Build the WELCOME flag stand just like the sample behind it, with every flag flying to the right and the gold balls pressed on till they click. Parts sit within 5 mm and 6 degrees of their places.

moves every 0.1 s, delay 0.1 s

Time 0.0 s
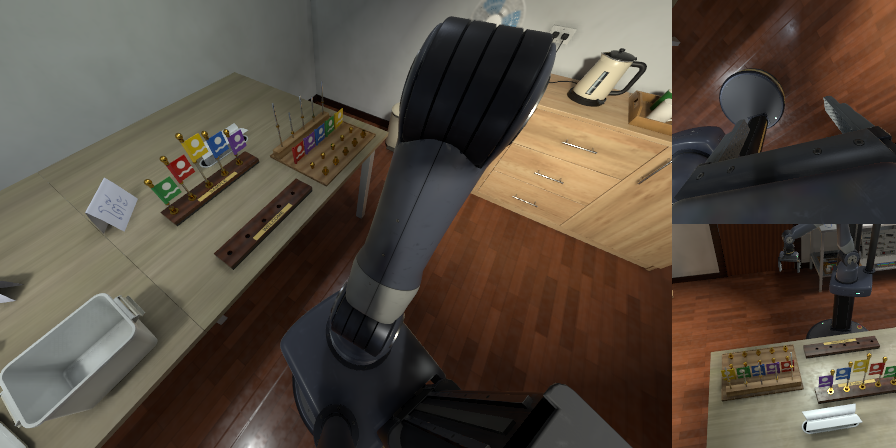C556 R565629367499600500582500558110e528530302 E465556

hold
B501498501
B504493503
B508487505
B512480508
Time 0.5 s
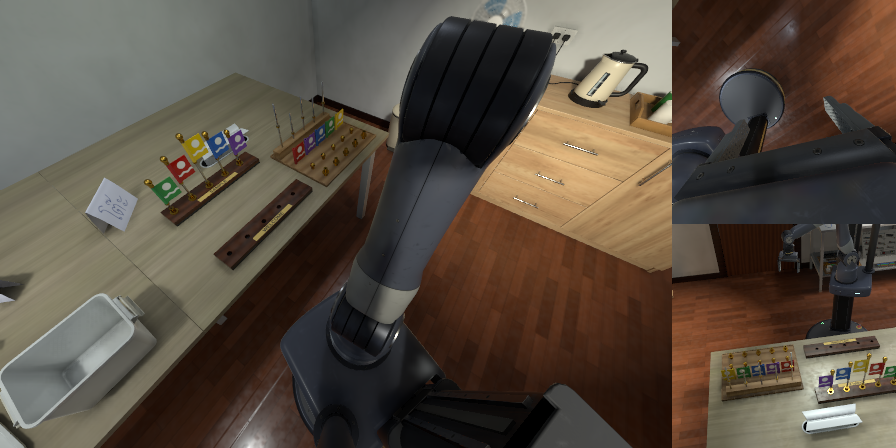C555 R565629367499600501582500558110e528530302 E465556

B515474511
B519468514
B523463516
R500500501 B526457518
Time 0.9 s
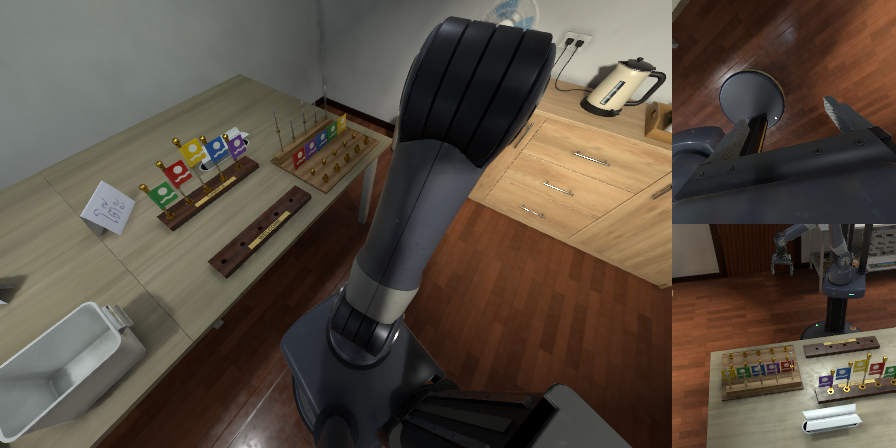C555 R565629367499600501582500558110e527530300 E465556

B528453520
B530450522
B533446523
B535444524
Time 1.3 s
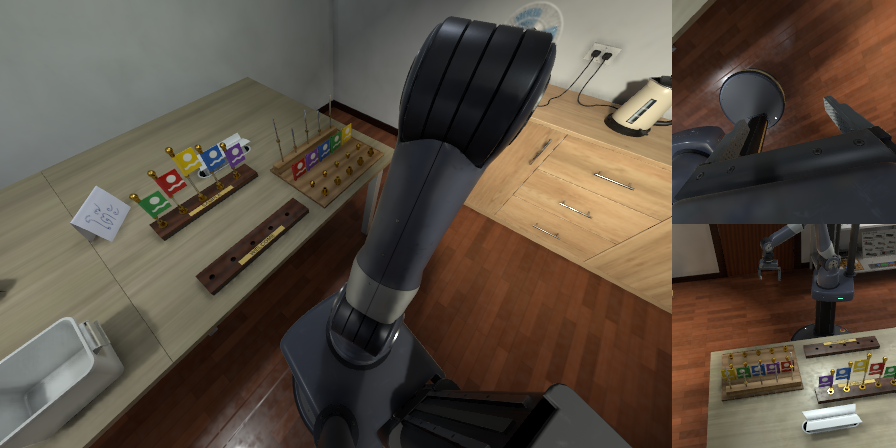C555 R565629367499600500582500558110e527530299 E465556

B536443525
B536441526
B537439526
B537439526
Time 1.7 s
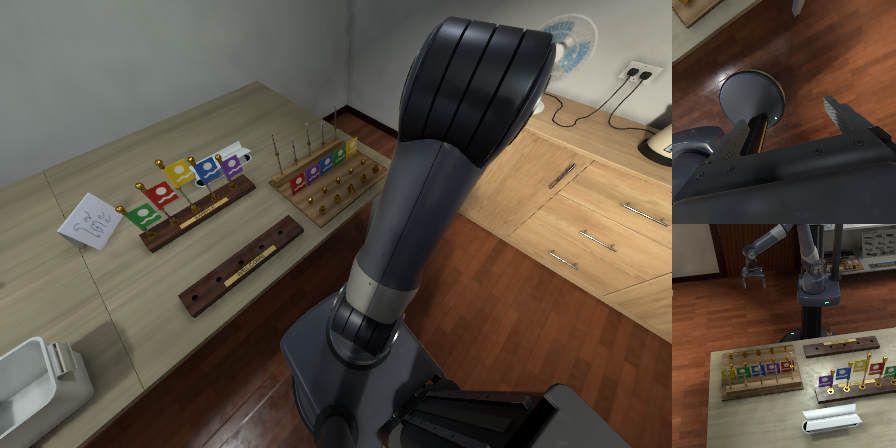C556 R565629367499600500582500558110e527530298 E465556

B536441525
B535443525
B534445524
B533447523
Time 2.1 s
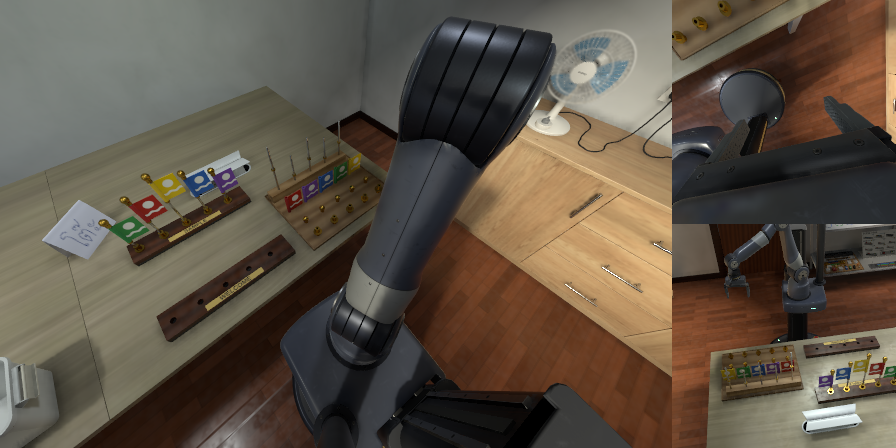C555 R565629367499600500582500558110e527530299 E465556

B529451521
B527455520
B524461517
B521466515
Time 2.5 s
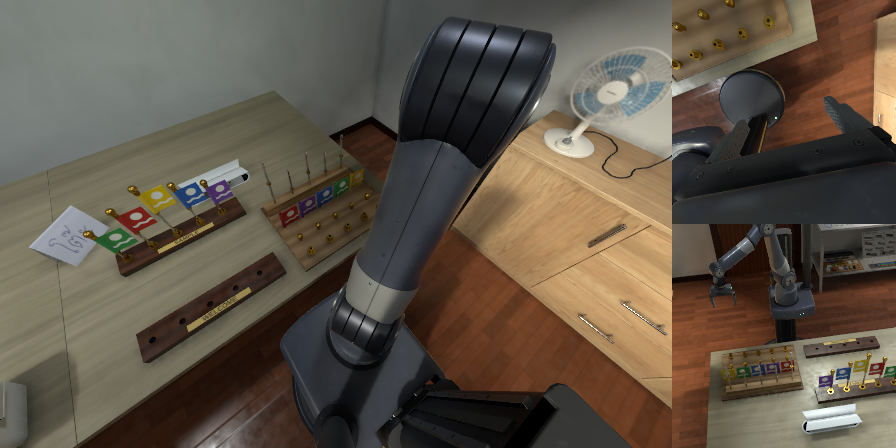C556 R565629367499600500582501558110e527530299 E465556

B517471512
B514476510
B510482507
B506489505
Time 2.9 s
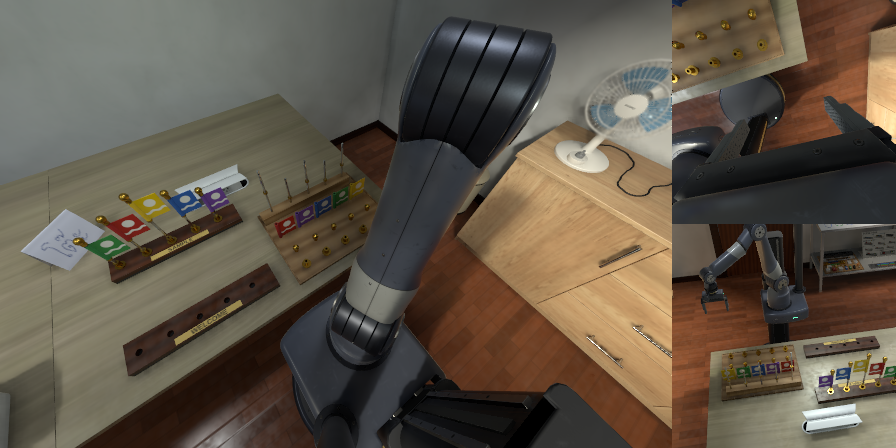C556 R565629367499600500582501558110e527530301 E465556

hold
hold
hold
hold
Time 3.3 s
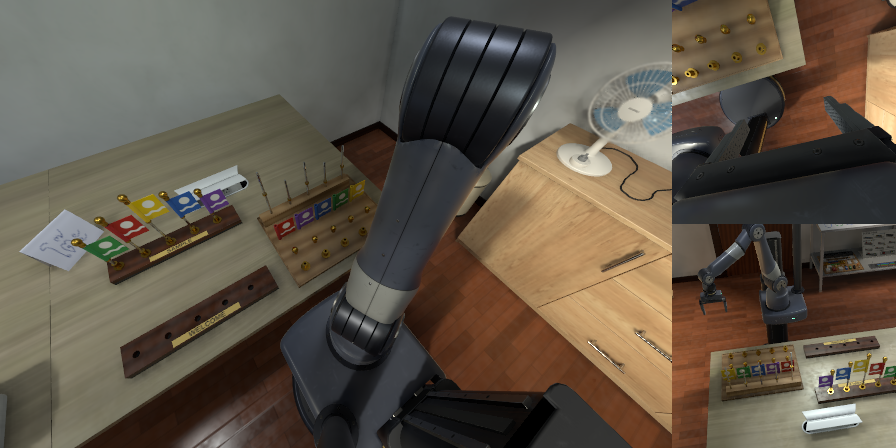C556 R565629367499600500582500558110e528530302 E465556

hold
E509499
E533495
E564490
E589486
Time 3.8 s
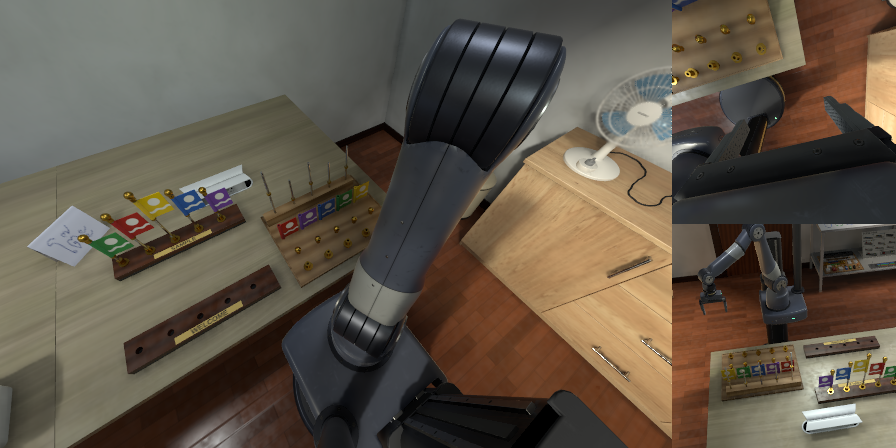C555 R571629364499600500584500554110e531530301 E468555

E596485
E580487
hold
hold
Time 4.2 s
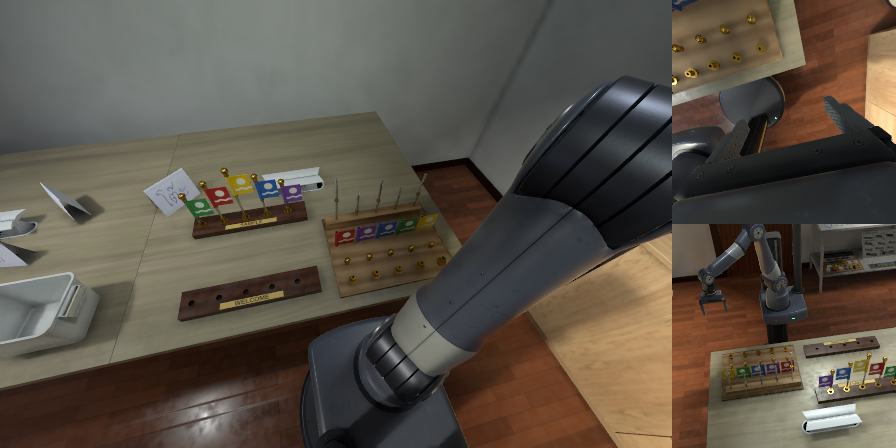C552 R614630328499600501598500519110e554531284 E489552

hold
hold
hold
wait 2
R491504501500500500460
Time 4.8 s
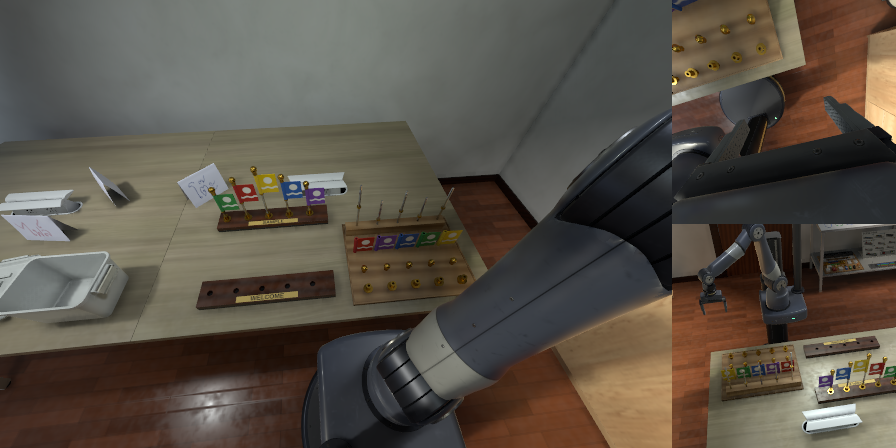C551 R621630319500600501599500511110e558531279 E494551

R480508503500500500460
R468513506500500500460
R460517508500500500460
R455520508500500500460
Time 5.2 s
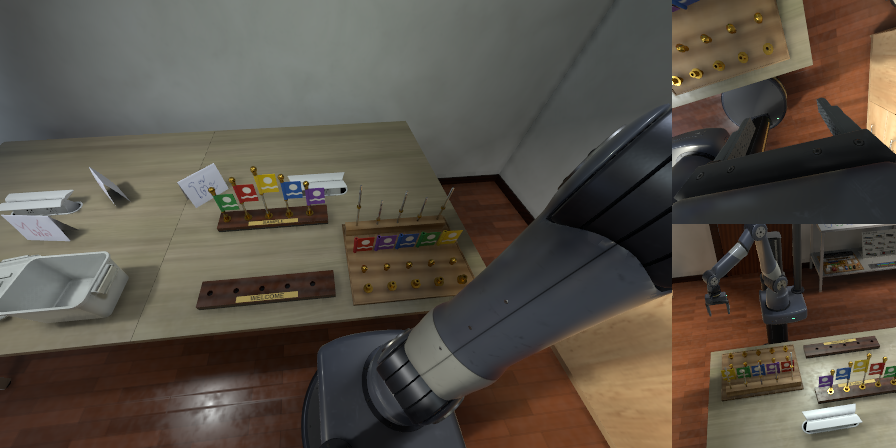C551 R614634320500600501599500511088e554530279 E494551

R454519508500500500460
R454519508501500500464
R454520508
R454520508
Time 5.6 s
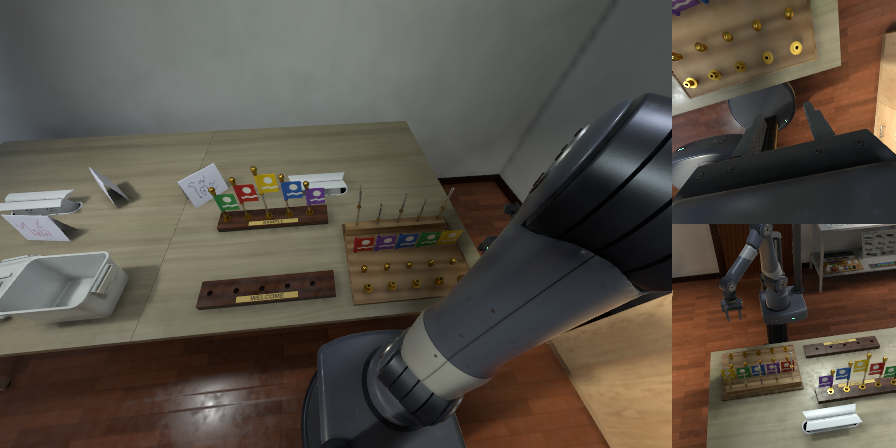C551 R593643324500600501599500511052e548529278 E494551

R454520509
R454521509
R454521508
R453521508
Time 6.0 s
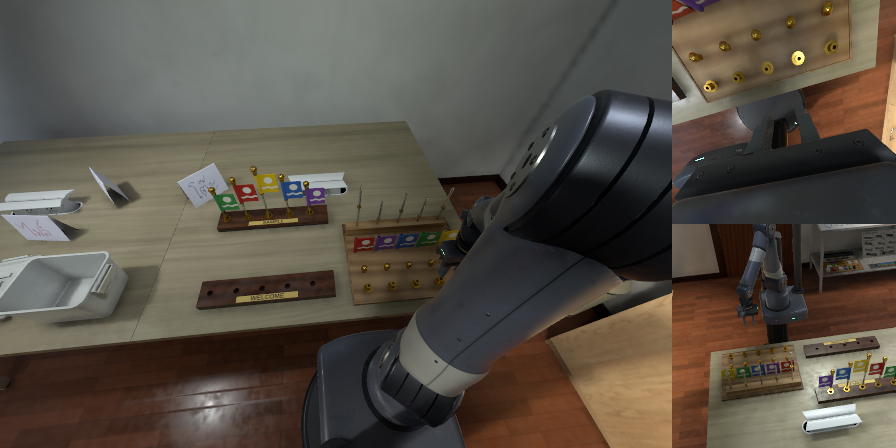C551 R573652327500600501599500511034e544529280 E494551

R454521509
R455521509
R455521509
R454522509
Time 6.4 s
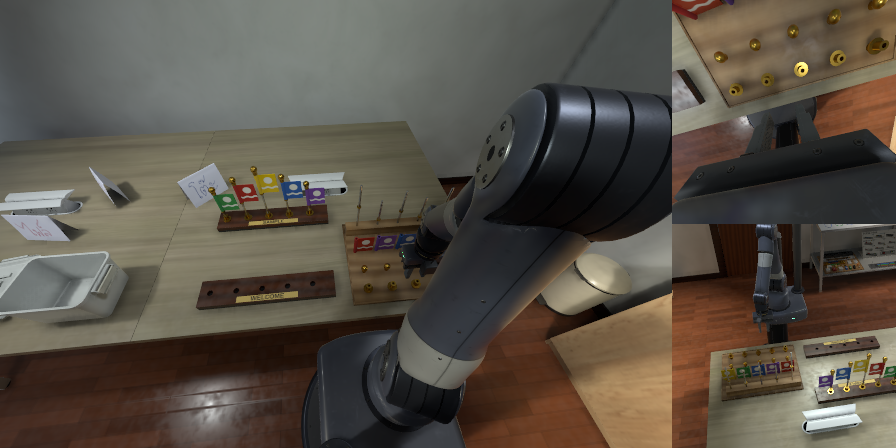C551 R553661331500600500599500511034e541530287 E494551

R455522508
R457523508
R460524508
R472522506
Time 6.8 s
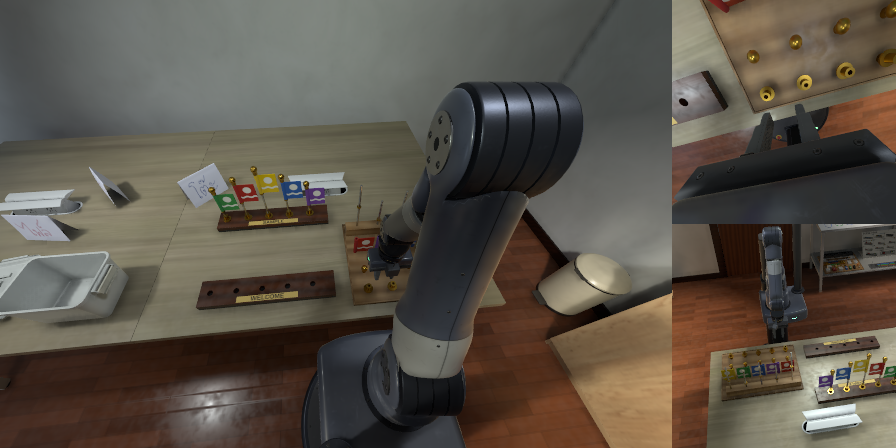C551 R533671334501600500599499511034e534534300 E494551

R484519504
R493511502
hold
hold
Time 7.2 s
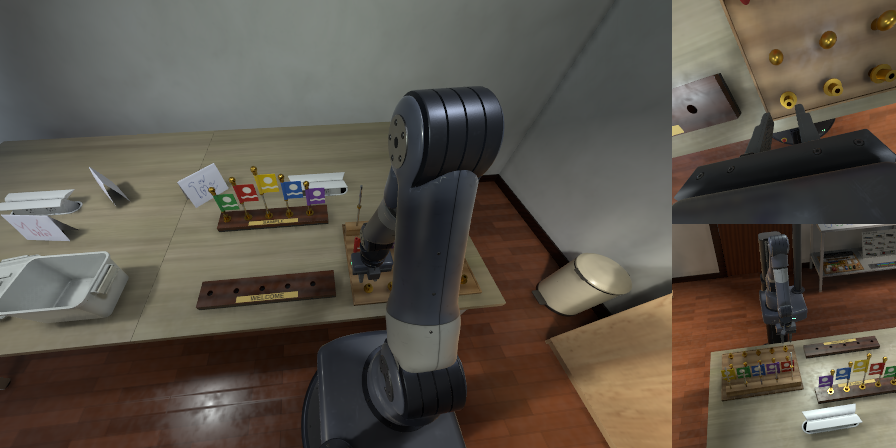C551 R525679335500600500599500511034e528539310 E494551

hold
hold
R502508499
R504517499500499501500
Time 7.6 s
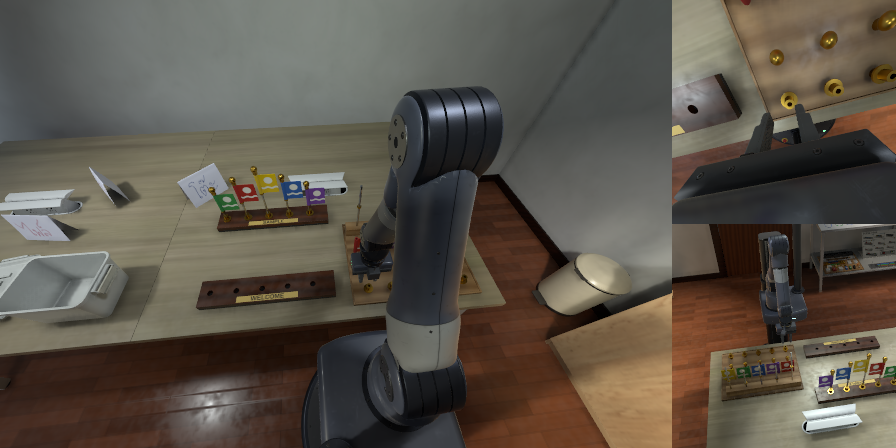C551 R525679336500600501599500511034e528539310 E494551

R506522498
R506524498
R504522498
R501518499
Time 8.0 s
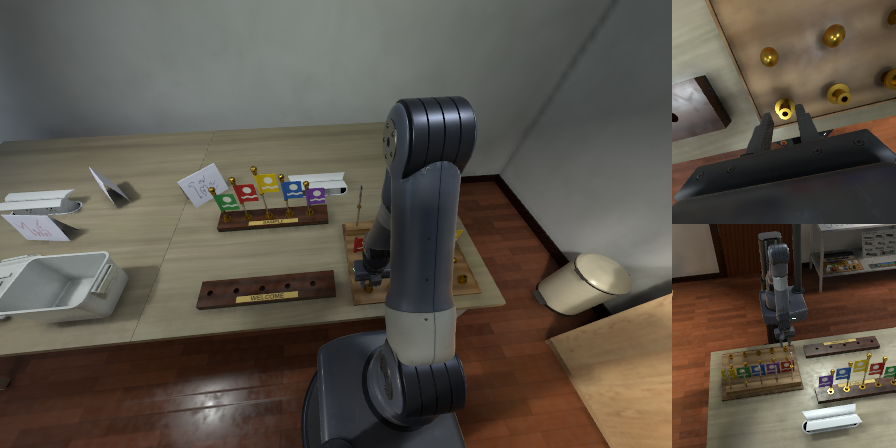C551 R527689335499600500599501512034e529546320 E494551

R500510500
R500503500
hold
R501500499500500500466
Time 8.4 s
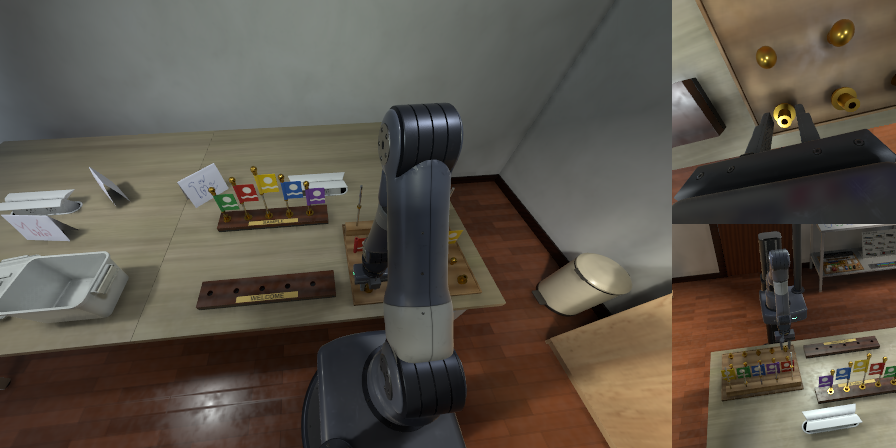C551 R527693335499600500599501512034e528550325 E494551

hold
hold
R500499500
hold
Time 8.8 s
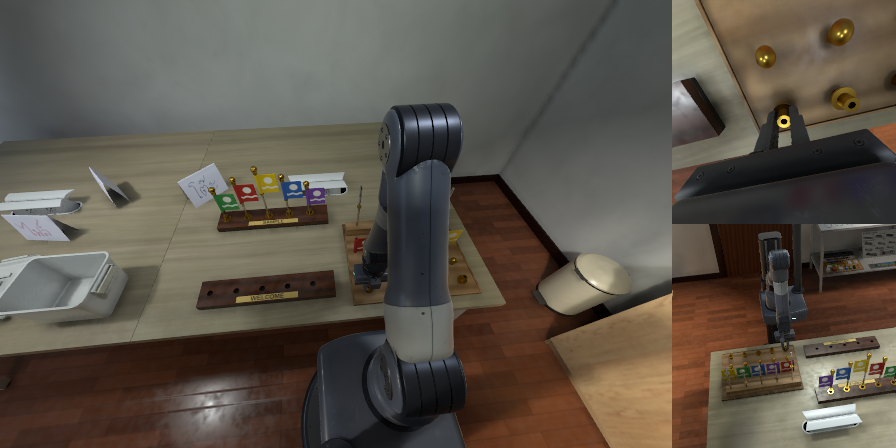C551 R527693335499600500599501512017e529550325 E494551

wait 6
R501499499
hold
hold
hold
R500490499
R498481499
R485479498501500499500
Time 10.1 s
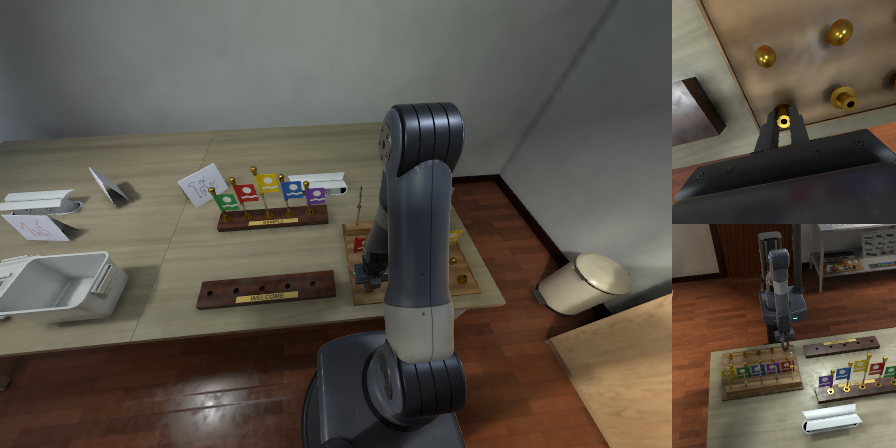C551 R527691335499600500599501512017e529548323 E494551

R471483498
R458488498502500499500
R450491498502500499500
R446493498502500499500
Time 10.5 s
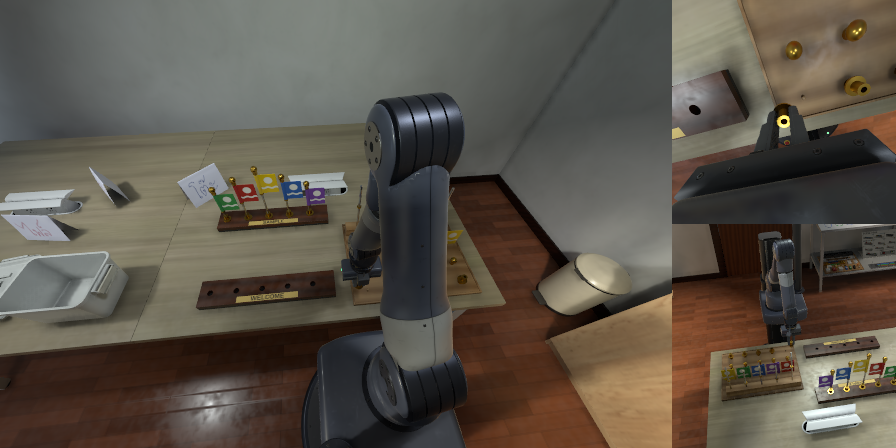C551 R515684334501600502599499512017e520543314 E494551

R445495498502501499500
R446496497
R446496497501500499500
R446496498502500499500
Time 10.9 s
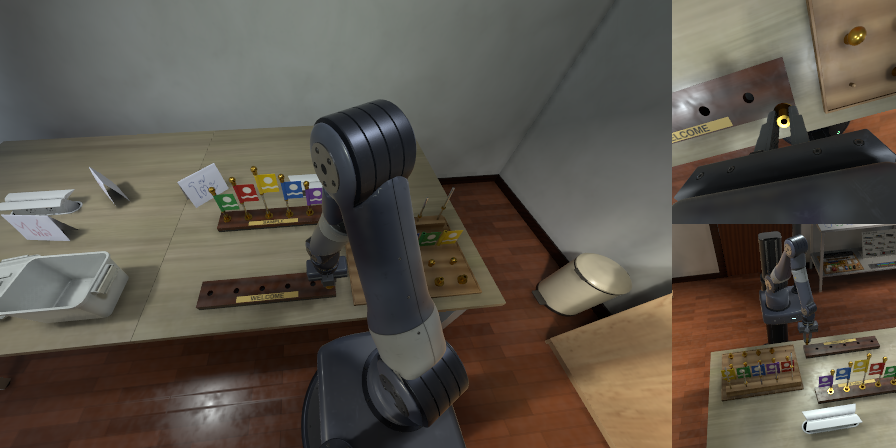C551 R491682333504600505599496511017e506543307 E494551

R446496498502500499500
R446496498502500499500
R446496498
R446497497502500500500
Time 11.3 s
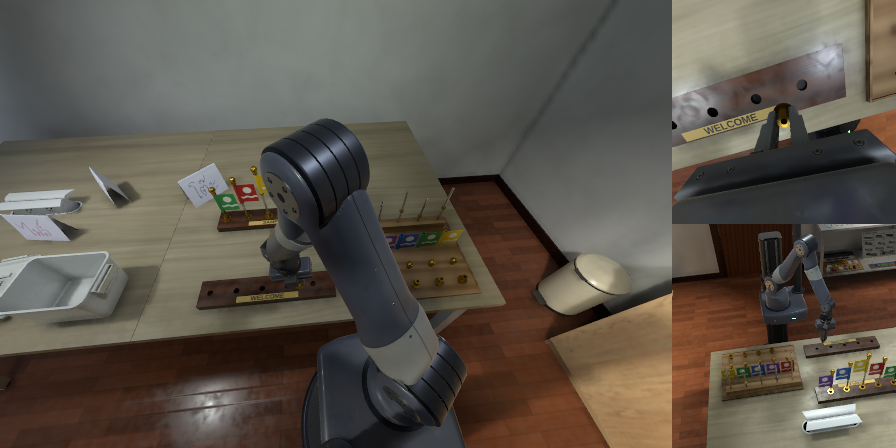C551 R467680332506599508599493511017e493546302 E494551

R447497498502500499500
R447497498502500499500
R447497498502500499500
R446497498502500499500
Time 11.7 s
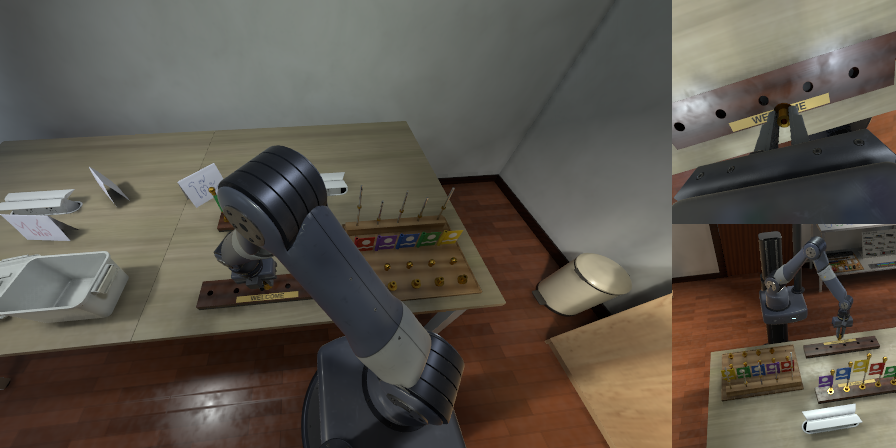C551 R443679331508599510599491511017e482552298 E494551

R446498498502500499500
R447499498
R446499498502500499500
R447501498502500499500
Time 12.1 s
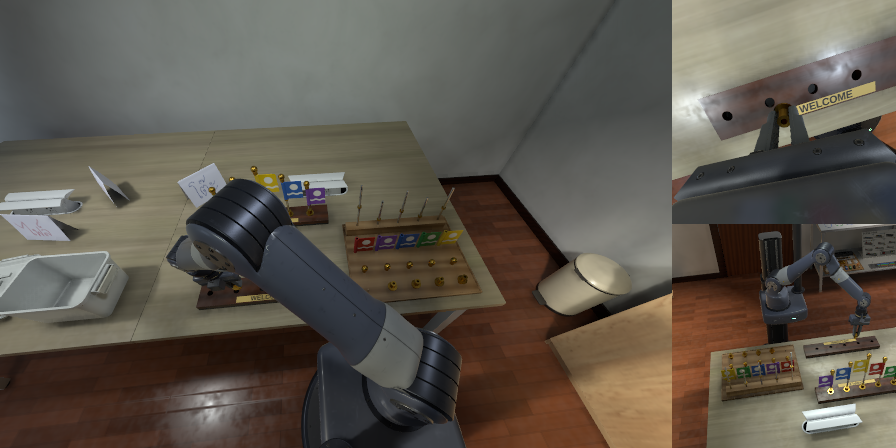C551 R419679330510599513599488510017e470563296 E494551

R450503497502500499500
R462507498
R476509499
R489506500501500501500
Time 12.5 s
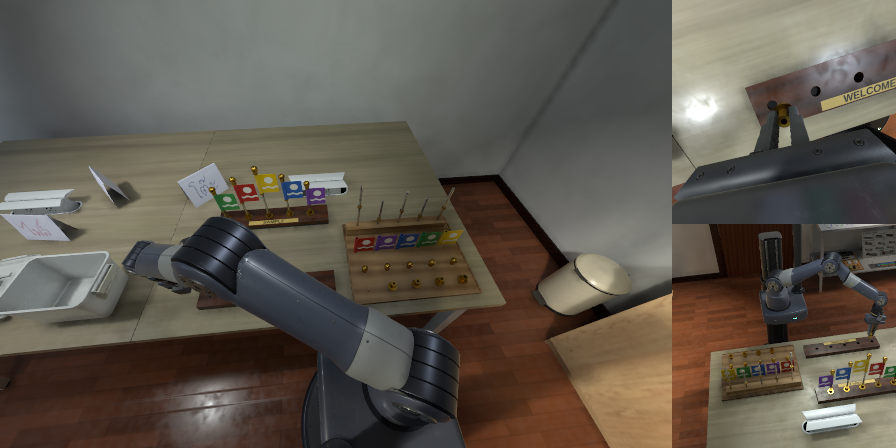C551 R399681329513598515598485510017e459578294 E494551

hold
hold
hold
hold
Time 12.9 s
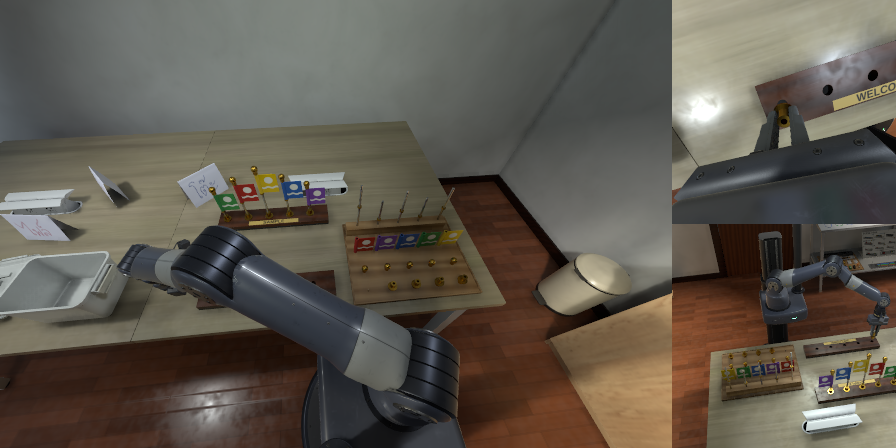C551 R396683329512598516599486510017e457582294 E494551

hold
R501503500
R501508500500501500500
R501511500
R501510500
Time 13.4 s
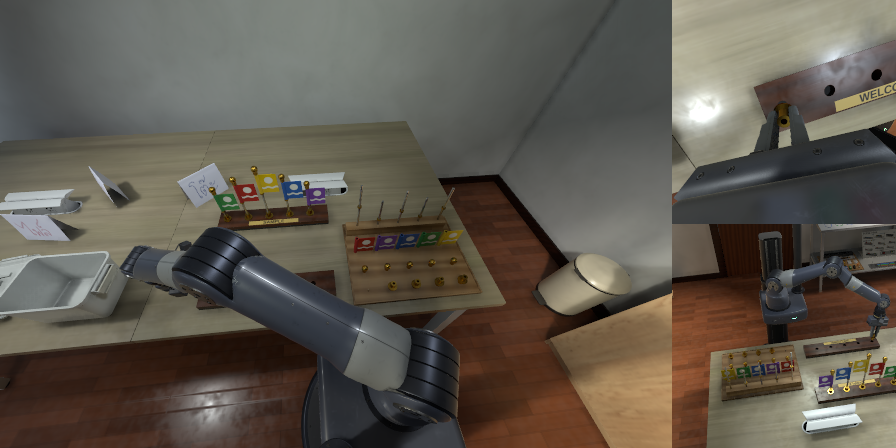C551 R396685329513598515599486509017e457583294 E494551

R501507500
R501505500
R500502499
hold
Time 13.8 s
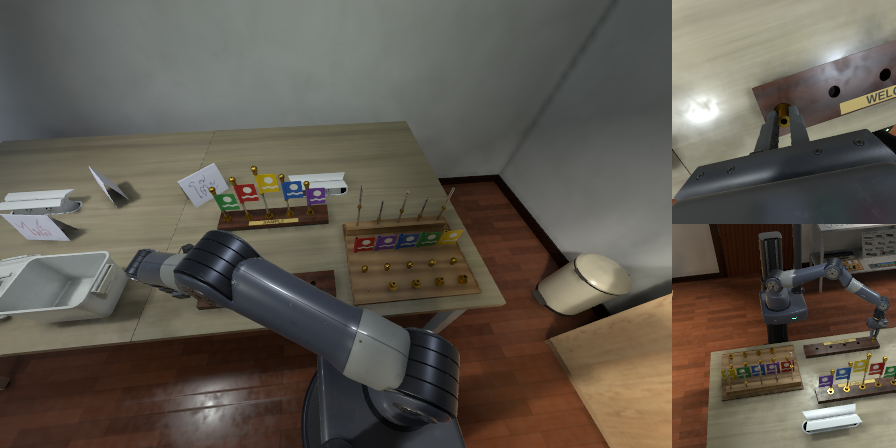C551 R396689329513598515599486509017e456585295 E494551

R500499498498500502500
R500499499496500503500
R501499500493500505500
R502500501491500507500
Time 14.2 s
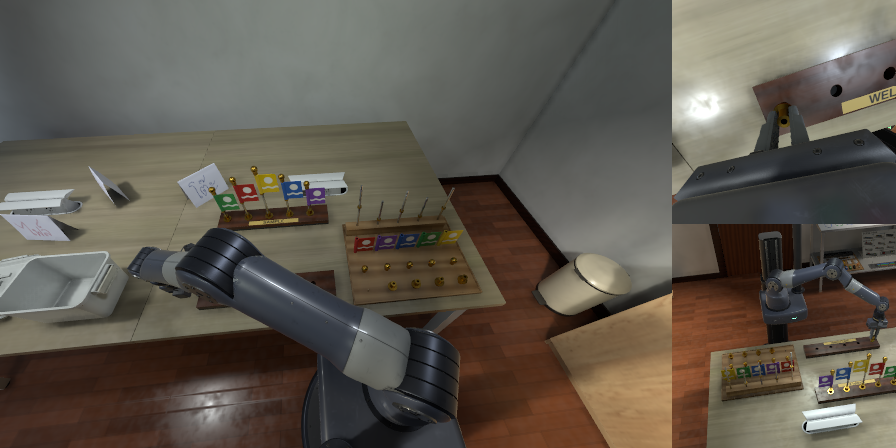C551 R395689329510599511599489510017e456585296 E494551

R502501501492500507500
R502502501494500506500
hold
R501499500499500501500
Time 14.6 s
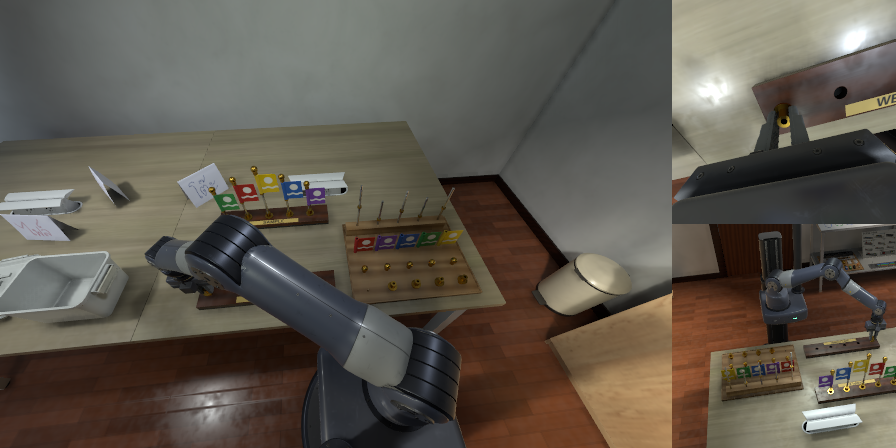C551 R396690329500600500600500510017e459582300 E494551

hold
R501499500
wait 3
R502499500
hold
hold
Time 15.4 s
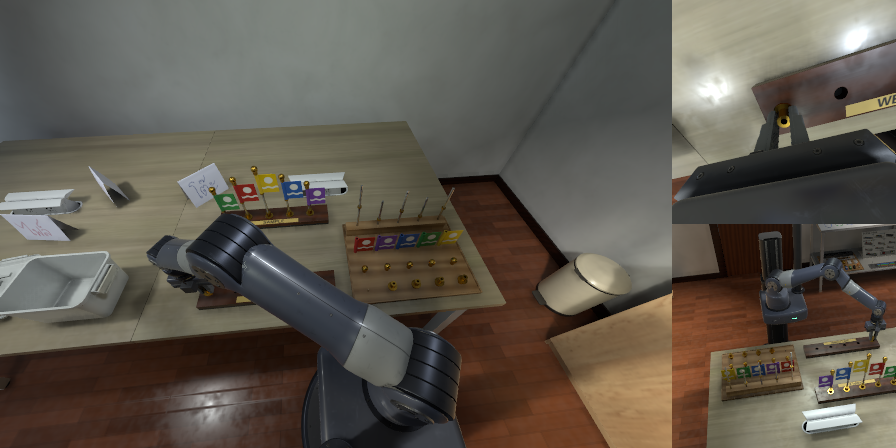C551 R396690330500600500599500510017e460582300 E494551

hold
R501505500
R501510500500500500517
R501507499
hold
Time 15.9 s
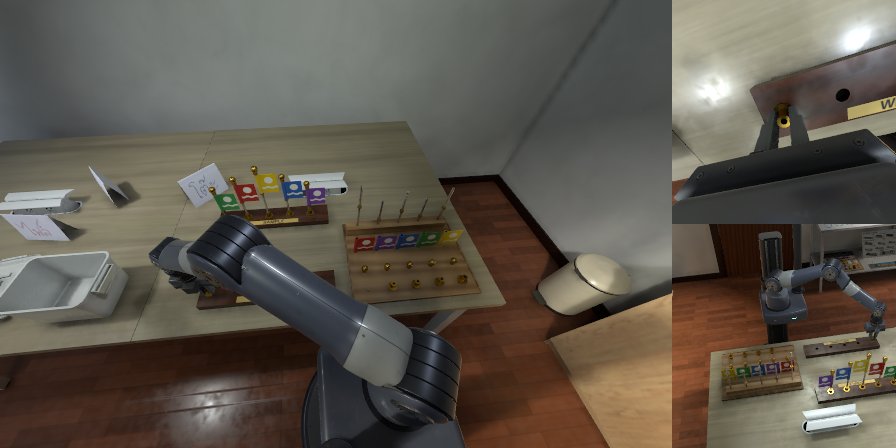C551 R396692330500600500599500510020e459583301 E494551

hold
R501499500
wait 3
R501489499
R503480500
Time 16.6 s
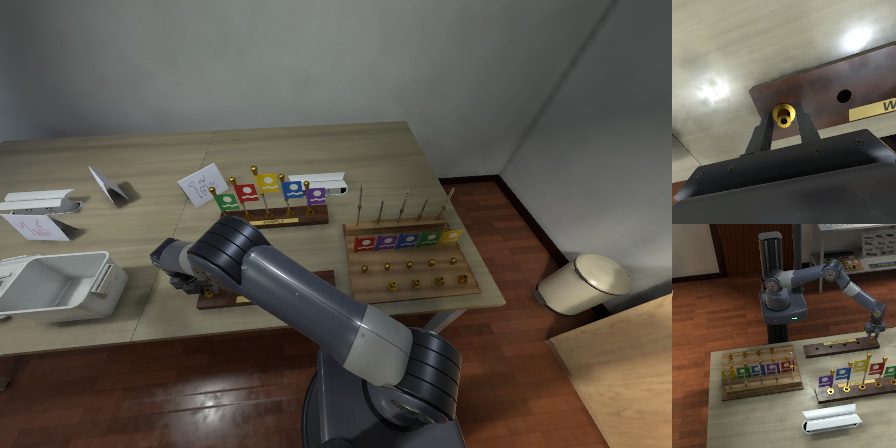C551 R396693330500600500599500510034e459584301 E494551

R511478500
R522483500
R536487501
R548491502
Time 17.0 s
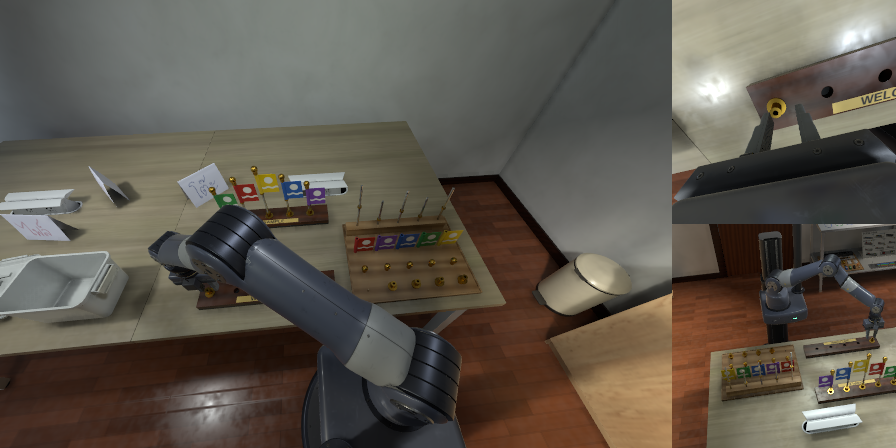C551 R401685330500600500599500510034e463575300 E494551

R554494502
R555496502
R554497501
R555497501
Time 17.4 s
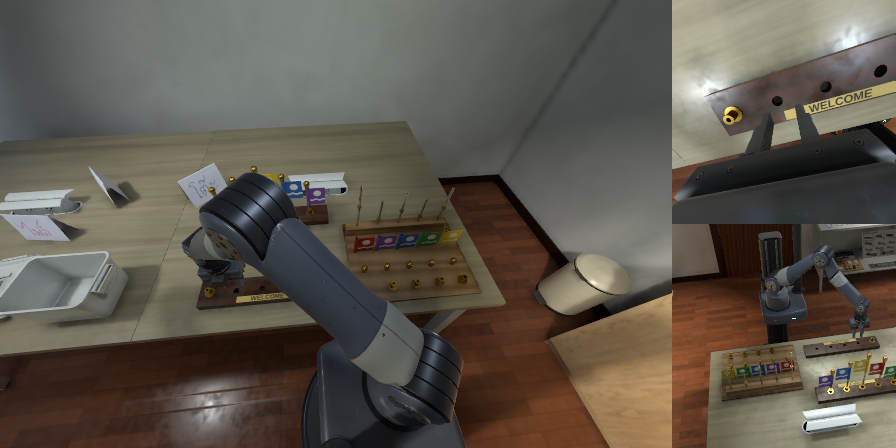C551 R423682331499600500600501510034e474561301 E494551

R555497502
R555498502
R555498502
R555498502
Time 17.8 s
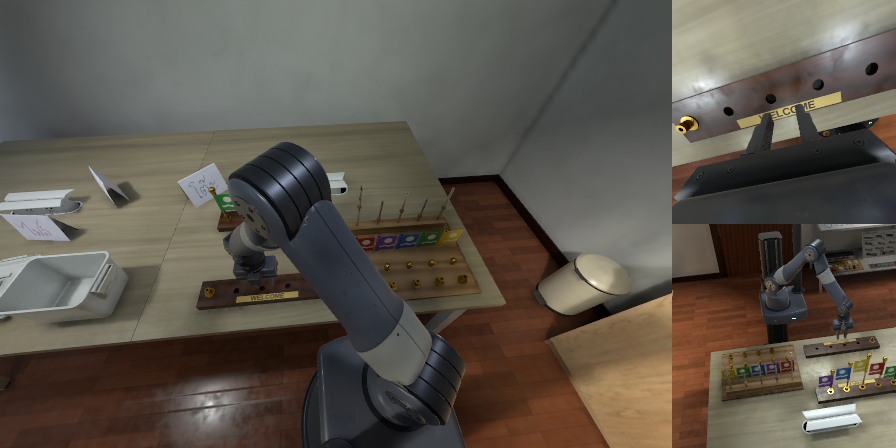C551 R447681332499600500600501510034e485552303 E494551

R555499502
R554499502
R555499502
R554499501
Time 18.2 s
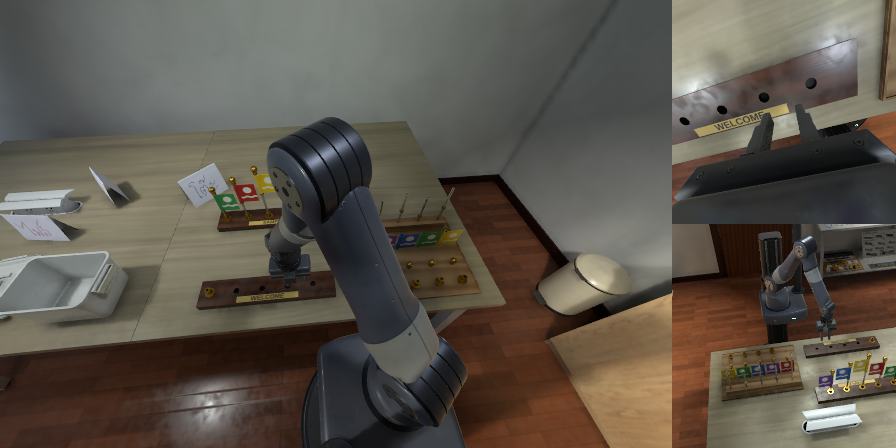C551 R471681333499600500600501510034e497546305 E494551

R555500502
R555500502499499499500
R554500502
R554500502
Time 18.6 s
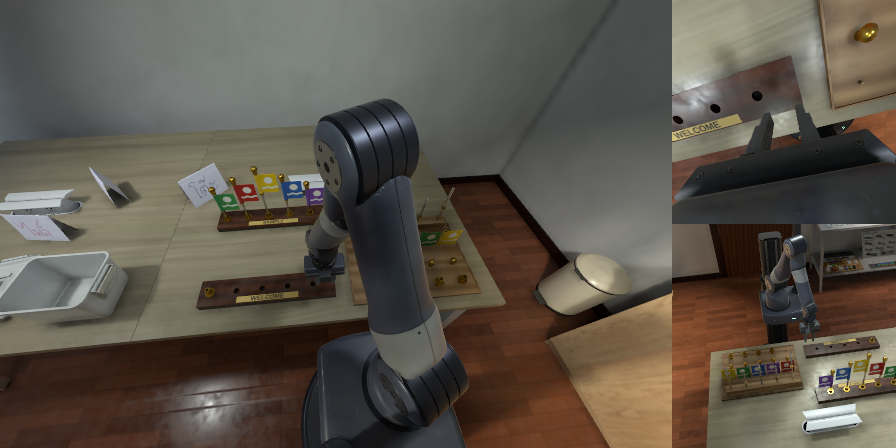C551 R494681334500600500599500510034e510542309 E494551

R554500502
R554501502
R554502502
R554502503
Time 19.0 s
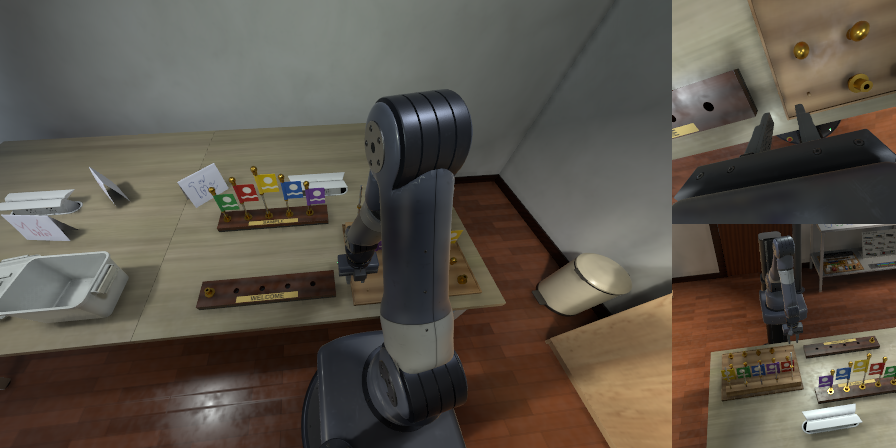C551 R518681335500600500599501511034e524541312 E494551

R555503503
R550506502
R538509502
R525511502
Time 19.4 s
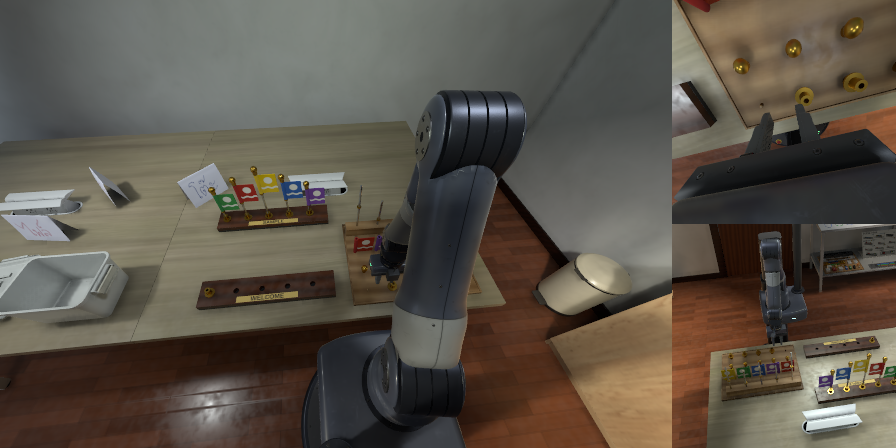C551 R541683336499600500599501511034e539542315 E494551

R513508502
hold
R500500500
hold
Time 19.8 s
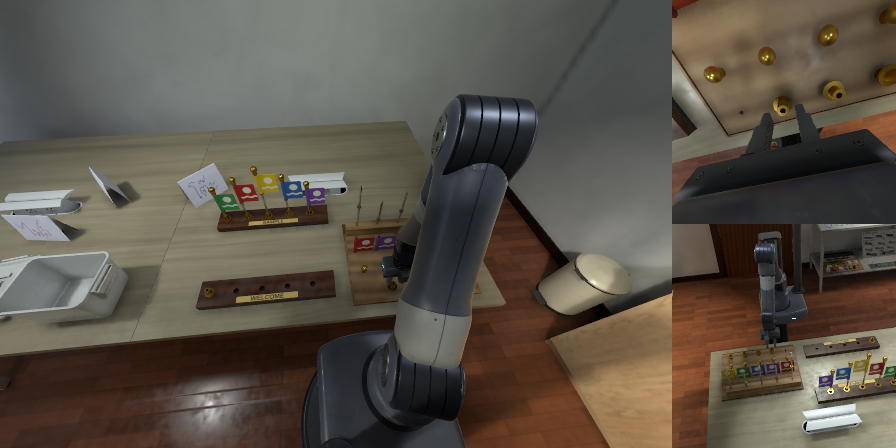C551 R548686337500600500599500510034e544544318 E494551

hold
hold
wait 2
R499500499
hold
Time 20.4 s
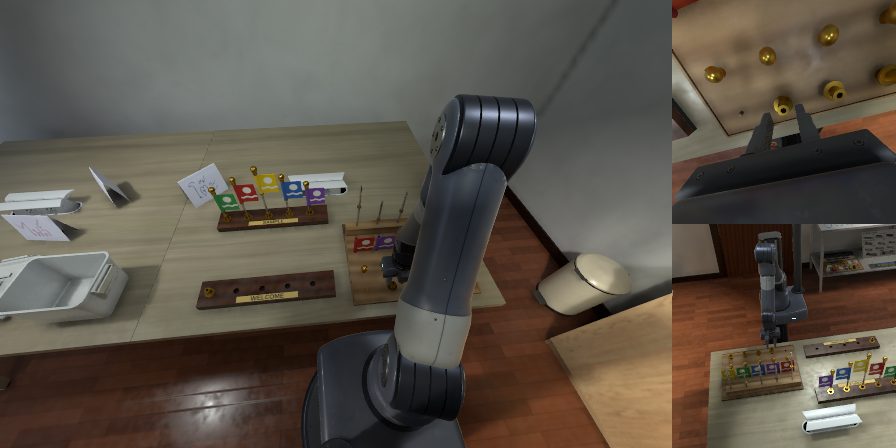C551 R547686337500600500599500511034e544544318 E494551

hold
hold
R501506500
R501513500
R500516500
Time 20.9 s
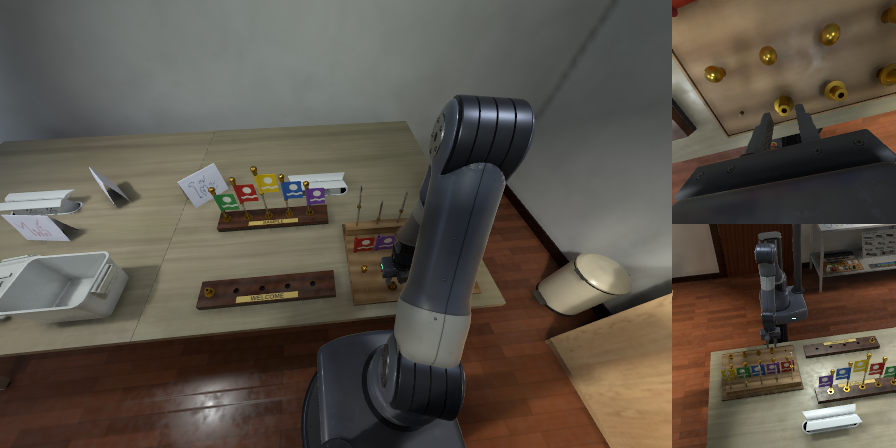C551 R547687337500600500599500511034e544545319 E494551

R500515500
R500509500
hold
hold
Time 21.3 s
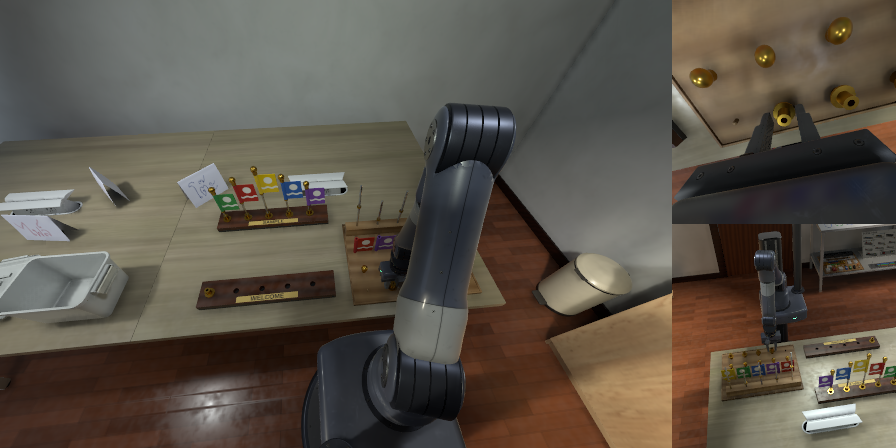C551 R547693337500600500599500510034e545550325 E494551

R500499500500500500466
hold
hold
hold
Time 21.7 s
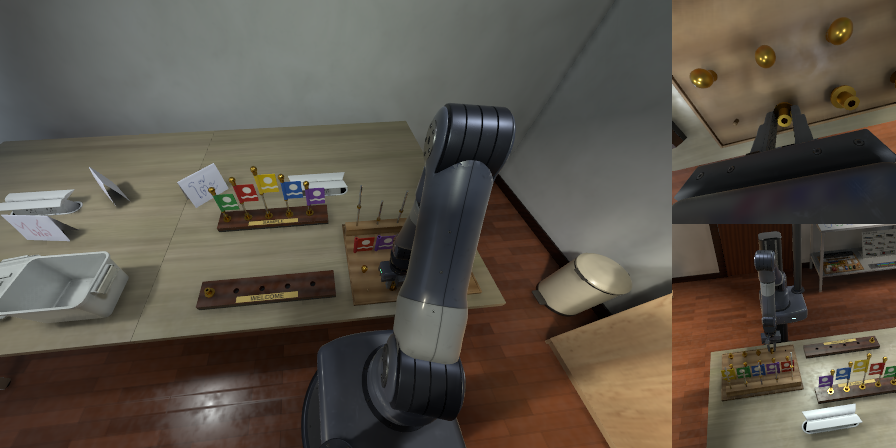C551 R547693337500600500599500511019e545550325 E494551

hold
hold
R501490499
R498481499
R486481499501500500500
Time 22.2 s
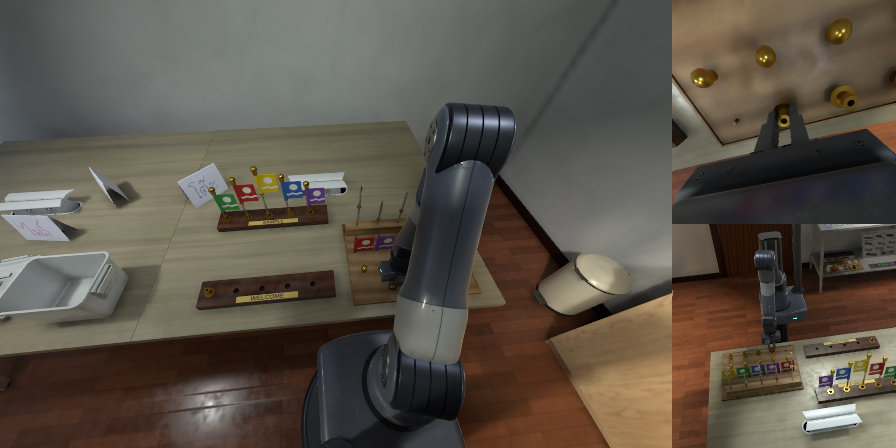C551 R547691337500600500599500511017e545549323 E494551

R471485498
R457488498502500499500
R449491498502500499500
R446494497502500499500
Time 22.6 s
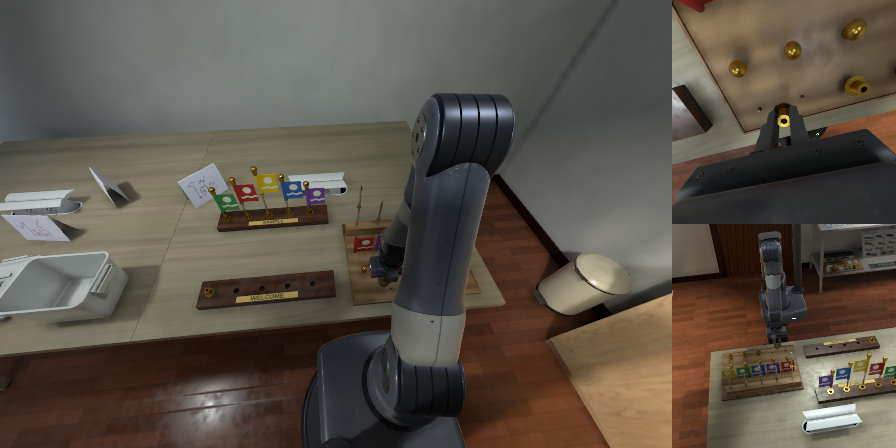C551 R536684336501600501599498510017e535543316 E494551

R446496497502500499500
R446497498502500499500
R446497498502500499500
R445497498
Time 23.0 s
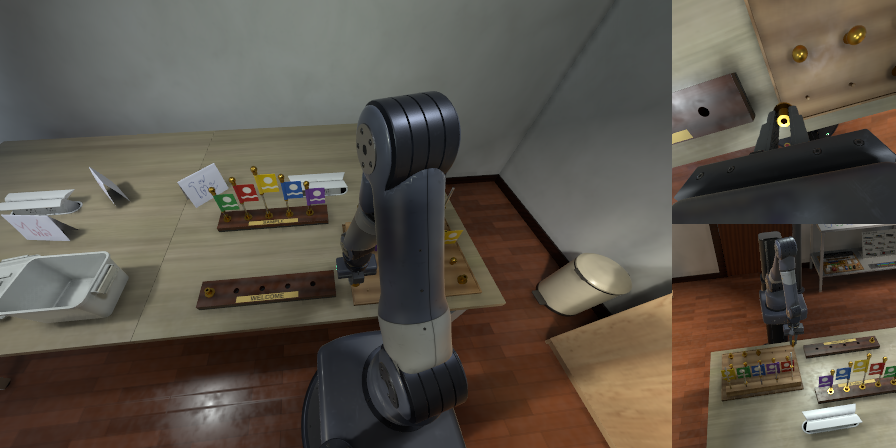C551 R512682335504600504599495510017e518542312 E494551

R447497497501500500500
R445498497502500499500
R446498498502500499500
R447498498502500499500
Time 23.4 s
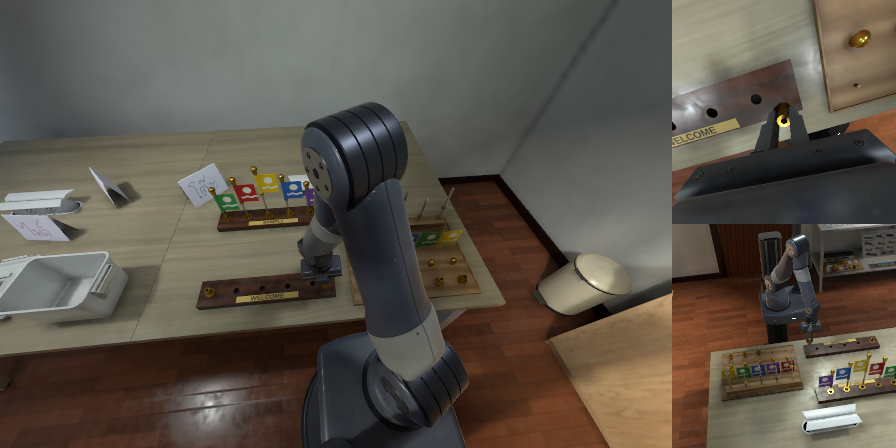C551 R488681334506600507599493510017e503543306 E494551

R446498498502500499500
R446498498502500499500
R446499498
R447499498502500500500
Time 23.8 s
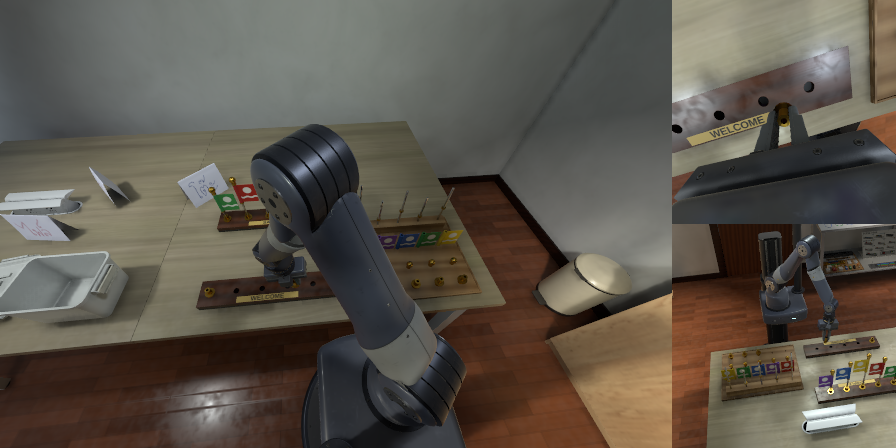C551 R464681333509599510599490510017e490548302 E494551

R447499498502500499500
R448499498502500499500
R447500498502500499500
R448502498502500499500
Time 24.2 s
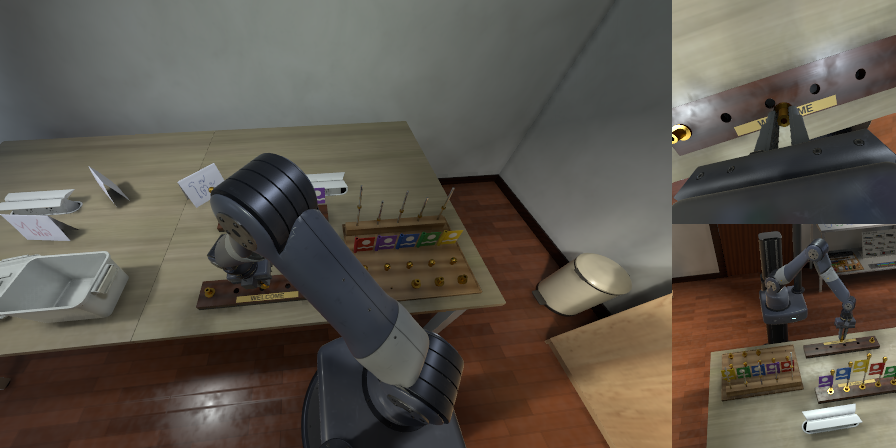C551 R440681332511599512599488510017e479555299 E494551

R451505498502500499500
R463508498
R476510499
R490506500
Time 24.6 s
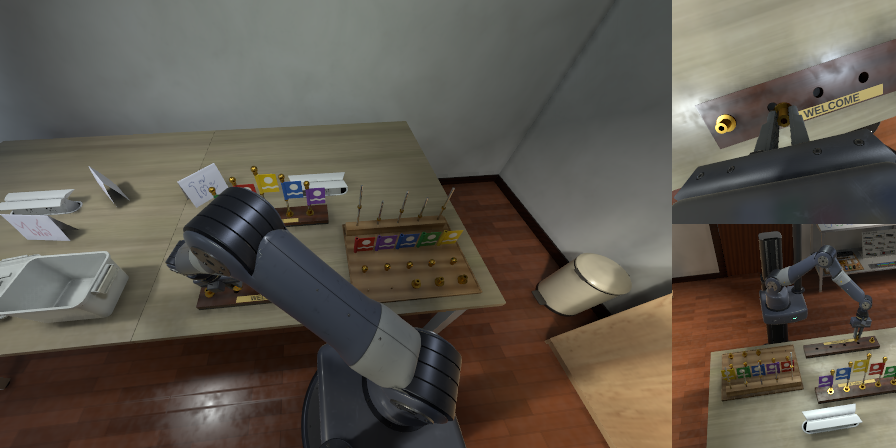C551 R420683331513598515598485509017e468566297 E494551

R498501500
R501499500
R501499500501500500500
hold
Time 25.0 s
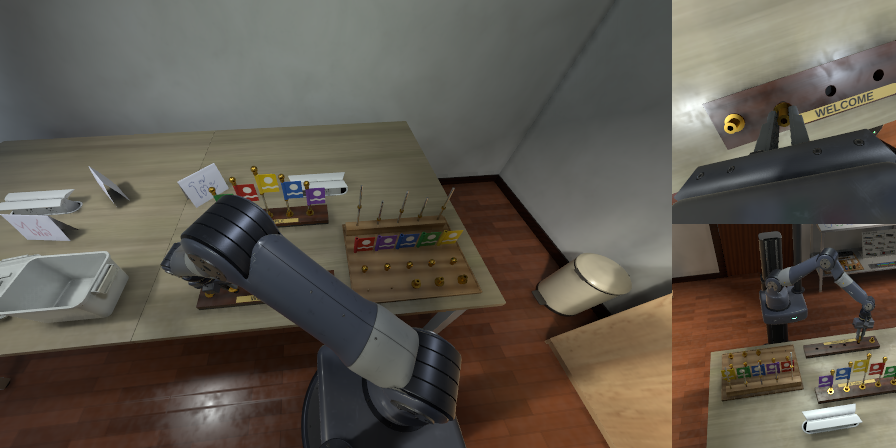C551 R417685331512598515599486509017e466569297 E494551

hold
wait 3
R502499500
hold
hold
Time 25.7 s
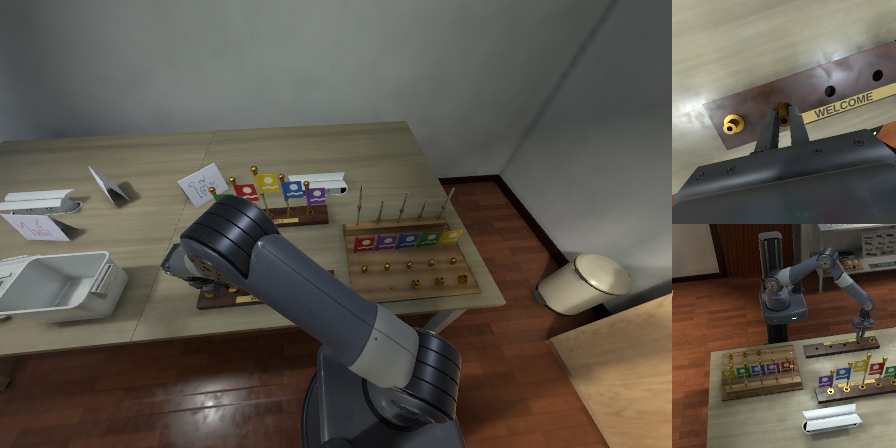C551 R417685331513598516599486509017e466569297 E494551

hold
R500503499
R500506499
R501507499
R501504499
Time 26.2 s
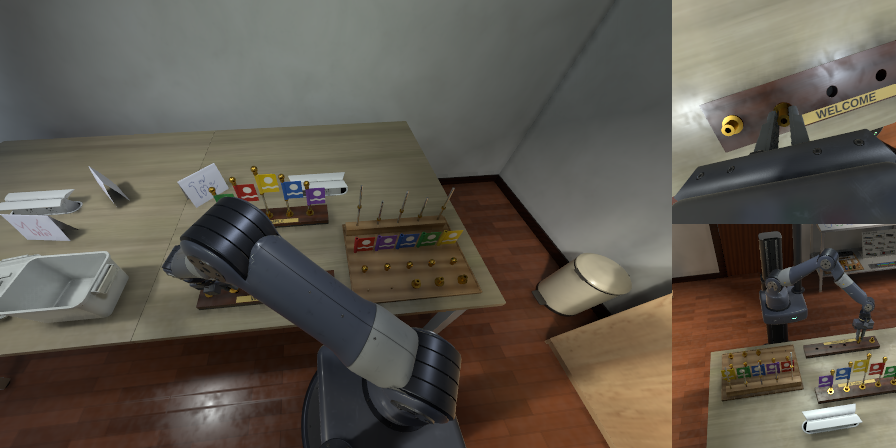C551 R417687331513598516599486509017e465570297 E494551

R500502499
R499500499
R500499499498500502500
R501499499496500503500
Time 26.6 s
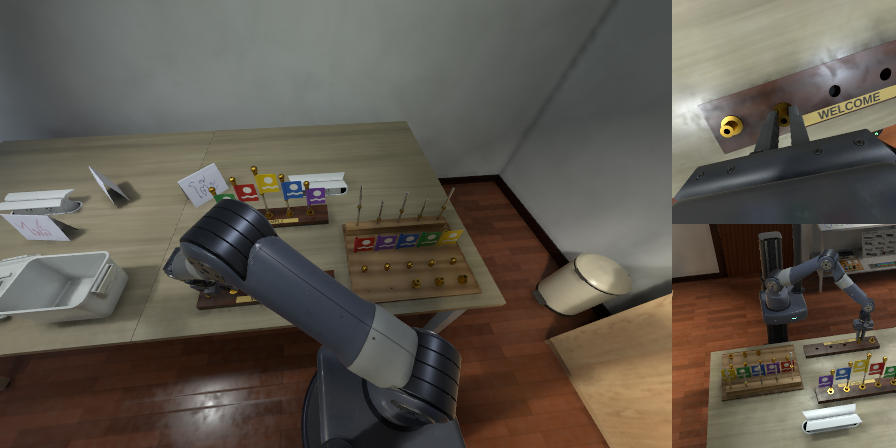C551 R416688331512598515599486509017e465571297 E494551

R502499501493500505500
R502500501491500507500
R503501501492500507500
R503502501494500505500
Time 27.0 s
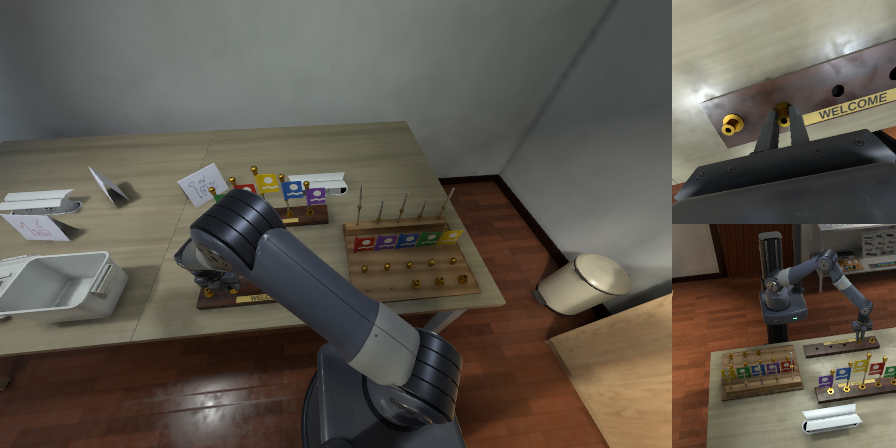C551 R417689331504600504599496510017e467569300 E494551

R502501501496500503500
hold
hold
hold
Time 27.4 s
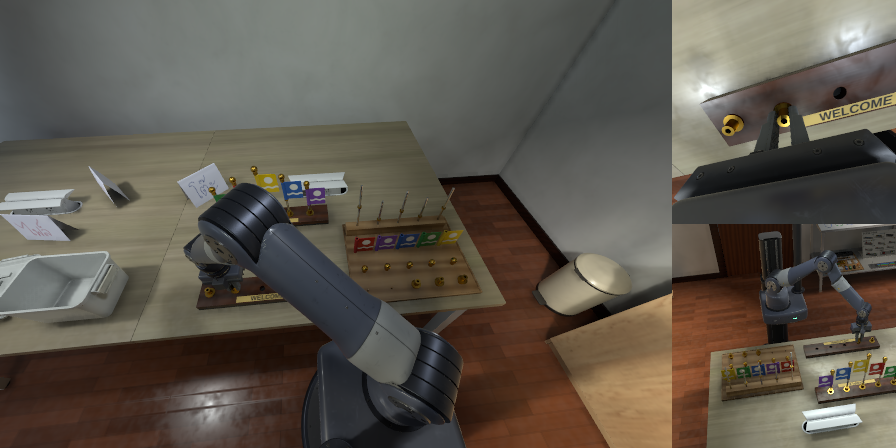C551 R417689332500600500599500510017e469569303 E494551

R501505499
R501510499500500500517
R501508500
hold
hold
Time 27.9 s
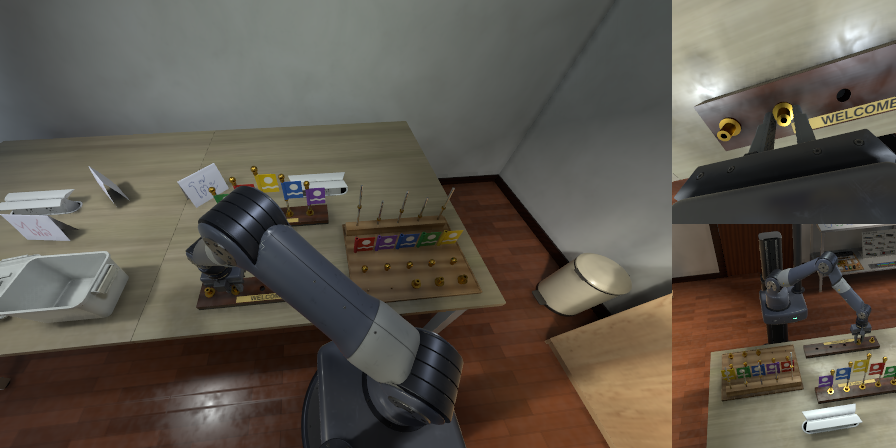C551 R417692332500600500599500510031e468571303 E494551

hold
R501499499
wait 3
R501489500
R503479500
R511478500
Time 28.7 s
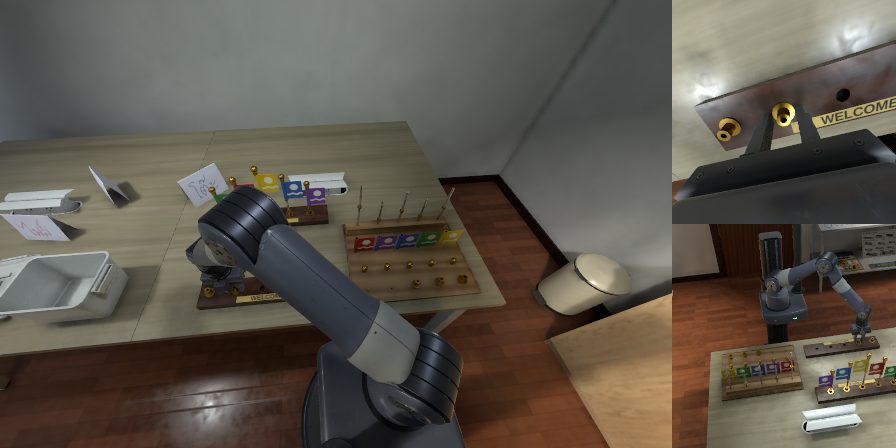C551 R417691332500600500599500510034e468570303 E494551

R521483500
R536487501
R548491502
R553495502
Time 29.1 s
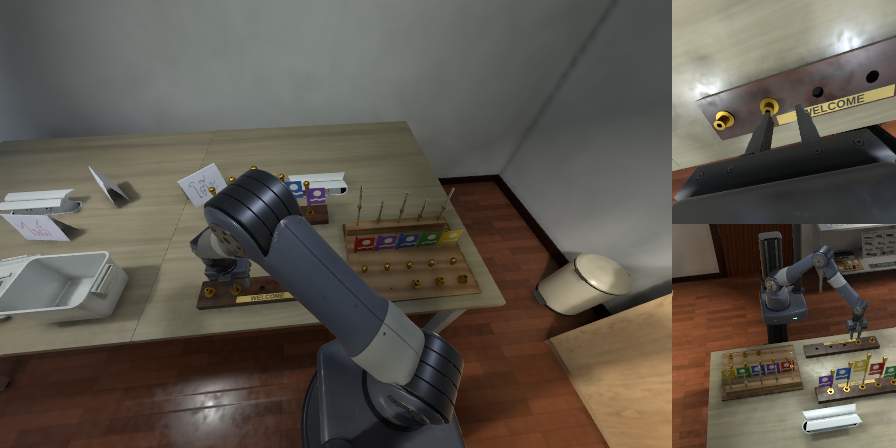C551 R426683332500600500599500510034e475561302 E494551

R554496502
R554497502
R555497502
R555498501
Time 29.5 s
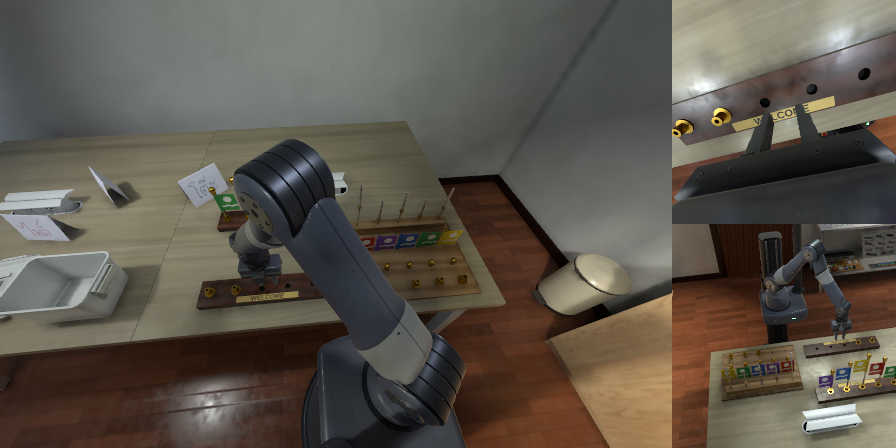C551 R450681333500600500599500510034e487552304 E494551

R554498501
R554498502
R555499502
R555499502
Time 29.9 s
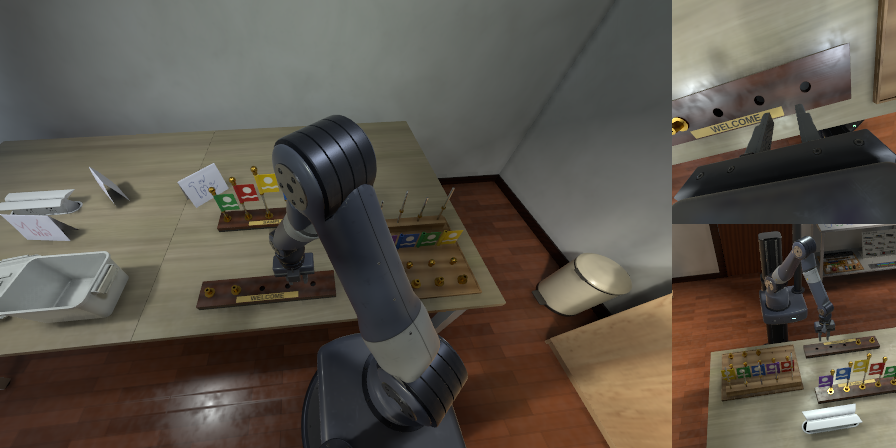C551 R473681334500600500599500510034e499546306 E494551

R554499502
R556499502
R555499502
R554500502
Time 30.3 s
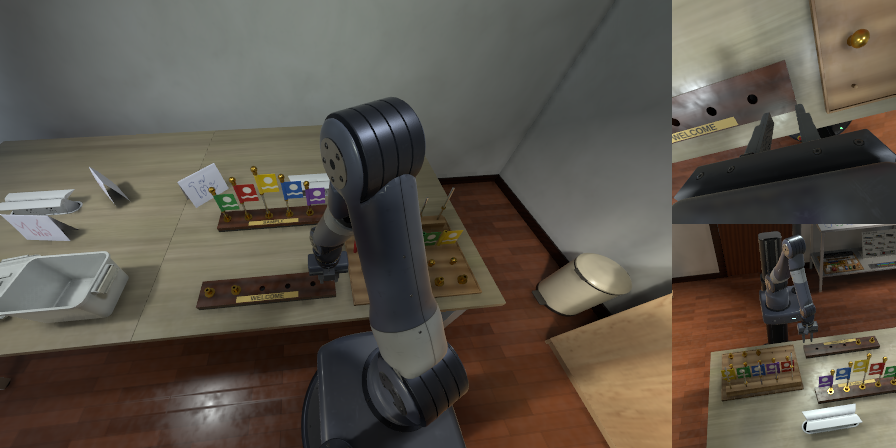C551 R497680335499600500599501510034e512542309 E494551

R554500502
R554500502
R555500502
R555501503
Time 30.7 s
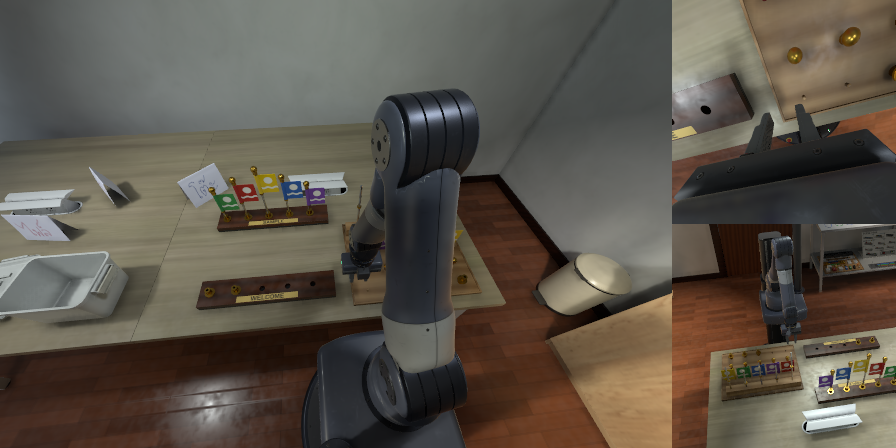C551 R520680336499600500600501510034e526540312 E494551

R555501503
R554502503
R555502503
R553504503
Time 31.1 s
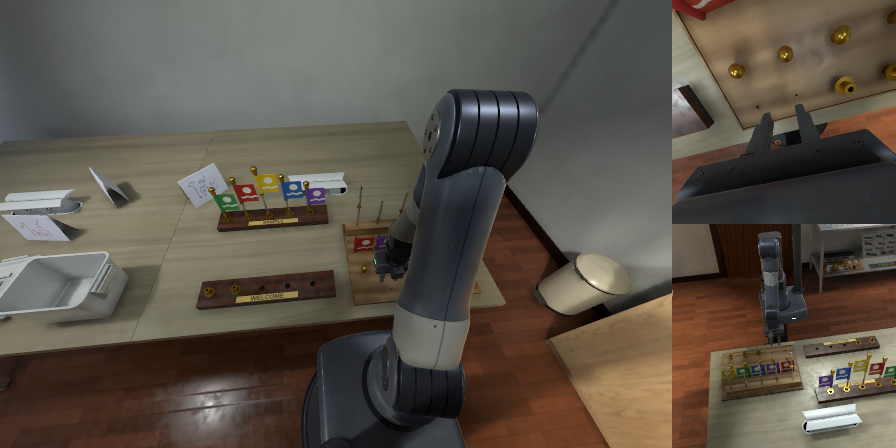C551 R544681337499600500600501510034e542541313 E494551

R550506503
R539509502
R525511502
R512508501
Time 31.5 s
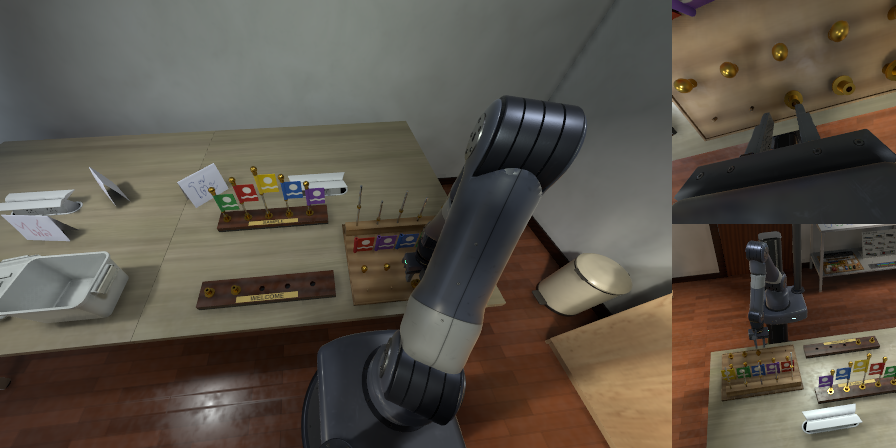C551 R565684338499600500600501510034e555544314 E494551

hold
hold
hold
hold
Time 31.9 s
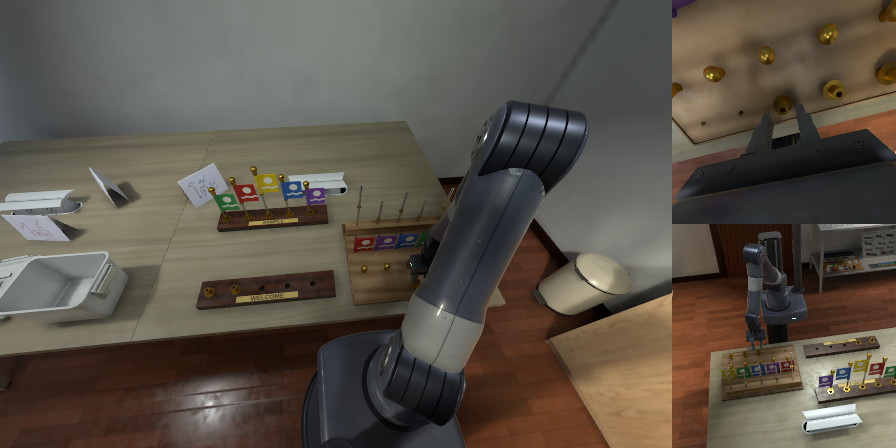C551 R568686339500600500599500510034e558546316 E494551

hold
R499500501
hold
hold
hold
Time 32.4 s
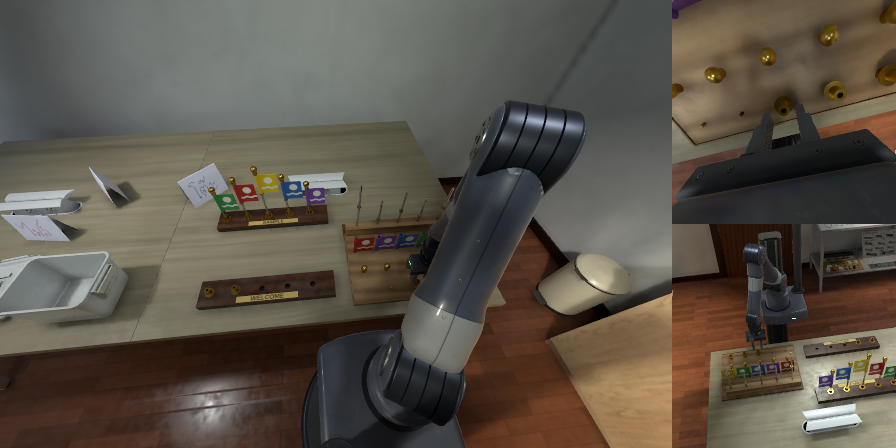C551 R568686339500600500599500510034e558546316 E494551

R500506499
R500513500
R500516500
R500515500
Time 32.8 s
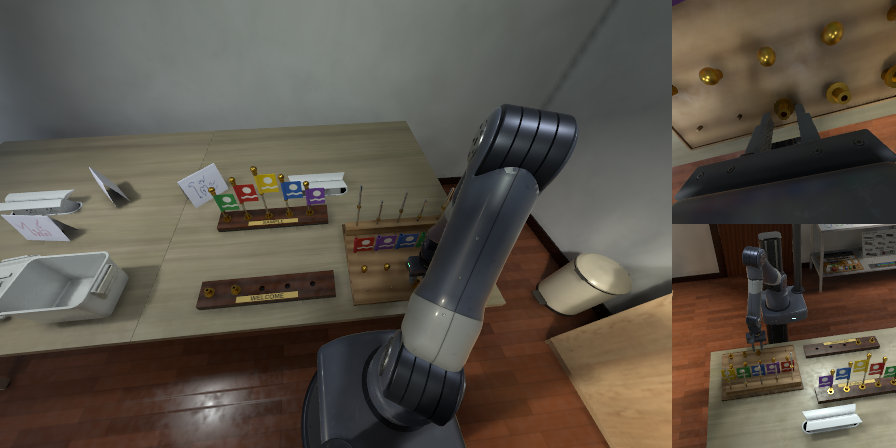C551 R568690339500600500600500510034e559548318 E494551

R500509500
R500502500500500500500
hold
R500500499500500500466
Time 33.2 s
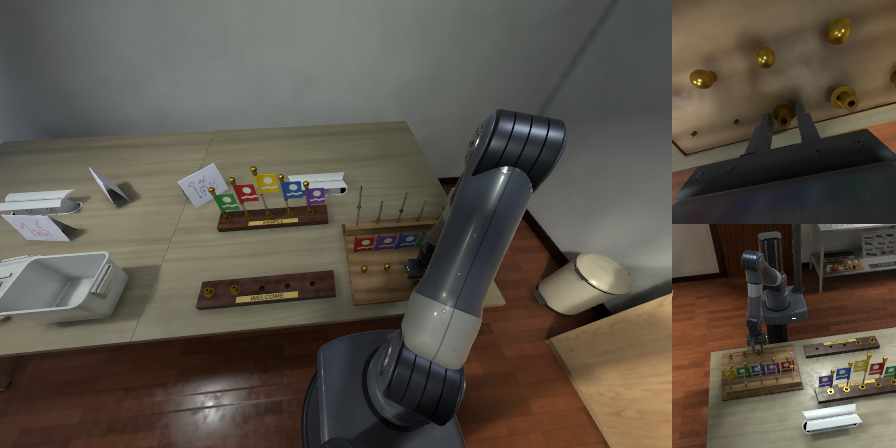C551 R568693339500600500600500510034e560551322 E494551

hold
hold
R500499500
hold
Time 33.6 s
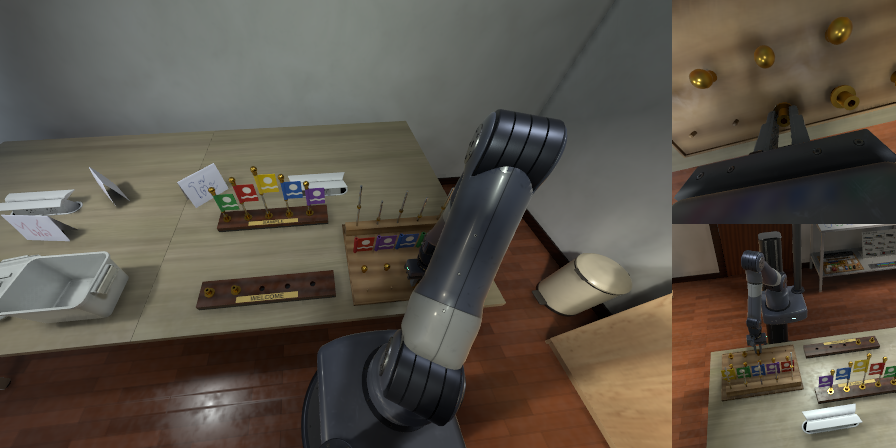C551 R568693339500600500600500510017e560551322 E494551

hold
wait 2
R500490499
R498481499
R486480499
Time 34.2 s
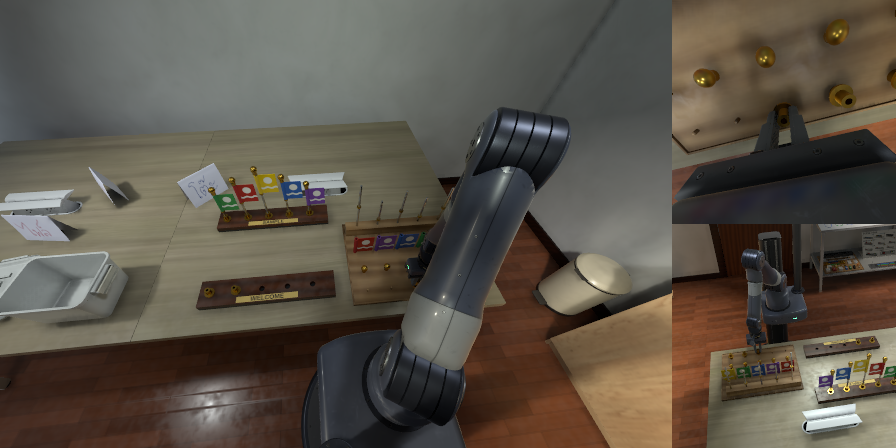C551 R567690339500600500600500510017e559550320 E494551

R471485498501500499500
R458489498
R449492498502500499500
R445494498502500499500
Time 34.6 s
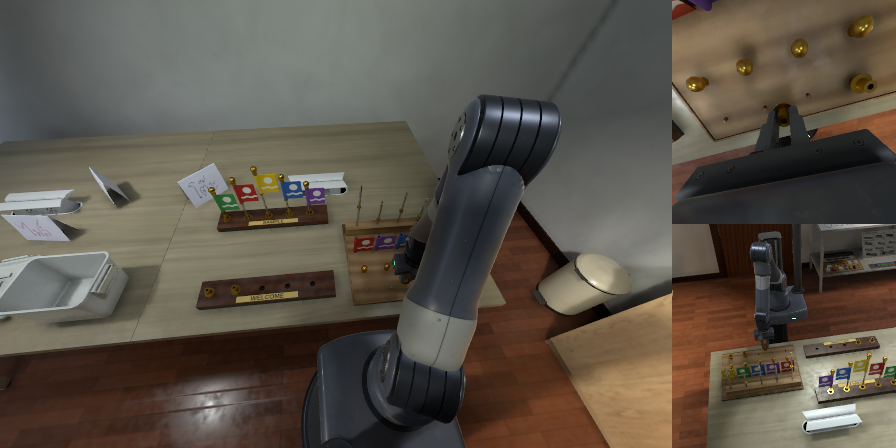C551 R553684339502600501600498510017e549544316 E494551

R446495498502500499500
R447496497502500499500
R446497497502500499500
R446498497502500499500
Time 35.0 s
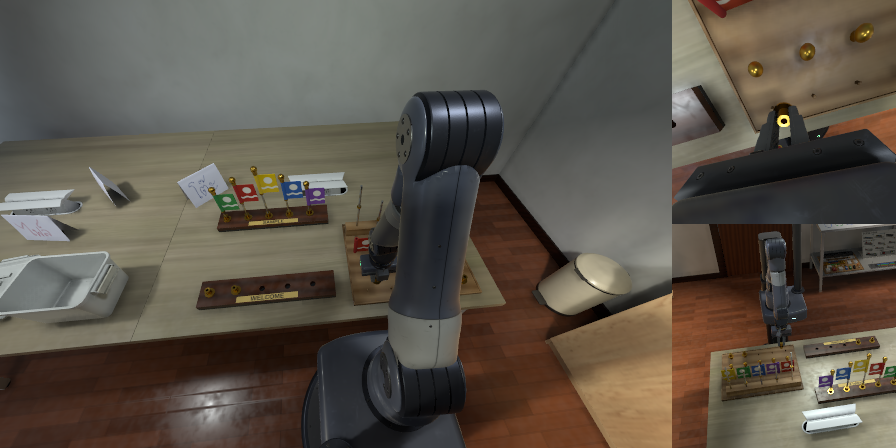C551 R530682337505600504599495510017e532541314 E494551

R446498498502500500500
R446498498502500500500
R445498498502500499500
R446498498502500499500
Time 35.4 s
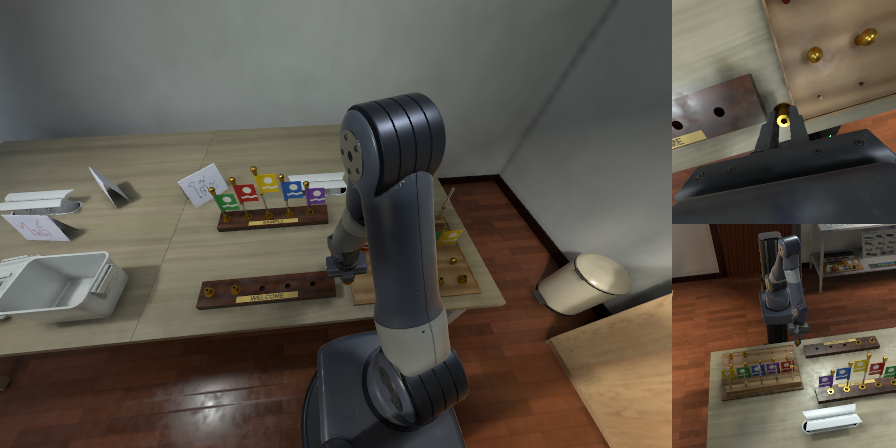C551 R506681336507600507599493510017e515541310 E494551

R446498498502500499500
R446498498
R446499498502500500500
R446499498502500499500
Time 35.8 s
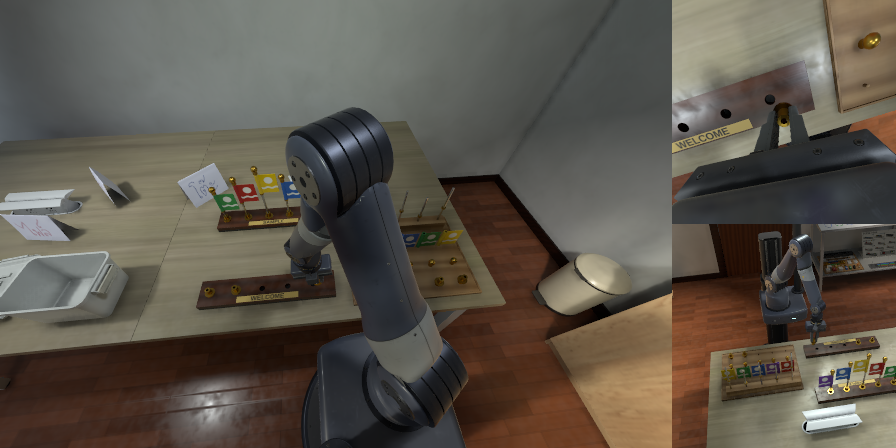C551 R482681335509599510599490509017e501544305 E494551

R446499498502500499500
R446499498502500499500
R448500498502500499500
R448502498
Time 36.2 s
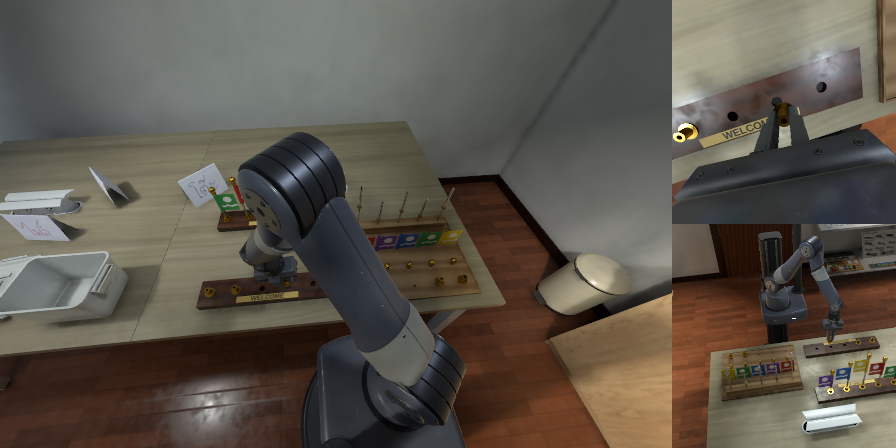C551 R458681334511599513599488509017e488549301 E494551

R451504498502500500500
R463508498
R477511499501500499500
R490507500
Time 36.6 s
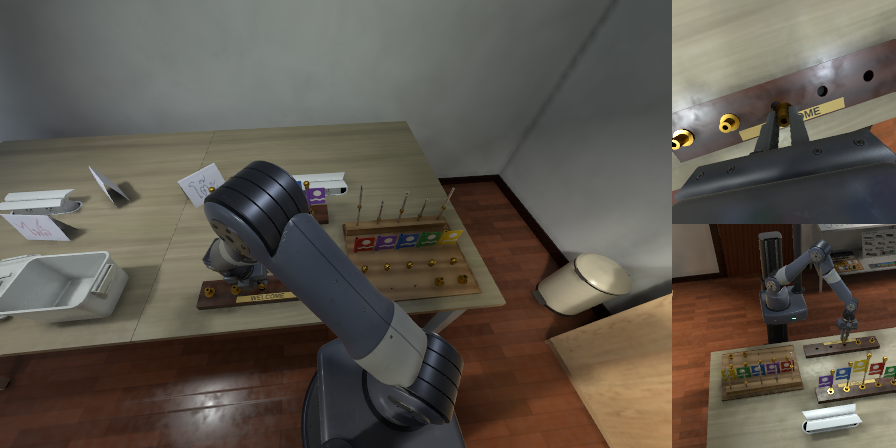C551 R439684333512598515599486509017e477557299 E494551

hold
hold
hold
hold
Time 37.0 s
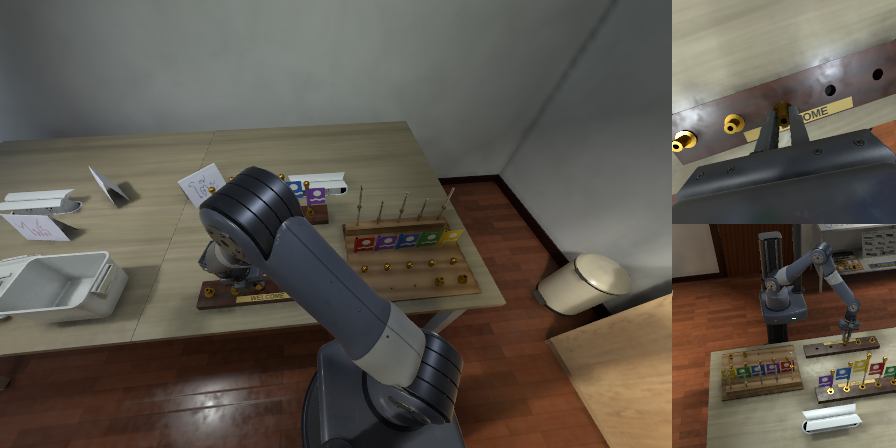C551 R438685333513598515599486509017e475559299 E494551

hold
hold
R502499499
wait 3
R500503500
R500507500
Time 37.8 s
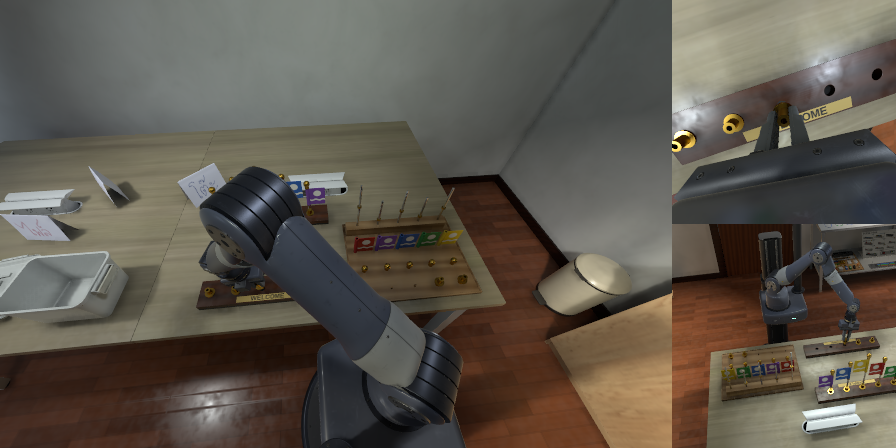C551 R438685333513598515599486509017e475559299 E494551

R501507500
R501504500
R500502499
R500500499500500501500
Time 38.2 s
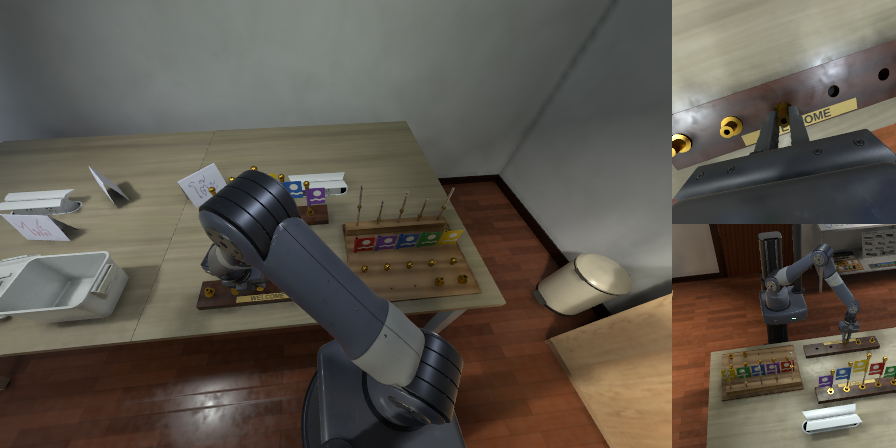C551 R438688333513598515599486509017e473561300 E494551

R500499499498500502500
R501499499496500503500
R502500500493500505500
R503500501491500507500
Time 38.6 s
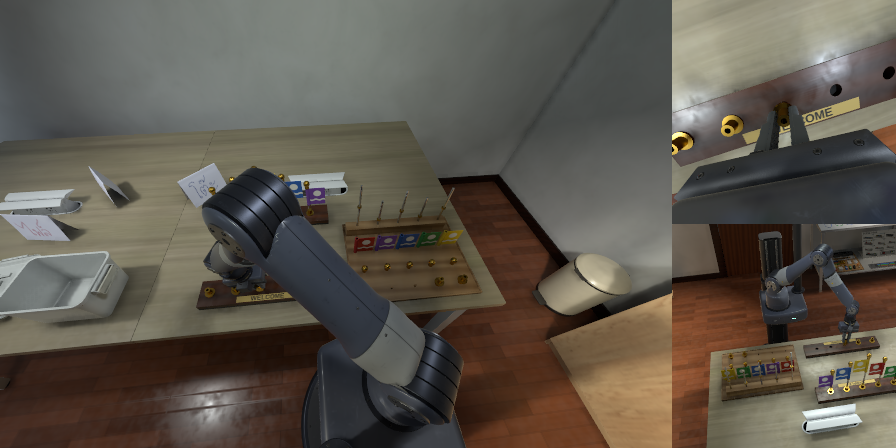C551 R438688333510599511599489509017e474561301 E494551

R503501501492500507500
R502502501494500506500
hold
R501500500499500501500
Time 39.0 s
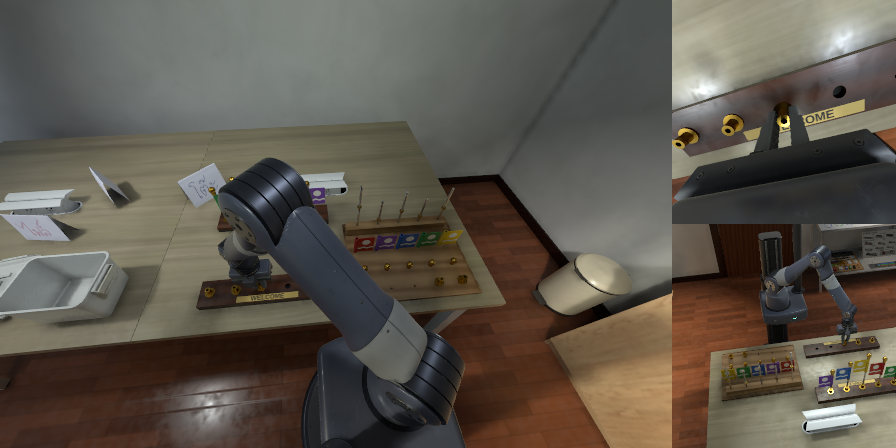C551 R438689334500600500600500510017e478560305 E494551

hold
hold
R501505500
R501510500500500500517
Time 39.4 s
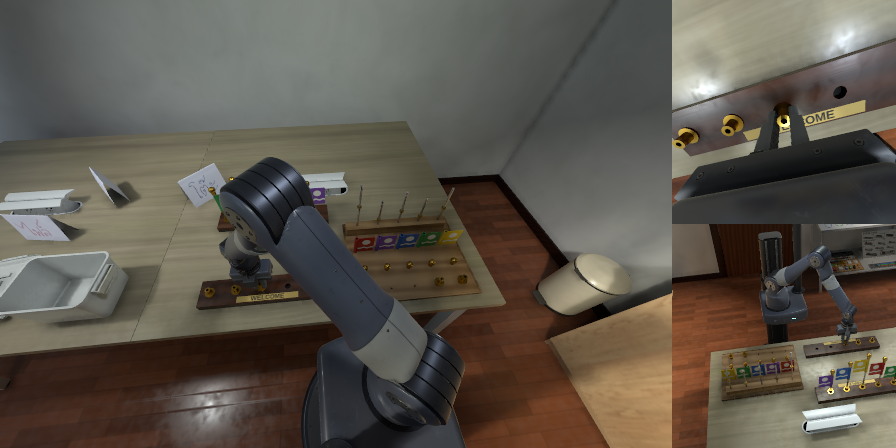C551 R438690334500600500600500510017e478560306 E494551

R501507500
hold
hold
hold
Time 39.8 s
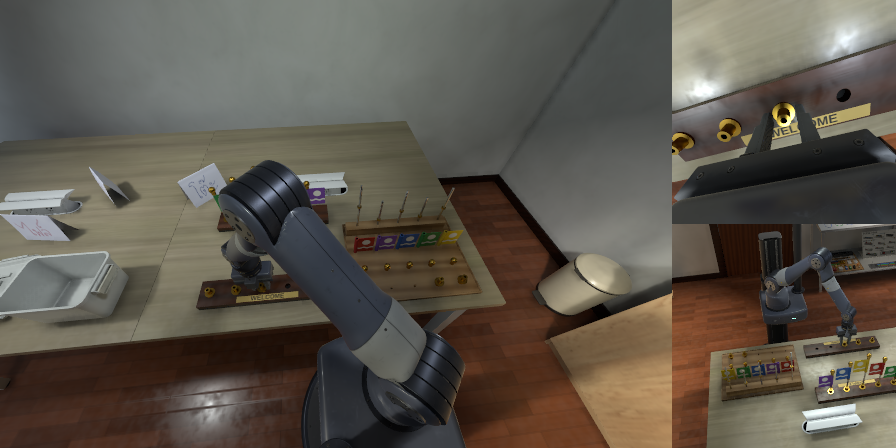C551 R438692334500600500600500510034e477562307 E494551

hold
R501490499
R502480499
R511479500
R522482501
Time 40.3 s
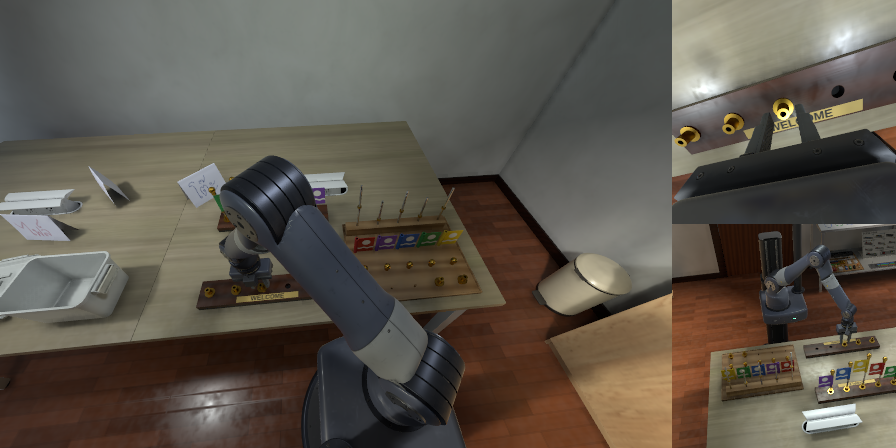C551 R439687334500600500600500510034e479560306 E494551

R536487501
R547492502
R553495502
R554496502
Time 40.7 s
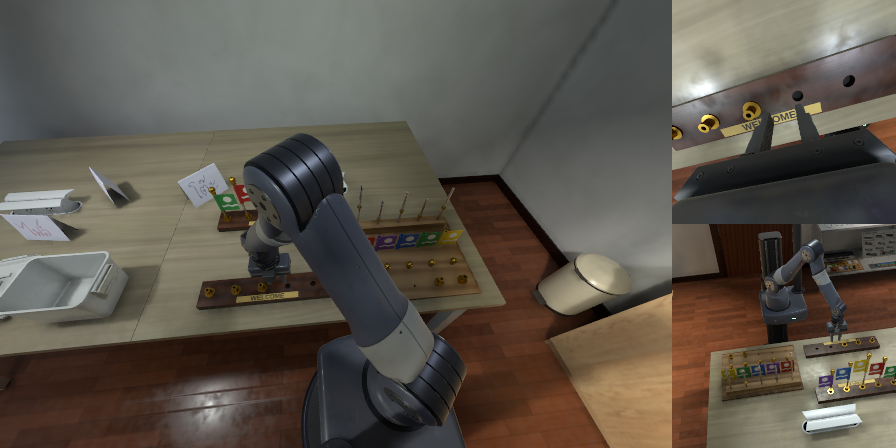C551 R456682335500600500600500510034e488552305 E494551

R555497501
R554497501
R554498502
R555499502
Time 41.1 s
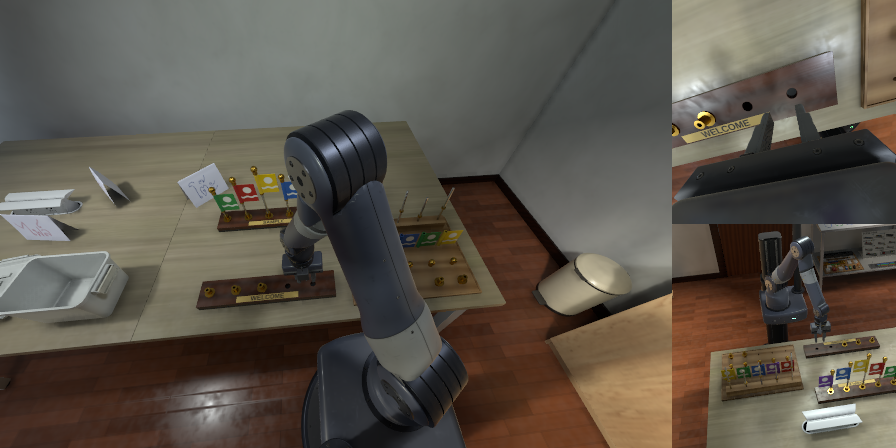C551 R479681336500600500600500510034e500546307 E494551

R554499502
R554499502
R554499502
R554499502
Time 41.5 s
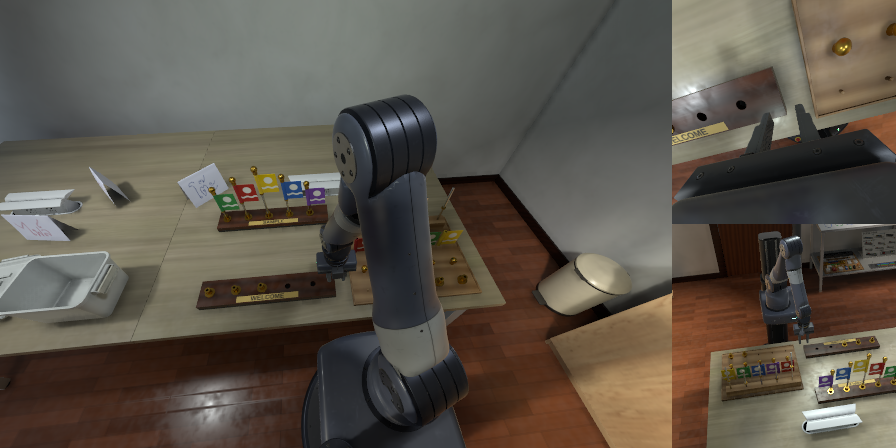C551 R503681337499600500600501510034e513542310 E494551

R554499502
R554499502
R554500502
R555500502
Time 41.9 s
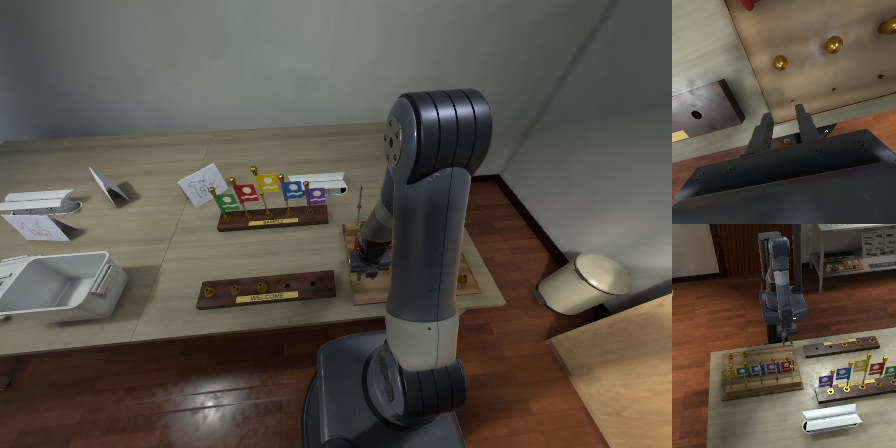C551 R523680338499600500600501510034e528541312 E494551

R554500503
R555500503
R554501503
R555501503
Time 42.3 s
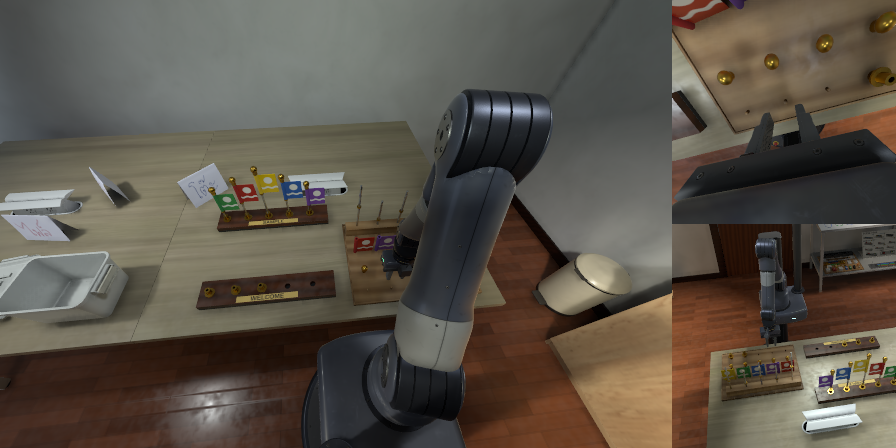C551 R550680339499600500600501510034e543541313 E494551

R555502503499500499500
R554503503
R554504503
R550505503
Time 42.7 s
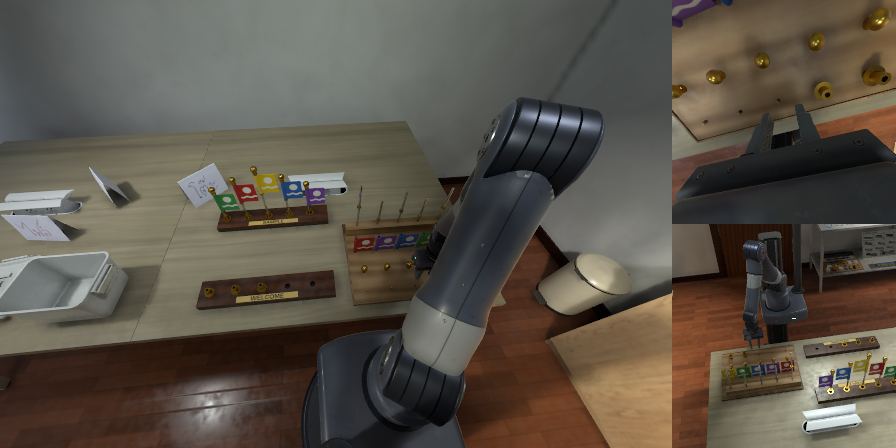C551 R573682340499600500600501510034e558544312 E494551

R539509502
R524511501
R511507501
hold
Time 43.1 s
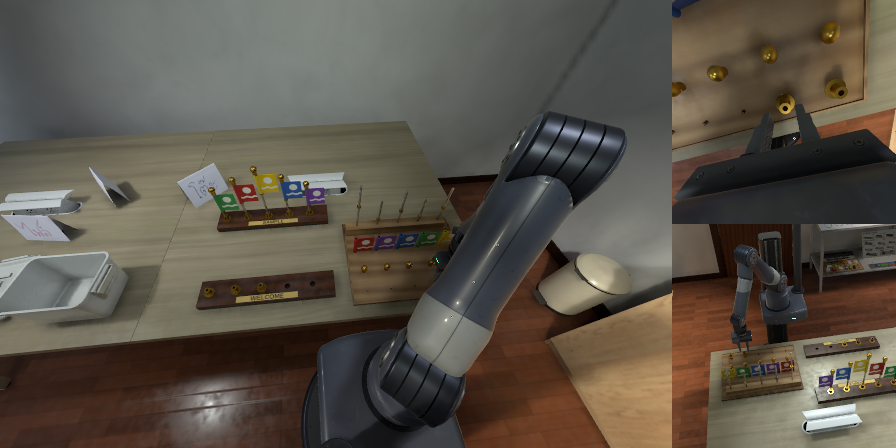C551 R588686341500600500600500510034e568548313 E494551

R500500500
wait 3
R499500500
hold
hold
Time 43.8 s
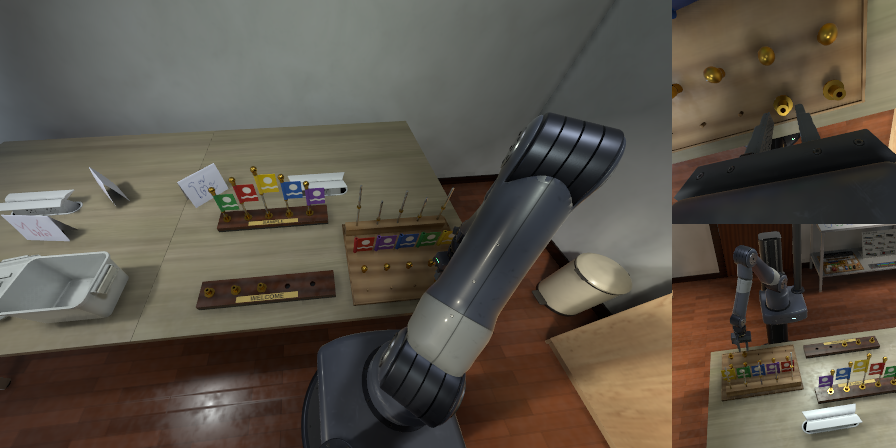C551 R588686341500600500600500510034e569549314 E494551

hold
R499506500
R499513500
R500516500
R500515500
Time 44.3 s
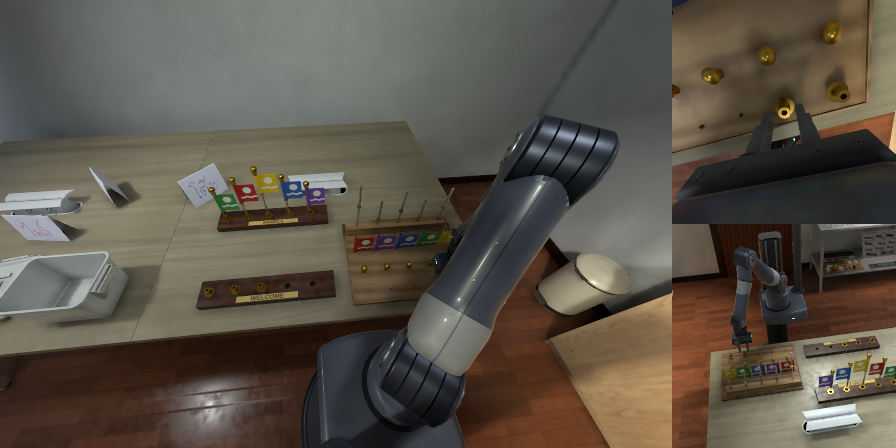C551 R588689341500600500600500510034e570551316 E494551

R500509500
hold
hold
R500499499500500500466
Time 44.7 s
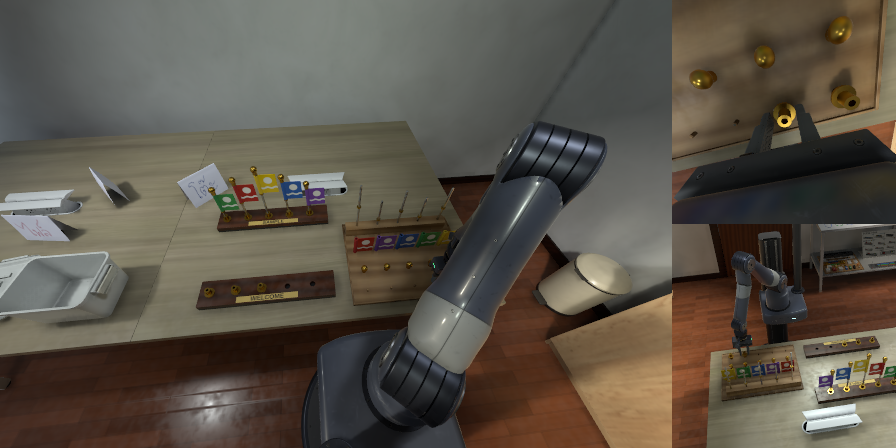C551 R588693341500600500600500510034e572554318 E494551

hold
hold
hold
hold
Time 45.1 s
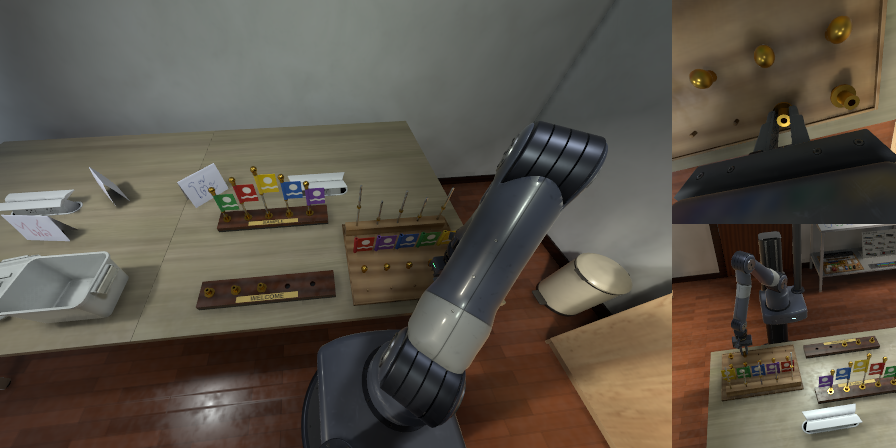C551 R588693341500600500600500510018e572554318 E494551

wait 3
R500490500
R498481500
R486480499501500500500
R471484498501500499500
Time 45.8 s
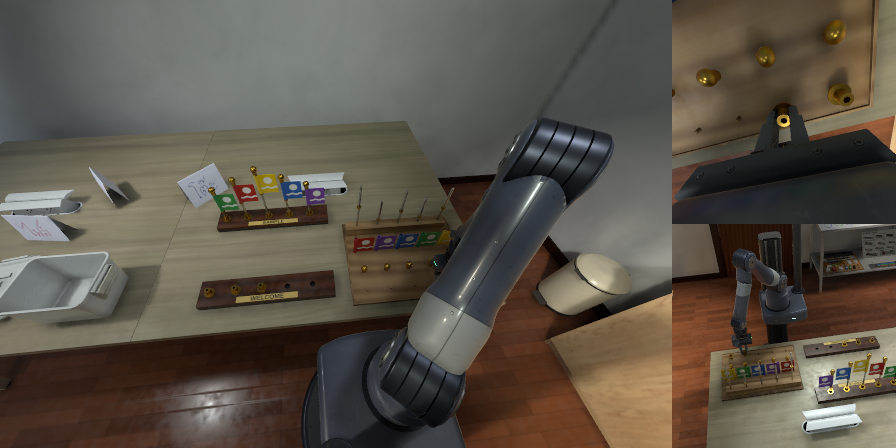C551 R587689341500600500600500510017e570551316 E494551

R458489498501500499500
R450492498502499499500
R447494497502500499500
R446495497502500499500
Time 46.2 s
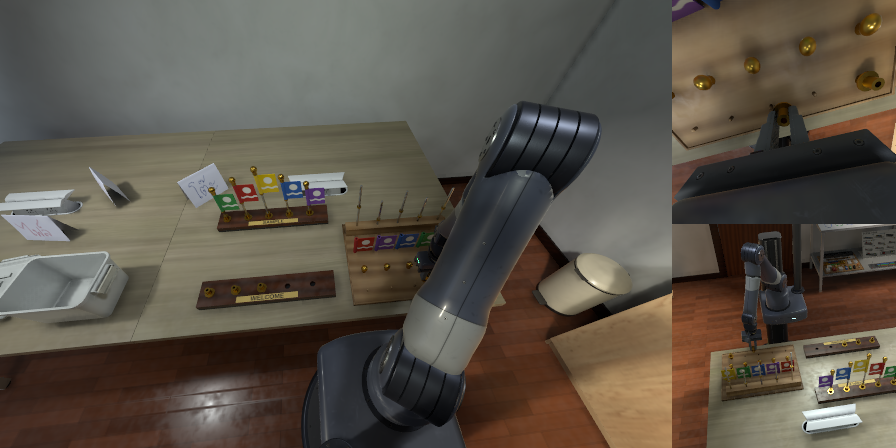C551 R571684340502600502599498510017e558545314 E494551

R446496498502500499500
R446497498502500499500
R445498497502500499500
R446497497502500499500
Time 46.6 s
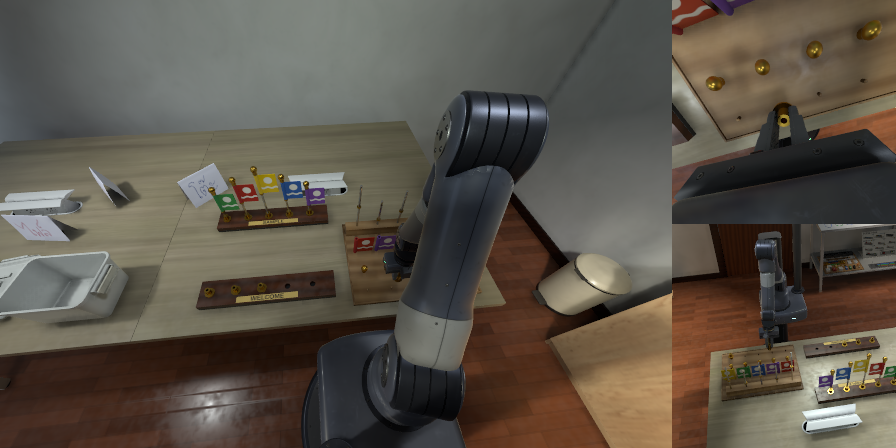C551 R547682339505600504599495510017e541542314 E494551

R447497498502500500500
R446498498502500500500
R445499498502500499500
R446499498502500499500
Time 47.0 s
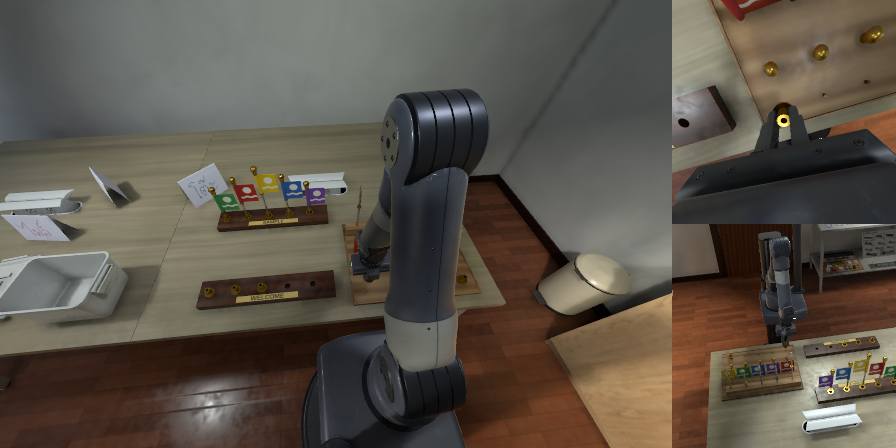C551 R524681338507600507599493510017e525541312 E494551

R446499498502500499500
R446499498502500499500
R446499498502500500500
R445499498502500500500
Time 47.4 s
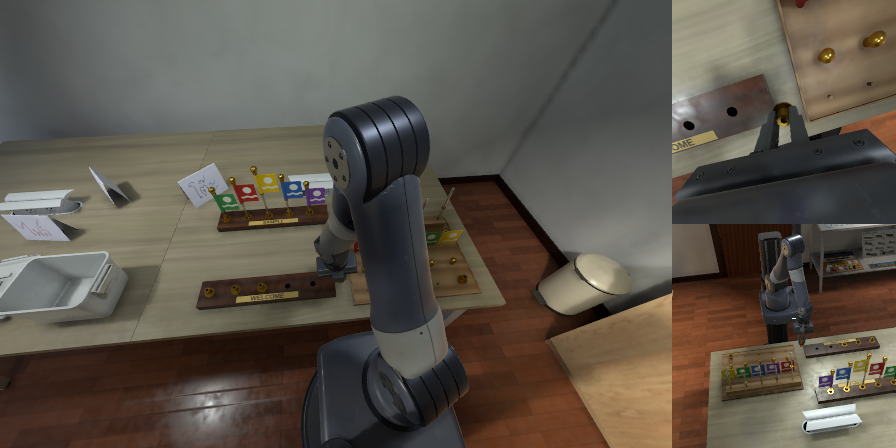C551 R503681337509599510599490510017e509542308 E494551

R446500498502500499500
R447501499502500499500
R447502499502500499500
R450504498
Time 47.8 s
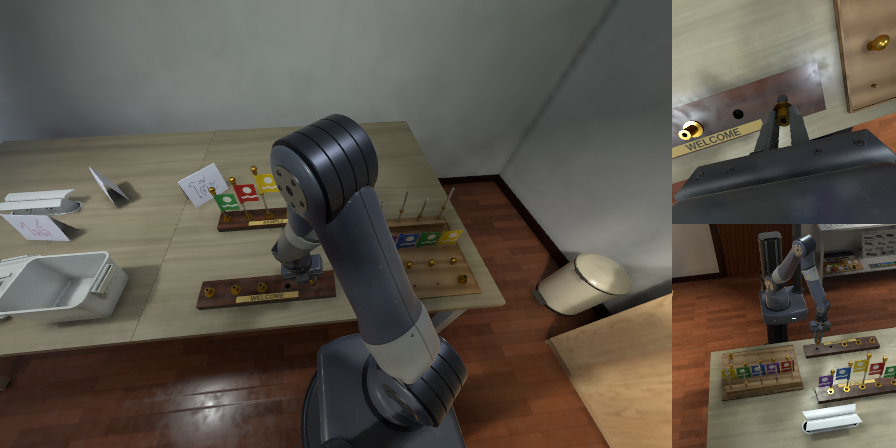C551 R476681336511598513599488509017e495546304 E494551

R464508498501500500500
R477510499501500500500
R490507500
hold
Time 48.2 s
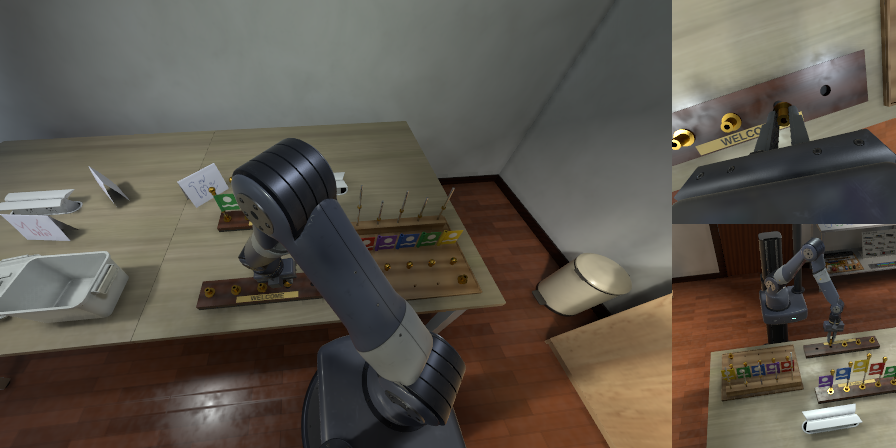C551 R460684335513598515599486509017e485552302 E494551

hold
hold
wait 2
R502499500
hold
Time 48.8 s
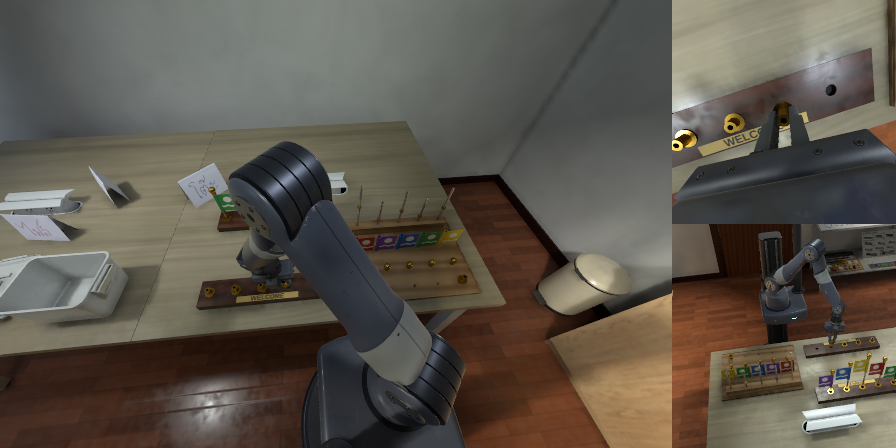C551 R459685335512598515599486509017e484553302 E494551

hold
hold
R501503500
R501506500
R501507500
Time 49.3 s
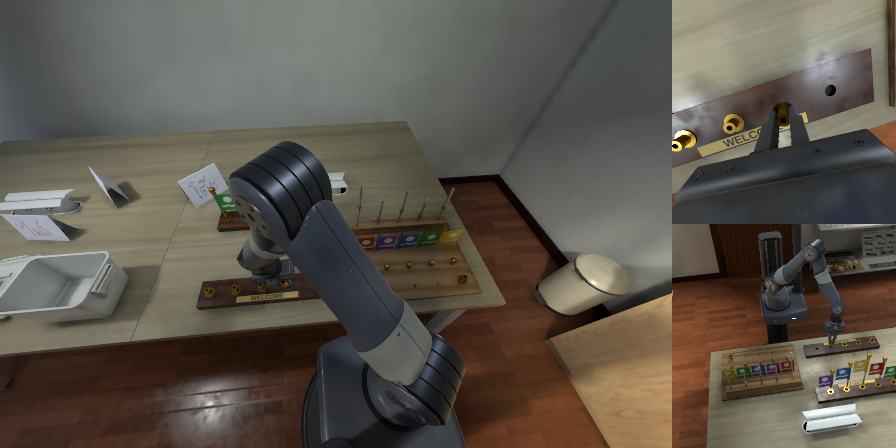C551 R459686335512598515599486509017e484553303 E494551

R501505500
R500502499
R500500498
R500500498498500501500
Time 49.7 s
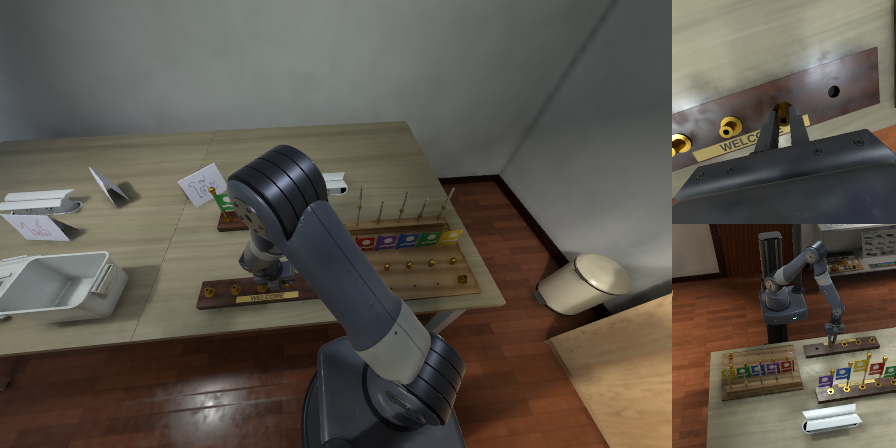C551 R459688335512598515599486509017e483555304 E494551

R501499499496500503500
R502500501493500506500
R503500501491500507500
R503501501492500507500
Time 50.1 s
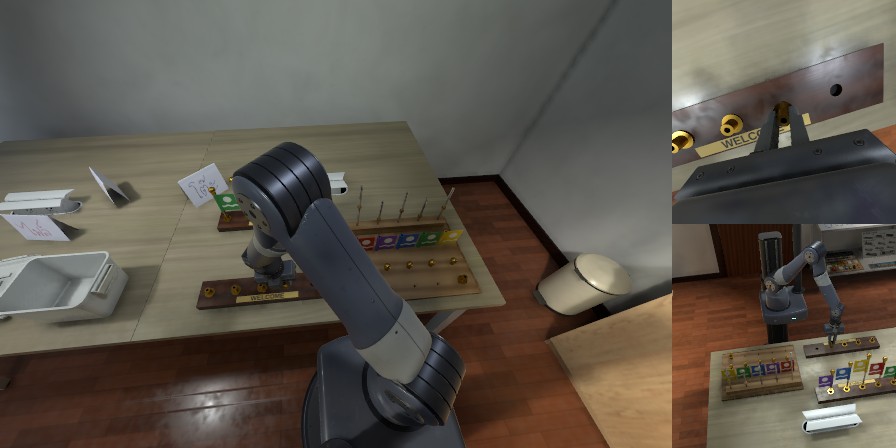C551 R459688335508599509599491510017e485554306 E494551

R502502501494500505500
R502501501496500503500
hold
hold
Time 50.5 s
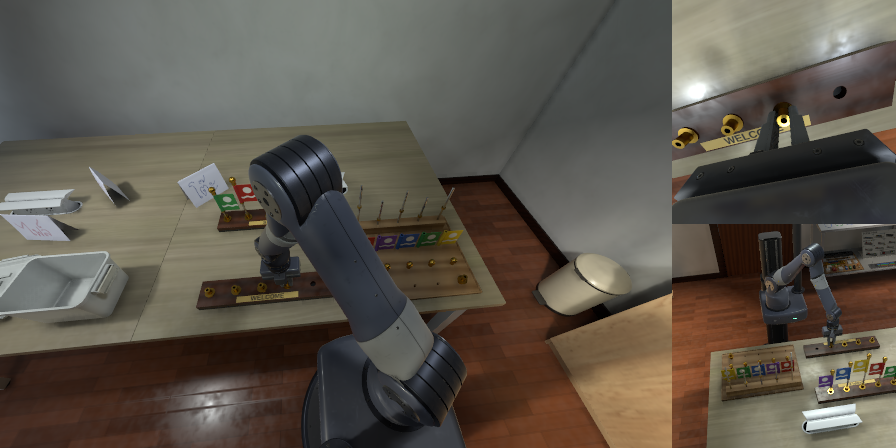C551 R459689336500600500599500510017e488555310 E494551

hold
R501505499
R501510500500500500517
R501508500
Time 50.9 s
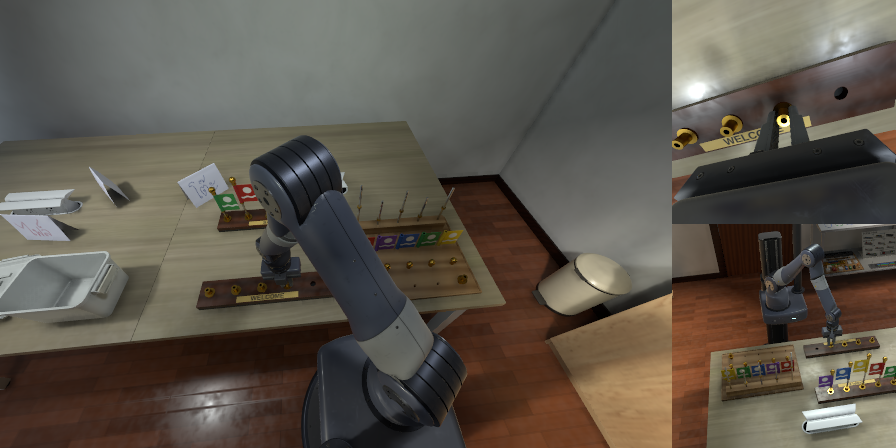C551 R459691336500600499599500510017e487555310 E494551

hold
hold
hold
hold
R501489500
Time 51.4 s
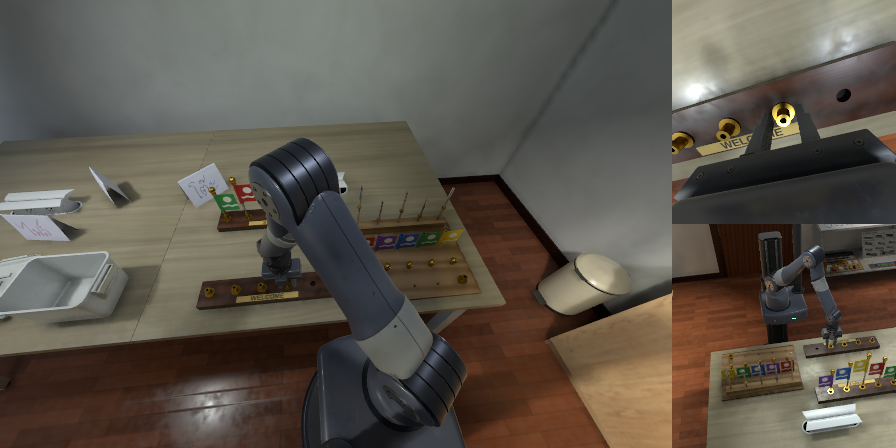C551 R459692336500600499599500510034e486557311 E494551

R502480500
R511479500
R521483500
R535487501
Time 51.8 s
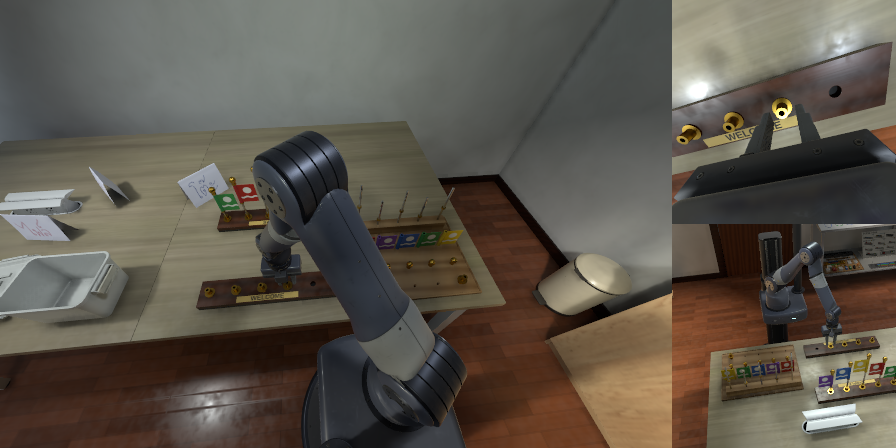C551 R461686336500600499600500510034e490552309 E494551

R547492501
R553495501
R554496502
R555497502
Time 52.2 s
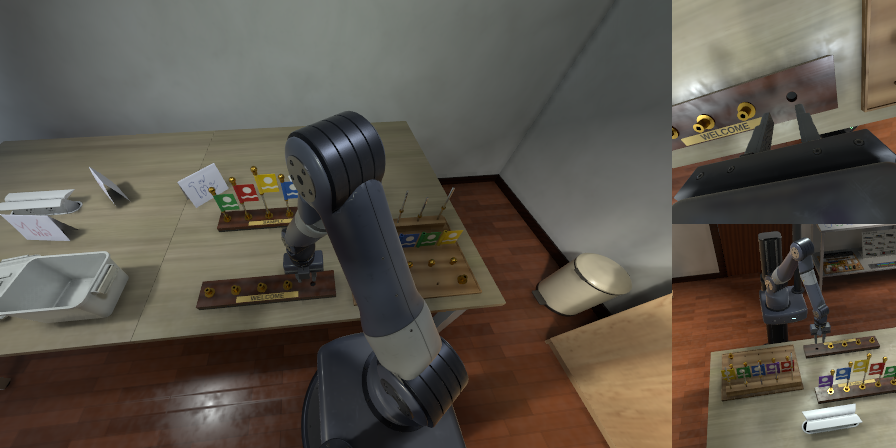C551 R479682337499600499599501510034e502546309 E494551

R555498502
R554498501
R554498502
R554499502
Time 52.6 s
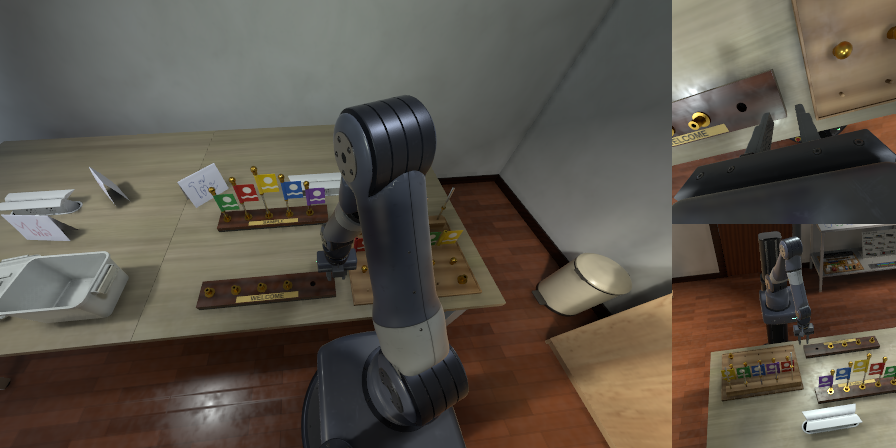C551 R503681338499600500600501510034e515542311 E494551

R555499502
R554499502
R554499502
R555500502
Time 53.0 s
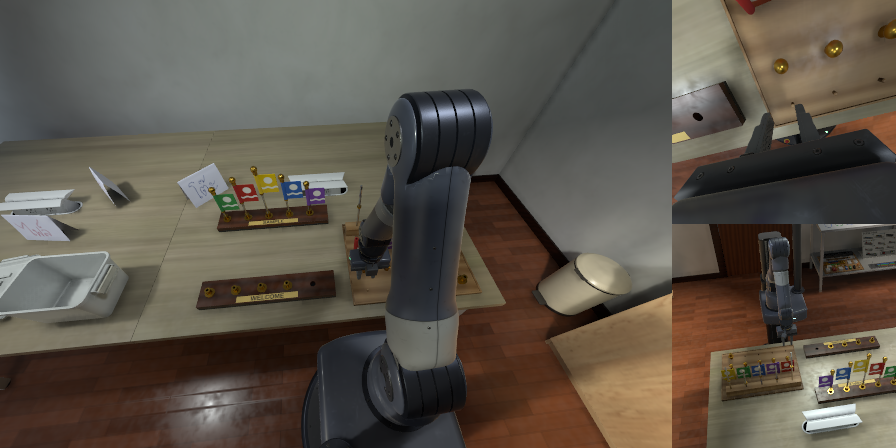C551 R526680339499600500600501510034e530541313 E494551

R555500503
R555500503
R554500502
R555500502
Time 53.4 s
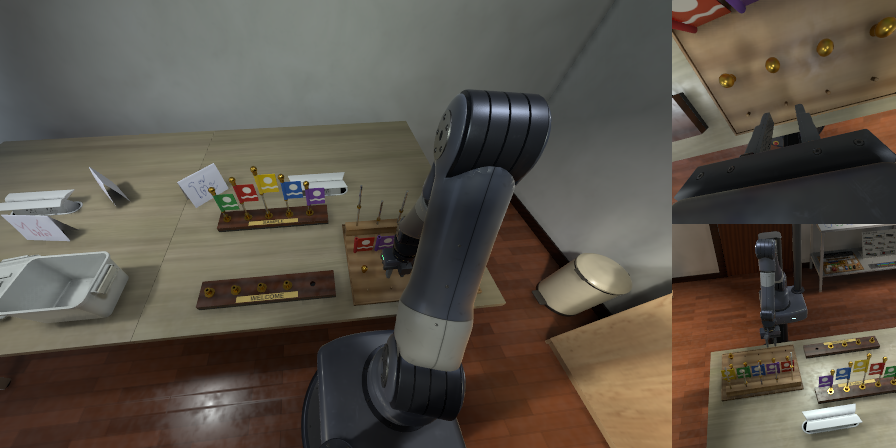C551 R550680340499600500600501510034e545541313 E494551

R554500503
R555501503
R555502503
R554502503
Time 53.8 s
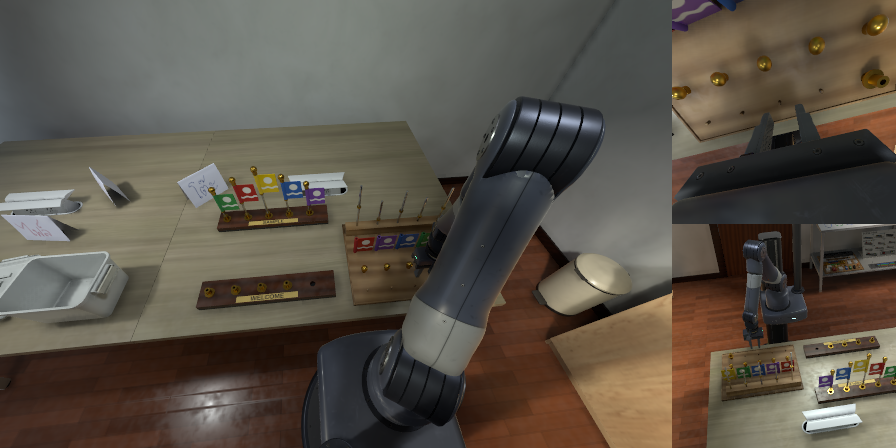C551 R573681341499600500599501510034e559544312 E494551

R554502503
R553503502
R550506502
R537509501
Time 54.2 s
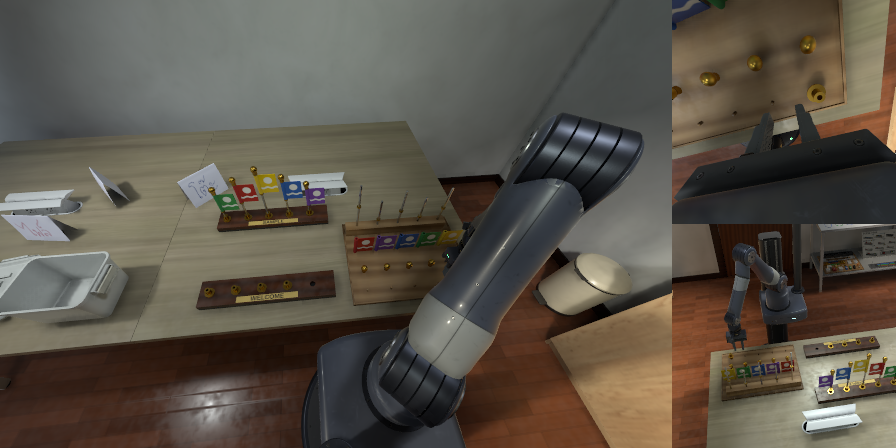C551 R597682342499600500599501510034e572548311 E494551

R523511501
R511507501
R503502500
hold
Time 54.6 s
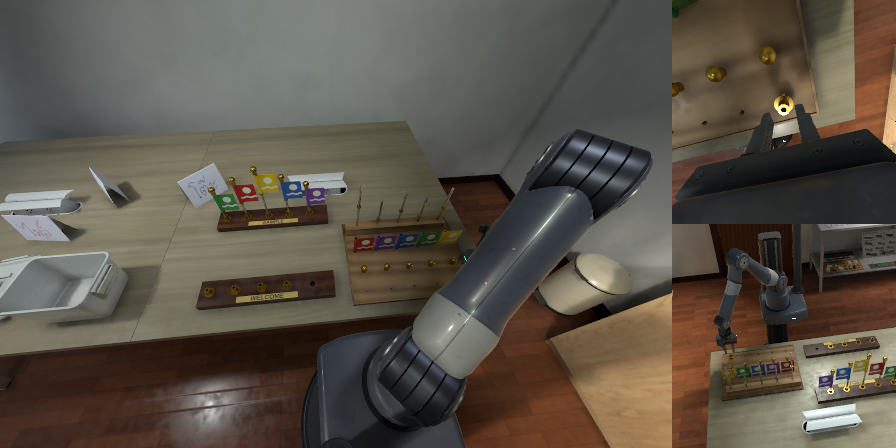C551 R608686343499600500599501510034e579554312 E494551

hold
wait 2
R499499500
R498500500
hold
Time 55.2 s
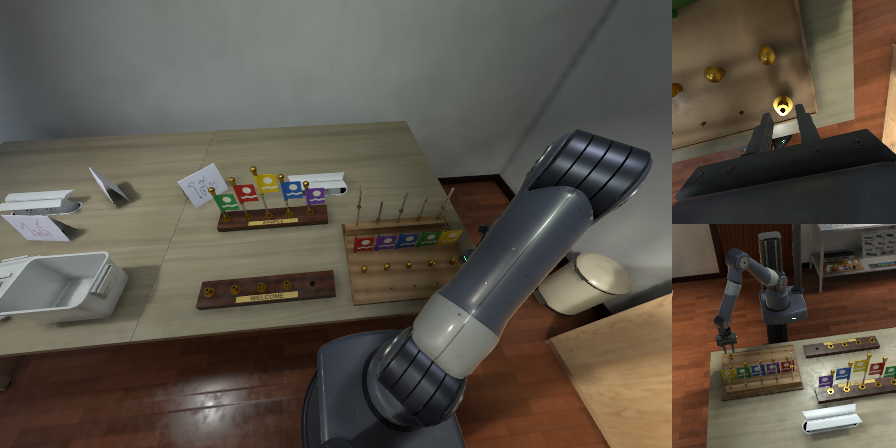C551 R608686343499600500599500510034e579554312 E494551

hold
hold
R500506500
R500513500
R500516500
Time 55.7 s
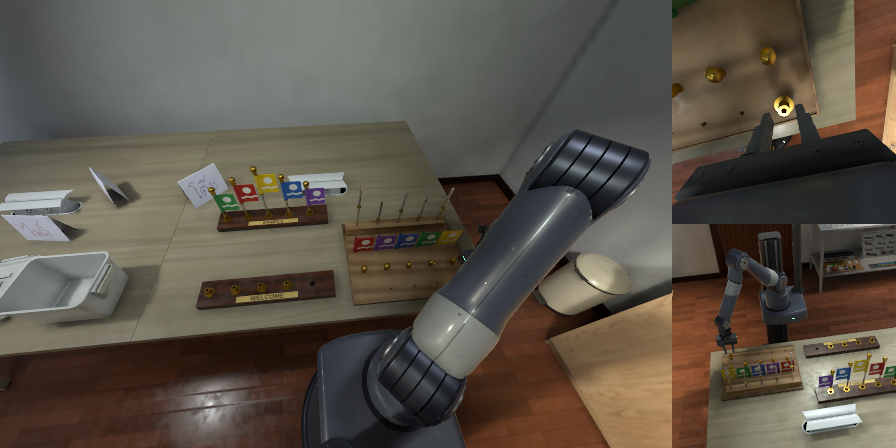C551 R608687343499600500599501510034e580555312 E494551

R499514500
R499508500
hold
hold
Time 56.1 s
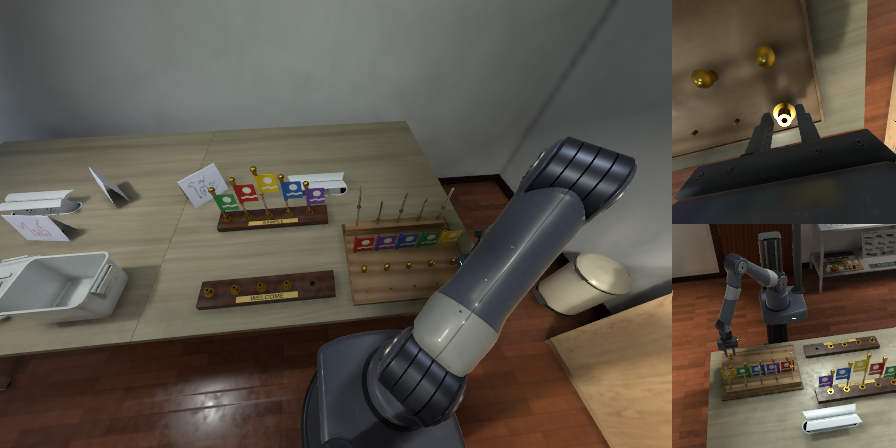C551 R608693343499600500599501510034e582558315 E494551

R500500499500500500466
hold
hold
hold
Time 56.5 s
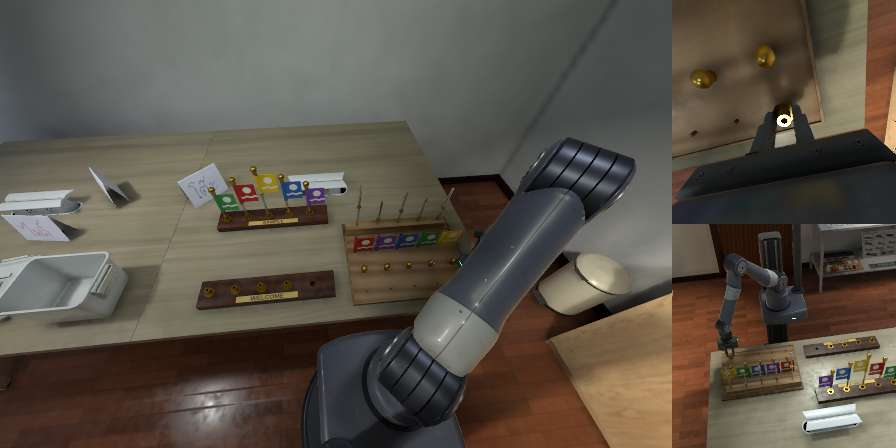C551 R608693343499600500599501510021e582559315 E494551

hold
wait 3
R499490500
R497481500
R486480499500500499500
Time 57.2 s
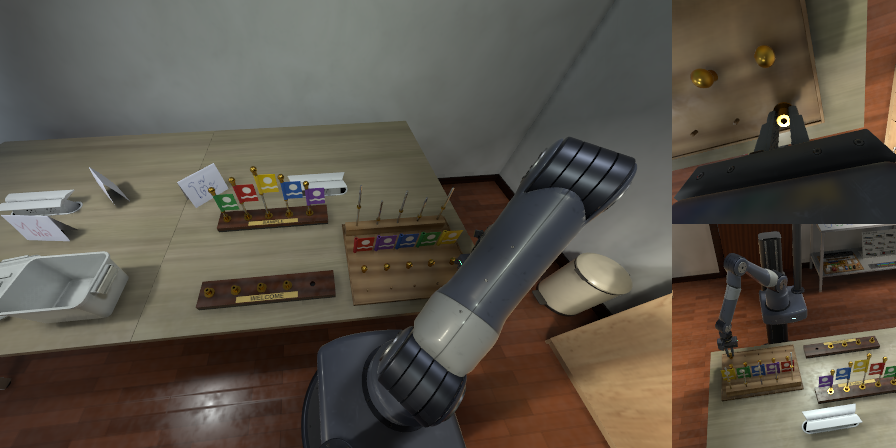C551 R608692343499600500599501510017e581557314 E494551

R472484498501500499500
R458488498502500499500
R450491498502500499500
R446494498502500498500
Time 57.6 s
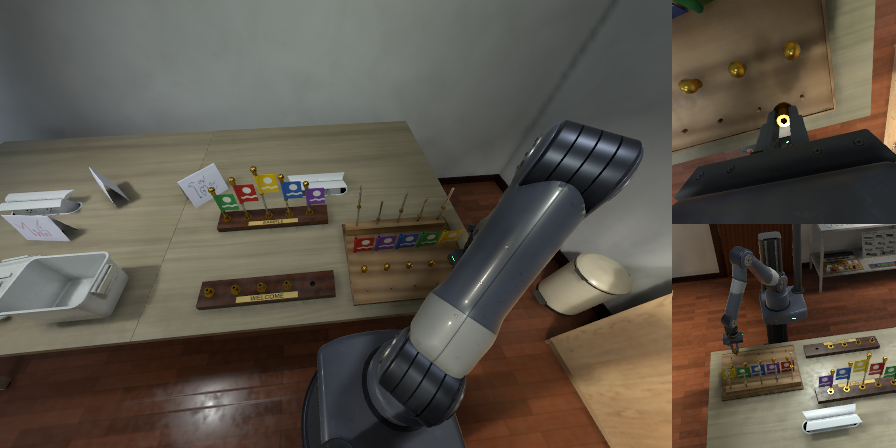C551 R597685343501600501600499510017e573550312 E494551

R446496498
R447496498502500499500
R446496497502500499500
R445497497502500499500
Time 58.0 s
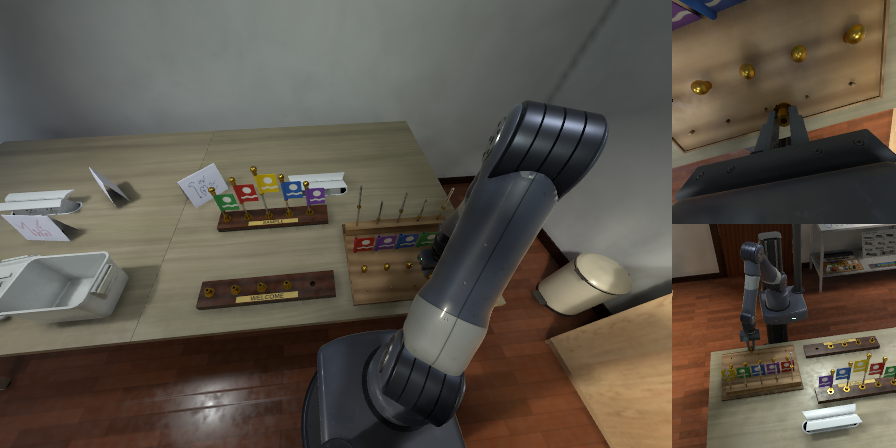C551 R574682342504600504599496510017e558544313 E494551

R446498498502500499500
R447498498502500500500
R447498498502500500500
R447498498502499499500
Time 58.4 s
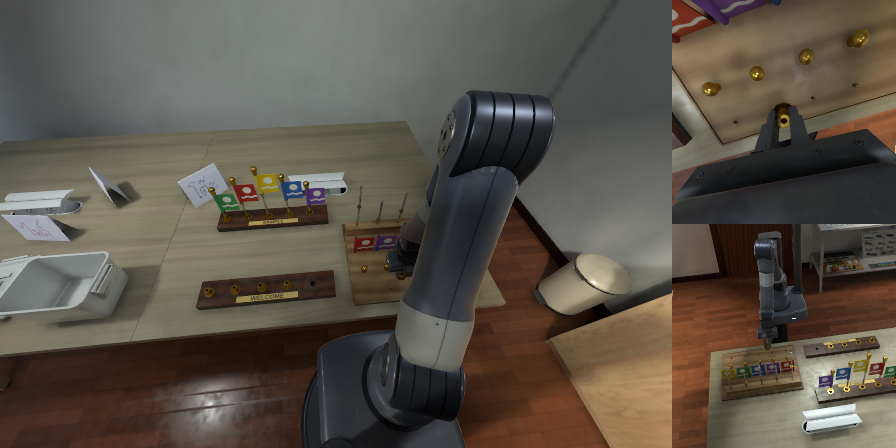C551 R550681341506600507599493509017e543541313 E494551

R446498498502499499500
R447499498502500499500
R447499498502500499500
R447499498502500499500
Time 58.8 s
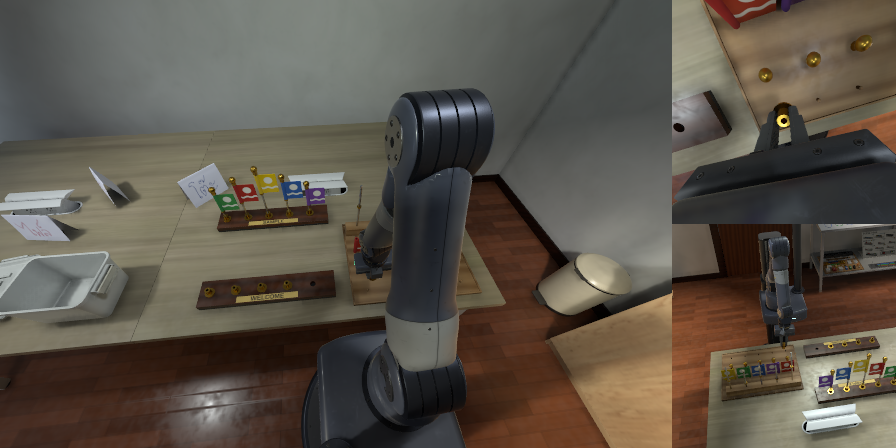C551 R526681340508599510599491510017e526540312 E494551

R446499498502500499500
R446500499
R446501499502500499500
R448503499
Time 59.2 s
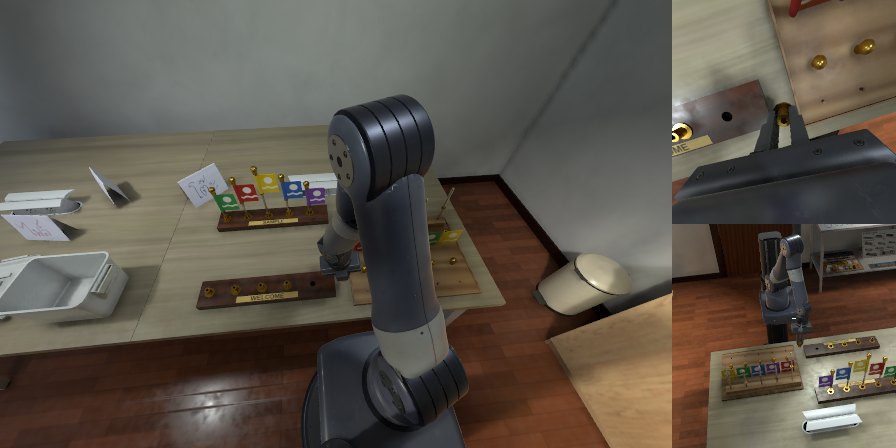C551 R503680339511599512599488510017e510542308 E494551

R451505498501500499500
R463508499501500500500
R478510499501500500500
R490507500
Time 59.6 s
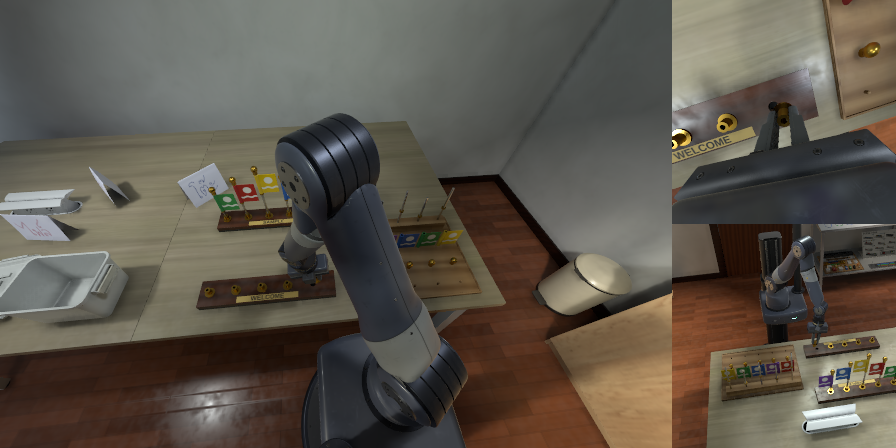C551 R482683338513598515599486509017e497546306 E494551

hold
hold
hold
hold
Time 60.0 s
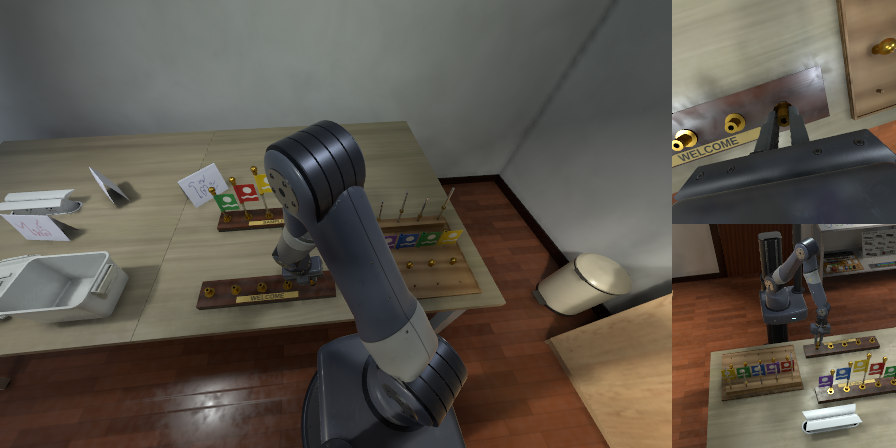C551 R479685338513598515599486509017e494548307 E494551

hold
R502499500
R503499500
hold
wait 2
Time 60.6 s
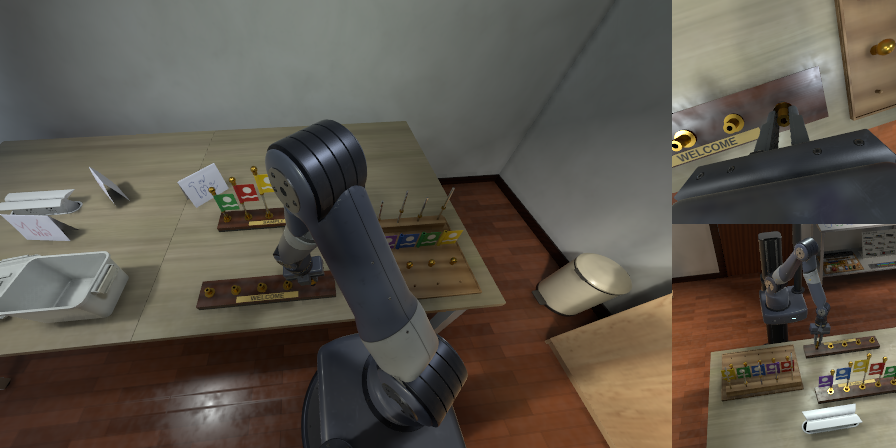C551 R480685338513598515599486509017e495548307 E494551

R501504500
R501508500
R500507500
R501504499
R501502498
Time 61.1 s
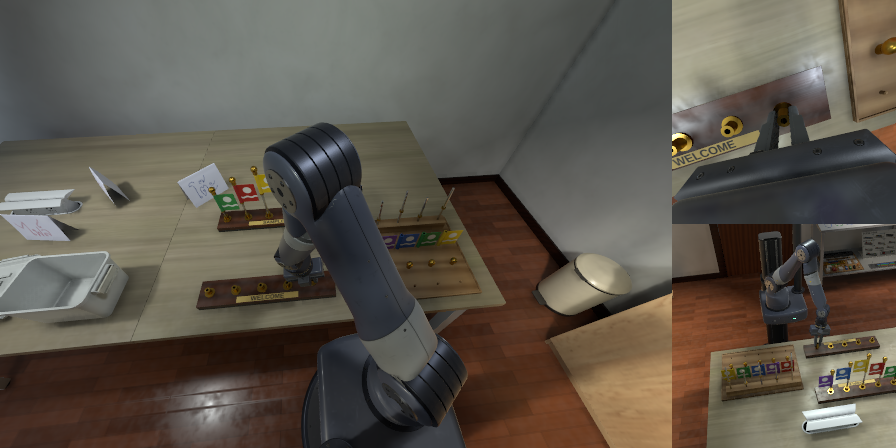C551 R480687338513598515599486509017e493550308 E494551

R500501498
R500500499499500502500
R500499500496500503500
R502499500493500505500
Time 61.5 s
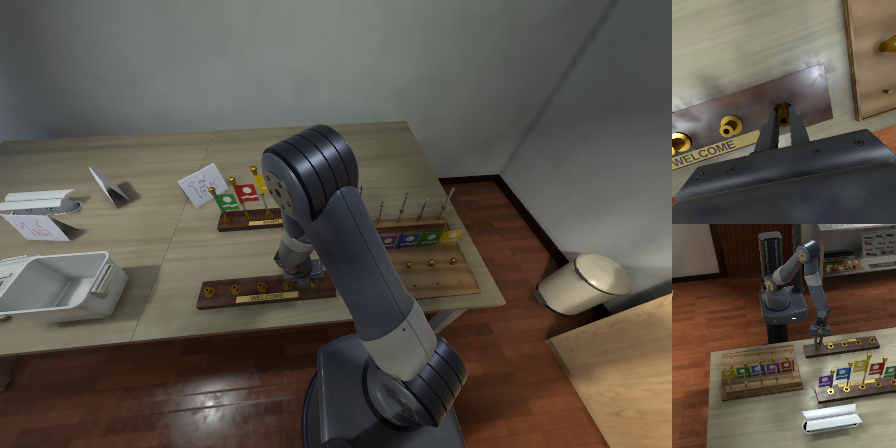C551 R480688338512598514599487509017e493550309 E494551

R503500501491500507500
R503502501492500507500
R502502501494500506500
R502501501497500503500
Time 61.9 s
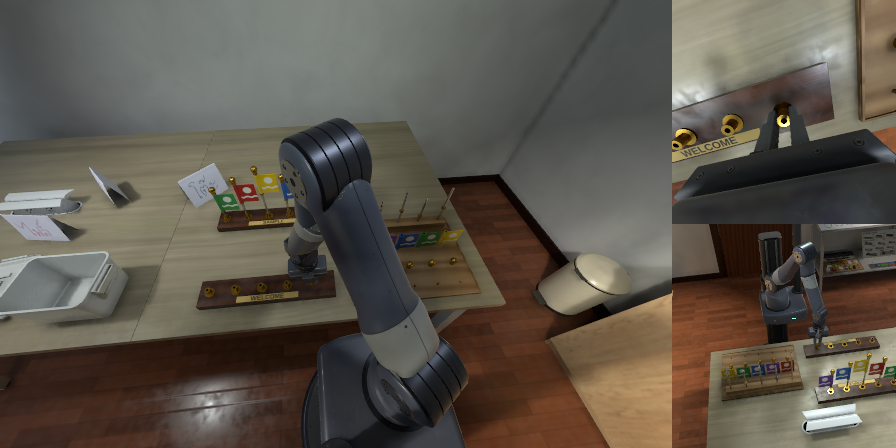C551 R480689338503600503599497510017e497550313 E494551

R501500500499500501500
hold
R501499500
R501500500
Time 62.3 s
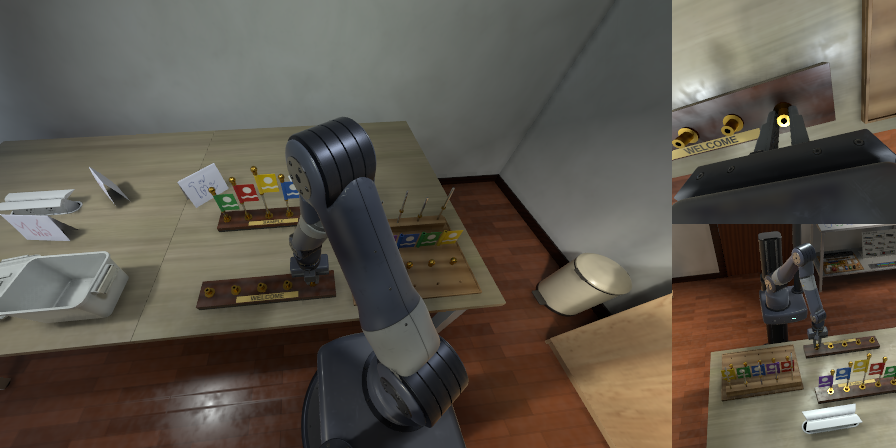C551 R480689338500600500599500510017e498551314 E494551

R501505500
R501510499500500500517
R501507499
R501502500
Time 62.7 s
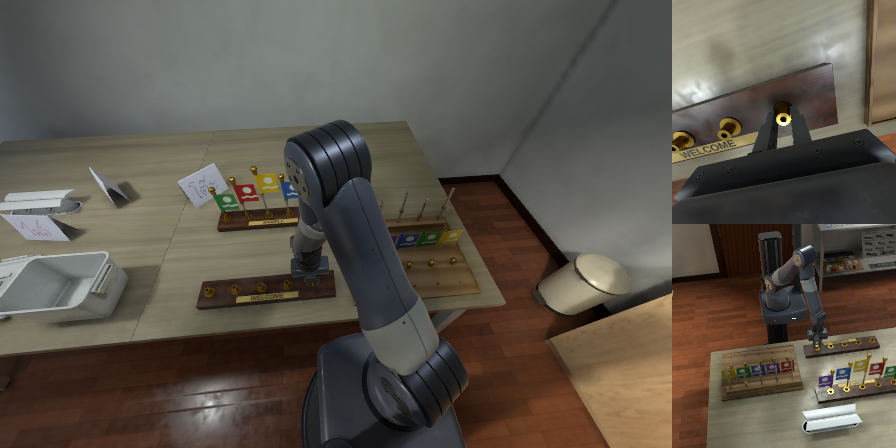C551 R480692338500600500599500510025e497553316 E494551

hold
hold
hold
R501488499
R502476500500500500490
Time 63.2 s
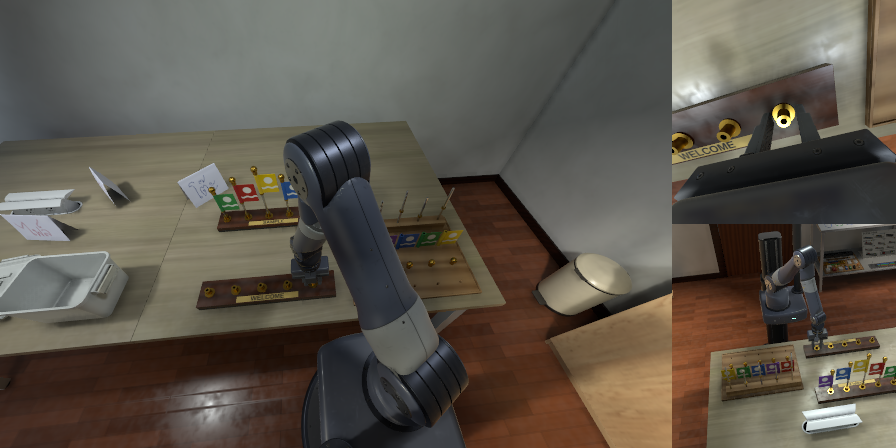C551 R480692338500600500599500510034e497553316 E494551

R507465505
R513461512
R522463521
R530468529
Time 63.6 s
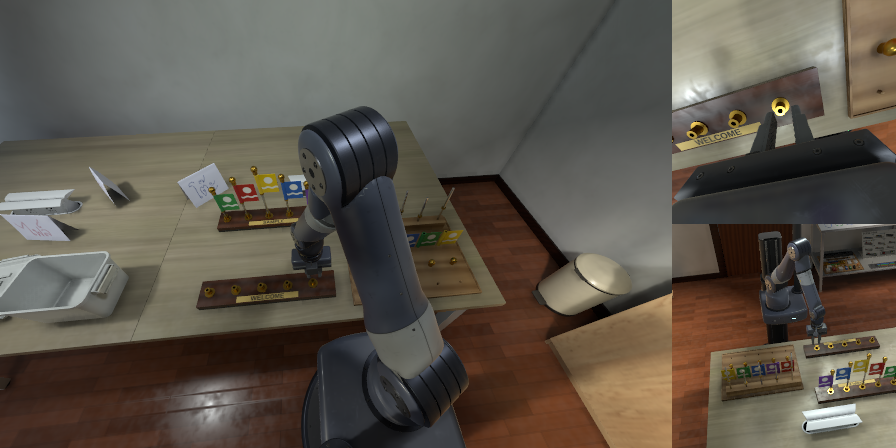C551 R483679341500600500599500510024e505544309 E494551

R535474533
R537477536
R537480536
R537482536
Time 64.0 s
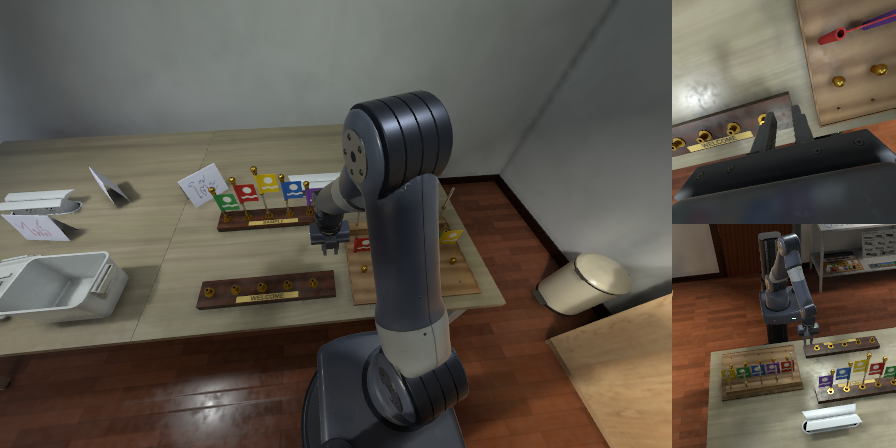C551 R497667355499600500599501510024e517540308 E494551

R537483537
R538484537
R538484537500501499500
R538485537
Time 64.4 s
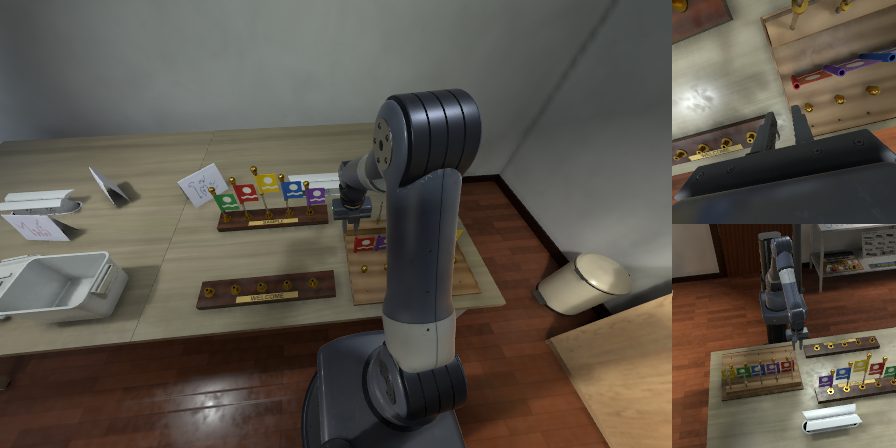C551 R513659372499600500599501510024e526541312 E494551

R537486537
R538487537
R537489536
R535493534
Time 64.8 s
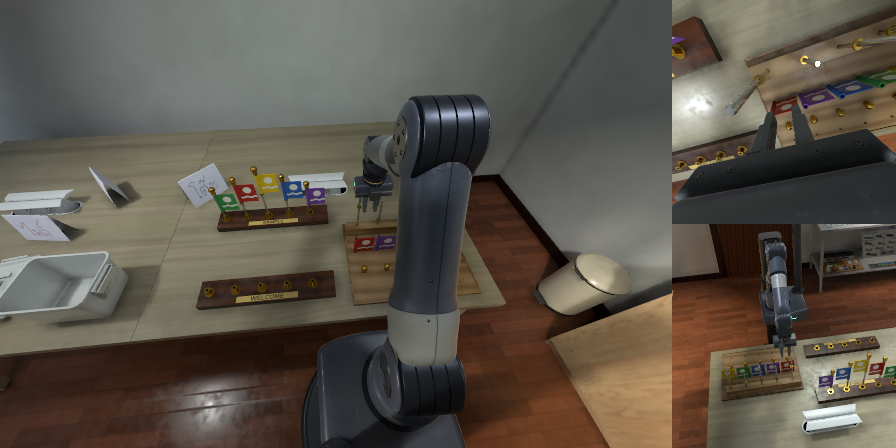C551 R529653389500600500600500510024e533545319 E494551

R525501525
R516506515
R507505506
hold
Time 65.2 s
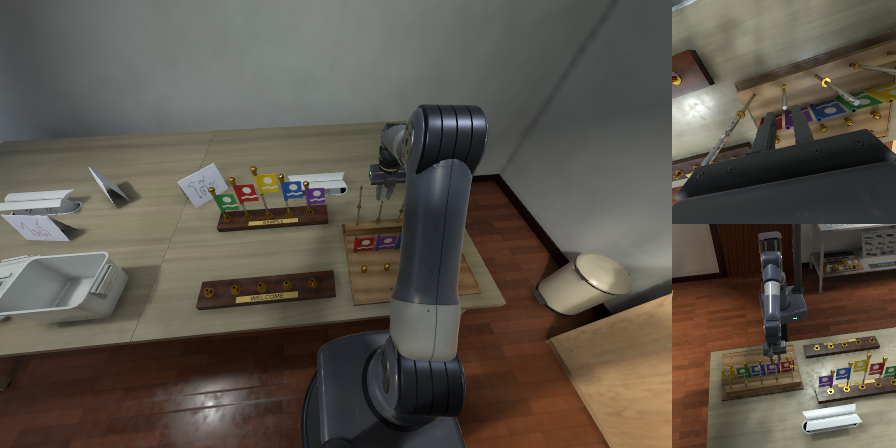C551 R541653400500600500600500510024e538551327 E494551

hold
hold
hold
hold
R499499498
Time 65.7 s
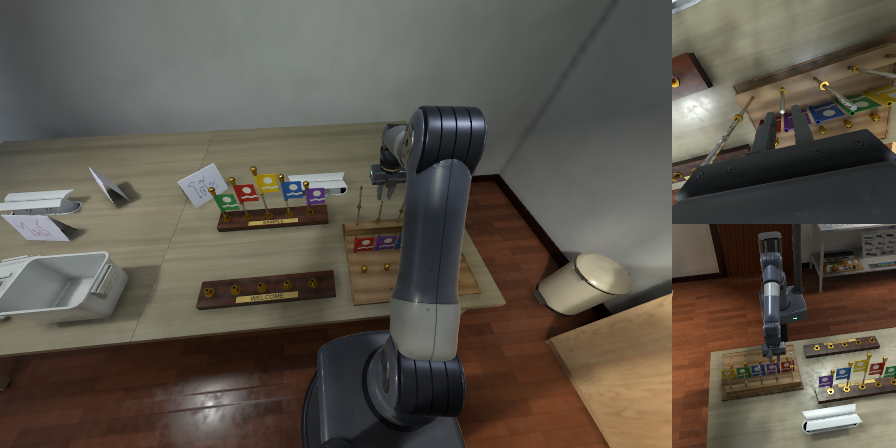C551 R541654401500600500600500510024e538552327 E494551

hold
hold
hold
R500509498
R499519498
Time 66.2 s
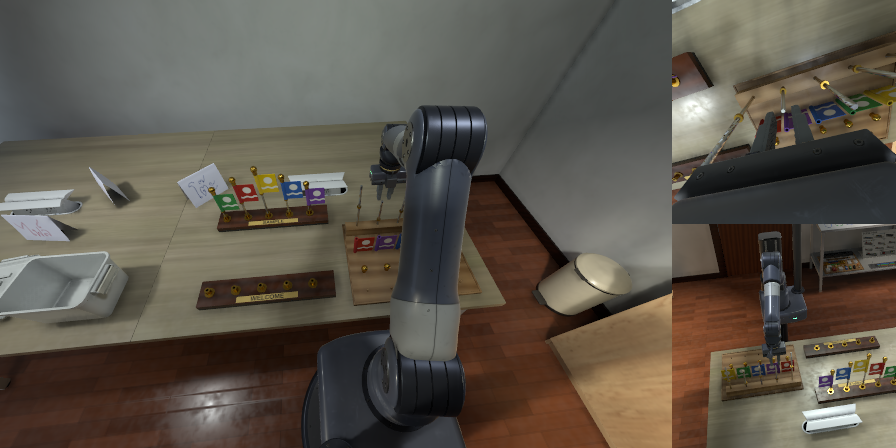C551 R541653400500600500600500510024e538551327 E494551

R499525499
R499526499
R500525499
R500521499
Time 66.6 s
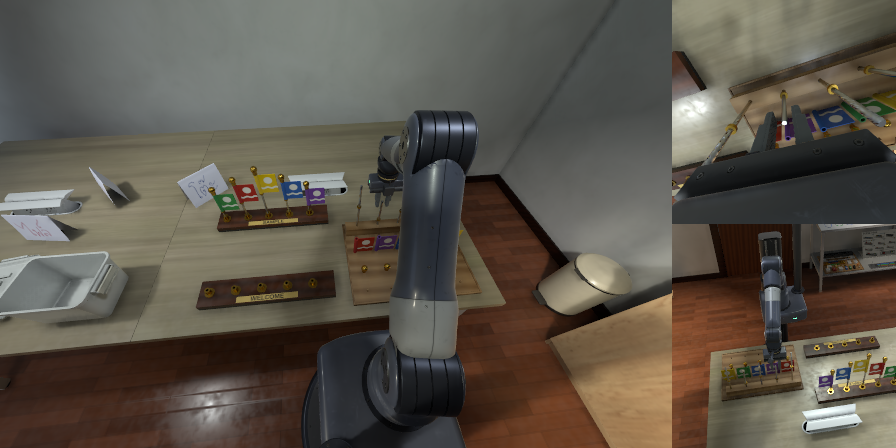C551 R540664400500600500600500510024e538555331 E494551

R501512499
hold
hold
R500499499500500500476
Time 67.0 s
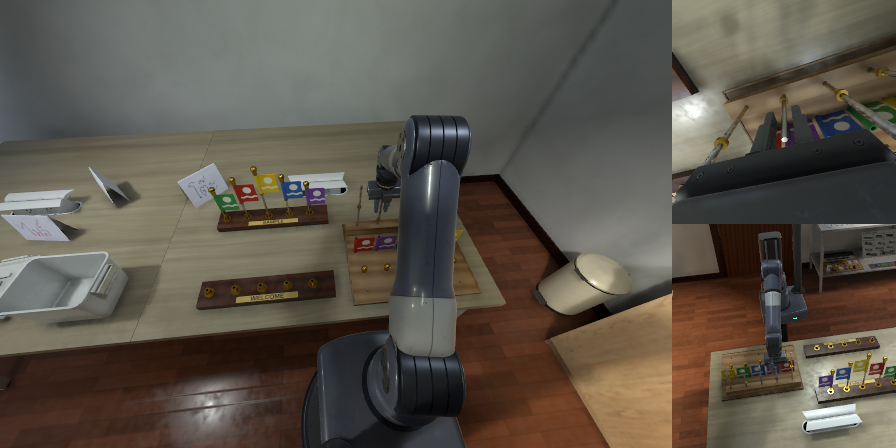C551 R540670400500600500600500510024e538558333 E494551

hold
hold
hold
hold
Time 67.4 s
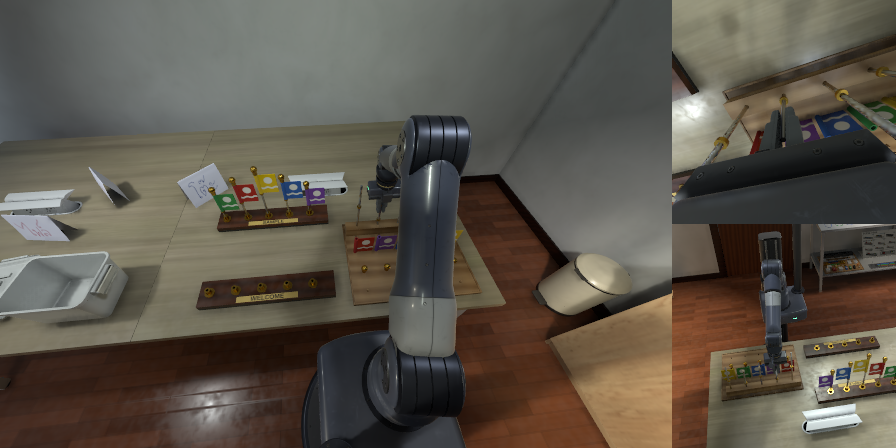C551 R540670400500600500600500510007e538558333 E494551

hold
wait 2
R500488499
R500477499
R501468499
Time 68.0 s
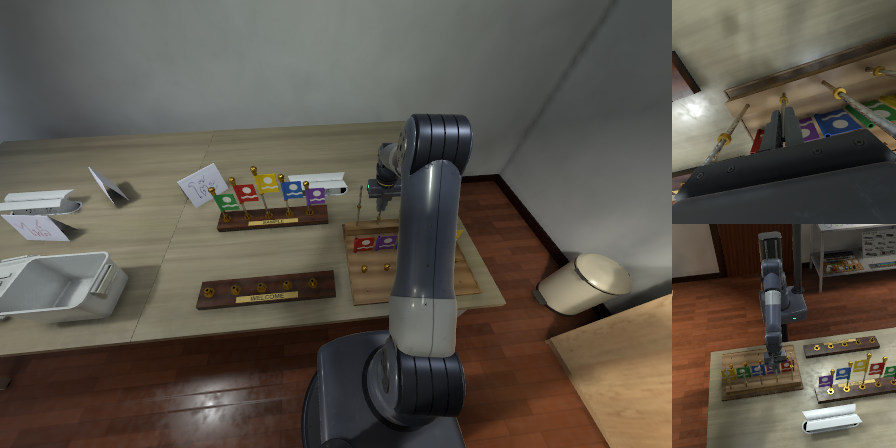C551 R540666400500600500600500510007e538557332 E494551

R499465498
R489466492
R477472485
R467479478
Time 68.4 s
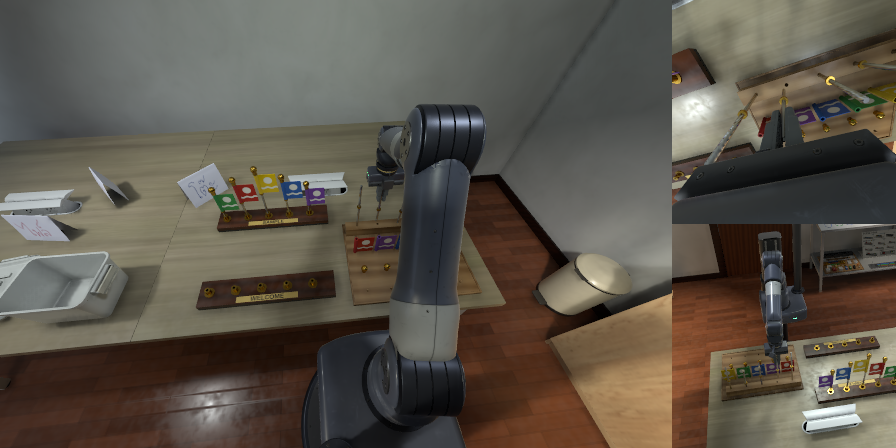C551 R537652398500600500600500510007e537551326 E494551

R459485473
R456489471
R456492471
R456495472
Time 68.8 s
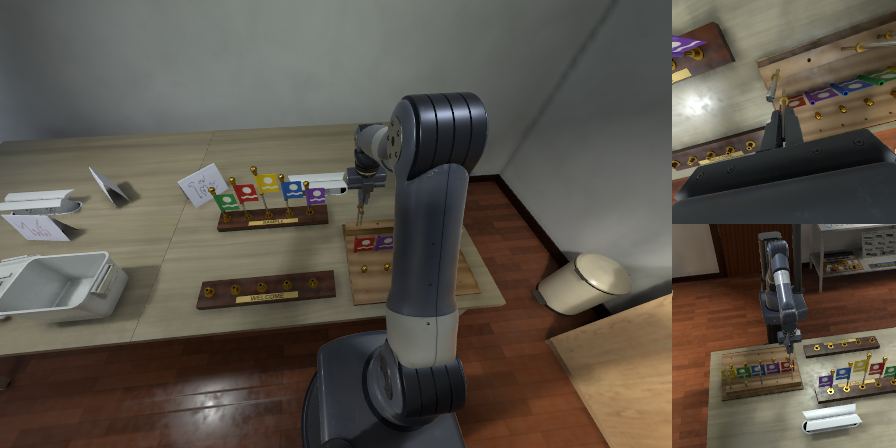C551 R519646387500600500600500510007e529543316 E494551

R455496471
R455496471
R456496472
R456497473
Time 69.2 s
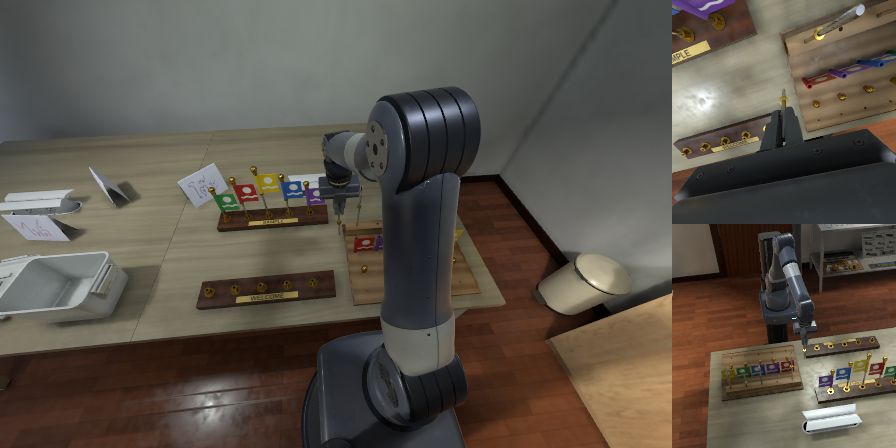C551 R499645374500600500600500510007e522539308 E494551

R456498473
R454499472
R455498473
R454498473
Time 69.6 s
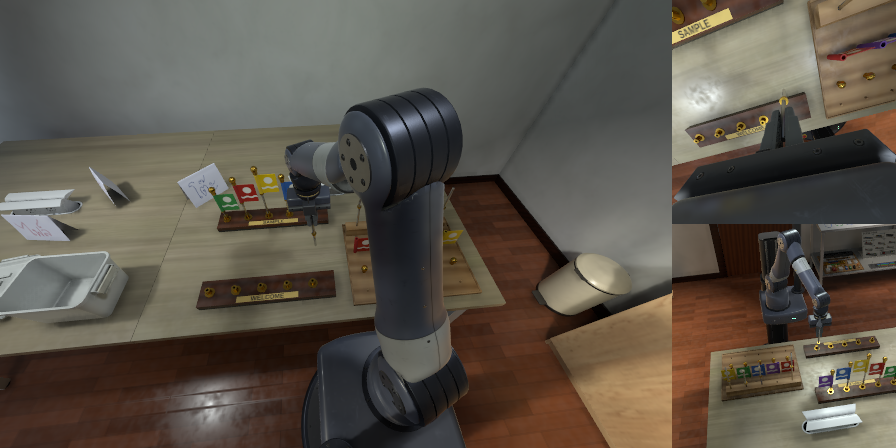C551 R479644362501600500600499510007e515537302 E494551

R455499474500500501500
R455499475
R454499476
R453499475
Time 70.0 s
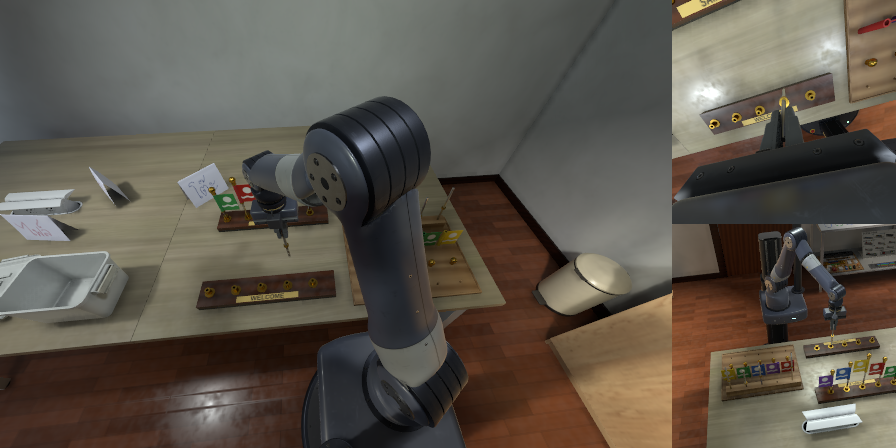C551 R458644351500600500600500510007e507538298 E494551

R454500476
R454500477
R453500478
R452500479
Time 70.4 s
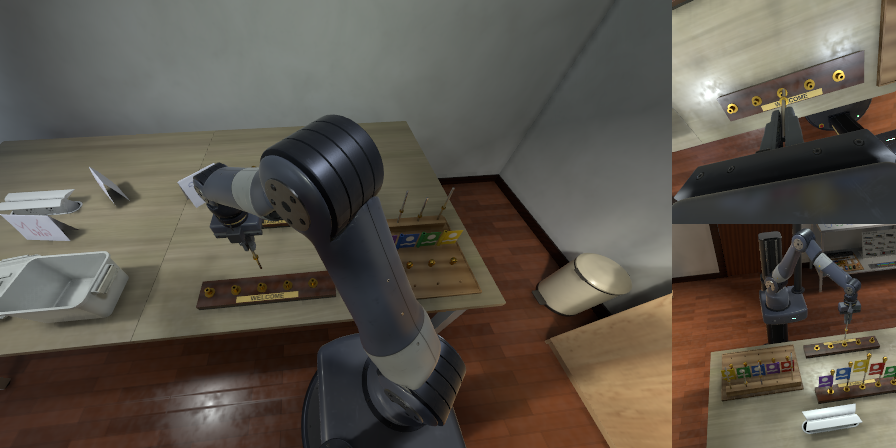C551 R437644340501600499600500510007e497541296 E494551

R452500480501500501500
R451501482
R450502484
R450504489
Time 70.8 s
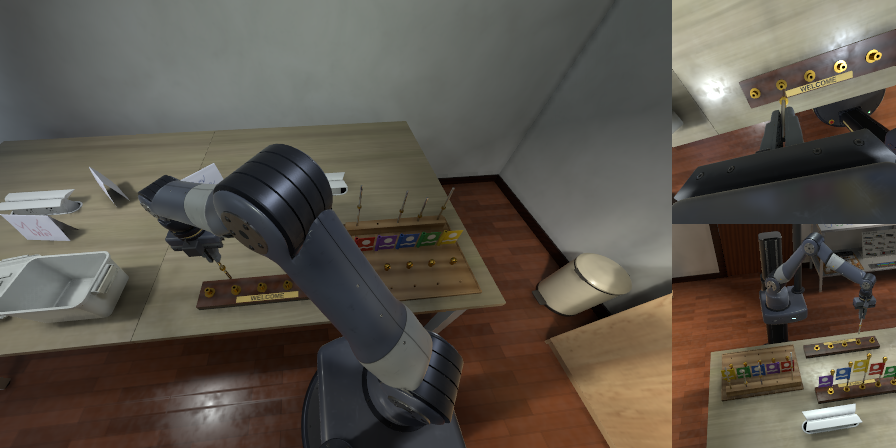C551 R416645332500600500600500510007e485548294 E494551

R453506493
R465509498
R478510501
R491506502
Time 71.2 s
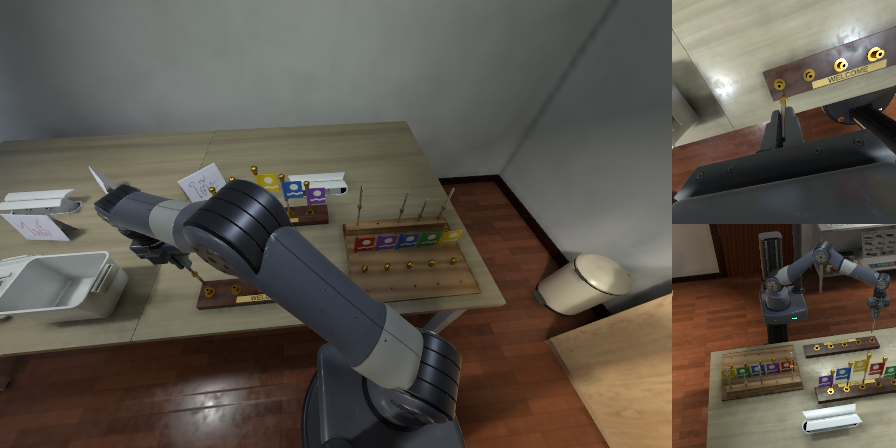C551 R398648329500600500600500510007e472560295 E494551

R498502500
hold
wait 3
R502499500
R502499501
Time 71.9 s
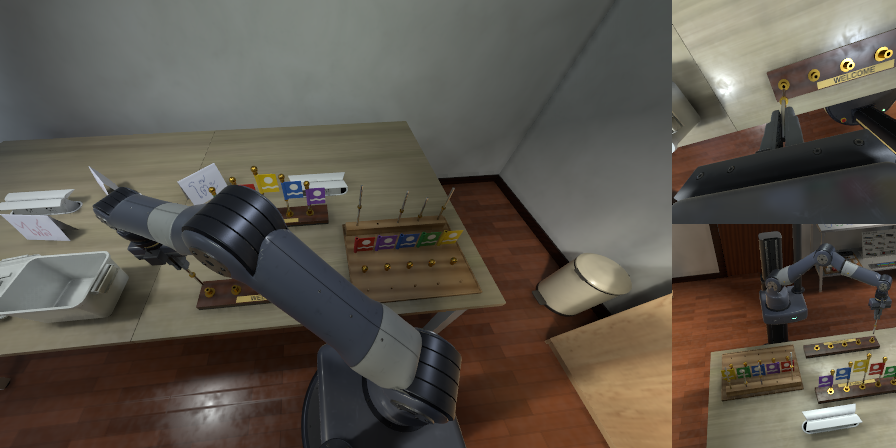C551 R396649329500600500600500510007e469563295 E494551

hold
hold
hold
R501506499
R501514498
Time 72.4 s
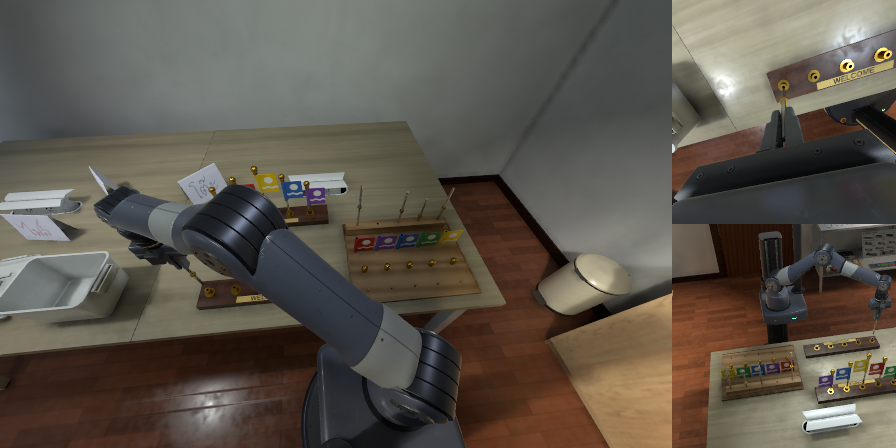C551 R396649330500600500600500510007e470563296 E494551

R500519498
R500518498
R500513499
R501506499
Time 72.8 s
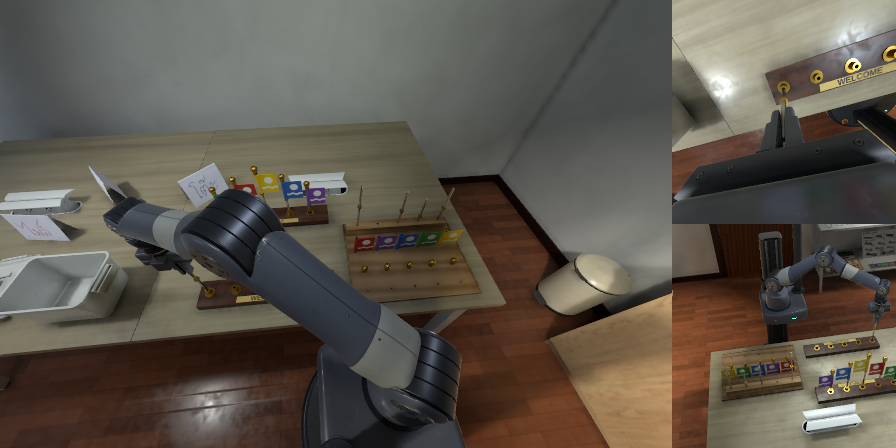C551 R396657329500600500600500510007e468566296 E494551

R501503499
R501502499
R501501500
R501500500
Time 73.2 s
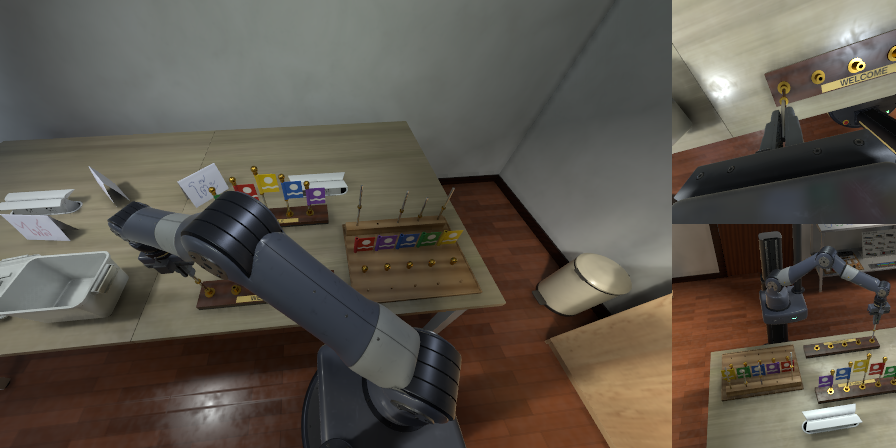C551 R396659329500600500600500510007e467566296 E494551

hold
hold
R501506499
R502512500
R502515500
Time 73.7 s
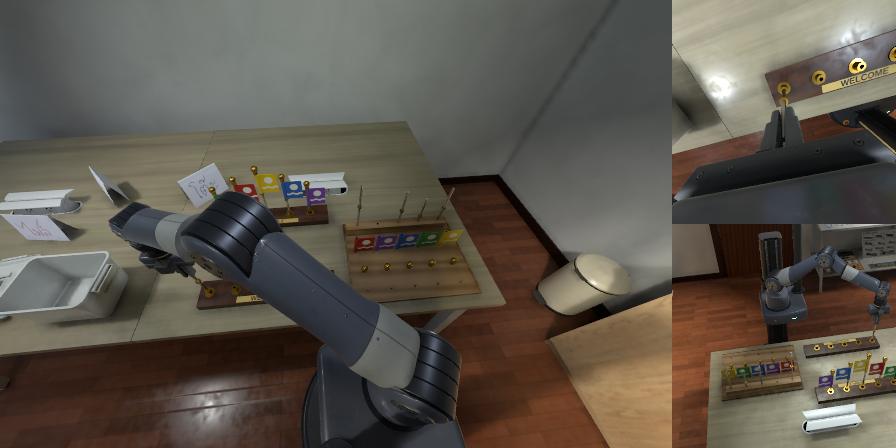C551 R396661329500600500600500510007e467567297 E494551

R501515500
R501513499
R501509499500500500517
R501504500
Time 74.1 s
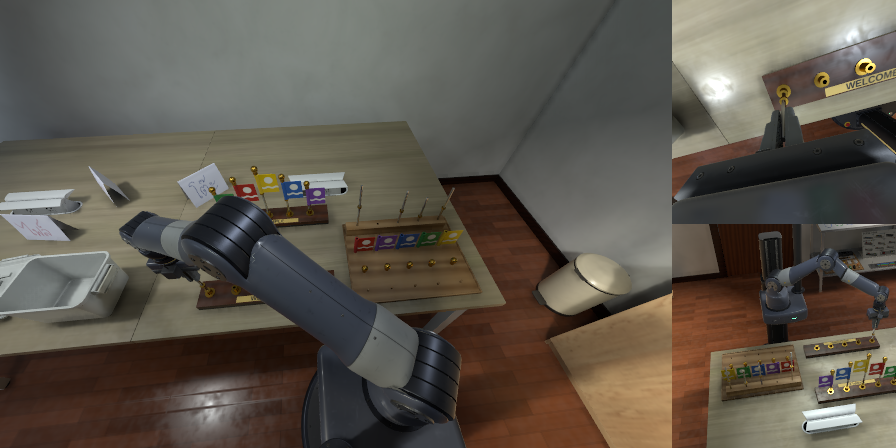C551 R396667329500600500600500510007e465570297 E494551

hold
hold
hold
hold
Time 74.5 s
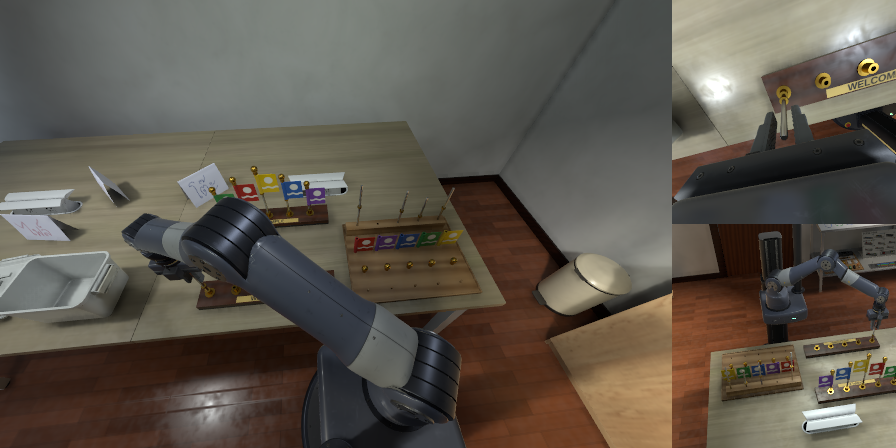C551 R396669329500600500600500510024e465570298 E494551

R501488499
R502476499
R501467499
R503466500
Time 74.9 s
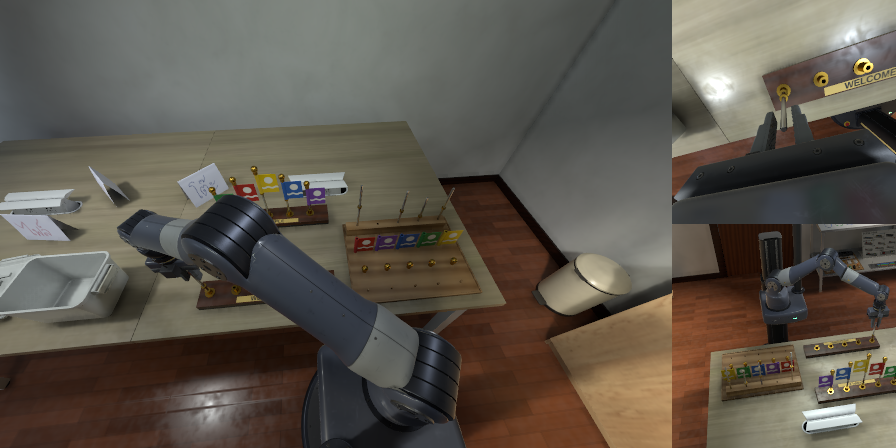C551 R396664329500600500600500510024e466568297 E494551

R510471504
R521479509
R535485515
R546488519
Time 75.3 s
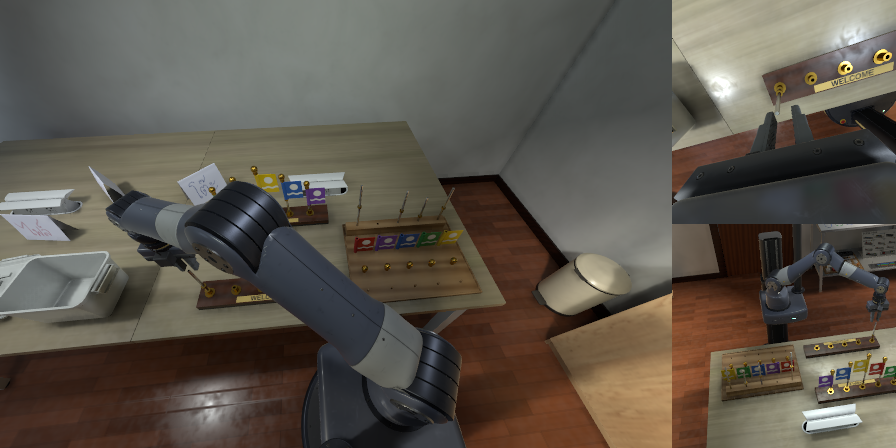C551 R400652331500600500600500510024e472561296 E494551

R551492521
R551494521
R551494522
R552494522
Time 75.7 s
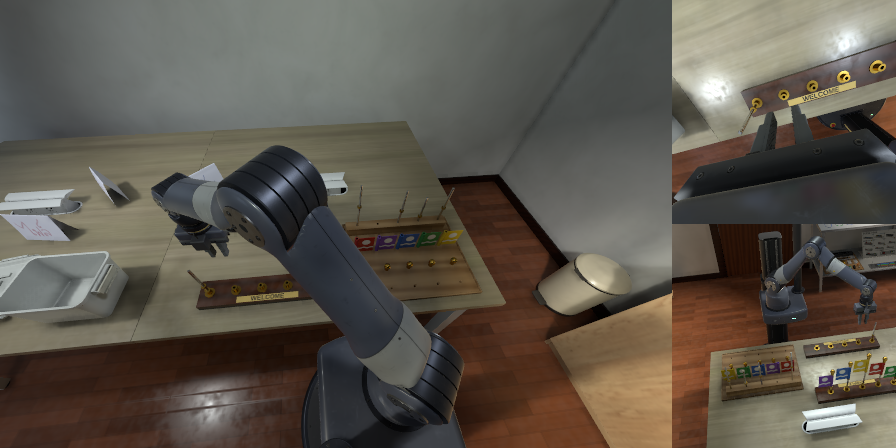C551 R421648340499600500600501510024e485550298 E494551

R553494522
R552495521
R551495521
R551495521
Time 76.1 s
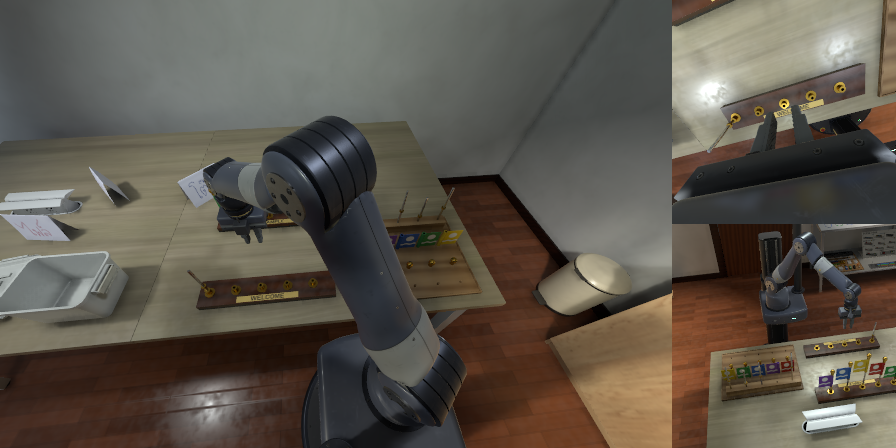C551 R444646350499600500600501510024e498543300 E494551

R552496522
R551496521
R552496521
R552496522
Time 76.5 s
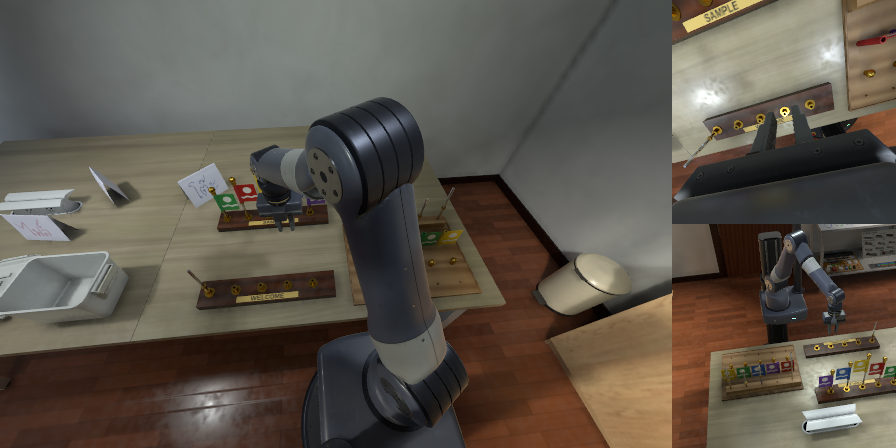C551 R466644360499600500600501510024e508539302 E494551

R551496522500500499500
R551496521
R551497521
R551497521
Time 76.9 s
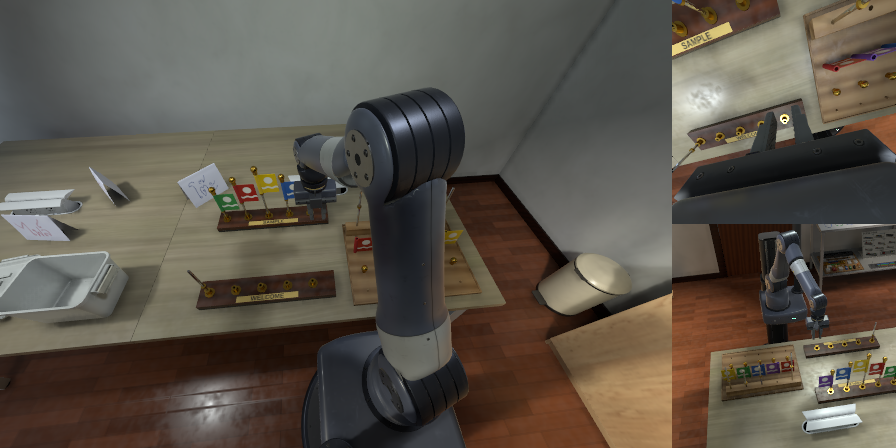C551 R485643369500600500600500510024e518538304 E494551

R552496522
R552496522
R552497522
R550497521
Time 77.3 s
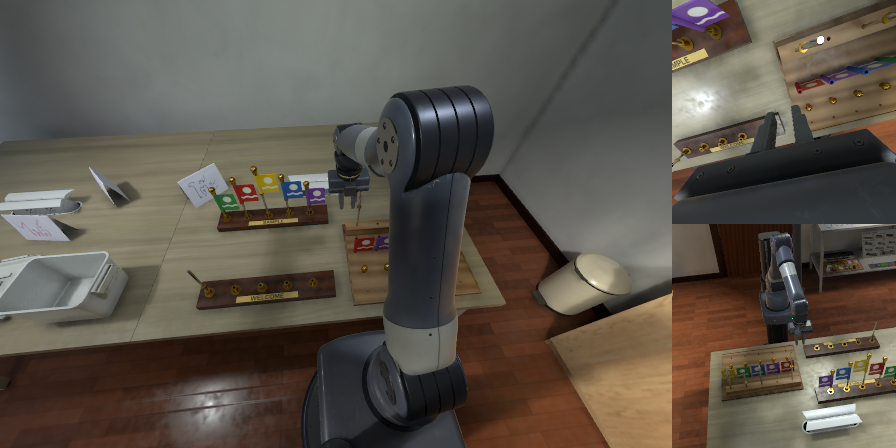C551 R511641380500600500600500510024e526539308 E494551

R551498521
R551498521499500500500
R551498522
R551499522
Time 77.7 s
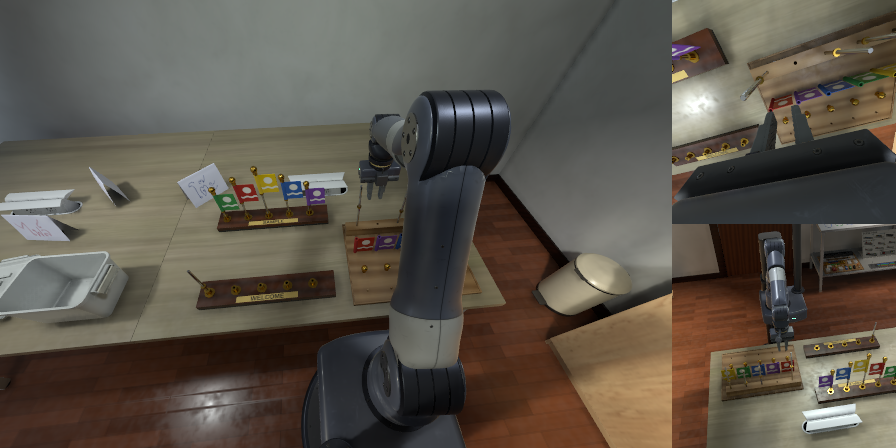C551 R533640390499600500599501510024e535542315 E494551

R550501521
R547503519
R537507515
R523509509
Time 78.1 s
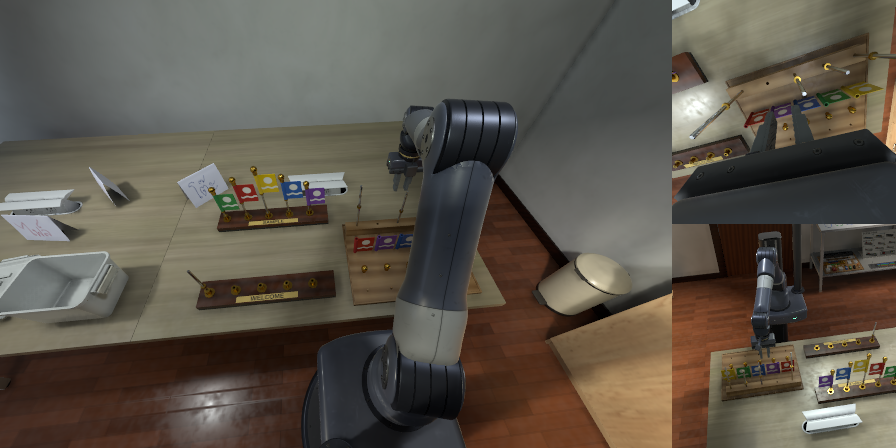C551 R555641399499600499599501510024e544548323 E494551

R511506504
R503501501501500499500
hold
R500499499
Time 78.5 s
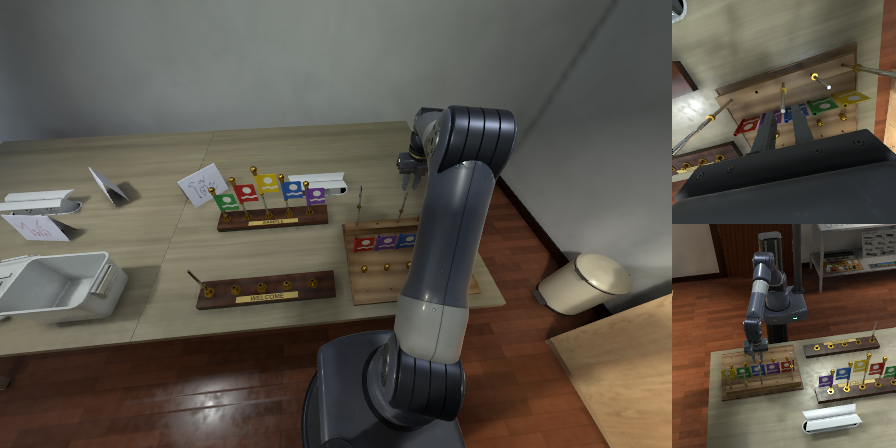C551 R561644402500600500599500510024e547551326 E494551

hold
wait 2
R499499498
hold
hold
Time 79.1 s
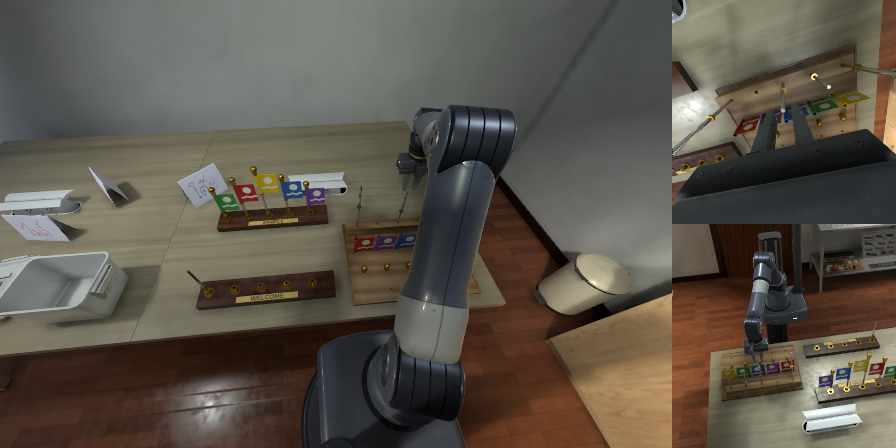C551 R561644402500600500600500510024e547551325 E494551

hold
R500509499
R500519500
R500525500
R500525499
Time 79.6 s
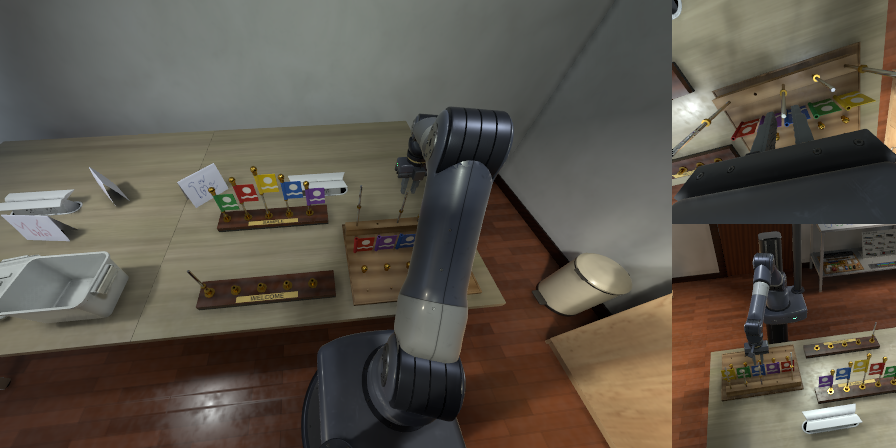C551 R561649402500600500600500510024e547552327 E494551

R500524499
R500520499
R500512499
hold
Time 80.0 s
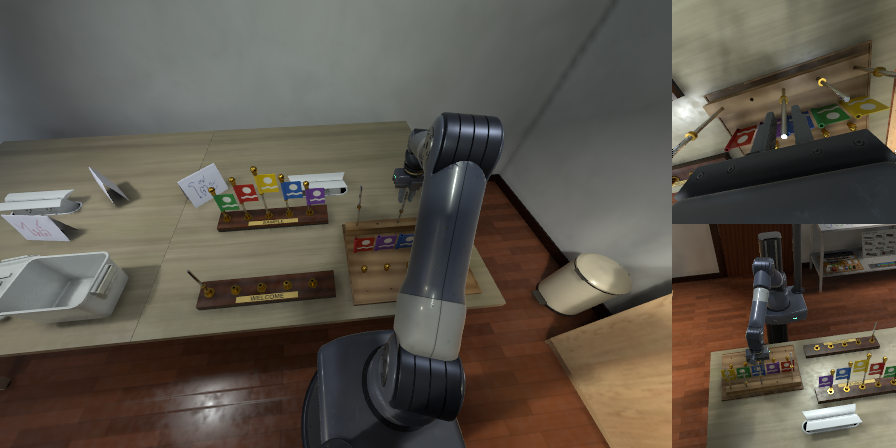C551 R561659402500600500600500510024e547556330 E494551

R500499499
R500499499500500500476
hold
hold
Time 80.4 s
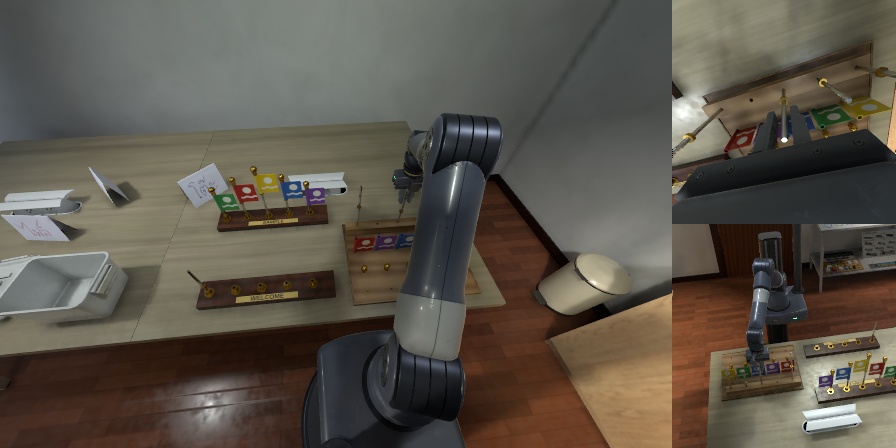C551 R561660402500600500600500510016e547557331 E494551

hold
hold
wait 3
R500488499
R500477499
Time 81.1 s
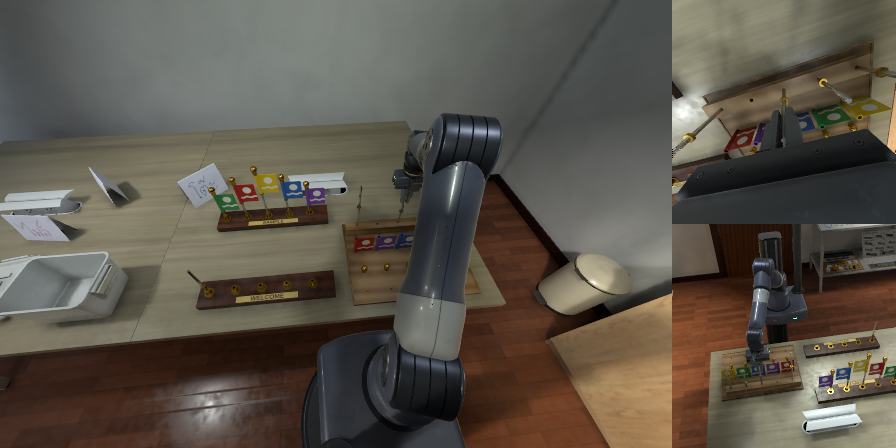C551 R561659402500600500600500510007e547557331 E494551

R500471499
R498471498
R487474494
R474483489
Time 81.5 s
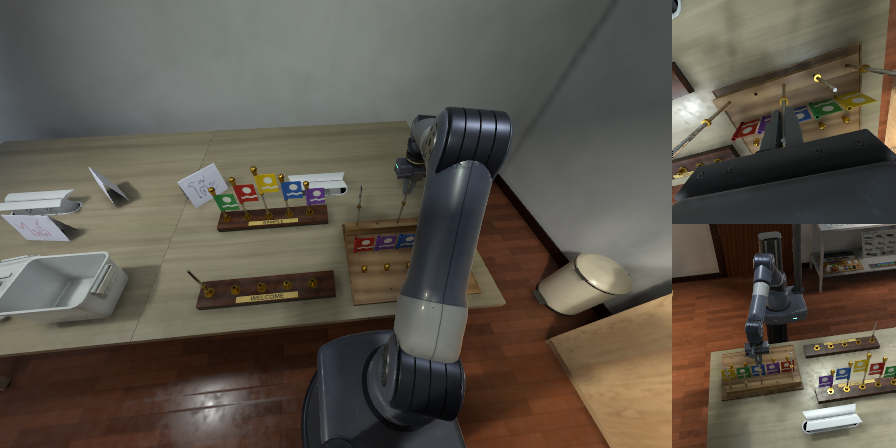C551 R560647402500600500600500510007e546552327 E494551

R462488485
R454490483
R451493482
R451494482
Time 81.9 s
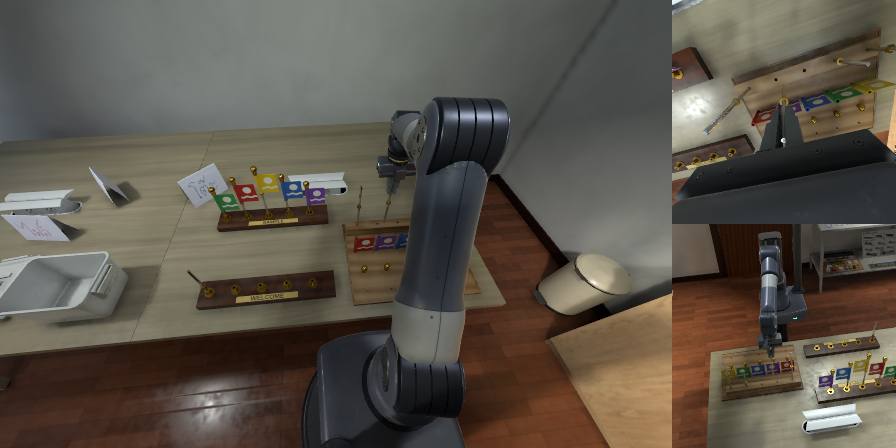C551 R542642396500600500600500510007e539546320 E494551

R450494482
R450495482
R451496482
R452496482
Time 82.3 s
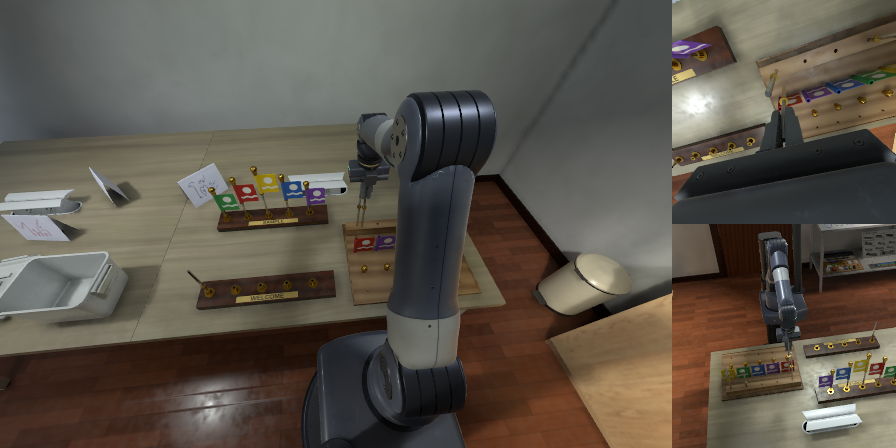C551 R520640388500600500600500510007e530542314 E494551

R452496481
R451496481
R451496480
R452496480
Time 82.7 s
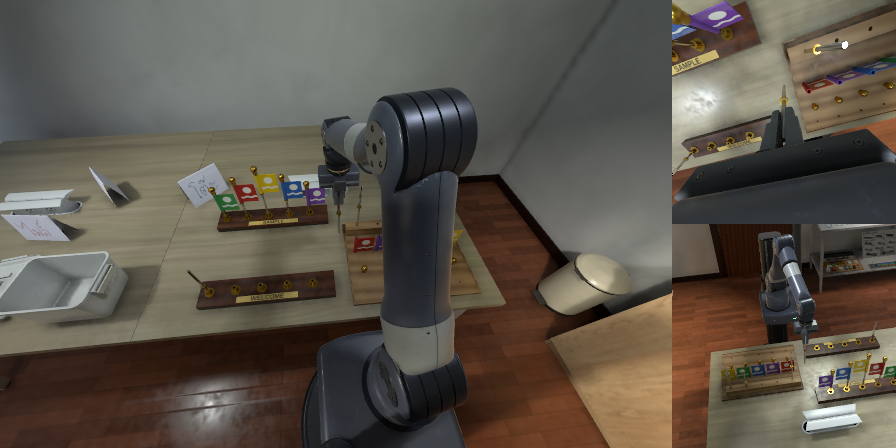C551 R498639380500600500600500510007e522539309 E494551

R453496480
R452496479501500501500
R452497478
R453497478
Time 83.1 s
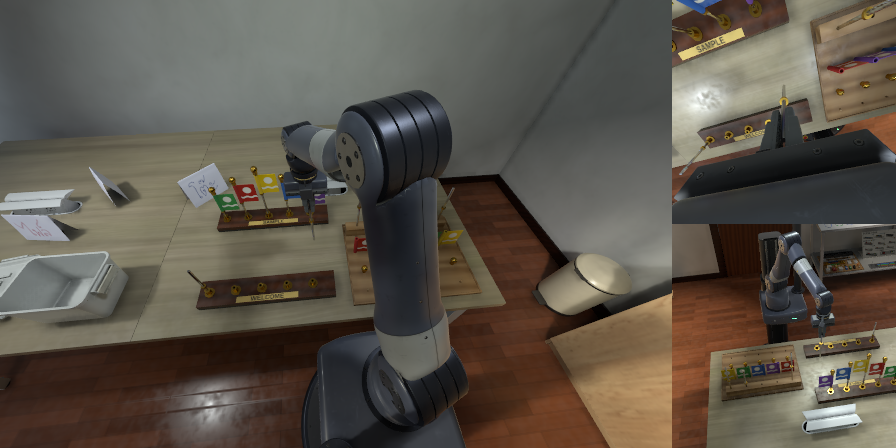C551 R477637371500600500600500510007e514539305 E494551

R454497478
R454497476
R454498475
R454498475
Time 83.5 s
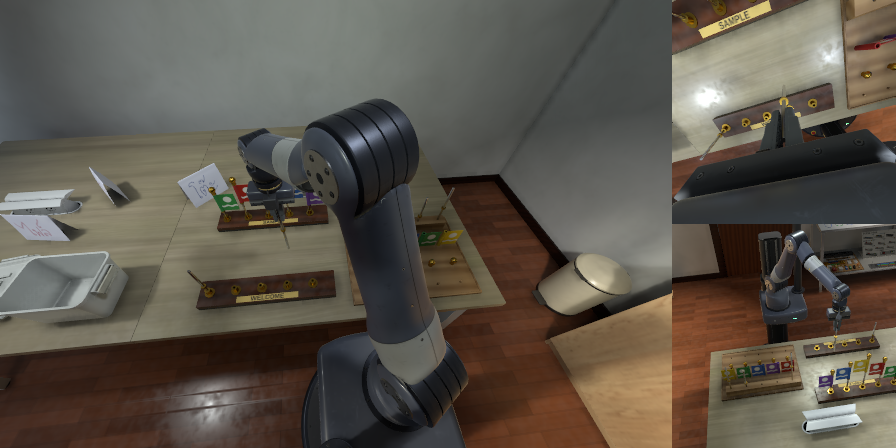C551 R456637360500600500600500510007e506540302 E494551

R456498474
R457498472
R457499471
R458500469
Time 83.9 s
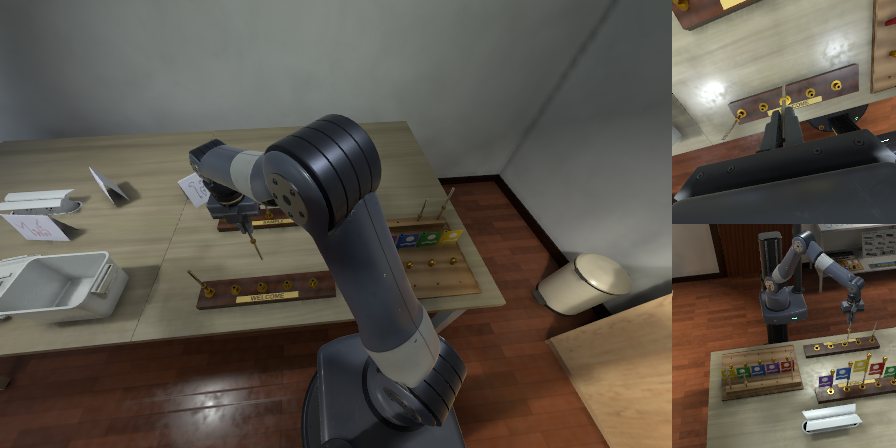C551 R436636348500600500600500510007e497543299 E494551

R462501468
R465503468
R474507473
R485509481
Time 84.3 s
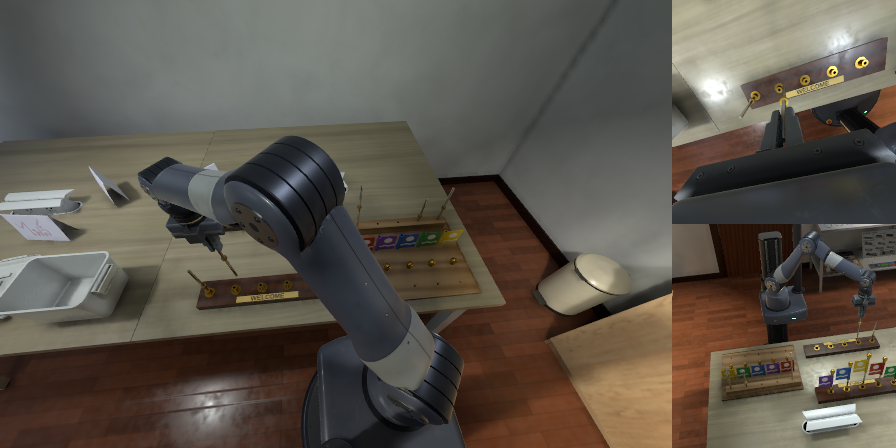C551 R419637335500600500600500510007e488546295 E494551

R494505491
R499501497
hold
hold
hold
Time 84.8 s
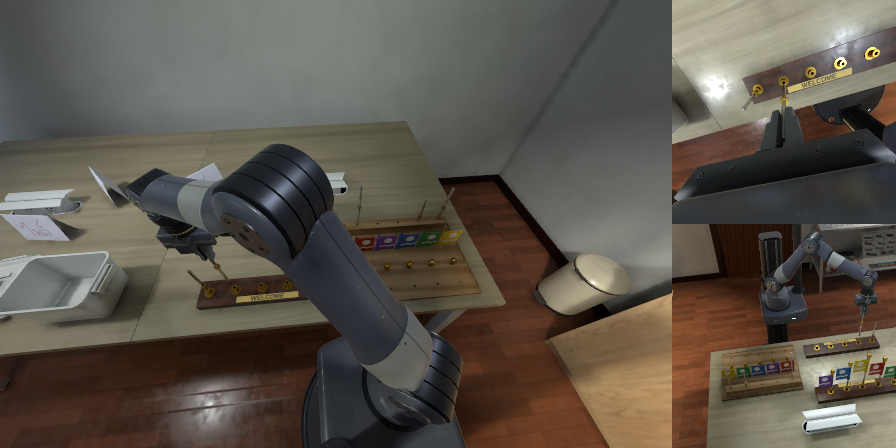C551 R417640331500600500600500510007e485547293 E494551

hold
R502499500
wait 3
R501507500
R500515500
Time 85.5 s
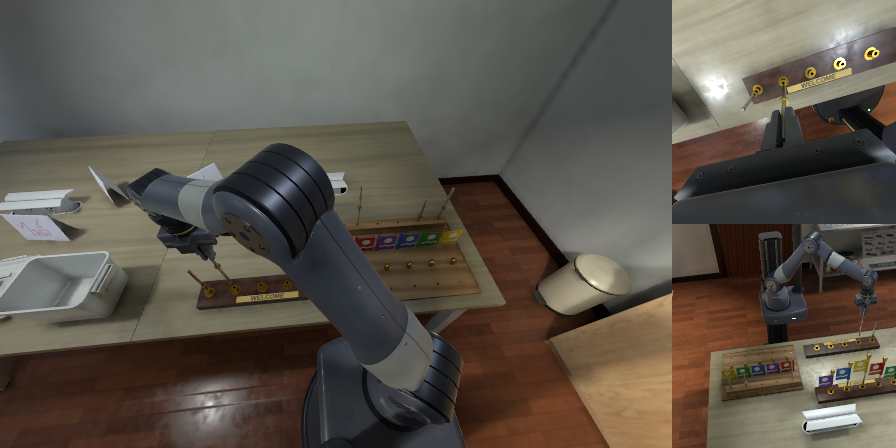C551 R417640331500600500600500510007e485547293 E494551

R500518500
R500516500
R501512499
R501507499
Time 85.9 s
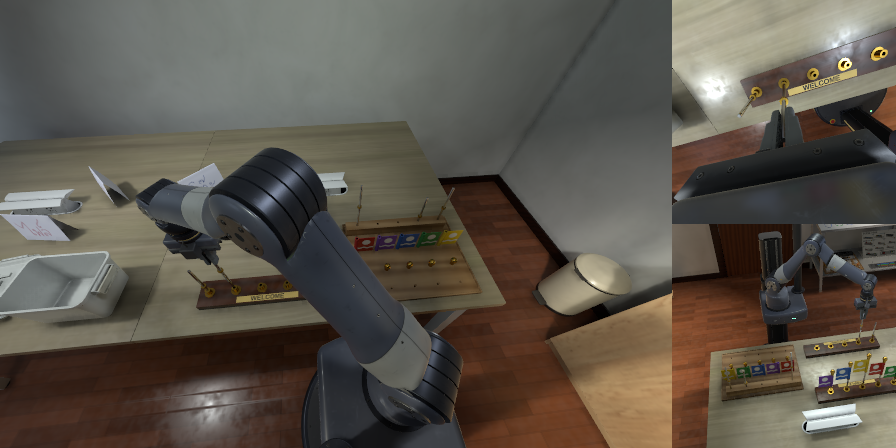C551 R417647332500600500600500510007e483549294 E494551

R501503499
R501502500
R501501500
hold
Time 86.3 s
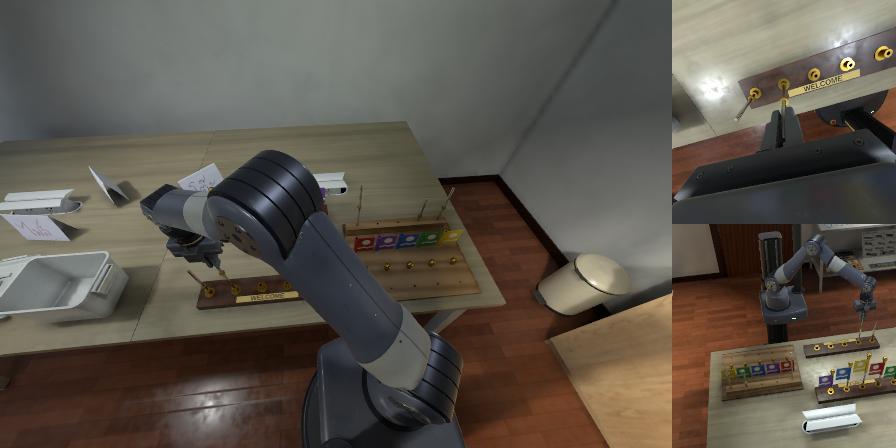C551 R417650331500600500600500510007e482550295 E494551

hold
R501505500
R502512500
R502516500
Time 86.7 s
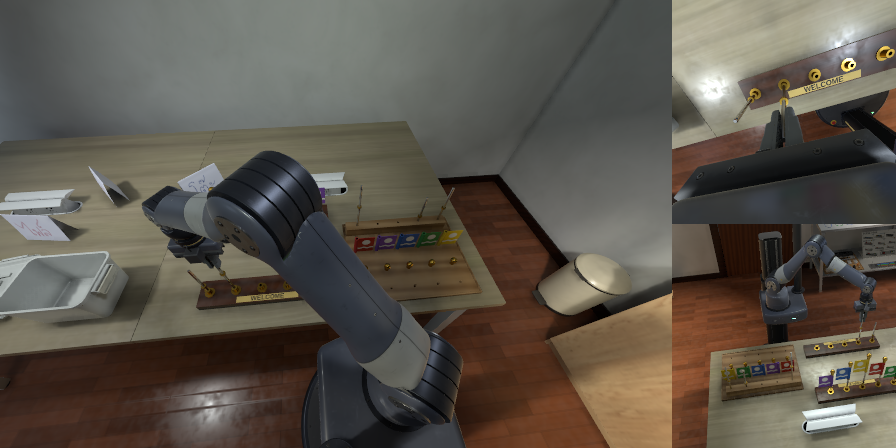C551 R417651332500600500600500510007e482551295 E494551

R502515499
R501513499
R501509500500500500517
R501504500
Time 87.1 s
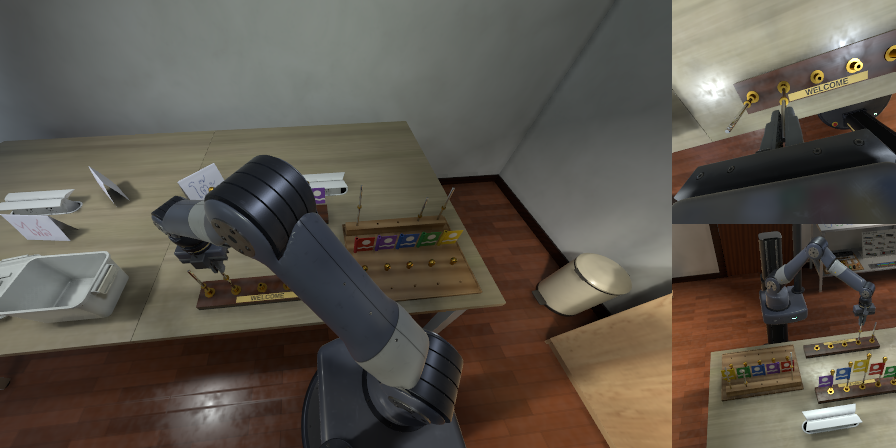C551 R417658331500600500600500510007e480553296 E494551

hold
R501500499
hold
hold
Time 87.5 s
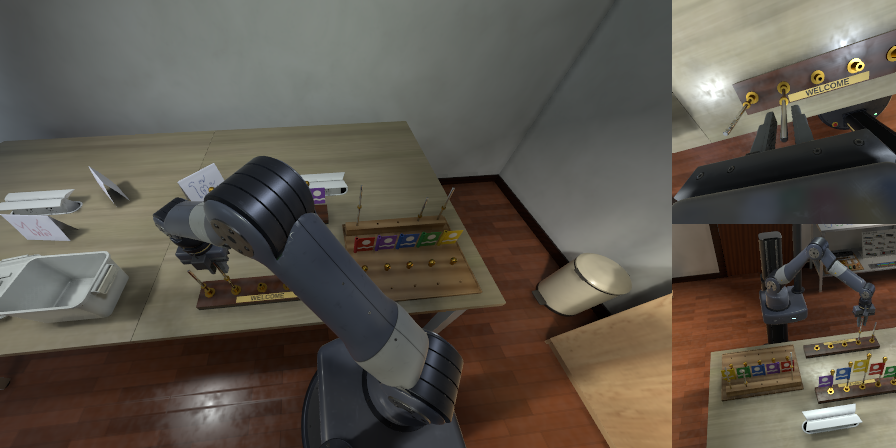C551 R417659331500600500600500510024e479553297 E494551

hold
hold
hold
hold
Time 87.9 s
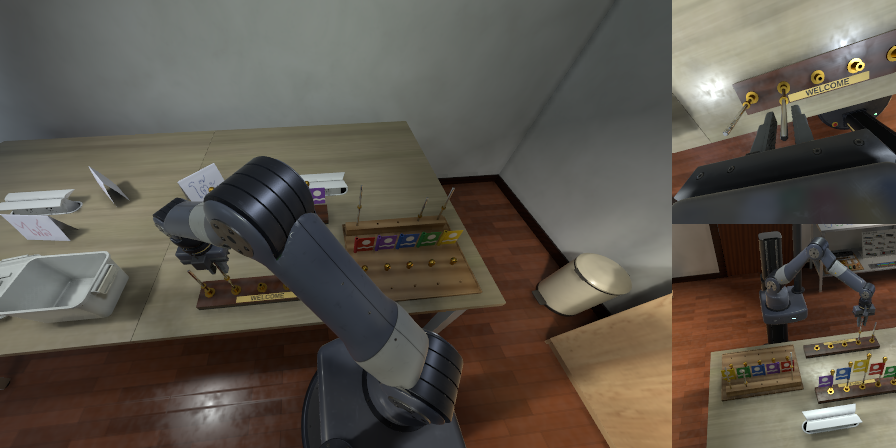C551 R417659331500600500600500510024e479553297 E494551

hold
R501488500
R501477500
R501469500
R503466500
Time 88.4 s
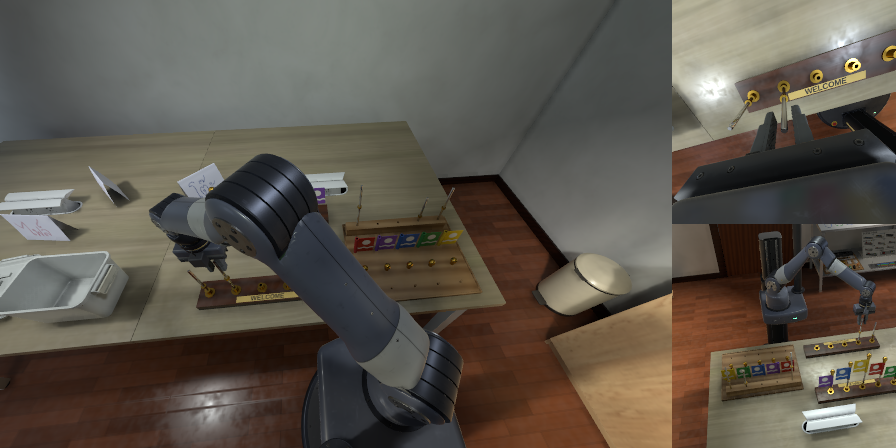C551 R417654332500600500600500510024e481552296 E494551

R508471503
R515478509
R528484517
R539487523
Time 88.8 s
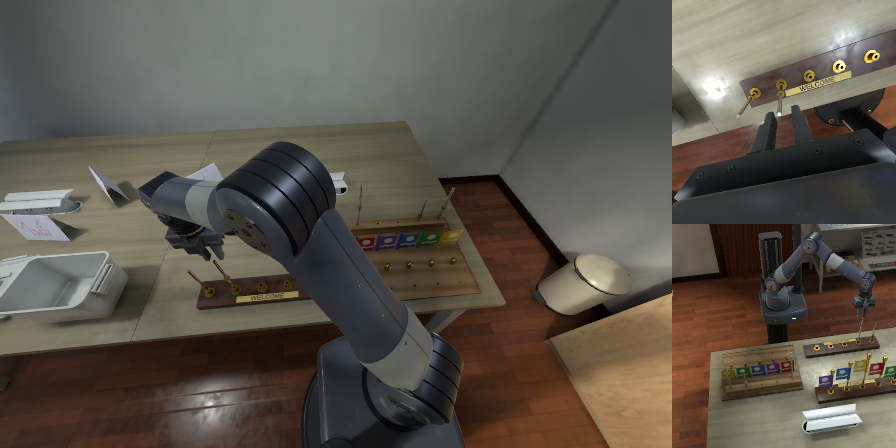C551 R420642334500600500600500510024e487547294 E494551

R544489526
R545491528
R545493527
R545494527
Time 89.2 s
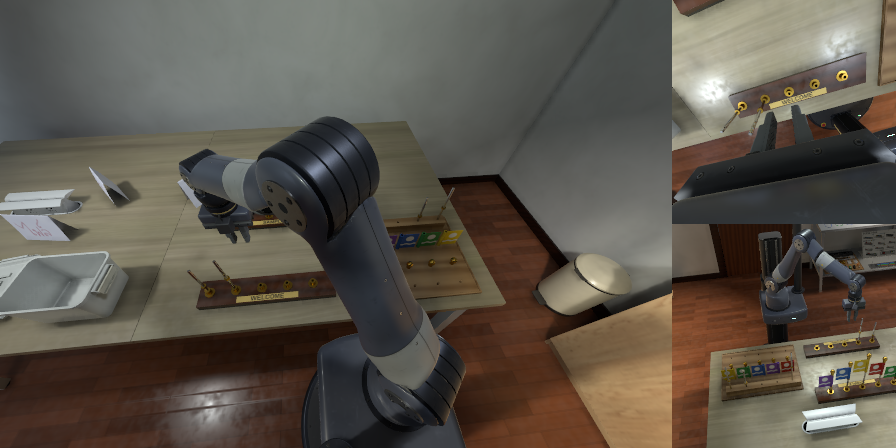C551 R438637345500600500600501510024e497541296 E494551

R545494528
R546494529
R546494528
R546494527
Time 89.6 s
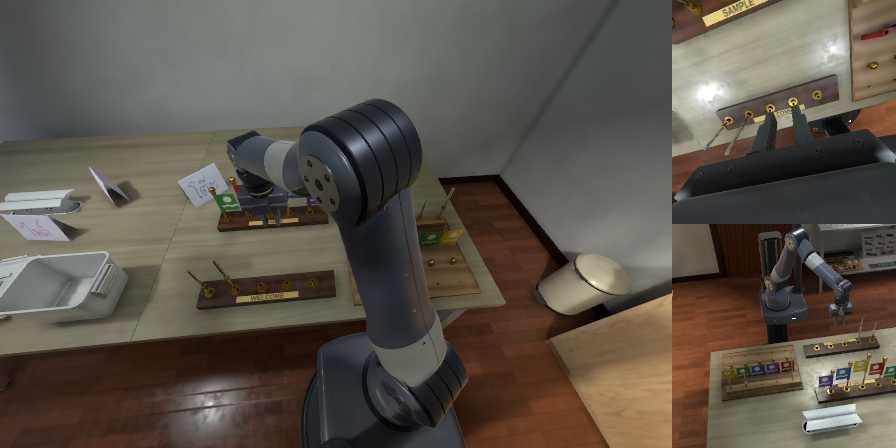C551 R457635358499600500600501510024e507538299 E494551

R546495527
R545495527
R545495528
R546495528
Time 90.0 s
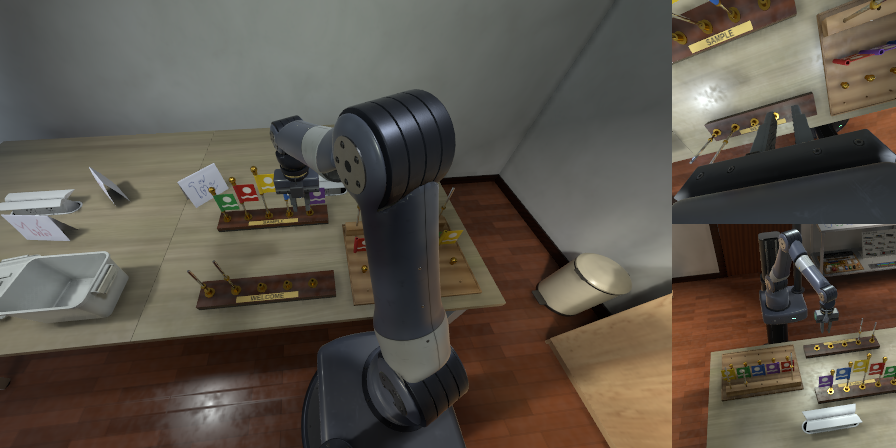C551 R477632370499600500600501510024e515538302 E494551

R544496527
R544497527
R545497527500500499500
R546497528
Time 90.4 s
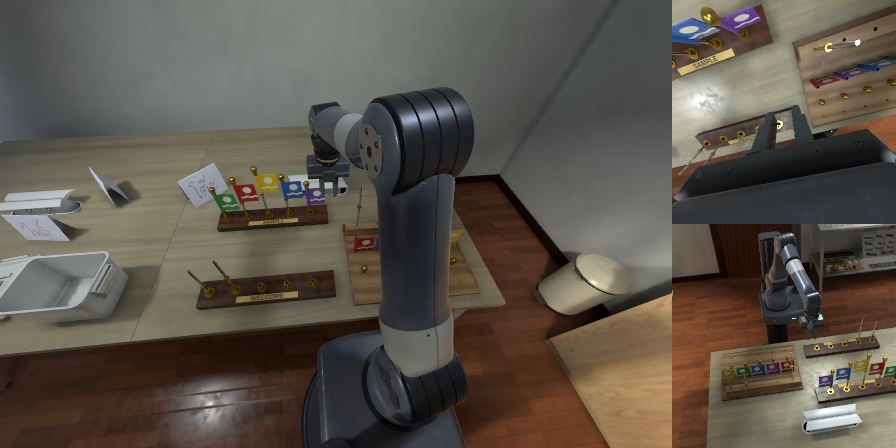C551 R496631383499600500600501510024e521539308 E494551

R544500527
R541502525
R531506519
R519509511
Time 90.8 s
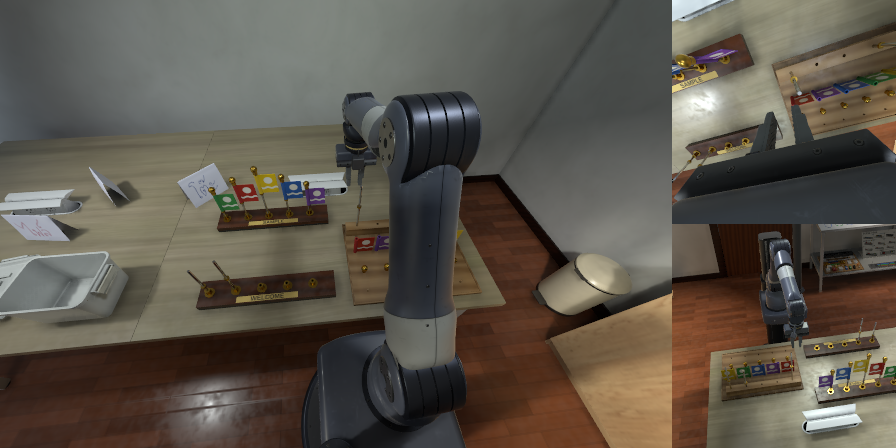C551 R515631395500600500599500510024e527543316 E494551

R509506505
hold
hold
hold
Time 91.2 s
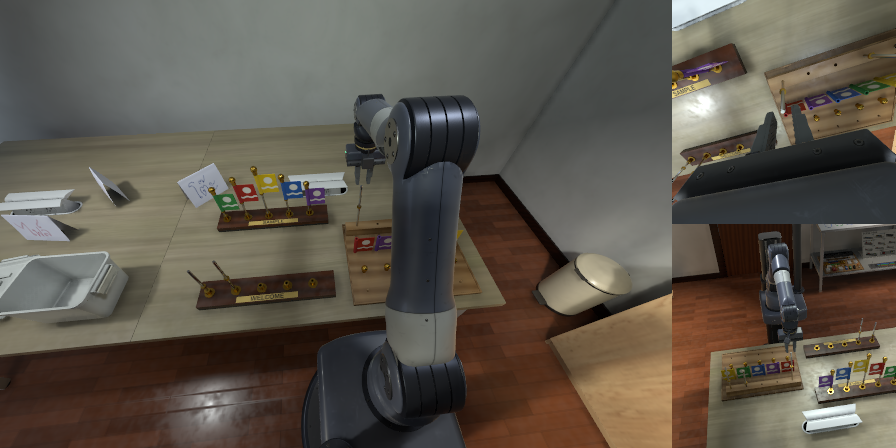C551 R521634398500600500599500510024e529545319 E494551

hold
hold
R499500498
hold
R500499499
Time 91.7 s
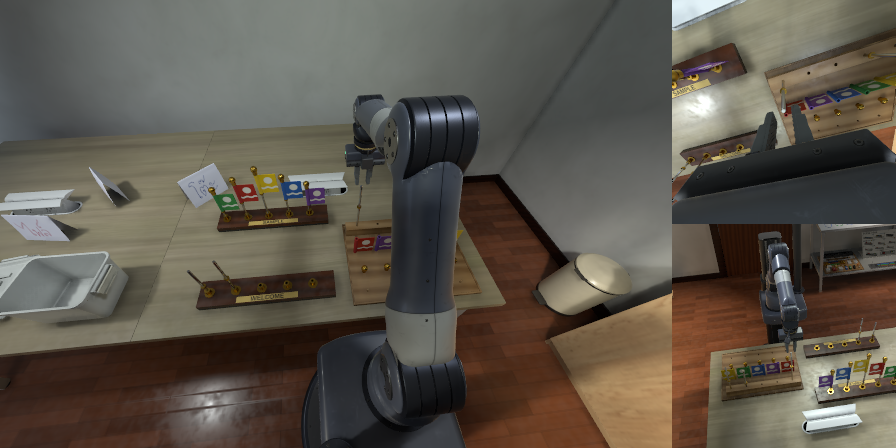C551 R520634398500600500599500510024e529545319 E494551

hold
hold
R501509499
R500519499
R500524499
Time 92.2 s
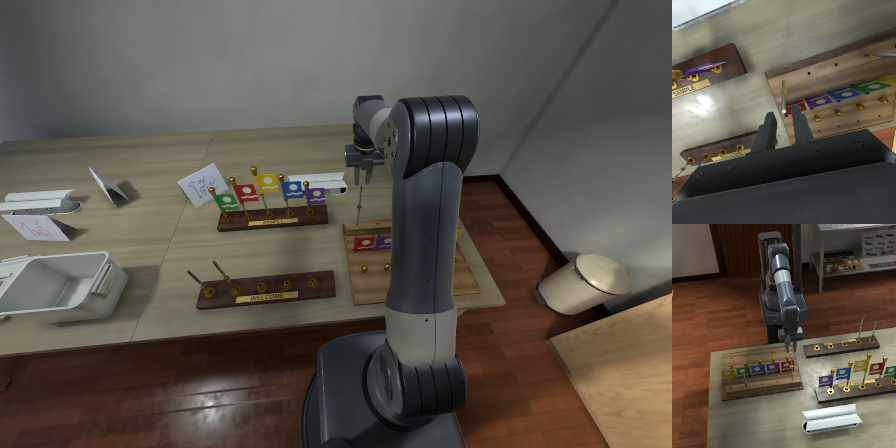C551 R520635398500600500599500510024e529545319 E494551

R500526499
R501525499
R501521499
R501511499
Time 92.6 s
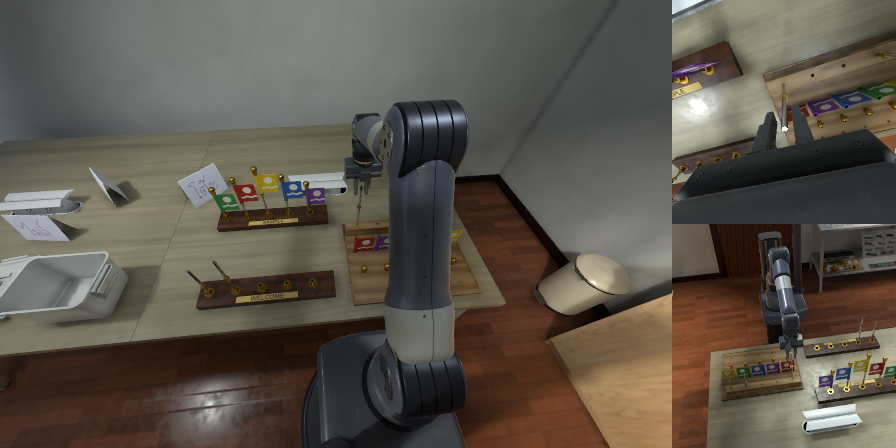C551 R520646398500600500600500510024e529548323 E494551

R500503499
hold
R500499499500500500476
hold
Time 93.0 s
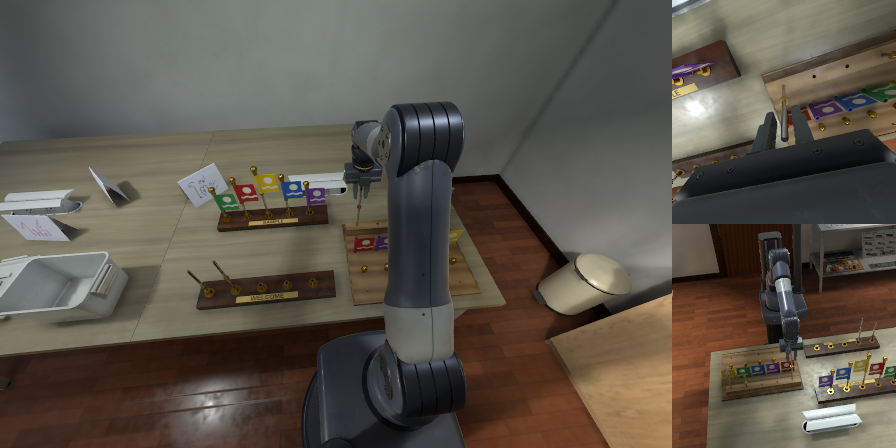C551 R520650398500600500600500510024e528549324 E494551

hold
hold
hold
hold
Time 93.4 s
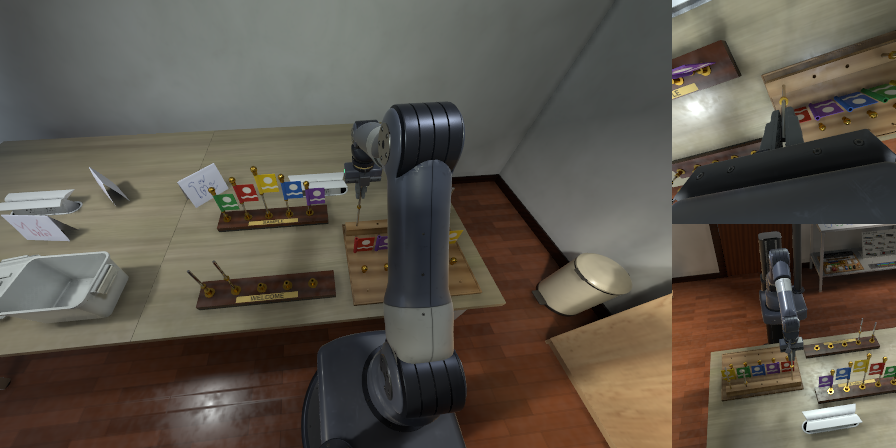C551 R520650398500600500600500510007e528549324 E494551

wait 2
R501489499
R501477499
R501470499
R499468497
R489474490
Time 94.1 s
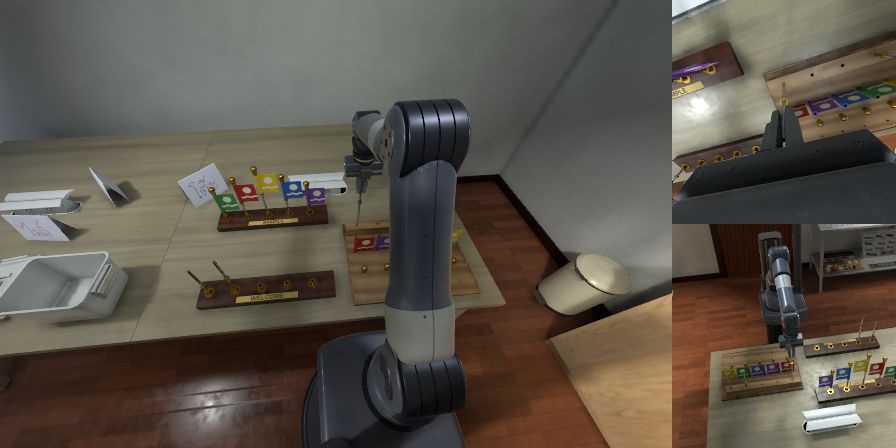C551 R520642398500600500600500510007e529547321 E494551

R477481481
R467486473
R462489469
R459491467
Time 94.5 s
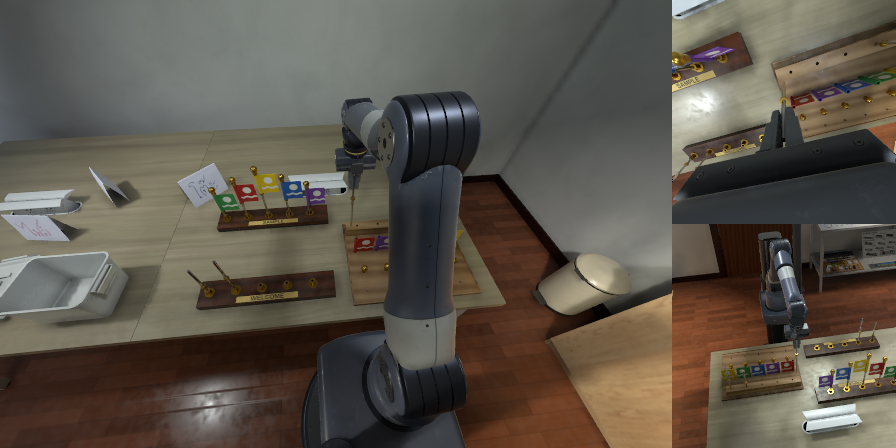C551 R511633391500600500600500510007e526541313 E494551

R459493467
R459494467
R459494466
R459494466
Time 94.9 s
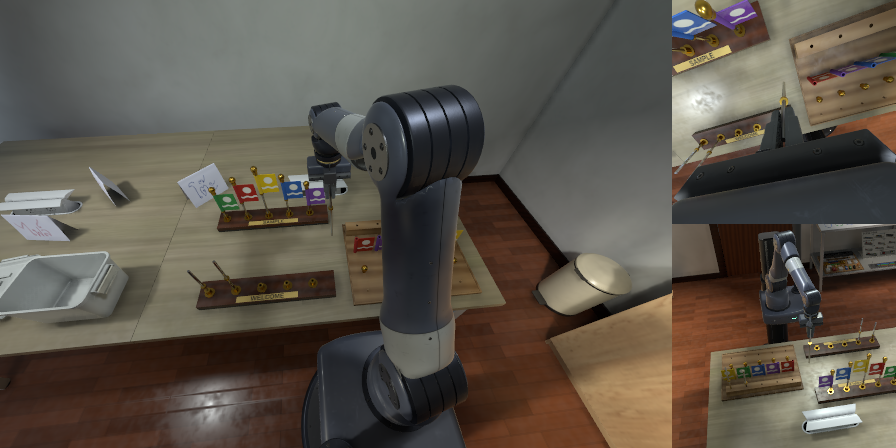C551 R493630377501600500600499510007e520537304 E494551

R459495467500500501500
R458495467
R459496467
R460496468
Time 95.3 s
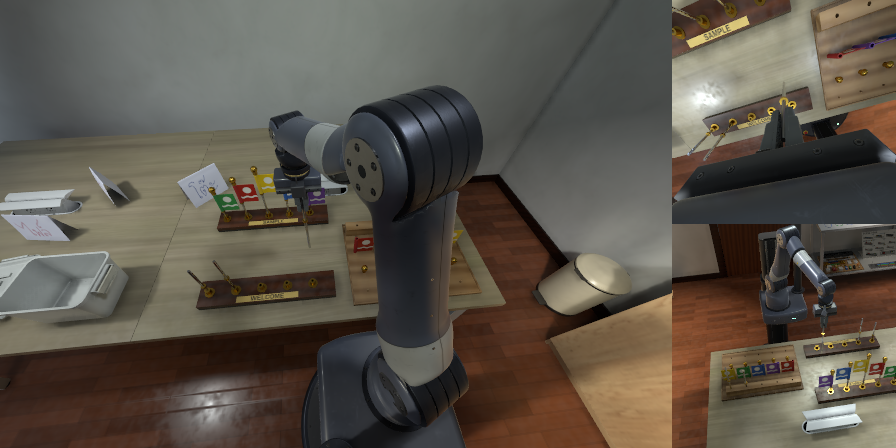C551 R474627362500600500600500510007e516535296 E494551

R460496468
R459497468
R459498468
R460500468
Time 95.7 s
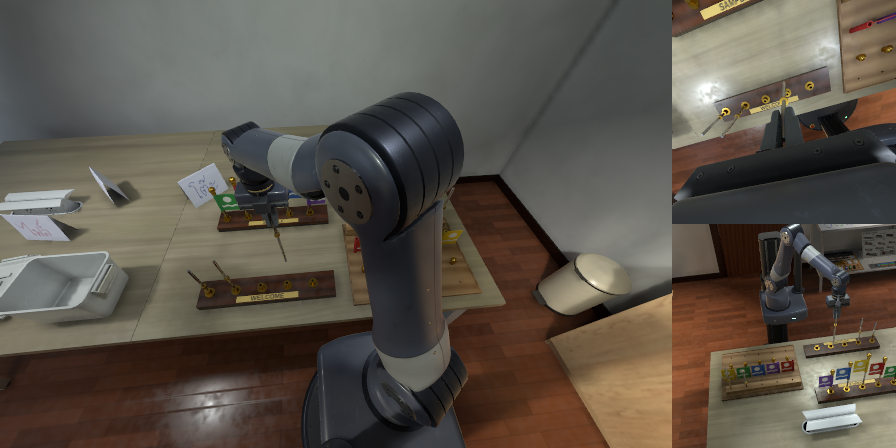C551 R456626348500600500600500510007e510534291 E494551

R463502470
R473507477
R483510486
R493506494
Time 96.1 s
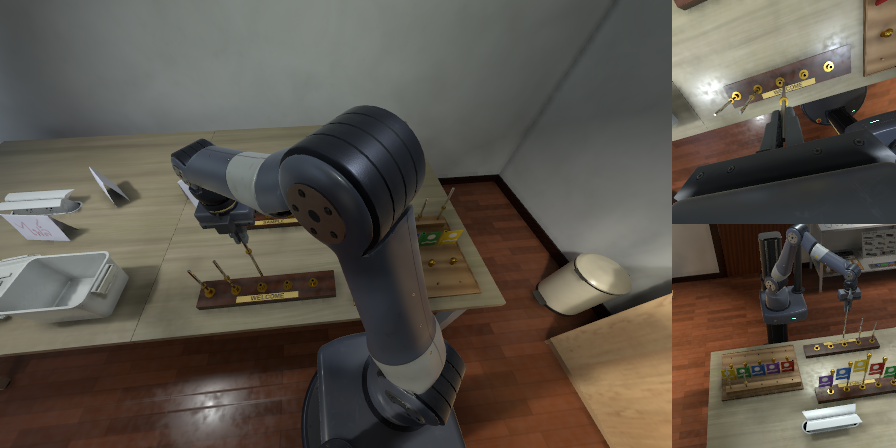C551 R440628335501600500600499510007e503536289 E494551

hold
hold
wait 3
R502500500
hold
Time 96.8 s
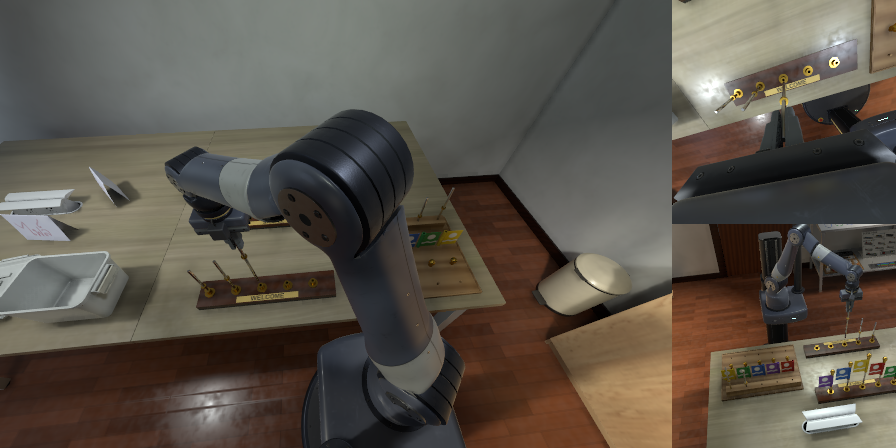C551 R438630334500600500600500510007e502537289 E494551

hold
R501499500
hold
R501500500
R501506500
R500514500
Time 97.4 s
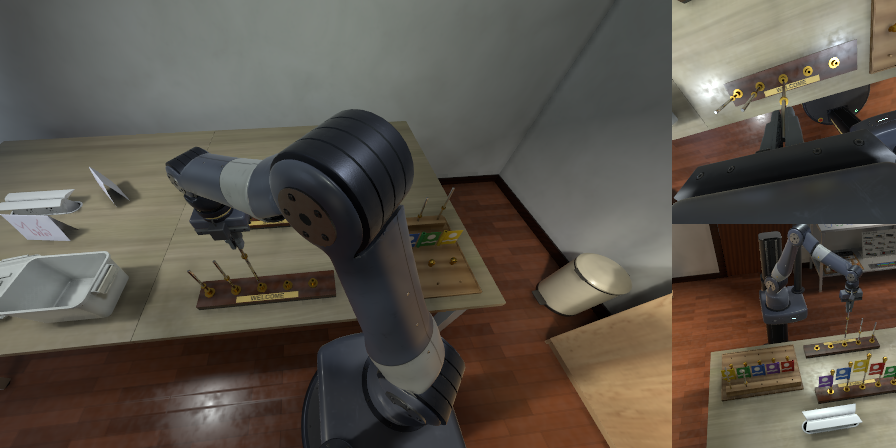C551 R438630334500600500600500510007e502537289 E494551

R499518500
R500517500
R501512500
R501506500
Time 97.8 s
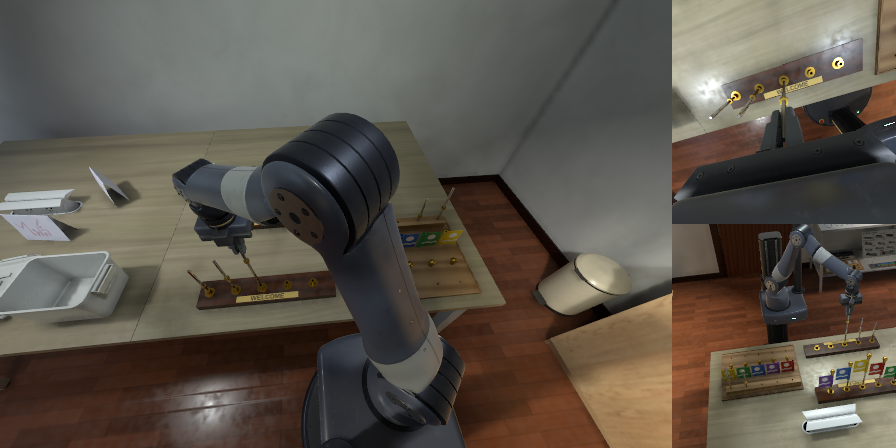C551 R438637334500600500600500510007e499538291 E494551

R501503499
R501502499
hold
R501500500
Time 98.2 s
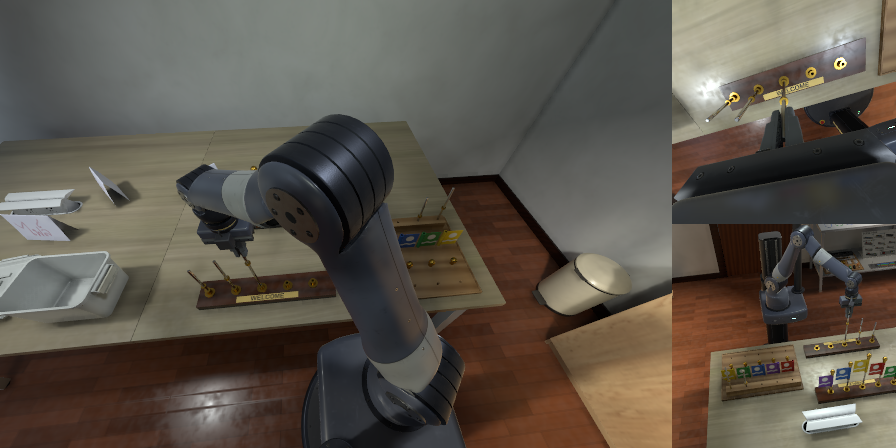C551 R438639334500600500600500510007e498539291 E494551

hold
hold
R501506499
R501512499
R502515500
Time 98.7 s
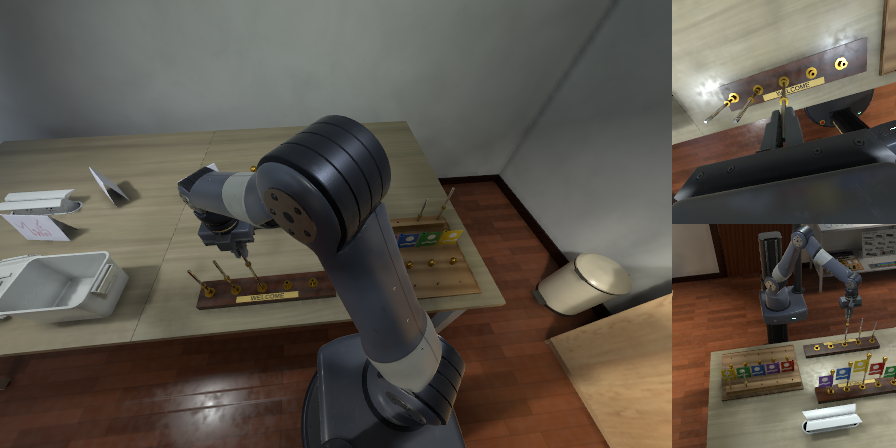C551 R437641334500600500600500510007e498539291 E494551

R502515500
R501513500
R501510500500500500517
hold
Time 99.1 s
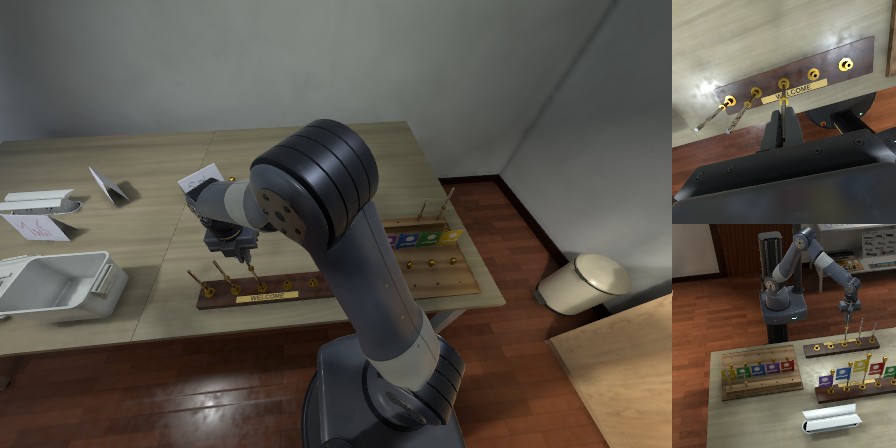C551 R438647334500600500600500510007e496541293 E494551

hold
R501499499
hold
hold
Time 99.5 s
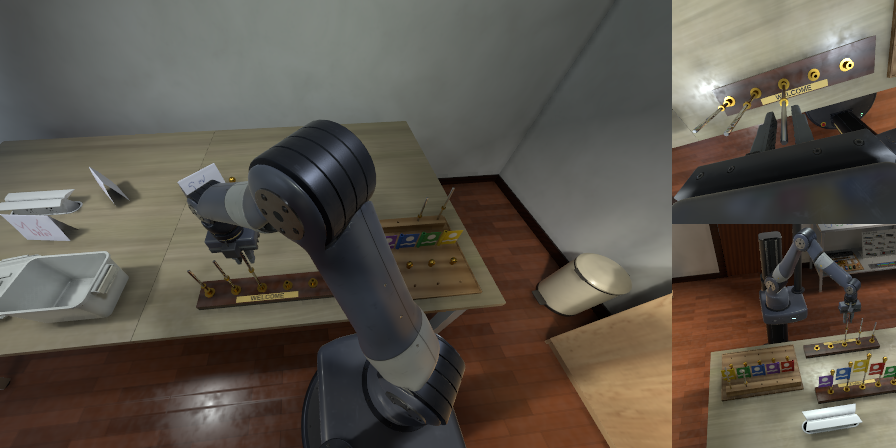C551 R438649334500600500600500510024e495541294 E494551

hold
hold
R501488500
R501476500
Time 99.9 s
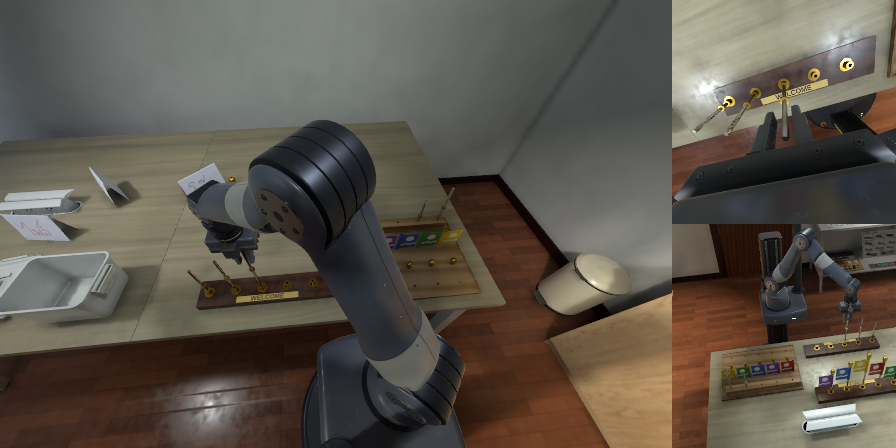C551 R438648334500600500600500510024e495541293 E494551

R501468500
R503467500
R510473503
R520482508
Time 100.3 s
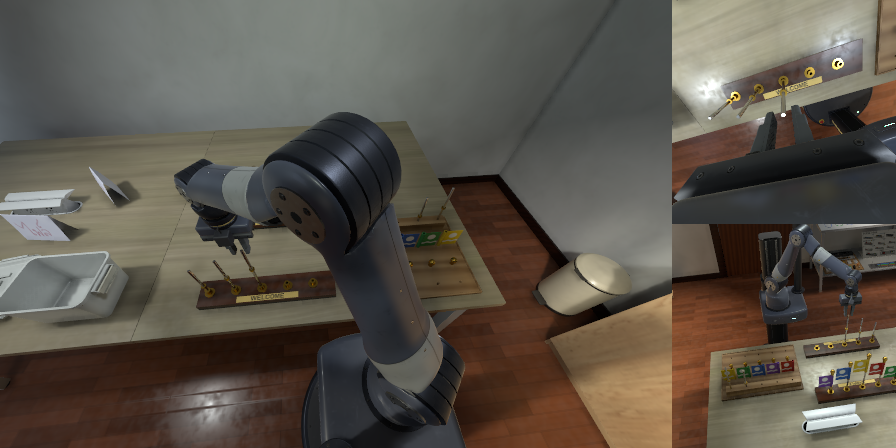C551 R438635334500600500600500510024e500538290 E494551

R534490514
R546495519
R551497522
R551499522
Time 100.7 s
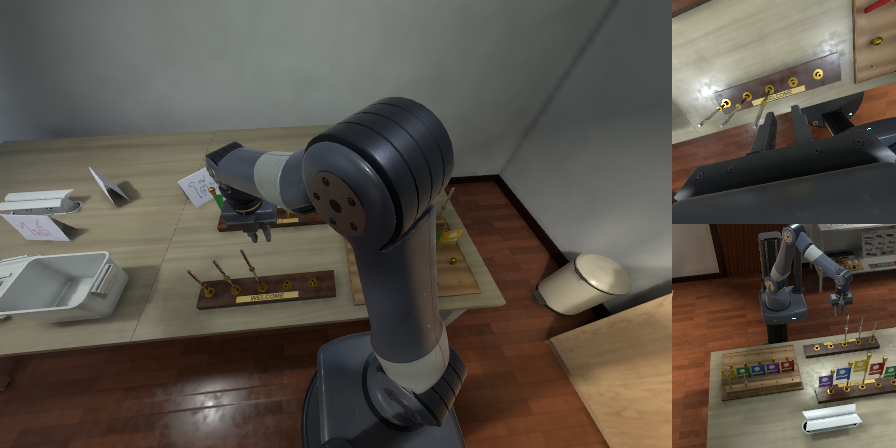C551 R454631341500600500600500510024e508534289 E494551

R551500521
R552501521
R551501521
R552501522
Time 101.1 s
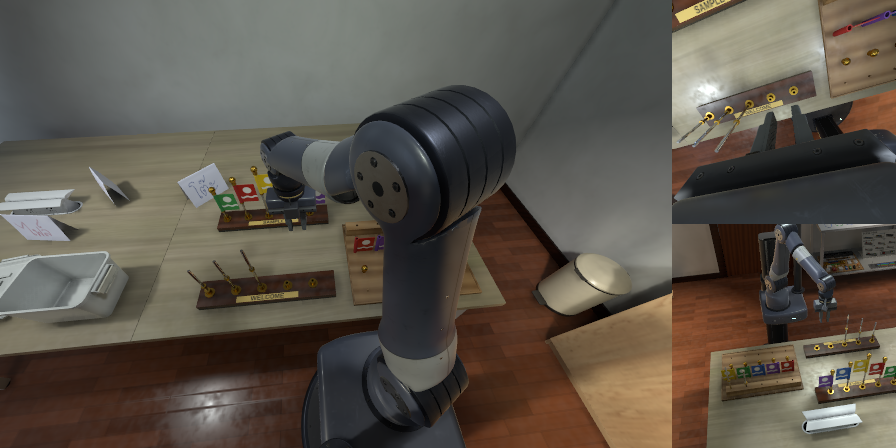C551 R476631351499600500600501510024e518532289 E494551

R552501522
R552502522
R551502522
R552502522
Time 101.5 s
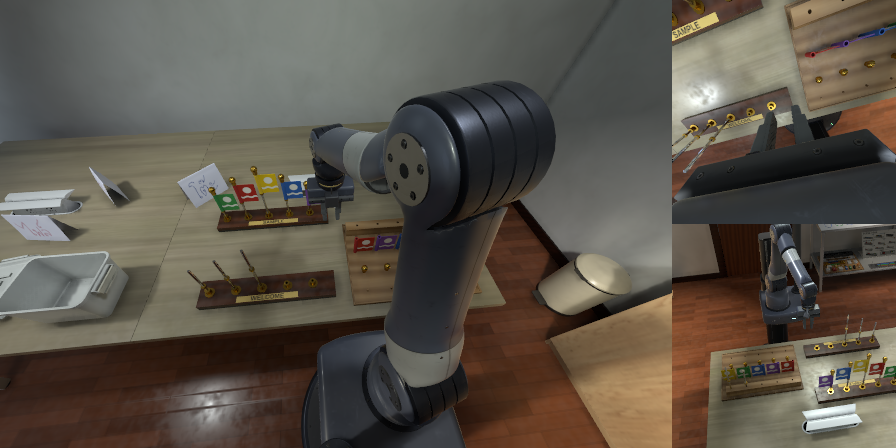C551 R499632361499600500600501510024e525531291 E494551

R551502522500500499500
R551503522
R550503521
R551502522
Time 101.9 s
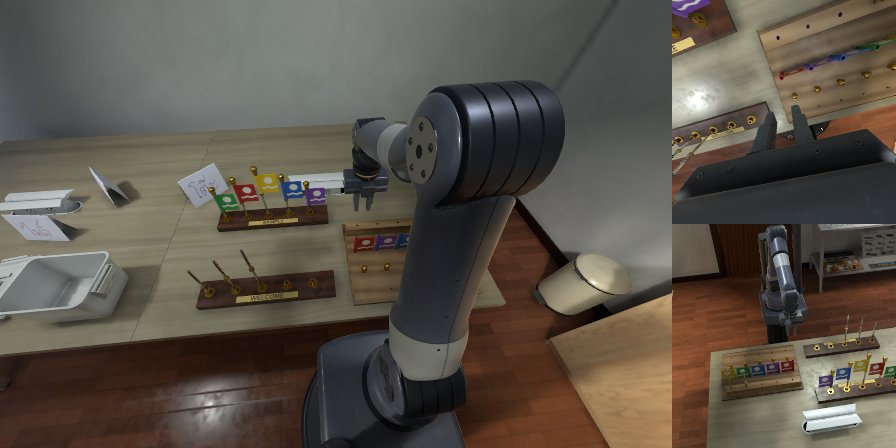C551 R521633371499600500600501510024e530533296 E494551

R552503522
R551503522
R550503521
R550503521
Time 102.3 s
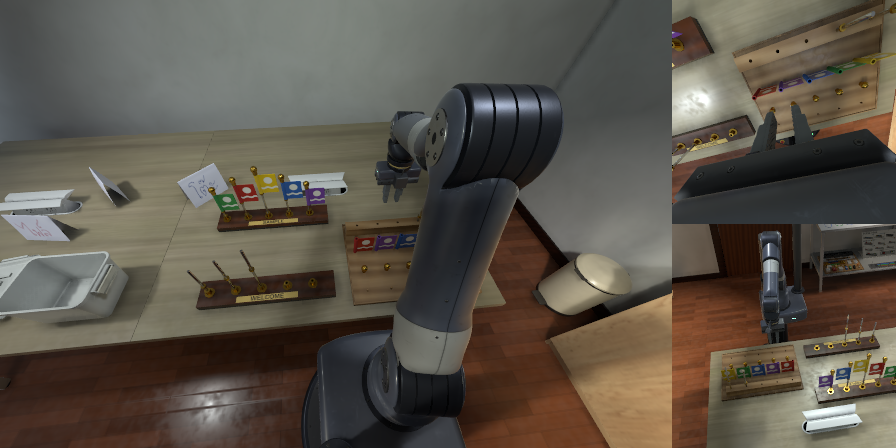C551 R543635381499600500600501510024e537536304 E494551

R551503522
R551503522
R550504521
R550504521
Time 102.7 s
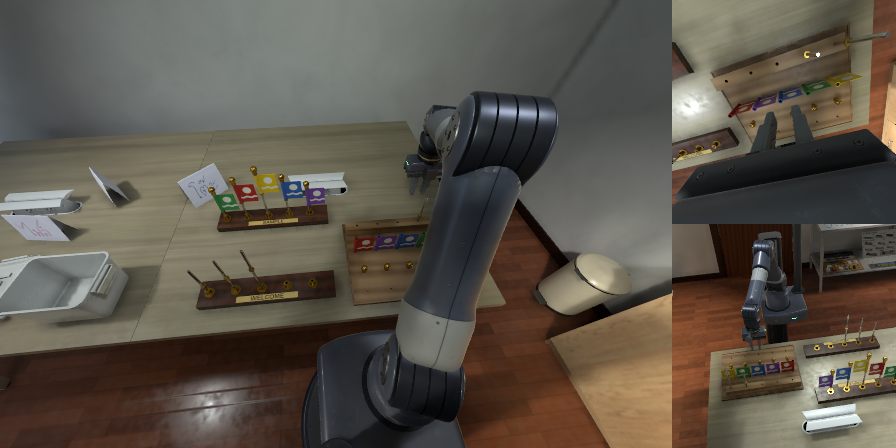C551 R566636391500600500599501510024e546542314 E494551

R550504521
R550505521
R550507521
R546509520
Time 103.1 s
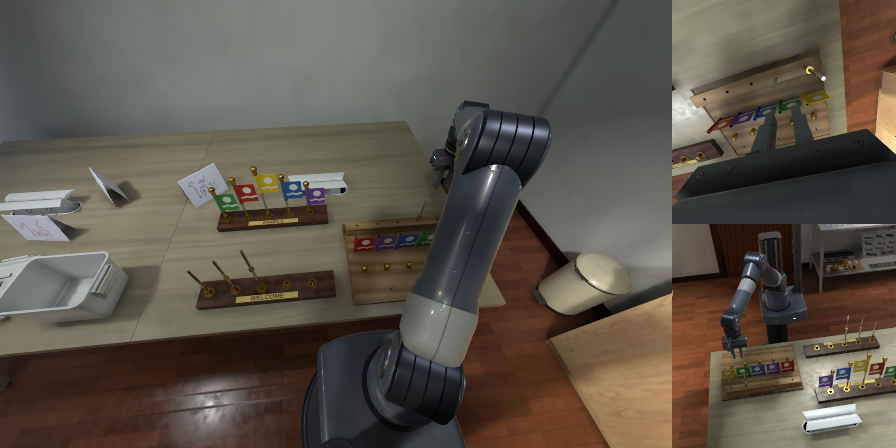C551 R588639400500600500599500510024e557552324 E494551

R535511515
R523511509
R511507504
hold
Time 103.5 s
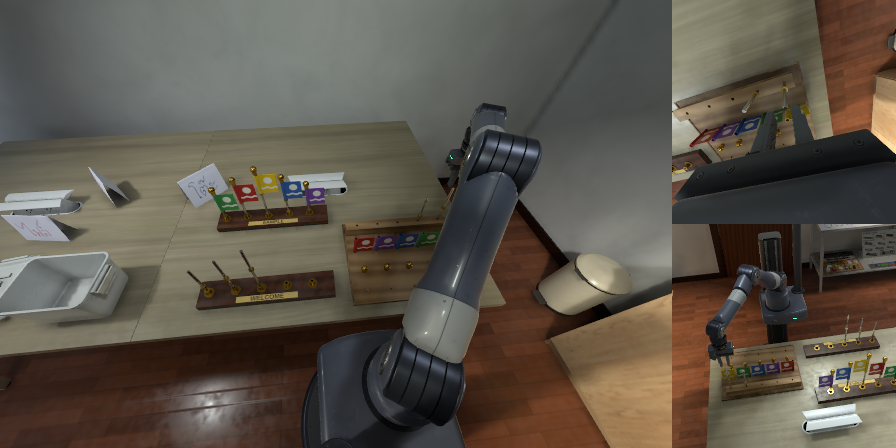C551 R601644406500600500599500510024e566564331 E494551

hold
R499498499500500500500
hold
hold
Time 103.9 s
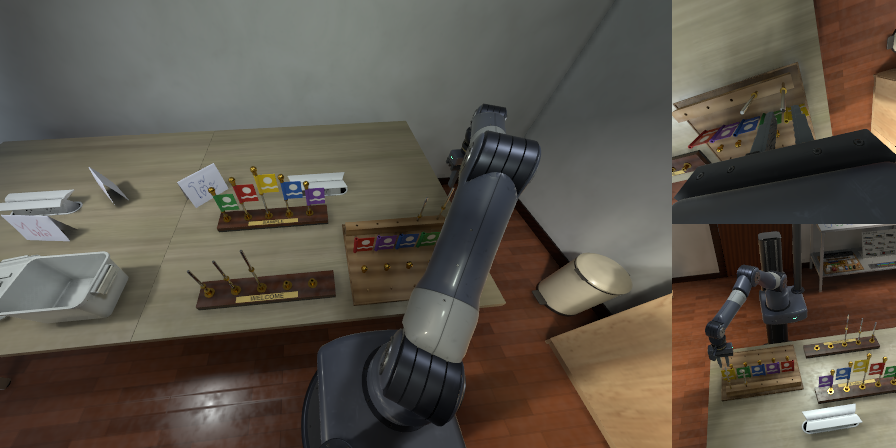C551 R602644407500600500599500510024e567565332 E494551

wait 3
R499499498
hold
R499499499
hold
hold
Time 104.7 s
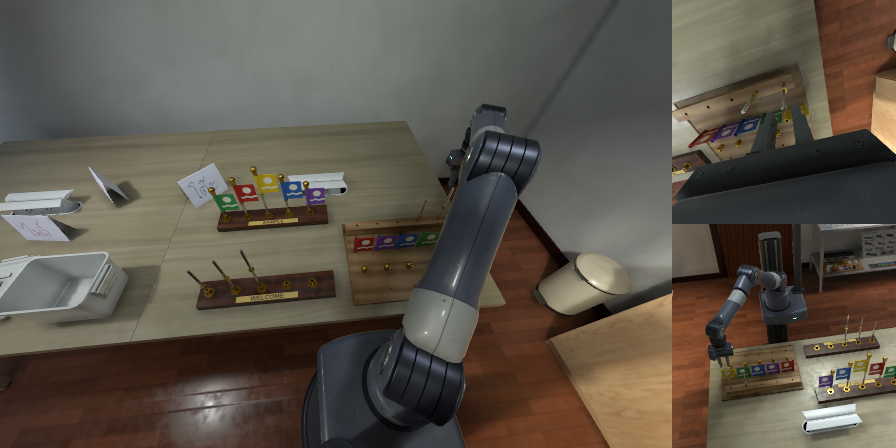C551 R601644406500600500599500510024e566565331 E494551

R500508499
R500518500
R500524500
R500525499
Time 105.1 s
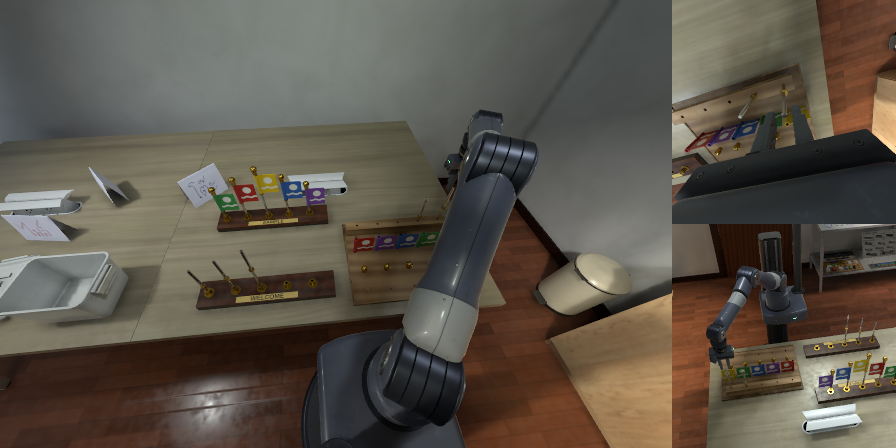C551 R601649407500600500599500510024e567566332 E494551

R500525499
R500520499
R499512499
hold
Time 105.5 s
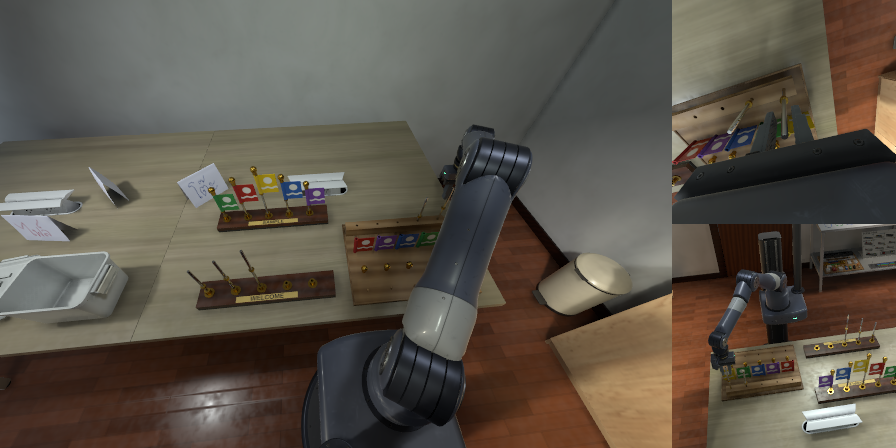C551 R601659406500600500599500510024e568570334 E494551

R500499499
R500498499500500500476
hold
R500499499
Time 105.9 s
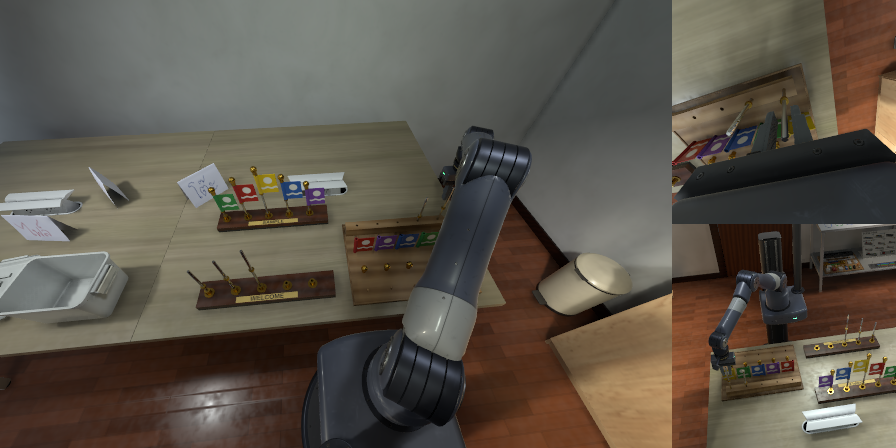C551 R601660407500600500599500510018e568570335 E494551

hold
hold
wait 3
R500488499
R500476499
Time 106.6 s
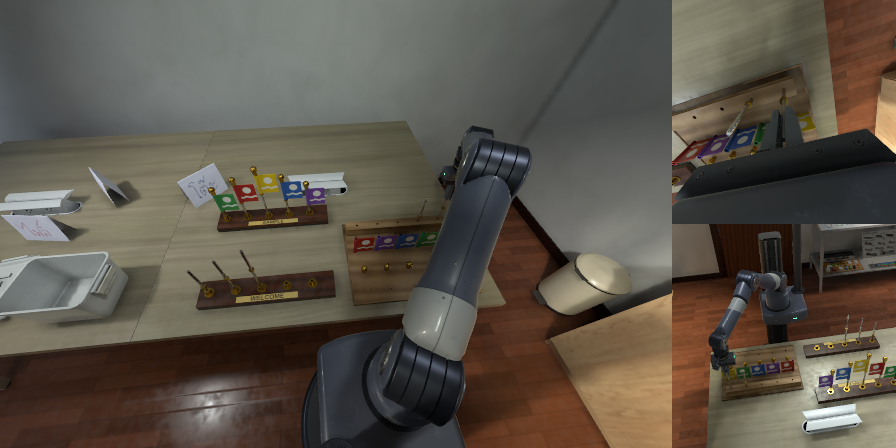C551 R601660407500600500599500510007e568570335 E494551

R499467499
R497463497
R485465492
R471471485
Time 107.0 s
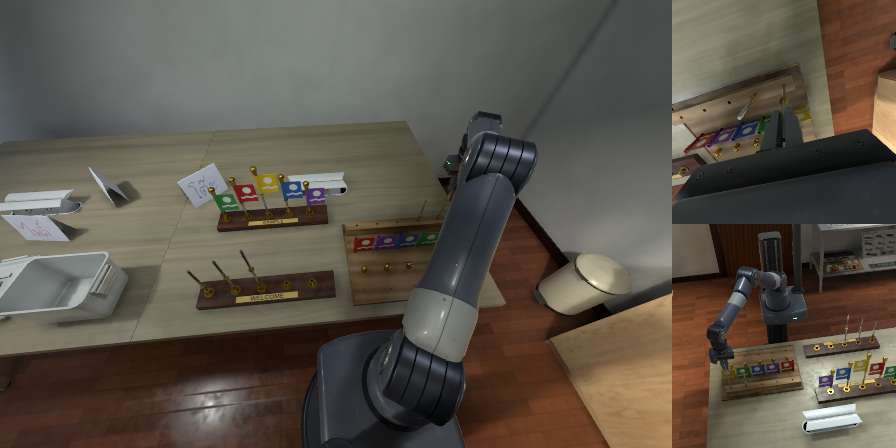C551 R601647406500600500599500510007e566565332 E494551

R459479479
R454485476
R451490475
R450493474
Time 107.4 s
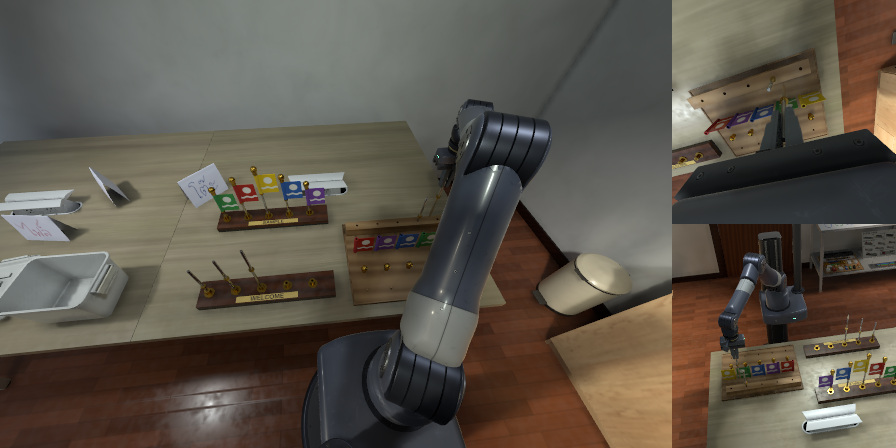C551 R585637399500600500599500510007e557551323 E494551

R450495474
R451495475
R451496475
R450497475
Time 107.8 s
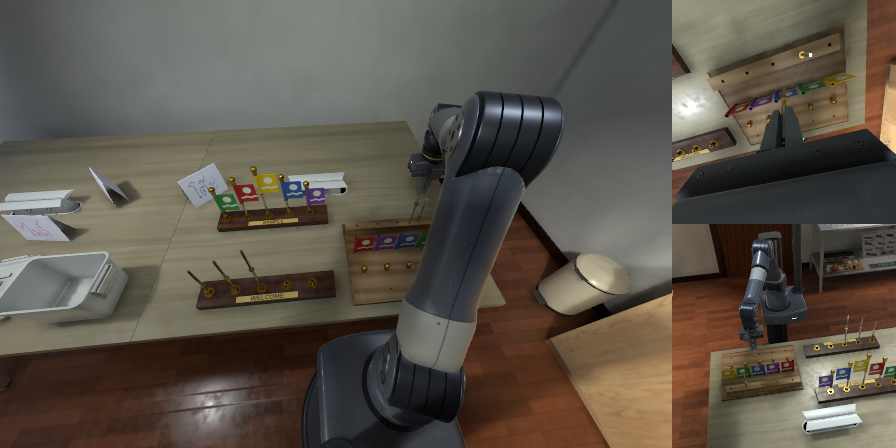C551 R563635388500600500599500510007e546541312 E494551

R450498475
R451498475
R450498475
R450499475
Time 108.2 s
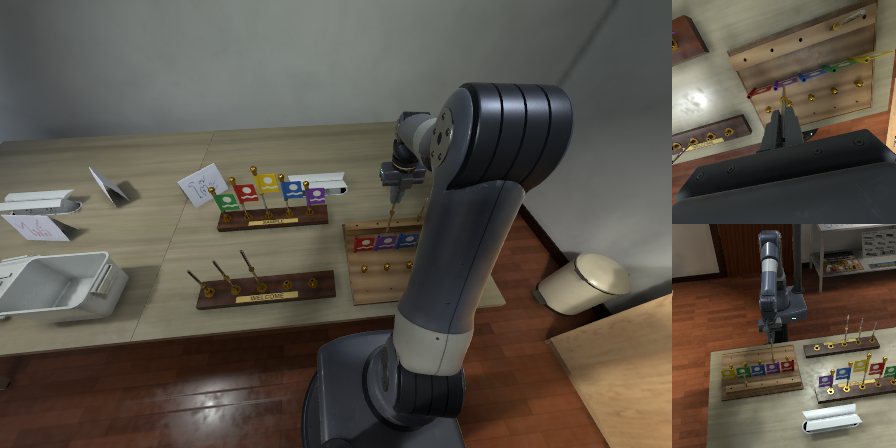C551 R541634377500600500600500510007e537535302 E494551

R451499475
R450499475
R450499475
R450500475
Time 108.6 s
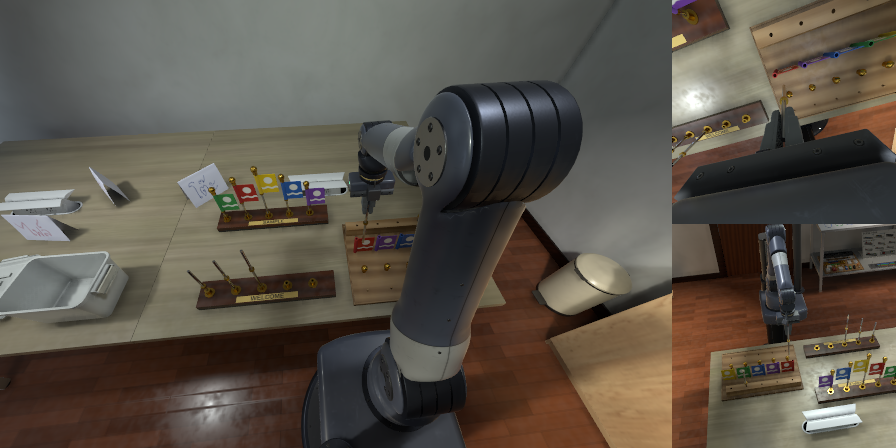C551 R519634366500600500600500510007e531532294 E494551

R451500476501500501500
R451500476
R450500476
R450501475
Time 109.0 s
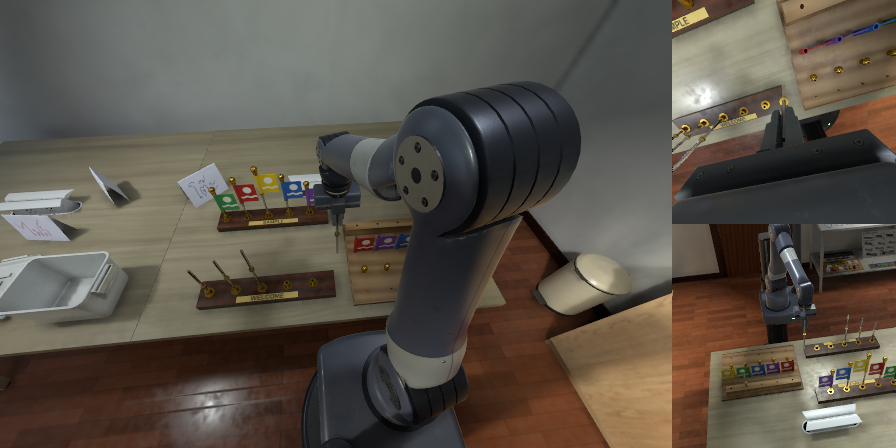C551 R497634355500600500600500510007e525530288 E494551

R451502476
R451503477
R451504477
R453505477
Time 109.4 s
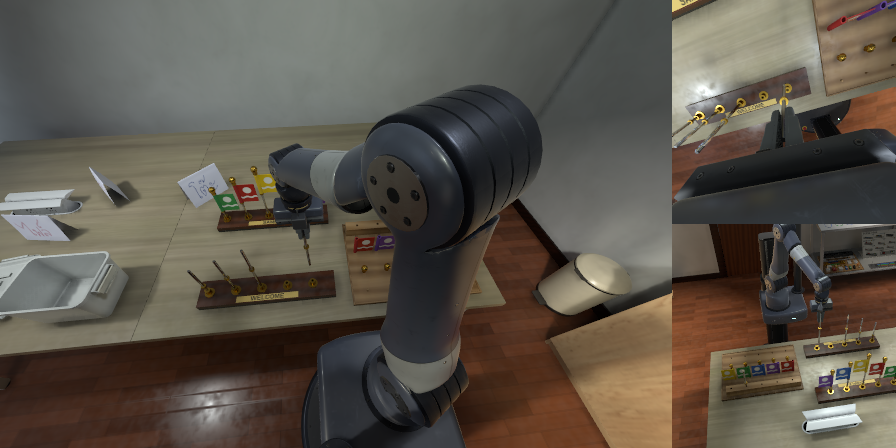C551 R475635344500600500600500510007e519531286 E494551

R465509483
R478511489
R490508495
hold
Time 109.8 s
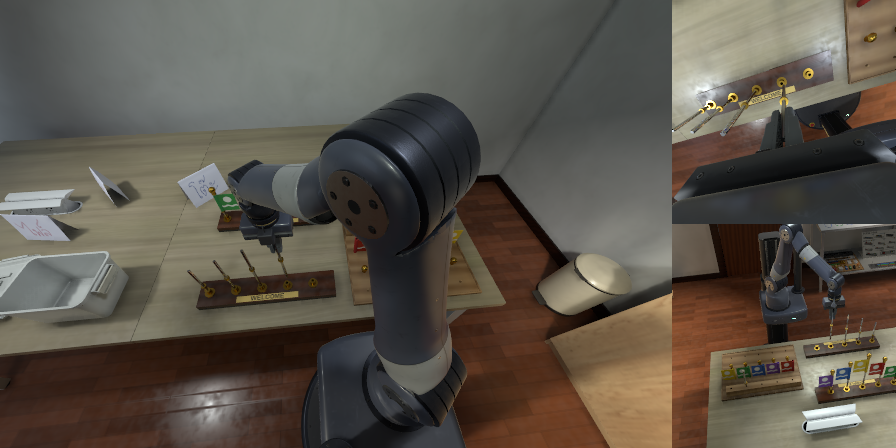C551 R459639336500600500600500510007e511533287 E494551

hold
R501499500
hold
hold
R502500500
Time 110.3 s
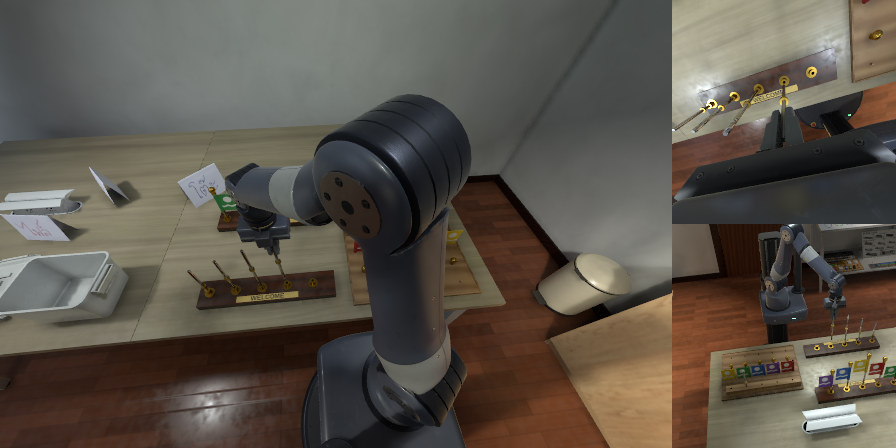C551 R458639336500600500600500510007e511533288 E494551

R502500501
hold
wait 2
R502506500
R501514500
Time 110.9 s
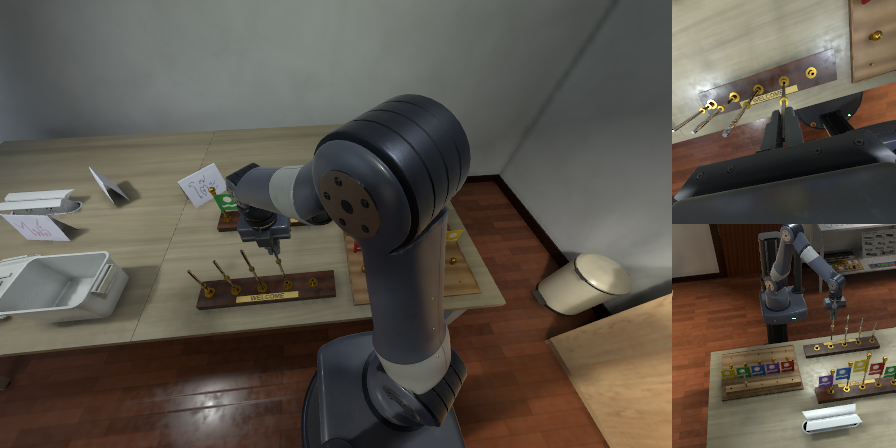C551 R459639336500600500600500510007e511533288 E494551

R501518500
R501517499
R501512499
R501506500
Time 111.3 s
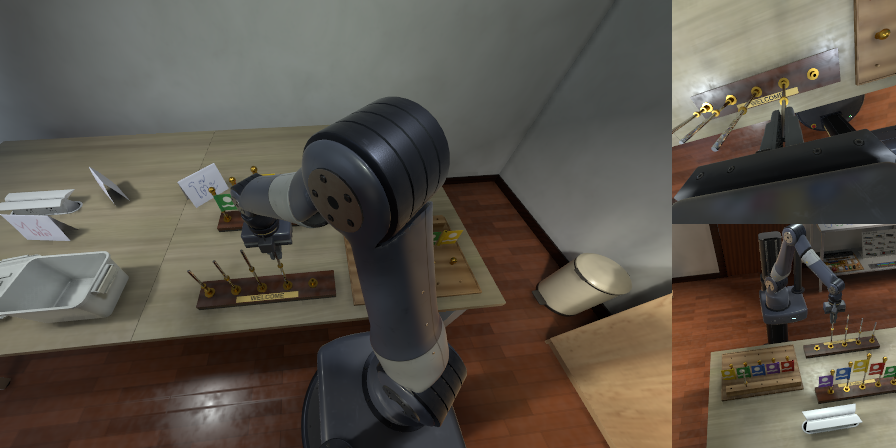C551 R459647336500600500600500510007e508535291 E494551

R501503500
R501503500
hold
hold
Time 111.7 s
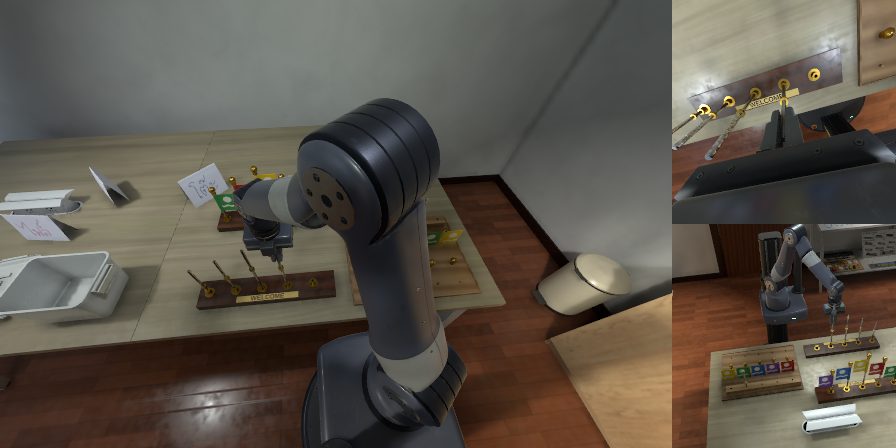C551 R459649336500600500600500510007e507536292 E494551

hold
R501505499
R501512499
R501516500
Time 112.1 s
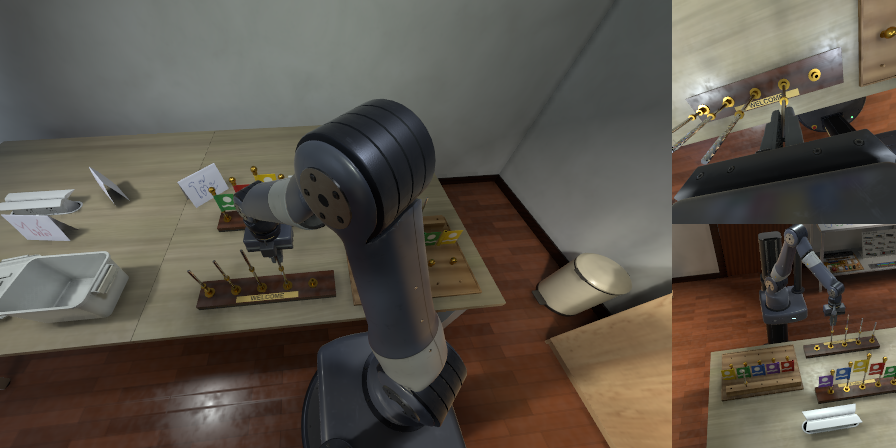C551 R459651336500600500600500510007e506536292 E494551

R502516500
R502513500
R501509500500500500517
R501504499
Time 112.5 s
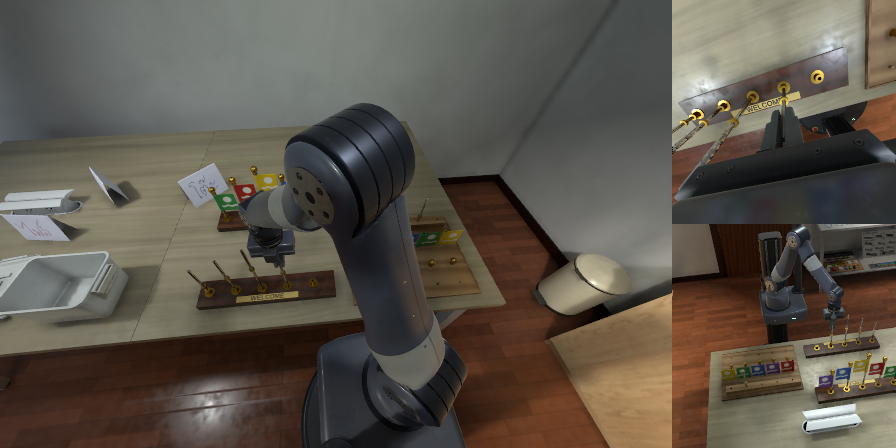C551 R459658336500600500600500510007e503538295 E494551

hold
R501499500
hold
hold
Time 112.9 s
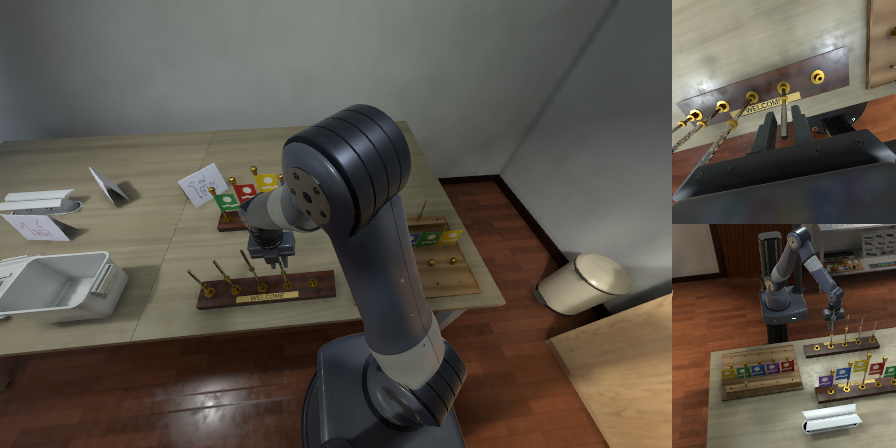C551 R459658336500600500600500510024e503539295 E494551

hold
hold
R501488499
R502477499
R502469499
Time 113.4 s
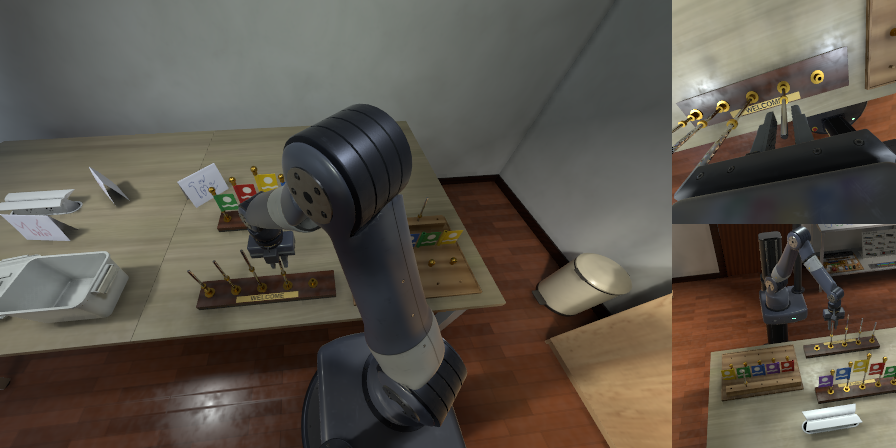C551 R459656336500600500600500510024e504538294 E494551

R503467501
R509472504
R518481509
R531490516
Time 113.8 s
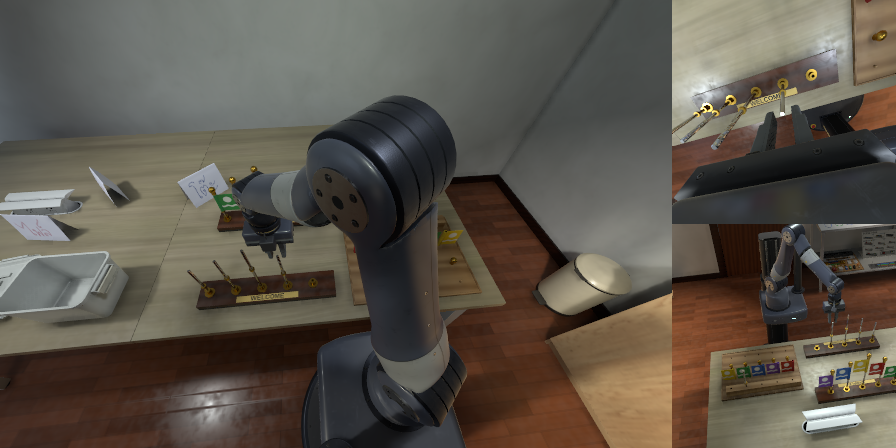C551 R461643337500600500600500510024e510534289 E494551

R542495523
R547498525
R548500526
R549501526
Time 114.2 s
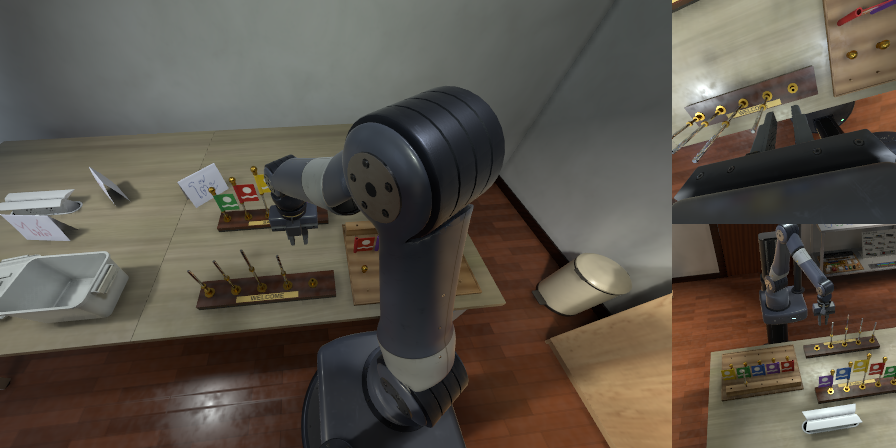C551 R477641346499600500600501510024e517532290 E494551

R549502526
R548502526
R549503526
R548503526
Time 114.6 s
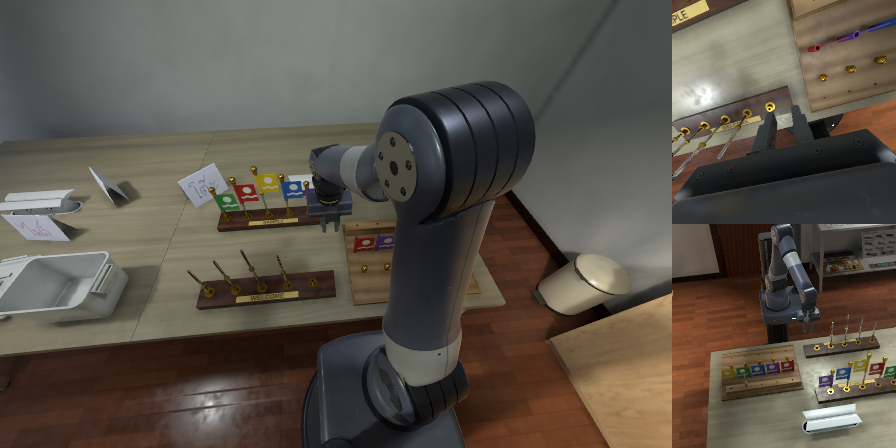C551 R498641358499600500600501510024e524532294 E494551

R548503526500500499500
R548503526
R548503526
R548504526
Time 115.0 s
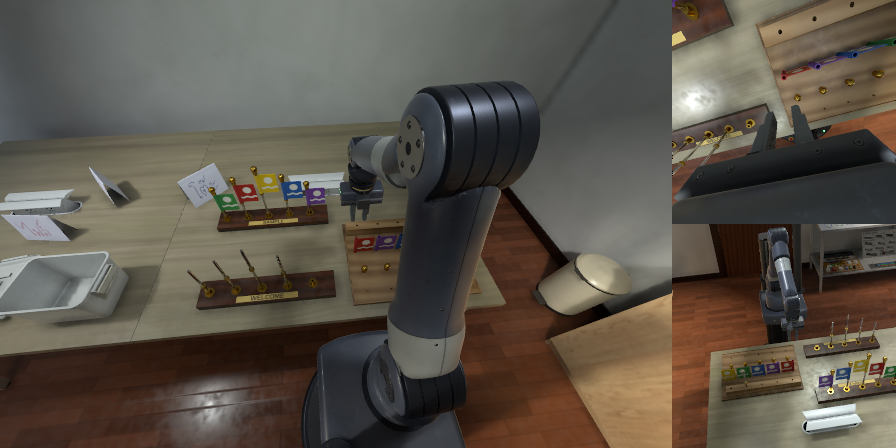C551 R519643370500600500600501510024e530535301 E494551

R547504525
R548504526
R548504526
R548504526
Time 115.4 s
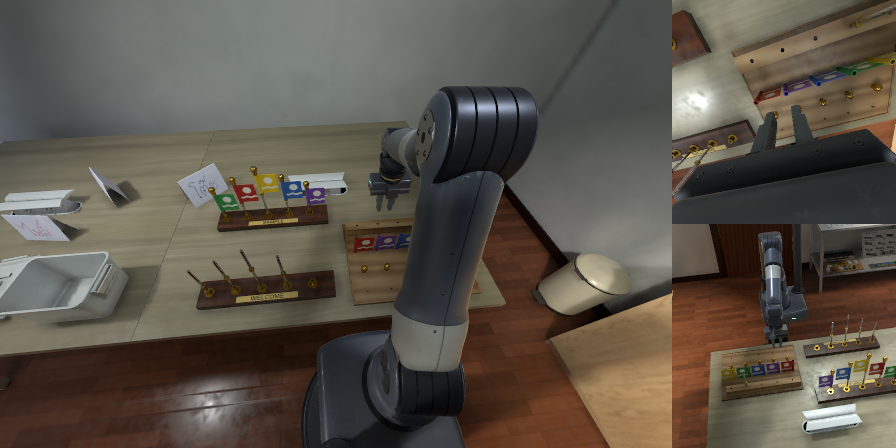C551 R540645381500600500600500510024e537539310 E494551

R548505526
R548505526
R547506525
R546507524
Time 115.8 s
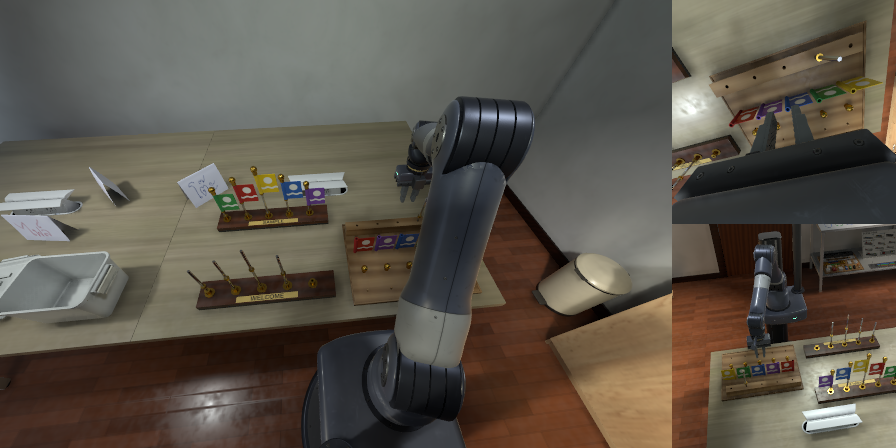C551 R561647393500600500599500510024e546547320 E494551

R544510524
R533512518
R521513511
R509507505
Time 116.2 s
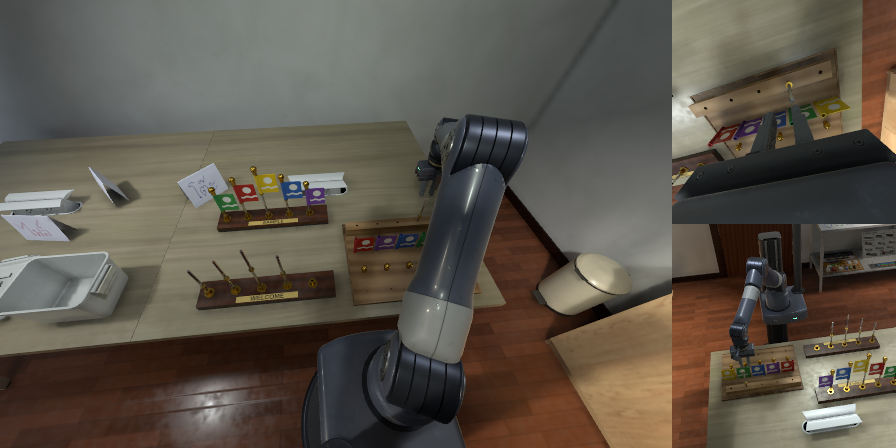C551 R579652403499600500600501510024e556557329 E494551

R503502501
R500499499500500500500
hold
hold
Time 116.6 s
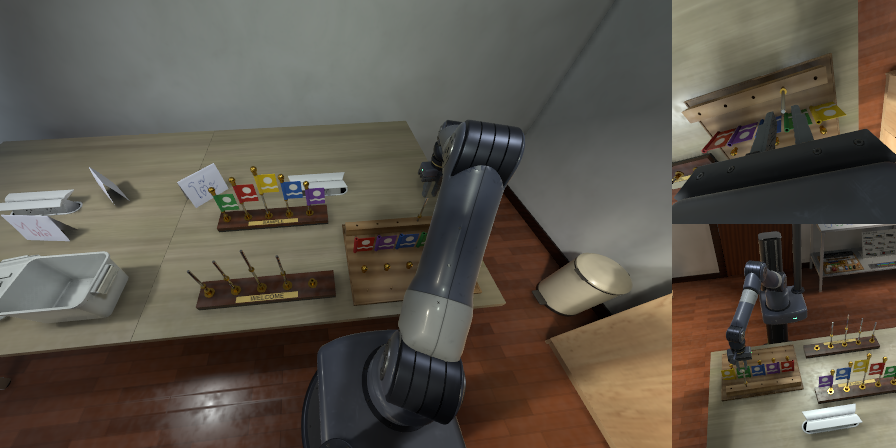C551 R581654405500600500599500510024e557560331 E494551

hold
hold
R499499498
hold
hold
R499499499
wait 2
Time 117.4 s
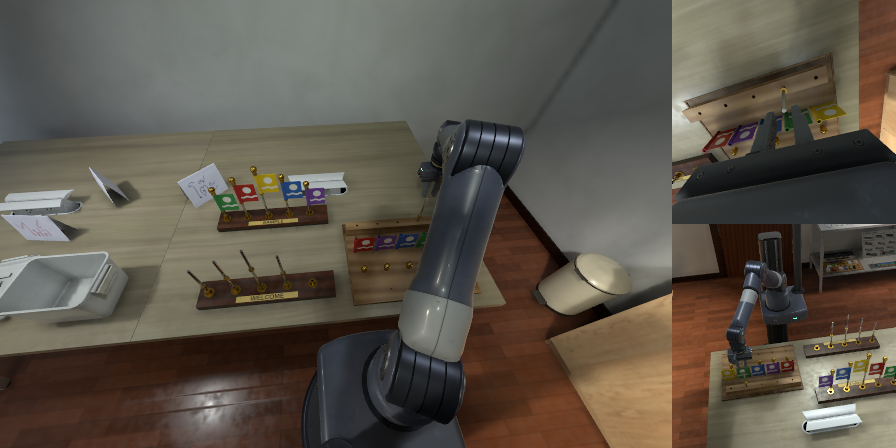C551 R581654404500600500599500510024e557559331 E494551

R500509499
R501519499
R501525499
R500524499
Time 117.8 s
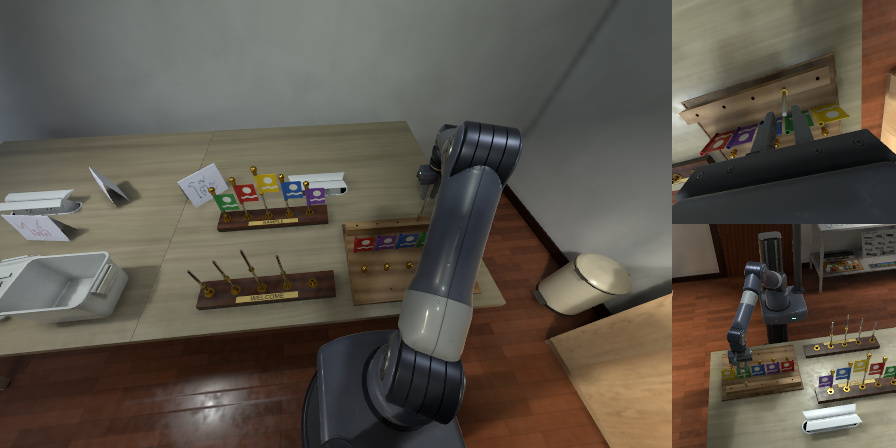C551 R581658404500600500599500510024e557561332 E494551

R499524499
R500521499
R500512499
hold
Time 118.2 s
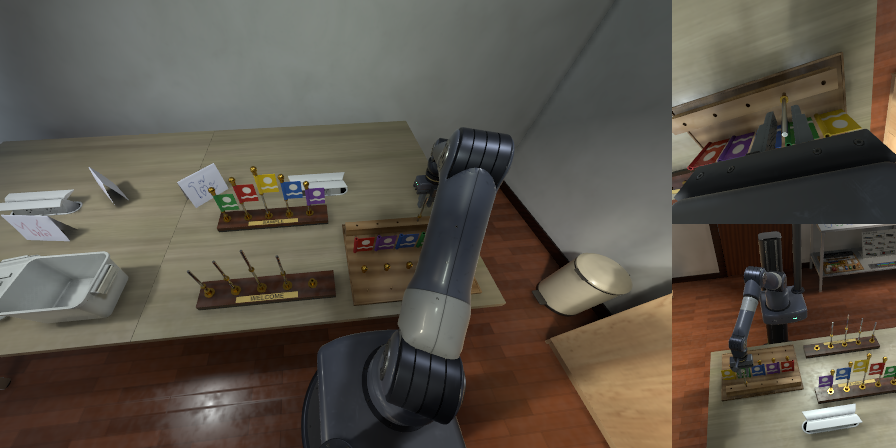C551 R581669404500600500599500510024e558566335 E494551

hold
R500499499500500500476
hold
hold
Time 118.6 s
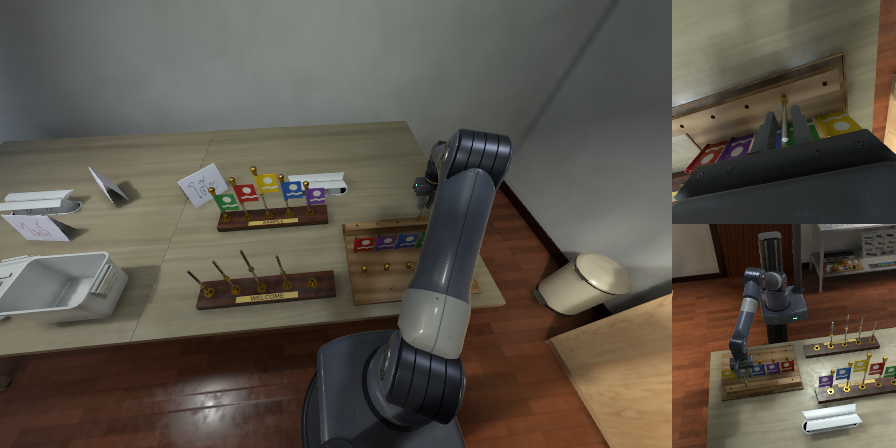C551 R581670404500600500600500510018e558566336 E494551

hold
hold
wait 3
R500488499
R500476499
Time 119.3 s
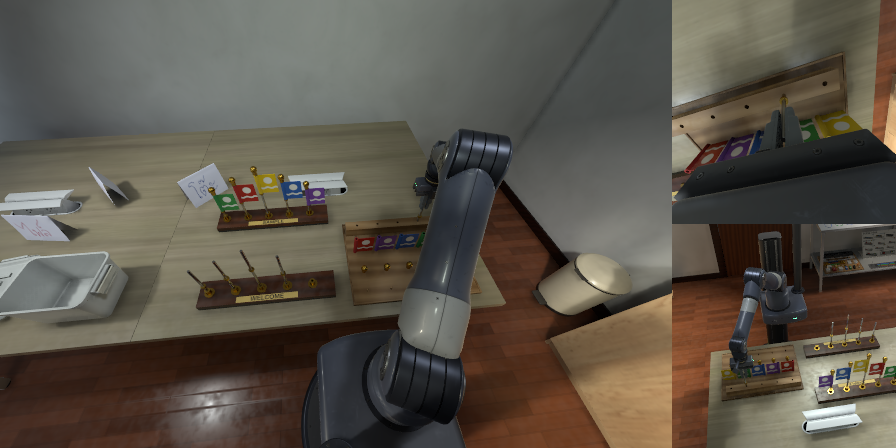C551 R581670404500600500600500510007e559566336 E494551

R500466499
R498463497
R488464491
R475469483
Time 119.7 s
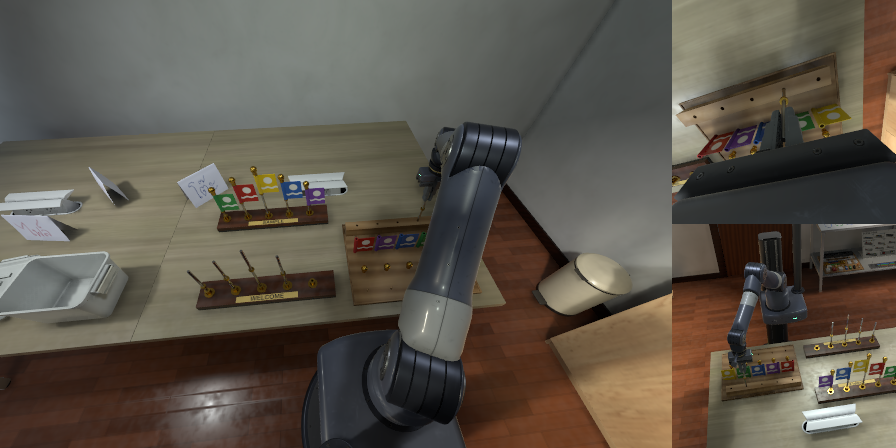C551 R581657404500600500599500510007e557560332 E494551

R463477475
R457485471
R454490470
R454493469
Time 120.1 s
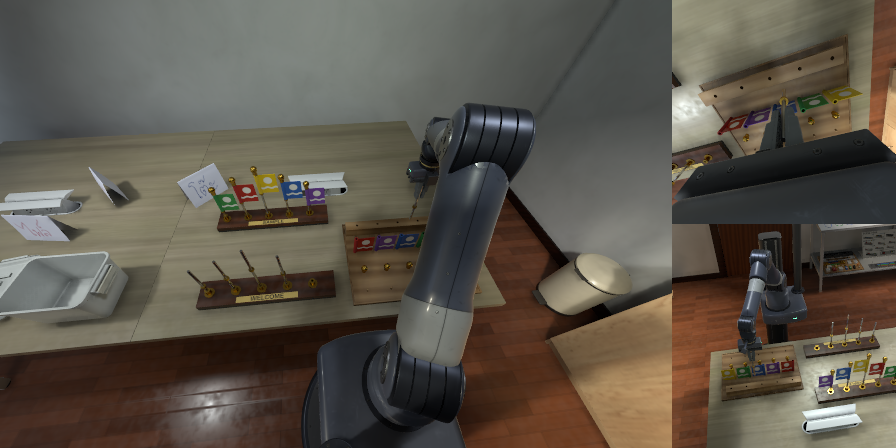C551 R566647395500600500600500510007e549548321 E494551

R454495469
R453496469
R454497470
R454498469
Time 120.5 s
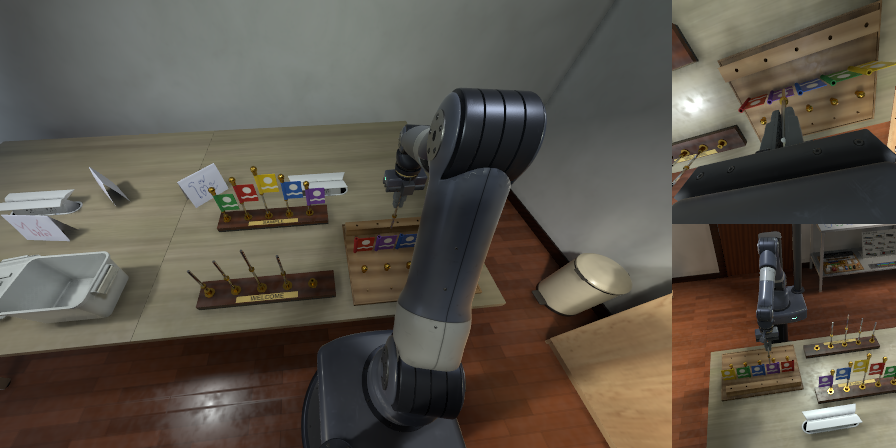C551 R546644382500600500600500510007e539539310 E494551

R454499469
R453499469
R454499469
R454499469
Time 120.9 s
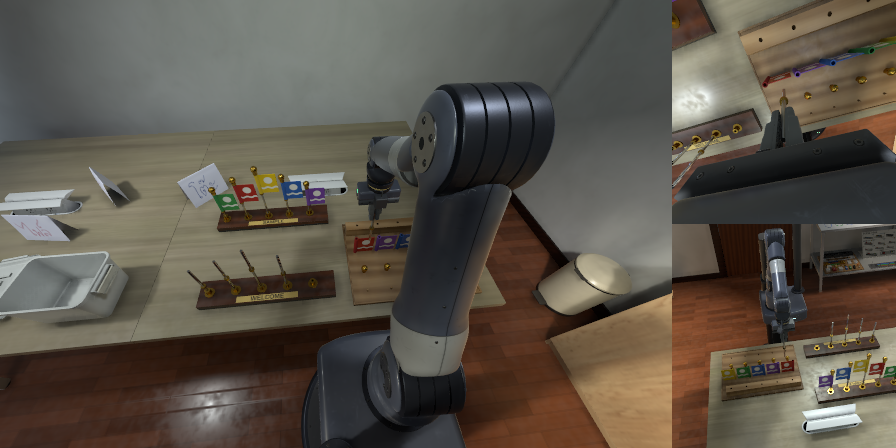C551 R525644368500600500600500510007e532534300 E494551

R455500471
R454501470
R454502470
R454502471501500501500
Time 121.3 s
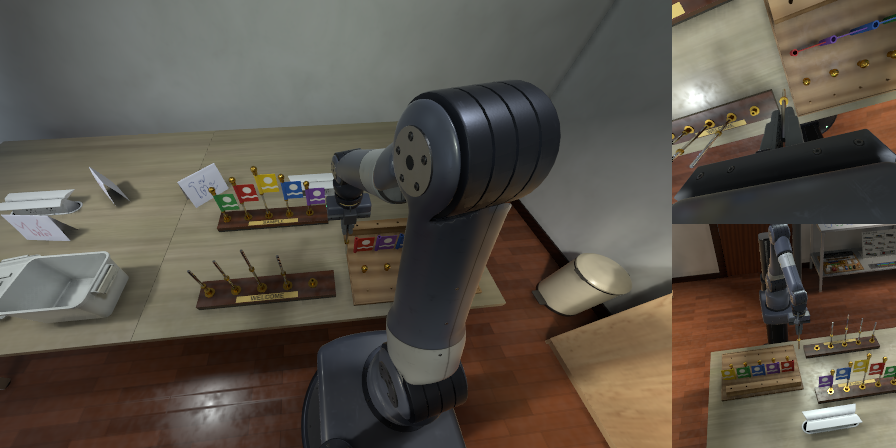C551 R505644354500600499600500510007e526532292 E494551

R456504471
R458506472
R468509480
R479512487
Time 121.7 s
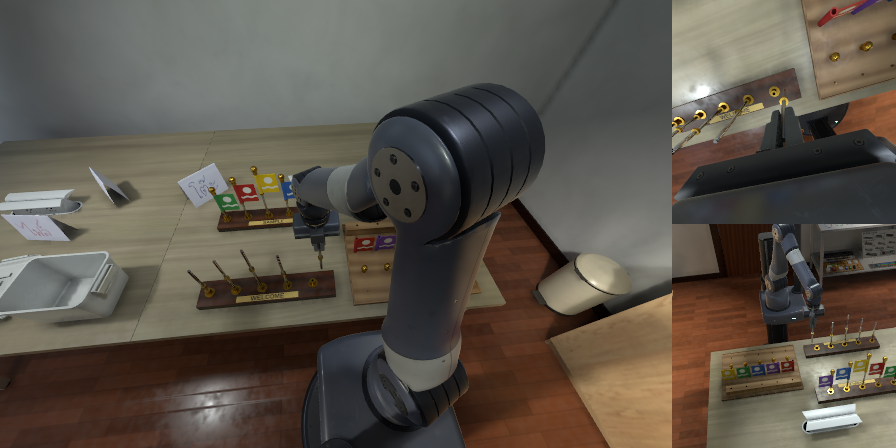C551 R485646341500600500600500510007e520531288 E494551

R491509495
R498502499
R501499500
hold
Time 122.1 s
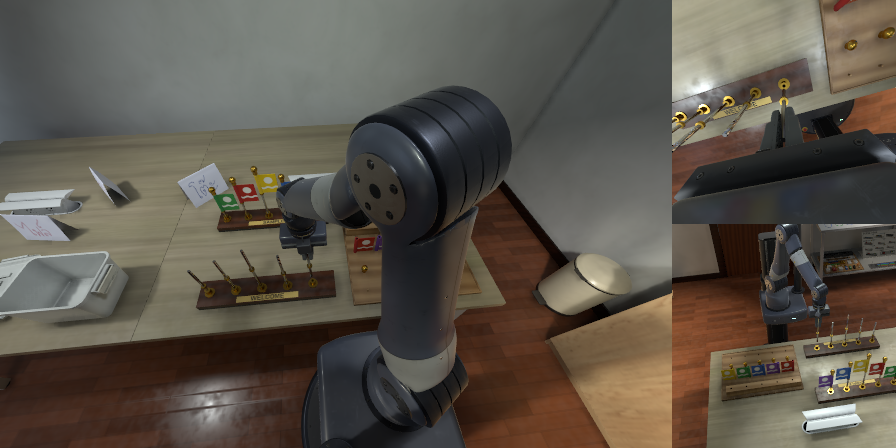C551 R480649338500600500600500510007e517532289 E494551

hold
hold
R502500500
R502500501
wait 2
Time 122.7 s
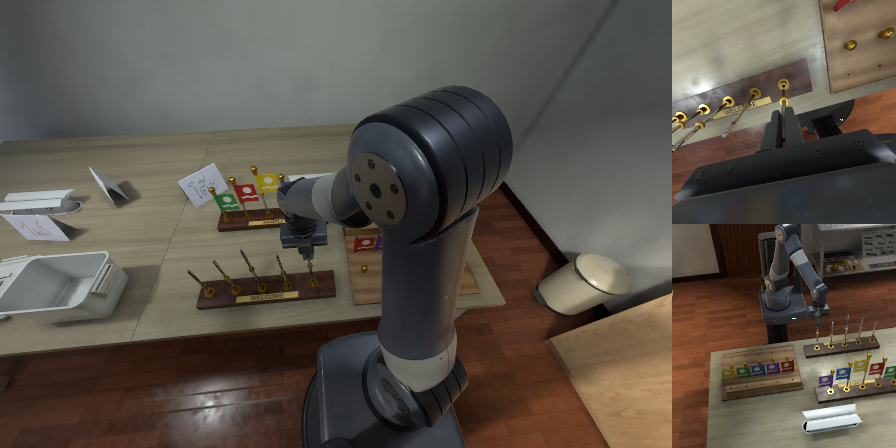C551 R480649338500600500600500510007e517532289 E494551

hold
R501507500
R501515500
R500518500
R500517499
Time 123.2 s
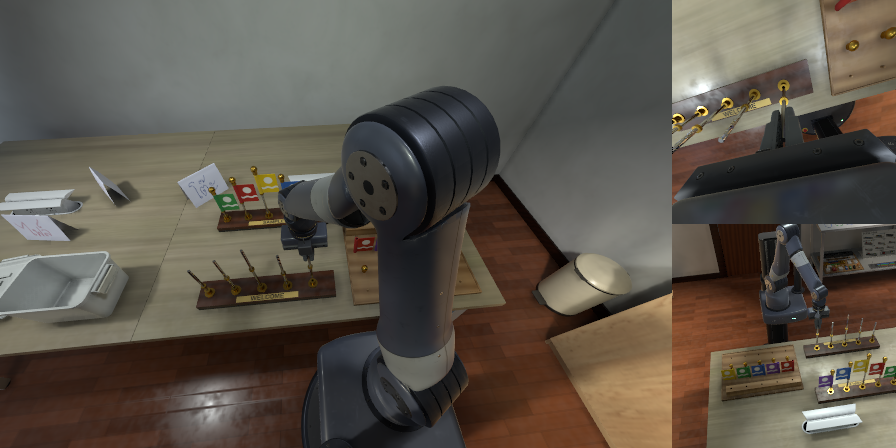C551 R480653338500600500600500510007e516533291 E494551

R500512499
R501506500
R501504500
R501503500
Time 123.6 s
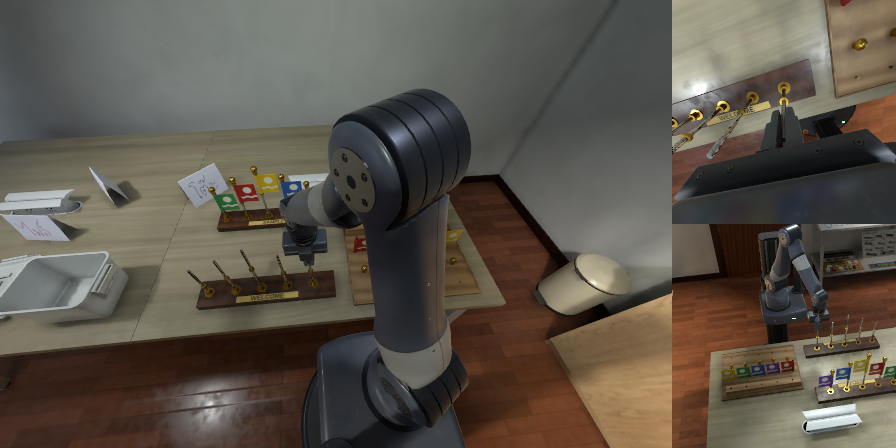C551 R480658338500600500600500510007e513535294 E494551

hold
hold
R501500499
hold
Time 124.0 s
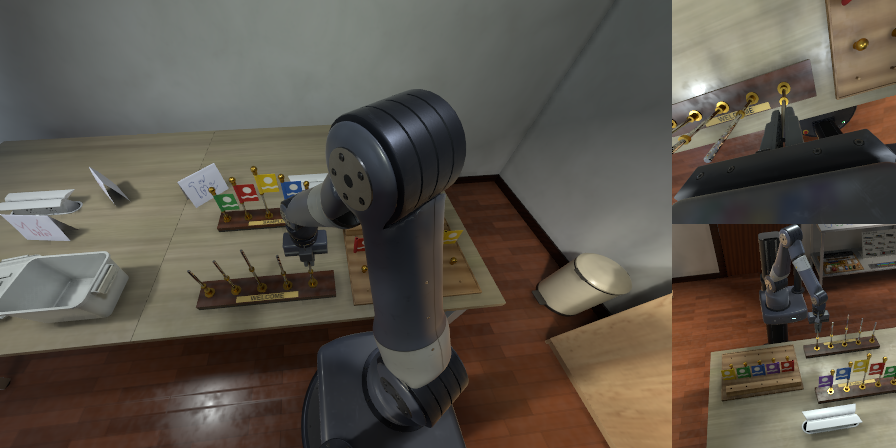C551 R480659338500600500600500510007e513535295 E494551

hold
R501506500
R501512500
R501515500
R502515500
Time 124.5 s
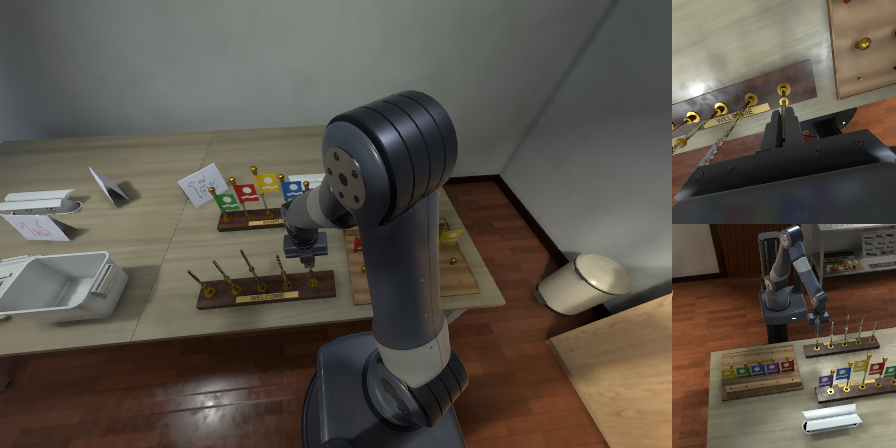C551 R480662338500600500600500510007e511536297 E494551

R502513500
R501510500500500500517
hold
hold
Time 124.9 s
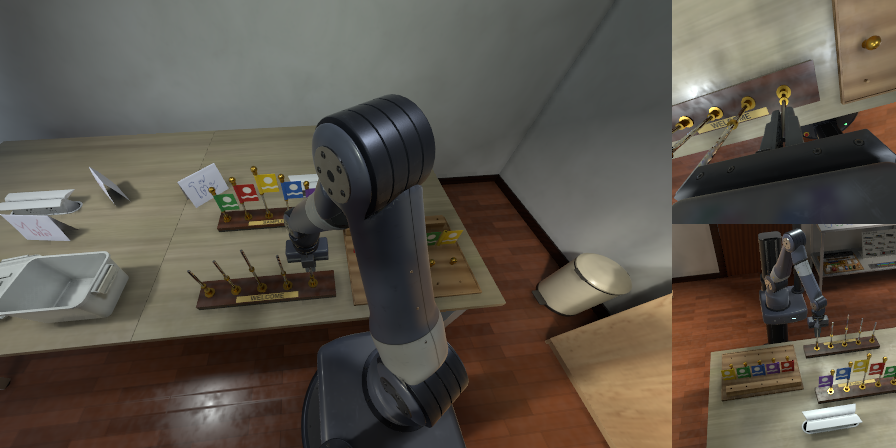C551 R480668338500600500600500510010e509539301 E494551

hold
hold
hold
hold
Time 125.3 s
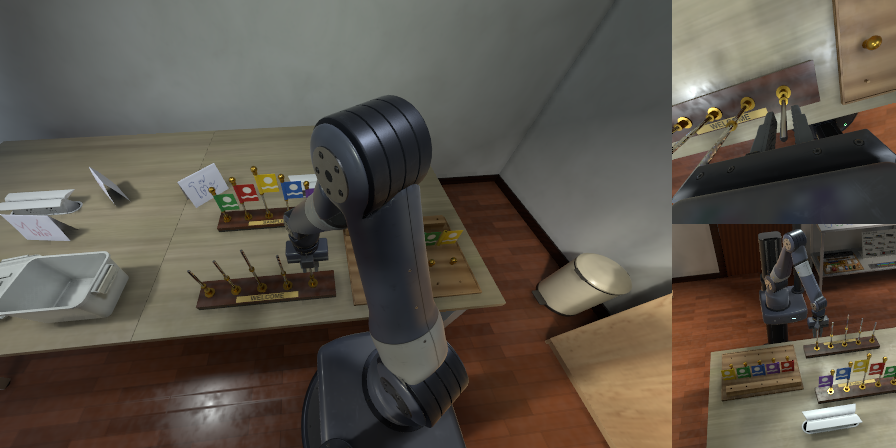C551 R480668338500600500600500510024e508539301 E494551

hold
R501489499
R501477499
R501468499
R503466500500500500496
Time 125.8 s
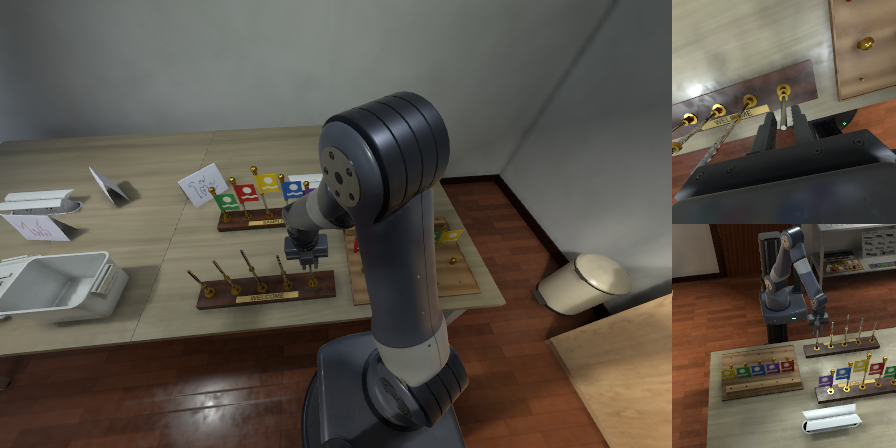C551 R480662338500600500600500510024e511537298 E494551

R510473503500504500500
R519483507500508500500
R531493513500513500500
R541500516500517500500
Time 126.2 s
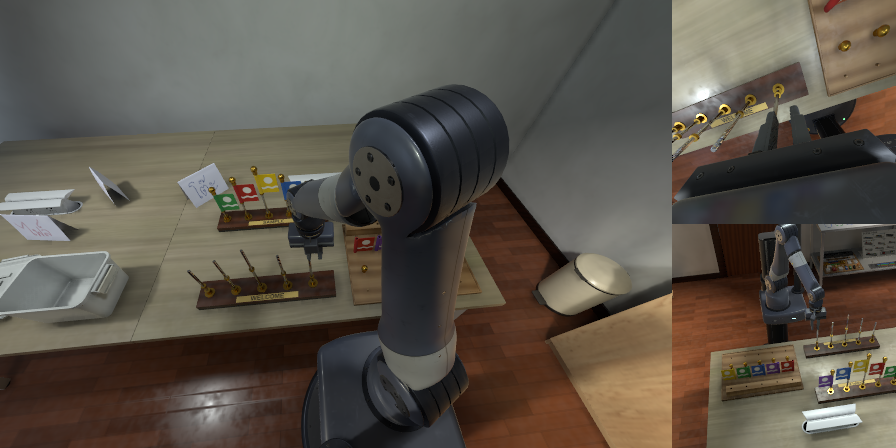C551 R486652341500600500600500501020e518532291 E494551

R545504517500519500500
R545506517500519500500
R545507517500519499500
R545507517500518499500
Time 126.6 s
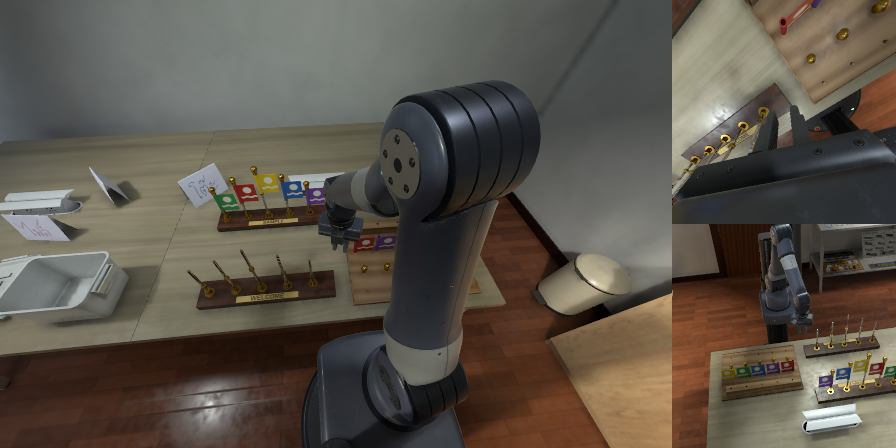C551 R505654348499600500596501473020e524532294 E494551

R544507518500518500500
R545508518500519500500
R545508518500519499500
R545508517501519499500
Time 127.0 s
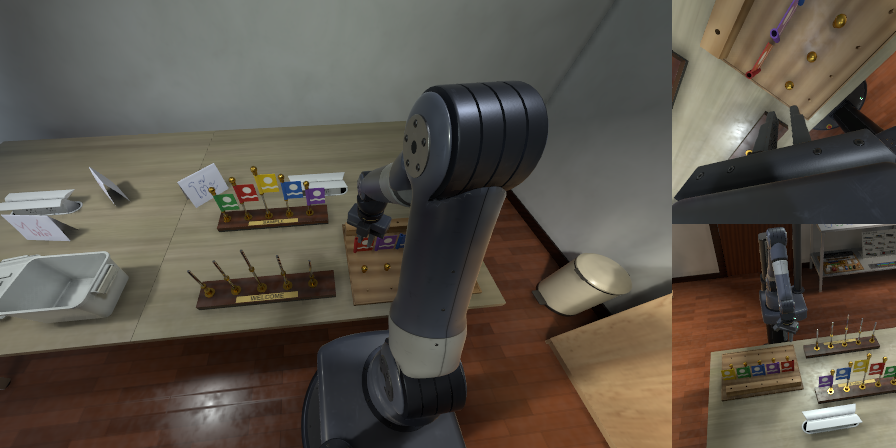C551 R524657356499600499585500447020e530534300 E494551

R543508517501518499500
R544509517500518500500
R545509518500519500500
R544509517500519499500
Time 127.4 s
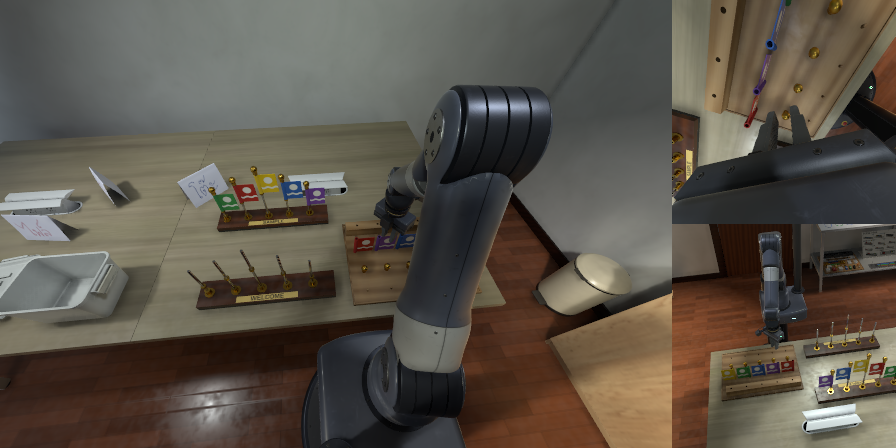C551 R544661364499600500567500426020e538538308 E494551

R544509517500519499500
R543509517501518499500
R544510517501518499500
R543511517500518500500
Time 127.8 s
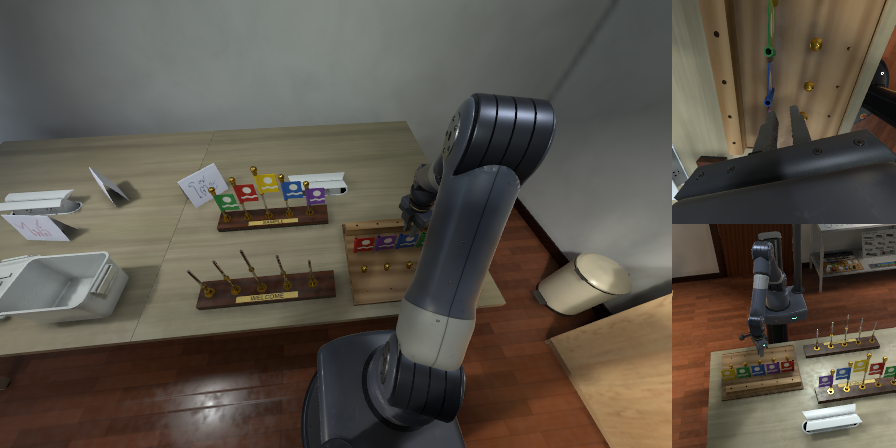C551 R563665372500600500543500410020e547543315 E494551

R543513517500519500500
R540514516501518499500
R531515512501514499500
R520515507500510500500
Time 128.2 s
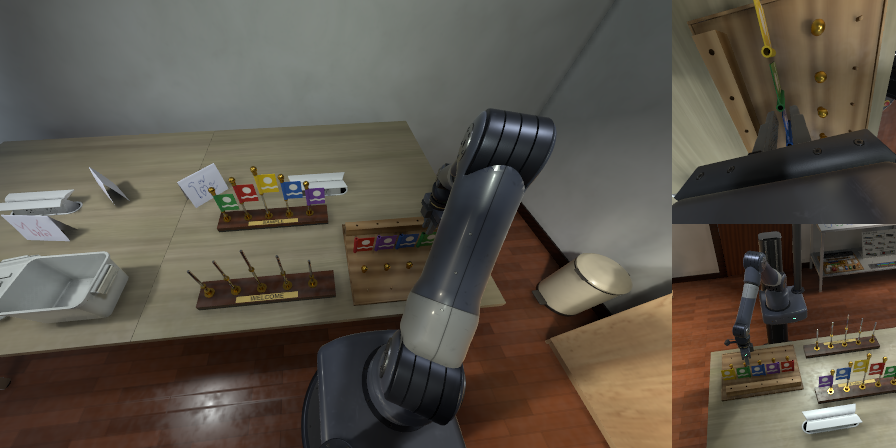C551 R581672380500600500517500401020e558552323 E494551

R510510503
hold
R499499500501500499500
hold
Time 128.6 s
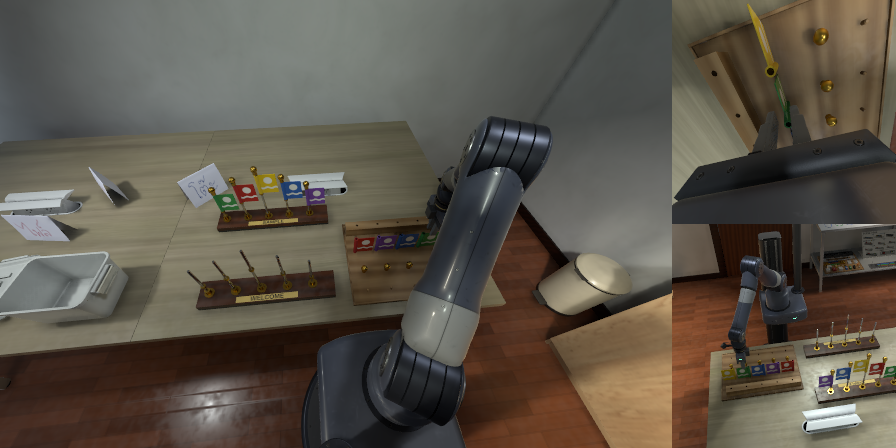C551 R585675381499600500510500401020e561556326 E494551

R500499499
hold
hold
R499499499
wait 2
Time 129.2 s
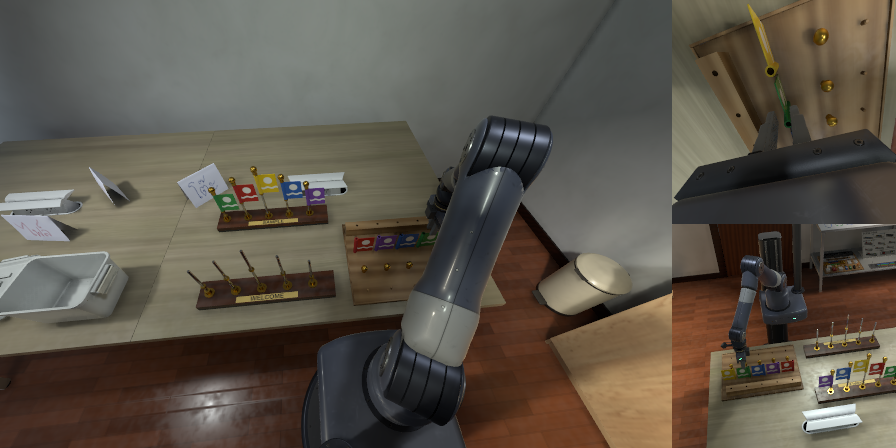C551 R584675381500600500510500401020e561556326 E494551

hold
R500509499
R500518499
R500522499
R500520499
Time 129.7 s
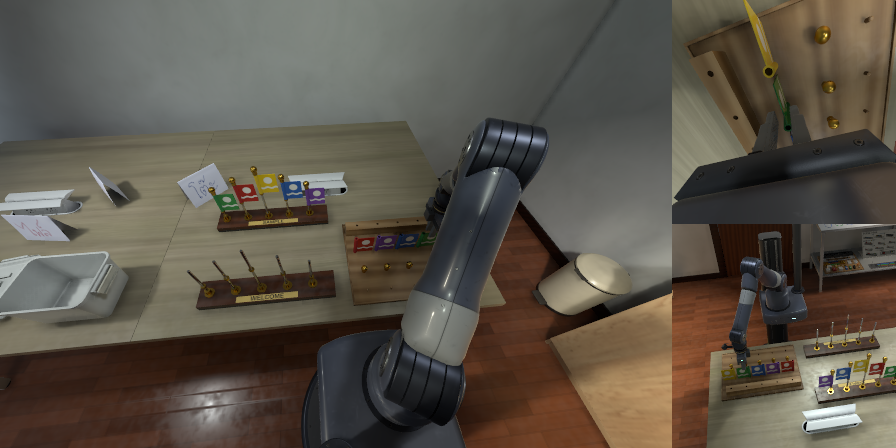C551 R584679381500600500510500401020e562558328 E494551

R500512499
hold
hold
R500499500500500500480
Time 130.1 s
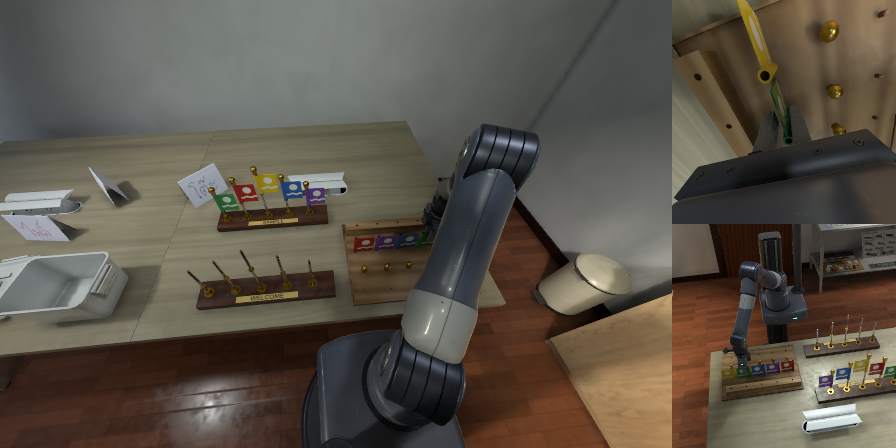C551 R584685381500600500510500401020e563561330 E494551

hold
hold
hold
hold
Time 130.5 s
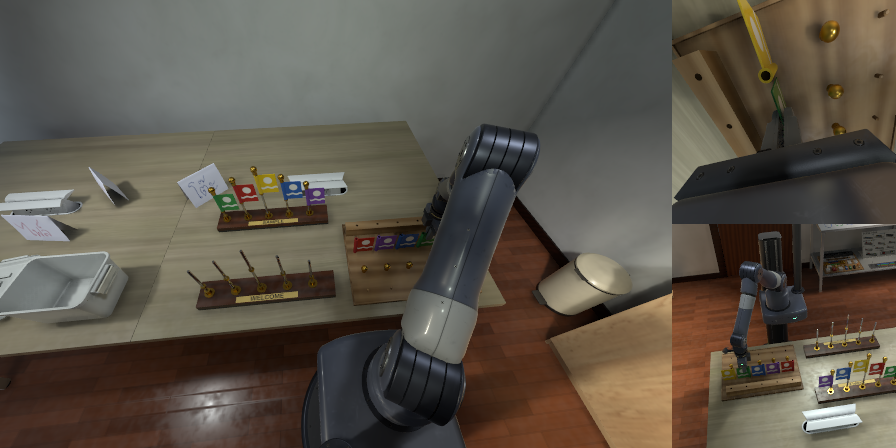C551 R584685381500600500510500401002e563561330 E494551

hold
R500488499
R500476499
R500468499
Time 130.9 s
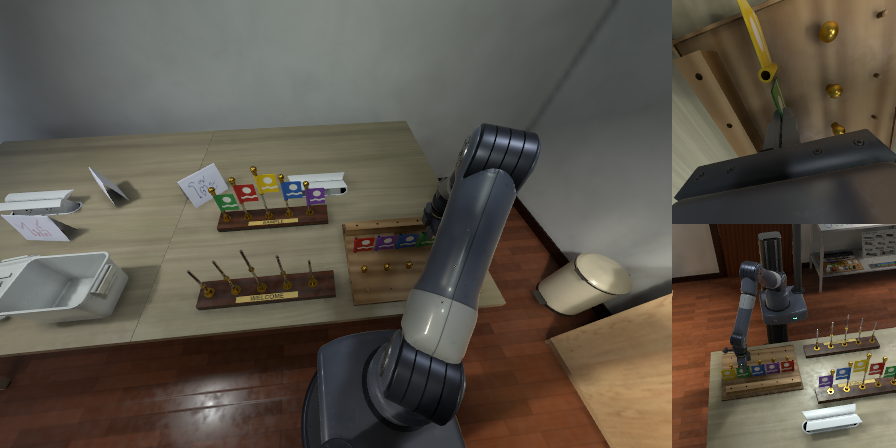C551 R584683381500600500510500401001e562560329 E494551

R500463499
R500461499
R497462498
R481464496
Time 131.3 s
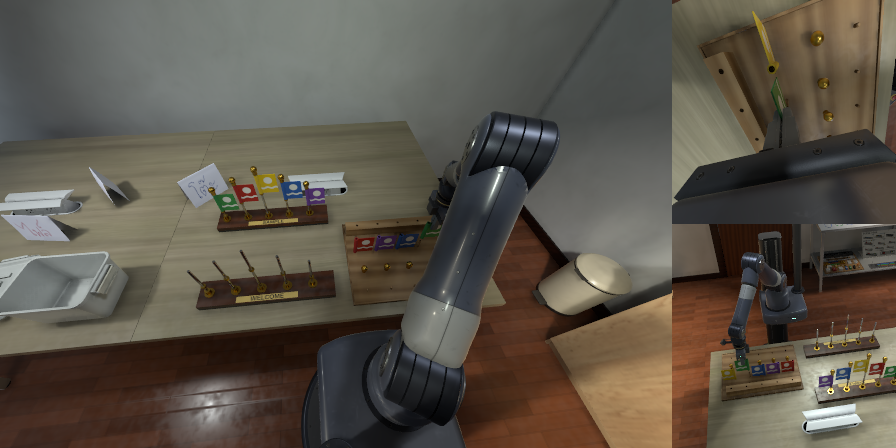C551 R584668381500600500510500401001e560552323 E494551

R463468493
R453474491
R451478491
R448481491
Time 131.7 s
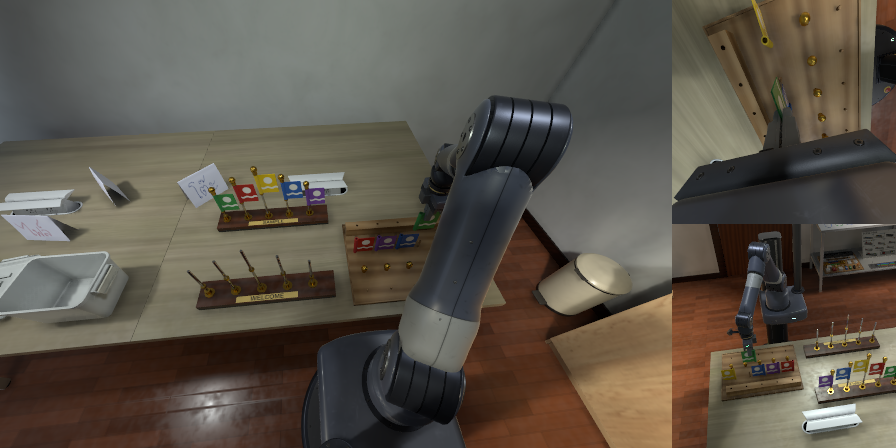C551 R571654379500600500510500401001e551543314 E494551

R448483491
R447485491
R448486491
R447486490
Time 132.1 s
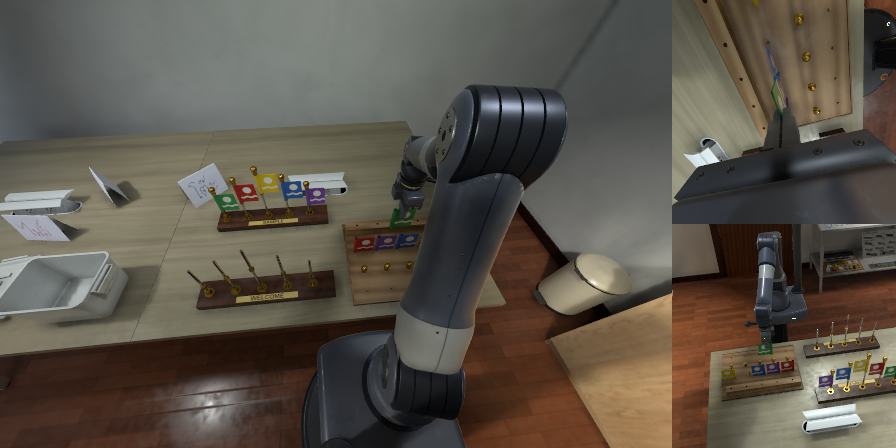C551 R548646375500600500510500401001e540537307 E494551

R448487491
R447488491
R447488490
R447488489
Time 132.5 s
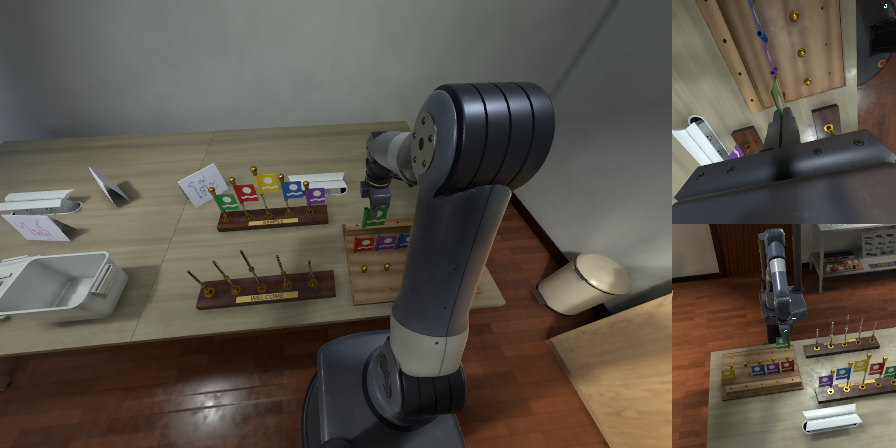C551 R525641371500600500510500401001e532534301 E494551

R447488490
R449488490
R449489490
R448489489
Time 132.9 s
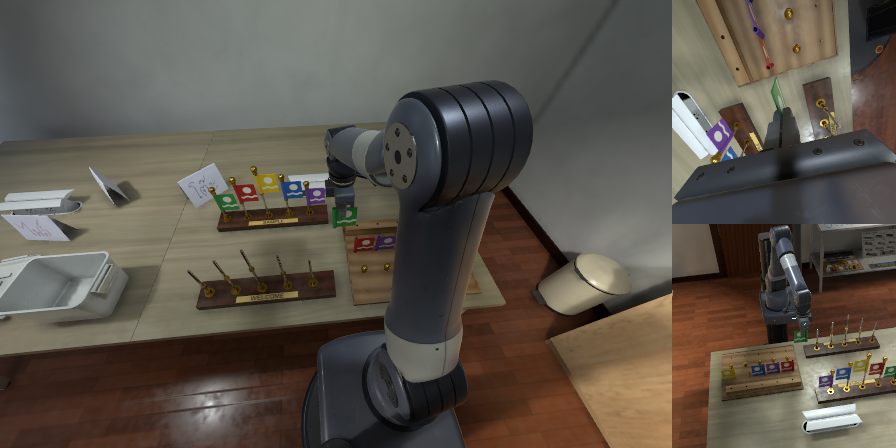C551 R501636366501600500510500401001e524533297 E494551

R447489488
R447489487501500501500
R448490487
R448491487
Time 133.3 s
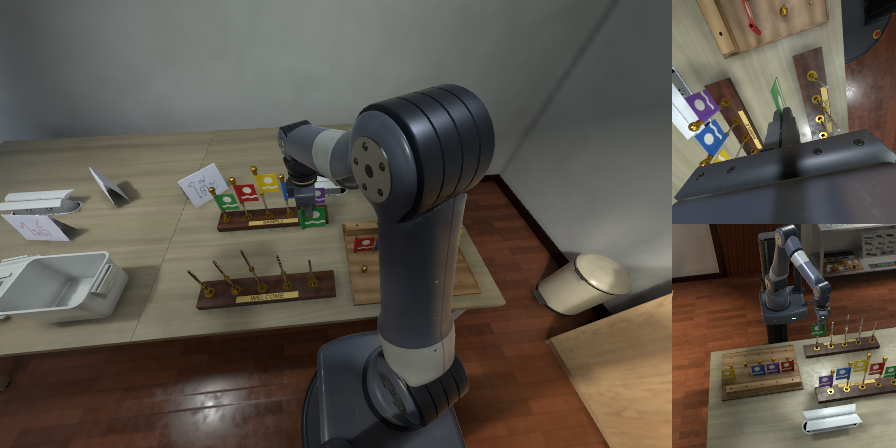C551 R478631361500600500510500401001e517534295 E494551

R449491486
R449491485
R449491484
R448492483
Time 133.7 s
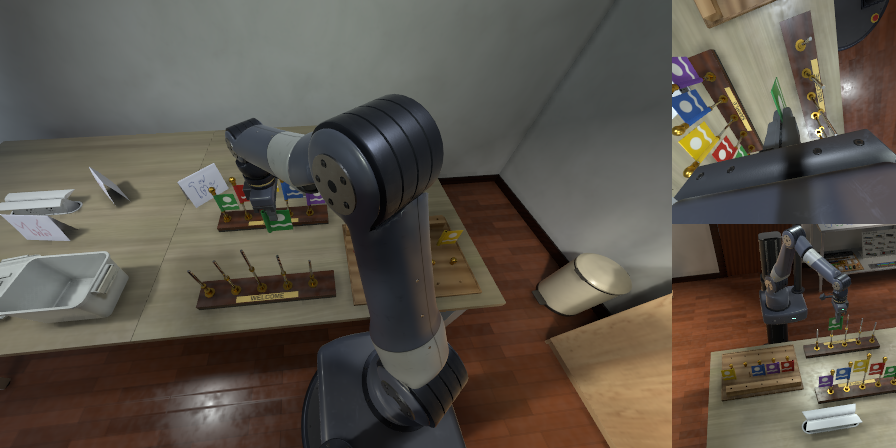C551 R454627355500600500510500401001e508537296 E494551

R449493482
R449494481
R450494480
R451497478
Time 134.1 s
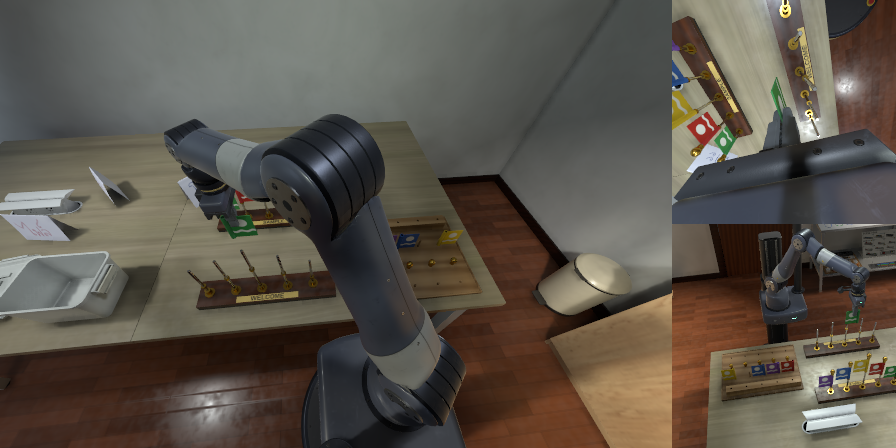C551 R431624347500600500511500401001e496542296 E494551

R452500476
R457506475
R463512475
R476518482
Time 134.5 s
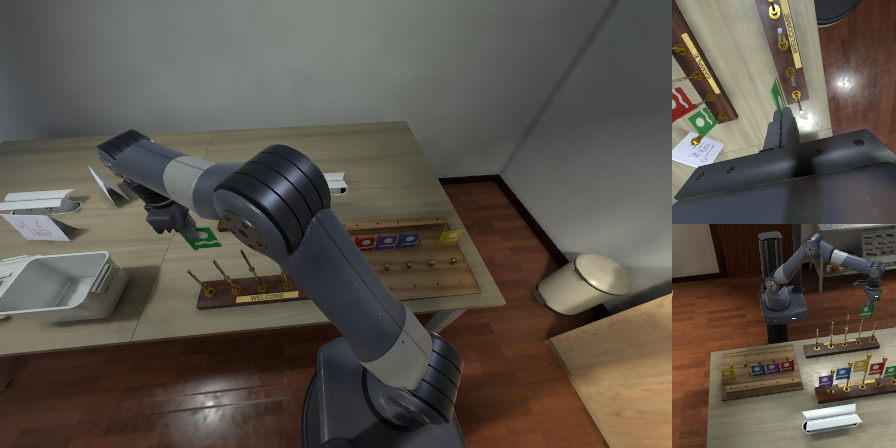C551 R410625336501600500511500401001e483550295 E494551

R488520490
R498512496
hold
R501499499
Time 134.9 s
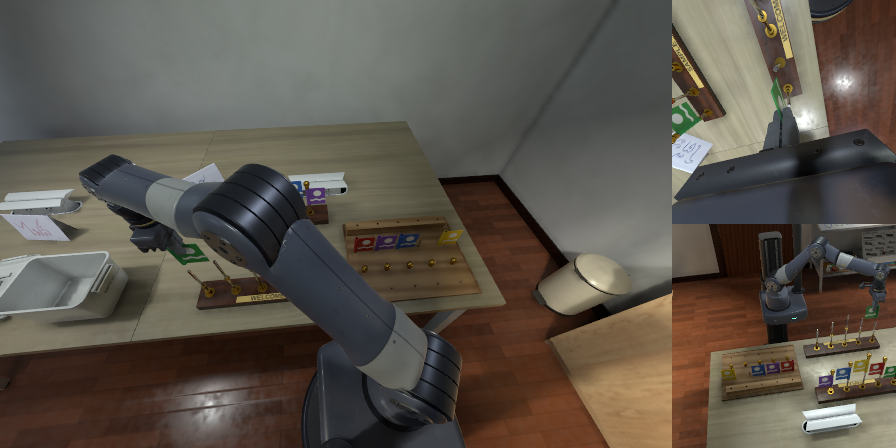C551 R403632331500600500511500401001e477554294 E494551

hold
R501500500
R499506499
R497513498
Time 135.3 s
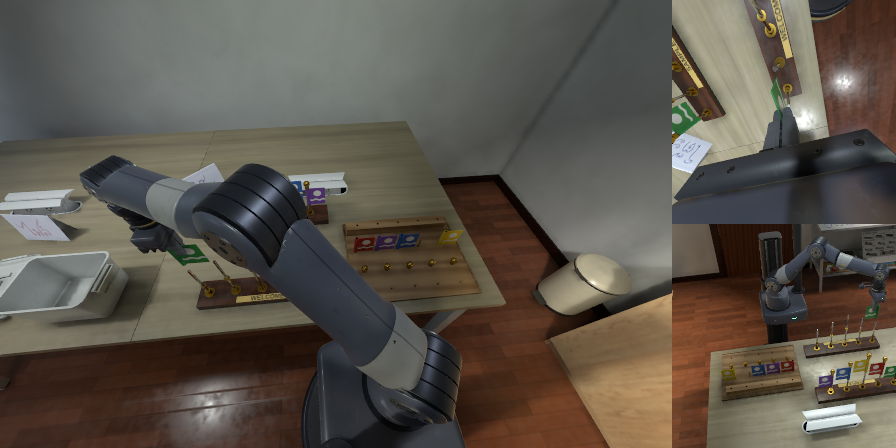C551 R403632331500600500511500401001e477554294 E494551

R496518497
R497518498
R499512499
R501506499
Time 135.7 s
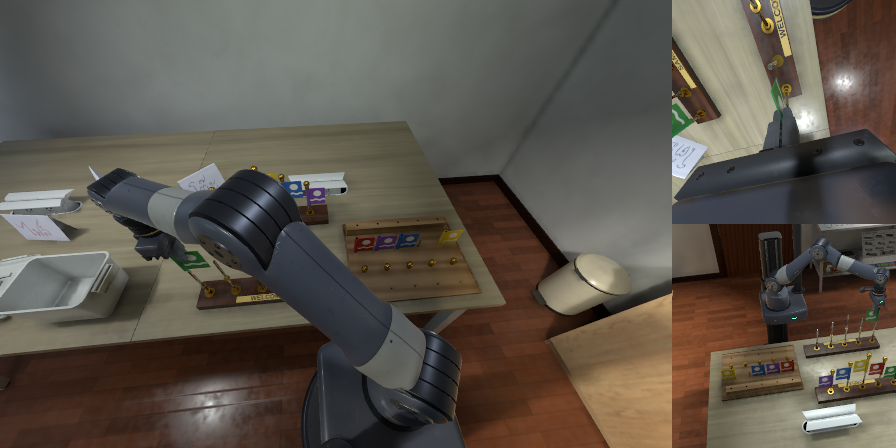C551 R401640330500600500511500401001e475557294 E494551

R502504499
R501503500
hold
hold
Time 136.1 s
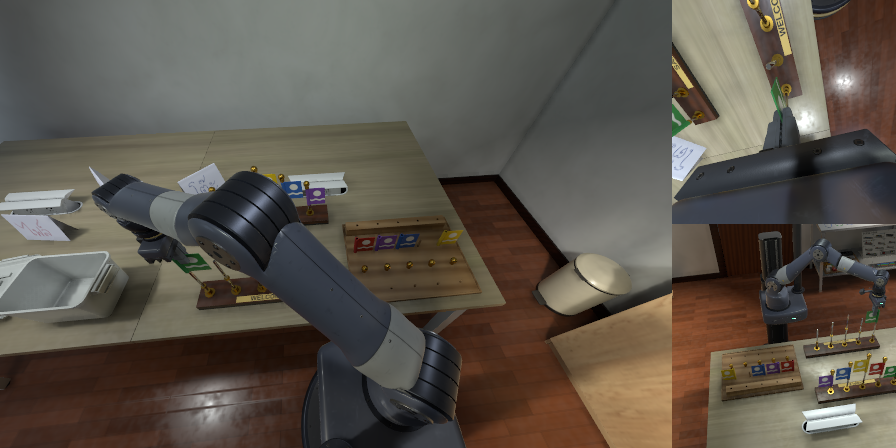C551 R401642330500600500511500401001e474557295 E494551

hold
R502500500
R502498500
R502499500
R501501499
R501502499
R501502500
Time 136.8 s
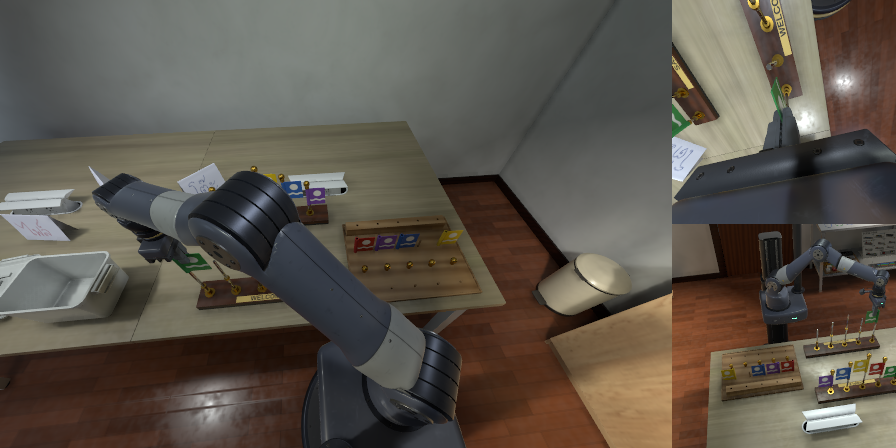C551 R401642330500600500511500401001e474557295 E494551

R501501500
hold
hold
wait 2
R502499500
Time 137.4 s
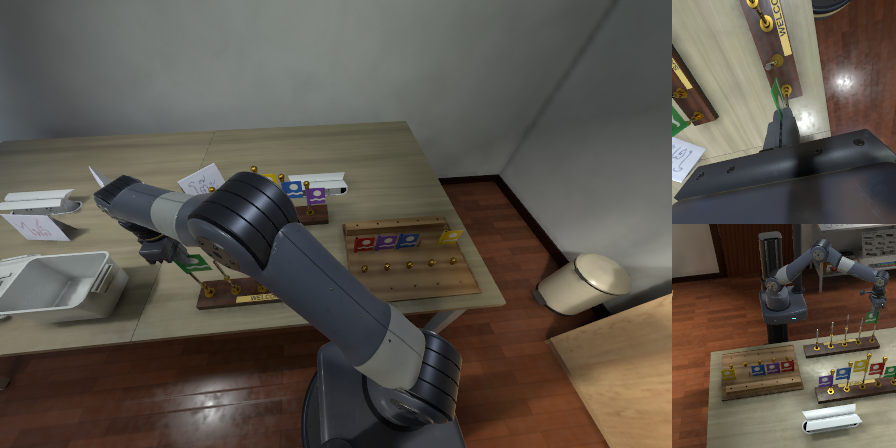C551 R401643330500600500511500401001e474557295 E494551

hold
hold
hold
R501510499
R501522499
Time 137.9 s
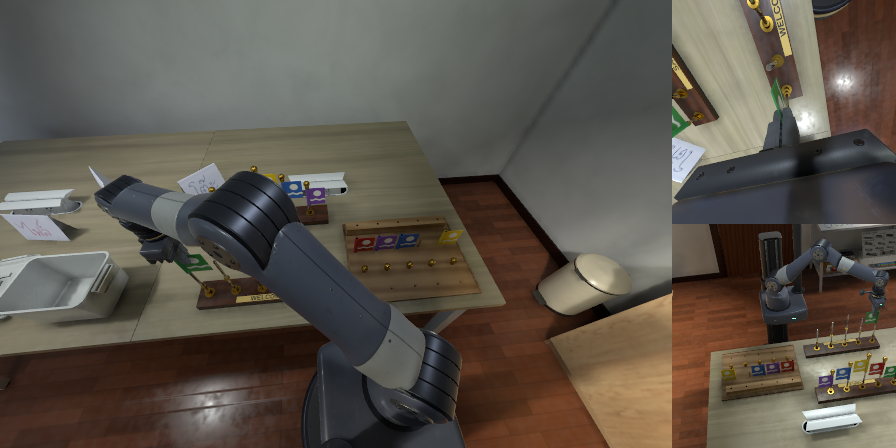C551 R401643330500600500511500401001e474557295 E494551

R501530500
R501533500
R501534500
R501532499
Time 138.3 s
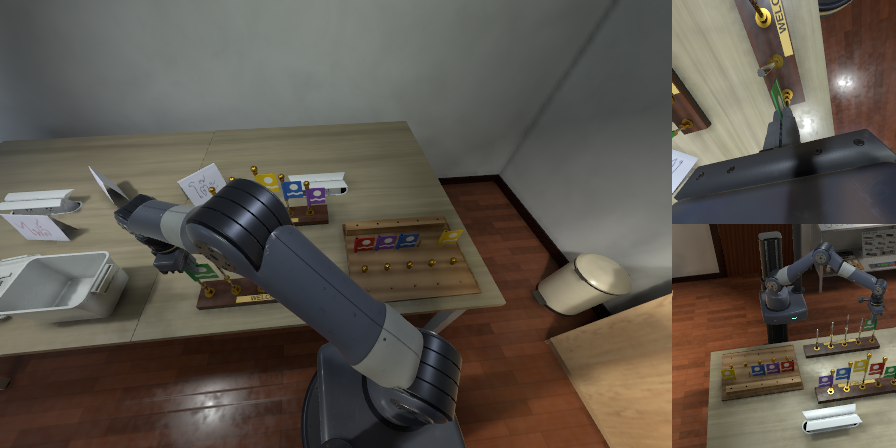C551 R401657330500600500511500401001e471561296 E494551

R501524499
R501514500500500501519
R501507500
R502502500500500500500
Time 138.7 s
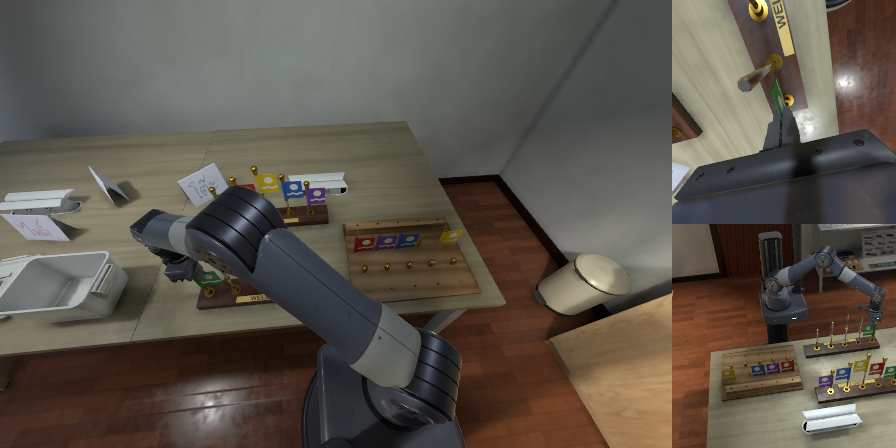C551 R402667330500600500510500401005e469565298 E494551

R501499499
hold
hold
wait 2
R501489500
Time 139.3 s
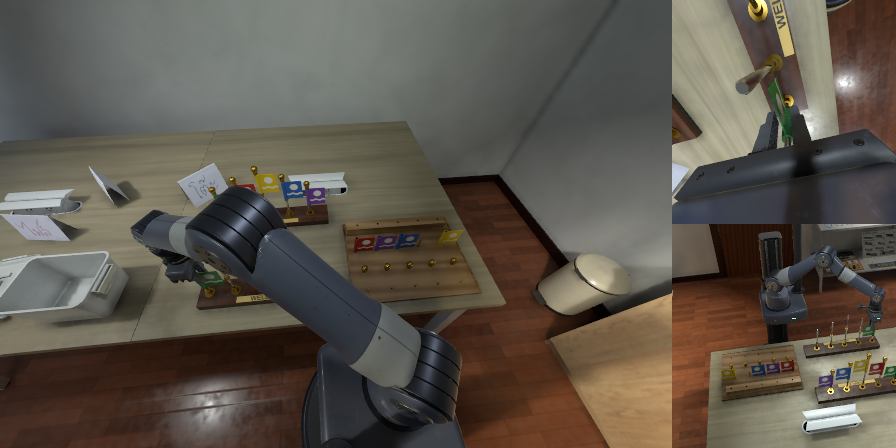C551 R402667330500600500510500401020e468566298 E494551

R501479500
R501475500
R503477502
R514482517
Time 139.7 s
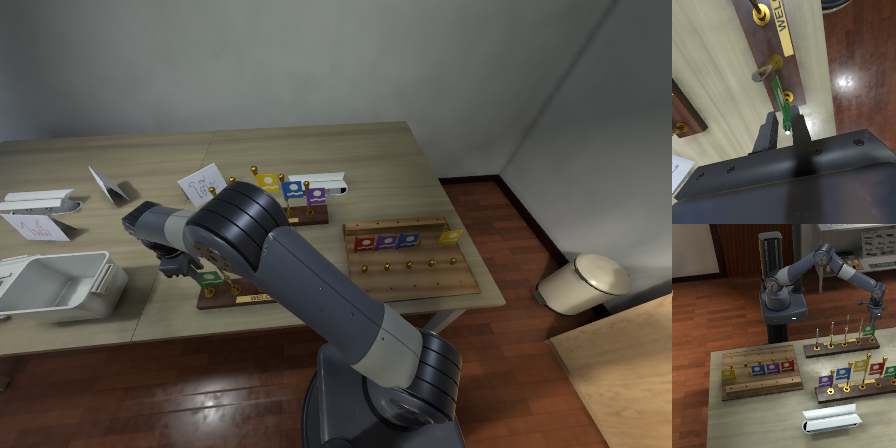C551 R402659330500600500511500401020e470563297 E494551

R526489533
R534494539
R538497537
R540498534
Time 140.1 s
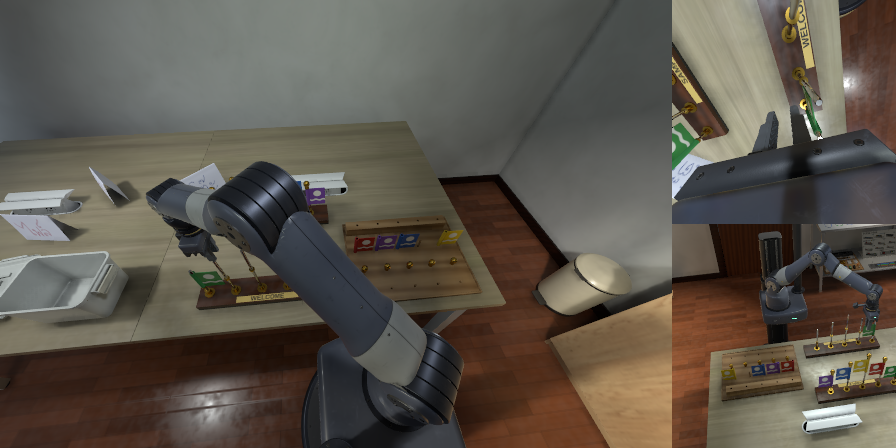C551 R413654344500600500511500401020e477559301 E494551

R542499532
R544501529
R545501528
R546502526
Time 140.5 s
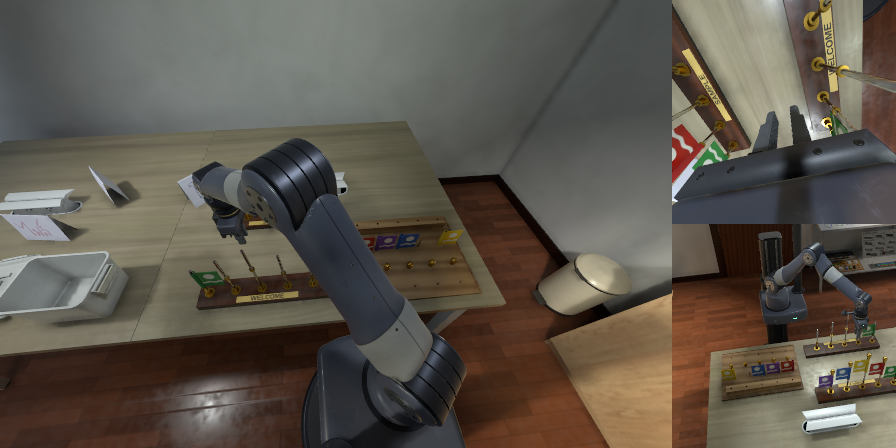C551 R431655358499600500510500401020e486555308 E494551

R546502524
R548503522
R548504520
R550505518
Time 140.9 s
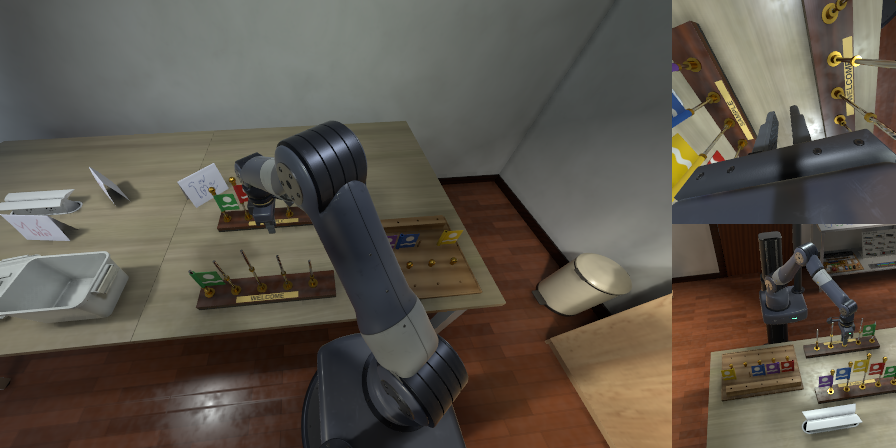C551 R451656369499600500510500401020e496551312 E494551

R549505517
R550505515
R551506513500500499500
R551507511
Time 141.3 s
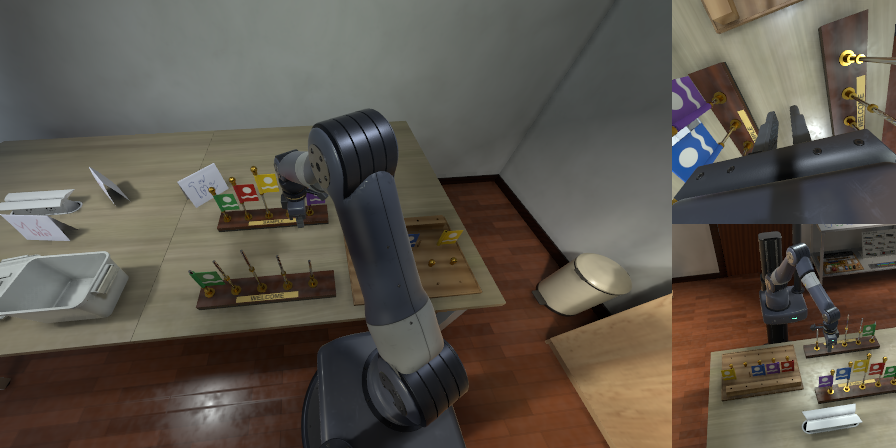C551 R473659376499600500510500401020e505549316 E494551

R552507509
R552508506
R551510503
R551512499
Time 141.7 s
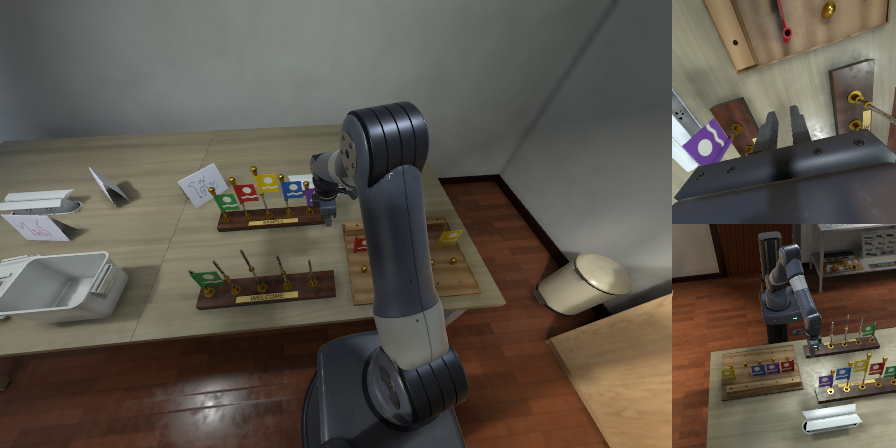C551 R495663380500600500510500401020e515548319 E494551

R551513496
R548515491
R543518488
R531518488
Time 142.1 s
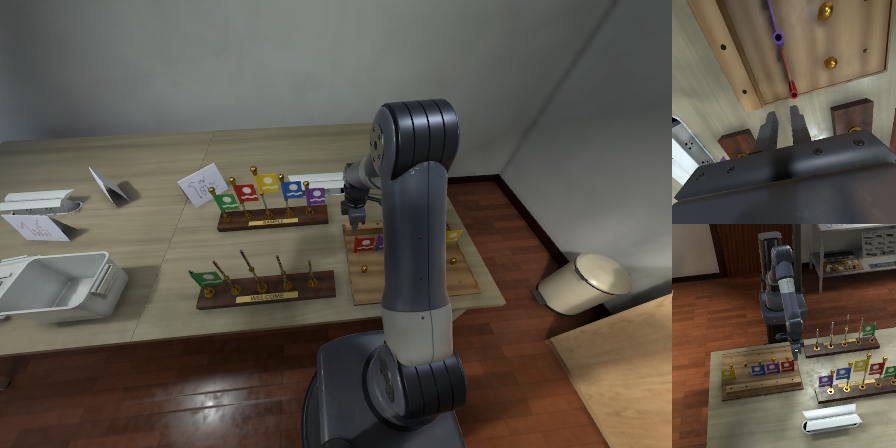C551 R517669378500600500510500401020e525547321 E494551

R518516490
R508509494
hold
R500499499
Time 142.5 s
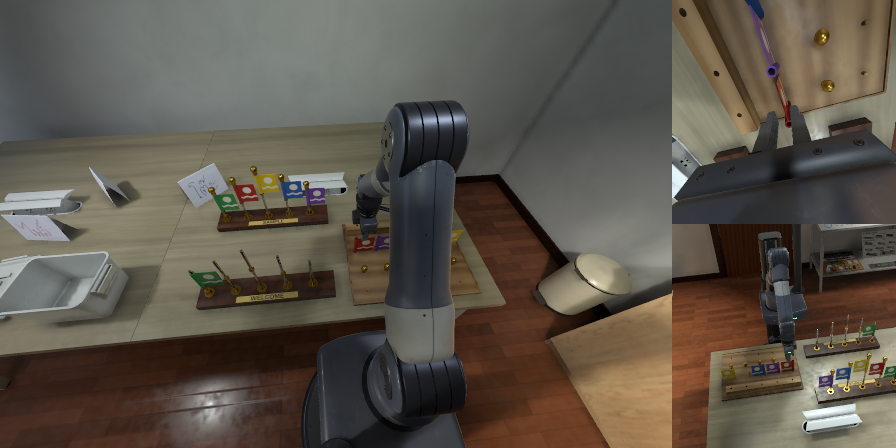C551 R524675375500600500510500401020e529548323 E494551

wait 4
R500500500
hold
hold
hold
R500509499
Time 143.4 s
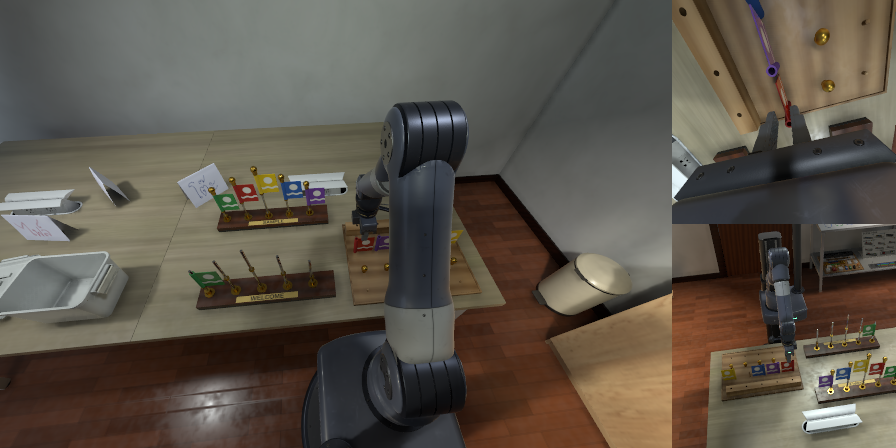C551 R524675375500600500510500401020e529548323 E494551

R500518498
R500523498
R500521499
R500512499
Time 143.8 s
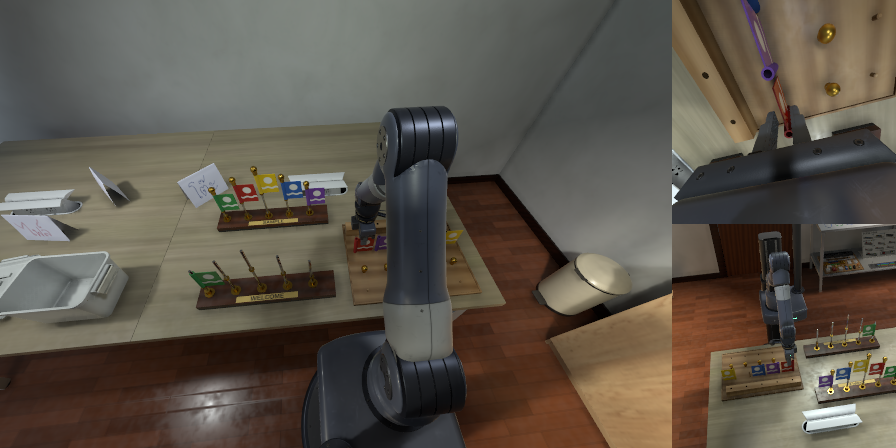C551 R523683374500600500510500401020e528552327 E494551

R500503499
hold
R501499500500500500480
R501499500
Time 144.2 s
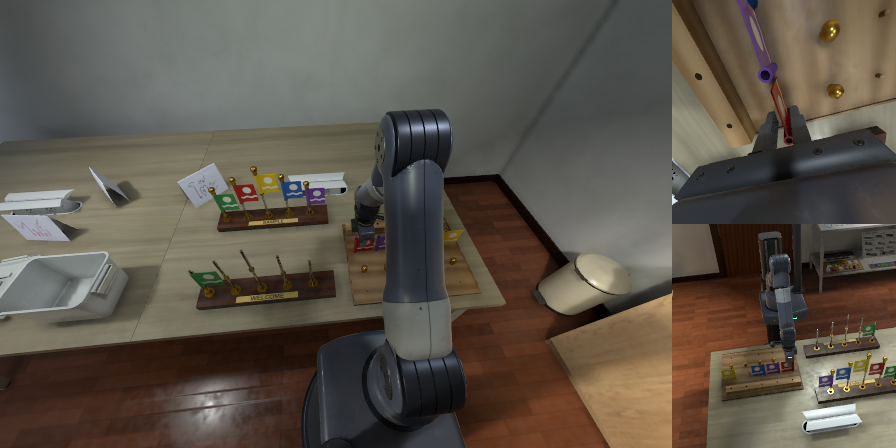C551 R523685374500600500510500401019e528554329 E494551

hold
hold
hold
hold
R500488499
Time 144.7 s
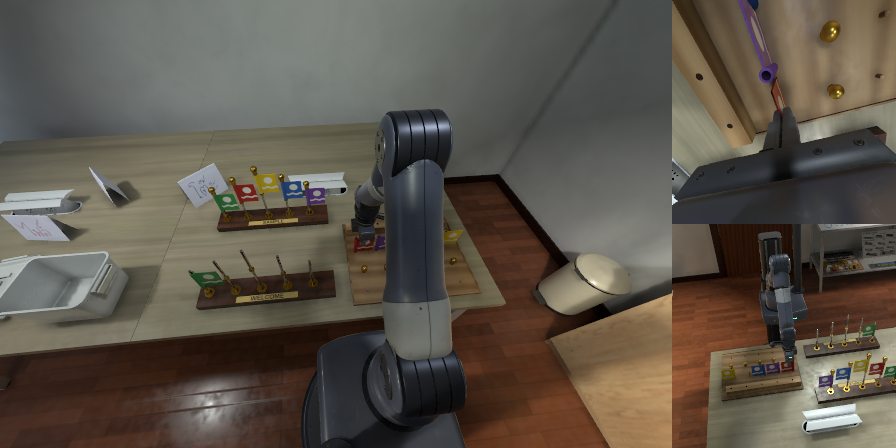C551 R523685375500600500510500401001e528554329 E494551

R500476499
R501468499
R501464499
R501464499
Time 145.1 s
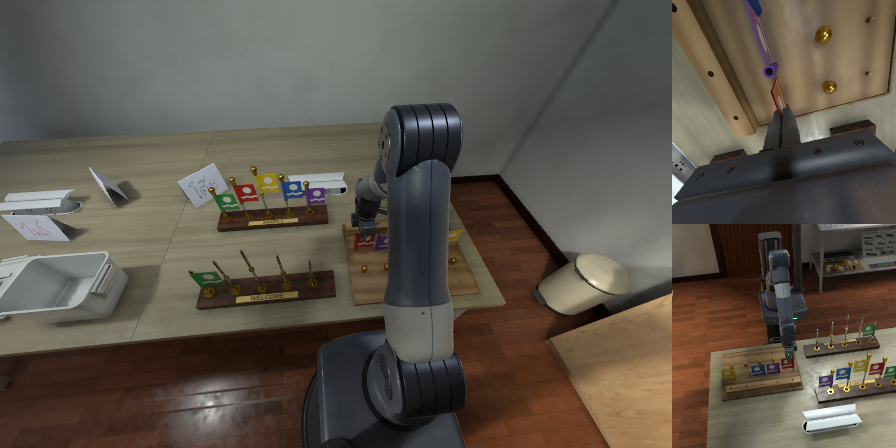C551 R523676375500600500510500401001e529549324 E494551

R497465498
R482468492
R466469485
R458470481
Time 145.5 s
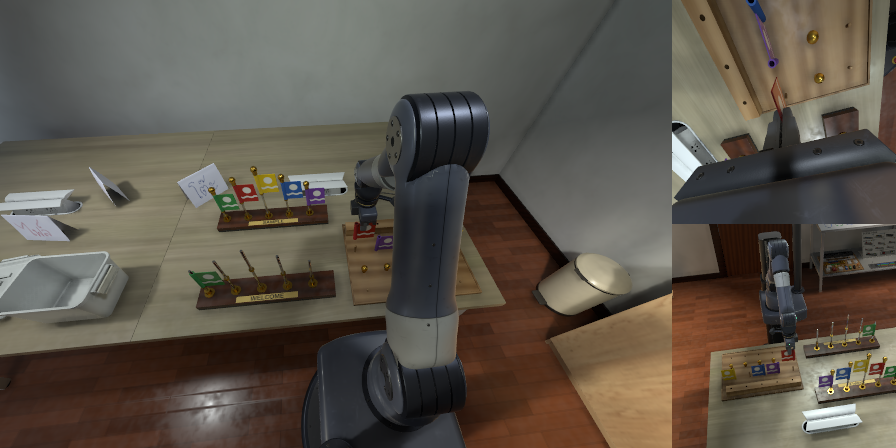C551 R520661373500600500510500401001e528542314 E494551

R457472481
R456473480
R455473480
R456474481
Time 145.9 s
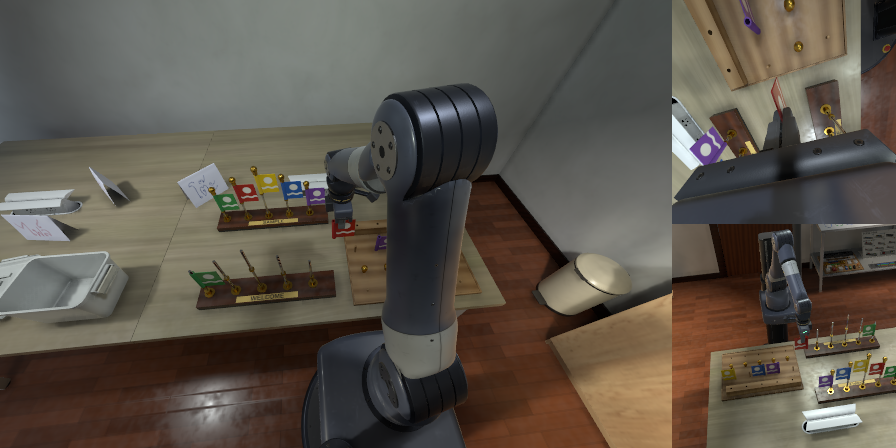C551 R501648365501600500510500401001e522536302 E494551

R456474481
R455474481
R455475481500500501500
R456476481
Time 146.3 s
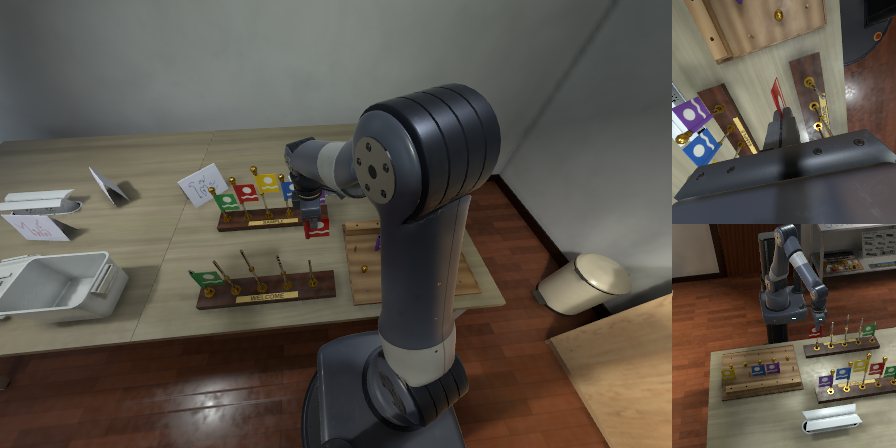C551 R481637357501600500510500401001e518533294 E494551

R455476481
R455477481
R455477480
R455478480
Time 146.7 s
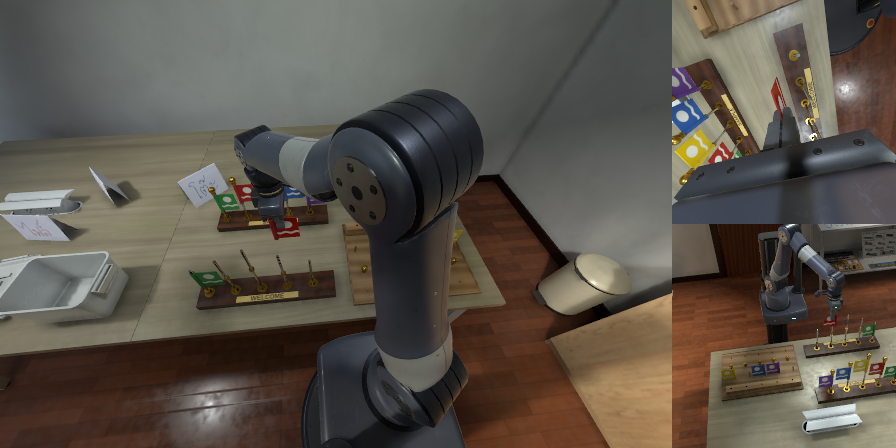C551 R461626348500600500510500401001e513533290 E494551

R454479480
R452481480
R453485480
R459495482
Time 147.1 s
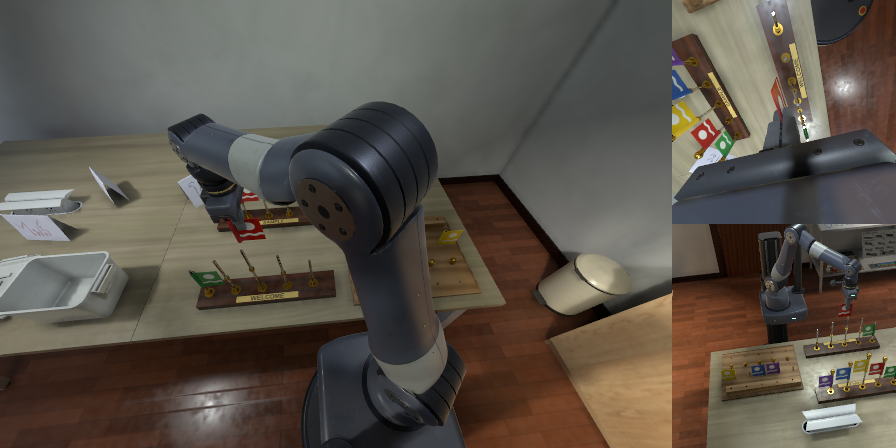C551 R440617339500600500511500401001e504536289 E494551

R468505486
R480514491
R491519496
R498513498
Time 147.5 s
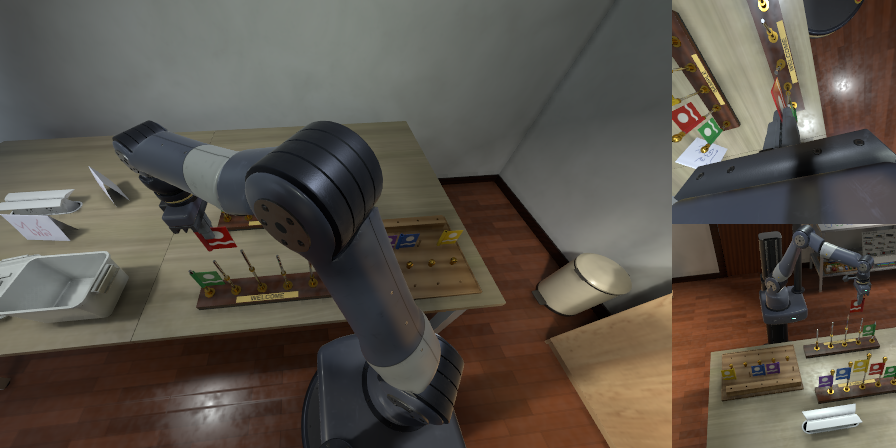C551 R425619333501600500511500401001e496540290 E494551

R501504499
hold
hold
hold
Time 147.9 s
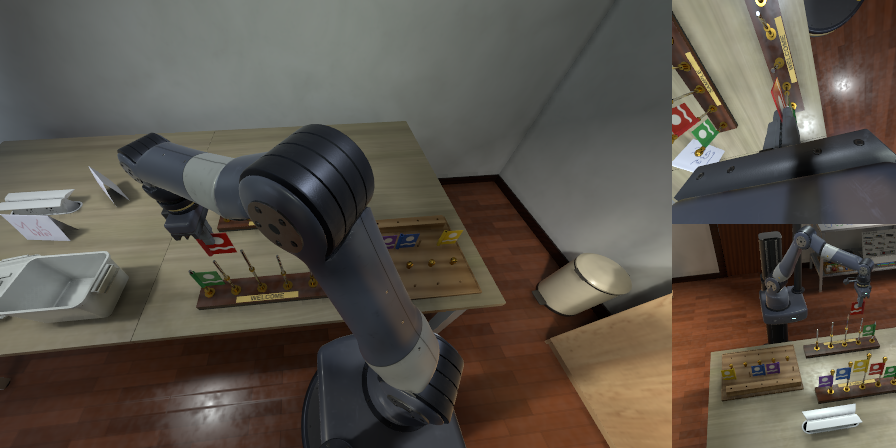C551 R424623332500600500511500401001e494540290 E494551

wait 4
R499507500
R497514500
R497518499
R497517499
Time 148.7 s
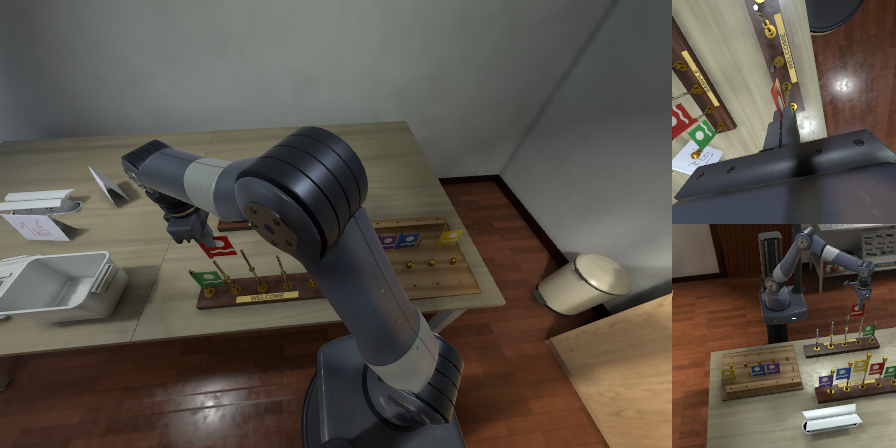C551 R423627332500600500511500401001e493541291 E494551

R499512499
R500506500
R501503500
R501503500
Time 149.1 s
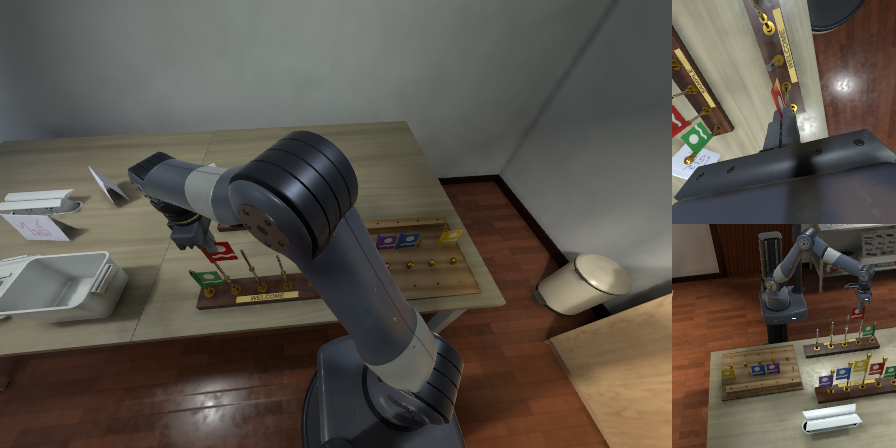C551 R422632332500600500511500401001e491543291 E494551

hold
hold
hold
R501510500
R501522500
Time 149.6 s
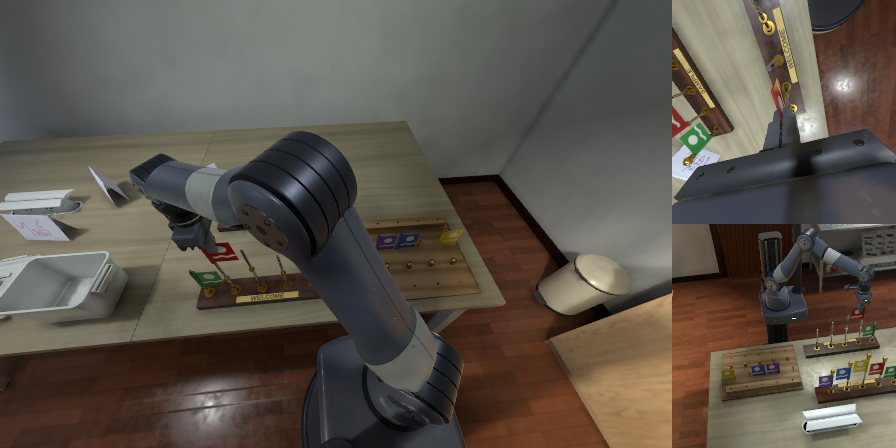C551 R422633332500600500511500401001e491543292 E494551

R501531499
R501534499
R501533500
R501532500
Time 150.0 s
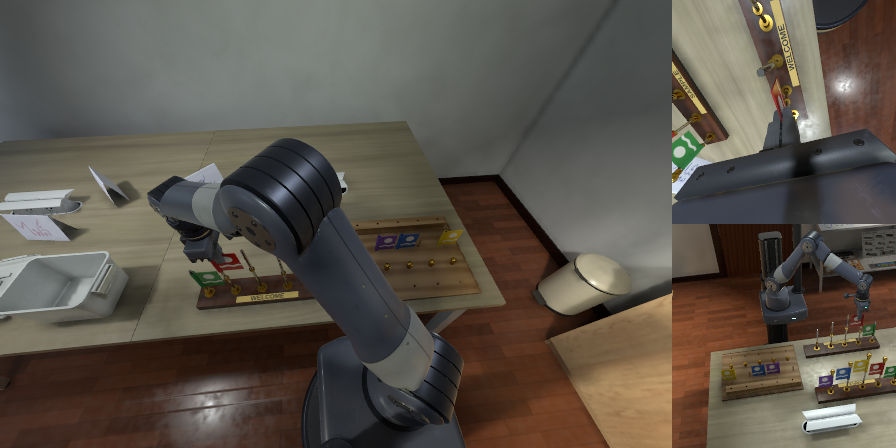C551 R422647332500600500510500401001e487546294 E494551

R501523500
R502516499500500500519
hold
R501501500
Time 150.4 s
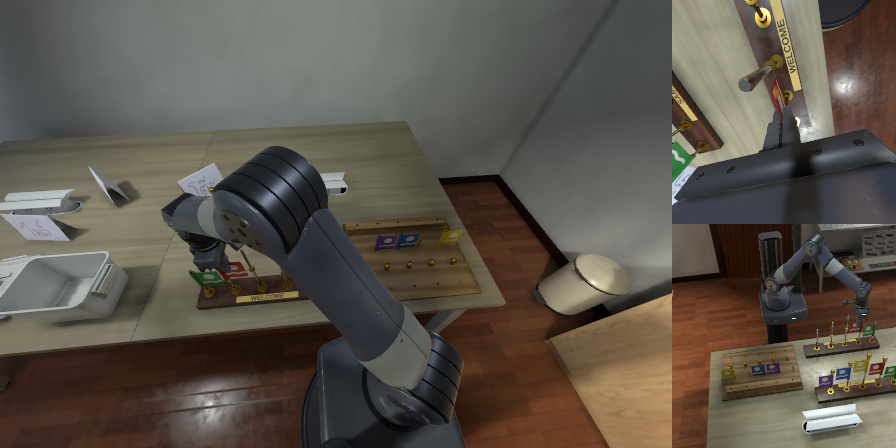C551 R423656332501600500510500401006e483550296 E494551

hold
hold
R501499499
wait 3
R501489500
R501477500
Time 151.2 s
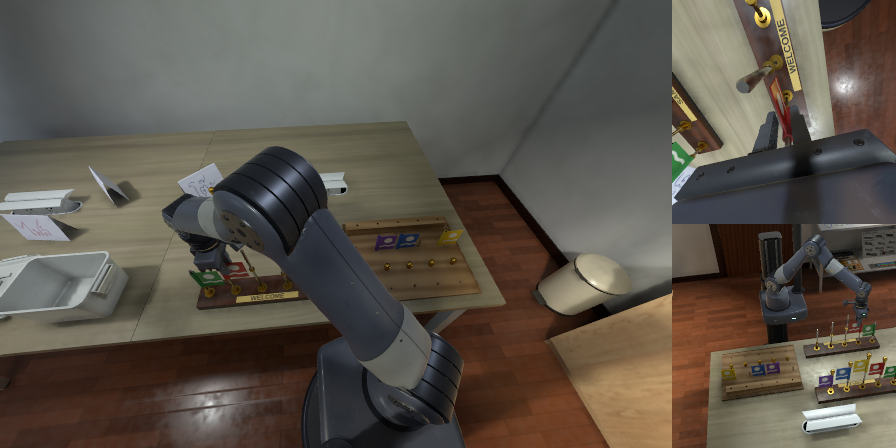C551 R423656332500600500510500401020e483550296 E494551

R501466500
R503460500
R516460503
R531462507
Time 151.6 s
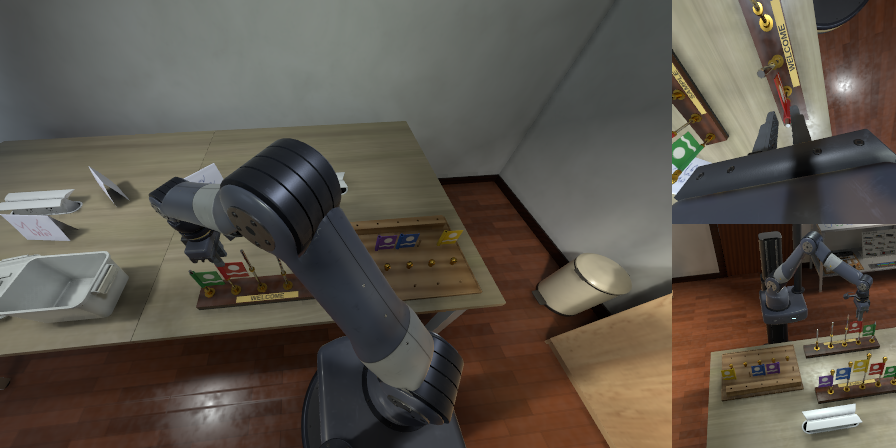C551 R423643332500600500510500401020e488546293 E494551

R542471510
R548480512
R551488513
R553493514
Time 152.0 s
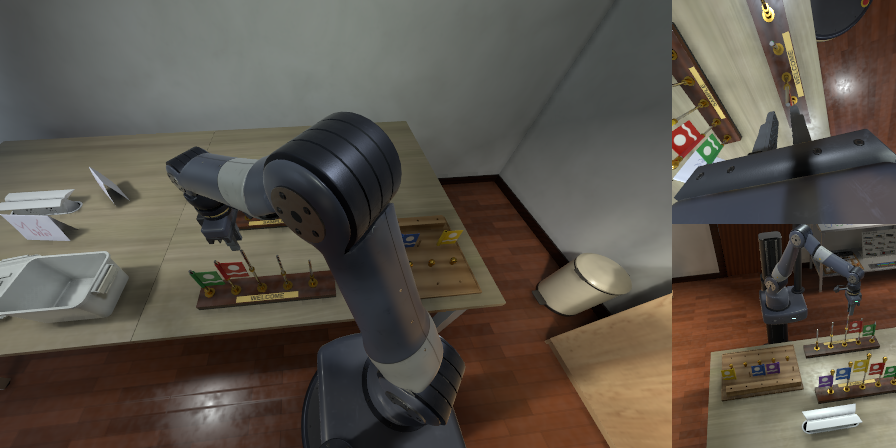C551 R439630337500600500511500401020e502537290 E494551

R553497514
R551499513
R552501513
R552502513
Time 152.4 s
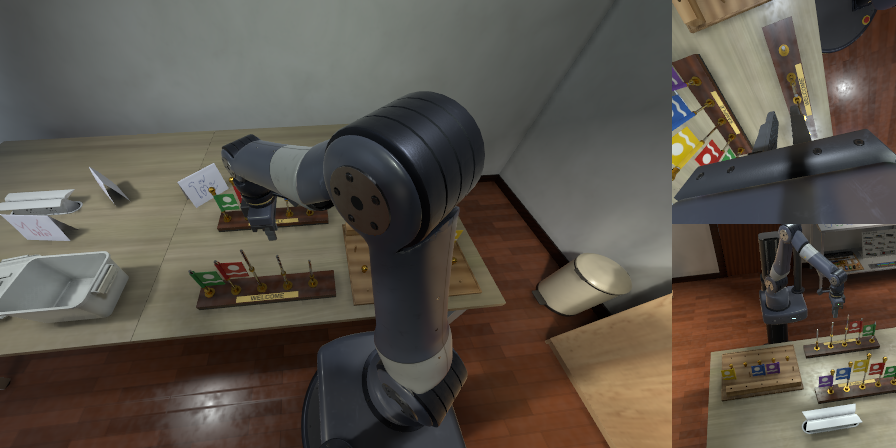C551 R462629343500600500510500401020e514532287 E494551

R552503513
R552505513
R551506514
R551506513
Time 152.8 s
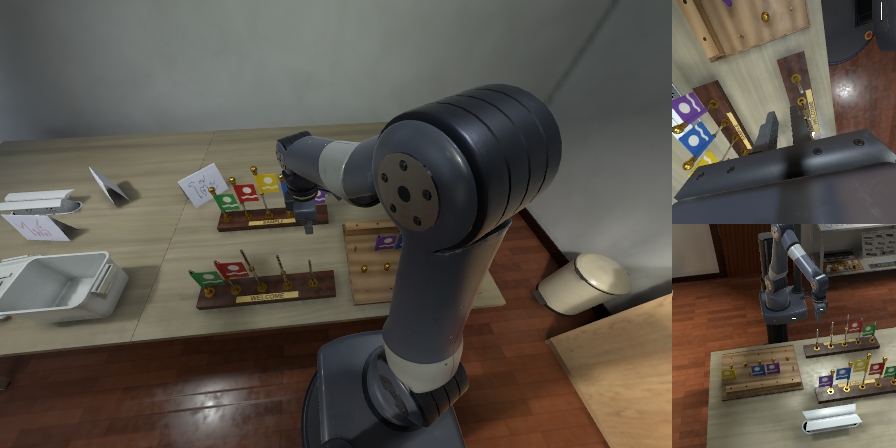C551 R484630349499600500510500401020e523530286 E494551

R552507513
R551508513
R551509514
R551510513
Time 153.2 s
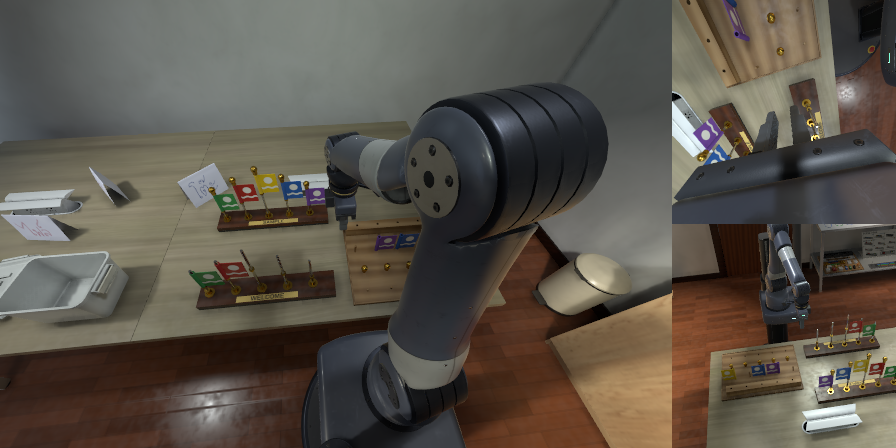C551 R507633355499600500510500401020e528530286 E494551

R550511513
R551511514
R549512514
R550513514
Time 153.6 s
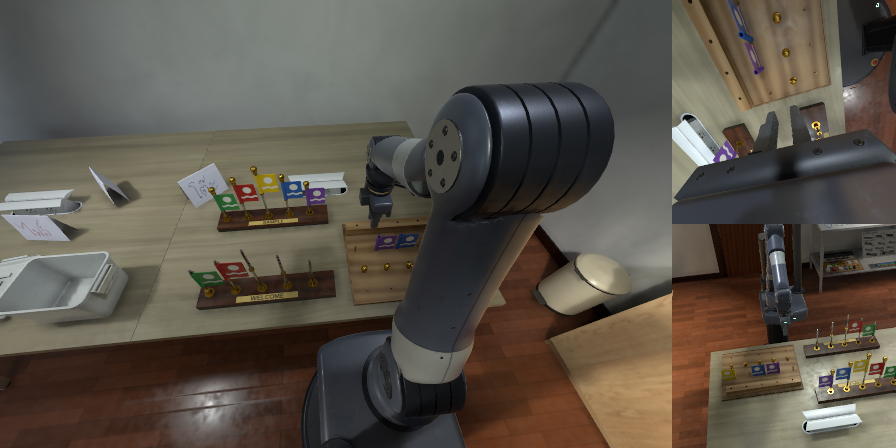C551 R529638361499600500510500401020e533531292 E494551

R549513513
R549513513
R549515513
R549516513
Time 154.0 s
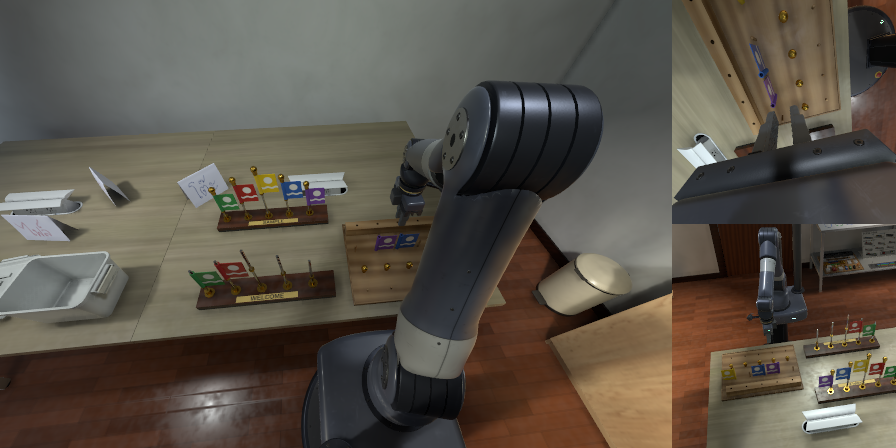C551 R551644368499600500510501401020e541534300 E494551

R549517513
R547518513
R547519513
R547520512499500499500
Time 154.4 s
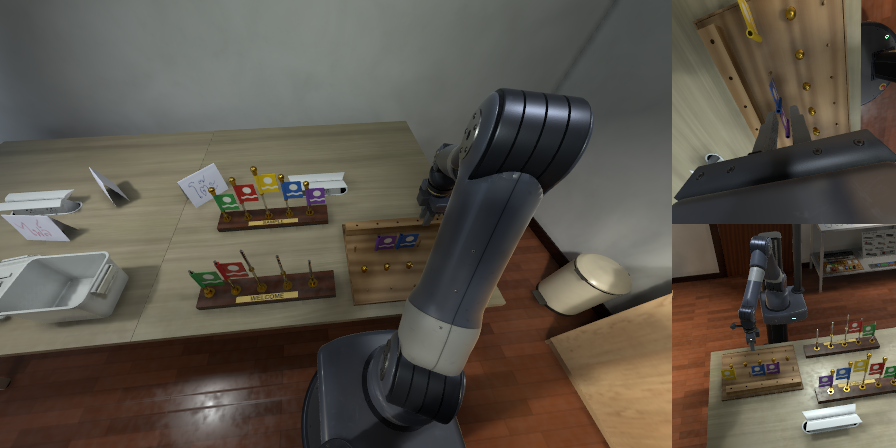C551 R572652374499600501510501401020e551541310 E494551

R546523512
R543524512500500500500
R541527511
R538529509
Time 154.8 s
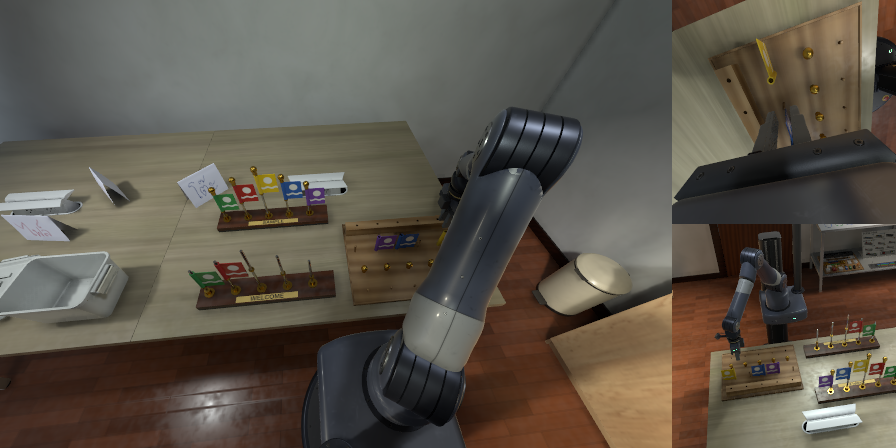C551 R592662379499600499510500401020e563551320 E494551

R527526507
R516520504
R506511501
R502503500
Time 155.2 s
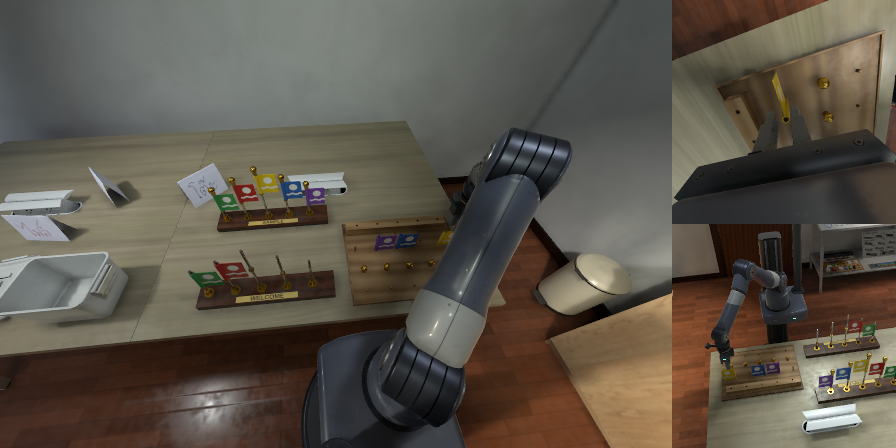C551 R605674382499600499510500401020e571561326 E494551

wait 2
R499499499
hold
R498499499
R498499499
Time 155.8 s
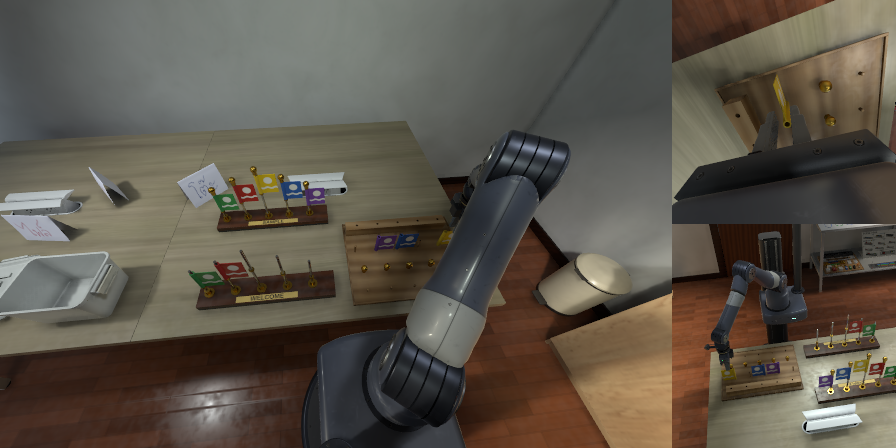C551 R605675383500600500510500401020e572562326 E494551

hold
hold
R499509500
R499519501
R500523501
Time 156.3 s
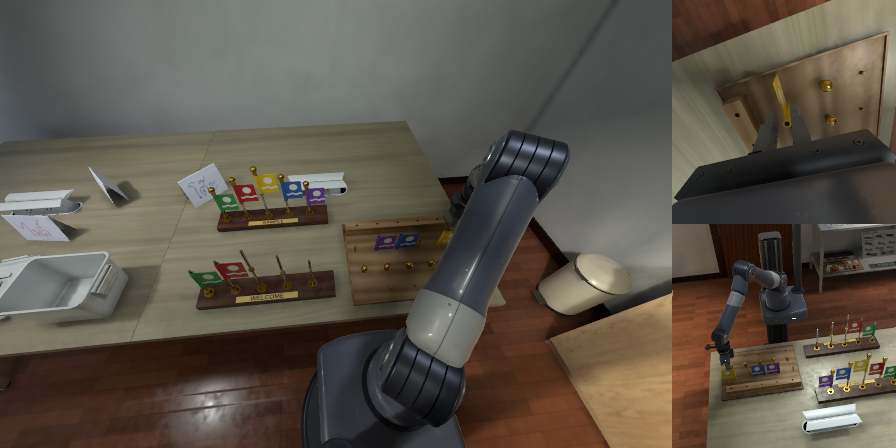C551 R605676383500600500510500401020e572562327 E494551

R500521500
R500513499
hold
hold
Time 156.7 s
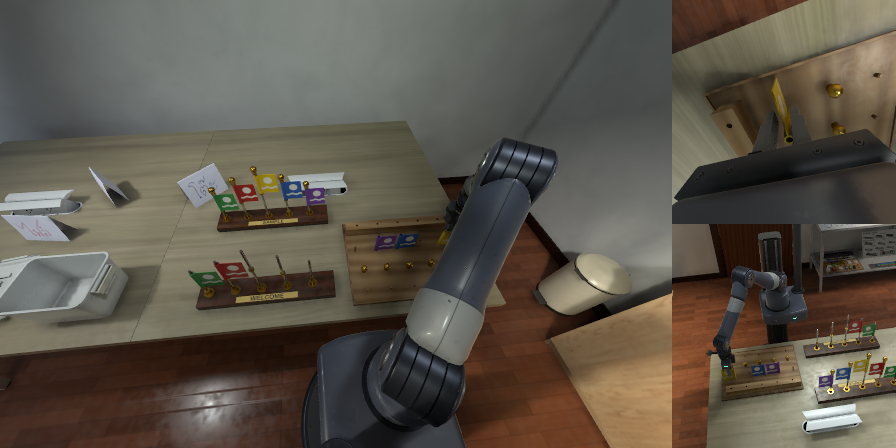C551 R605685383500600500510500401020e573568330 E494551

R499499499500500500480
R499499499
hold
R500499499
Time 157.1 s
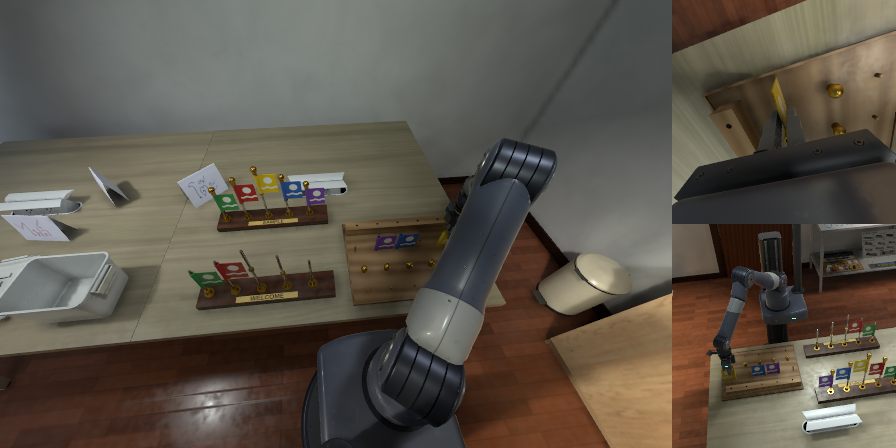C551 R604685383500600500510500401006e573568330 E494551

hold
hold
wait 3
R500488499
R500476499
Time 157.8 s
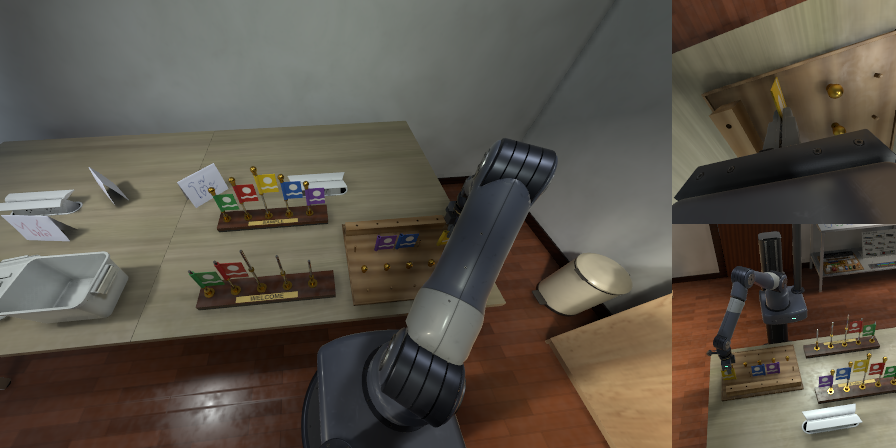C551 R604685383500600500510500401001e573568330 E494551

R500467499
R500463499
R500464499
R496468498
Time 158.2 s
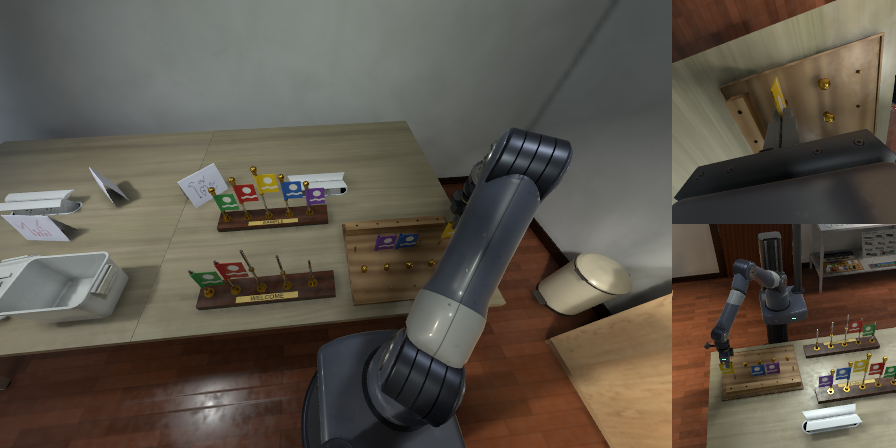C551 R605670383500600500510500401001e571560325 E494551

R479472494
R461476488
R452478485
R451479484
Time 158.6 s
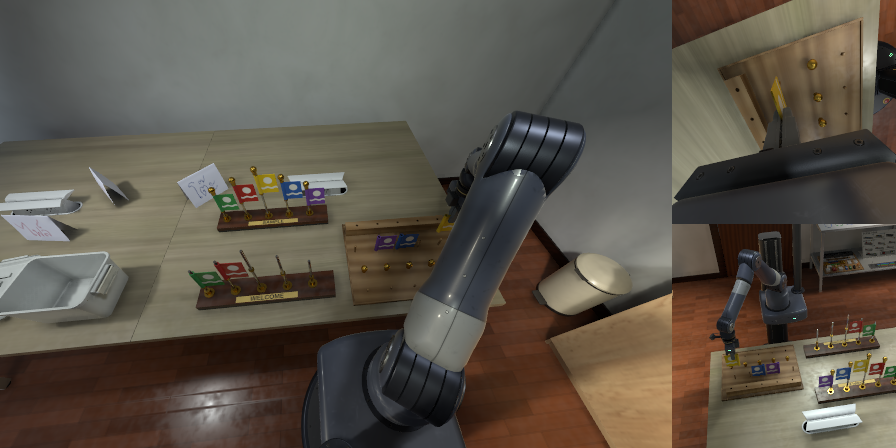C551 R593658380500600500510500401001e564551319 E494551

R450480484500500500500
R449480485
R450481485
R451482484
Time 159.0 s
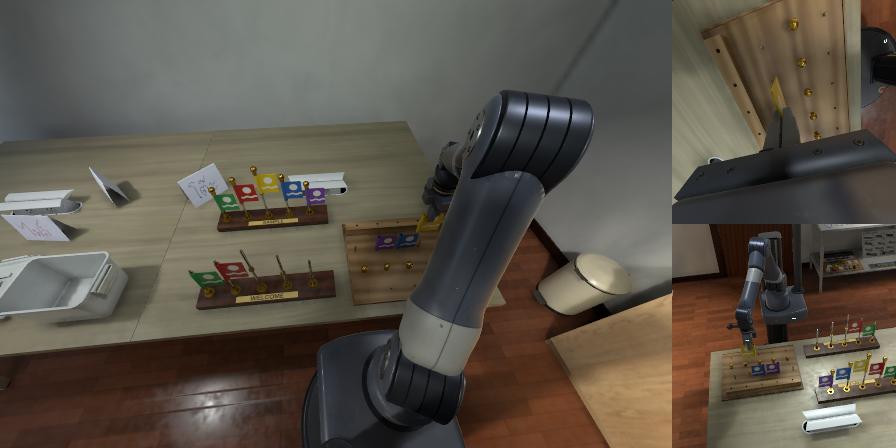C551 R571650373500600500510500401001e551540310 E494551

R450482484
R450482485
R449482485
R449482484
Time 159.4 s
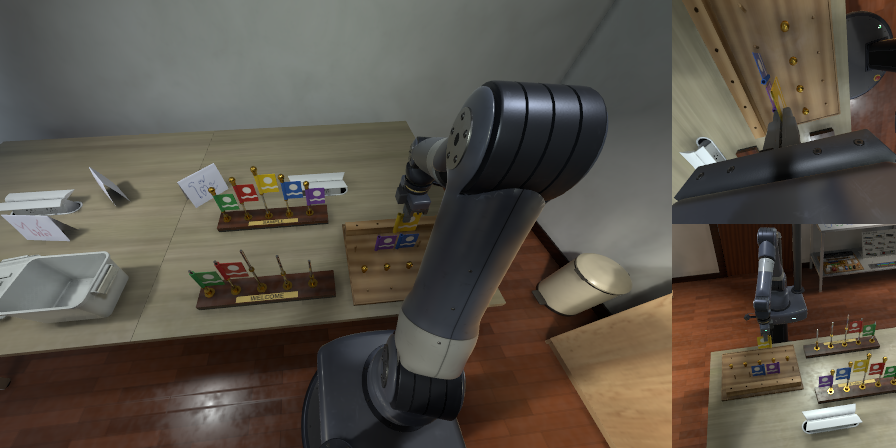C551 R549642366500600500510500401001e541534299 E494551

R450483485
R450483485
R449482485
R450483485501500501500
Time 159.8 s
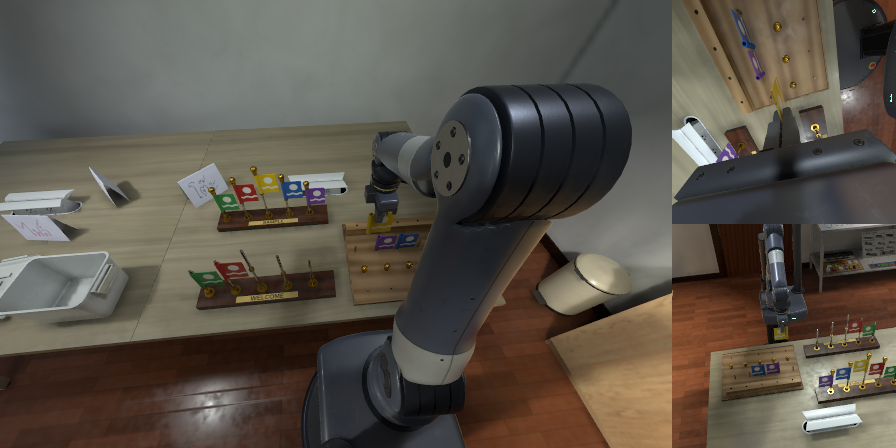C551 R527634359501600500510500401001e534530289 E494551

R450483485
R450483485
R449483485
R448483485
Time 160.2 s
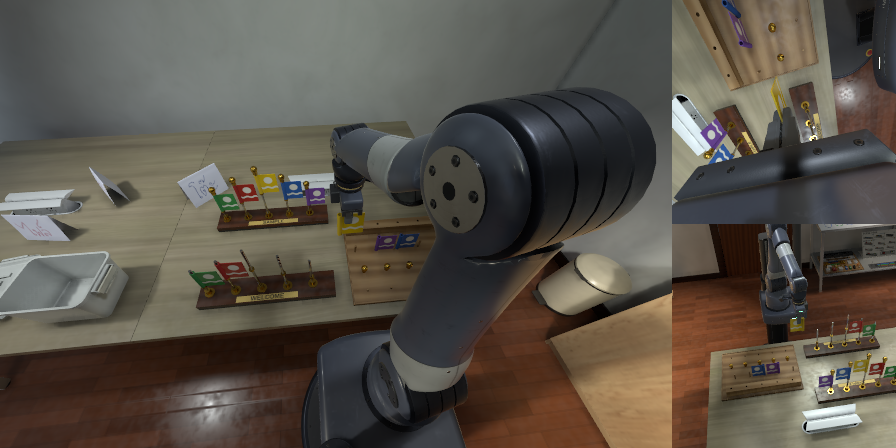C551 R504627353500600501510501401001e530529282 E494551

R448483485
R449483486
R449483486
R448484485
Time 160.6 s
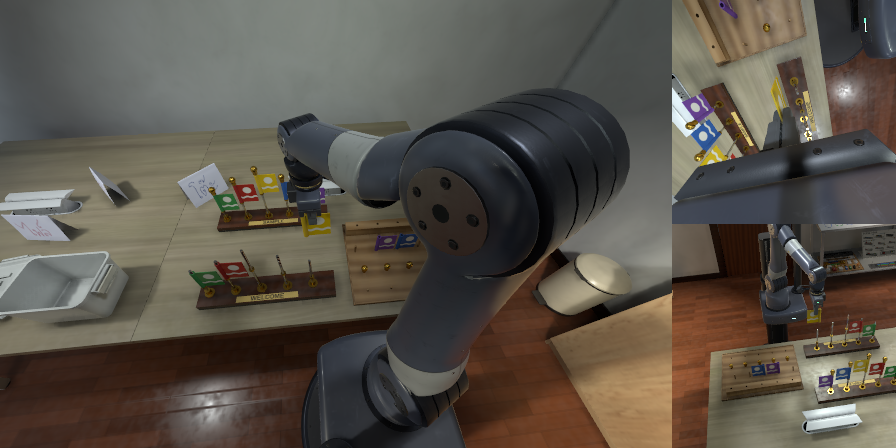C551 R482619346500600500510500401001e526529280 E494551

R449485485
R449485485
R449486485
R452490486
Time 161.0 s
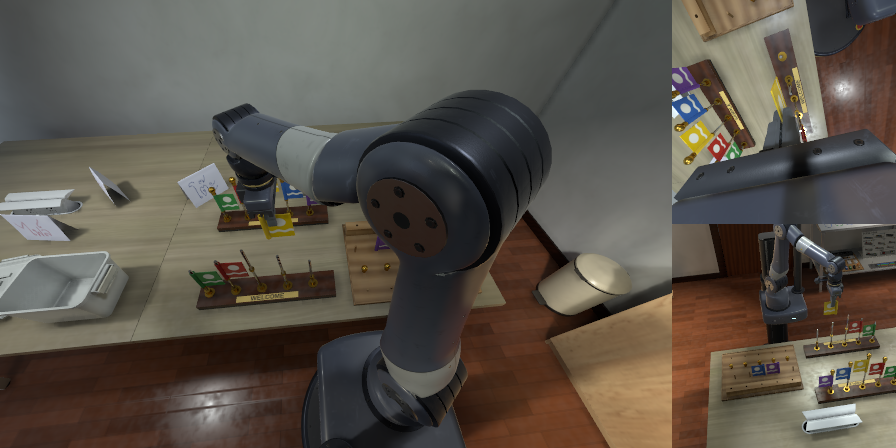C551 R459613339500600500511500401001e519530282 E494551

R463497489
R476503493
R489503496
R498501499
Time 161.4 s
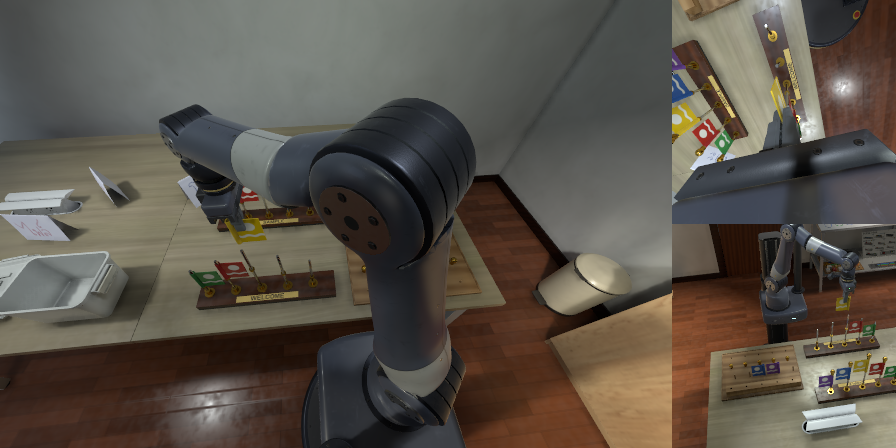C551 R445612335501600500511500401001e511532284 E494551

hold
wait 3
R502499500
R503499500
R503499500
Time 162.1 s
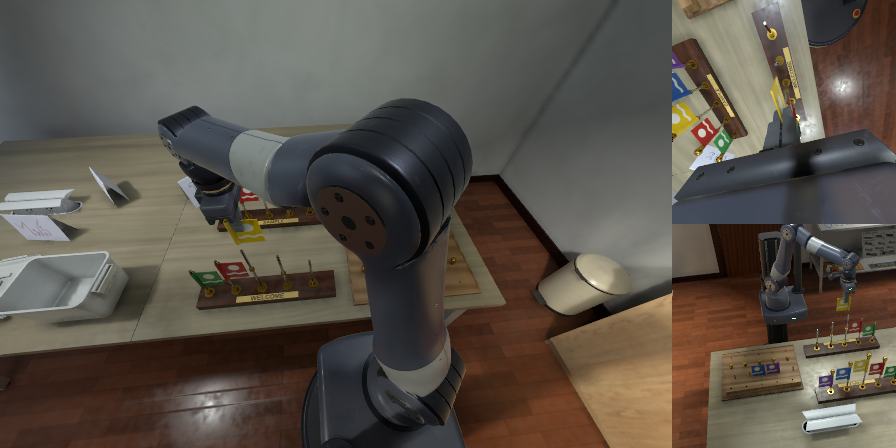C551 R444612335500600500511500401001e510533284 E494551

hold
R502500500
hold
R501501500
R499508500
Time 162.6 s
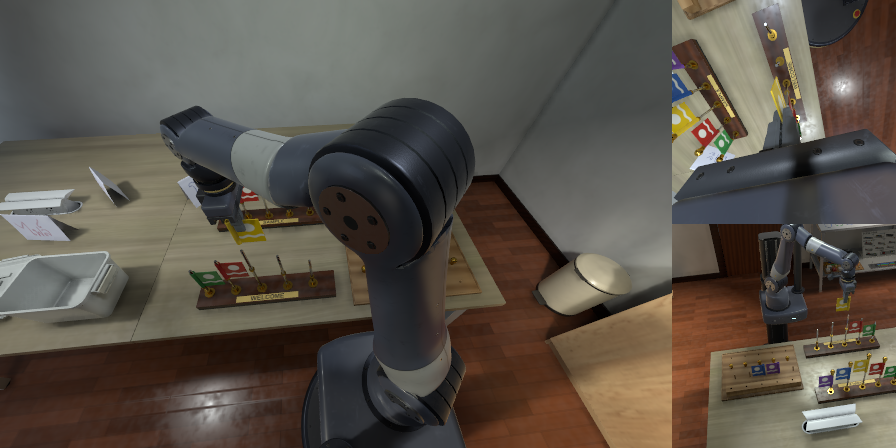C551 R445613335500600500511500401001e510532284 E494551

R498515500
R497518500
R498516500
R499511500
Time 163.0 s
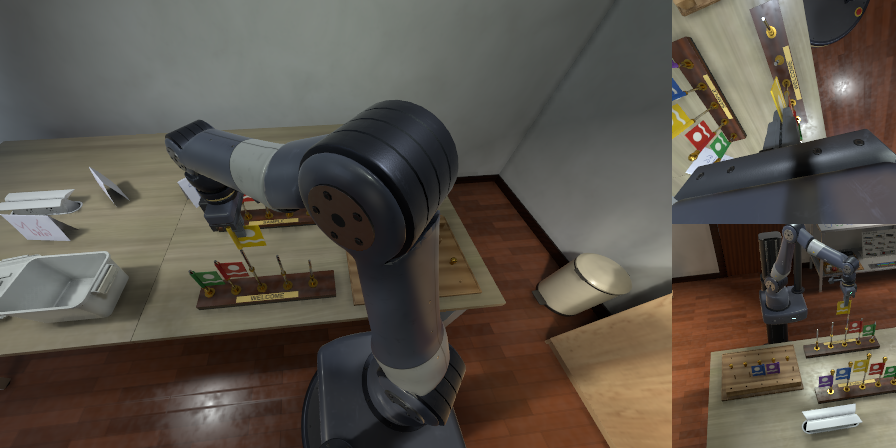C551 R443619335500600500510500401001e508533286 E494551

R501506499
R501503499
R501502500
hold
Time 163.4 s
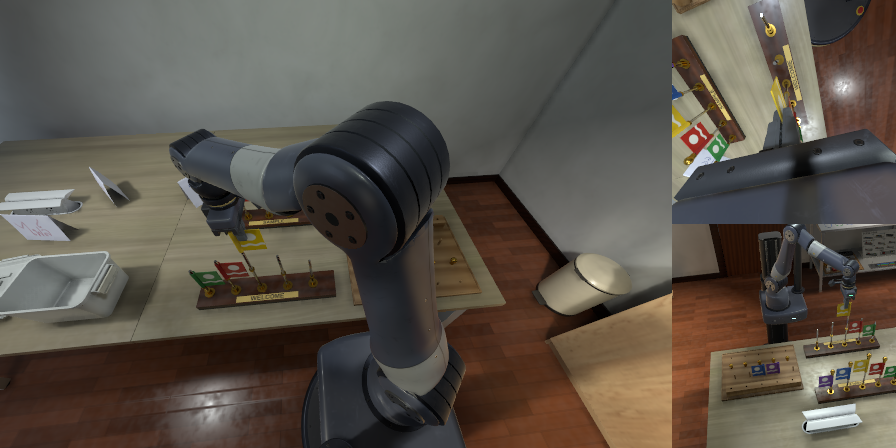C551 R443622335500600500510500401001e507534286 E494551

hold
R502510499
R501522499
R501531500
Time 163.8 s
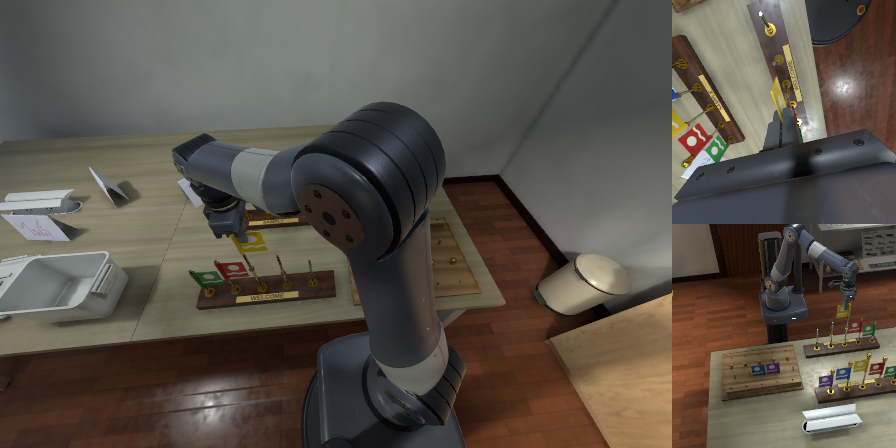C551 R443626335500600500510500401001e507534287 E494551

R501534500
R501534500
R501531500
R501524500
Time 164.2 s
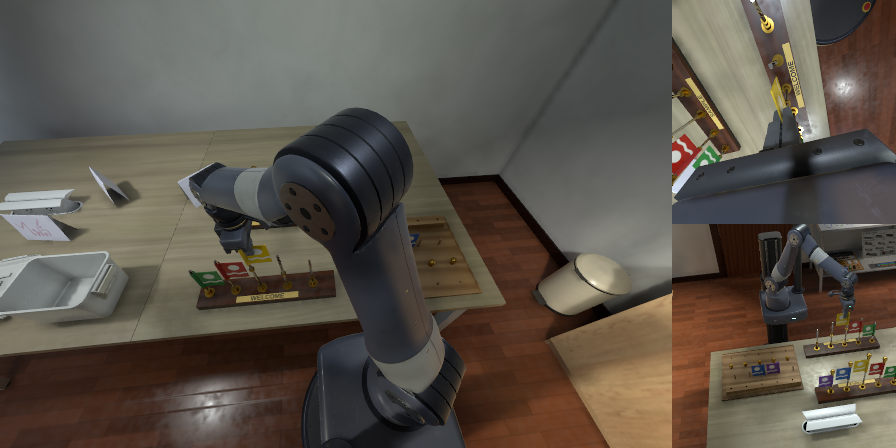C551 R443639335500600500510500401001e502537290 E494551

R501515500500500500519
R501506500
R501501499
hold
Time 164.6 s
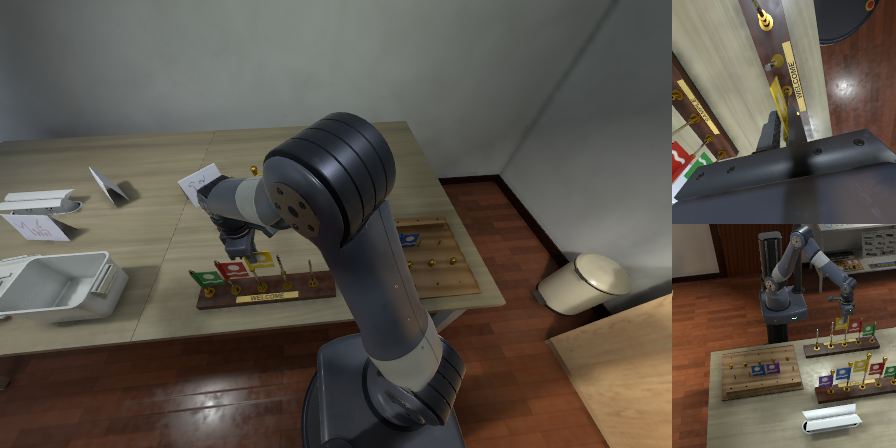C551 R443646335500600500510500401018e499539293 E494551

hold
hold
R502488500
R502477500
R501474500
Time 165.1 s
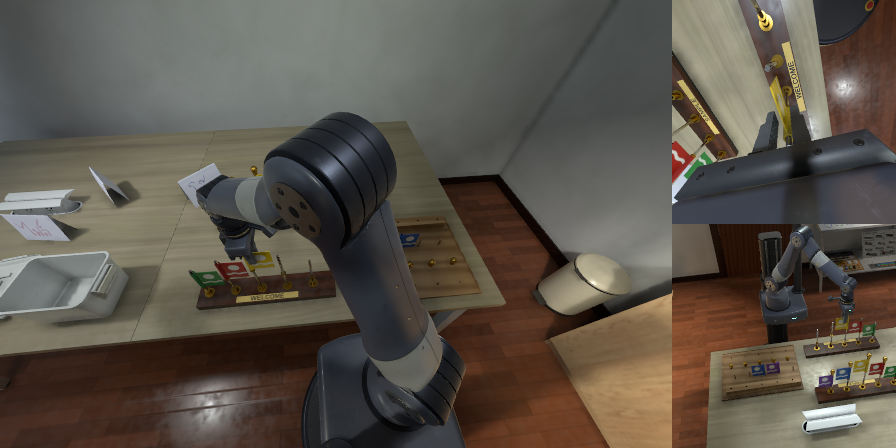C551 R443646335501600500510500401020e500539292 E494551

R502477500
R512485503
R524493508
R529497510
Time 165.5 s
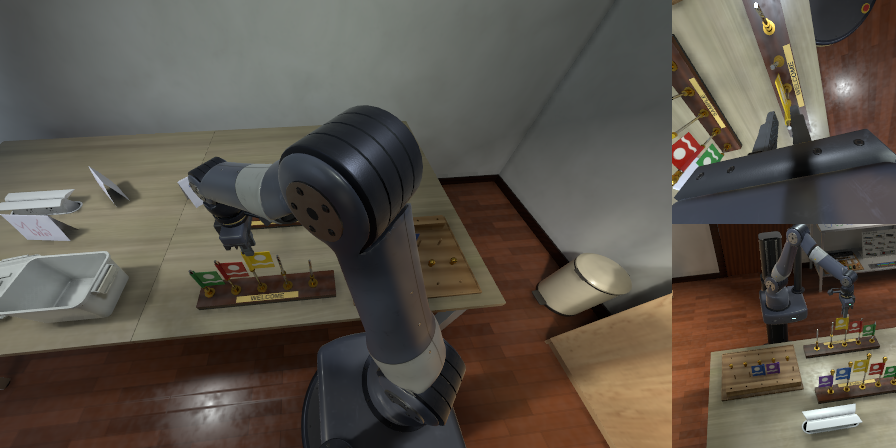C551 R445635335500600500511500401020e504536289 E494551

R530499510
R538500513
R548502516
R553504518
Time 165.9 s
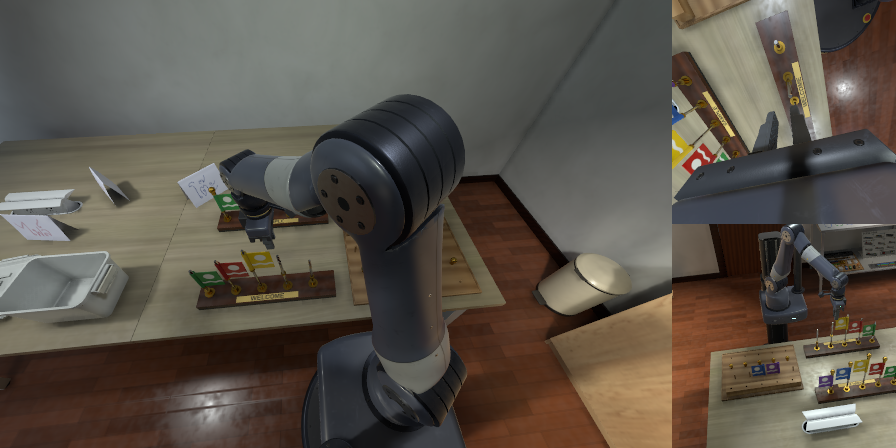C551 R459635341500600500510500401020e512533289 E494551

R553507518
R551508518
R551509517
R552510518
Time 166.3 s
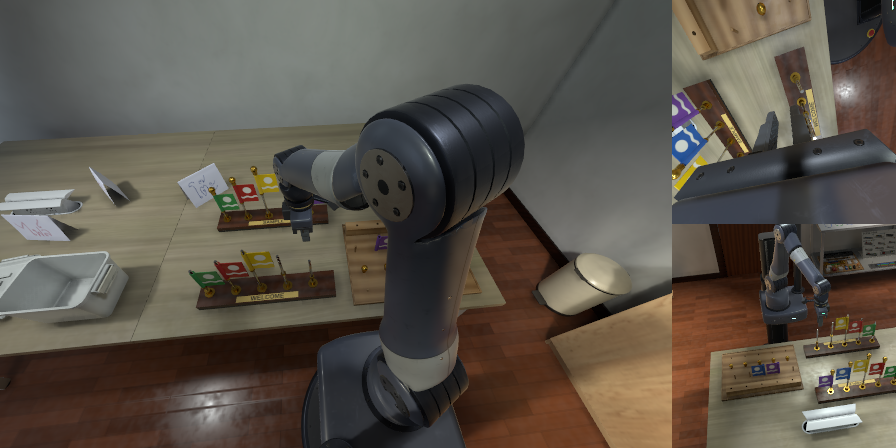C551 R482638349500600500510500401020e520532289 E494551

R552511518
R552512518
R552513518
R551514518
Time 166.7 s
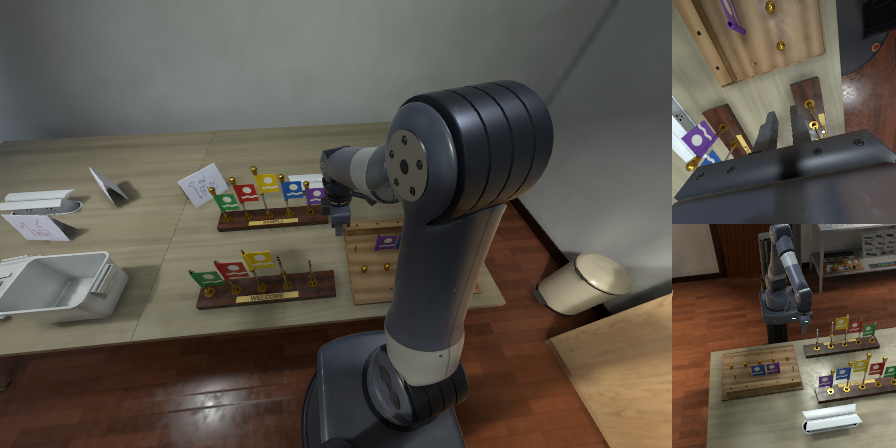C551 R504643357499600500510500401020e526532293 E494551

R550515518
R550516518
R549517517
R548519517
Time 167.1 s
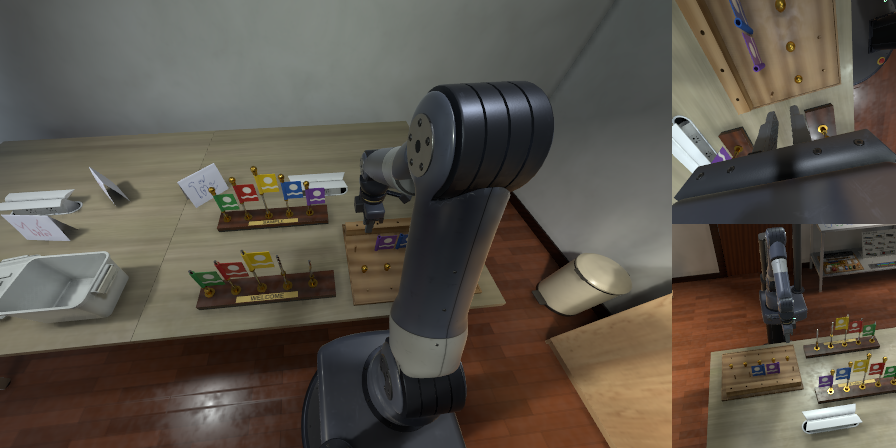C551 R526649365499600500510500401020e532534301 E494551

R548521517
R547523517
R545525516
R542529515
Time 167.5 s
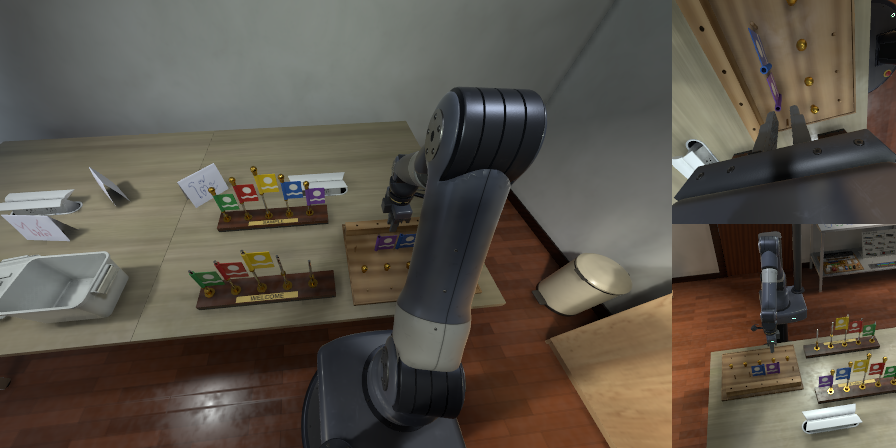C551 R547659372500600500510500401020e540540312 E494551

R538531513
R527528510500500500500
R515523505
R506513502
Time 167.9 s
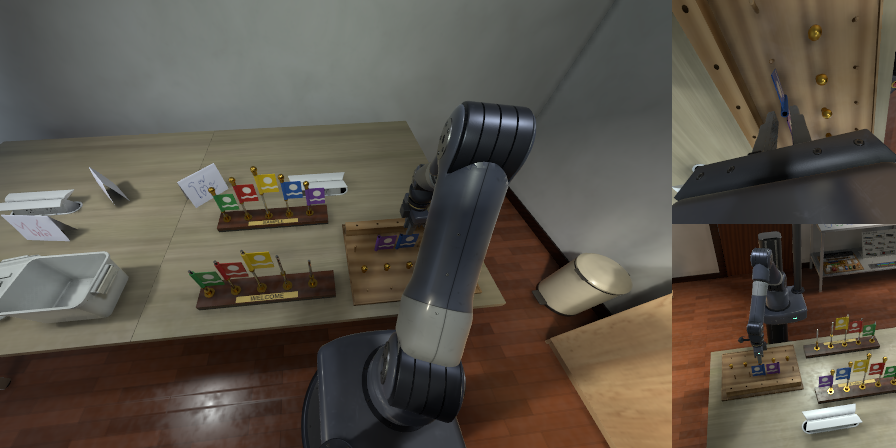C551 R563672378499600500510500401020e549549323 E494551

hold
hold
hold
hold
hold
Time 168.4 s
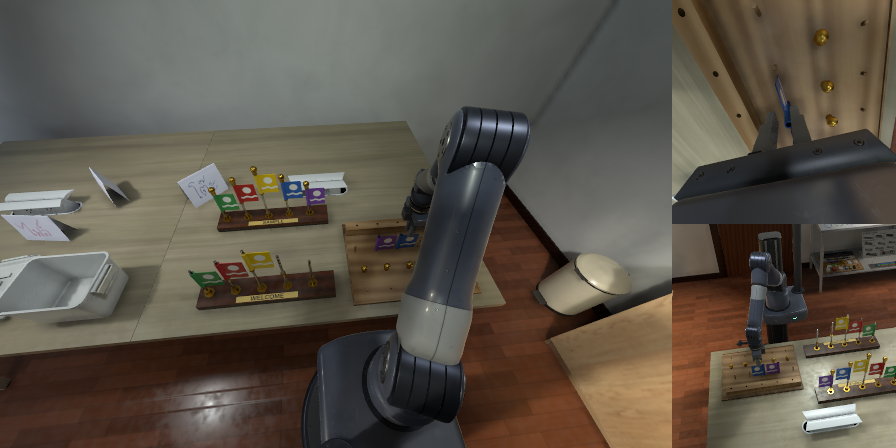C551 R565675379500600500510500401020e551552325 E494551

R499499499
hold
R499500499
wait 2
R500509499
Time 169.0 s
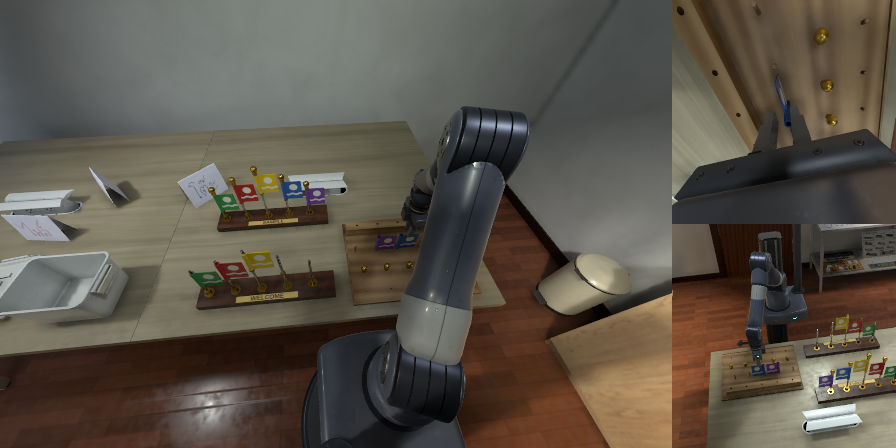C551 R564675379500600500510500401020e551552325 E494551

R500518499
R500522499
R500520500
R500512500
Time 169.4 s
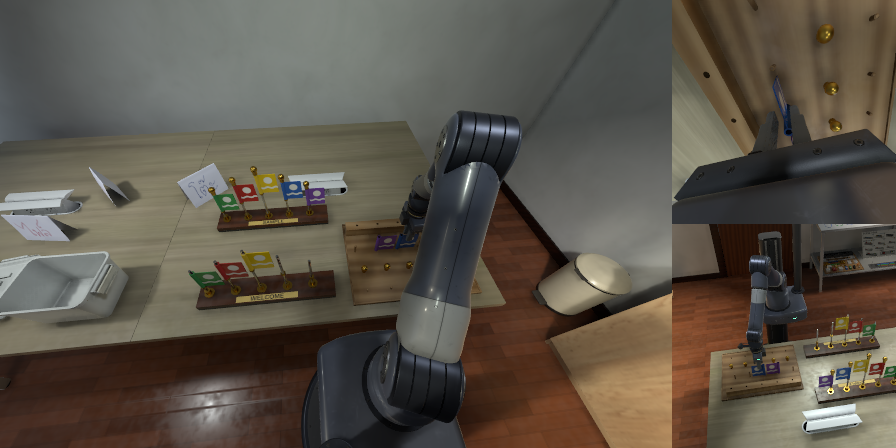C551 R564682379500600500510500401020e551555329 E494551

hold
R500499499
R500499499500500500480
hold
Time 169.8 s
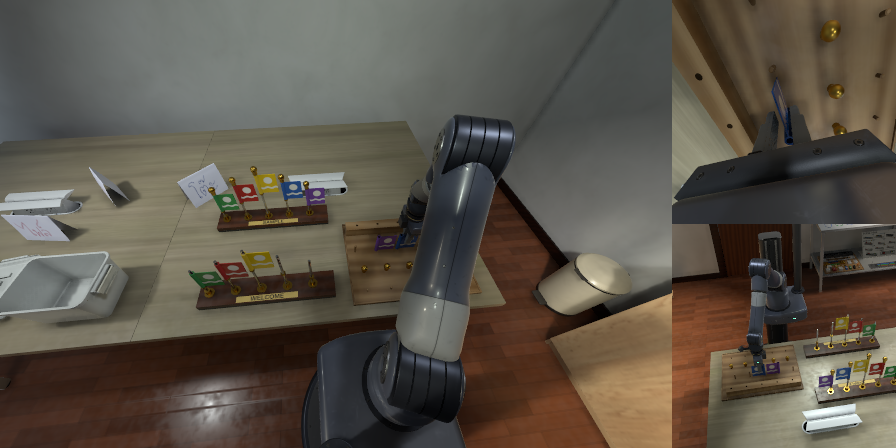C551 R564685379500600500510500401020e552557330 E494551

hold
hold
hold
hold
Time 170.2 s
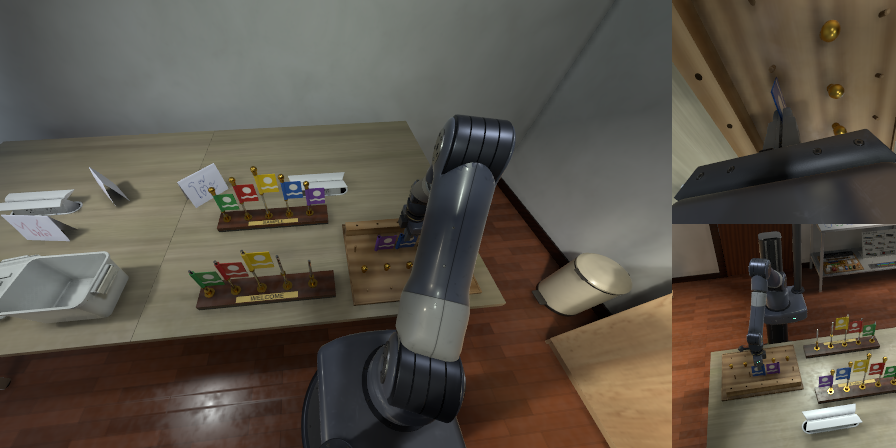C551 R564685379500600500510500401001e552557330 E494551

R500489499
R500478499
R500469499
R500465498
R500462499
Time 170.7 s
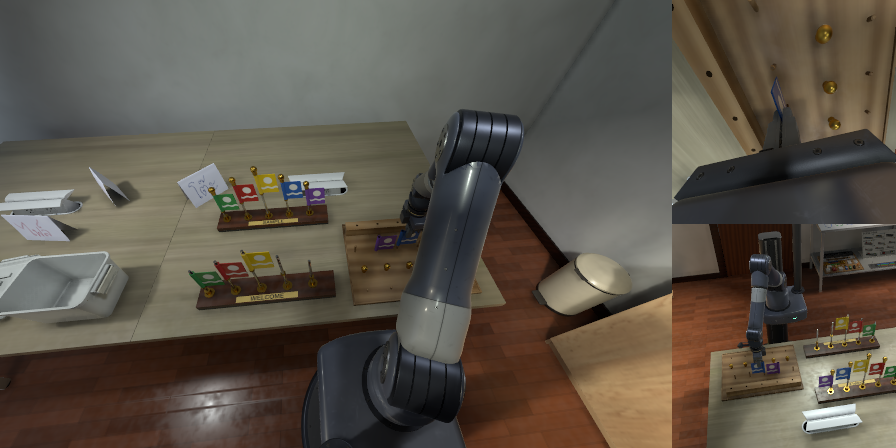C551 R564677379500600500510500401001e551553326 E494551

R498462498
R489462494
R477462490
R467467485
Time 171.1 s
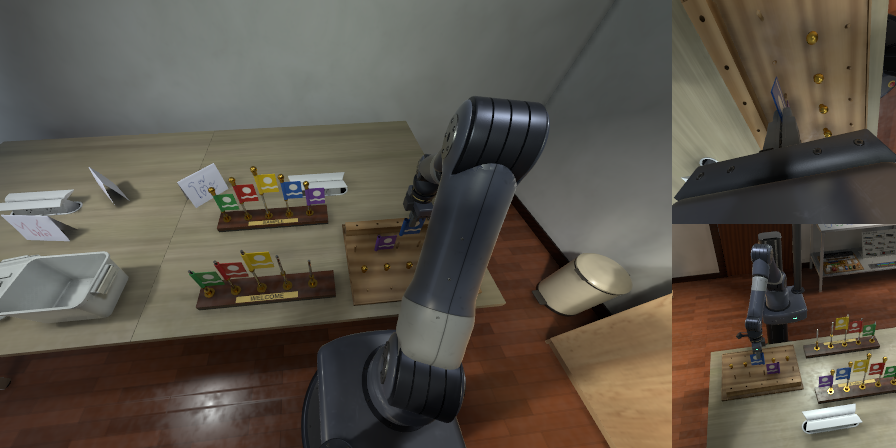C551 R562660378500600500510500401001e547544316 E494551

R461471482
R458475481
R457479481500500500500
R456480481
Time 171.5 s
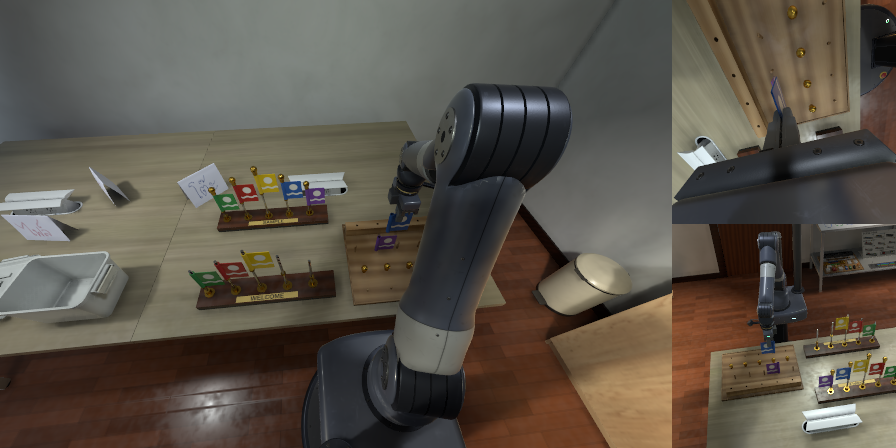C551 R546647371500600500510500401001e539536304 E494551

R456480481
R456481481
R455482481
R454482481
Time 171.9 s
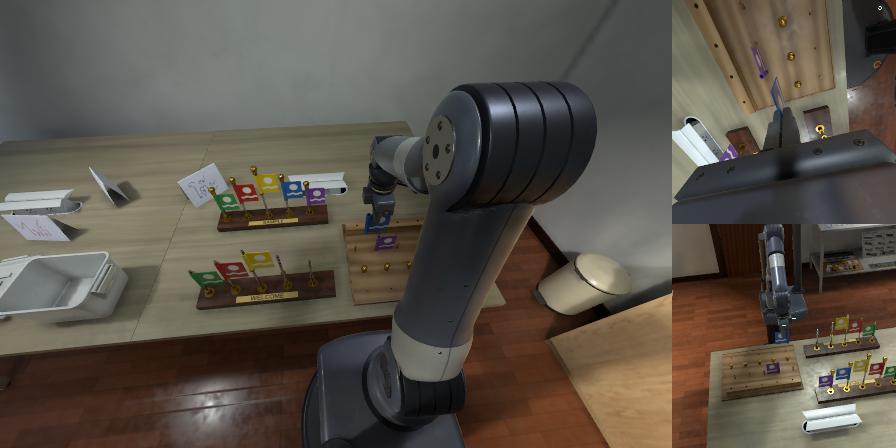C551 R526638363500600500510500401001e533531293 E494551

R455483480
R456484481
R455484481
R455484481
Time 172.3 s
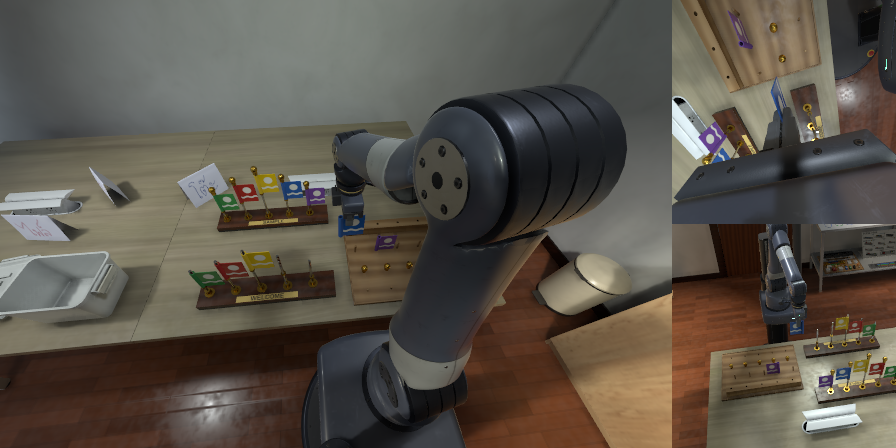C551 R506631354500600500510500401001e529529284 E494551

R455485481
R454485481
R454486481
R456488482
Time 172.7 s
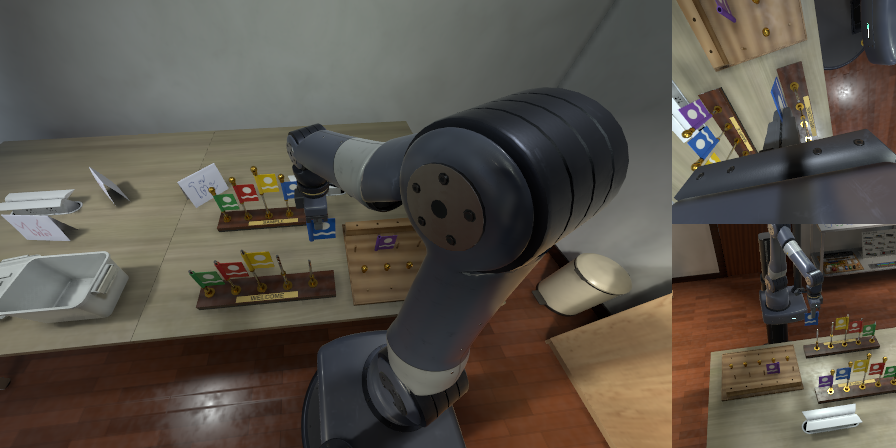C551 R485624345500600500510500401001e526529280 E494551

R458491483
R469499487
R481505492
R491505496
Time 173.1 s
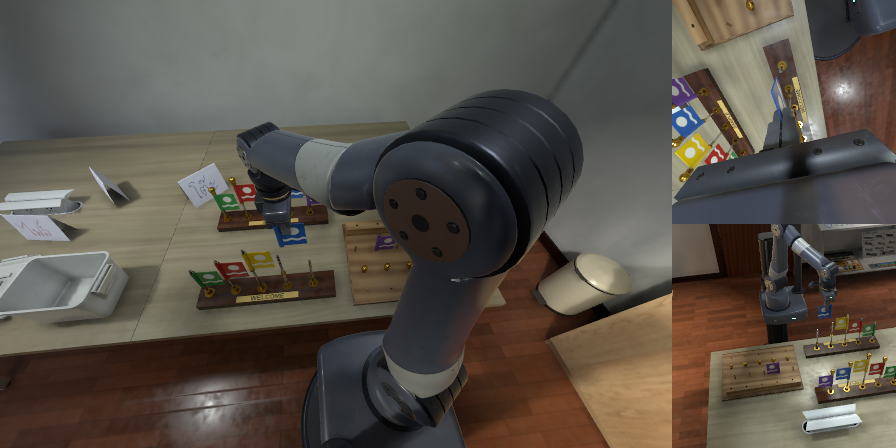C551 R468621338501600500510500401001e521529280 E494551

hold
hold
hold
hold
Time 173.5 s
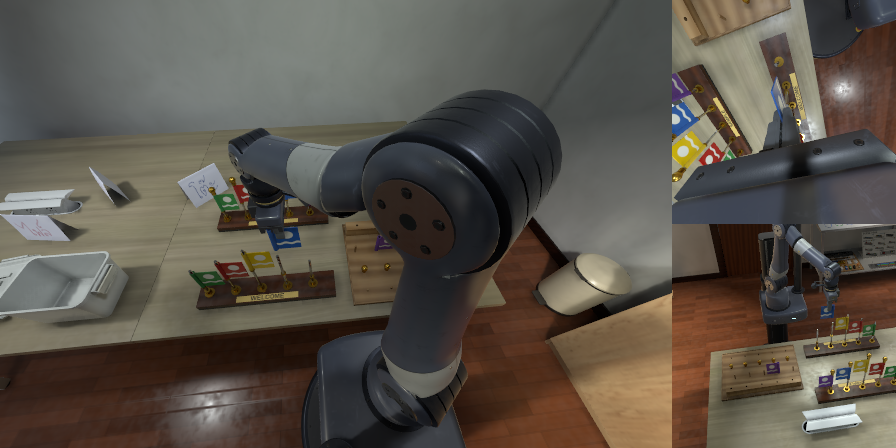C551 R466622337500600500510500401001e520530281 E494551

hold
R502499500
R503500500
R502500500
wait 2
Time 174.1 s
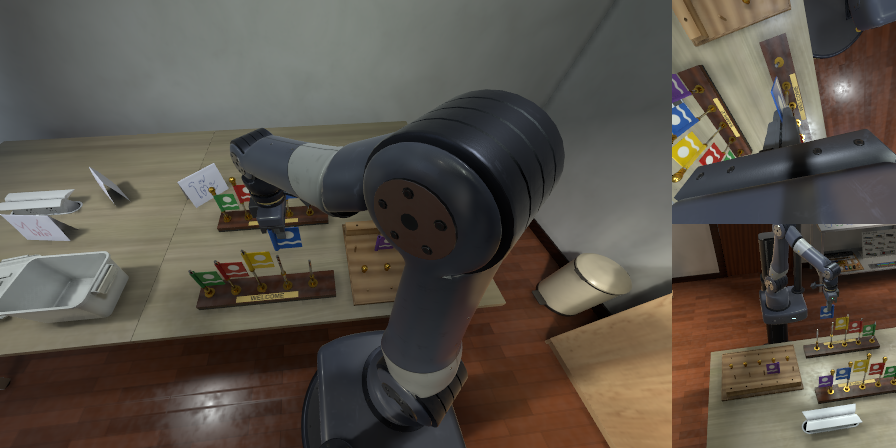C551 R466622337500600500510500401001e520530281 E494551

R500507500
R498514500
R497517500
R498517499
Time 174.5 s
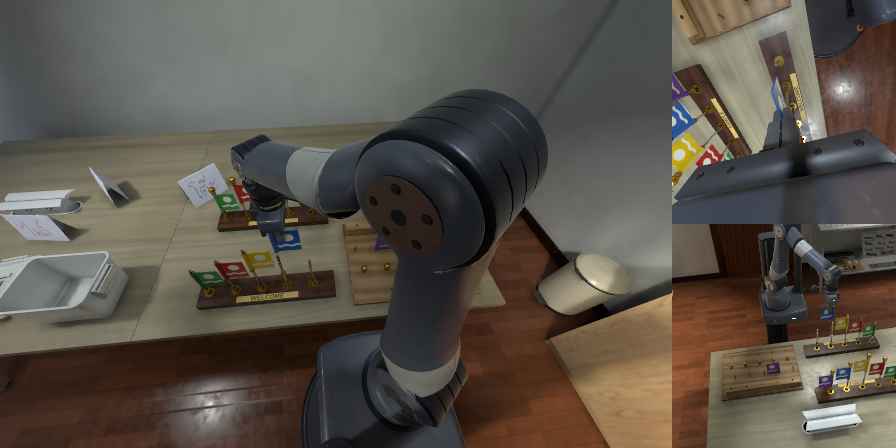C551 R465627337500600500510500401001e519530282 E494551

R499512499
R500507500
R501504500
R501503500
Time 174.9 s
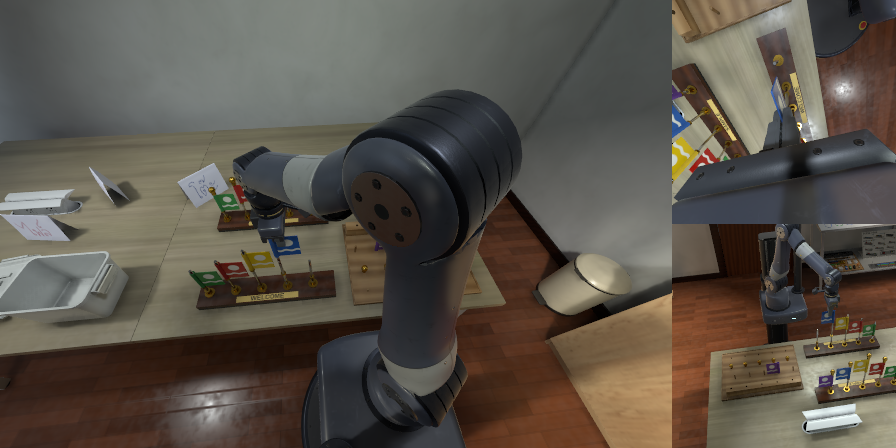C551 R464632337500600500510500401001e516531284 E494551

hold
hold
hold
R501510499
R501522499
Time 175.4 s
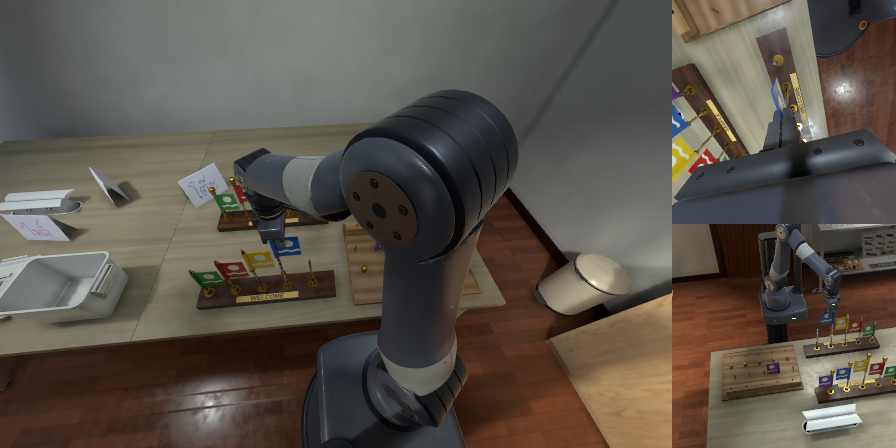C551 R464632337500600500510500401001e516531285 E494551

R501530500
R501534500
R501535500
R501532500
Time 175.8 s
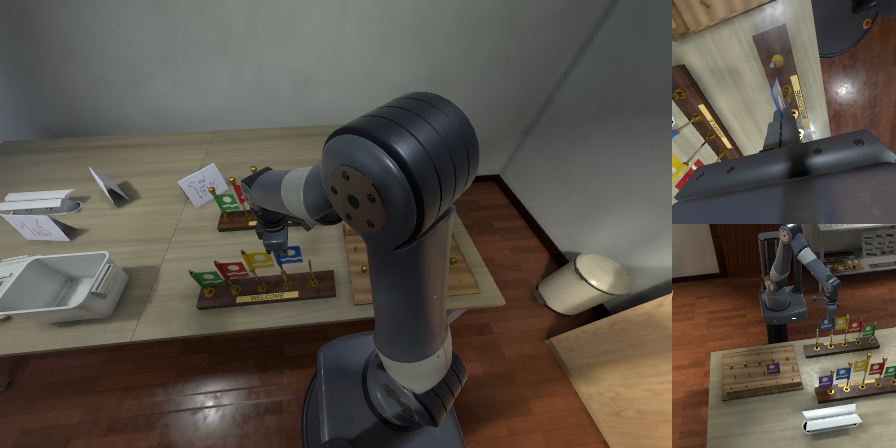C551 R464645337500600500510500401001e511533289 E494551

R501523500
R501515499501500500519
R501507499
hold
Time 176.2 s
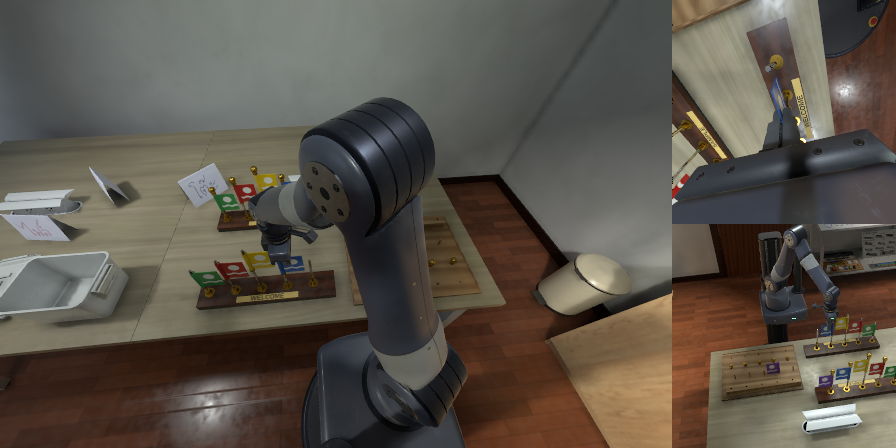C551 R465656337500600500510500401006e506537294 E494551

hold
hold
hold
R501489500
R501478500
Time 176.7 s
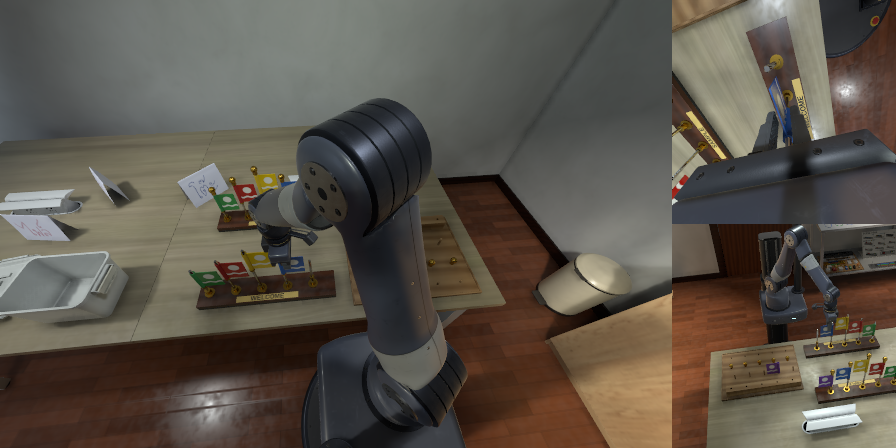C551 R465656337500600500510500401020e506537294 E494551

R502474500
R505476501
R521483509
R538491518
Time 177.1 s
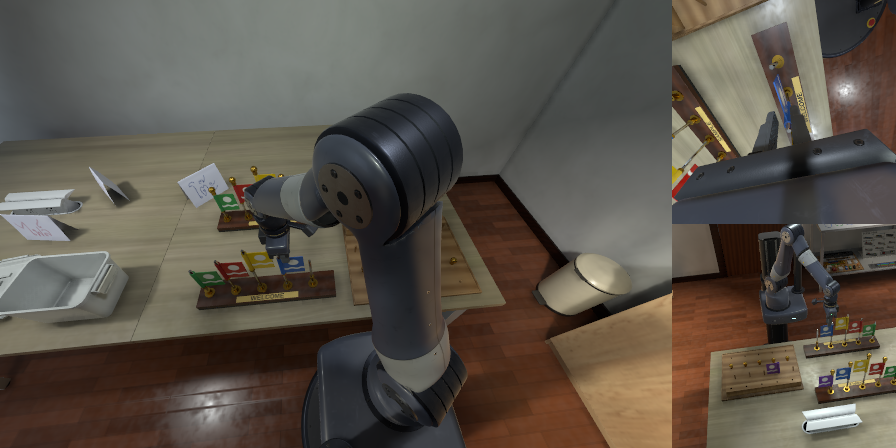C551 R465647337500600501510500401020e511534290 E494551

R547499522
R548503523
R548506523
R547508522
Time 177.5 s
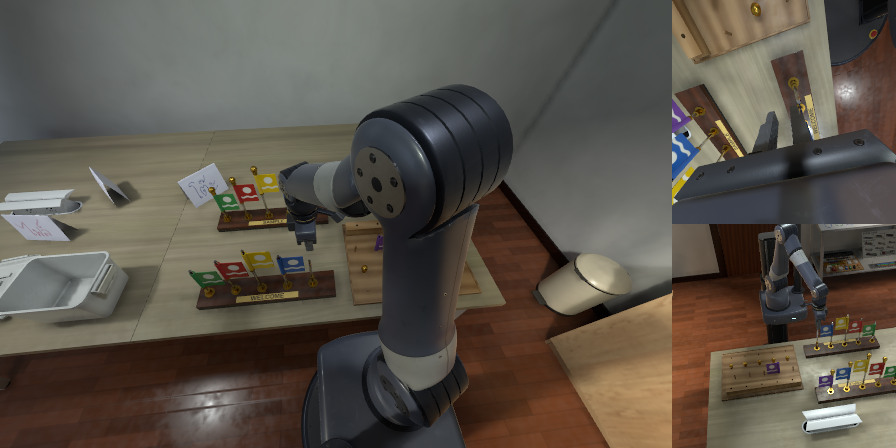C551 R483645347500600500510500401020e519532291 E494551

R548510523
R548512523500500500500
R546513522
R546515522
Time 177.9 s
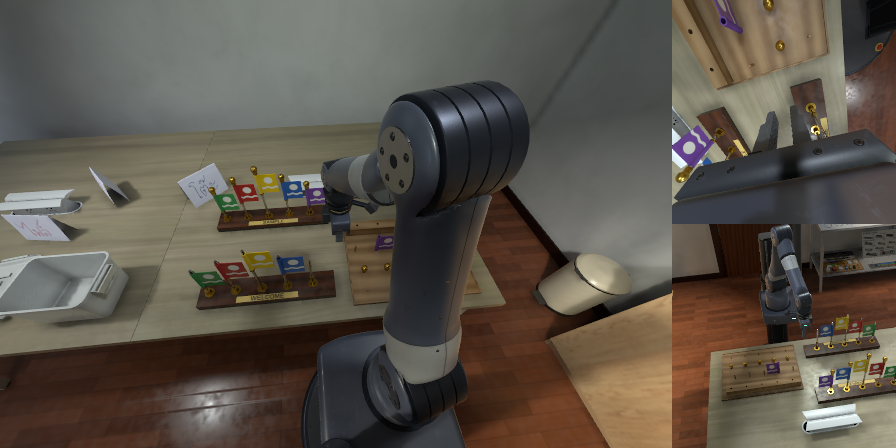C551 R504649357499600500510500401020e524533297 E494551

R545516522500500499500
R544518522
R543521521
R542523520
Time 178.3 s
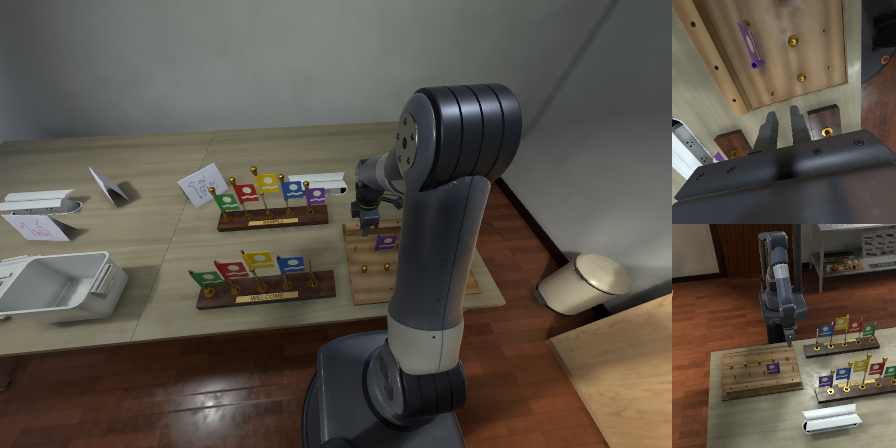C551 R524657367500600500510500401020e531538307 E494551

R539527519
R534530516
R524528511
R513522506
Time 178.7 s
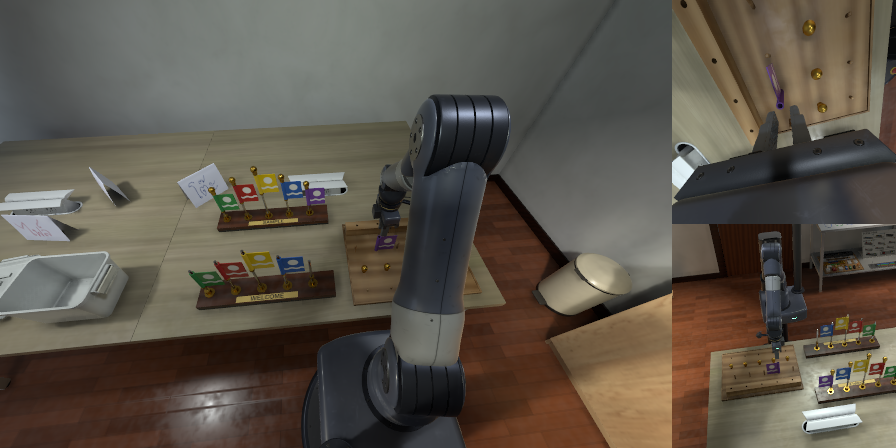C551 R541669375500600500510500401020e538545320 E494551

R505511502
hold
hold
hold
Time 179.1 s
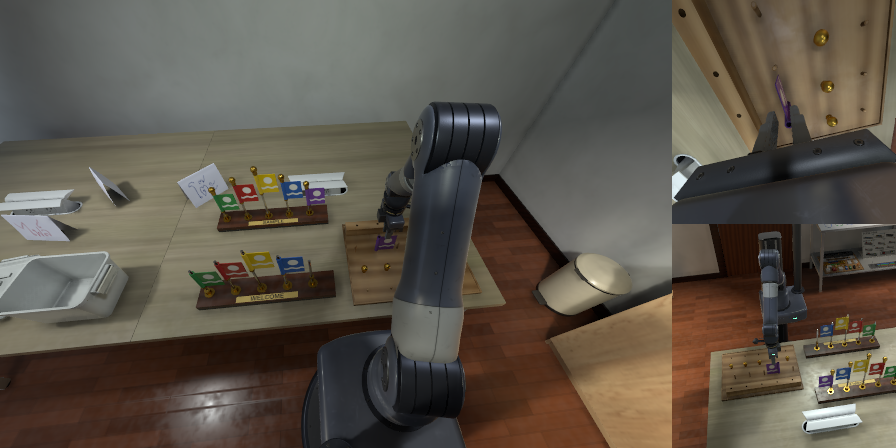C551 R544675377500600500510500401020e540549324 E494551

R500500499
R500505499
R500514499
R500520499
R500521500
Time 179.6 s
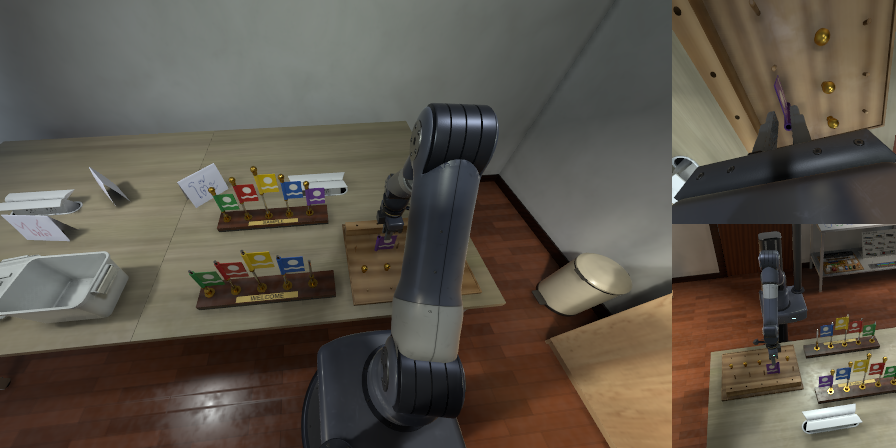C551 R544678377500600500510500401020e540551326 E494551

R500517500
R500508499
hold
R500499499
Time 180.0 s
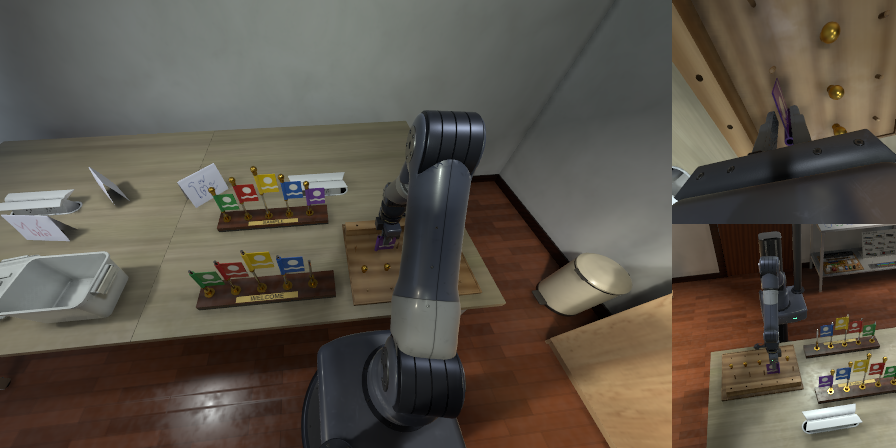C551 R544685377500600500510500401020e540555330 E494551

R500499500500500500480
hold
hold
hold
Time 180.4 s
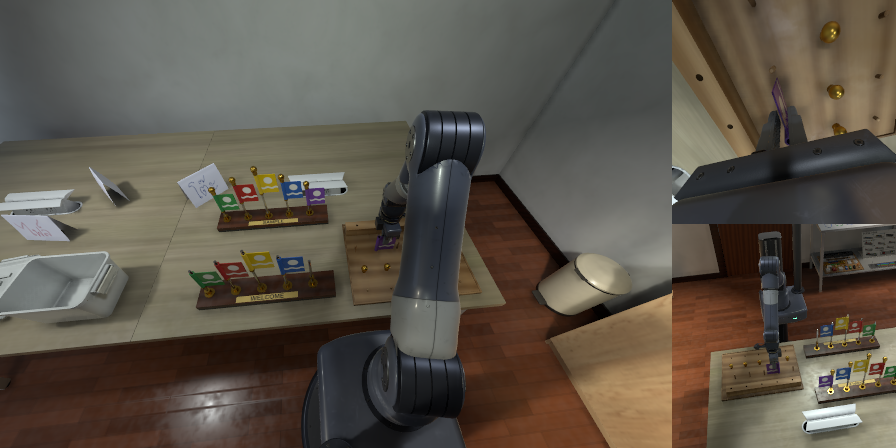C551 R544685377500600500510500401009e540555330 E494551

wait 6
R500499499
hold
hold
R500488499
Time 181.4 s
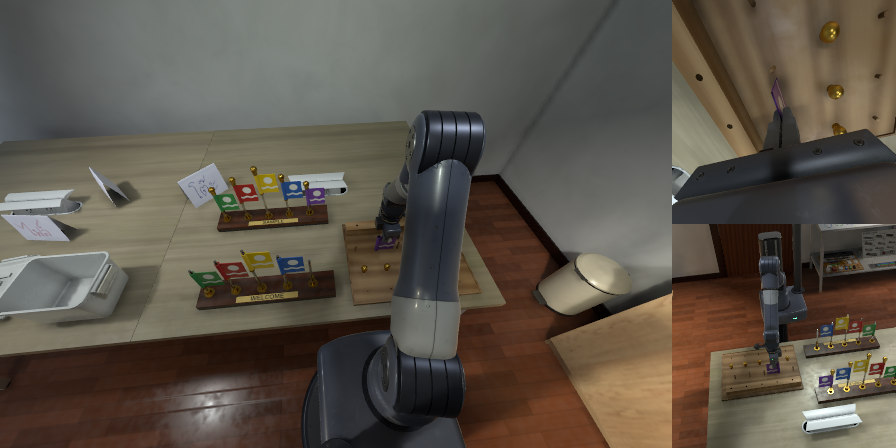C551 R544685377500600500510500401001e540555330 E494551

R500476499
R500467499
R500464499
R500463499
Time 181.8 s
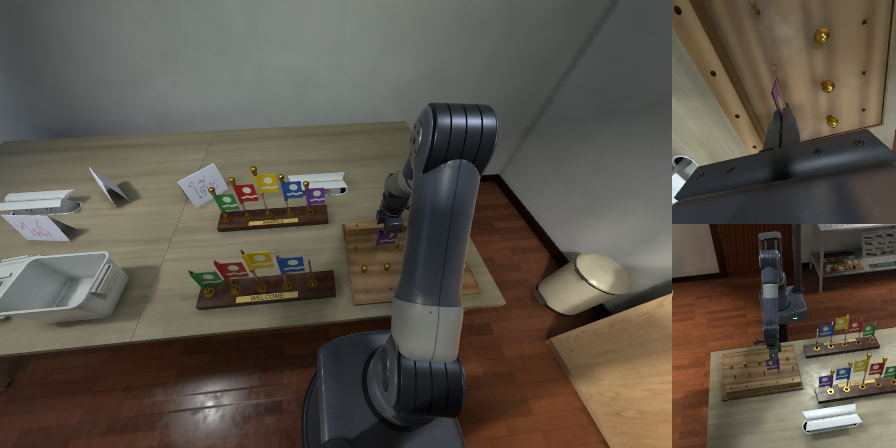C551 R544674377500600500510500401001e540550325 E494551

R498464497
R484466488
R469469478
R461471474
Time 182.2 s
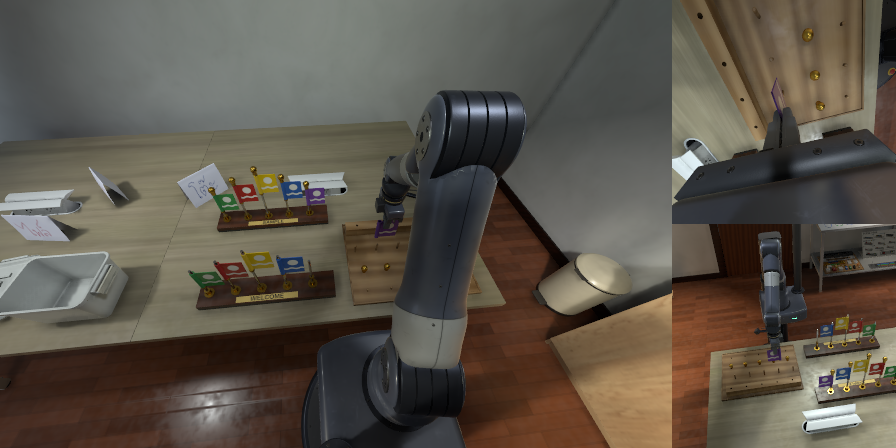C551 R539659373500600500510500401001e537541314 E494551

R460472473
R459473472
R459474472
R459475472
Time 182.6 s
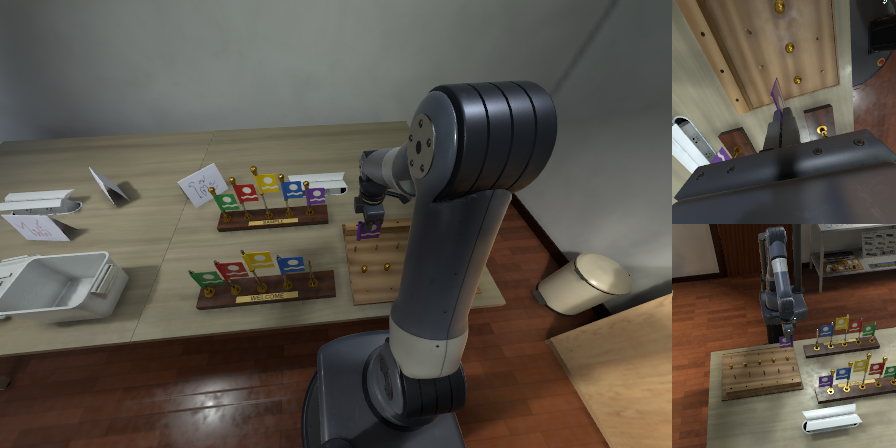C551 R521647362501600500510500401001e531534299 E494551

R459476472
R458476472
R458477472
R460480473500500501500
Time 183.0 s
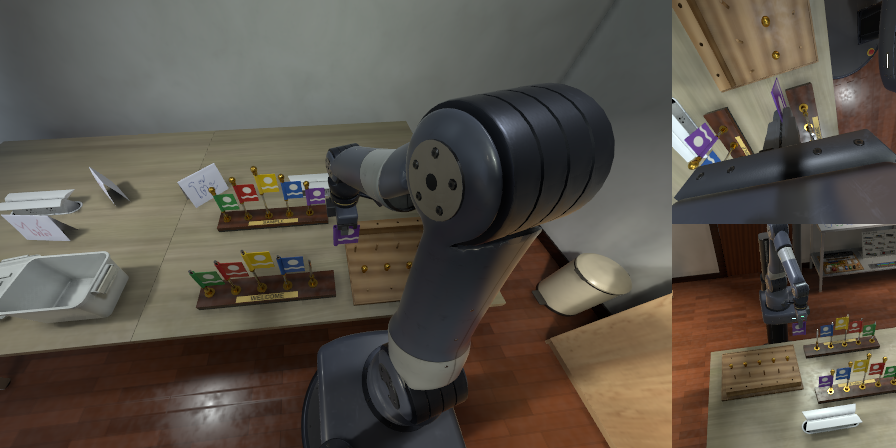C551 R503636349501600500510500401001e528529285 E494551

R463485476
R473495482
R483503490
R492504495
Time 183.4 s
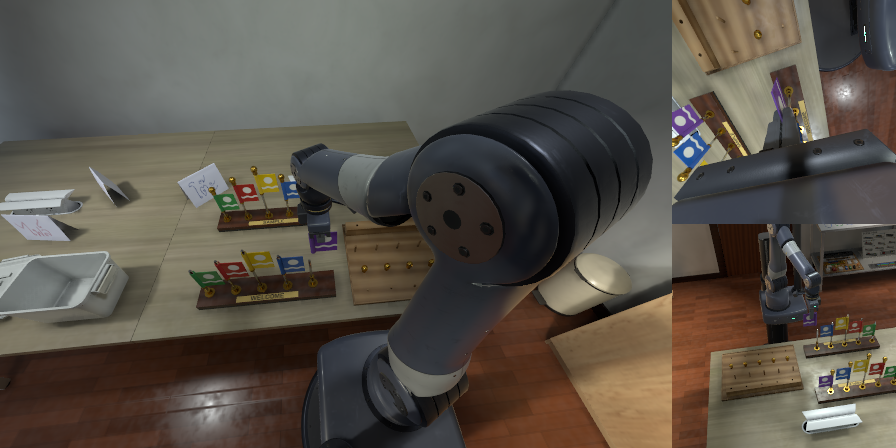C551 R489631340500600500510500401001e527528278 E494551

hold
R501500500
hold
hold
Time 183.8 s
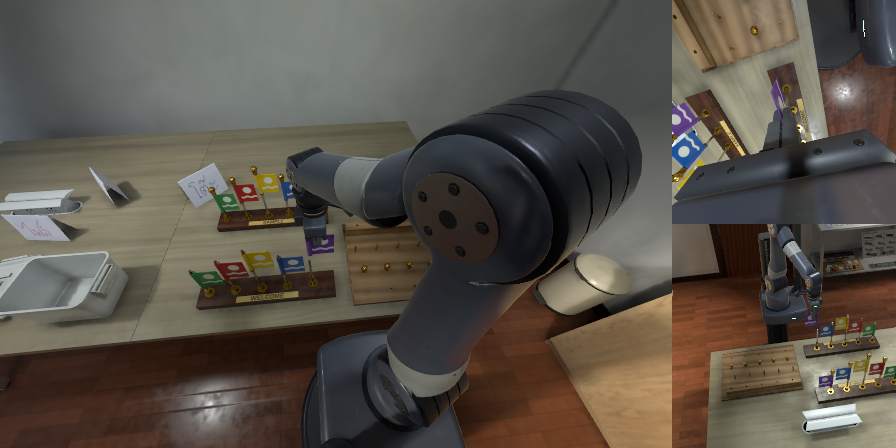C551 R487632339500600500510500401001e526528278 E494551

hold
R499507500
R497515500
R497518500
R498517499
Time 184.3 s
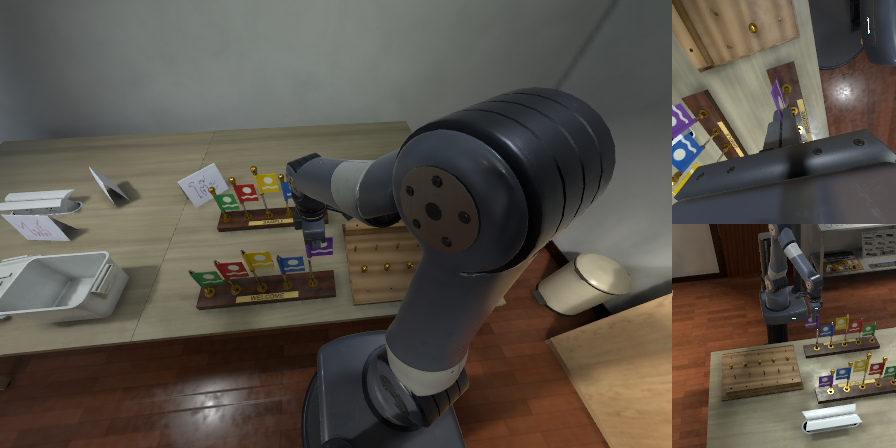C551 R486637339500600500510500401001e525529280 E494551

R499512499
R500507500
R501504500
R501503500
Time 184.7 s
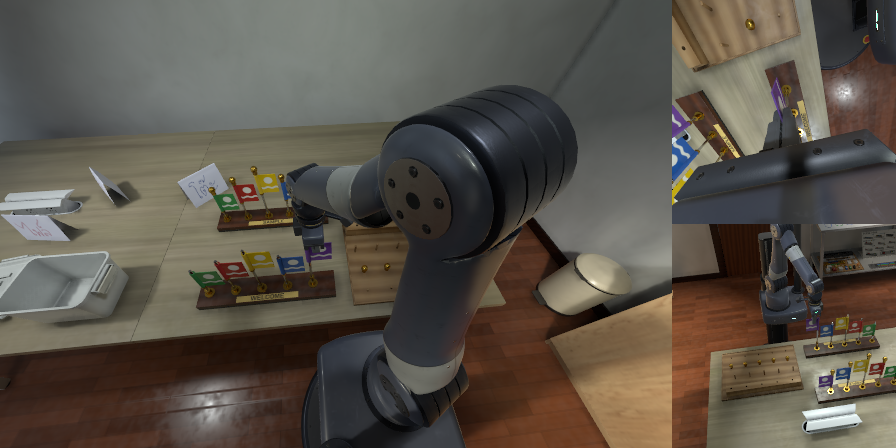C551 R486642339500600500510500401001e523530284 E494551

hold
hold
hold
R501510500
R500522500
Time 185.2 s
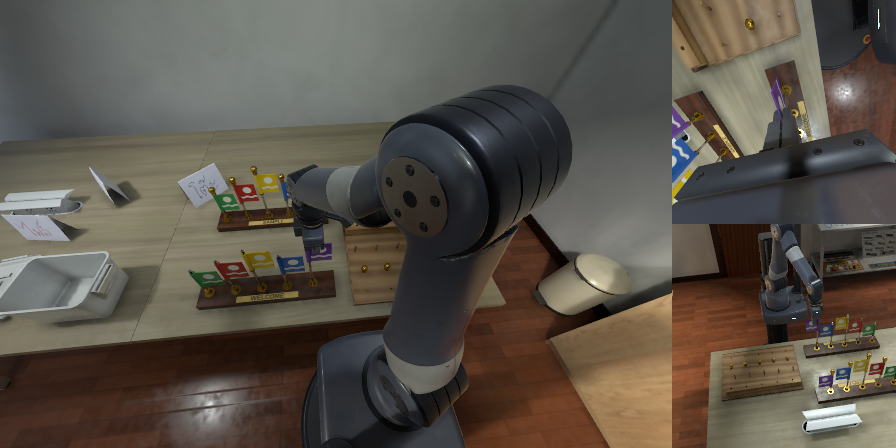C551 R486642339500600500510500401001e522530284 E494551

R500531500
R500535500
R501535499
R501531499
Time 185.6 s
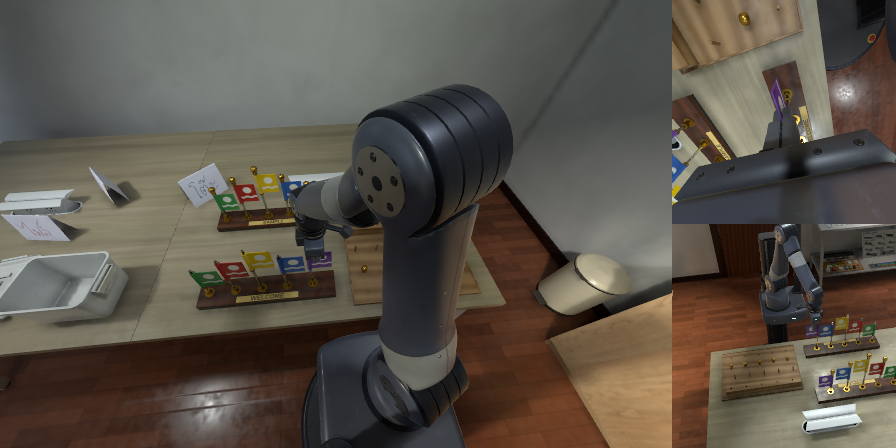C551 R486655339500600500510500401001e517533292 E494551

R501523500
R501515500500500500519
R501507500
hold
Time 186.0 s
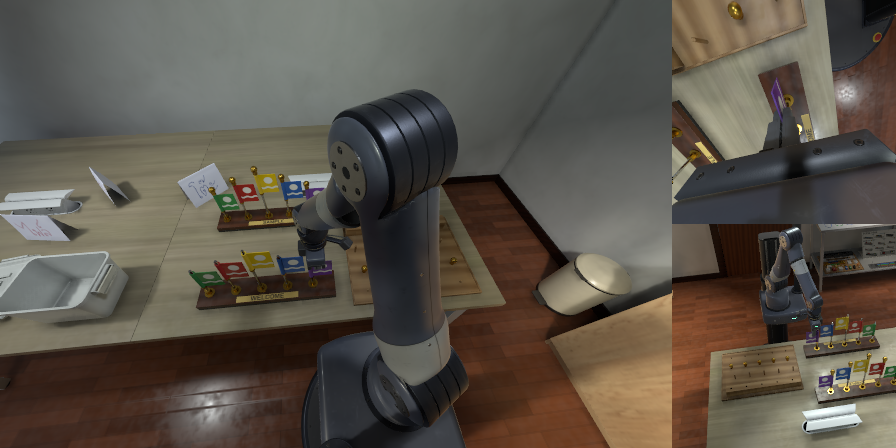C551 R486666339500600500510500401004e512537299 E494551

hold
hold
hold
R501489499
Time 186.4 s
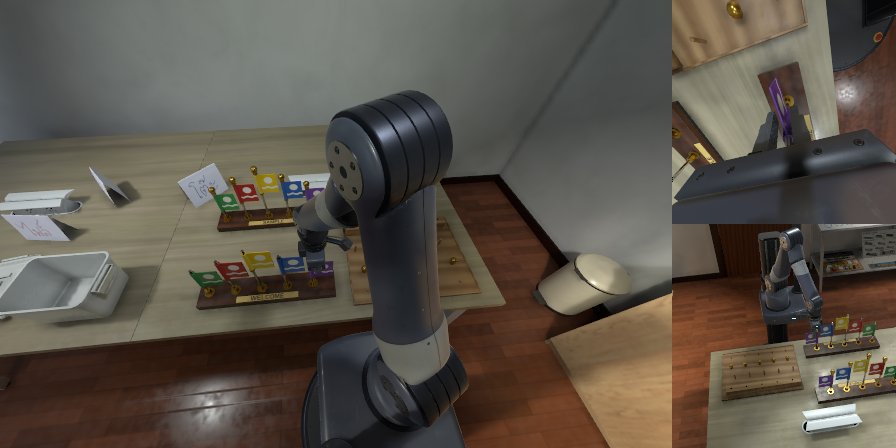C551 R486666339500600500510500401020e512537300 E494551

R501479499
R501473499
R504474501500500500518
R519482506
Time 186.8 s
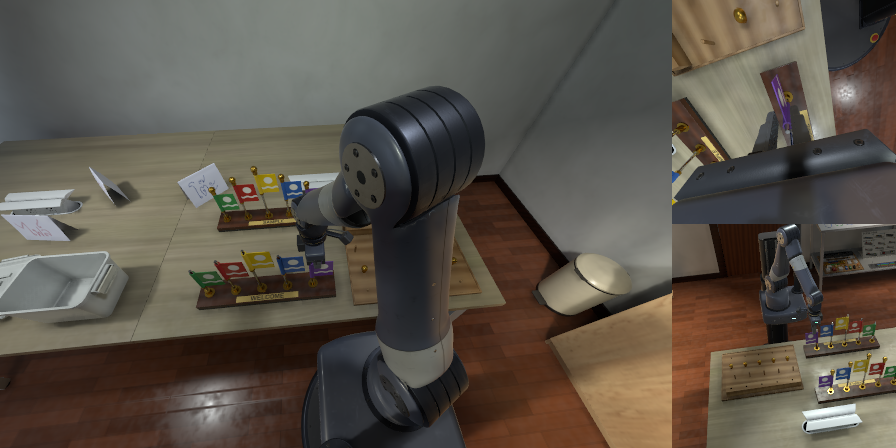C551 R486657339500600500510500401020e516534295 E494551

R535494512
R544505515
R547513516
R545520516
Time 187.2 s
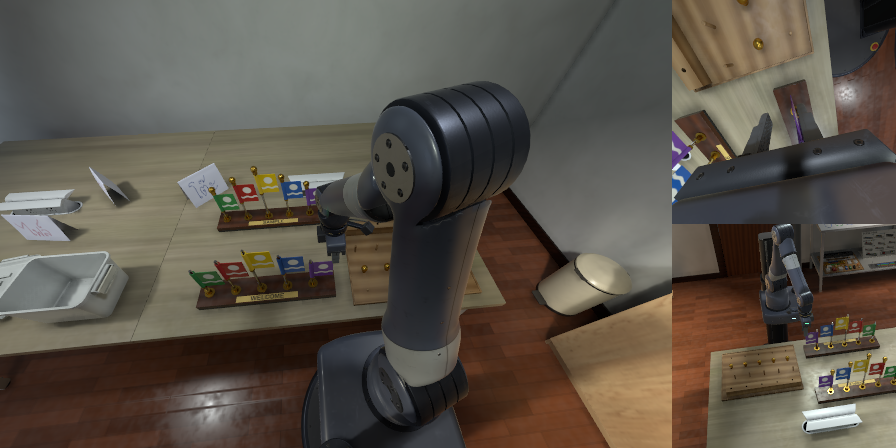C551 R501656345500600500510500401038e522532293 E494551

R543526515
R538532513
R533538511
R525543508
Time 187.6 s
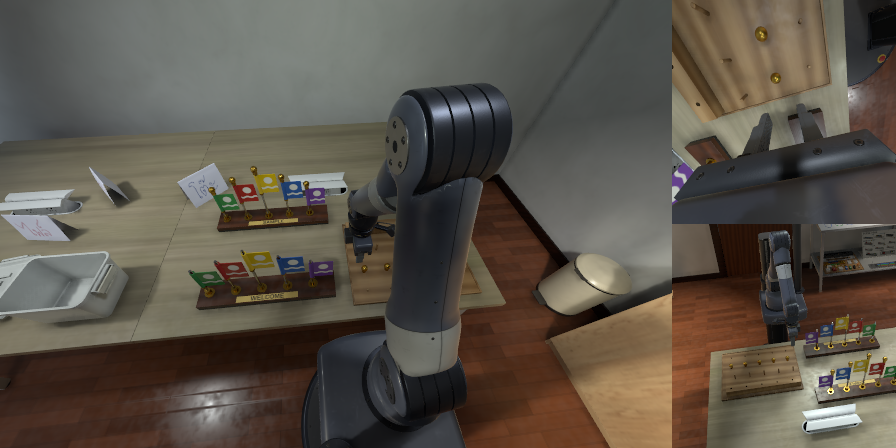C551 R519668351500600500510500400038e527536305 E494551

R516544505
R508537503
R504527501
R501514500
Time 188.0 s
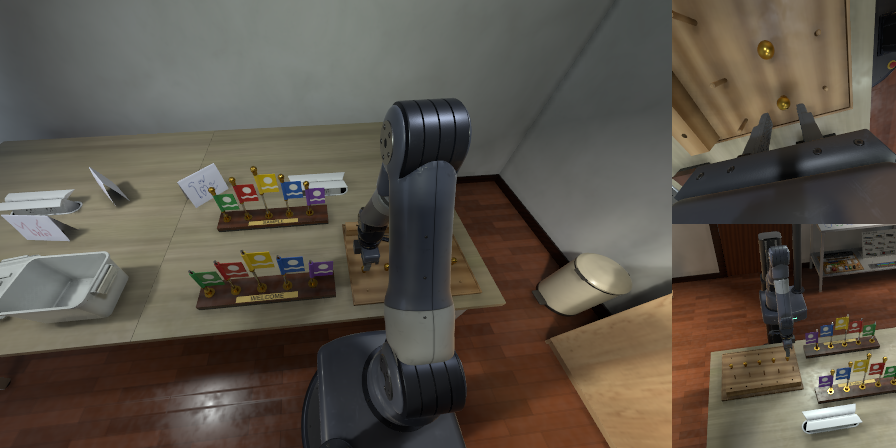C551 R525686353500600500510500400038e528547321 E494551

hold
hold
R501499499
R501501499
R501507499
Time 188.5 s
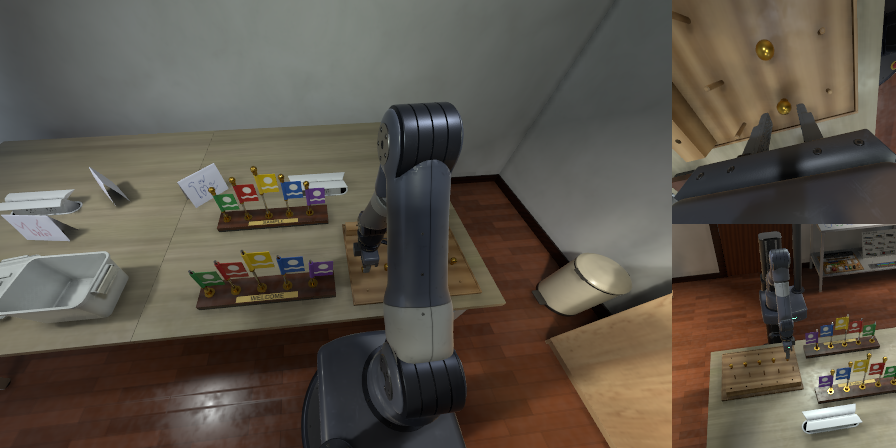C551 R525688353500600500510500400038e528549324 E494551

R501514499
R501518500
R500517500
R500510500
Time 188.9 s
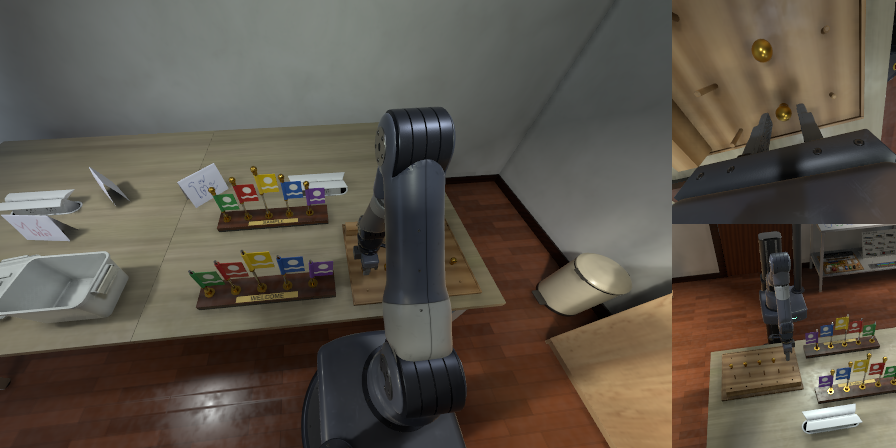C551 R525694353500600500510500400038e528553329 E494551

hold
hold
R501499499500500501462
hold
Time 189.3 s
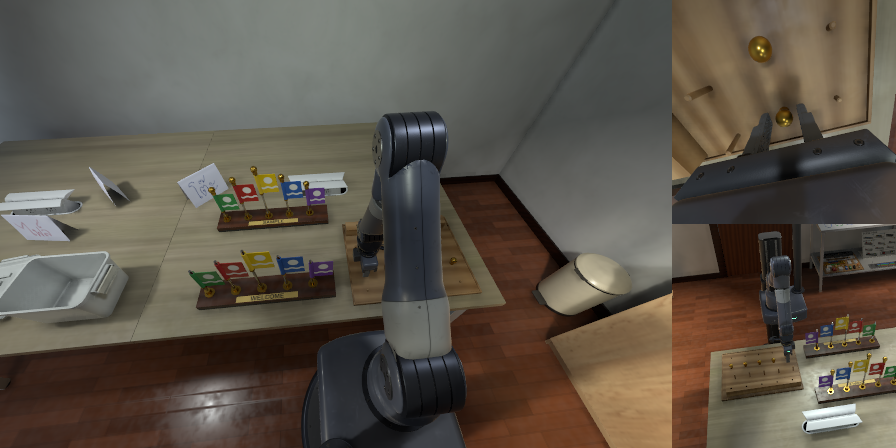C551 R525696353500600500510500400038e528556331 E494551

hold
hold
hold
hold
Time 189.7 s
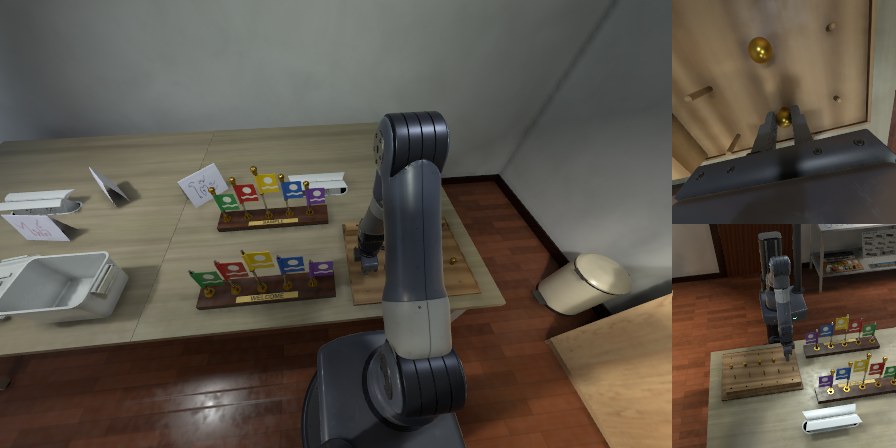C551 R525696353500600500510500400022e528555331 E494551

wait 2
R500489499
R498478499
R485469498
R470464498
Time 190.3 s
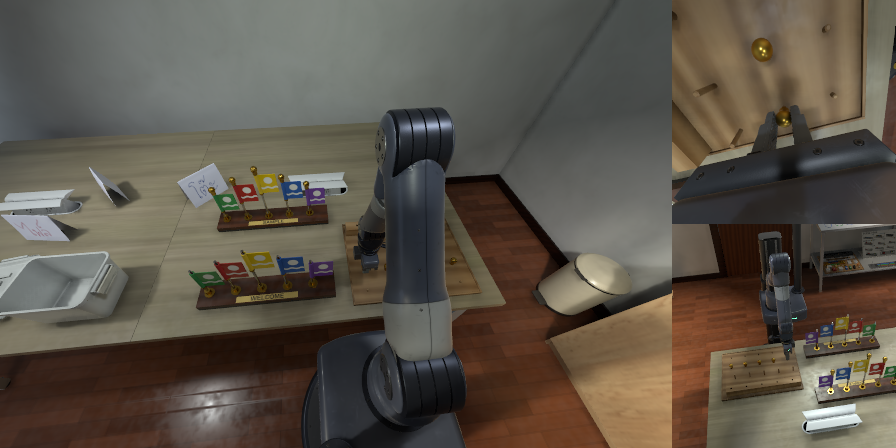C551 R525692353500600500510500400022e528552327 E494551

R461463499
R459466499
R458469499500500500500
R457472499
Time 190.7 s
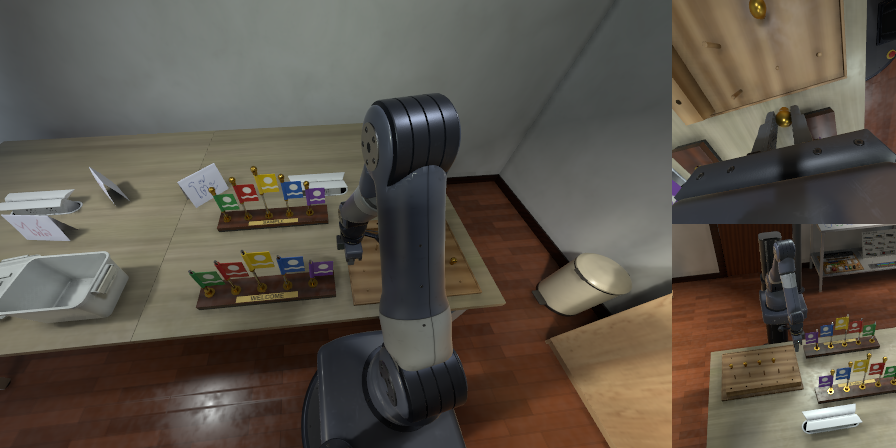C551 R509676353500600500510500401022e521542314 E494551

R454473499
R453475498
R454478498
R452479498
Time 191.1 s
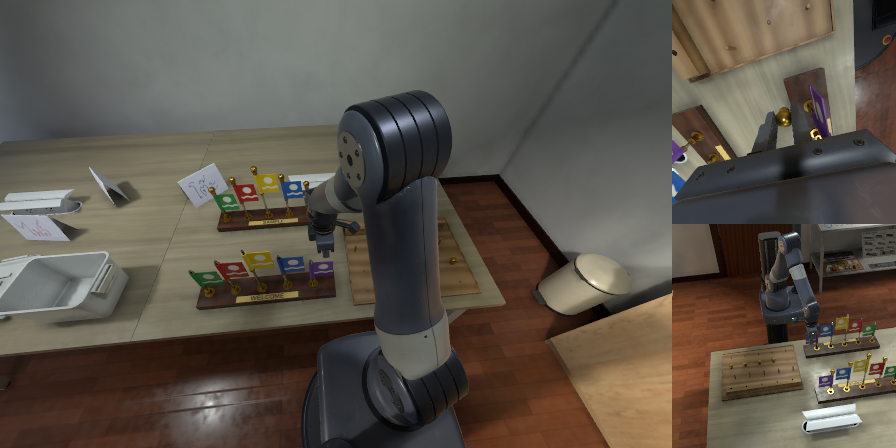C551 R489664352500600500510500401022e514539305 E494551

R452480497
R452481496
R451482496
R451483495
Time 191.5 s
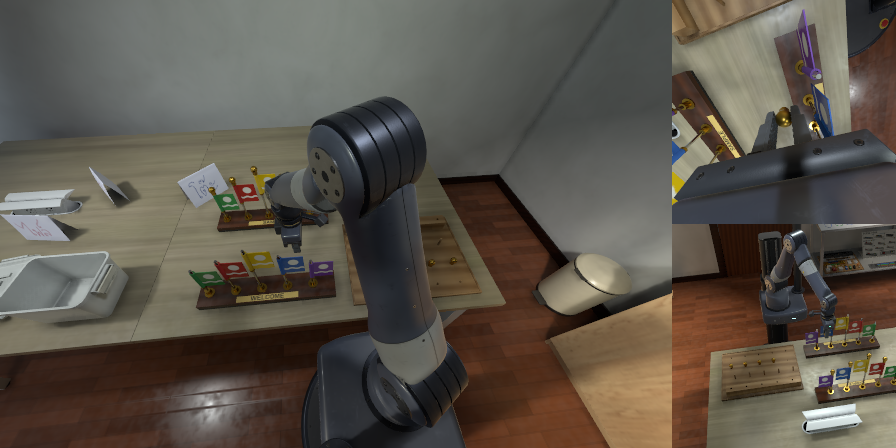C551 R467655351500600500510500401022e506540301 E494551

R450484494
R451485493
R450486492
R450488491
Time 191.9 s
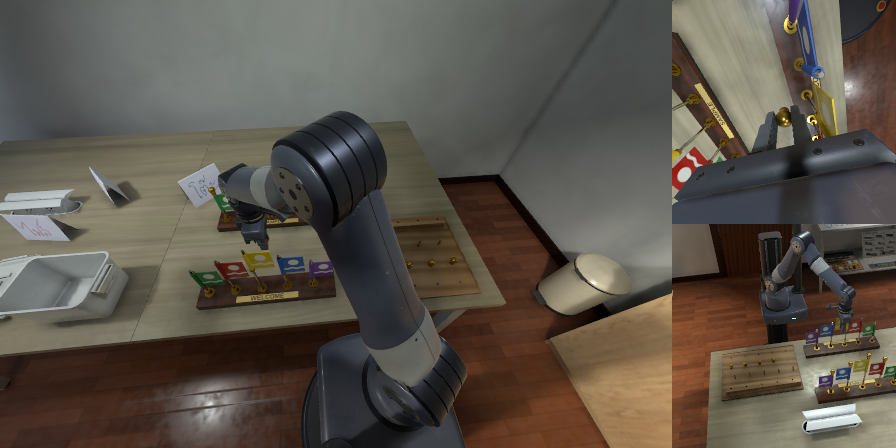C551 R445649348500600500510500401022e497543300 E494551

R451489489
R452490487
R451491485
R452493483
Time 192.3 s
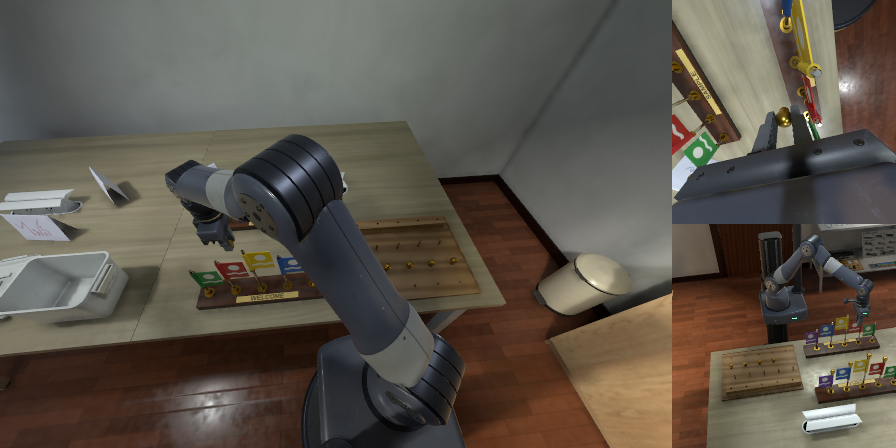C551 R423644343500600500510500401022e486549299 E494551

R453496478
R458500476
R470505479
R483509484
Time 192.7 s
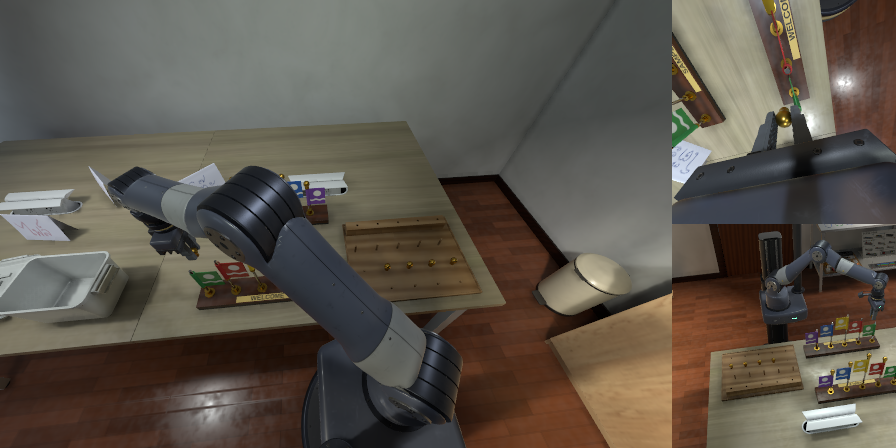C551 R402642334501600500511500401022e474558297 E494551

R493506491
hold
hold
hold
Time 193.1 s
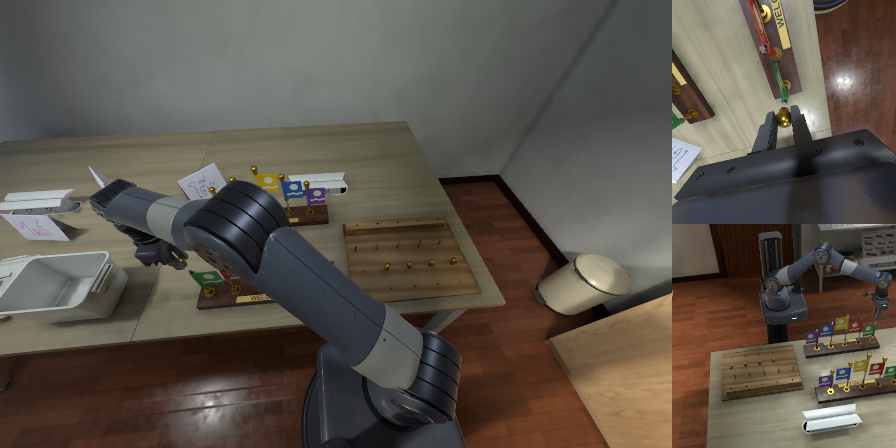C551 R397645330500600500511500401022e471561295 E494551

hold
hold
hold
R502499500
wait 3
R501500500
R501503500
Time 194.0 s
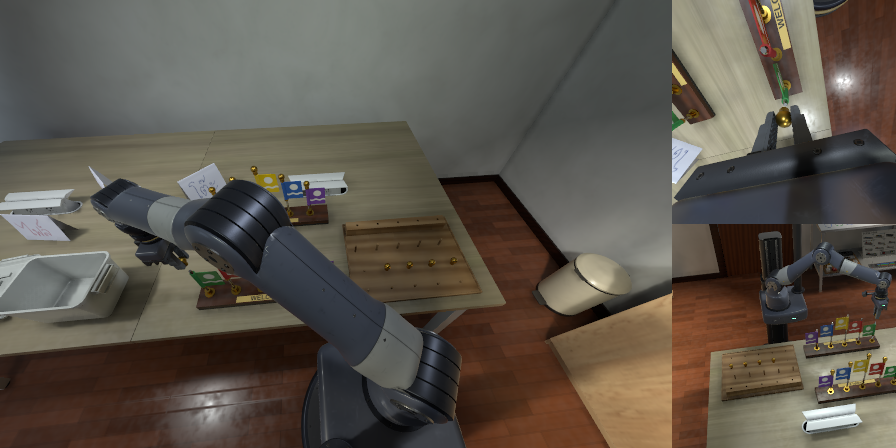C551 R398645330500600500511500401022e471561295 E494551

R500505499
R500505499
R501504499
R501505500
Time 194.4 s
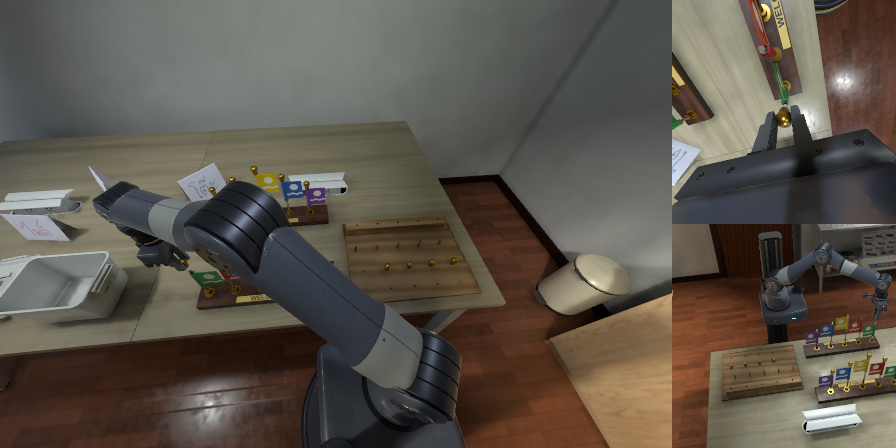C551 R397647330500600500511500401022e471562296 E494551

R500505499
R500505499
R501504499
R501504500
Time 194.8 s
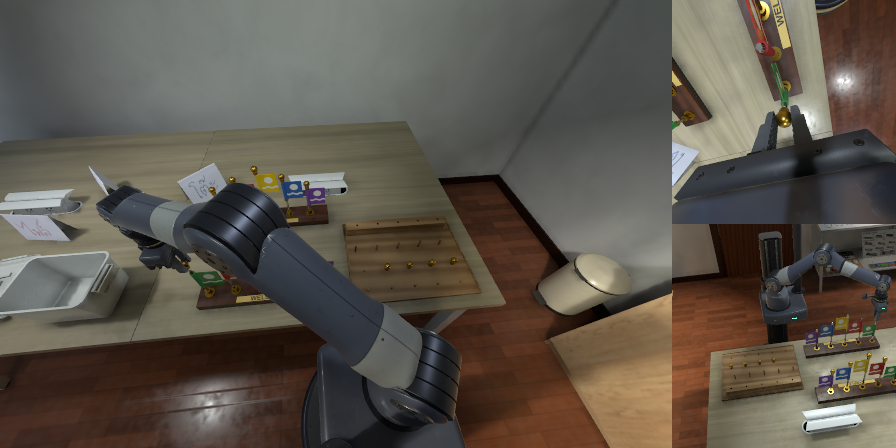C551 R397650330500600500511500401022e470563296 E494551

R500504500
R501505500
R501504499
R501503499
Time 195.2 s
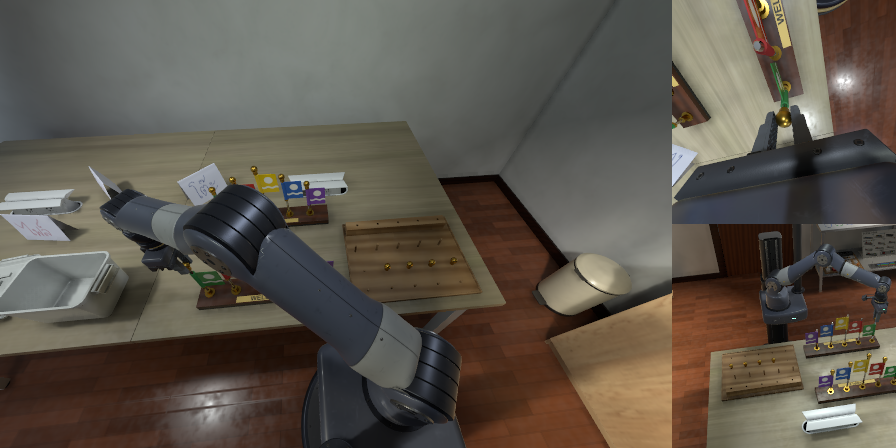C551 R397652330500600500511500401022e469564296 E494551

R501503499
R501503500
R501503500
R501504500
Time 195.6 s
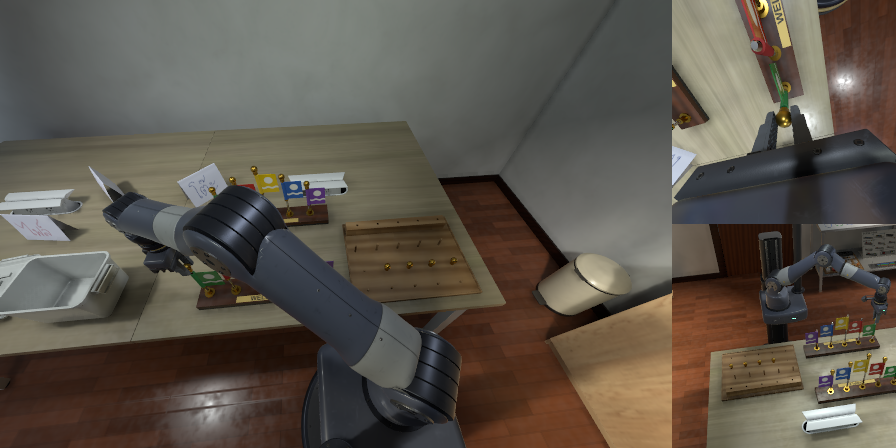C551 R397654330500600500511500401022e469564296 E494551

R501504499
R501504499
hold
R501499500
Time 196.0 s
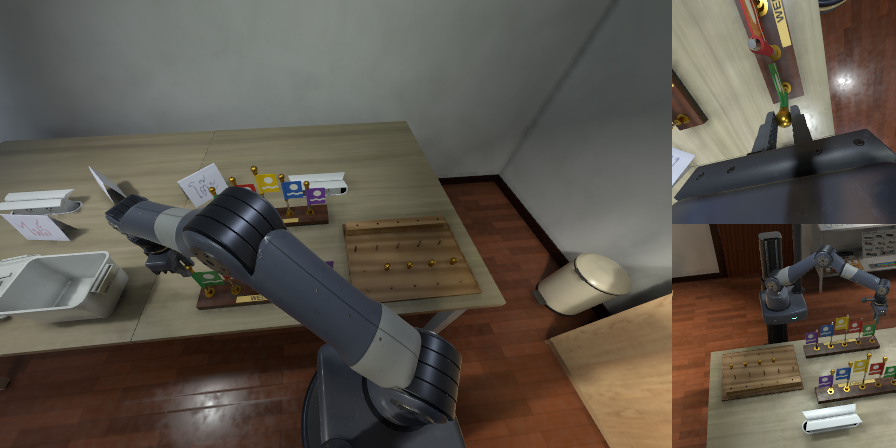C551 R397655330500600500510500401022e469565296 E494551

hold
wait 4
R501503499
R500507499
R499510499
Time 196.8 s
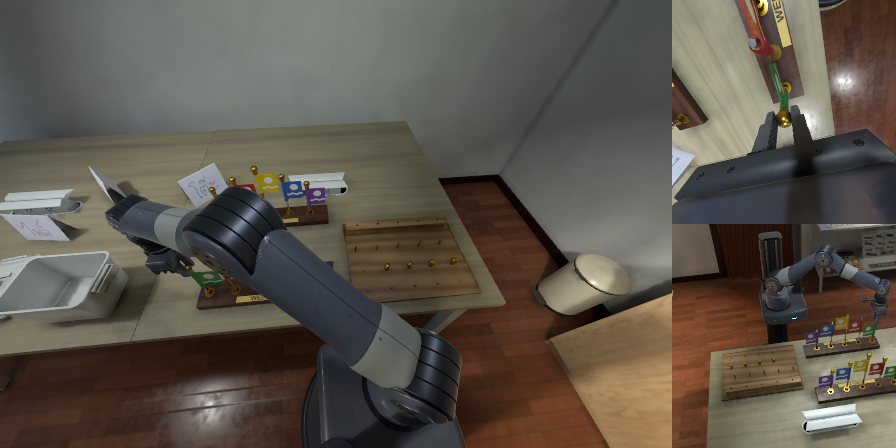C551 R397655330500600500510500401022e468565297 E494551

R499513499
R500513499
hold
R502513499500500499500
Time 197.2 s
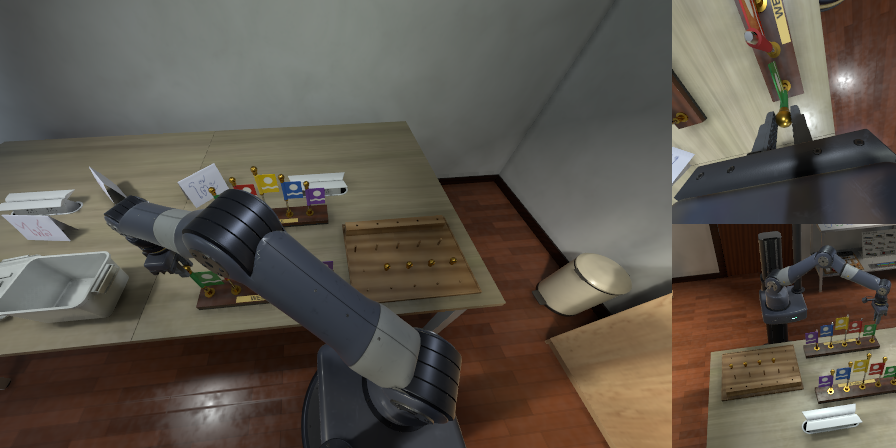C551 R395656330499600500510500401022e467566297 E494551

hold
R503511500
R503505500
R503499500
R503497499500500498500
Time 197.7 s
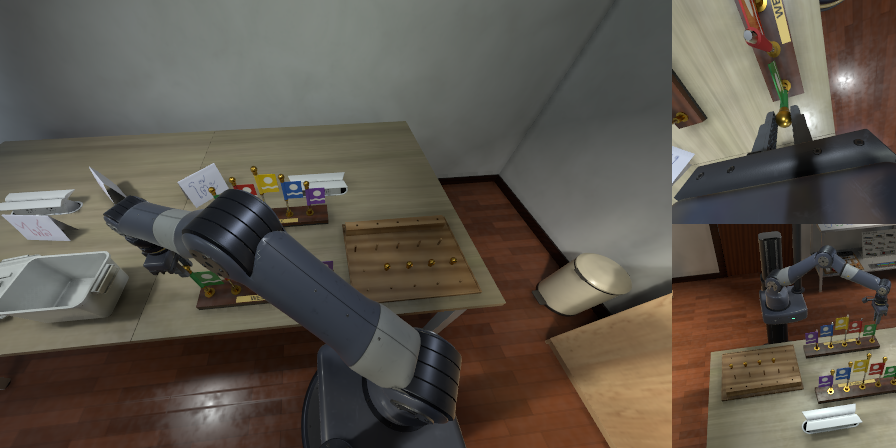C551 R395656330499600500510500401022e467566297 E494551

R503497499501500497500
R502499500
R502501500500500499516
R501501500
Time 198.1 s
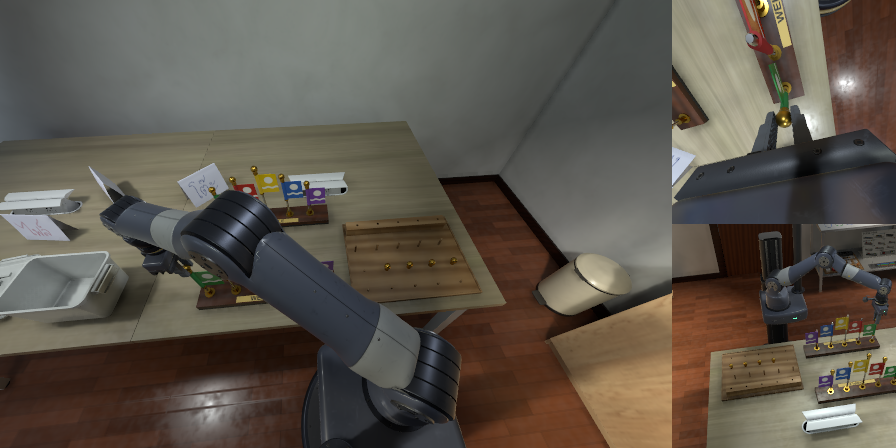C551 R396655330502600501510500401022e467566296 E494551

hold
hold
hold
hold
R501488499
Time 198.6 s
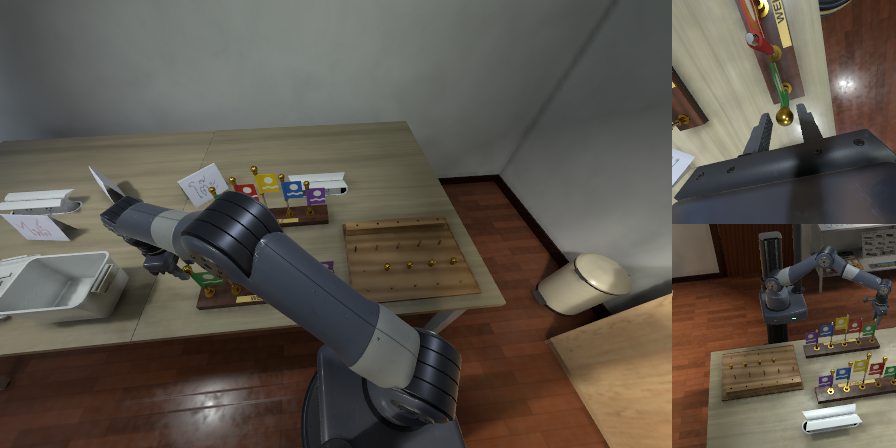C551 R396656330503600500510500401038e467567296 E494551

R501478499
R502476500
R503482501
R511490509
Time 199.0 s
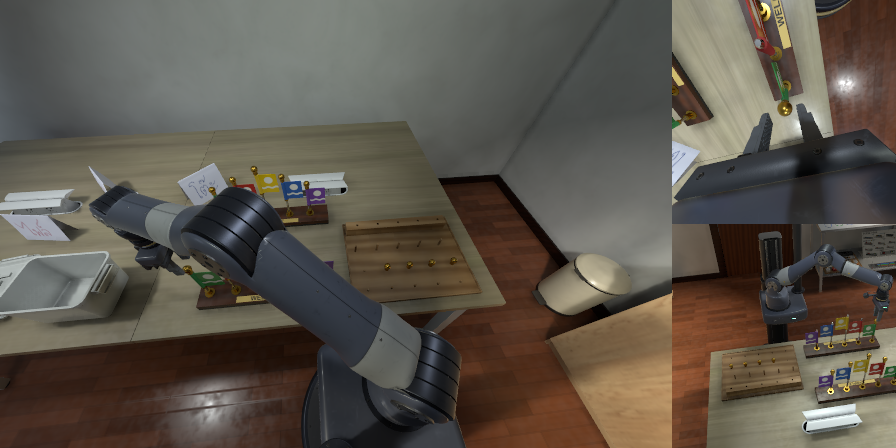C551 R396648330503600501510500401038e469564296 E494551

R520498517
R524501521
R526501522
R534504524
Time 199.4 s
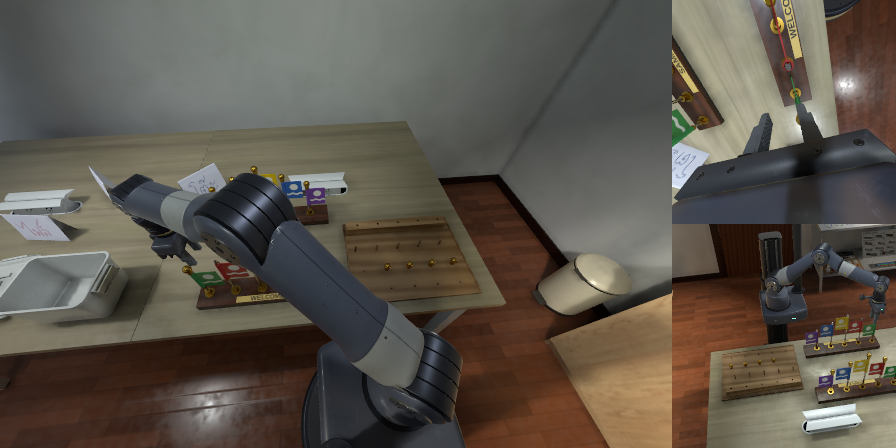C551 R404647337503600500510500401038e473561298 E494551

R544508526
R549509526
R551510524
R550511520500500500500
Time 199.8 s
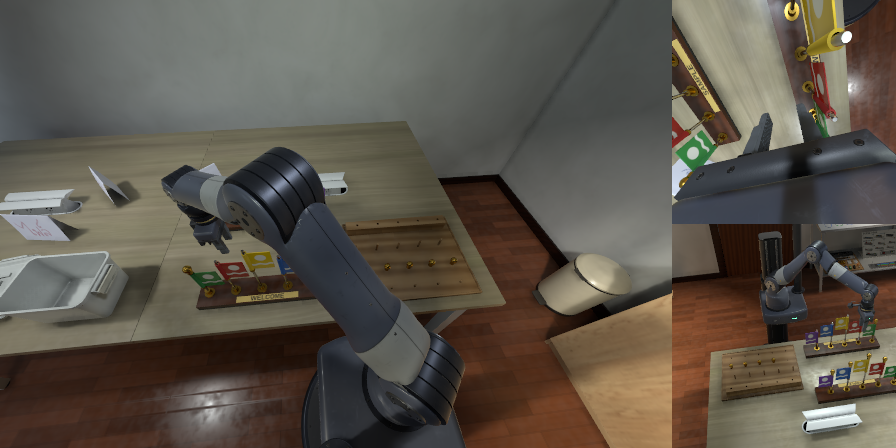C551 R423651349502600500510500401038e482555303 E494551

R551512518
R552512517
R552512515500500500500
R552512513
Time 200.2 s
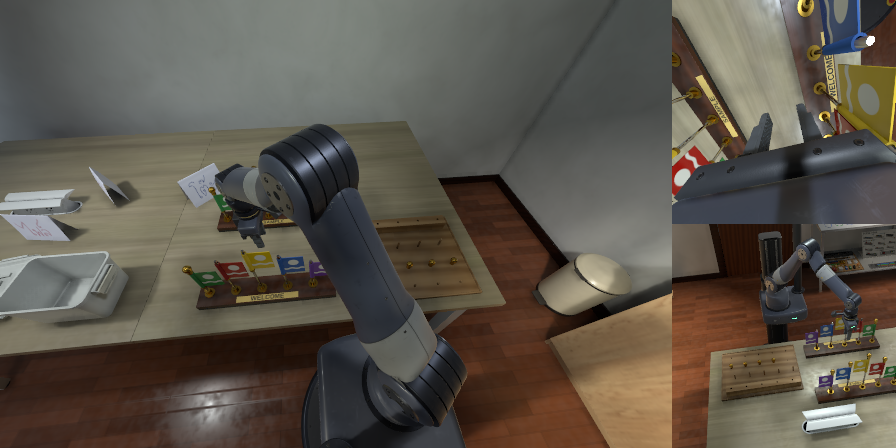C551 R445656357502600500510500401038e492549307 E494551

R554513512500500500500
R554513510
R554513509
R553513507500500500500
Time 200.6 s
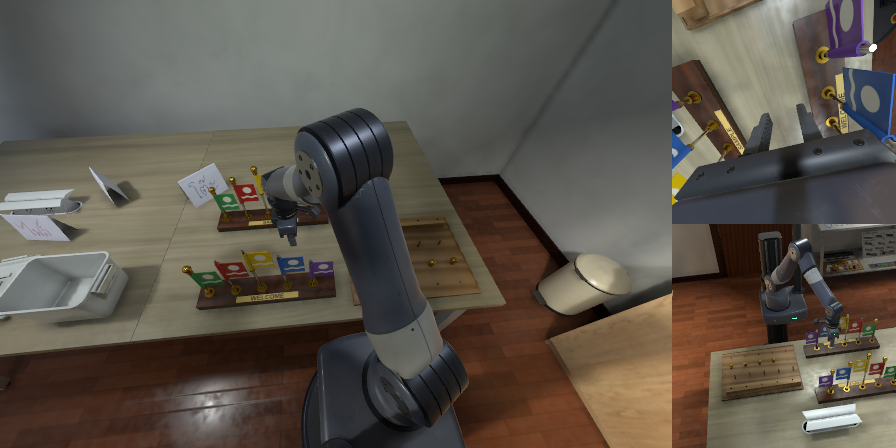C551 R468662362501600500510500401038e502546310 E494551

R554514506
R554514504
R554514502500500500500
R553514500
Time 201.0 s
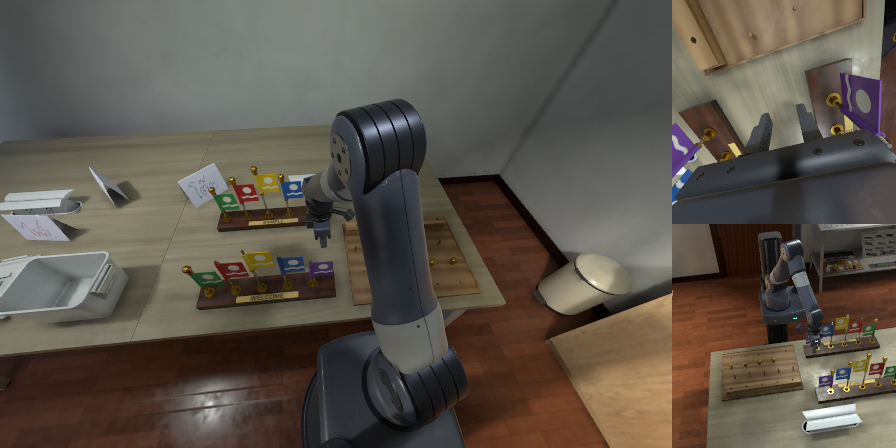C551 R492668365501600500510500401038e512545314 E494551

R555515499
R554515497500500500500
R554515494
R552515492
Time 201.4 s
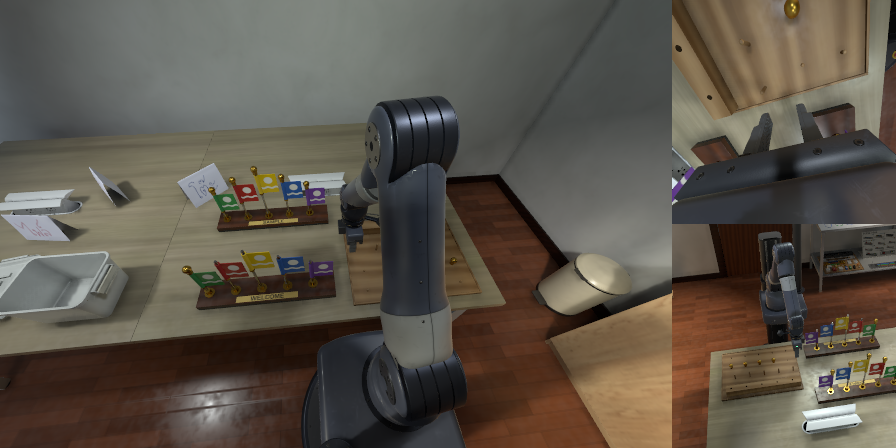C551 R515675364500600500510500400038e523545318 E494551

R551516489500500500500
R550517485
R547518483
R533516485
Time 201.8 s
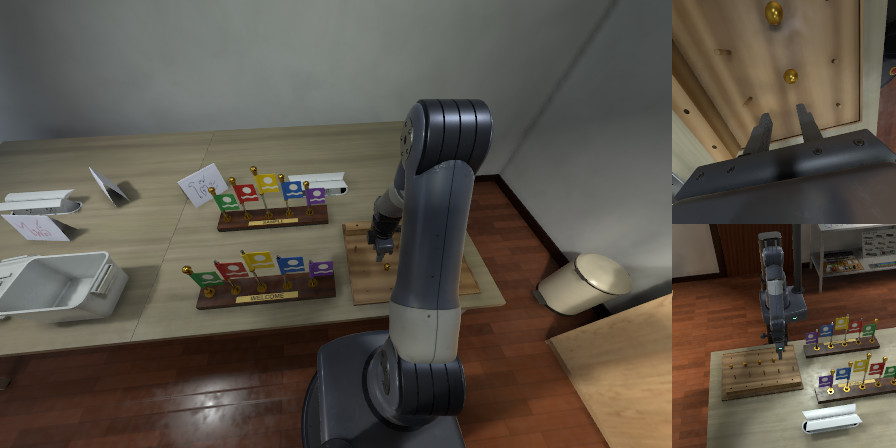C551 R538683359500600500510500400038e535547322 E494551

R521515487
R510509492
R503503497500500500500
hold
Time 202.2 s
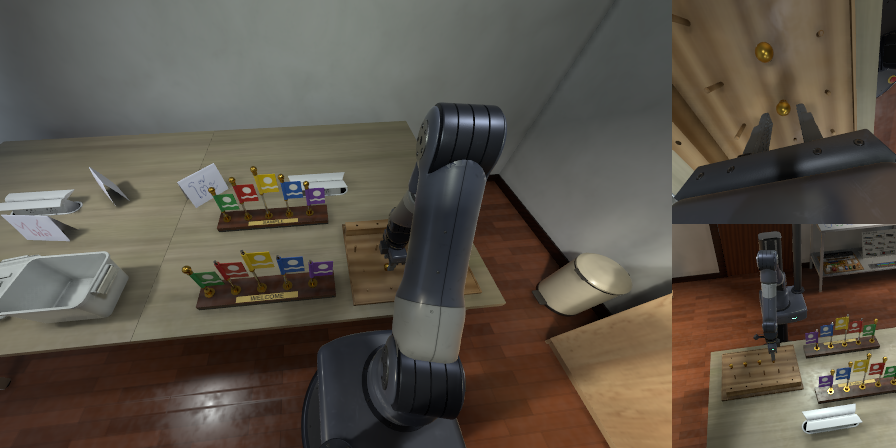C551 R546688355500600500510500400038e542550325 E494551

R500499500
hold
hold
R499500500
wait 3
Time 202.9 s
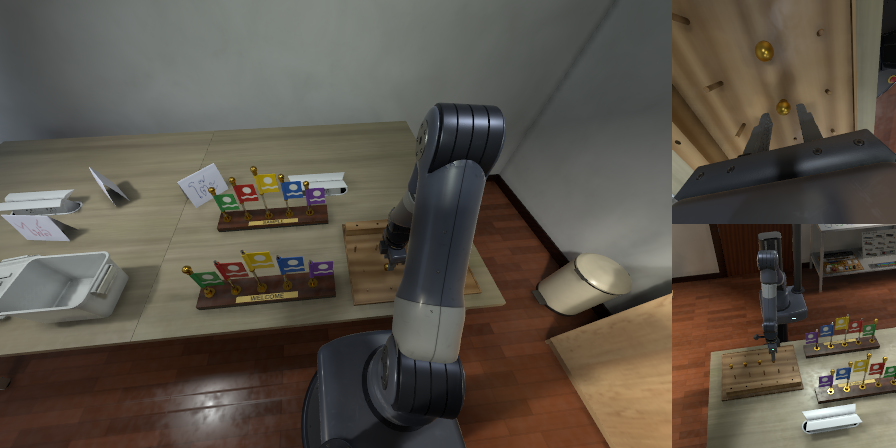C551 R545688355500600500510500400038e542550325 E494551

R500507500
R500515501
R500519501
R500517500
R500510499
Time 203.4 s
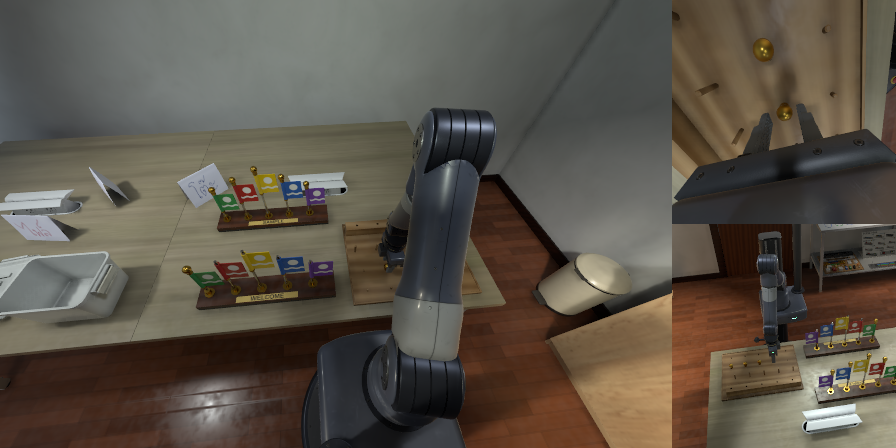C551 R545694356500600500510500400038e542554329 E494551

hold
hold
R500499499500500500462
hold
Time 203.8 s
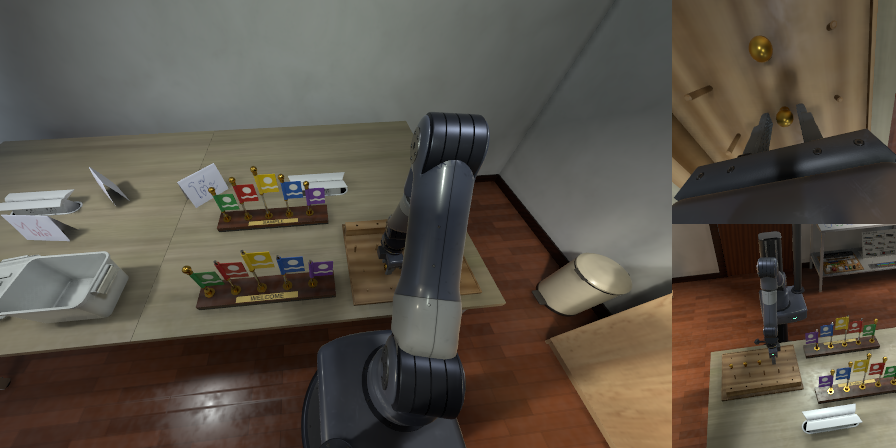C551 R545696355500600500510500400038e543556331 E494551

hold
hold
hold
hold
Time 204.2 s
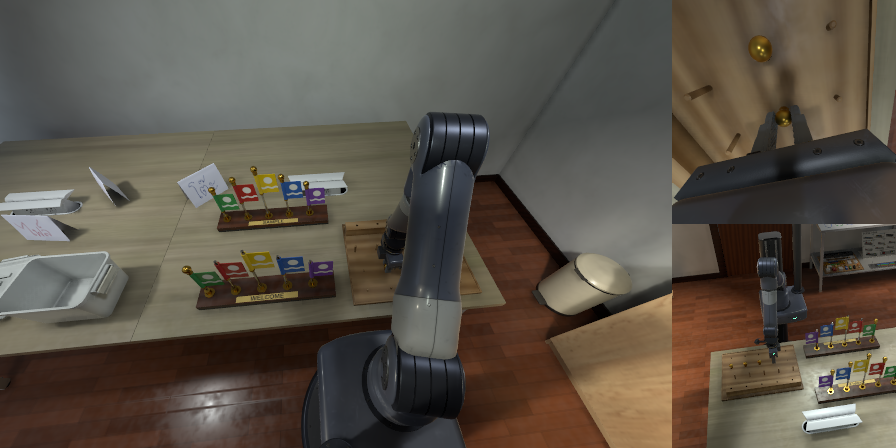C551 R545696355500600500510500400022e543556331 E494551

R501489499
R499477499
R490466496
R480460494
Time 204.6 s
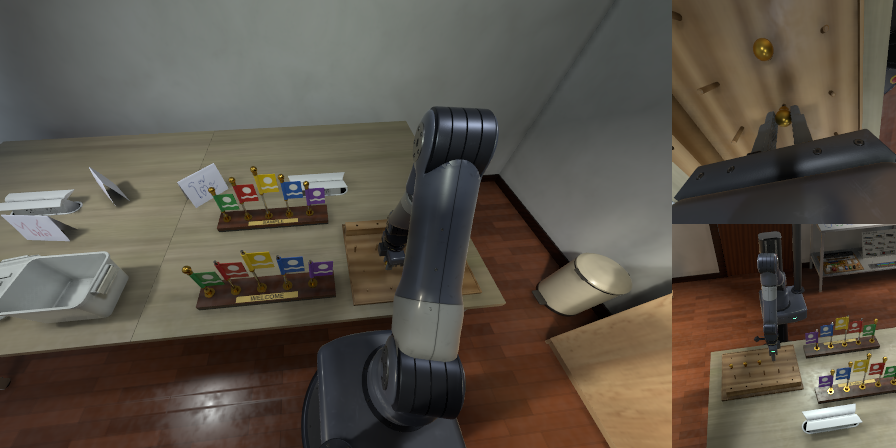C551 R544690355500600500510500400022e542552327 E494551

R471460492
R464462490
R461465489500500500500
R460468488
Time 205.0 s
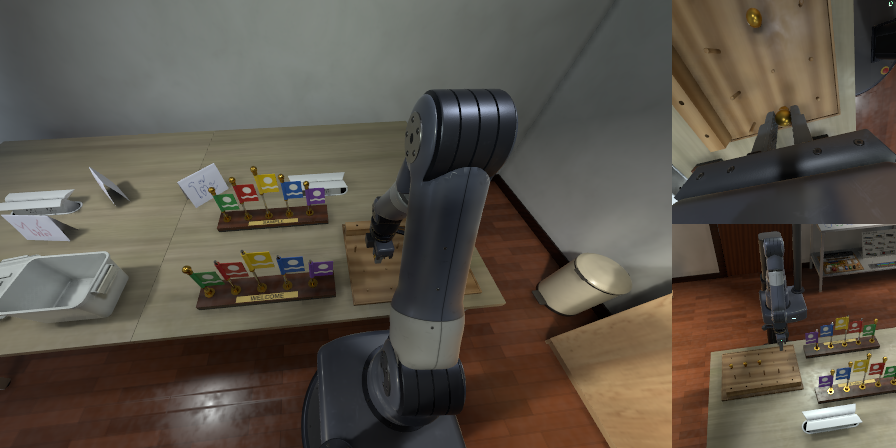C551 R531672352500600500510500401022e534540312 E494551

R459470489
R457471489
R457472488
R457473488
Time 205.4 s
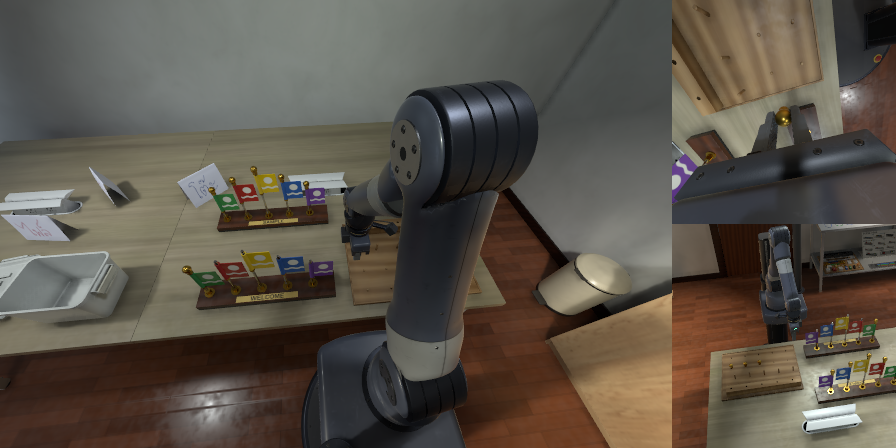C551 R515661347501600500510500401022e527534298 E494551

R456473489
R456474489
R457477489500500501500
R461482490
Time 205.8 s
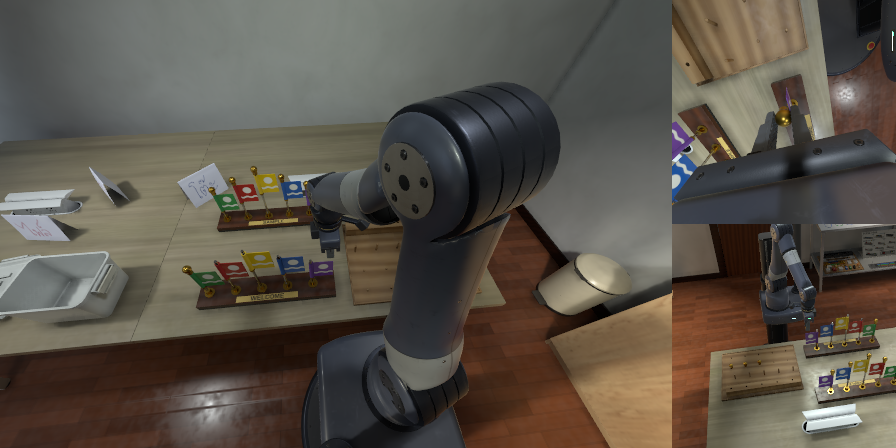C551 R493647341501600500510500401022e523531288 E494551

R471493493
R482502496
R493504498
hold
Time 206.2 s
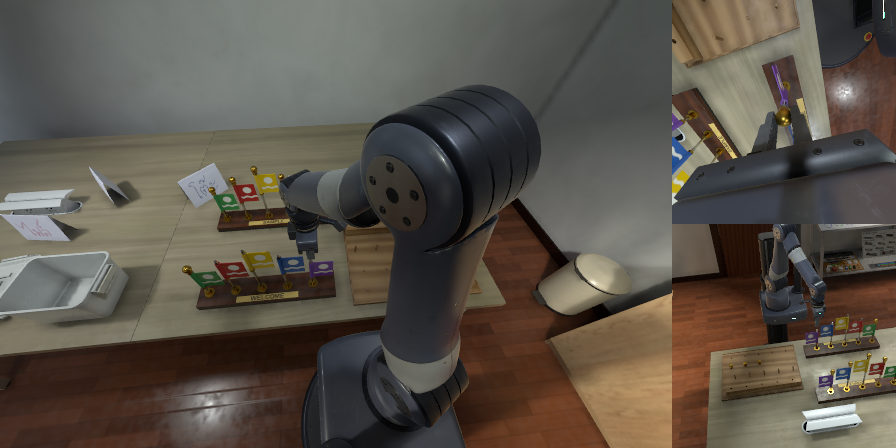C551 R482645339500600500510500401022e520531286 E494551

R501500500
R501500500
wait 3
R502500500
hold
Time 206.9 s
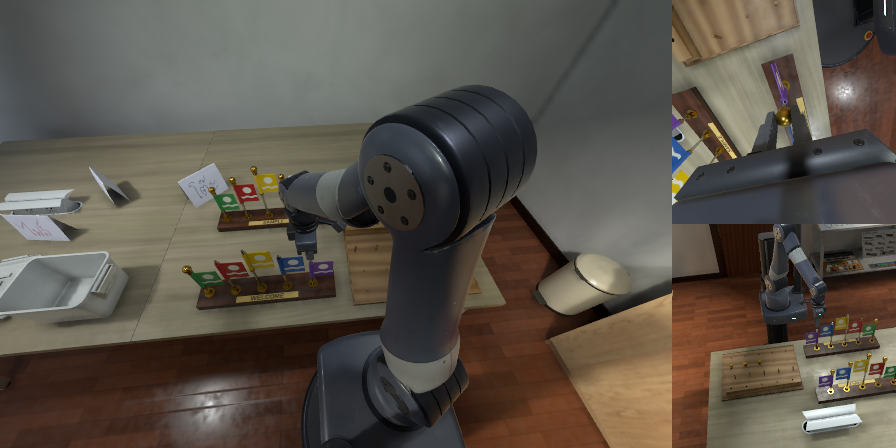C551 R482646339500600500510500401022e519531287 E494551

hold
hold
R500501499
R500503499
R500504500
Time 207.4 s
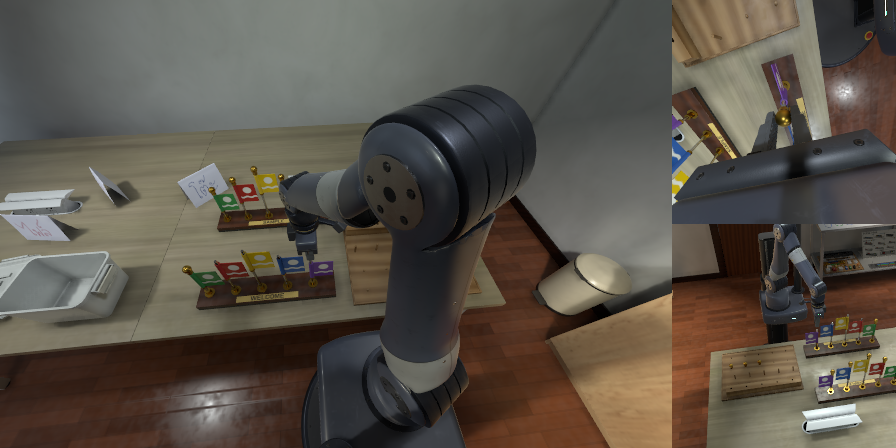C551 R482646338500600500510500401022e519531287 E494551

R500505500
R500505500
R500505500
R500505500
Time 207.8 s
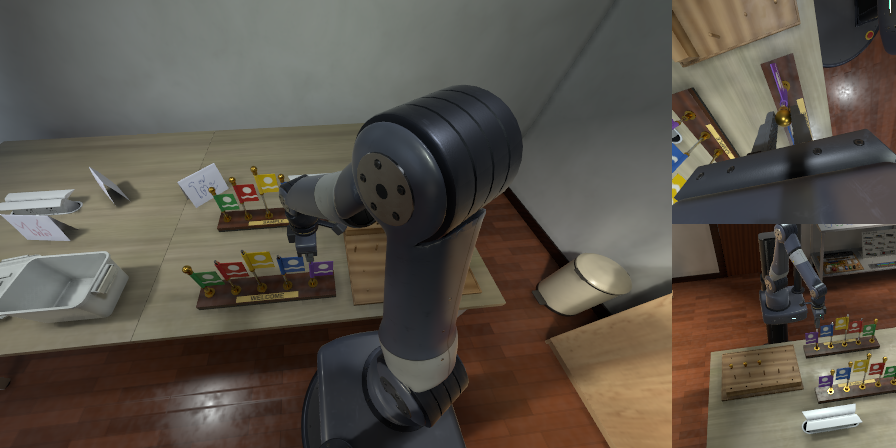C551 R481648339500600500510500401022e518532288 E494551

R501504500
R501504500
R500505500
R500505500
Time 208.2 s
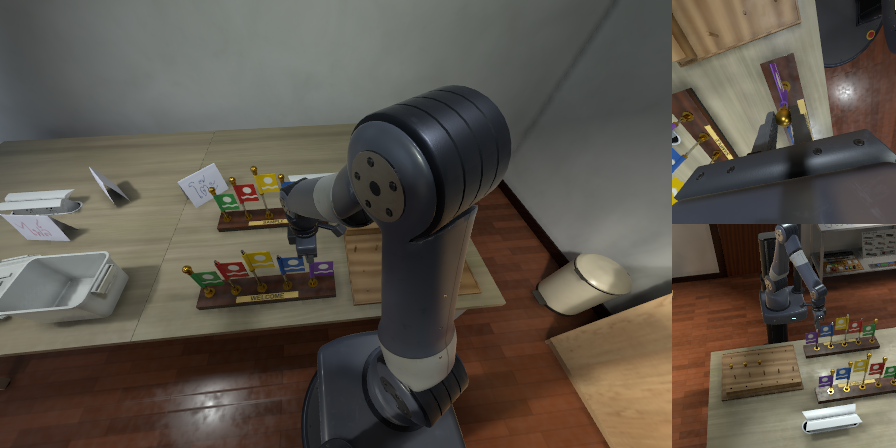C551 R481651339500600500510500401022e517532290 E494551

R500505500
R501504499
R501503499
R501503500
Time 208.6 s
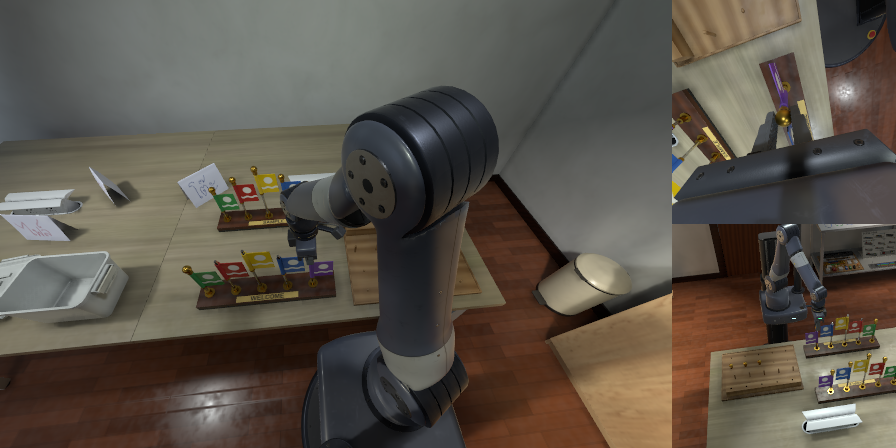C551 R481653339500600500510500401022e516533291 E494551

R501503500
R501504500
R501504500
R501504500
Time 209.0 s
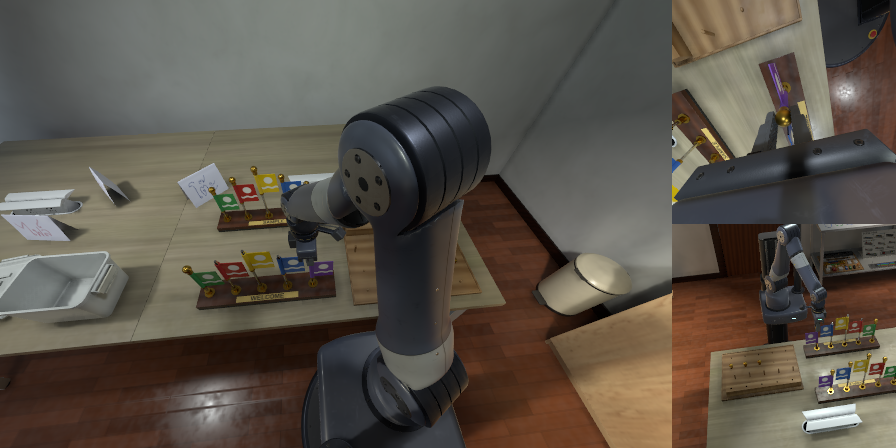C551 R481655339500600500510500401022e515533292 E494551

R500504500
R501499499
hold
R501500500
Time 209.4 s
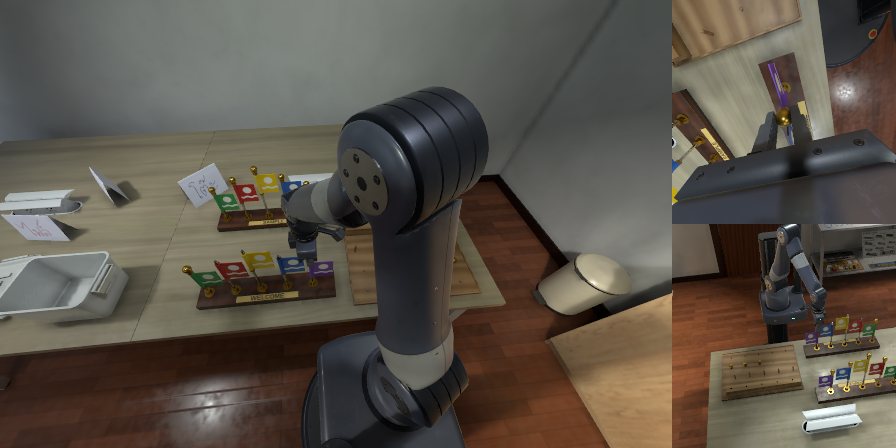C551 R481655339500600500510500401022e515533292 E494551

hold
hold
hold
R499503500
R498507500
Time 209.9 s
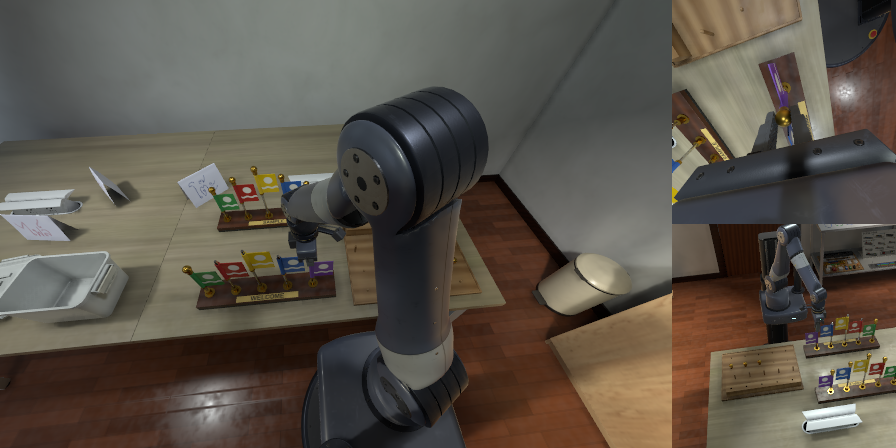C551 R481655339500600500510500401022e515533292 E494551

R498510499
R499513499
R500513499
R501513498
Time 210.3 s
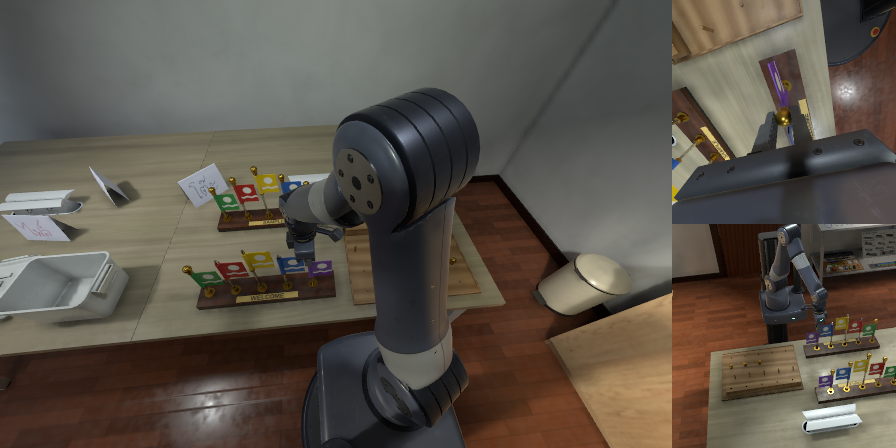C551 R479656340499600501510501401022e514534294 E494551

hold
hold
R502505497
R503499497499500499500
R503498498499500498500
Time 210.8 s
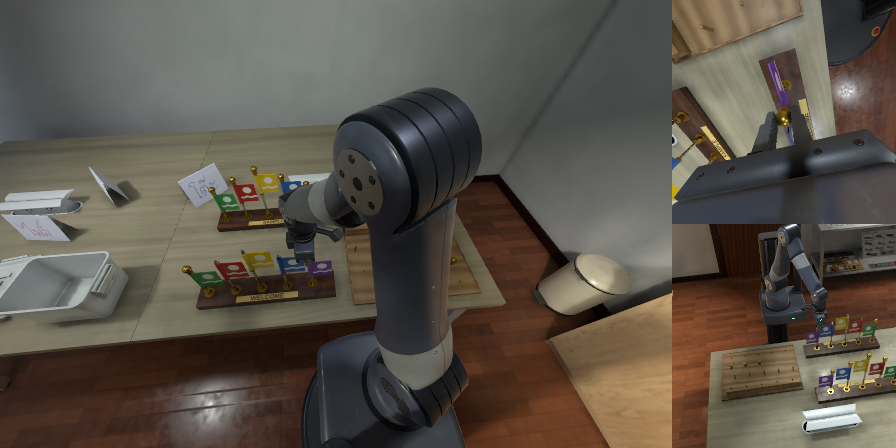C551 R479655339499600501510501401022e514534293 E494551

R502498500499500497500
R501500500
R501501499500500499516
R502501498500500499500
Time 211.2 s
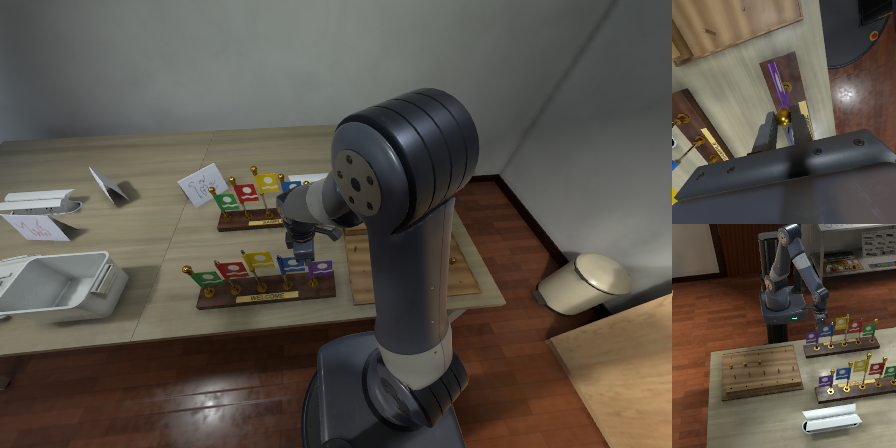C551 R480655339502600501510501401022e514534293 E494551

hold
R501500500
hold
hold
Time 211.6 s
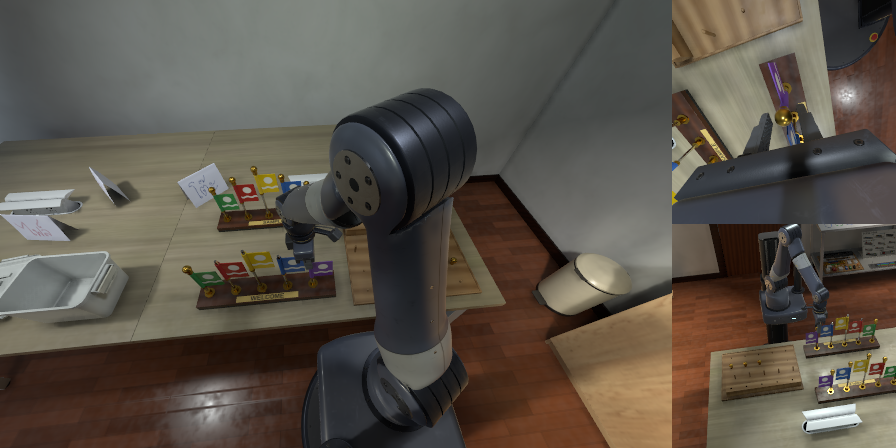C551 R480656339503600501510500401038e514534293 E494551

R501489500
R501479500
R501476500
R504482500
R522493504
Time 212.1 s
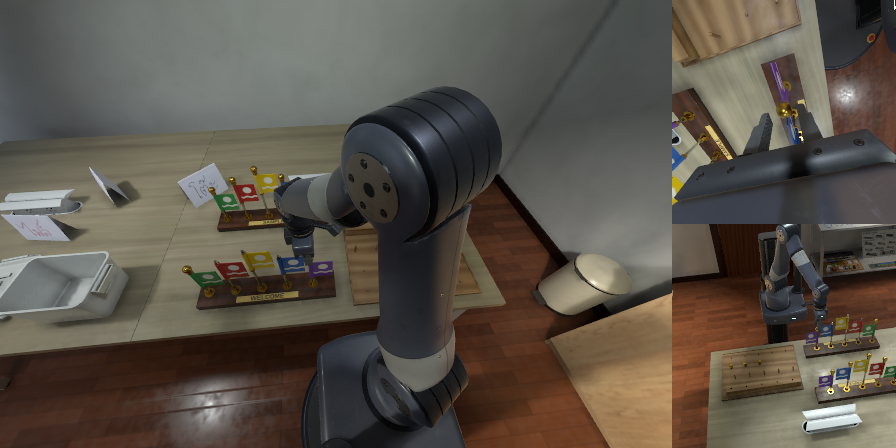C551 R480649339503600501510500401038e517532289 E494551

R541505508
R549513510
R549518510500500501500
R548520510
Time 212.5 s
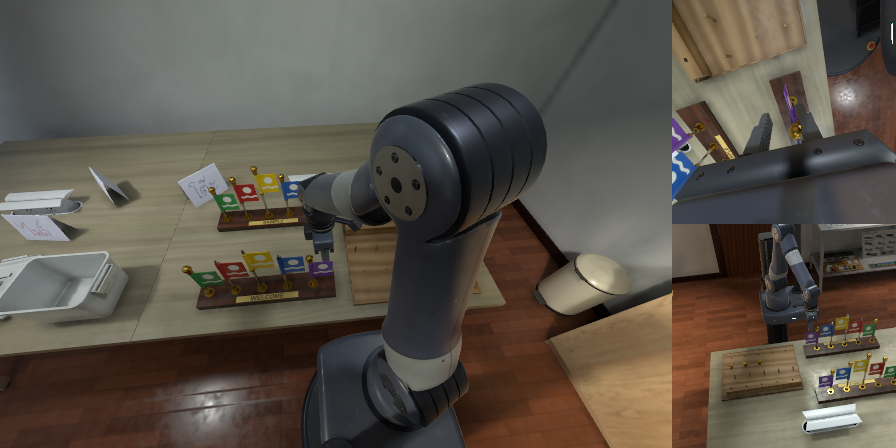C551 R495649342503600501510500401038e522531289 E494551

R549521510
R549522509500500500500
R548522509
R548522510
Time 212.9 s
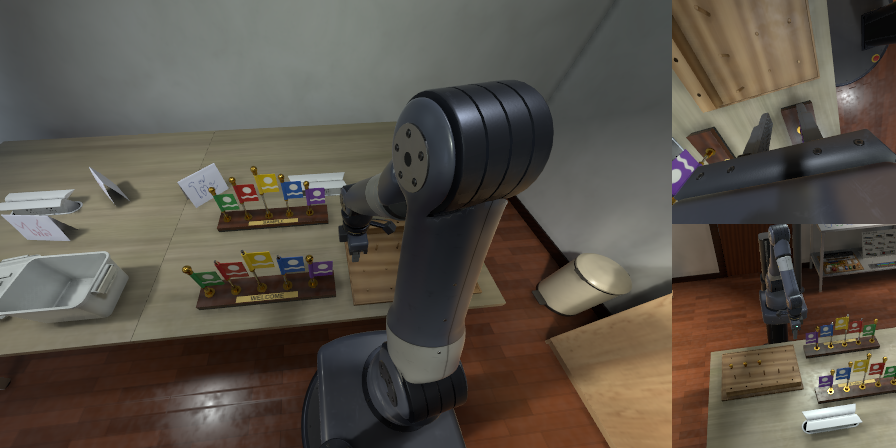C551 R516659347501600500510500401038e528533296 E494551

R549523510500500500500
R547522510
R547523510
R547524510500500500500
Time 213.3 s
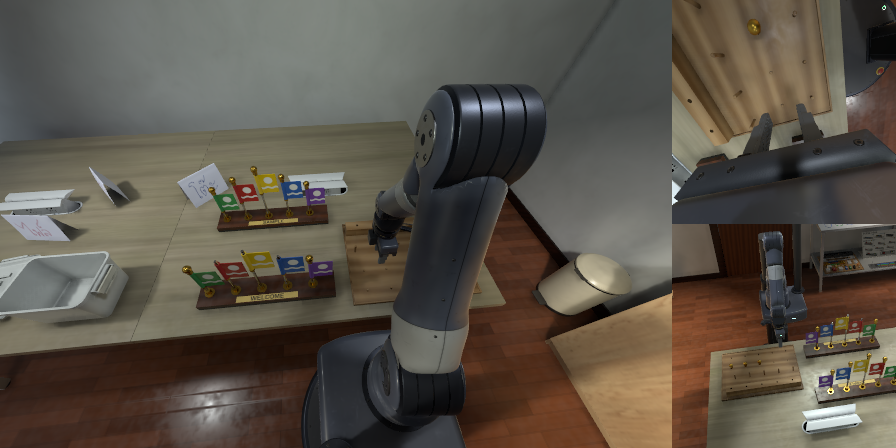C551 R537669351500600500510500400038e536537307 E494551

R548525510
R545525509
R541526509
R529524507
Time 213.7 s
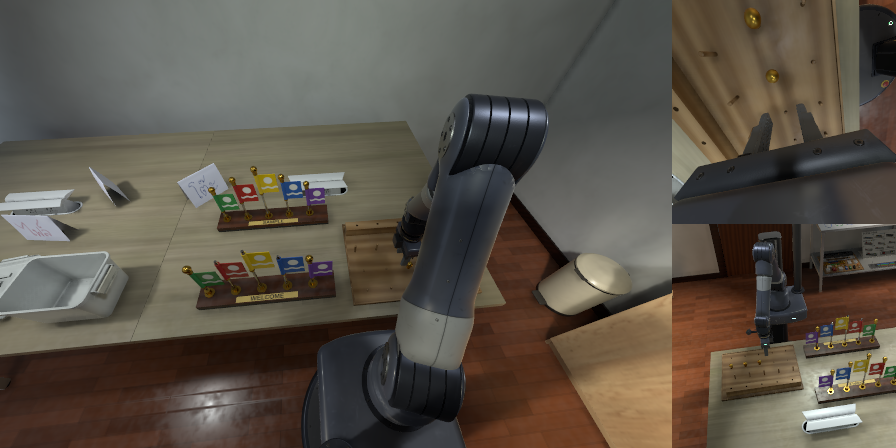C551 R557680355500600500510500400038e548545318 E494551

R517520504
R508511501
R502503500500500500500
hold
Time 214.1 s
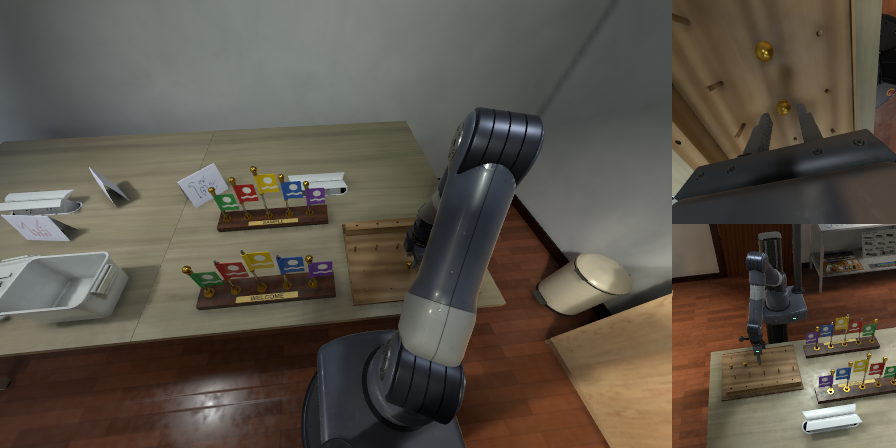C551 R566688357500600500510500400038e555552324 E494551

hold
hold
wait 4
R499507500
R499515500
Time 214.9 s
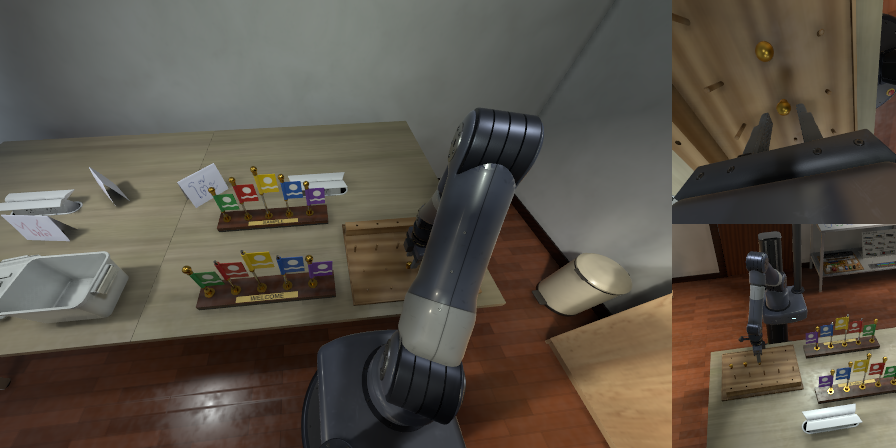C551 R566688357500600500510500400038e555552324 E494551

R500519500
R501517500
R500510499
R500503499
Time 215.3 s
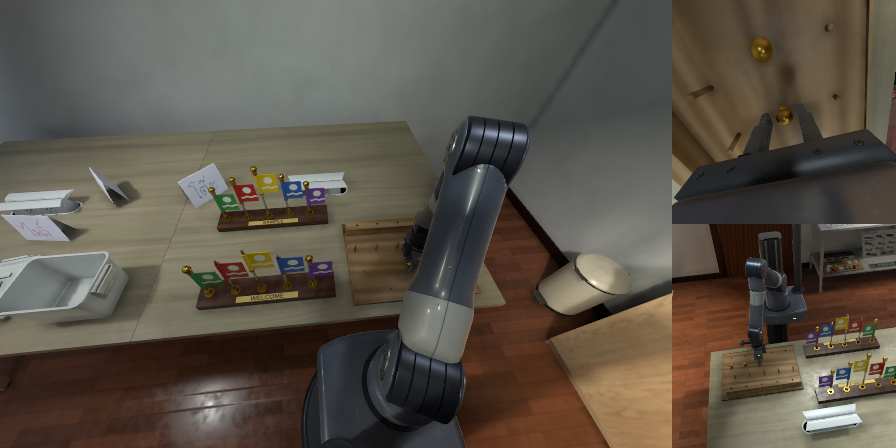C551 R566696357500600500510500400038e556557329 E494551

hold
R500500499500500500462
hold
hold
R500499500
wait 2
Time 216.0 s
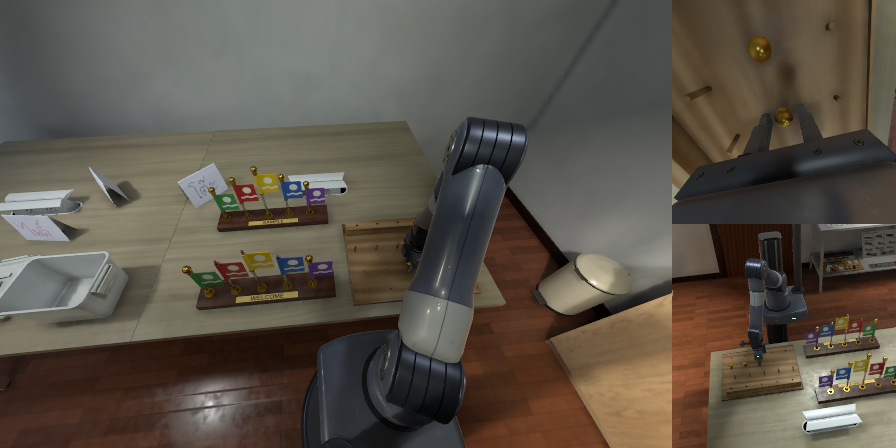C551 R566696357500600500510500400038e556558330 E494551

hold
hold
hold
hold
R500491499
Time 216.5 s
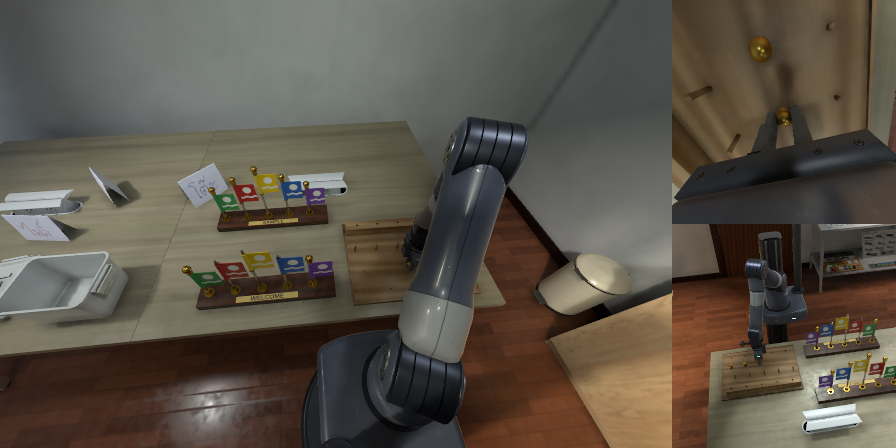C551 R566696358500600500510500400022e556558330 E494551

R497481499
R480475498
R462473497
R454473497
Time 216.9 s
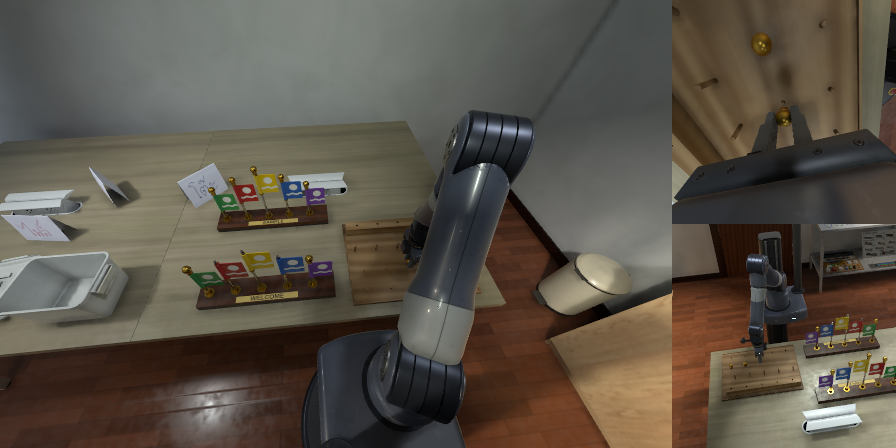C551 R562690357500600500510500400022e552552326 E494551

R452473498
R453475498
R452475498
R452476498
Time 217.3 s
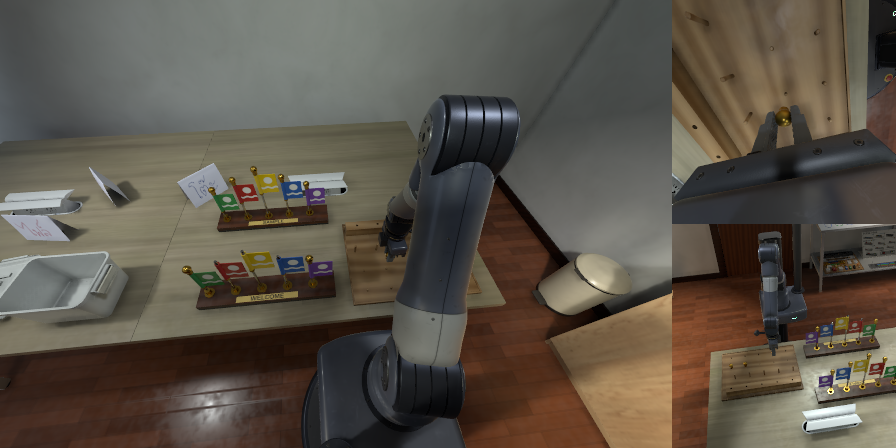C551 R541678356501600500510500400022e539544317 E494551

R452476498
R452476498501500501500
R452476497
R452476497
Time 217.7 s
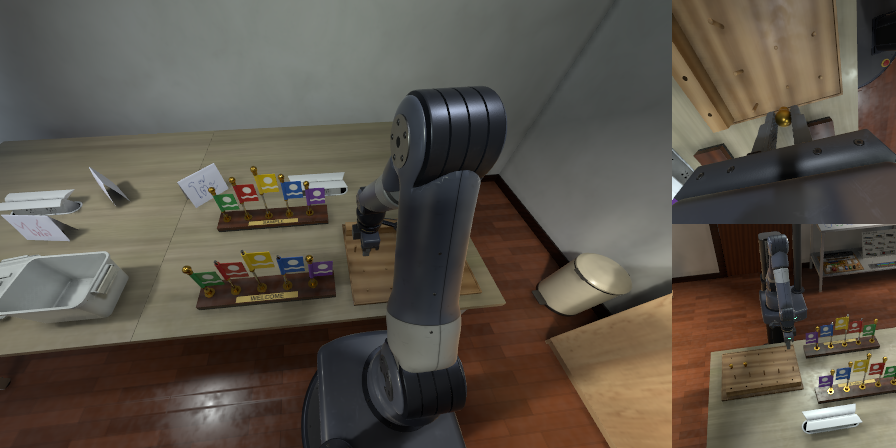C551 R520667356500600500510500400022e528538308 E494551

R452477497
R452477496
R452477496
R453478496
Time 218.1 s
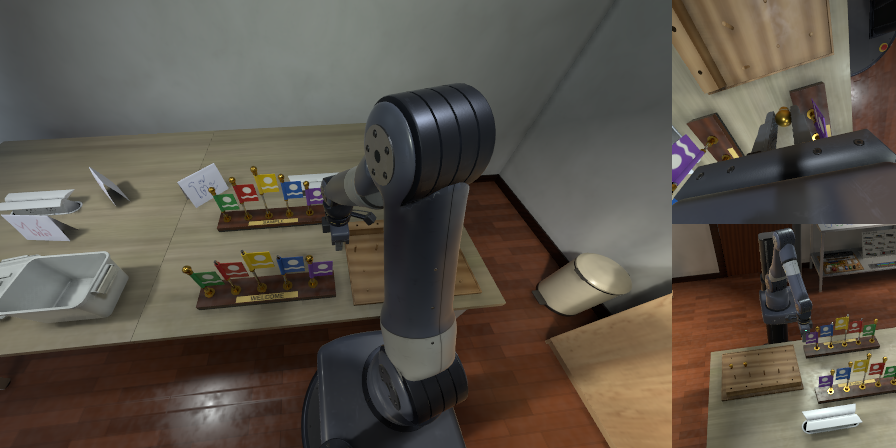C551 R499657354500600501510501400022e520535301 E494551

R451478495
R451477494
R453478493
R453479492
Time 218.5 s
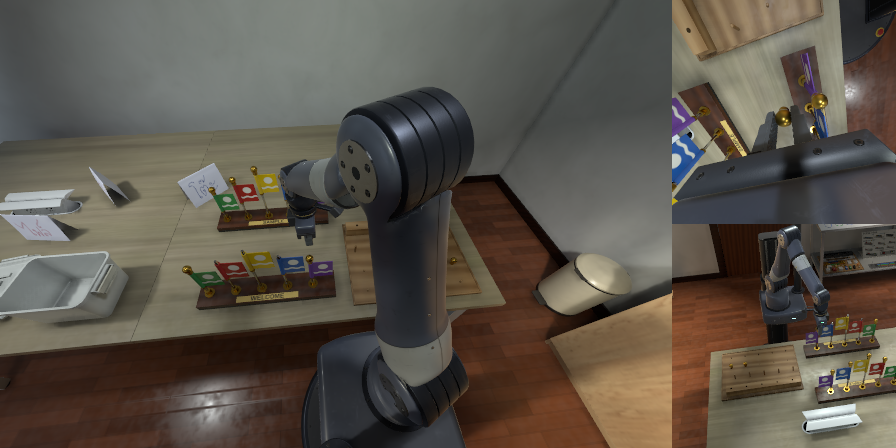C551 R480649352500600500510500401022e514535296 E494551

R452479491
R452479491
R452479489
R453481488
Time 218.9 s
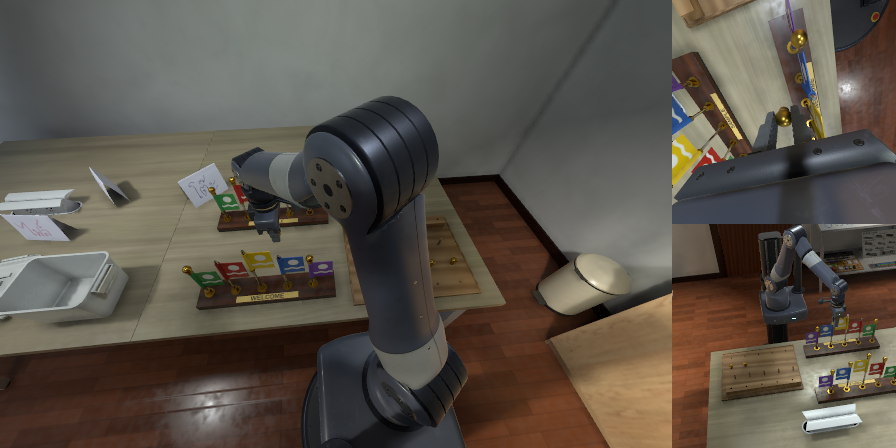C551 R455638348500600500510500401022e507537295 E494551

R452482486
R452485483
R454488480
R459495478
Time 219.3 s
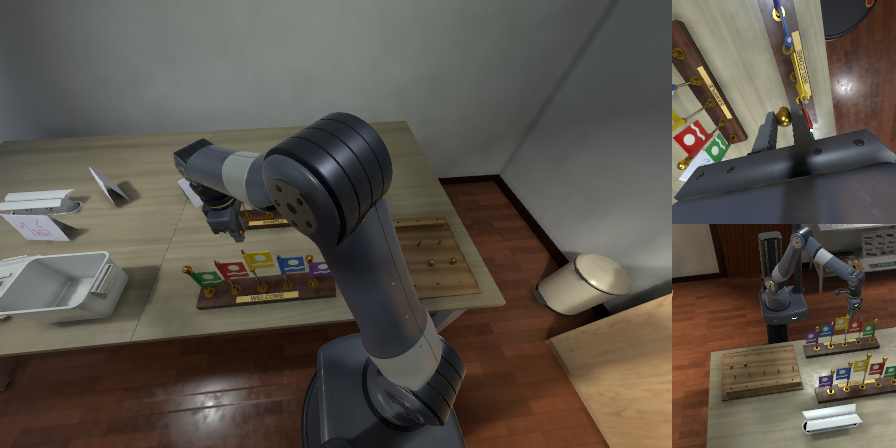C551 R434631342500600500510500401022e497540294 E494551

R466504479
R479513485
R491517491
R498512496
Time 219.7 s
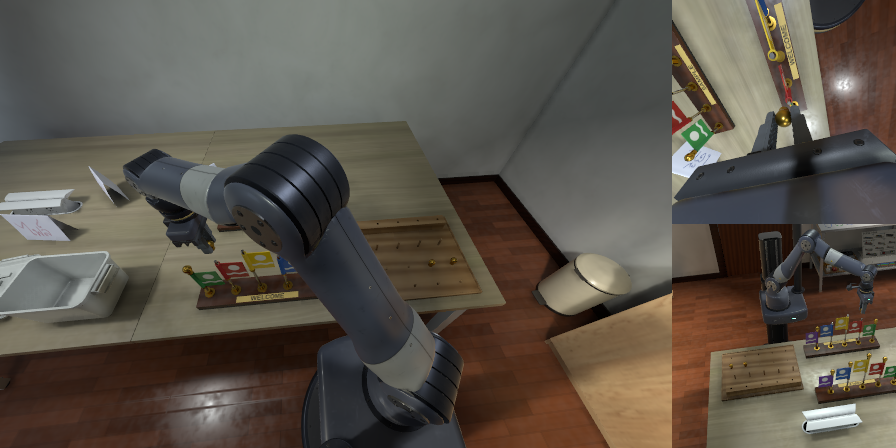C551 R419632333500600500510500401022e489545293 E494551

hold
hold
R501499500
hold
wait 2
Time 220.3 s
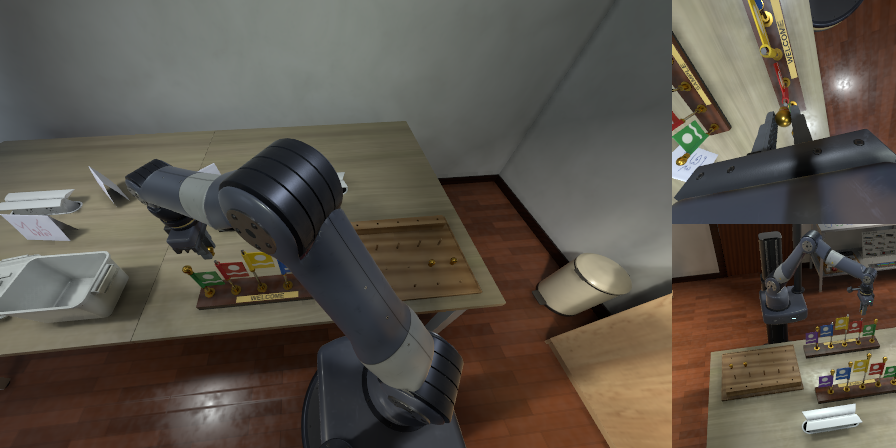C551 R418635332500600500510500401022e487546293 E494551

R502499500
hold
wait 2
R501501499
R501503499
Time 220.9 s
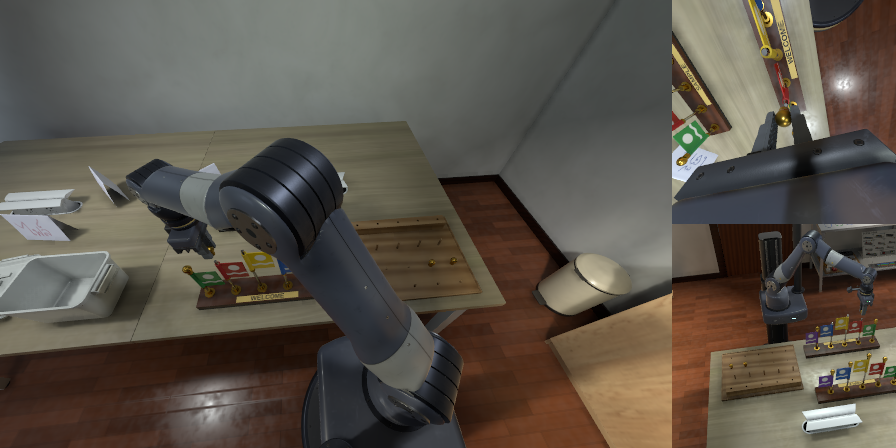C551 R419635332500600500510500401022e488546293 E494551

R500504499
R500504499
R500505499
R500505499
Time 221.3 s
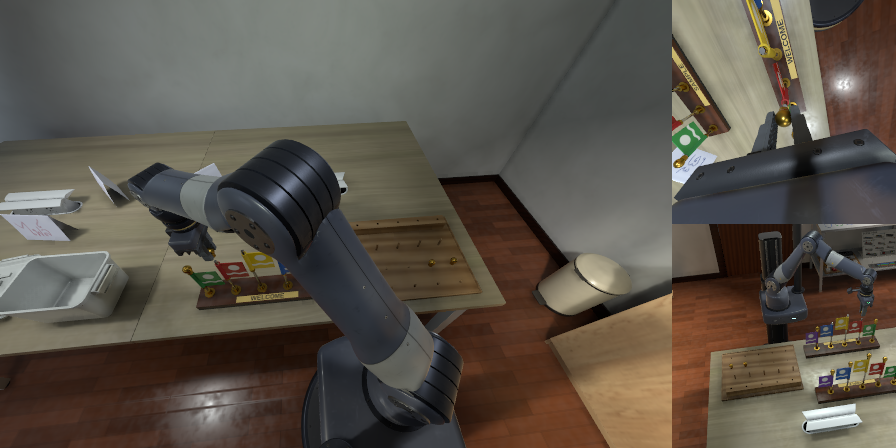C551 R418638332500600500510500401022e487546293 E494551

R500505499
R500504499
R500504499
R501504500
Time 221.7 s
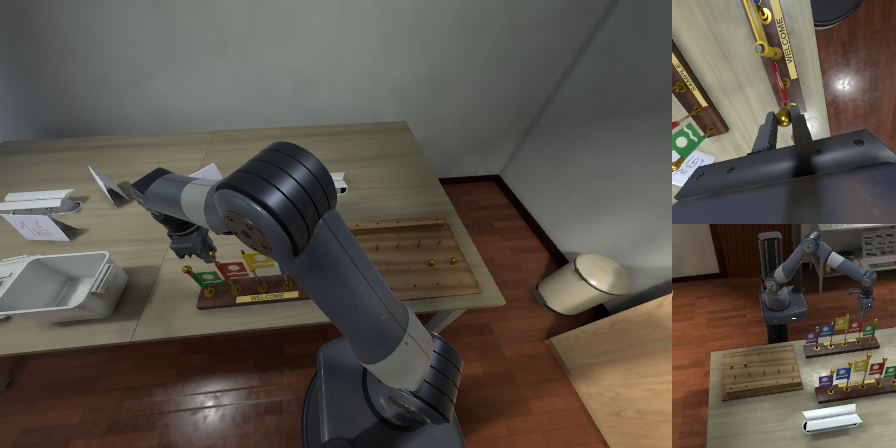C551 R418640332500600500510500401022e486547293 E494551

R501505500
R501505499
R501505499
R501504500
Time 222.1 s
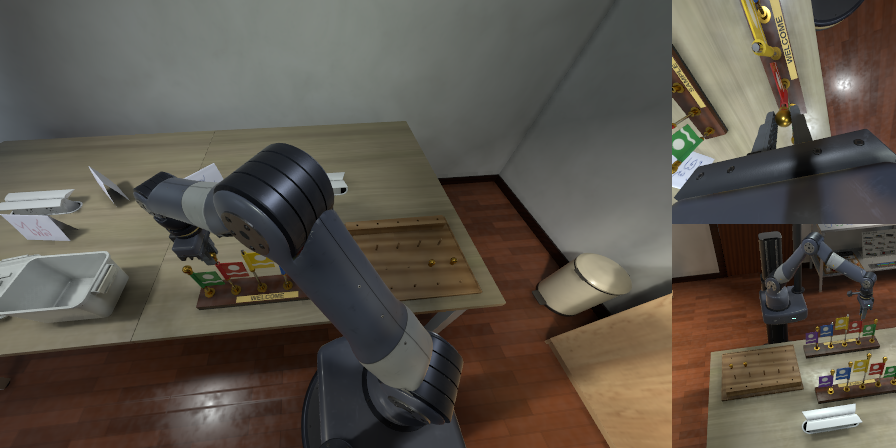C551 R418642332500600500510500401022e485548294 E494551

R501503500
R501503500
R501503499
R501503499
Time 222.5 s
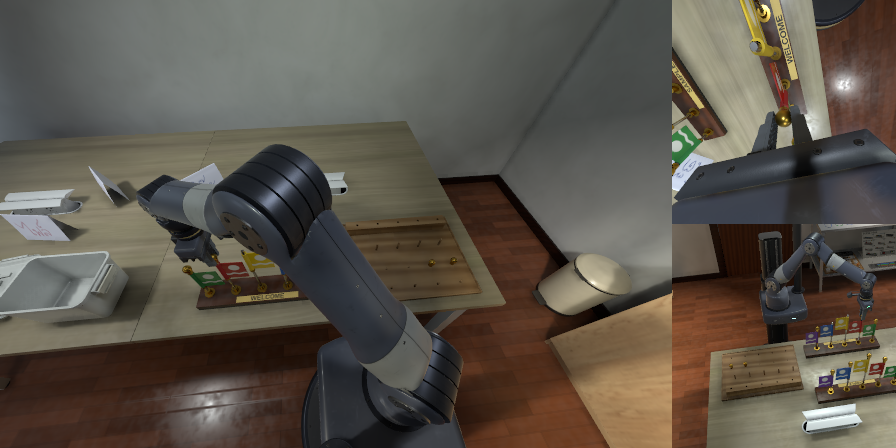C551 R418644332500600500510500401022e485548294 E494551

R501503500
R501504500
R501499500
hold
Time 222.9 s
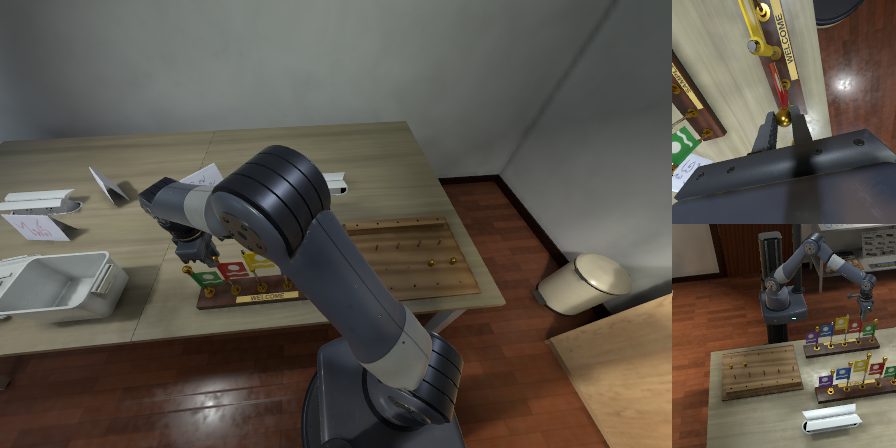C551 R418645332500600500510500401022e484548294 E494551

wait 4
R501500499
R500503499
R498507500
R498510500
R499513499
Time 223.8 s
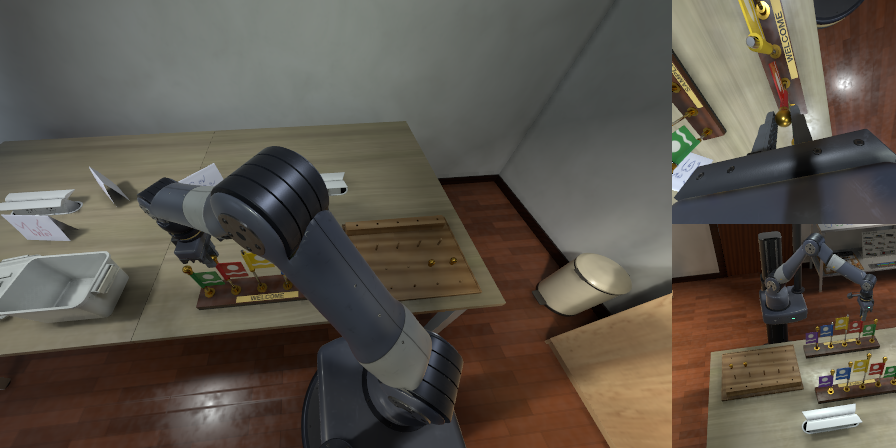C551 R416646332499600500510500401022e484549294 E494551

R500513499
hold
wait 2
R503505499
R503499499
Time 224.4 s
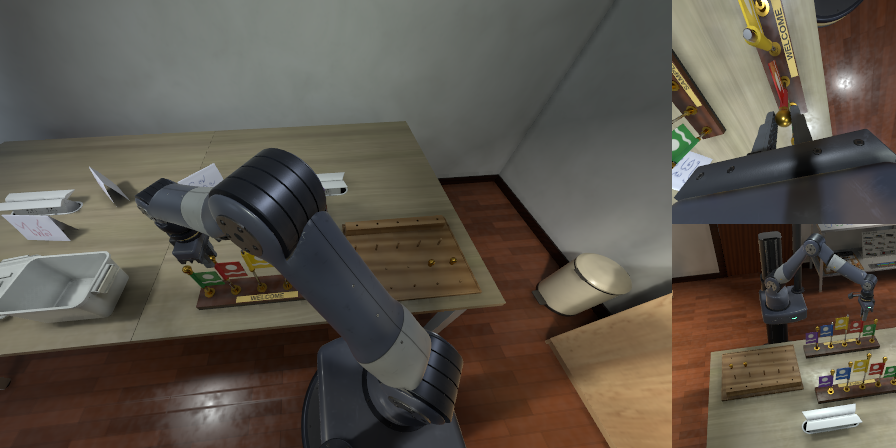C551 R415646332499600500510501401022e483550295 E494551

R503497500500501498500
R503497501501501497500
R503500500501500497500
R502502500501500499516
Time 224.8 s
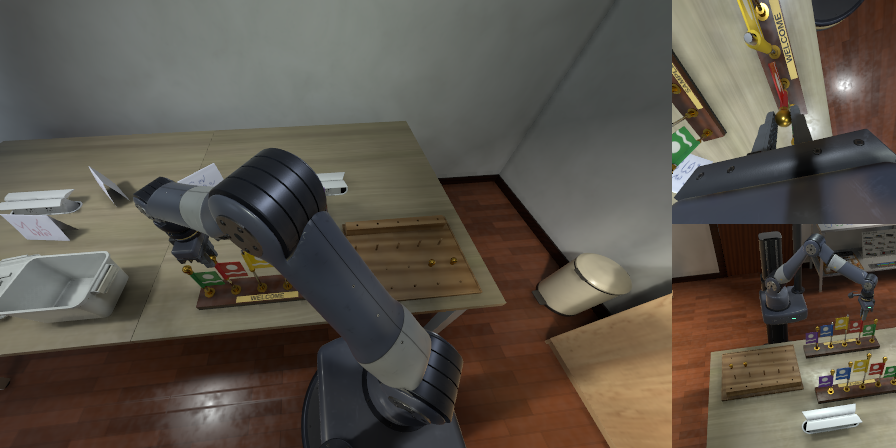C551 R417645332502600500509500400022e483549294 E494551

hold
hold
hold
hold
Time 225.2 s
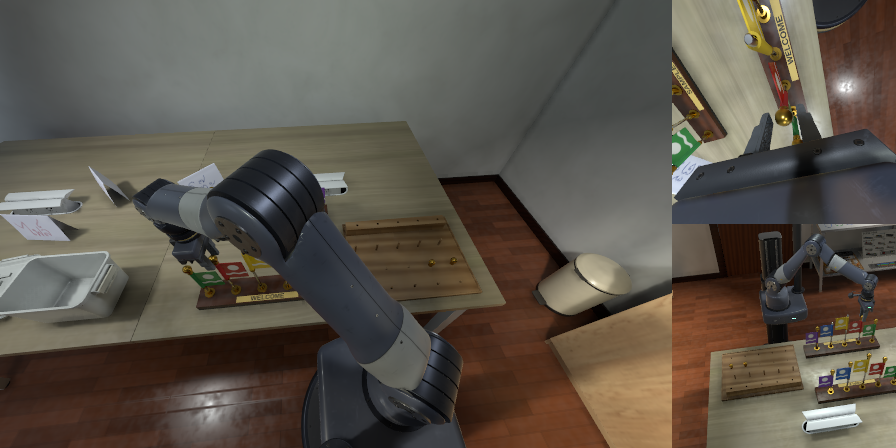C551 R417646332503600501509500400038e483550294 E494551

hold
R501488500
R501477500
R501471499
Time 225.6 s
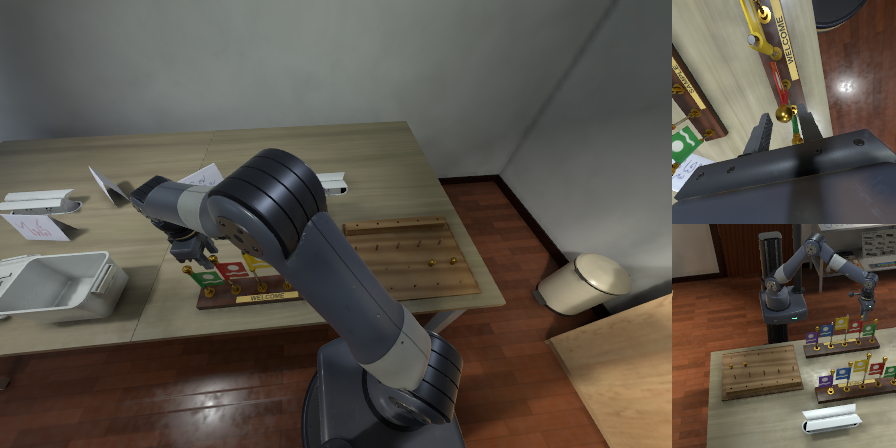C551 R417642332503600501510501400038e483549294 E494551

R503472500
R513480501
R524490503
R529496504
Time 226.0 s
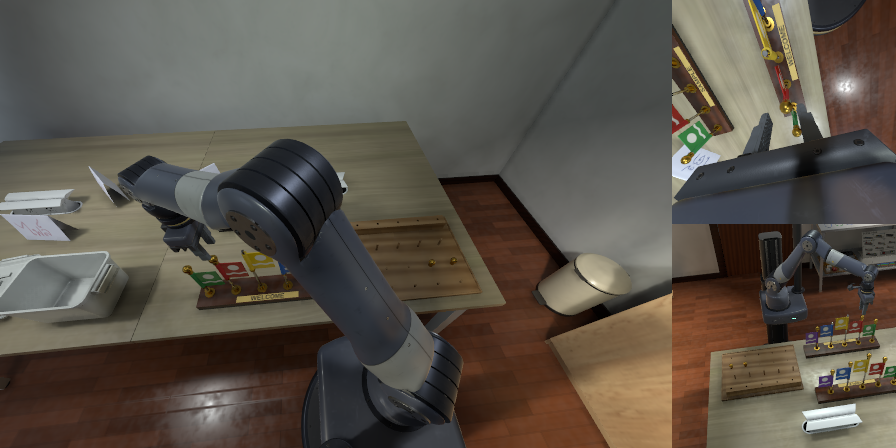C551 R420633332503600501510501400038e487545292 E494551

R531497505
R540500506
R550504507
R555508508
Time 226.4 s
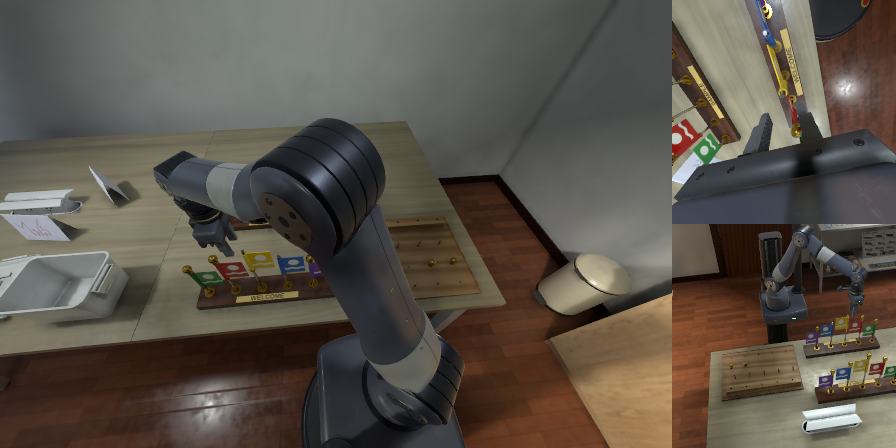C551 R436633335502600501510501400038e497540291 E494551

R553509507
R553510507499499500500
R554511508
R553512508500500500500
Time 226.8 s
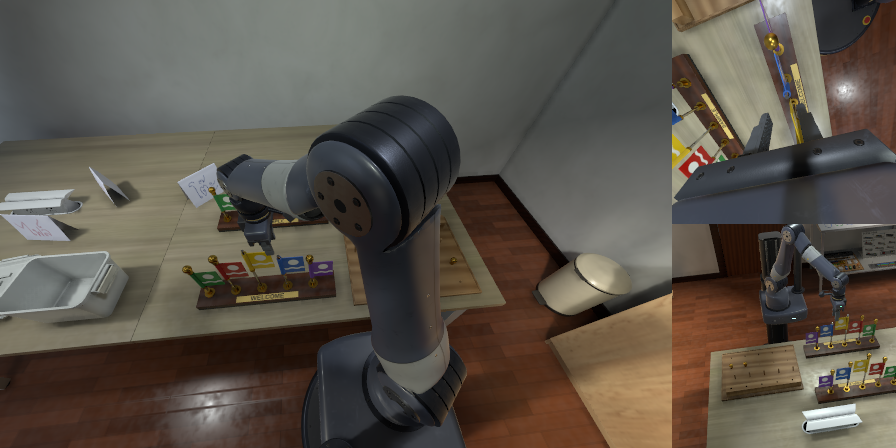C551 R459637339502600500510500401038e509534289 E494551

R553512508
R553513508
R552513508
R553513508
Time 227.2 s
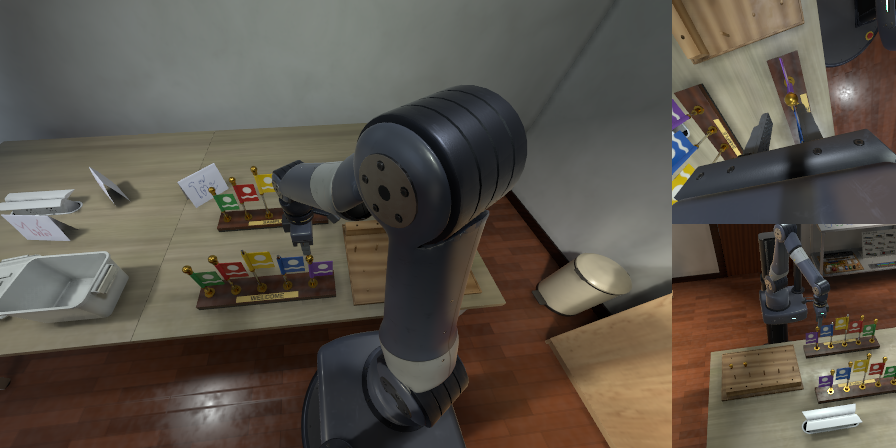C551 R482643343501600500510500400038e519531288 E494551

R554514508
R551514507500500500500
R551514507
R552514508
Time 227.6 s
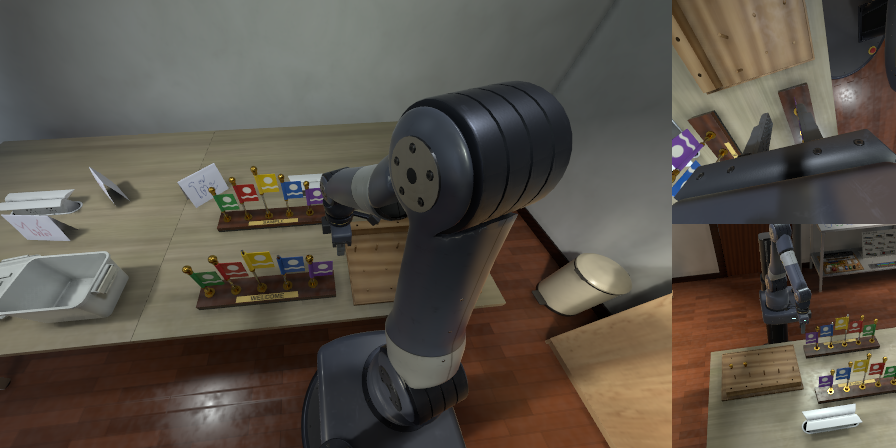C551 R505649346501600500510500400038e525531289 E494551

R553515508
R551515509
R552516508
R551516508500500500500
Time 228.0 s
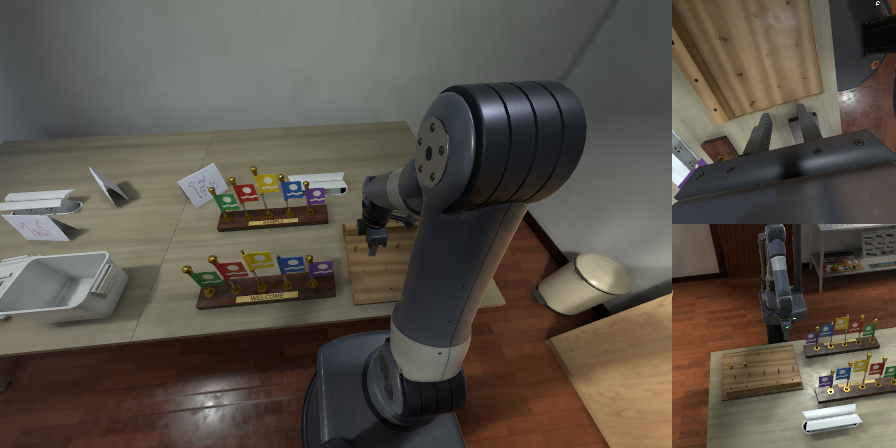C551 R528656350501600500510500400038e532532294 E494551

R551516508
R551517509
R551518509
R551519509
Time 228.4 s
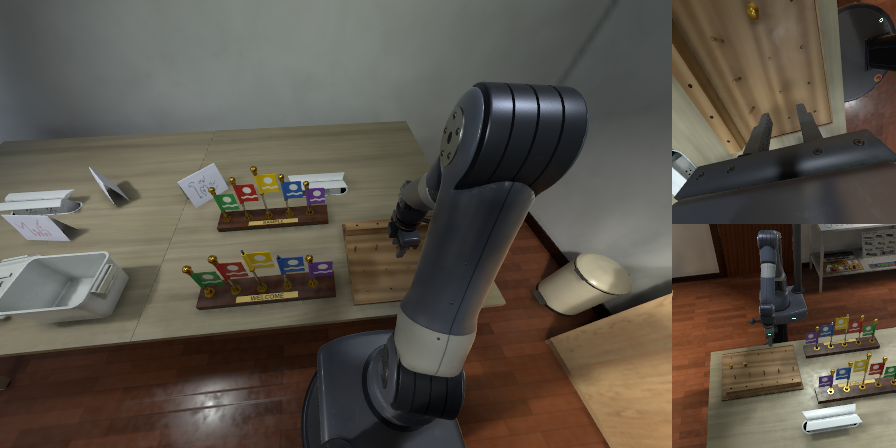C551 R547662353500600500510500400038e540535303 E494551

R551520509
R550522509500499500500
R549524508
R544529507
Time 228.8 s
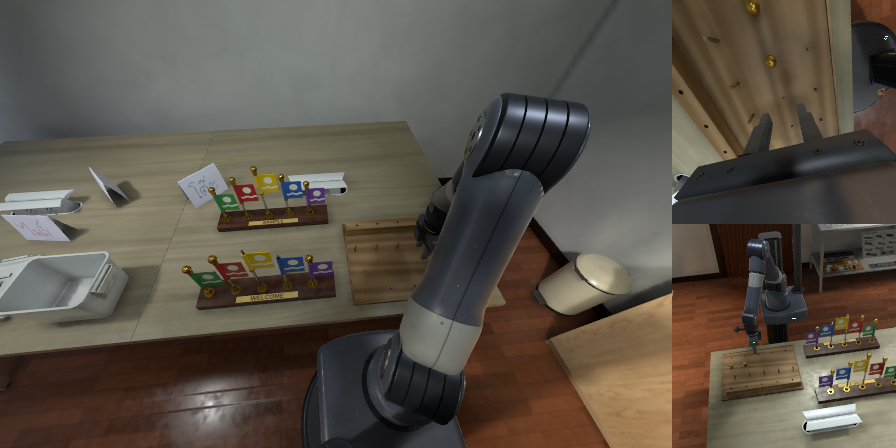C551 R572673357500600500511500401038e553542312 E494551

R537532507
R524530505
R511525502
R503514501
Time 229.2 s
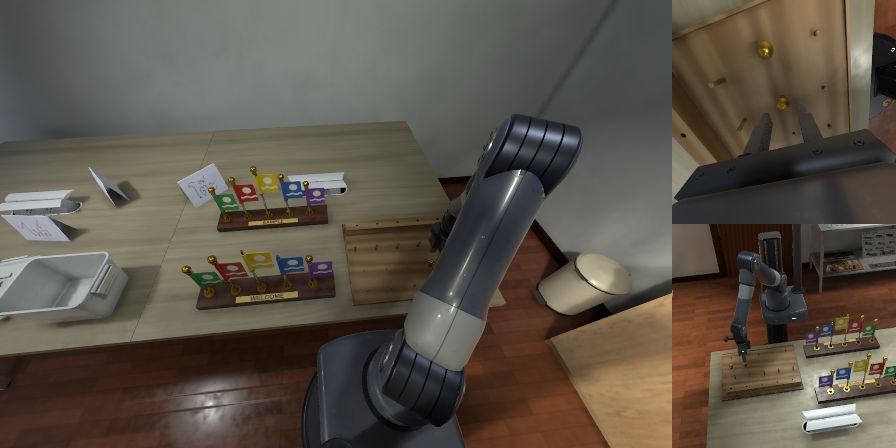C551 R586686359500600500510500401038e565553321 E494551

hold
hold
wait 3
R499500499
hold
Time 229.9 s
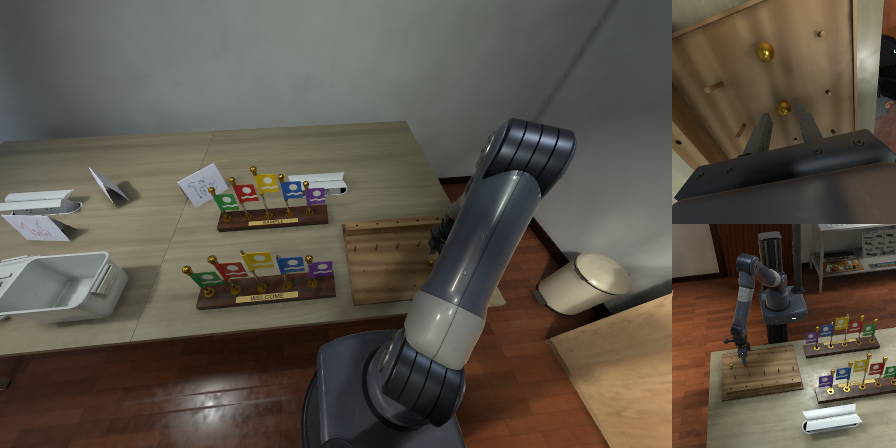C551 R586688359500600500510500401038e566555323 E494551

hold
hold
R499507500
R499515501
R500519501
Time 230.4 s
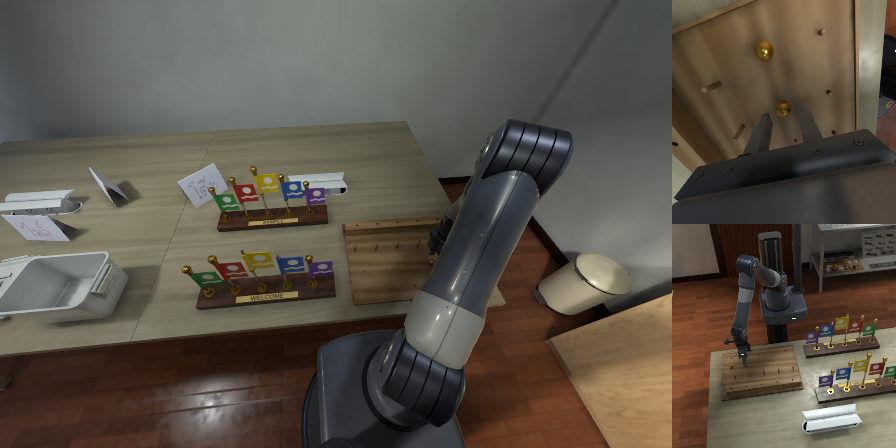C551 R586691360500600500510500401038e567556324 E494551

R500517500
R500510499
hold
hold
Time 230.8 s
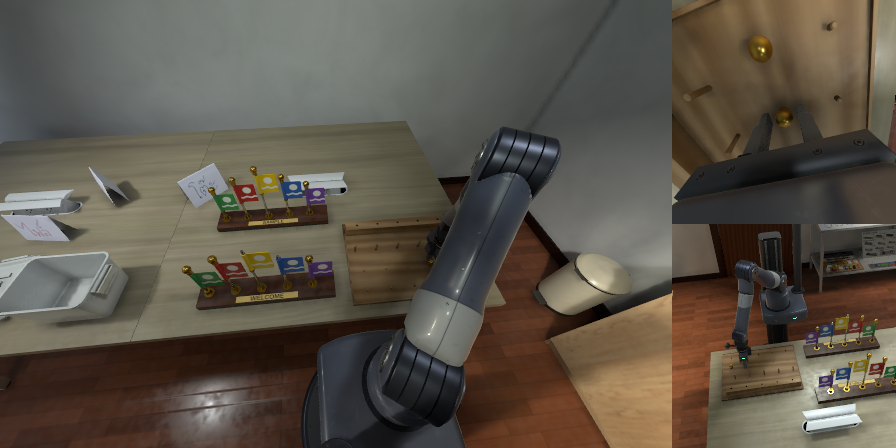C551 R586697360500600500510500401038e568561327 E494551

R500499499500500500462
hold
hold
hold
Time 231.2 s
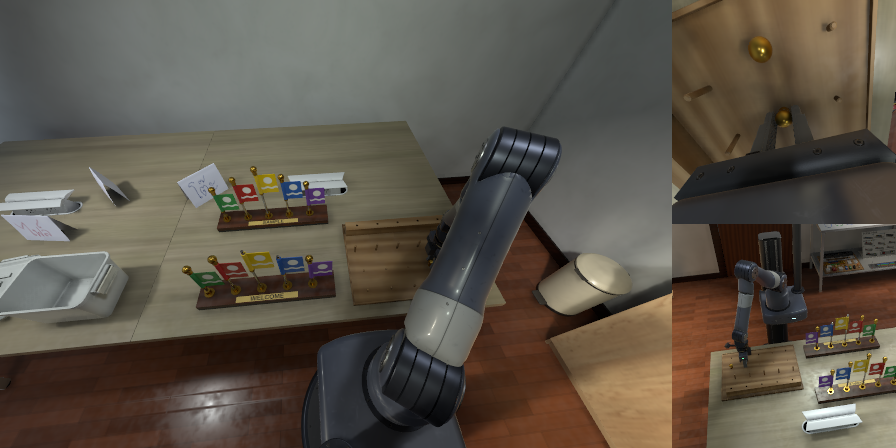C551 R586697360500600500510500401023e569561327 E494551

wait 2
R500491500
R497481499
R481475496
R464474493
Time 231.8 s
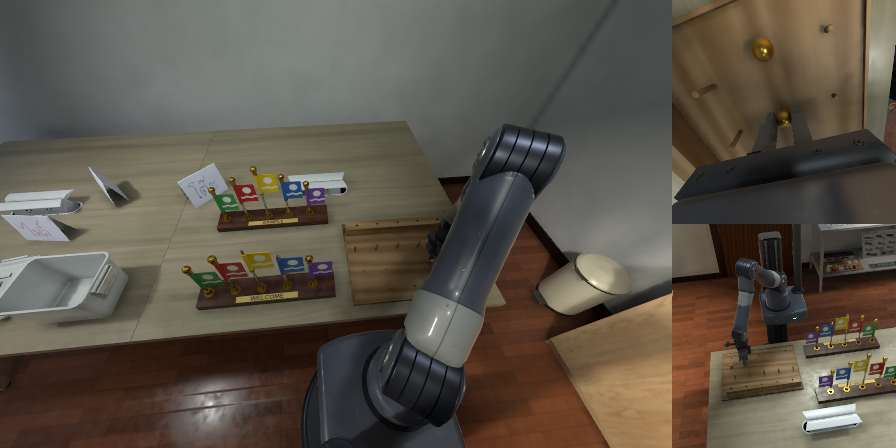C551 R586693360500600500510500401022e567558325 E494551

R457474491
R455474491
R455476491
R454476491
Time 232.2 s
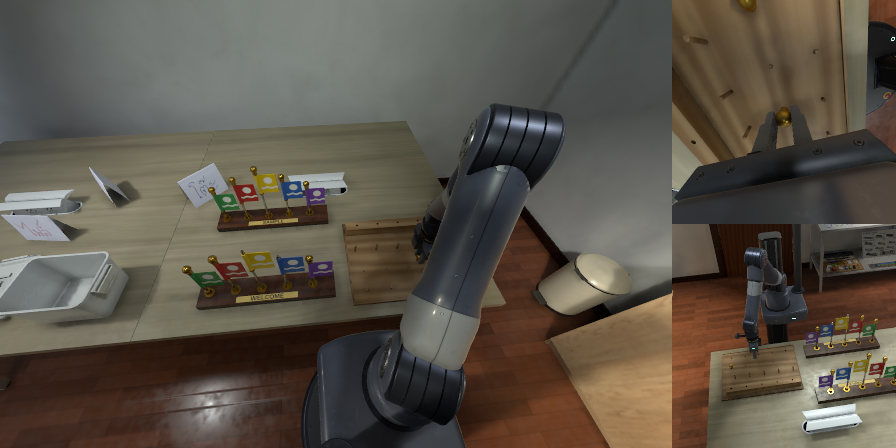C551 R568681356501600500510500401022e555547319 E494551

R454477491
R453477491
R454478491
R455478491
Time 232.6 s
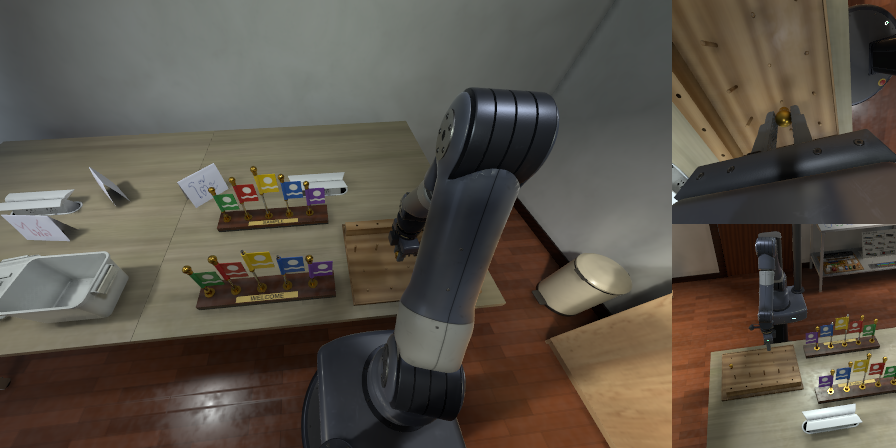C551 R548671353501600500511500401022e541539310 E494551

R454477491
R454478491
R454479492
R453478492
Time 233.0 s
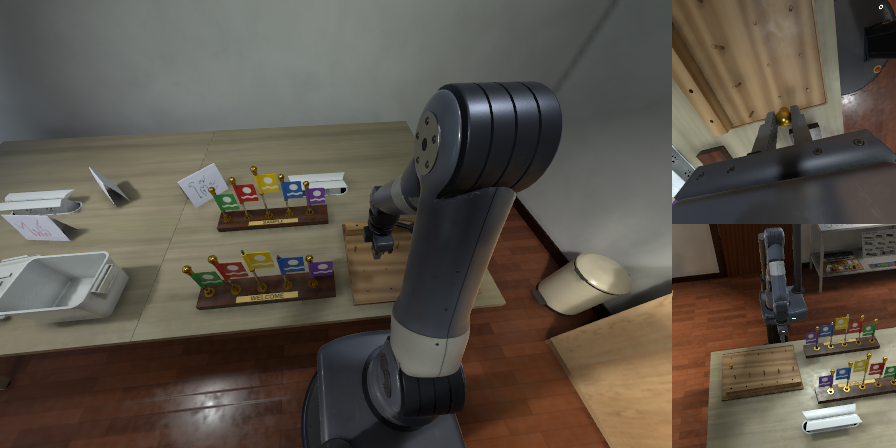C551 R528661349501600500511500401022e532534299 E494551

R454478492
R454478492500501501500
R453478492
R453478492
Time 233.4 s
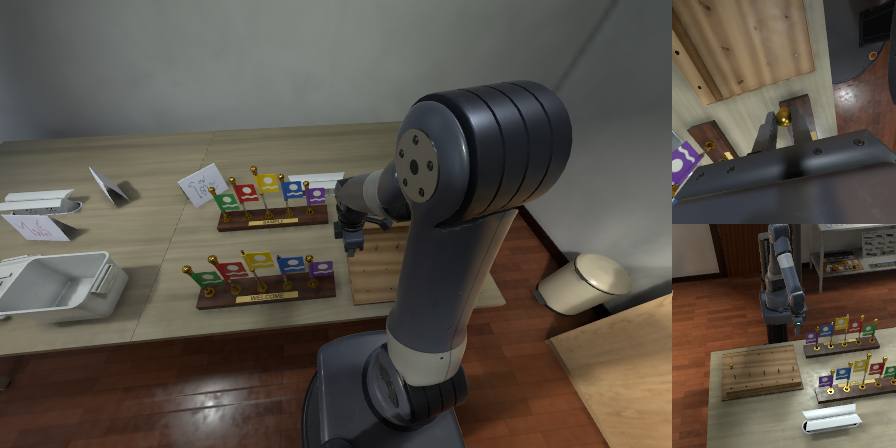C551 R507652345501600500510500401022e526531290 E494551

R454479492
R453479492
R453480492
R454481492
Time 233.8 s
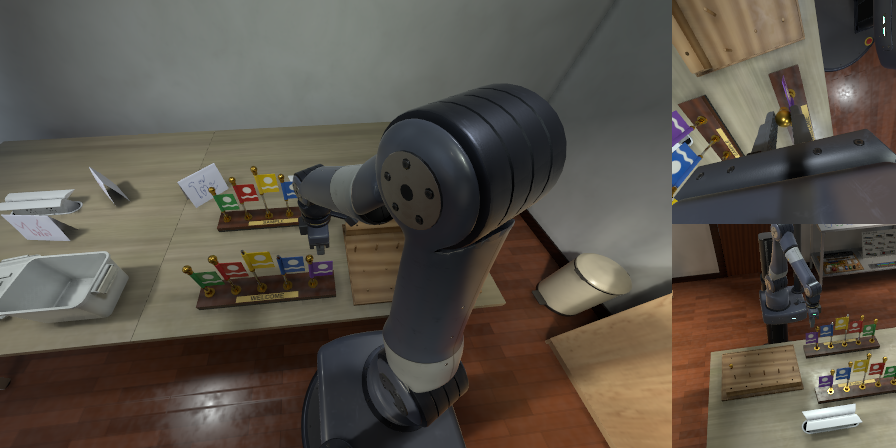C551 R486642341500600500510500400022e522530285 E494551

R455483492
R458486493
R468494495
R480501496
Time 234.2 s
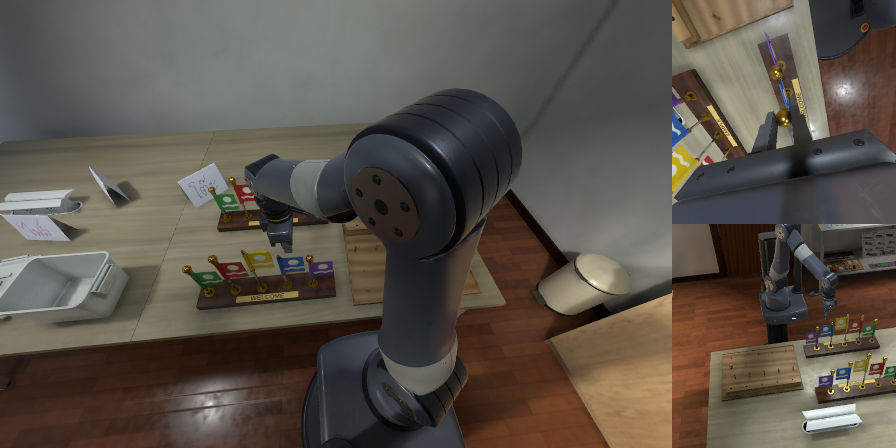C551 R466635337501600500510500400022e516531285 E494551

R491503498
R498501499
hold
R501499500501500500500
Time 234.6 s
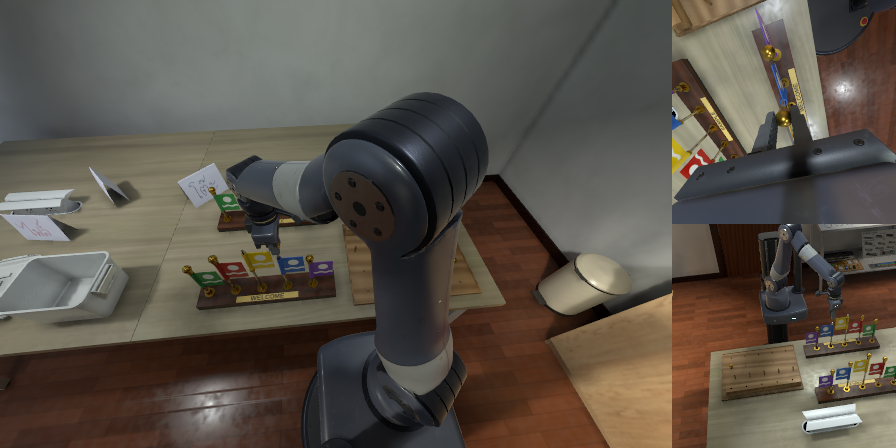C551 R460636336500600500510500401022e513532286 E494551

hold
hold
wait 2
R502500500
R503500500
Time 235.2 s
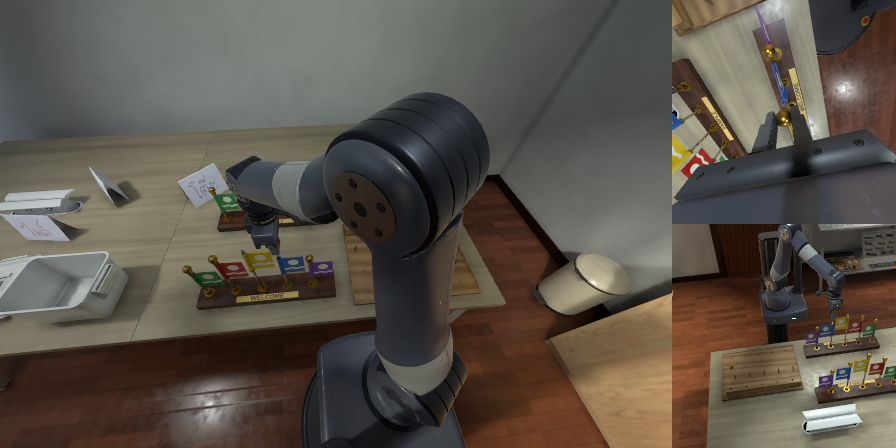C551 R460636336500600500510500401022e513532286 E494551

hold
R502499500
hold
hold
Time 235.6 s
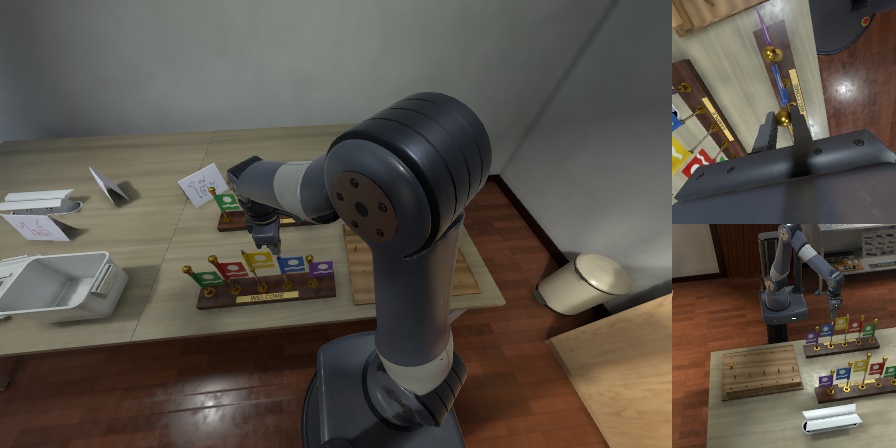C551 R461636336500600500510500401022e513532286 E494551

R501501500
R500503500
R500504500
R500504499
R500505499
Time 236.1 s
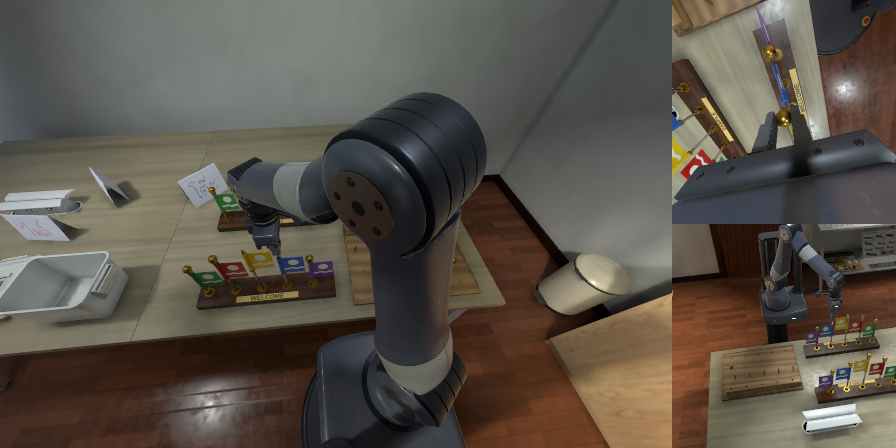C551 R461637337500600500510500400022e513532287 E494551

R500505500
R500504500
R500504500
R500505500
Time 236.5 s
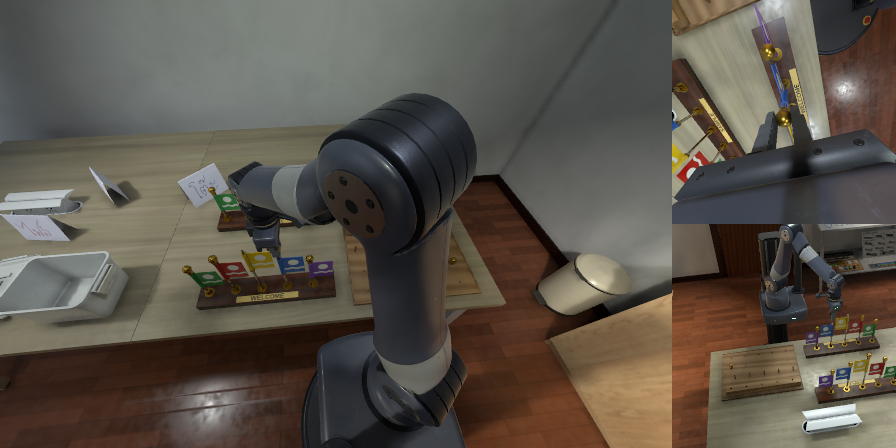C551 R460639336500600500510500400022e511533288 E494551

R500505500
R500504500
R500504500
R500504500
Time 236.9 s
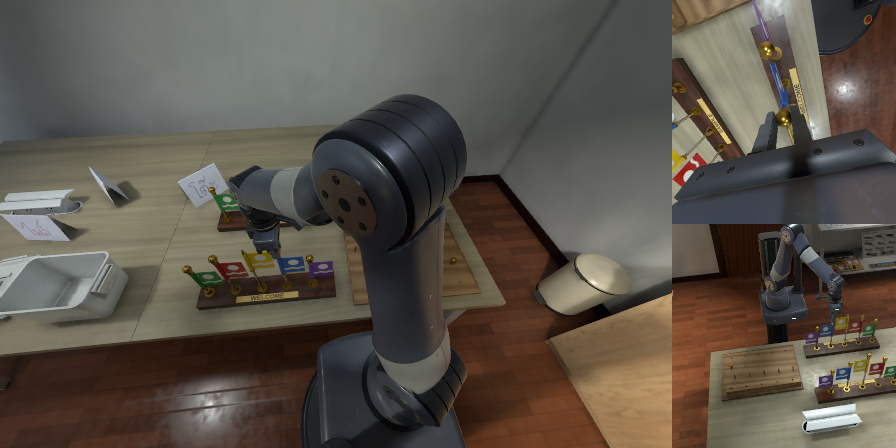C551 R460641337500600500510500400022e510534289 E494551

R501504499
R501503499
R501503500
R501503500
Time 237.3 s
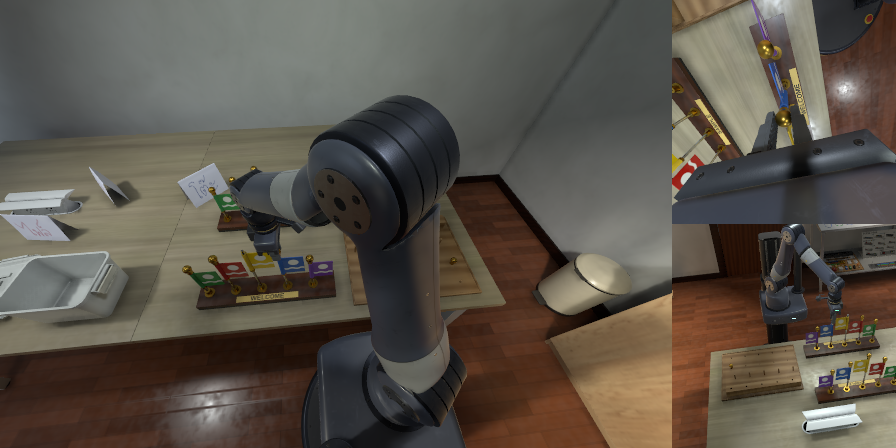C551 R459643336500600500510500400022e509534289 E494551

R502504500
R501504500
R501504500
R501499500
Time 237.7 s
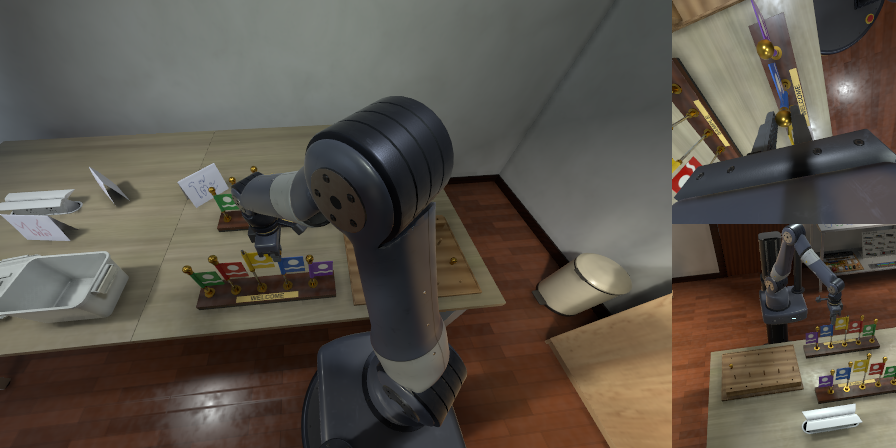C551 R459645337500600500510500400022e509535290 E494551

R502499499
hold
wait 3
R500503500
R499507499
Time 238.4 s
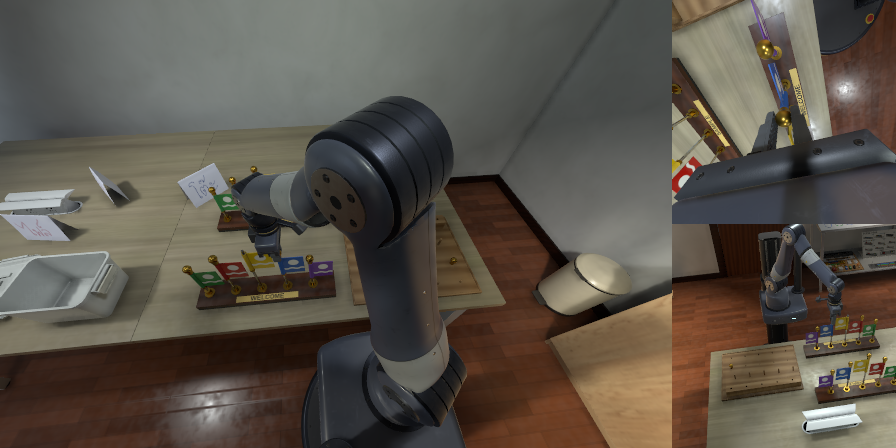C551 R460645337500600500510500400022e509534290 E494551

R499510499
R500513499
R501513499
hold
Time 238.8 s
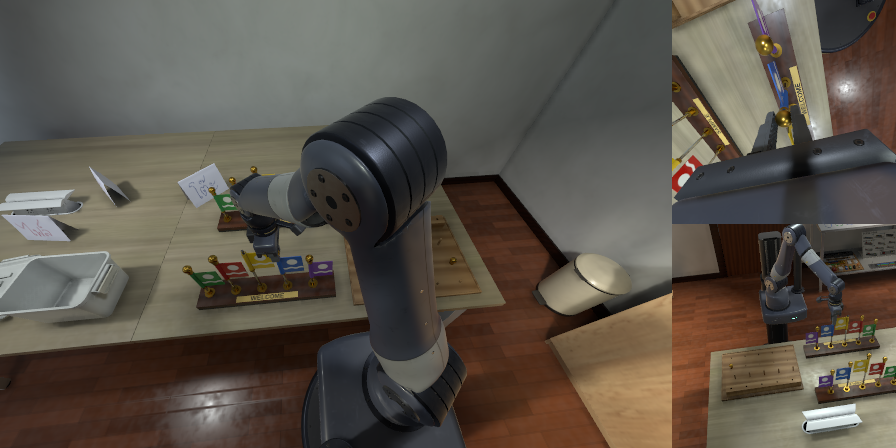C551 R458646337500600501510501400022e508535291 E494551

hold
R502505499
R502499499
R502498499499500498500
R503498499500500497500
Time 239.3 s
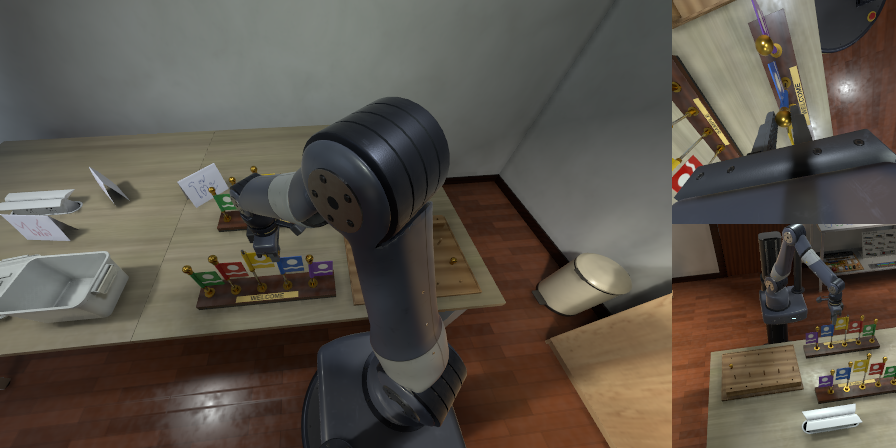C551 R459645337500600501510501400022e508535290 E494551

R502499499
R501501499499500499516
hold
hold
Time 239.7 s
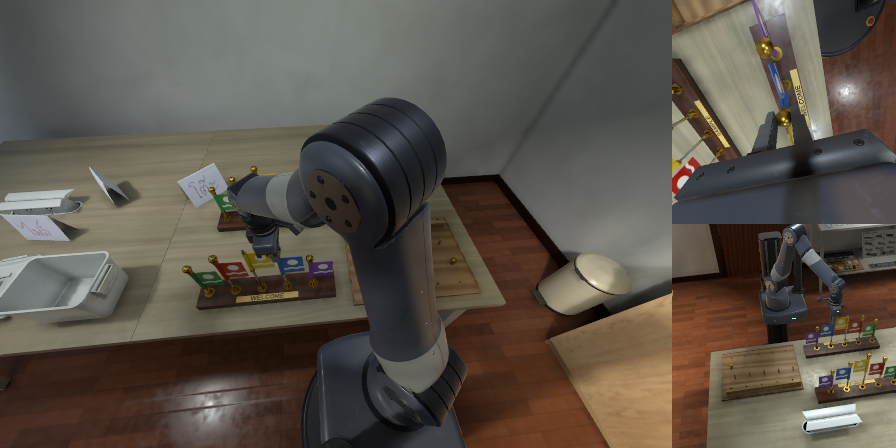C551 R459646336503600501510501401022e507535290 E494551

R501500500500500500500
hold
hold
hold
R501489500
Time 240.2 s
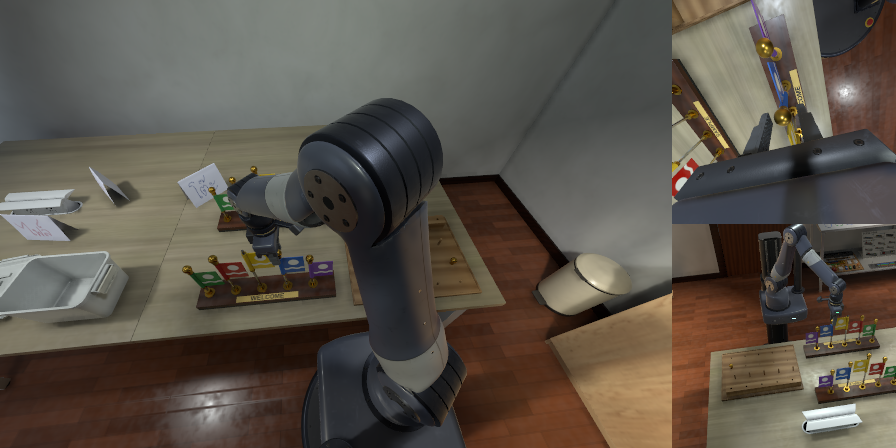C551 R459646336503600500510500401038e507535291 E494551

R501478500
R501477499
R505482500
R524493504
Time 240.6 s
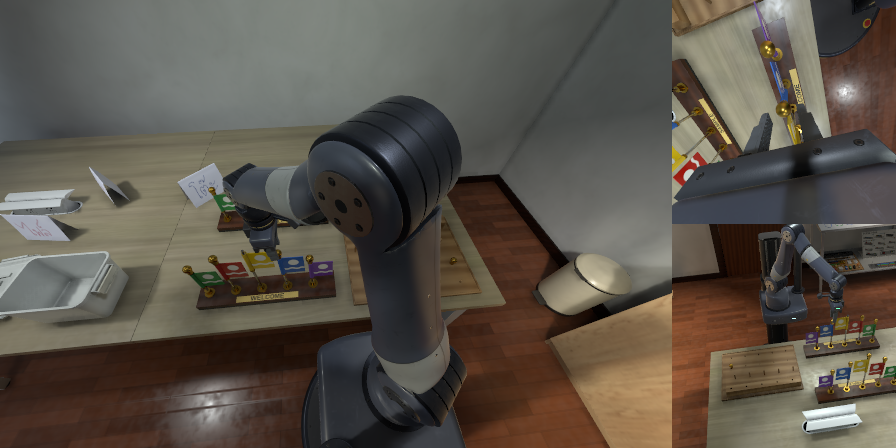C551 R459639336503600500510500401038e510534288 E494551

R545503507
R554509508
R553512508
R553514508500500500500
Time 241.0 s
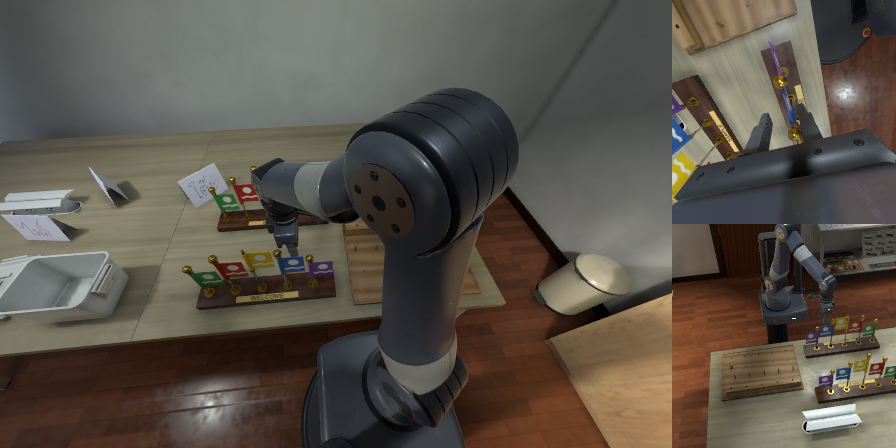C551 R472638339503600500510500401038e518531286 E494551

R552515508
R552516508
R552516508500500500500
R552516508
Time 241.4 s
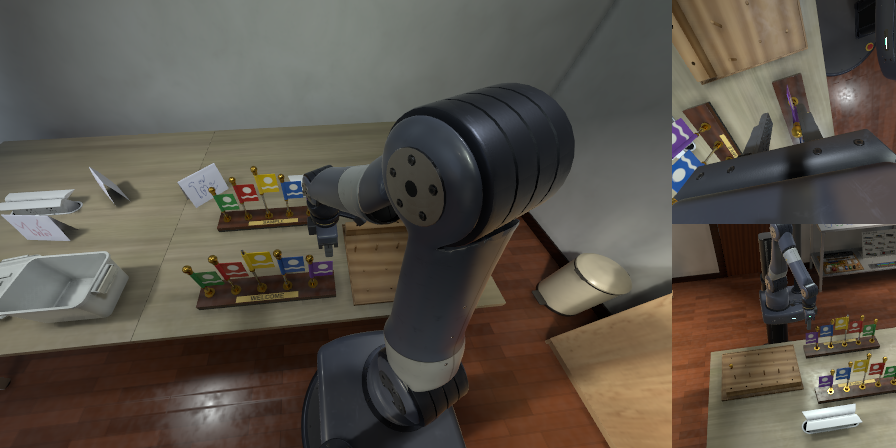C551 R494645342502600500510500400038e524530286 E494551

R551516508
R550516508
R551517508
R551517509500500500500
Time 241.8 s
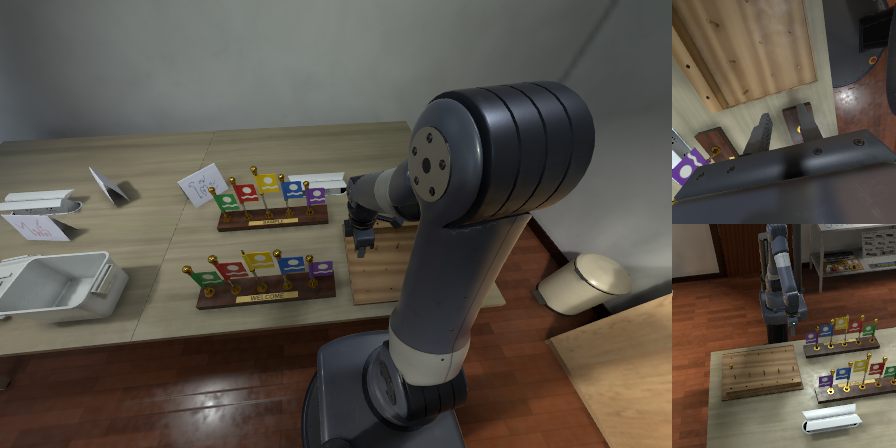C551 R519653347501600500510500400038e530531291 E494551

R551517509
R551517508
R551517508
R551517509
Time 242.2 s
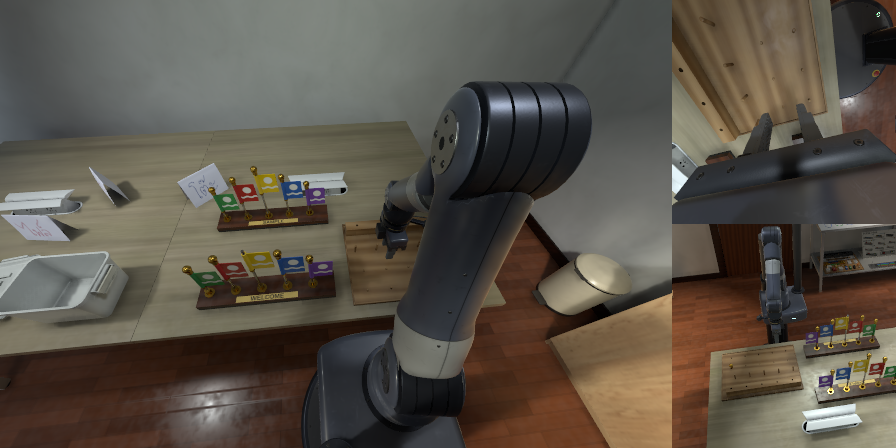C551 R541660350501600500510500400038e538534299 E494551

R551517509
R550517509500499500500
R551518509
R551519509
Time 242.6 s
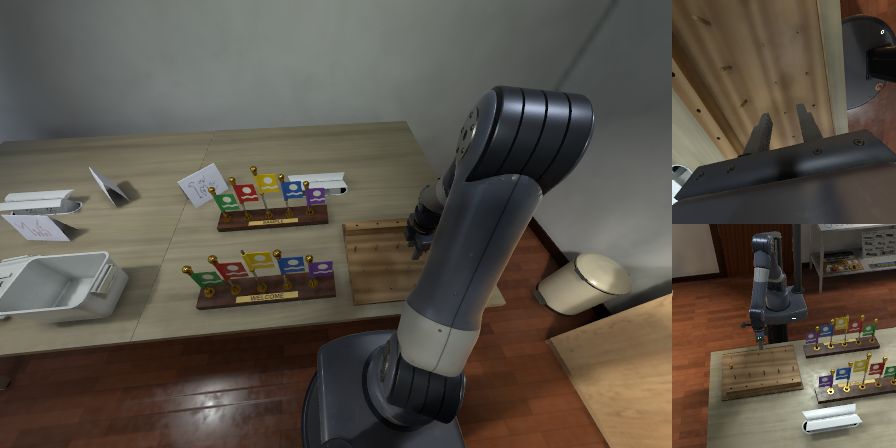C551 R564668354500600500510500401038e549539308 E494551

R550518509
R550519509
R550520508500501500500
R548520508
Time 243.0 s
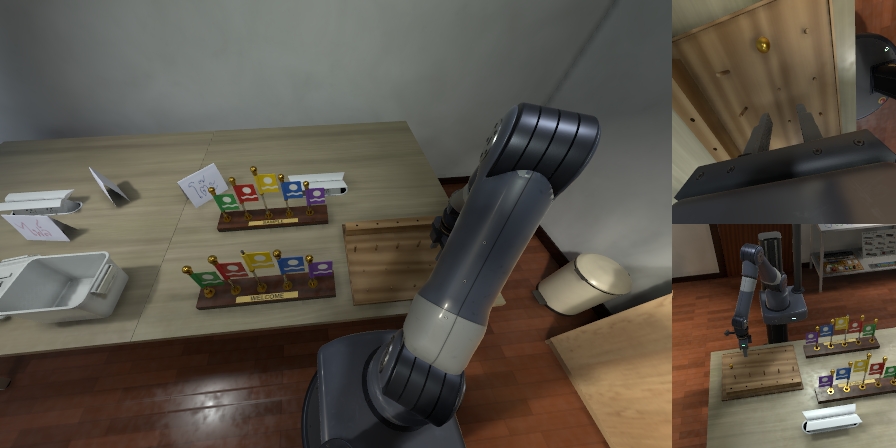C551 R586676358500600500510500401038e563548315 E494551

R545521508
R532520505
R520518503
R509510502
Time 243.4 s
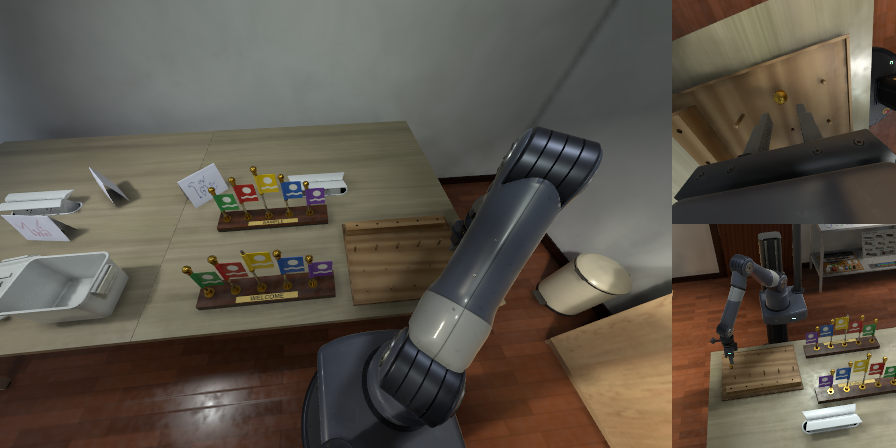C551 R604686361500600500510500400038e575558320 E494551

hold
hold
hold
hold
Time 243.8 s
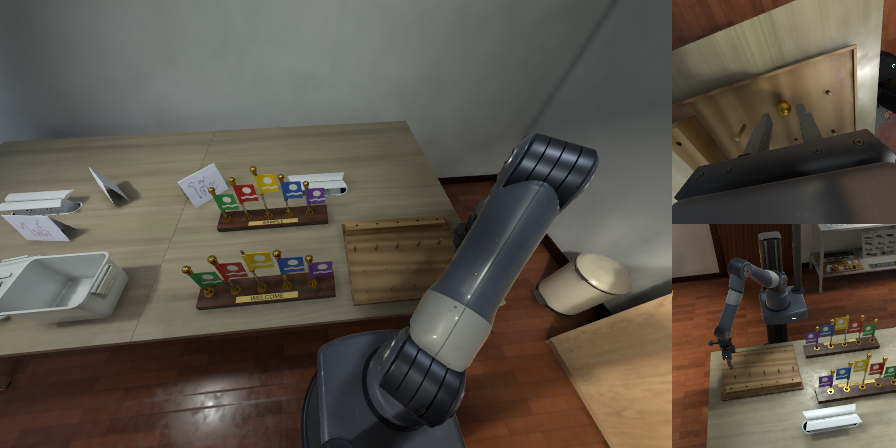C551 R607688362500600500510500400038e577561322 E494551

hold
R498499499
hold
hold
hold
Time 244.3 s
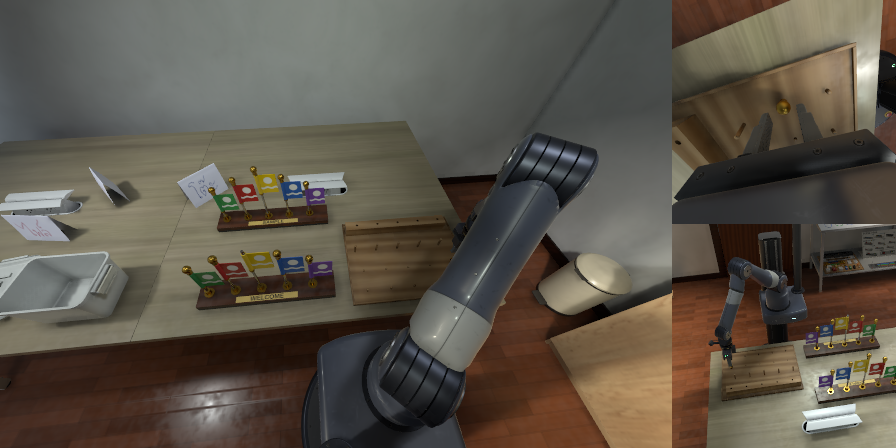C551 R606688362500600500510500400038e577560321 E494551

R500507500
R500515500
R500519500
R500518500
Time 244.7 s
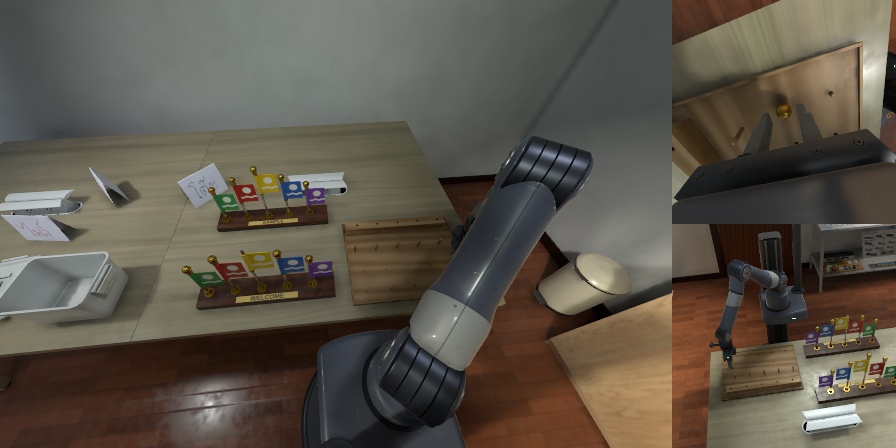C551 R606693362500600500510500400038e578562323 E494551

R500510500
hold
R499499499
R499500499500500500462
hold
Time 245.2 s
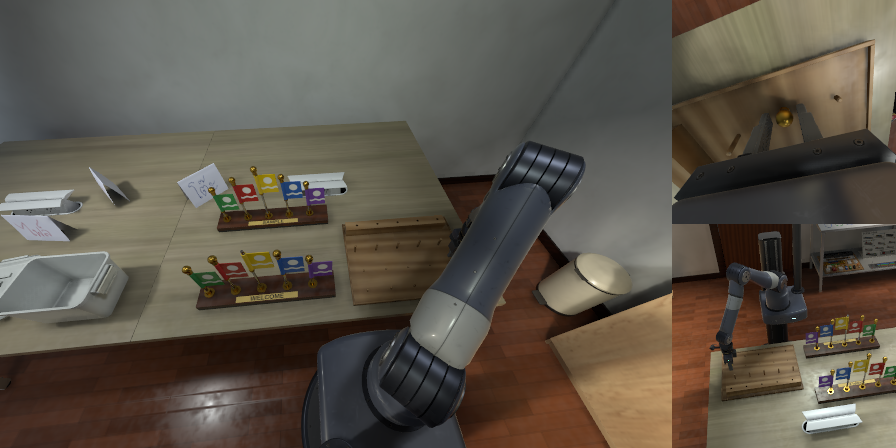C551 R606697362500600500510500400038e579566325 E494551

hold
hold
hold
hold
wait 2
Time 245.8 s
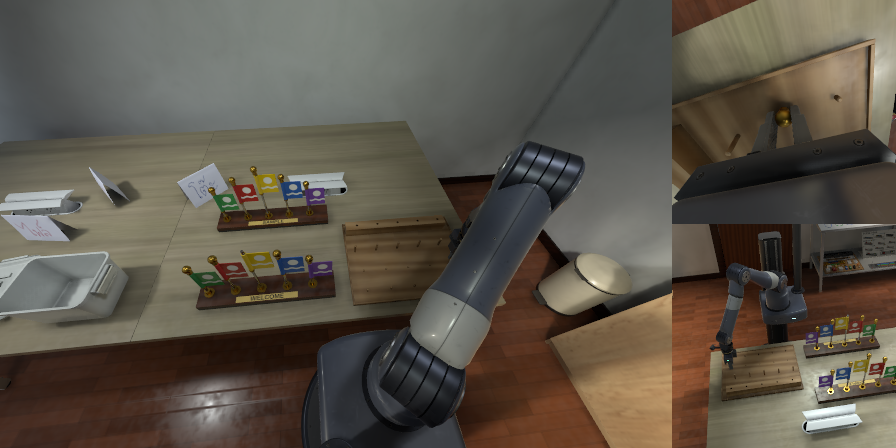C551 R606697362500600500510500400022e579566325 E494551

R500490499
R497481499
R479476496
R461475493
R452475492
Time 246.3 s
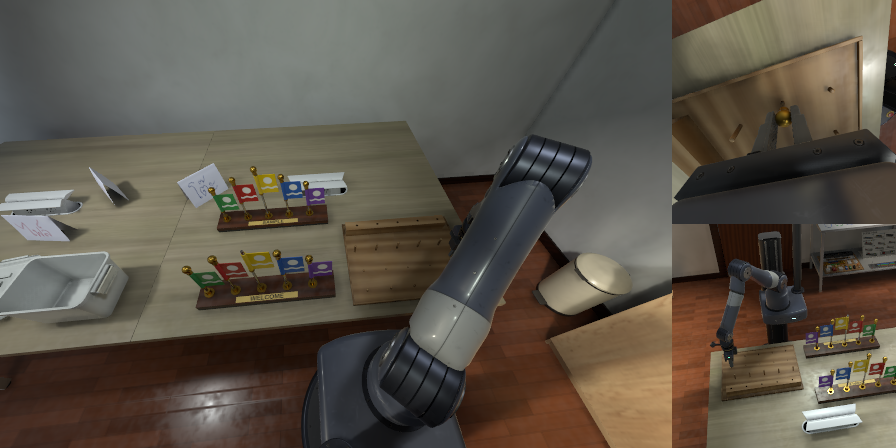C551 R602690361500600500510500400022e575560322 E494551

R451476492
R451477492
R452478491
R451478491
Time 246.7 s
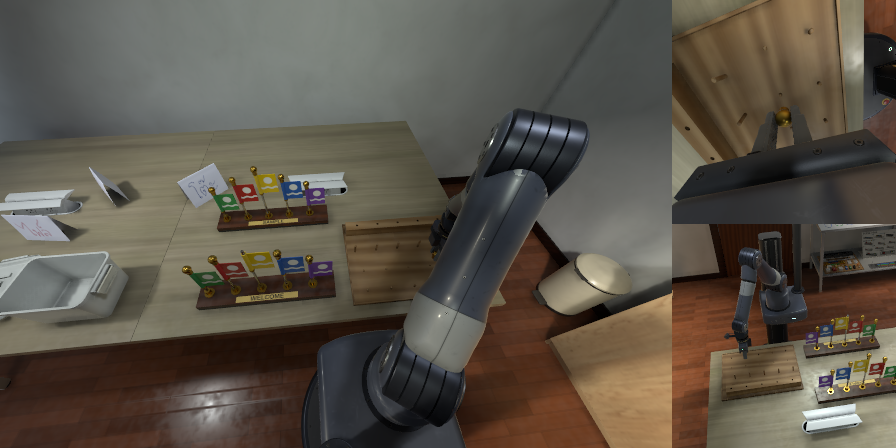C551 R581679358501600500510500400022e561548317 E494551

R452478492
R451478492
R451479492
R451479492
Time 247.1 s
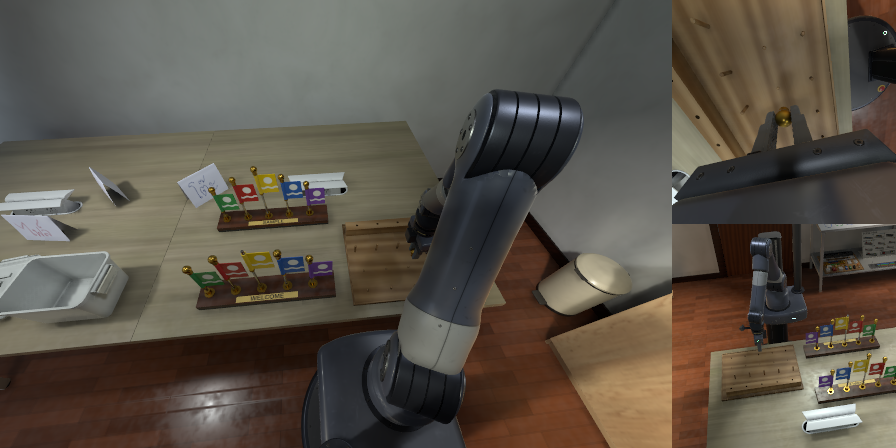C551 R560670354501600500510500400022e547540310 E494551

R450479492
R451479491
R451479492
R451479492
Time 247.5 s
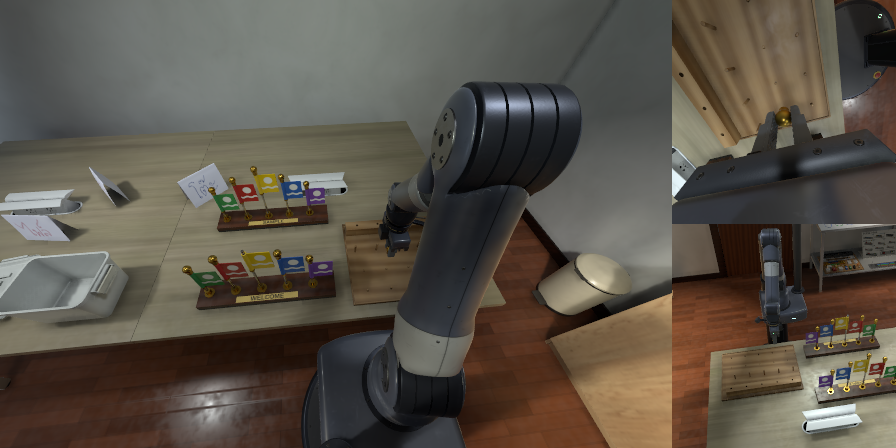C551 R538661350501600500510500400022e536534300 E494551

R451480492
R450479492
R451479493
R451480493
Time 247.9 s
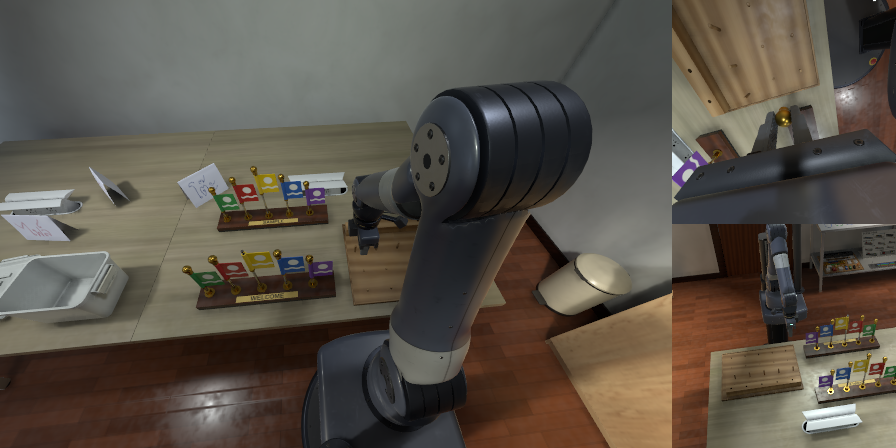C551 R516652347501600500510500400022e529531290 E494551

R450480493
R450479493501500501500
R450479493
R451480493
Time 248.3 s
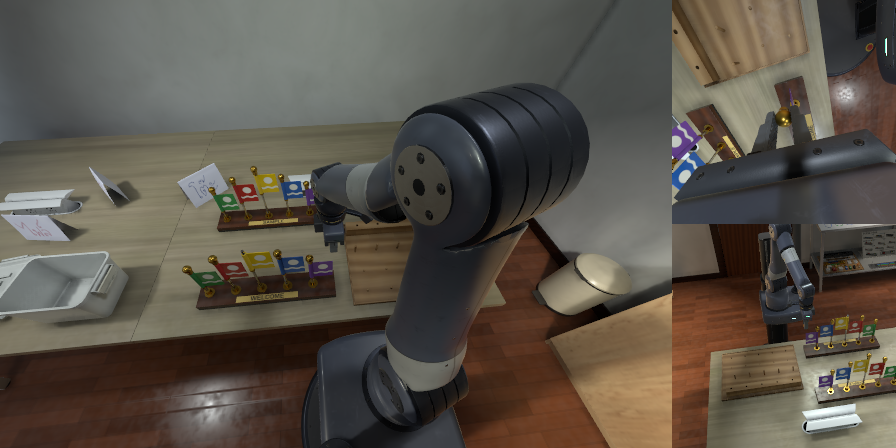C551 R495643343501600501510500400022e525530285 E494551

R450480493
R450480493
R451481492
R450481492
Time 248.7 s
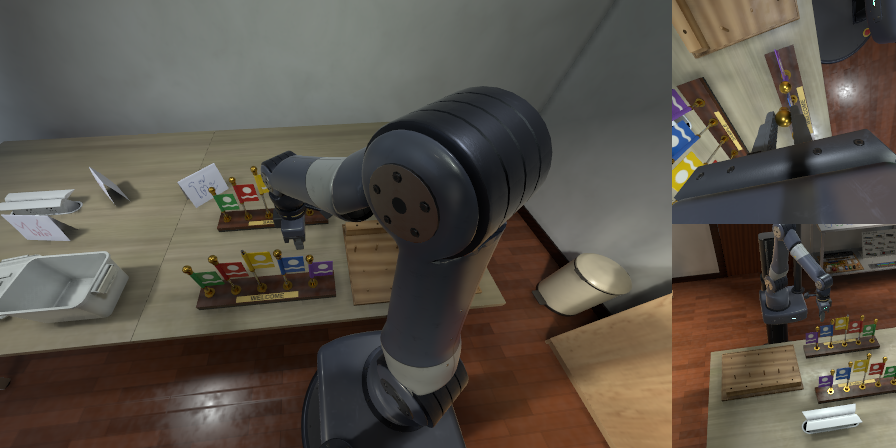C551 R473634340500600501510501400022e519530284 E494551

R450482492
R451484492
R455486493
R464493494
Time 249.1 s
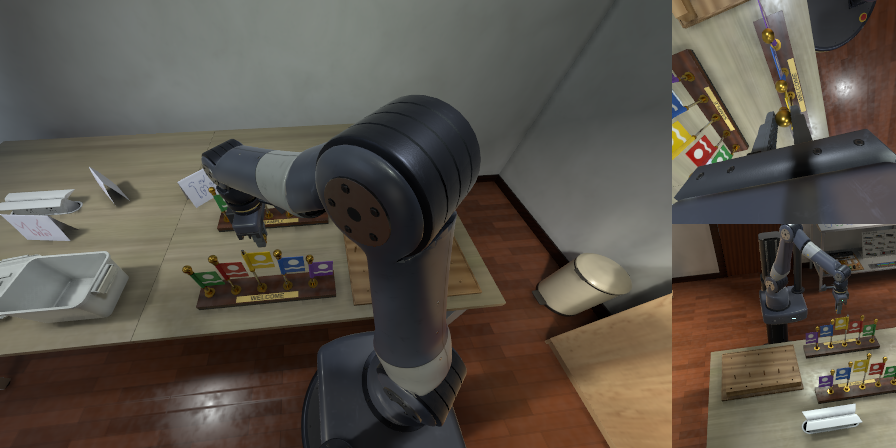C551 R451626336501600500510500401022e510533286 E494551

R477501496
R490502498
R498500500
hold
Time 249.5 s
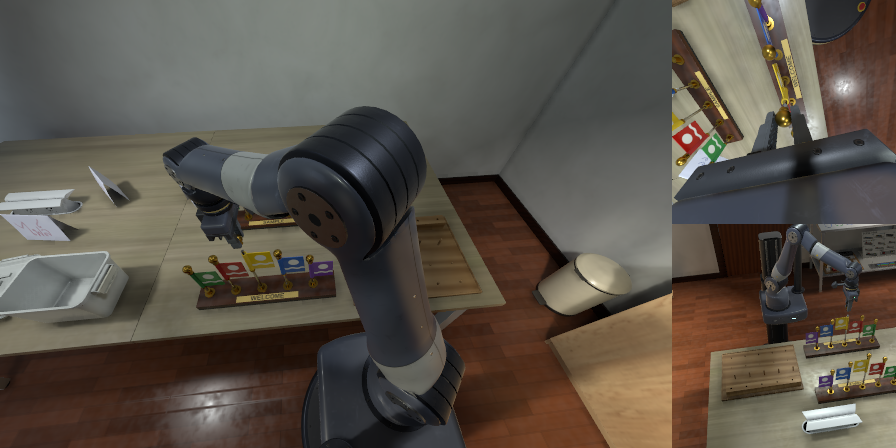C551 R439625334500600500510500401022e504536288 E494551

hold
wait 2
R502500500
R503500500
hold
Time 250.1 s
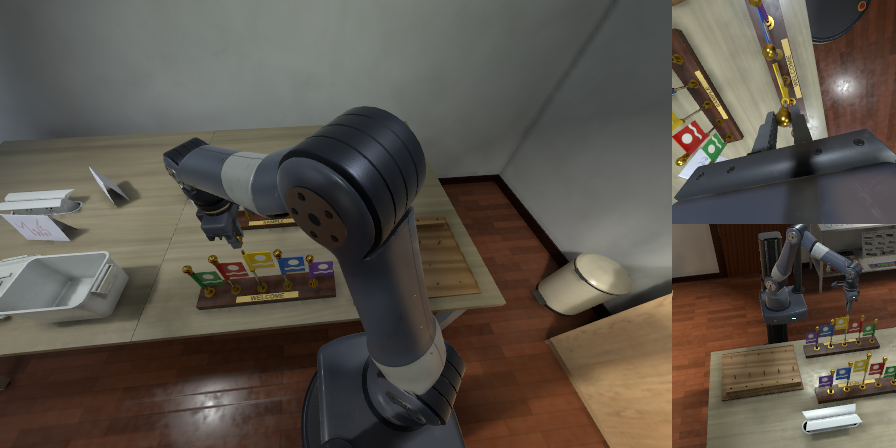C551 R439626334500600500510500401022e504536288 E494551

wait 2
R501500499
R500503499
R500505499
R500505500
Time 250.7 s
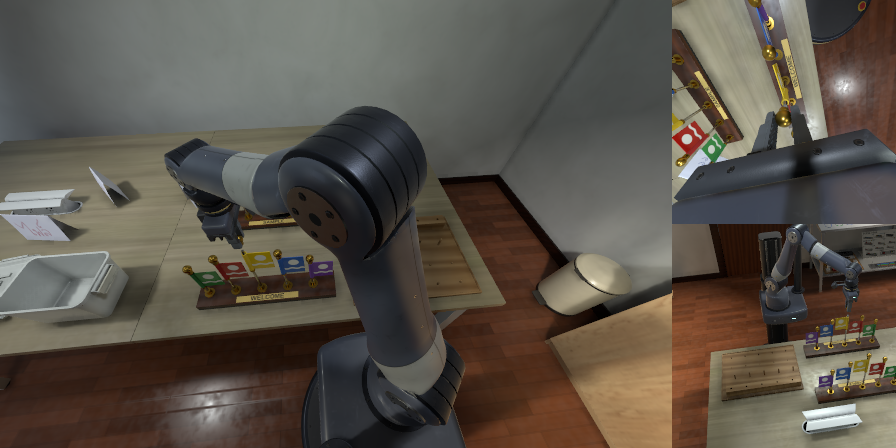C551 R439626334500600500510500401022e504536288 E494551

R500504500
R500504500
R500504499
R500504499
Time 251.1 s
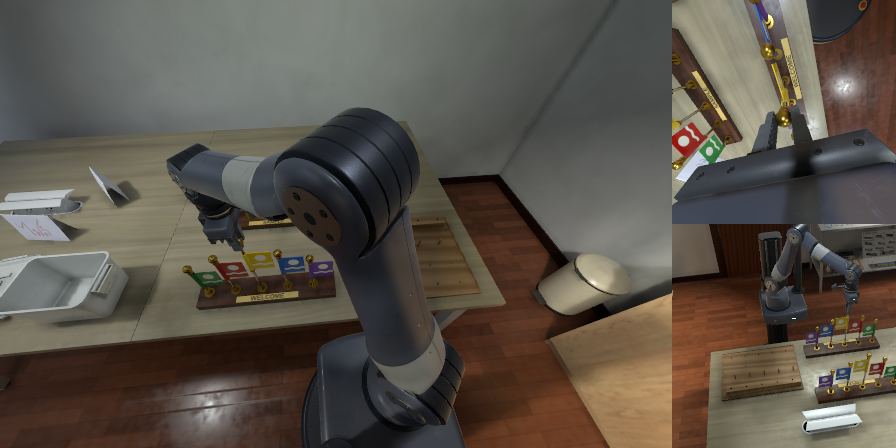C551 R439629334500600500510500401022e503536288 E494551

R500505499
R500505499
R500505499
R500505500
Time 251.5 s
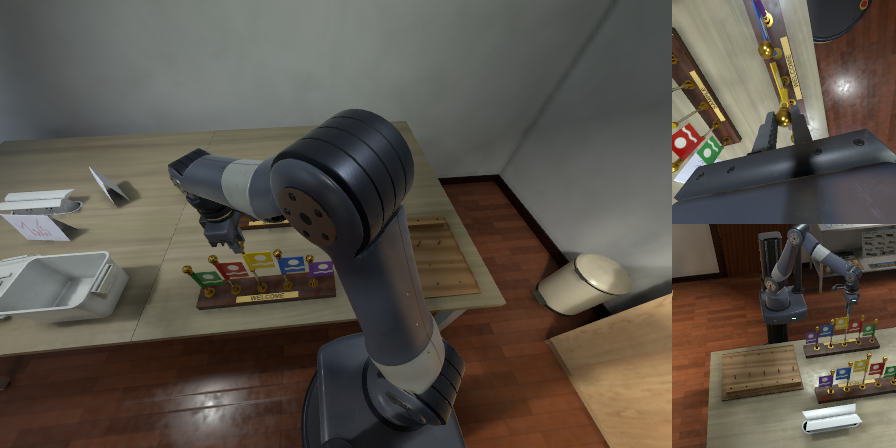C551 R439631334500600500510500401022e502537289 E494551

R501504500
R502503500
R501503499
R501503499
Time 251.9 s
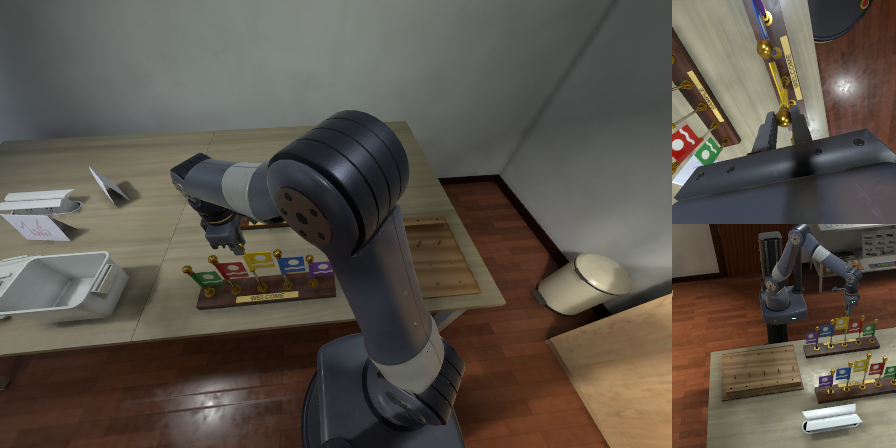C551 R438633334500600500510500401022e501537289 E494551

R501503500
R501503500
R501504500
R501504500
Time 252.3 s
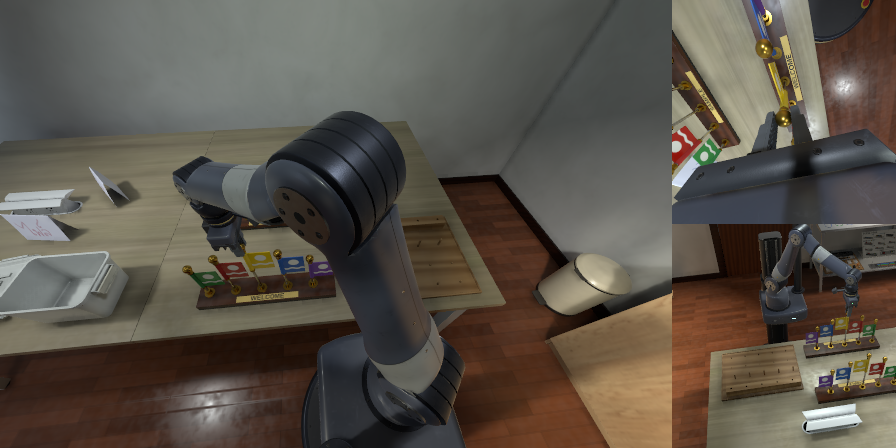C551 R438635334500600500510500401022e500538290 E494551

R501503500
R501499499
hold
hold
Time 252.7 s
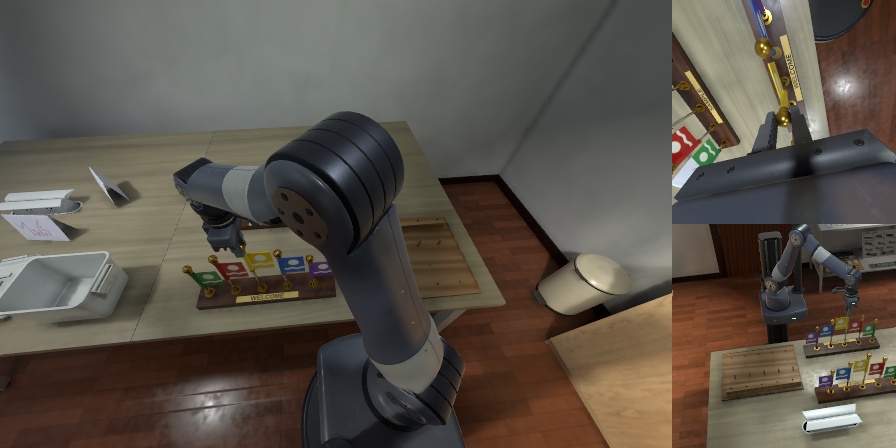C551 R438635334500600500510500401022e500538290 E494551

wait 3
R500503500
R499507500
R499510500
R500513500
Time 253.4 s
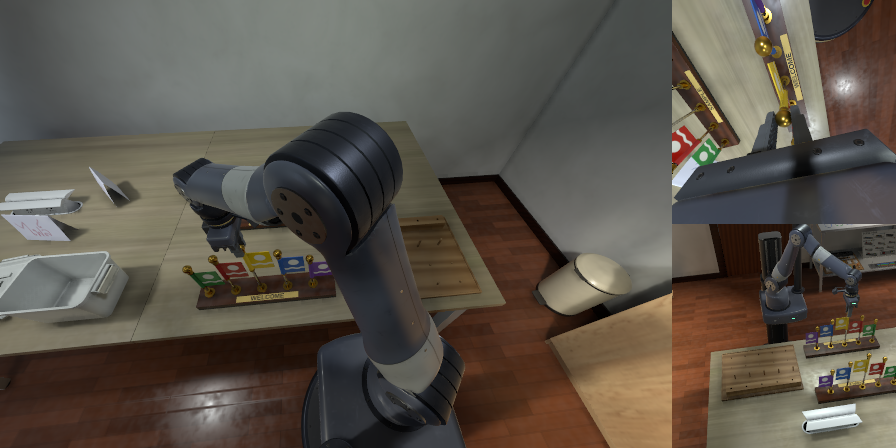C551 R438636334500600501510501401022e500538290 E494551

R500513500
hold
R502513499
hold
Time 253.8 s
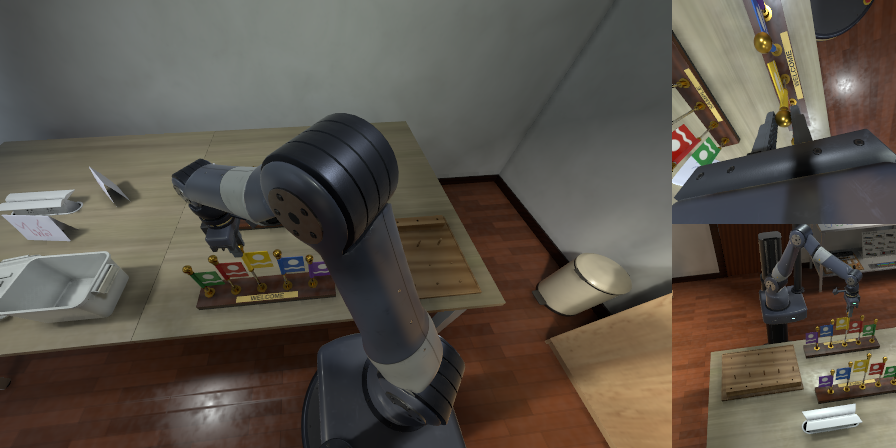C551 R437636335499600501510501401022e499538291 E494551

R503512499
R503505499
R502499499
R502497500500500498500
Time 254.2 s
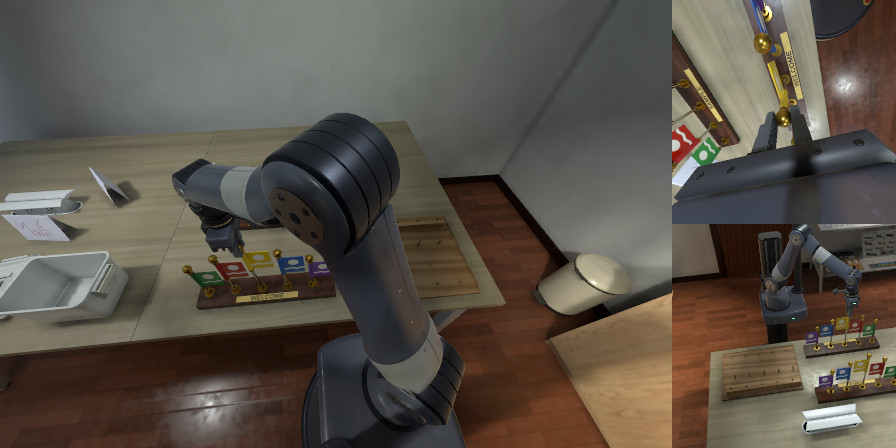C551 R437636334499600501510501401022e499538290 E494551

R502497500500500497500
R502500500500500497500
R502502499500500499516
hold
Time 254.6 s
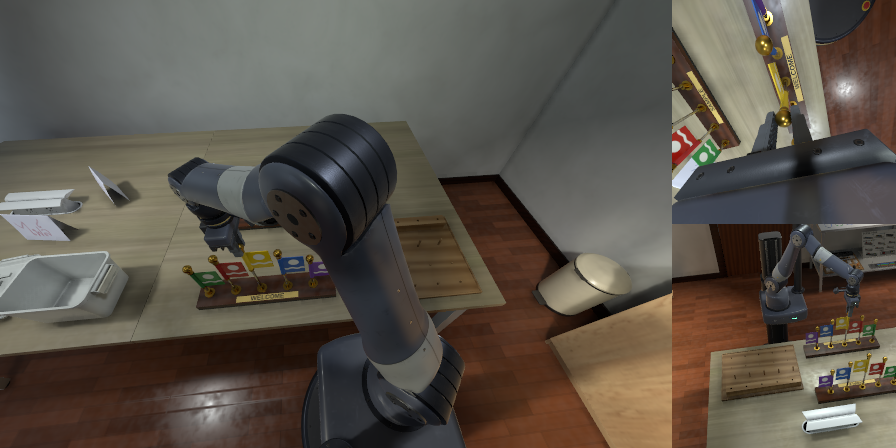C551 R437635334503600501510501401022e499539290 E494551

hold
hold
hold
hold
R501490500
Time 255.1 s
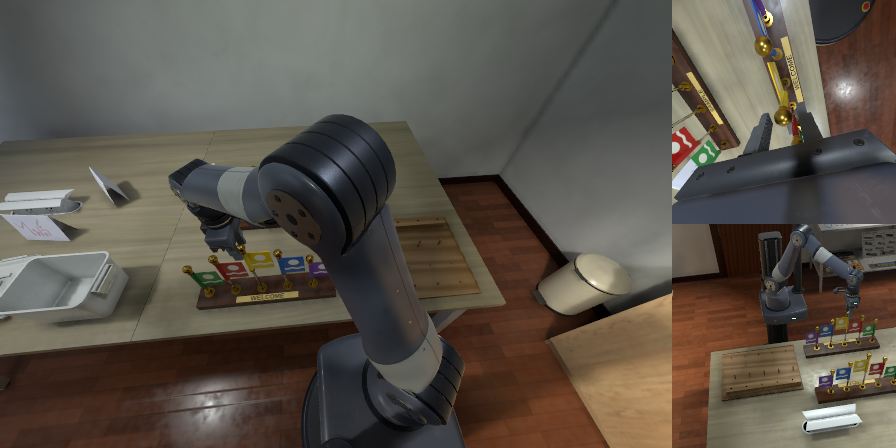C551 R438636334503600501510500401038e499538290 E494551

R501479500
R501471500
R504469499500500500540
R514474499500500500540
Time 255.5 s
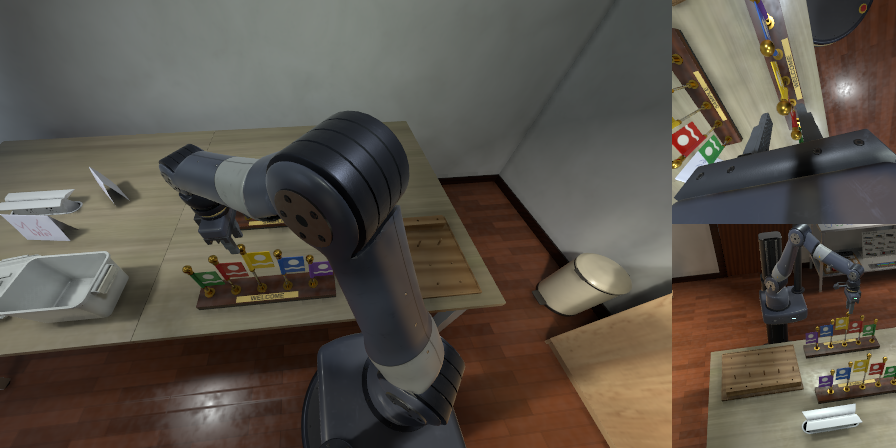C551 R438626334503600501510500401038e501537289 E494551

R526481499500500499540
R539487499500500499540
R548490499500500500540
R552493499500500500540
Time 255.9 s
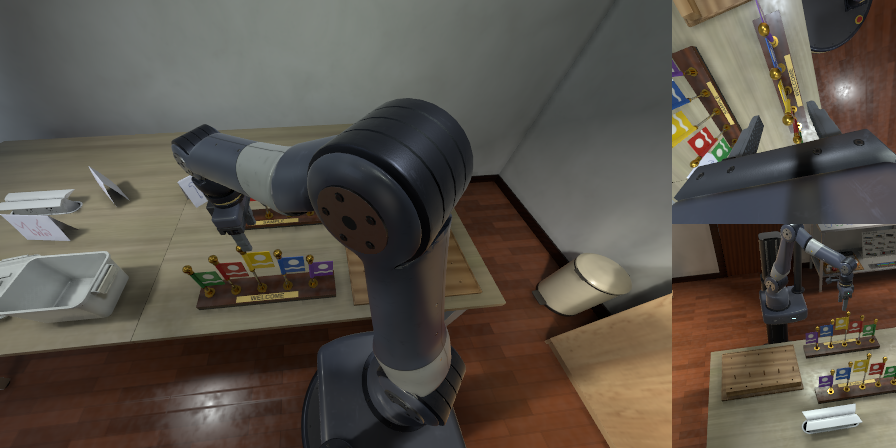C551 R451619334503600501510501401070e510533284 E494551

R552494499500500500536
R551495499
R552496498
R552496498
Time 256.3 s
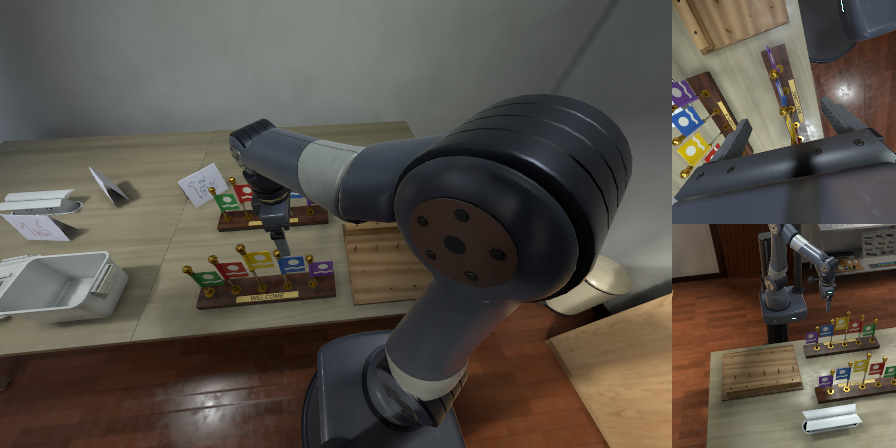C551 R470616334502600501510501401101e525528276 E494551

R552496499
R552496499499500499500
R552496499
R553497499
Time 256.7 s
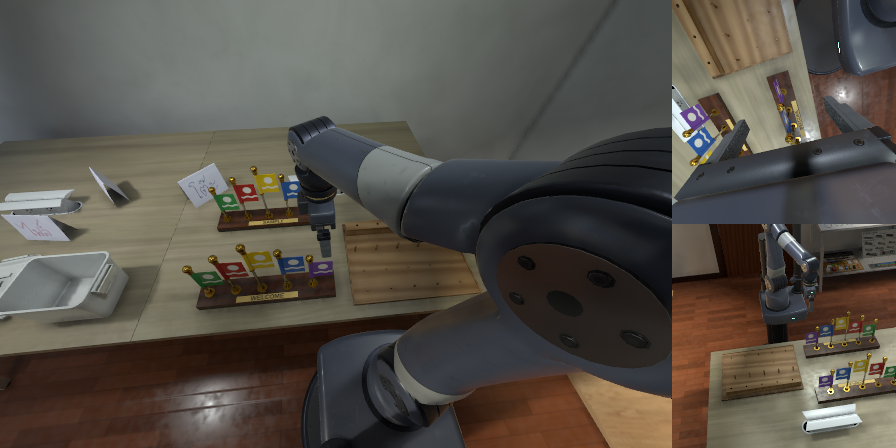C551 R496615333502600500510500401110e535527266 E494551

R551497499
R550497499
R549497499
R539497500
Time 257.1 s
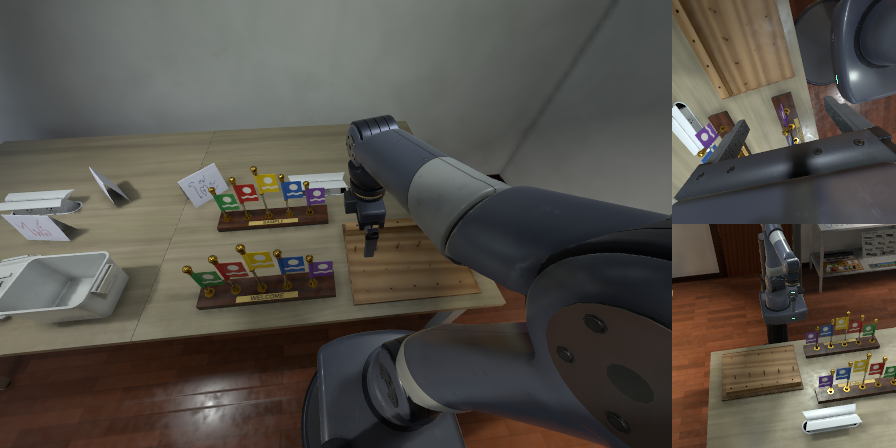C551 R518613333502600501510500401110e538527256 E494551

R528498500
R514499500
hold
R501499501
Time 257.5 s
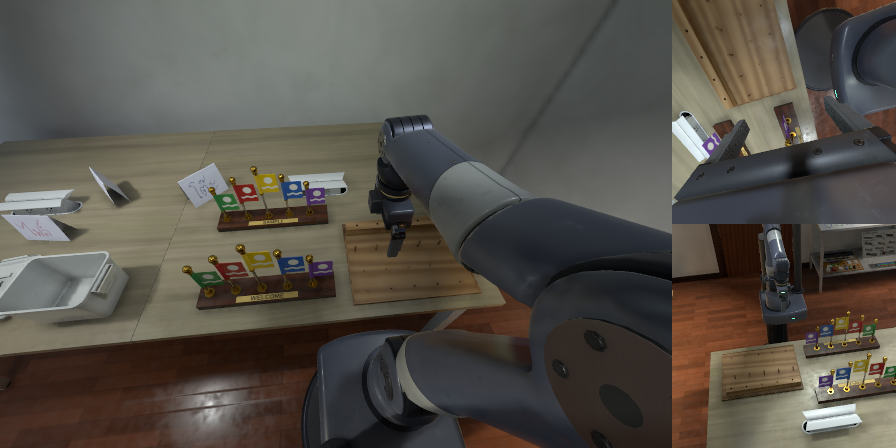C551 R528613333502600501510500401110e537528252 E494551

hold
hold
hold
hold
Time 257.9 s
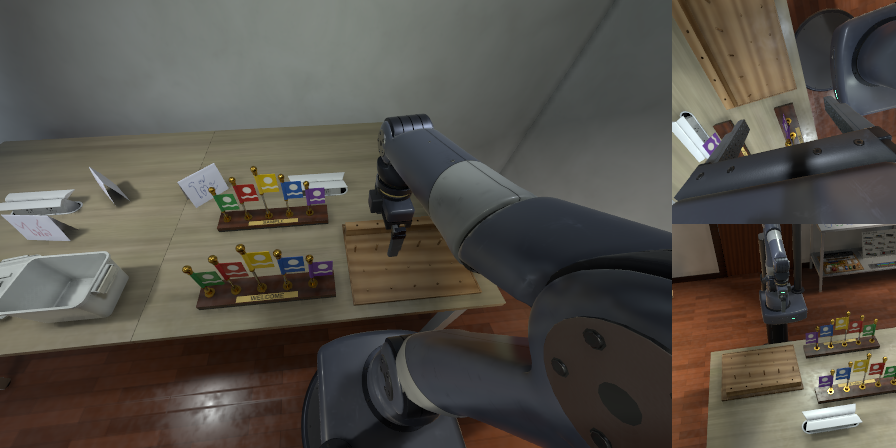C551 R528613333503600501510500401110e537528253 E494551

hold
hold
hold
hold
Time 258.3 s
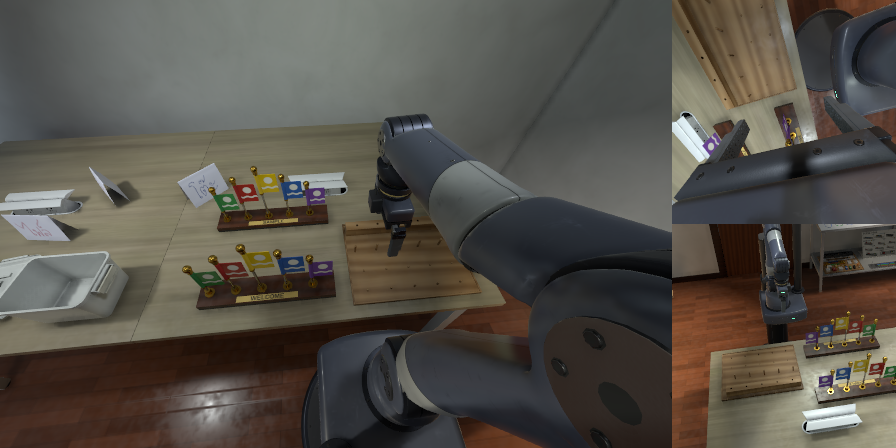C551 R528613333503600501510500401110e537528253 E494551

done
